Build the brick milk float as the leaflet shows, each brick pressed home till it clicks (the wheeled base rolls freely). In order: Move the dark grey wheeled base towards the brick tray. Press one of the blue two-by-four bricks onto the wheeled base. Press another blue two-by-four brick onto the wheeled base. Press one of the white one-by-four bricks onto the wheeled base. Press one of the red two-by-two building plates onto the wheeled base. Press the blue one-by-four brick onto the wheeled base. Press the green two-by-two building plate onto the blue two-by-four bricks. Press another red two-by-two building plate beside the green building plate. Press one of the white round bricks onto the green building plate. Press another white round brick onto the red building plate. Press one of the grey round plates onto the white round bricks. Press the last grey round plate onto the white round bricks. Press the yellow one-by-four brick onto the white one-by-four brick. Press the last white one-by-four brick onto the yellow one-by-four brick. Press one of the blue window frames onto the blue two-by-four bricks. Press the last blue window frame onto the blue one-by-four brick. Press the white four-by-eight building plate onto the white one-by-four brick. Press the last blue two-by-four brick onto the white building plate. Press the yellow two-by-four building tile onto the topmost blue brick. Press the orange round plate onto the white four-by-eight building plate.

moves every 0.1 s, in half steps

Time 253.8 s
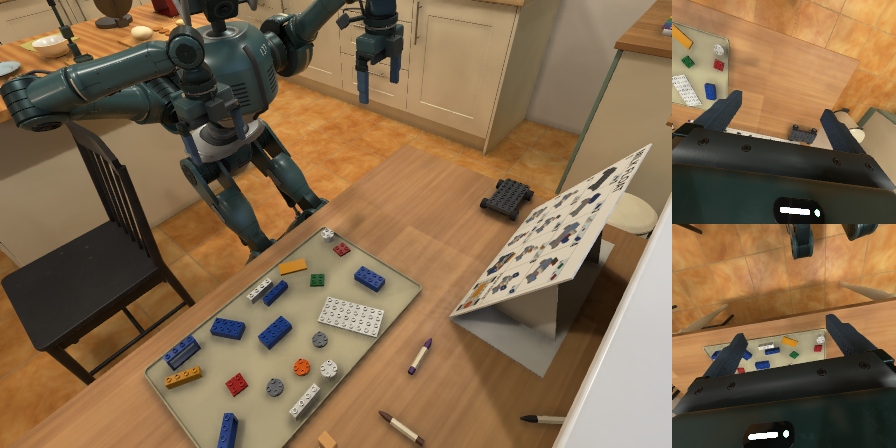C544 R423614430500600501563499578110e352574416 L513600461499600500564501577110e500559534

hold
B504499500
B515498500
B530495500
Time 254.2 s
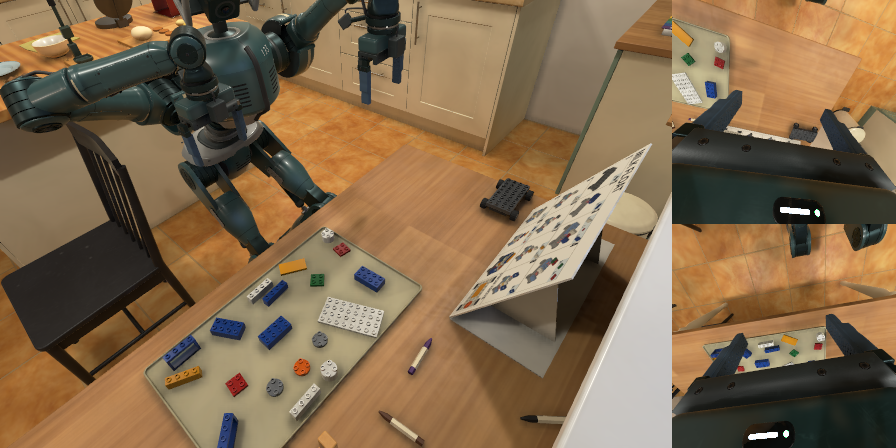C544 R426614428500600501563499578110e353574414 L515600458500600499564501577110e502559532

B544493500
B553491500
B558491500
B558491500
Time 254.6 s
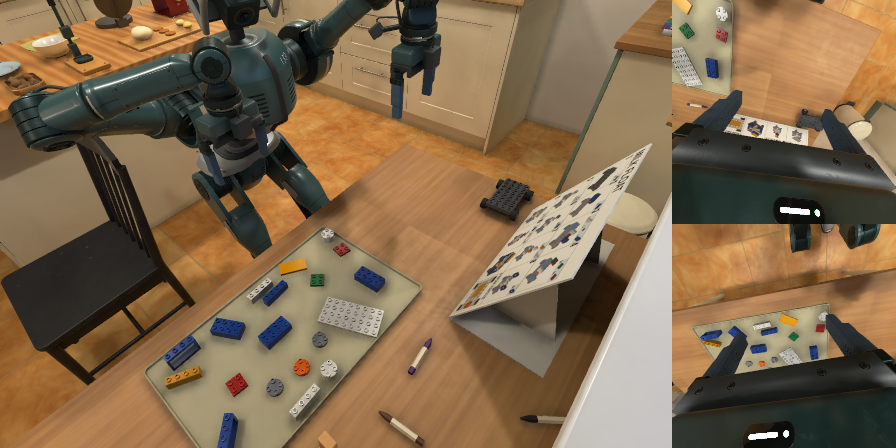C544 R439614412500600501563499578110e368574397 L529600443499600500564501577110e516559516

B553491500
B545492500
B533495500
B519498500
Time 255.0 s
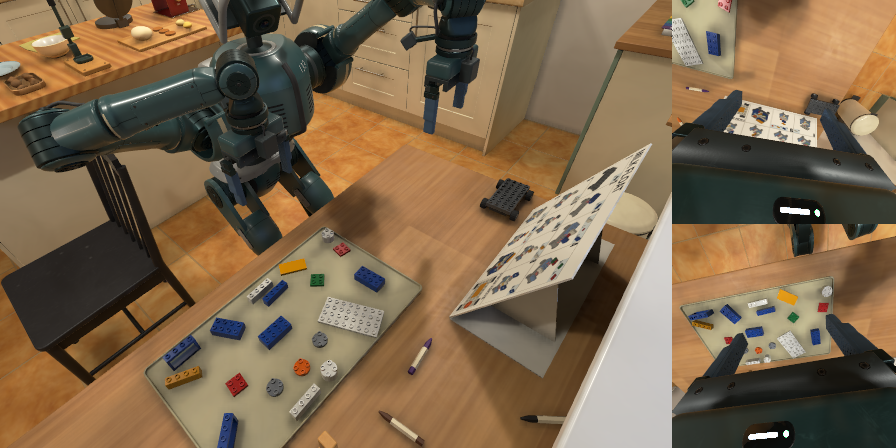C544 R454615396500600501563499578110e382574382 L544600426499600500564501577110e530559501

hold
hold
hold
hold
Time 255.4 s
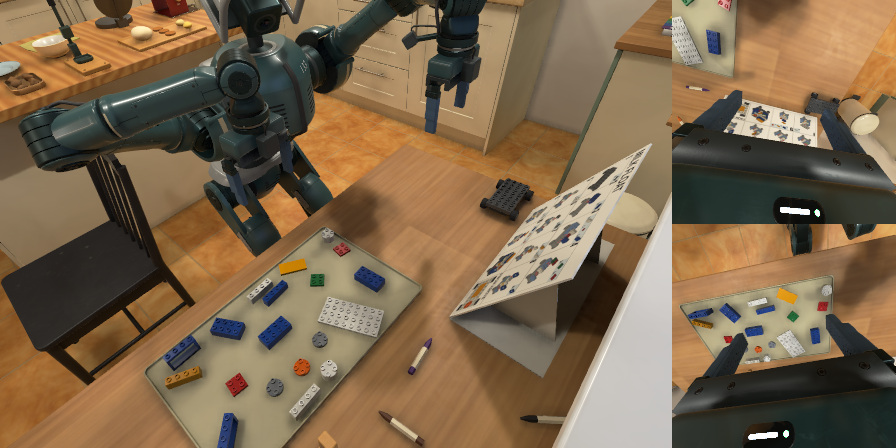C544 R454614396500600501563499578110e382574381 L543600427499600500564501577110e530559500

hold
hold
L517516507500488500470
L537534513500474500500
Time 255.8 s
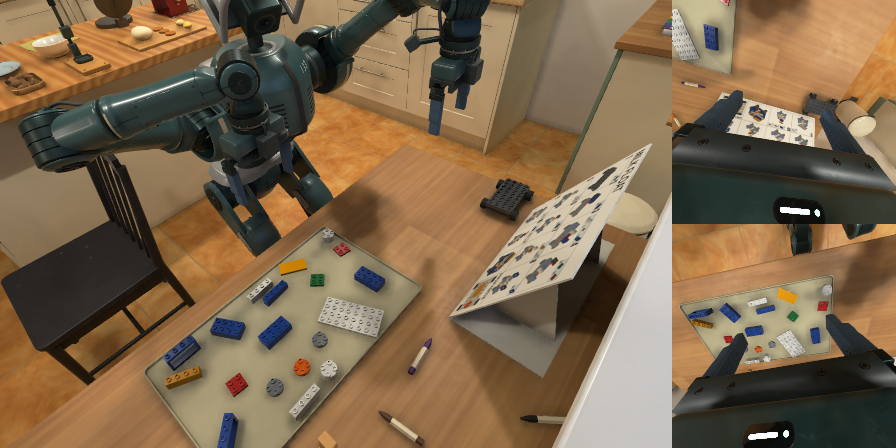C544 R454614396500600501563499578110e382574381 L546602427499600500559501581104e531559500

L548544518500466500500
L550544519500464500500
L551544517500464500500
L551546517500462500500
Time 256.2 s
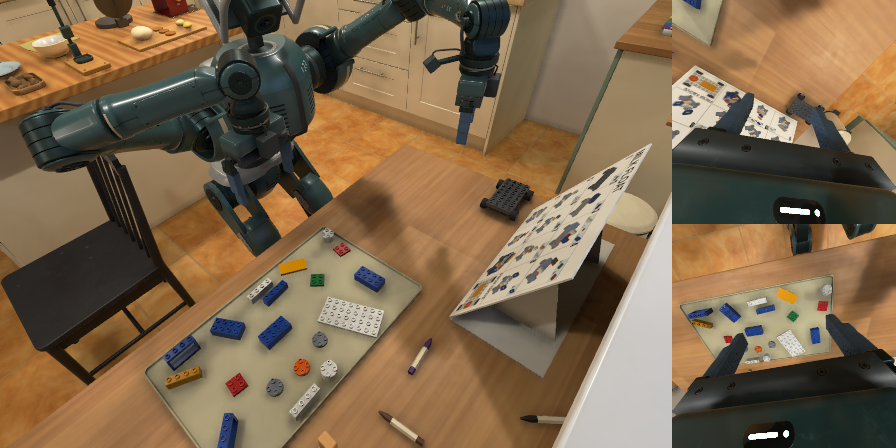C544 R454614396500600501563499578110e382574381 L557612431499600500535501594080e536563503

L549546516500464500500
L548546518501464498500
L551546517501464498500
L551546517500464500500
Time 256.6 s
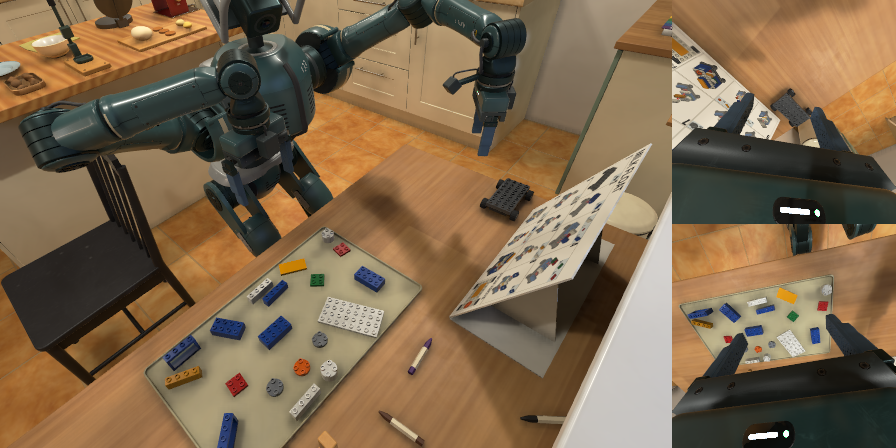C544 R454614396500600501563499578110e383574381 L566621434500600500511500599080e541568505

L551546517498464499500
L550544519498464499500e522530507
L550546519500464500500e524540507
L551546517500464500500e522542503
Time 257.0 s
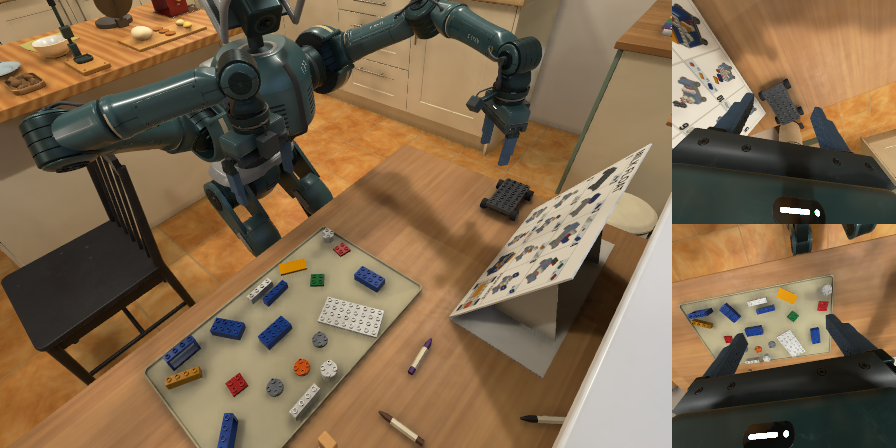C544 R454614396500600501563499578110e383574381 L579632439499600500481500598080e545574506

L549546516500464500500
L548546518501464498500
L547548516501464498500
L547550516500464500500
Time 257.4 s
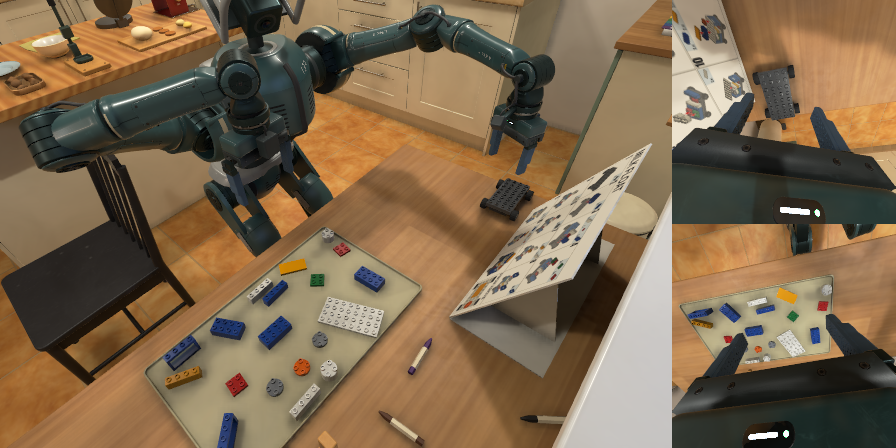C544 R454614396500600501563499578110e383574381 L589643442500600500454500589080e548582505

L543552514500464500500e512546493
L541554515500464500500
L536556514499464497500
L529554510499468497500
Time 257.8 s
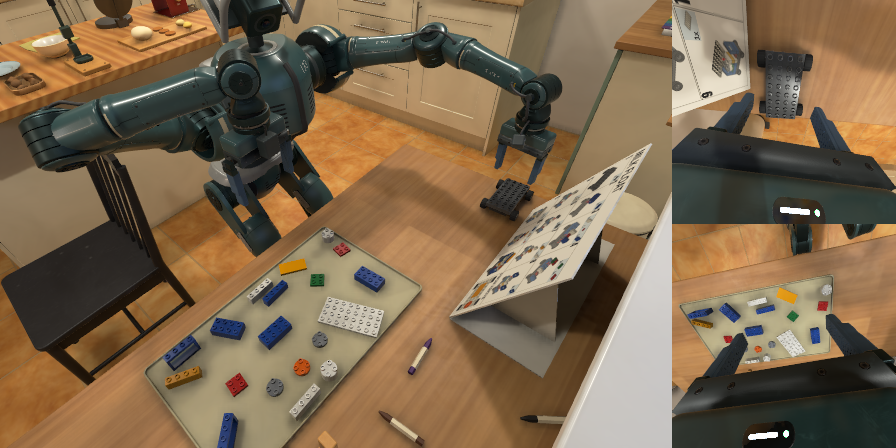C544 R454614396500600501563499578110e382573381 L598654445500600500432500574080e550592504

L520548506500474500500
L511540502500482500500
L504522501
L502506501500498500500
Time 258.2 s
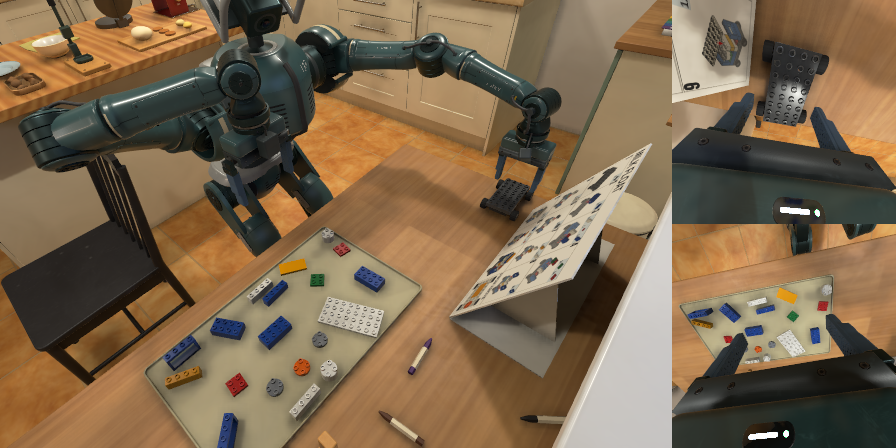C544 R454614396500600501563499578110e382573381 L600661446500600500425500566080e550597502

L500500500
hold
hold
hold
L495514497
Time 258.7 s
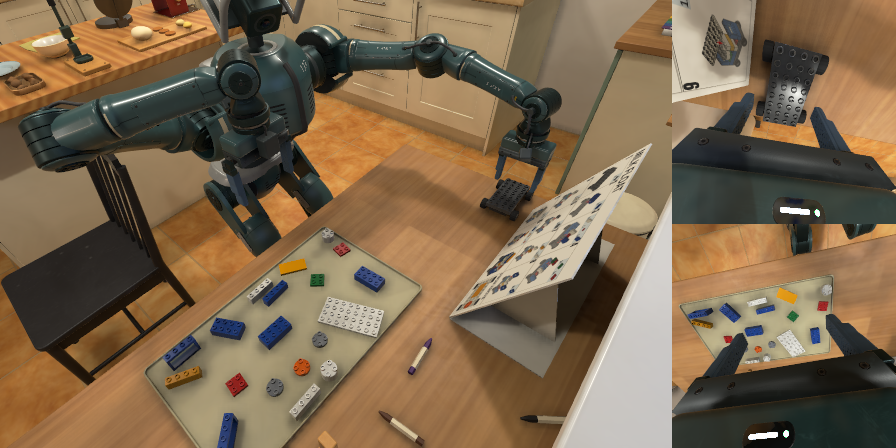C544 R454614396500600501563499578110e382573381 L600661446500600500425500566080e550597502

L489530495
L489540498
L494538498
L498534499
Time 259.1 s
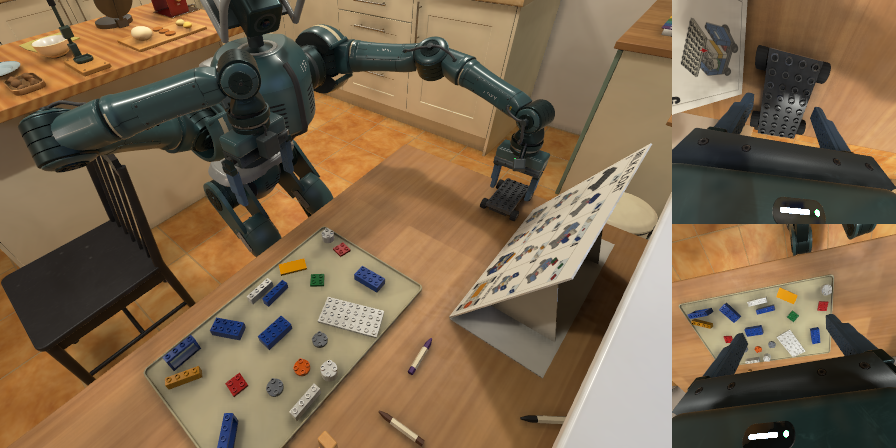C544 R454614396500600501563499578110e383573381 L598669445500600500425500566080e551600502

L498526499
L500512500
L500504500
hold
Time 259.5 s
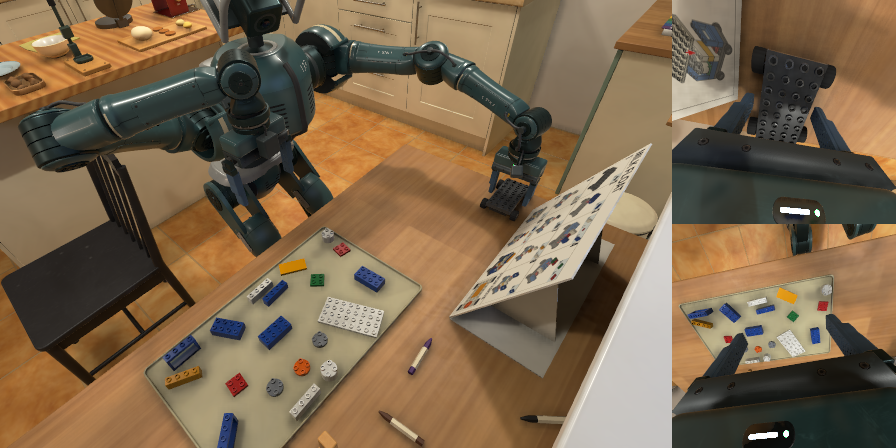C544 R454614396500600501563499578110e383573381 L598672445500600500425500566080e551602502

hold
L500500500501500498460
L500500500501500498460
L500500500500500500460
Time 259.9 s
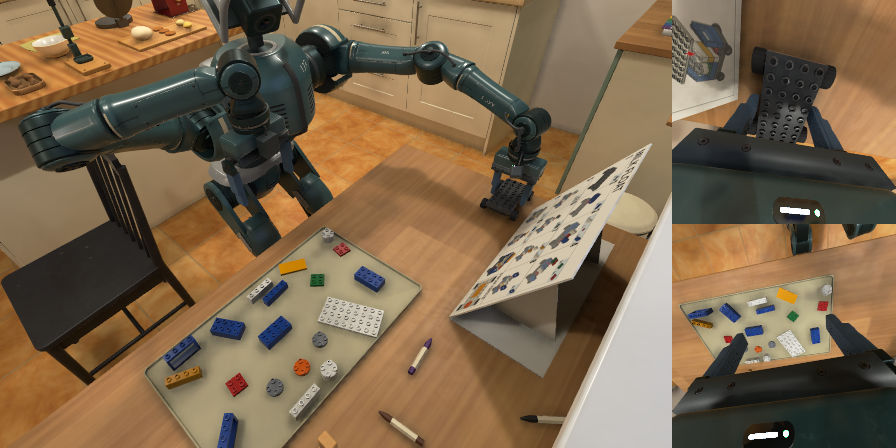C544 R454614396500600501563499578110e383573381 L598672445500600501425500566068e551602502

L500500500500500500460
L500500500500500500490
L500500500500500500490
L491490499500498500490
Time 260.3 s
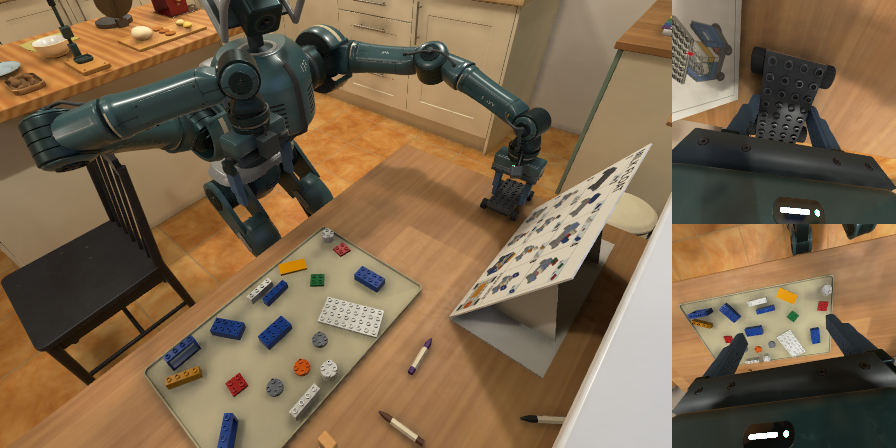C544 R454614396500600501563499578110e383573381 L598672445500600501424500565063e551602502

L474472495500496500500
L452464490498492499500
L426470485500486500500
L408480483500484500500e504462527
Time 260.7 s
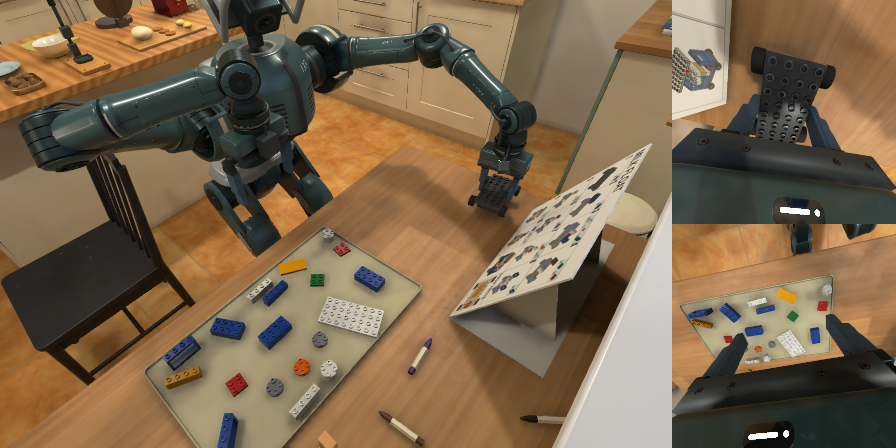C544 R454614396500600501563499578110e383573381 L585666443501600501420500559063e552593507

L399488479499484502500e500468519
L395492478499482502500
L395496478500482500500
L392500479500482500500
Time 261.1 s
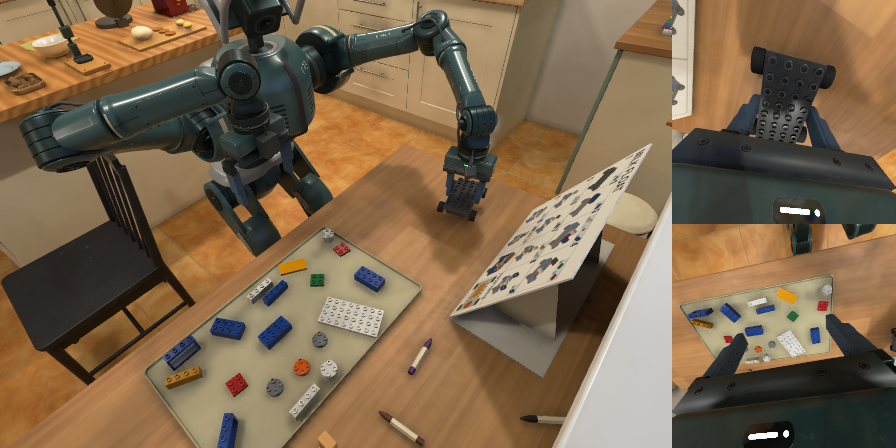C544 R454614396500600501563499578110e383574381 L562664438501600500413501549063e551586509

L392502479499480502500
L395500478499480502500
L395500478500482500500
L397502478500484500500e472476460
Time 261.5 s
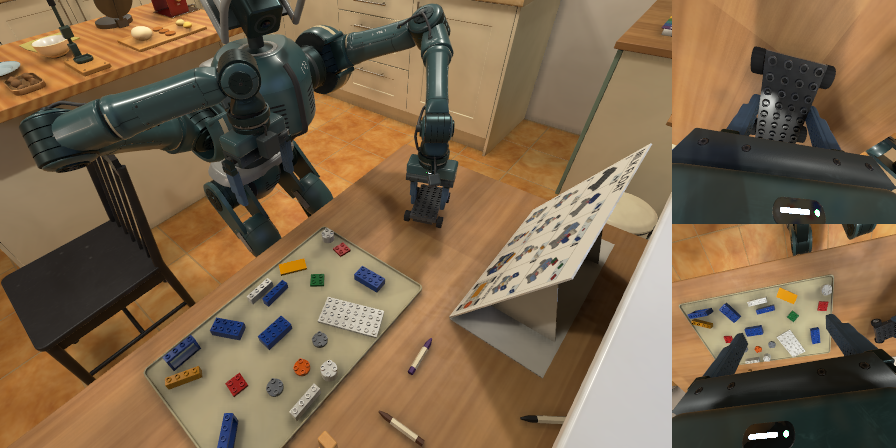C544 R454614396500600501563499578110e383574381 L542665434501600500407501537063e547581504

L399506479500482500500e468478457
L411508482499484502500e472488460
L422512484499486502500
L441518487500490500500
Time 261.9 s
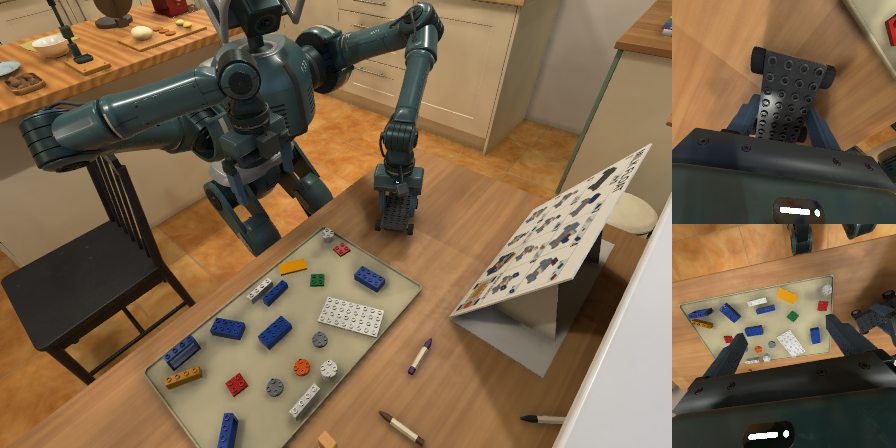C544 R454614396500600501563499578110e383574381 L522666430501600500403500526063e541578495

L461522491
L476520496
L491510499
hold
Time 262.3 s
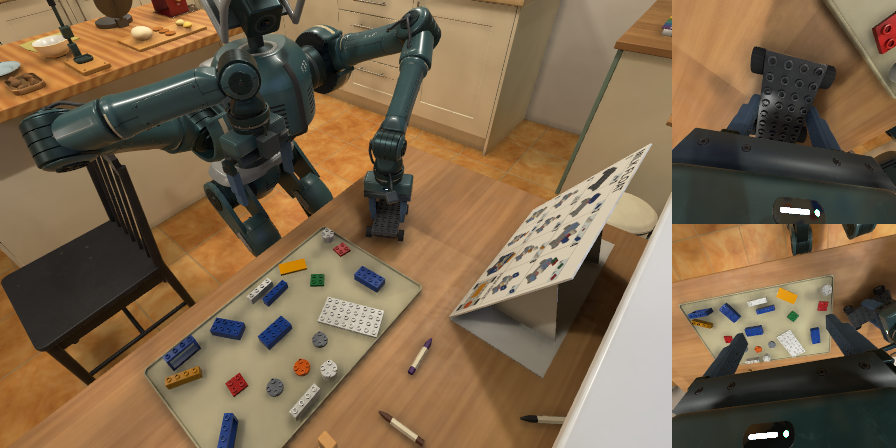C544 R454614396500600501563499578110e383574381 L516670429501600500403501524063e538579491

hold
hold
L500502500499500502500
L500506500
L500508500
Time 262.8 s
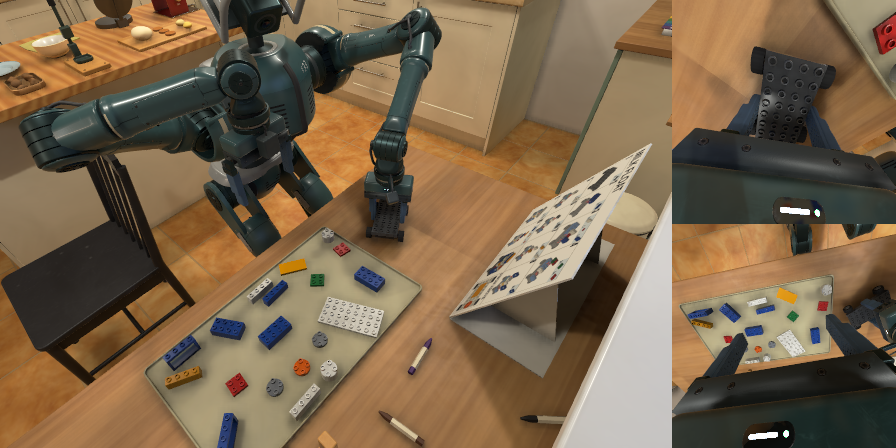C544 R454614396500600501563499578110e383574381 L516671429500600500403500524063e539580491

L500510500
L500512500
L500500500
hold
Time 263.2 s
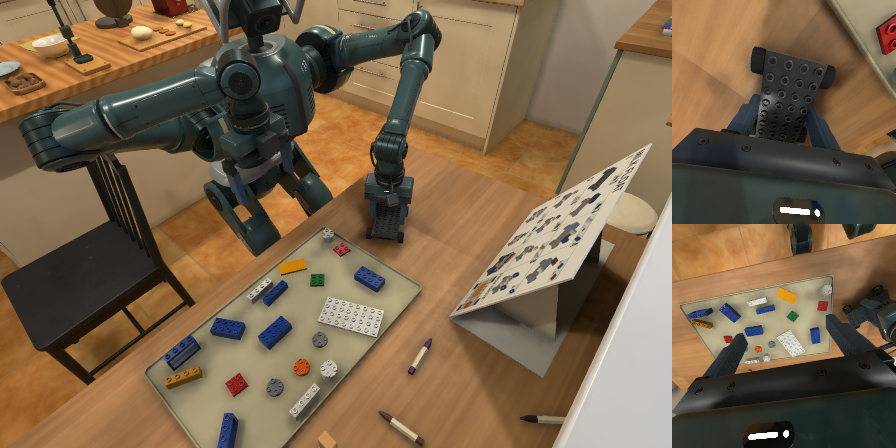C544 R454615396500600501563499578110e383574381 L516672429500600500403500524063e539580491

L500498500
hold
hold
hold
L499500502500500500513
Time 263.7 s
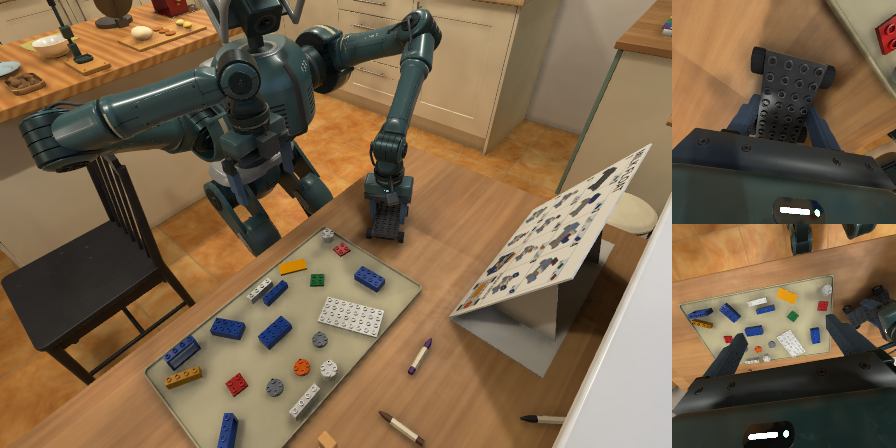C544 R454614396500600501563499578110e383574381 L516672429500600500403500524063e539580491

hold
hold
hold
hold
L500496500
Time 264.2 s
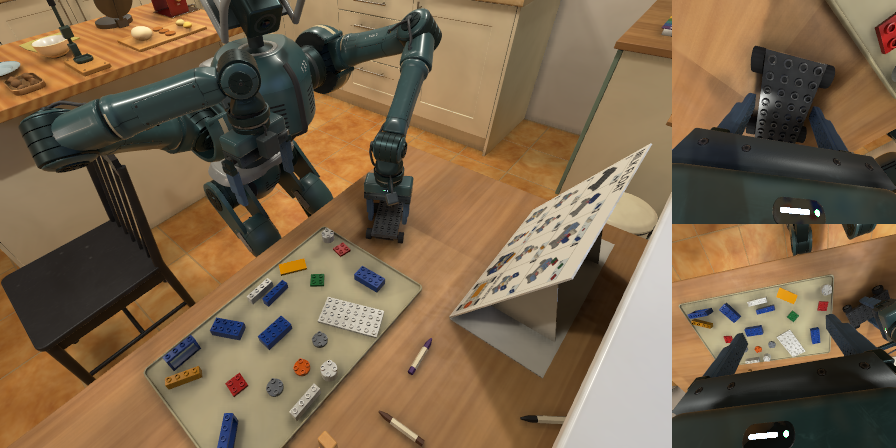C544 R454614396500600501563499578110e383574381 L516672429500600500403500524076e539580491

L500492500
L500474500
L500450500
L504426505500498500500
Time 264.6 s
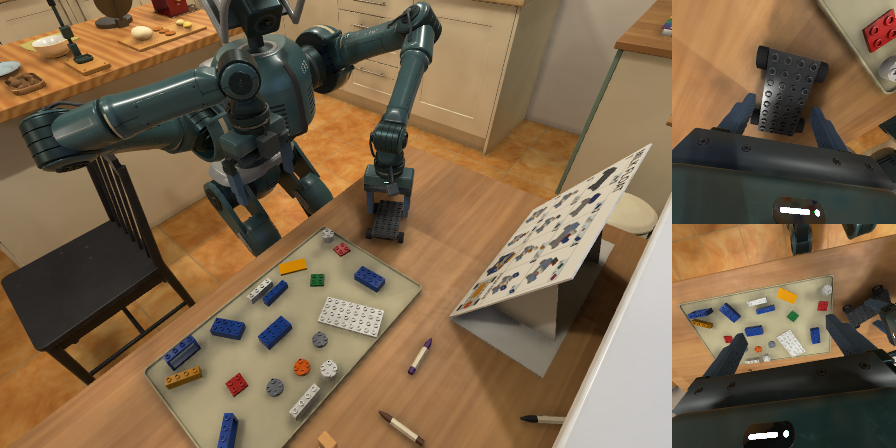C544 R454614396500600501563499578110e383574381 L516664429500600500403500524076e539577493

L507412514500494500500
L518410534500488500500
L529418558502484501500
L540440577502480501500e516460588
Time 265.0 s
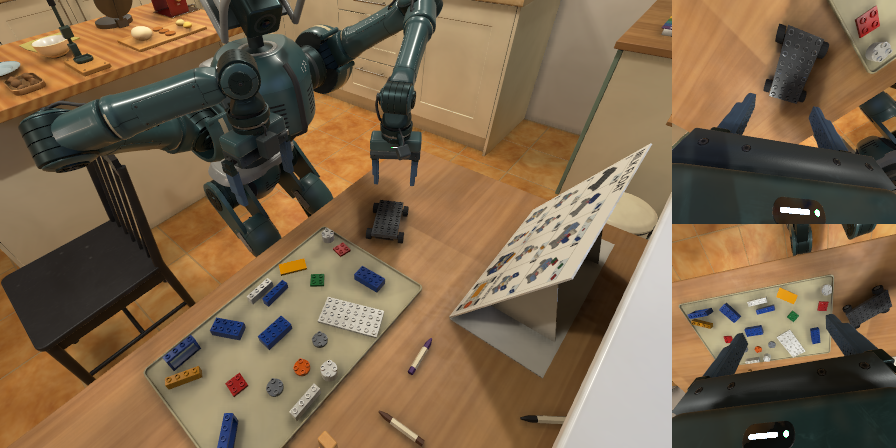C544 R454615396500600501563499578110e383574381 L521645438500600500401500515076e541567505

L547464589500480500500e520470597
L551480596500480500500e521484603
L553486597502480501500e517494605
L554490600502480501500
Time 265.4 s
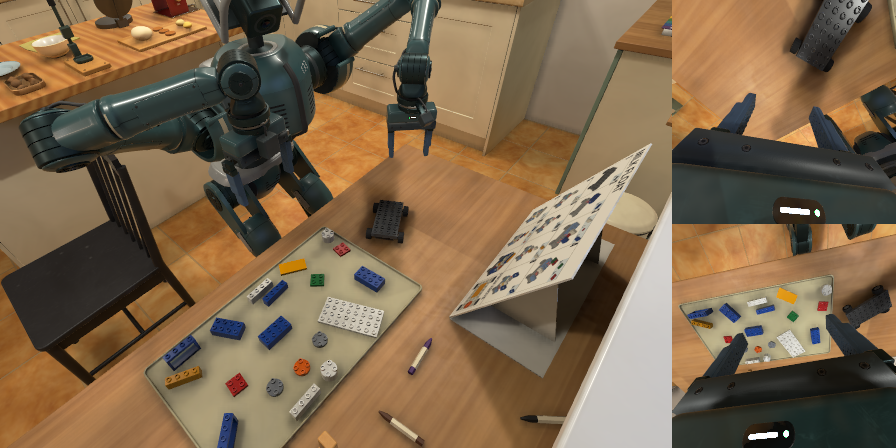C544 R454615396500600501563499578110e382574381 L533641459500600499400500499076e545563527

L552490599503480499500
L551490596503480499500e515534608
L549490592500480500500e516558609
L546492586500482500500e507556598
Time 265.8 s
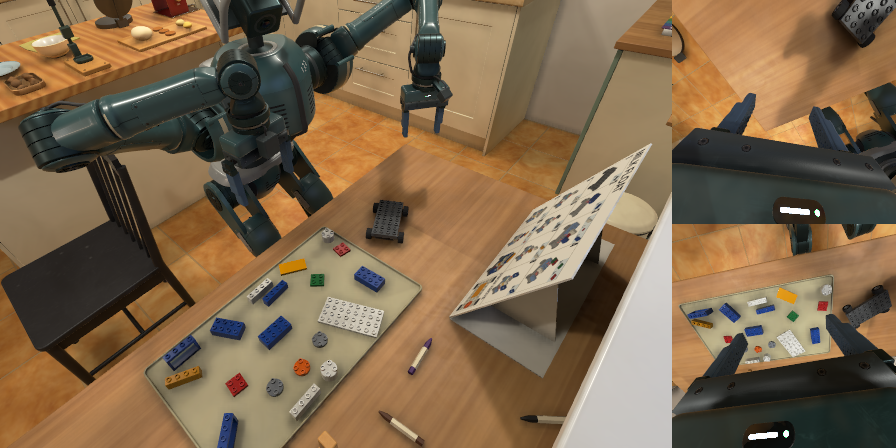C544 R454614396500600501563499578110e382574381 L543639480499600499401499485076e548570552

L540494574503486499500
L532494557503488499500
L525496543503492499500e498534542
L516498527501494498500e501530527
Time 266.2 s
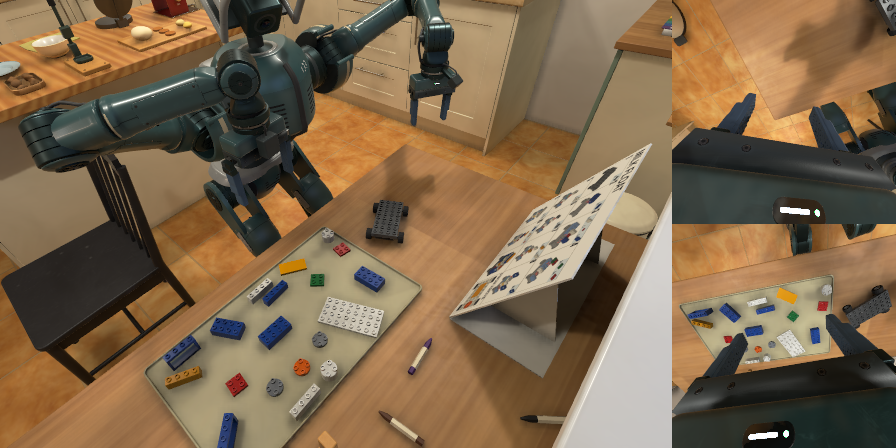C544 R454614396500600501563499578110e382574381 L550637491500600500403500477076e547579566

hold
hold
hold
hold
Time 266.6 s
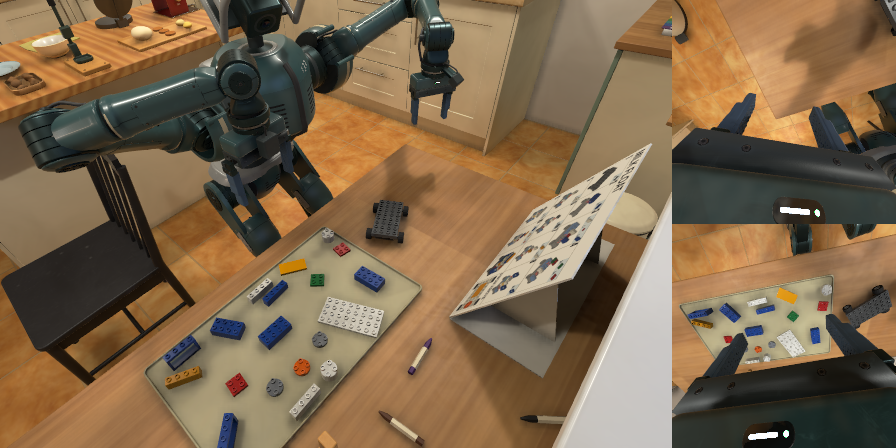C544 R454614396500600501563499578110e382574381 L550637492500600500403500476076e547580567

R499516483500500500465
R499532461500502500500
R499546447
R500554438500502500500
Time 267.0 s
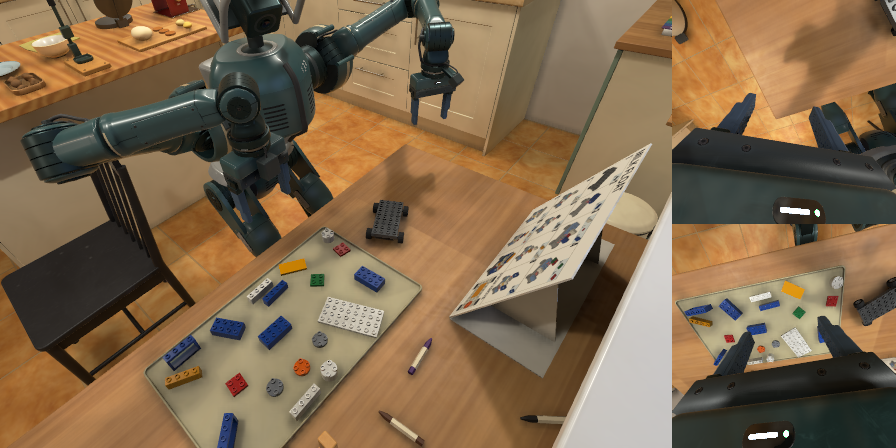C544 R454621389500600501564499577089e381578380 L550637492500600500403500476076e547580567

R500560431
R500564428498502499500
R498566427
R501566426498502499500e501542488
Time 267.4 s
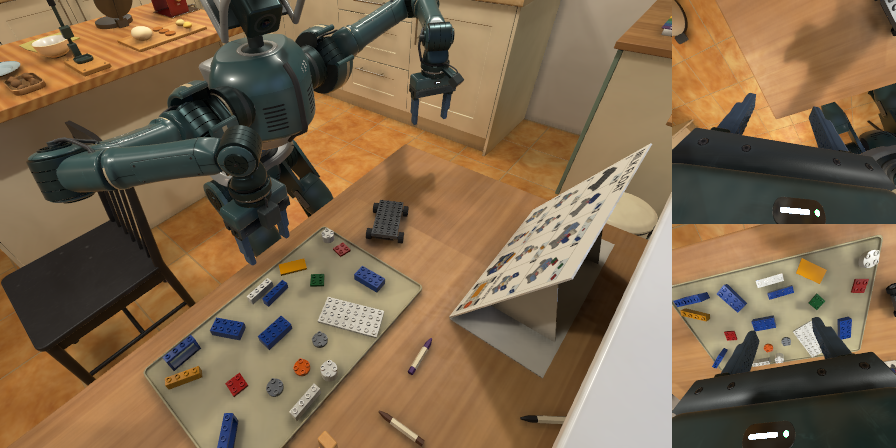C544 R454636372500600501565499576075e380586377 L550637492500600500403500476076e547580567

R501568429500504500500
R500570431
R500568438498502499500e508528491
R501566448498502499500
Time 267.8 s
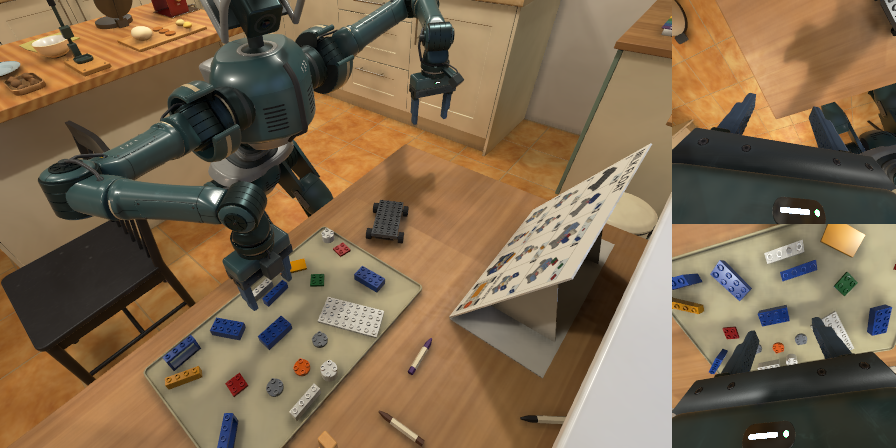C544 R453651358500600501566499575075e381593375 L550637492500600500403500476076e547580567

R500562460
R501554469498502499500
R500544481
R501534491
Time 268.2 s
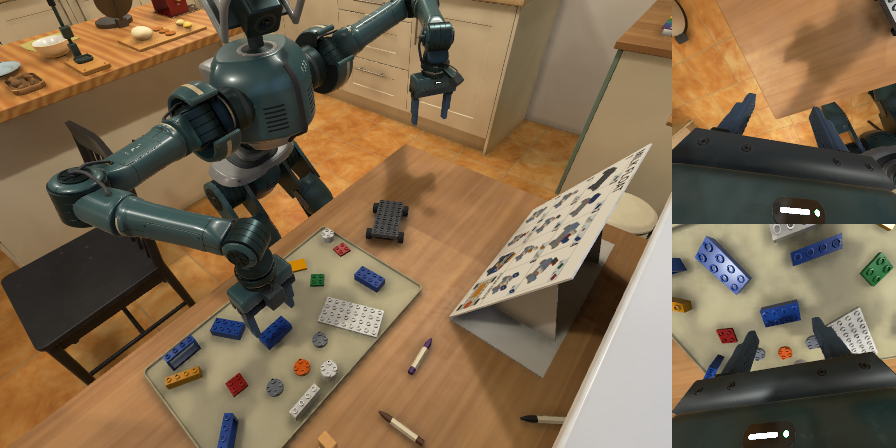C544 R453662352500600500567500574075e383596374 L550637492500600500403500476076e547580567

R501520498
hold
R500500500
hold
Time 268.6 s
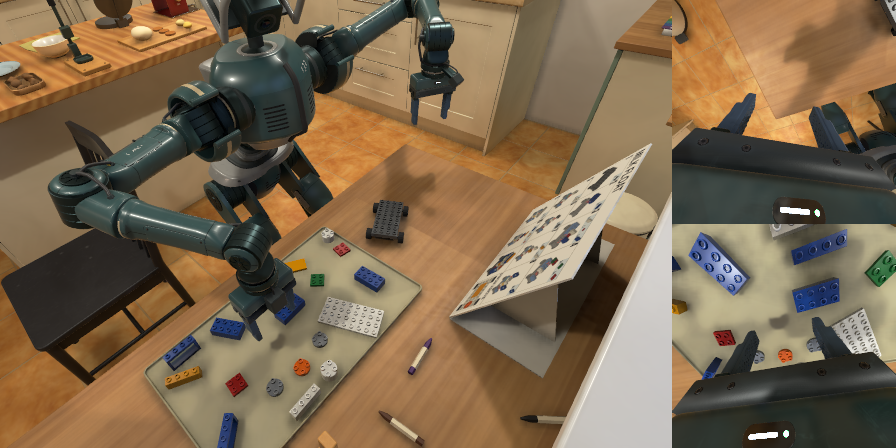C544 R453664352500600500567500574075e383597374 L550637492500600500403500476076e547580567

hold
R504484512
R507474526500498500500
R511482541499494502500
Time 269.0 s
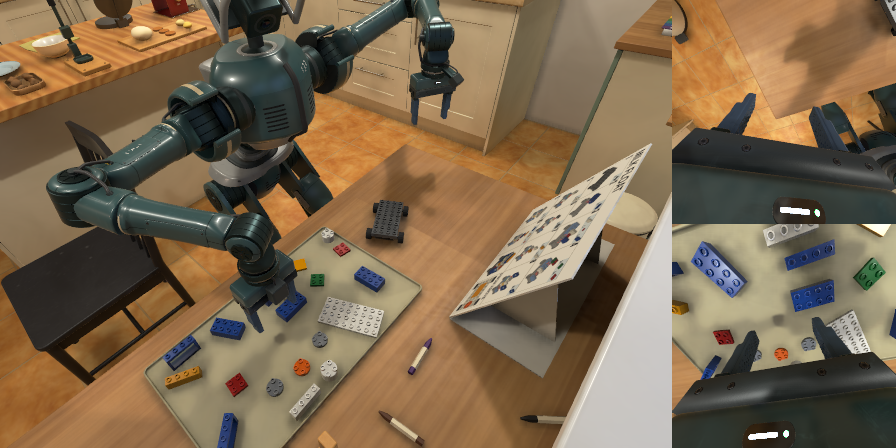C544 R455661356500600500566500575075e383596374 L550637492500600500403500476076e547580567

R515498550501494503500
R515516546502496501500
R510530535500496500500
R504534519
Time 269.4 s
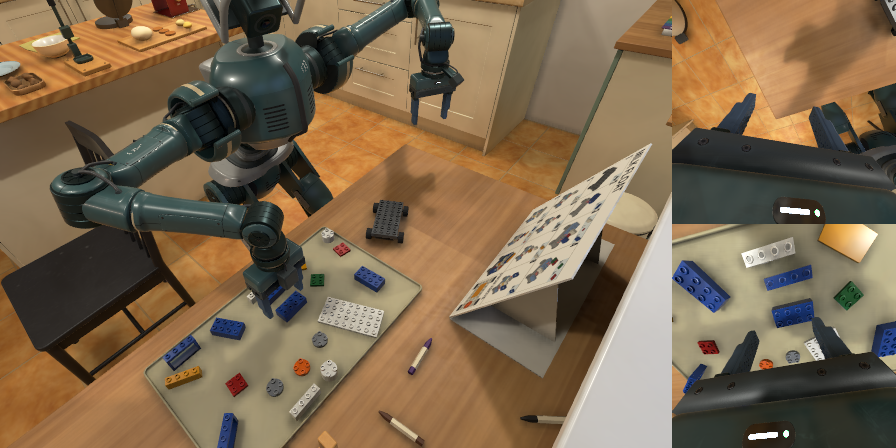C544 R457665364499600500564501577075e385596373 L550637492500600500403500476076e547580567

R503528507501498498500
R501518503
hold
hold
hold
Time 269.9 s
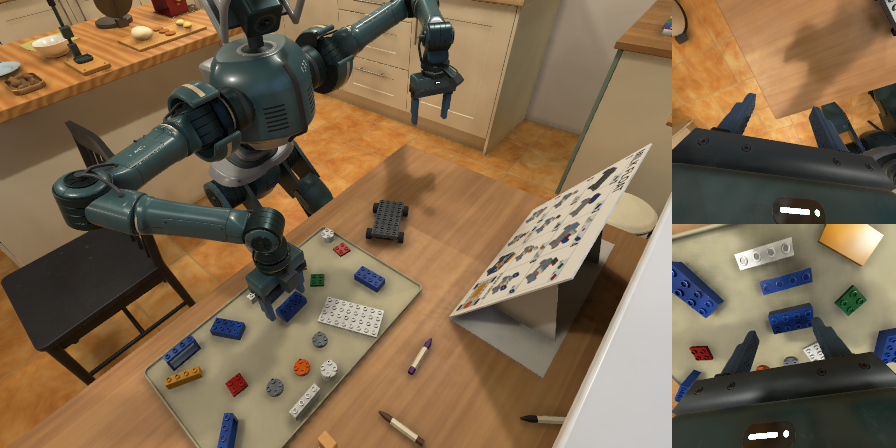C544 R457668365500600500563500577075e385597373 L550637492500600500403500476076e547580567

R505508511
R509516518
R507524514
R503528507
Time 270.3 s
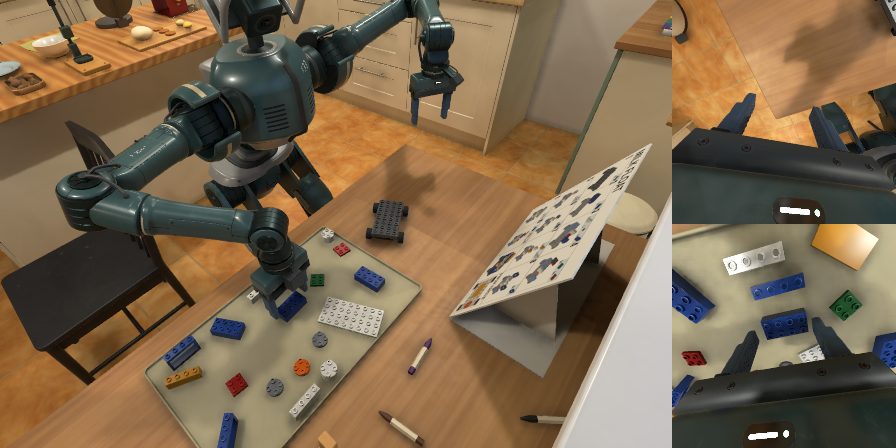C544 R458671368500600500563500577075e387598373 L550637492500600500403500476076e547580567

R501526503
R500522500
hold
hold
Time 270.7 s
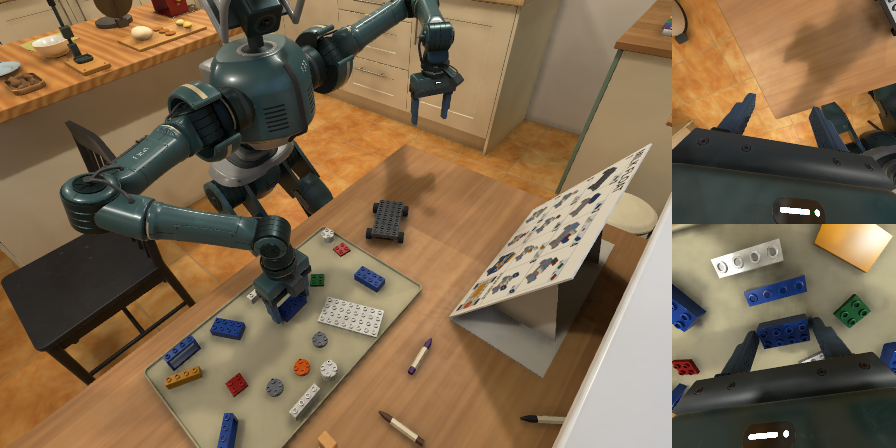C544 R459675368500600500563500577075e388599372 L550637492500600500403500476076e547580567

R500500500
hold
R500500500500500500460
R500500500500500500460
R500500500500500500460
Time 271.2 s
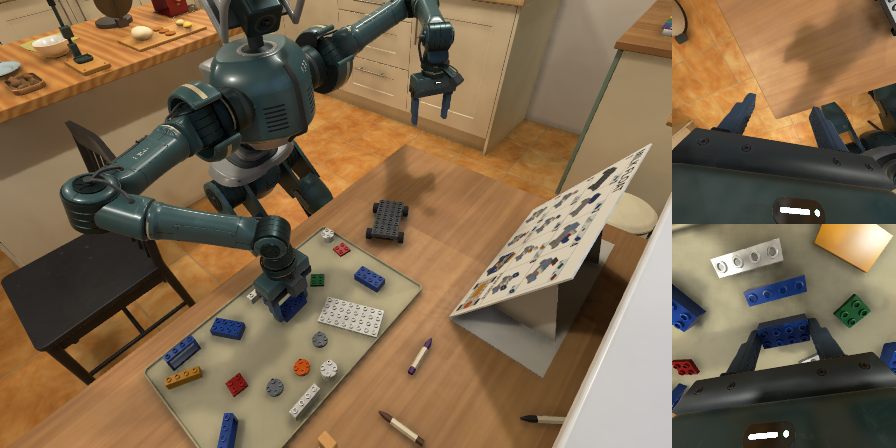C544 R459675368500600500563500577063e388599372 L550637492500600500403500476076e547580567

R500500500500500500490
R502496501500500500490
R504472505500498500490
R509448511500494500500
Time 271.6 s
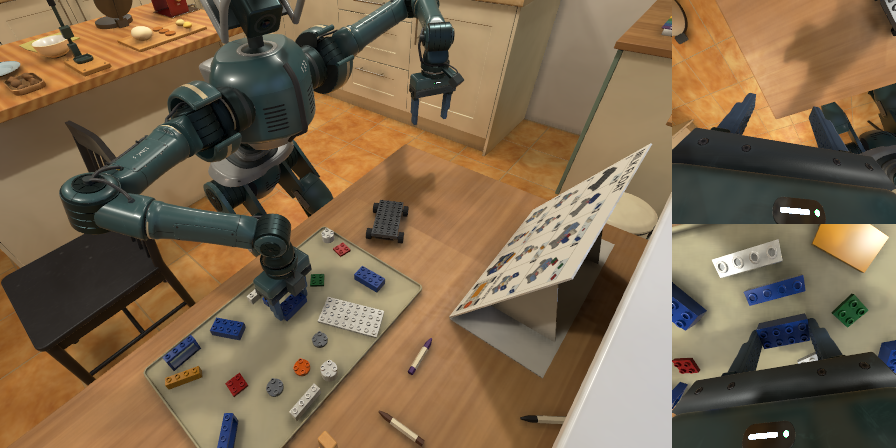C544 R459674368500600500563500578062e387598372 L550637492500600500403500476076e547580567

R526434529500490500500
R543434550501488503500e539464495
R558448567501488503500e562458493
R568466579500486500500e575462495
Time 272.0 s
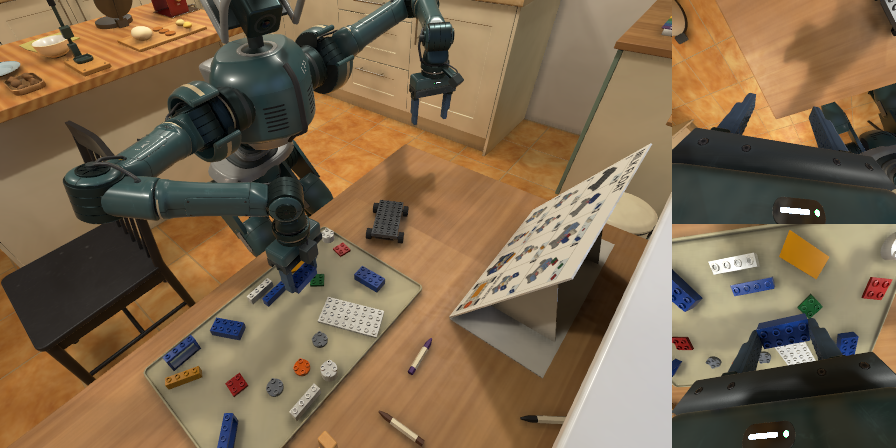C544 R468660378499600500556501583062e395592372 L550637492500600500403500476076e547580567

R575482583501486498500e588468498
R576492584501486498500
R575500586501486498500
R574502587503486499500
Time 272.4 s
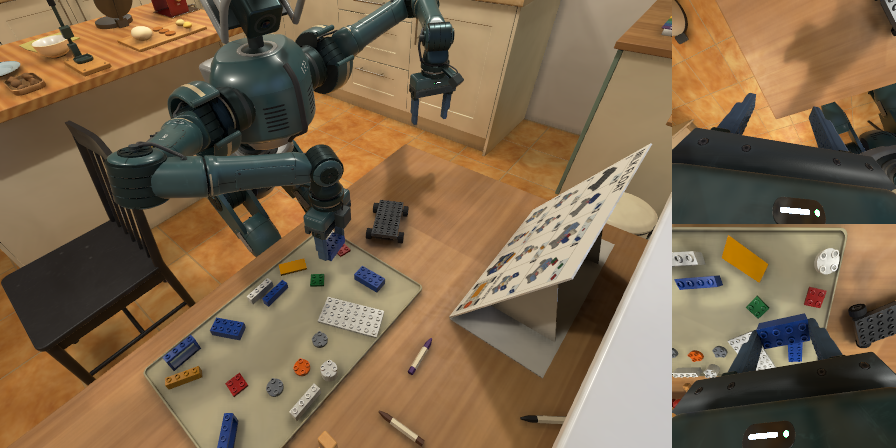C544 R484657396500600500547501588062e416586372 L550637492500600500403500476076e547580567

R573500585502486501500e603486522
R575500586500484500500e604488531
R573502585501486498500e597490538
R572502586501486498500
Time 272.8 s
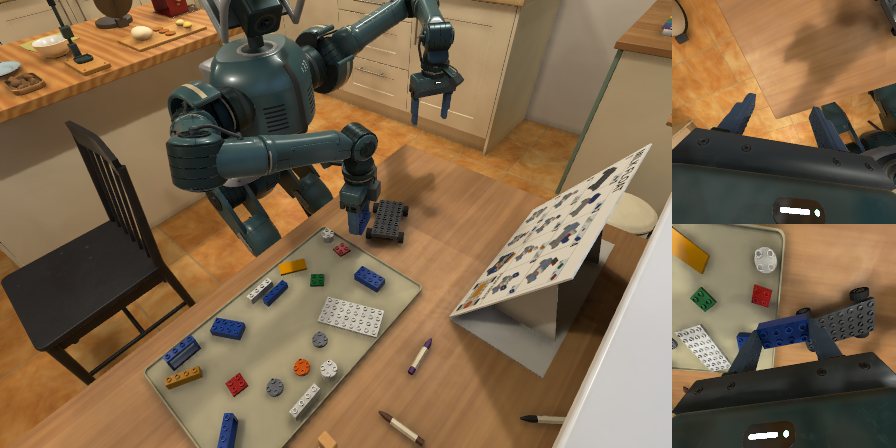C544 R498657411499600500538501592062e438583379 L550637492500600500403500476076e547580567

R570502582501486498500
R568506579501486498500
R558512567501488498500
R549516556500490500500
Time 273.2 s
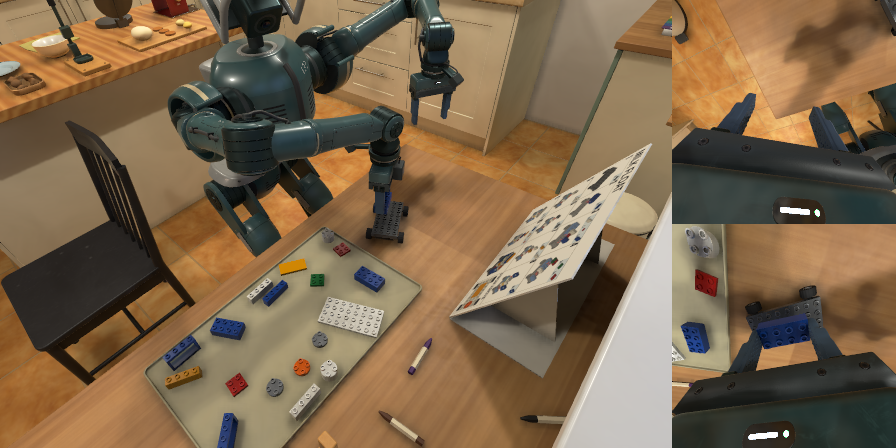C544 R515659430499600500528500596062e456585389 L550637492500600500403500476076e547580567

R536520540500494500500
R524522525501496498500
R511516512
hold
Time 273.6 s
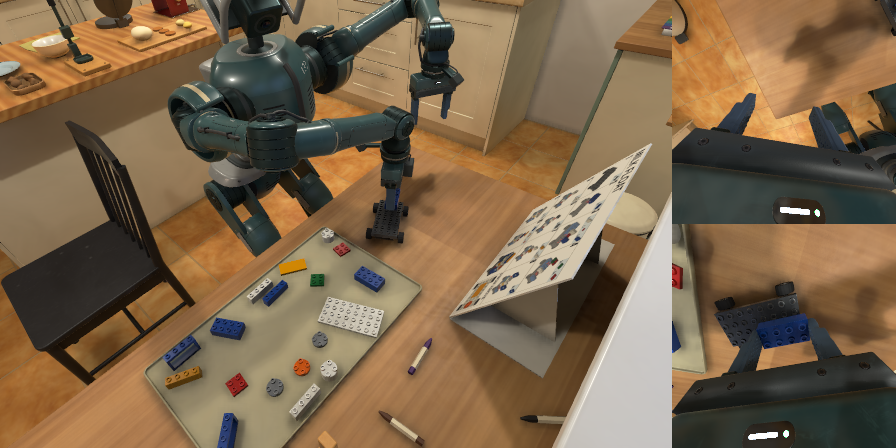C544 R520663436500600500525500597062e463589394 L550637492500600500403500476076e547580567

hold
hold
R506506494
R509514489
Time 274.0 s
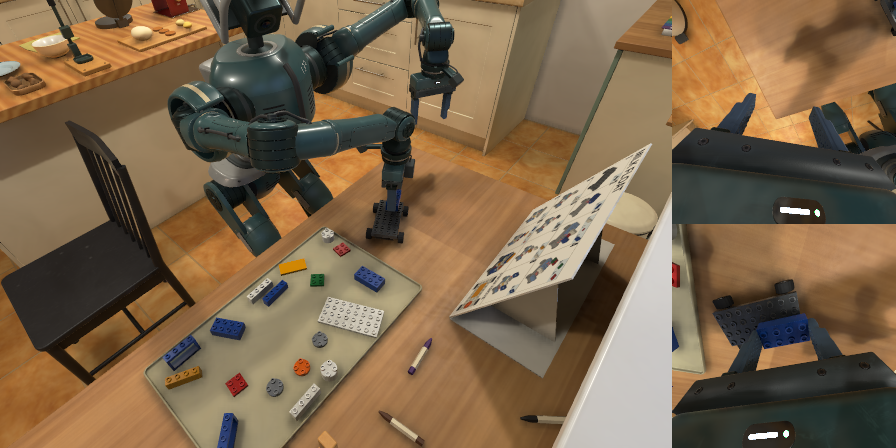C544 R521663436500600500525500597062e463589394 L550637492500600500403500476076e547580567

R509516489
R507512493
R505506496498500499500
hold
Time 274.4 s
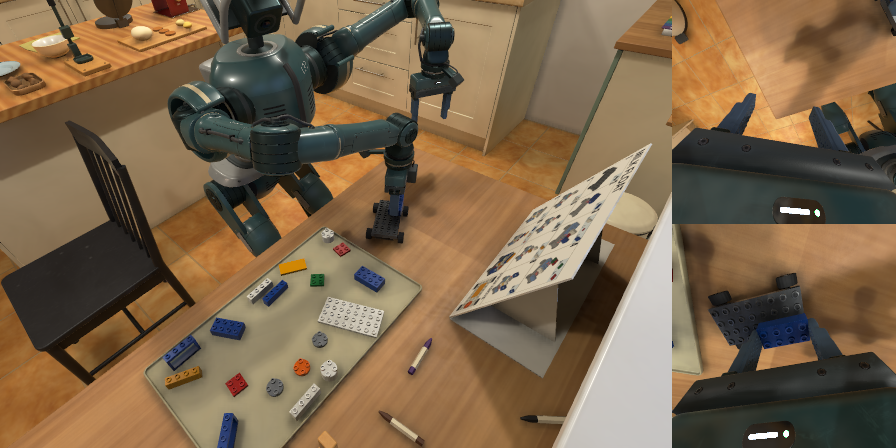C544 R523666434500600500525500597062e464591394 L550637492500600500403500476076e547580567

hold
hold
R500502500
R500504500
R500506500499498502500
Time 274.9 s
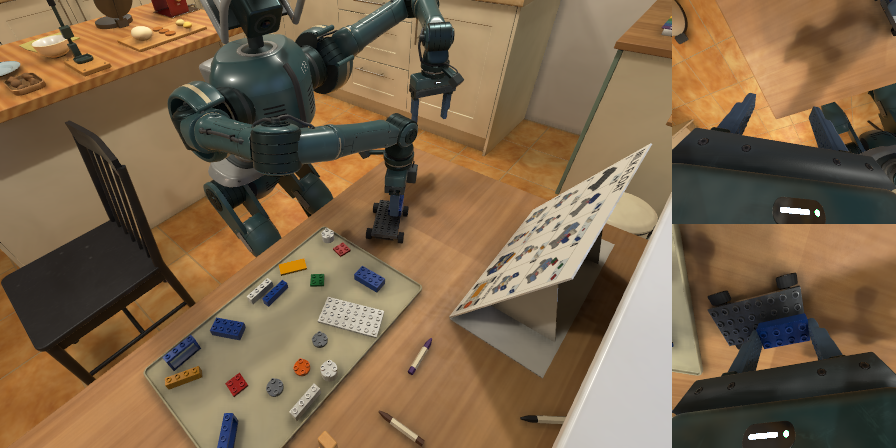C544 R523666434500600499524500597062e464591394 L550637492500600500403500476076e547580567

R500508500
R500510500500500500500e504496505
R500516500e503502502
R500526500
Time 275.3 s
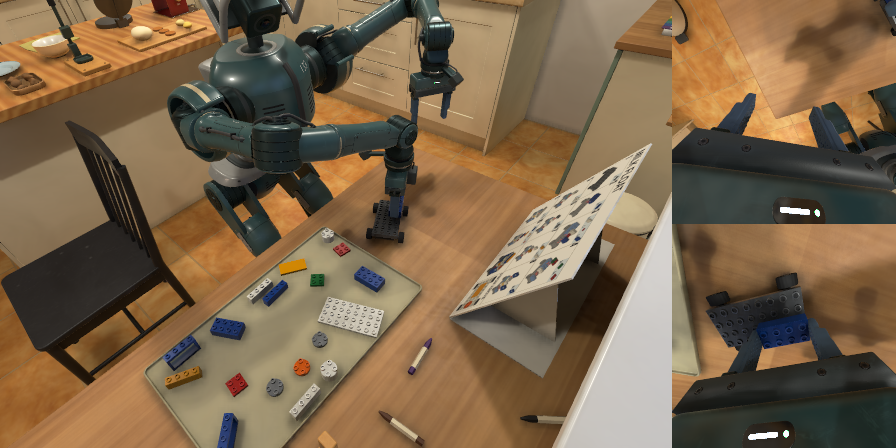C544 R523667434500600499524501597062e464591395 L550637492500600500403500476076e547580567

R501536498
R499540497
R499540497
R499538497
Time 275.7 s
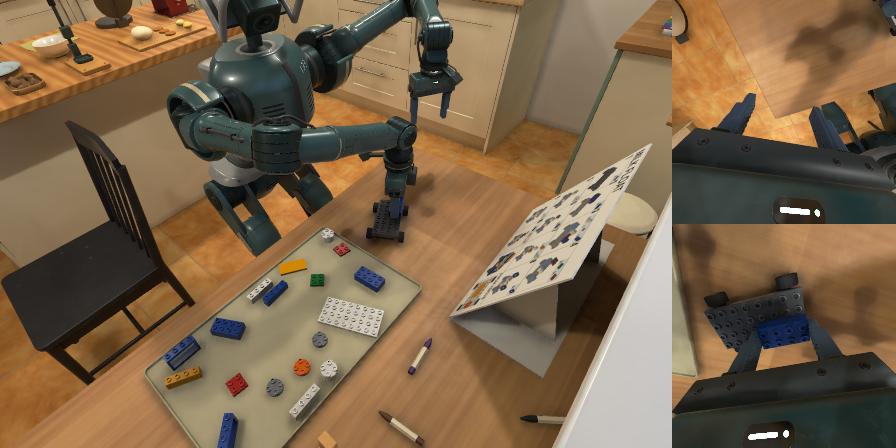C544 R523668435501600499524501597063e465591395 L550637492501600500403501476076e547580567

R499526497
R498512496
R499506497
R499502497
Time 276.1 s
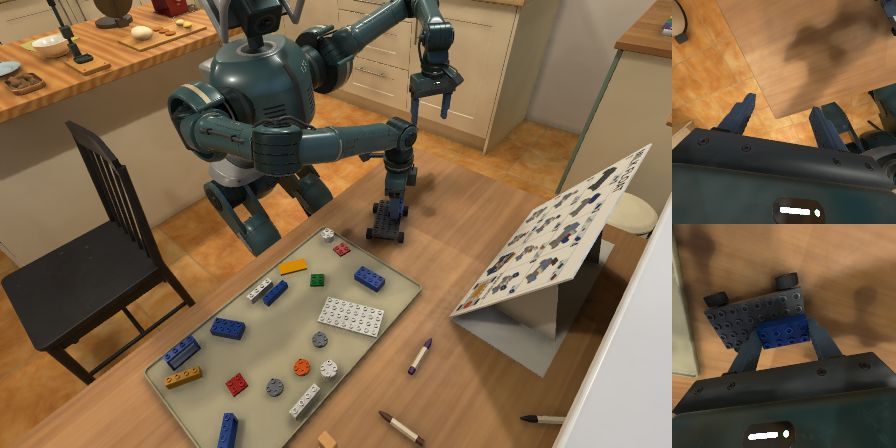C544 R523668434500600499524501597062e464591394 L550637492500600500403500476076e547580567

R500500500
hold
hold
hold
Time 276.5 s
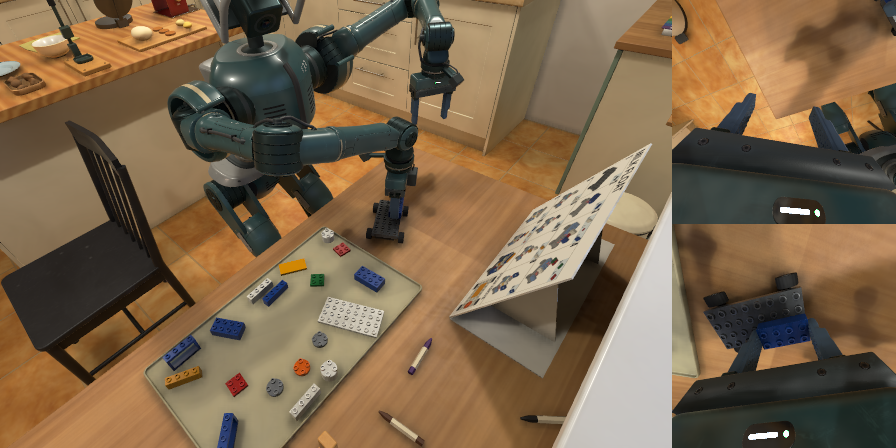C544 R523668434500600499524501597062e464591395 L550637492500600500403500476076e547580567

R500500500500500500513 L500500500
hold
hold
hold
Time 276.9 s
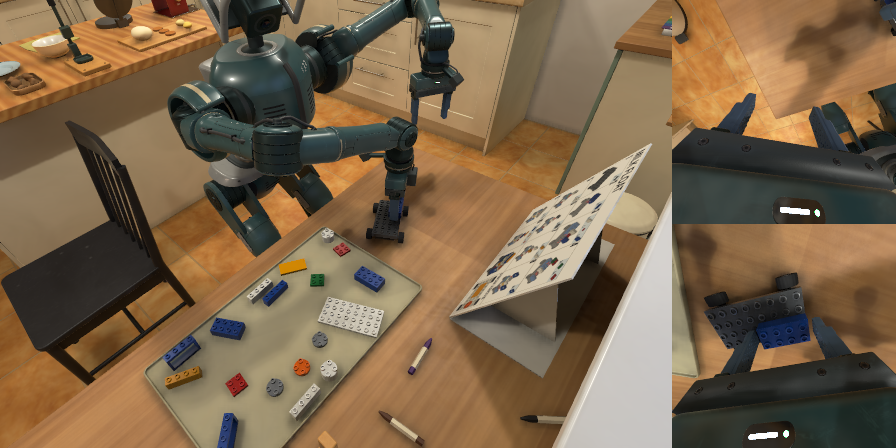C544 R523668434500600499524501597075e464591394 L550637492500600500403500476076e547580567

hold
R500496500
R500490500
R497470498500502500500
R491452492500506500500
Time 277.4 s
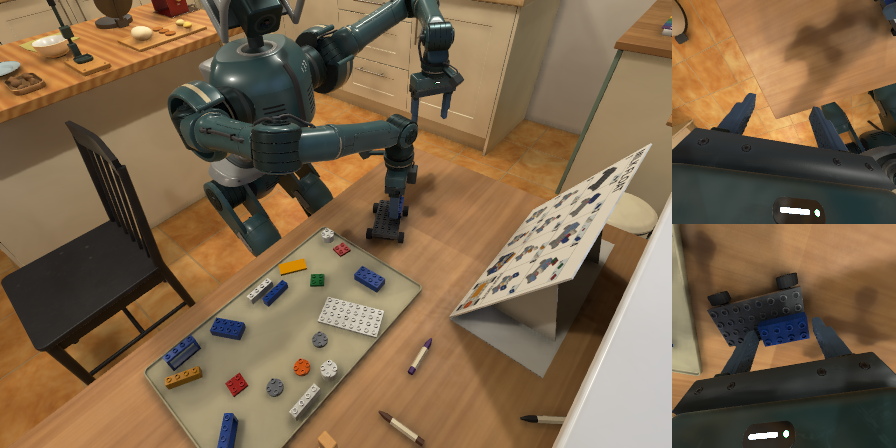C544 R523665434500600499524501597075e464590394 L550637492500600500403500476076e547580567

R467456471499516502500
R440476449499528502500e439468457
R423490432500536500500
R418496429500538500500
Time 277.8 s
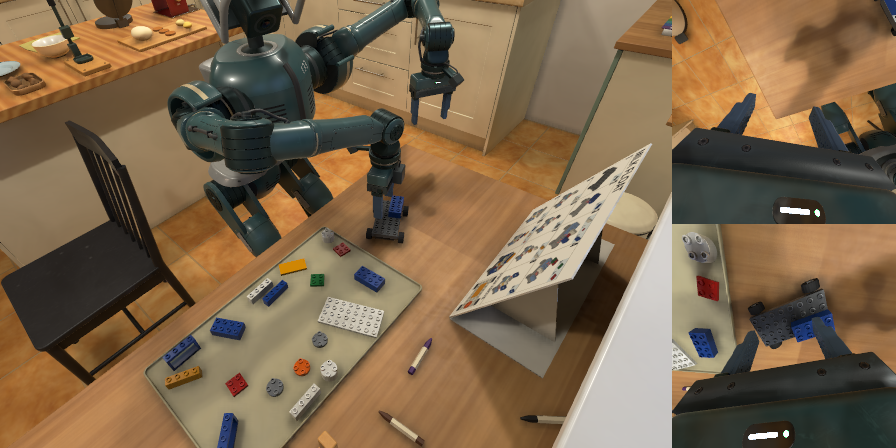C544 R511659425500600499542501591075e452584386 L550637492500600500403500476076e547580567

R414500426500538500500
R414502426499536502500
R414500426499536502500e402498464
R416500428499538502500e399498471
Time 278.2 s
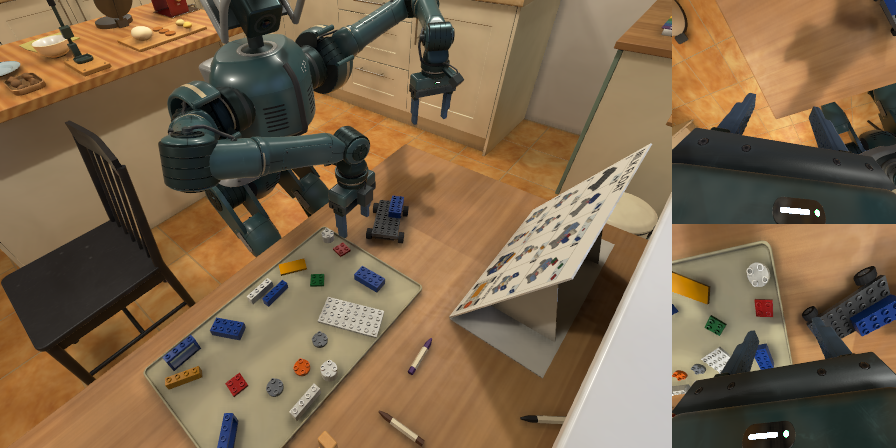C544 R493659410500600499565501576075e430583376 L550637492500600500403500476076e547580567

R414500426500538500500e390502478
R414500426500538500500
R414498426499538502500
R414500426499536502500
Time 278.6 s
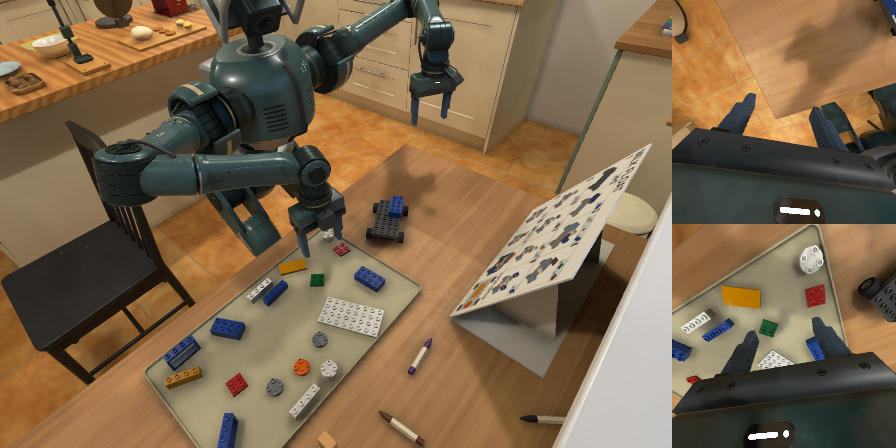C544 R474659394500600500584500554075e406586372 L550637492500600500403500476076e547580567

R413500425499536502500
R414500426499538502500
R416498428500538500500
R413498425500538500500
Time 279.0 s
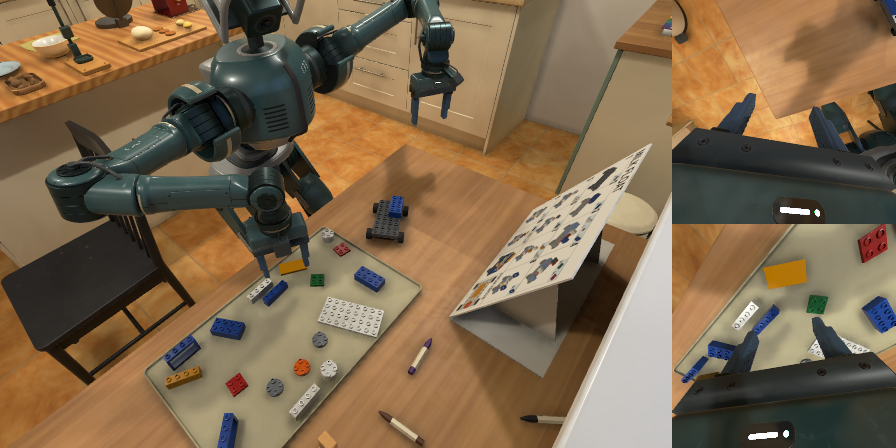C544 R455659379500600500596500528075e381595375 L550637492500600500403500476076e547580567

R414498426499538502500
R414500426499538502500
R415500429499536502500
R420500433499534502500
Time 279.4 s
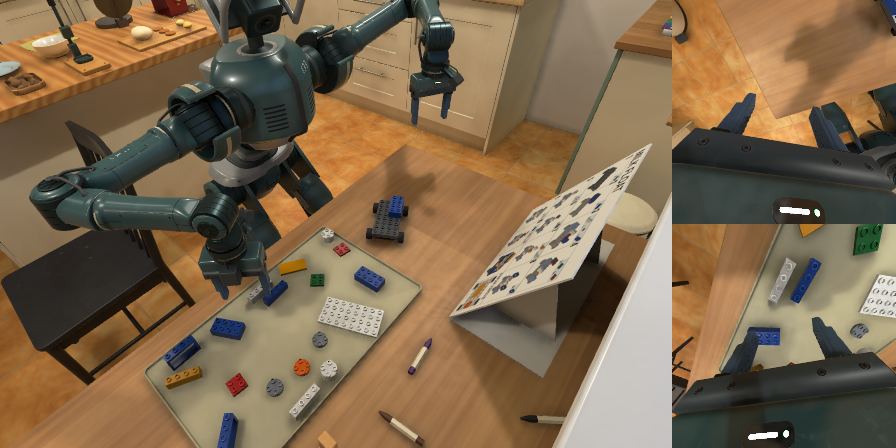C544 R439659366500600500600500504075e365606383 L550637492500600500403500476076e547580567

R437512446499530502500
R453530459499526502500
R475540476500520500500
R491540492500514500500
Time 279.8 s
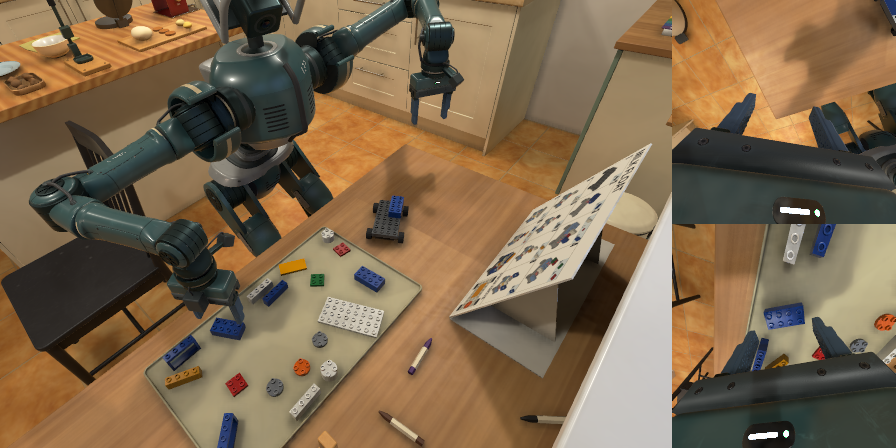C544 R426664355500600501598500481075e359610387 L550637492500600500403500476076e547580567

R501524498
R503508499497502501500
hold
R500500500500500500500
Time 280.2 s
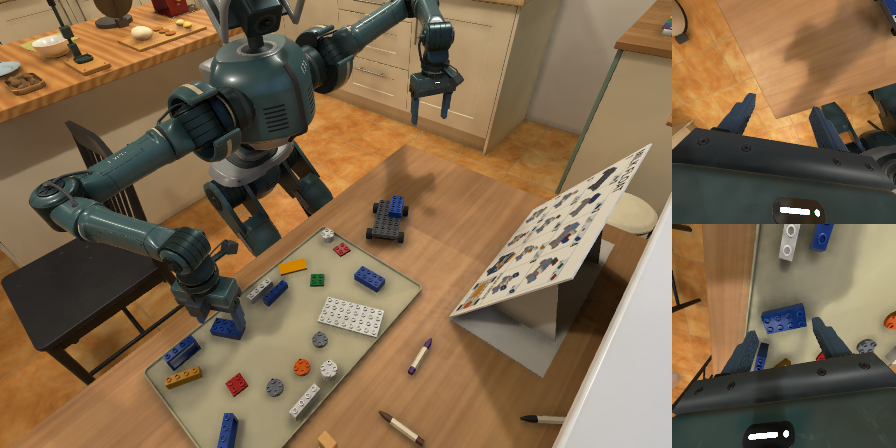C544 R426667355500600500598500478075e359610387 L550637492500600500403500476076e547580567

R499502502
R502516504
R506532506
R504536505
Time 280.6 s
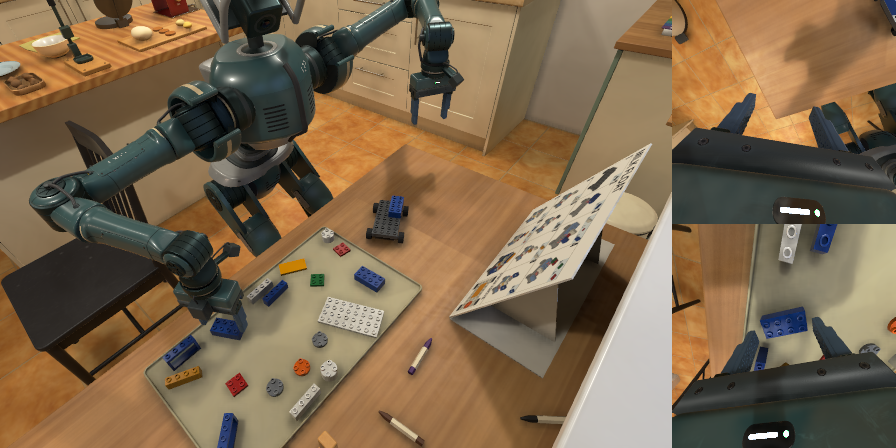C544 R427671356500600500598500478075e360610386 L550637492500600500403500476076e547580567

R502530501
R500520500
hold
hold
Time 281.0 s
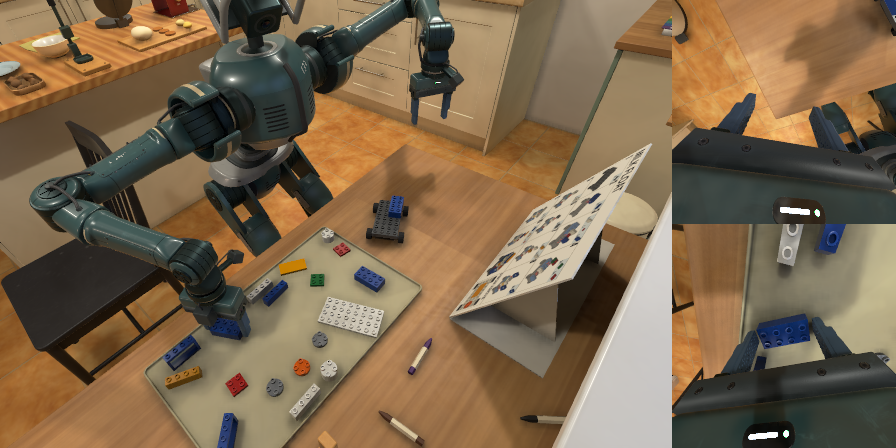C544 R427675356500600500598500478075e360610386 L550637492500600500403500476076e547580567

R500498500501500498500
hold
hold
R500500500500500500460
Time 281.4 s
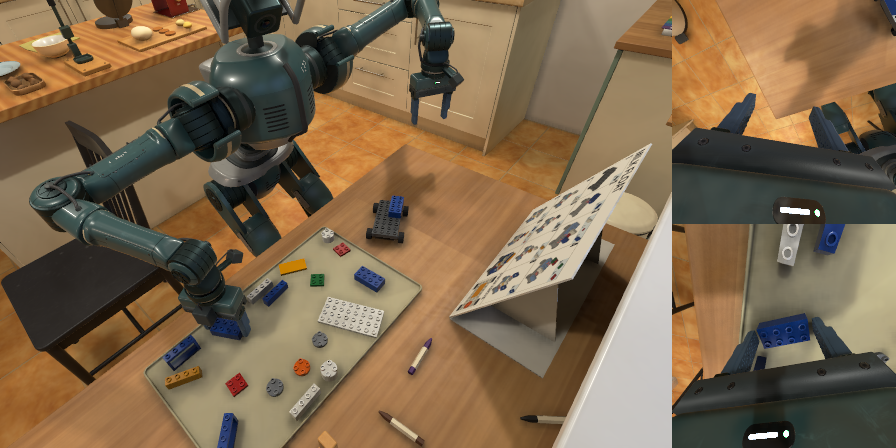C544 R427675356500600500598500478075e360610386 L550637492500600500403500476076e547580567

R500500500500500500460
R500500500500500500460
R500500500500500500490
R500498500500500500490
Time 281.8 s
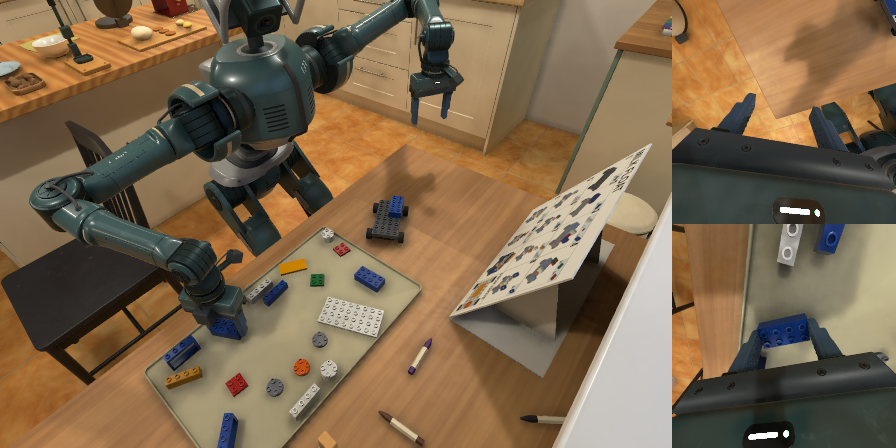C544 R427675356500600500598500478062e360610386 L550637492500600500403500476076e547580567

R503478502500496500490
R507452507500490500500
R520434520499478502500
R537426534500470500500
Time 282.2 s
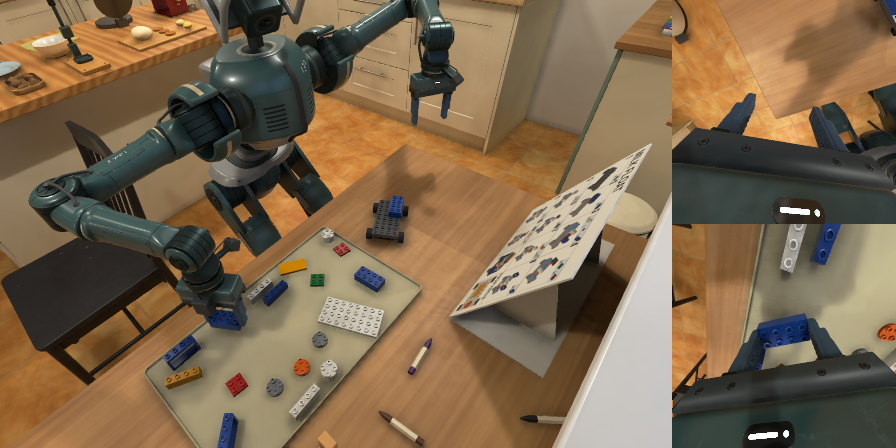C544 R428668357500600500599500483062e360609386 L550637492500600500403500476076e547580567

R555438548502466501500
R568454560502464501500
R577472568500462500500
R580486572500462500500
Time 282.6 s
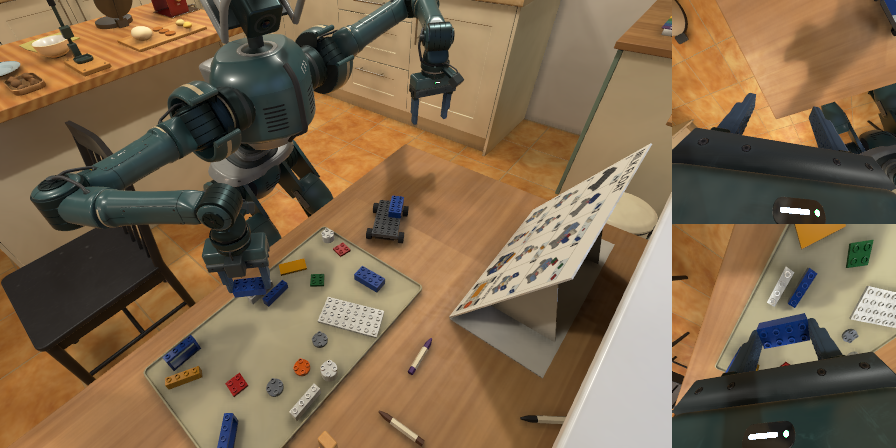C544 R441656368500600500600500510062e369603380 L550637492500600500403500476076e547580567

R581496573500464500500e573454467
R581500573501464498500e586452471
R581500570501462498500
R581502573503462499500
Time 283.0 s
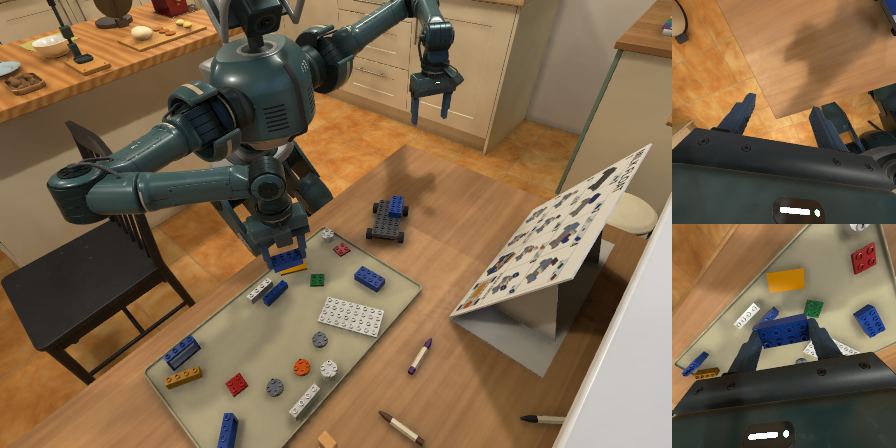C544 R460655385500600500592500540062e387593373 L550637492500600500403500476076e547580567

R583500574501464498500
R581500573501464498500e609470495
R580500572501462498500e608470504
R580500572501462498500
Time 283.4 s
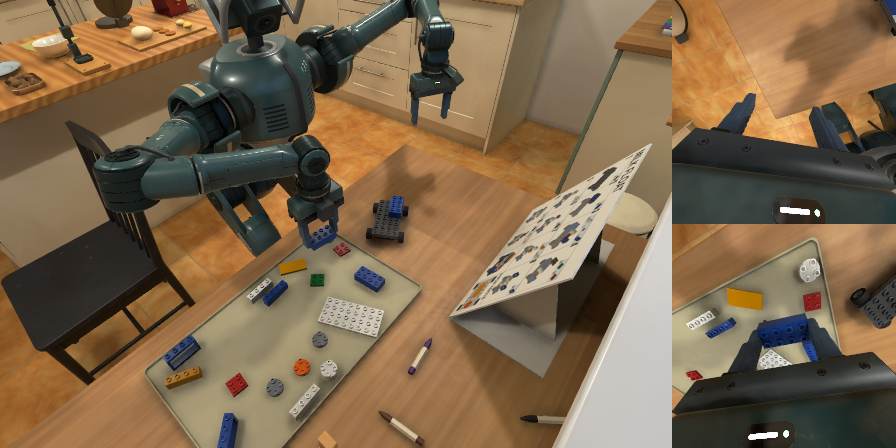C544 R476655399500600500579500561062e411587372 L550637492500600500403500476076e547580567

R581500573501464498500
R581500573500464500500
R580500572500464500500
R578502574501464498500e599496539
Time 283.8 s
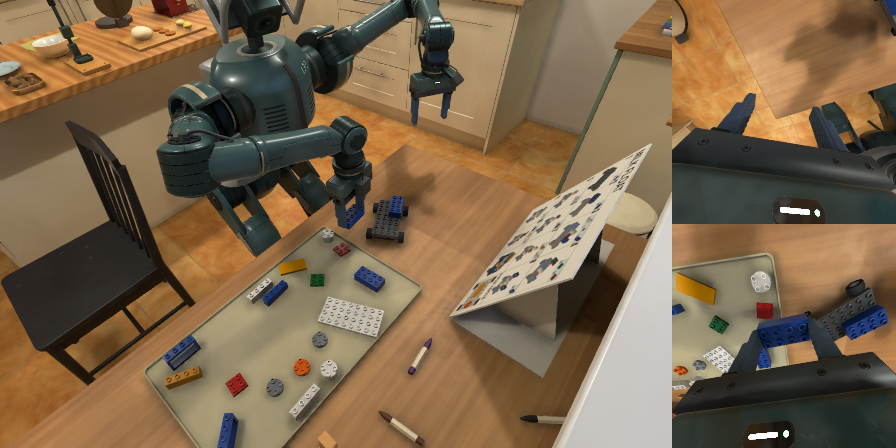C544 R496655416499600500556501583062e435585377 L550637492500600500403500476076e547580567

R576504570501464498500
R573506567501466498500
R564510559501470498500
R555514548501474498500
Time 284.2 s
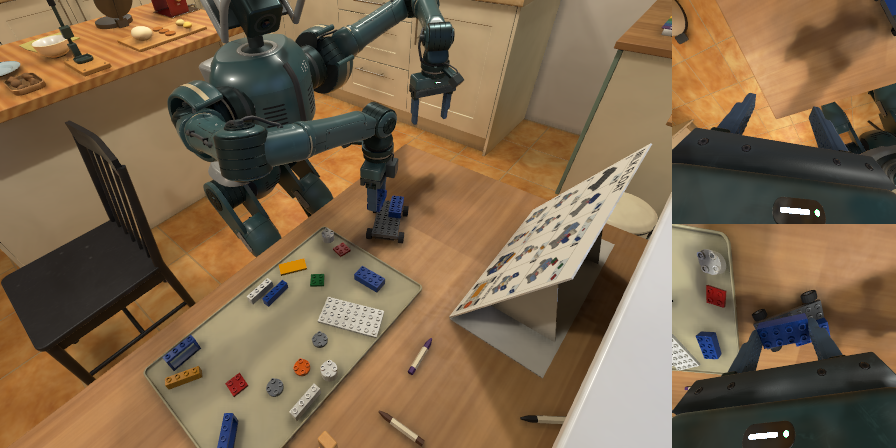C544 R511656430500600500534500594062e454586386 L550637492500600500403500476076e547580567

R538520533501480498500
R524522521500488500500
R512516511500494500500
hold
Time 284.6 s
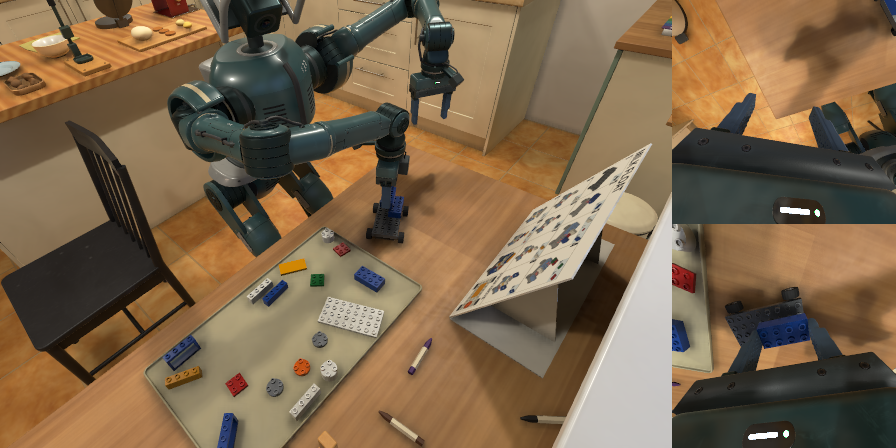C544 R518660436500600500524500597062e461590391 L550637492500600500403500476076e547580567

R500500500
hold
R497500501
R488508504
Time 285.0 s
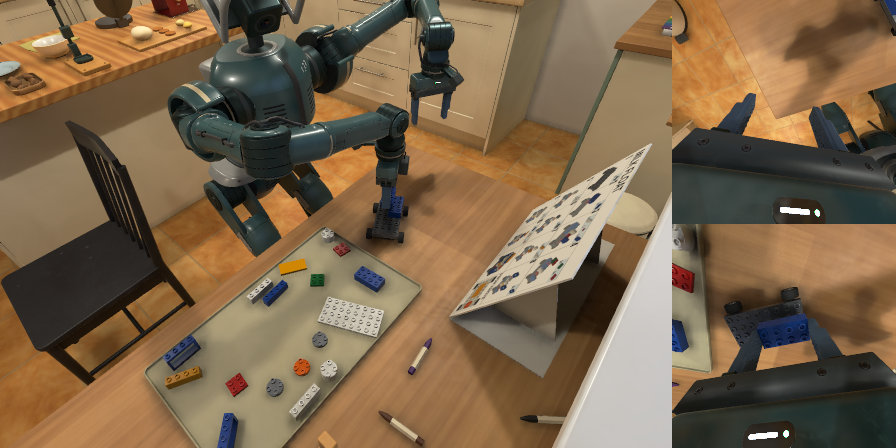C544 R517661436500600500523500597062e460590391 L550637492500600500403500476076e547580567

R479516506
R483522503
R493524500
R497518501
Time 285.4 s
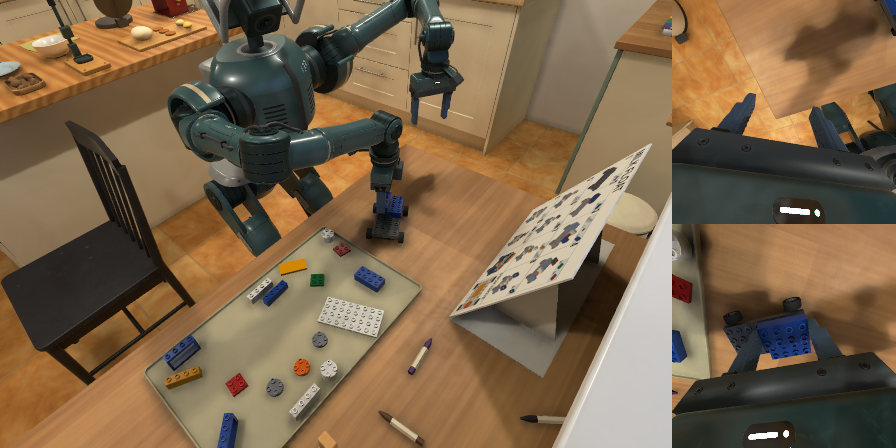C544 R514665436500600500524500597062e460592390 L550637492500600500403500476076e547580567

hold
hold
hold
R503502499
R504504501498500499500
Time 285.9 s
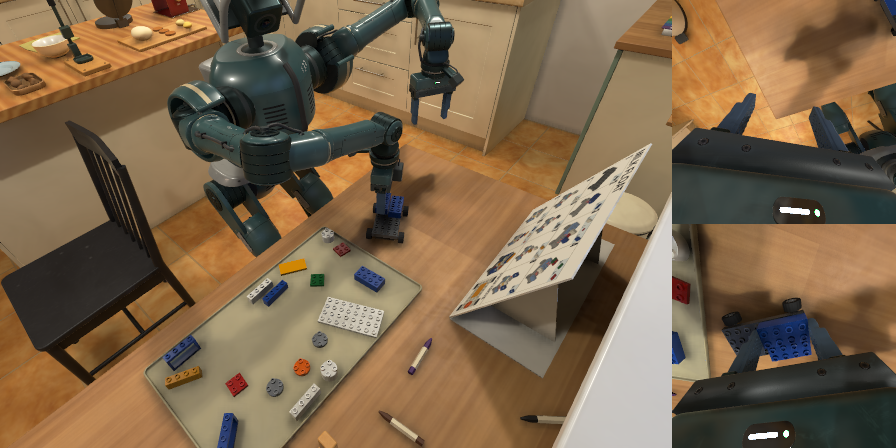C544 R514666436500600500523500597062e460592390 L550637492500600500403500476076e547580567

hold
R502504501
R500508500e502496504
R501512498
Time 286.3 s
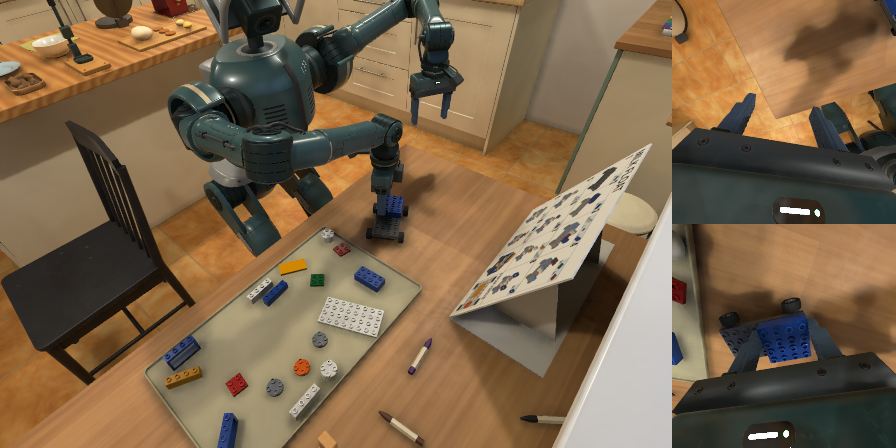C544 R515667437500600499523500597062e460592391 L550637492500600500403500476076e547580567

R501516498
R501526498
R500534500
R499538497
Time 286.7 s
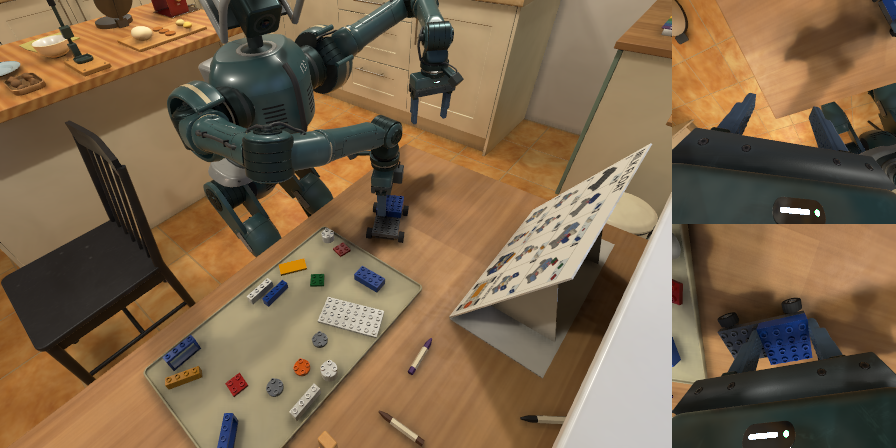C544 R515668437501600499524500597062e461592391 L550637492500600500403500476076e547580567

R499538497
R498536496
R498524496
R498514496
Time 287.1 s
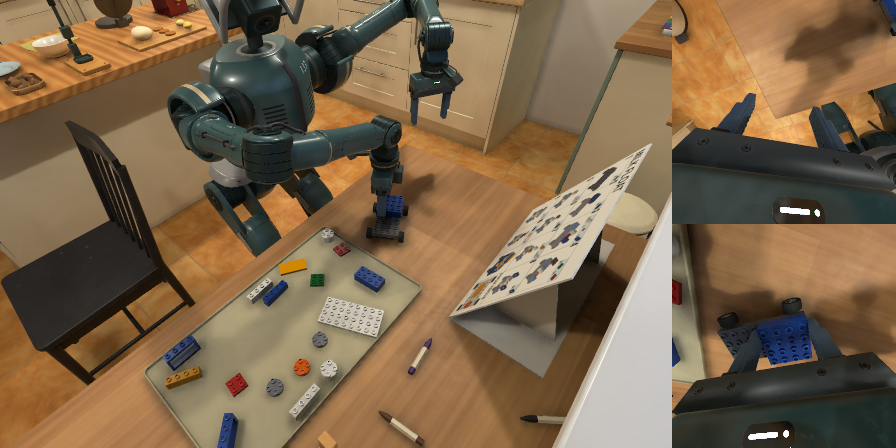C544 R515668437501600499524500597062e461593391 L550637492500600500403500476076e547580567

R498506496
R499502497
hold
hold
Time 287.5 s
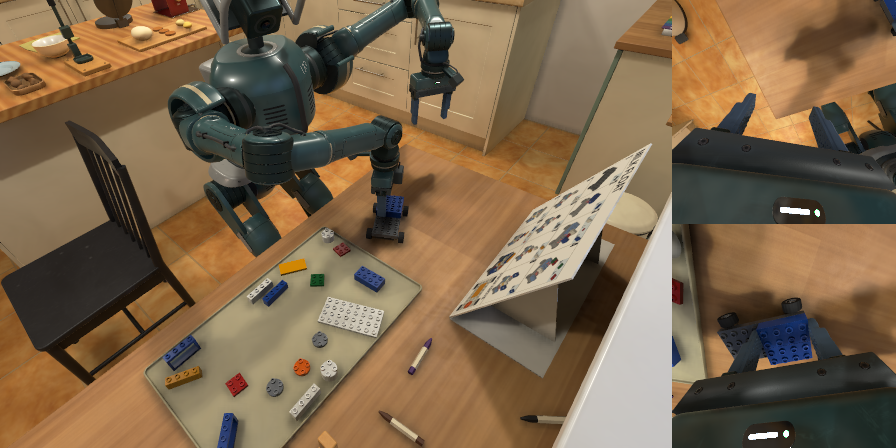C544 R515668437501600500523500597062e461593390 L550637492500600500403500476076e547580567

hold
hold
R500502500499500502513
hold
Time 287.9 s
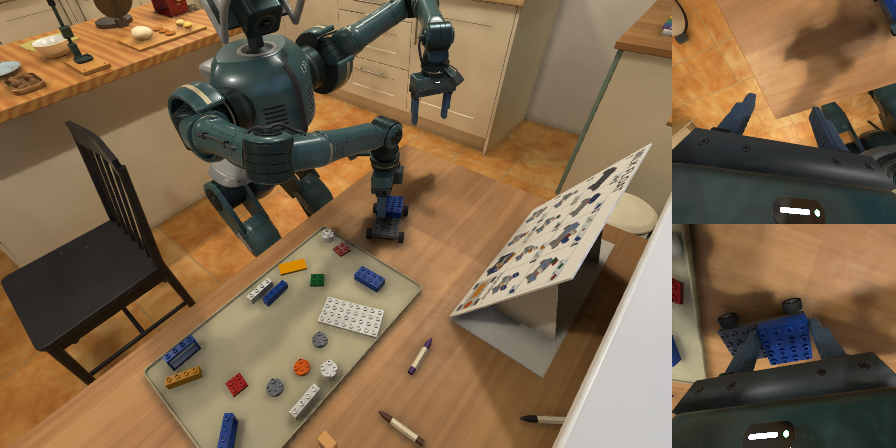C544 R515668437500600499523501597072e461593391 L550637492500600500403500476076e547580567

R500500500
hold
R500498500
R500494500
R498482499
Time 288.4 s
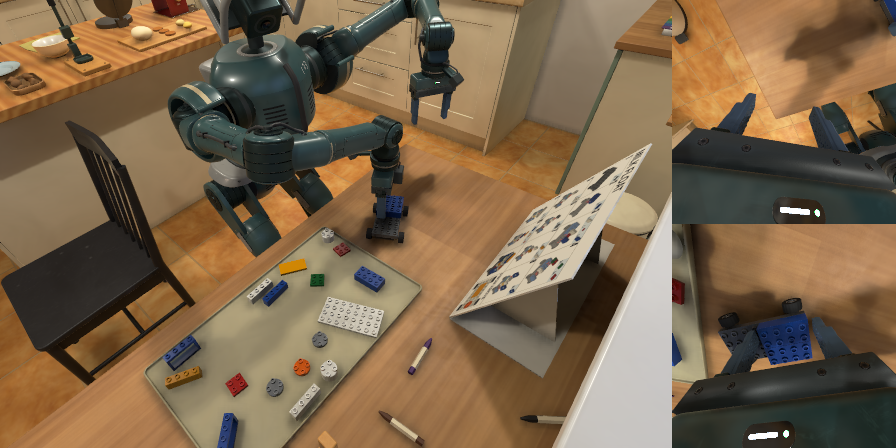C544 R515668437500600499523501597075e461592391 L550637492500600500403500476076e547580567

R497462498500502500500
R483454486500504500500
R457464464500506500500
R434480444500510500500
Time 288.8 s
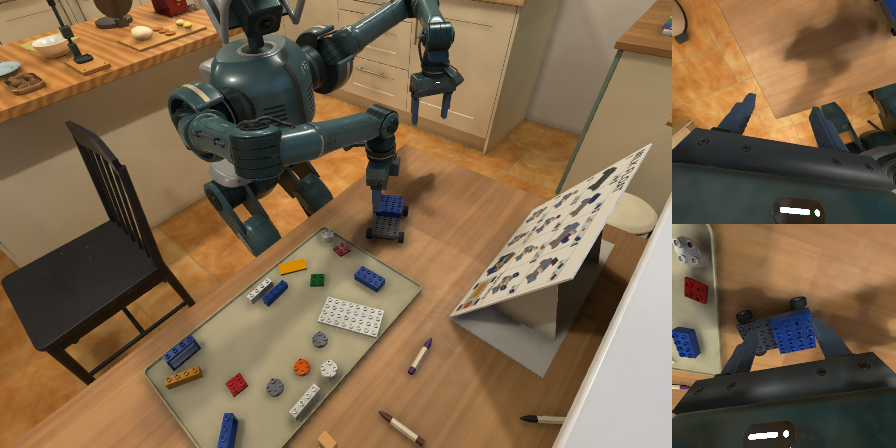C544 R510660433500600499526501597075e455588387 L550637492500600500403500476076e547580567

R423494435500512500500e414486448
R418500431500512500500
R418500431500512500500
R418502431501512503500
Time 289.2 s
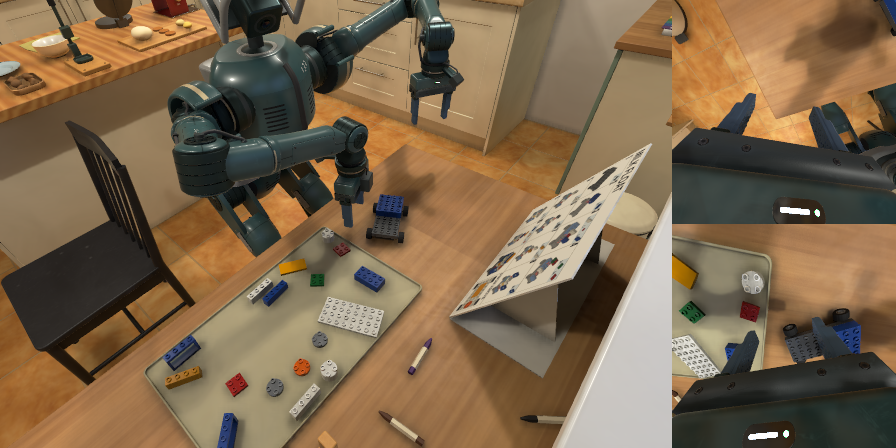C544 R493659419501600500535500594075e435587376 L550637492500600500403500476076e547580567

R417500430499512502500
R417500430499512502500e387504478
R415500432499512502500
R417500433499512502500
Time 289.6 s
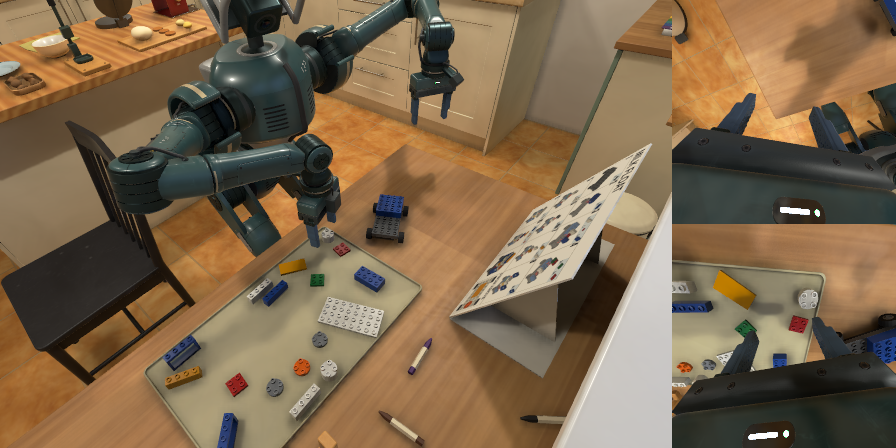C544 R475659405500600500543500590075e410589371 L550637492500600500403500476076e547580567

R418500431499512502500
R418500431500514500500
R417500430500514500500
R417500430499512502500
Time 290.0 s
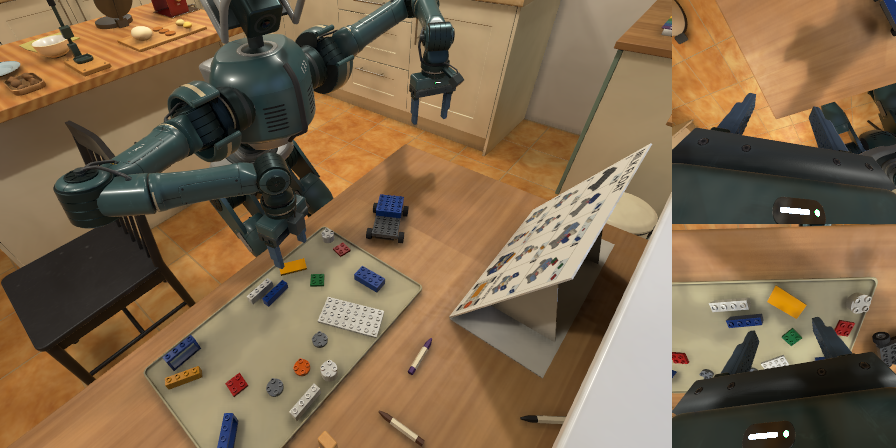C544 R457659390501600500552499586075e384597373 L550637492500600500403500476076e547580567

R420500435499512502500
R431508445499510502500
R450526460499510502500
R472538474499508502500
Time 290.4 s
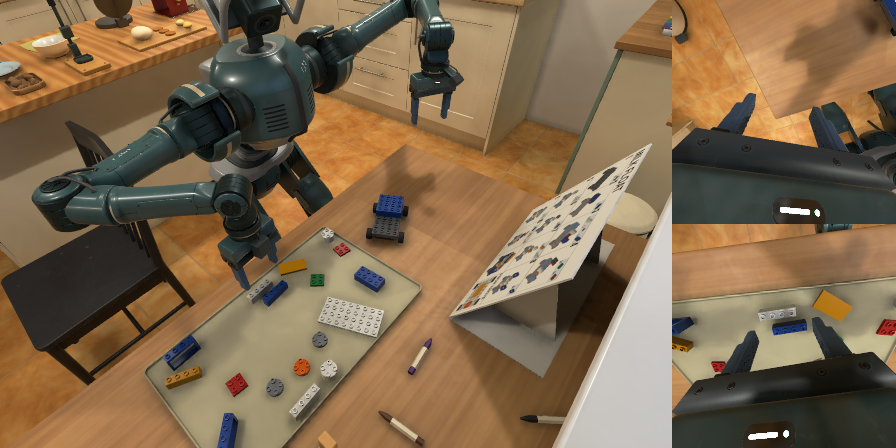C544 R442661379500600500558500581075e368605381 L550637492500600500403500476076e547580567

R489542488
R498532496500502500500
R500516500500502500500
hold
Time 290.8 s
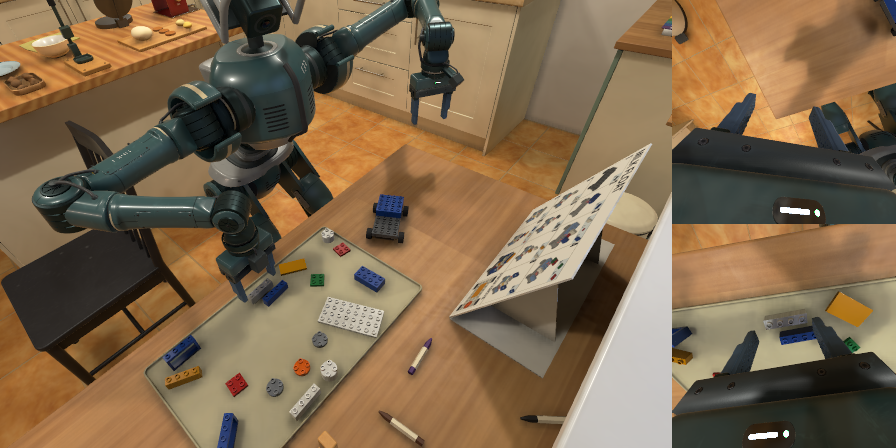C544 R441668378500600500560500580075e367606381 L550637492500600500403500476076e547580567

hold
R503512502500504500500
R504524505500508500500
R501530503500506500500
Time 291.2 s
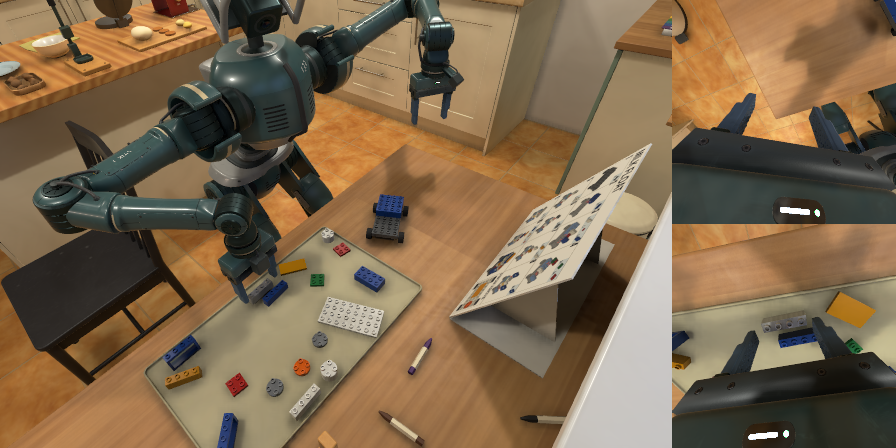C544 R441671378500600500562500578075e367606381 L550637492500600500403500476076e547580567

R500528500
R501524498
R502516501
R500508500
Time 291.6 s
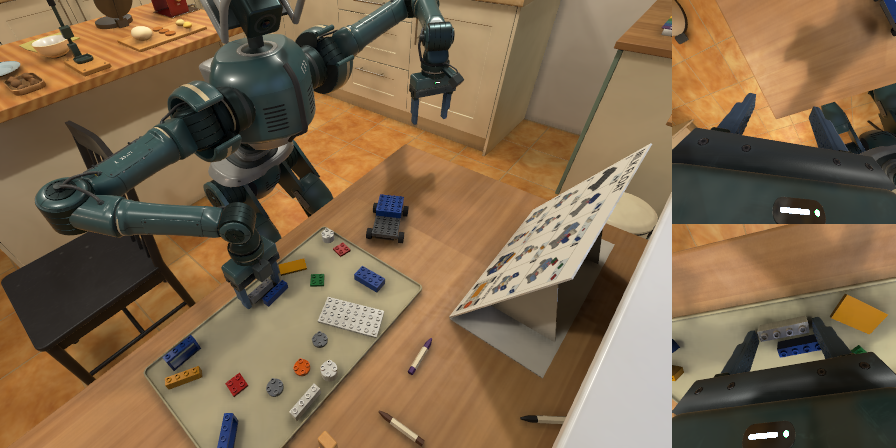C544 R441675378500600500563500578075e368606380 L550637492500600500403500476076e547580567

R500504500
hold
hold
R500498500500500500460
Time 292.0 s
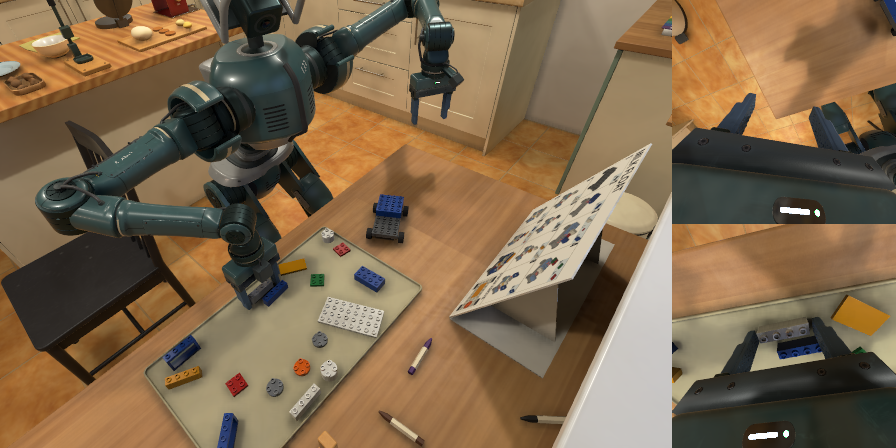C544 R441676378500600500563500578075e368606380 L550637492500600500403500476076e547580567

R500498500500500500460
R500500500500500500460
hold
hold
hold
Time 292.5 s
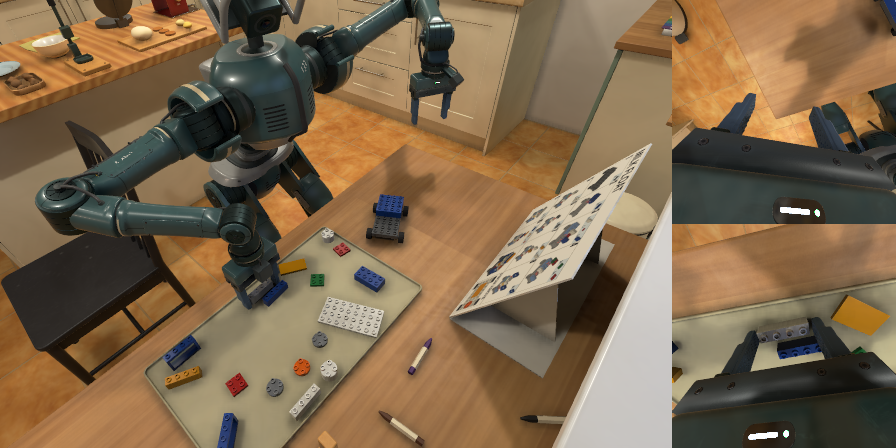C544 R441676378500600500563500578075e368606380 L550637492500600500403500476076e547580567

R500500500500500500460
R500500500500500500460
R500496500500502500490
R503474502500506500490
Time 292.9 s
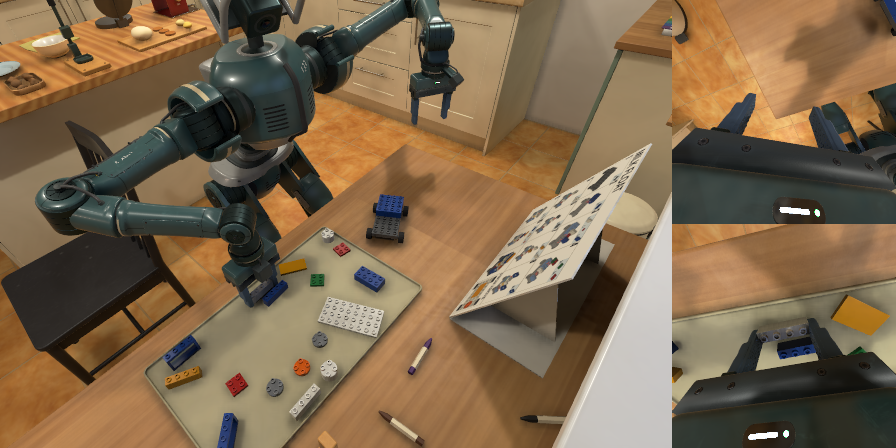C544 R441676378500600500563500577063e368606380 L550637492500600500403500476076e547580567

R510448507500512500490
R527430518500522500500
R547428531500530500500e546466478
R567440544500534500500e569448469
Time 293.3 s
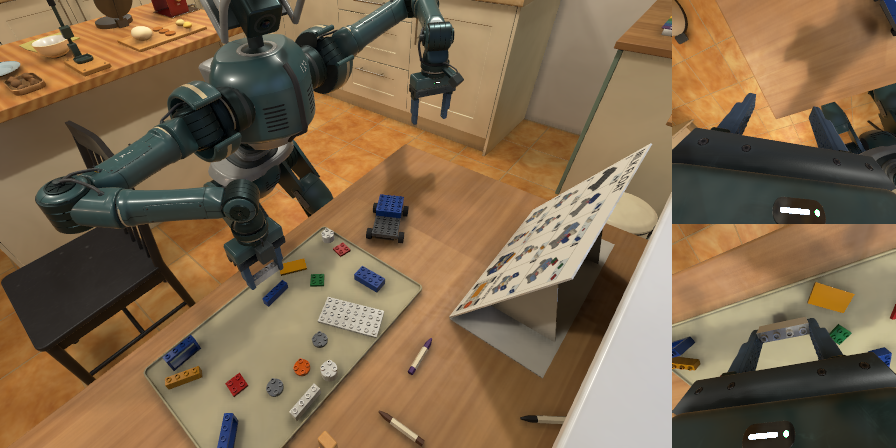C544 R447662382500600500575500567063e373602378 L550637492500600500403500476076e547580567

R581458551500536500500
R589476557501536498500
R594488560501536498500
R596496561503538499500
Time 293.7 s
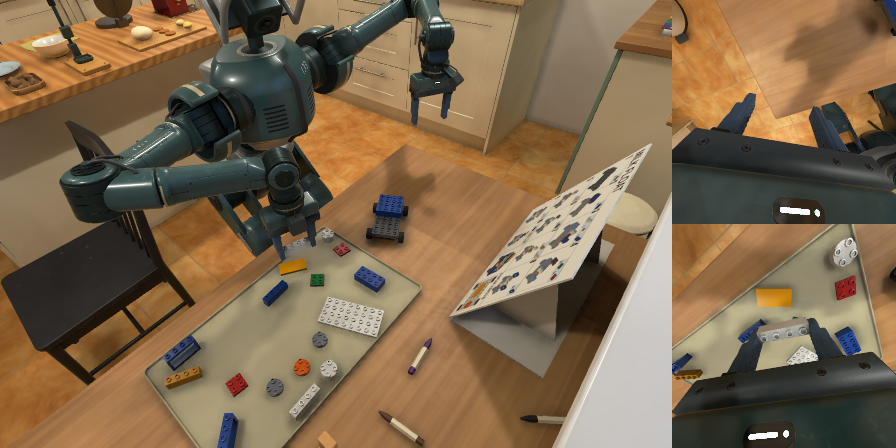C544 R465656393499600499590501544063e395591372 L550637492500600500403500476076e547580567

R594500560501538498500e616464498
R593500559501536498500
R594500560501536498500
R594502560501536498500
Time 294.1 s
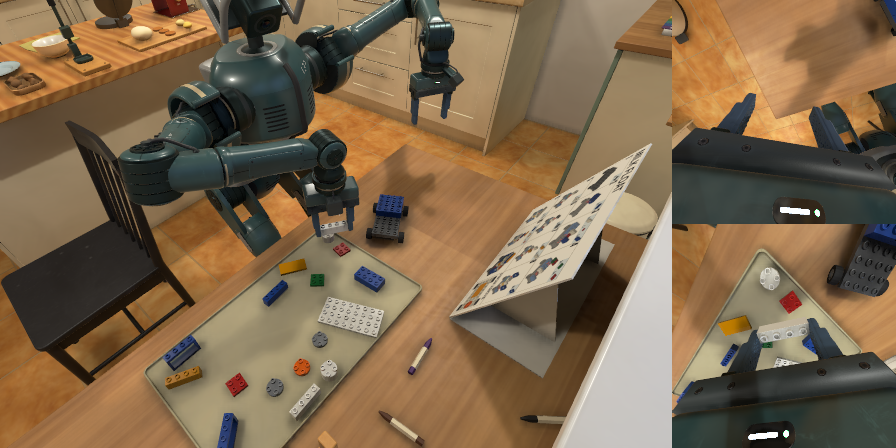C544 R486656406499600500598501518063e421585373 L550637492500600500403500476076e547580567

R594502560501538498500
R591504558501536498500e601488540
R586508555501534498500e591492544
R576510548501530498500e577506539
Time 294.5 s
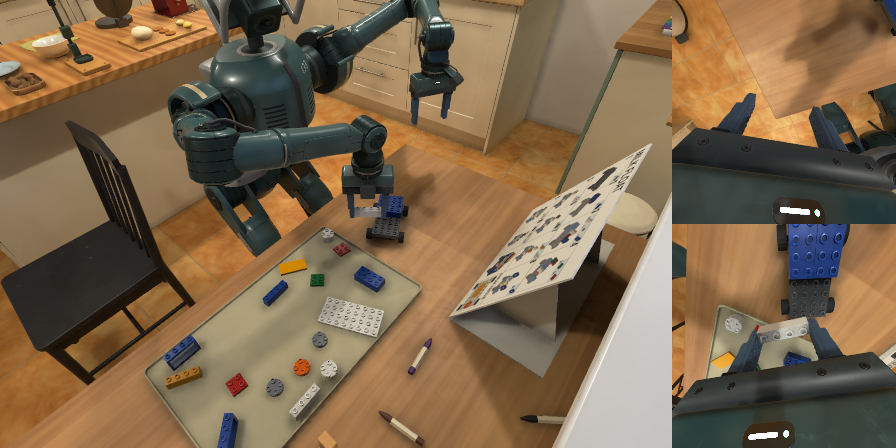C544 R506657418499600500600501492063e444583381 L550637492500600500403500476076e547580567

R561514538501524498500e562512534
R544520527501518498500
R528524519500512500500
R513516509500506500500
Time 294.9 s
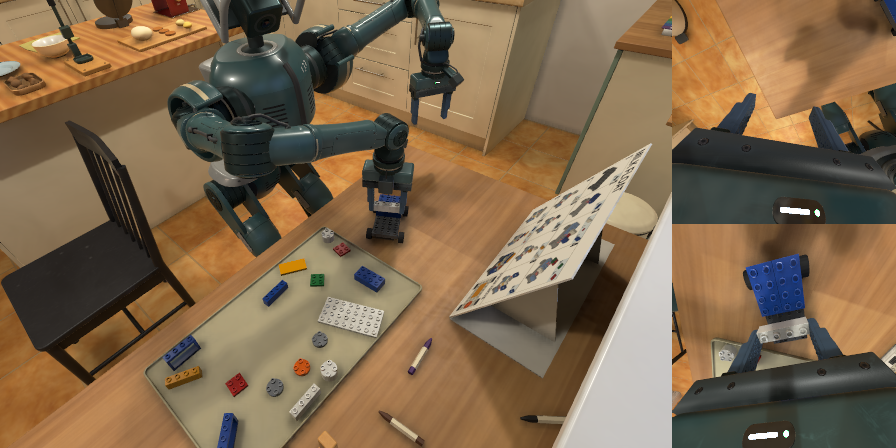C544 R516661424500600500597501477063e455586387 L550637492500600500403500476076e547580567

hold
hold
hold
R498514499
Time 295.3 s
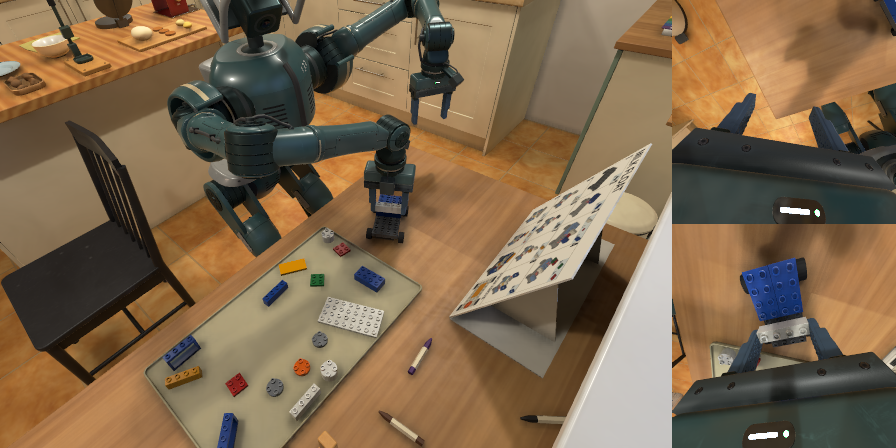C544 R516661424500600500597500476063e455586388 L550637492500600500403500476076e547580567

R498526499
R498528499
R500520500
R499512502
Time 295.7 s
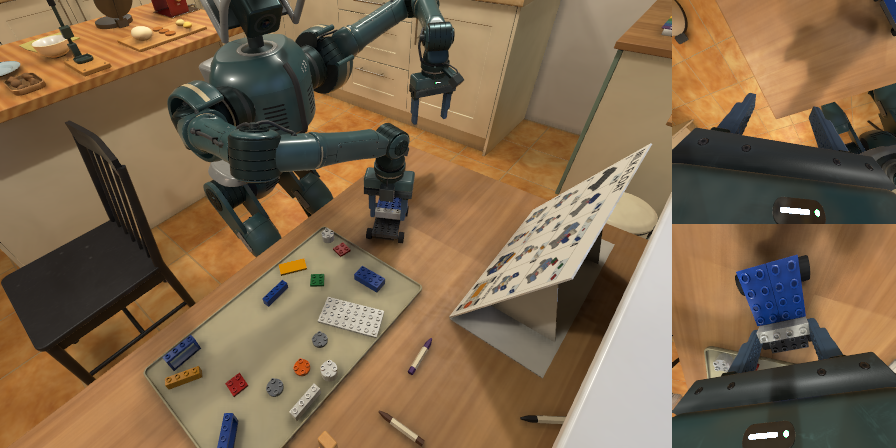C544 R516666424500600500597500477063e456589387 L550637492500600500403500476076e547580567

hold
R500500500
hold
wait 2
R501502503499500502500
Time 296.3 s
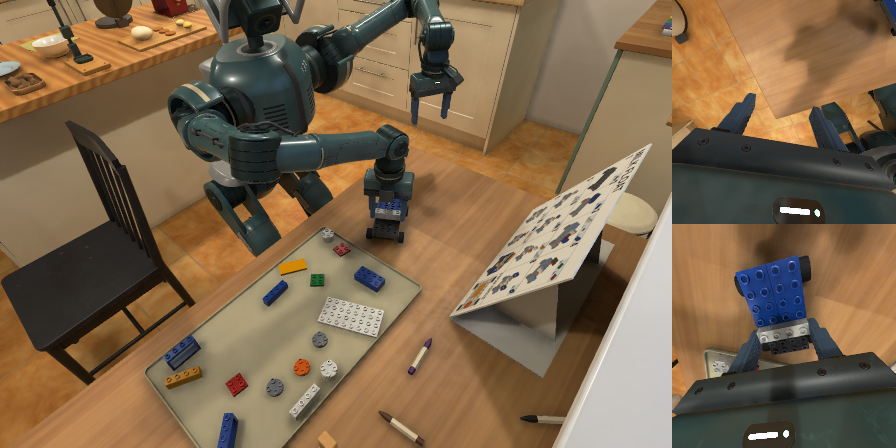C544 R516667424500600500597500477063e456589387 L550637492500600500403500476076e547580567

R501504503
R501506503
R500508500
R500510500
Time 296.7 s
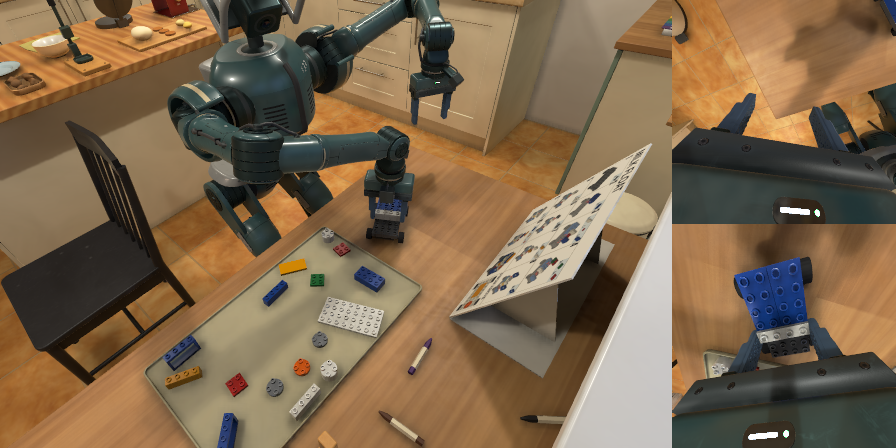C544 R516668425499600500597501477063e457590388 L550637492500600500403500476076e547580567

R500518500
R500528500
R501526498
R499522497
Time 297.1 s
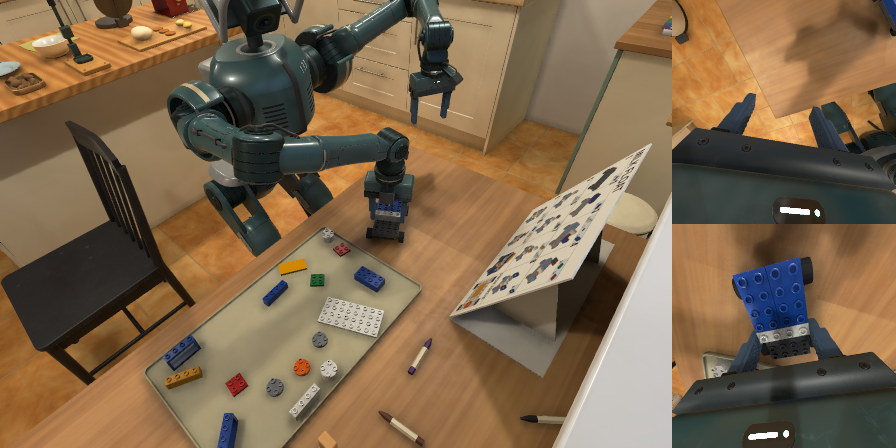C544 R516669425499600500597501477063e457591388 L550637492501600500403500476076e547580567

R499514497
R499504497
hold
R500502500500500500500
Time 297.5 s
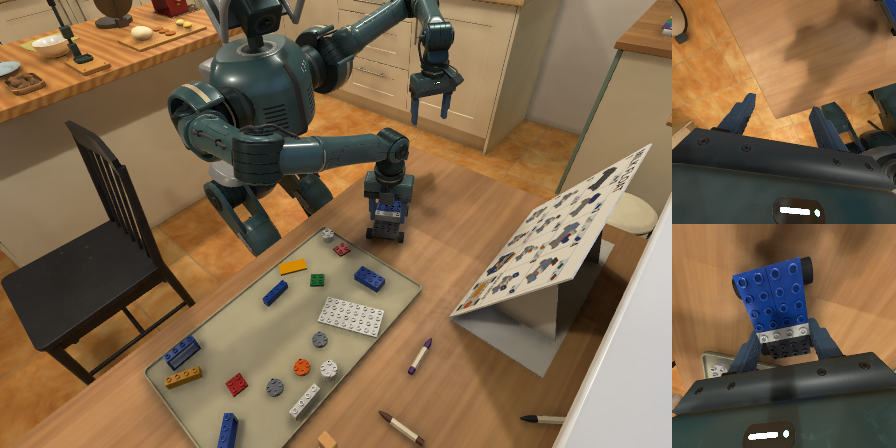C544 R516669425499600500597501477063e457591388 L550637492500600500403500476076e547580567

hold
hold
R500502500500500500510
R500502500500500500509
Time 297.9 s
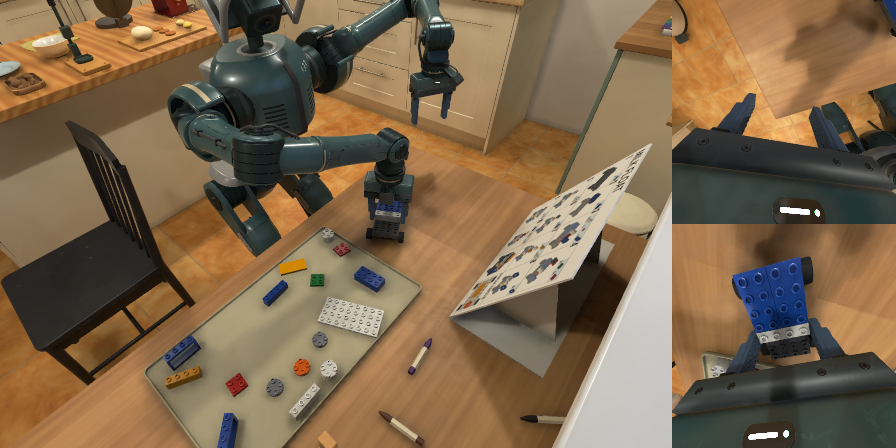C544 R516669425499600500597501477066e457591388 L550637492500600500403500476076e547580567

hold
hold
R500498500
R500496500
R500490500
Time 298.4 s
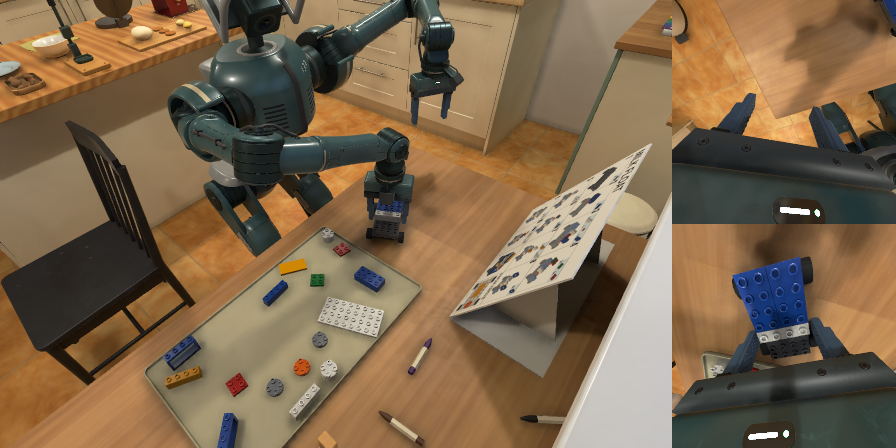C544 R516669425499600500597501477072e457591388 L550637492500600500403500476076e547580567

R498470499
R493454496500504500500
R474458485500516500500
R454474475500528500500e453470476
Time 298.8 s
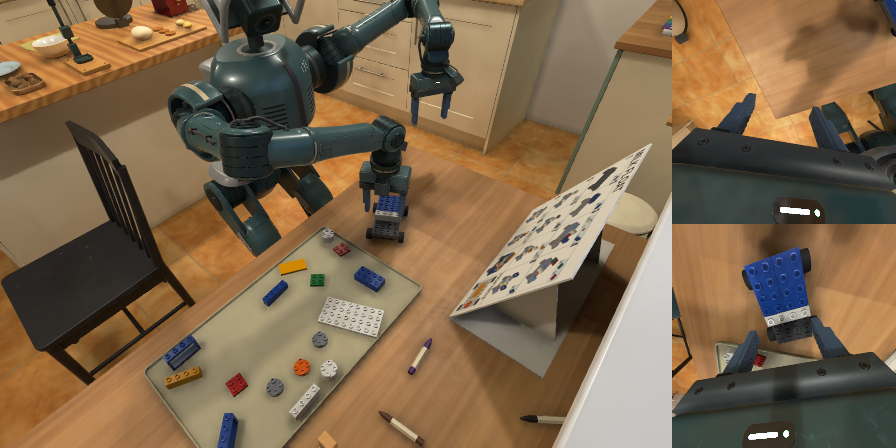C544 R514661424499600500596501472072e453586386 L550637492500600500403500476076e547580567

R444488468500534500500
R439496465500534500500
R439500465500534500500
R438500466500536500500
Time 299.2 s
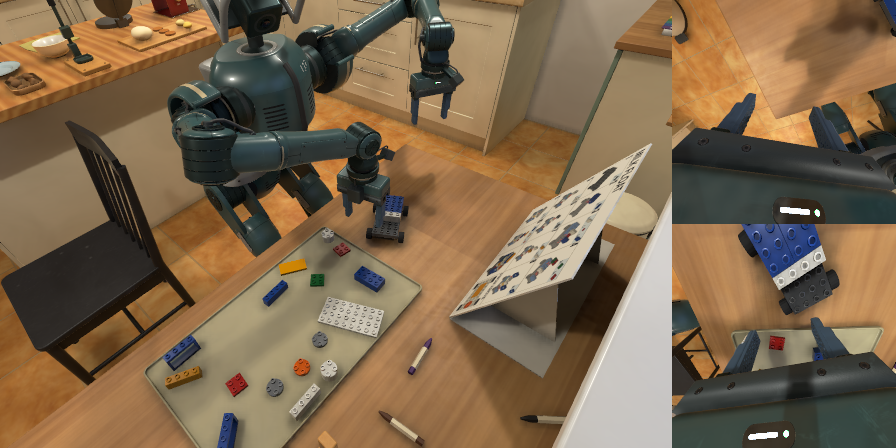C544 R501660417500600500586500448072e440583380 L550637492500600500403500476076e547580567

R438500466499536502500
R441504466499534502500
R454518472498532499500
R466534480500530500500
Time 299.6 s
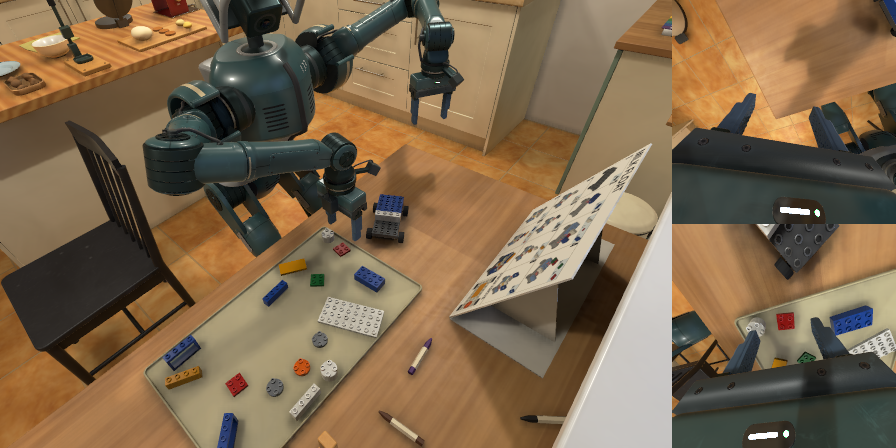C544 R489661410501600500569499428072e428583375 L550637492500600500403500476076e547580567

R481540490499524502500e492510494
R495536497500516500500e507508500
R500520500
R500508500500502500500
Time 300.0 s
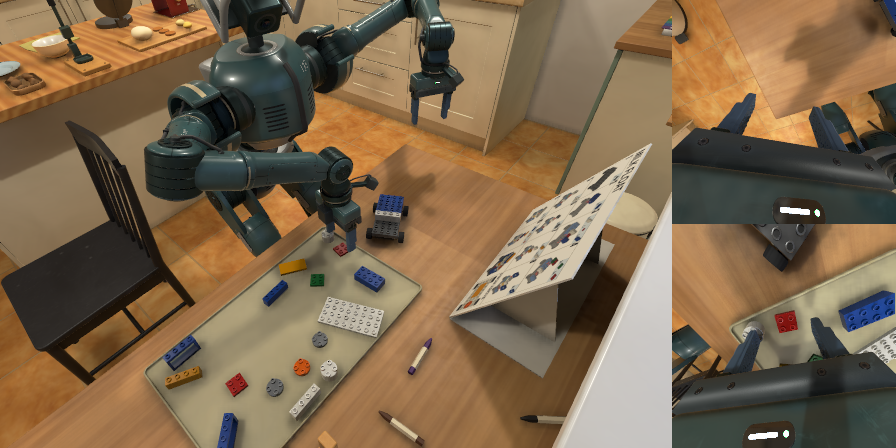C544 R486668409500600500560500420072e427585374 L550637492500600500403500476076e547580567

hold
hold
R501506498500500500471
R501512496
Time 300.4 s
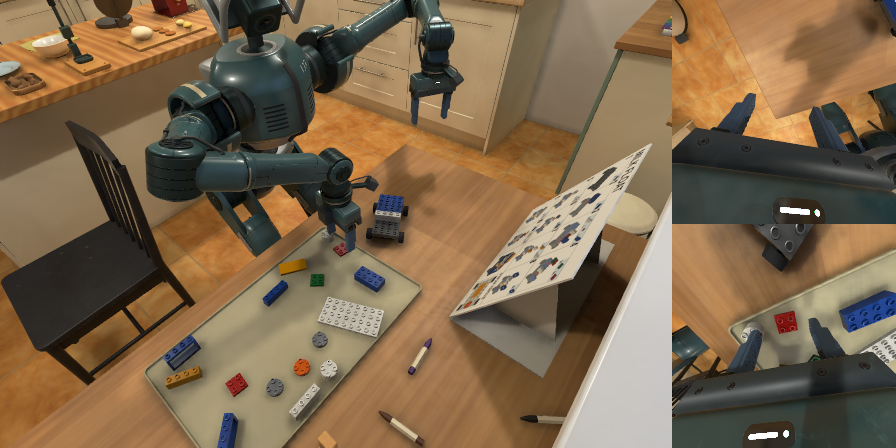C544 R486669409500600500559500419067e427585374 L550637492500600500403500476076e547580567

R501516496
R501516496
R501514498
R501514498
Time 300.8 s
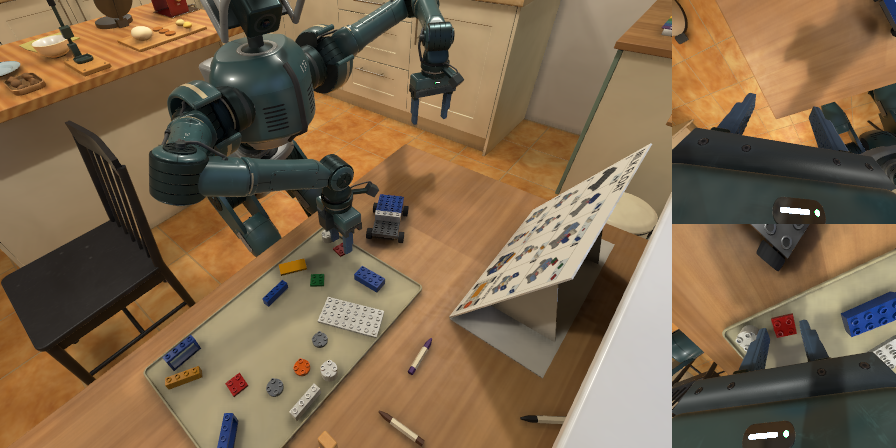C544 R486673408500600500559500419043e428587374 L550637492500600500403500476076e547580567

R500516500
R500514500
R500508500
hold
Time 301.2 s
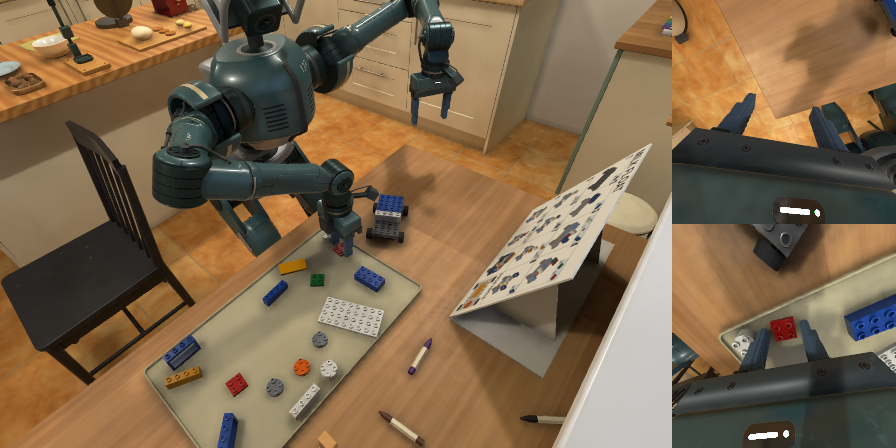C544 R486675408500600500559500419043e428589374 L550637492500600500403500476076e547580567

hold
R500500500
R500500500500500500460
R500500500500500500460
R500500500500500500460
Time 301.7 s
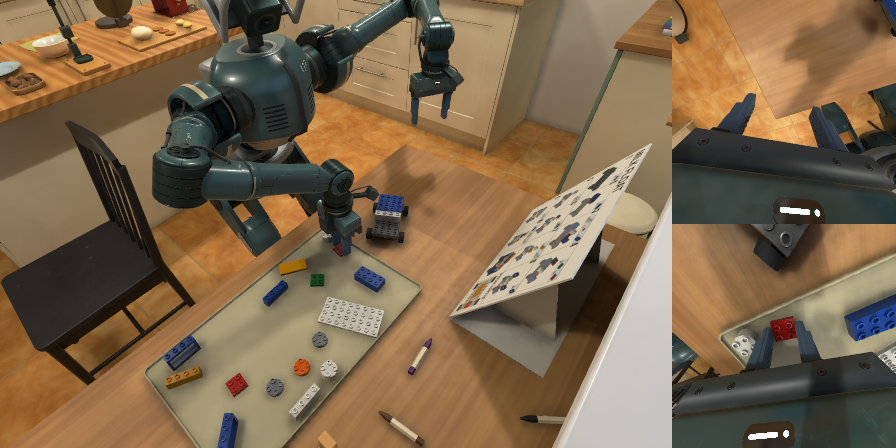C544 R486675408500600500559500419027e428589374 L550637492500600500403500476076e547580567

hold
hold
hold
R500496500500498500500
R502472501500492500500
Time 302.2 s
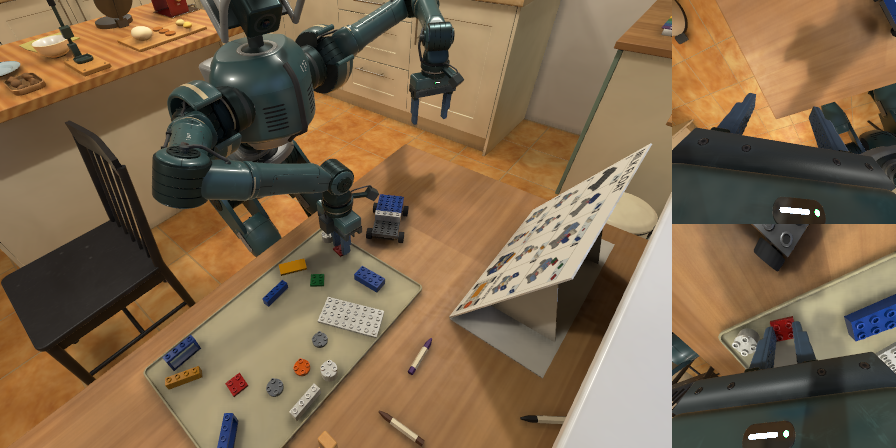C544 R486675408500600500559500420024e428588374 L550637492500600500403500476076e547580567

R506446502500482500500
R514430507500472500500
R527430513499466502500
R543442522501462503500e537474520
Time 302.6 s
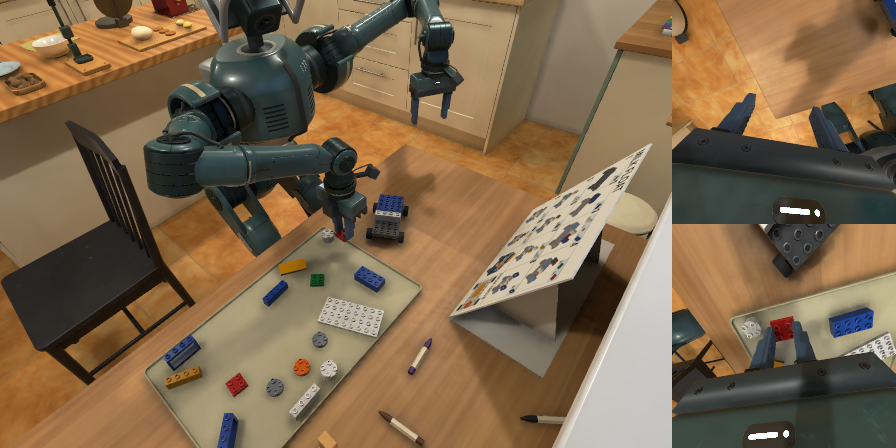C544 R490661409500600499574500433024e428583375 L550637492500600500403500476076e547580567

R559456527502462501500e553480525
R570476532501462498500e563492528
R574494533501462498500
R573508531500462500500
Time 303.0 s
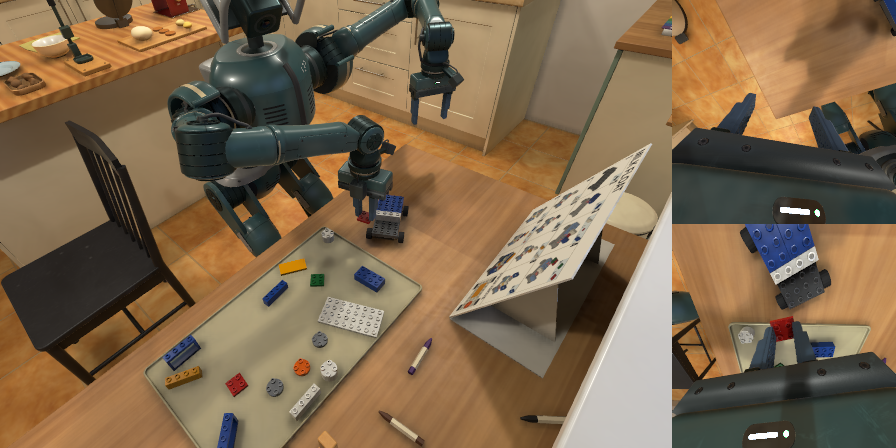C544 R504655415500600500590500456024e441581381 L550637492500600500403500476076e547580567

R565516529500466500500
R546522521501474498500
R528528512501482498500
R512520503
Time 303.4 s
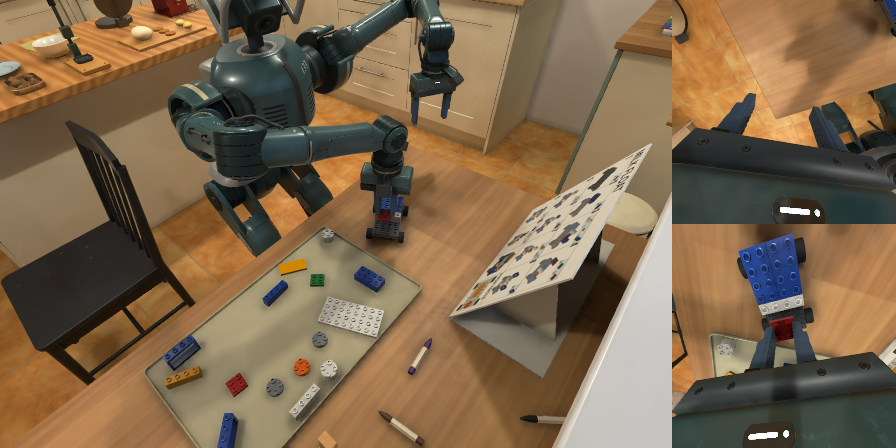C544 R515660420500600500597500476024e452586385 L550637492500600500403500476076e547580567

hold
hold
R500512500
R500526500498502499500
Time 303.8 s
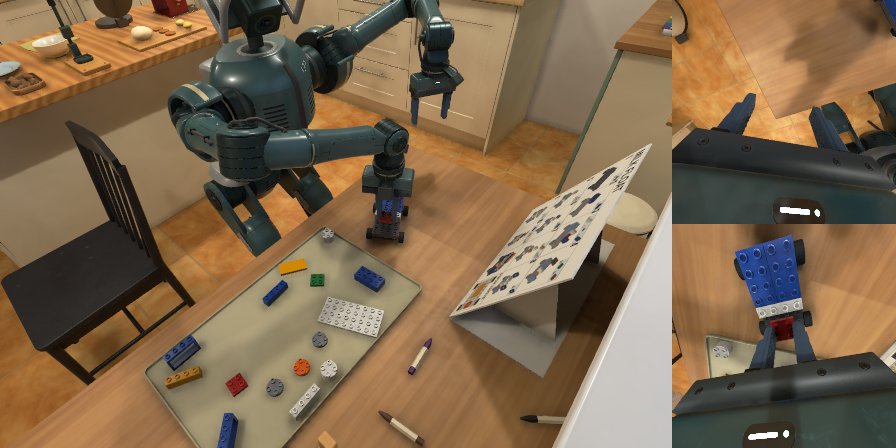C544 R515662420500600500597500476024e452587385 L550637492500600500403500476076e547580567

R500528500
R499520502
R500510500
R500504500
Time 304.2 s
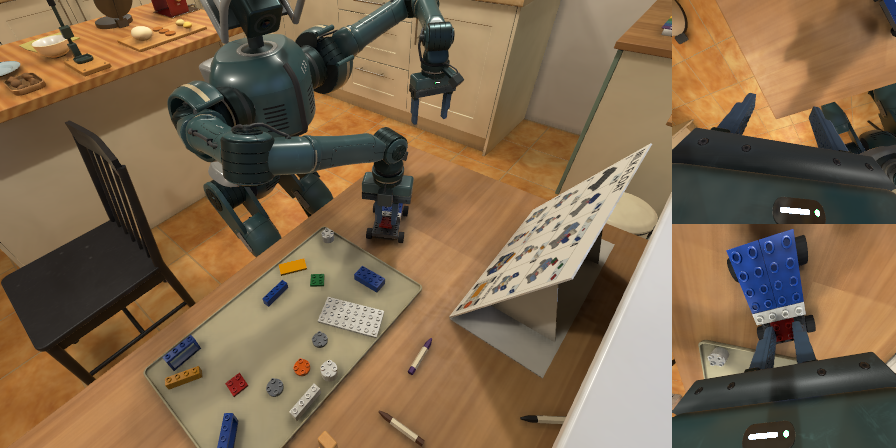C544 R515666420500600499597500476024e453589385 L550637492500600500403500476076e547580567

hold
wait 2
R501500503
R501502503
R501504503
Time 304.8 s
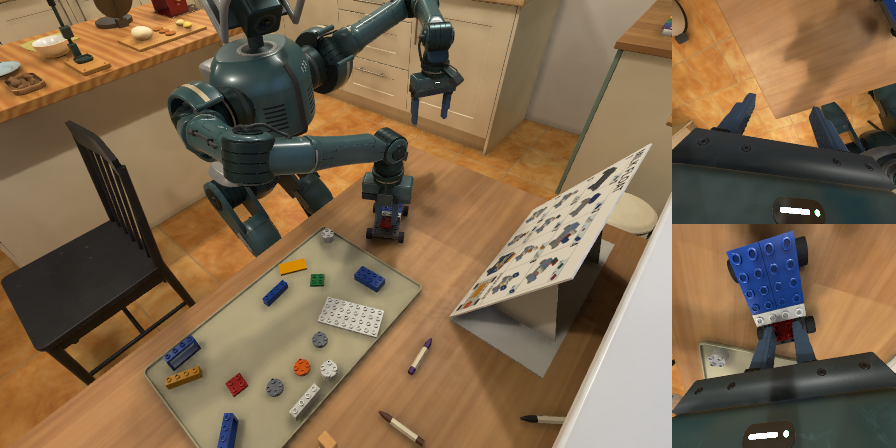C544 R515666420500600499597500476024e454589386 L550637492500600500403500476076e547580567

R500508500
R500510500
R500518500
R500526500
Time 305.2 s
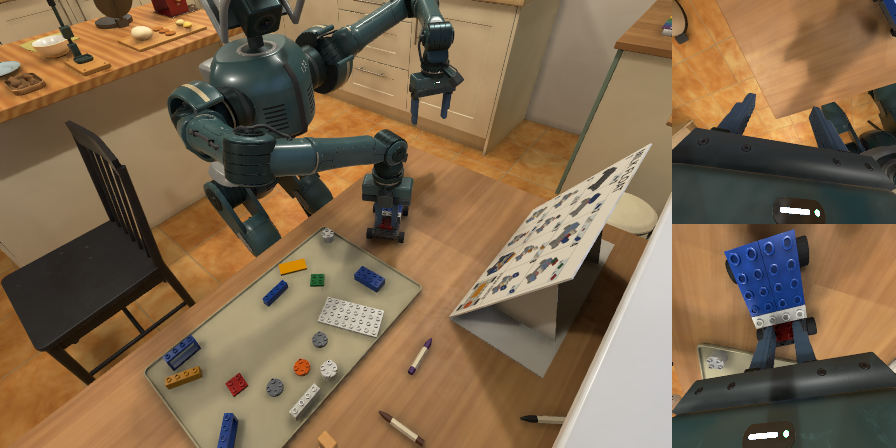C544 R515668420500600499597499476024e454590386 L550637492500600500403500476076e547580567

R500526500
R499522497
R499512497
R499504497
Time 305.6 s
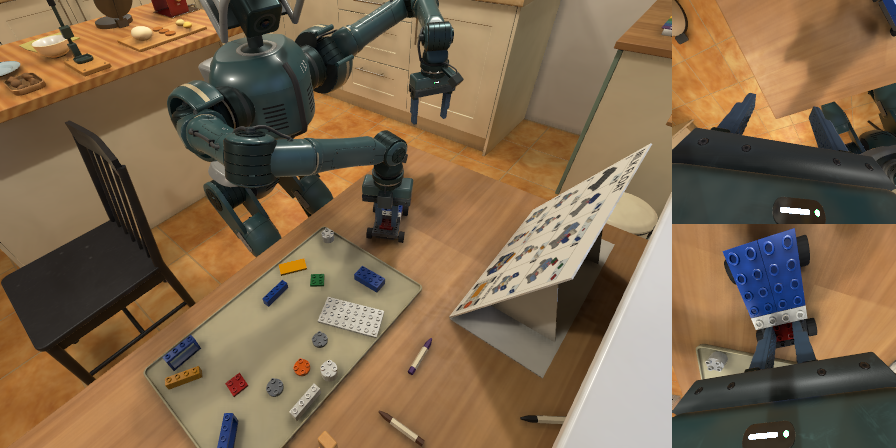C544 R515668421501600499597499476024e454590386 L550637492500600500403500476076e547580567

R499502497
hold
R500502500
hold
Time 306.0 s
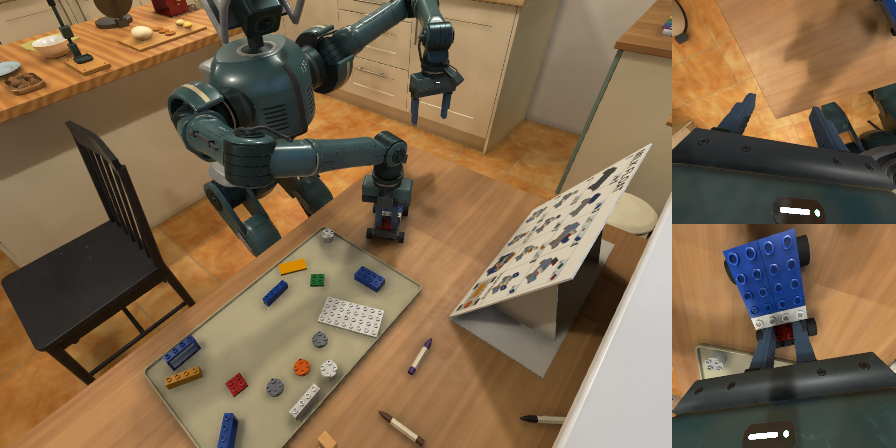C544 R515668420501600499597499476024e454590385 L550637492500600500403500476076e547580567

R500502500500500500540
R500502500500498500540
R500500500500500500540
R500502500499500502540
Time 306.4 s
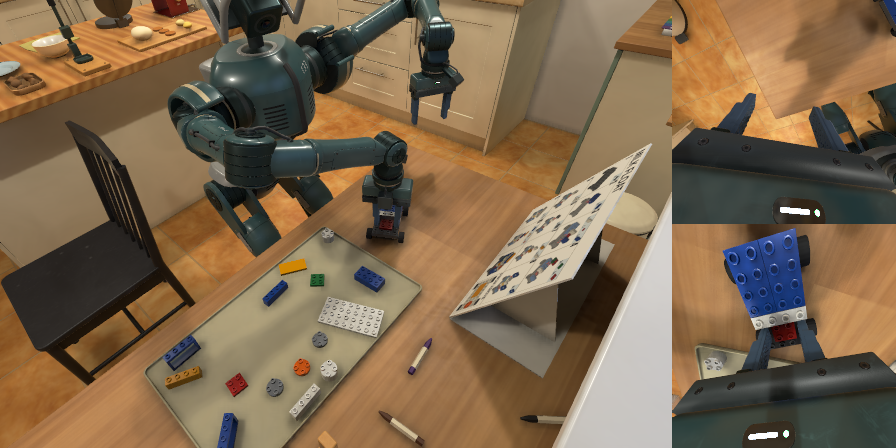C544 R515669420500600499597499476042e454590386 L550637492500600500403500476076e547580567

R500500500500500500533
hold
hold
hold
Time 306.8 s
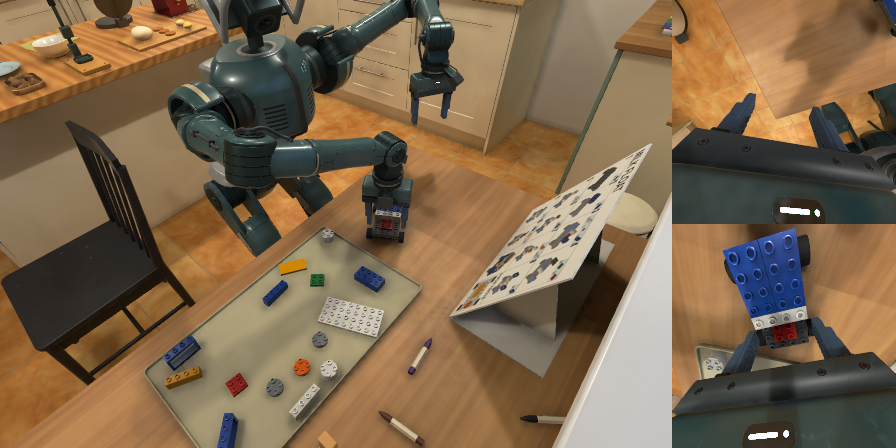C544 R515669420500600499597499476075e454590386 L550637492500600500403500476076e547580567

R500498500
R500496500
R500490500
R497470498500498500500e493476503
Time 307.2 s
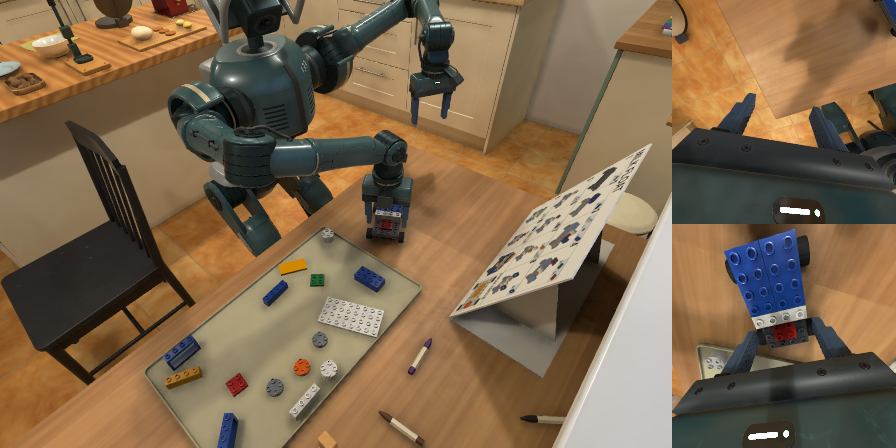C544 R515668420500600499597499476075e454590385 L550637492500600500403500476076e547580567

R490452493500494500500e482468498
R465456477500482500500
R438474459500470500500
R422490448499464502500
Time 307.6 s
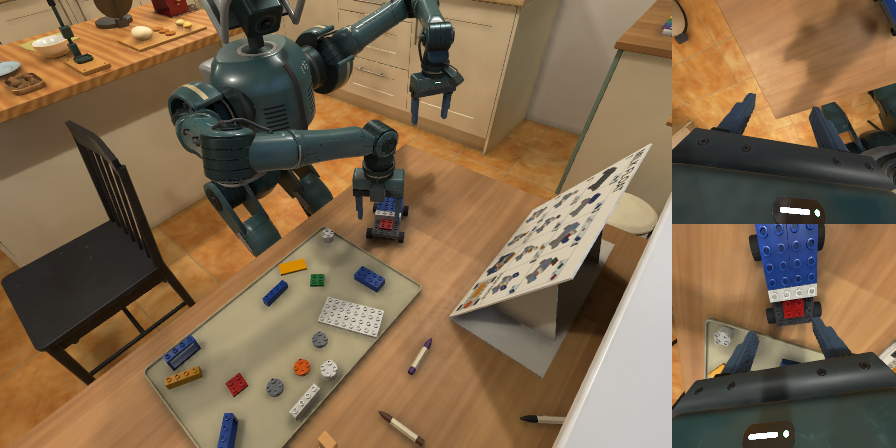C544 R508659416501600500599499489075e445585381 L550637492500600500403500476076e547580567

R418498446499462502500
R417500448500462500500
R416500446500462500500e404508470
R417500445499464502500e403504479
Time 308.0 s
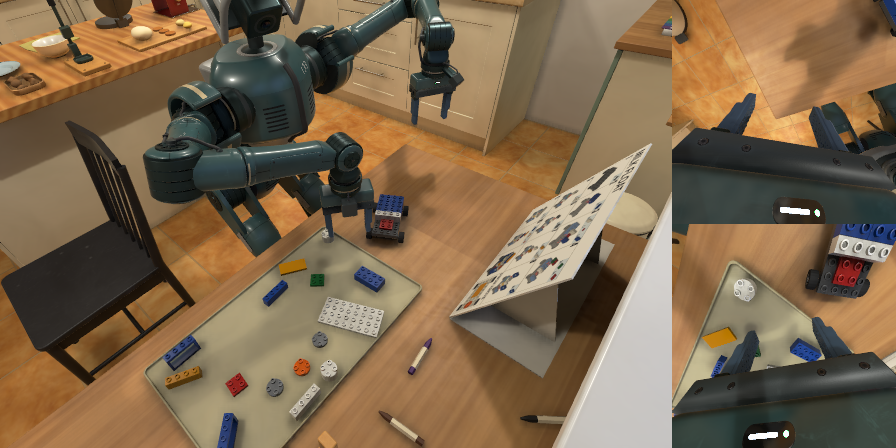C544 R489659405501600500598499517075e424586373 L550637492500600500403500476076e547580567

R417500445499462502500
R417500448499462502500
R417500445499462502500
R414500445499464502500
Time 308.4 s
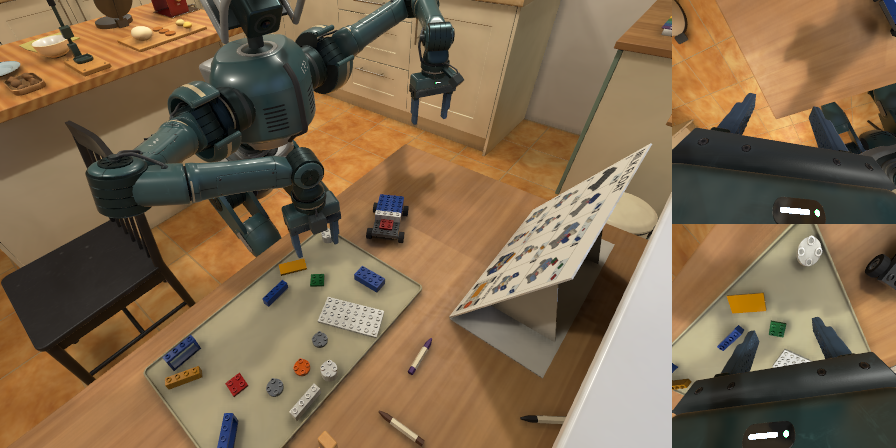C544 R471659393501600500590499544075e401590371 L550637492500600500403500476076e547580567

R414500445499464502500
R416500446499462502500
R422502448499464502500
R438518459501468503500
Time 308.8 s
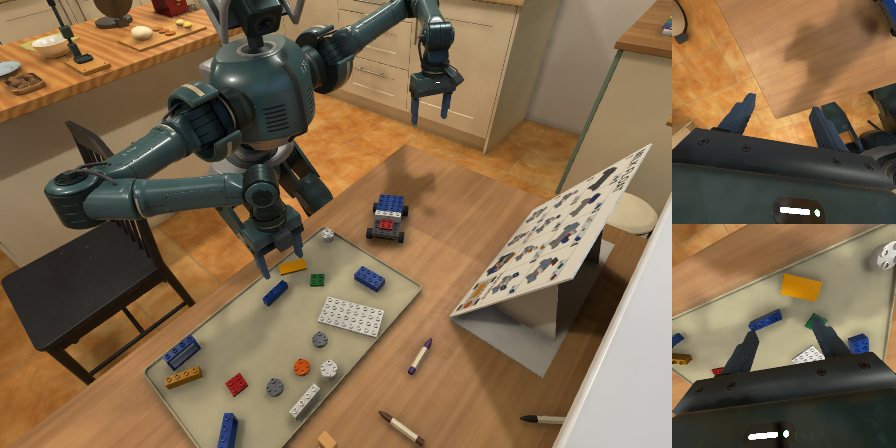C544 R453659382501600500574499567075e379599375 L550637492500600500403500476076e547580567

R457534471501472503500
R477542485499478502500
R492538494499486502500
R500524500
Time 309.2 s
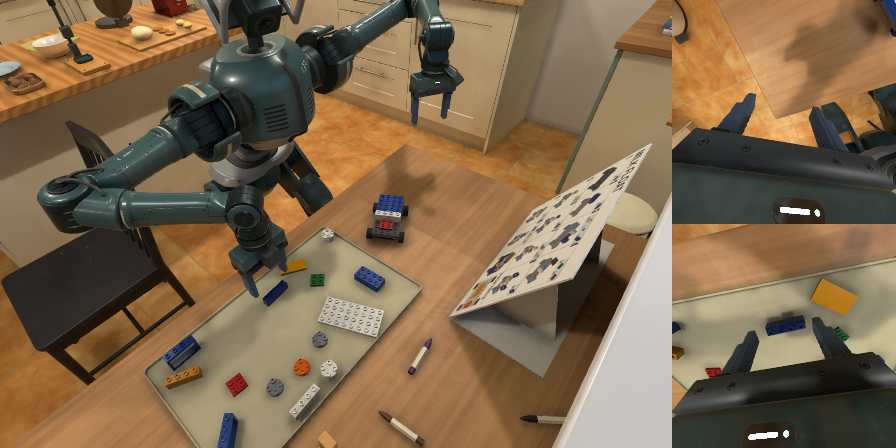C544 R447667379500600500562500578075e373603377 L550637492500600500403500476076e547580567

R503508499500498500500
hold
R500498500
R500500500
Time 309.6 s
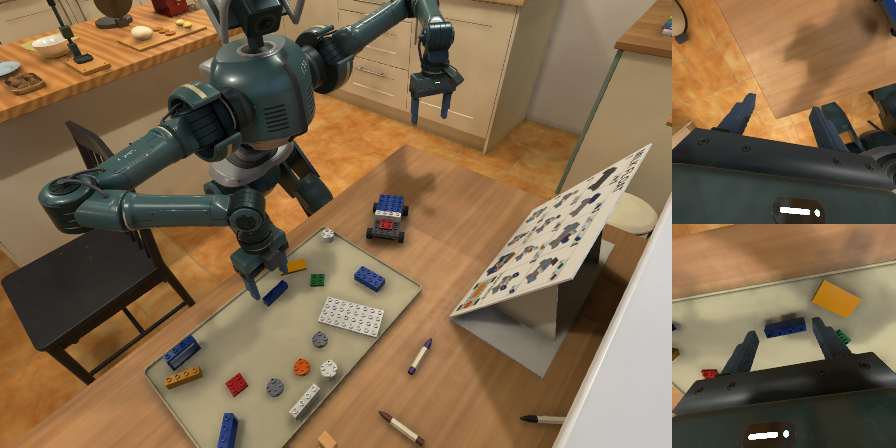C544 R447668379500600500562500579075e374603377 L550637492500600500403500476076e547580567

R500512500
R500524500
R500528500500498500500e506494499
R501528498e502498497
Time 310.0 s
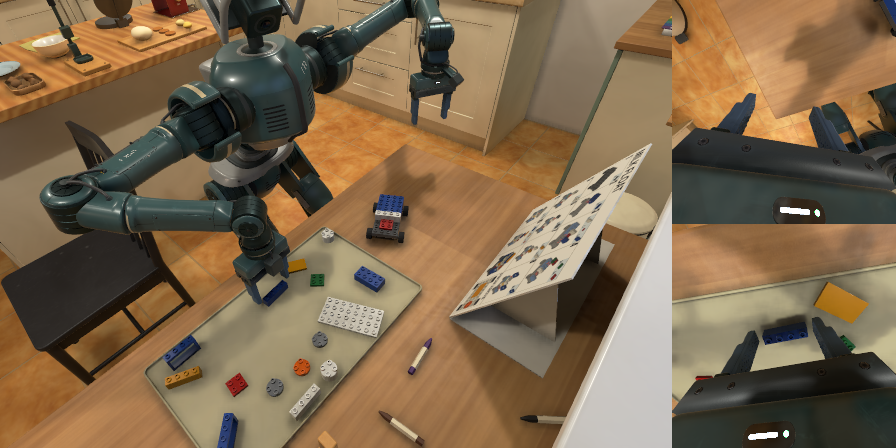C544 R447673379500600500561500579075e375603377 L550637492500600500403500476076e547580567

R501522498e501500498
R500518500
R500508500
hold
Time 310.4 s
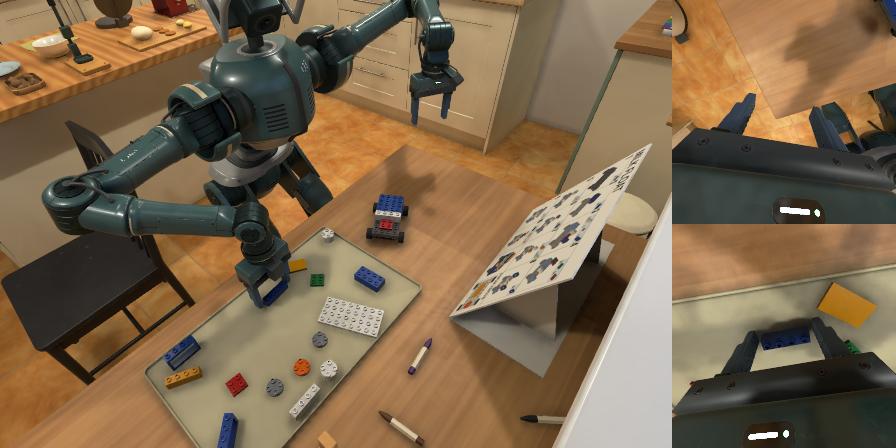C544 R447676379500600500561500579075e375603376 L550637492500600500403500476076e547580567

R500500500
hold
R500500500500500500460
R500500500500500500460
R500500500500500500460
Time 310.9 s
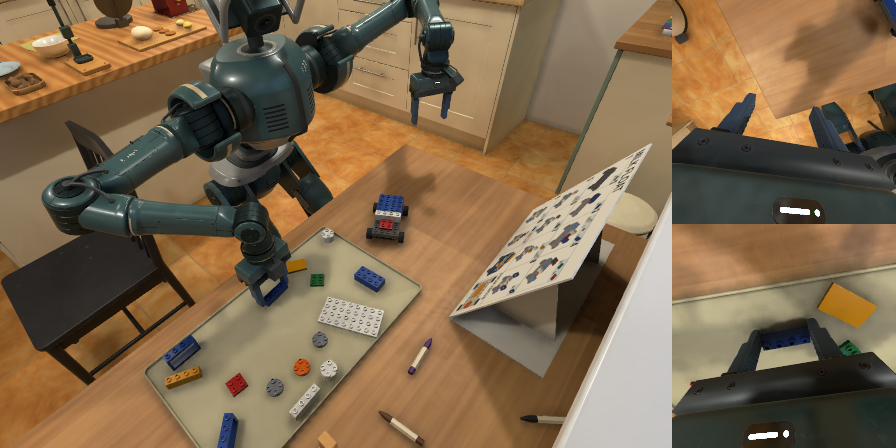C544 R447676378500600500561500579063e375603377 L550637492500600500403500476076e547580567

R500500500500500500460
R502496501500502500490
R503474502500506500490
R508450506500512500490
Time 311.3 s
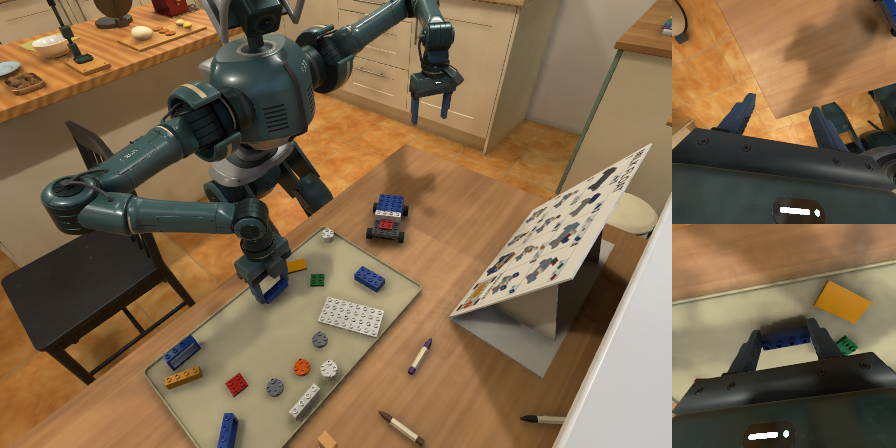C544 R448672379500600500563500577063e375602377 L550637492500600500403500476076e547580567

R523434515500524500500
R541432525500532500500
R557444533500534500500
R569458541501536498500e577454481
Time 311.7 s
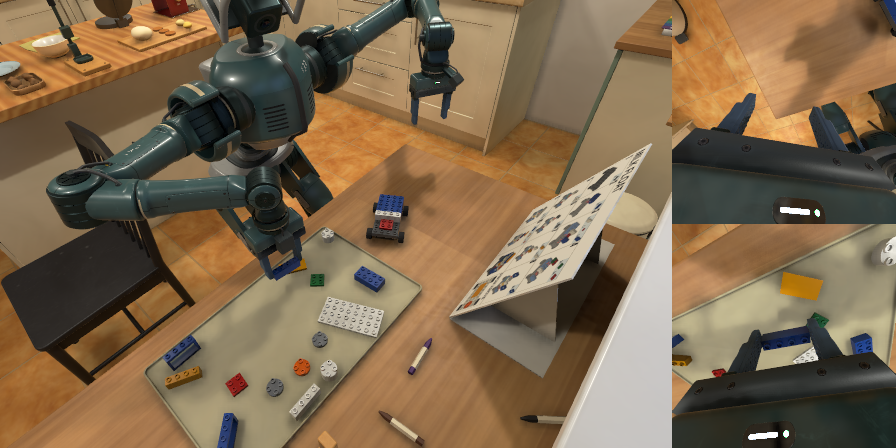C544 R458659384500600500580500561063e383597374 L550637492500600500403500476076e547580567

R577472546501536498500
R582482547501536498500
R583494548500536500500
R582498550501538498500
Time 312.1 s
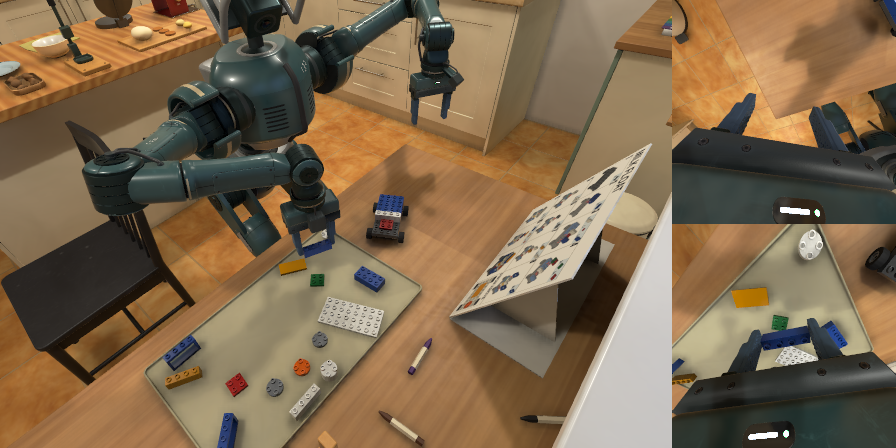C544 R473656393499600500592501540063e404588371 L550637492500600500403500476076e547580567

R582500550501538498500e598476507
R582500550501536498500e598478515
R582502550500536500500e598486519
R582502550501536498500e592490525
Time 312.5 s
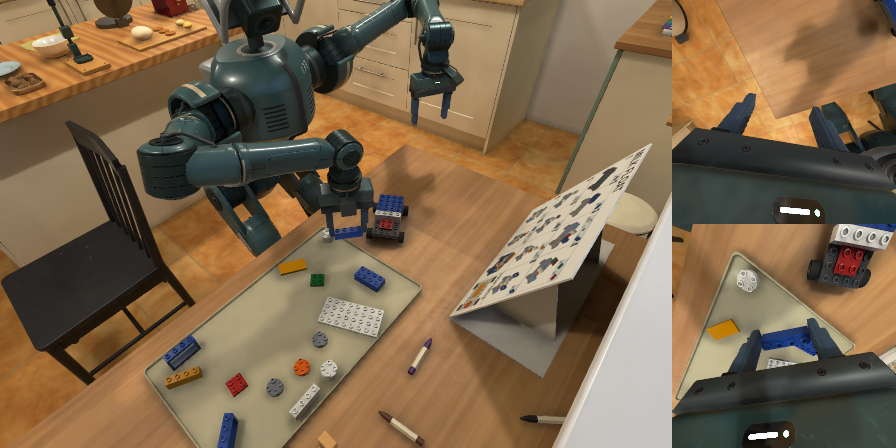C544 R493656405499600500600501510063e425584374 L550637492500600500403500476076e547580567

R580504546501536498500e587494529
R577506546501536498500e583496534
R569510541501532498500
R557514533500526500500
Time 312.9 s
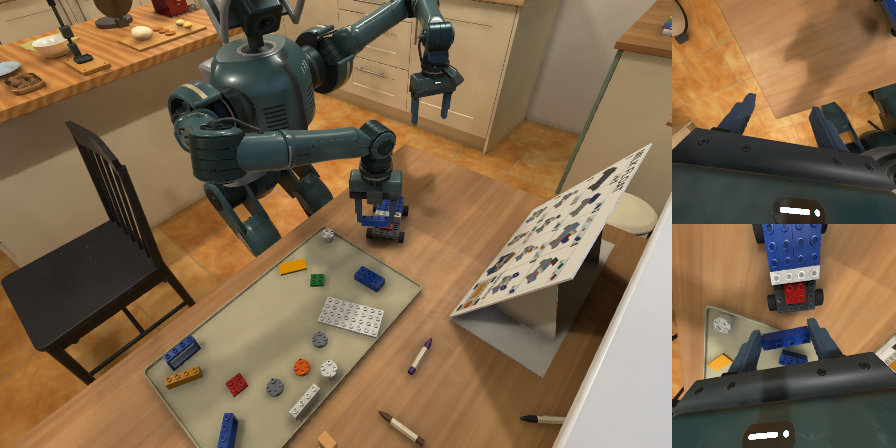C544 R509658413500600500599500485063e443583381 L550637492500600500403500476076e547580567

R541520525500520500500
R528524516501512498500
R514516507501506498500
hold
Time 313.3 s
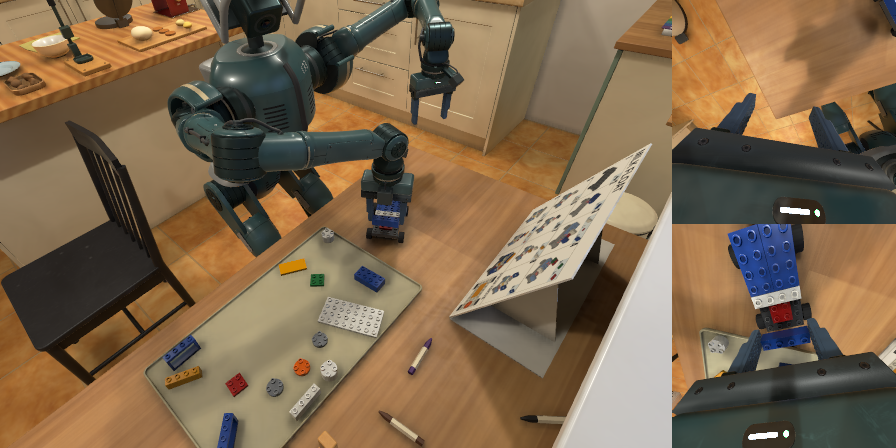C544 R514661416500600500597500477063e450586384 L550637492500600500403500476076e547580567

hold
hold
R499512502
R499526502
R499528502
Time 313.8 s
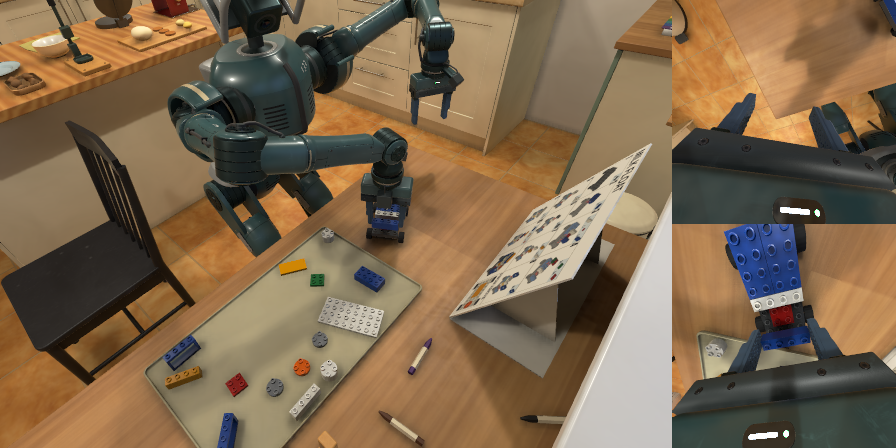C544 R514665416500600500597500477063e451587384 L550637492500600500403500476076e547580567

R502522501
R500512500
hold
hold
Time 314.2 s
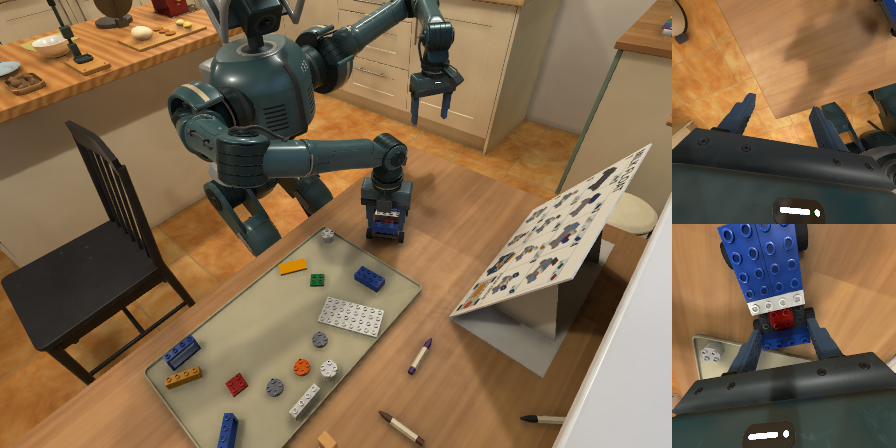C544 R514667416500600500597500477063e451589384 L550637492500600500403500476076e547580567

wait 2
R500500500499500502500
R500502500
R502506501
R500510500
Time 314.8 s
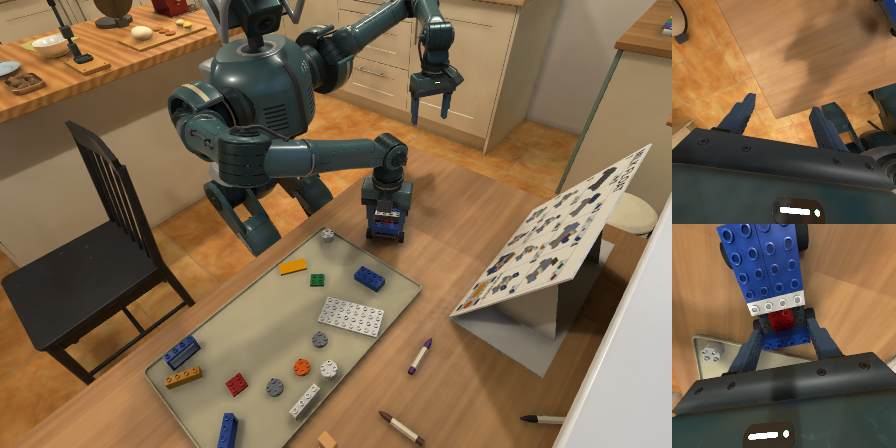C544 R514668417499600500597501477063e452589385 L550637492500600500403500476076e547580567

R500510500
hold
R500506500
hold
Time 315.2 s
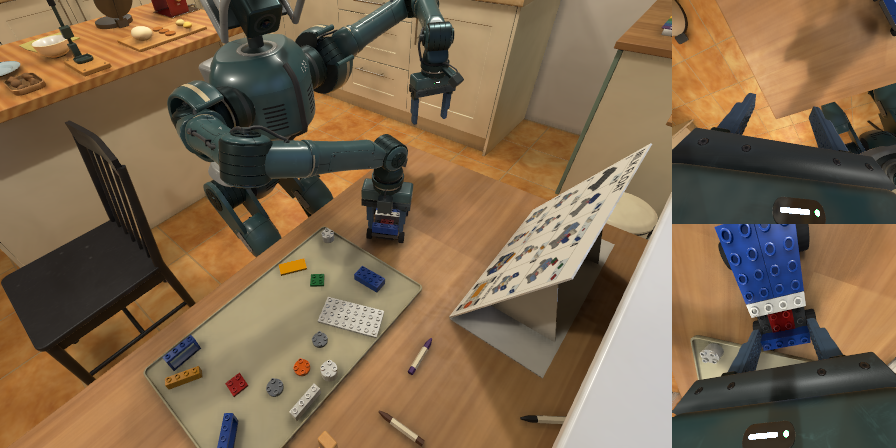C544 R514668417499600500597501477063e452589385 L550637492500600500403500476076e547580567

hold
R500520500
R500532500
R498528499
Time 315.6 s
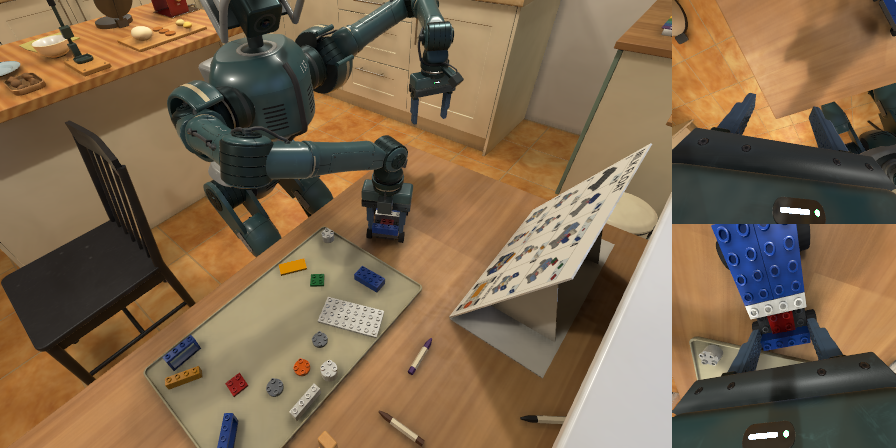C544 R514669417499600500597501477063e453590385 L550637492500600500403500476076e547580567

R499526497
R499516497
R499504497
R498502499
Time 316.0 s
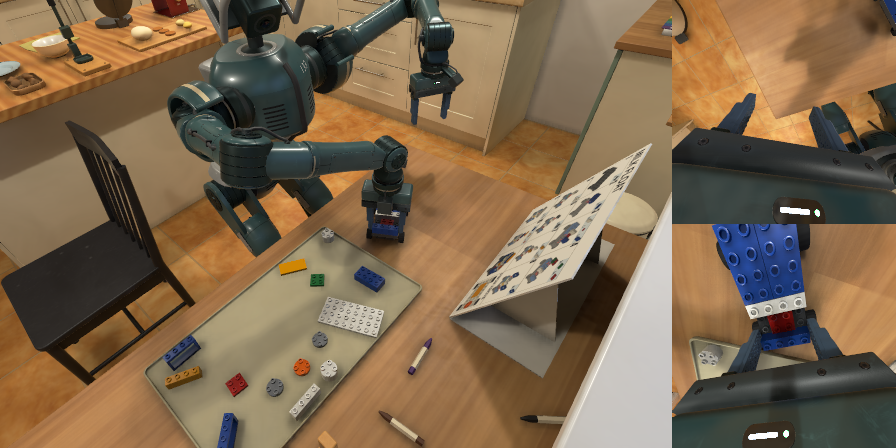C544 R514669417499600499597501477063e452590385 L550637492500600500403500476076e547580567

hold
R500500500
hold
hold
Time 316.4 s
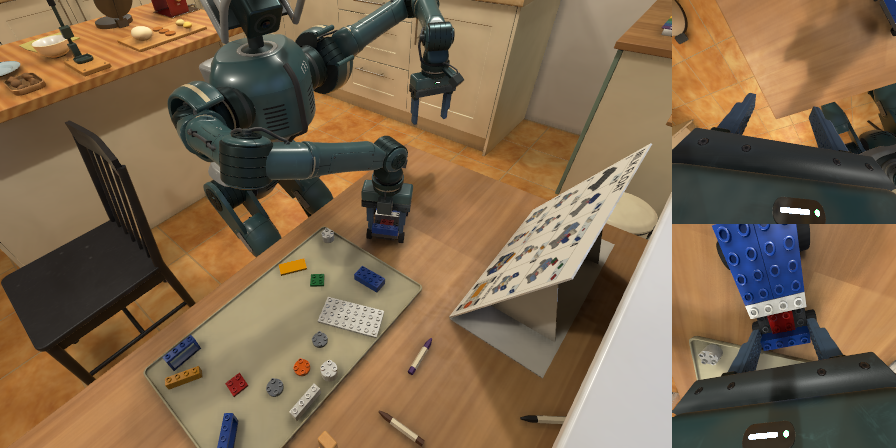C544 R514669417499600500597501477063e452590384 L550637492500600500403500476076e547580567

hold
R500500500500500500510
R500500500500500500509
hold
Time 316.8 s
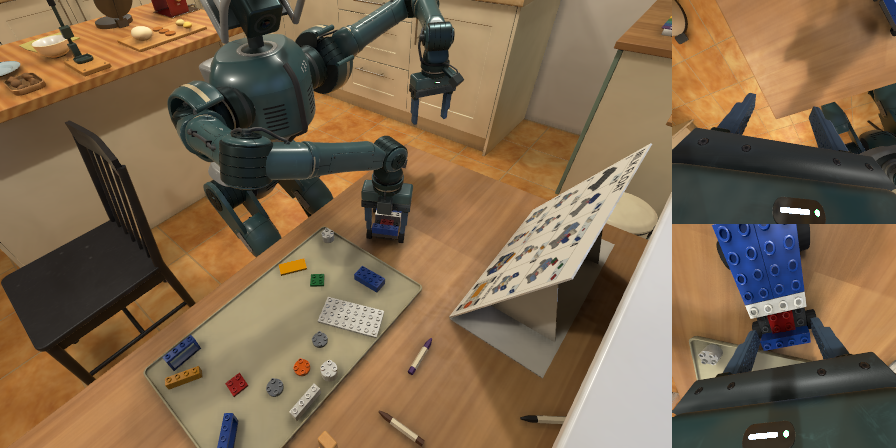C544 R514669417499600500597501477072e452590384 L550637492500600500403500476076e547580567

hold
R500498500
R500496500
R498482499
R495458497
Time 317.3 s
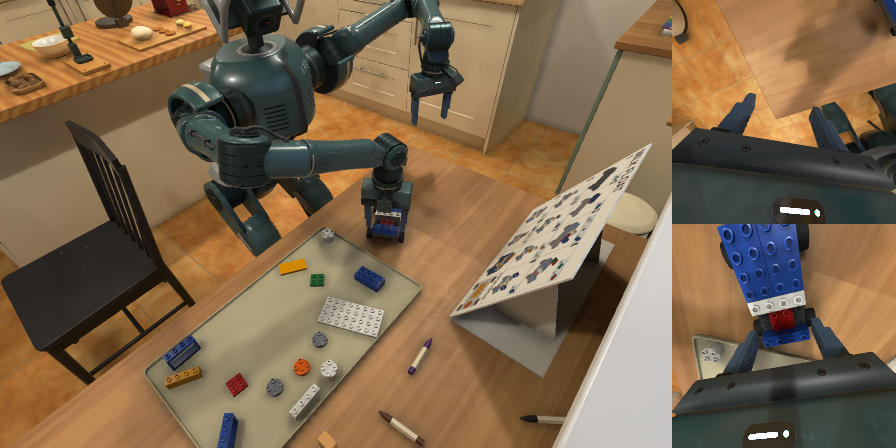C544 R514667417499600500597501477072e452589384 L550637492500600500403500476076e547580567

R479450484500496500500e471470490
R451464462500492500500e441474473
R425484443500490500500e417488459
R414496434500488500500e403498458
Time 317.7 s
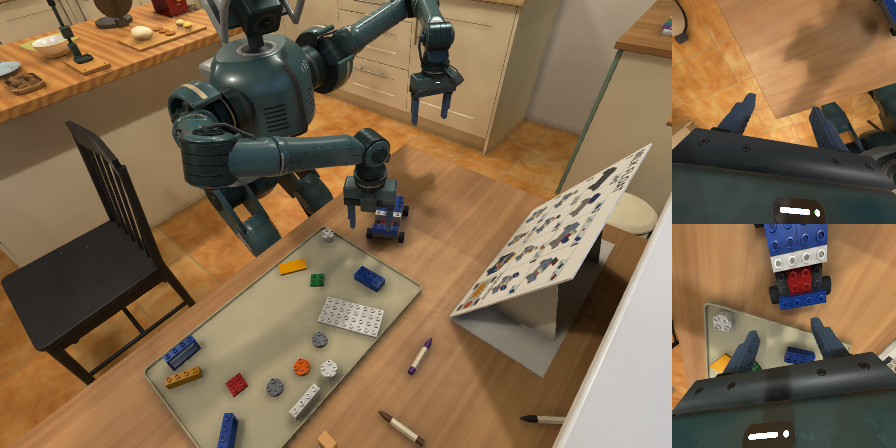C544 R504660410500600500598500481072e440584379 L550637492500600500403500476076e547580567

R411500431500488500500e396504462
R410500433500488500500e391508469
R412498434499488502500e397512478
R414500434499488502500e399516486
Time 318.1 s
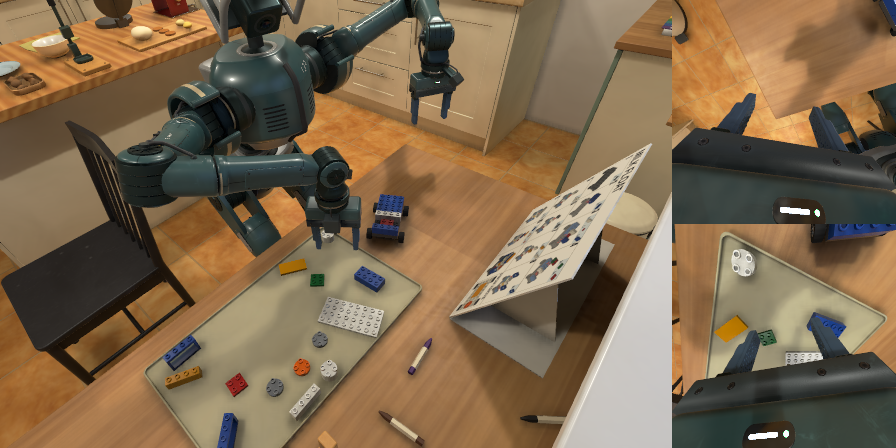C544 R485659395500600500600500491072e417586372 L550637492500600500403500476076e547580567

R425510443499490502500e407518491
R444528458500492500500
R469540475500492500500
R486546488499494502500
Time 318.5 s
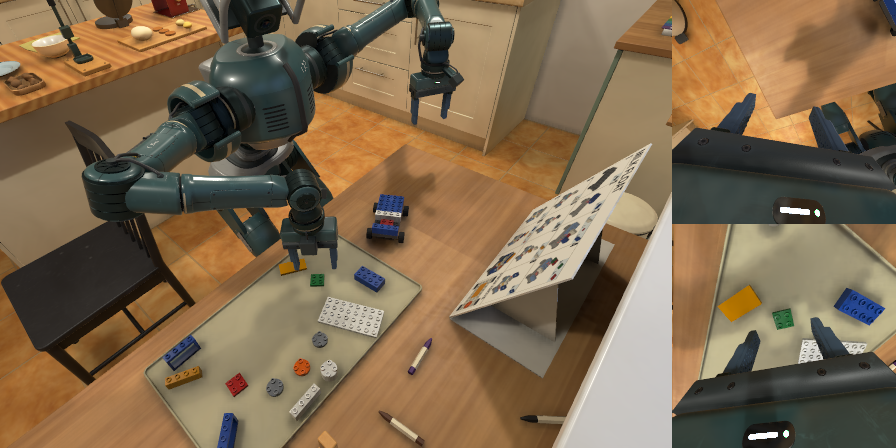C544 R472665386501600500600499498072e402591371 L550637492500600500403500476076e547580567

R497536498499496502500
hold
hold
hold
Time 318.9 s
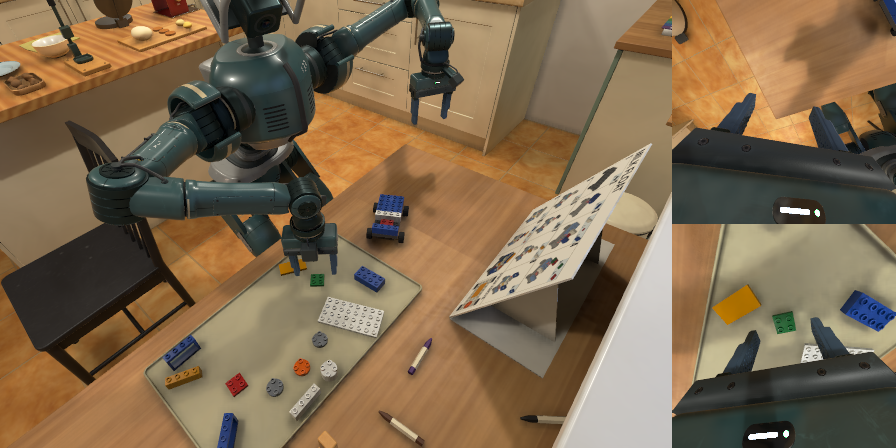C544 R472669386500600500600500500072e403592370 L550637492500600500403500476076e547580567

R501506498500500500471
R501512498
R501516498
R500514500
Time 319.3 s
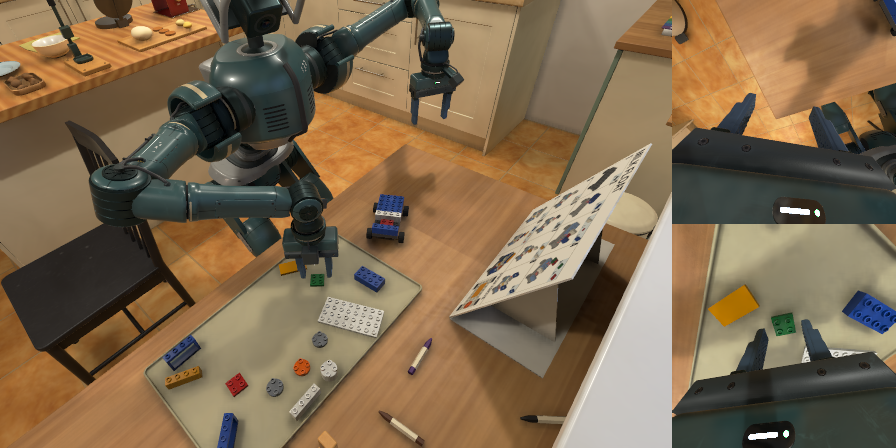C544 R472672386500600500600500500044e403593370 L550637492500600500403500476076e547580567

R500514500
R500514500
R501514498
R501512498
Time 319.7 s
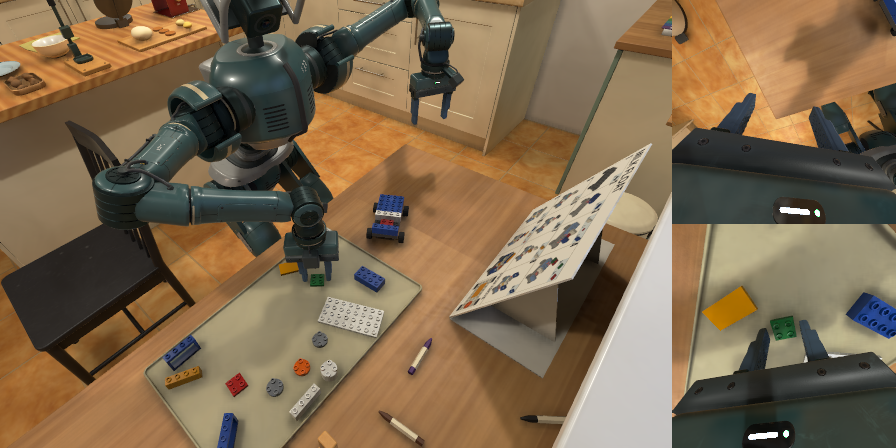C544 R472675386500600500600500500043e404594370 L550637492500600500403500476076e547580567

R500508500
hold
hold
hold
R500500500500502500460
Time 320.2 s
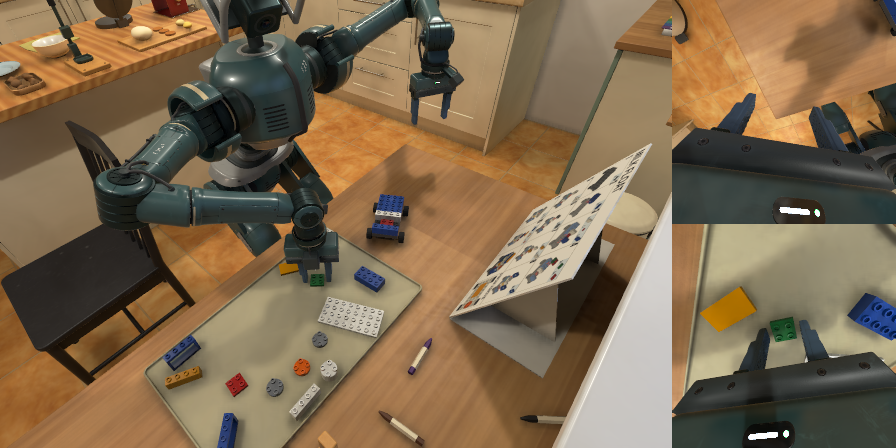C544 R472675386500600500600500500043e404595370 L550637492500600500403500476076e547580567

R500500500500502500460
R500500500500500500461
hold
hold
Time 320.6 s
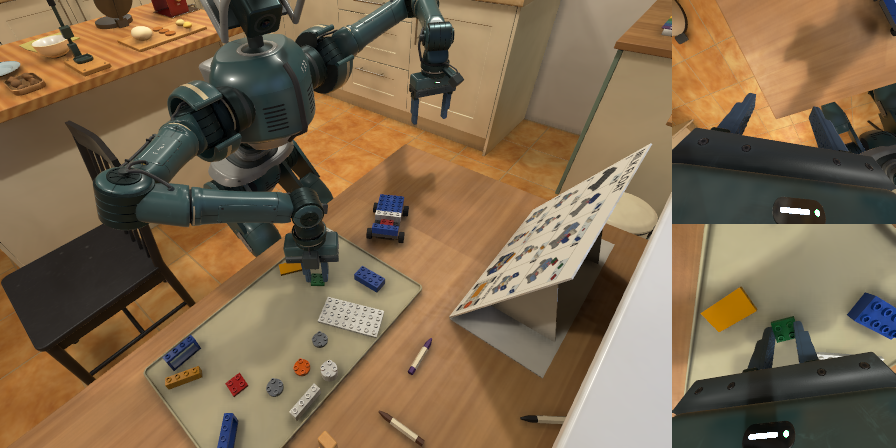C544 R472675386500600500600500499028e404595370 L550637492500600500403500476076e547580567

hold
R502488501
R504462505500502500500
R514436519500504500500e508470506
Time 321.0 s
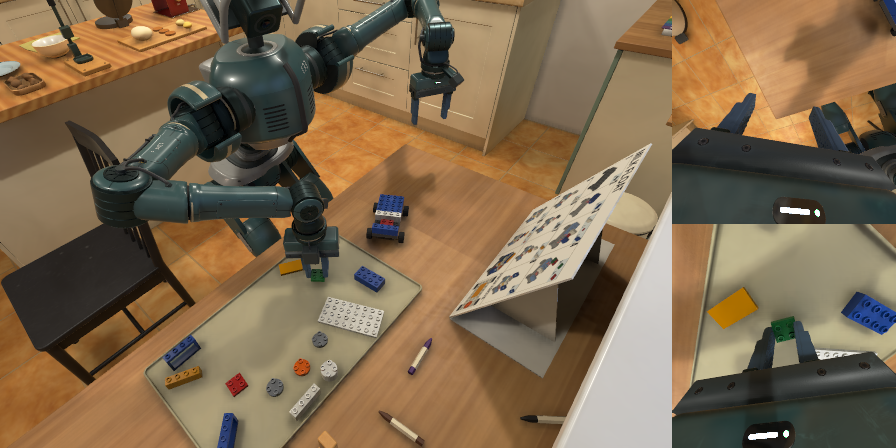C544 R473670387500600500600500498028e404594370 L550637492500600500403500476076e547580567

R529424536500508500500e526458508
R545432556500510500500
R560448573500510500500
R567468583500508500500
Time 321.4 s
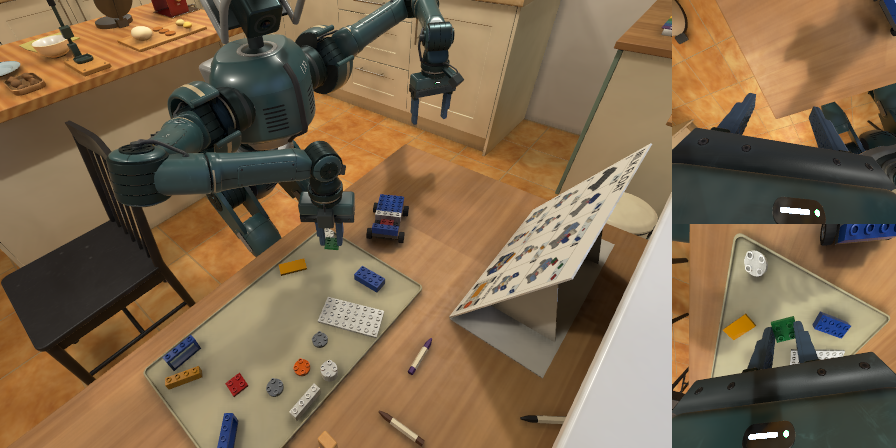C544 R483656399500600499600500491028e414585372 L550637492500600500403500476076e547580567

R571484588502510501500e602474524
R571496588503510499500e602478531
R571500588501510498500
R571502588501510498500
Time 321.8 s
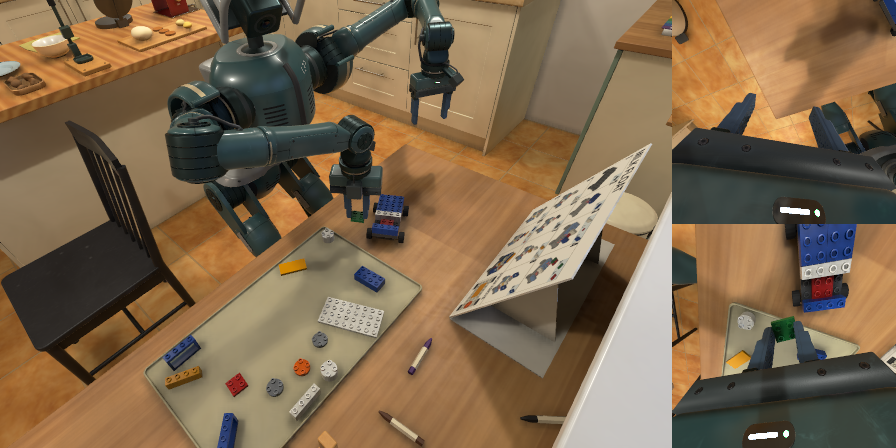C544 R499655418500600500599500484028e436581379 L550637492500600500403500476076e547580567

R570504587501510498500
R562508577501508498500
R553512564501506498500
R542518549501506498500e551508536
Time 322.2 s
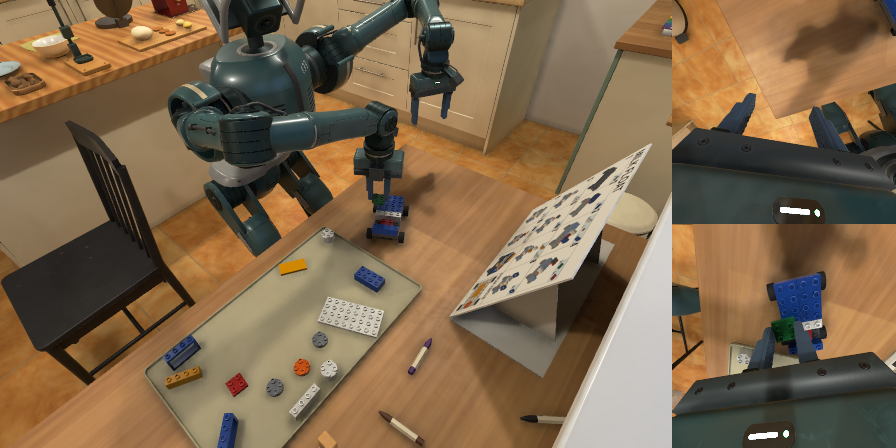C544 R512657433500600500598500478028e454582389 L550637492500600500403500476076e547580567

R528524533500504500500e537510527
R516520520500502500500e522508517
R506510509
hold
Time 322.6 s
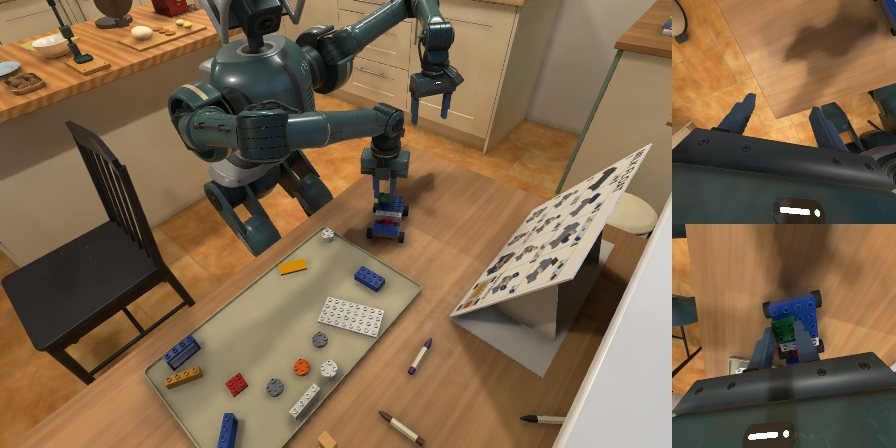C544 R515661437500600500597500476028e460583393 L550637492500600500403500476076e547580567

hold
R499500497
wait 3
R499500497
hold
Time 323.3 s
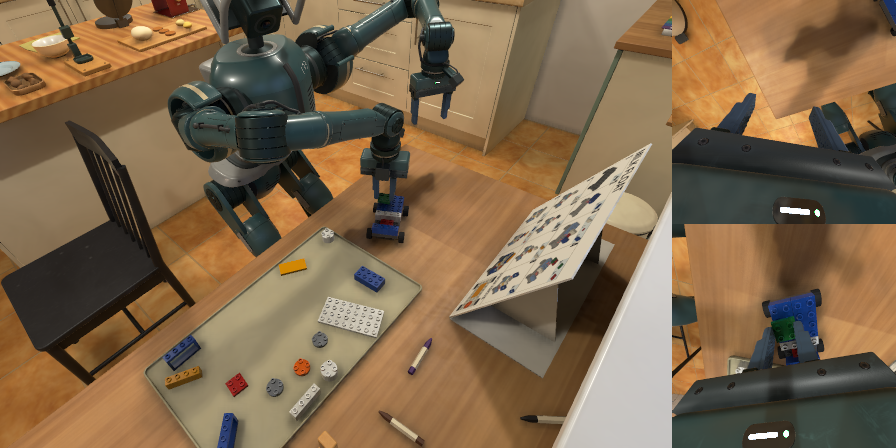C544 R515661437500600500597500476028e460583393 L550637492500600500403500476076e547580567

hold
hold
R500502500499502494500
R499504502497504491500
R499504502
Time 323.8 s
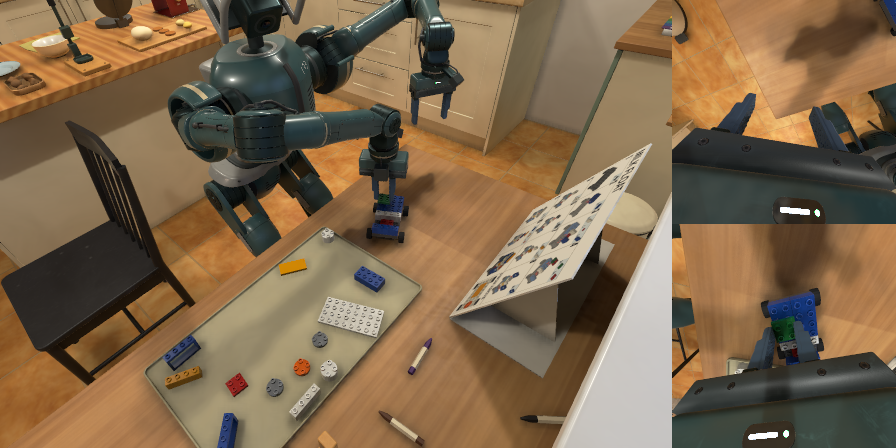C544 R515661436504600499597496475028e459582392 L550637492500600500403500476076e547580567

hold
hold
R500500500501500498500
hold
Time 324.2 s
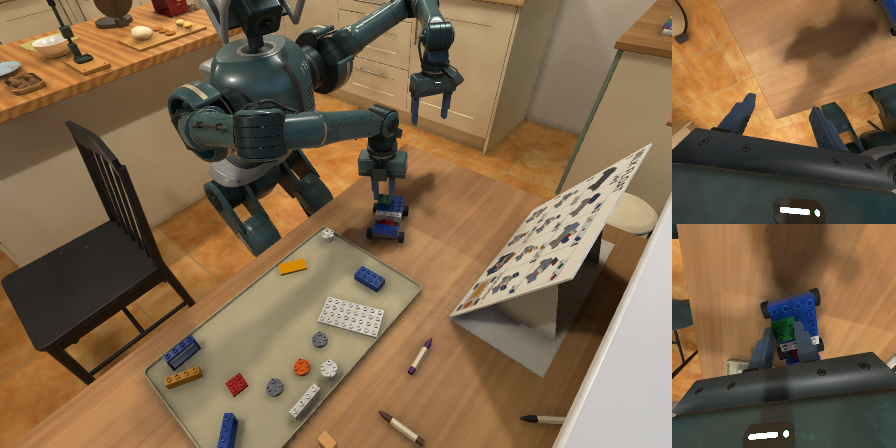C544 R515661436505600498597495475028e459582392 L550637492500600500403500476076e547580567

hold
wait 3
R501500503
hold
hold
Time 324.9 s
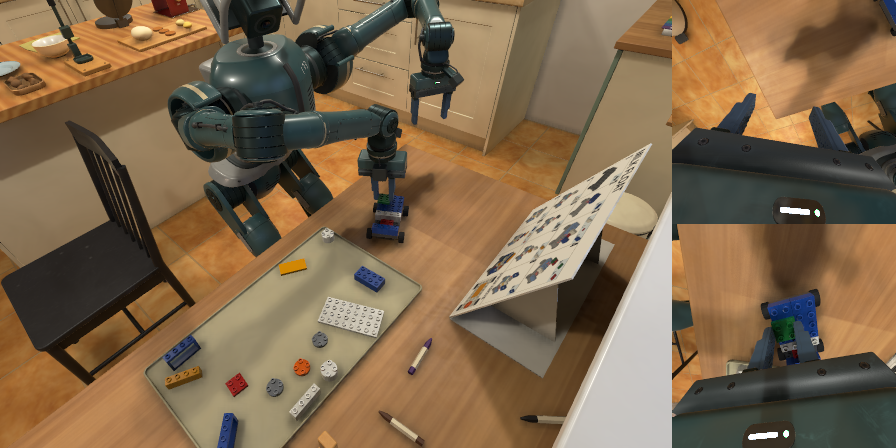C544 R515661437505600499597495475028e459582392 L550637492500600500403500476076e547580567

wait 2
R501502503499500502500
R501504503
R501506503
R500506500
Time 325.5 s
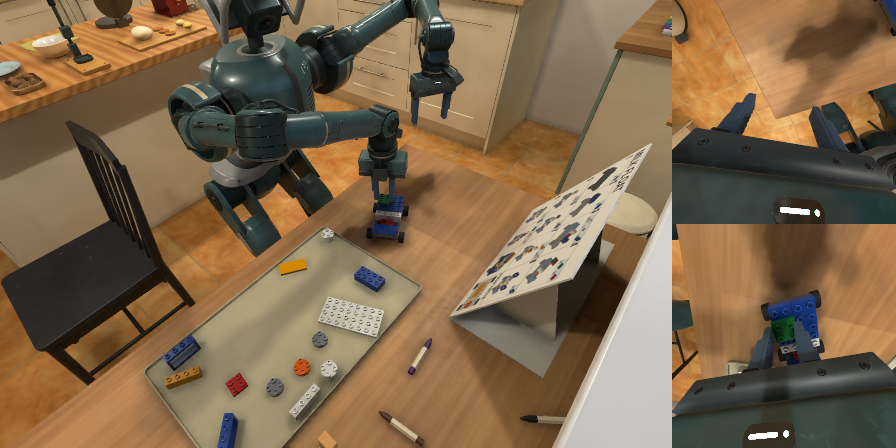C544 R515662437504600498597495475028e459583393 L550637492500600500403500476076e547580567

R500510500
R500518500
R500528500
R498528499
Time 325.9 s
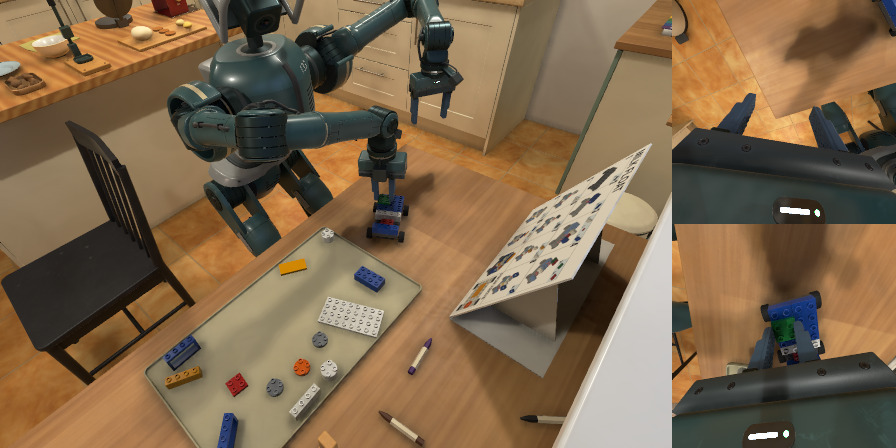C544 R515663438505600498597494475028e460583393 L550637492501600500403501476076e547580567

R499528497501500503500
R498518496
R498510496
R499508497
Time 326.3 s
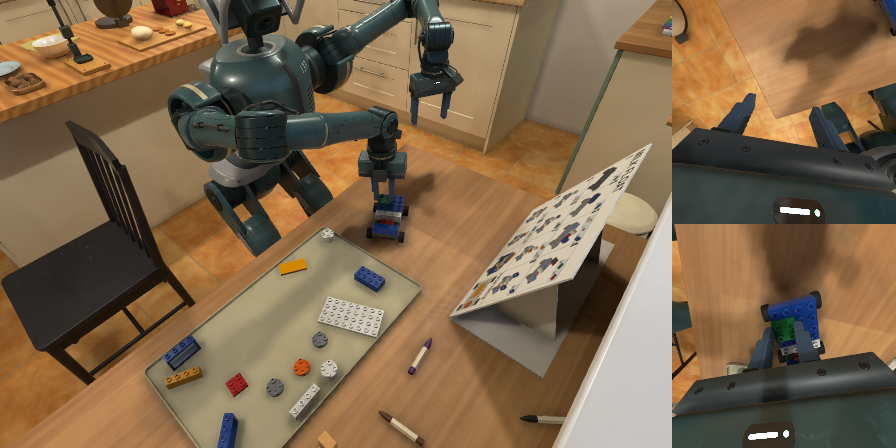C544 R515663437505600498597495475028e459583393 L550638492500600500403500476076e547580567

hold
hold
hold
R500504500
R500498500
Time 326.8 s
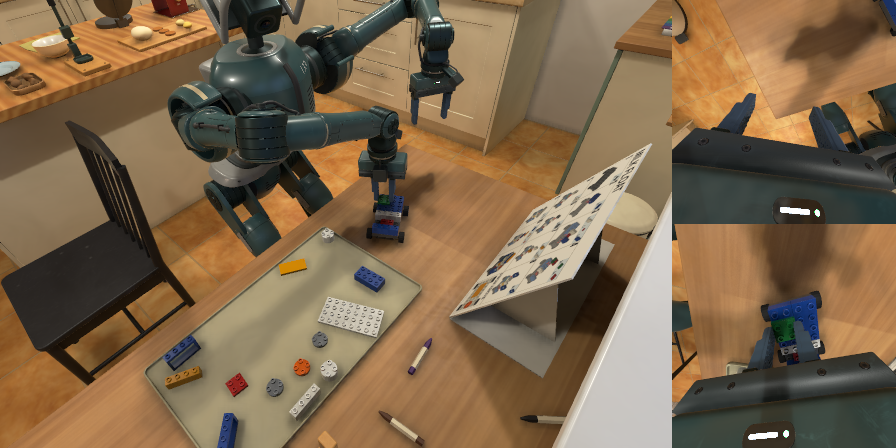C544 R515663437504600498597495475028e460583393 L550637492500600500403500476076e547580567

R500494500
R500490500
hold
hold
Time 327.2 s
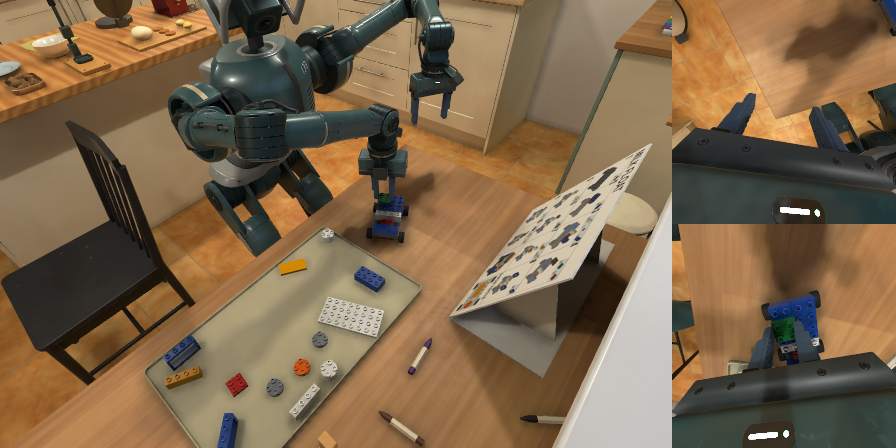C544 R515661437504600499597495475028e459583393 L550637492500600500403500476076e547580567

hold
R499500497
R499502497502498501500
hold
R500504500
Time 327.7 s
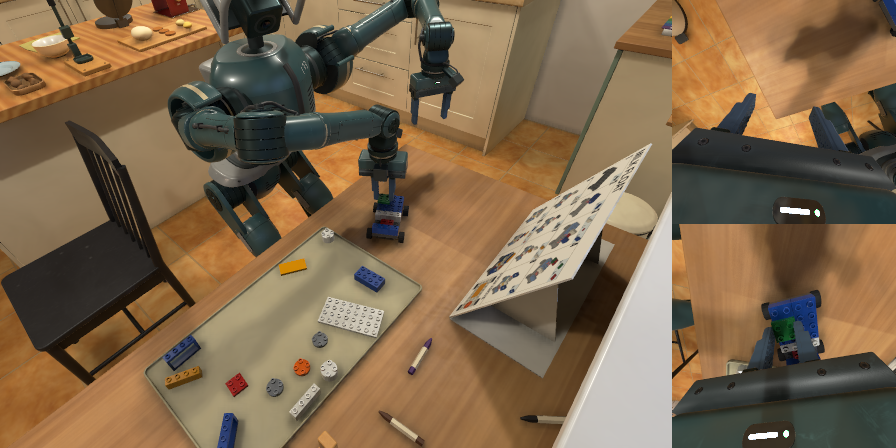C544 R515662437504600499597496475028e459583392 L550637492500600500403500476076e547580567

R500508500
R500512500
R500518500
R500524500
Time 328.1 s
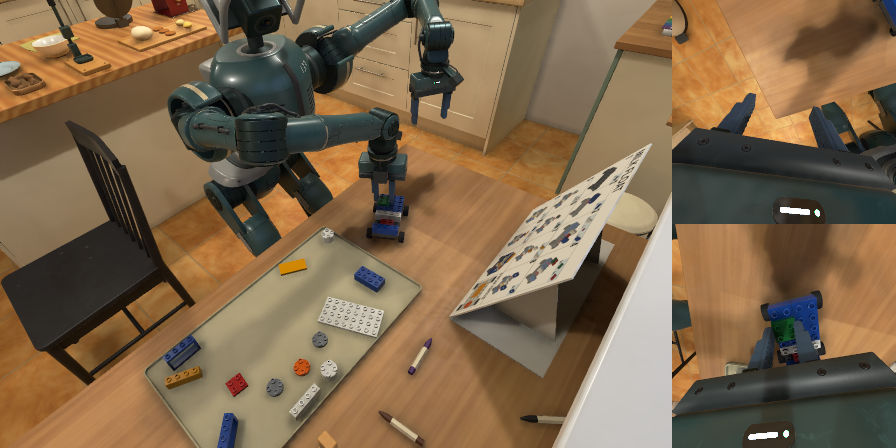C544 R515664437504600499597496476028e459584392 L550637492500600500403500476076e547580567

R500524500
R498518499500500500500
R499510497
R499502497
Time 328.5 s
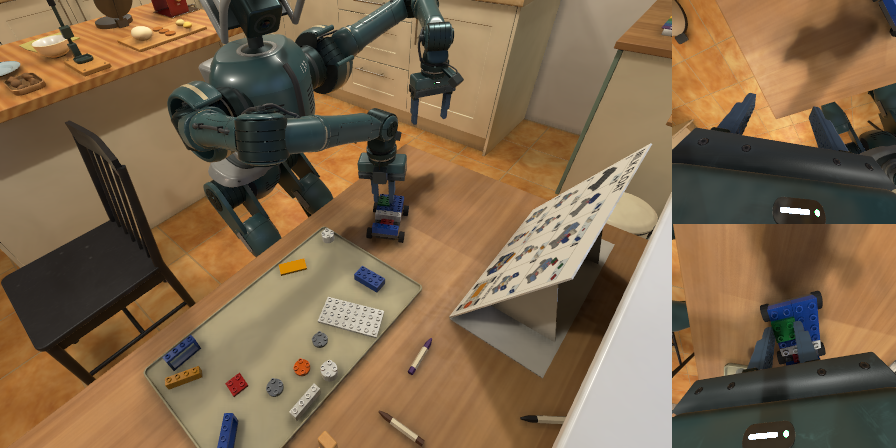C544 R515664437505600499597495476028e459584392 L550637492500600500403500476076e547580567

R500500500
R500500500
hold
hold
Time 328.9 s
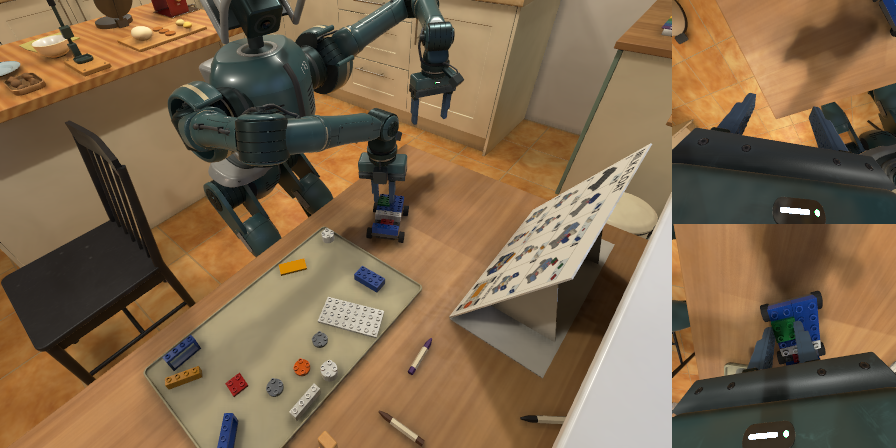C544 R515664437505600499597495476028e459584392 L550637492500600500403500476076e547580567

hold
hold
R500500500500500500515
hold
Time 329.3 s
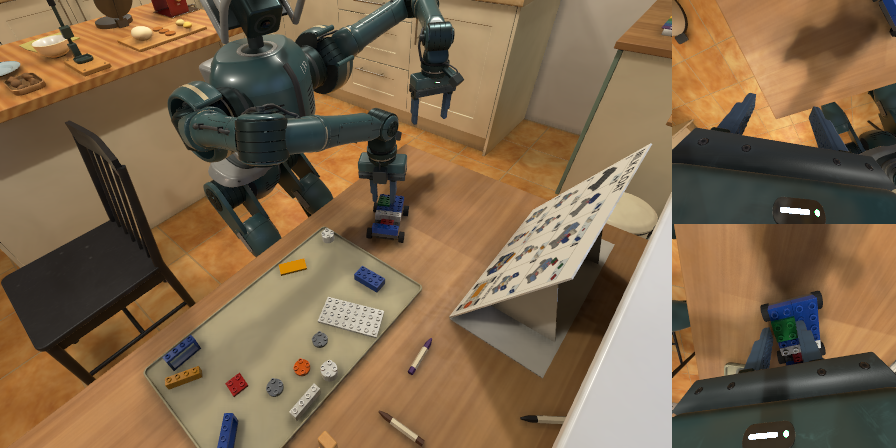C544 R515664437505600499597495476034e459584392 L550637492500600500403500476076e547580567

hold
hold
R500498500
R500496500
R496486495500502500500
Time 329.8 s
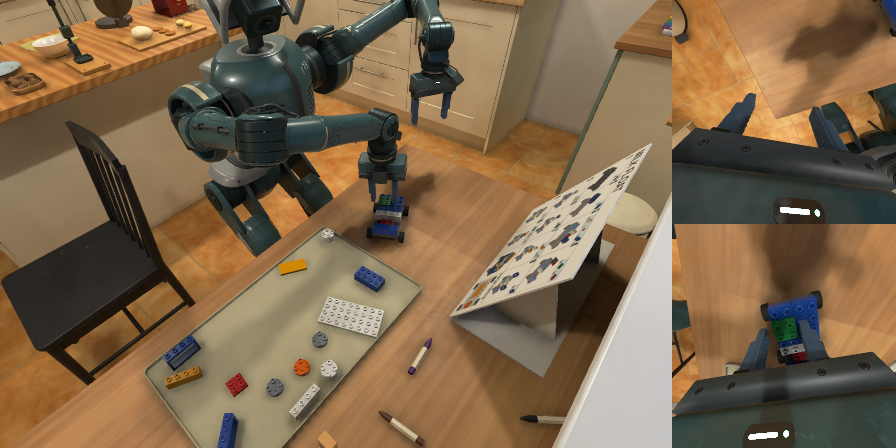C544 R515663437505600499597495476043e459584392 L550637492500600500403500476076e547580567

R488472482500504500500
R475466465500506500500e461476476
R460476440499508502500e444478465
R447490421501512503500e427488454
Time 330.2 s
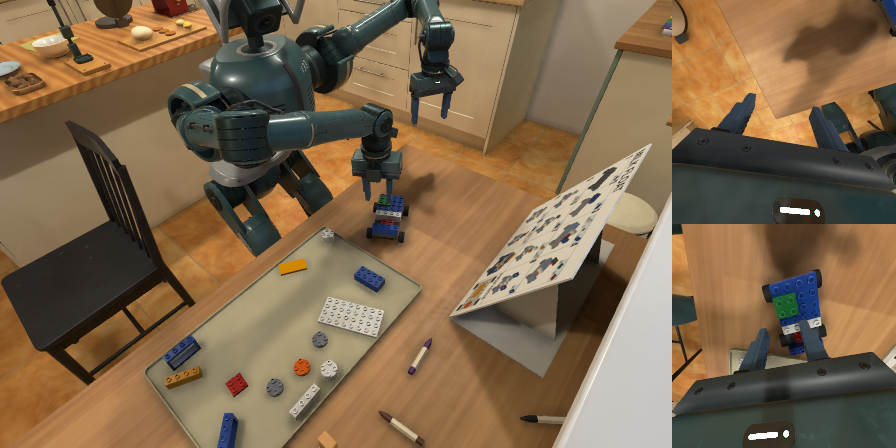C544 R510657430505600499596495471043e451580387 L550637492500600500403500476076e547580567

R440498413501514503500
R438500409499514502500
R438500409499512502500
R437500410499512502500
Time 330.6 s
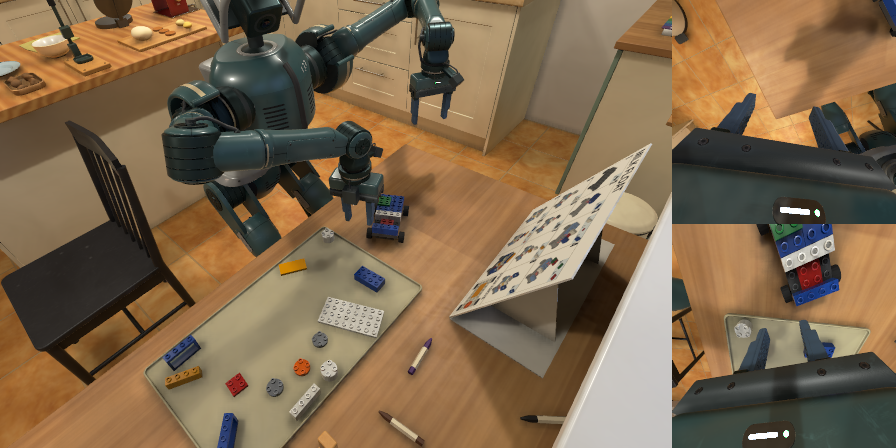C544 R496657411503600499592497462043e432581377 L550637492500600500403500476076e547580567

R437500410499514502500e407508474
R438500409499514502500e410510481
R440498410501514503500e412518485
R438498409501514503500e413520490
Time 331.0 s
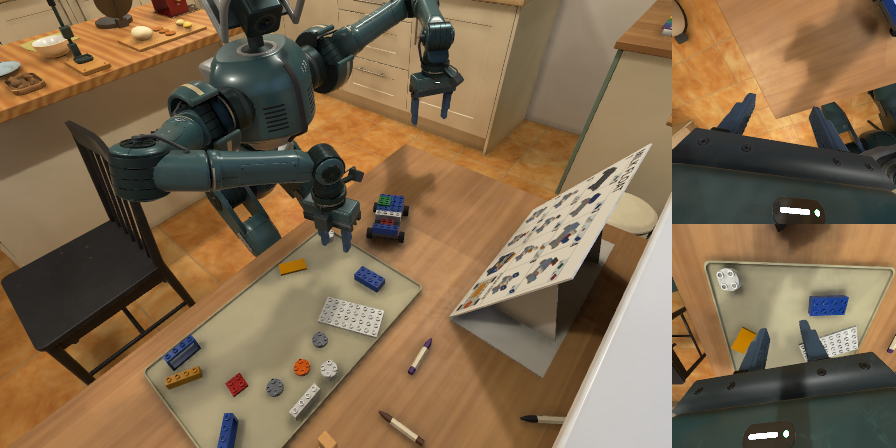C544 R483657392502600499588497453043e412584372 L550637492500600500403500476076e547580567

R437500410499514502500e414520496
R437500410499514502500e421520500
R439500411499512502500e430522504
R438500409499512502500e433524506
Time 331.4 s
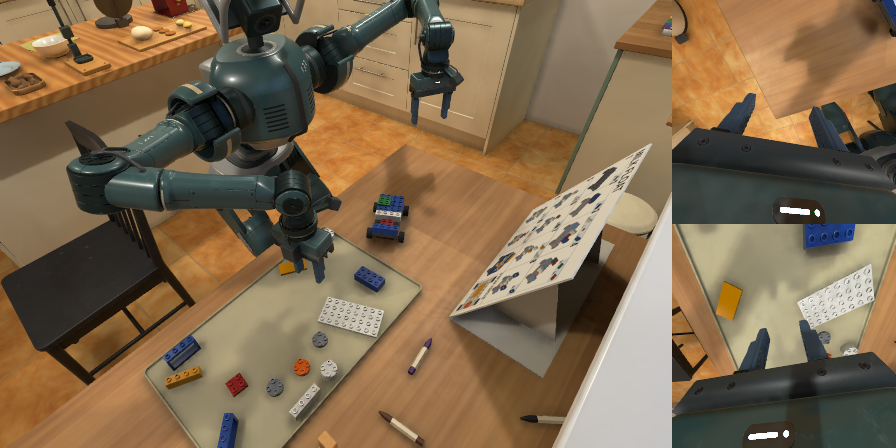C544 R469657372502600499583498444043e395589372 L550637492500600500403500476076e547580567

R437498410500514500500e444522508
R437498410500514500500e448528509
R439500411501514503500e460532507
R439500411501514503500e470526506
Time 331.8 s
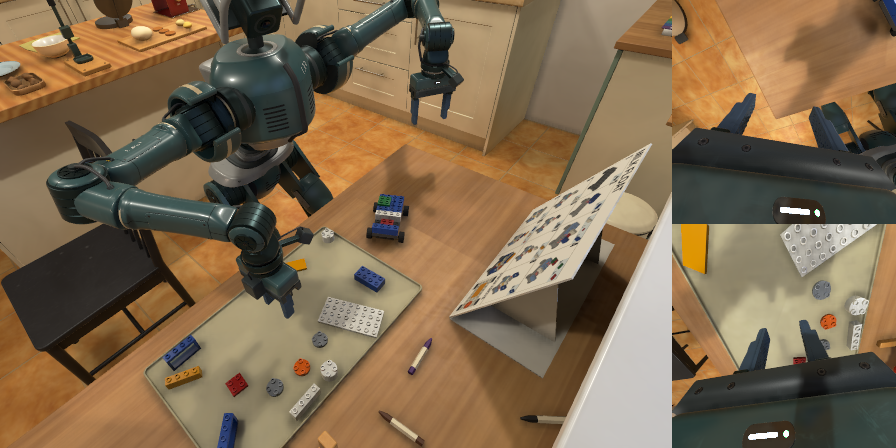C544 R455657353501600500577499436043e384595374 L550637492500600500403500476076e547580567

R437500410499514502500e477514506
R439502414500512500500
R443506416500512500500
R451518429499512502500
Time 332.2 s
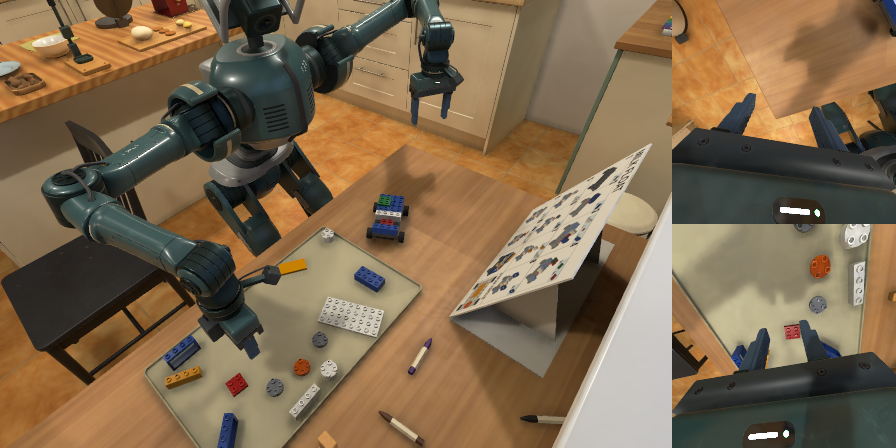C544 R443658337501600500571500430043e380598375 L550637492500600500403500476076e547580567

R465536451499510502500
R479550470500508500500
R493548486500506500500
R499536494499504502500
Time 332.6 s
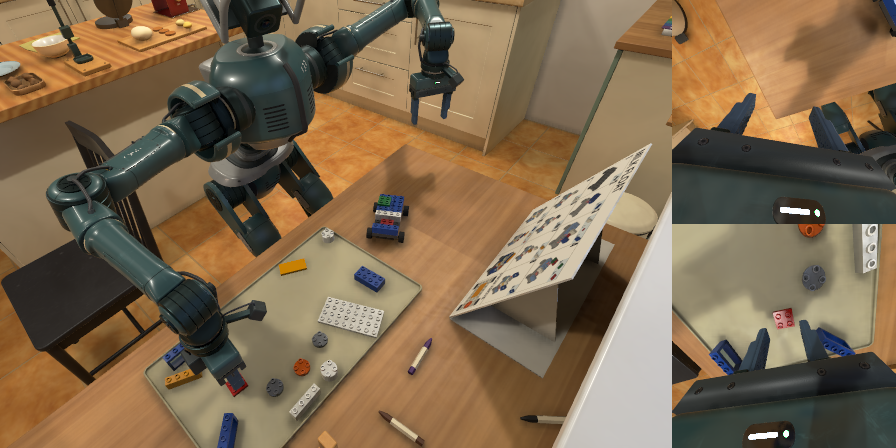C544 R436667327500600501566500425043e381600374 L550637492500600500403500476076e547580567

R500518500
hold
hold
hold
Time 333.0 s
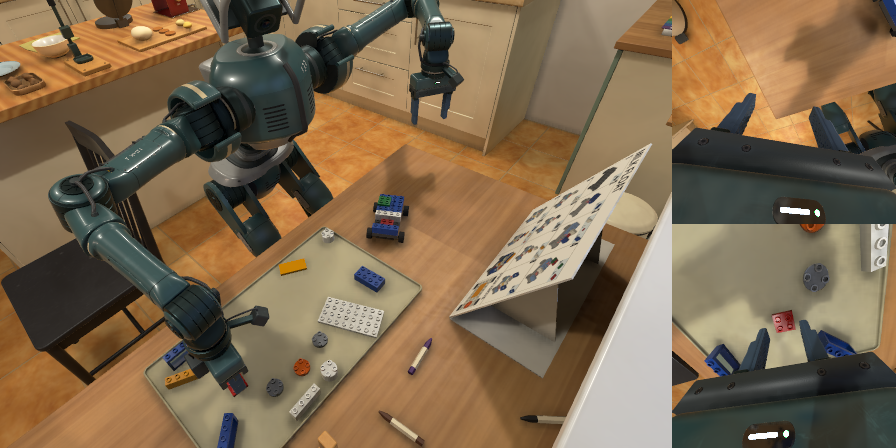C544 R436669327499600500565500424043e381600374 L550637492500600500403500476076e547580567

R500514500499502497500
R500528500
R500532500
R500524500
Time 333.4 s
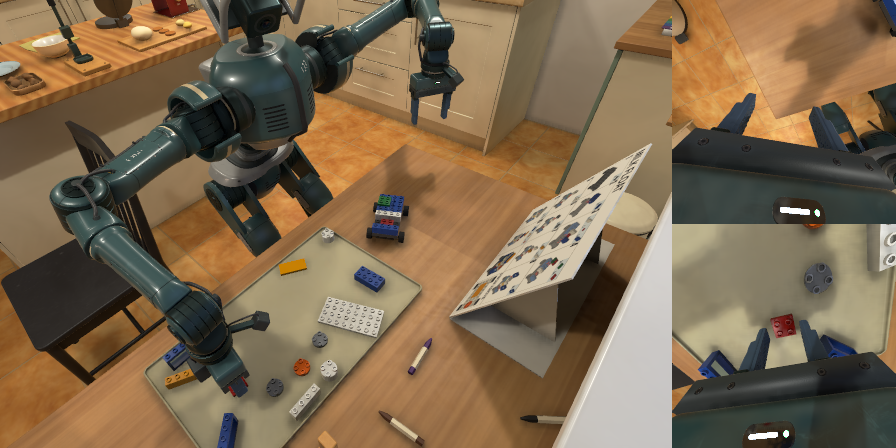C544 R436674327500600500564500423043e381601374 L550637492500600500403500476076e547580567

R500512500
R500504500
hold
hold
R500500500500500500460
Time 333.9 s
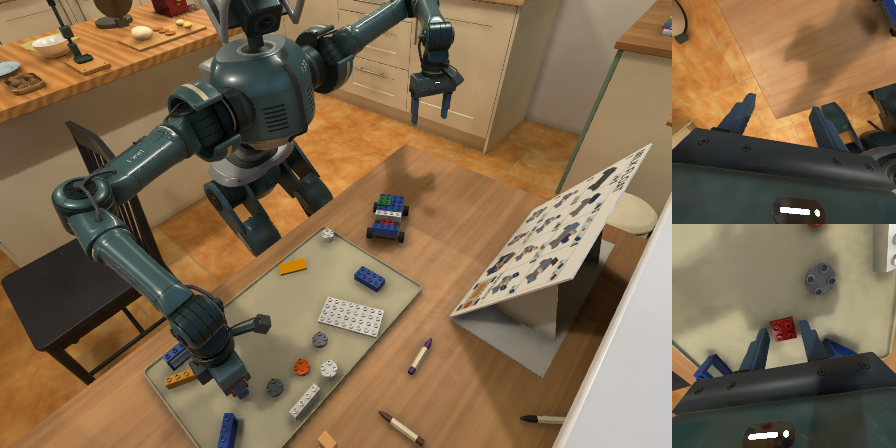C544 R436675327500600500564499424043e381602374 L550637492500600500403500476076e547580567

R500500500500500500460
R500500500500500500462
hold
hold
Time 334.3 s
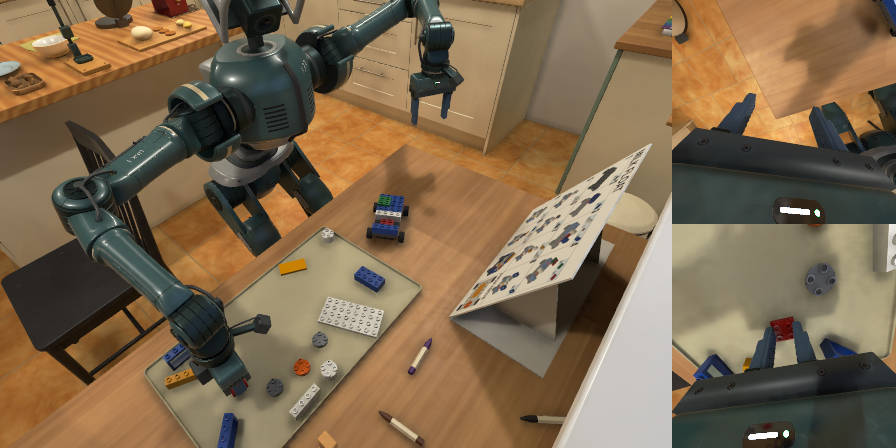C544 R436675327500600500564499424025e381602374 L550637492500600500403500476076e547580567

hold
R501486503500502500500
R502462504500504500500
R509438511500508500500
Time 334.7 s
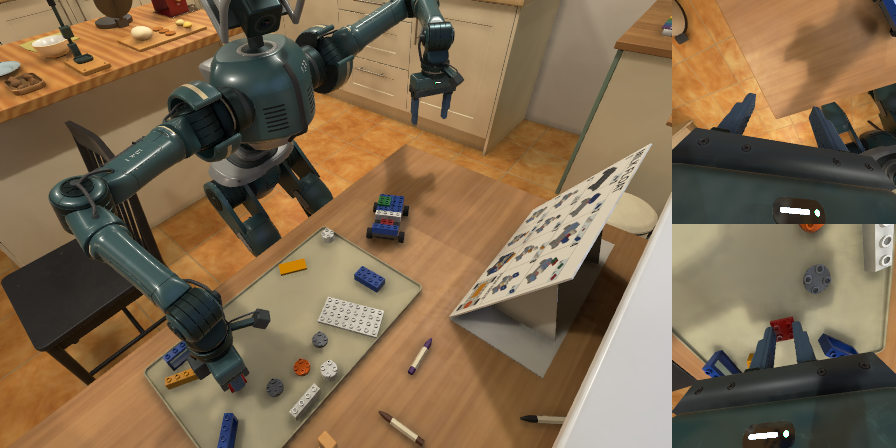C544 R437670327501600500563499422024e380601374 L550637492500600500403500476076e547580567

R519426525502514501500
R533428544502516501500
R547440560500518500500
R558456572500518500500
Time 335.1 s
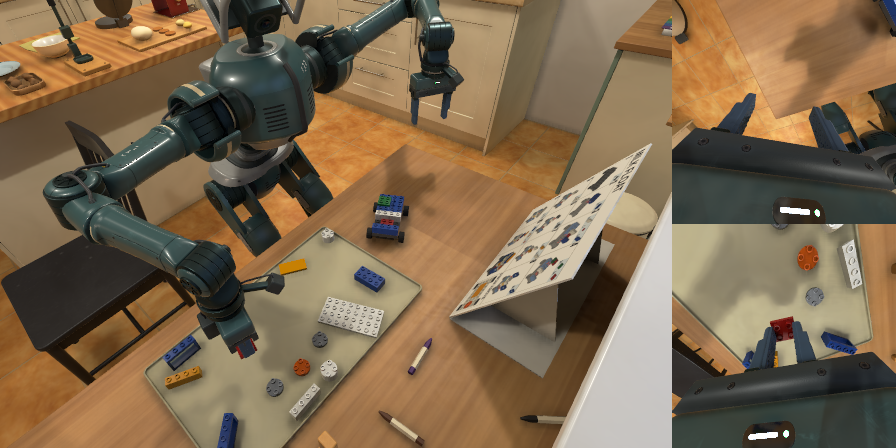C544 R445656338501600499552499415024e380599375 L550637492500600500403500476076e547580567

R562474580502518501500
R564488581502520501500
R567496583500520500500e537478491
R566500582501520498500
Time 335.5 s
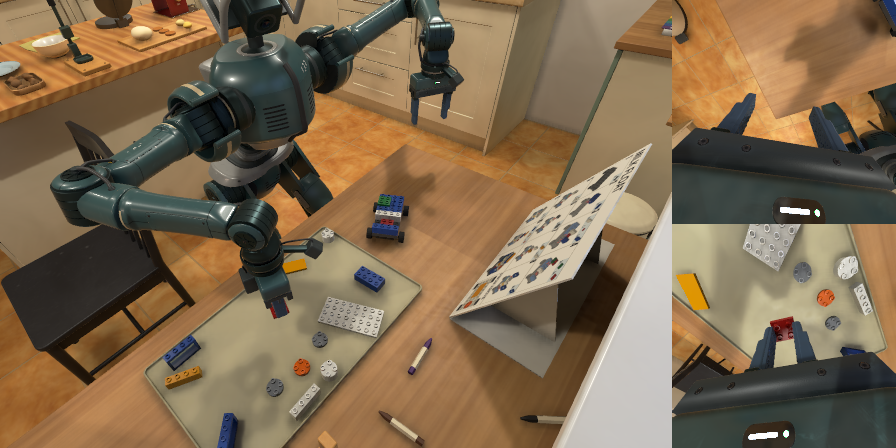C544 R459653355500600499540500408024e386595373 L550637492500600500403500476076e547580567

R566500585501520498500
R566500585501520498500
R567500583502518501500
R567500583502518501500e570474496
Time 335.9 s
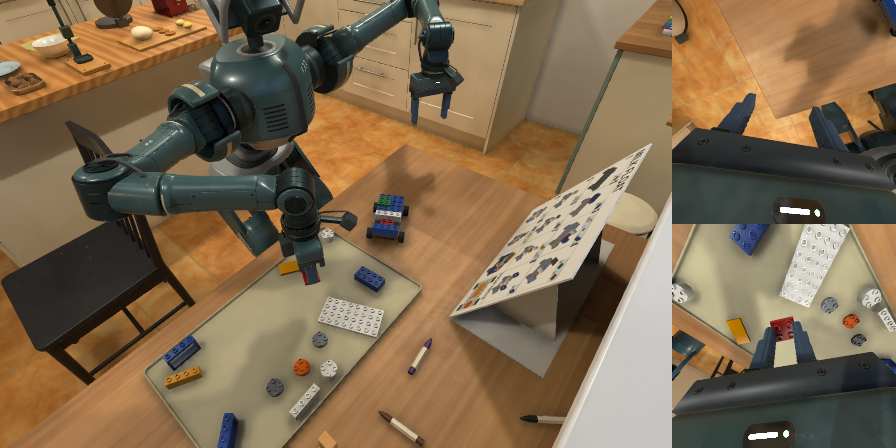C544 R474653373500600500526500404024e398591371 L550637492500600500403500476076e547580567

R566502585501520498500
R565500584501520498500
R565500584500520500500
R566500582500518500500
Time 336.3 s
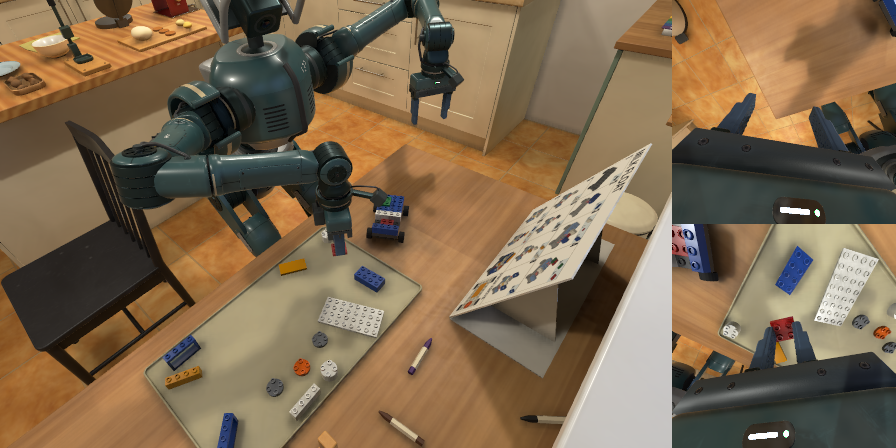C544 R488653391500600499512500401024e415586372 L550637492500600500403500476076e547580567

R567500583501518498500e588480520
R566500582501520498500e586480526
R565500584501520498500e587486531
R566502585503520499500e588492537
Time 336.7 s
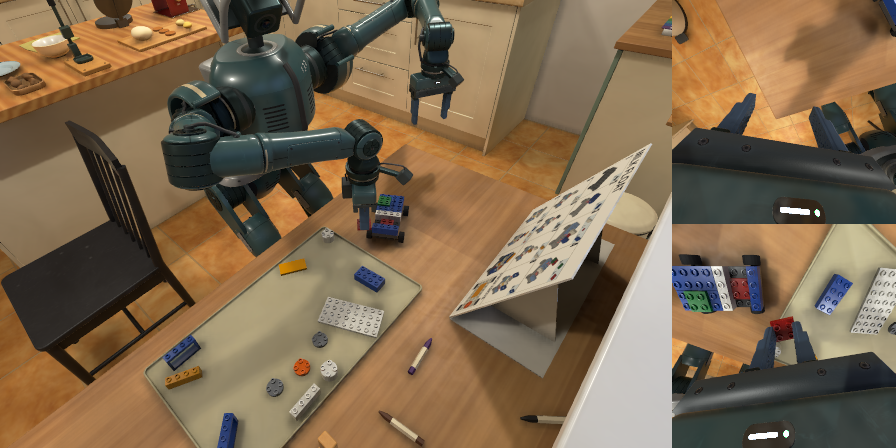C544 R503653409500600500497500400024e434583377 L550637492500600500403500476076e547580567

R565500584502518501500
R563502582500518500500
R559506577501518498500
R555510570501516498500
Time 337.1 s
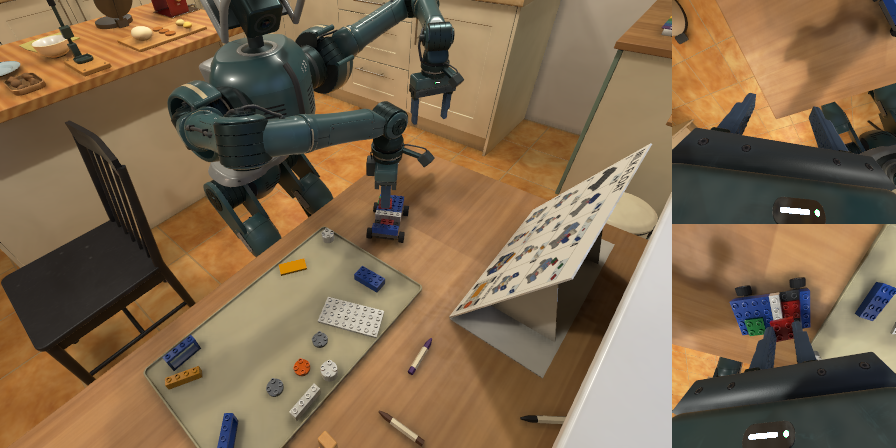C544 R516654426500600500484500401024e452582387 L550637492500600500403500476076e547580567

R548512558500514500500
R537516546500510500500
R524522533501508498500
R513520516
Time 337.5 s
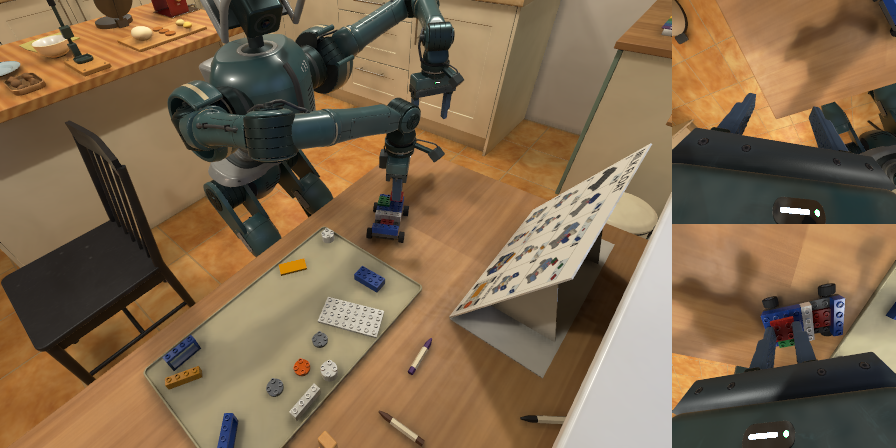C544 R523658435500600500476500403024e462584395 L550637492500600500403500476076e547580567

R506510506500502500500
hold
hold
hold
R499510497
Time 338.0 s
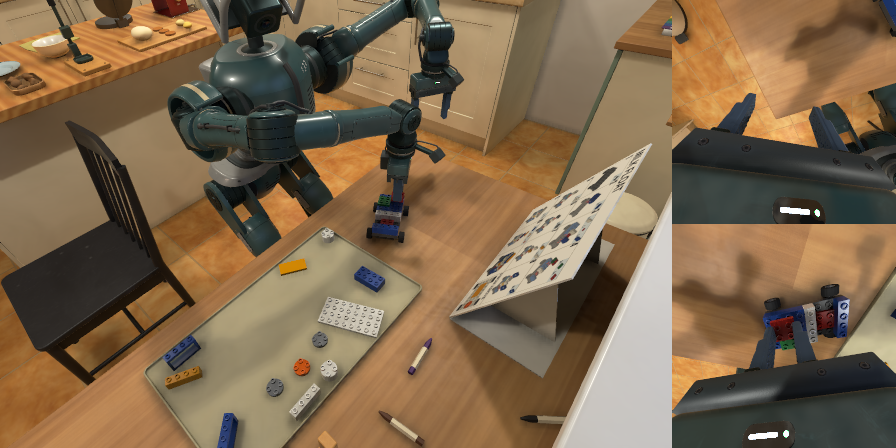C544 R524659435500600500476500403024e463585396 L550637492500600500403500476076e547580567

R498518499498500499500
R498516499
hold
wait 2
R500502500
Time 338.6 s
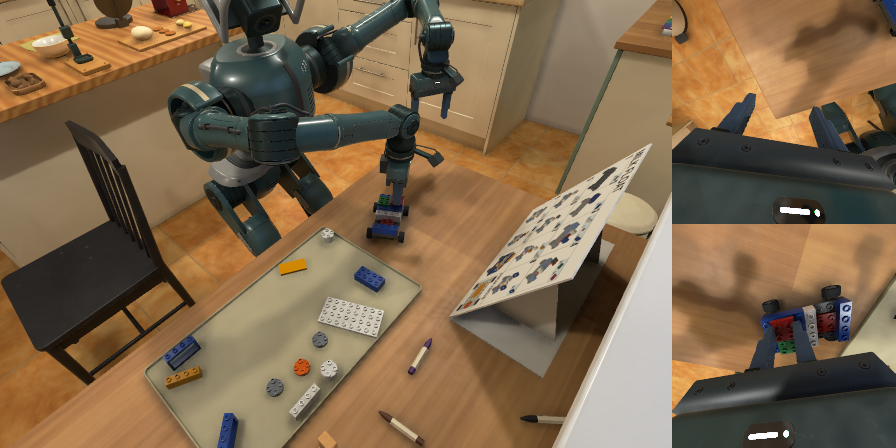C544 R523661435500600500476500403024e464586396 L550637492500600500403500476076e547580567

R502504501
R500506500
R497506501
R497506501
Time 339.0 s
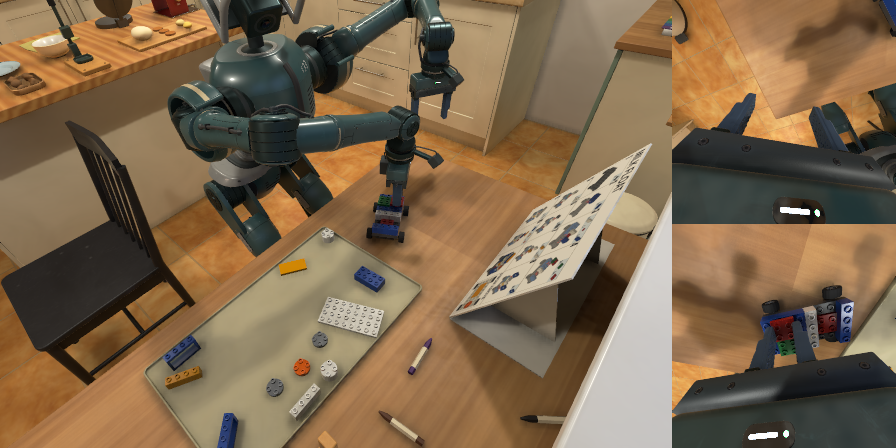C544 R523662435500600500476500403024e464587396 L550637492500600500403500476076e547580567

R500508500
R500518500
R500528500
R500528500499500502500
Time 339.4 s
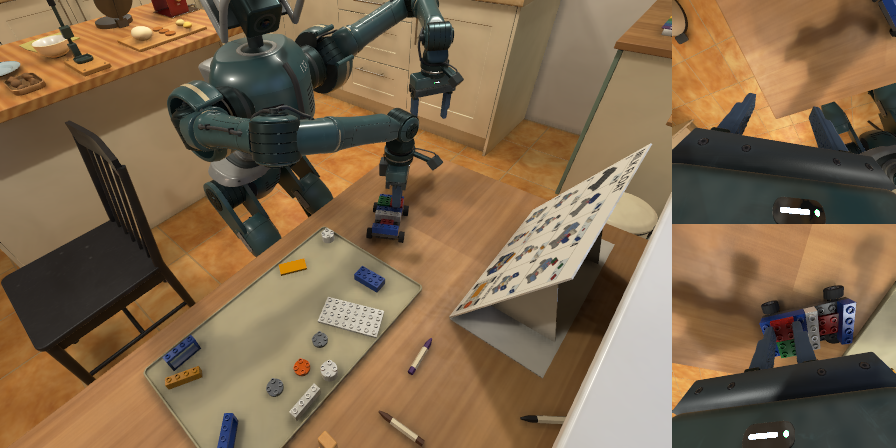C544 R523663435501600499476500403025e464587396 L550637492500600500403500476076e547580567

R501524498
R499514497
R499506497
R499502497
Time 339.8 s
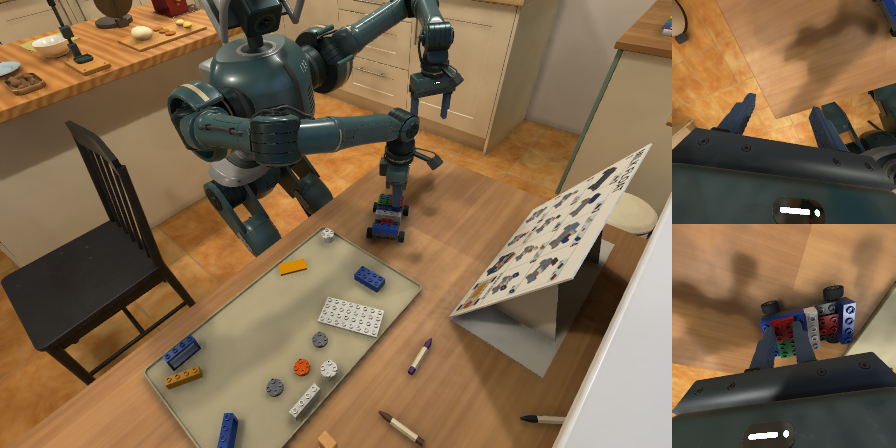C544 R523663435500600499476499403024e464587396 L550637492500600500403500476076e547580567

hold
hold
hold
R500502500500500500518
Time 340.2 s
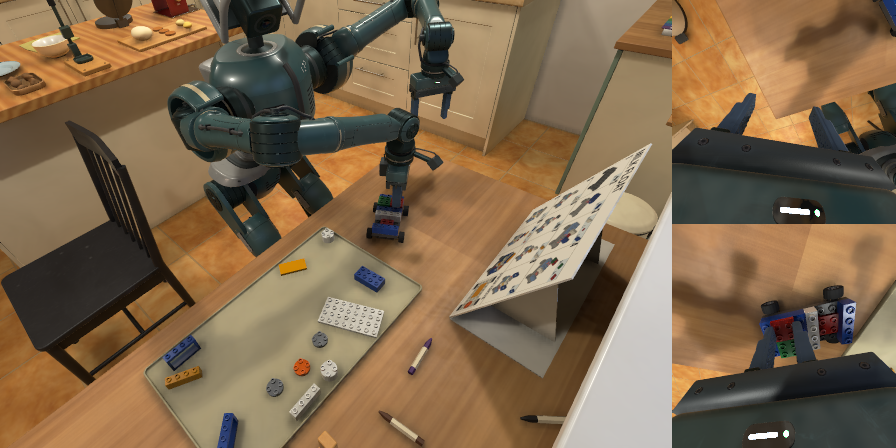C544 R523663435500600499476499403024e464587396 L550637492500600500403500476076e547580567

hold
hold
R500500500
hold
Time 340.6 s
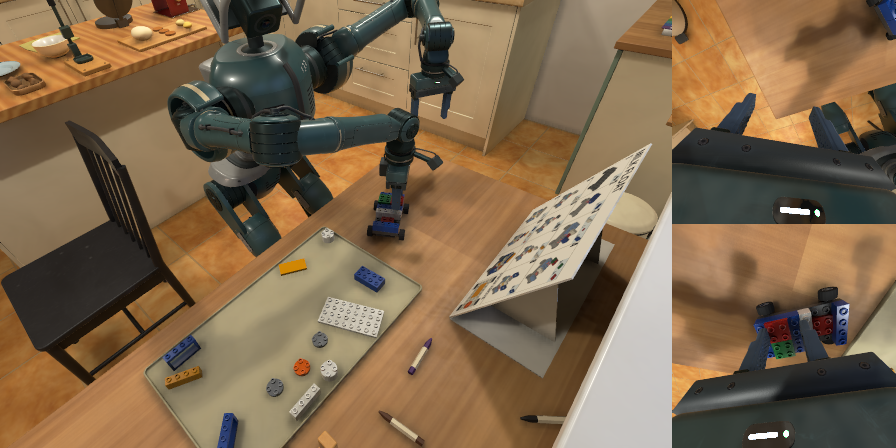C544 R523664435500600499476499403042e464587396 L550637492500600500403500476076e547580567

R500496500
R494486498
R483470493500504500500
R464466486500508500500e467468481
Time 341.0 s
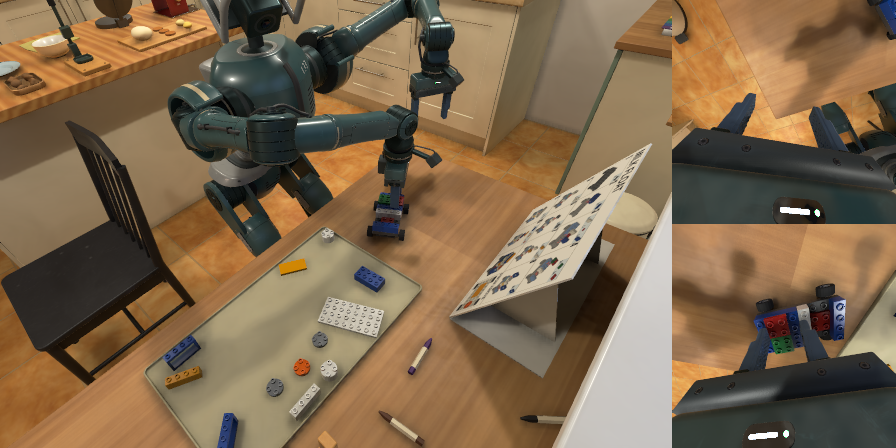C544 R522661434500600499476499403042e462585395 L550637492500600500403500476076e547580567

R439478476500512500500
R419490470500514500500
R412496466500514500500
R408500465499516502500
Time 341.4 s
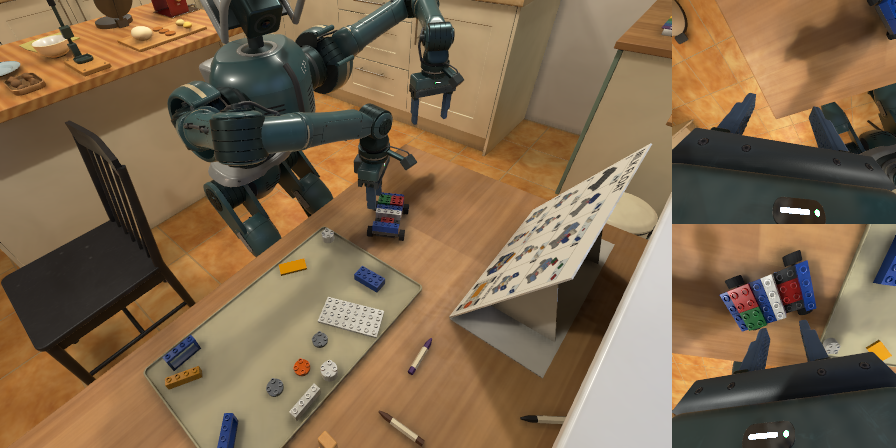C544 R506657429501600499466500406042e449580386 L550637492500600500403500476076e547580567

R406500464499516502500
R408502465501516503500
R414508467502516501500e419496470
R429520472500514500500
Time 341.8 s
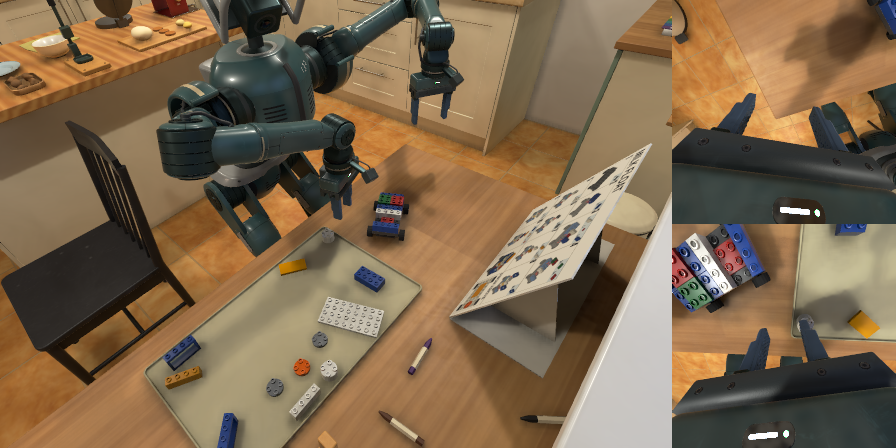C544 R486658422500600500455500411042e431578378 L550637492500600500403500476076e547580567

R448534480499512502500
R469542489499510502500
R486540496
R495530497500504500500
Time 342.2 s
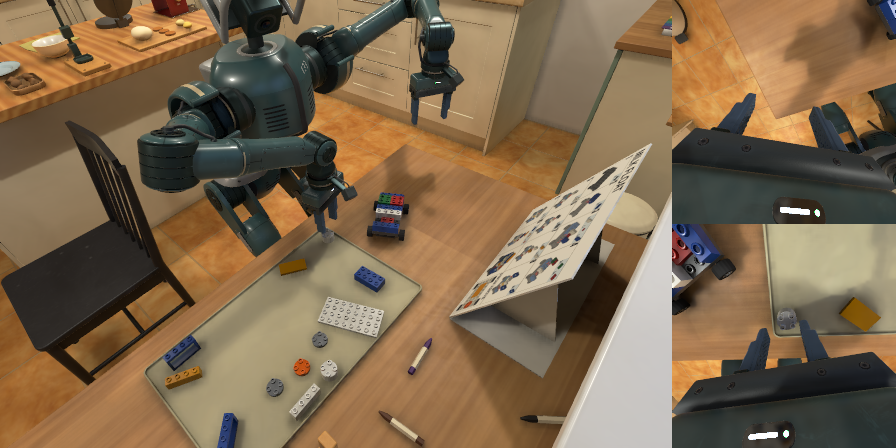C544 R478665419500600500449500414042e426582375 L550637492500600500403500476076e547580567

R500516500
hold
hold
hold
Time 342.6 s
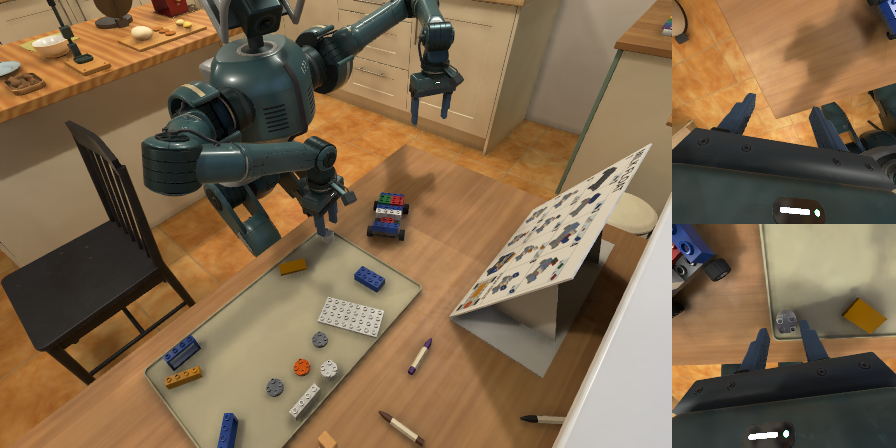C544 R478668419500600500447500415042e426583375 L550637492500600500403500476076e547580567

R501516496500504500500
R499530494500508500500
R498534496
R498526499
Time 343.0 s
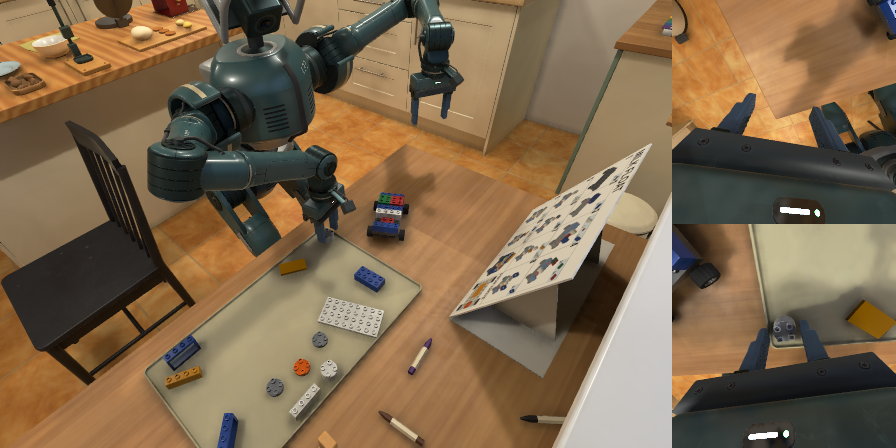C544 R478673418500600500444500417042e427586374 L550637492500600500403500476076e547580567

R500516500
hold
hold
hold
R500498500500500500460
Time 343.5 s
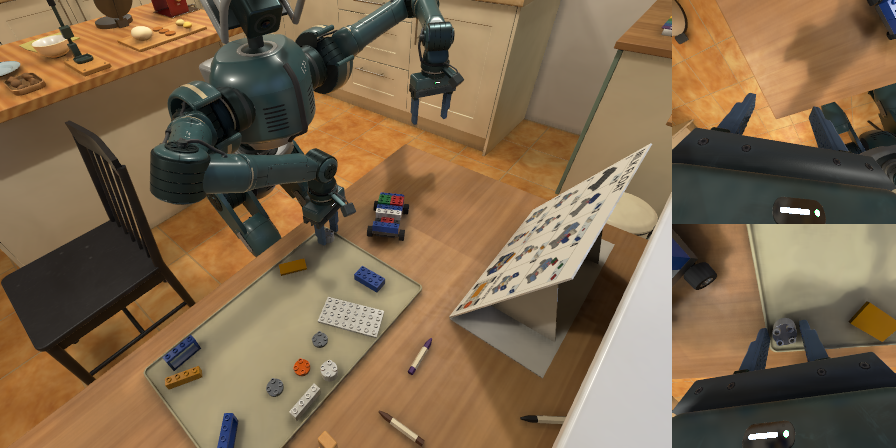C544 R478675418500600500444500417042e428587374 L550637492500600500403500476076e547580567

R500500500500500500460
R500500500500500500460
hold
hold
hold
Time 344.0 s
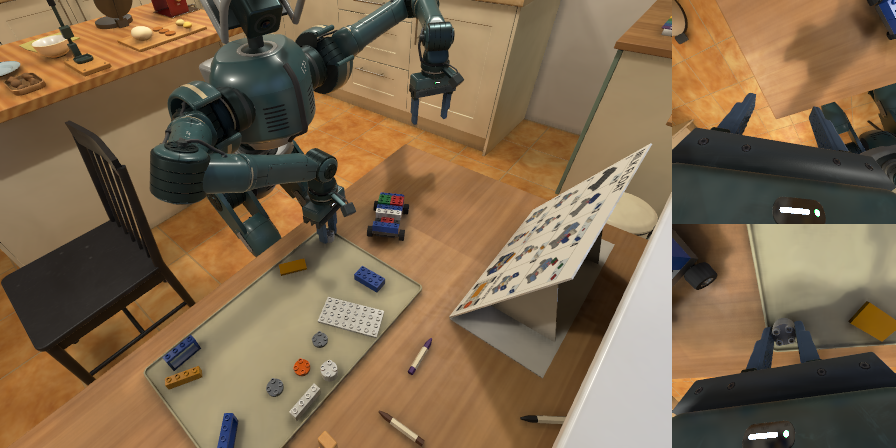C544 R478675418500600500444500417030e428587374 L550637492500600500403500476076e547580567

R500488500500498500500
R502464501500496500500
R509442504500492500500e492464509
R521428512500488500500
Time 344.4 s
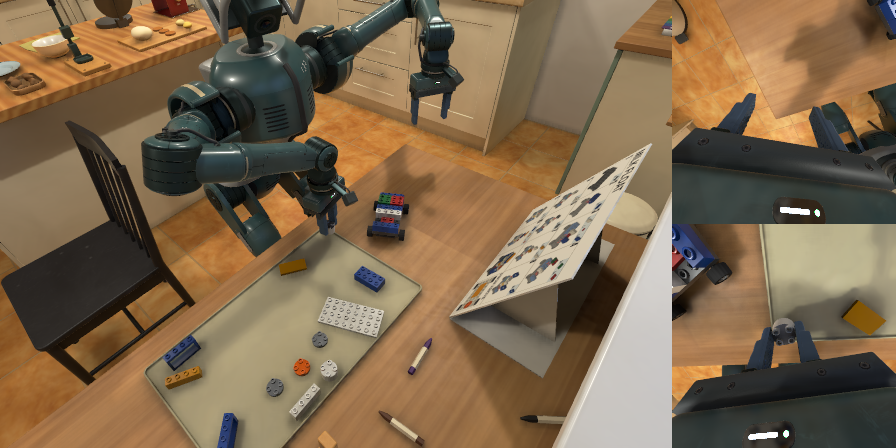C544 R479666419500600500448500415030e427583375 L550637492500600500403500476076e547580567

R537428520500484500500
R557438530502482501500
R573456539502482501500
R584476544500482500500
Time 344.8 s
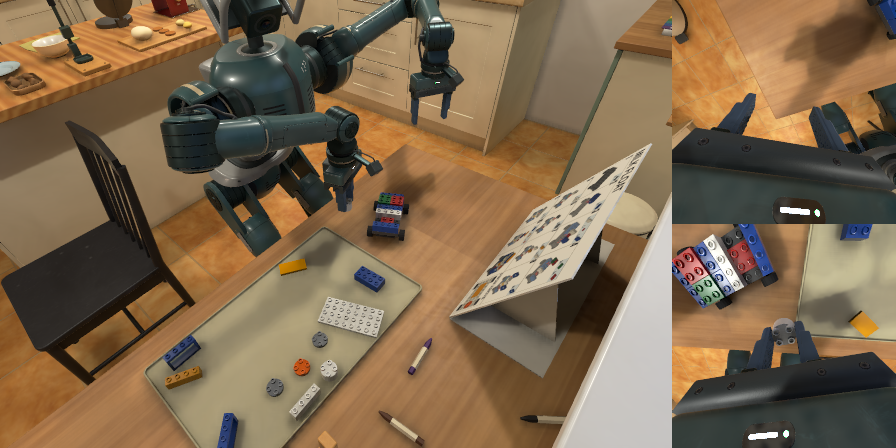C544 R493654426500600500460500408030e435577380 L550637492500600500403500476076e547580567

R586492545500482500500
R582502542501482498500
R574510537501484498500
R561514531501488498500
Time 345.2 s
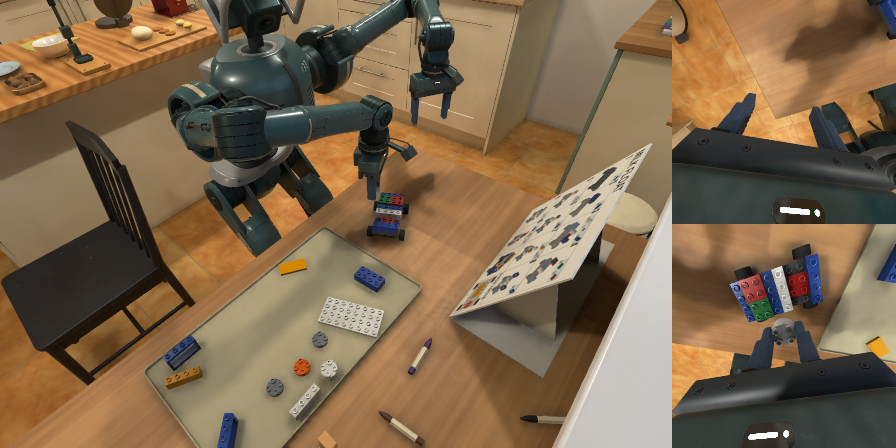C544 R508654433499600500471500404030e452579389 L550637492500600500403500476076e547580567

R545518523500490500500
R531524515500492500500
R516522508
R506510502
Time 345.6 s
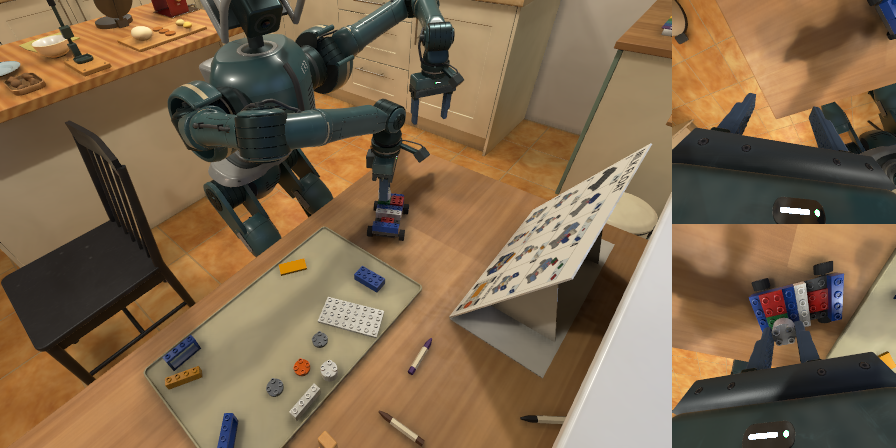C544 R515658437499600500476500403030e460583393 L550637492500600500403500476076e547580567

hold
hold
hold
R500502507498498499500
R501506513
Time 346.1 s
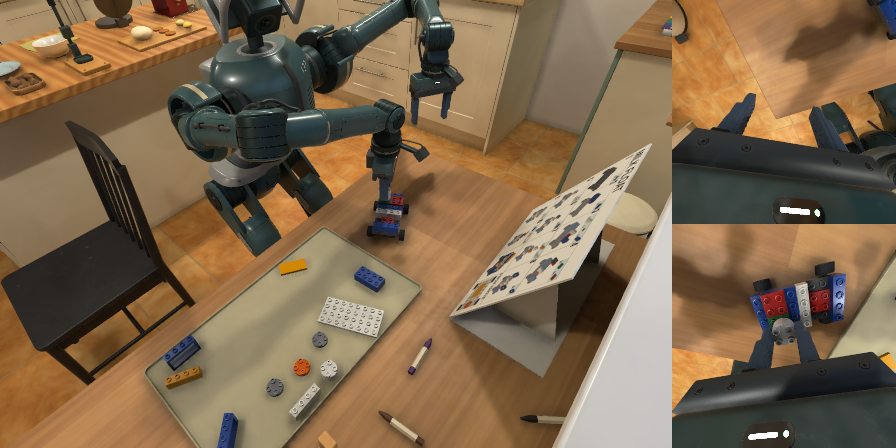C544 R516659438500600499477499403030e460583393 L550637492500600500403500476076e547580567

R502504511
hold
R500500500
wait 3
R500502500
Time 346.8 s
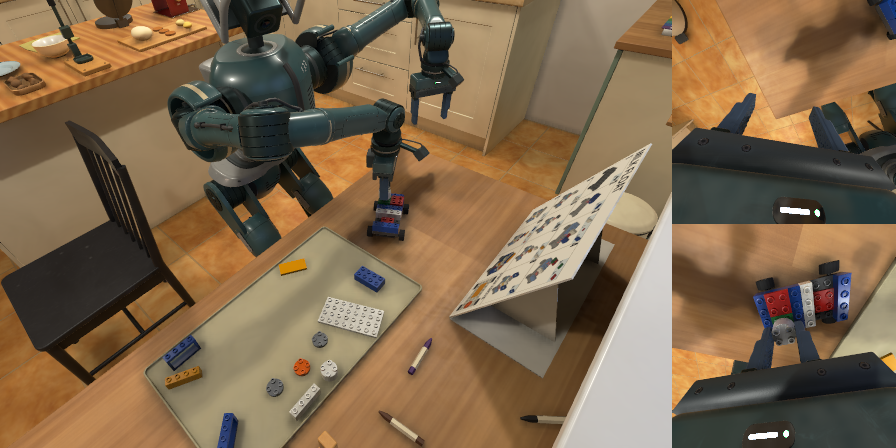C544 R516659438500600499477499403030e461583394 L550637492500600500403500476076e547580567

R500504500e501494503
R500506500
R500506500
R500512500
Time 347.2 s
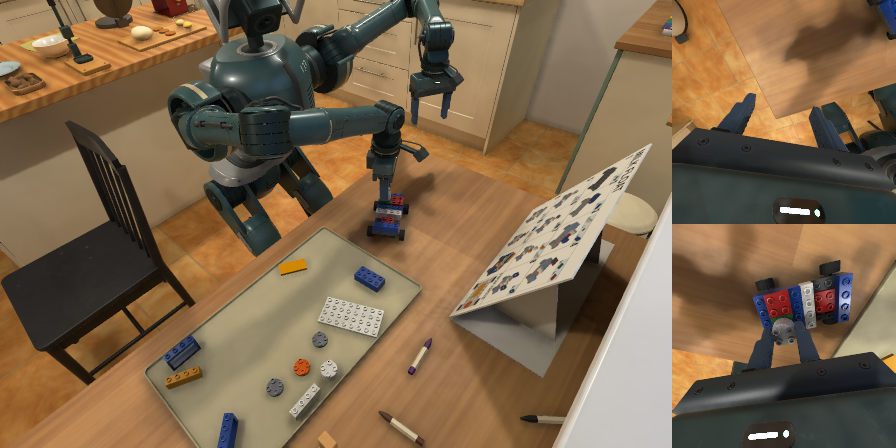C544 R516660438500600499477499403030e461582394 L550637492500600500403500476076e547580567

R500518500
R500528500
hold
R499522497500500500500
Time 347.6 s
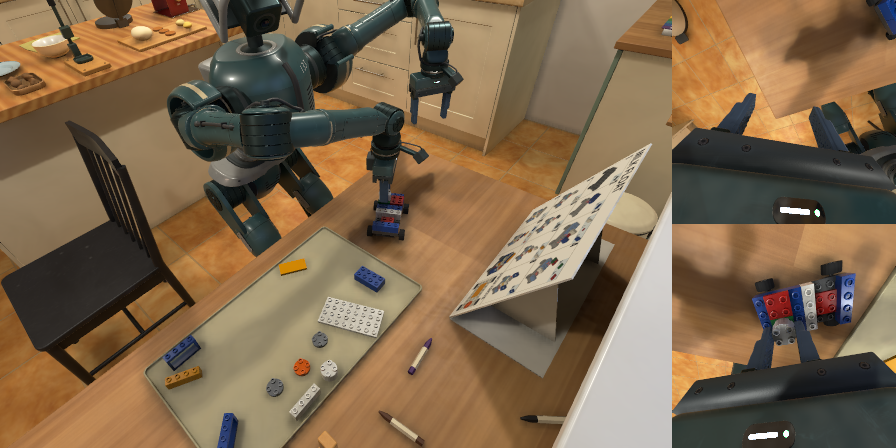C544 R516662439500600499477499403030e461583394 L550637492500600500403500476076e547580567

R499514497
R499504497
hold
R500502500
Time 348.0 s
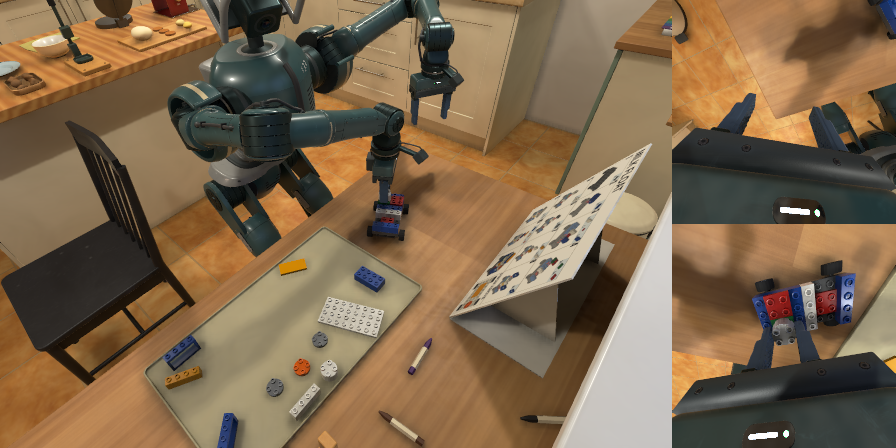C544 R516662438500600499477499403030e461583394 L550637492500600500403500476076e547580567

hold
hold
hold
R500502500500500500512
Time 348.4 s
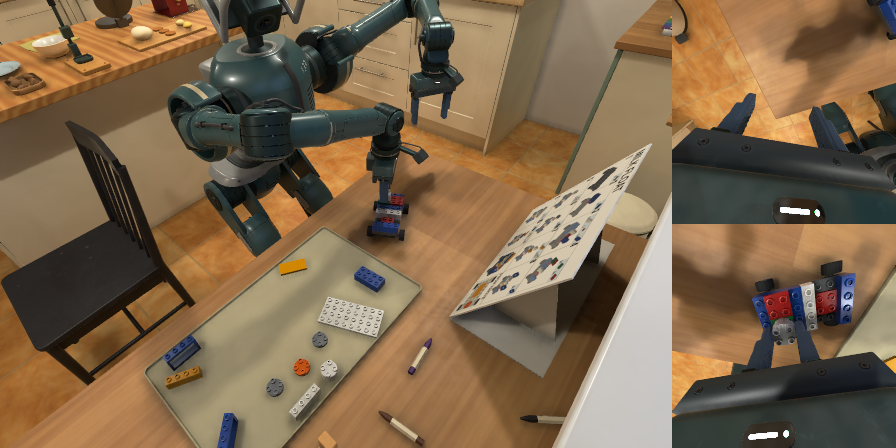C544 R516662438500600499477499403030e461583394 L550637492500600500403500476076e547580567

hold
hold
hold
hold
R500496500
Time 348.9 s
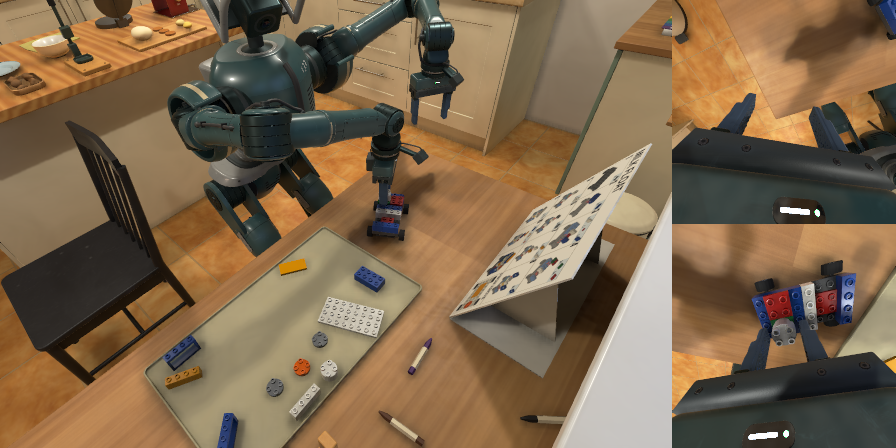C544 R516662438500600499477499403042e461583394 L550637492500600500403500476076e547580567

R500492500
R499474497
R497454491500502500500
R488456463500506500500
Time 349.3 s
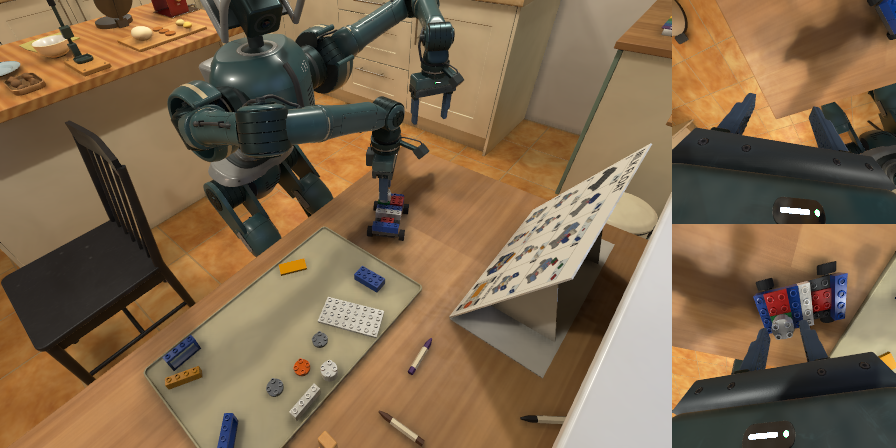C544 R515656438501600499476499403042e459581394 L550637492500600500403500476076e547580567

R479472431500510500500
R473488407500512500500
R470496401500514500500
R469498395499514502500
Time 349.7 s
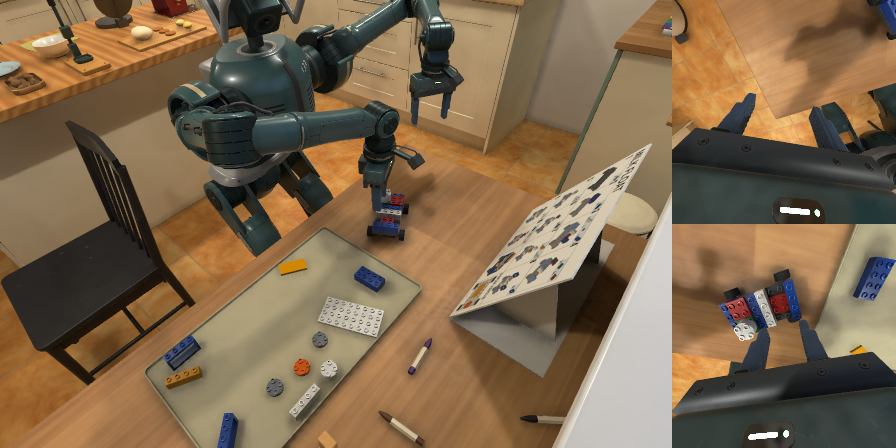C544 R510652420501600500468500405042e447580384 L550637492500600500403500476076e547580567

R468500397499514502500e437504465
R467500394500514500500e434504469
R468500397500514500500
R468500397500514500500
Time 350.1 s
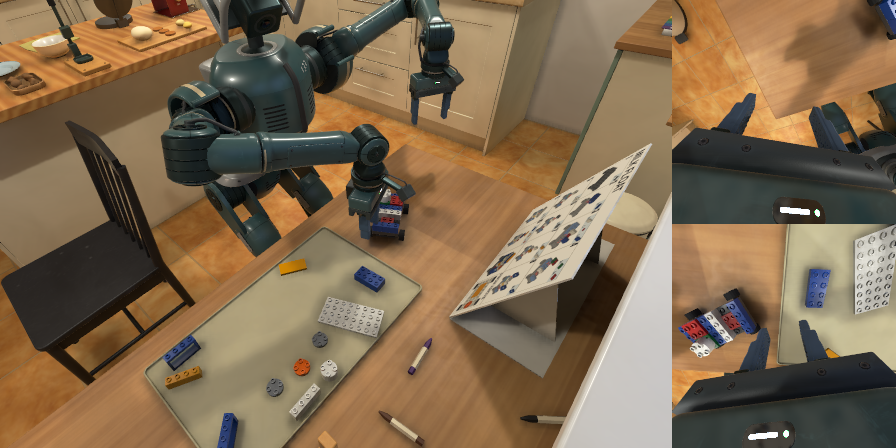C544 R503652400500600500459500409042e433581377 L550637492500600500403500476076e547580567

R468500397499514502500
R468500397499514502500
R469500395500514500500
R468500397500514500500
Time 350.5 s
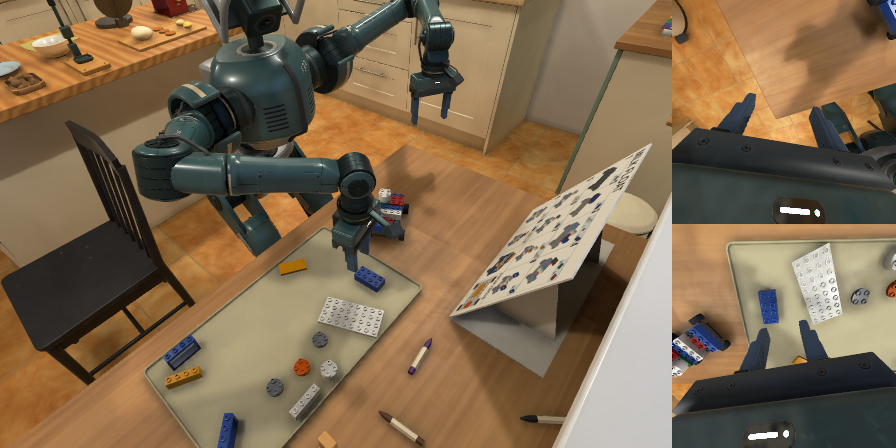C544 R495652375500600500449500414042e422585373 L550637492500600500403500476076e547580567

R468500397500514500500e471508493
R468500397500514500500e477508495
R470498396498514499500e483508496
R469500398498514499500
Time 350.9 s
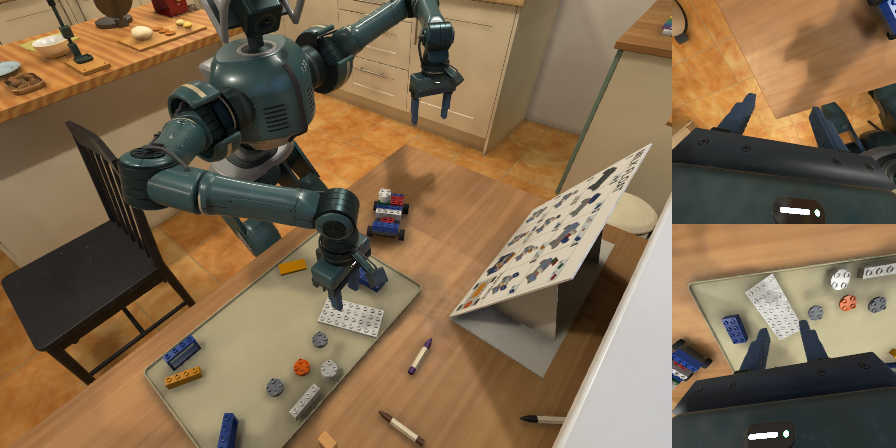C544 R488652353500600500440500420042e417587372 L550637492500600500403500476076e547580567

R469500398500514500500
R473512407500514500500
R476528420500514500500
R484546448499512502500
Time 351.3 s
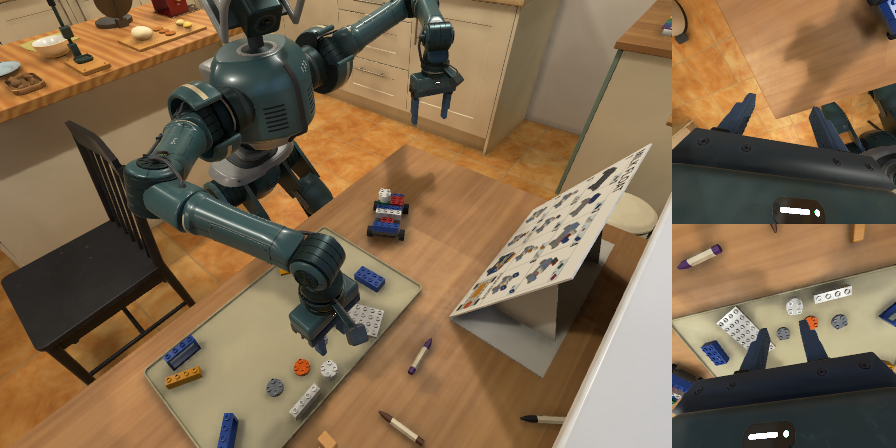C544 R481655333500600501432501427042e418592371 L550637492500600500403500476076e547580567

R494560479497510501500
R501558498498508499500
R502548501
R500526500500502500500
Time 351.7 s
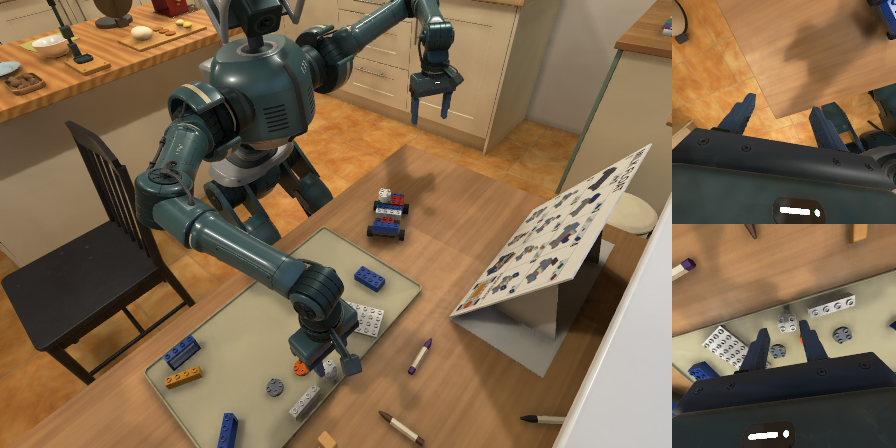C544 R481667330500600500428500431042e420597370 L550637492500600500403500476076e547580567

R500510500
hold
hold
R497514501500508500500
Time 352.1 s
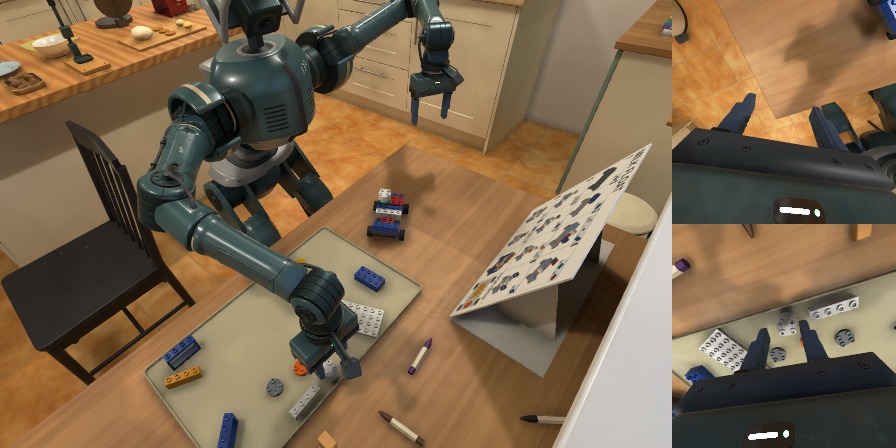C544 R481668330500600500427500431042e420597370 L550637492500600500403500476076e547580567

R493530500500514500500
R493534500
R497528501
R500516500
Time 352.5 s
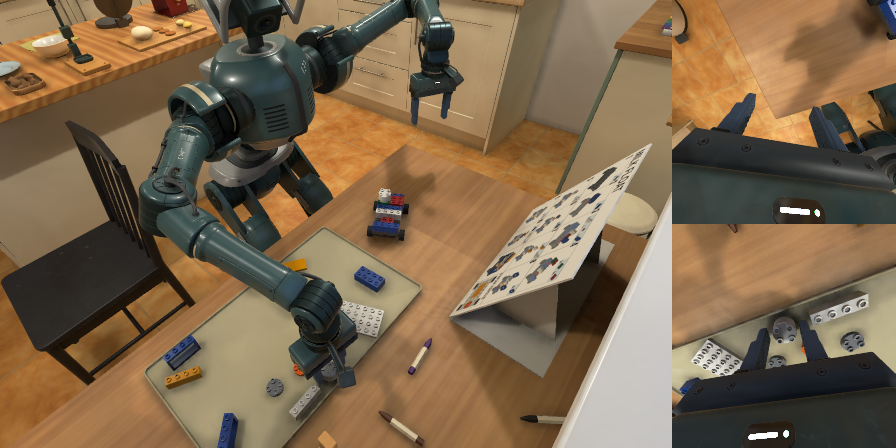C544 R479674331500600500423500436042e419600370 L550637492500600500403500476076e547580567

hold
hold
hold
R500500500500500500460
R500500500500500500460
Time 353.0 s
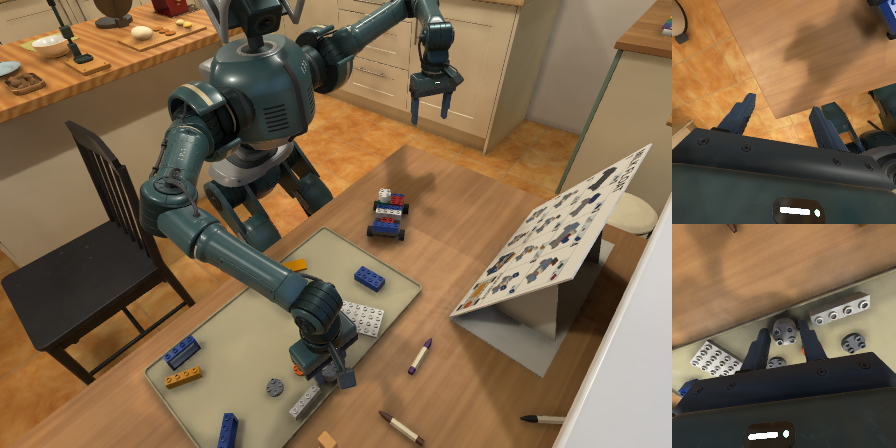C544 R479675330500600500424500436036e420600370 L550637492500600500403500476076e547580567

R500500500500500500460
hold
hold
hold
R500486500
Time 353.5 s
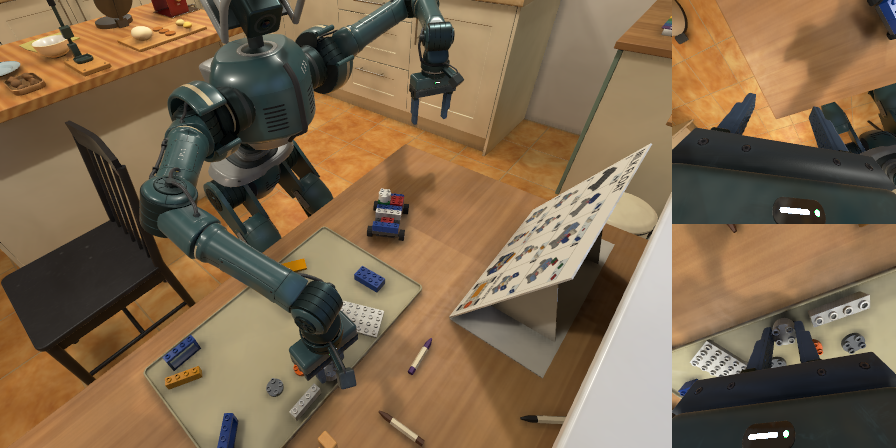C544 R479675330500600500424500436030e420600370 L550637492500600500403500476076e547580567

R501460503500498500500
R504434512500494500500e491464503
R509418523500488500500
R516416542500486500500
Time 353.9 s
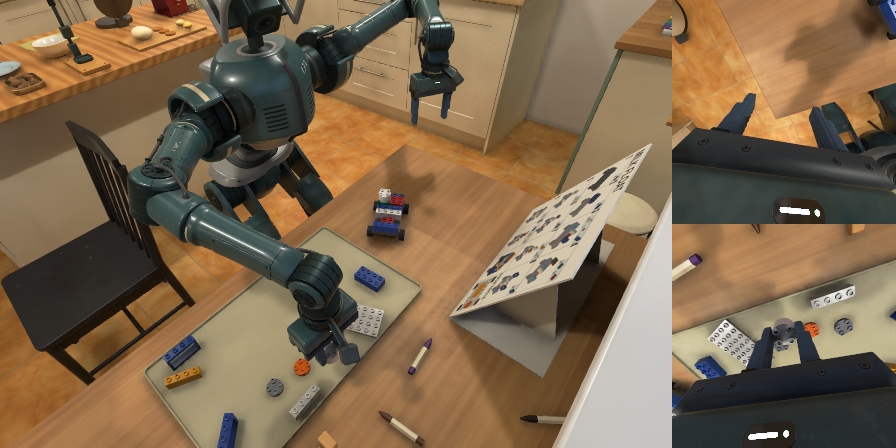C544 R481662333500600500427500432030e418594370 L550637492500600500403500476076e547580567

R524426561500486500500
R530442578500484500500
R537460589500484500500
R540476596502484501500
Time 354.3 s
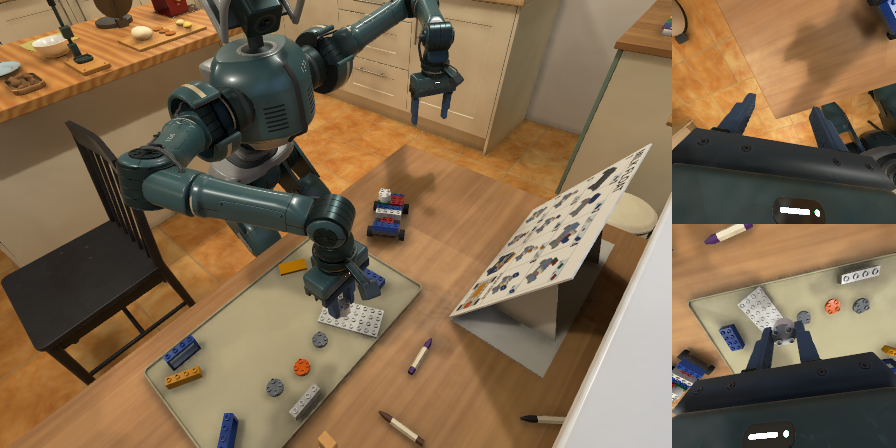C544 R488649351500600499436500423030e416587372 L550637492500600500403500476076e547580567

R541490597502486501500e525478509
R540498599500486500500
R539500600500484500500
R540500599500484500500
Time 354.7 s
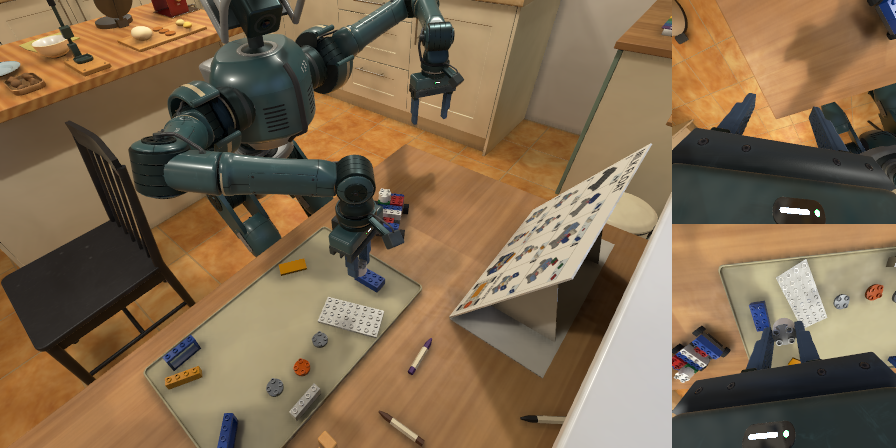C544 R497648373500600499445500416030e422583374 L550637492500600500403500476076e547580567

R542500600502486501500
R540502599502486501500
R542502600501484498500
R542502600501484498500e557486526
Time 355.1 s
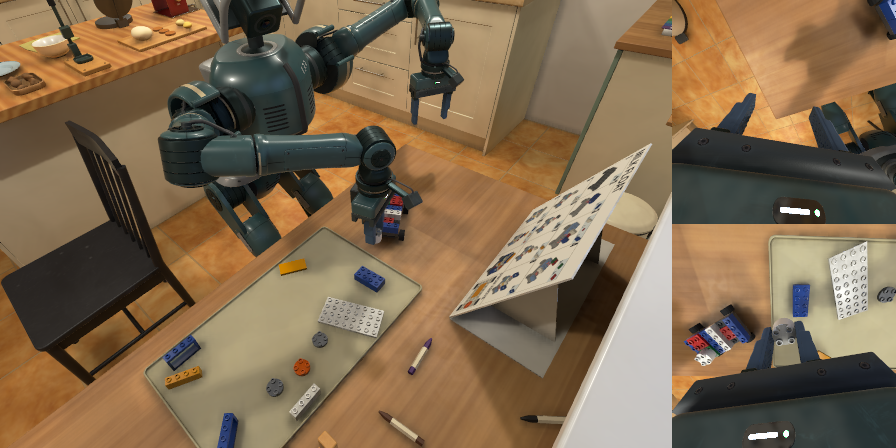C544 R506648394500600500455500411030e433581377 L550637492500600500403500476076e547580567

R539500600500484500500
R539500600500486500500
R541502601502486501500
R540504596502486501500
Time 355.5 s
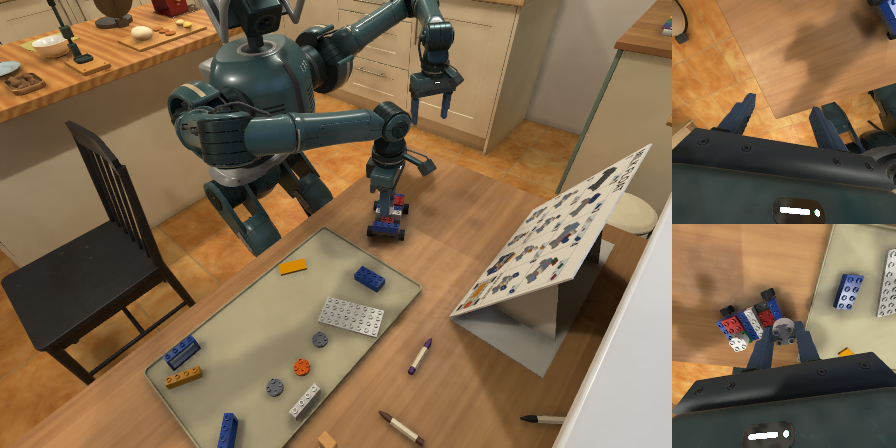C544 R515648415499600500465500406030e447579385 L550637492500600500403500476076e547580567

R538506595501486498500
R535508585501486498500
R529512572500488500500
R523518556500490500500
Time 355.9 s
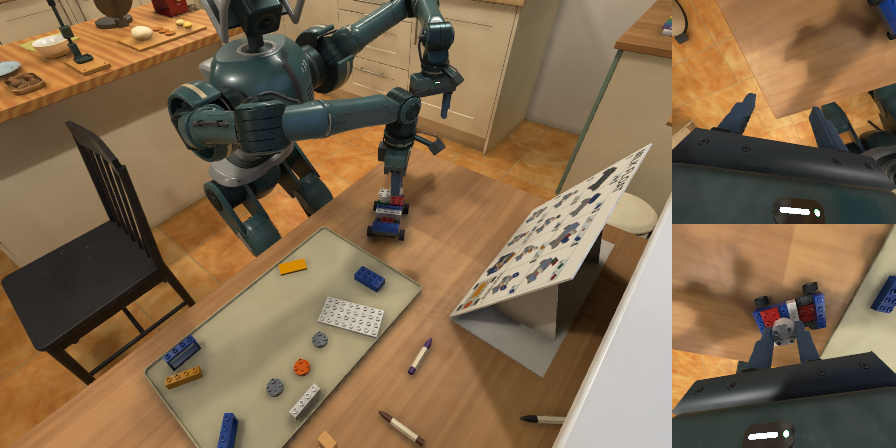C544 R523651433499600499474499403030e460580394 L550637492500600500403500476076e547580567

R516522537501494498500
R510518521
R502510508
hold
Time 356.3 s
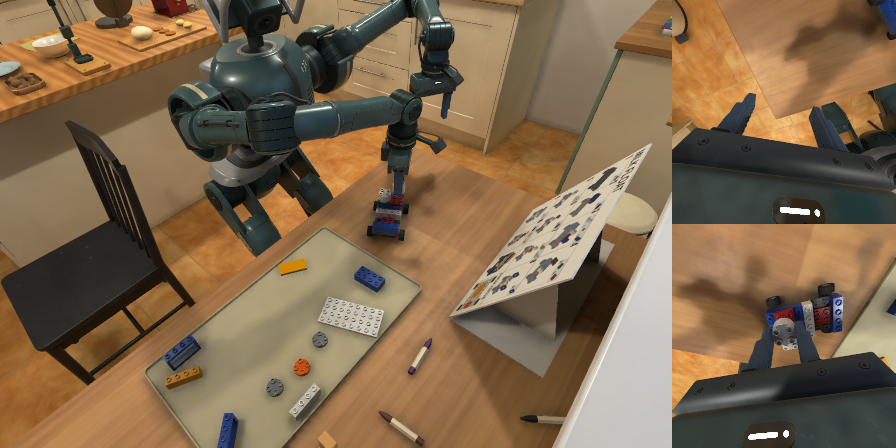C544 R524654437500600500476500403030e464582397 L550637492500600500403500476076e547580567

hold
R501500498
R501506498500498500500
R498520499
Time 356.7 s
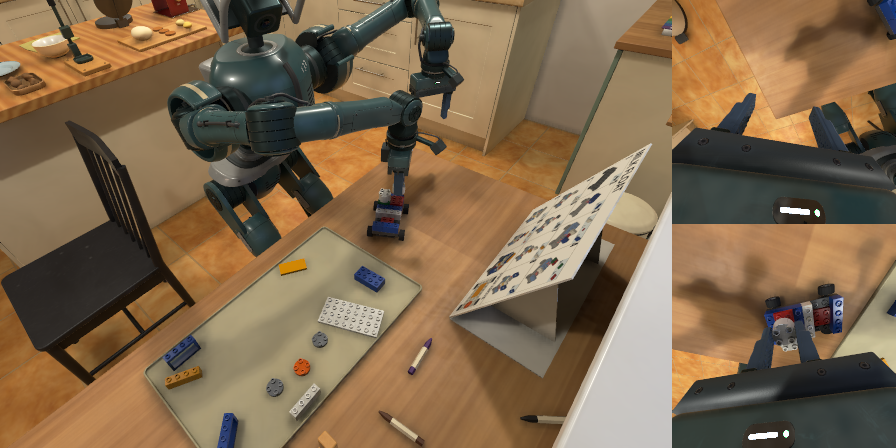C544 R524655436500600500477500403030e464582397 L550637492500600500403500476076e547580567

R497528501500498500500e503504502
R497524501e503504502
R500516500
hold
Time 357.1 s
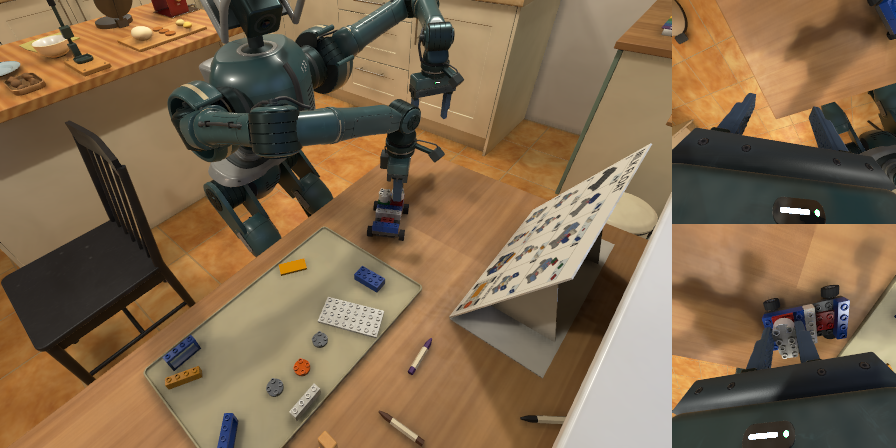C544 R524659436500600500477500403030e464584397 L550637492500600500403500476076e547580567

hold
hold
R498502499
R497504501
R497506501
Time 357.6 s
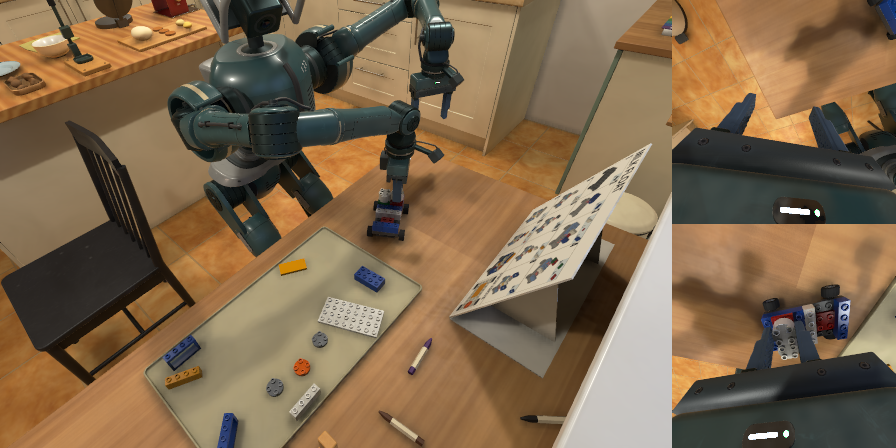C544 R524660436500600500477500403030e464584397 L550637492500600500403500476076e547580567

R500506500
R500508500
R500510500
R500520500
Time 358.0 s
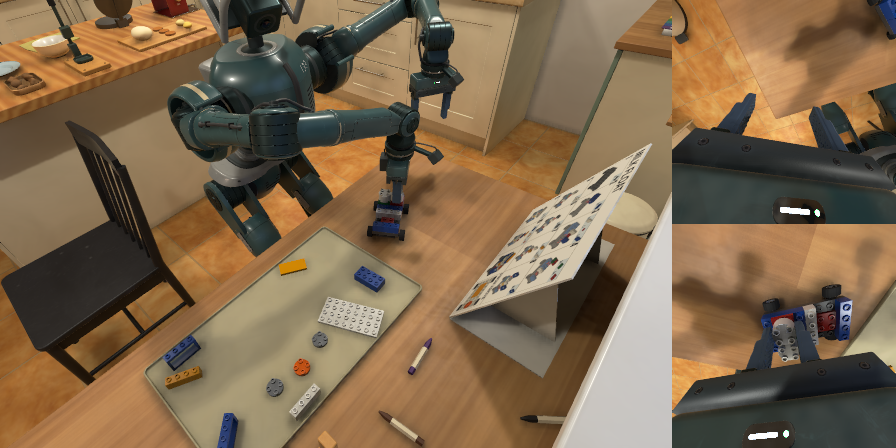C544 R524661436500600500477500403030e464585397 L550637492500600500403500476076e547580567

R500530500
R498526499
R499524497
R499516497
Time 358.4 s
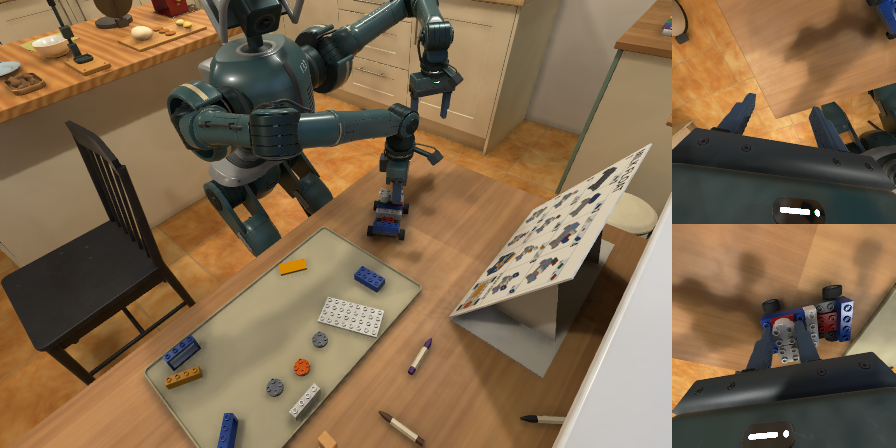C544 R524662437501600500477500403030e465585397 L550637492500600500403500476076e547580567

R499506497
hold
hold
R500504500
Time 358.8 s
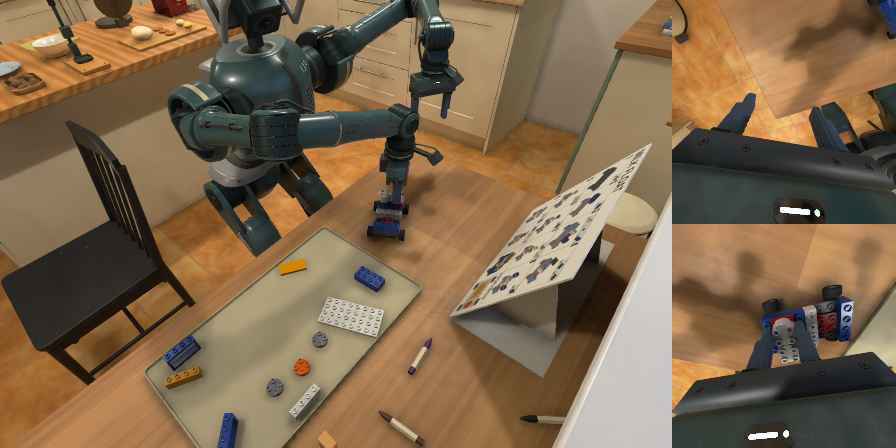C544 R524662436501600500477500403030e465585397 L550637492500600500403500476076e547580567

hold
hold
hold
R500502500500500500513
R500500500
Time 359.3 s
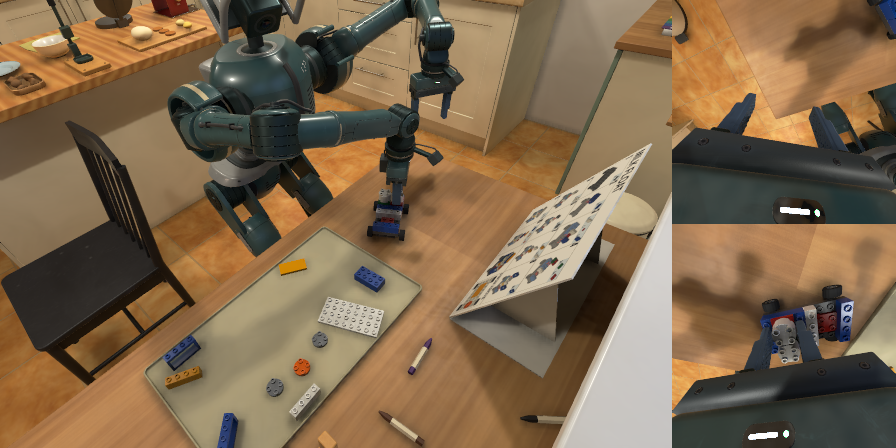C544 R524662436500600500477500403038e465585397 L550637492500600500403500476076e547580567

R500496500
R498488499
R498468496500498500500
R495452489500496500500
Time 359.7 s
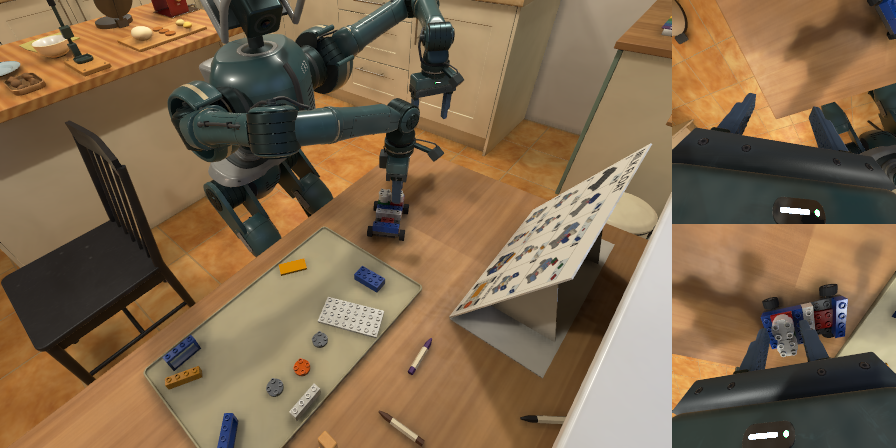C544 R523657436501600500478500402043e464584397 L550637492500600500403500476076e547580567

R480458461499486502500
R463474430500478500500
R453490409500474500500
R450498405500472500500
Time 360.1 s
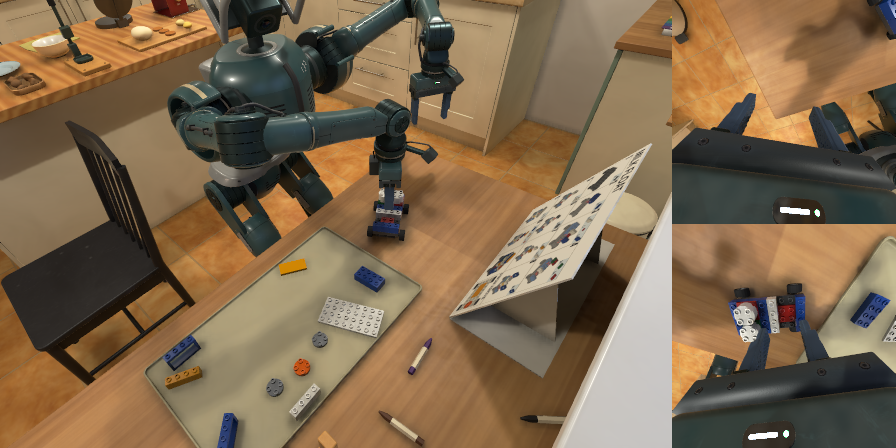C544 R515652421501600500494500400043e453581388 L550637492500600500403500476076e547580567

R449500404499470502500e425504450
R447500403499470502500e423504456
R449500404500472500500
R449500404500472500500
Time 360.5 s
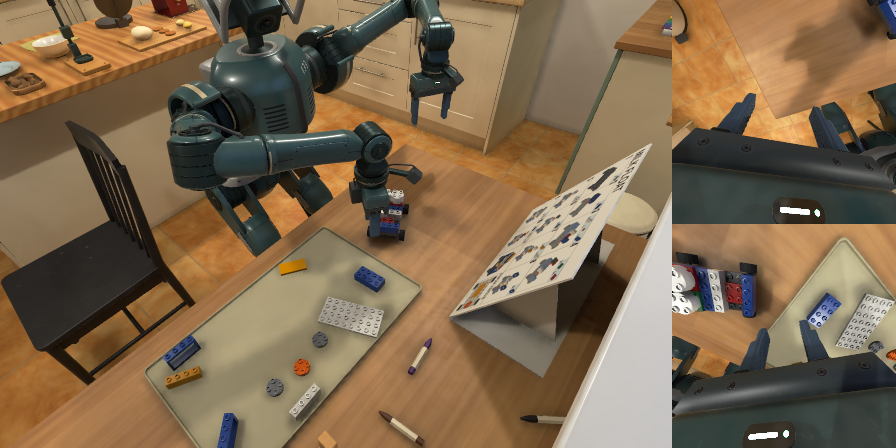C544 R503652400500600500516500401043e436583378 L550637492500600500403500476076e547580567

R449500404499472502500
R449500404499472502500
R449500404500472500500
R449500404500470500500e437510487
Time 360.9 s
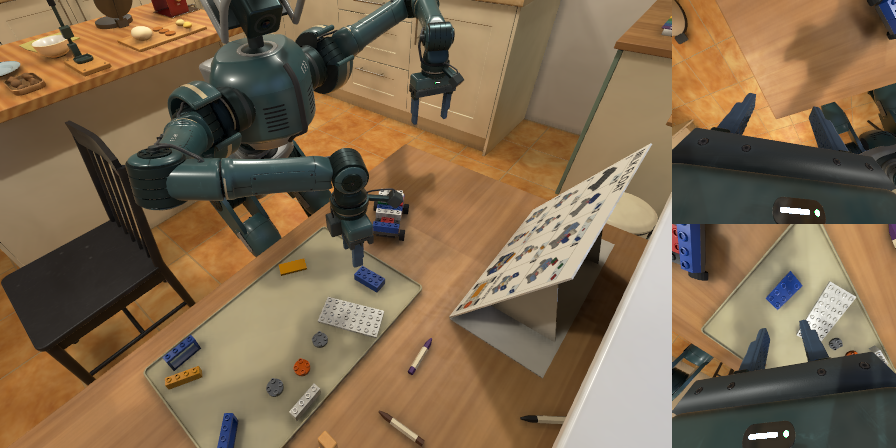C544 R492652379500600500537500407043e420587372 L550637492500600500403500476076e547580567

R449500404500470500500
R450498405498472499500
R449500404497472501500
R449502406499472502500
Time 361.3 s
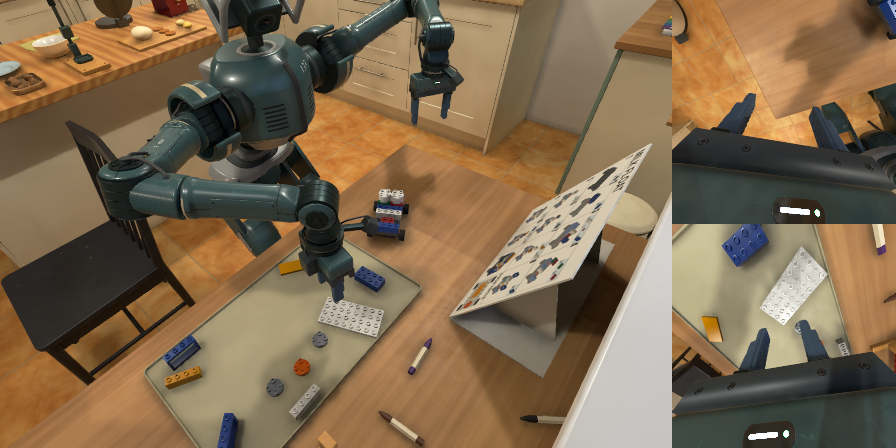C544 R480652359500600500556500417043e408590371 L550637492500600500403500476076e547580567

R456518418500472500500
R467538435500472500500
R481556463499476502500
R494564487499480502500e504516498
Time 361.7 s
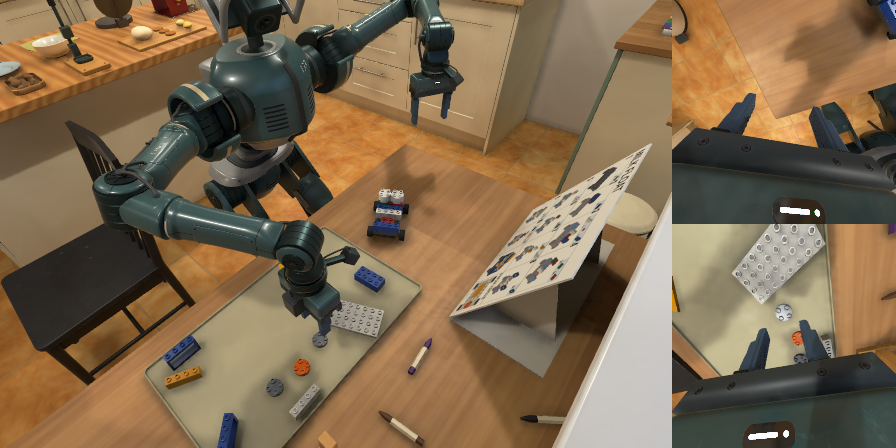C544 R474659347500600500569501428043e404595370 L550637492500600500403500476076e547580567

R501558498498486499500
R502544501498490499500
R499526502
hold
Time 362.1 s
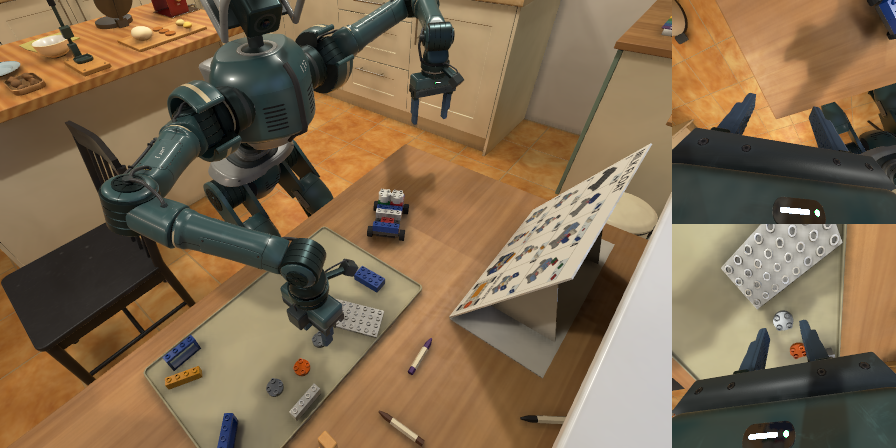C544 R474669347500600500575500434043e405598369 L550637492500600500403500476076e547580567

hold
hold
R502514501501502498500
R503528502
R501530503500502500500
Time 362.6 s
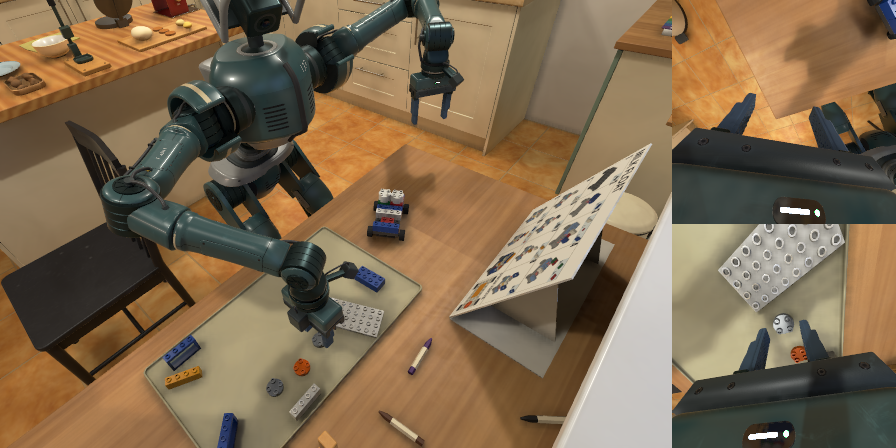C544 R474671347500600500574500433043e406599369 L550637492500600500403500476076e547580567

R502522501
hold
R500504500
hold
hold
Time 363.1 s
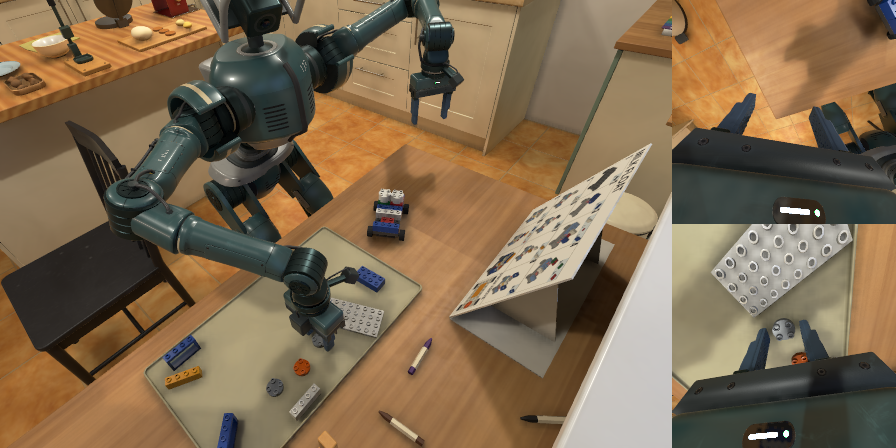C544 R474675348500600500574500432043e406600369 L550637492500600500403500476076e547580567

R500500500500500500460
R500498500500500500460
R500498500500500500460
hold
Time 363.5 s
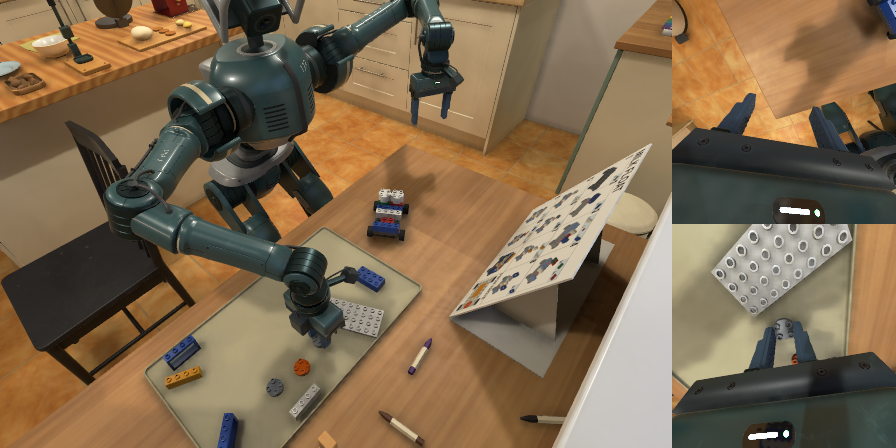C544 R474675348500600500574500432025e406600369 L550637492500600500403500476076e547580567

hold
hold
R502488501
R502464504500498500500
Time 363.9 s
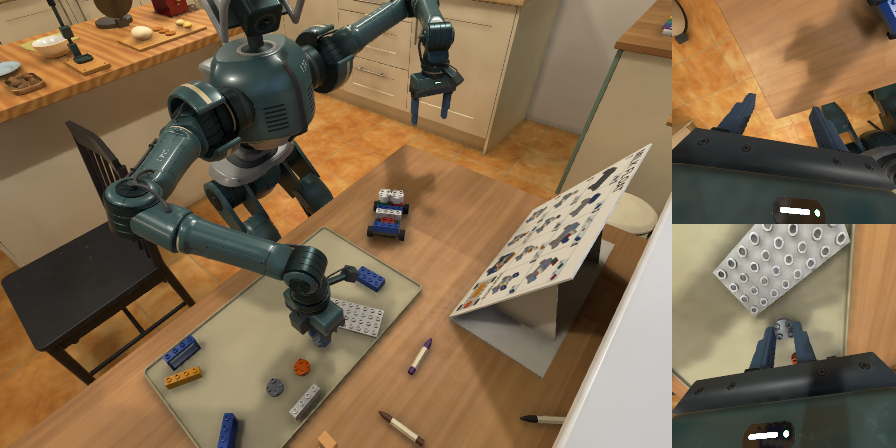C544 R474674348500600500574500432024e406600369 L550637492500600500403500476076e547580567

R505438511500494500500
R508420520500490500500
R515418536502488501500e501466506
R523426556502486501500e508466506
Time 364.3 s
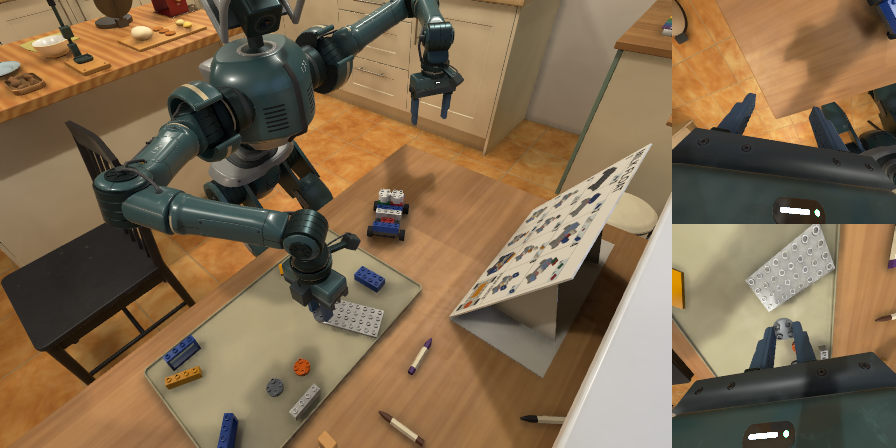C544 R477657354500600500579500438024e405594370 L550637492500600500403500476076e547580567

R531442573499486502500e518470505
R537458585500486500500e528474504
R541476590502488501500
R544488594502488501500
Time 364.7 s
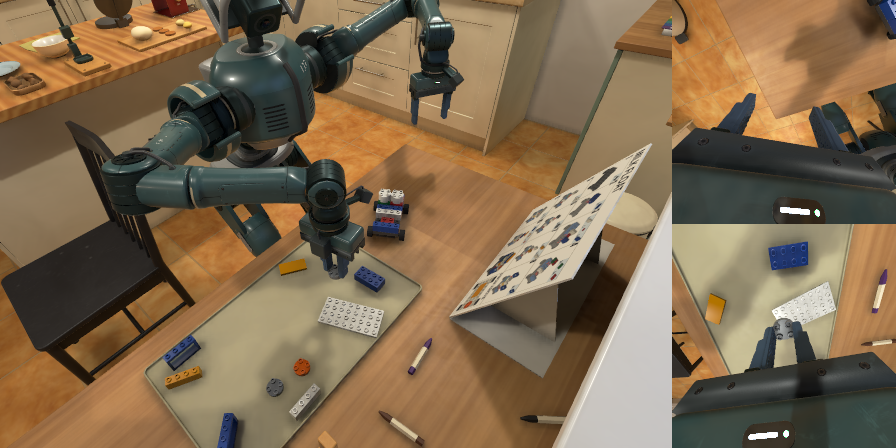C544 R485649370500600500584500446024e411588371 L550637492500600500403500476076e547580567

R542496595500486500500
R541500597501486498500
R542502595501486498500e556484513
R544502596500486500500
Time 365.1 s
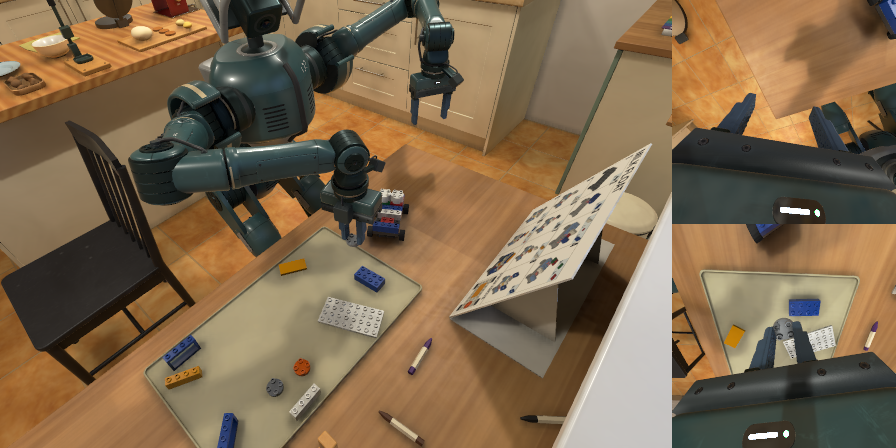C544 R495648393500600500590500456024e422586373 L550637492500600500403500476076e547580567

R542498595500488500500
R541500597503488499500
R541502597503486499500
R542502595500486500500e574486537
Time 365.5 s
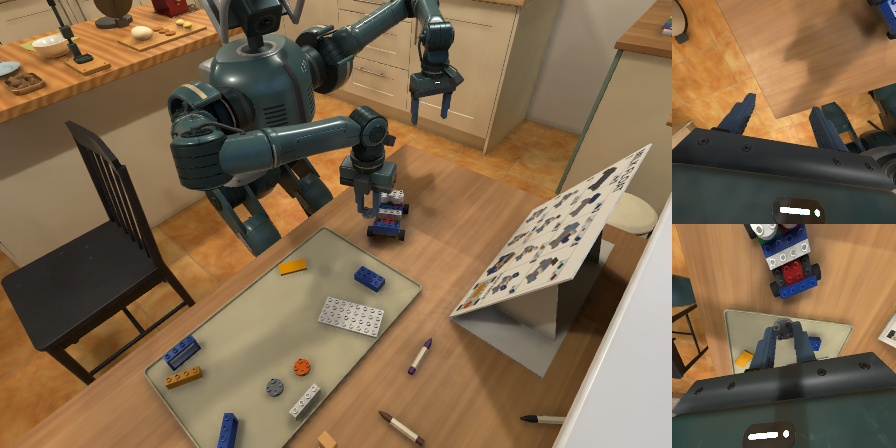C544 R505648413500600500594500465024e438584378 L550637492500600500403500476076e547580567

R542502593500488500500
R540504589500488500500
R535510578501488498500
R530512568501490498500
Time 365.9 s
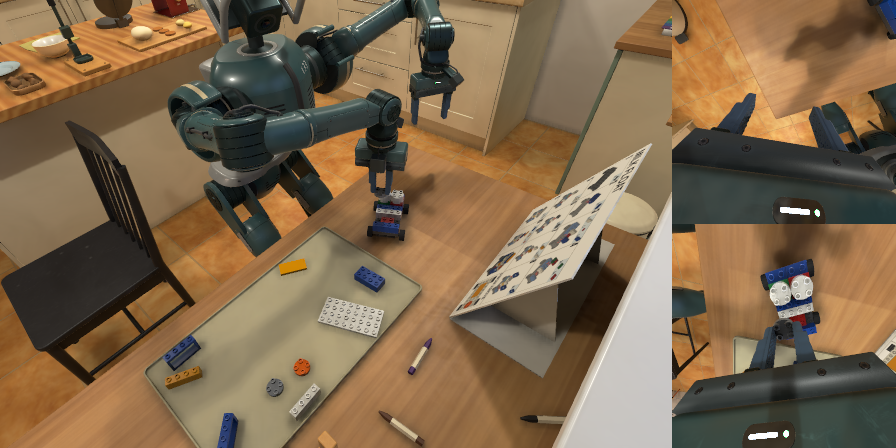C544 R513650431500600500596500473024e453582387 L550637492500600500403500476076e547580567

R522516553503494499500
R516522537500496500500
R509520518500496500500
R503510507
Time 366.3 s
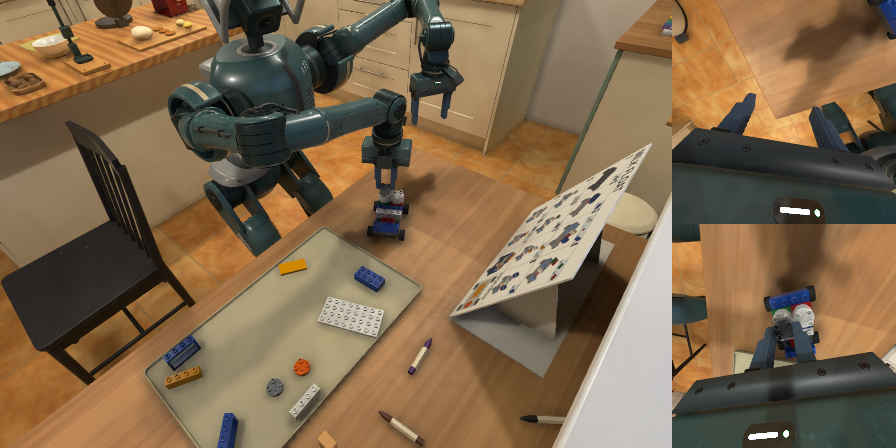C544 R516654438500600500597500476024e460585392 L550637492500600500403500476076e547580567

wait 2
R500500500
R500502500
R499506502
R498508503
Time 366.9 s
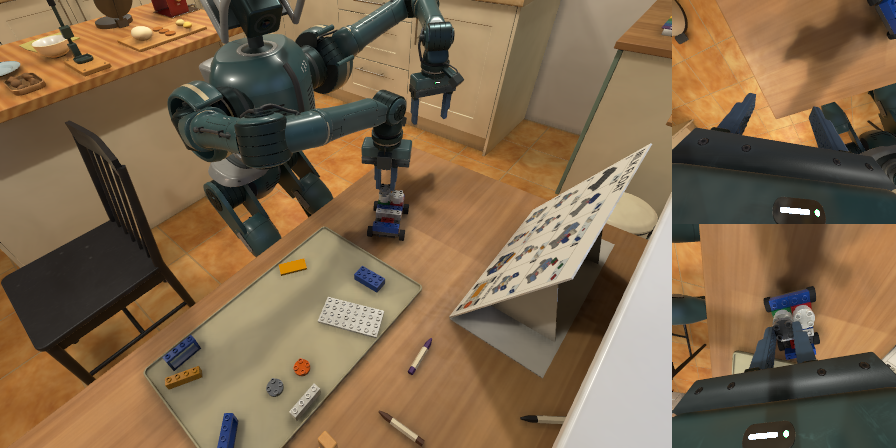C544 R516654438500600500597500477024e460585392 L550637492500600500403500476076e547580567

R499508502
R500508500
R500508500
R500514500
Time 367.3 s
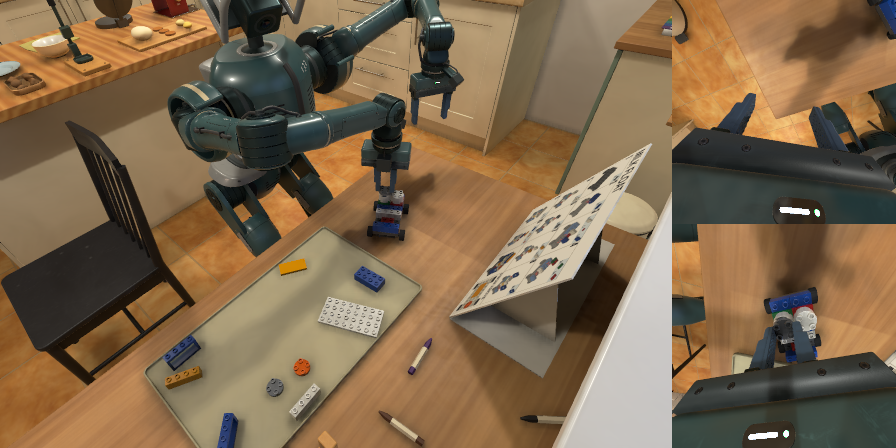C544 R516656438500600500597500476024e460586392 L550637492500600500403500476076e547580567

R500522500
R500526500
R500522500
R498516499
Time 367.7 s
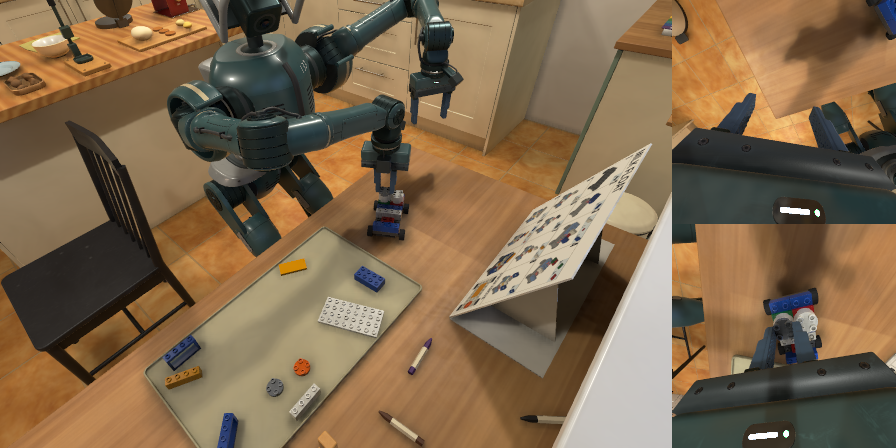C544 R516657439501600500597500476025e460586392 L550637492500600500403500476076e547580567

R499506497
R499502497
hold
hold
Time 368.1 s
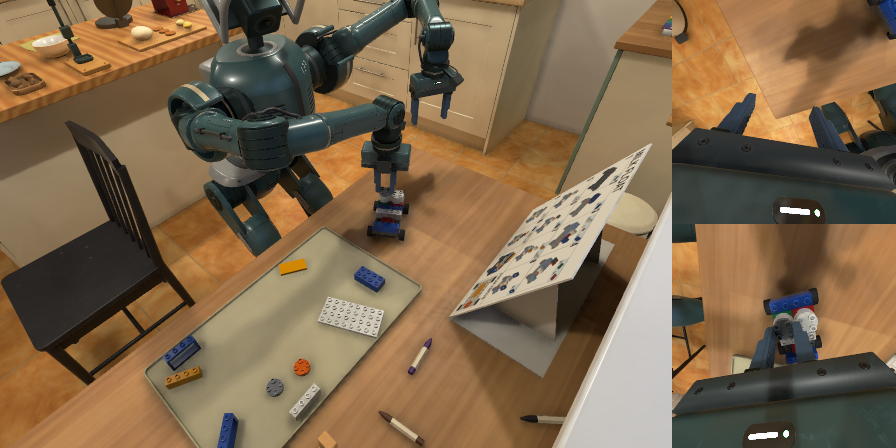C544 R516657439500600500597500476024e460586392 L550637492500600500403500476076e547580567

hold
R498502499500500500518
R500500500
hold
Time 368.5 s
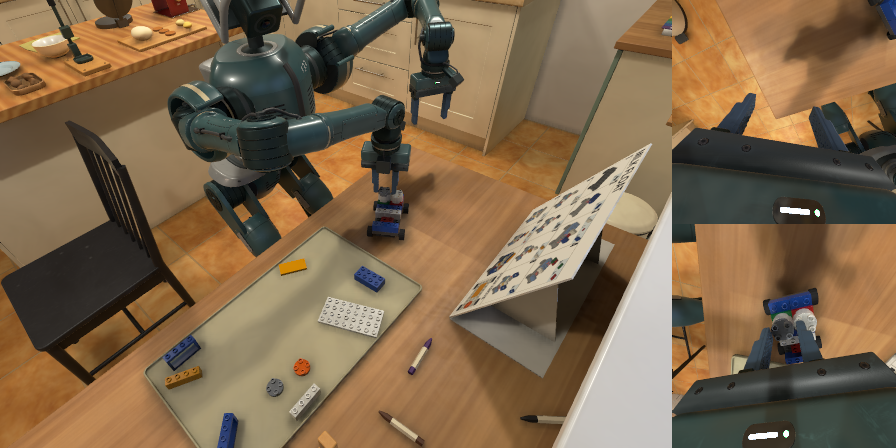C544 R516657438500600500597500476039e460586392 L550637492500600500403500476076e547580567

hold
hold
R500496500
R498492496
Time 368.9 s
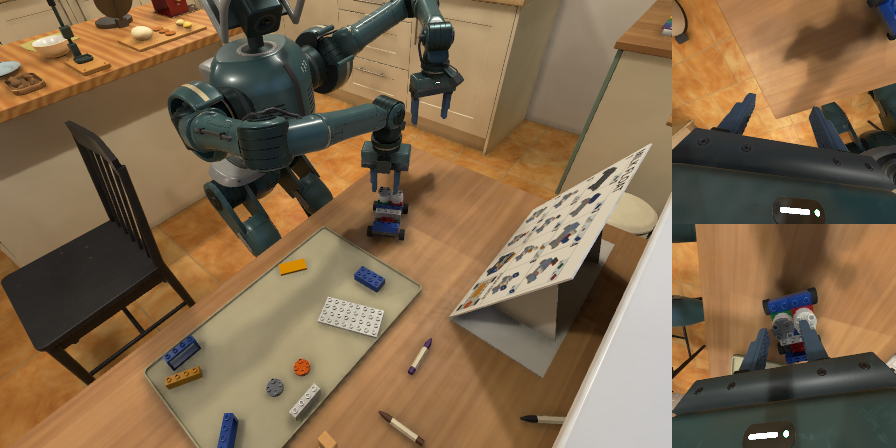C544 R516657439500600500597500476042e460586392 L550637492500600500403500476076e547580567

R491478484
R482468466
R469472441498502499500e450480467
R461484421e435488457
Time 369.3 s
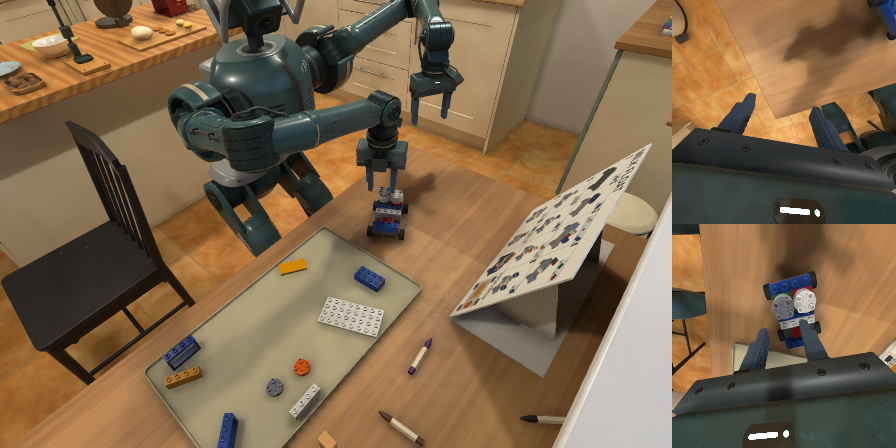C544 R512651432501600500597499476042e453583387 L550637492500600500403500476076e547580567

R454494410500504500500e426498453
R452498406
R450500405499504502500
R450500405499504502500
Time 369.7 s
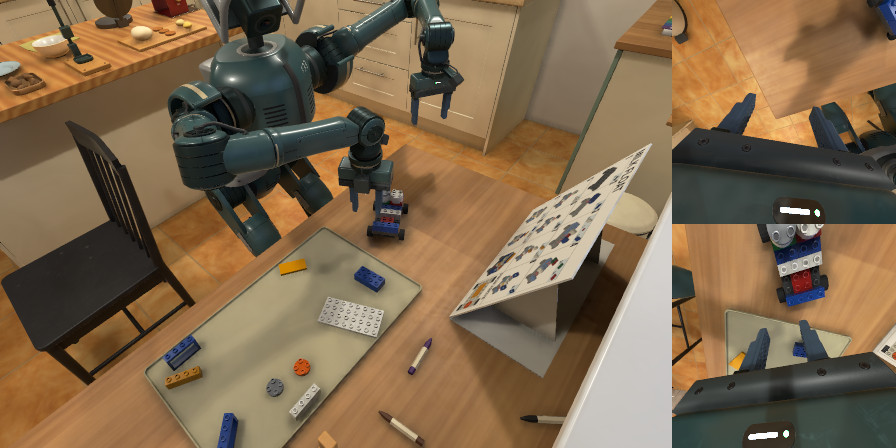C544 R501651412500600500596500474042e436584377 L550637492500600500403500476076e547580567

R452500406500504500500
R450500405500504500500e425508479
R449500404499504502500
R452498406499504502500
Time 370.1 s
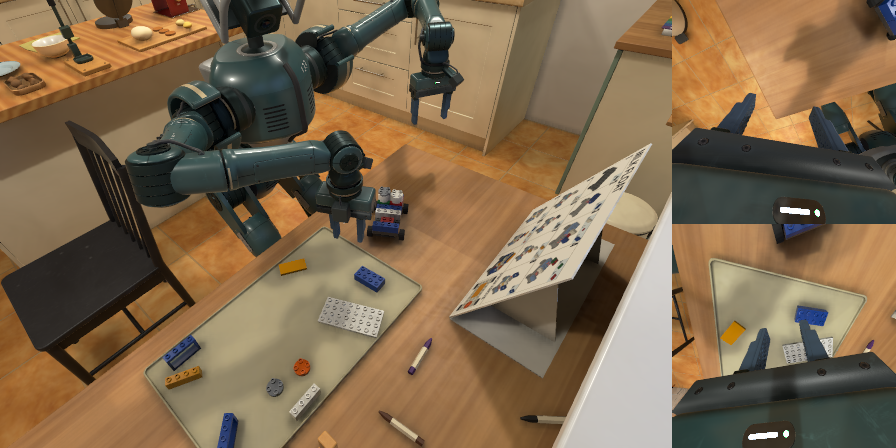C544 R490651391500600500596500471042e419587372 L550637492500600500403500476076e547580567

R452500406
R450500405498504499500
R450500405498504499500
R450500405500504500500e450512500
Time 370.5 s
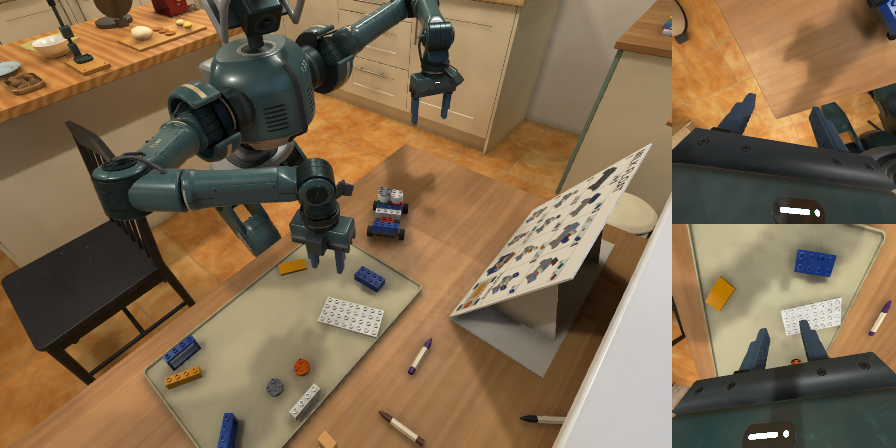C544 R479651371501600500595499468042e405591371 L550637492500600500403500476076e547580567

R452500406499504502500e460506502
R450498405499504502500e465506503
R450498405500504500500
R451500408500504500500
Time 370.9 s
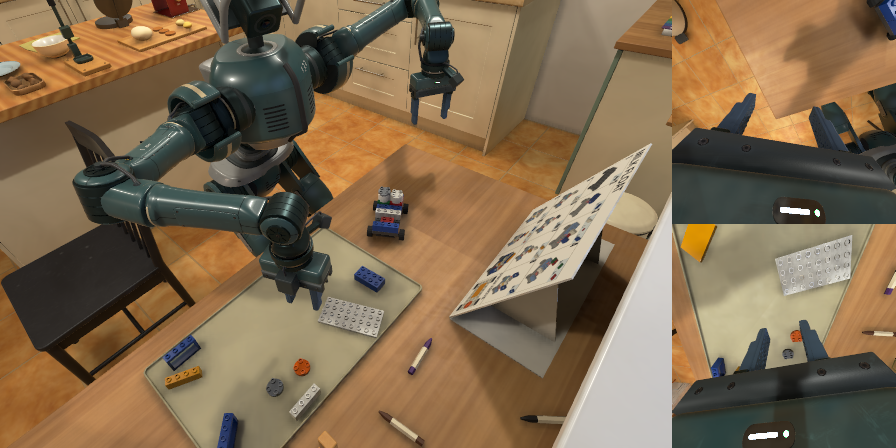C544 R468650351500600501594500466042e397593371 L550637492500600500403500476076e547580567

R451504408
R453510409497504501500
R459526417498504499500
R464544431500504500500
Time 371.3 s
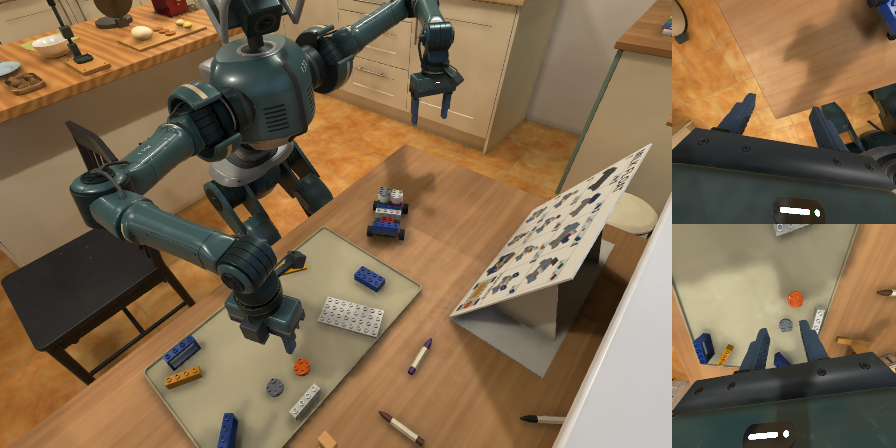C544 R458653331500600500593500463042e395596371 L550637492500600500403500476076e547580567

R476558453
R489562473497502501500
R496554488
R499542494500502500500e508506498
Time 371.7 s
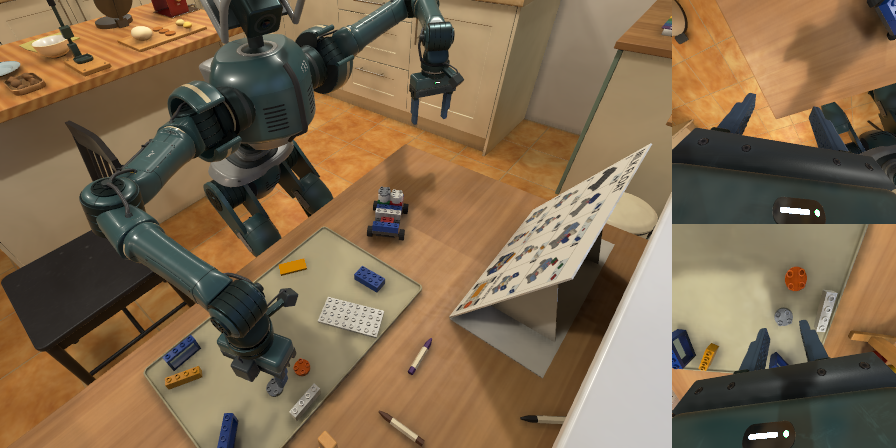C544 R454665324500600500592500462042e397600370 L550637492500600500403500476076e547580567

R499522497
hold
hold
R501516503
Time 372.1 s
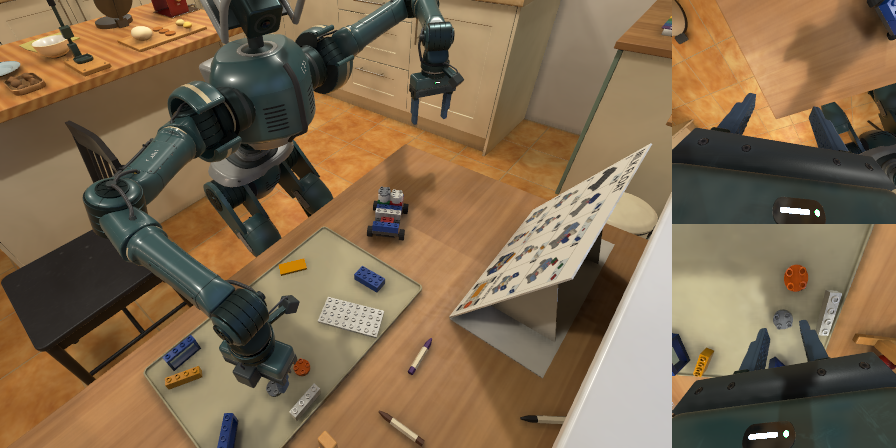C544 R454668324500600500592500461042e398600370 L550637492500600500403500476076e547580567

R502532504498498499500
R501534503
R499526502
R499516502
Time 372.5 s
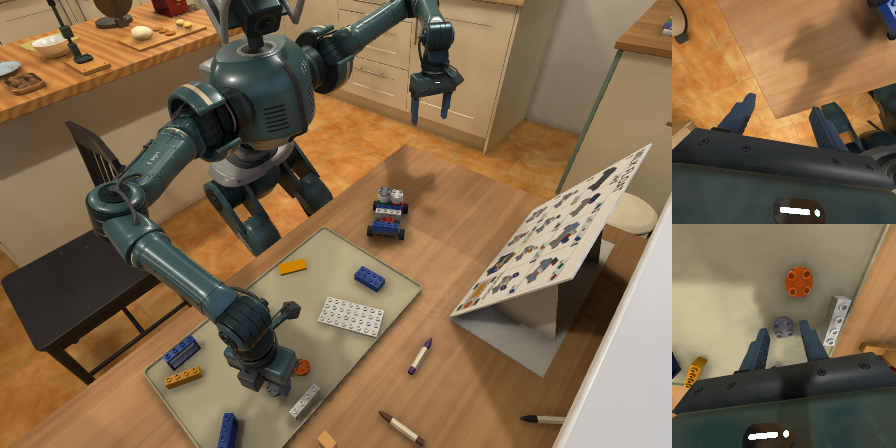C544 R454675324500600500593500462042e398602370 L550637492500600500403500476076e547580567

hold
hold
hold
R500498500500500500460
R500498500500500500460
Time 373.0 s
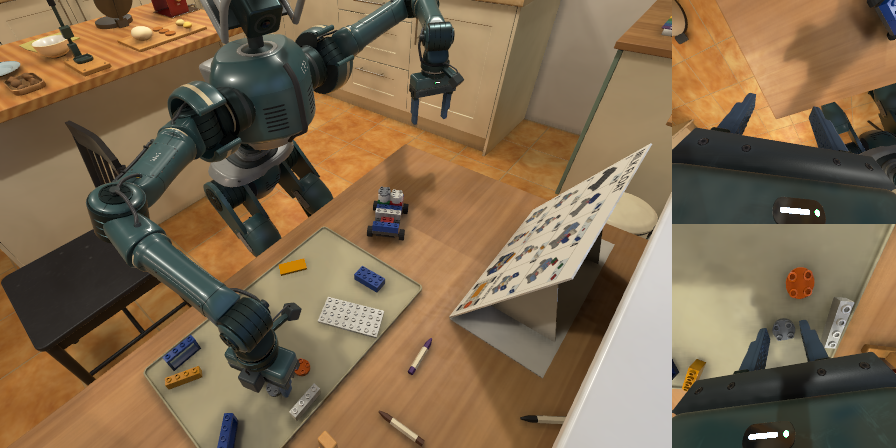C544 R454675325500600500593500462040e398602370 L550637492500600500403500476076e547580567

R500500500500500500460
hold
hold
hold
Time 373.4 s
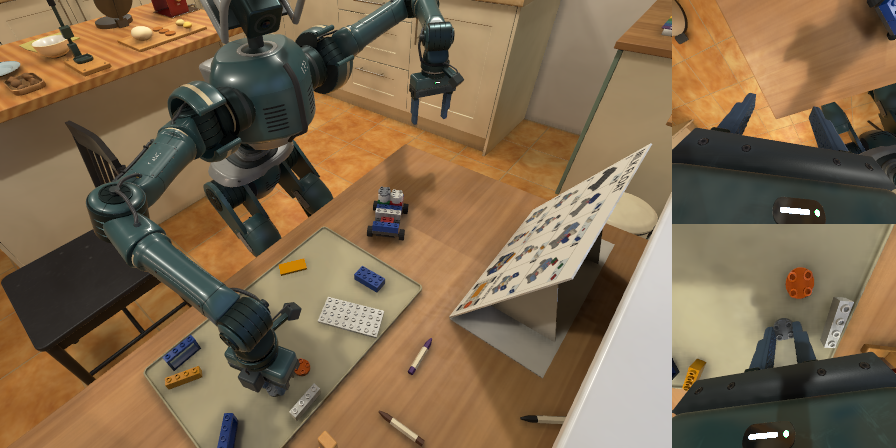C544 R454675325500600499593500462025e398602370 L550637492500600500403500476076e547580567

R500486500500502500500
R502460501500508500500
R506432509500516500500
R512414522502522501500
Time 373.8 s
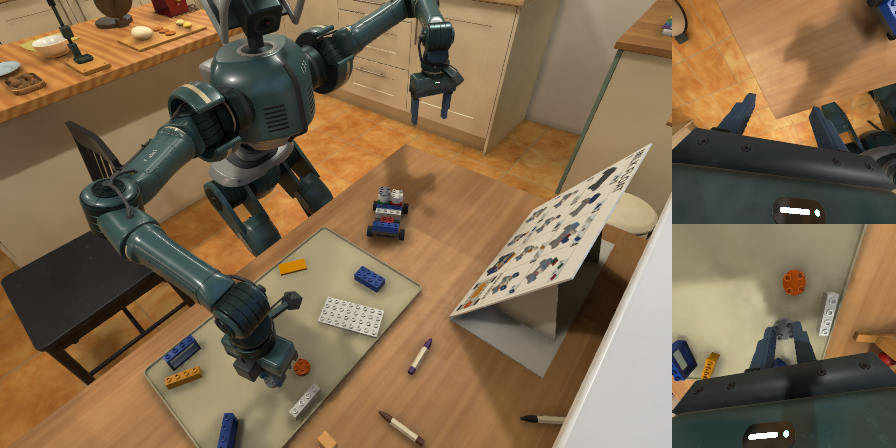C544 R455665326500600499589499454024e396600370 L550637492500600500403500476076e547580567

R522410539502526501500
R533420558500530500500
R543438572500530500500e505470503
R550458584502530501500e512470503
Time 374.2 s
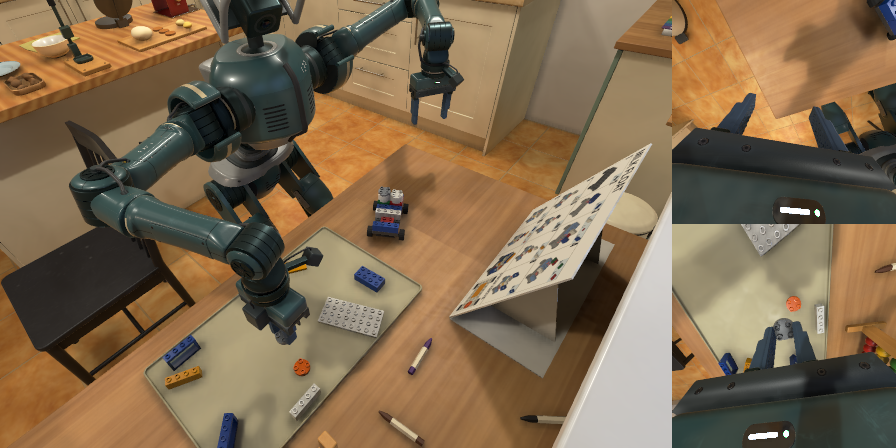C544 R463649339500600499577499436024e396594371 L550637492500600500403500476076e547580567

R556476592502530501500
R557490595502532501500
R559498596501532498500
R558502594501532498500
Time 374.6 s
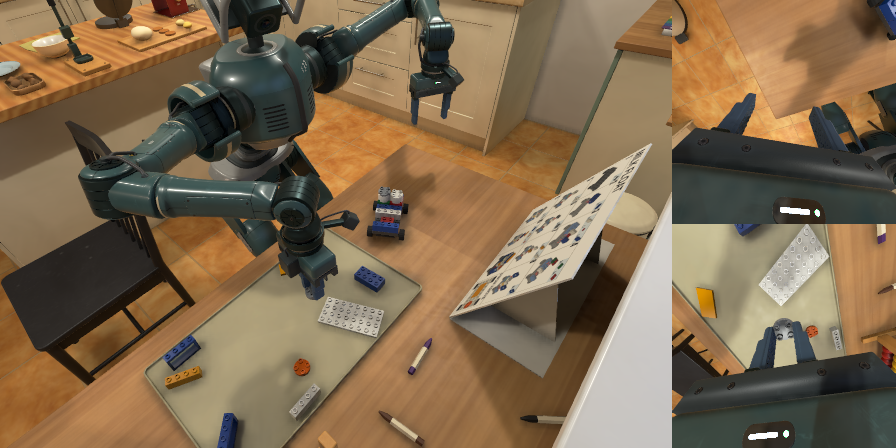C544 R476647360500600499560499420024e401590371 L550637492500600500403500476076e547580567

R558500594501530498500
R559500596502530501500e557478504
R559502596502532501500e562476508
R559500596500532500500e567478511
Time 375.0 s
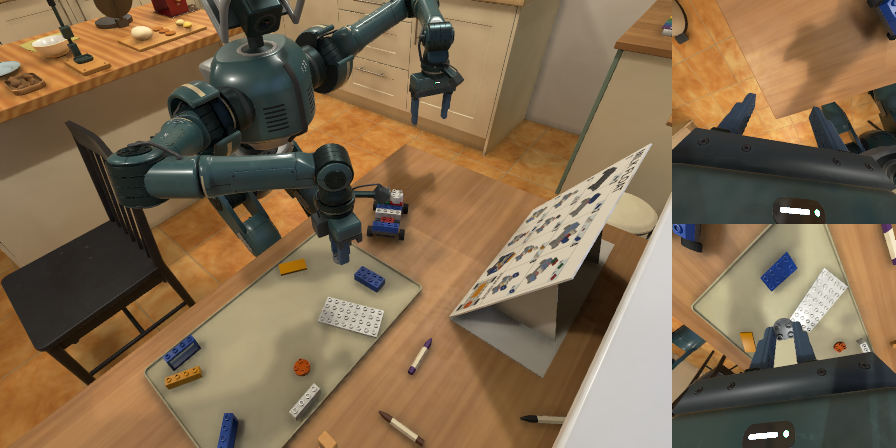C544 R489647380500600500540500408024e414586372 L550637492500600500403500476076e547580567

R559500596501532498500e569480515
R557500595501532498500
R559500596501532498500
R557500595500530500500
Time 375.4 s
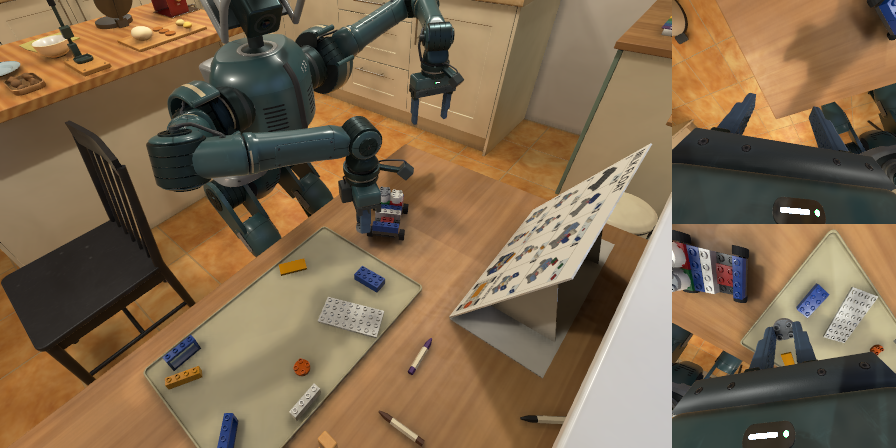C544 R501647400500600500518500402024e430582376 L550637492500600500403500476076e547580567

R559500596502530501500
R559502596503532499500
R555504594501532498500e578484549
R555504591500530500500
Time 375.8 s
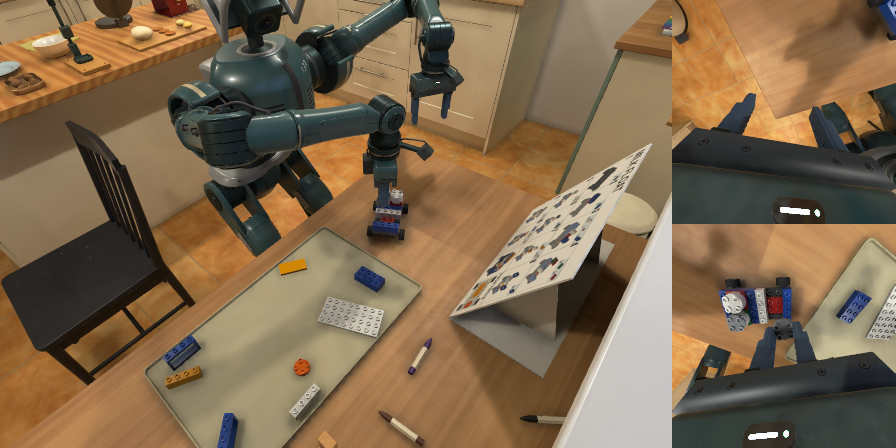C544 R512647418500600500497500400024e448579385 L550637492500600500403500476076e547580567

R550506584500526500500
R543512572501522498500
R533518555501518498500
R522524539500514500500
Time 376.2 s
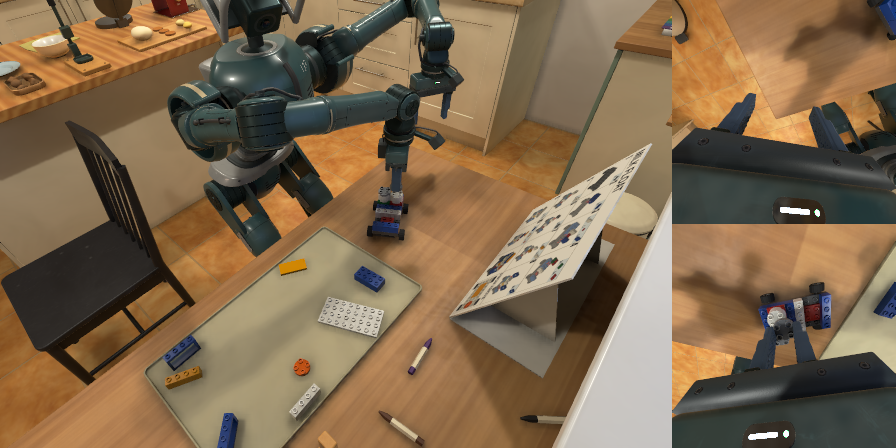C544 R523650435500600500479500402024e461579396 L550637492500600500403500476076e547580567

R513520520500508500500
R506510506
R500502500
hold
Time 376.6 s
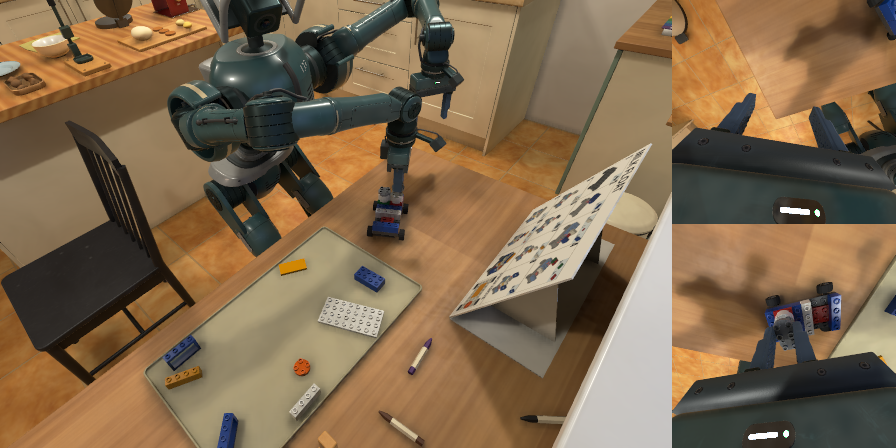C544 R524652437500600500477500403024e463581397 L550637492500600500403500476076e547580567

hold
R500508500
R498516499499498502500
R497514501
hold
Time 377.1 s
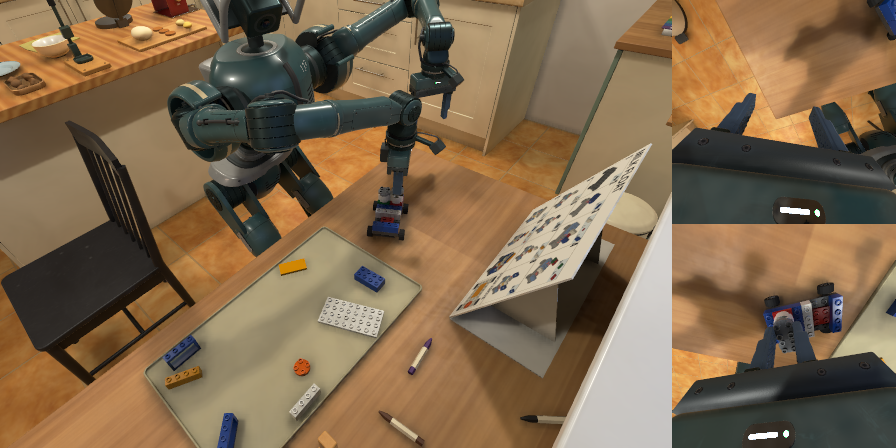C544 R524655437499600500478499403024e464581398 L550637492500600500403500476076e547580567

hold
hold
R500502500
R500504500
R500506500
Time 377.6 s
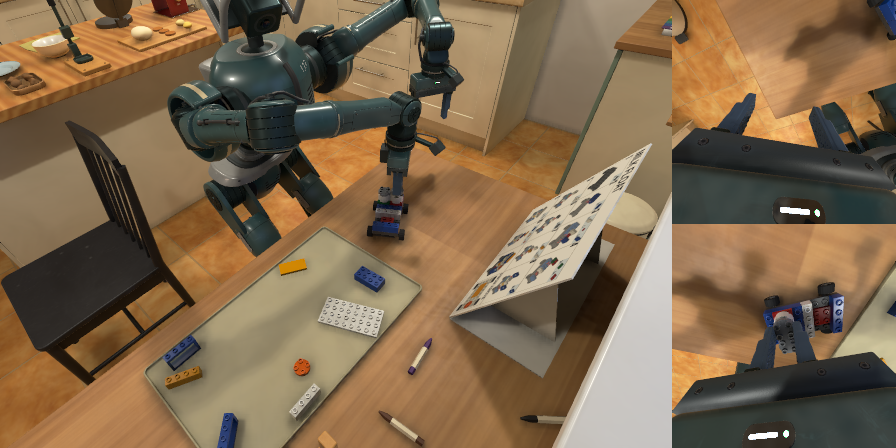C544 R523655437499600500478499403024e464582398 L550637492500600500403500476076e547580567

R497506501
R497508501
R500510500
R500518500
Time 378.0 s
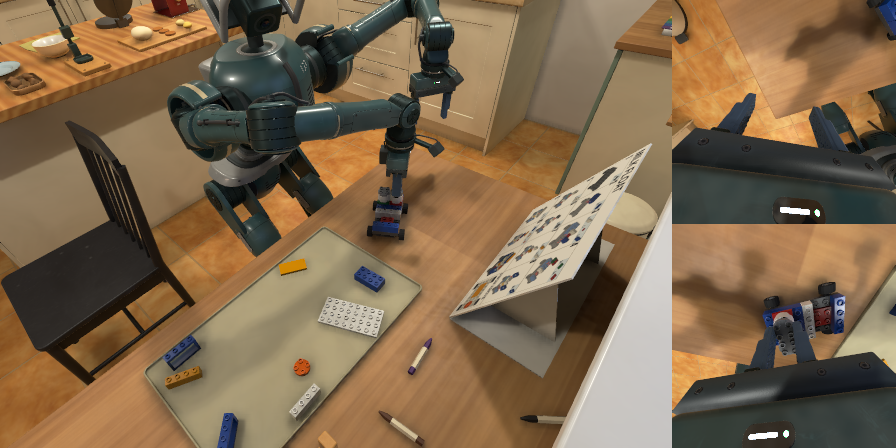C544 R523656437500600500478499403024e464582397 L550637492500600500403500476076e547580567

R500530500
R501526498
hold
R499514497
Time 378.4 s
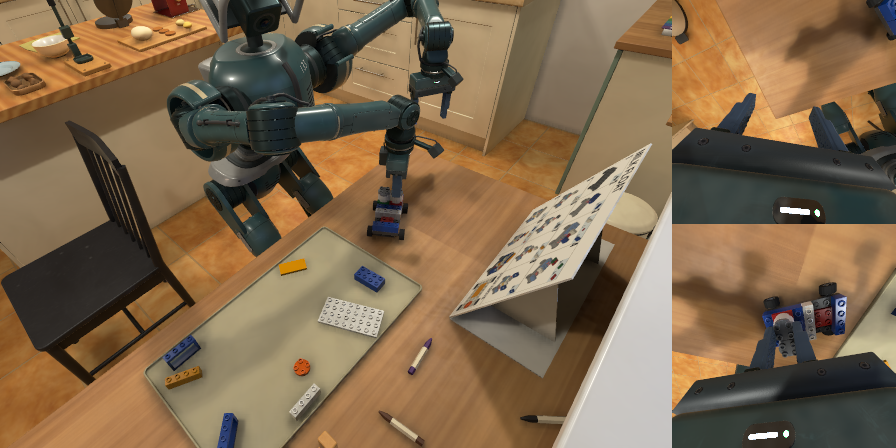C544 R523657437500600499478499403025e464583397 L550637492500600500403500476076e547580567

R501506498
R500504500
hold
hold
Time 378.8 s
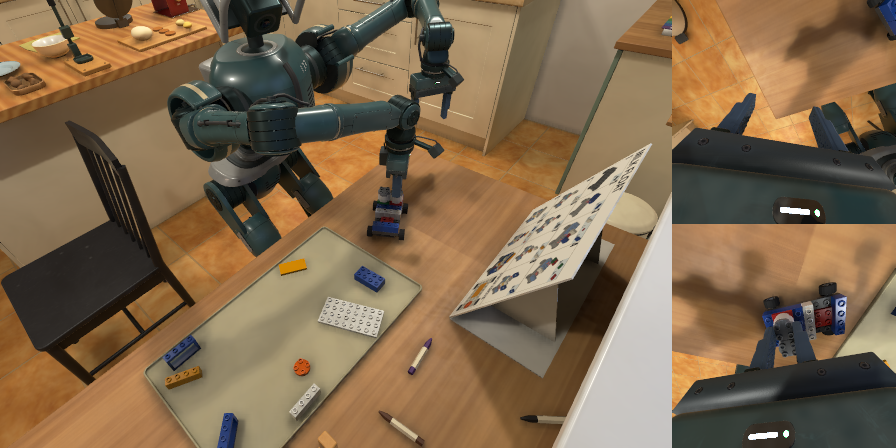C544 R523657437500600500478499403024e464583397 L550637492500600500403500476076e547580567

hold
R501502498500500500540
R501500498500500500540
R500498500500500500540
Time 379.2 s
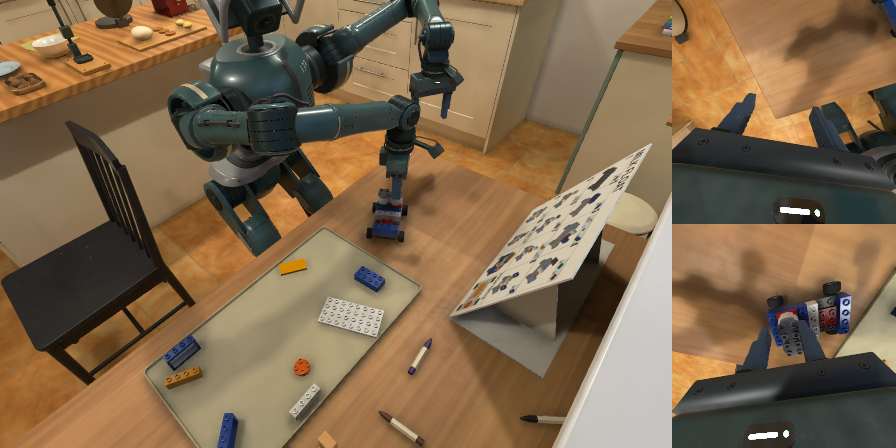C544 R523657437500600499478499403043e464583397 L550637492500600500403500476076e547580567

R498492499500500500536
R489478488500502500500
R474468473500506500500
R453472455500512500500
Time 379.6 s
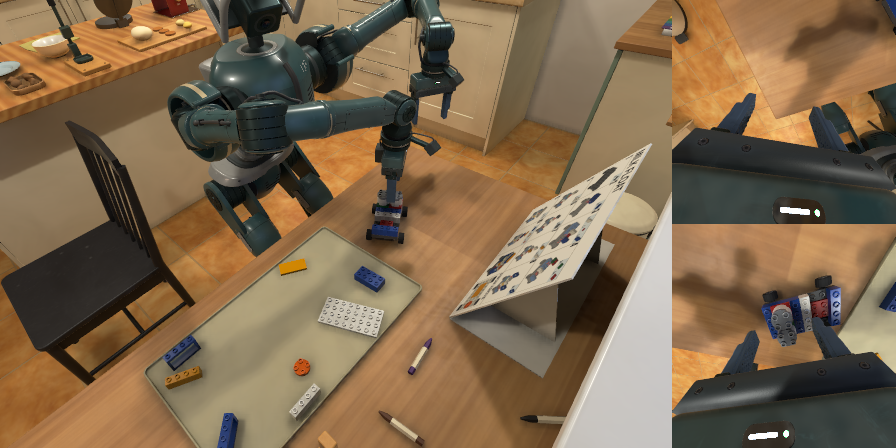C544 R519652433500600500475499403075e460580395 L550637492500600500403500476076e547580567

R437484439500516500500e432476455
R429494429500518500500
R426496427500518500500
R425498424499518502500
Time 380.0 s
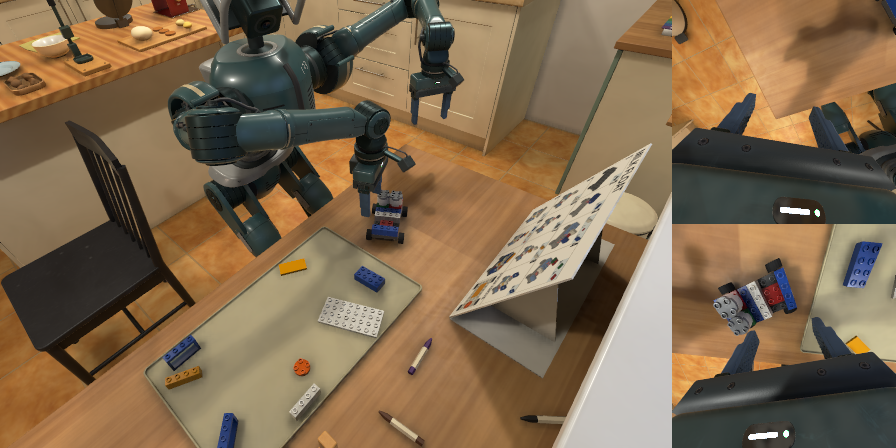C544 R504651418500600500462500408075e444577384 L550637492500600500403500476076e547580567

R424500423499518502500
R424500423499518502500
R424500426499520502500
R423500425497520501500e400508477
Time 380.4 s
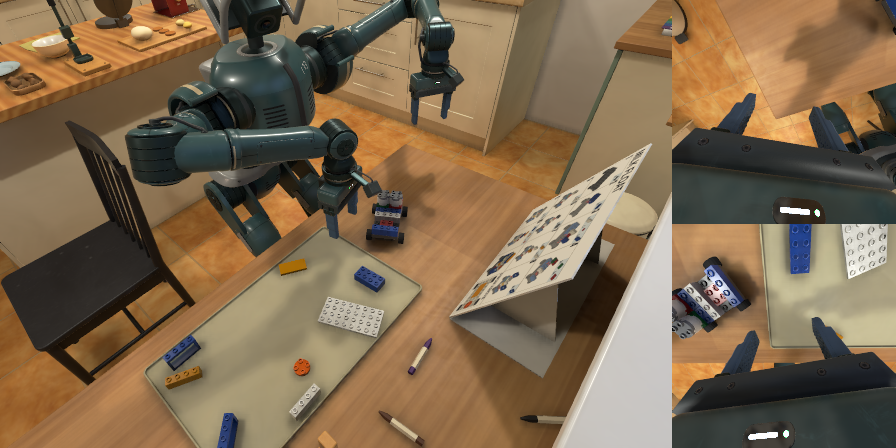C544 R487651402500600500449500414075e423578376 L550637492500600500403500476076e547580567

R424500426500518500500e400512484
R424500423500518500500e400520489
R423500425499518502500
R424500426499518502500
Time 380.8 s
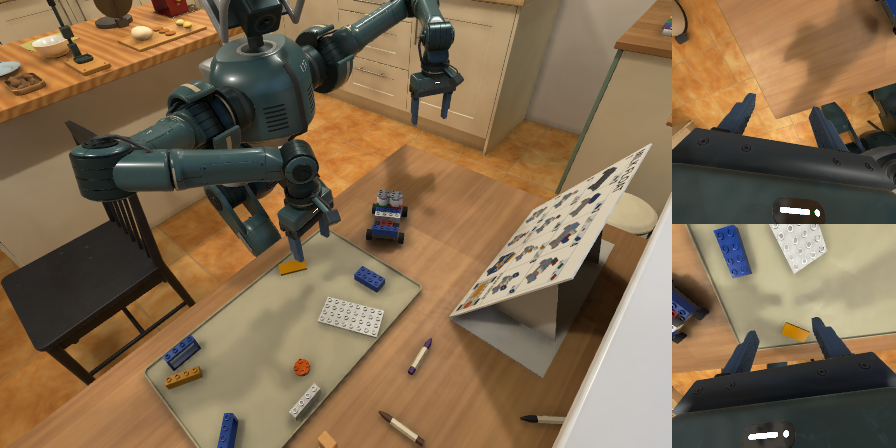C544 R470651387500600500438500422075e401583373 L550637492500600500403500476076e547580567

R424498426499518502500
R423498425500520500500
R424500426500520500500
R423500425499518502500
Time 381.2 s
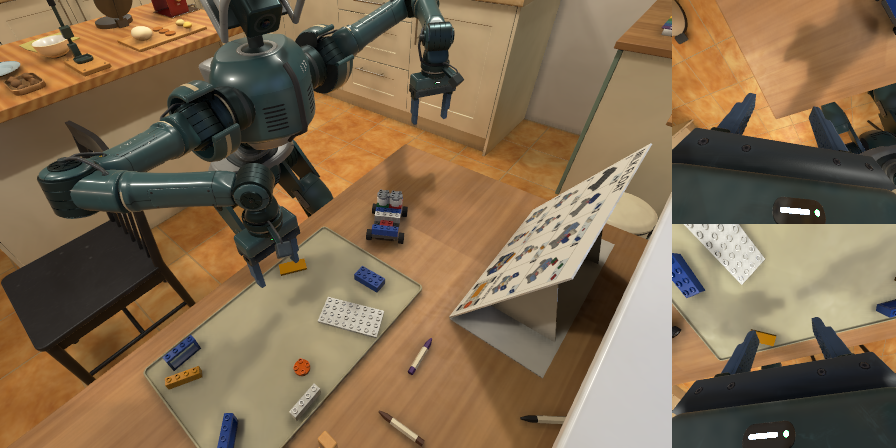C544 R453651371500600500427501431075e381592375 L550637492500600500403500476076e547580567

R423500425499518502500
R423498425500518500500
R423498425499520502500
R423498428499520502500
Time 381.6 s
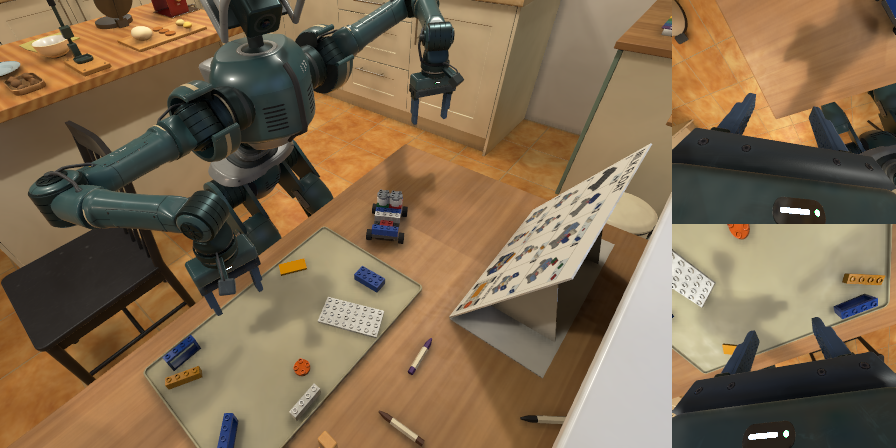C544 R437651355500600500418500442075e369602380 L550637492500600500403500476076e547580567

R423498428498518499500
R423500425498518499500
R426502427499518502500
R430512432499518502500
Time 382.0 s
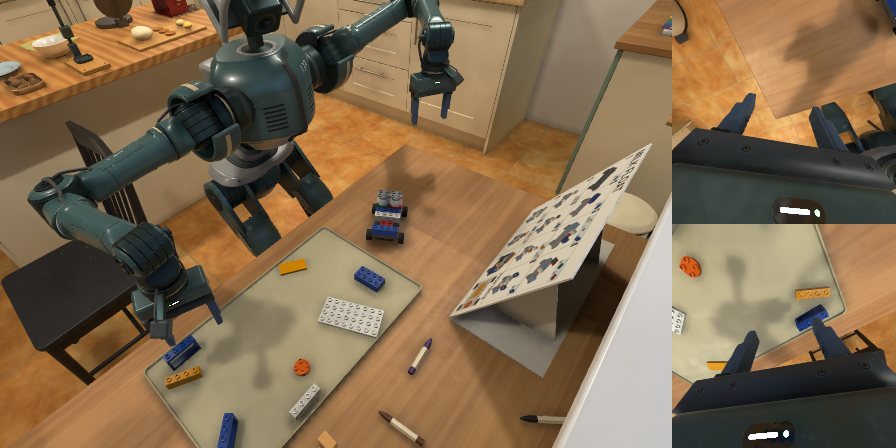C544 R420651339500600500411500454075e362607384 L550637492500600500403500476076e547580567

R437524439500516500500
R453540452500514500500
R469548467499512502500
R483548482499510502500
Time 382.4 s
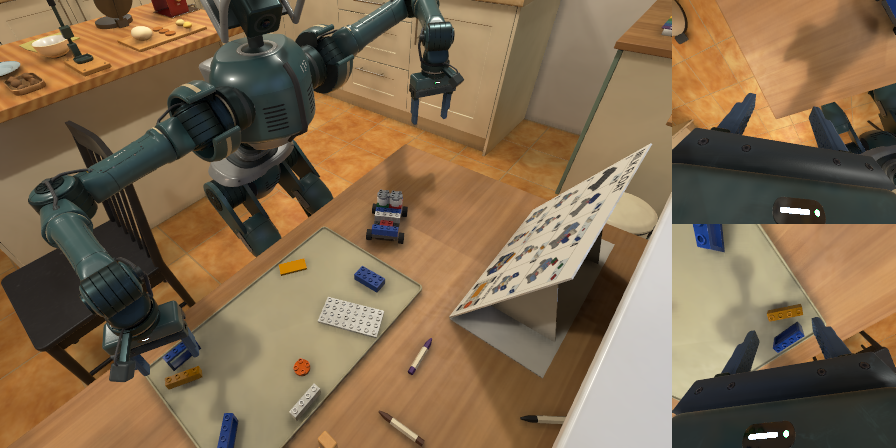C544 R410660330500600501407500463075e361608385 L550637492500600500403500476076e547580567

R493538493498506499500
R498522499498504499500
hold
hold
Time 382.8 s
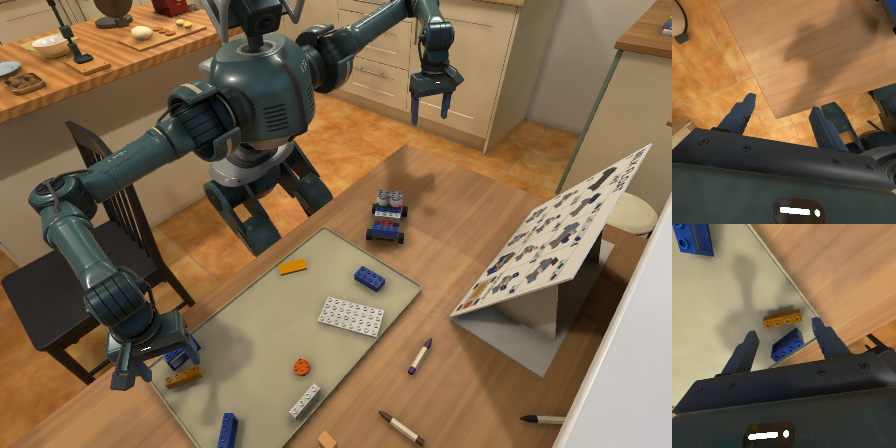C544 R410664330500600500406500466075e361609386 L550637492500600500403500476076e547580567

hold
R504518501500498500500
R506536502
R503542502
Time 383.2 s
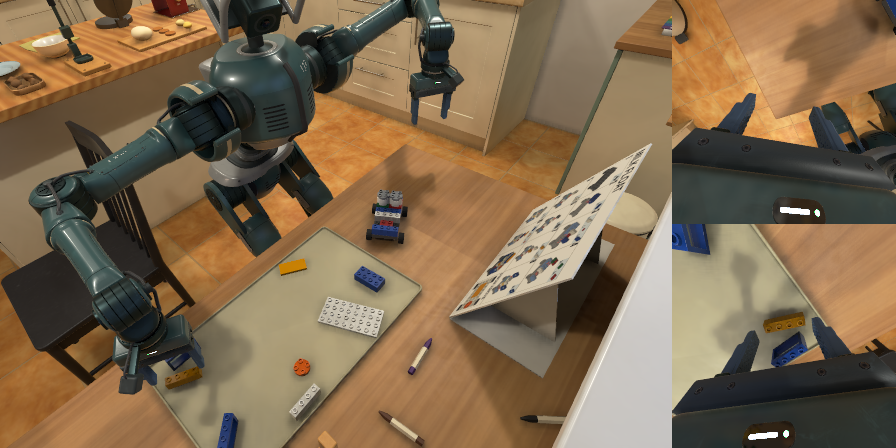C544 R411669330500600500406500465075e361609385 L550637492500600500403500476076e547580567

R503542502
R502536501500498500500
R500528500
R500516500500500500500
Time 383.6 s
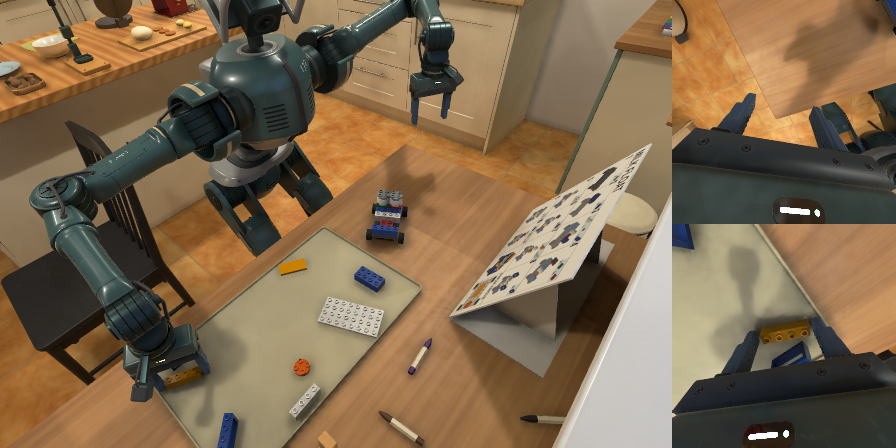C544 R411676330500600500407500464075e362608385 L550637492500600500403500476076e547580567

R500506500
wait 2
R500500500500500500460
R500500500500500500460
R500500500500500500460
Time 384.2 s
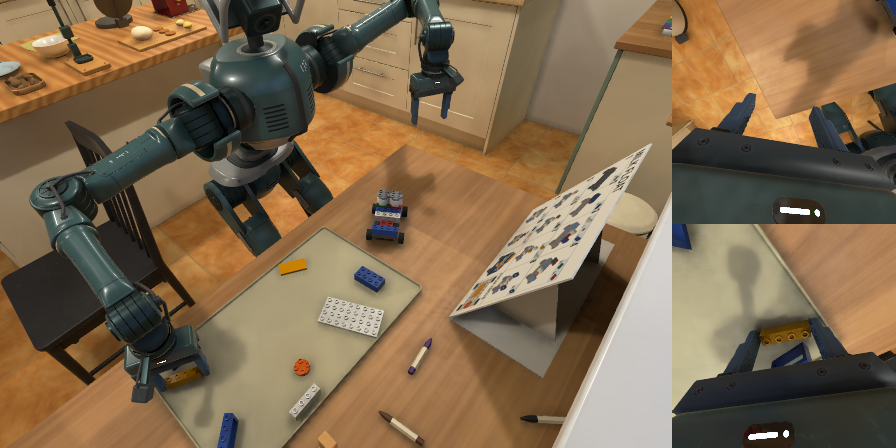C544 R411676330500600500407500464066e362608385 L550637492500600500403500476076e547580567

R500500500500500500460
R500500500500500500490
R500500500500500500490
R502484501500500500490
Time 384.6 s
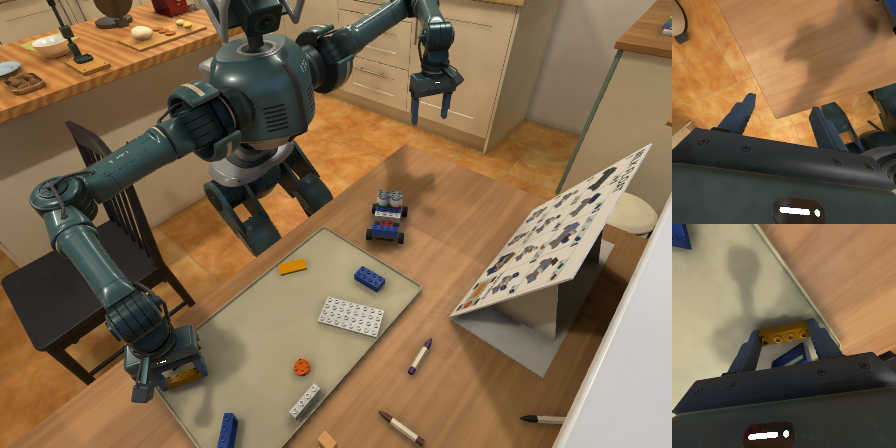C544 R411676330500600500407500464063e362608385 L550637492500600500403500476076e547580567

R503458502500502500500
R507432507500506500500
R515414517500510500500
R531410530500510500500
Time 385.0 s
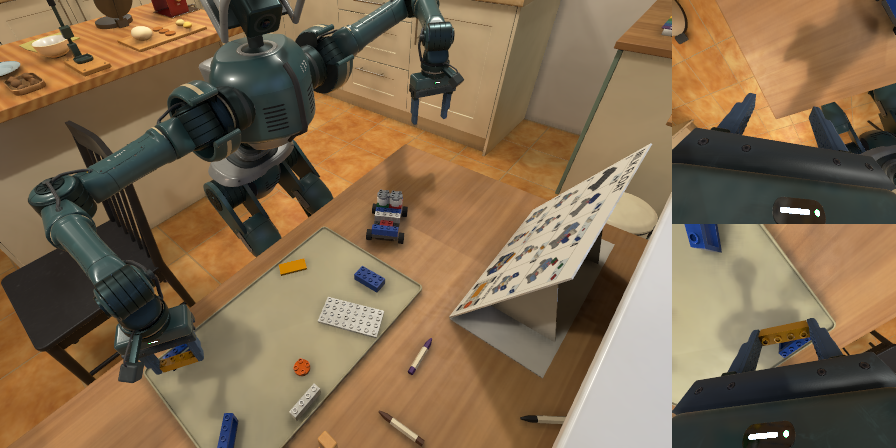C544 R414660333500600499405500469063e361608385 L550637492500600500403500476076e547580567

R547420545502510501500
R562438558502512501500
R573456567502512501500
R578474574500512500500
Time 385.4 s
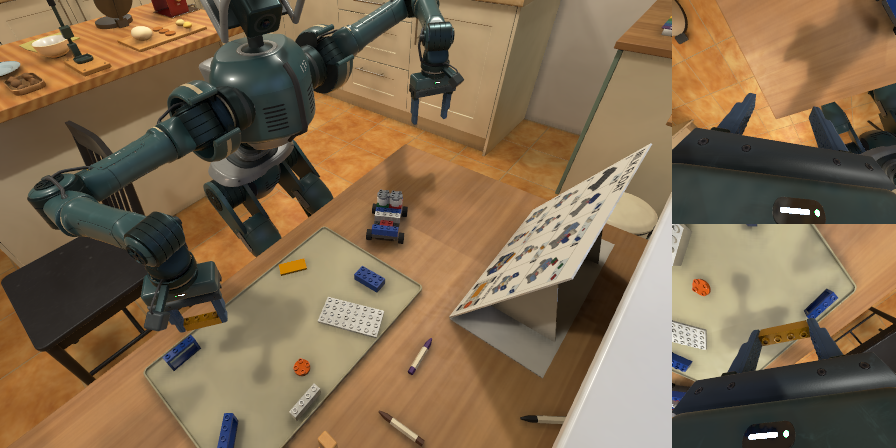C544 R425649344500600500403499476063e364606383 L550637492500600500403500476076e547580567

R582490576500512500500
R583500577501512498500
R583502577501512498500e546468478
R582502576501512498500e554462476
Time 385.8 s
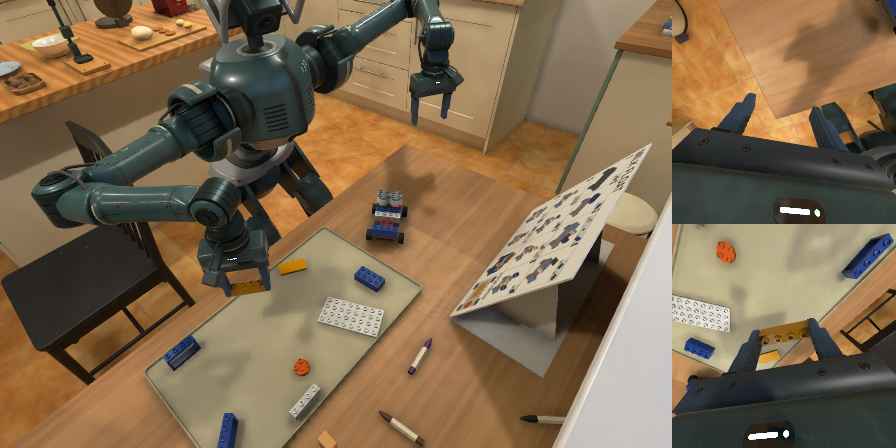C544 R446648362500600499401499486063e372600378 L550637492500600500403500476076e547580567

R583498577501512498500e561460476
R583502577503512499500e570460477
R583502577503512499500
R583500577500510500500
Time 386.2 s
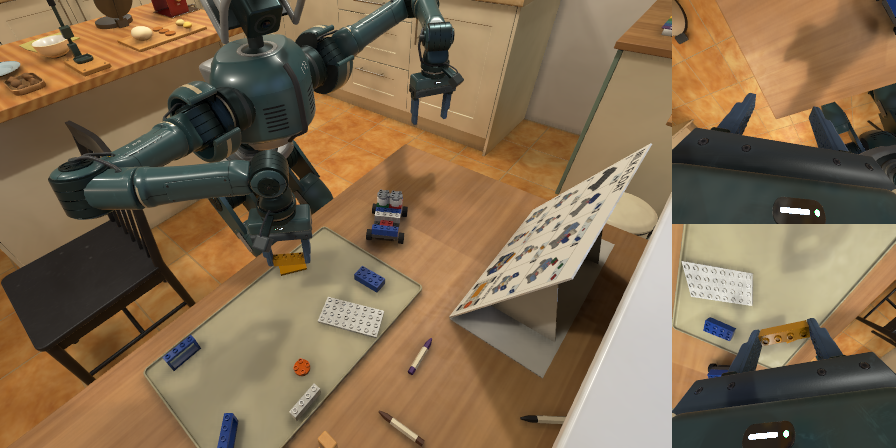C544 R464648379499600500400499495063e387592373 L550637492500600500403500476076e547580567

R581500577500510500500
R581502577501512498500
R583502577501512498500
R583500577501512498500e602468510
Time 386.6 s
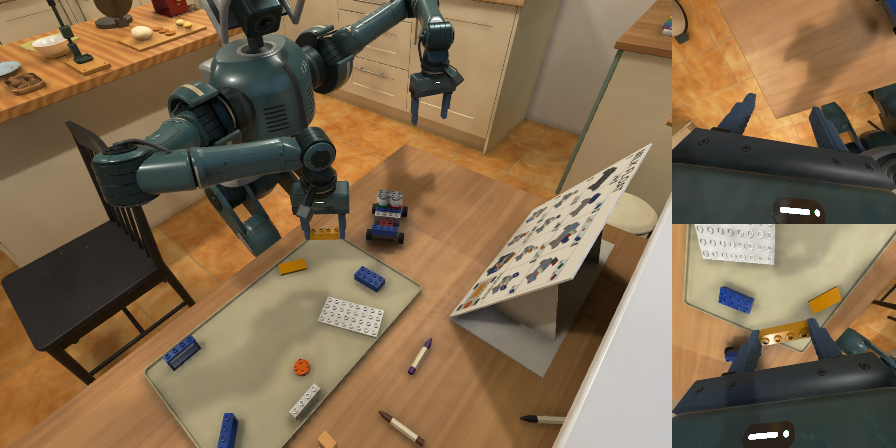C544 R481648395499600500400499503063e409585372 L550637492500600500403500476076e547580567

R582500579501512498500
R581500577501512498500
R582502576501512498500
R580502575501512498500
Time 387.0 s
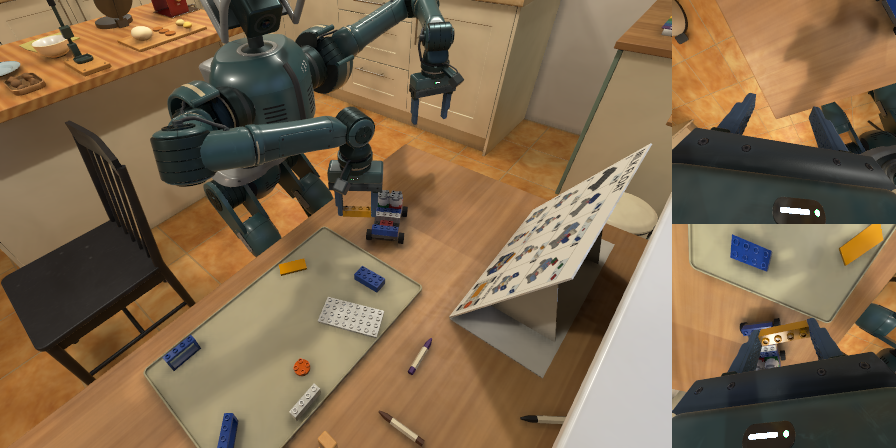C544 R499648411500600500401500513063e431580377 L550637492500600500403500476076e547580567

R577504575501510498500
R568508567500510500500
R559512556500508500500
R548518544501506498500
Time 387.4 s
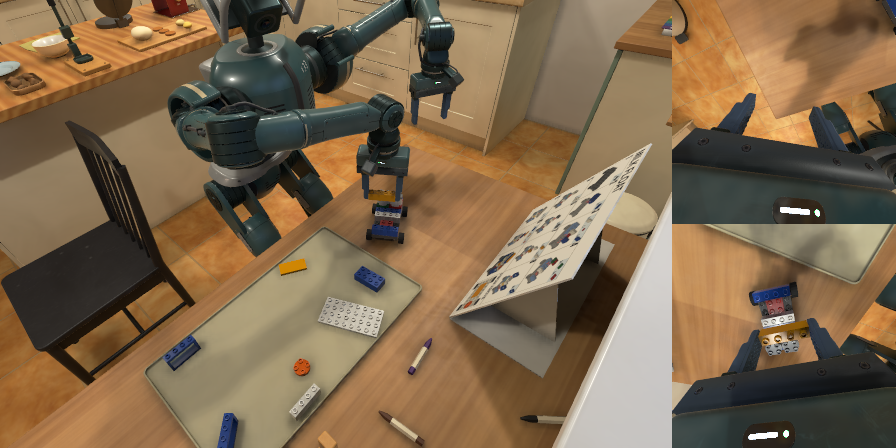C544 R514650425499600500402500519063e450580386 L550637492500600500403500476076e547580567

R532524531501504498500e537506524
R518520517500504500500
R507508507500502500500
R502502501
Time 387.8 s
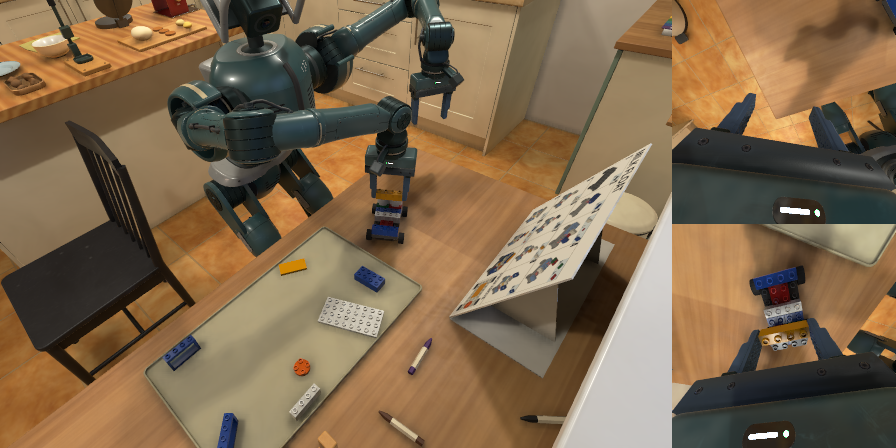C544 R517653428500600500402500522063e456581390 L550637492500600500403500476076e547580567

hold
hold
R498502492
R496502485
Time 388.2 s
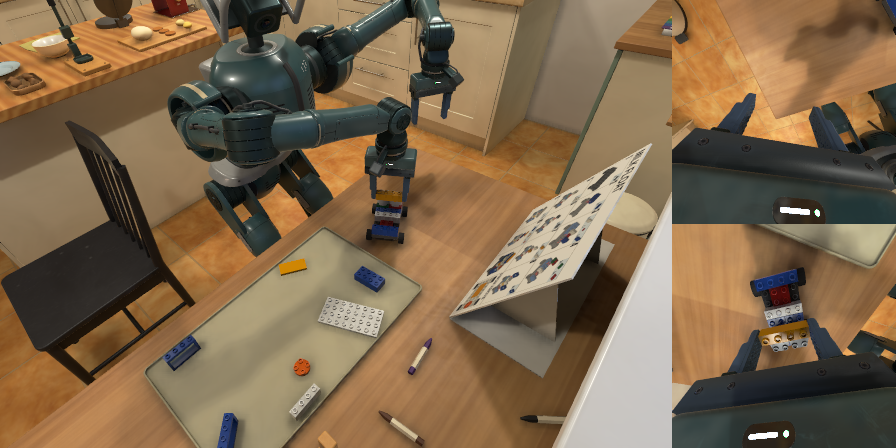C544 R517653427500600500402500522063e455582390 L550637492500600500403500476076e547580567

R496502485
R496502488
hold
hold
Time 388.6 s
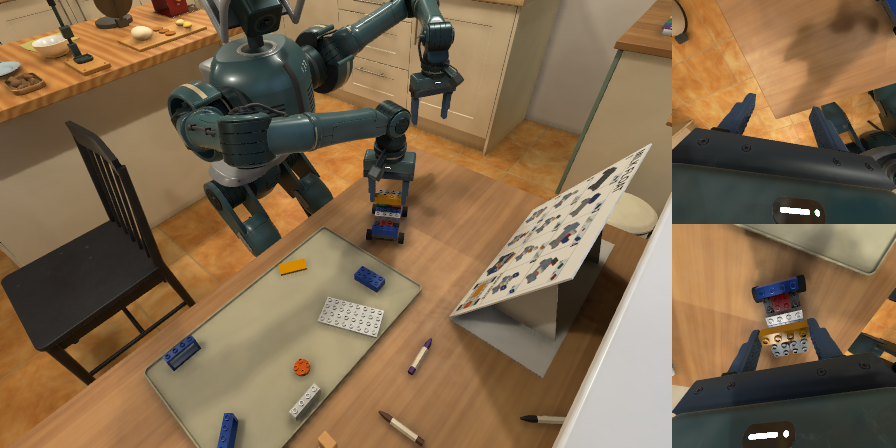C544 R516654425500600500402500522063e454582388 L550637492500600500403500476076e547580567

hold
R500520500
R499538497
R499542497
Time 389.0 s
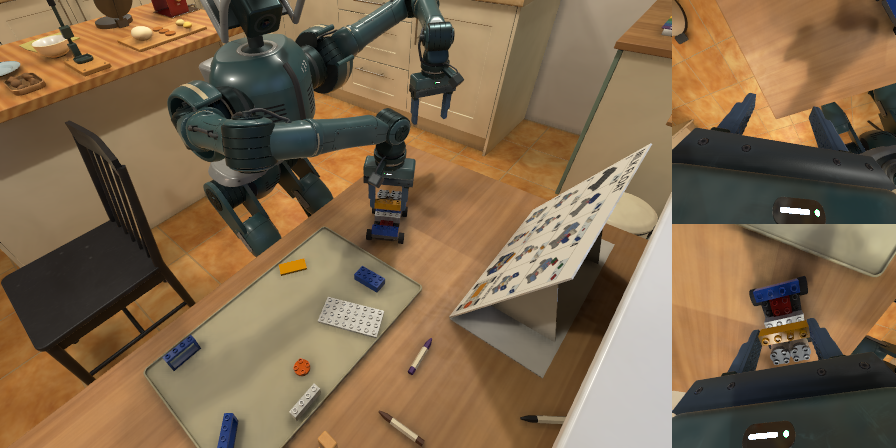C544 R516659424500600500402500522063e455584388 L550637492500600500403500476076e547580567

R500530500
R499516502
R500504500
R500500500
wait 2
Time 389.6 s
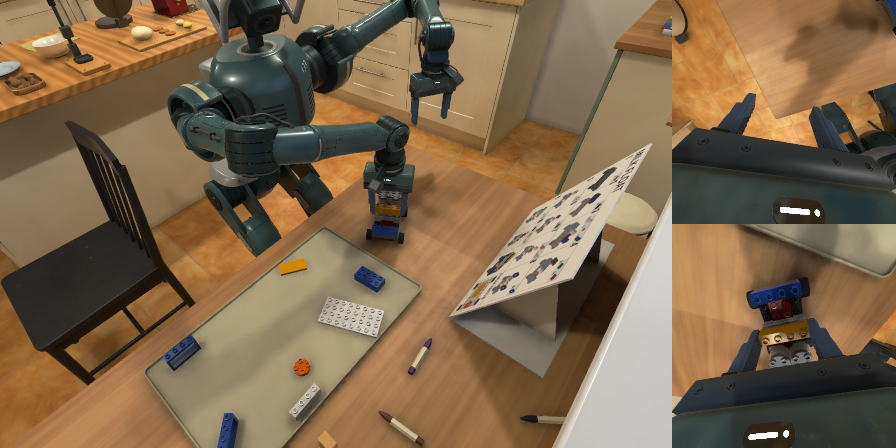C544 R516662425500600500402500522063e455586388 L550637492500600500403500476076e547580567

hold
R502502501
R502504501
R502506501497500501500
R500506500
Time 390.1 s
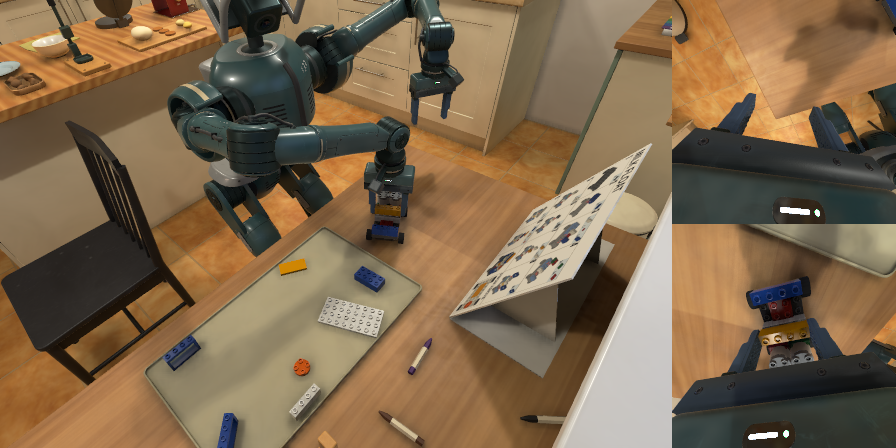C544 R516663425499600499402500522063e456586388 L550637492500600500403500476076e547580567

R500510500500500500500
R500518500
R500528500
R500530500
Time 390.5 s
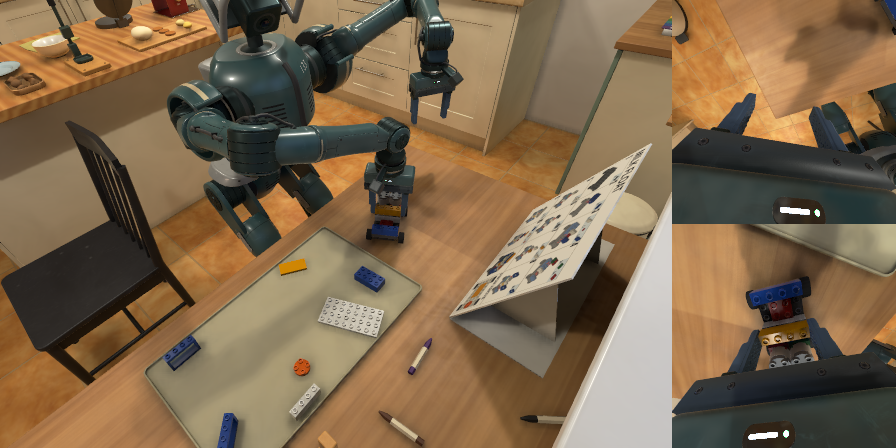C544 R516663425499600500402500521063e456587388 L550637492501600500403500476076e547580567

R499530497
R498522496
R498512496
hold
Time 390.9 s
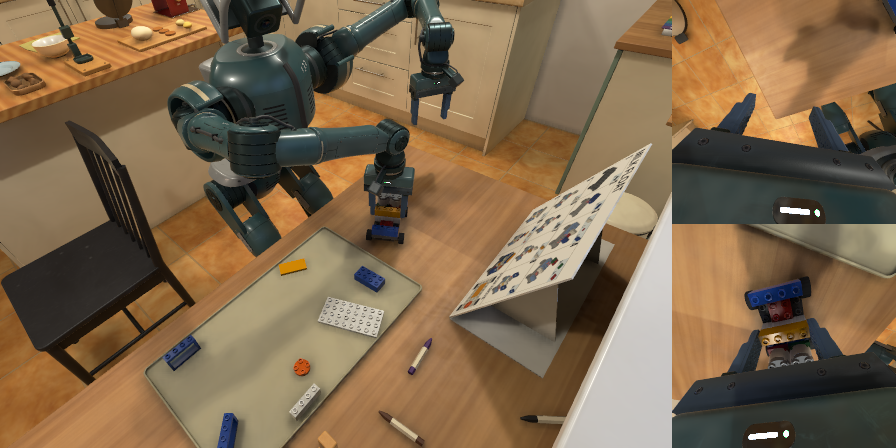C544 R516664425500600499402500521063e456587388 L550638492500600500403500476076e547580567

R500502500
hold
hold
hold
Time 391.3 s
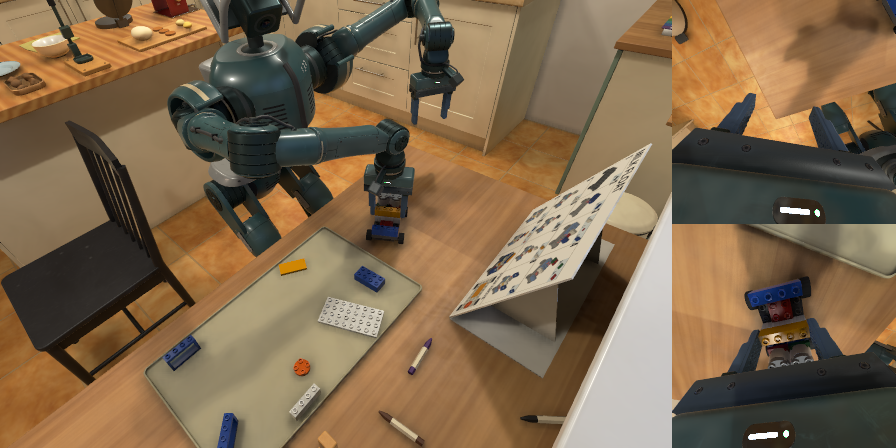C544 R516664425500600499402500521063e456587388 L550637492500600500403500476076e547580567

R500502500500500500510
R500502500500500500509
hold
hold
hold
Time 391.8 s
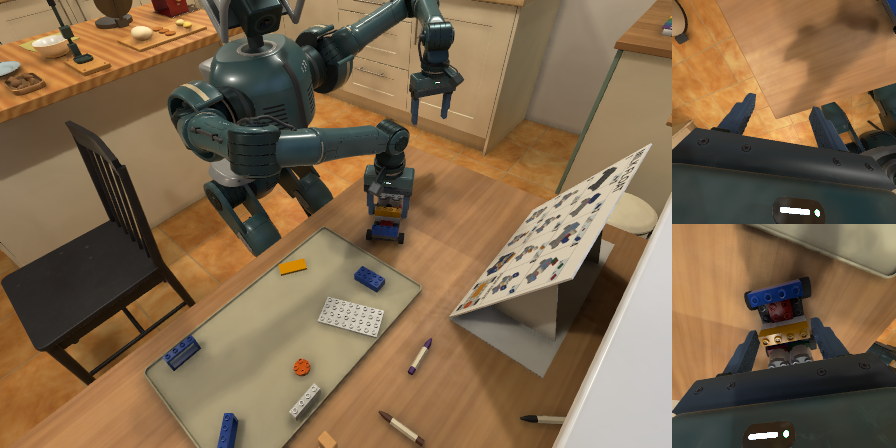C544 R516664425500600499402500521072e456587388 L550637492500600500403500476076e547580567

R502496501
R502490501
R500470500
R498450496
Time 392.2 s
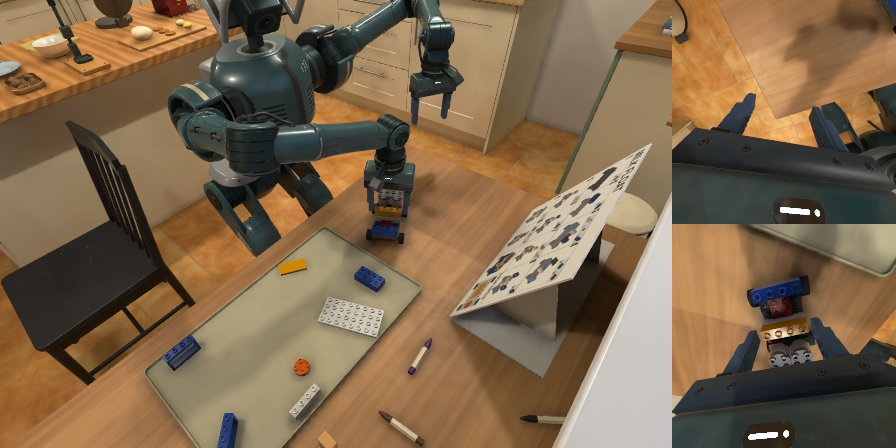C544 R516661425500600499402500521072e456586388 L550637492500600500403500476076e547580567

R490442479500504500500
R481448456500506500500
R470466430500508500500
R463486408500510500500
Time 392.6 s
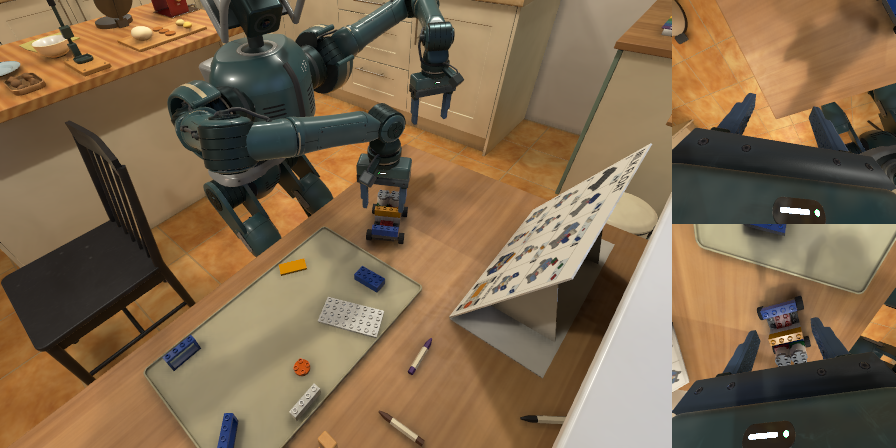C544 R512651416500600499403500526072e447581384 L550637492500600500403500476076e547580567

R460500401500512500500
R458502400500512500500
R457500402499512502500e436504474
R456500399499512502500e438504478
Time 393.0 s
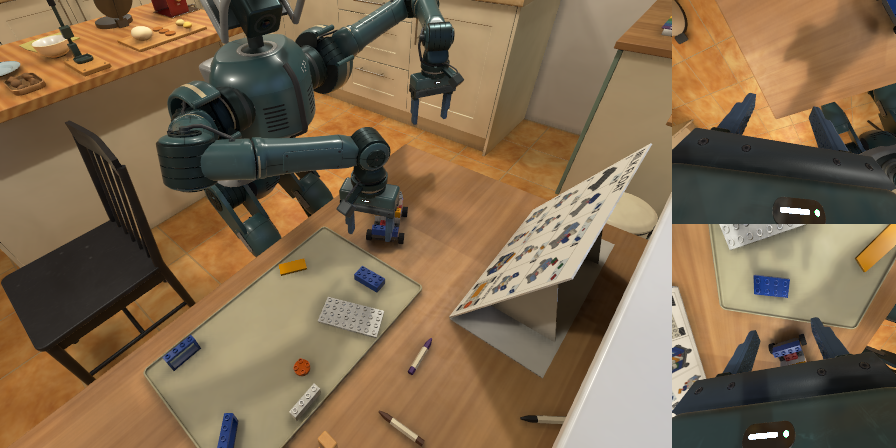C544 R502651392500600500406500535072e433583377 L550637492500600500403500476076e547580567

R458498400500510500500e441508480
R460500401500510500500
R460500401500512500500
R458500400500512500500
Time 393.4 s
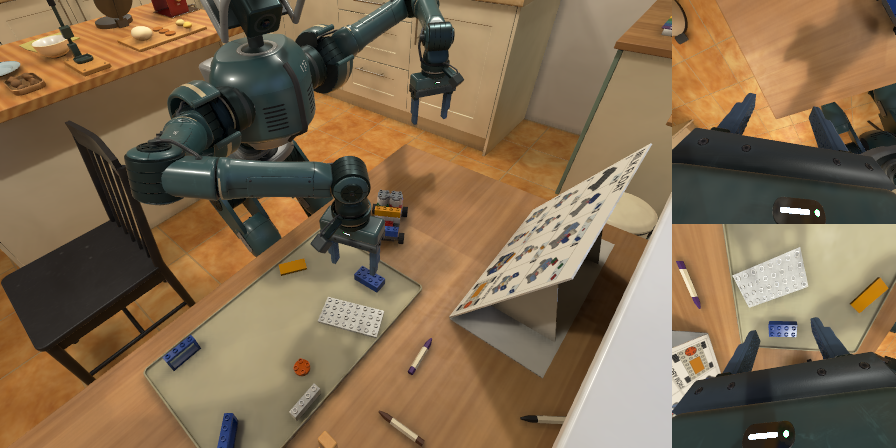C544 R493651371500600500410500543072e420585373 L550637492500600500403500476076e547580567

R458500400498512499500
R458500400497512501500
R459500403499510502500
R459500403500510500500
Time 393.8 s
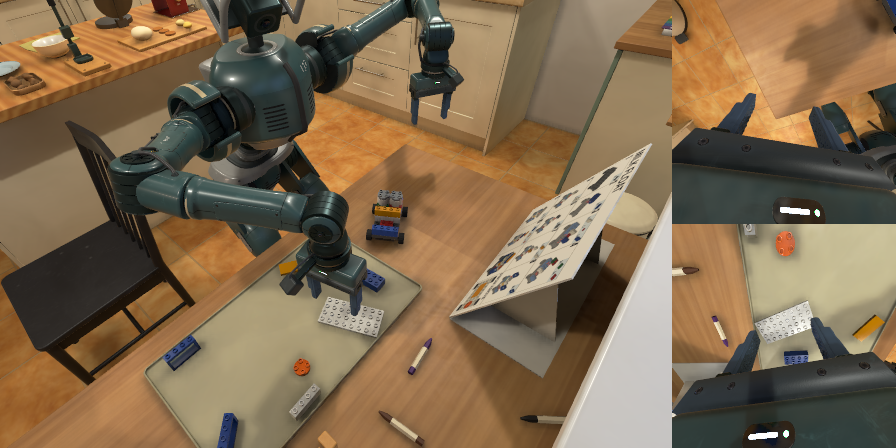C544 R483651350500600500413500550072e413589371 L550637492500600500403500476076e547580567

R459500403500512500500
R460500401500512500500e500504500
R460500401498512499500
R460502404498510499500
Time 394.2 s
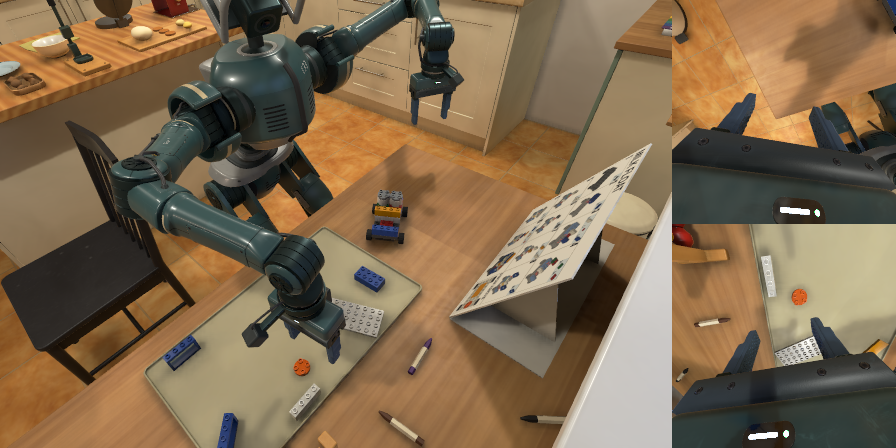C544 R474651328500600500418500557072e413590371 L550637492500600500403500476076e547580567

R465520419500510500500
R474542437500510500500
R487558462500510500500
R497564486498508499500
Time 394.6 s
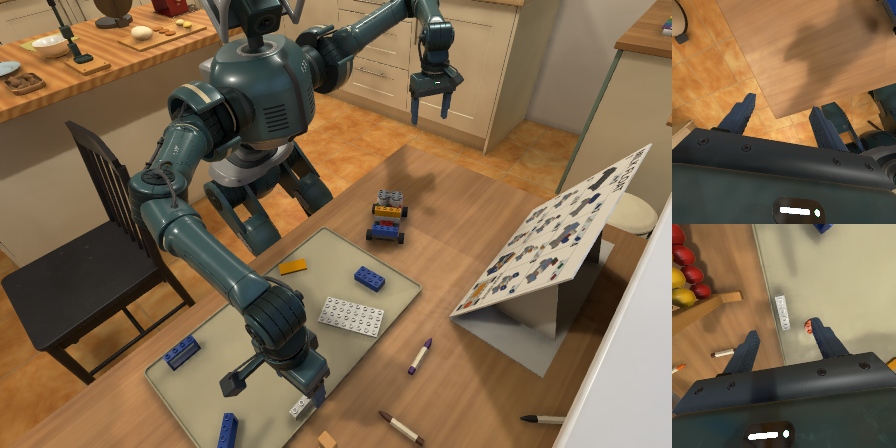C544 R469658317500600501422500562072e417596370 L550637492500600500403500476076e547580567

R501556498498506499500
R500544500
R500526500500502500500
hold
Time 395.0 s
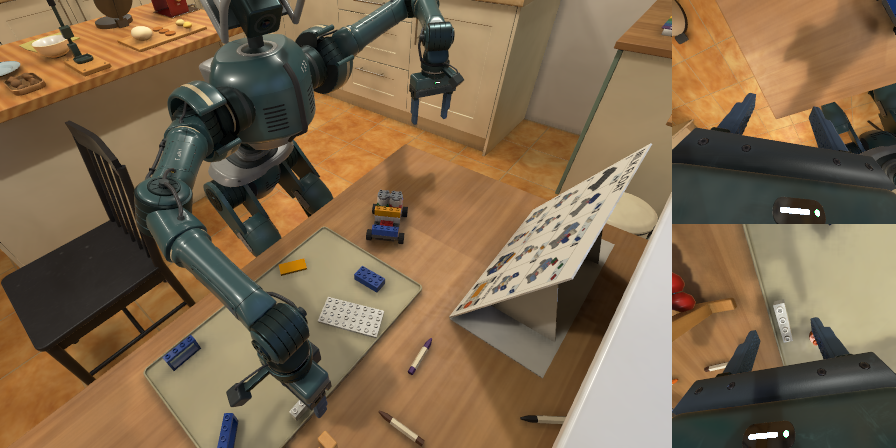C544 R469668317500600500424500565072e418600370 L550637492500600500403500476076e547580567

hold
hold
R500504500499500502460
R500510500499500502460
R502512501500500500460
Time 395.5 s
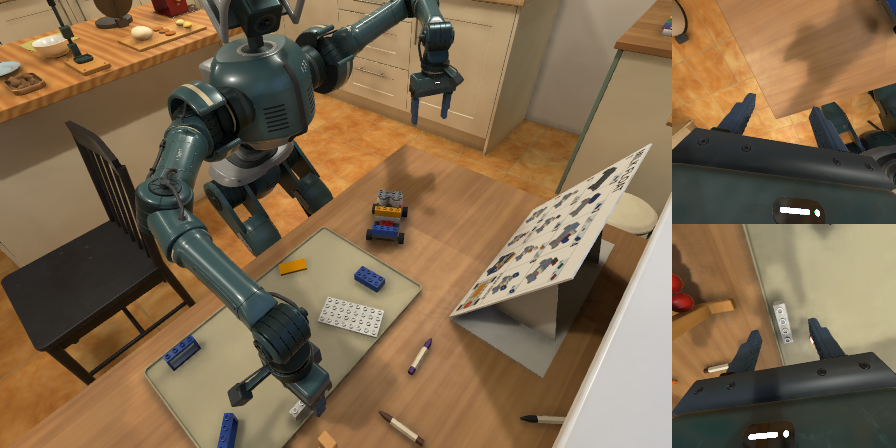C544 R469669317500600500424500565061e418601370 L550637492500600500403500476076e547580567

R500510500500500500466
R500510500
R500512500
R500512500
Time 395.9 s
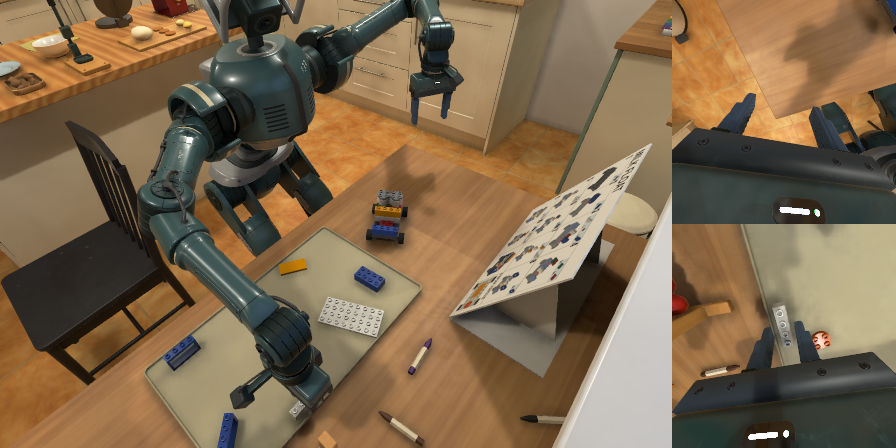C544 R469671317499600500424500565027e418602370 L550637492500600500403500476076e547580567

R500512500
R500512500
R500510500
R500510500
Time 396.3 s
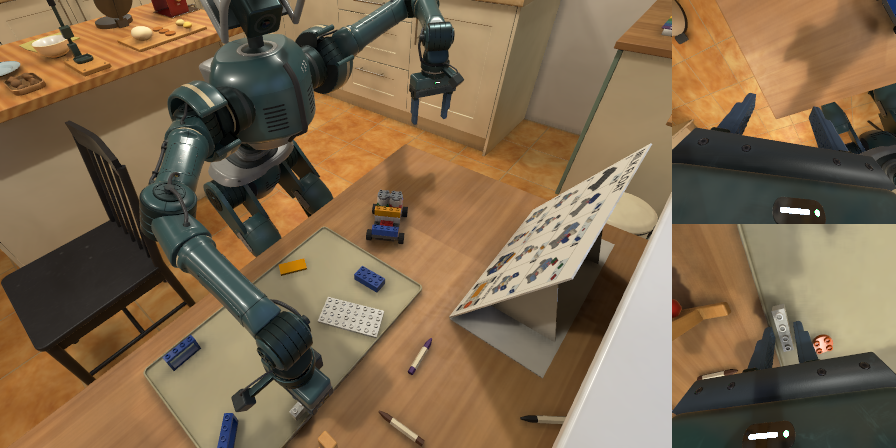C544 R469674317500600500424500565027e419603370 L550637492500600500403500476076e547580567

R500510500
R500508500
hold
hold
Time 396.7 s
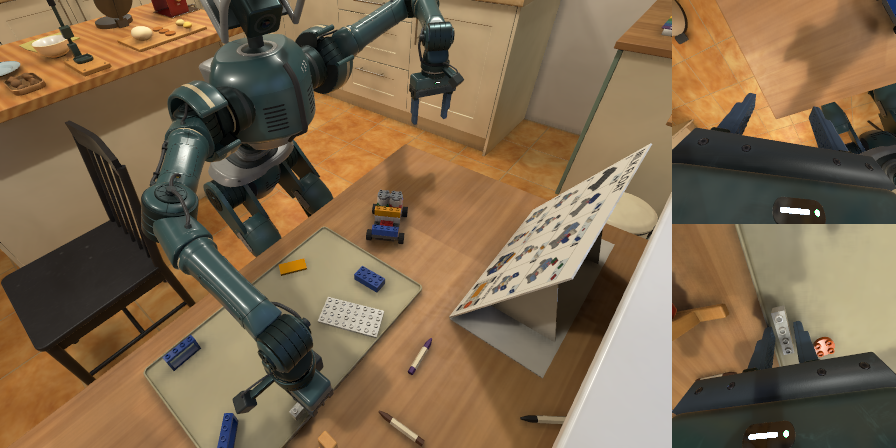C544 R469675317500600500424500565027e419604370 L550637492500600500403500476076e547580567

R502500501500500500473
hold
R500500500
hold
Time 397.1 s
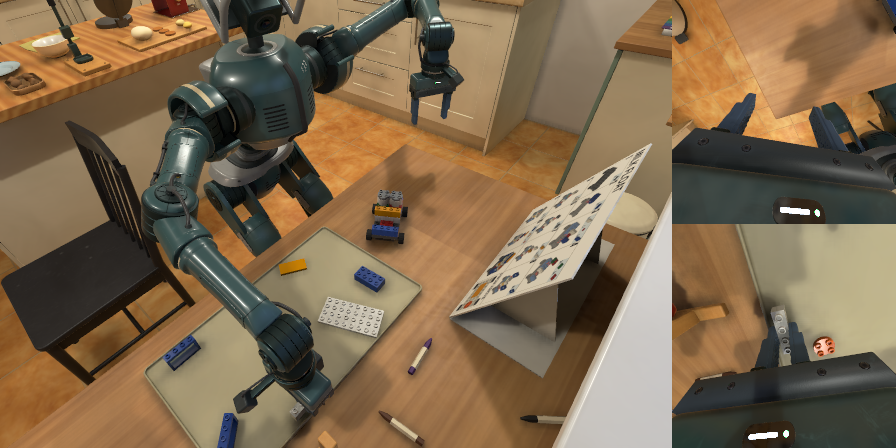C544 R469675317500600500424500565015e419604370 L550637492500600500403500476076e547580567

R500496500
R502474501500492500500
R502448504500484500500
R504430512500476500500
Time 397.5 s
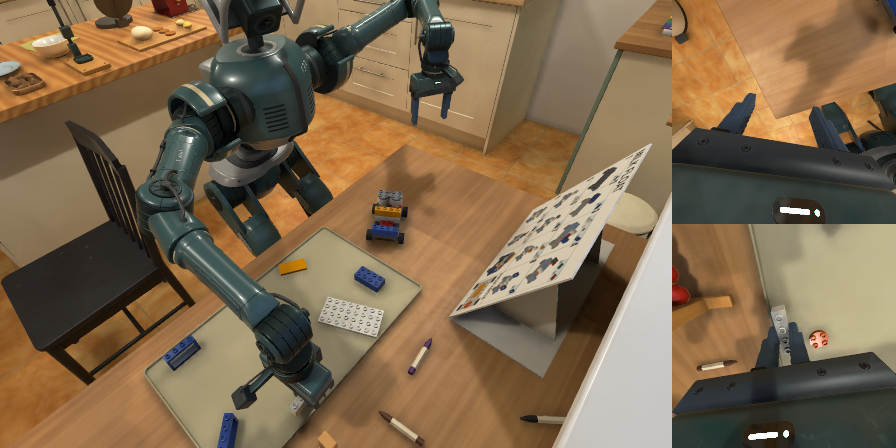C544 R469668317500600500419500559014e418601370 L550637492500600500403500476076e547580567

R507424522500468500500
R512426532500462500500
R518432545500462500500
R523444556500462500500e485466504
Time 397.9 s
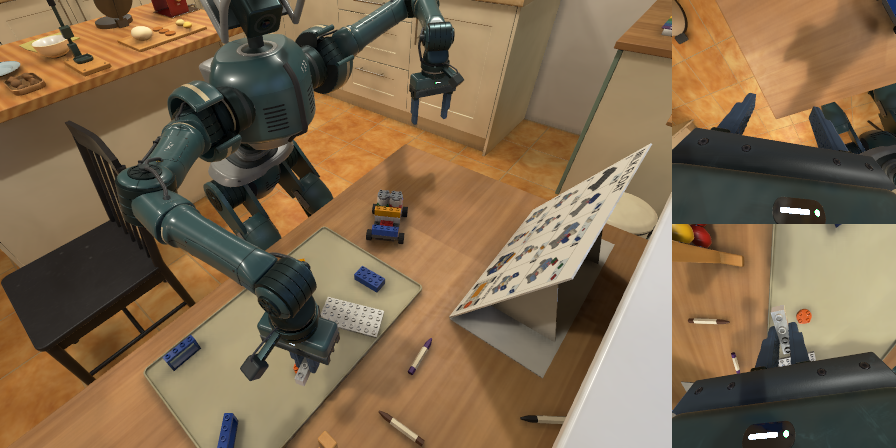C544 R473652326500600499406500534014e414594370 L550637492500600500403500476076e547580567

R527458564500464500500e489470505
R530472570500464500500
R530484575502462501500
R531492576502462501500
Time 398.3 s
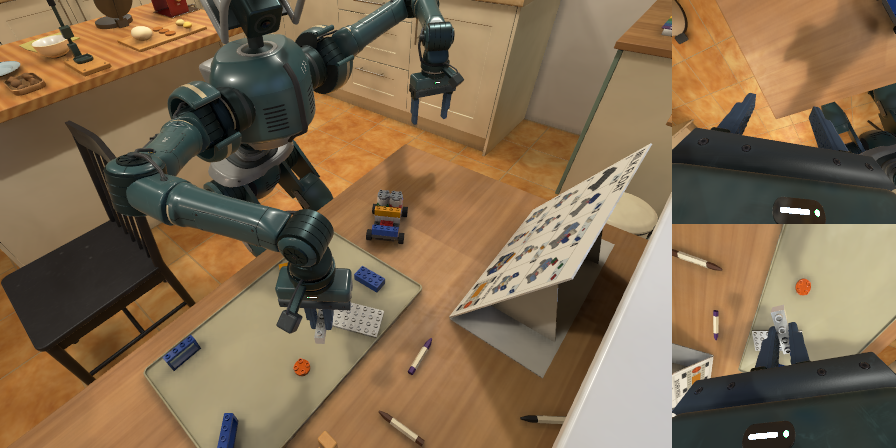C544 R478647339500600499401500510014e411589371 L550637492500600500403500476076e547580567

R533496577500464500500
R535498578500464500500
R535500578501462498500
R533502577501462498500
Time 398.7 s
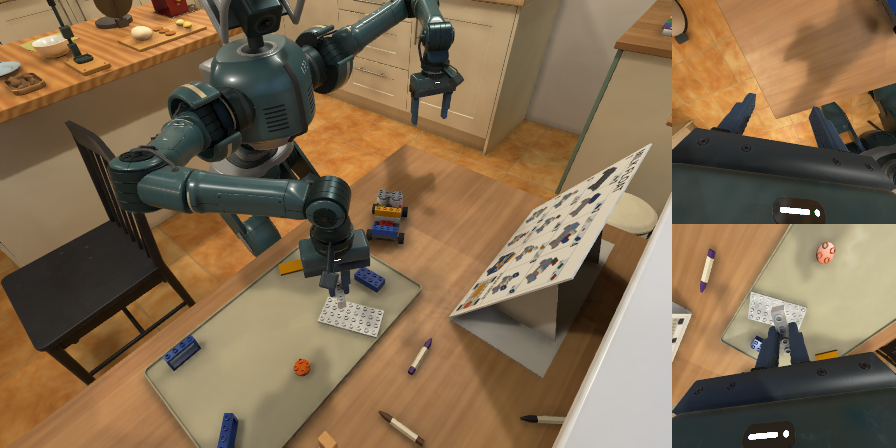C544 R487647358500600499402500479014e414588371 L550637492500600500403500476076e547580567

R533502577502464501500e523488505
R533500577502464501500
R533498577500462500500
R533500577500464500500
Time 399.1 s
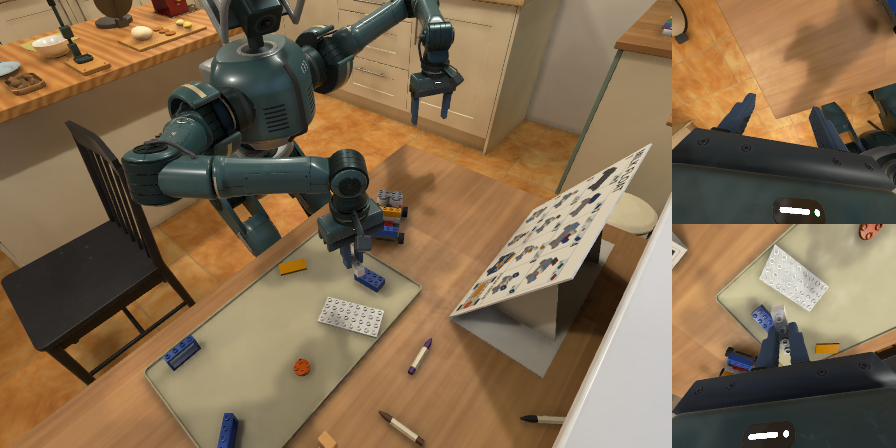C544 R494647375500600500412500452014e419586373 L550637492500600500403500476076e547580567

R533500577500464500500
R533502577501462498500
R533502577501462498500
R531500576502464501500
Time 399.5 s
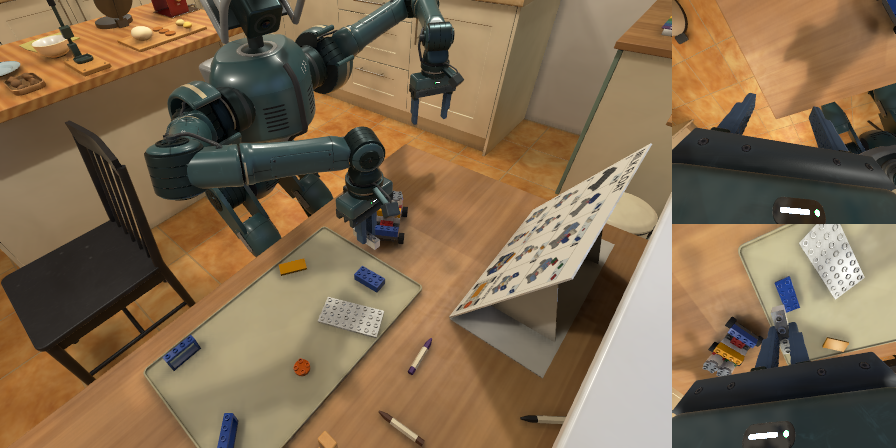C544 R502647391500600500429500430014e428585375 L550637492500600500403500476076e547580567

R532500579502464501500e550490519
R535500578500464500500
R533502577500462500500
R533504577500462500500
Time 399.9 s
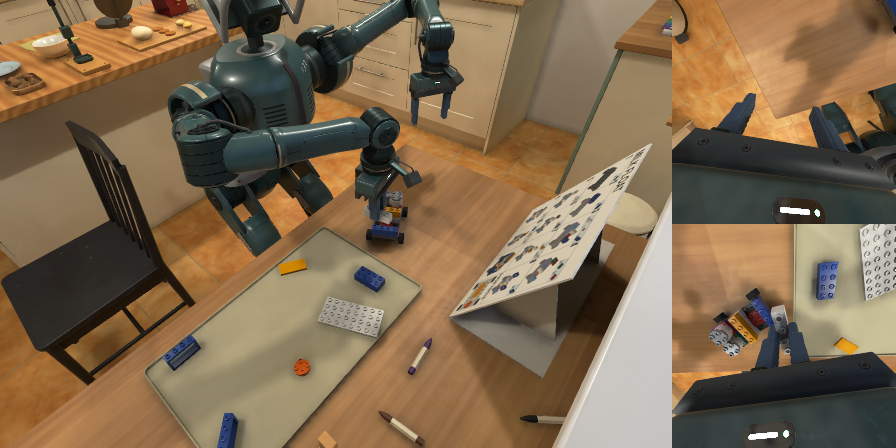C544 R509647408499600500451500413014e440583379 L550637492500600500403500476076e547580567

R531506576501464498500
R530512570501466498500
R527516561500470500500
R520520547500478500500
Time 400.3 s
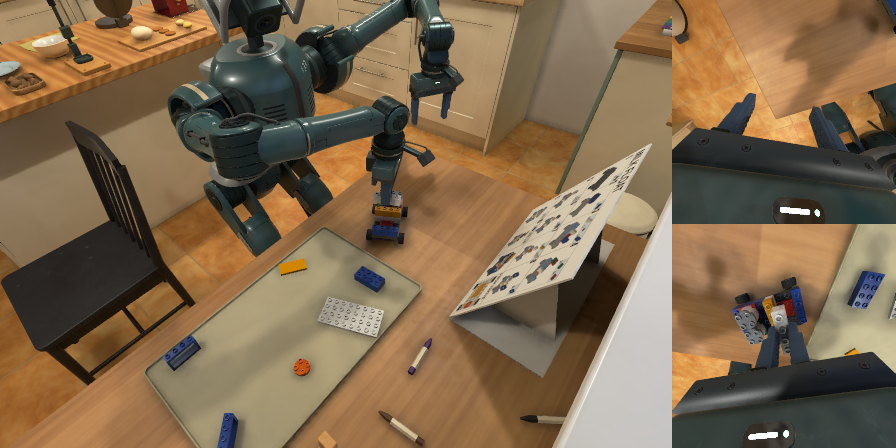C544 R515650422500600499473499404014e451585385 L550637492500600500403500476076e547580567

R513522530501484498500
R507514514
hold
hold
R498500499
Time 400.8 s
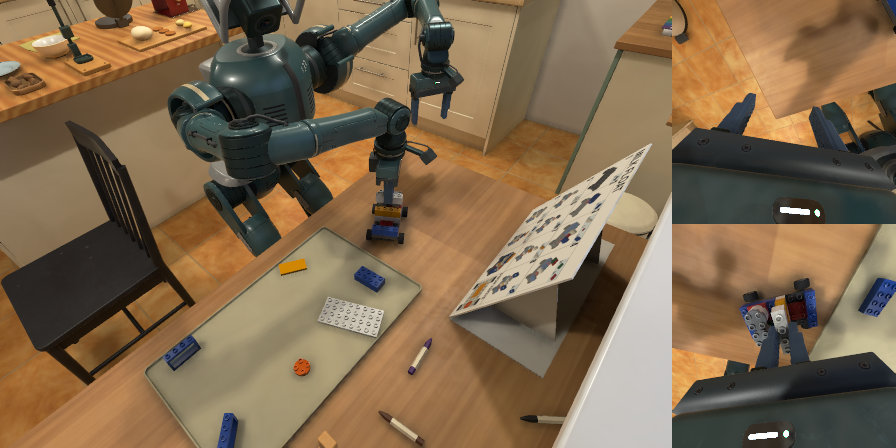C544 R517652425501600500478500402014e454586387 L550637492500600500403500476076e547580567

R498502499
R498510499
R497518501
R499518502
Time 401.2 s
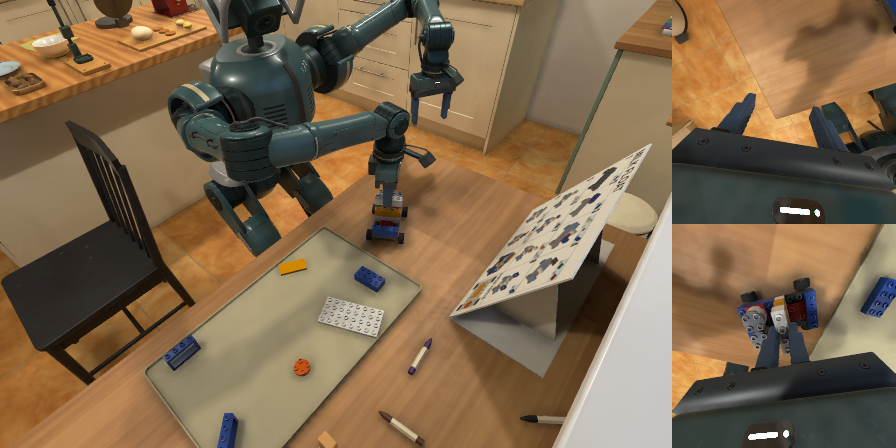C544 R516654425500600500478500402014e454587386 L550637492500600500403500476076e547580567

R500514500
R500508500
hold
hold
R500502500
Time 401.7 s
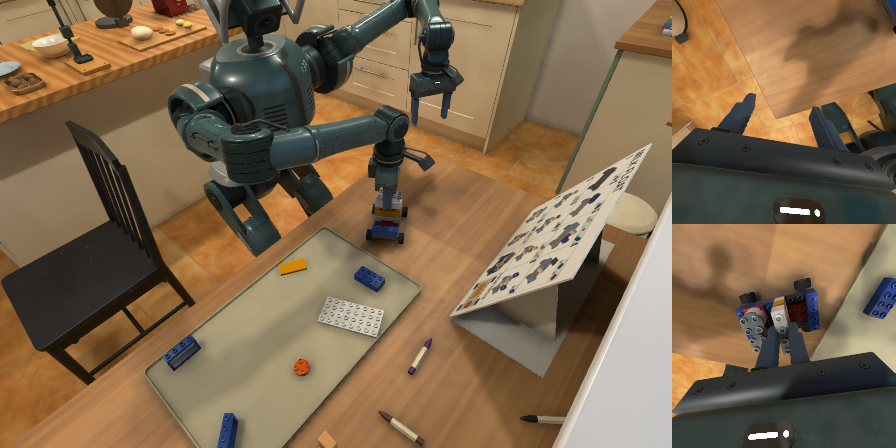C544 R516656425500600500478500402014e454588386 L550637492500600500403500476076e547580567

R500504500
R500506500
R500506500497500501500
R500506500
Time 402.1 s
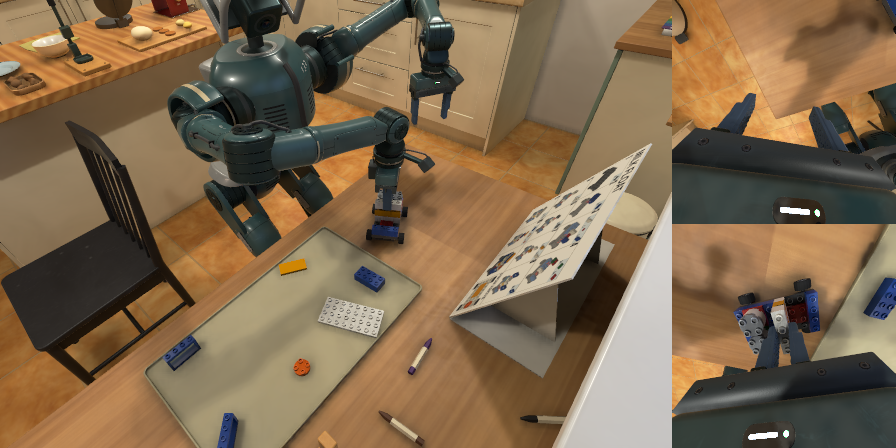C544 R516657425500600499478499402014e454589386 L550637492500600500403500476076e547580567

R500508500500500500500
R500518500
R500528500
R500530500
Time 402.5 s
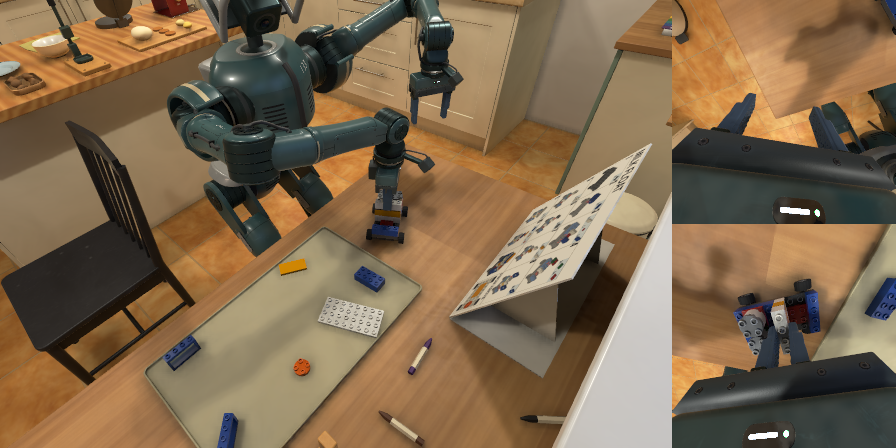C544 R516658425501600499478500402014e455589386 L550637492501600500403500476076e547580567

hold
R499520497
R499512497e499494502
R499510497e499494502
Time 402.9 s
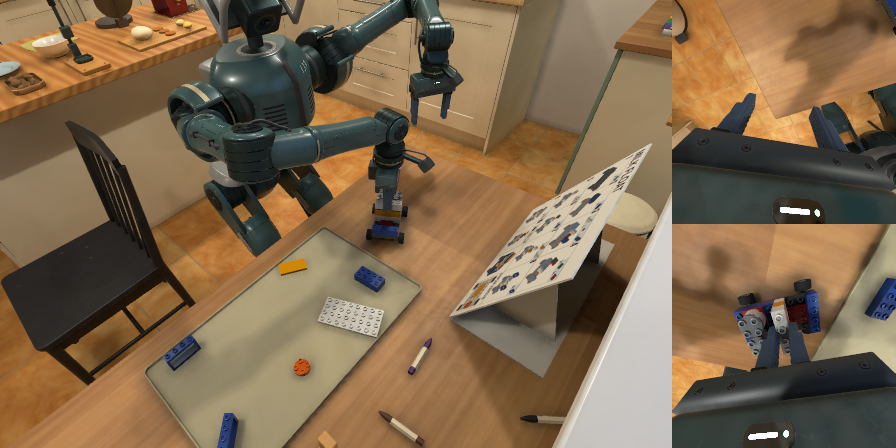C544 R516658425501600499478500402014e455588387 L550637492500600500403500476076e547580567

Re500500500
hold
hold
R500506500
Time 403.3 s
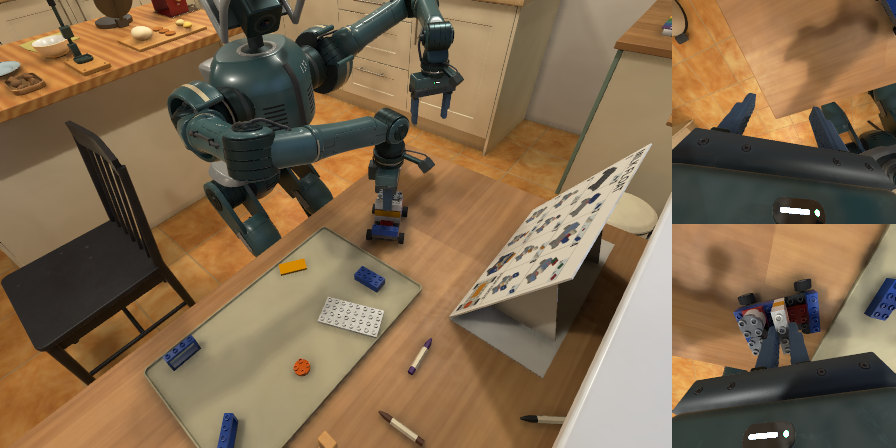C544 R516658425501600499478500402014e455588387 L550637492500600500403500476076e547580567

R500500500
R500496500
R500492500
R500492500
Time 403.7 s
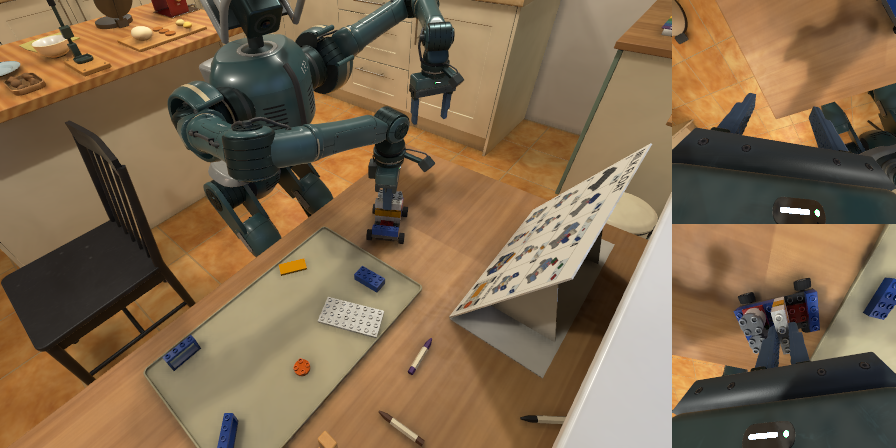C544 R516657425500600499478499402014e454587387 L550637492500600500403500476076e547580567

hold
hold
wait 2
R500502500498500499500
R500504500
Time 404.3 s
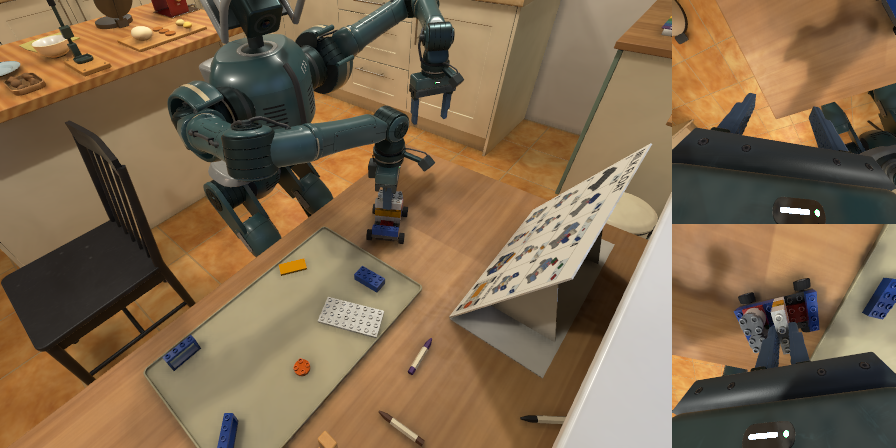C544 R516657425501600499478499402014e454587387 L550637492500600500403500476076e547580567

R500506500
R500508500
R500510500
R500518500
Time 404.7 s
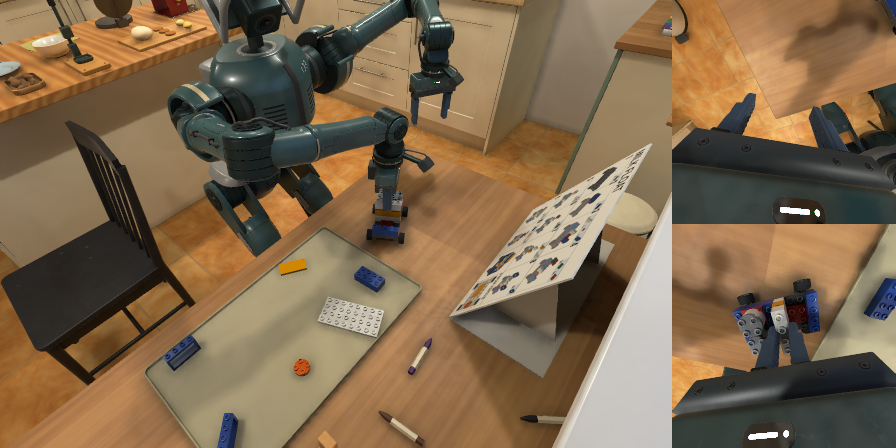C544 R516658425501600499478499402014e454588387 L550637492500600500403500476076e547580567

R500528500
R500530500499500502500
R499530497
R499520494
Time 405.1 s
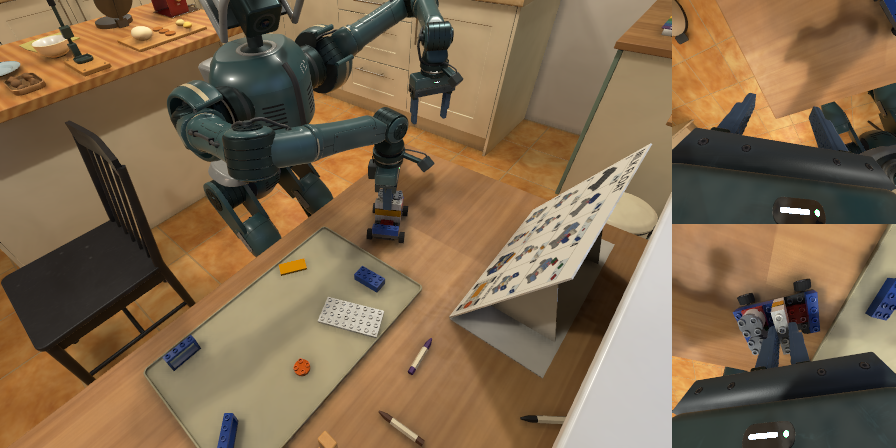C544 R516658426501600499478499402014e455588387 L550637492500600500403500476076e547580567

R499512494
R499510497
hold
hold
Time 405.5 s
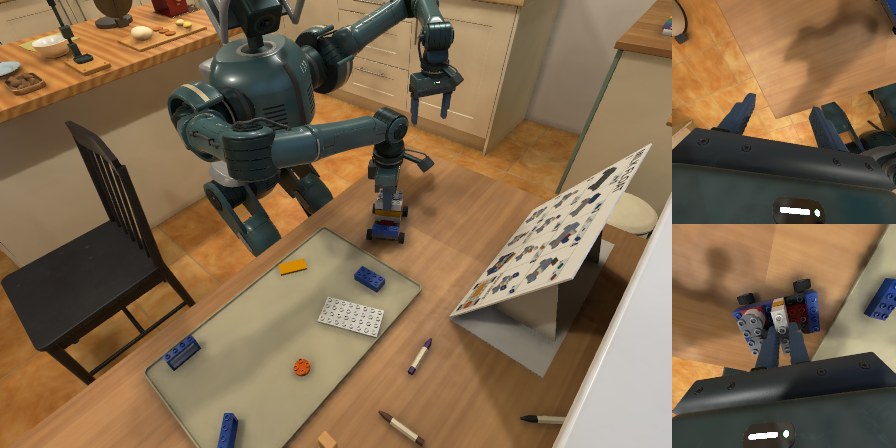C544 R516658425501600498478499402014e455588387 L550637492500600500403500476076e547580567

hold
hold
hold
hold
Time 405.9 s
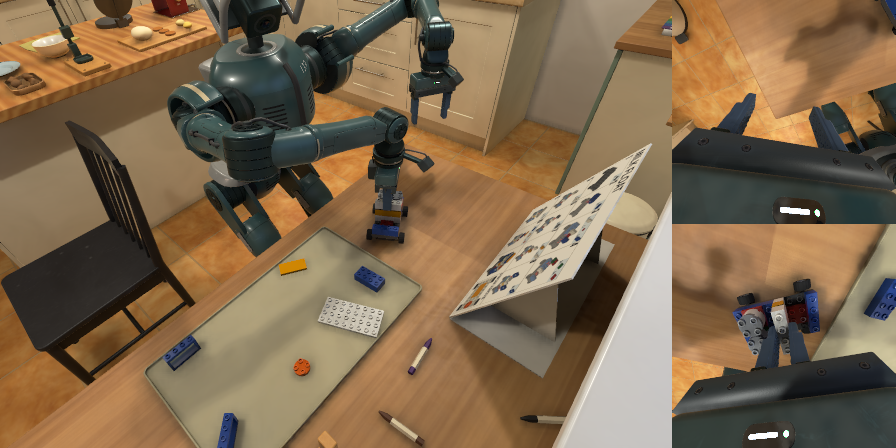C544 R516658425501600498478499402014e455588387 L550637492500600500403500476076e547580567

hold
R501506498
R500500500
R500496500
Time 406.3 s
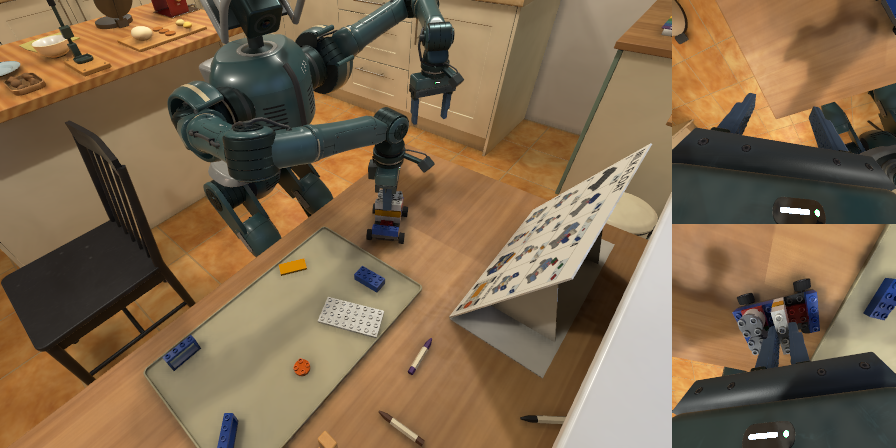C544 R516658425500600498478499402014e455588387 L550637492500600500403500476076e547580567

R500492500
hold
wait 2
R500500500
R499500502497500501500
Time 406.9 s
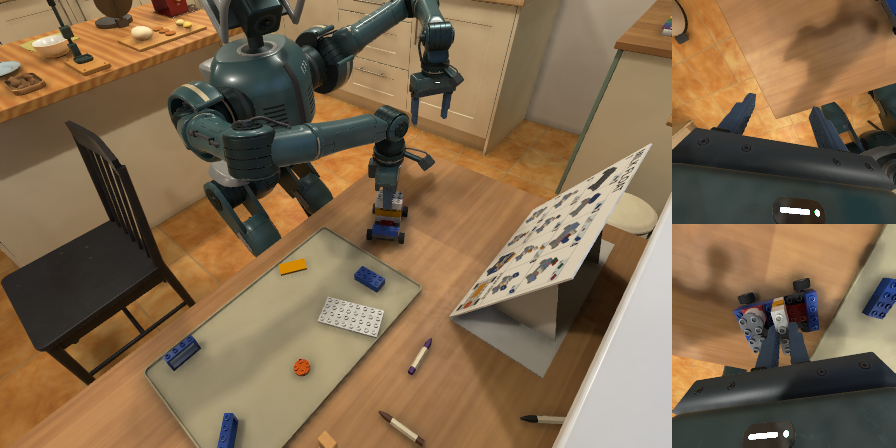C544 R516657425500600498478499402014e455587387 L550637492500600500403500476076e547580567

R499502502
R500504500
R500508500
R500510500
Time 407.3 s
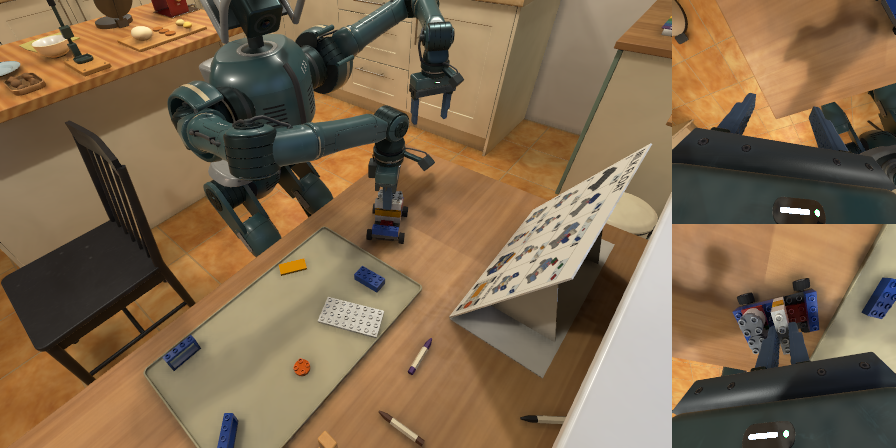C544 R516658425500600497478497402014e455587387 L550637492500600500403500476076e547580567

R500518500
R500526500
R500524500
hold
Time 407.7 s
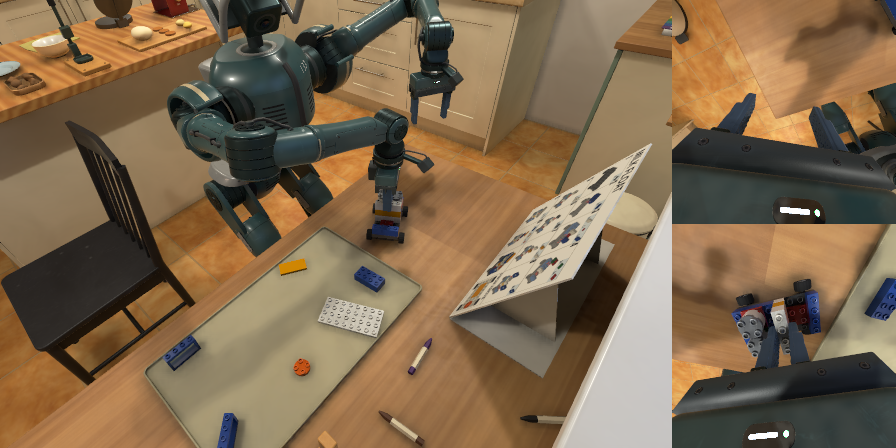C544 R516659425501600497478497402014e455588387 L550637492500600500403500476076e547580567

R499512497
R499502497
hold
R500500500
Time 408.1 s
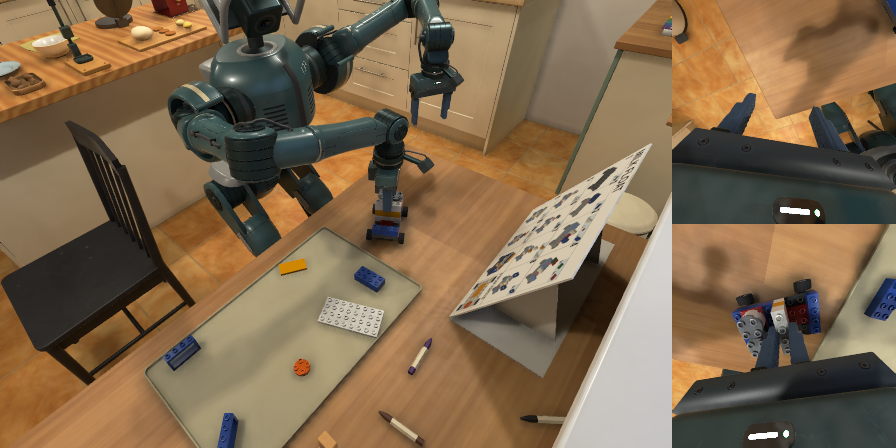C544 R516659425501600497478498402014e455588387 L550637492500600500403500476076e547580567

hold
hold
R500500500500500500510
hold
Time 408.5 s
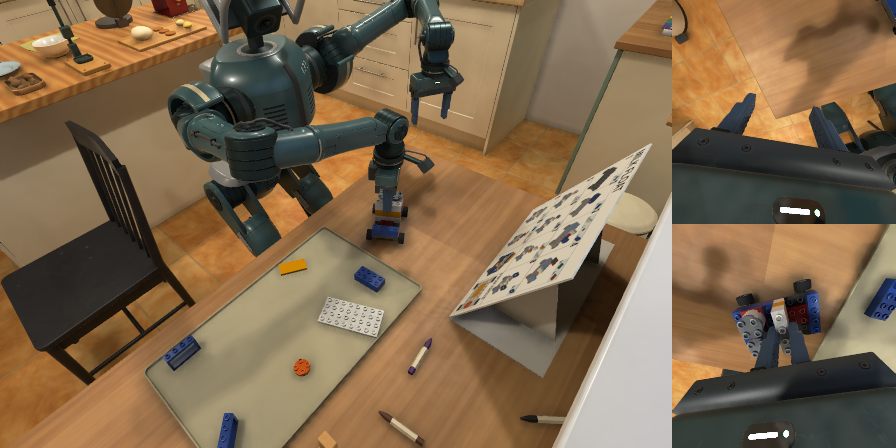C544 R516659425501600497478498402020e455588387 L550637492500600500403500476076e547580567

hold
hold
hold
R500496500
R500490500
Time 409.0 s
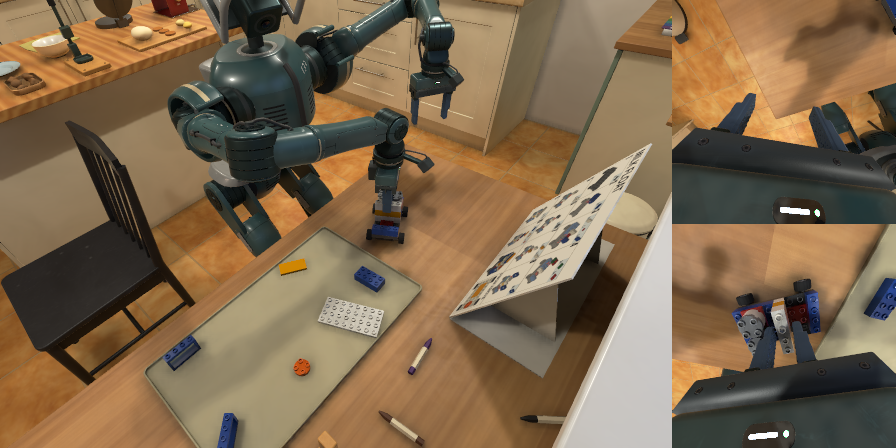C544 R516658425500600497478497402024e455588387 L550637492500600500403500476076e547580567

R498472499
R493454493
R469458475500504500500
R443474452500508500500
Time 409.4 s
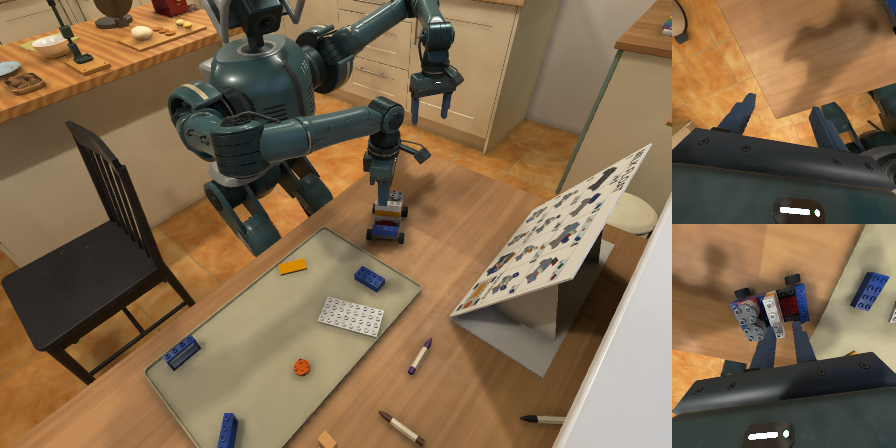C544 R512650422501600497476498403024e451584385 L550637492500600500403500476076e547580567

R425488439500510500500
R420496433499510502500
R415500432499510502500e403498462
R415500432502510501500
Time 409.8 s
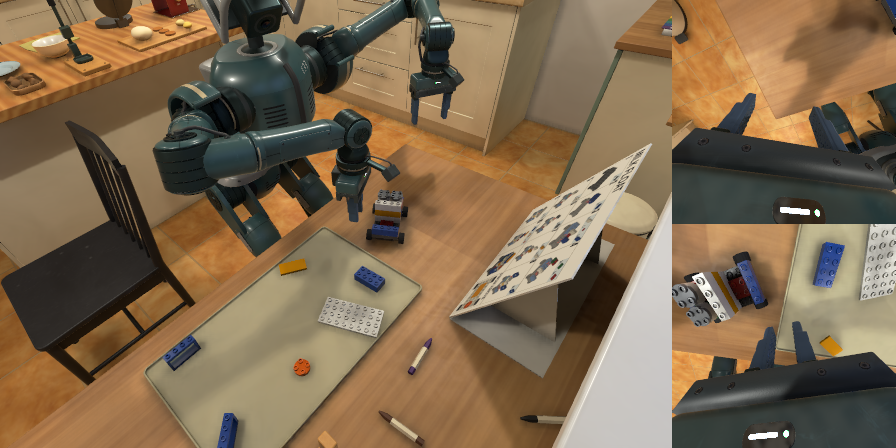C544 R494649408500600497469498405024e432584376 L550637492500600500403500476076e547580567

R415498432502512501500
R417500430499512502500
R417500430499510502500
R415500432500510500500
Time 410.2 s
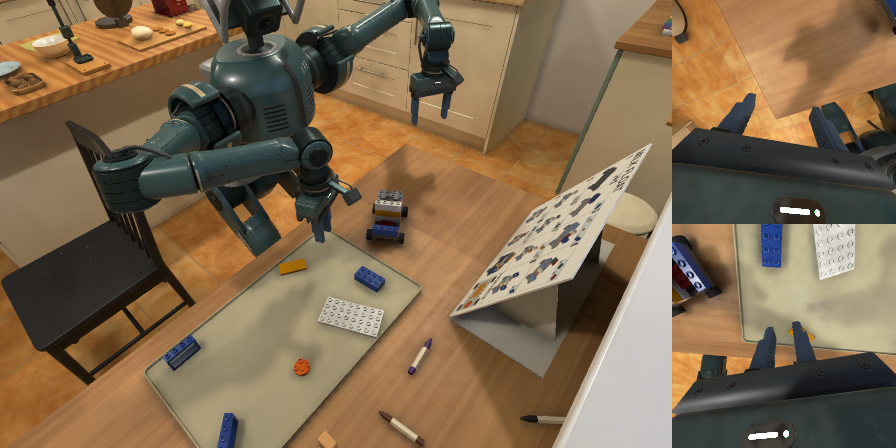C544 R478649395500600498462498407024e408588371 L550637492500600500403500476076e547580567

R415500432500510500500e396524505
R417500433499510502500e401526511
R417500433501512503500e405532516
R415500432501512503500e411536522
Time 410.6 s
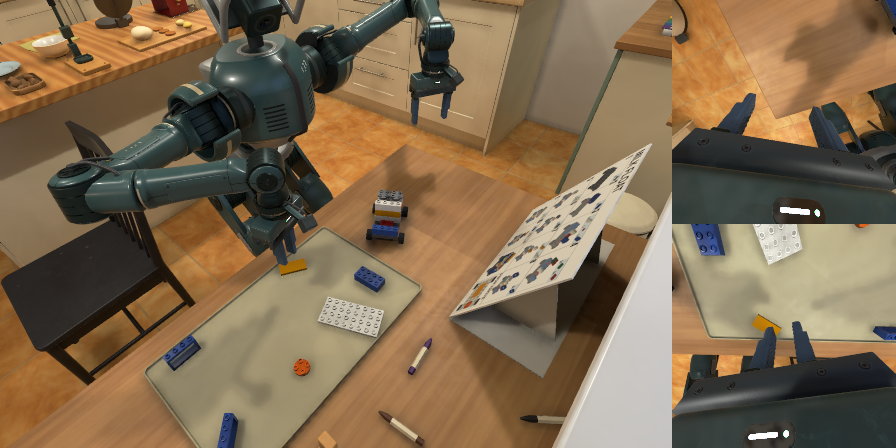C544 R459649381500600499455499411024e386594373 L550637492500600500403500476076e547580567

R415500432499510502500e415540527
R415498432500510500500e421540532
R415498432500512500500
R417500433499512502500
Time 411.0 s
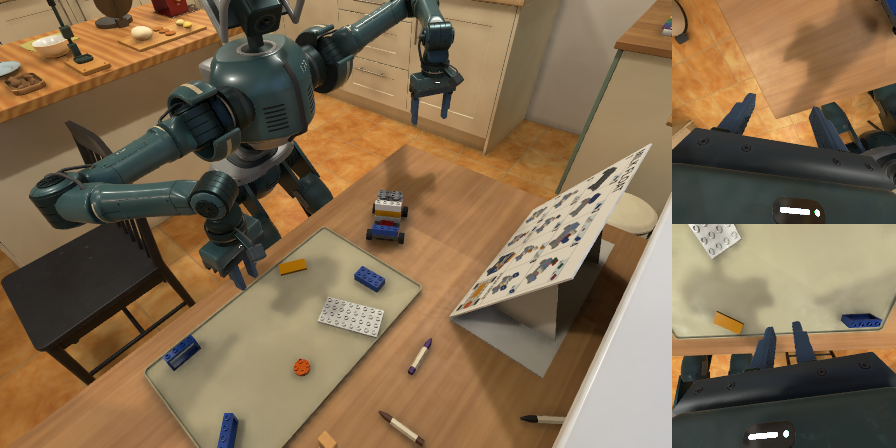C544 R439649365500600499447500415024e368603380 L550637492500600500403500476076e547580567

R415500432499510502500
R415498432500510500500
R416498435500510500500
R416500435500510500500e473526526
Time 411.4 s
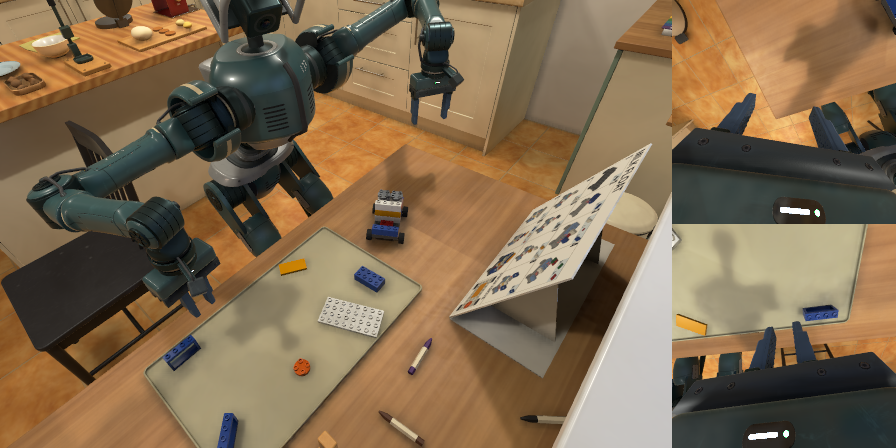C544 R423649352500600500441500419024e359609387 L550637492500600500403500476076e547580567

R423508439500510500500e481522518
R431520445500510500500e486516514
R457540464499510502500e491510511
R484556485499508502500
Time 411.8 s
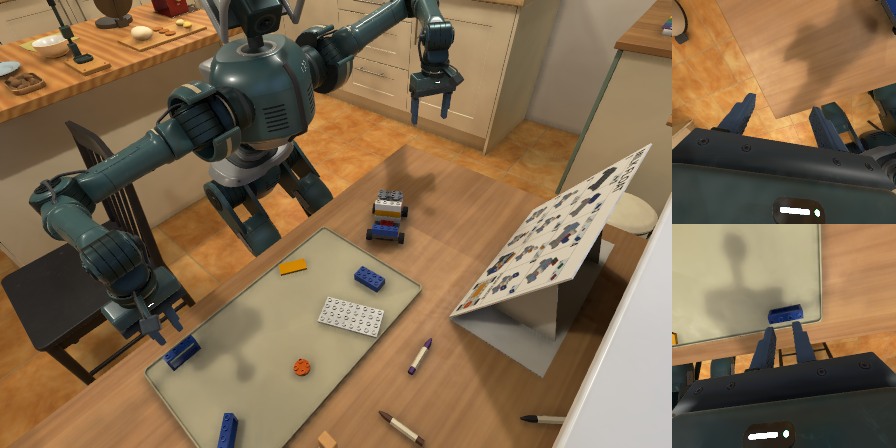C544 R408656341500600500435500424024e355613391 L550637492500600500403500476076e547580567

R498554496499506502500
R500544500
R501524498
hold
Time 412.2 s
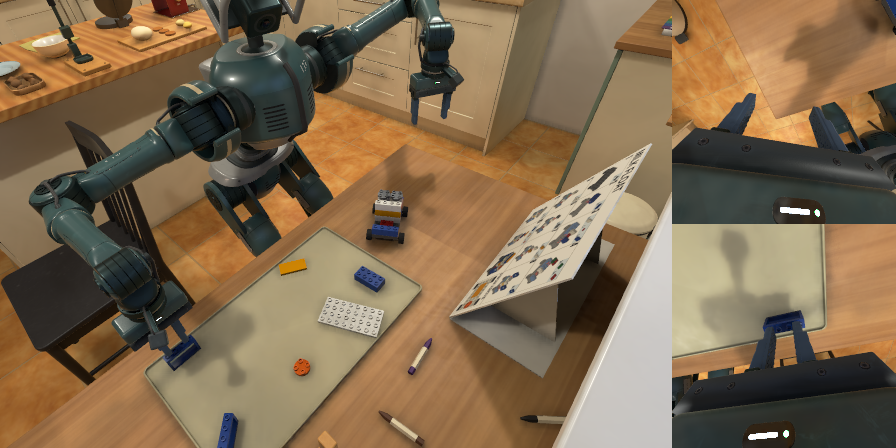C544 R408663341500600500433500425024e354613392 L550637492500600500403500476076e547580567

hold
R502500501
R502500501500500500540
R502508501500500500540
R502514501501500498540
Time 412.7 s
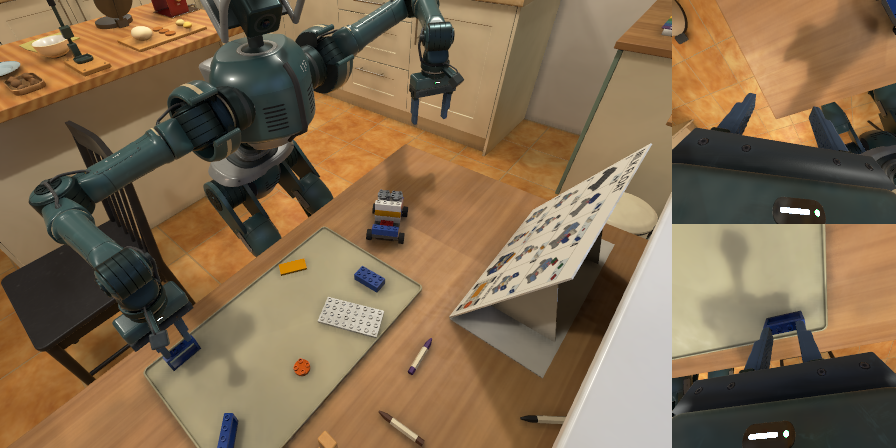C544 R408664341500600500434500425038e354613391 L550637492500600500403500476076e547580567

R502518501501500498537
R500518500
R500518500
R500518500
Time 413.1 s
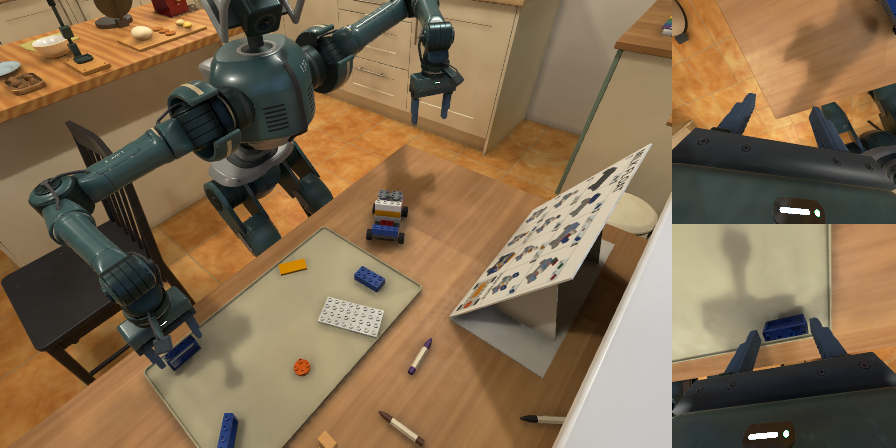C544 R409668341500600500433500425074e354613392 L550637492500600500403500476076e547580567

R500518500
R500518500
R500518500
R500518500
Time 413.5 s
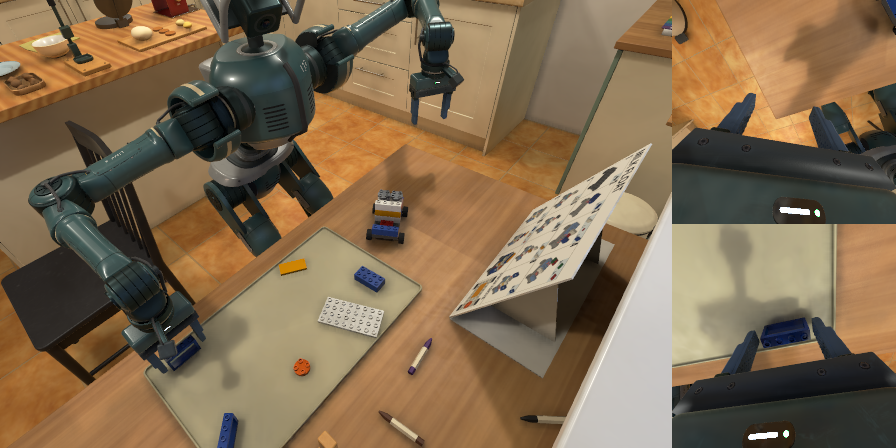C544 R409672341500600500433500425075e354613392 L550637492500600500403500476076e547580567

R500520500
R500518500
R500510500
hold
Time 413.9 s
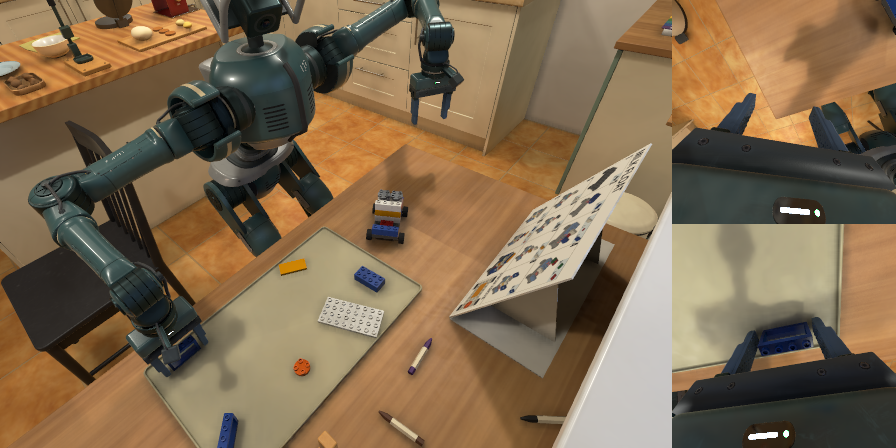C544 R409675341500600500434500425075e354613391 L550637492500600500403500476076e547580567

hold
R500500500500500500460
R500500500500500500460
R500500500500500500460
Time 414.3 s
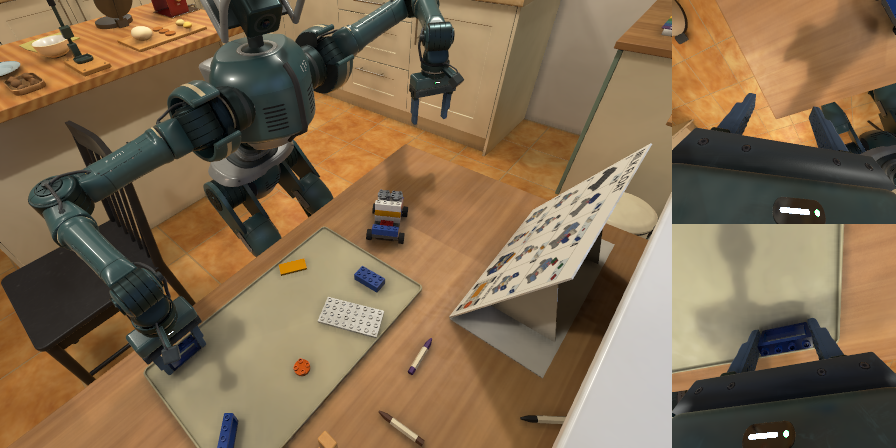C544 R408675341500600500434500425063e354613391 L550637492500600500403500476076e547580567

R500500500500500500460
R500500500500500500490
R500500500500500500490
R500488500500502500490
R502464501500504500500
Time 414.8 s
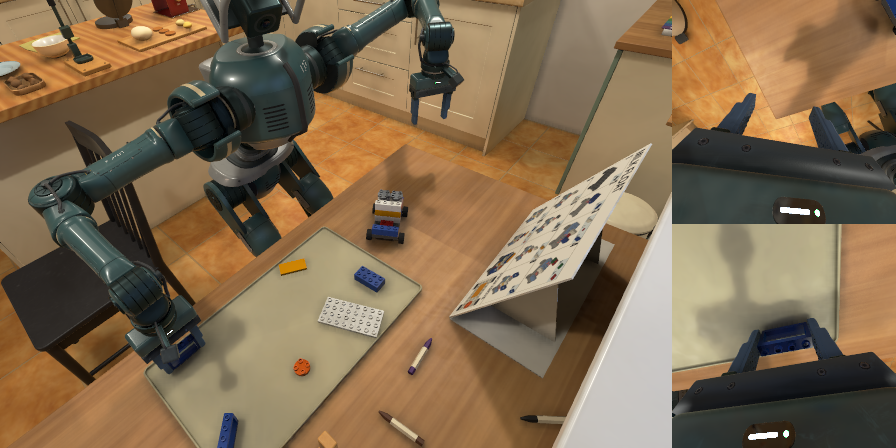C544 R408673341500600500433500426063e354613391 L550637492500600500403500476076e547580567

R506438506500508500500e499506502
R513418513500514500500e505506496
R525410524500518500500
R541414536500518500500
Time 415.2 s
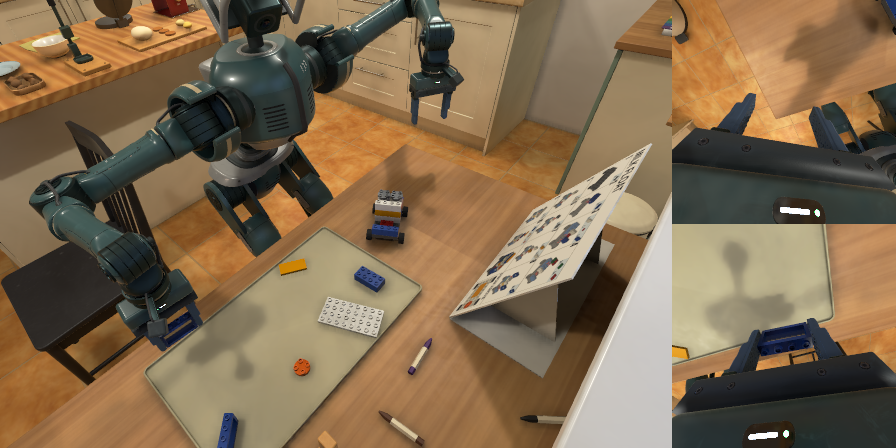C544 R413656345501600500425500434063e355613391 L550637492500600500403500476076e547580567

R553426550502520501500
R564446559502520501500
R574466566500520500500
R581484570500520500500
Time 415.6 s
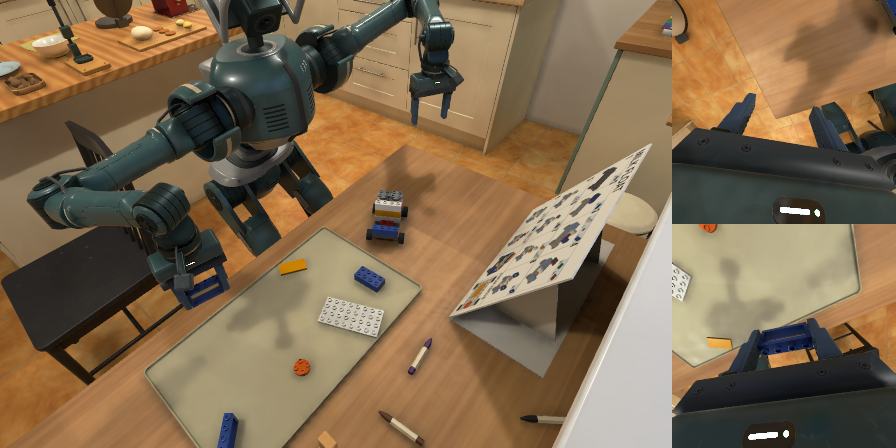C544 R427645358500600499416500446063e360608386 L550637492500600500403500476076e547580567

R582494571500520500500
R581500573503520499500
R581500573501520498500
R583500574501520498500e561458469
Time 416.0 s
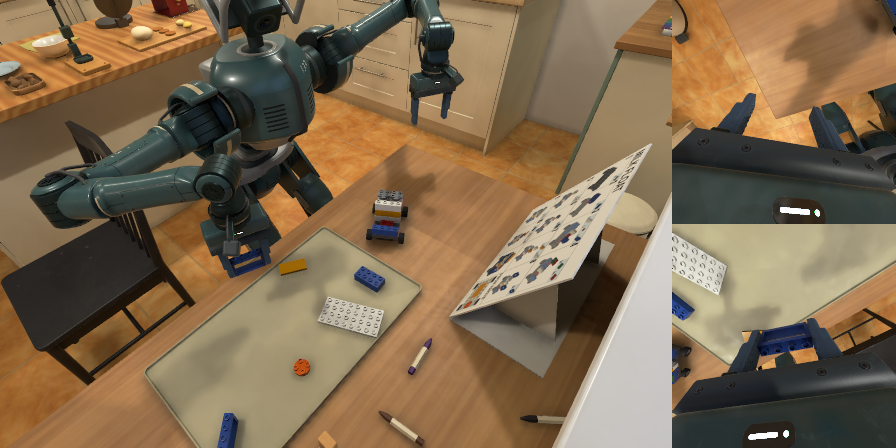C544 R443645371499600499410499457063e370602379 L550637492500600500403500476076e547580567

R581502573501520498500e572452471
R581500570501520498500
R583502574501520498500
R583502574501522498500
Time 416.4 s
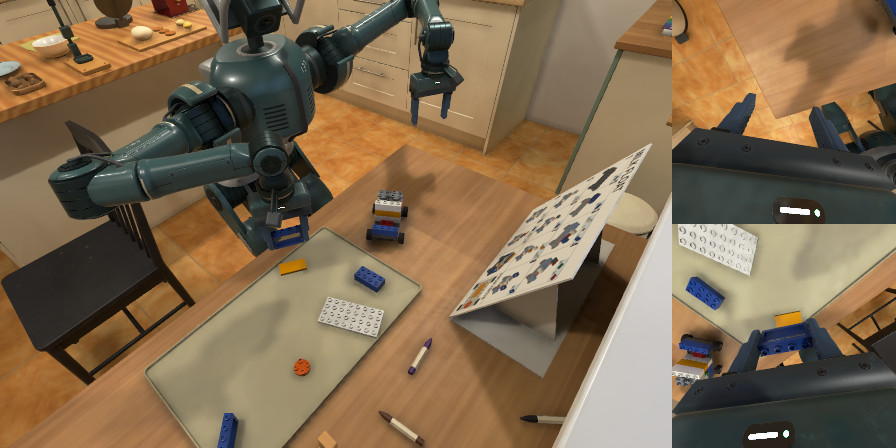C544 R462645389500600500404499473063e388592373 L550637492500600500403500476076e547580567

R581500573501520498500
R581500573501520498500e605460497
R581500573501520498500e608462507
R583500574501520498500e610468515
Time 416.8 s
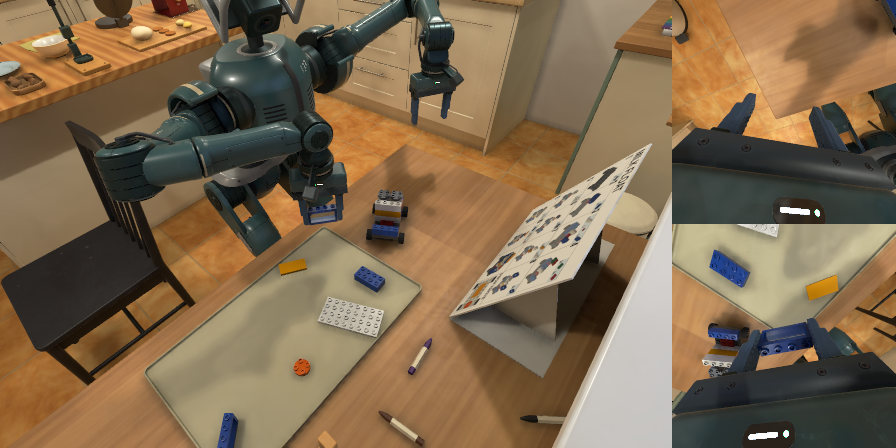C544 R480645405500600500401500487063e411583372 L550637492500600500403500476076e547580567

R581500573501520498500e607474523
R581500573501520498500
R581500573500520500500
R581500573500520500500
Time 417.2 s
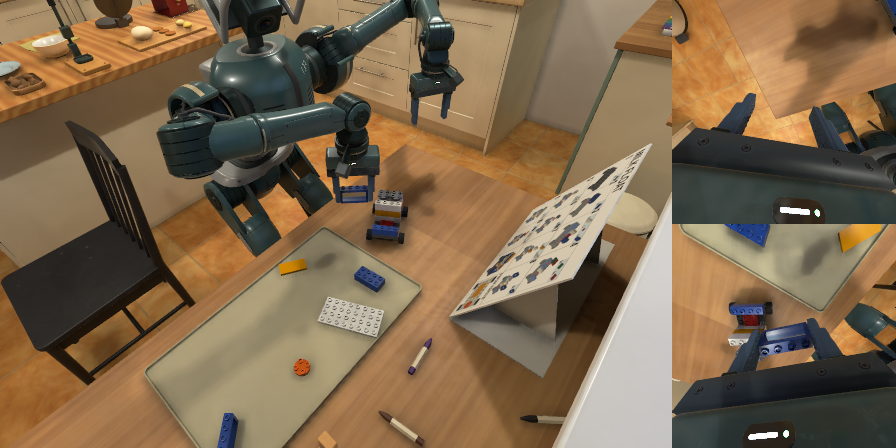C544 R498645420499600499400499503063e434578379 L550637492500600500403500476076e547580567

R577502572501520498500
R573506570501520498500
R569508562501518498500
R560512554501514498500
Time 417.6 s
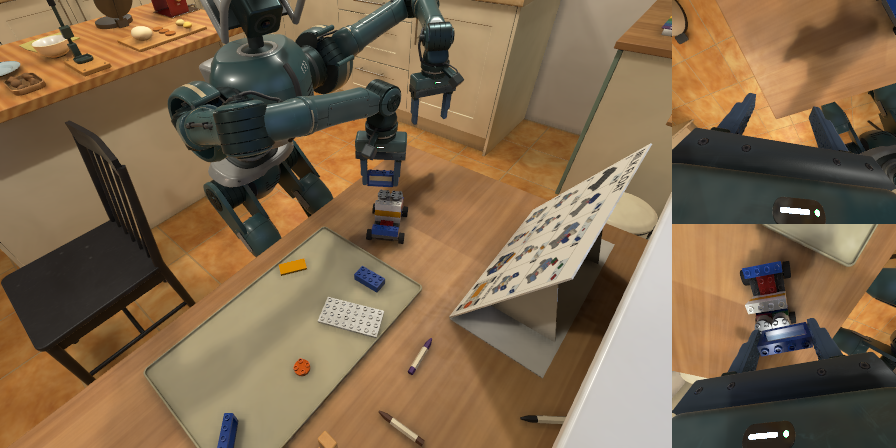C544 R514646434500600500401500517063e453578390 L550637492500600500403500476076e547580567

R546518543501512498500
R532522528500508500500
R518520517500504500500
R507510507
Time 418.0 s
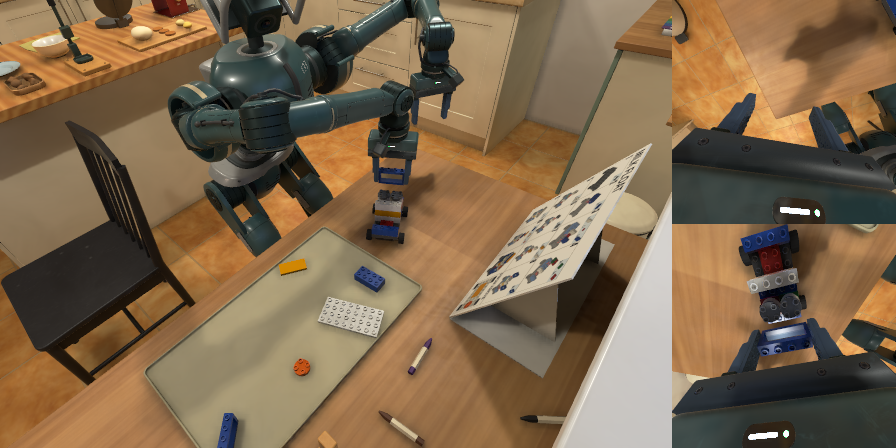C544 R520650440500600500402500522063e462580396 L550637492500600500403500476076e547580567

hold
hold
R501516498
R501532498
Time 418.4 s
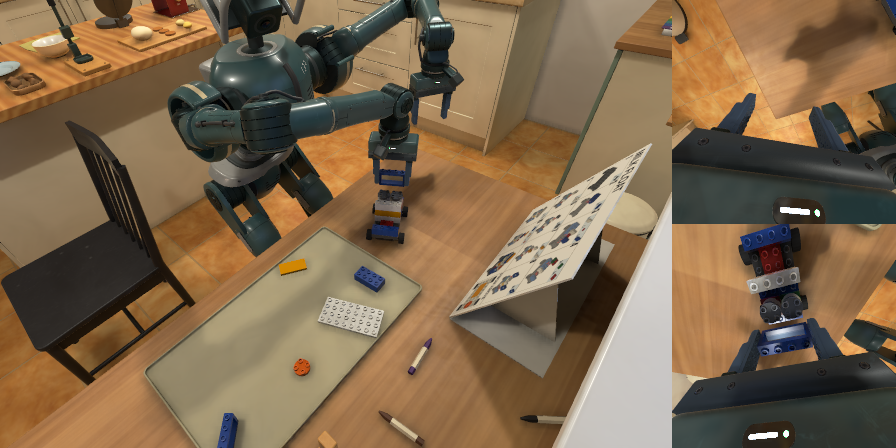C544 R520653439500600500402500522063e462581396 L550637492500600500403500476076e547580567

R500540500
R500538500
R500532500
R500522500
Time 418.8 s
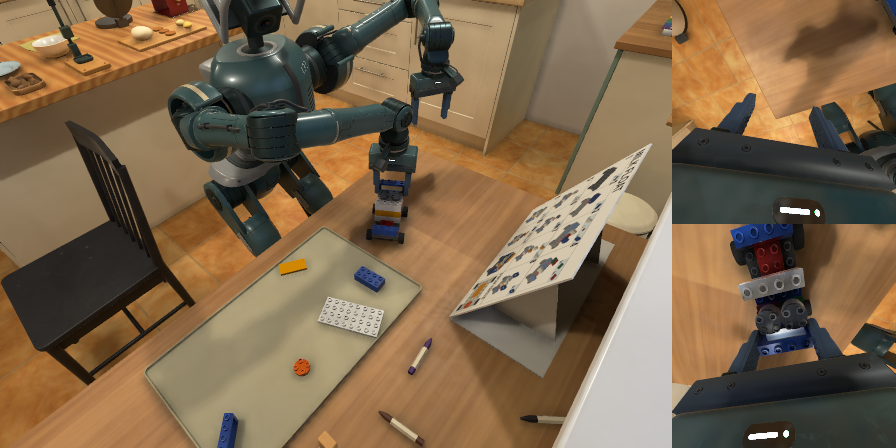C544 R520660440500600500402500522063e463585396 L550637492500600500403500476076e547580567

R500512500
R500504500
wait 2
R498500499
hold
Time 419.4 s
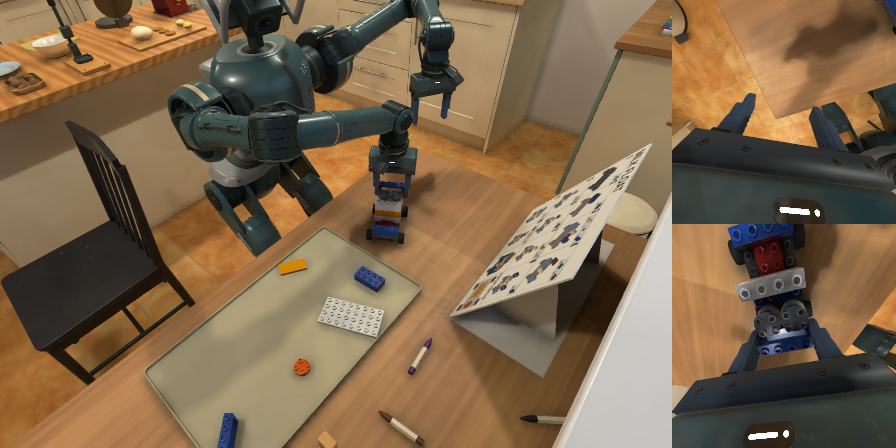C544 R520661440500600500402500522063e464585396 L550637492500600500403500476076e547580567

R499502497
R498506499
R500510500
R500512500
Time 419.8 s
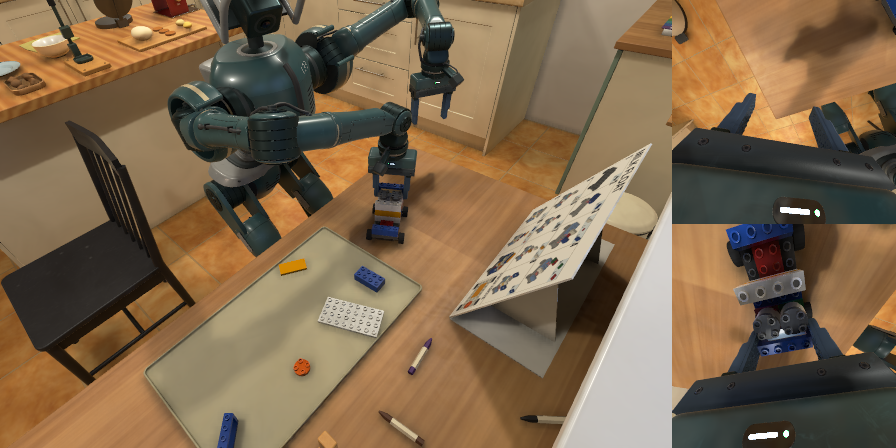C544 R520662439500600500402500522063e464586396 L550637492500600500403500476076e547580567

hold
hold
hold
R500518500
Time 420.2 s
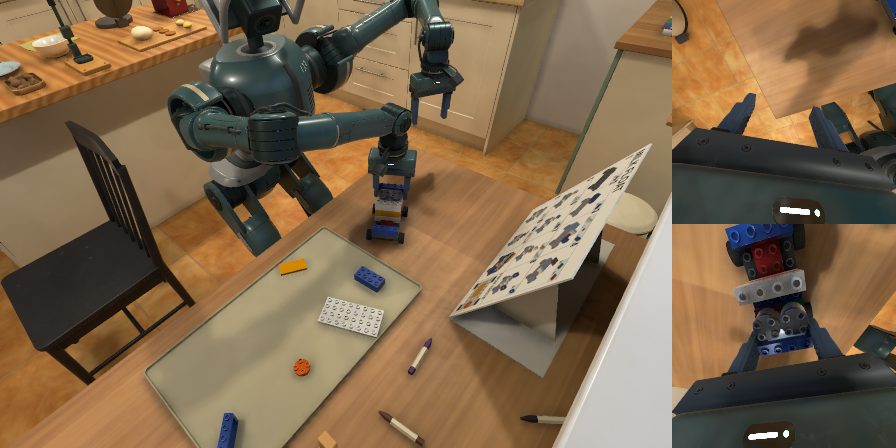C544 R520662439500600500402500522063e464586396 L550637492500600500403500476076e547580567

R500528500
R500524500
hold
R499514497
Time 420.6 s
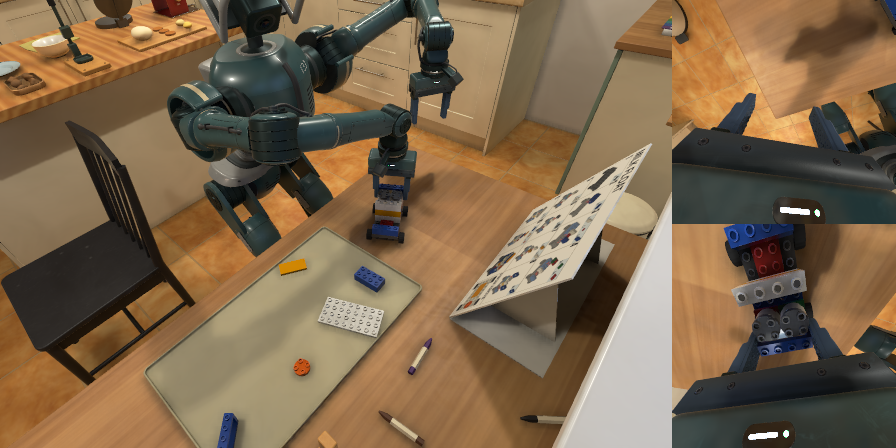C544 R520663440500600500402500522063e464587396 L550637492500600500403500476076e547580567

R499504497
hold
R500502500
hold
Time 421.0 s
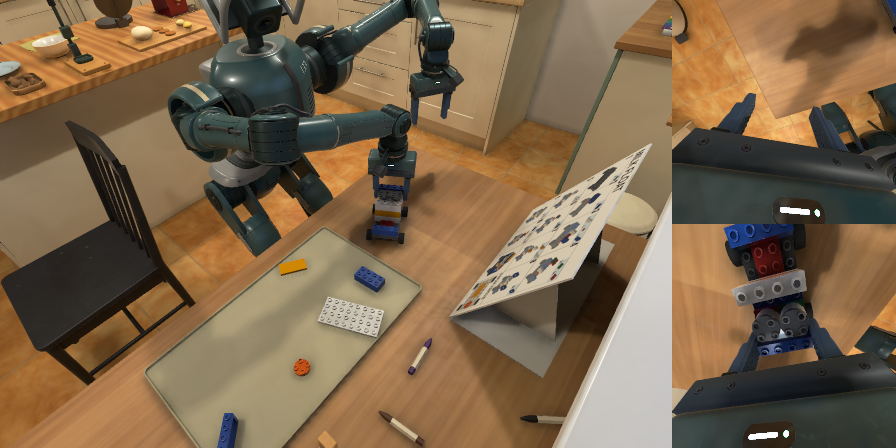C544 R520663439500600500402500522063e464587396 L550637492500600500403500476076e547580567

hold
R500502500499500502510
R500502500499500502509
hold
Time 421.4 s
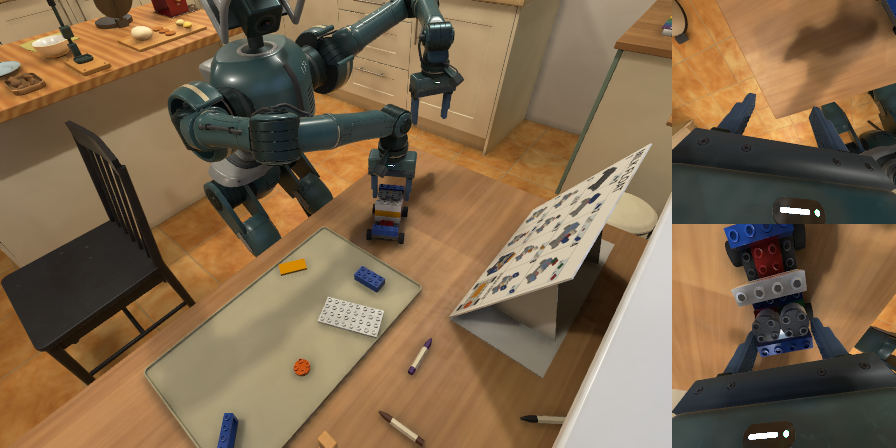C544 R520663439500600499402500522072e464587396 L550637492500600500403500476076e547580567

hold
hold
R500496500
R500492500
R500472500
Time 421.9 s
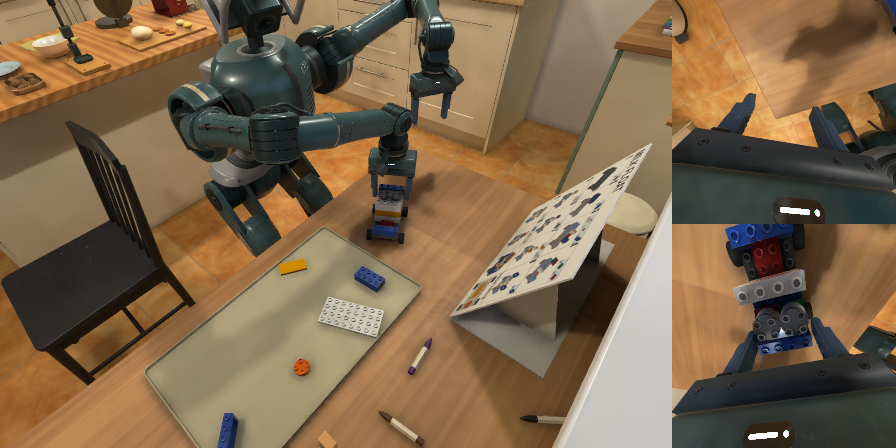C544 R520662439499600499402500522072e464586396 L550637492500600500403500476076e547580567

R498452499
R491440482500494500500
R479440462500484500500
R464460435500474500500e444480458
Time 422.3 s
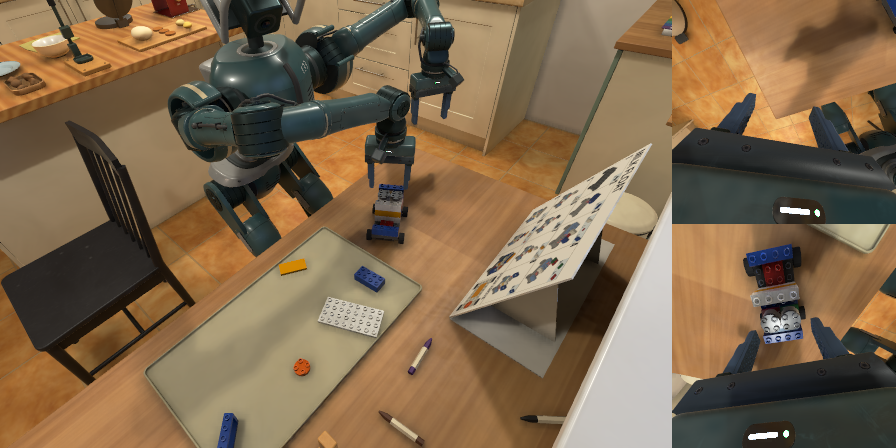C544 R517650434500600499401500514072e459581393 L550637492500600500403500476076e547580567

R453486416500470500500e430492446
R449500406500468500500
R448500405500468500500
R446500404500468500500
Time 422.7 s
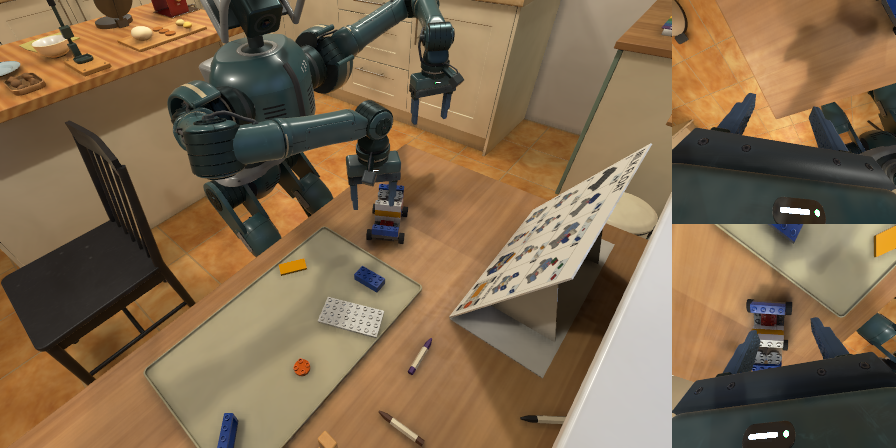C544 R505649414500600500401500490072e442581381 L550637492500600500403500476076e547580567

R446500404500468500500
R446502404497466501500
R446500407497466501500
R446500407500466500500
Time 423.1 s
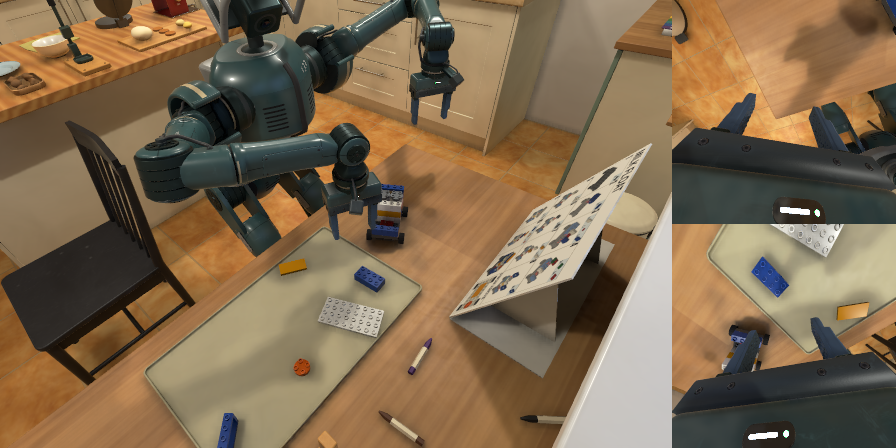C544 R493649394501600499406500465072e424585373 L550637492500600500403500476076e547580567

R446500404500468500500e423514485
R448500405499468502500
R448498405499466502500
R448498405500466500500
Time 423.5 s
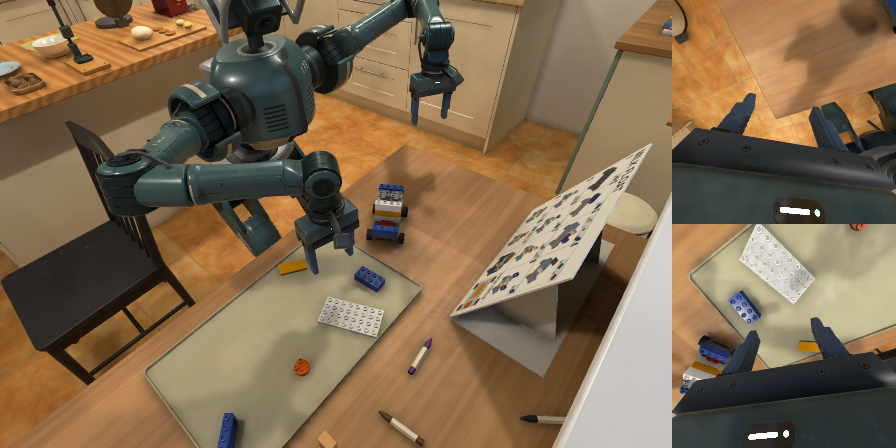C544 R481649373500600500418500443072e409589371 L550637492500600500403500476076e547580567

R448498405500466500500
R446500407497466501500
R445500406497468501500e457510503
R446500407500468500500e466506504
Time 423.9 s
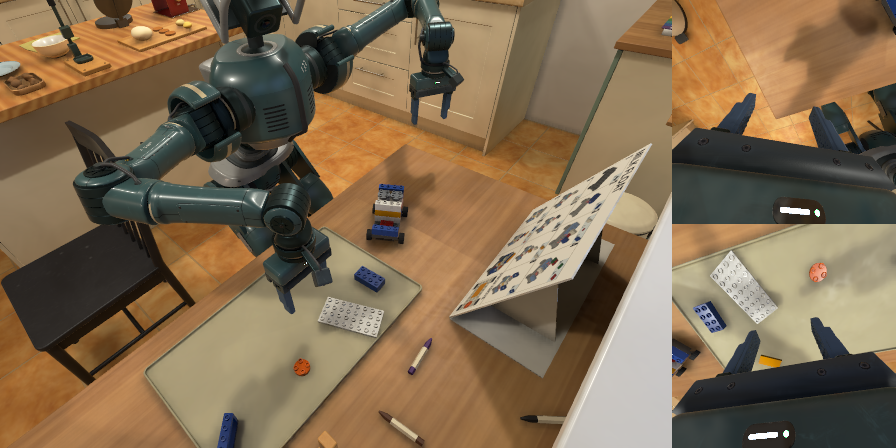C544 R469649353500600500434500425072e398593371 L550637492500600500403500476076e547580567

R446498404500466500500
R448500405500466500500
R448500408500466500500
R446500407497466501500
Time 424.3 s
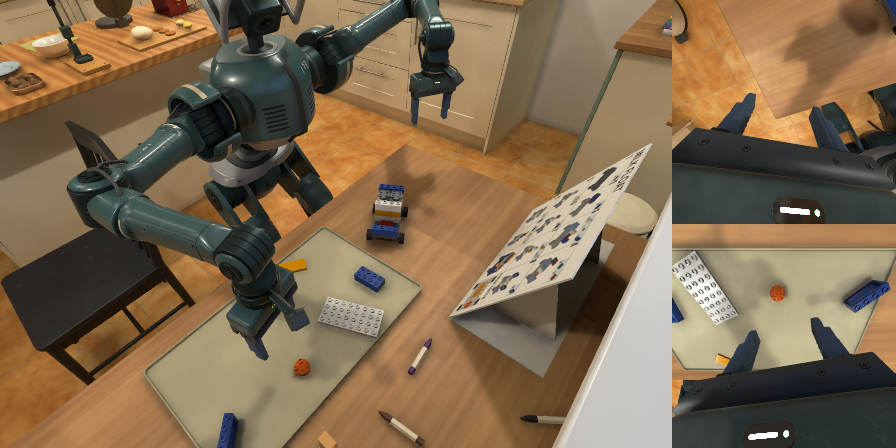C544 R459649335500600501451501413072e394595371 L550637492500600500403500476076e547580567

R445500406497466501500
R446500407500466500500
R449502406500466500500
R454508414498468499500
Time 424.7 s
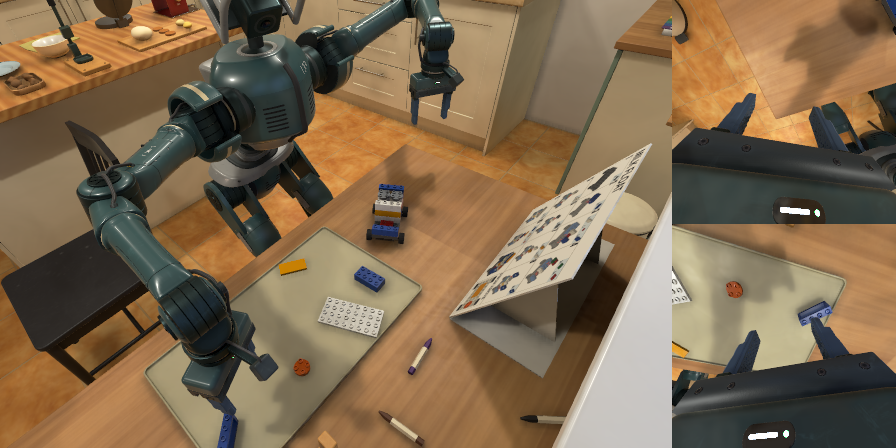C544 R445649313500600501477501403072e398596370 L550637492500600500403500476076e547580567

R458520422498468499500
R473540446497472501500
R489558476497476501500
R500558493500482500500
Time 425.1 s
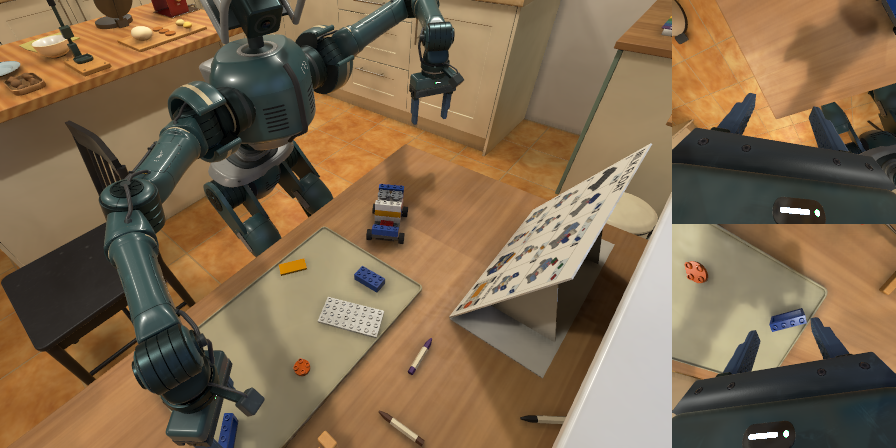C544 R440658303500600500497500400072e405600369 L550637492500600500403500476076e547580567

R501546498500488500500
R503528499
R500510500498498499500e494496501
hold
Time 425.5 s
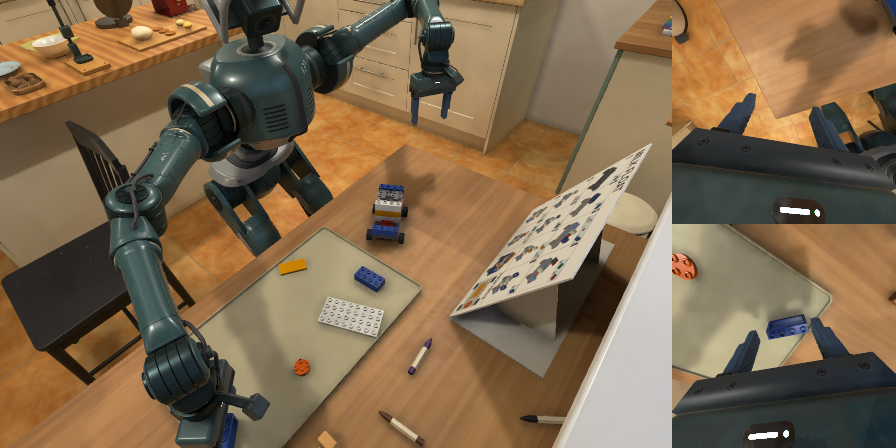C544 R440663303500600500501500400072e405602369 L550637492500600500403500476076e547580567

hold
R498518499502500501503
R495534497501502503500
R498542496
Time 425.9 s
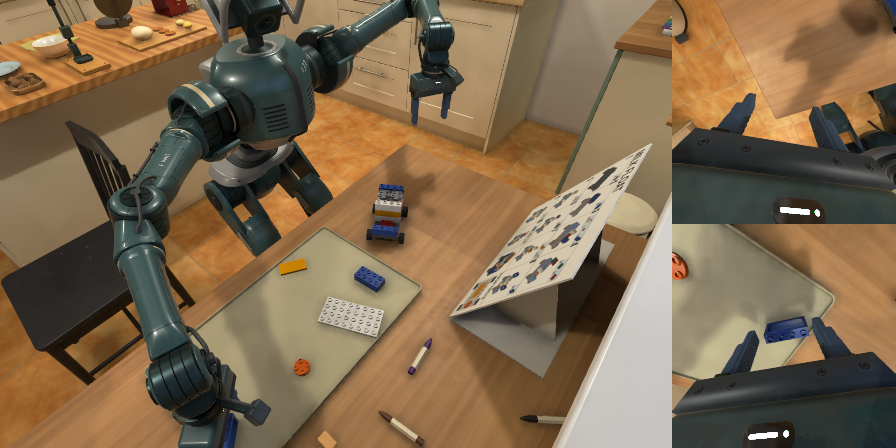C544 R439667303499600500500500400075e406604369 L550637492500600500403500476076e547580567

R499540497
R500534500
R500528500
R500516500
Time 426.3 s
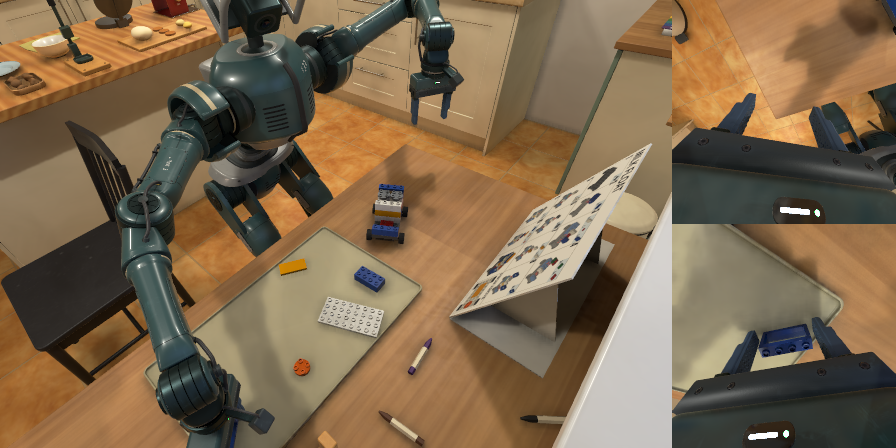C544 R439675303499600500500500400075e407607369 L550637492500600500403500476076e547580567

hold
hold
R500500500500500500460
R500500500500500500460
R500500500500500500460
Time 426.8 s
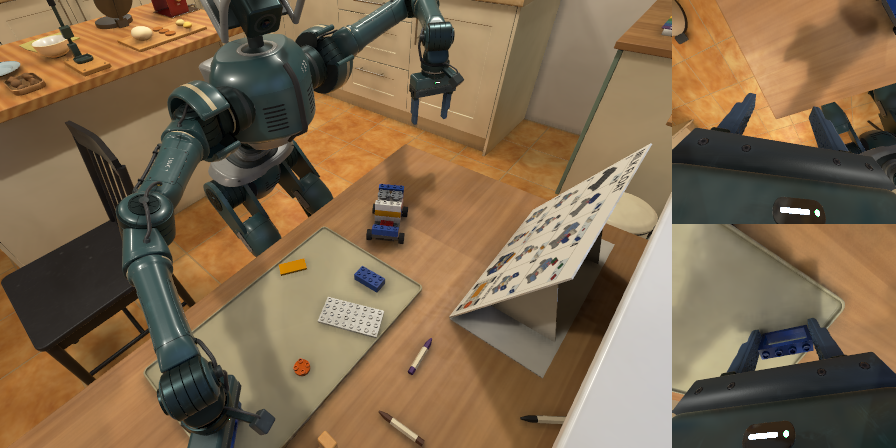C544 R439675303499600500500500400063e408607369 L550637492500600500403500476076e547580567

R500500500500500500460
R500494500500500500490
R502472501500496500490
R502448504500492500490
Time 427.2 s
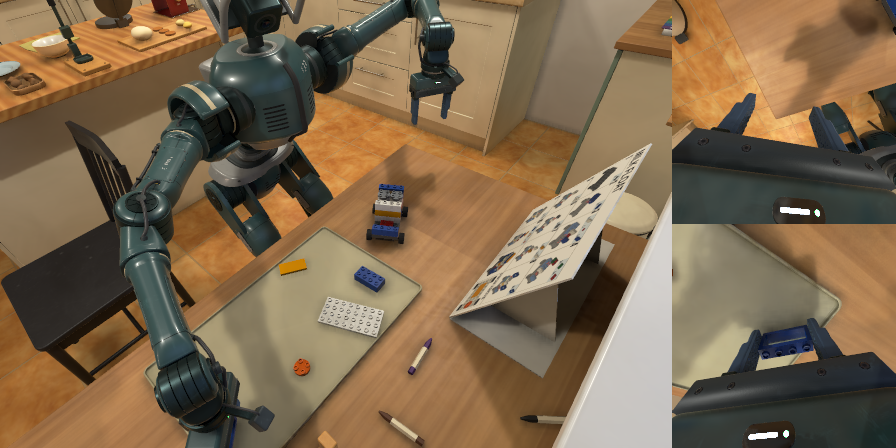C544 R440671303499600500502500400063e407606369 L550637492500600500403500476076e547580567

R507424512500484500500
R513414523500478500500
R524412540500474500500
R533420555500472500500
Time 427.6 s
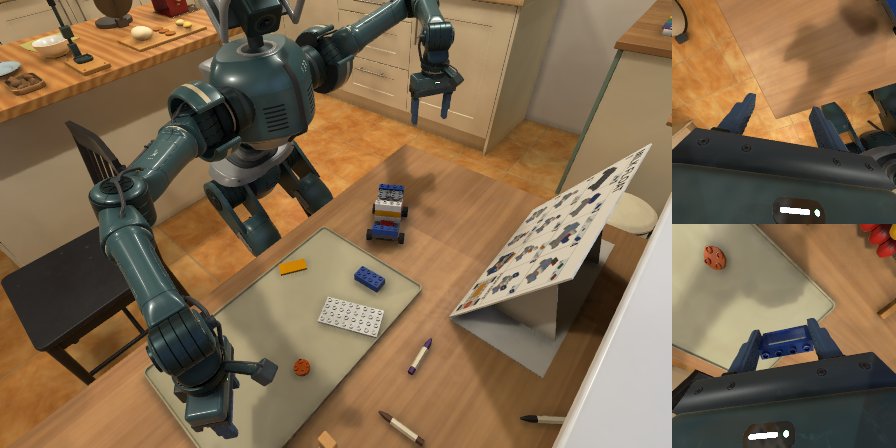C544 R444653309500600499519500402063e401599370 L550637492500600500403500476076e547580567

R543440569500472500500
R552458580500474500500
R556476585502474501500e487484506
R557490588502472501500
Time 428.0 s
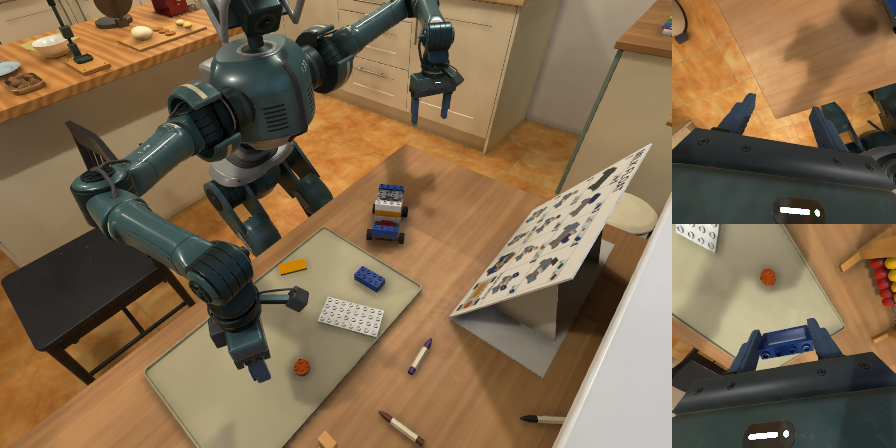C544 R455645327500600499538500408063e396594371 L550637492500600500403500476076e547580567

R559498589502472501500
R559500589501474498500
R560500590501472498500
R559500589501472498500
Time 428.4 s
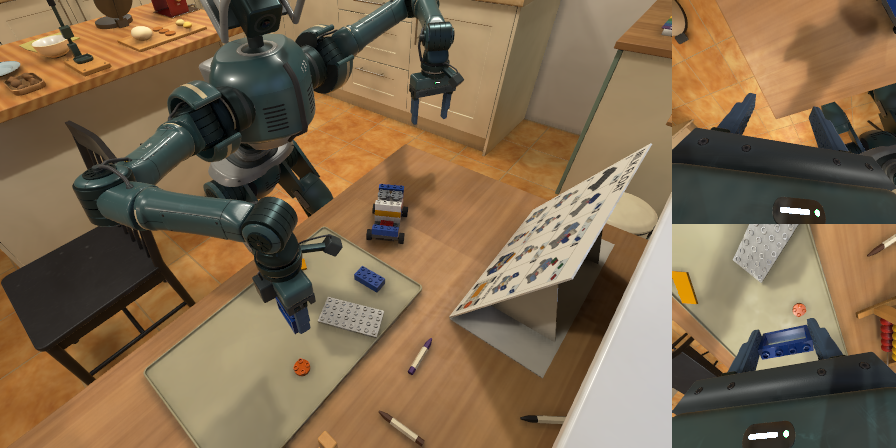C544 R466645343500600499555499416063e398593371 L550637492500600500403500476076e547580567

R559502589502474501500e532486499
R559502592502474501500e542486499
R559500589500472500500e543486500
R559500589501472498500e549486502
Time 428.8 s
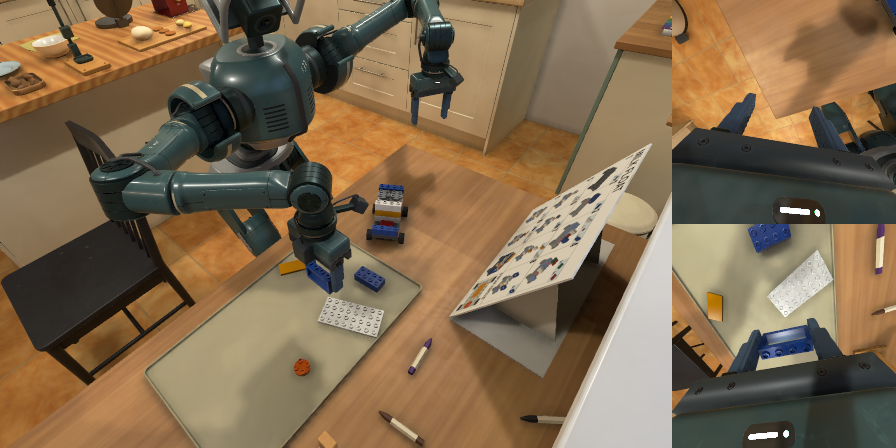C544 R481645365500600499572500431063e406591371 L550637492500600500403500476076e547580567

R560500590501472498500
R557500591500474500500
R557500591500474500500
R560500590503472499500
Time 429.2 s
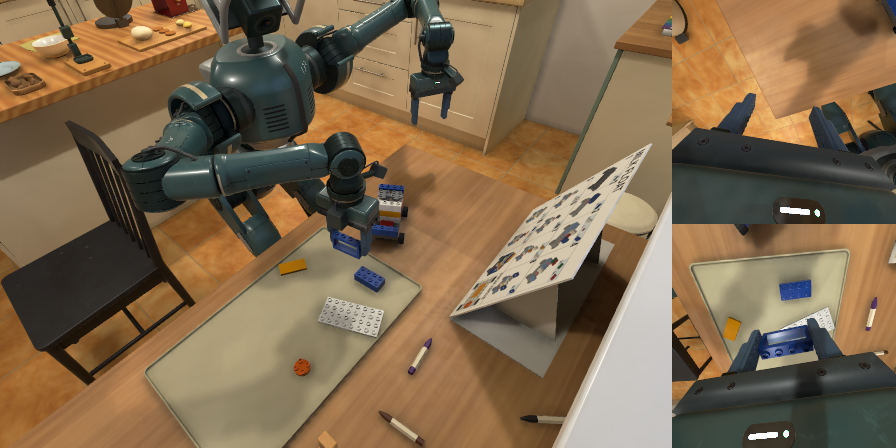C544 R492645382500600499583500445063e419588372 L550637492500600500403500476076e547580567

R560502590503472499500
R559502589500472500500e574486523
R555504587500474500500
R551506582501476498500
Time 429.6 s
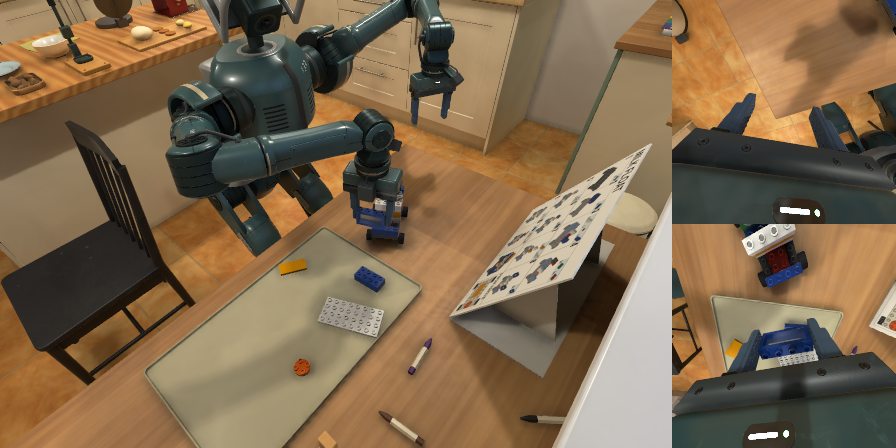C544 R506646403500600500594500465063e436586377 L550637492500600500403500476076e547580567

R545512570501478498500
R537514556500482500500
R528520540500488500500
R517522528501492498500
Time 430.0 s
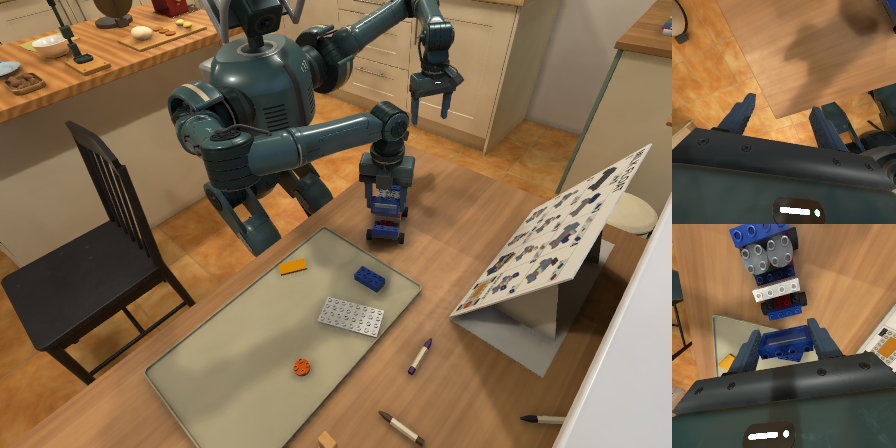C544 R514649414500600500597500477063e447588382 L550637492500600500403500476076e547580567

R508514513
R502504504500498500500
hold
hold
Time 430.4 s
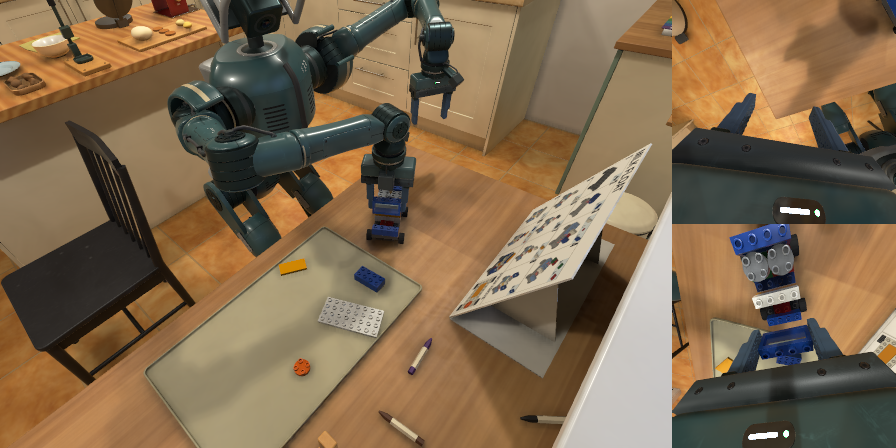C544 R515650416500600500598500478063e449589382 L550637492500600500403500476076e547580567

R500518500
R499534502
R499542502
R500538500
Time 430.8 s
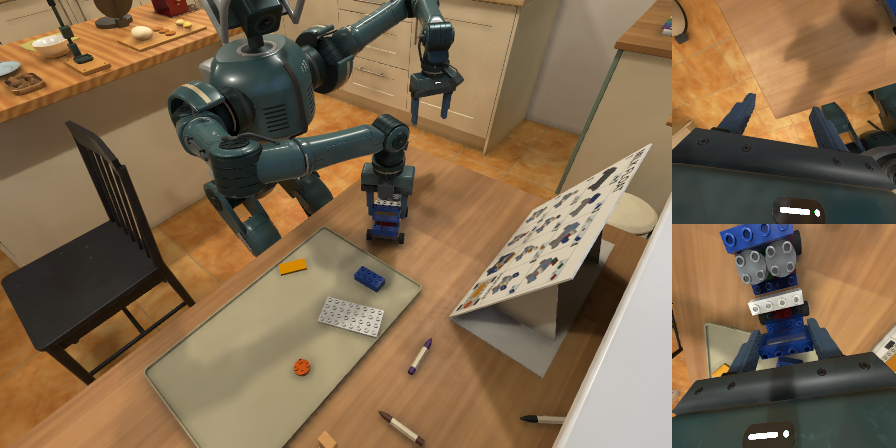C544 R514657416500600500598500478063e449591382 L550637492500600500403500476076e547580567

R500532500
R500524500
R500512500
R500504500
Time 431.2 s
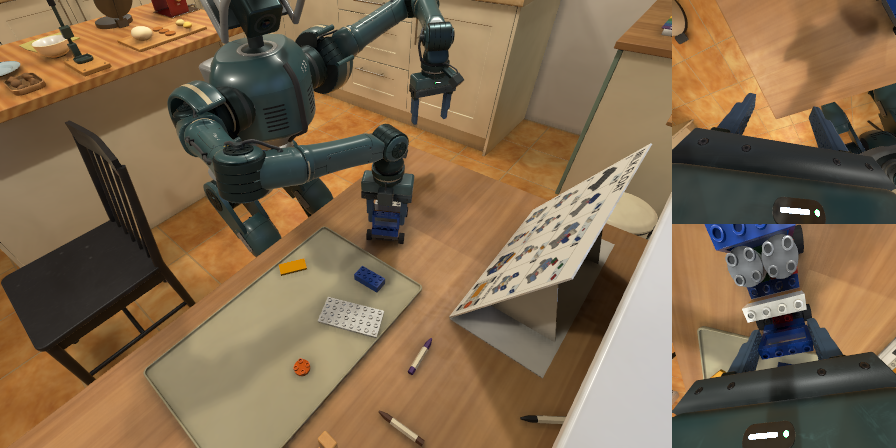C544 R514662416500600500598500478063e450594382 L550637492500600500403500476076e547580567

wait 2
R500500500499500502500
R498500499
R498502499
R498506499
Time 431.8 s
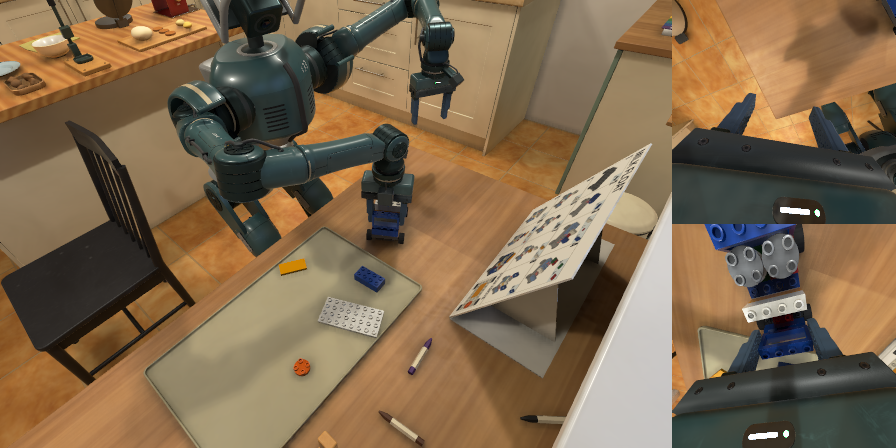C544 R514662416499600499598501478063e450594382 L550637492500600500403500476076e547580567

R500510500
R500510500
R500510500
hold
hold
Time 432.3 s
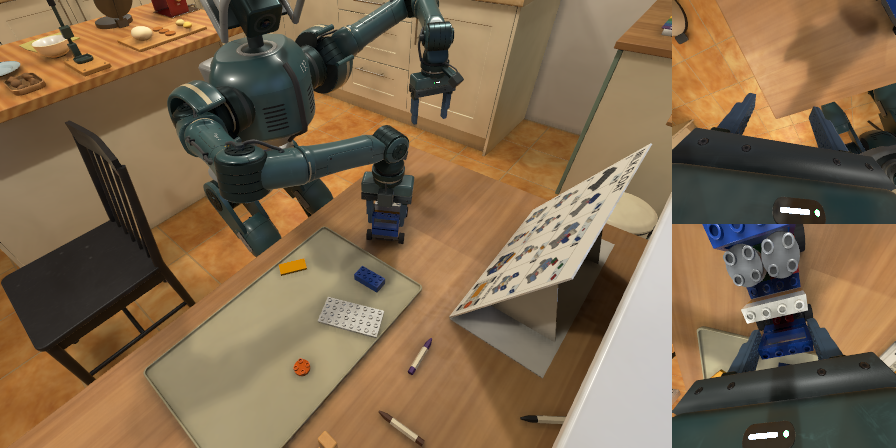C544 R514663416499600499598501478063e450595382 L550637492500600500403500476076e547580567

R500504500e497492501
R500500500e497490501
R502496501e500498500
R500492500e498498499
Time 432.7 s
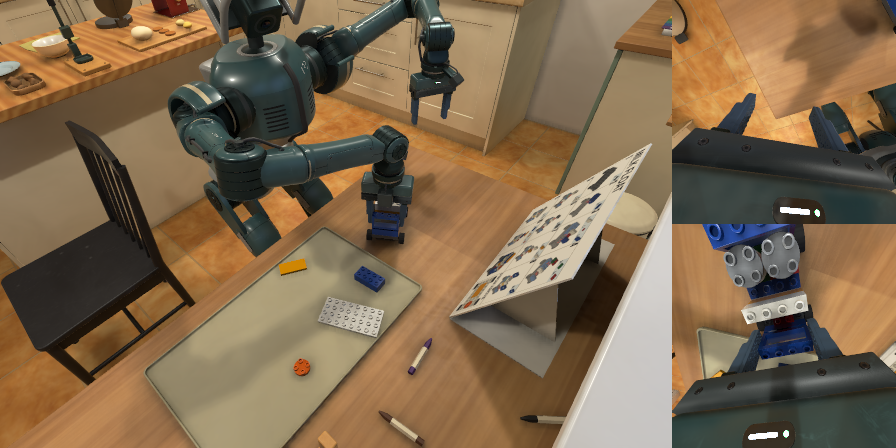C544 R514662416499600499598501478063e450594382 L550637492500600500403500476076e547580567

R500494500
R500496500
hold
hold
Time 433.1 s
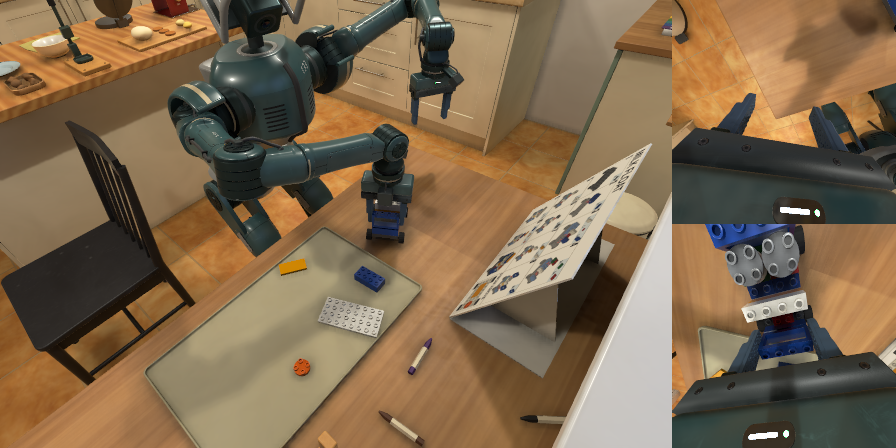C544 R514662416499600499598501478063e450593382 L550637492500600500403500476076e547580567

hold
R500504500
R500506500
R500508500
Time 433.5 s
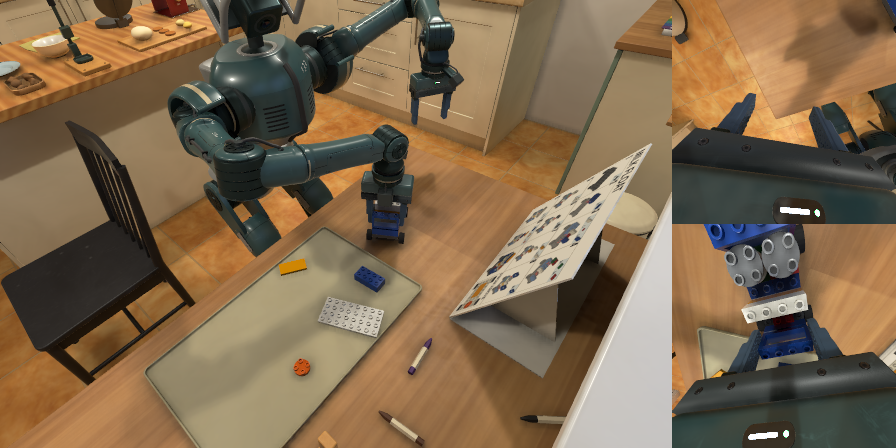C544 R514662416499600499598501478063e450593382 L550637492500600500403500476076e547580567

R500508500
R500522500
R500538500
R500534500
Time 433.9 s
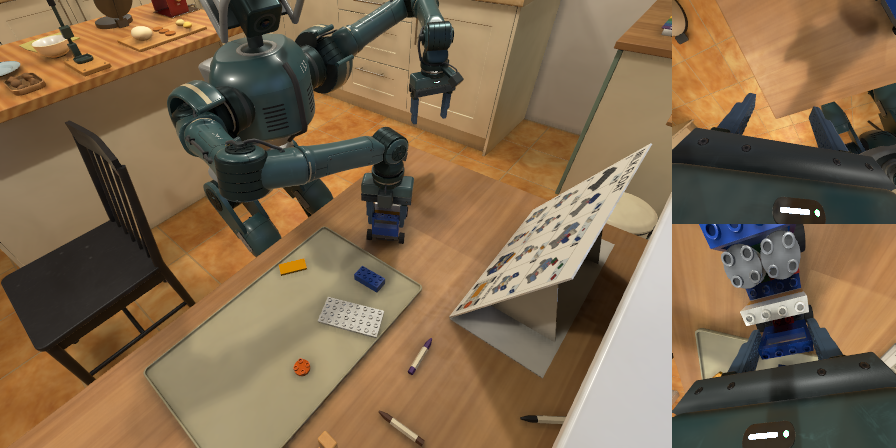C544 R514664416500600499598500478063e451594382 L550637492500600500403500476076e547580567

R499532497
R499518497
R499506497
R499502497
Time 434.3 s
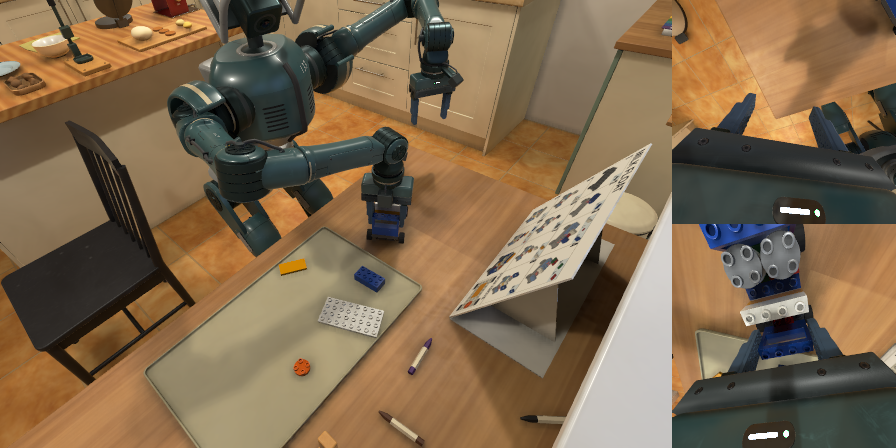C544 R514664416500600499598500478063e450594382 L550638492500600500403500476076e547580567

hold
hold
hold
R500502500500500500512
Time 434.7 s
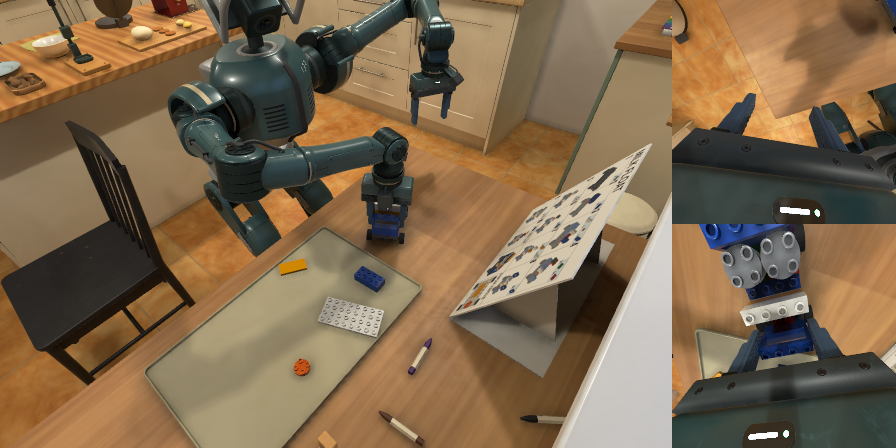C544 R514664416500600499598500478063e450594382 L550637492500600500403500476076e547580567

hold
R500500500
hold
hold
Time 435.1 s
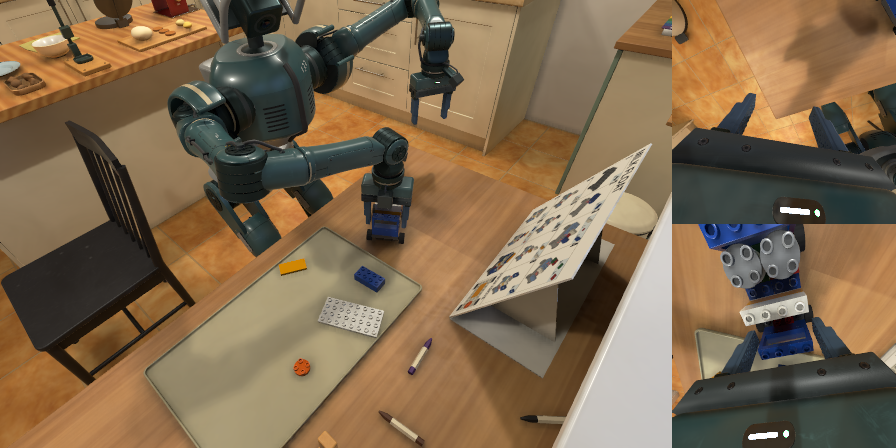C544 R514664416500600499598500478075e450594382 L550637492500600500403500476076e547580567

R500496500
R500490500
R500470500
R498450499500502500500
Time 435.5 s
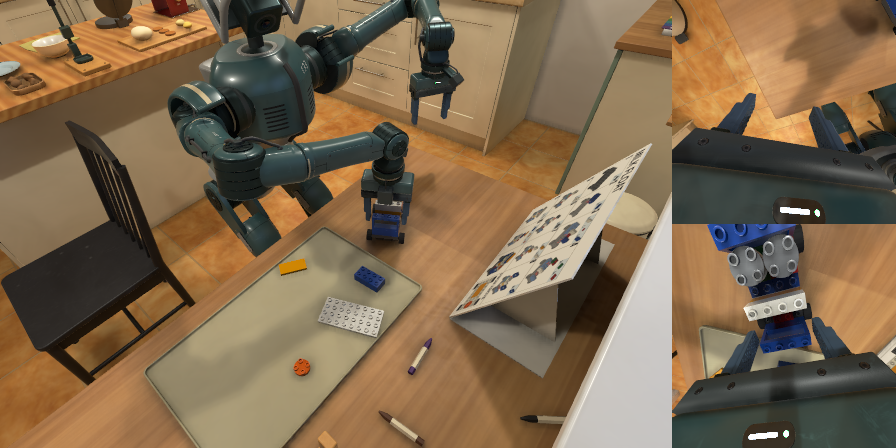C544 R514659416500600499598500478075e450593382 L550637492500600500403500476076e547580567

R495440489500510500500
R490446479500520500500
R485464464500528500500
R480486451500534500500
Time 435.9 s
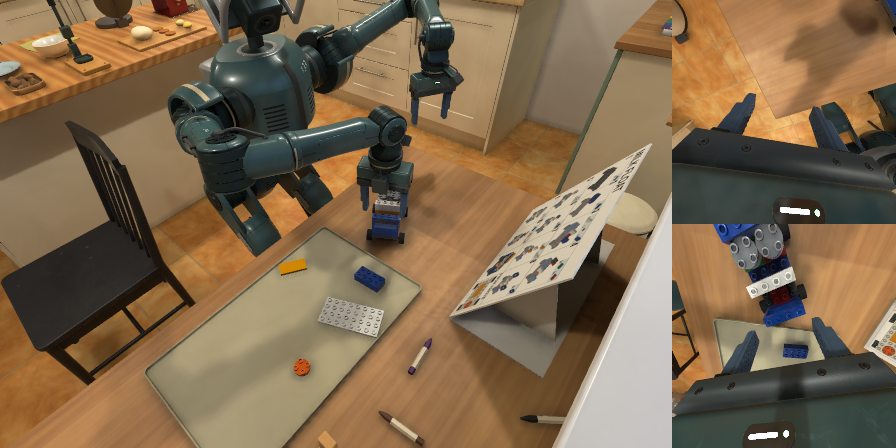C544 R512649410500600499593500462075e445588381 L550637492500600500403500476076e547580567

R477498444500536500500e463494483
R477500444500536500500e461492483
R478500447500536500500
R477500444500538500500
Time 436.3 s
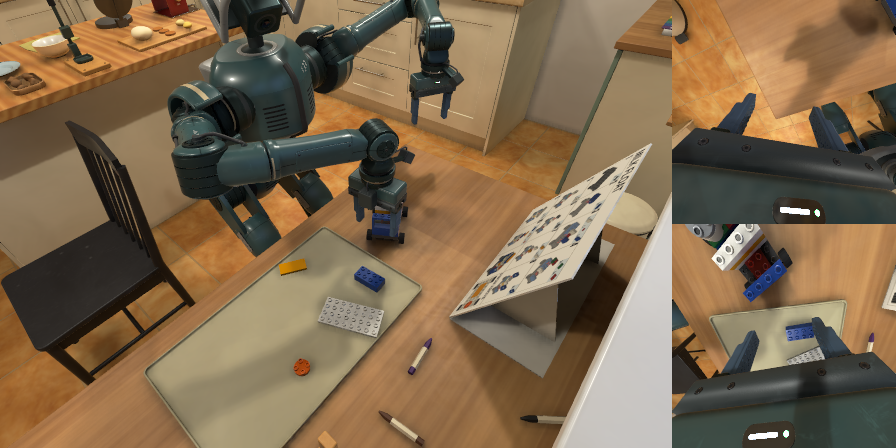C544 R507649400500600500581500441075e437587377 L550637492500600500403500476076e547580567

R477500444500536500500
R477500444500536500500
R479500445499536502500
R477500444499536502500
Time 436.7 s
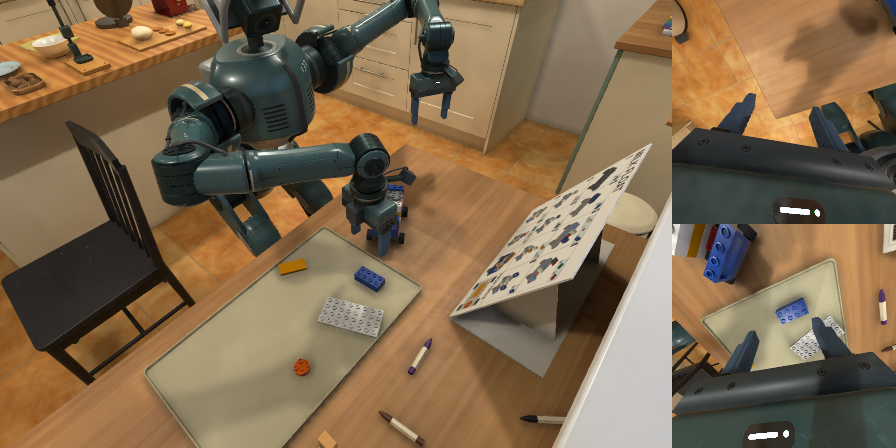C544 R502649386499600500559500419075e430588374 L550637492500600500403500476076e547580567

R477500444500536500500
R477500444500536500500
R478500447500536500500
R478500447500536500500
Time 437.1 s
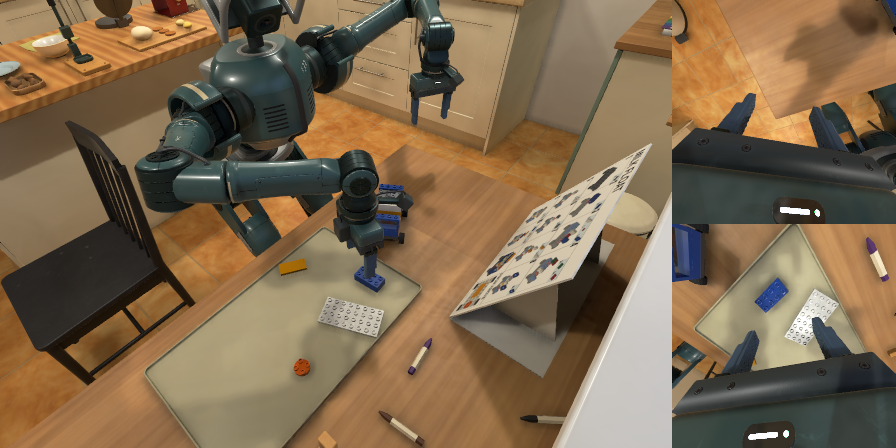C544 R497649376500600500538500407075e423589372 L550637492500600500403500476076e547580567

R477500444500536500500
R477502444500536500500
R478512450500536500500e482498498
R483524457498536499500e485504497
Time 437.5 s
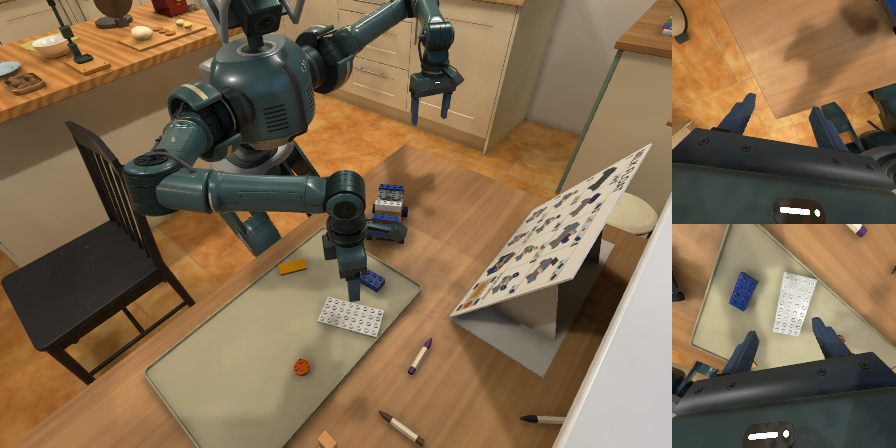C544 R492650364500600501511501401075e419590371 L550637492500600500403500476076e547580567

R490538472498536499500
R496552488500536500500
R499560497500536500500
R502558501500536500500
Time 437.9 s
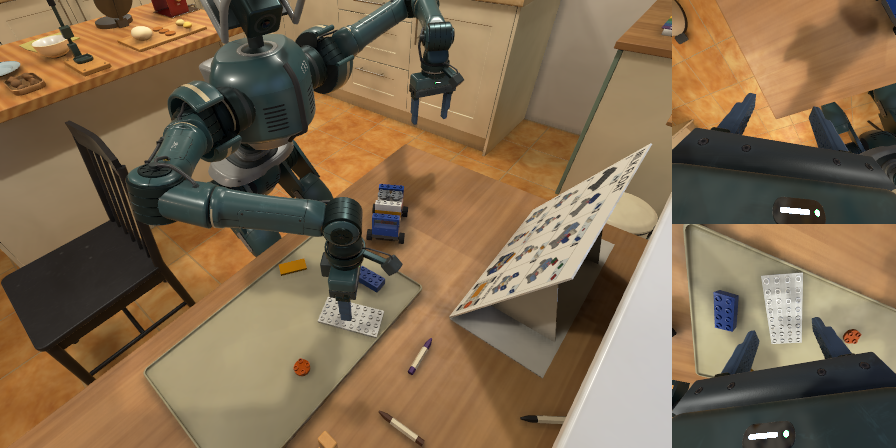C544 R490662360500600500480500402075e418594370 L550637492500600500403500476076e547580567

R502550501500528500500
R500540500500520500500
R500522500
hold
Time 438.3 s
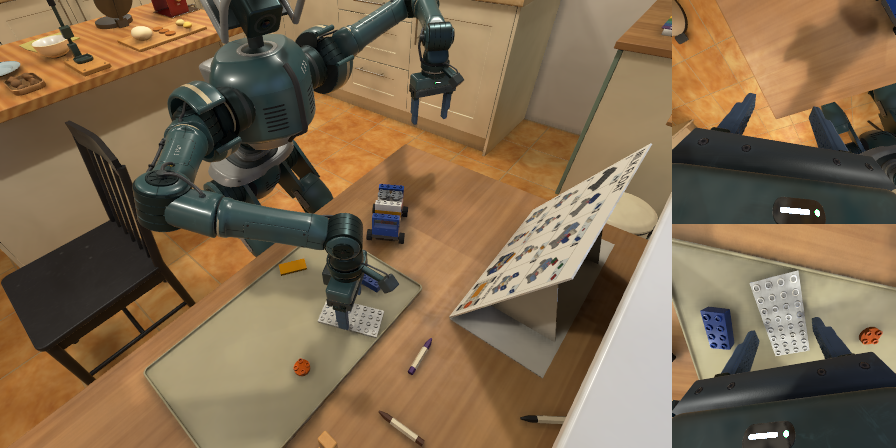C544 R490669360500600500468500405075e419597370 L550637492500600500403500476076e547580567

R500498500500500500500
hold
R500502500
R501514498
R501526498
R501528498
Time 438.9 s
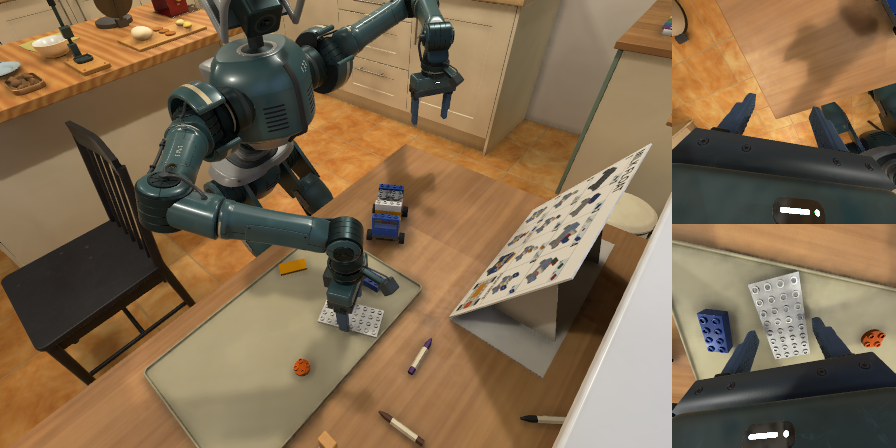C544 R491672360500600500468500405075e419598370 L550637492500600500403500476076e547580567

R500522500
R500512500
hold
hold
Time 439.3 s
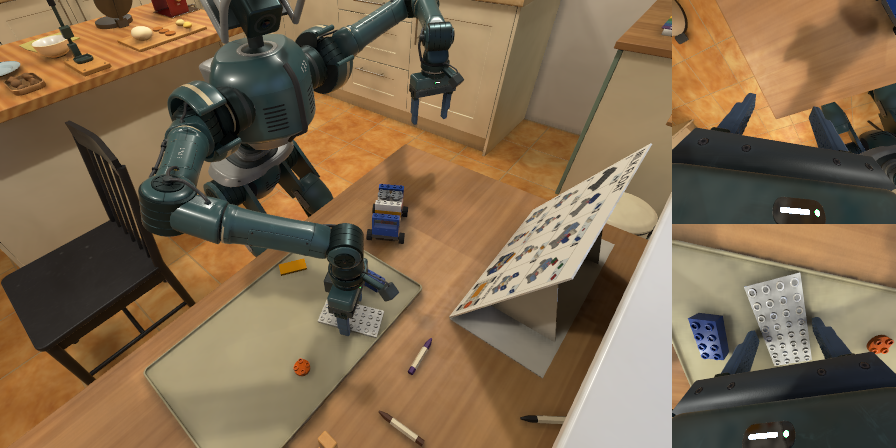C544 R491675360500600500468500405075e420600370 L550637492500600500403500476076e547580567

hold
R500500500500500500460
R500500500500500500460
R500500500500500500460
R500500500500500500460
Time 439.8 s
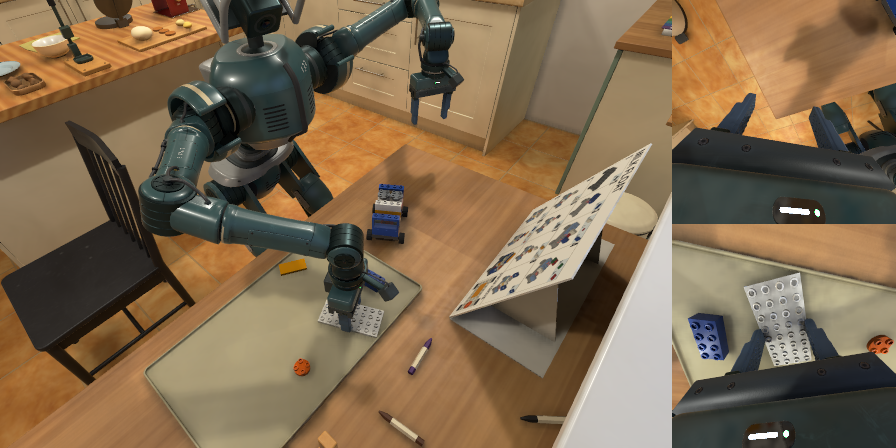C544 R491675360500600500468500405057e420600370 L550637492500600500403500476076e547580567

R500500500500500500490
R500500500500500500490
R500486500500496500490
R499462502500488500500
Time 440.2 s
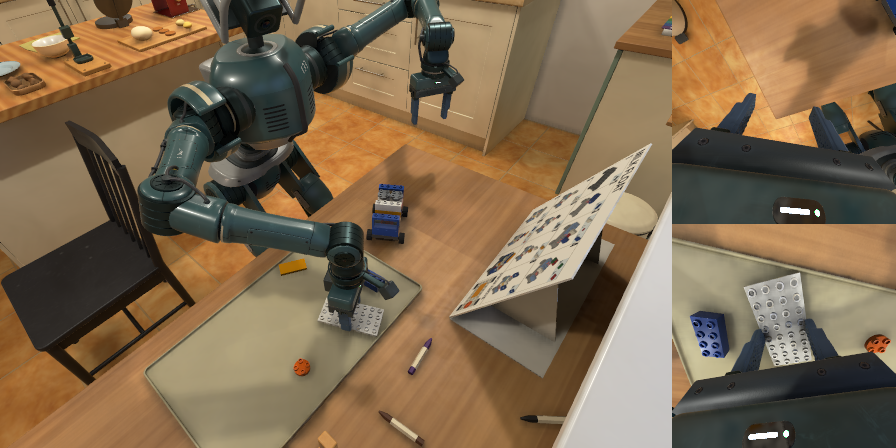C544 R491673360500600500471500404056e420599370 L550637492500600500403500476076e547580567

R499444504500478500500
R502436508500470500500e495468504
R503436514500464500500
R503438521500462500500
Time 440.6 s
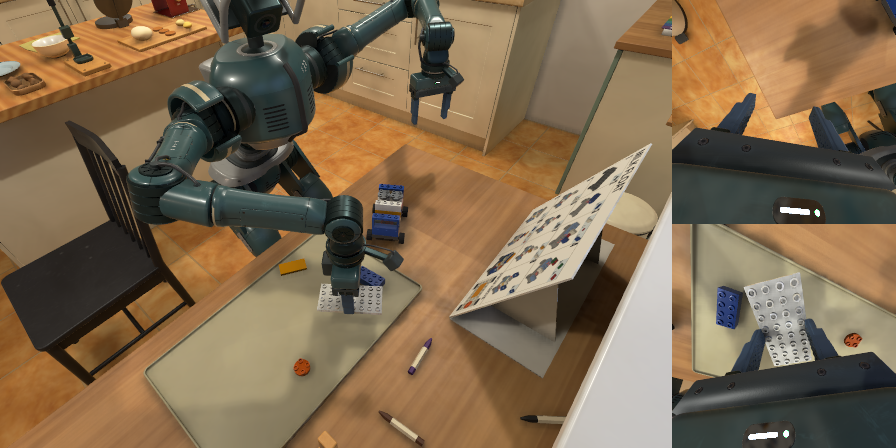C544 R491660363500600500493500400056e418593371 L550637492500600500403500476076e547580567

R505442529500462500500
R507446536499462502500
R507454543499464502500
R507462550500464500500
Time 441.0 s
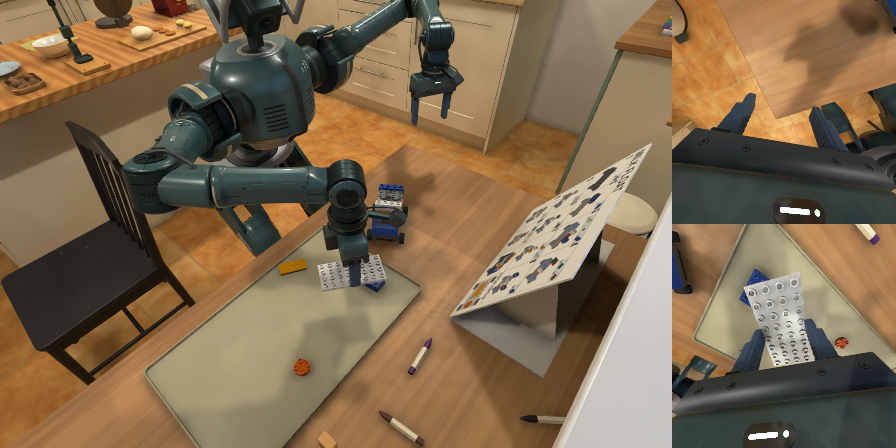C544 R493649371500600499521499402056e419589372 L550637492500600500403500476076e547580567

R510468554500462500500
R511476560500462500500
R513484564502464501500
R511490563502464501500
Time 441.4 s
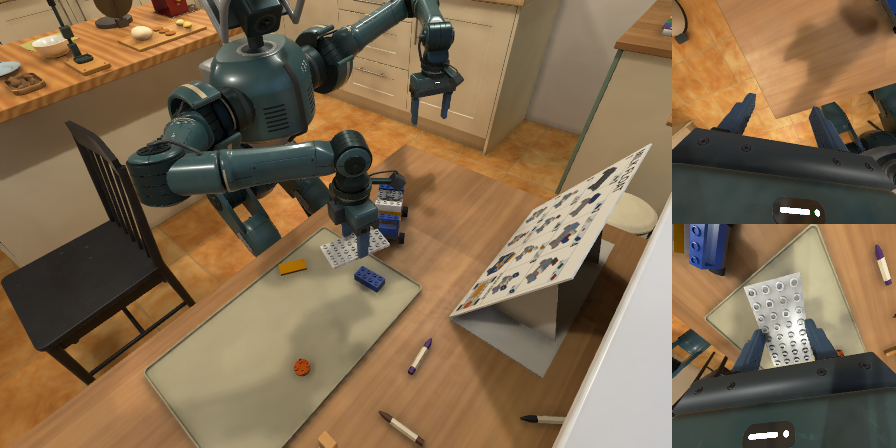C544 R495644384500600500547500412056e421586373 L550637492500600500403500476076e547580567

R513496564500462500500
R510498564500462500500e523488508
R512500565500464500500
R513500564501464498500
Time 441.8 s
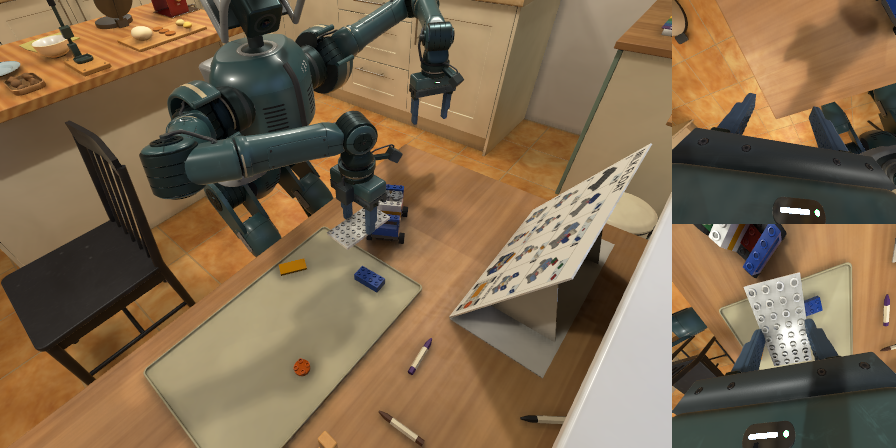C544 R498643398500600499570500429056e427584374 L550637492500600500403500476076e547580567

R513502564503464499500
R512502565502462501500
R510504564500462500500
R510506564500464500500
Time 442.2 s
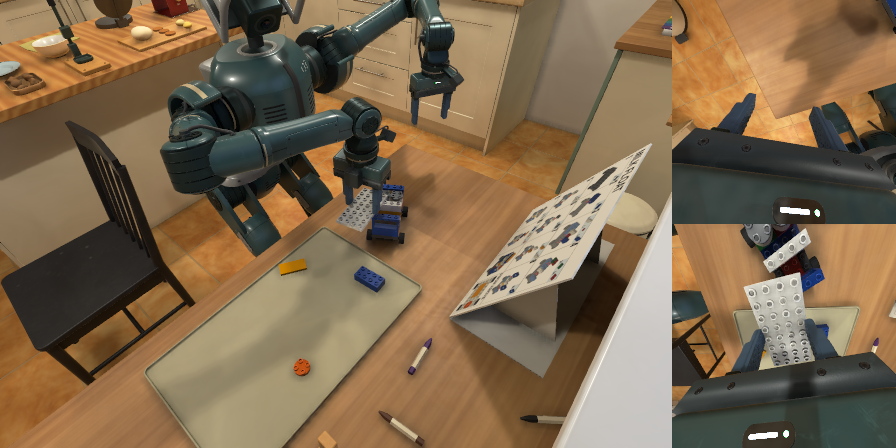C544 R500644412500600500587500451056e434584377 L550637492500600500403500476076e547580567

R511508563500464500500
R511512563500464500500
R510516554501468498500e534498518
R508522539501476498500e527502513
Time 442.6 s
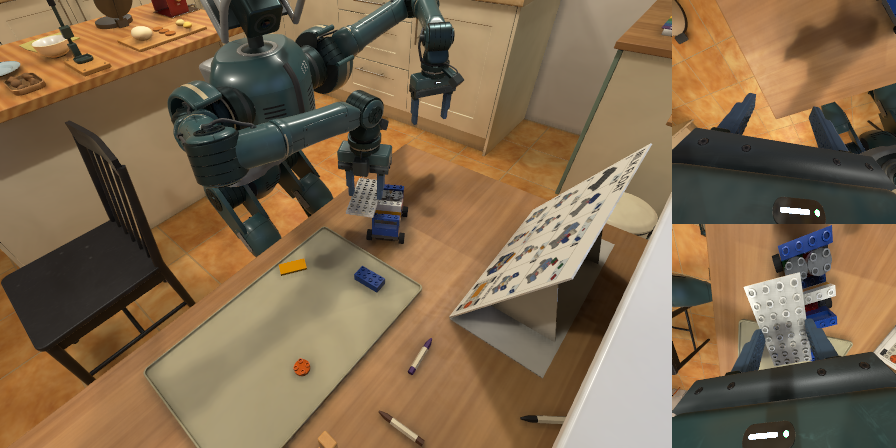C544 R503647424500600500597500474056e442584380 L550637492500600500403500476076e547580567

R505520522500486500500
hold
hold
hold
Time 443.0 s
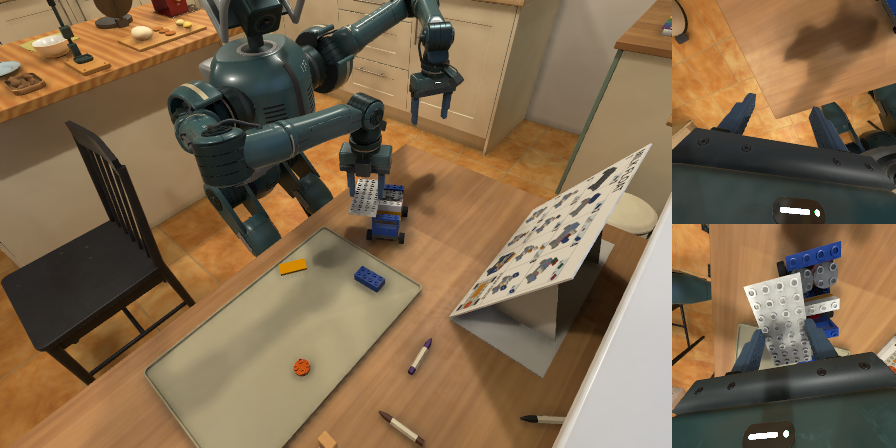C544 R503649426500600500598500478056e445585381 L550637492500600500403500476076e547580567

R519504496
R538508494
R548510493
R547510495500498500500
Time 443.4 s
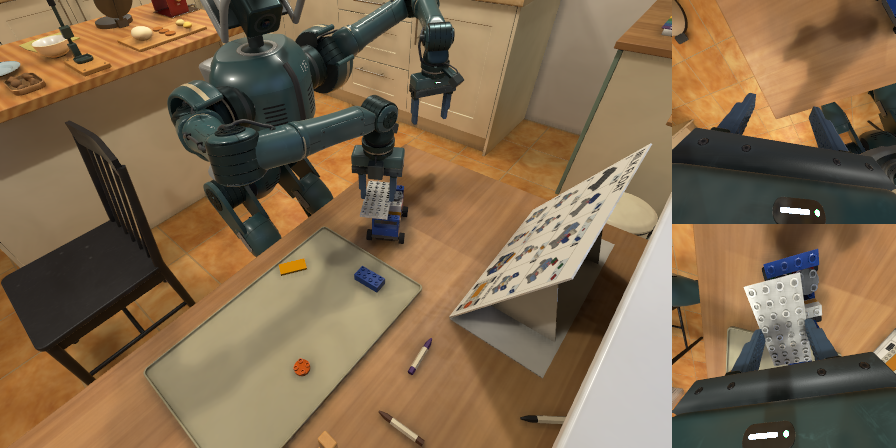C544 R510650425500600500598500478056e449587383 L550637492500600500403500476076e547580567

R539508495
R529506495
R516502498
hold
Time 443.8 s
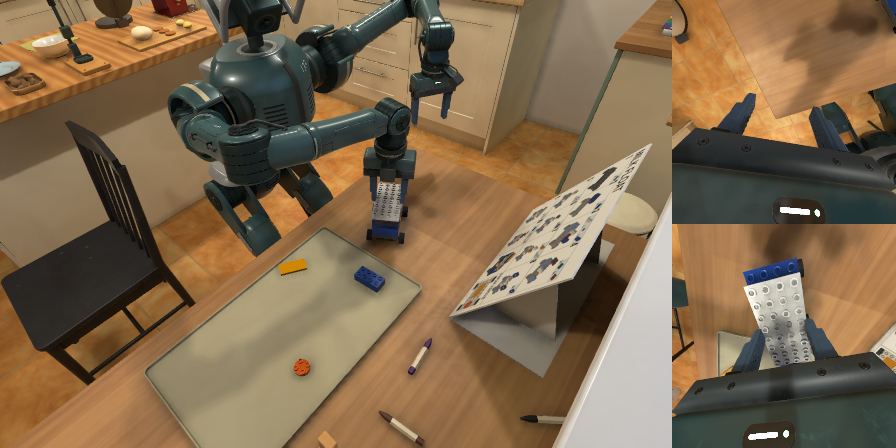C544 R516652424500600500598500479056e453588386 L550637492500600500403500476076e547580567

R500500500
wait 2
R503500514
R506500523
R504500519
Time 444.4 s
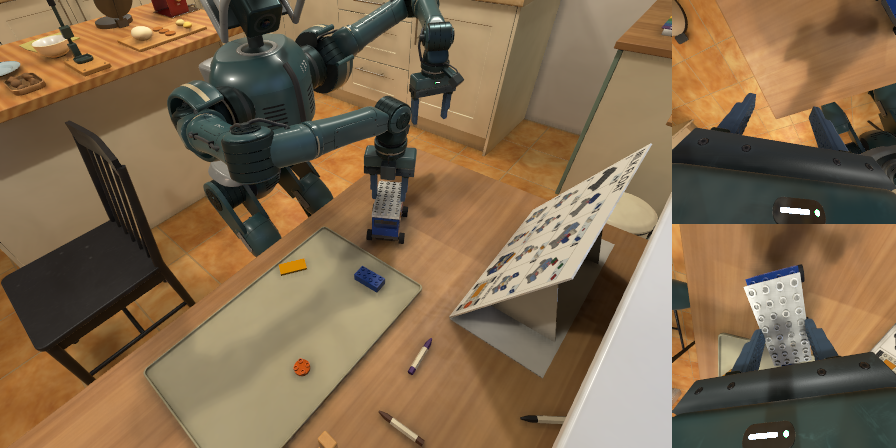C544 R517652426500600499598500479056e455588387 L550637492500600500403500476076e547580567

hold
R500502500
R500506500
R500508500
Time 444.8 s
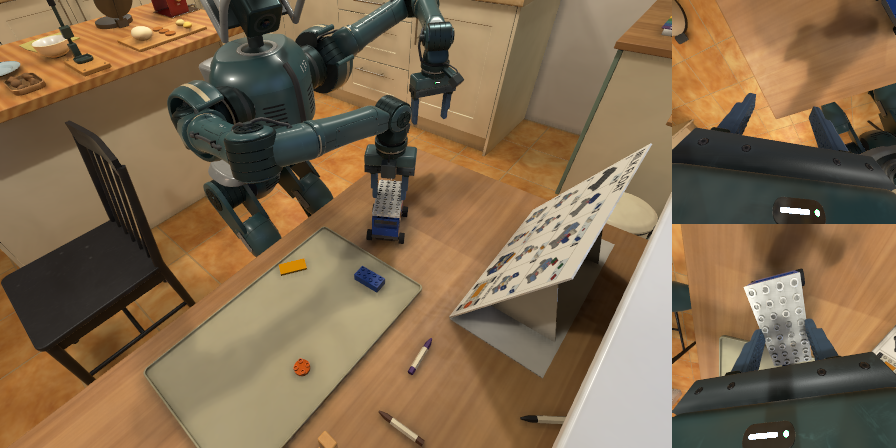C544 R517652427500600500598500479056e455588387 L550637492500600500403500476076e547580567

R500510500
R500518500
R500532500
R501544498
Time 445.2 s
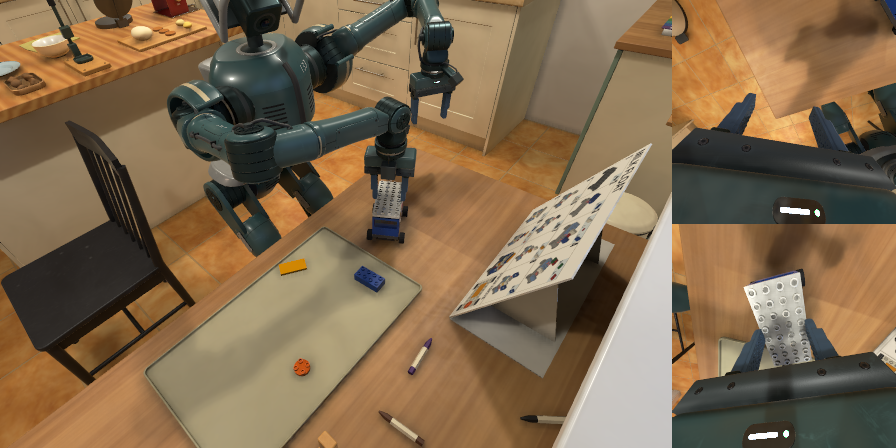C544 R517653428501600499598499479057e456589387 L550637492500600500403500476076e547580567

R499552497
R499550497
R501546496
R499532494
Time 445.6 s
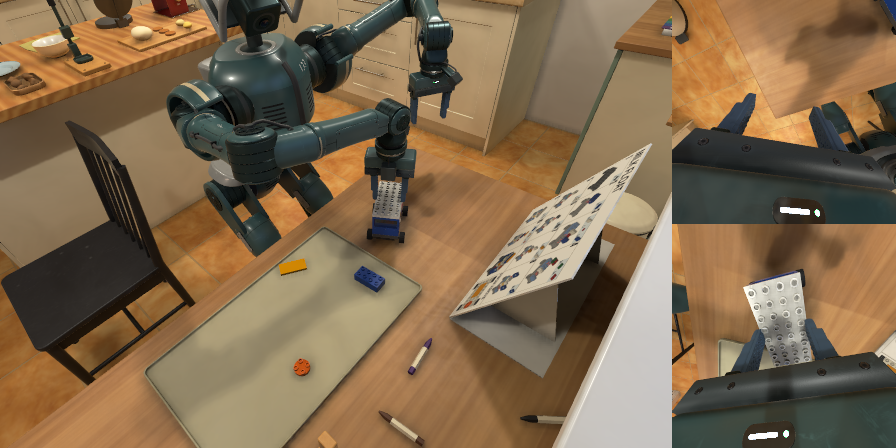C544 R517654428500600500598500479057e456590387 L550637492501600500403501476076e547580567

R499518494
R499508497
R499502497
hold
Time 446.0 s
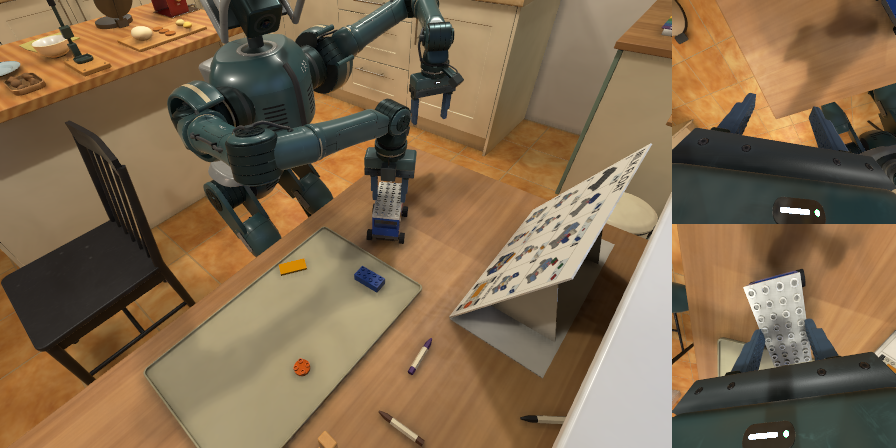C544 R517654427500600500598500479057e456590387 L550637492500600500403500476076e547580567

R500500500
hold
hold
hold
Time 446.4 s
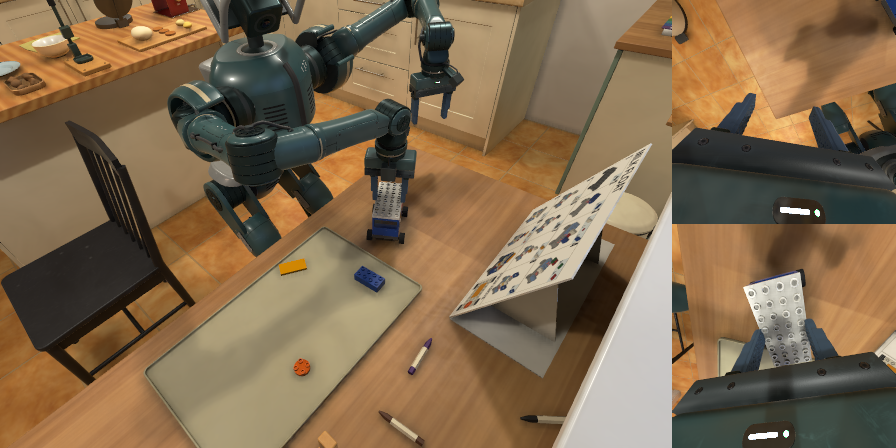C544 R517654427500600500598500479057e456590387 L550637492500600500403500476076e547580567

R500500500500500500518
hold
hold
hold
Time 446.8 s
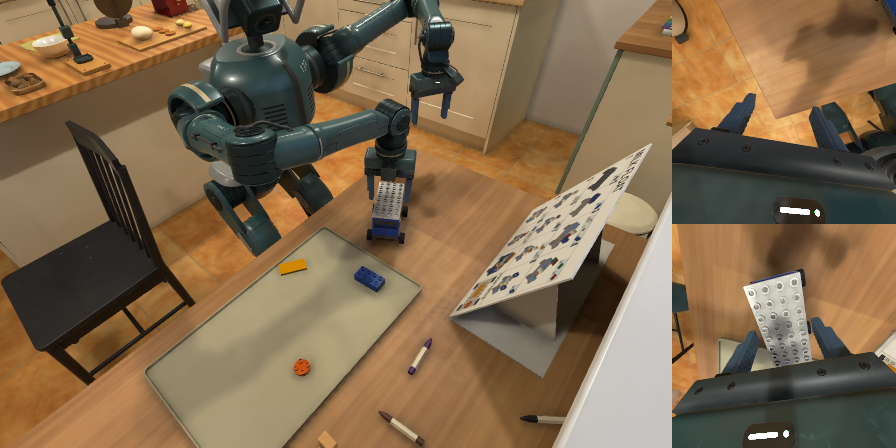C544 R517654427500600500598500479075e456589387 L550637492500600500403500476076e547580567

R500498500
R500496500
R498488492500502500500
R492476476500506500500
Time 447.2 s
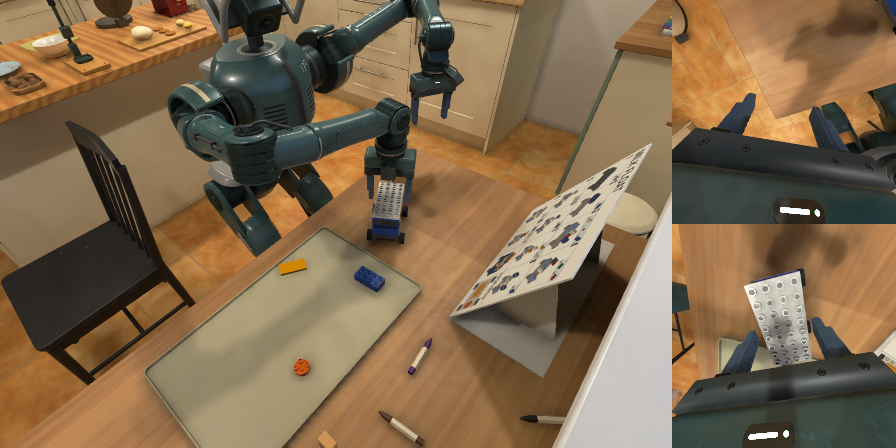C544 R517653427500600500598500479075e455589387 L550637492500600500403500476076e547580567

R485470454500510500500
R477478430500516500500e453484474
R471488414500520500500
R468494407500522500500
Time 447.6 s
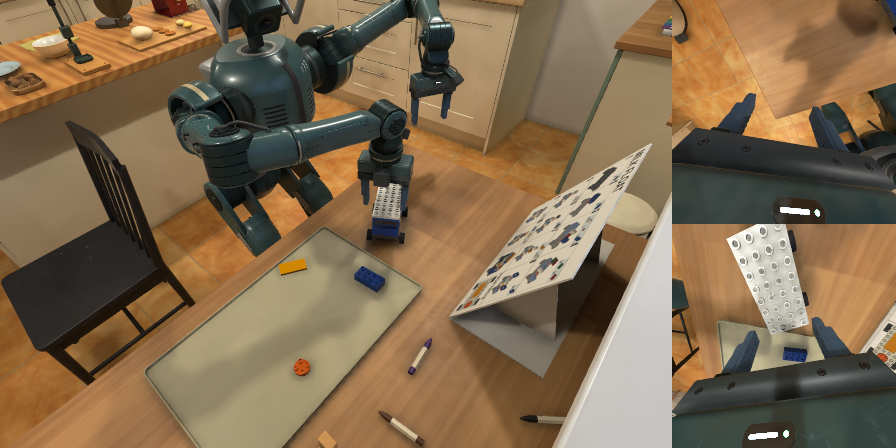C544 R512648413500600500595500468075e445586381 L550637492500600500403500476076e547580567

R466502403499524502500
R467512401499526502500
R471528409500524500500
R474548423500522500500
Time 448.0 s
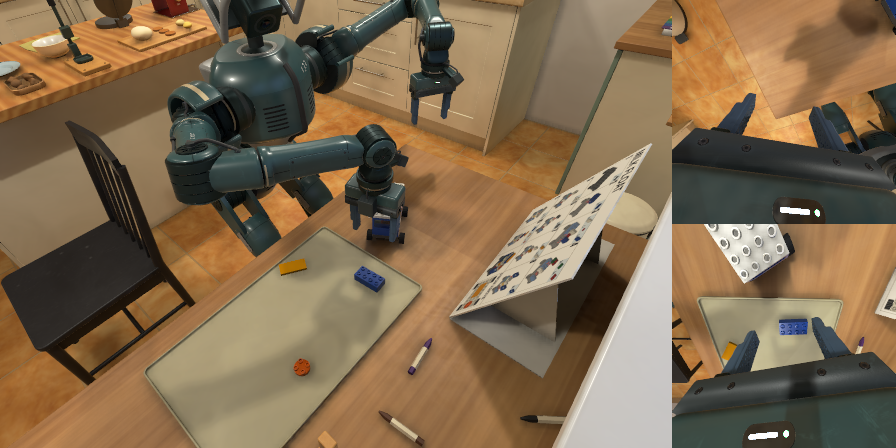C544 R505651393500600500587500451075e433589375 L550637492500600500403500476076e547580567

R481560442500520500500
R488562463500518500500
R494558479500514500500
R498548492500510500500
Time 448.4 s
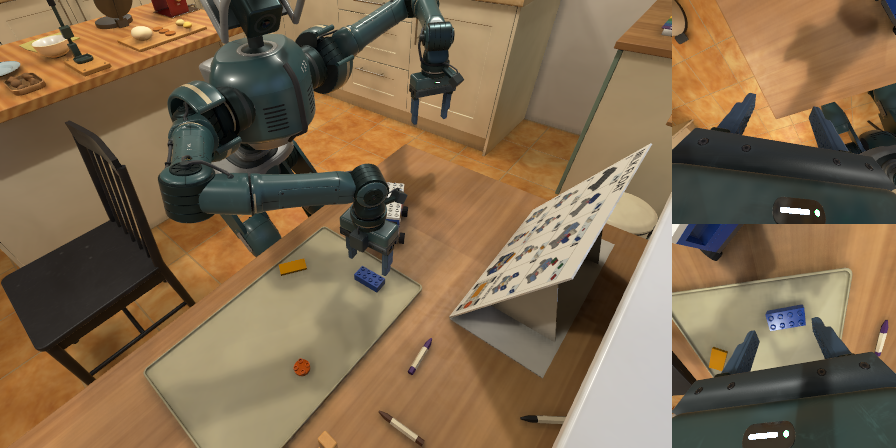C544 R502662384500600500581501441075e430596372 L550637492500600500403500476076e547580567

R499532497500506500500
R500514500e502496501
Re502492501
R502498501498500499500
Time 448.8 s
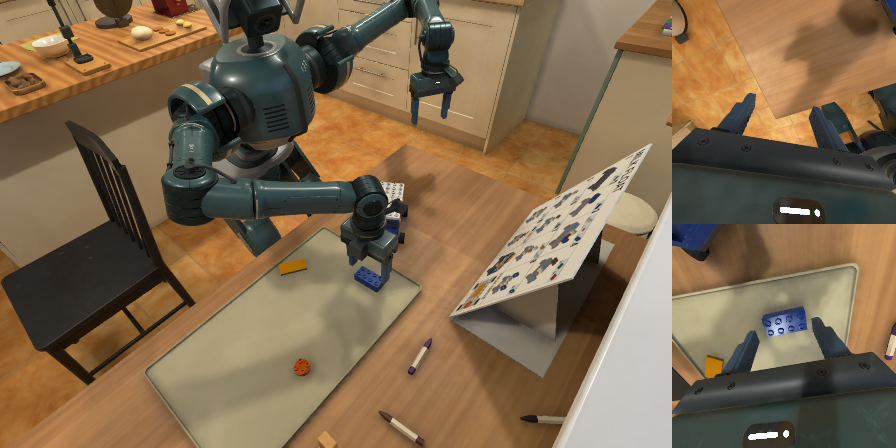C544 R502668383500600500578500438075e430597372 L550637492500600500403500476076e547580567

hold
hold
R501516498500502500500
R502534497
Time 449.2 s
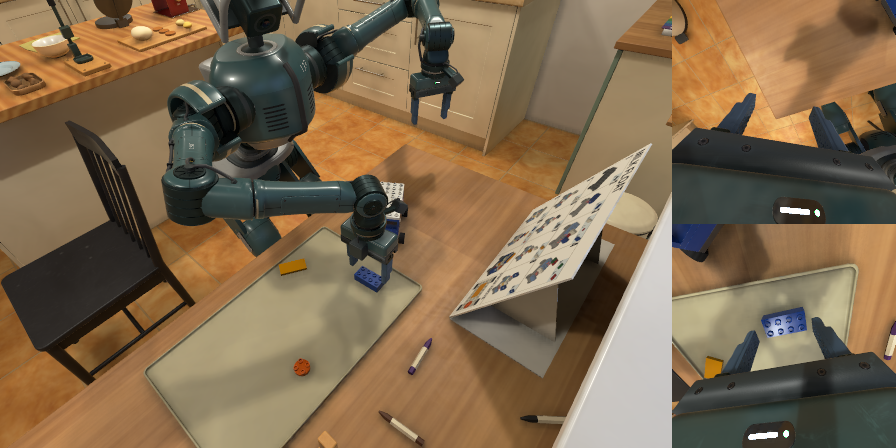C544 R502669383500600500578500437075e430597372 L550637492500600500403500476076e547580567

R501538498
R502528501
R500514500
hold
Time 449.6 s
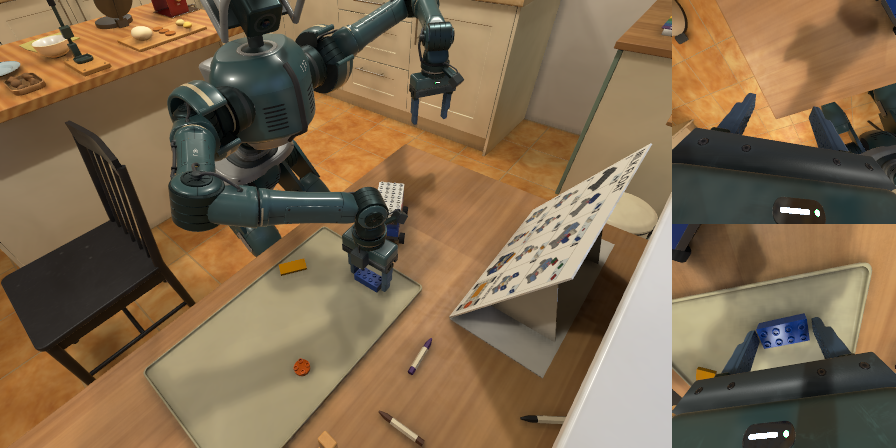C544 R502675383500600500578500437075e431600372 L550637492500600500403500476076e547580567

R500500500
hold
R500500500500500500460
R500500500500500500460
R500500500500500500460
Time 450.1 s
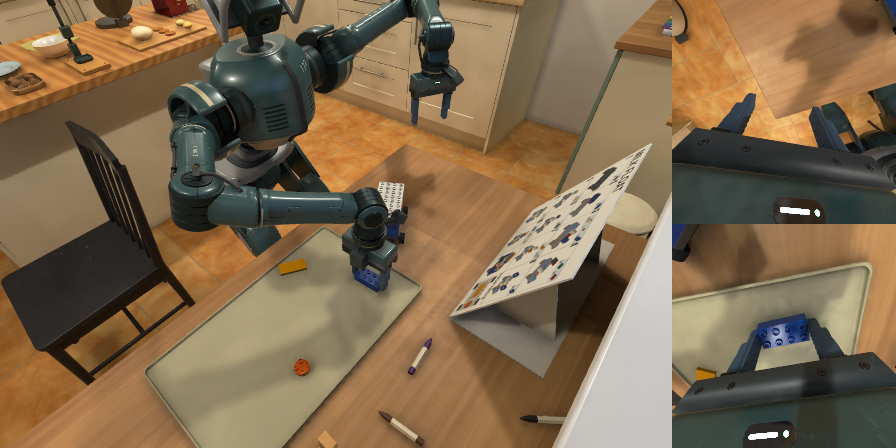C544 R502675383500600500578500437063e431600372 L550637492500600500403500476076e547580567

R500500500500500500460
R500496500500502500490
R502474501500508500490
R501446503500516500490
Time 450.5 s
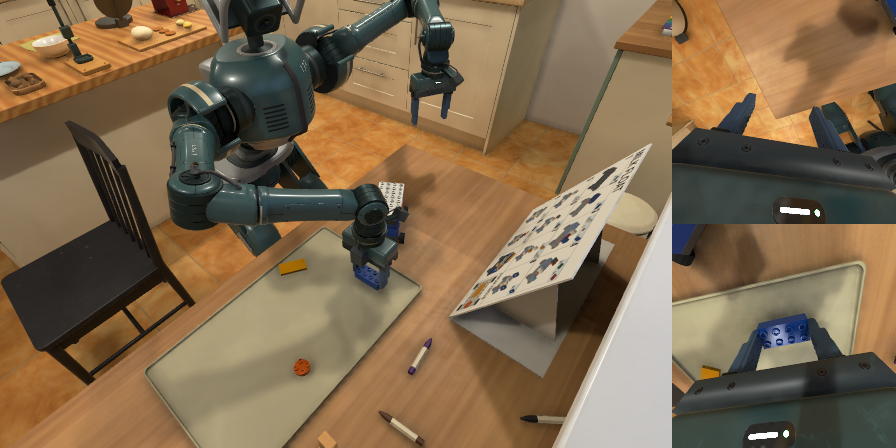C544 R502671383500600500575500434062e431599372 L550637492500600500403500476076e547580567

R502428508500526500500
R504422515502534501500
R507424526500538500500
R510430535500538500500
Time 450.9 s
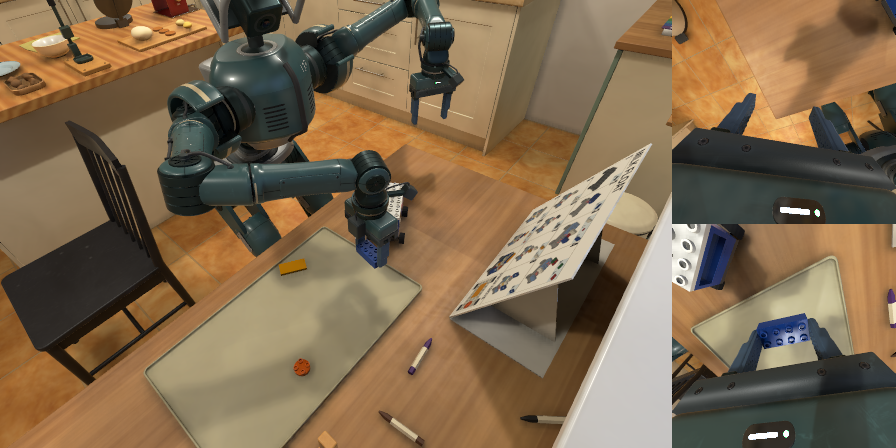C544 R503655387500600500556500417062e430592373 L550637492500600500403500476076e547580567

R516436549500538500500e522460517
R518448560501536503500e530464520
R521464569501536503500e536472522
R524478573500538500500e539476524
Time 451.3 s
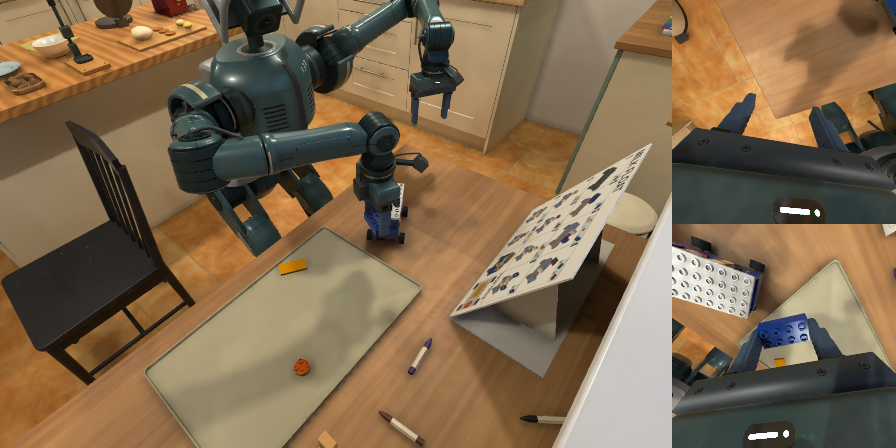C544 R508645400499600500531500405062e437585377 L550637492500600500403500476076e547580567

R526490577500538500500e543480526
R525498579500538500500e546486528
R526502580501538498500e547488531
R525506579501538498500e547488534
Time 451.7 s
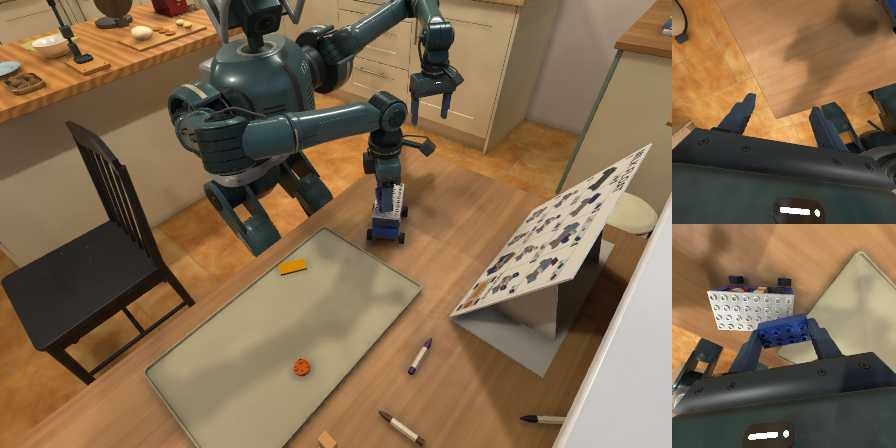C544 R513644417500600500503500400062e446581384 L550637492500600500403500476076e547580567

R522510575500536500500
R521516567502532501500
R517522547502524501500
R509524530500518500500
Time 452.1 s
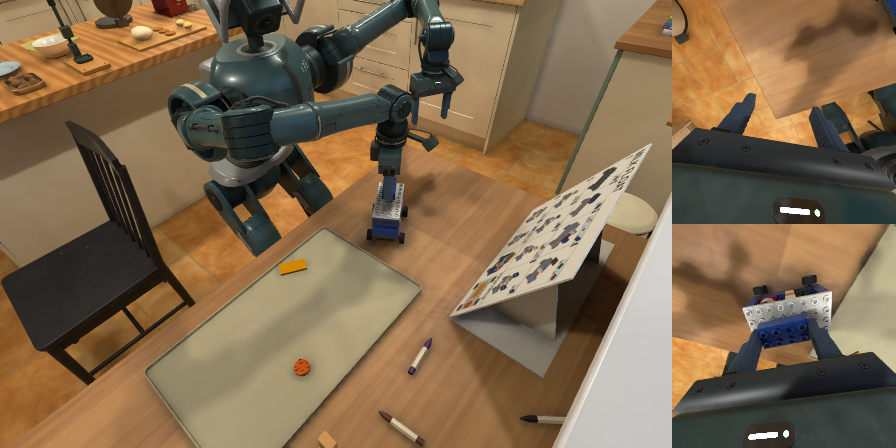C544 R518648430499600500481500402062e456580390 L550637492500600500403500476076e547580567

R504516515
hold
hold
hold
R500502500
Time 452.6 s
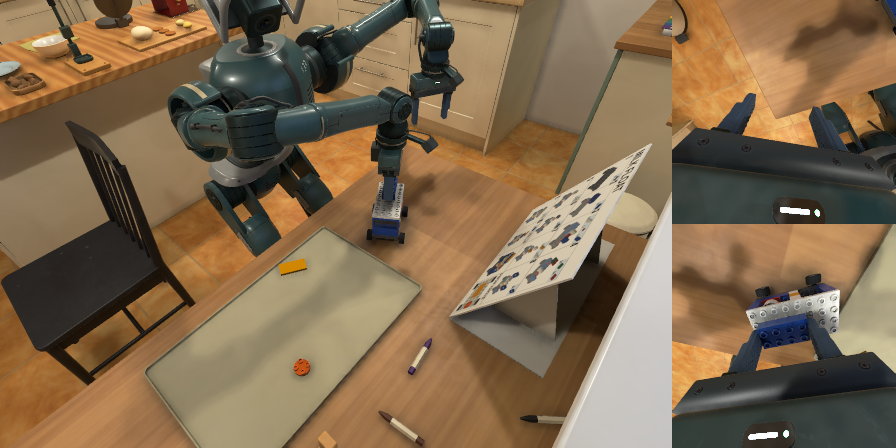C544 R518649431500600500479500402062e457581391 L550637492500600500403500476076e547580567

R500506500
R501506498
R500506500
R500508500
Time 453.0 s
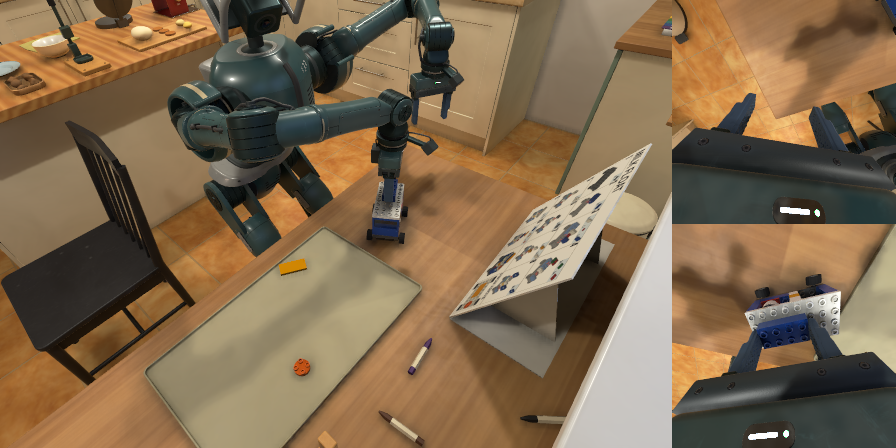C544 R518651431500600500479500402062e457581391 L550637492500600500403500476076e547580567

R500510500
R502516501
R500526500
R501534498
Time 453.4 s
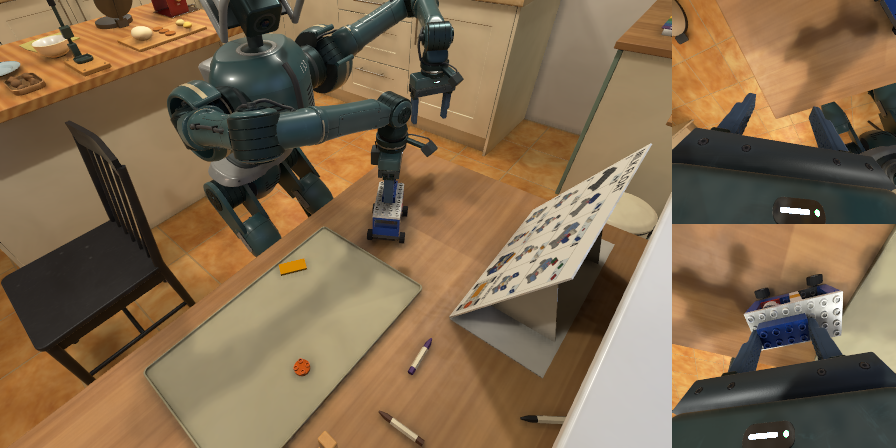C544 R518652431500600500479500402063e458582391 L550637492500600500403500476076e547580567

R499538497
R499538497
R499536497499502502500
R501526496
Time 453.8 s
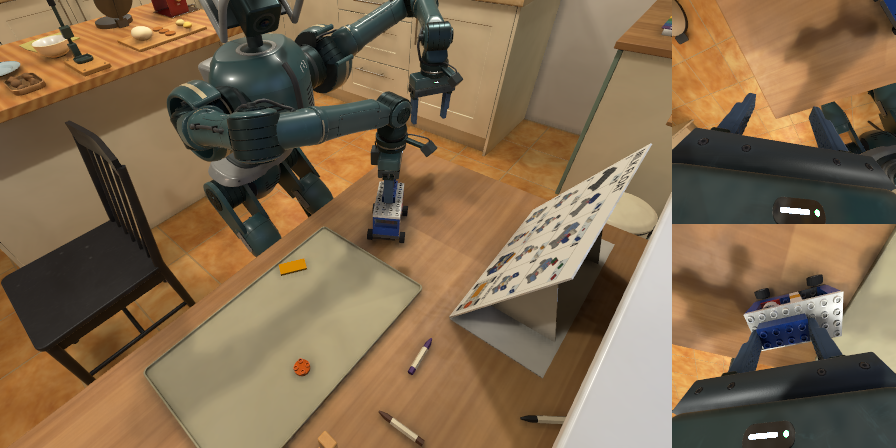C544 R518652431501600499479500402062e458582391 L550637492501600500403500476076e547580567

R501514496
R501508496
R499502497
hold
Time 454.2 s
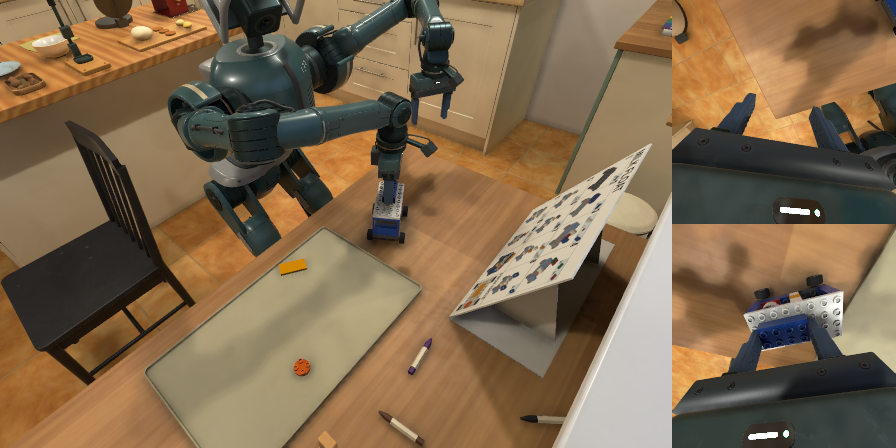C544 R518652431501600499479500402062e457582391 L550637492500600500403500476076e547580567

hold
hold
hold
R500502500499500502510
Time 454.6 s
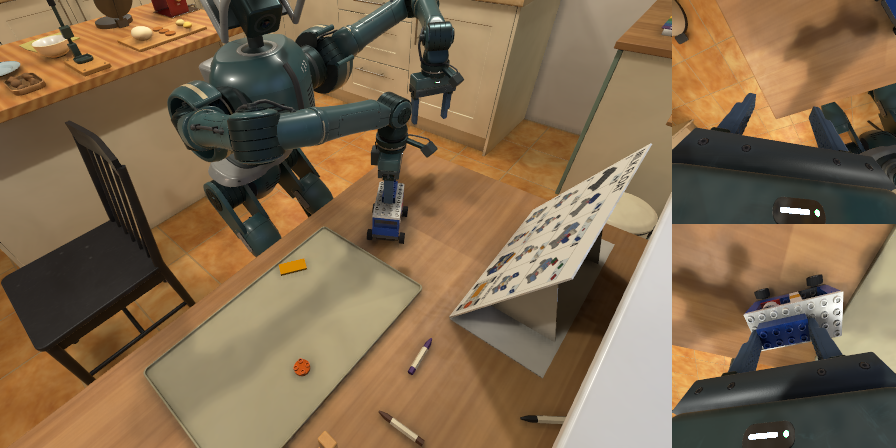C544 R518652431500600499479500402063e457582391 L550637492500600500403500476076e547580567

hold
hold
hold
R500498500
R501496498
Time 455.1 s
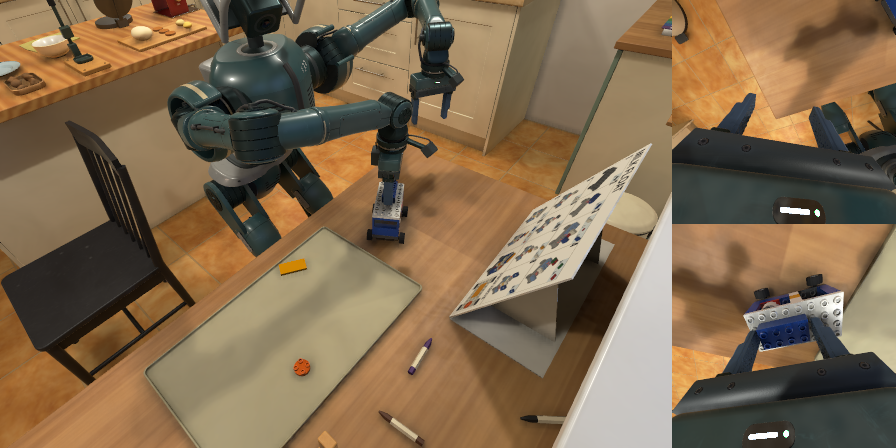C544 R518652431500600499479499402072e458582391 L550637492500600500403500476076e547580567

R500490500
R497468498500498500500
R488450492
R461458476500492500500
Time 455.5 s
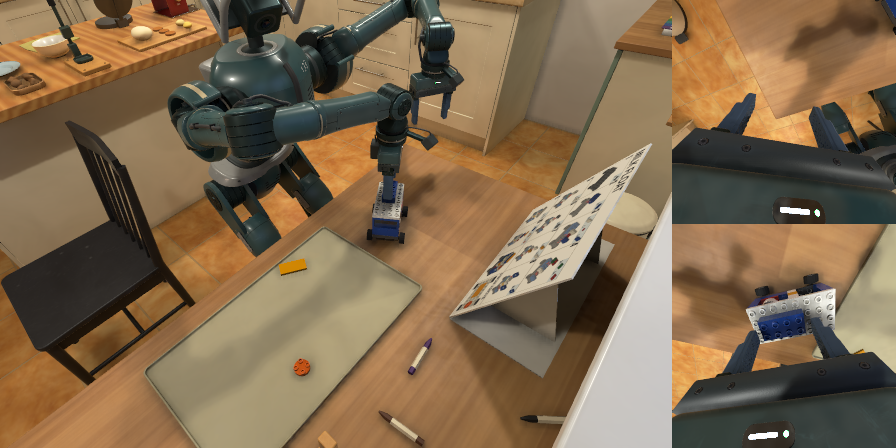C544 R517646430500600499479499402072e456579391 L550637492500600500403500476076e547580567

R429476458500486500500
R413490447500486500500e412492449
R408498444500486500500e403498450
R404500442500484500500e397506453
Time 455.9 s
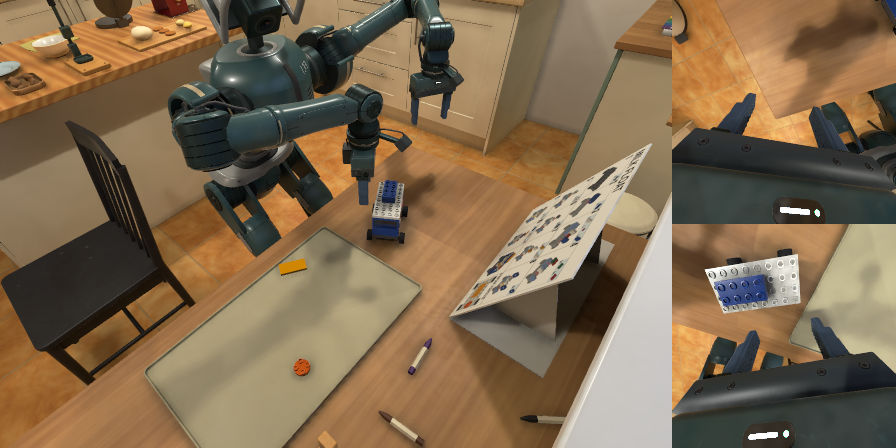C544 R500643420500600499490499401072e438578381 L550637492500600500403500476076e547580567

R404500442500484500500e392510460
R403500440499484502500
R404502441499484502500
R404502441501484503500
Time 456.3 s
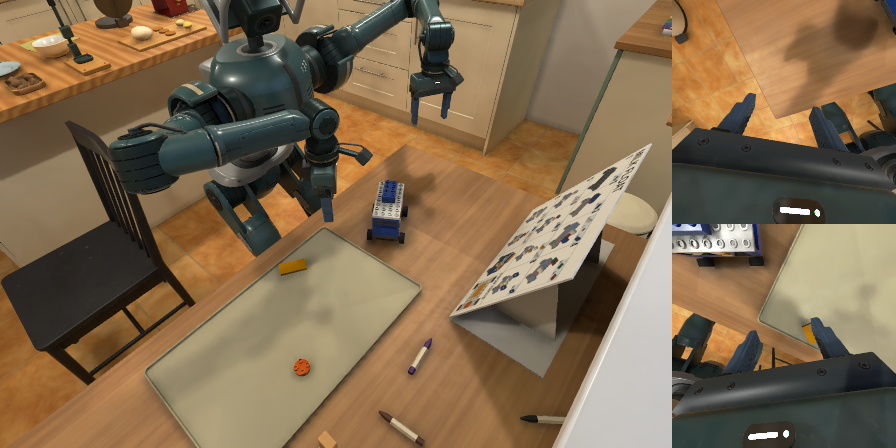C544 R479643408501600499502499400072e413582373 L550637492500600500403500476076e547580567

R404502441501484503500
R408510444499484502500
R418528450499484502500
R449560469499484502500
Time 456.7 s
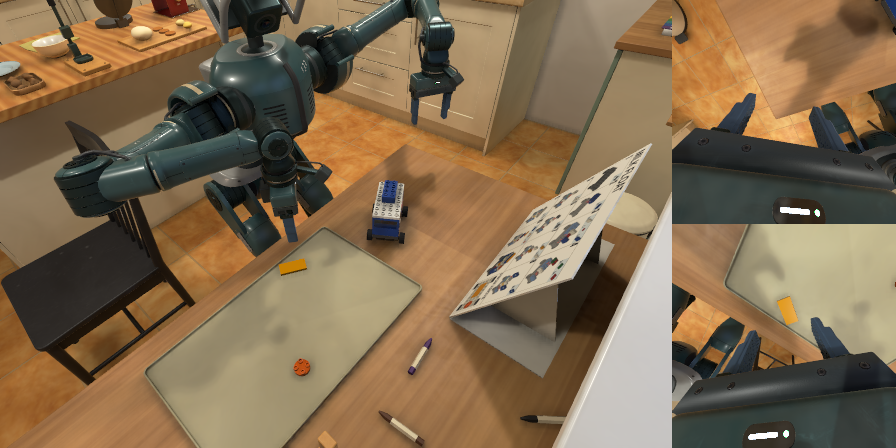C544 R459646397501600500514500401072e389592373 L550637492500600500403500476076e547580567

R482586488499486502500e481530500
R499588497499488502500e503516495
R503576499500490500500
R500558500500492500500
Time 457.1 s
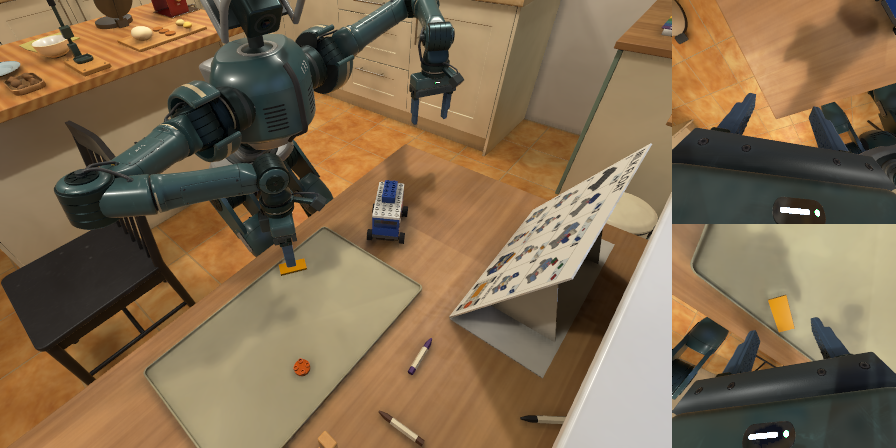C544 R457663396500600500524500403072e387597372 L550637492500600500403500476076e547580567

R500544500500494500500
R500524500
hold
hold
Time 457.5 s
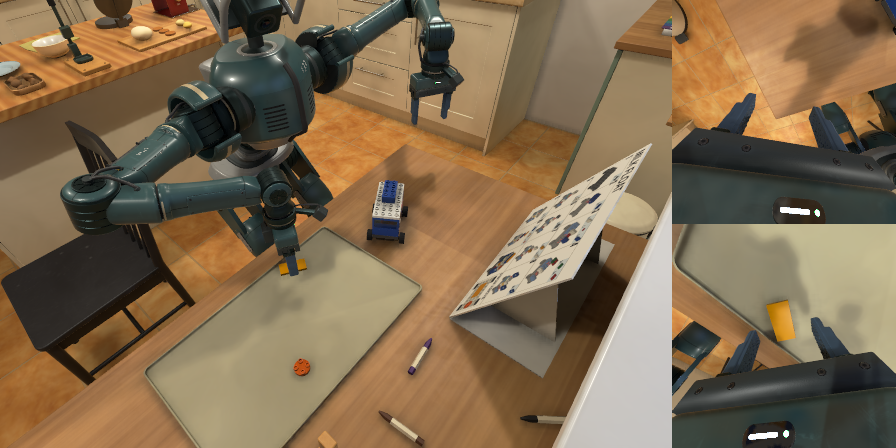C544 R457669396500600500527500404072e388599372 L550637492500600500403500476076e547580567

hold
R500506500500500500471
R501514503
R501518503
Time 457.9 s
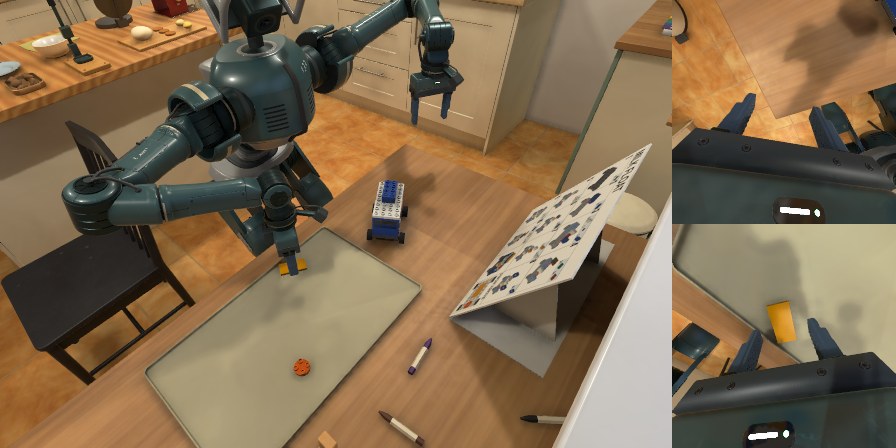C544 R457671396500600500527500404059e389599372 L550637492500600500403500476076e547580567

R501516503
R499516502500502500500
R499518502
R500516500
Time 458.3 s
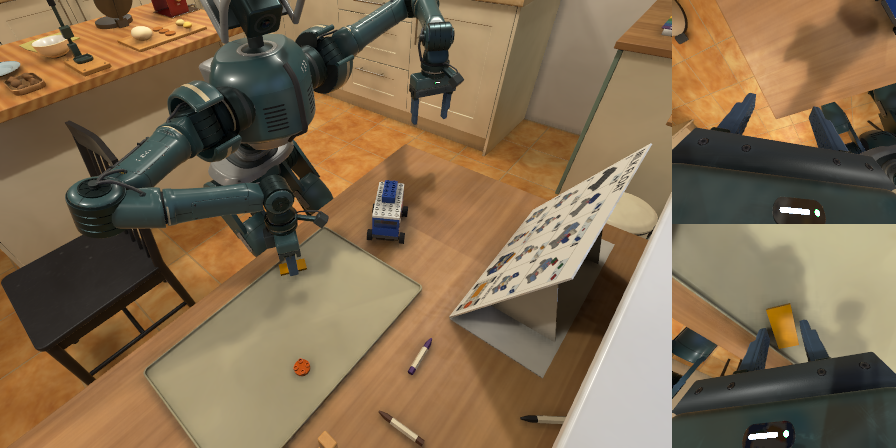C544 R457675396500600500526500403043e389600372 L550637492500600500403500476076e547580567

R500514500
R500510500
hold
hold
hold
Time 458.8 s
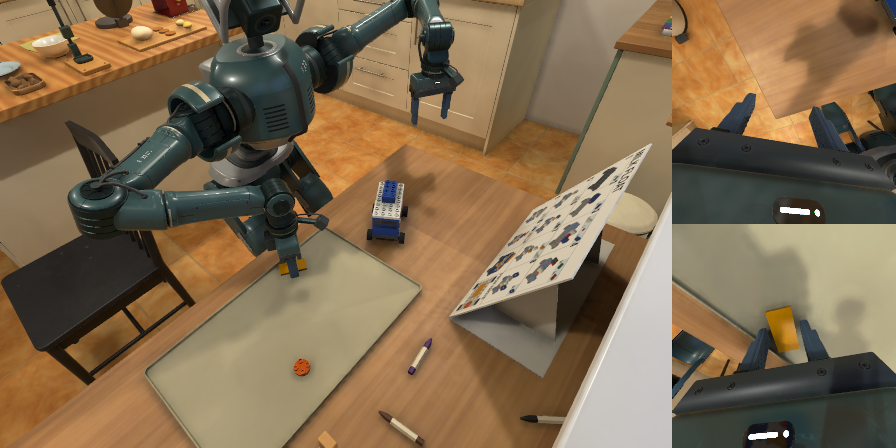C544 R457676396500600500526500403043e390601371 L550637492500600500403500476076e547580567

R500500500500500500460
R500500500500500500460
R500500500500500500461
hold
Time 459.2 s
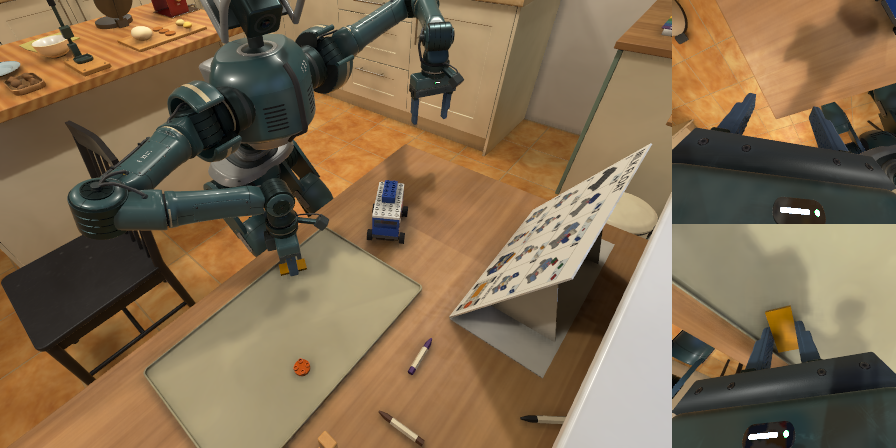C544 R457676396500600500526500403031e390601371 L550637492500600500403500476076e547580567

hold
hold
R500486500500496500500
R500460500500492500500
R503434502500484500500
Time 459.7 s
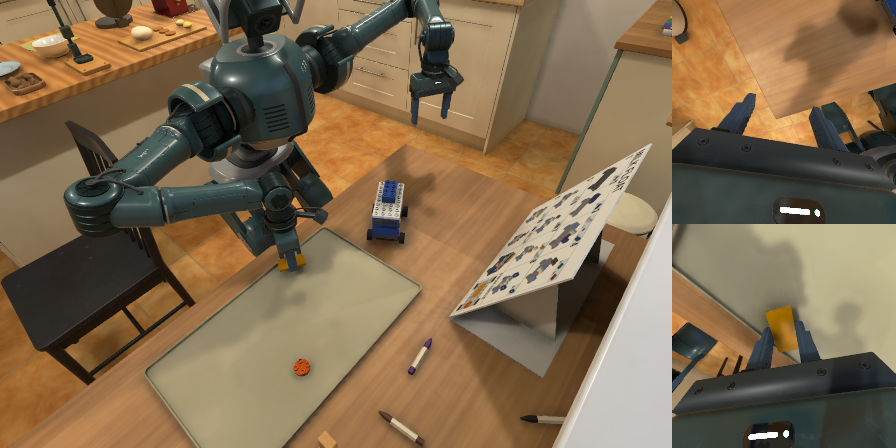C544 R457671396500600500530500405031e389600372 L550637492500600500403500476076e547580567

R507418504500474500500e497468505
R515408510500468500500
R529406517500466500500
R546414528502464501500
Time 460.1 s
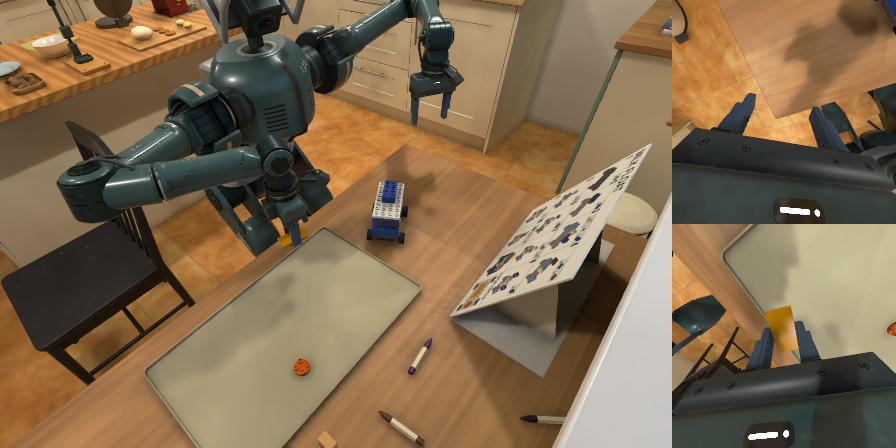C544 R462651399501600500552500414031e391593372 L550637492500600500403500476076e547580567

R562428536502464501500
R576448545500464500500
R584468551500464500500e605458507
R590482552500464500500e610466515
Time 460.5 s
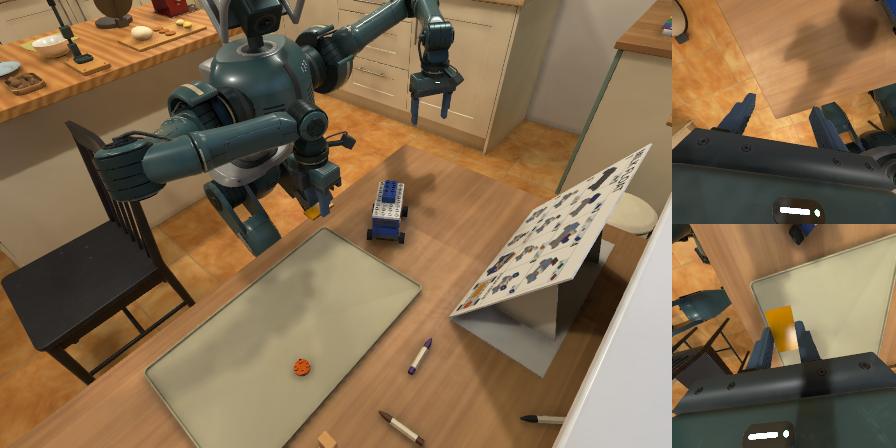C544 R478641409499600500573500432031e411583373 L550637492500600500403500476076e547580567

R593494555501464498500e613480522
R592500554501464498500e605488526
R592502554501464498500
R590504552501466498500
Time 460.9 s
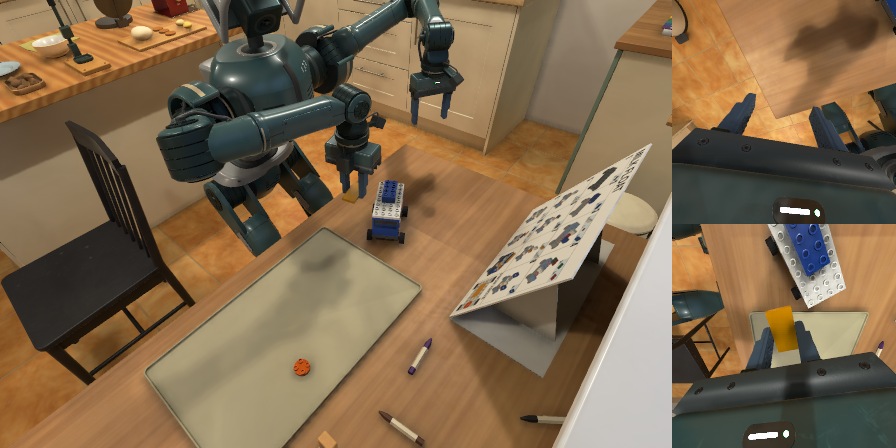C544 R499641420500600500589500454031e434580378 L550637492500600500403500476076e547580567

R587506550501466498500
R576510545501470498500
R566512539501474498500
R551518529501480498500
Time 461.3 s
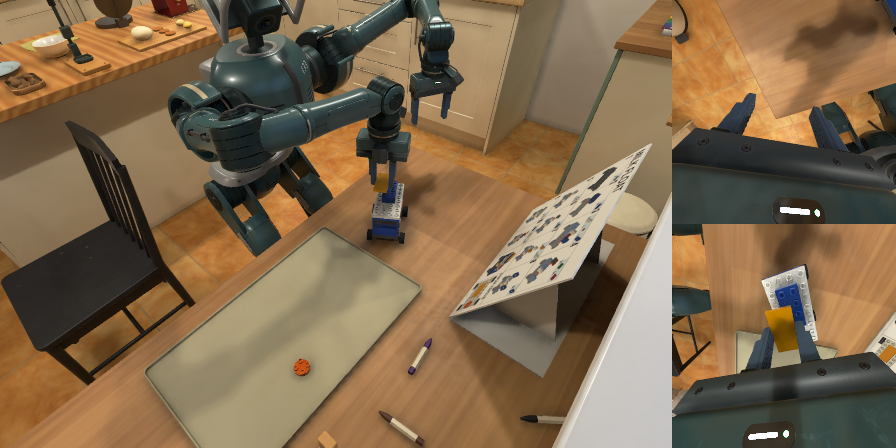C544 R514643429500600500596500474031e452582387 L550637492500600500403500476076e547580567

R536522519500486500500
R519518510498492499500
R507510504
hold
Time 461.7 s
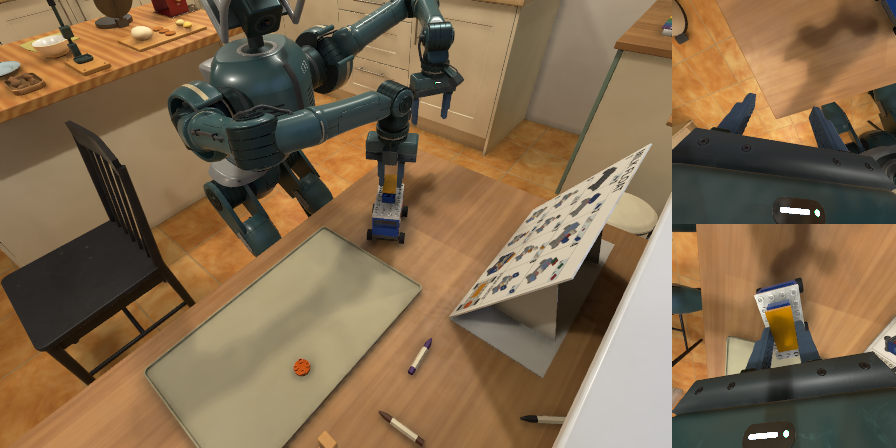C544 R518646431500600500598500479031e457584390 L550637492500600500403500476076e547580567

hold
hold
R500504500
R500506500
R498508499
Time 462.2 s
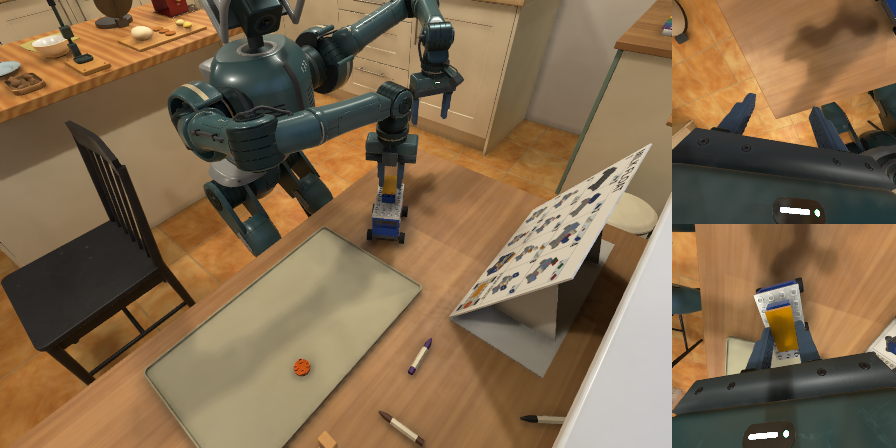C544 R518647431500600500598500479031e457585390 L550637492500600500403500476076e547580567

R500506500
R500506500
R500508500
R500516500
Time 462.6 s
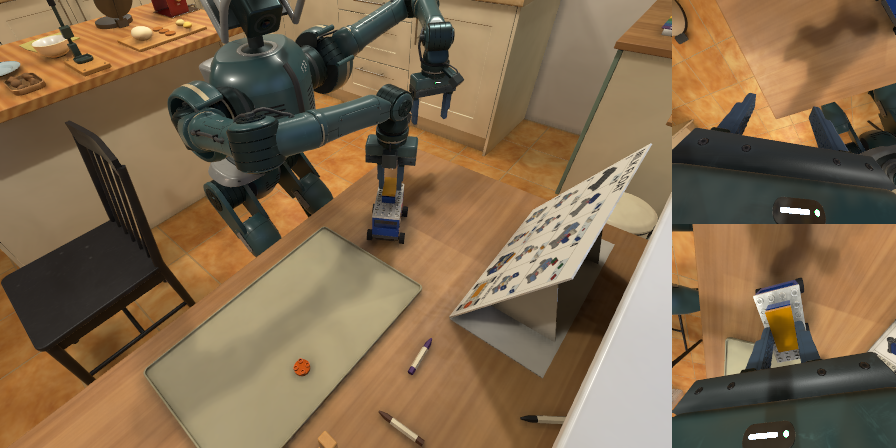C544 R518648431500600500598500479031e457585389 L550637492500600500403500476076e547580567

R500522500
R500530500
R498536499
R499532497
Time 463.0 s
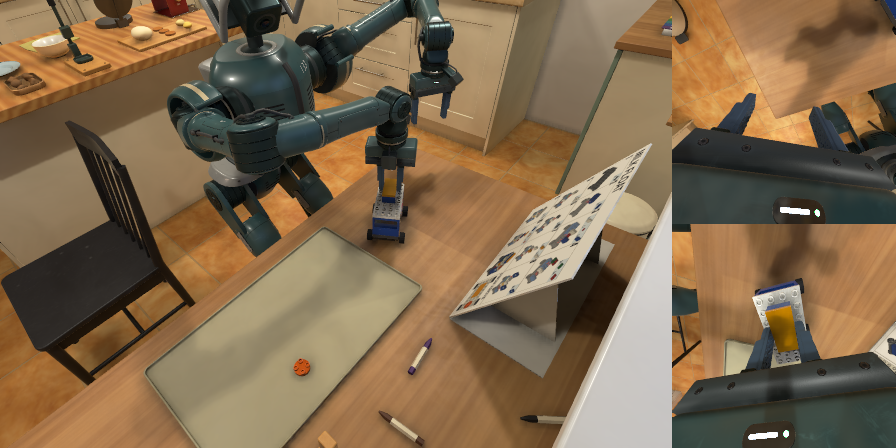C544 R518649431501600500598499479031e457586389 L550637492500600500403500476076e547580567

R499530497
R499522497e502502501
R499512497
R499506497
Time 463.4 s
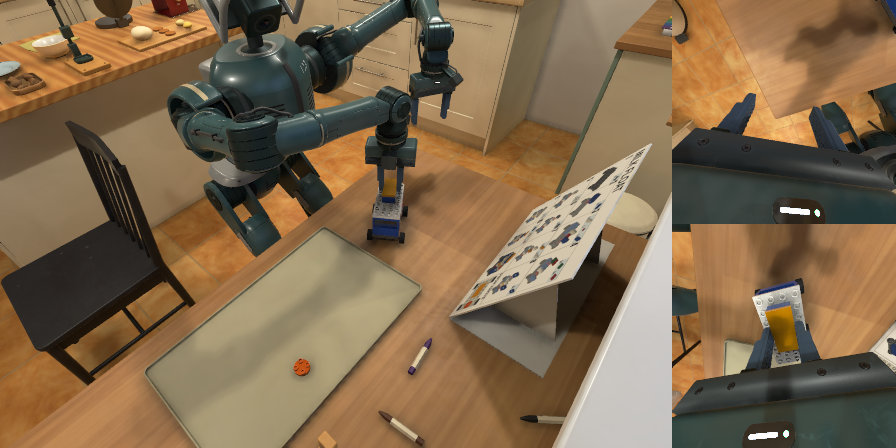C544 R518649431501600500598499479031e457585390 L550637492500600500403500476076e547580567

R499502497
hold
hold
R499502502
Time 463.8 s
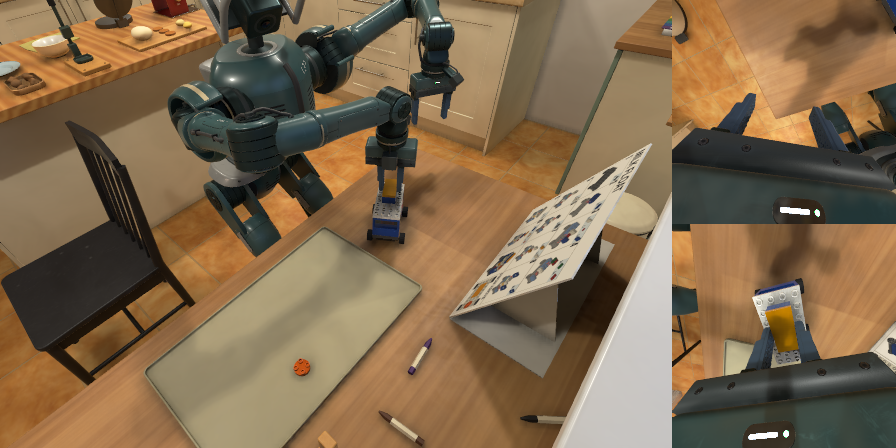C544 R518649431501600500598499479031e457585389 L550637492500600500403500476076e547580567

hold
hold
hold
R500500500501500503510
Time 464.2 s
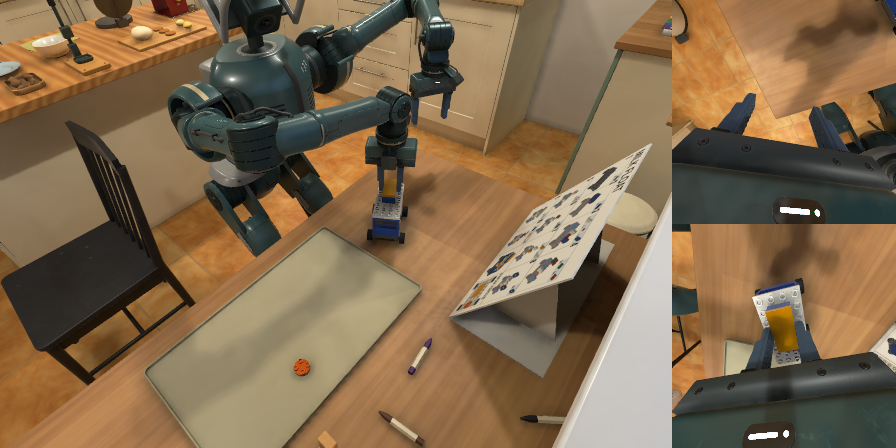C544 R518649431501600500598499479031e457585389 L550637492500600500403500476076e547580567

hold
hold
hold
R500498500
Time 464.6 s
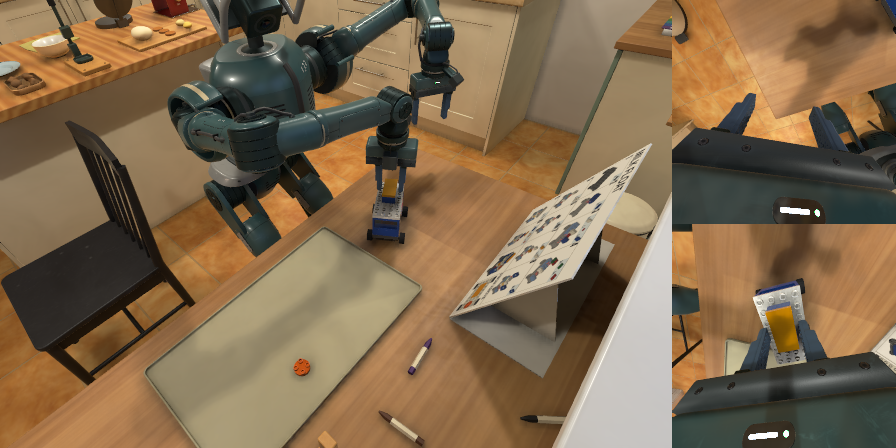C544 R518649431500600500598500479041e457585390 L550637492500600500403500476076e547580567

R500494500
R497484491
R489470476
R477468456498504499500
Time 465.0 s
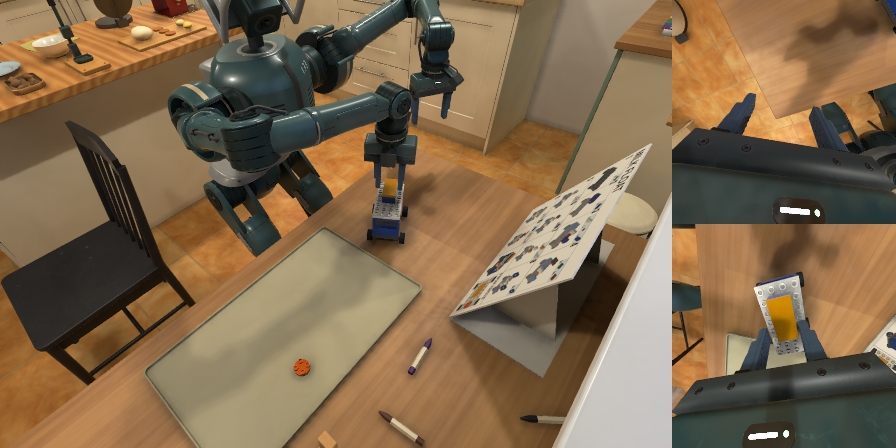C544 R516644428500600500598500478041e455584389 L550637492500600500403500476076e547580567

R464478431500506500500
R456492411500506500500
R451498403500508500500
R450500402500508500500e422502463
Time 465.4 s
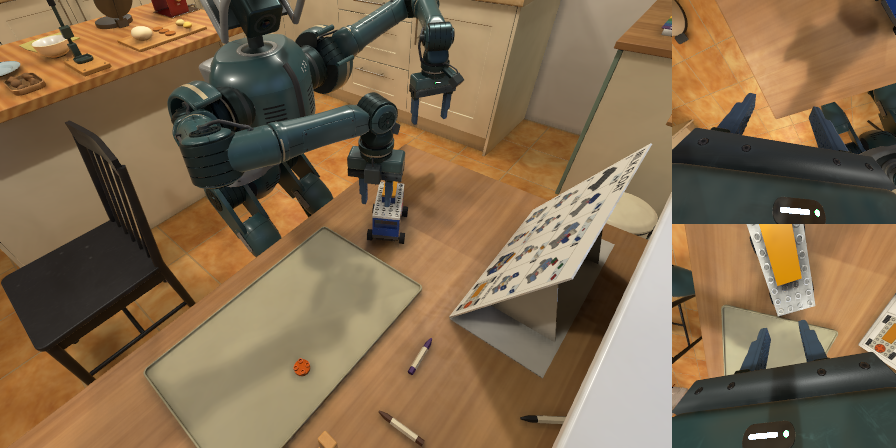C544 R506643409500600500596500473041e441584380 L550637492500600500403500476076e547580567

R451500400500508500500
R450500402499506502500
R450500402499506502500
R450500402500508500500
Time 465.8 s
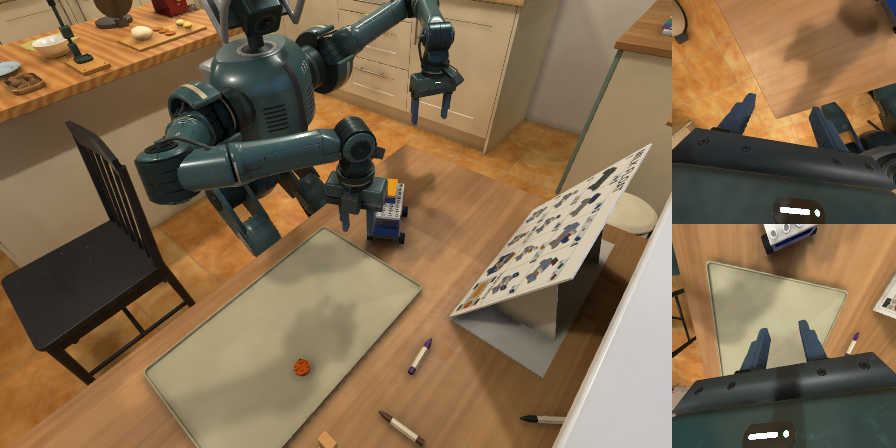C544 R495643388500600500595500468041e425586373 L550637492500600500403500476076e547580567

R450500402500508500500
R450500402499508502500
R451500403499508502500e448508495
R451500400498508499500e452506497
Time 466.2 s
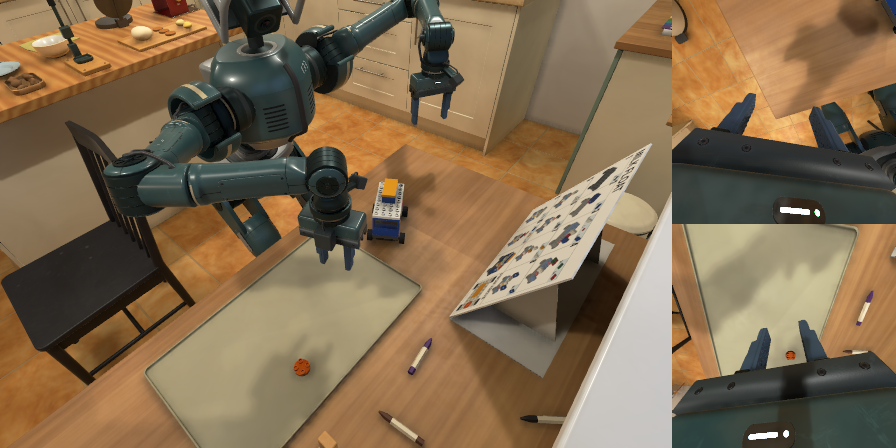C544 R484643367500600501593500463041e412589371 L550637492500600500403500476076e547580567

R451498403498508499500e458506498
R450500402500508500500
R451500403500506500500
R450508405499506502500
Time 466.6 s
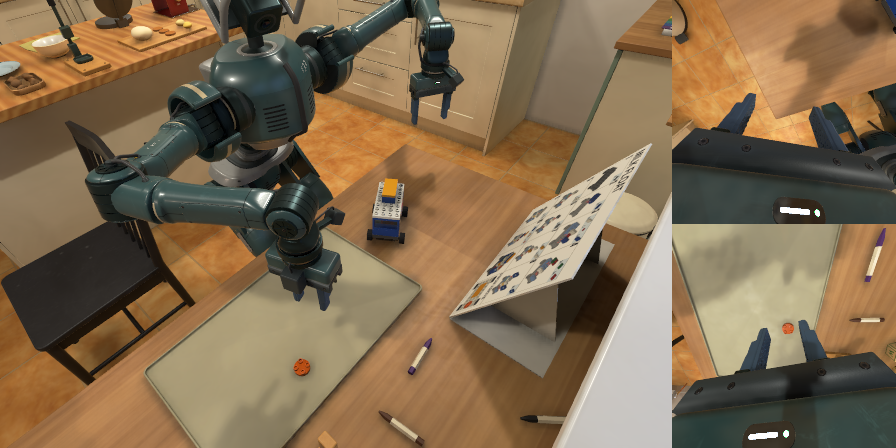C544 R473643345500600501591500458041e404591371 L550637492500600500403500476076e547580567

R456522411499508502500
R466548432500508500500
R480576461498508499500
R492588483497506501500
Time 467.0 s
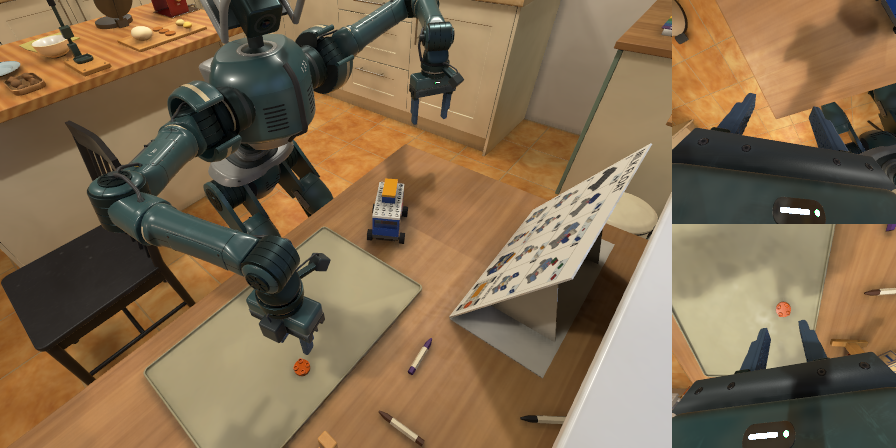C544 R466655333500600500588500453041e402596370 L550637492500600500403500476076e547580567

R499582497500506500500
R502568501
R500552500500504500500e506510499
R500532500
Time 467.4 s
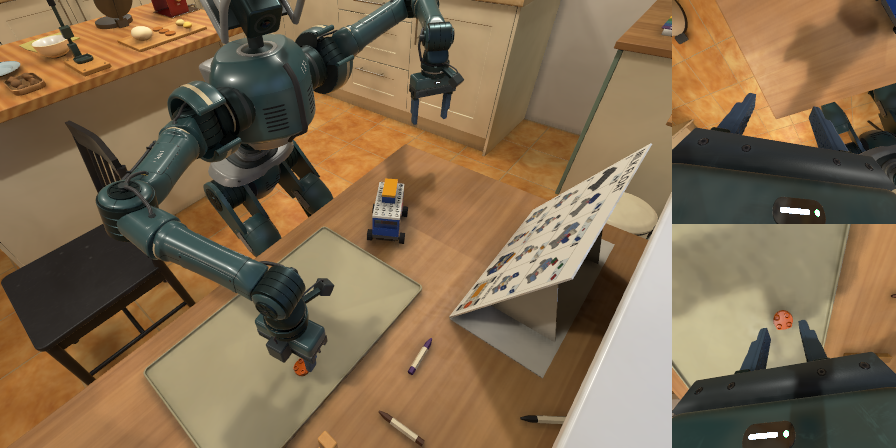C544 R466669333499600501587501450041e403601369 L550637492500600500403500476076e547580567

R502512501
hold
hold
R499514502
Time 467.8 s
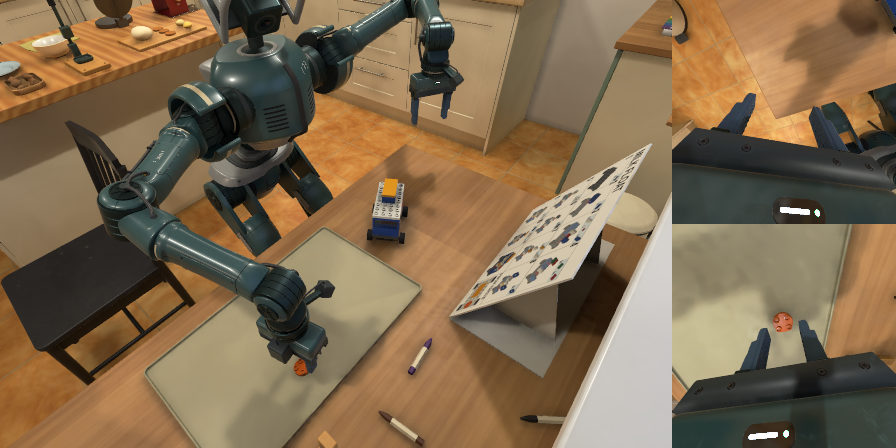C544 R466669333500600500587500450041e403601369 L550637492500600500403500476076e547580567

R499528502498500499500
R497530501
R499522502
hold
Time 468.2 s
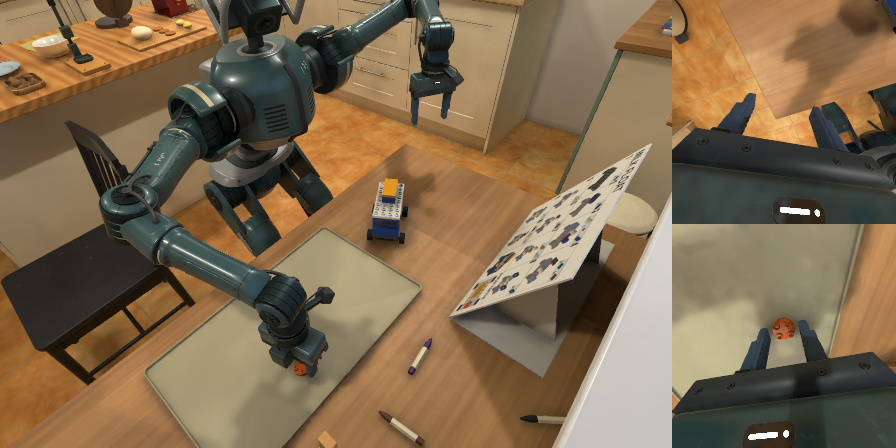C544 R466675334500600500587500450041e403603369 L550637492500600500403500476076e547580567

R500504500
hold
hold
R500500500500500500460
hold
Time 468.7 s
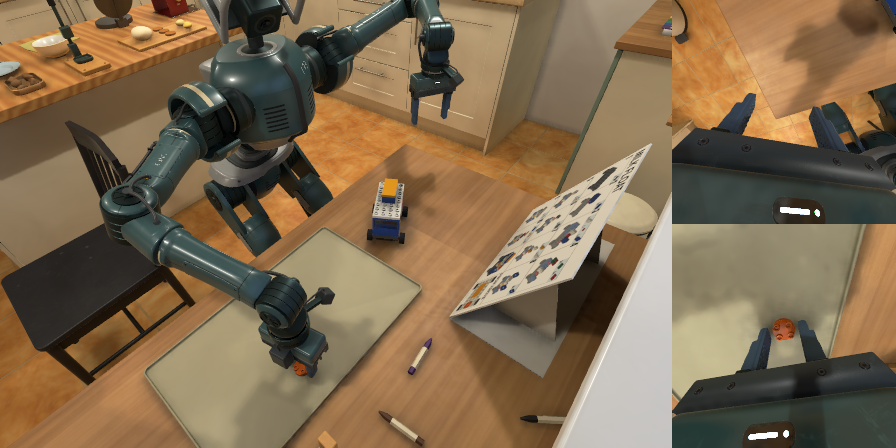C544 R466675334500600500587500450035e403603369 L550637492500600500403500476076e547580567

hold
hold
hold
hold
R500496500
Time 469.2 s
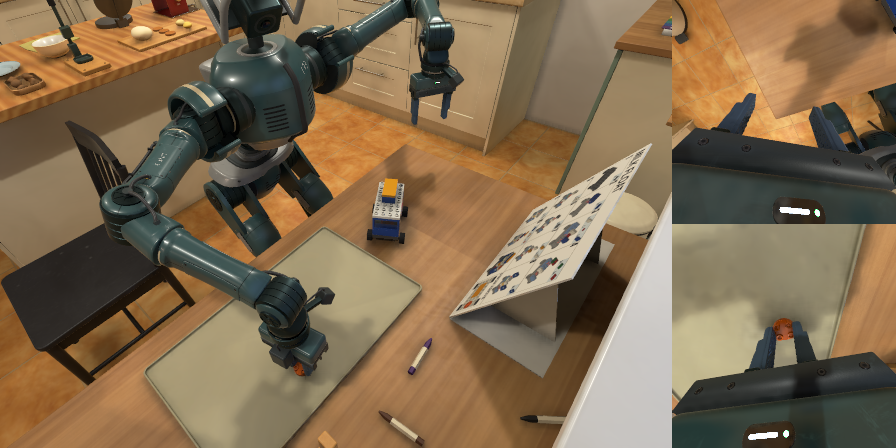C544 R466675334500600500587500450024e403603369 L550637492500600500403500476076e547580567

R500472500500498500500
R500446500500496500500
R502422504500494500500
R505408511500494500500
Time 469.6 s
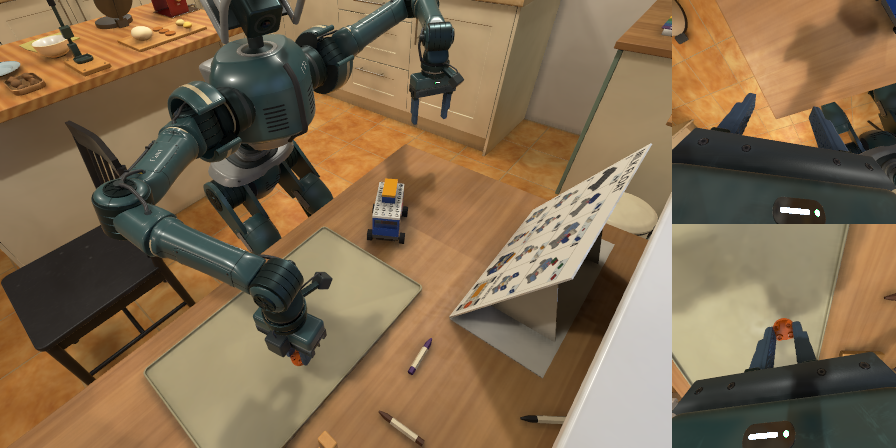C544 R467662334500600500588499453024e402600369 L550637492500600500403500476076e547580567

R513402523500492500500
R521406538502492501500
R532418557502492501500e511464505
R539436571500492500500e517466504
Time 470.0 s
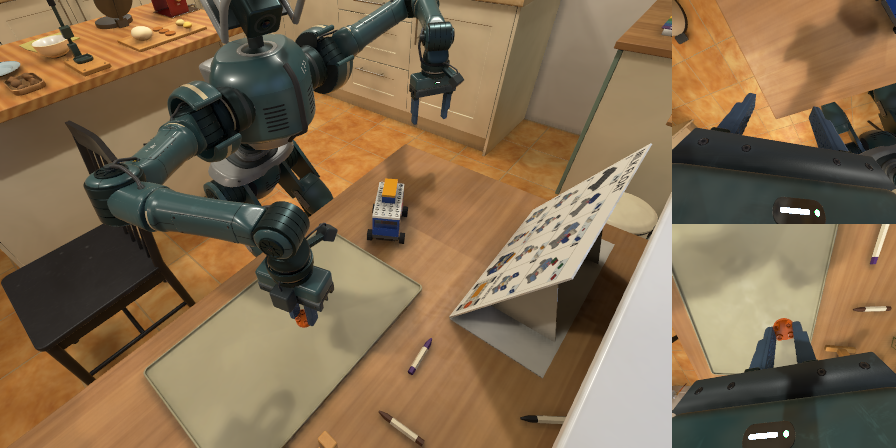C544 R472643344500600500591500458024e402593370 L550637492500600500403500476076e547580567

R546456583500492500500e524472504
R551474589502492501500
R554490593502492501500
R554496593500492500500
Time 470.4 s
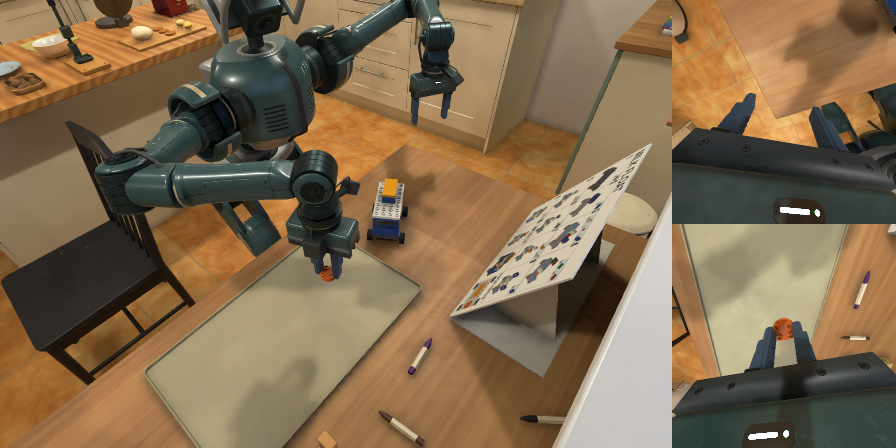C544 R483638363500600500593500463024e409588371 L550637492500600500403500476076e547580567

R554500593500492500500
R554500593500492500500
R555502594501490498500
R554502593503490499500e562482515
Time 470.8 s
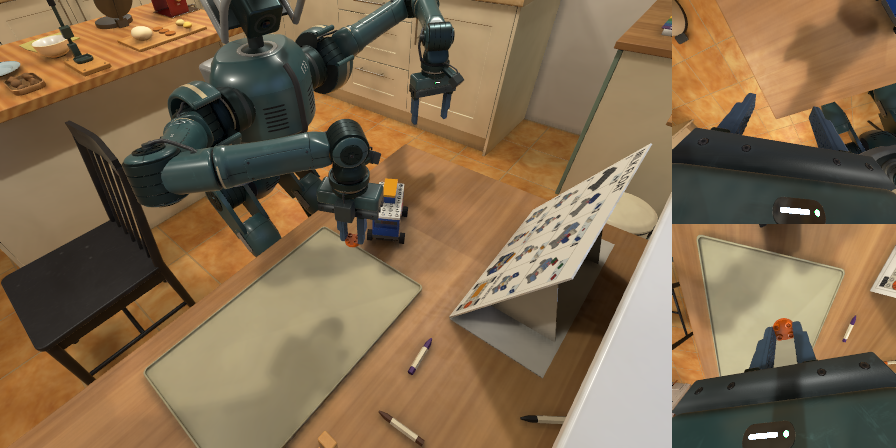C544 R495638383500600500595500470024e420586372 L550637492500600500403500476076e547580567

R555502594502492501500
R554500593500492500500
R553504590501492498500
R547506584501494498500
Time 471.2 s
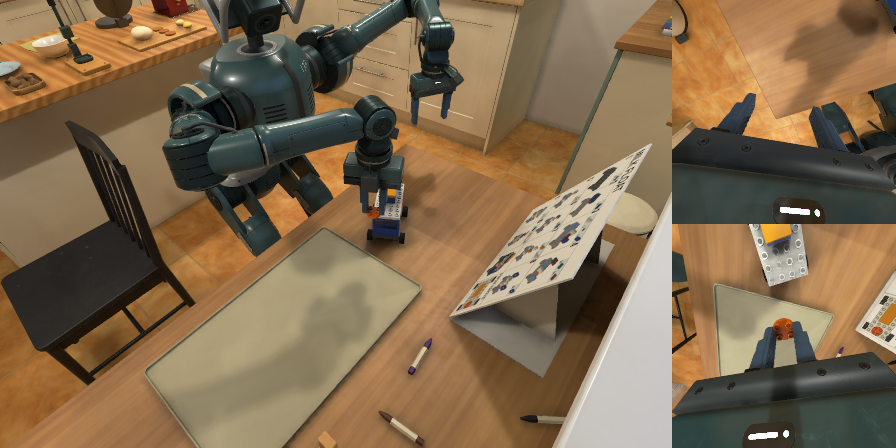C544 R507639403500600500597500475024e435583377 L550637492500600500403500476076e547580567

R542512574500494500500
R536516562500494500500
R526520544501496498500
R517522528501498498500
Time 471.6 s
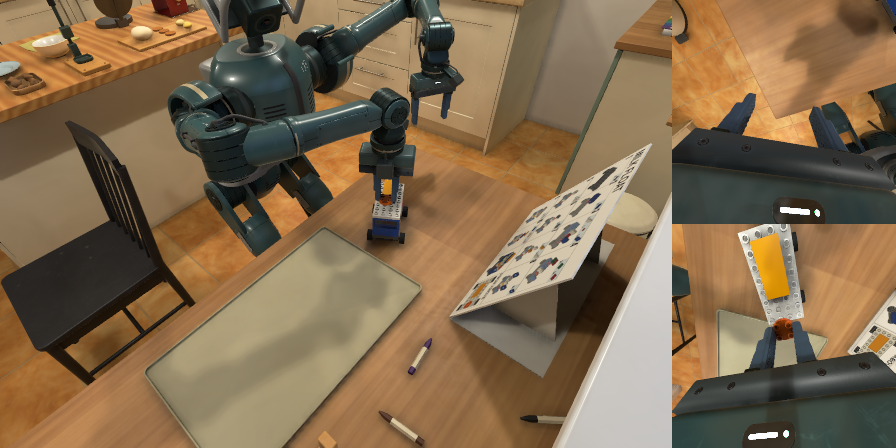C544 R514642414500600500598500479024e447584383 L550637492500600500403500476076e547580567

R508514513
hold
hold
R500516500e502500501
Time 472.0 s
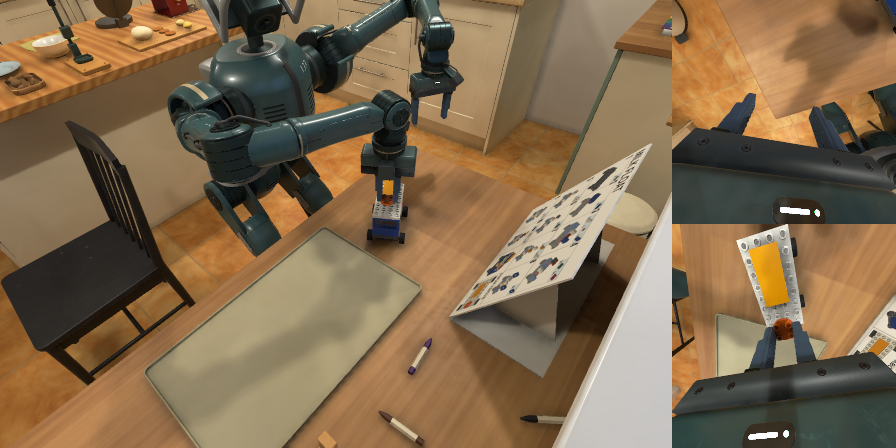C544 R515644415500600500598500479024e448585383 L550637492500600500403500476076e547580567

R500532500499498502500
R500532500
R500524500500500500500
R500512500
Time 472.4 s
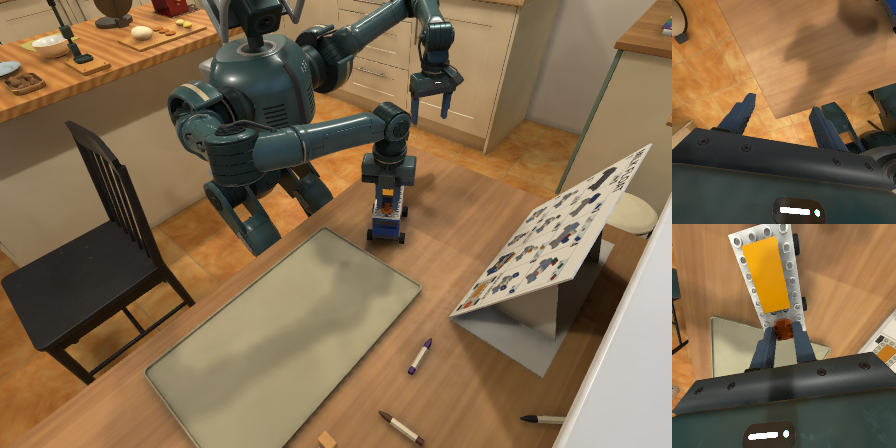C544 R515650415500600500598500479024e449586383 L550637492500600500403500476076e547580567

R500504500
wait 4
R500502500
R500504500
R500508500
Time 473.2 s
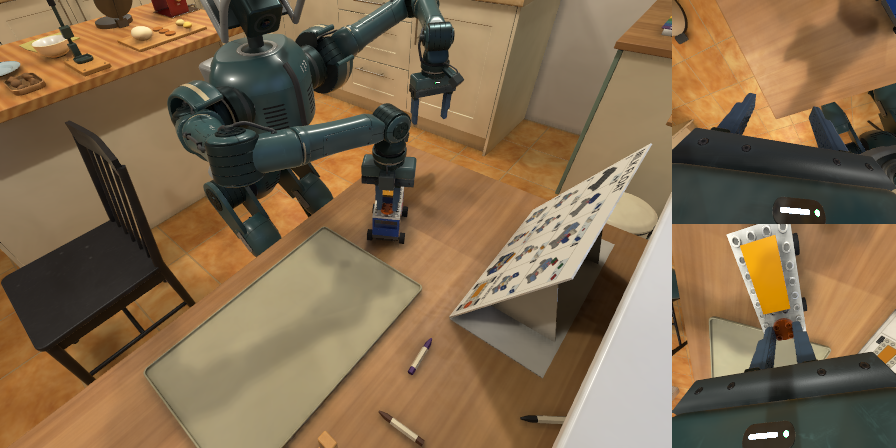C544 R515651415500600500598500479024e449587383 L550637492500600500403500476076e547580567

R500512500
hold
hold
hold
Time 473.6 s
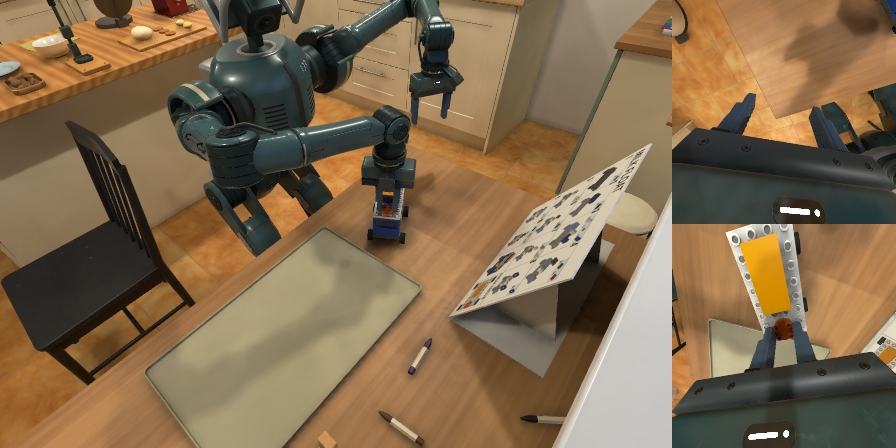C544 R515652415500600500598500479024e449587383 L550637492500600500403500476076e547580567

R498522499
R498534499
R498532499
R498530499
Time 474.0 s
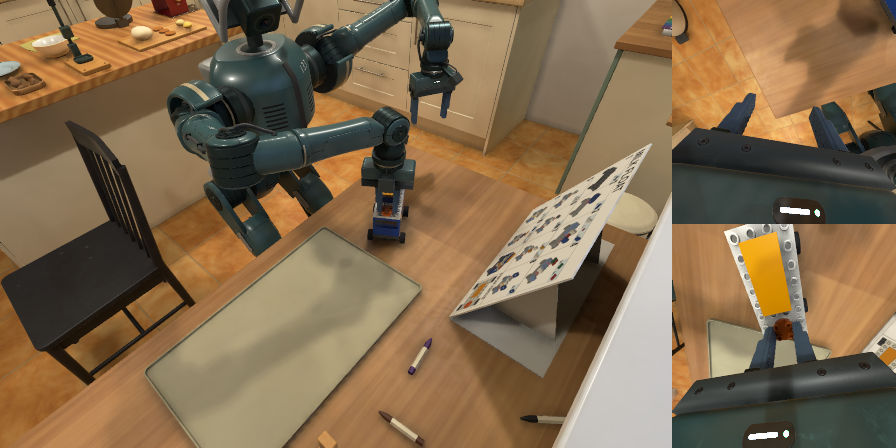C544 R515652416501600499598499479025e449588383 L550637492501600500403500476076e547580567

R498516499
R498504499
R498500499
R498500499
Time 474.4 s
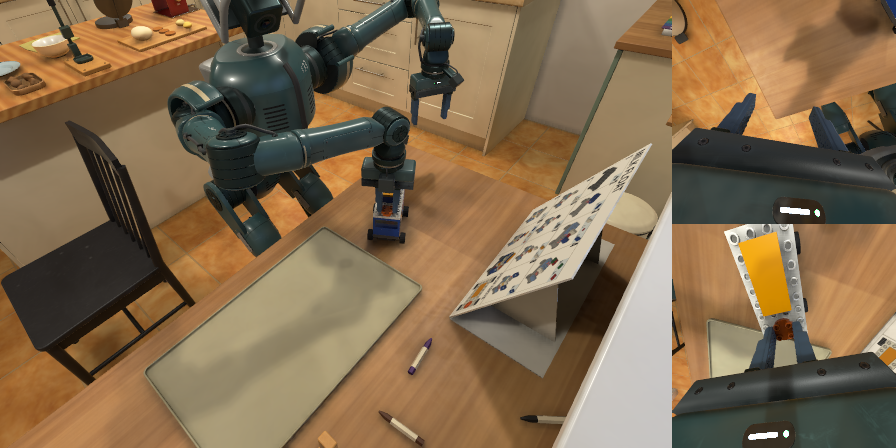C544 R515652416500600500598499479024e449588383 L550637492500600500403500476076e547580567

hold
hold
hold
hold
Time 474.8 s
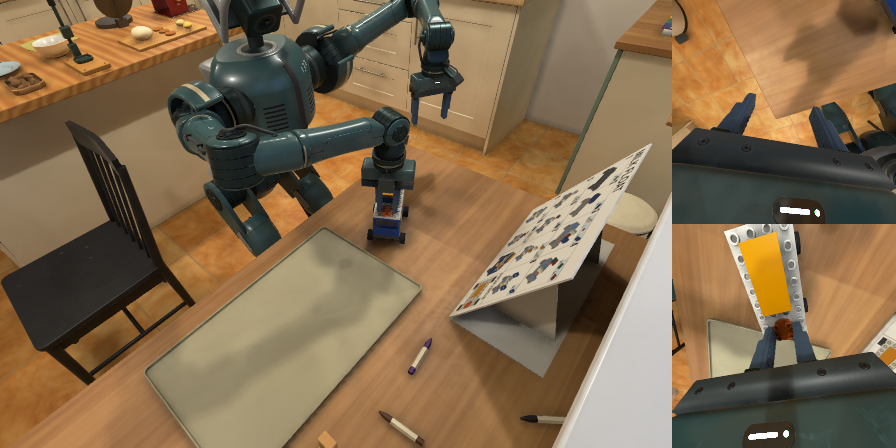C544 R515652416500600500598500479024e449588383 L550637492500600500403500476076e547580567

hold
R498500499501500503526
hold
R500500500
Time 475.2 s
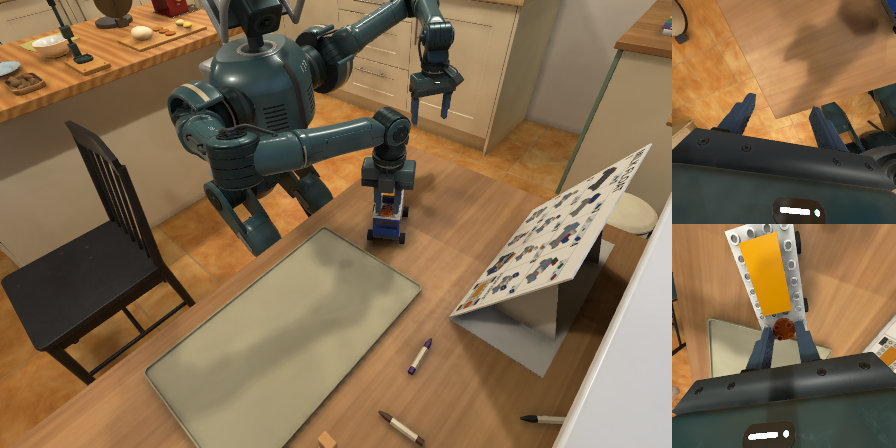C544 R514652415499600500598500479035e449588383 L550637492500600500403500476076e547580567

hold
hold
hold
R500498500
R500496500
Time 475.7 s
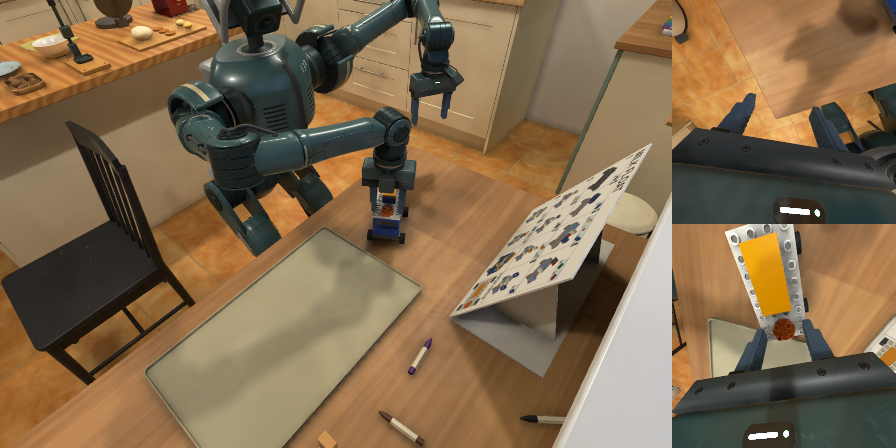C544 R515652415499600500598501479050e449588383 L550637492500600500403500476076e547580567

R500484500
R500466500
R499444502
R494426501
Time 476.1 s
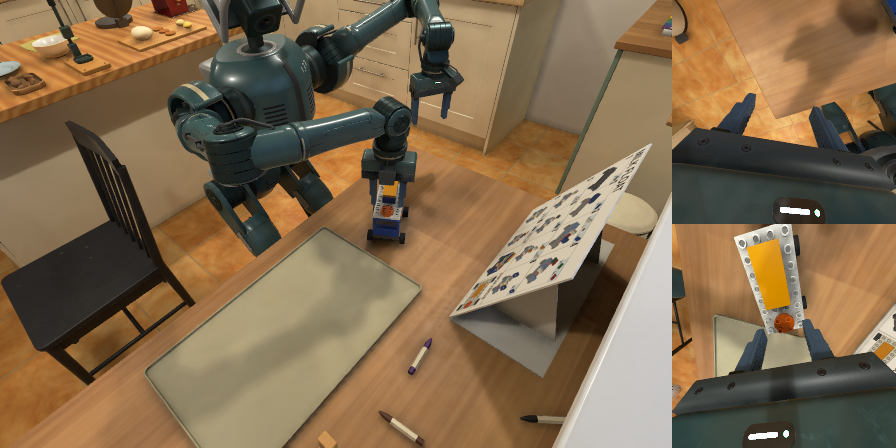C544 R515645416499600500598501479050e448585383 L550637492500600500403500476076e547580567

R485420504e482460505
R465430510e468460498
R448444513
R442464515
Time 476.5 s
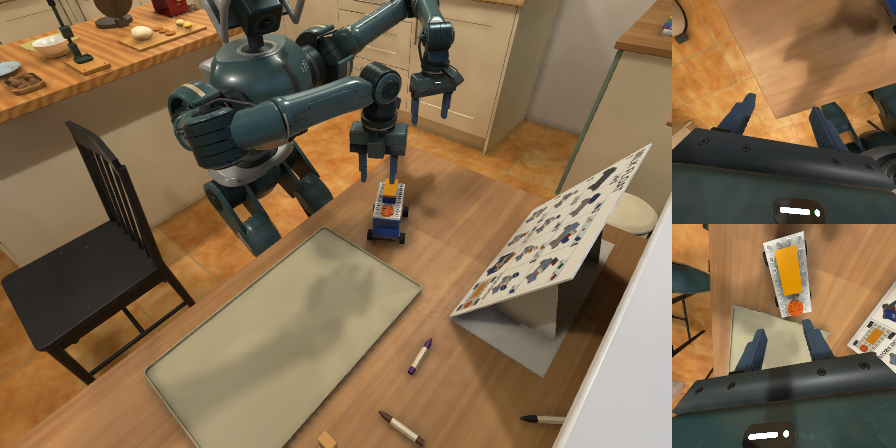C544 R508630417500600500598500479050e442577383 L550637492500600500403500476076e547580567

R448480513
R456486512
R468490508500500500500
R485496504
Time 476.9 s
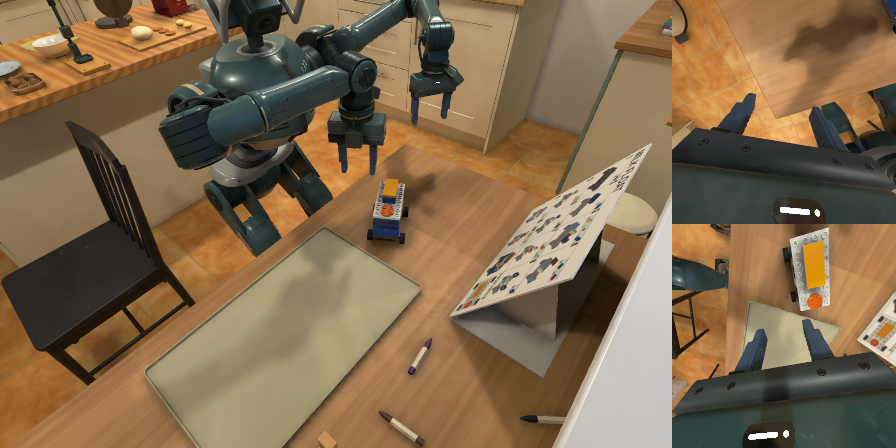C544 R499627420500600500598500479050e436575381 L550637492500600500403500476076e547580567

hold
hold
hold
hold
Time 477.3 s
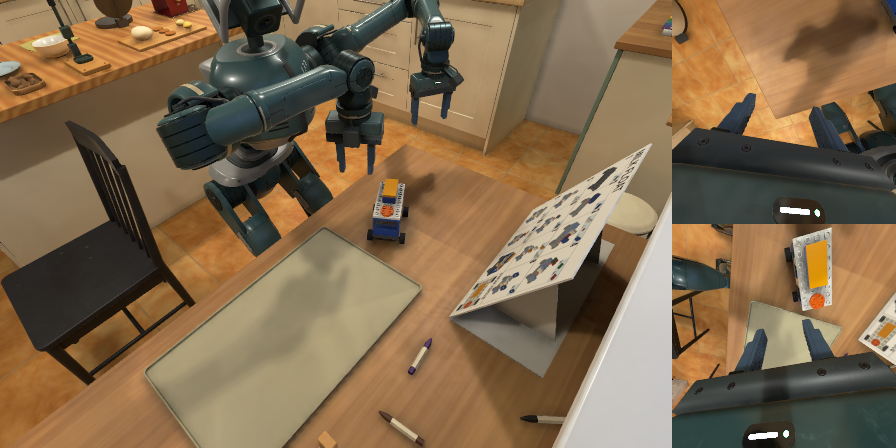C544 R498626420500600500598500479050e435575381 L550637492500600500403500476076e547580567

hold
hold
hold
hold
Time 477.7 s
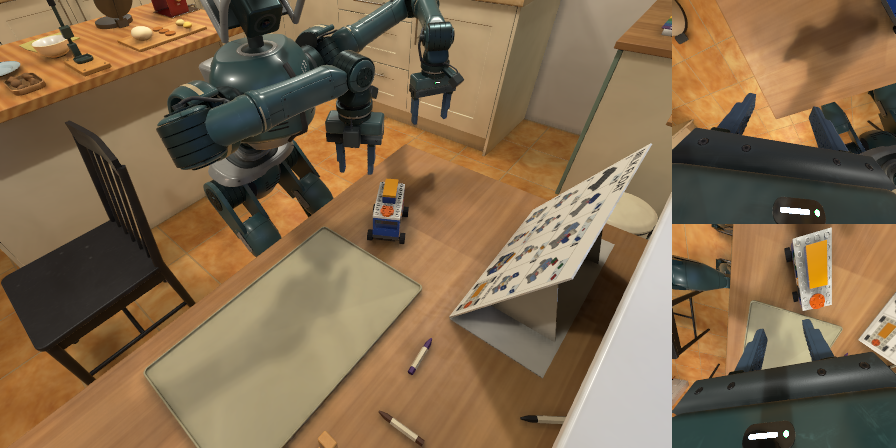C544 R498626420500600500598500479050e436575381 L550637492500600500403500476076e547580567

hold
hold
hold
hold
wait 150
done
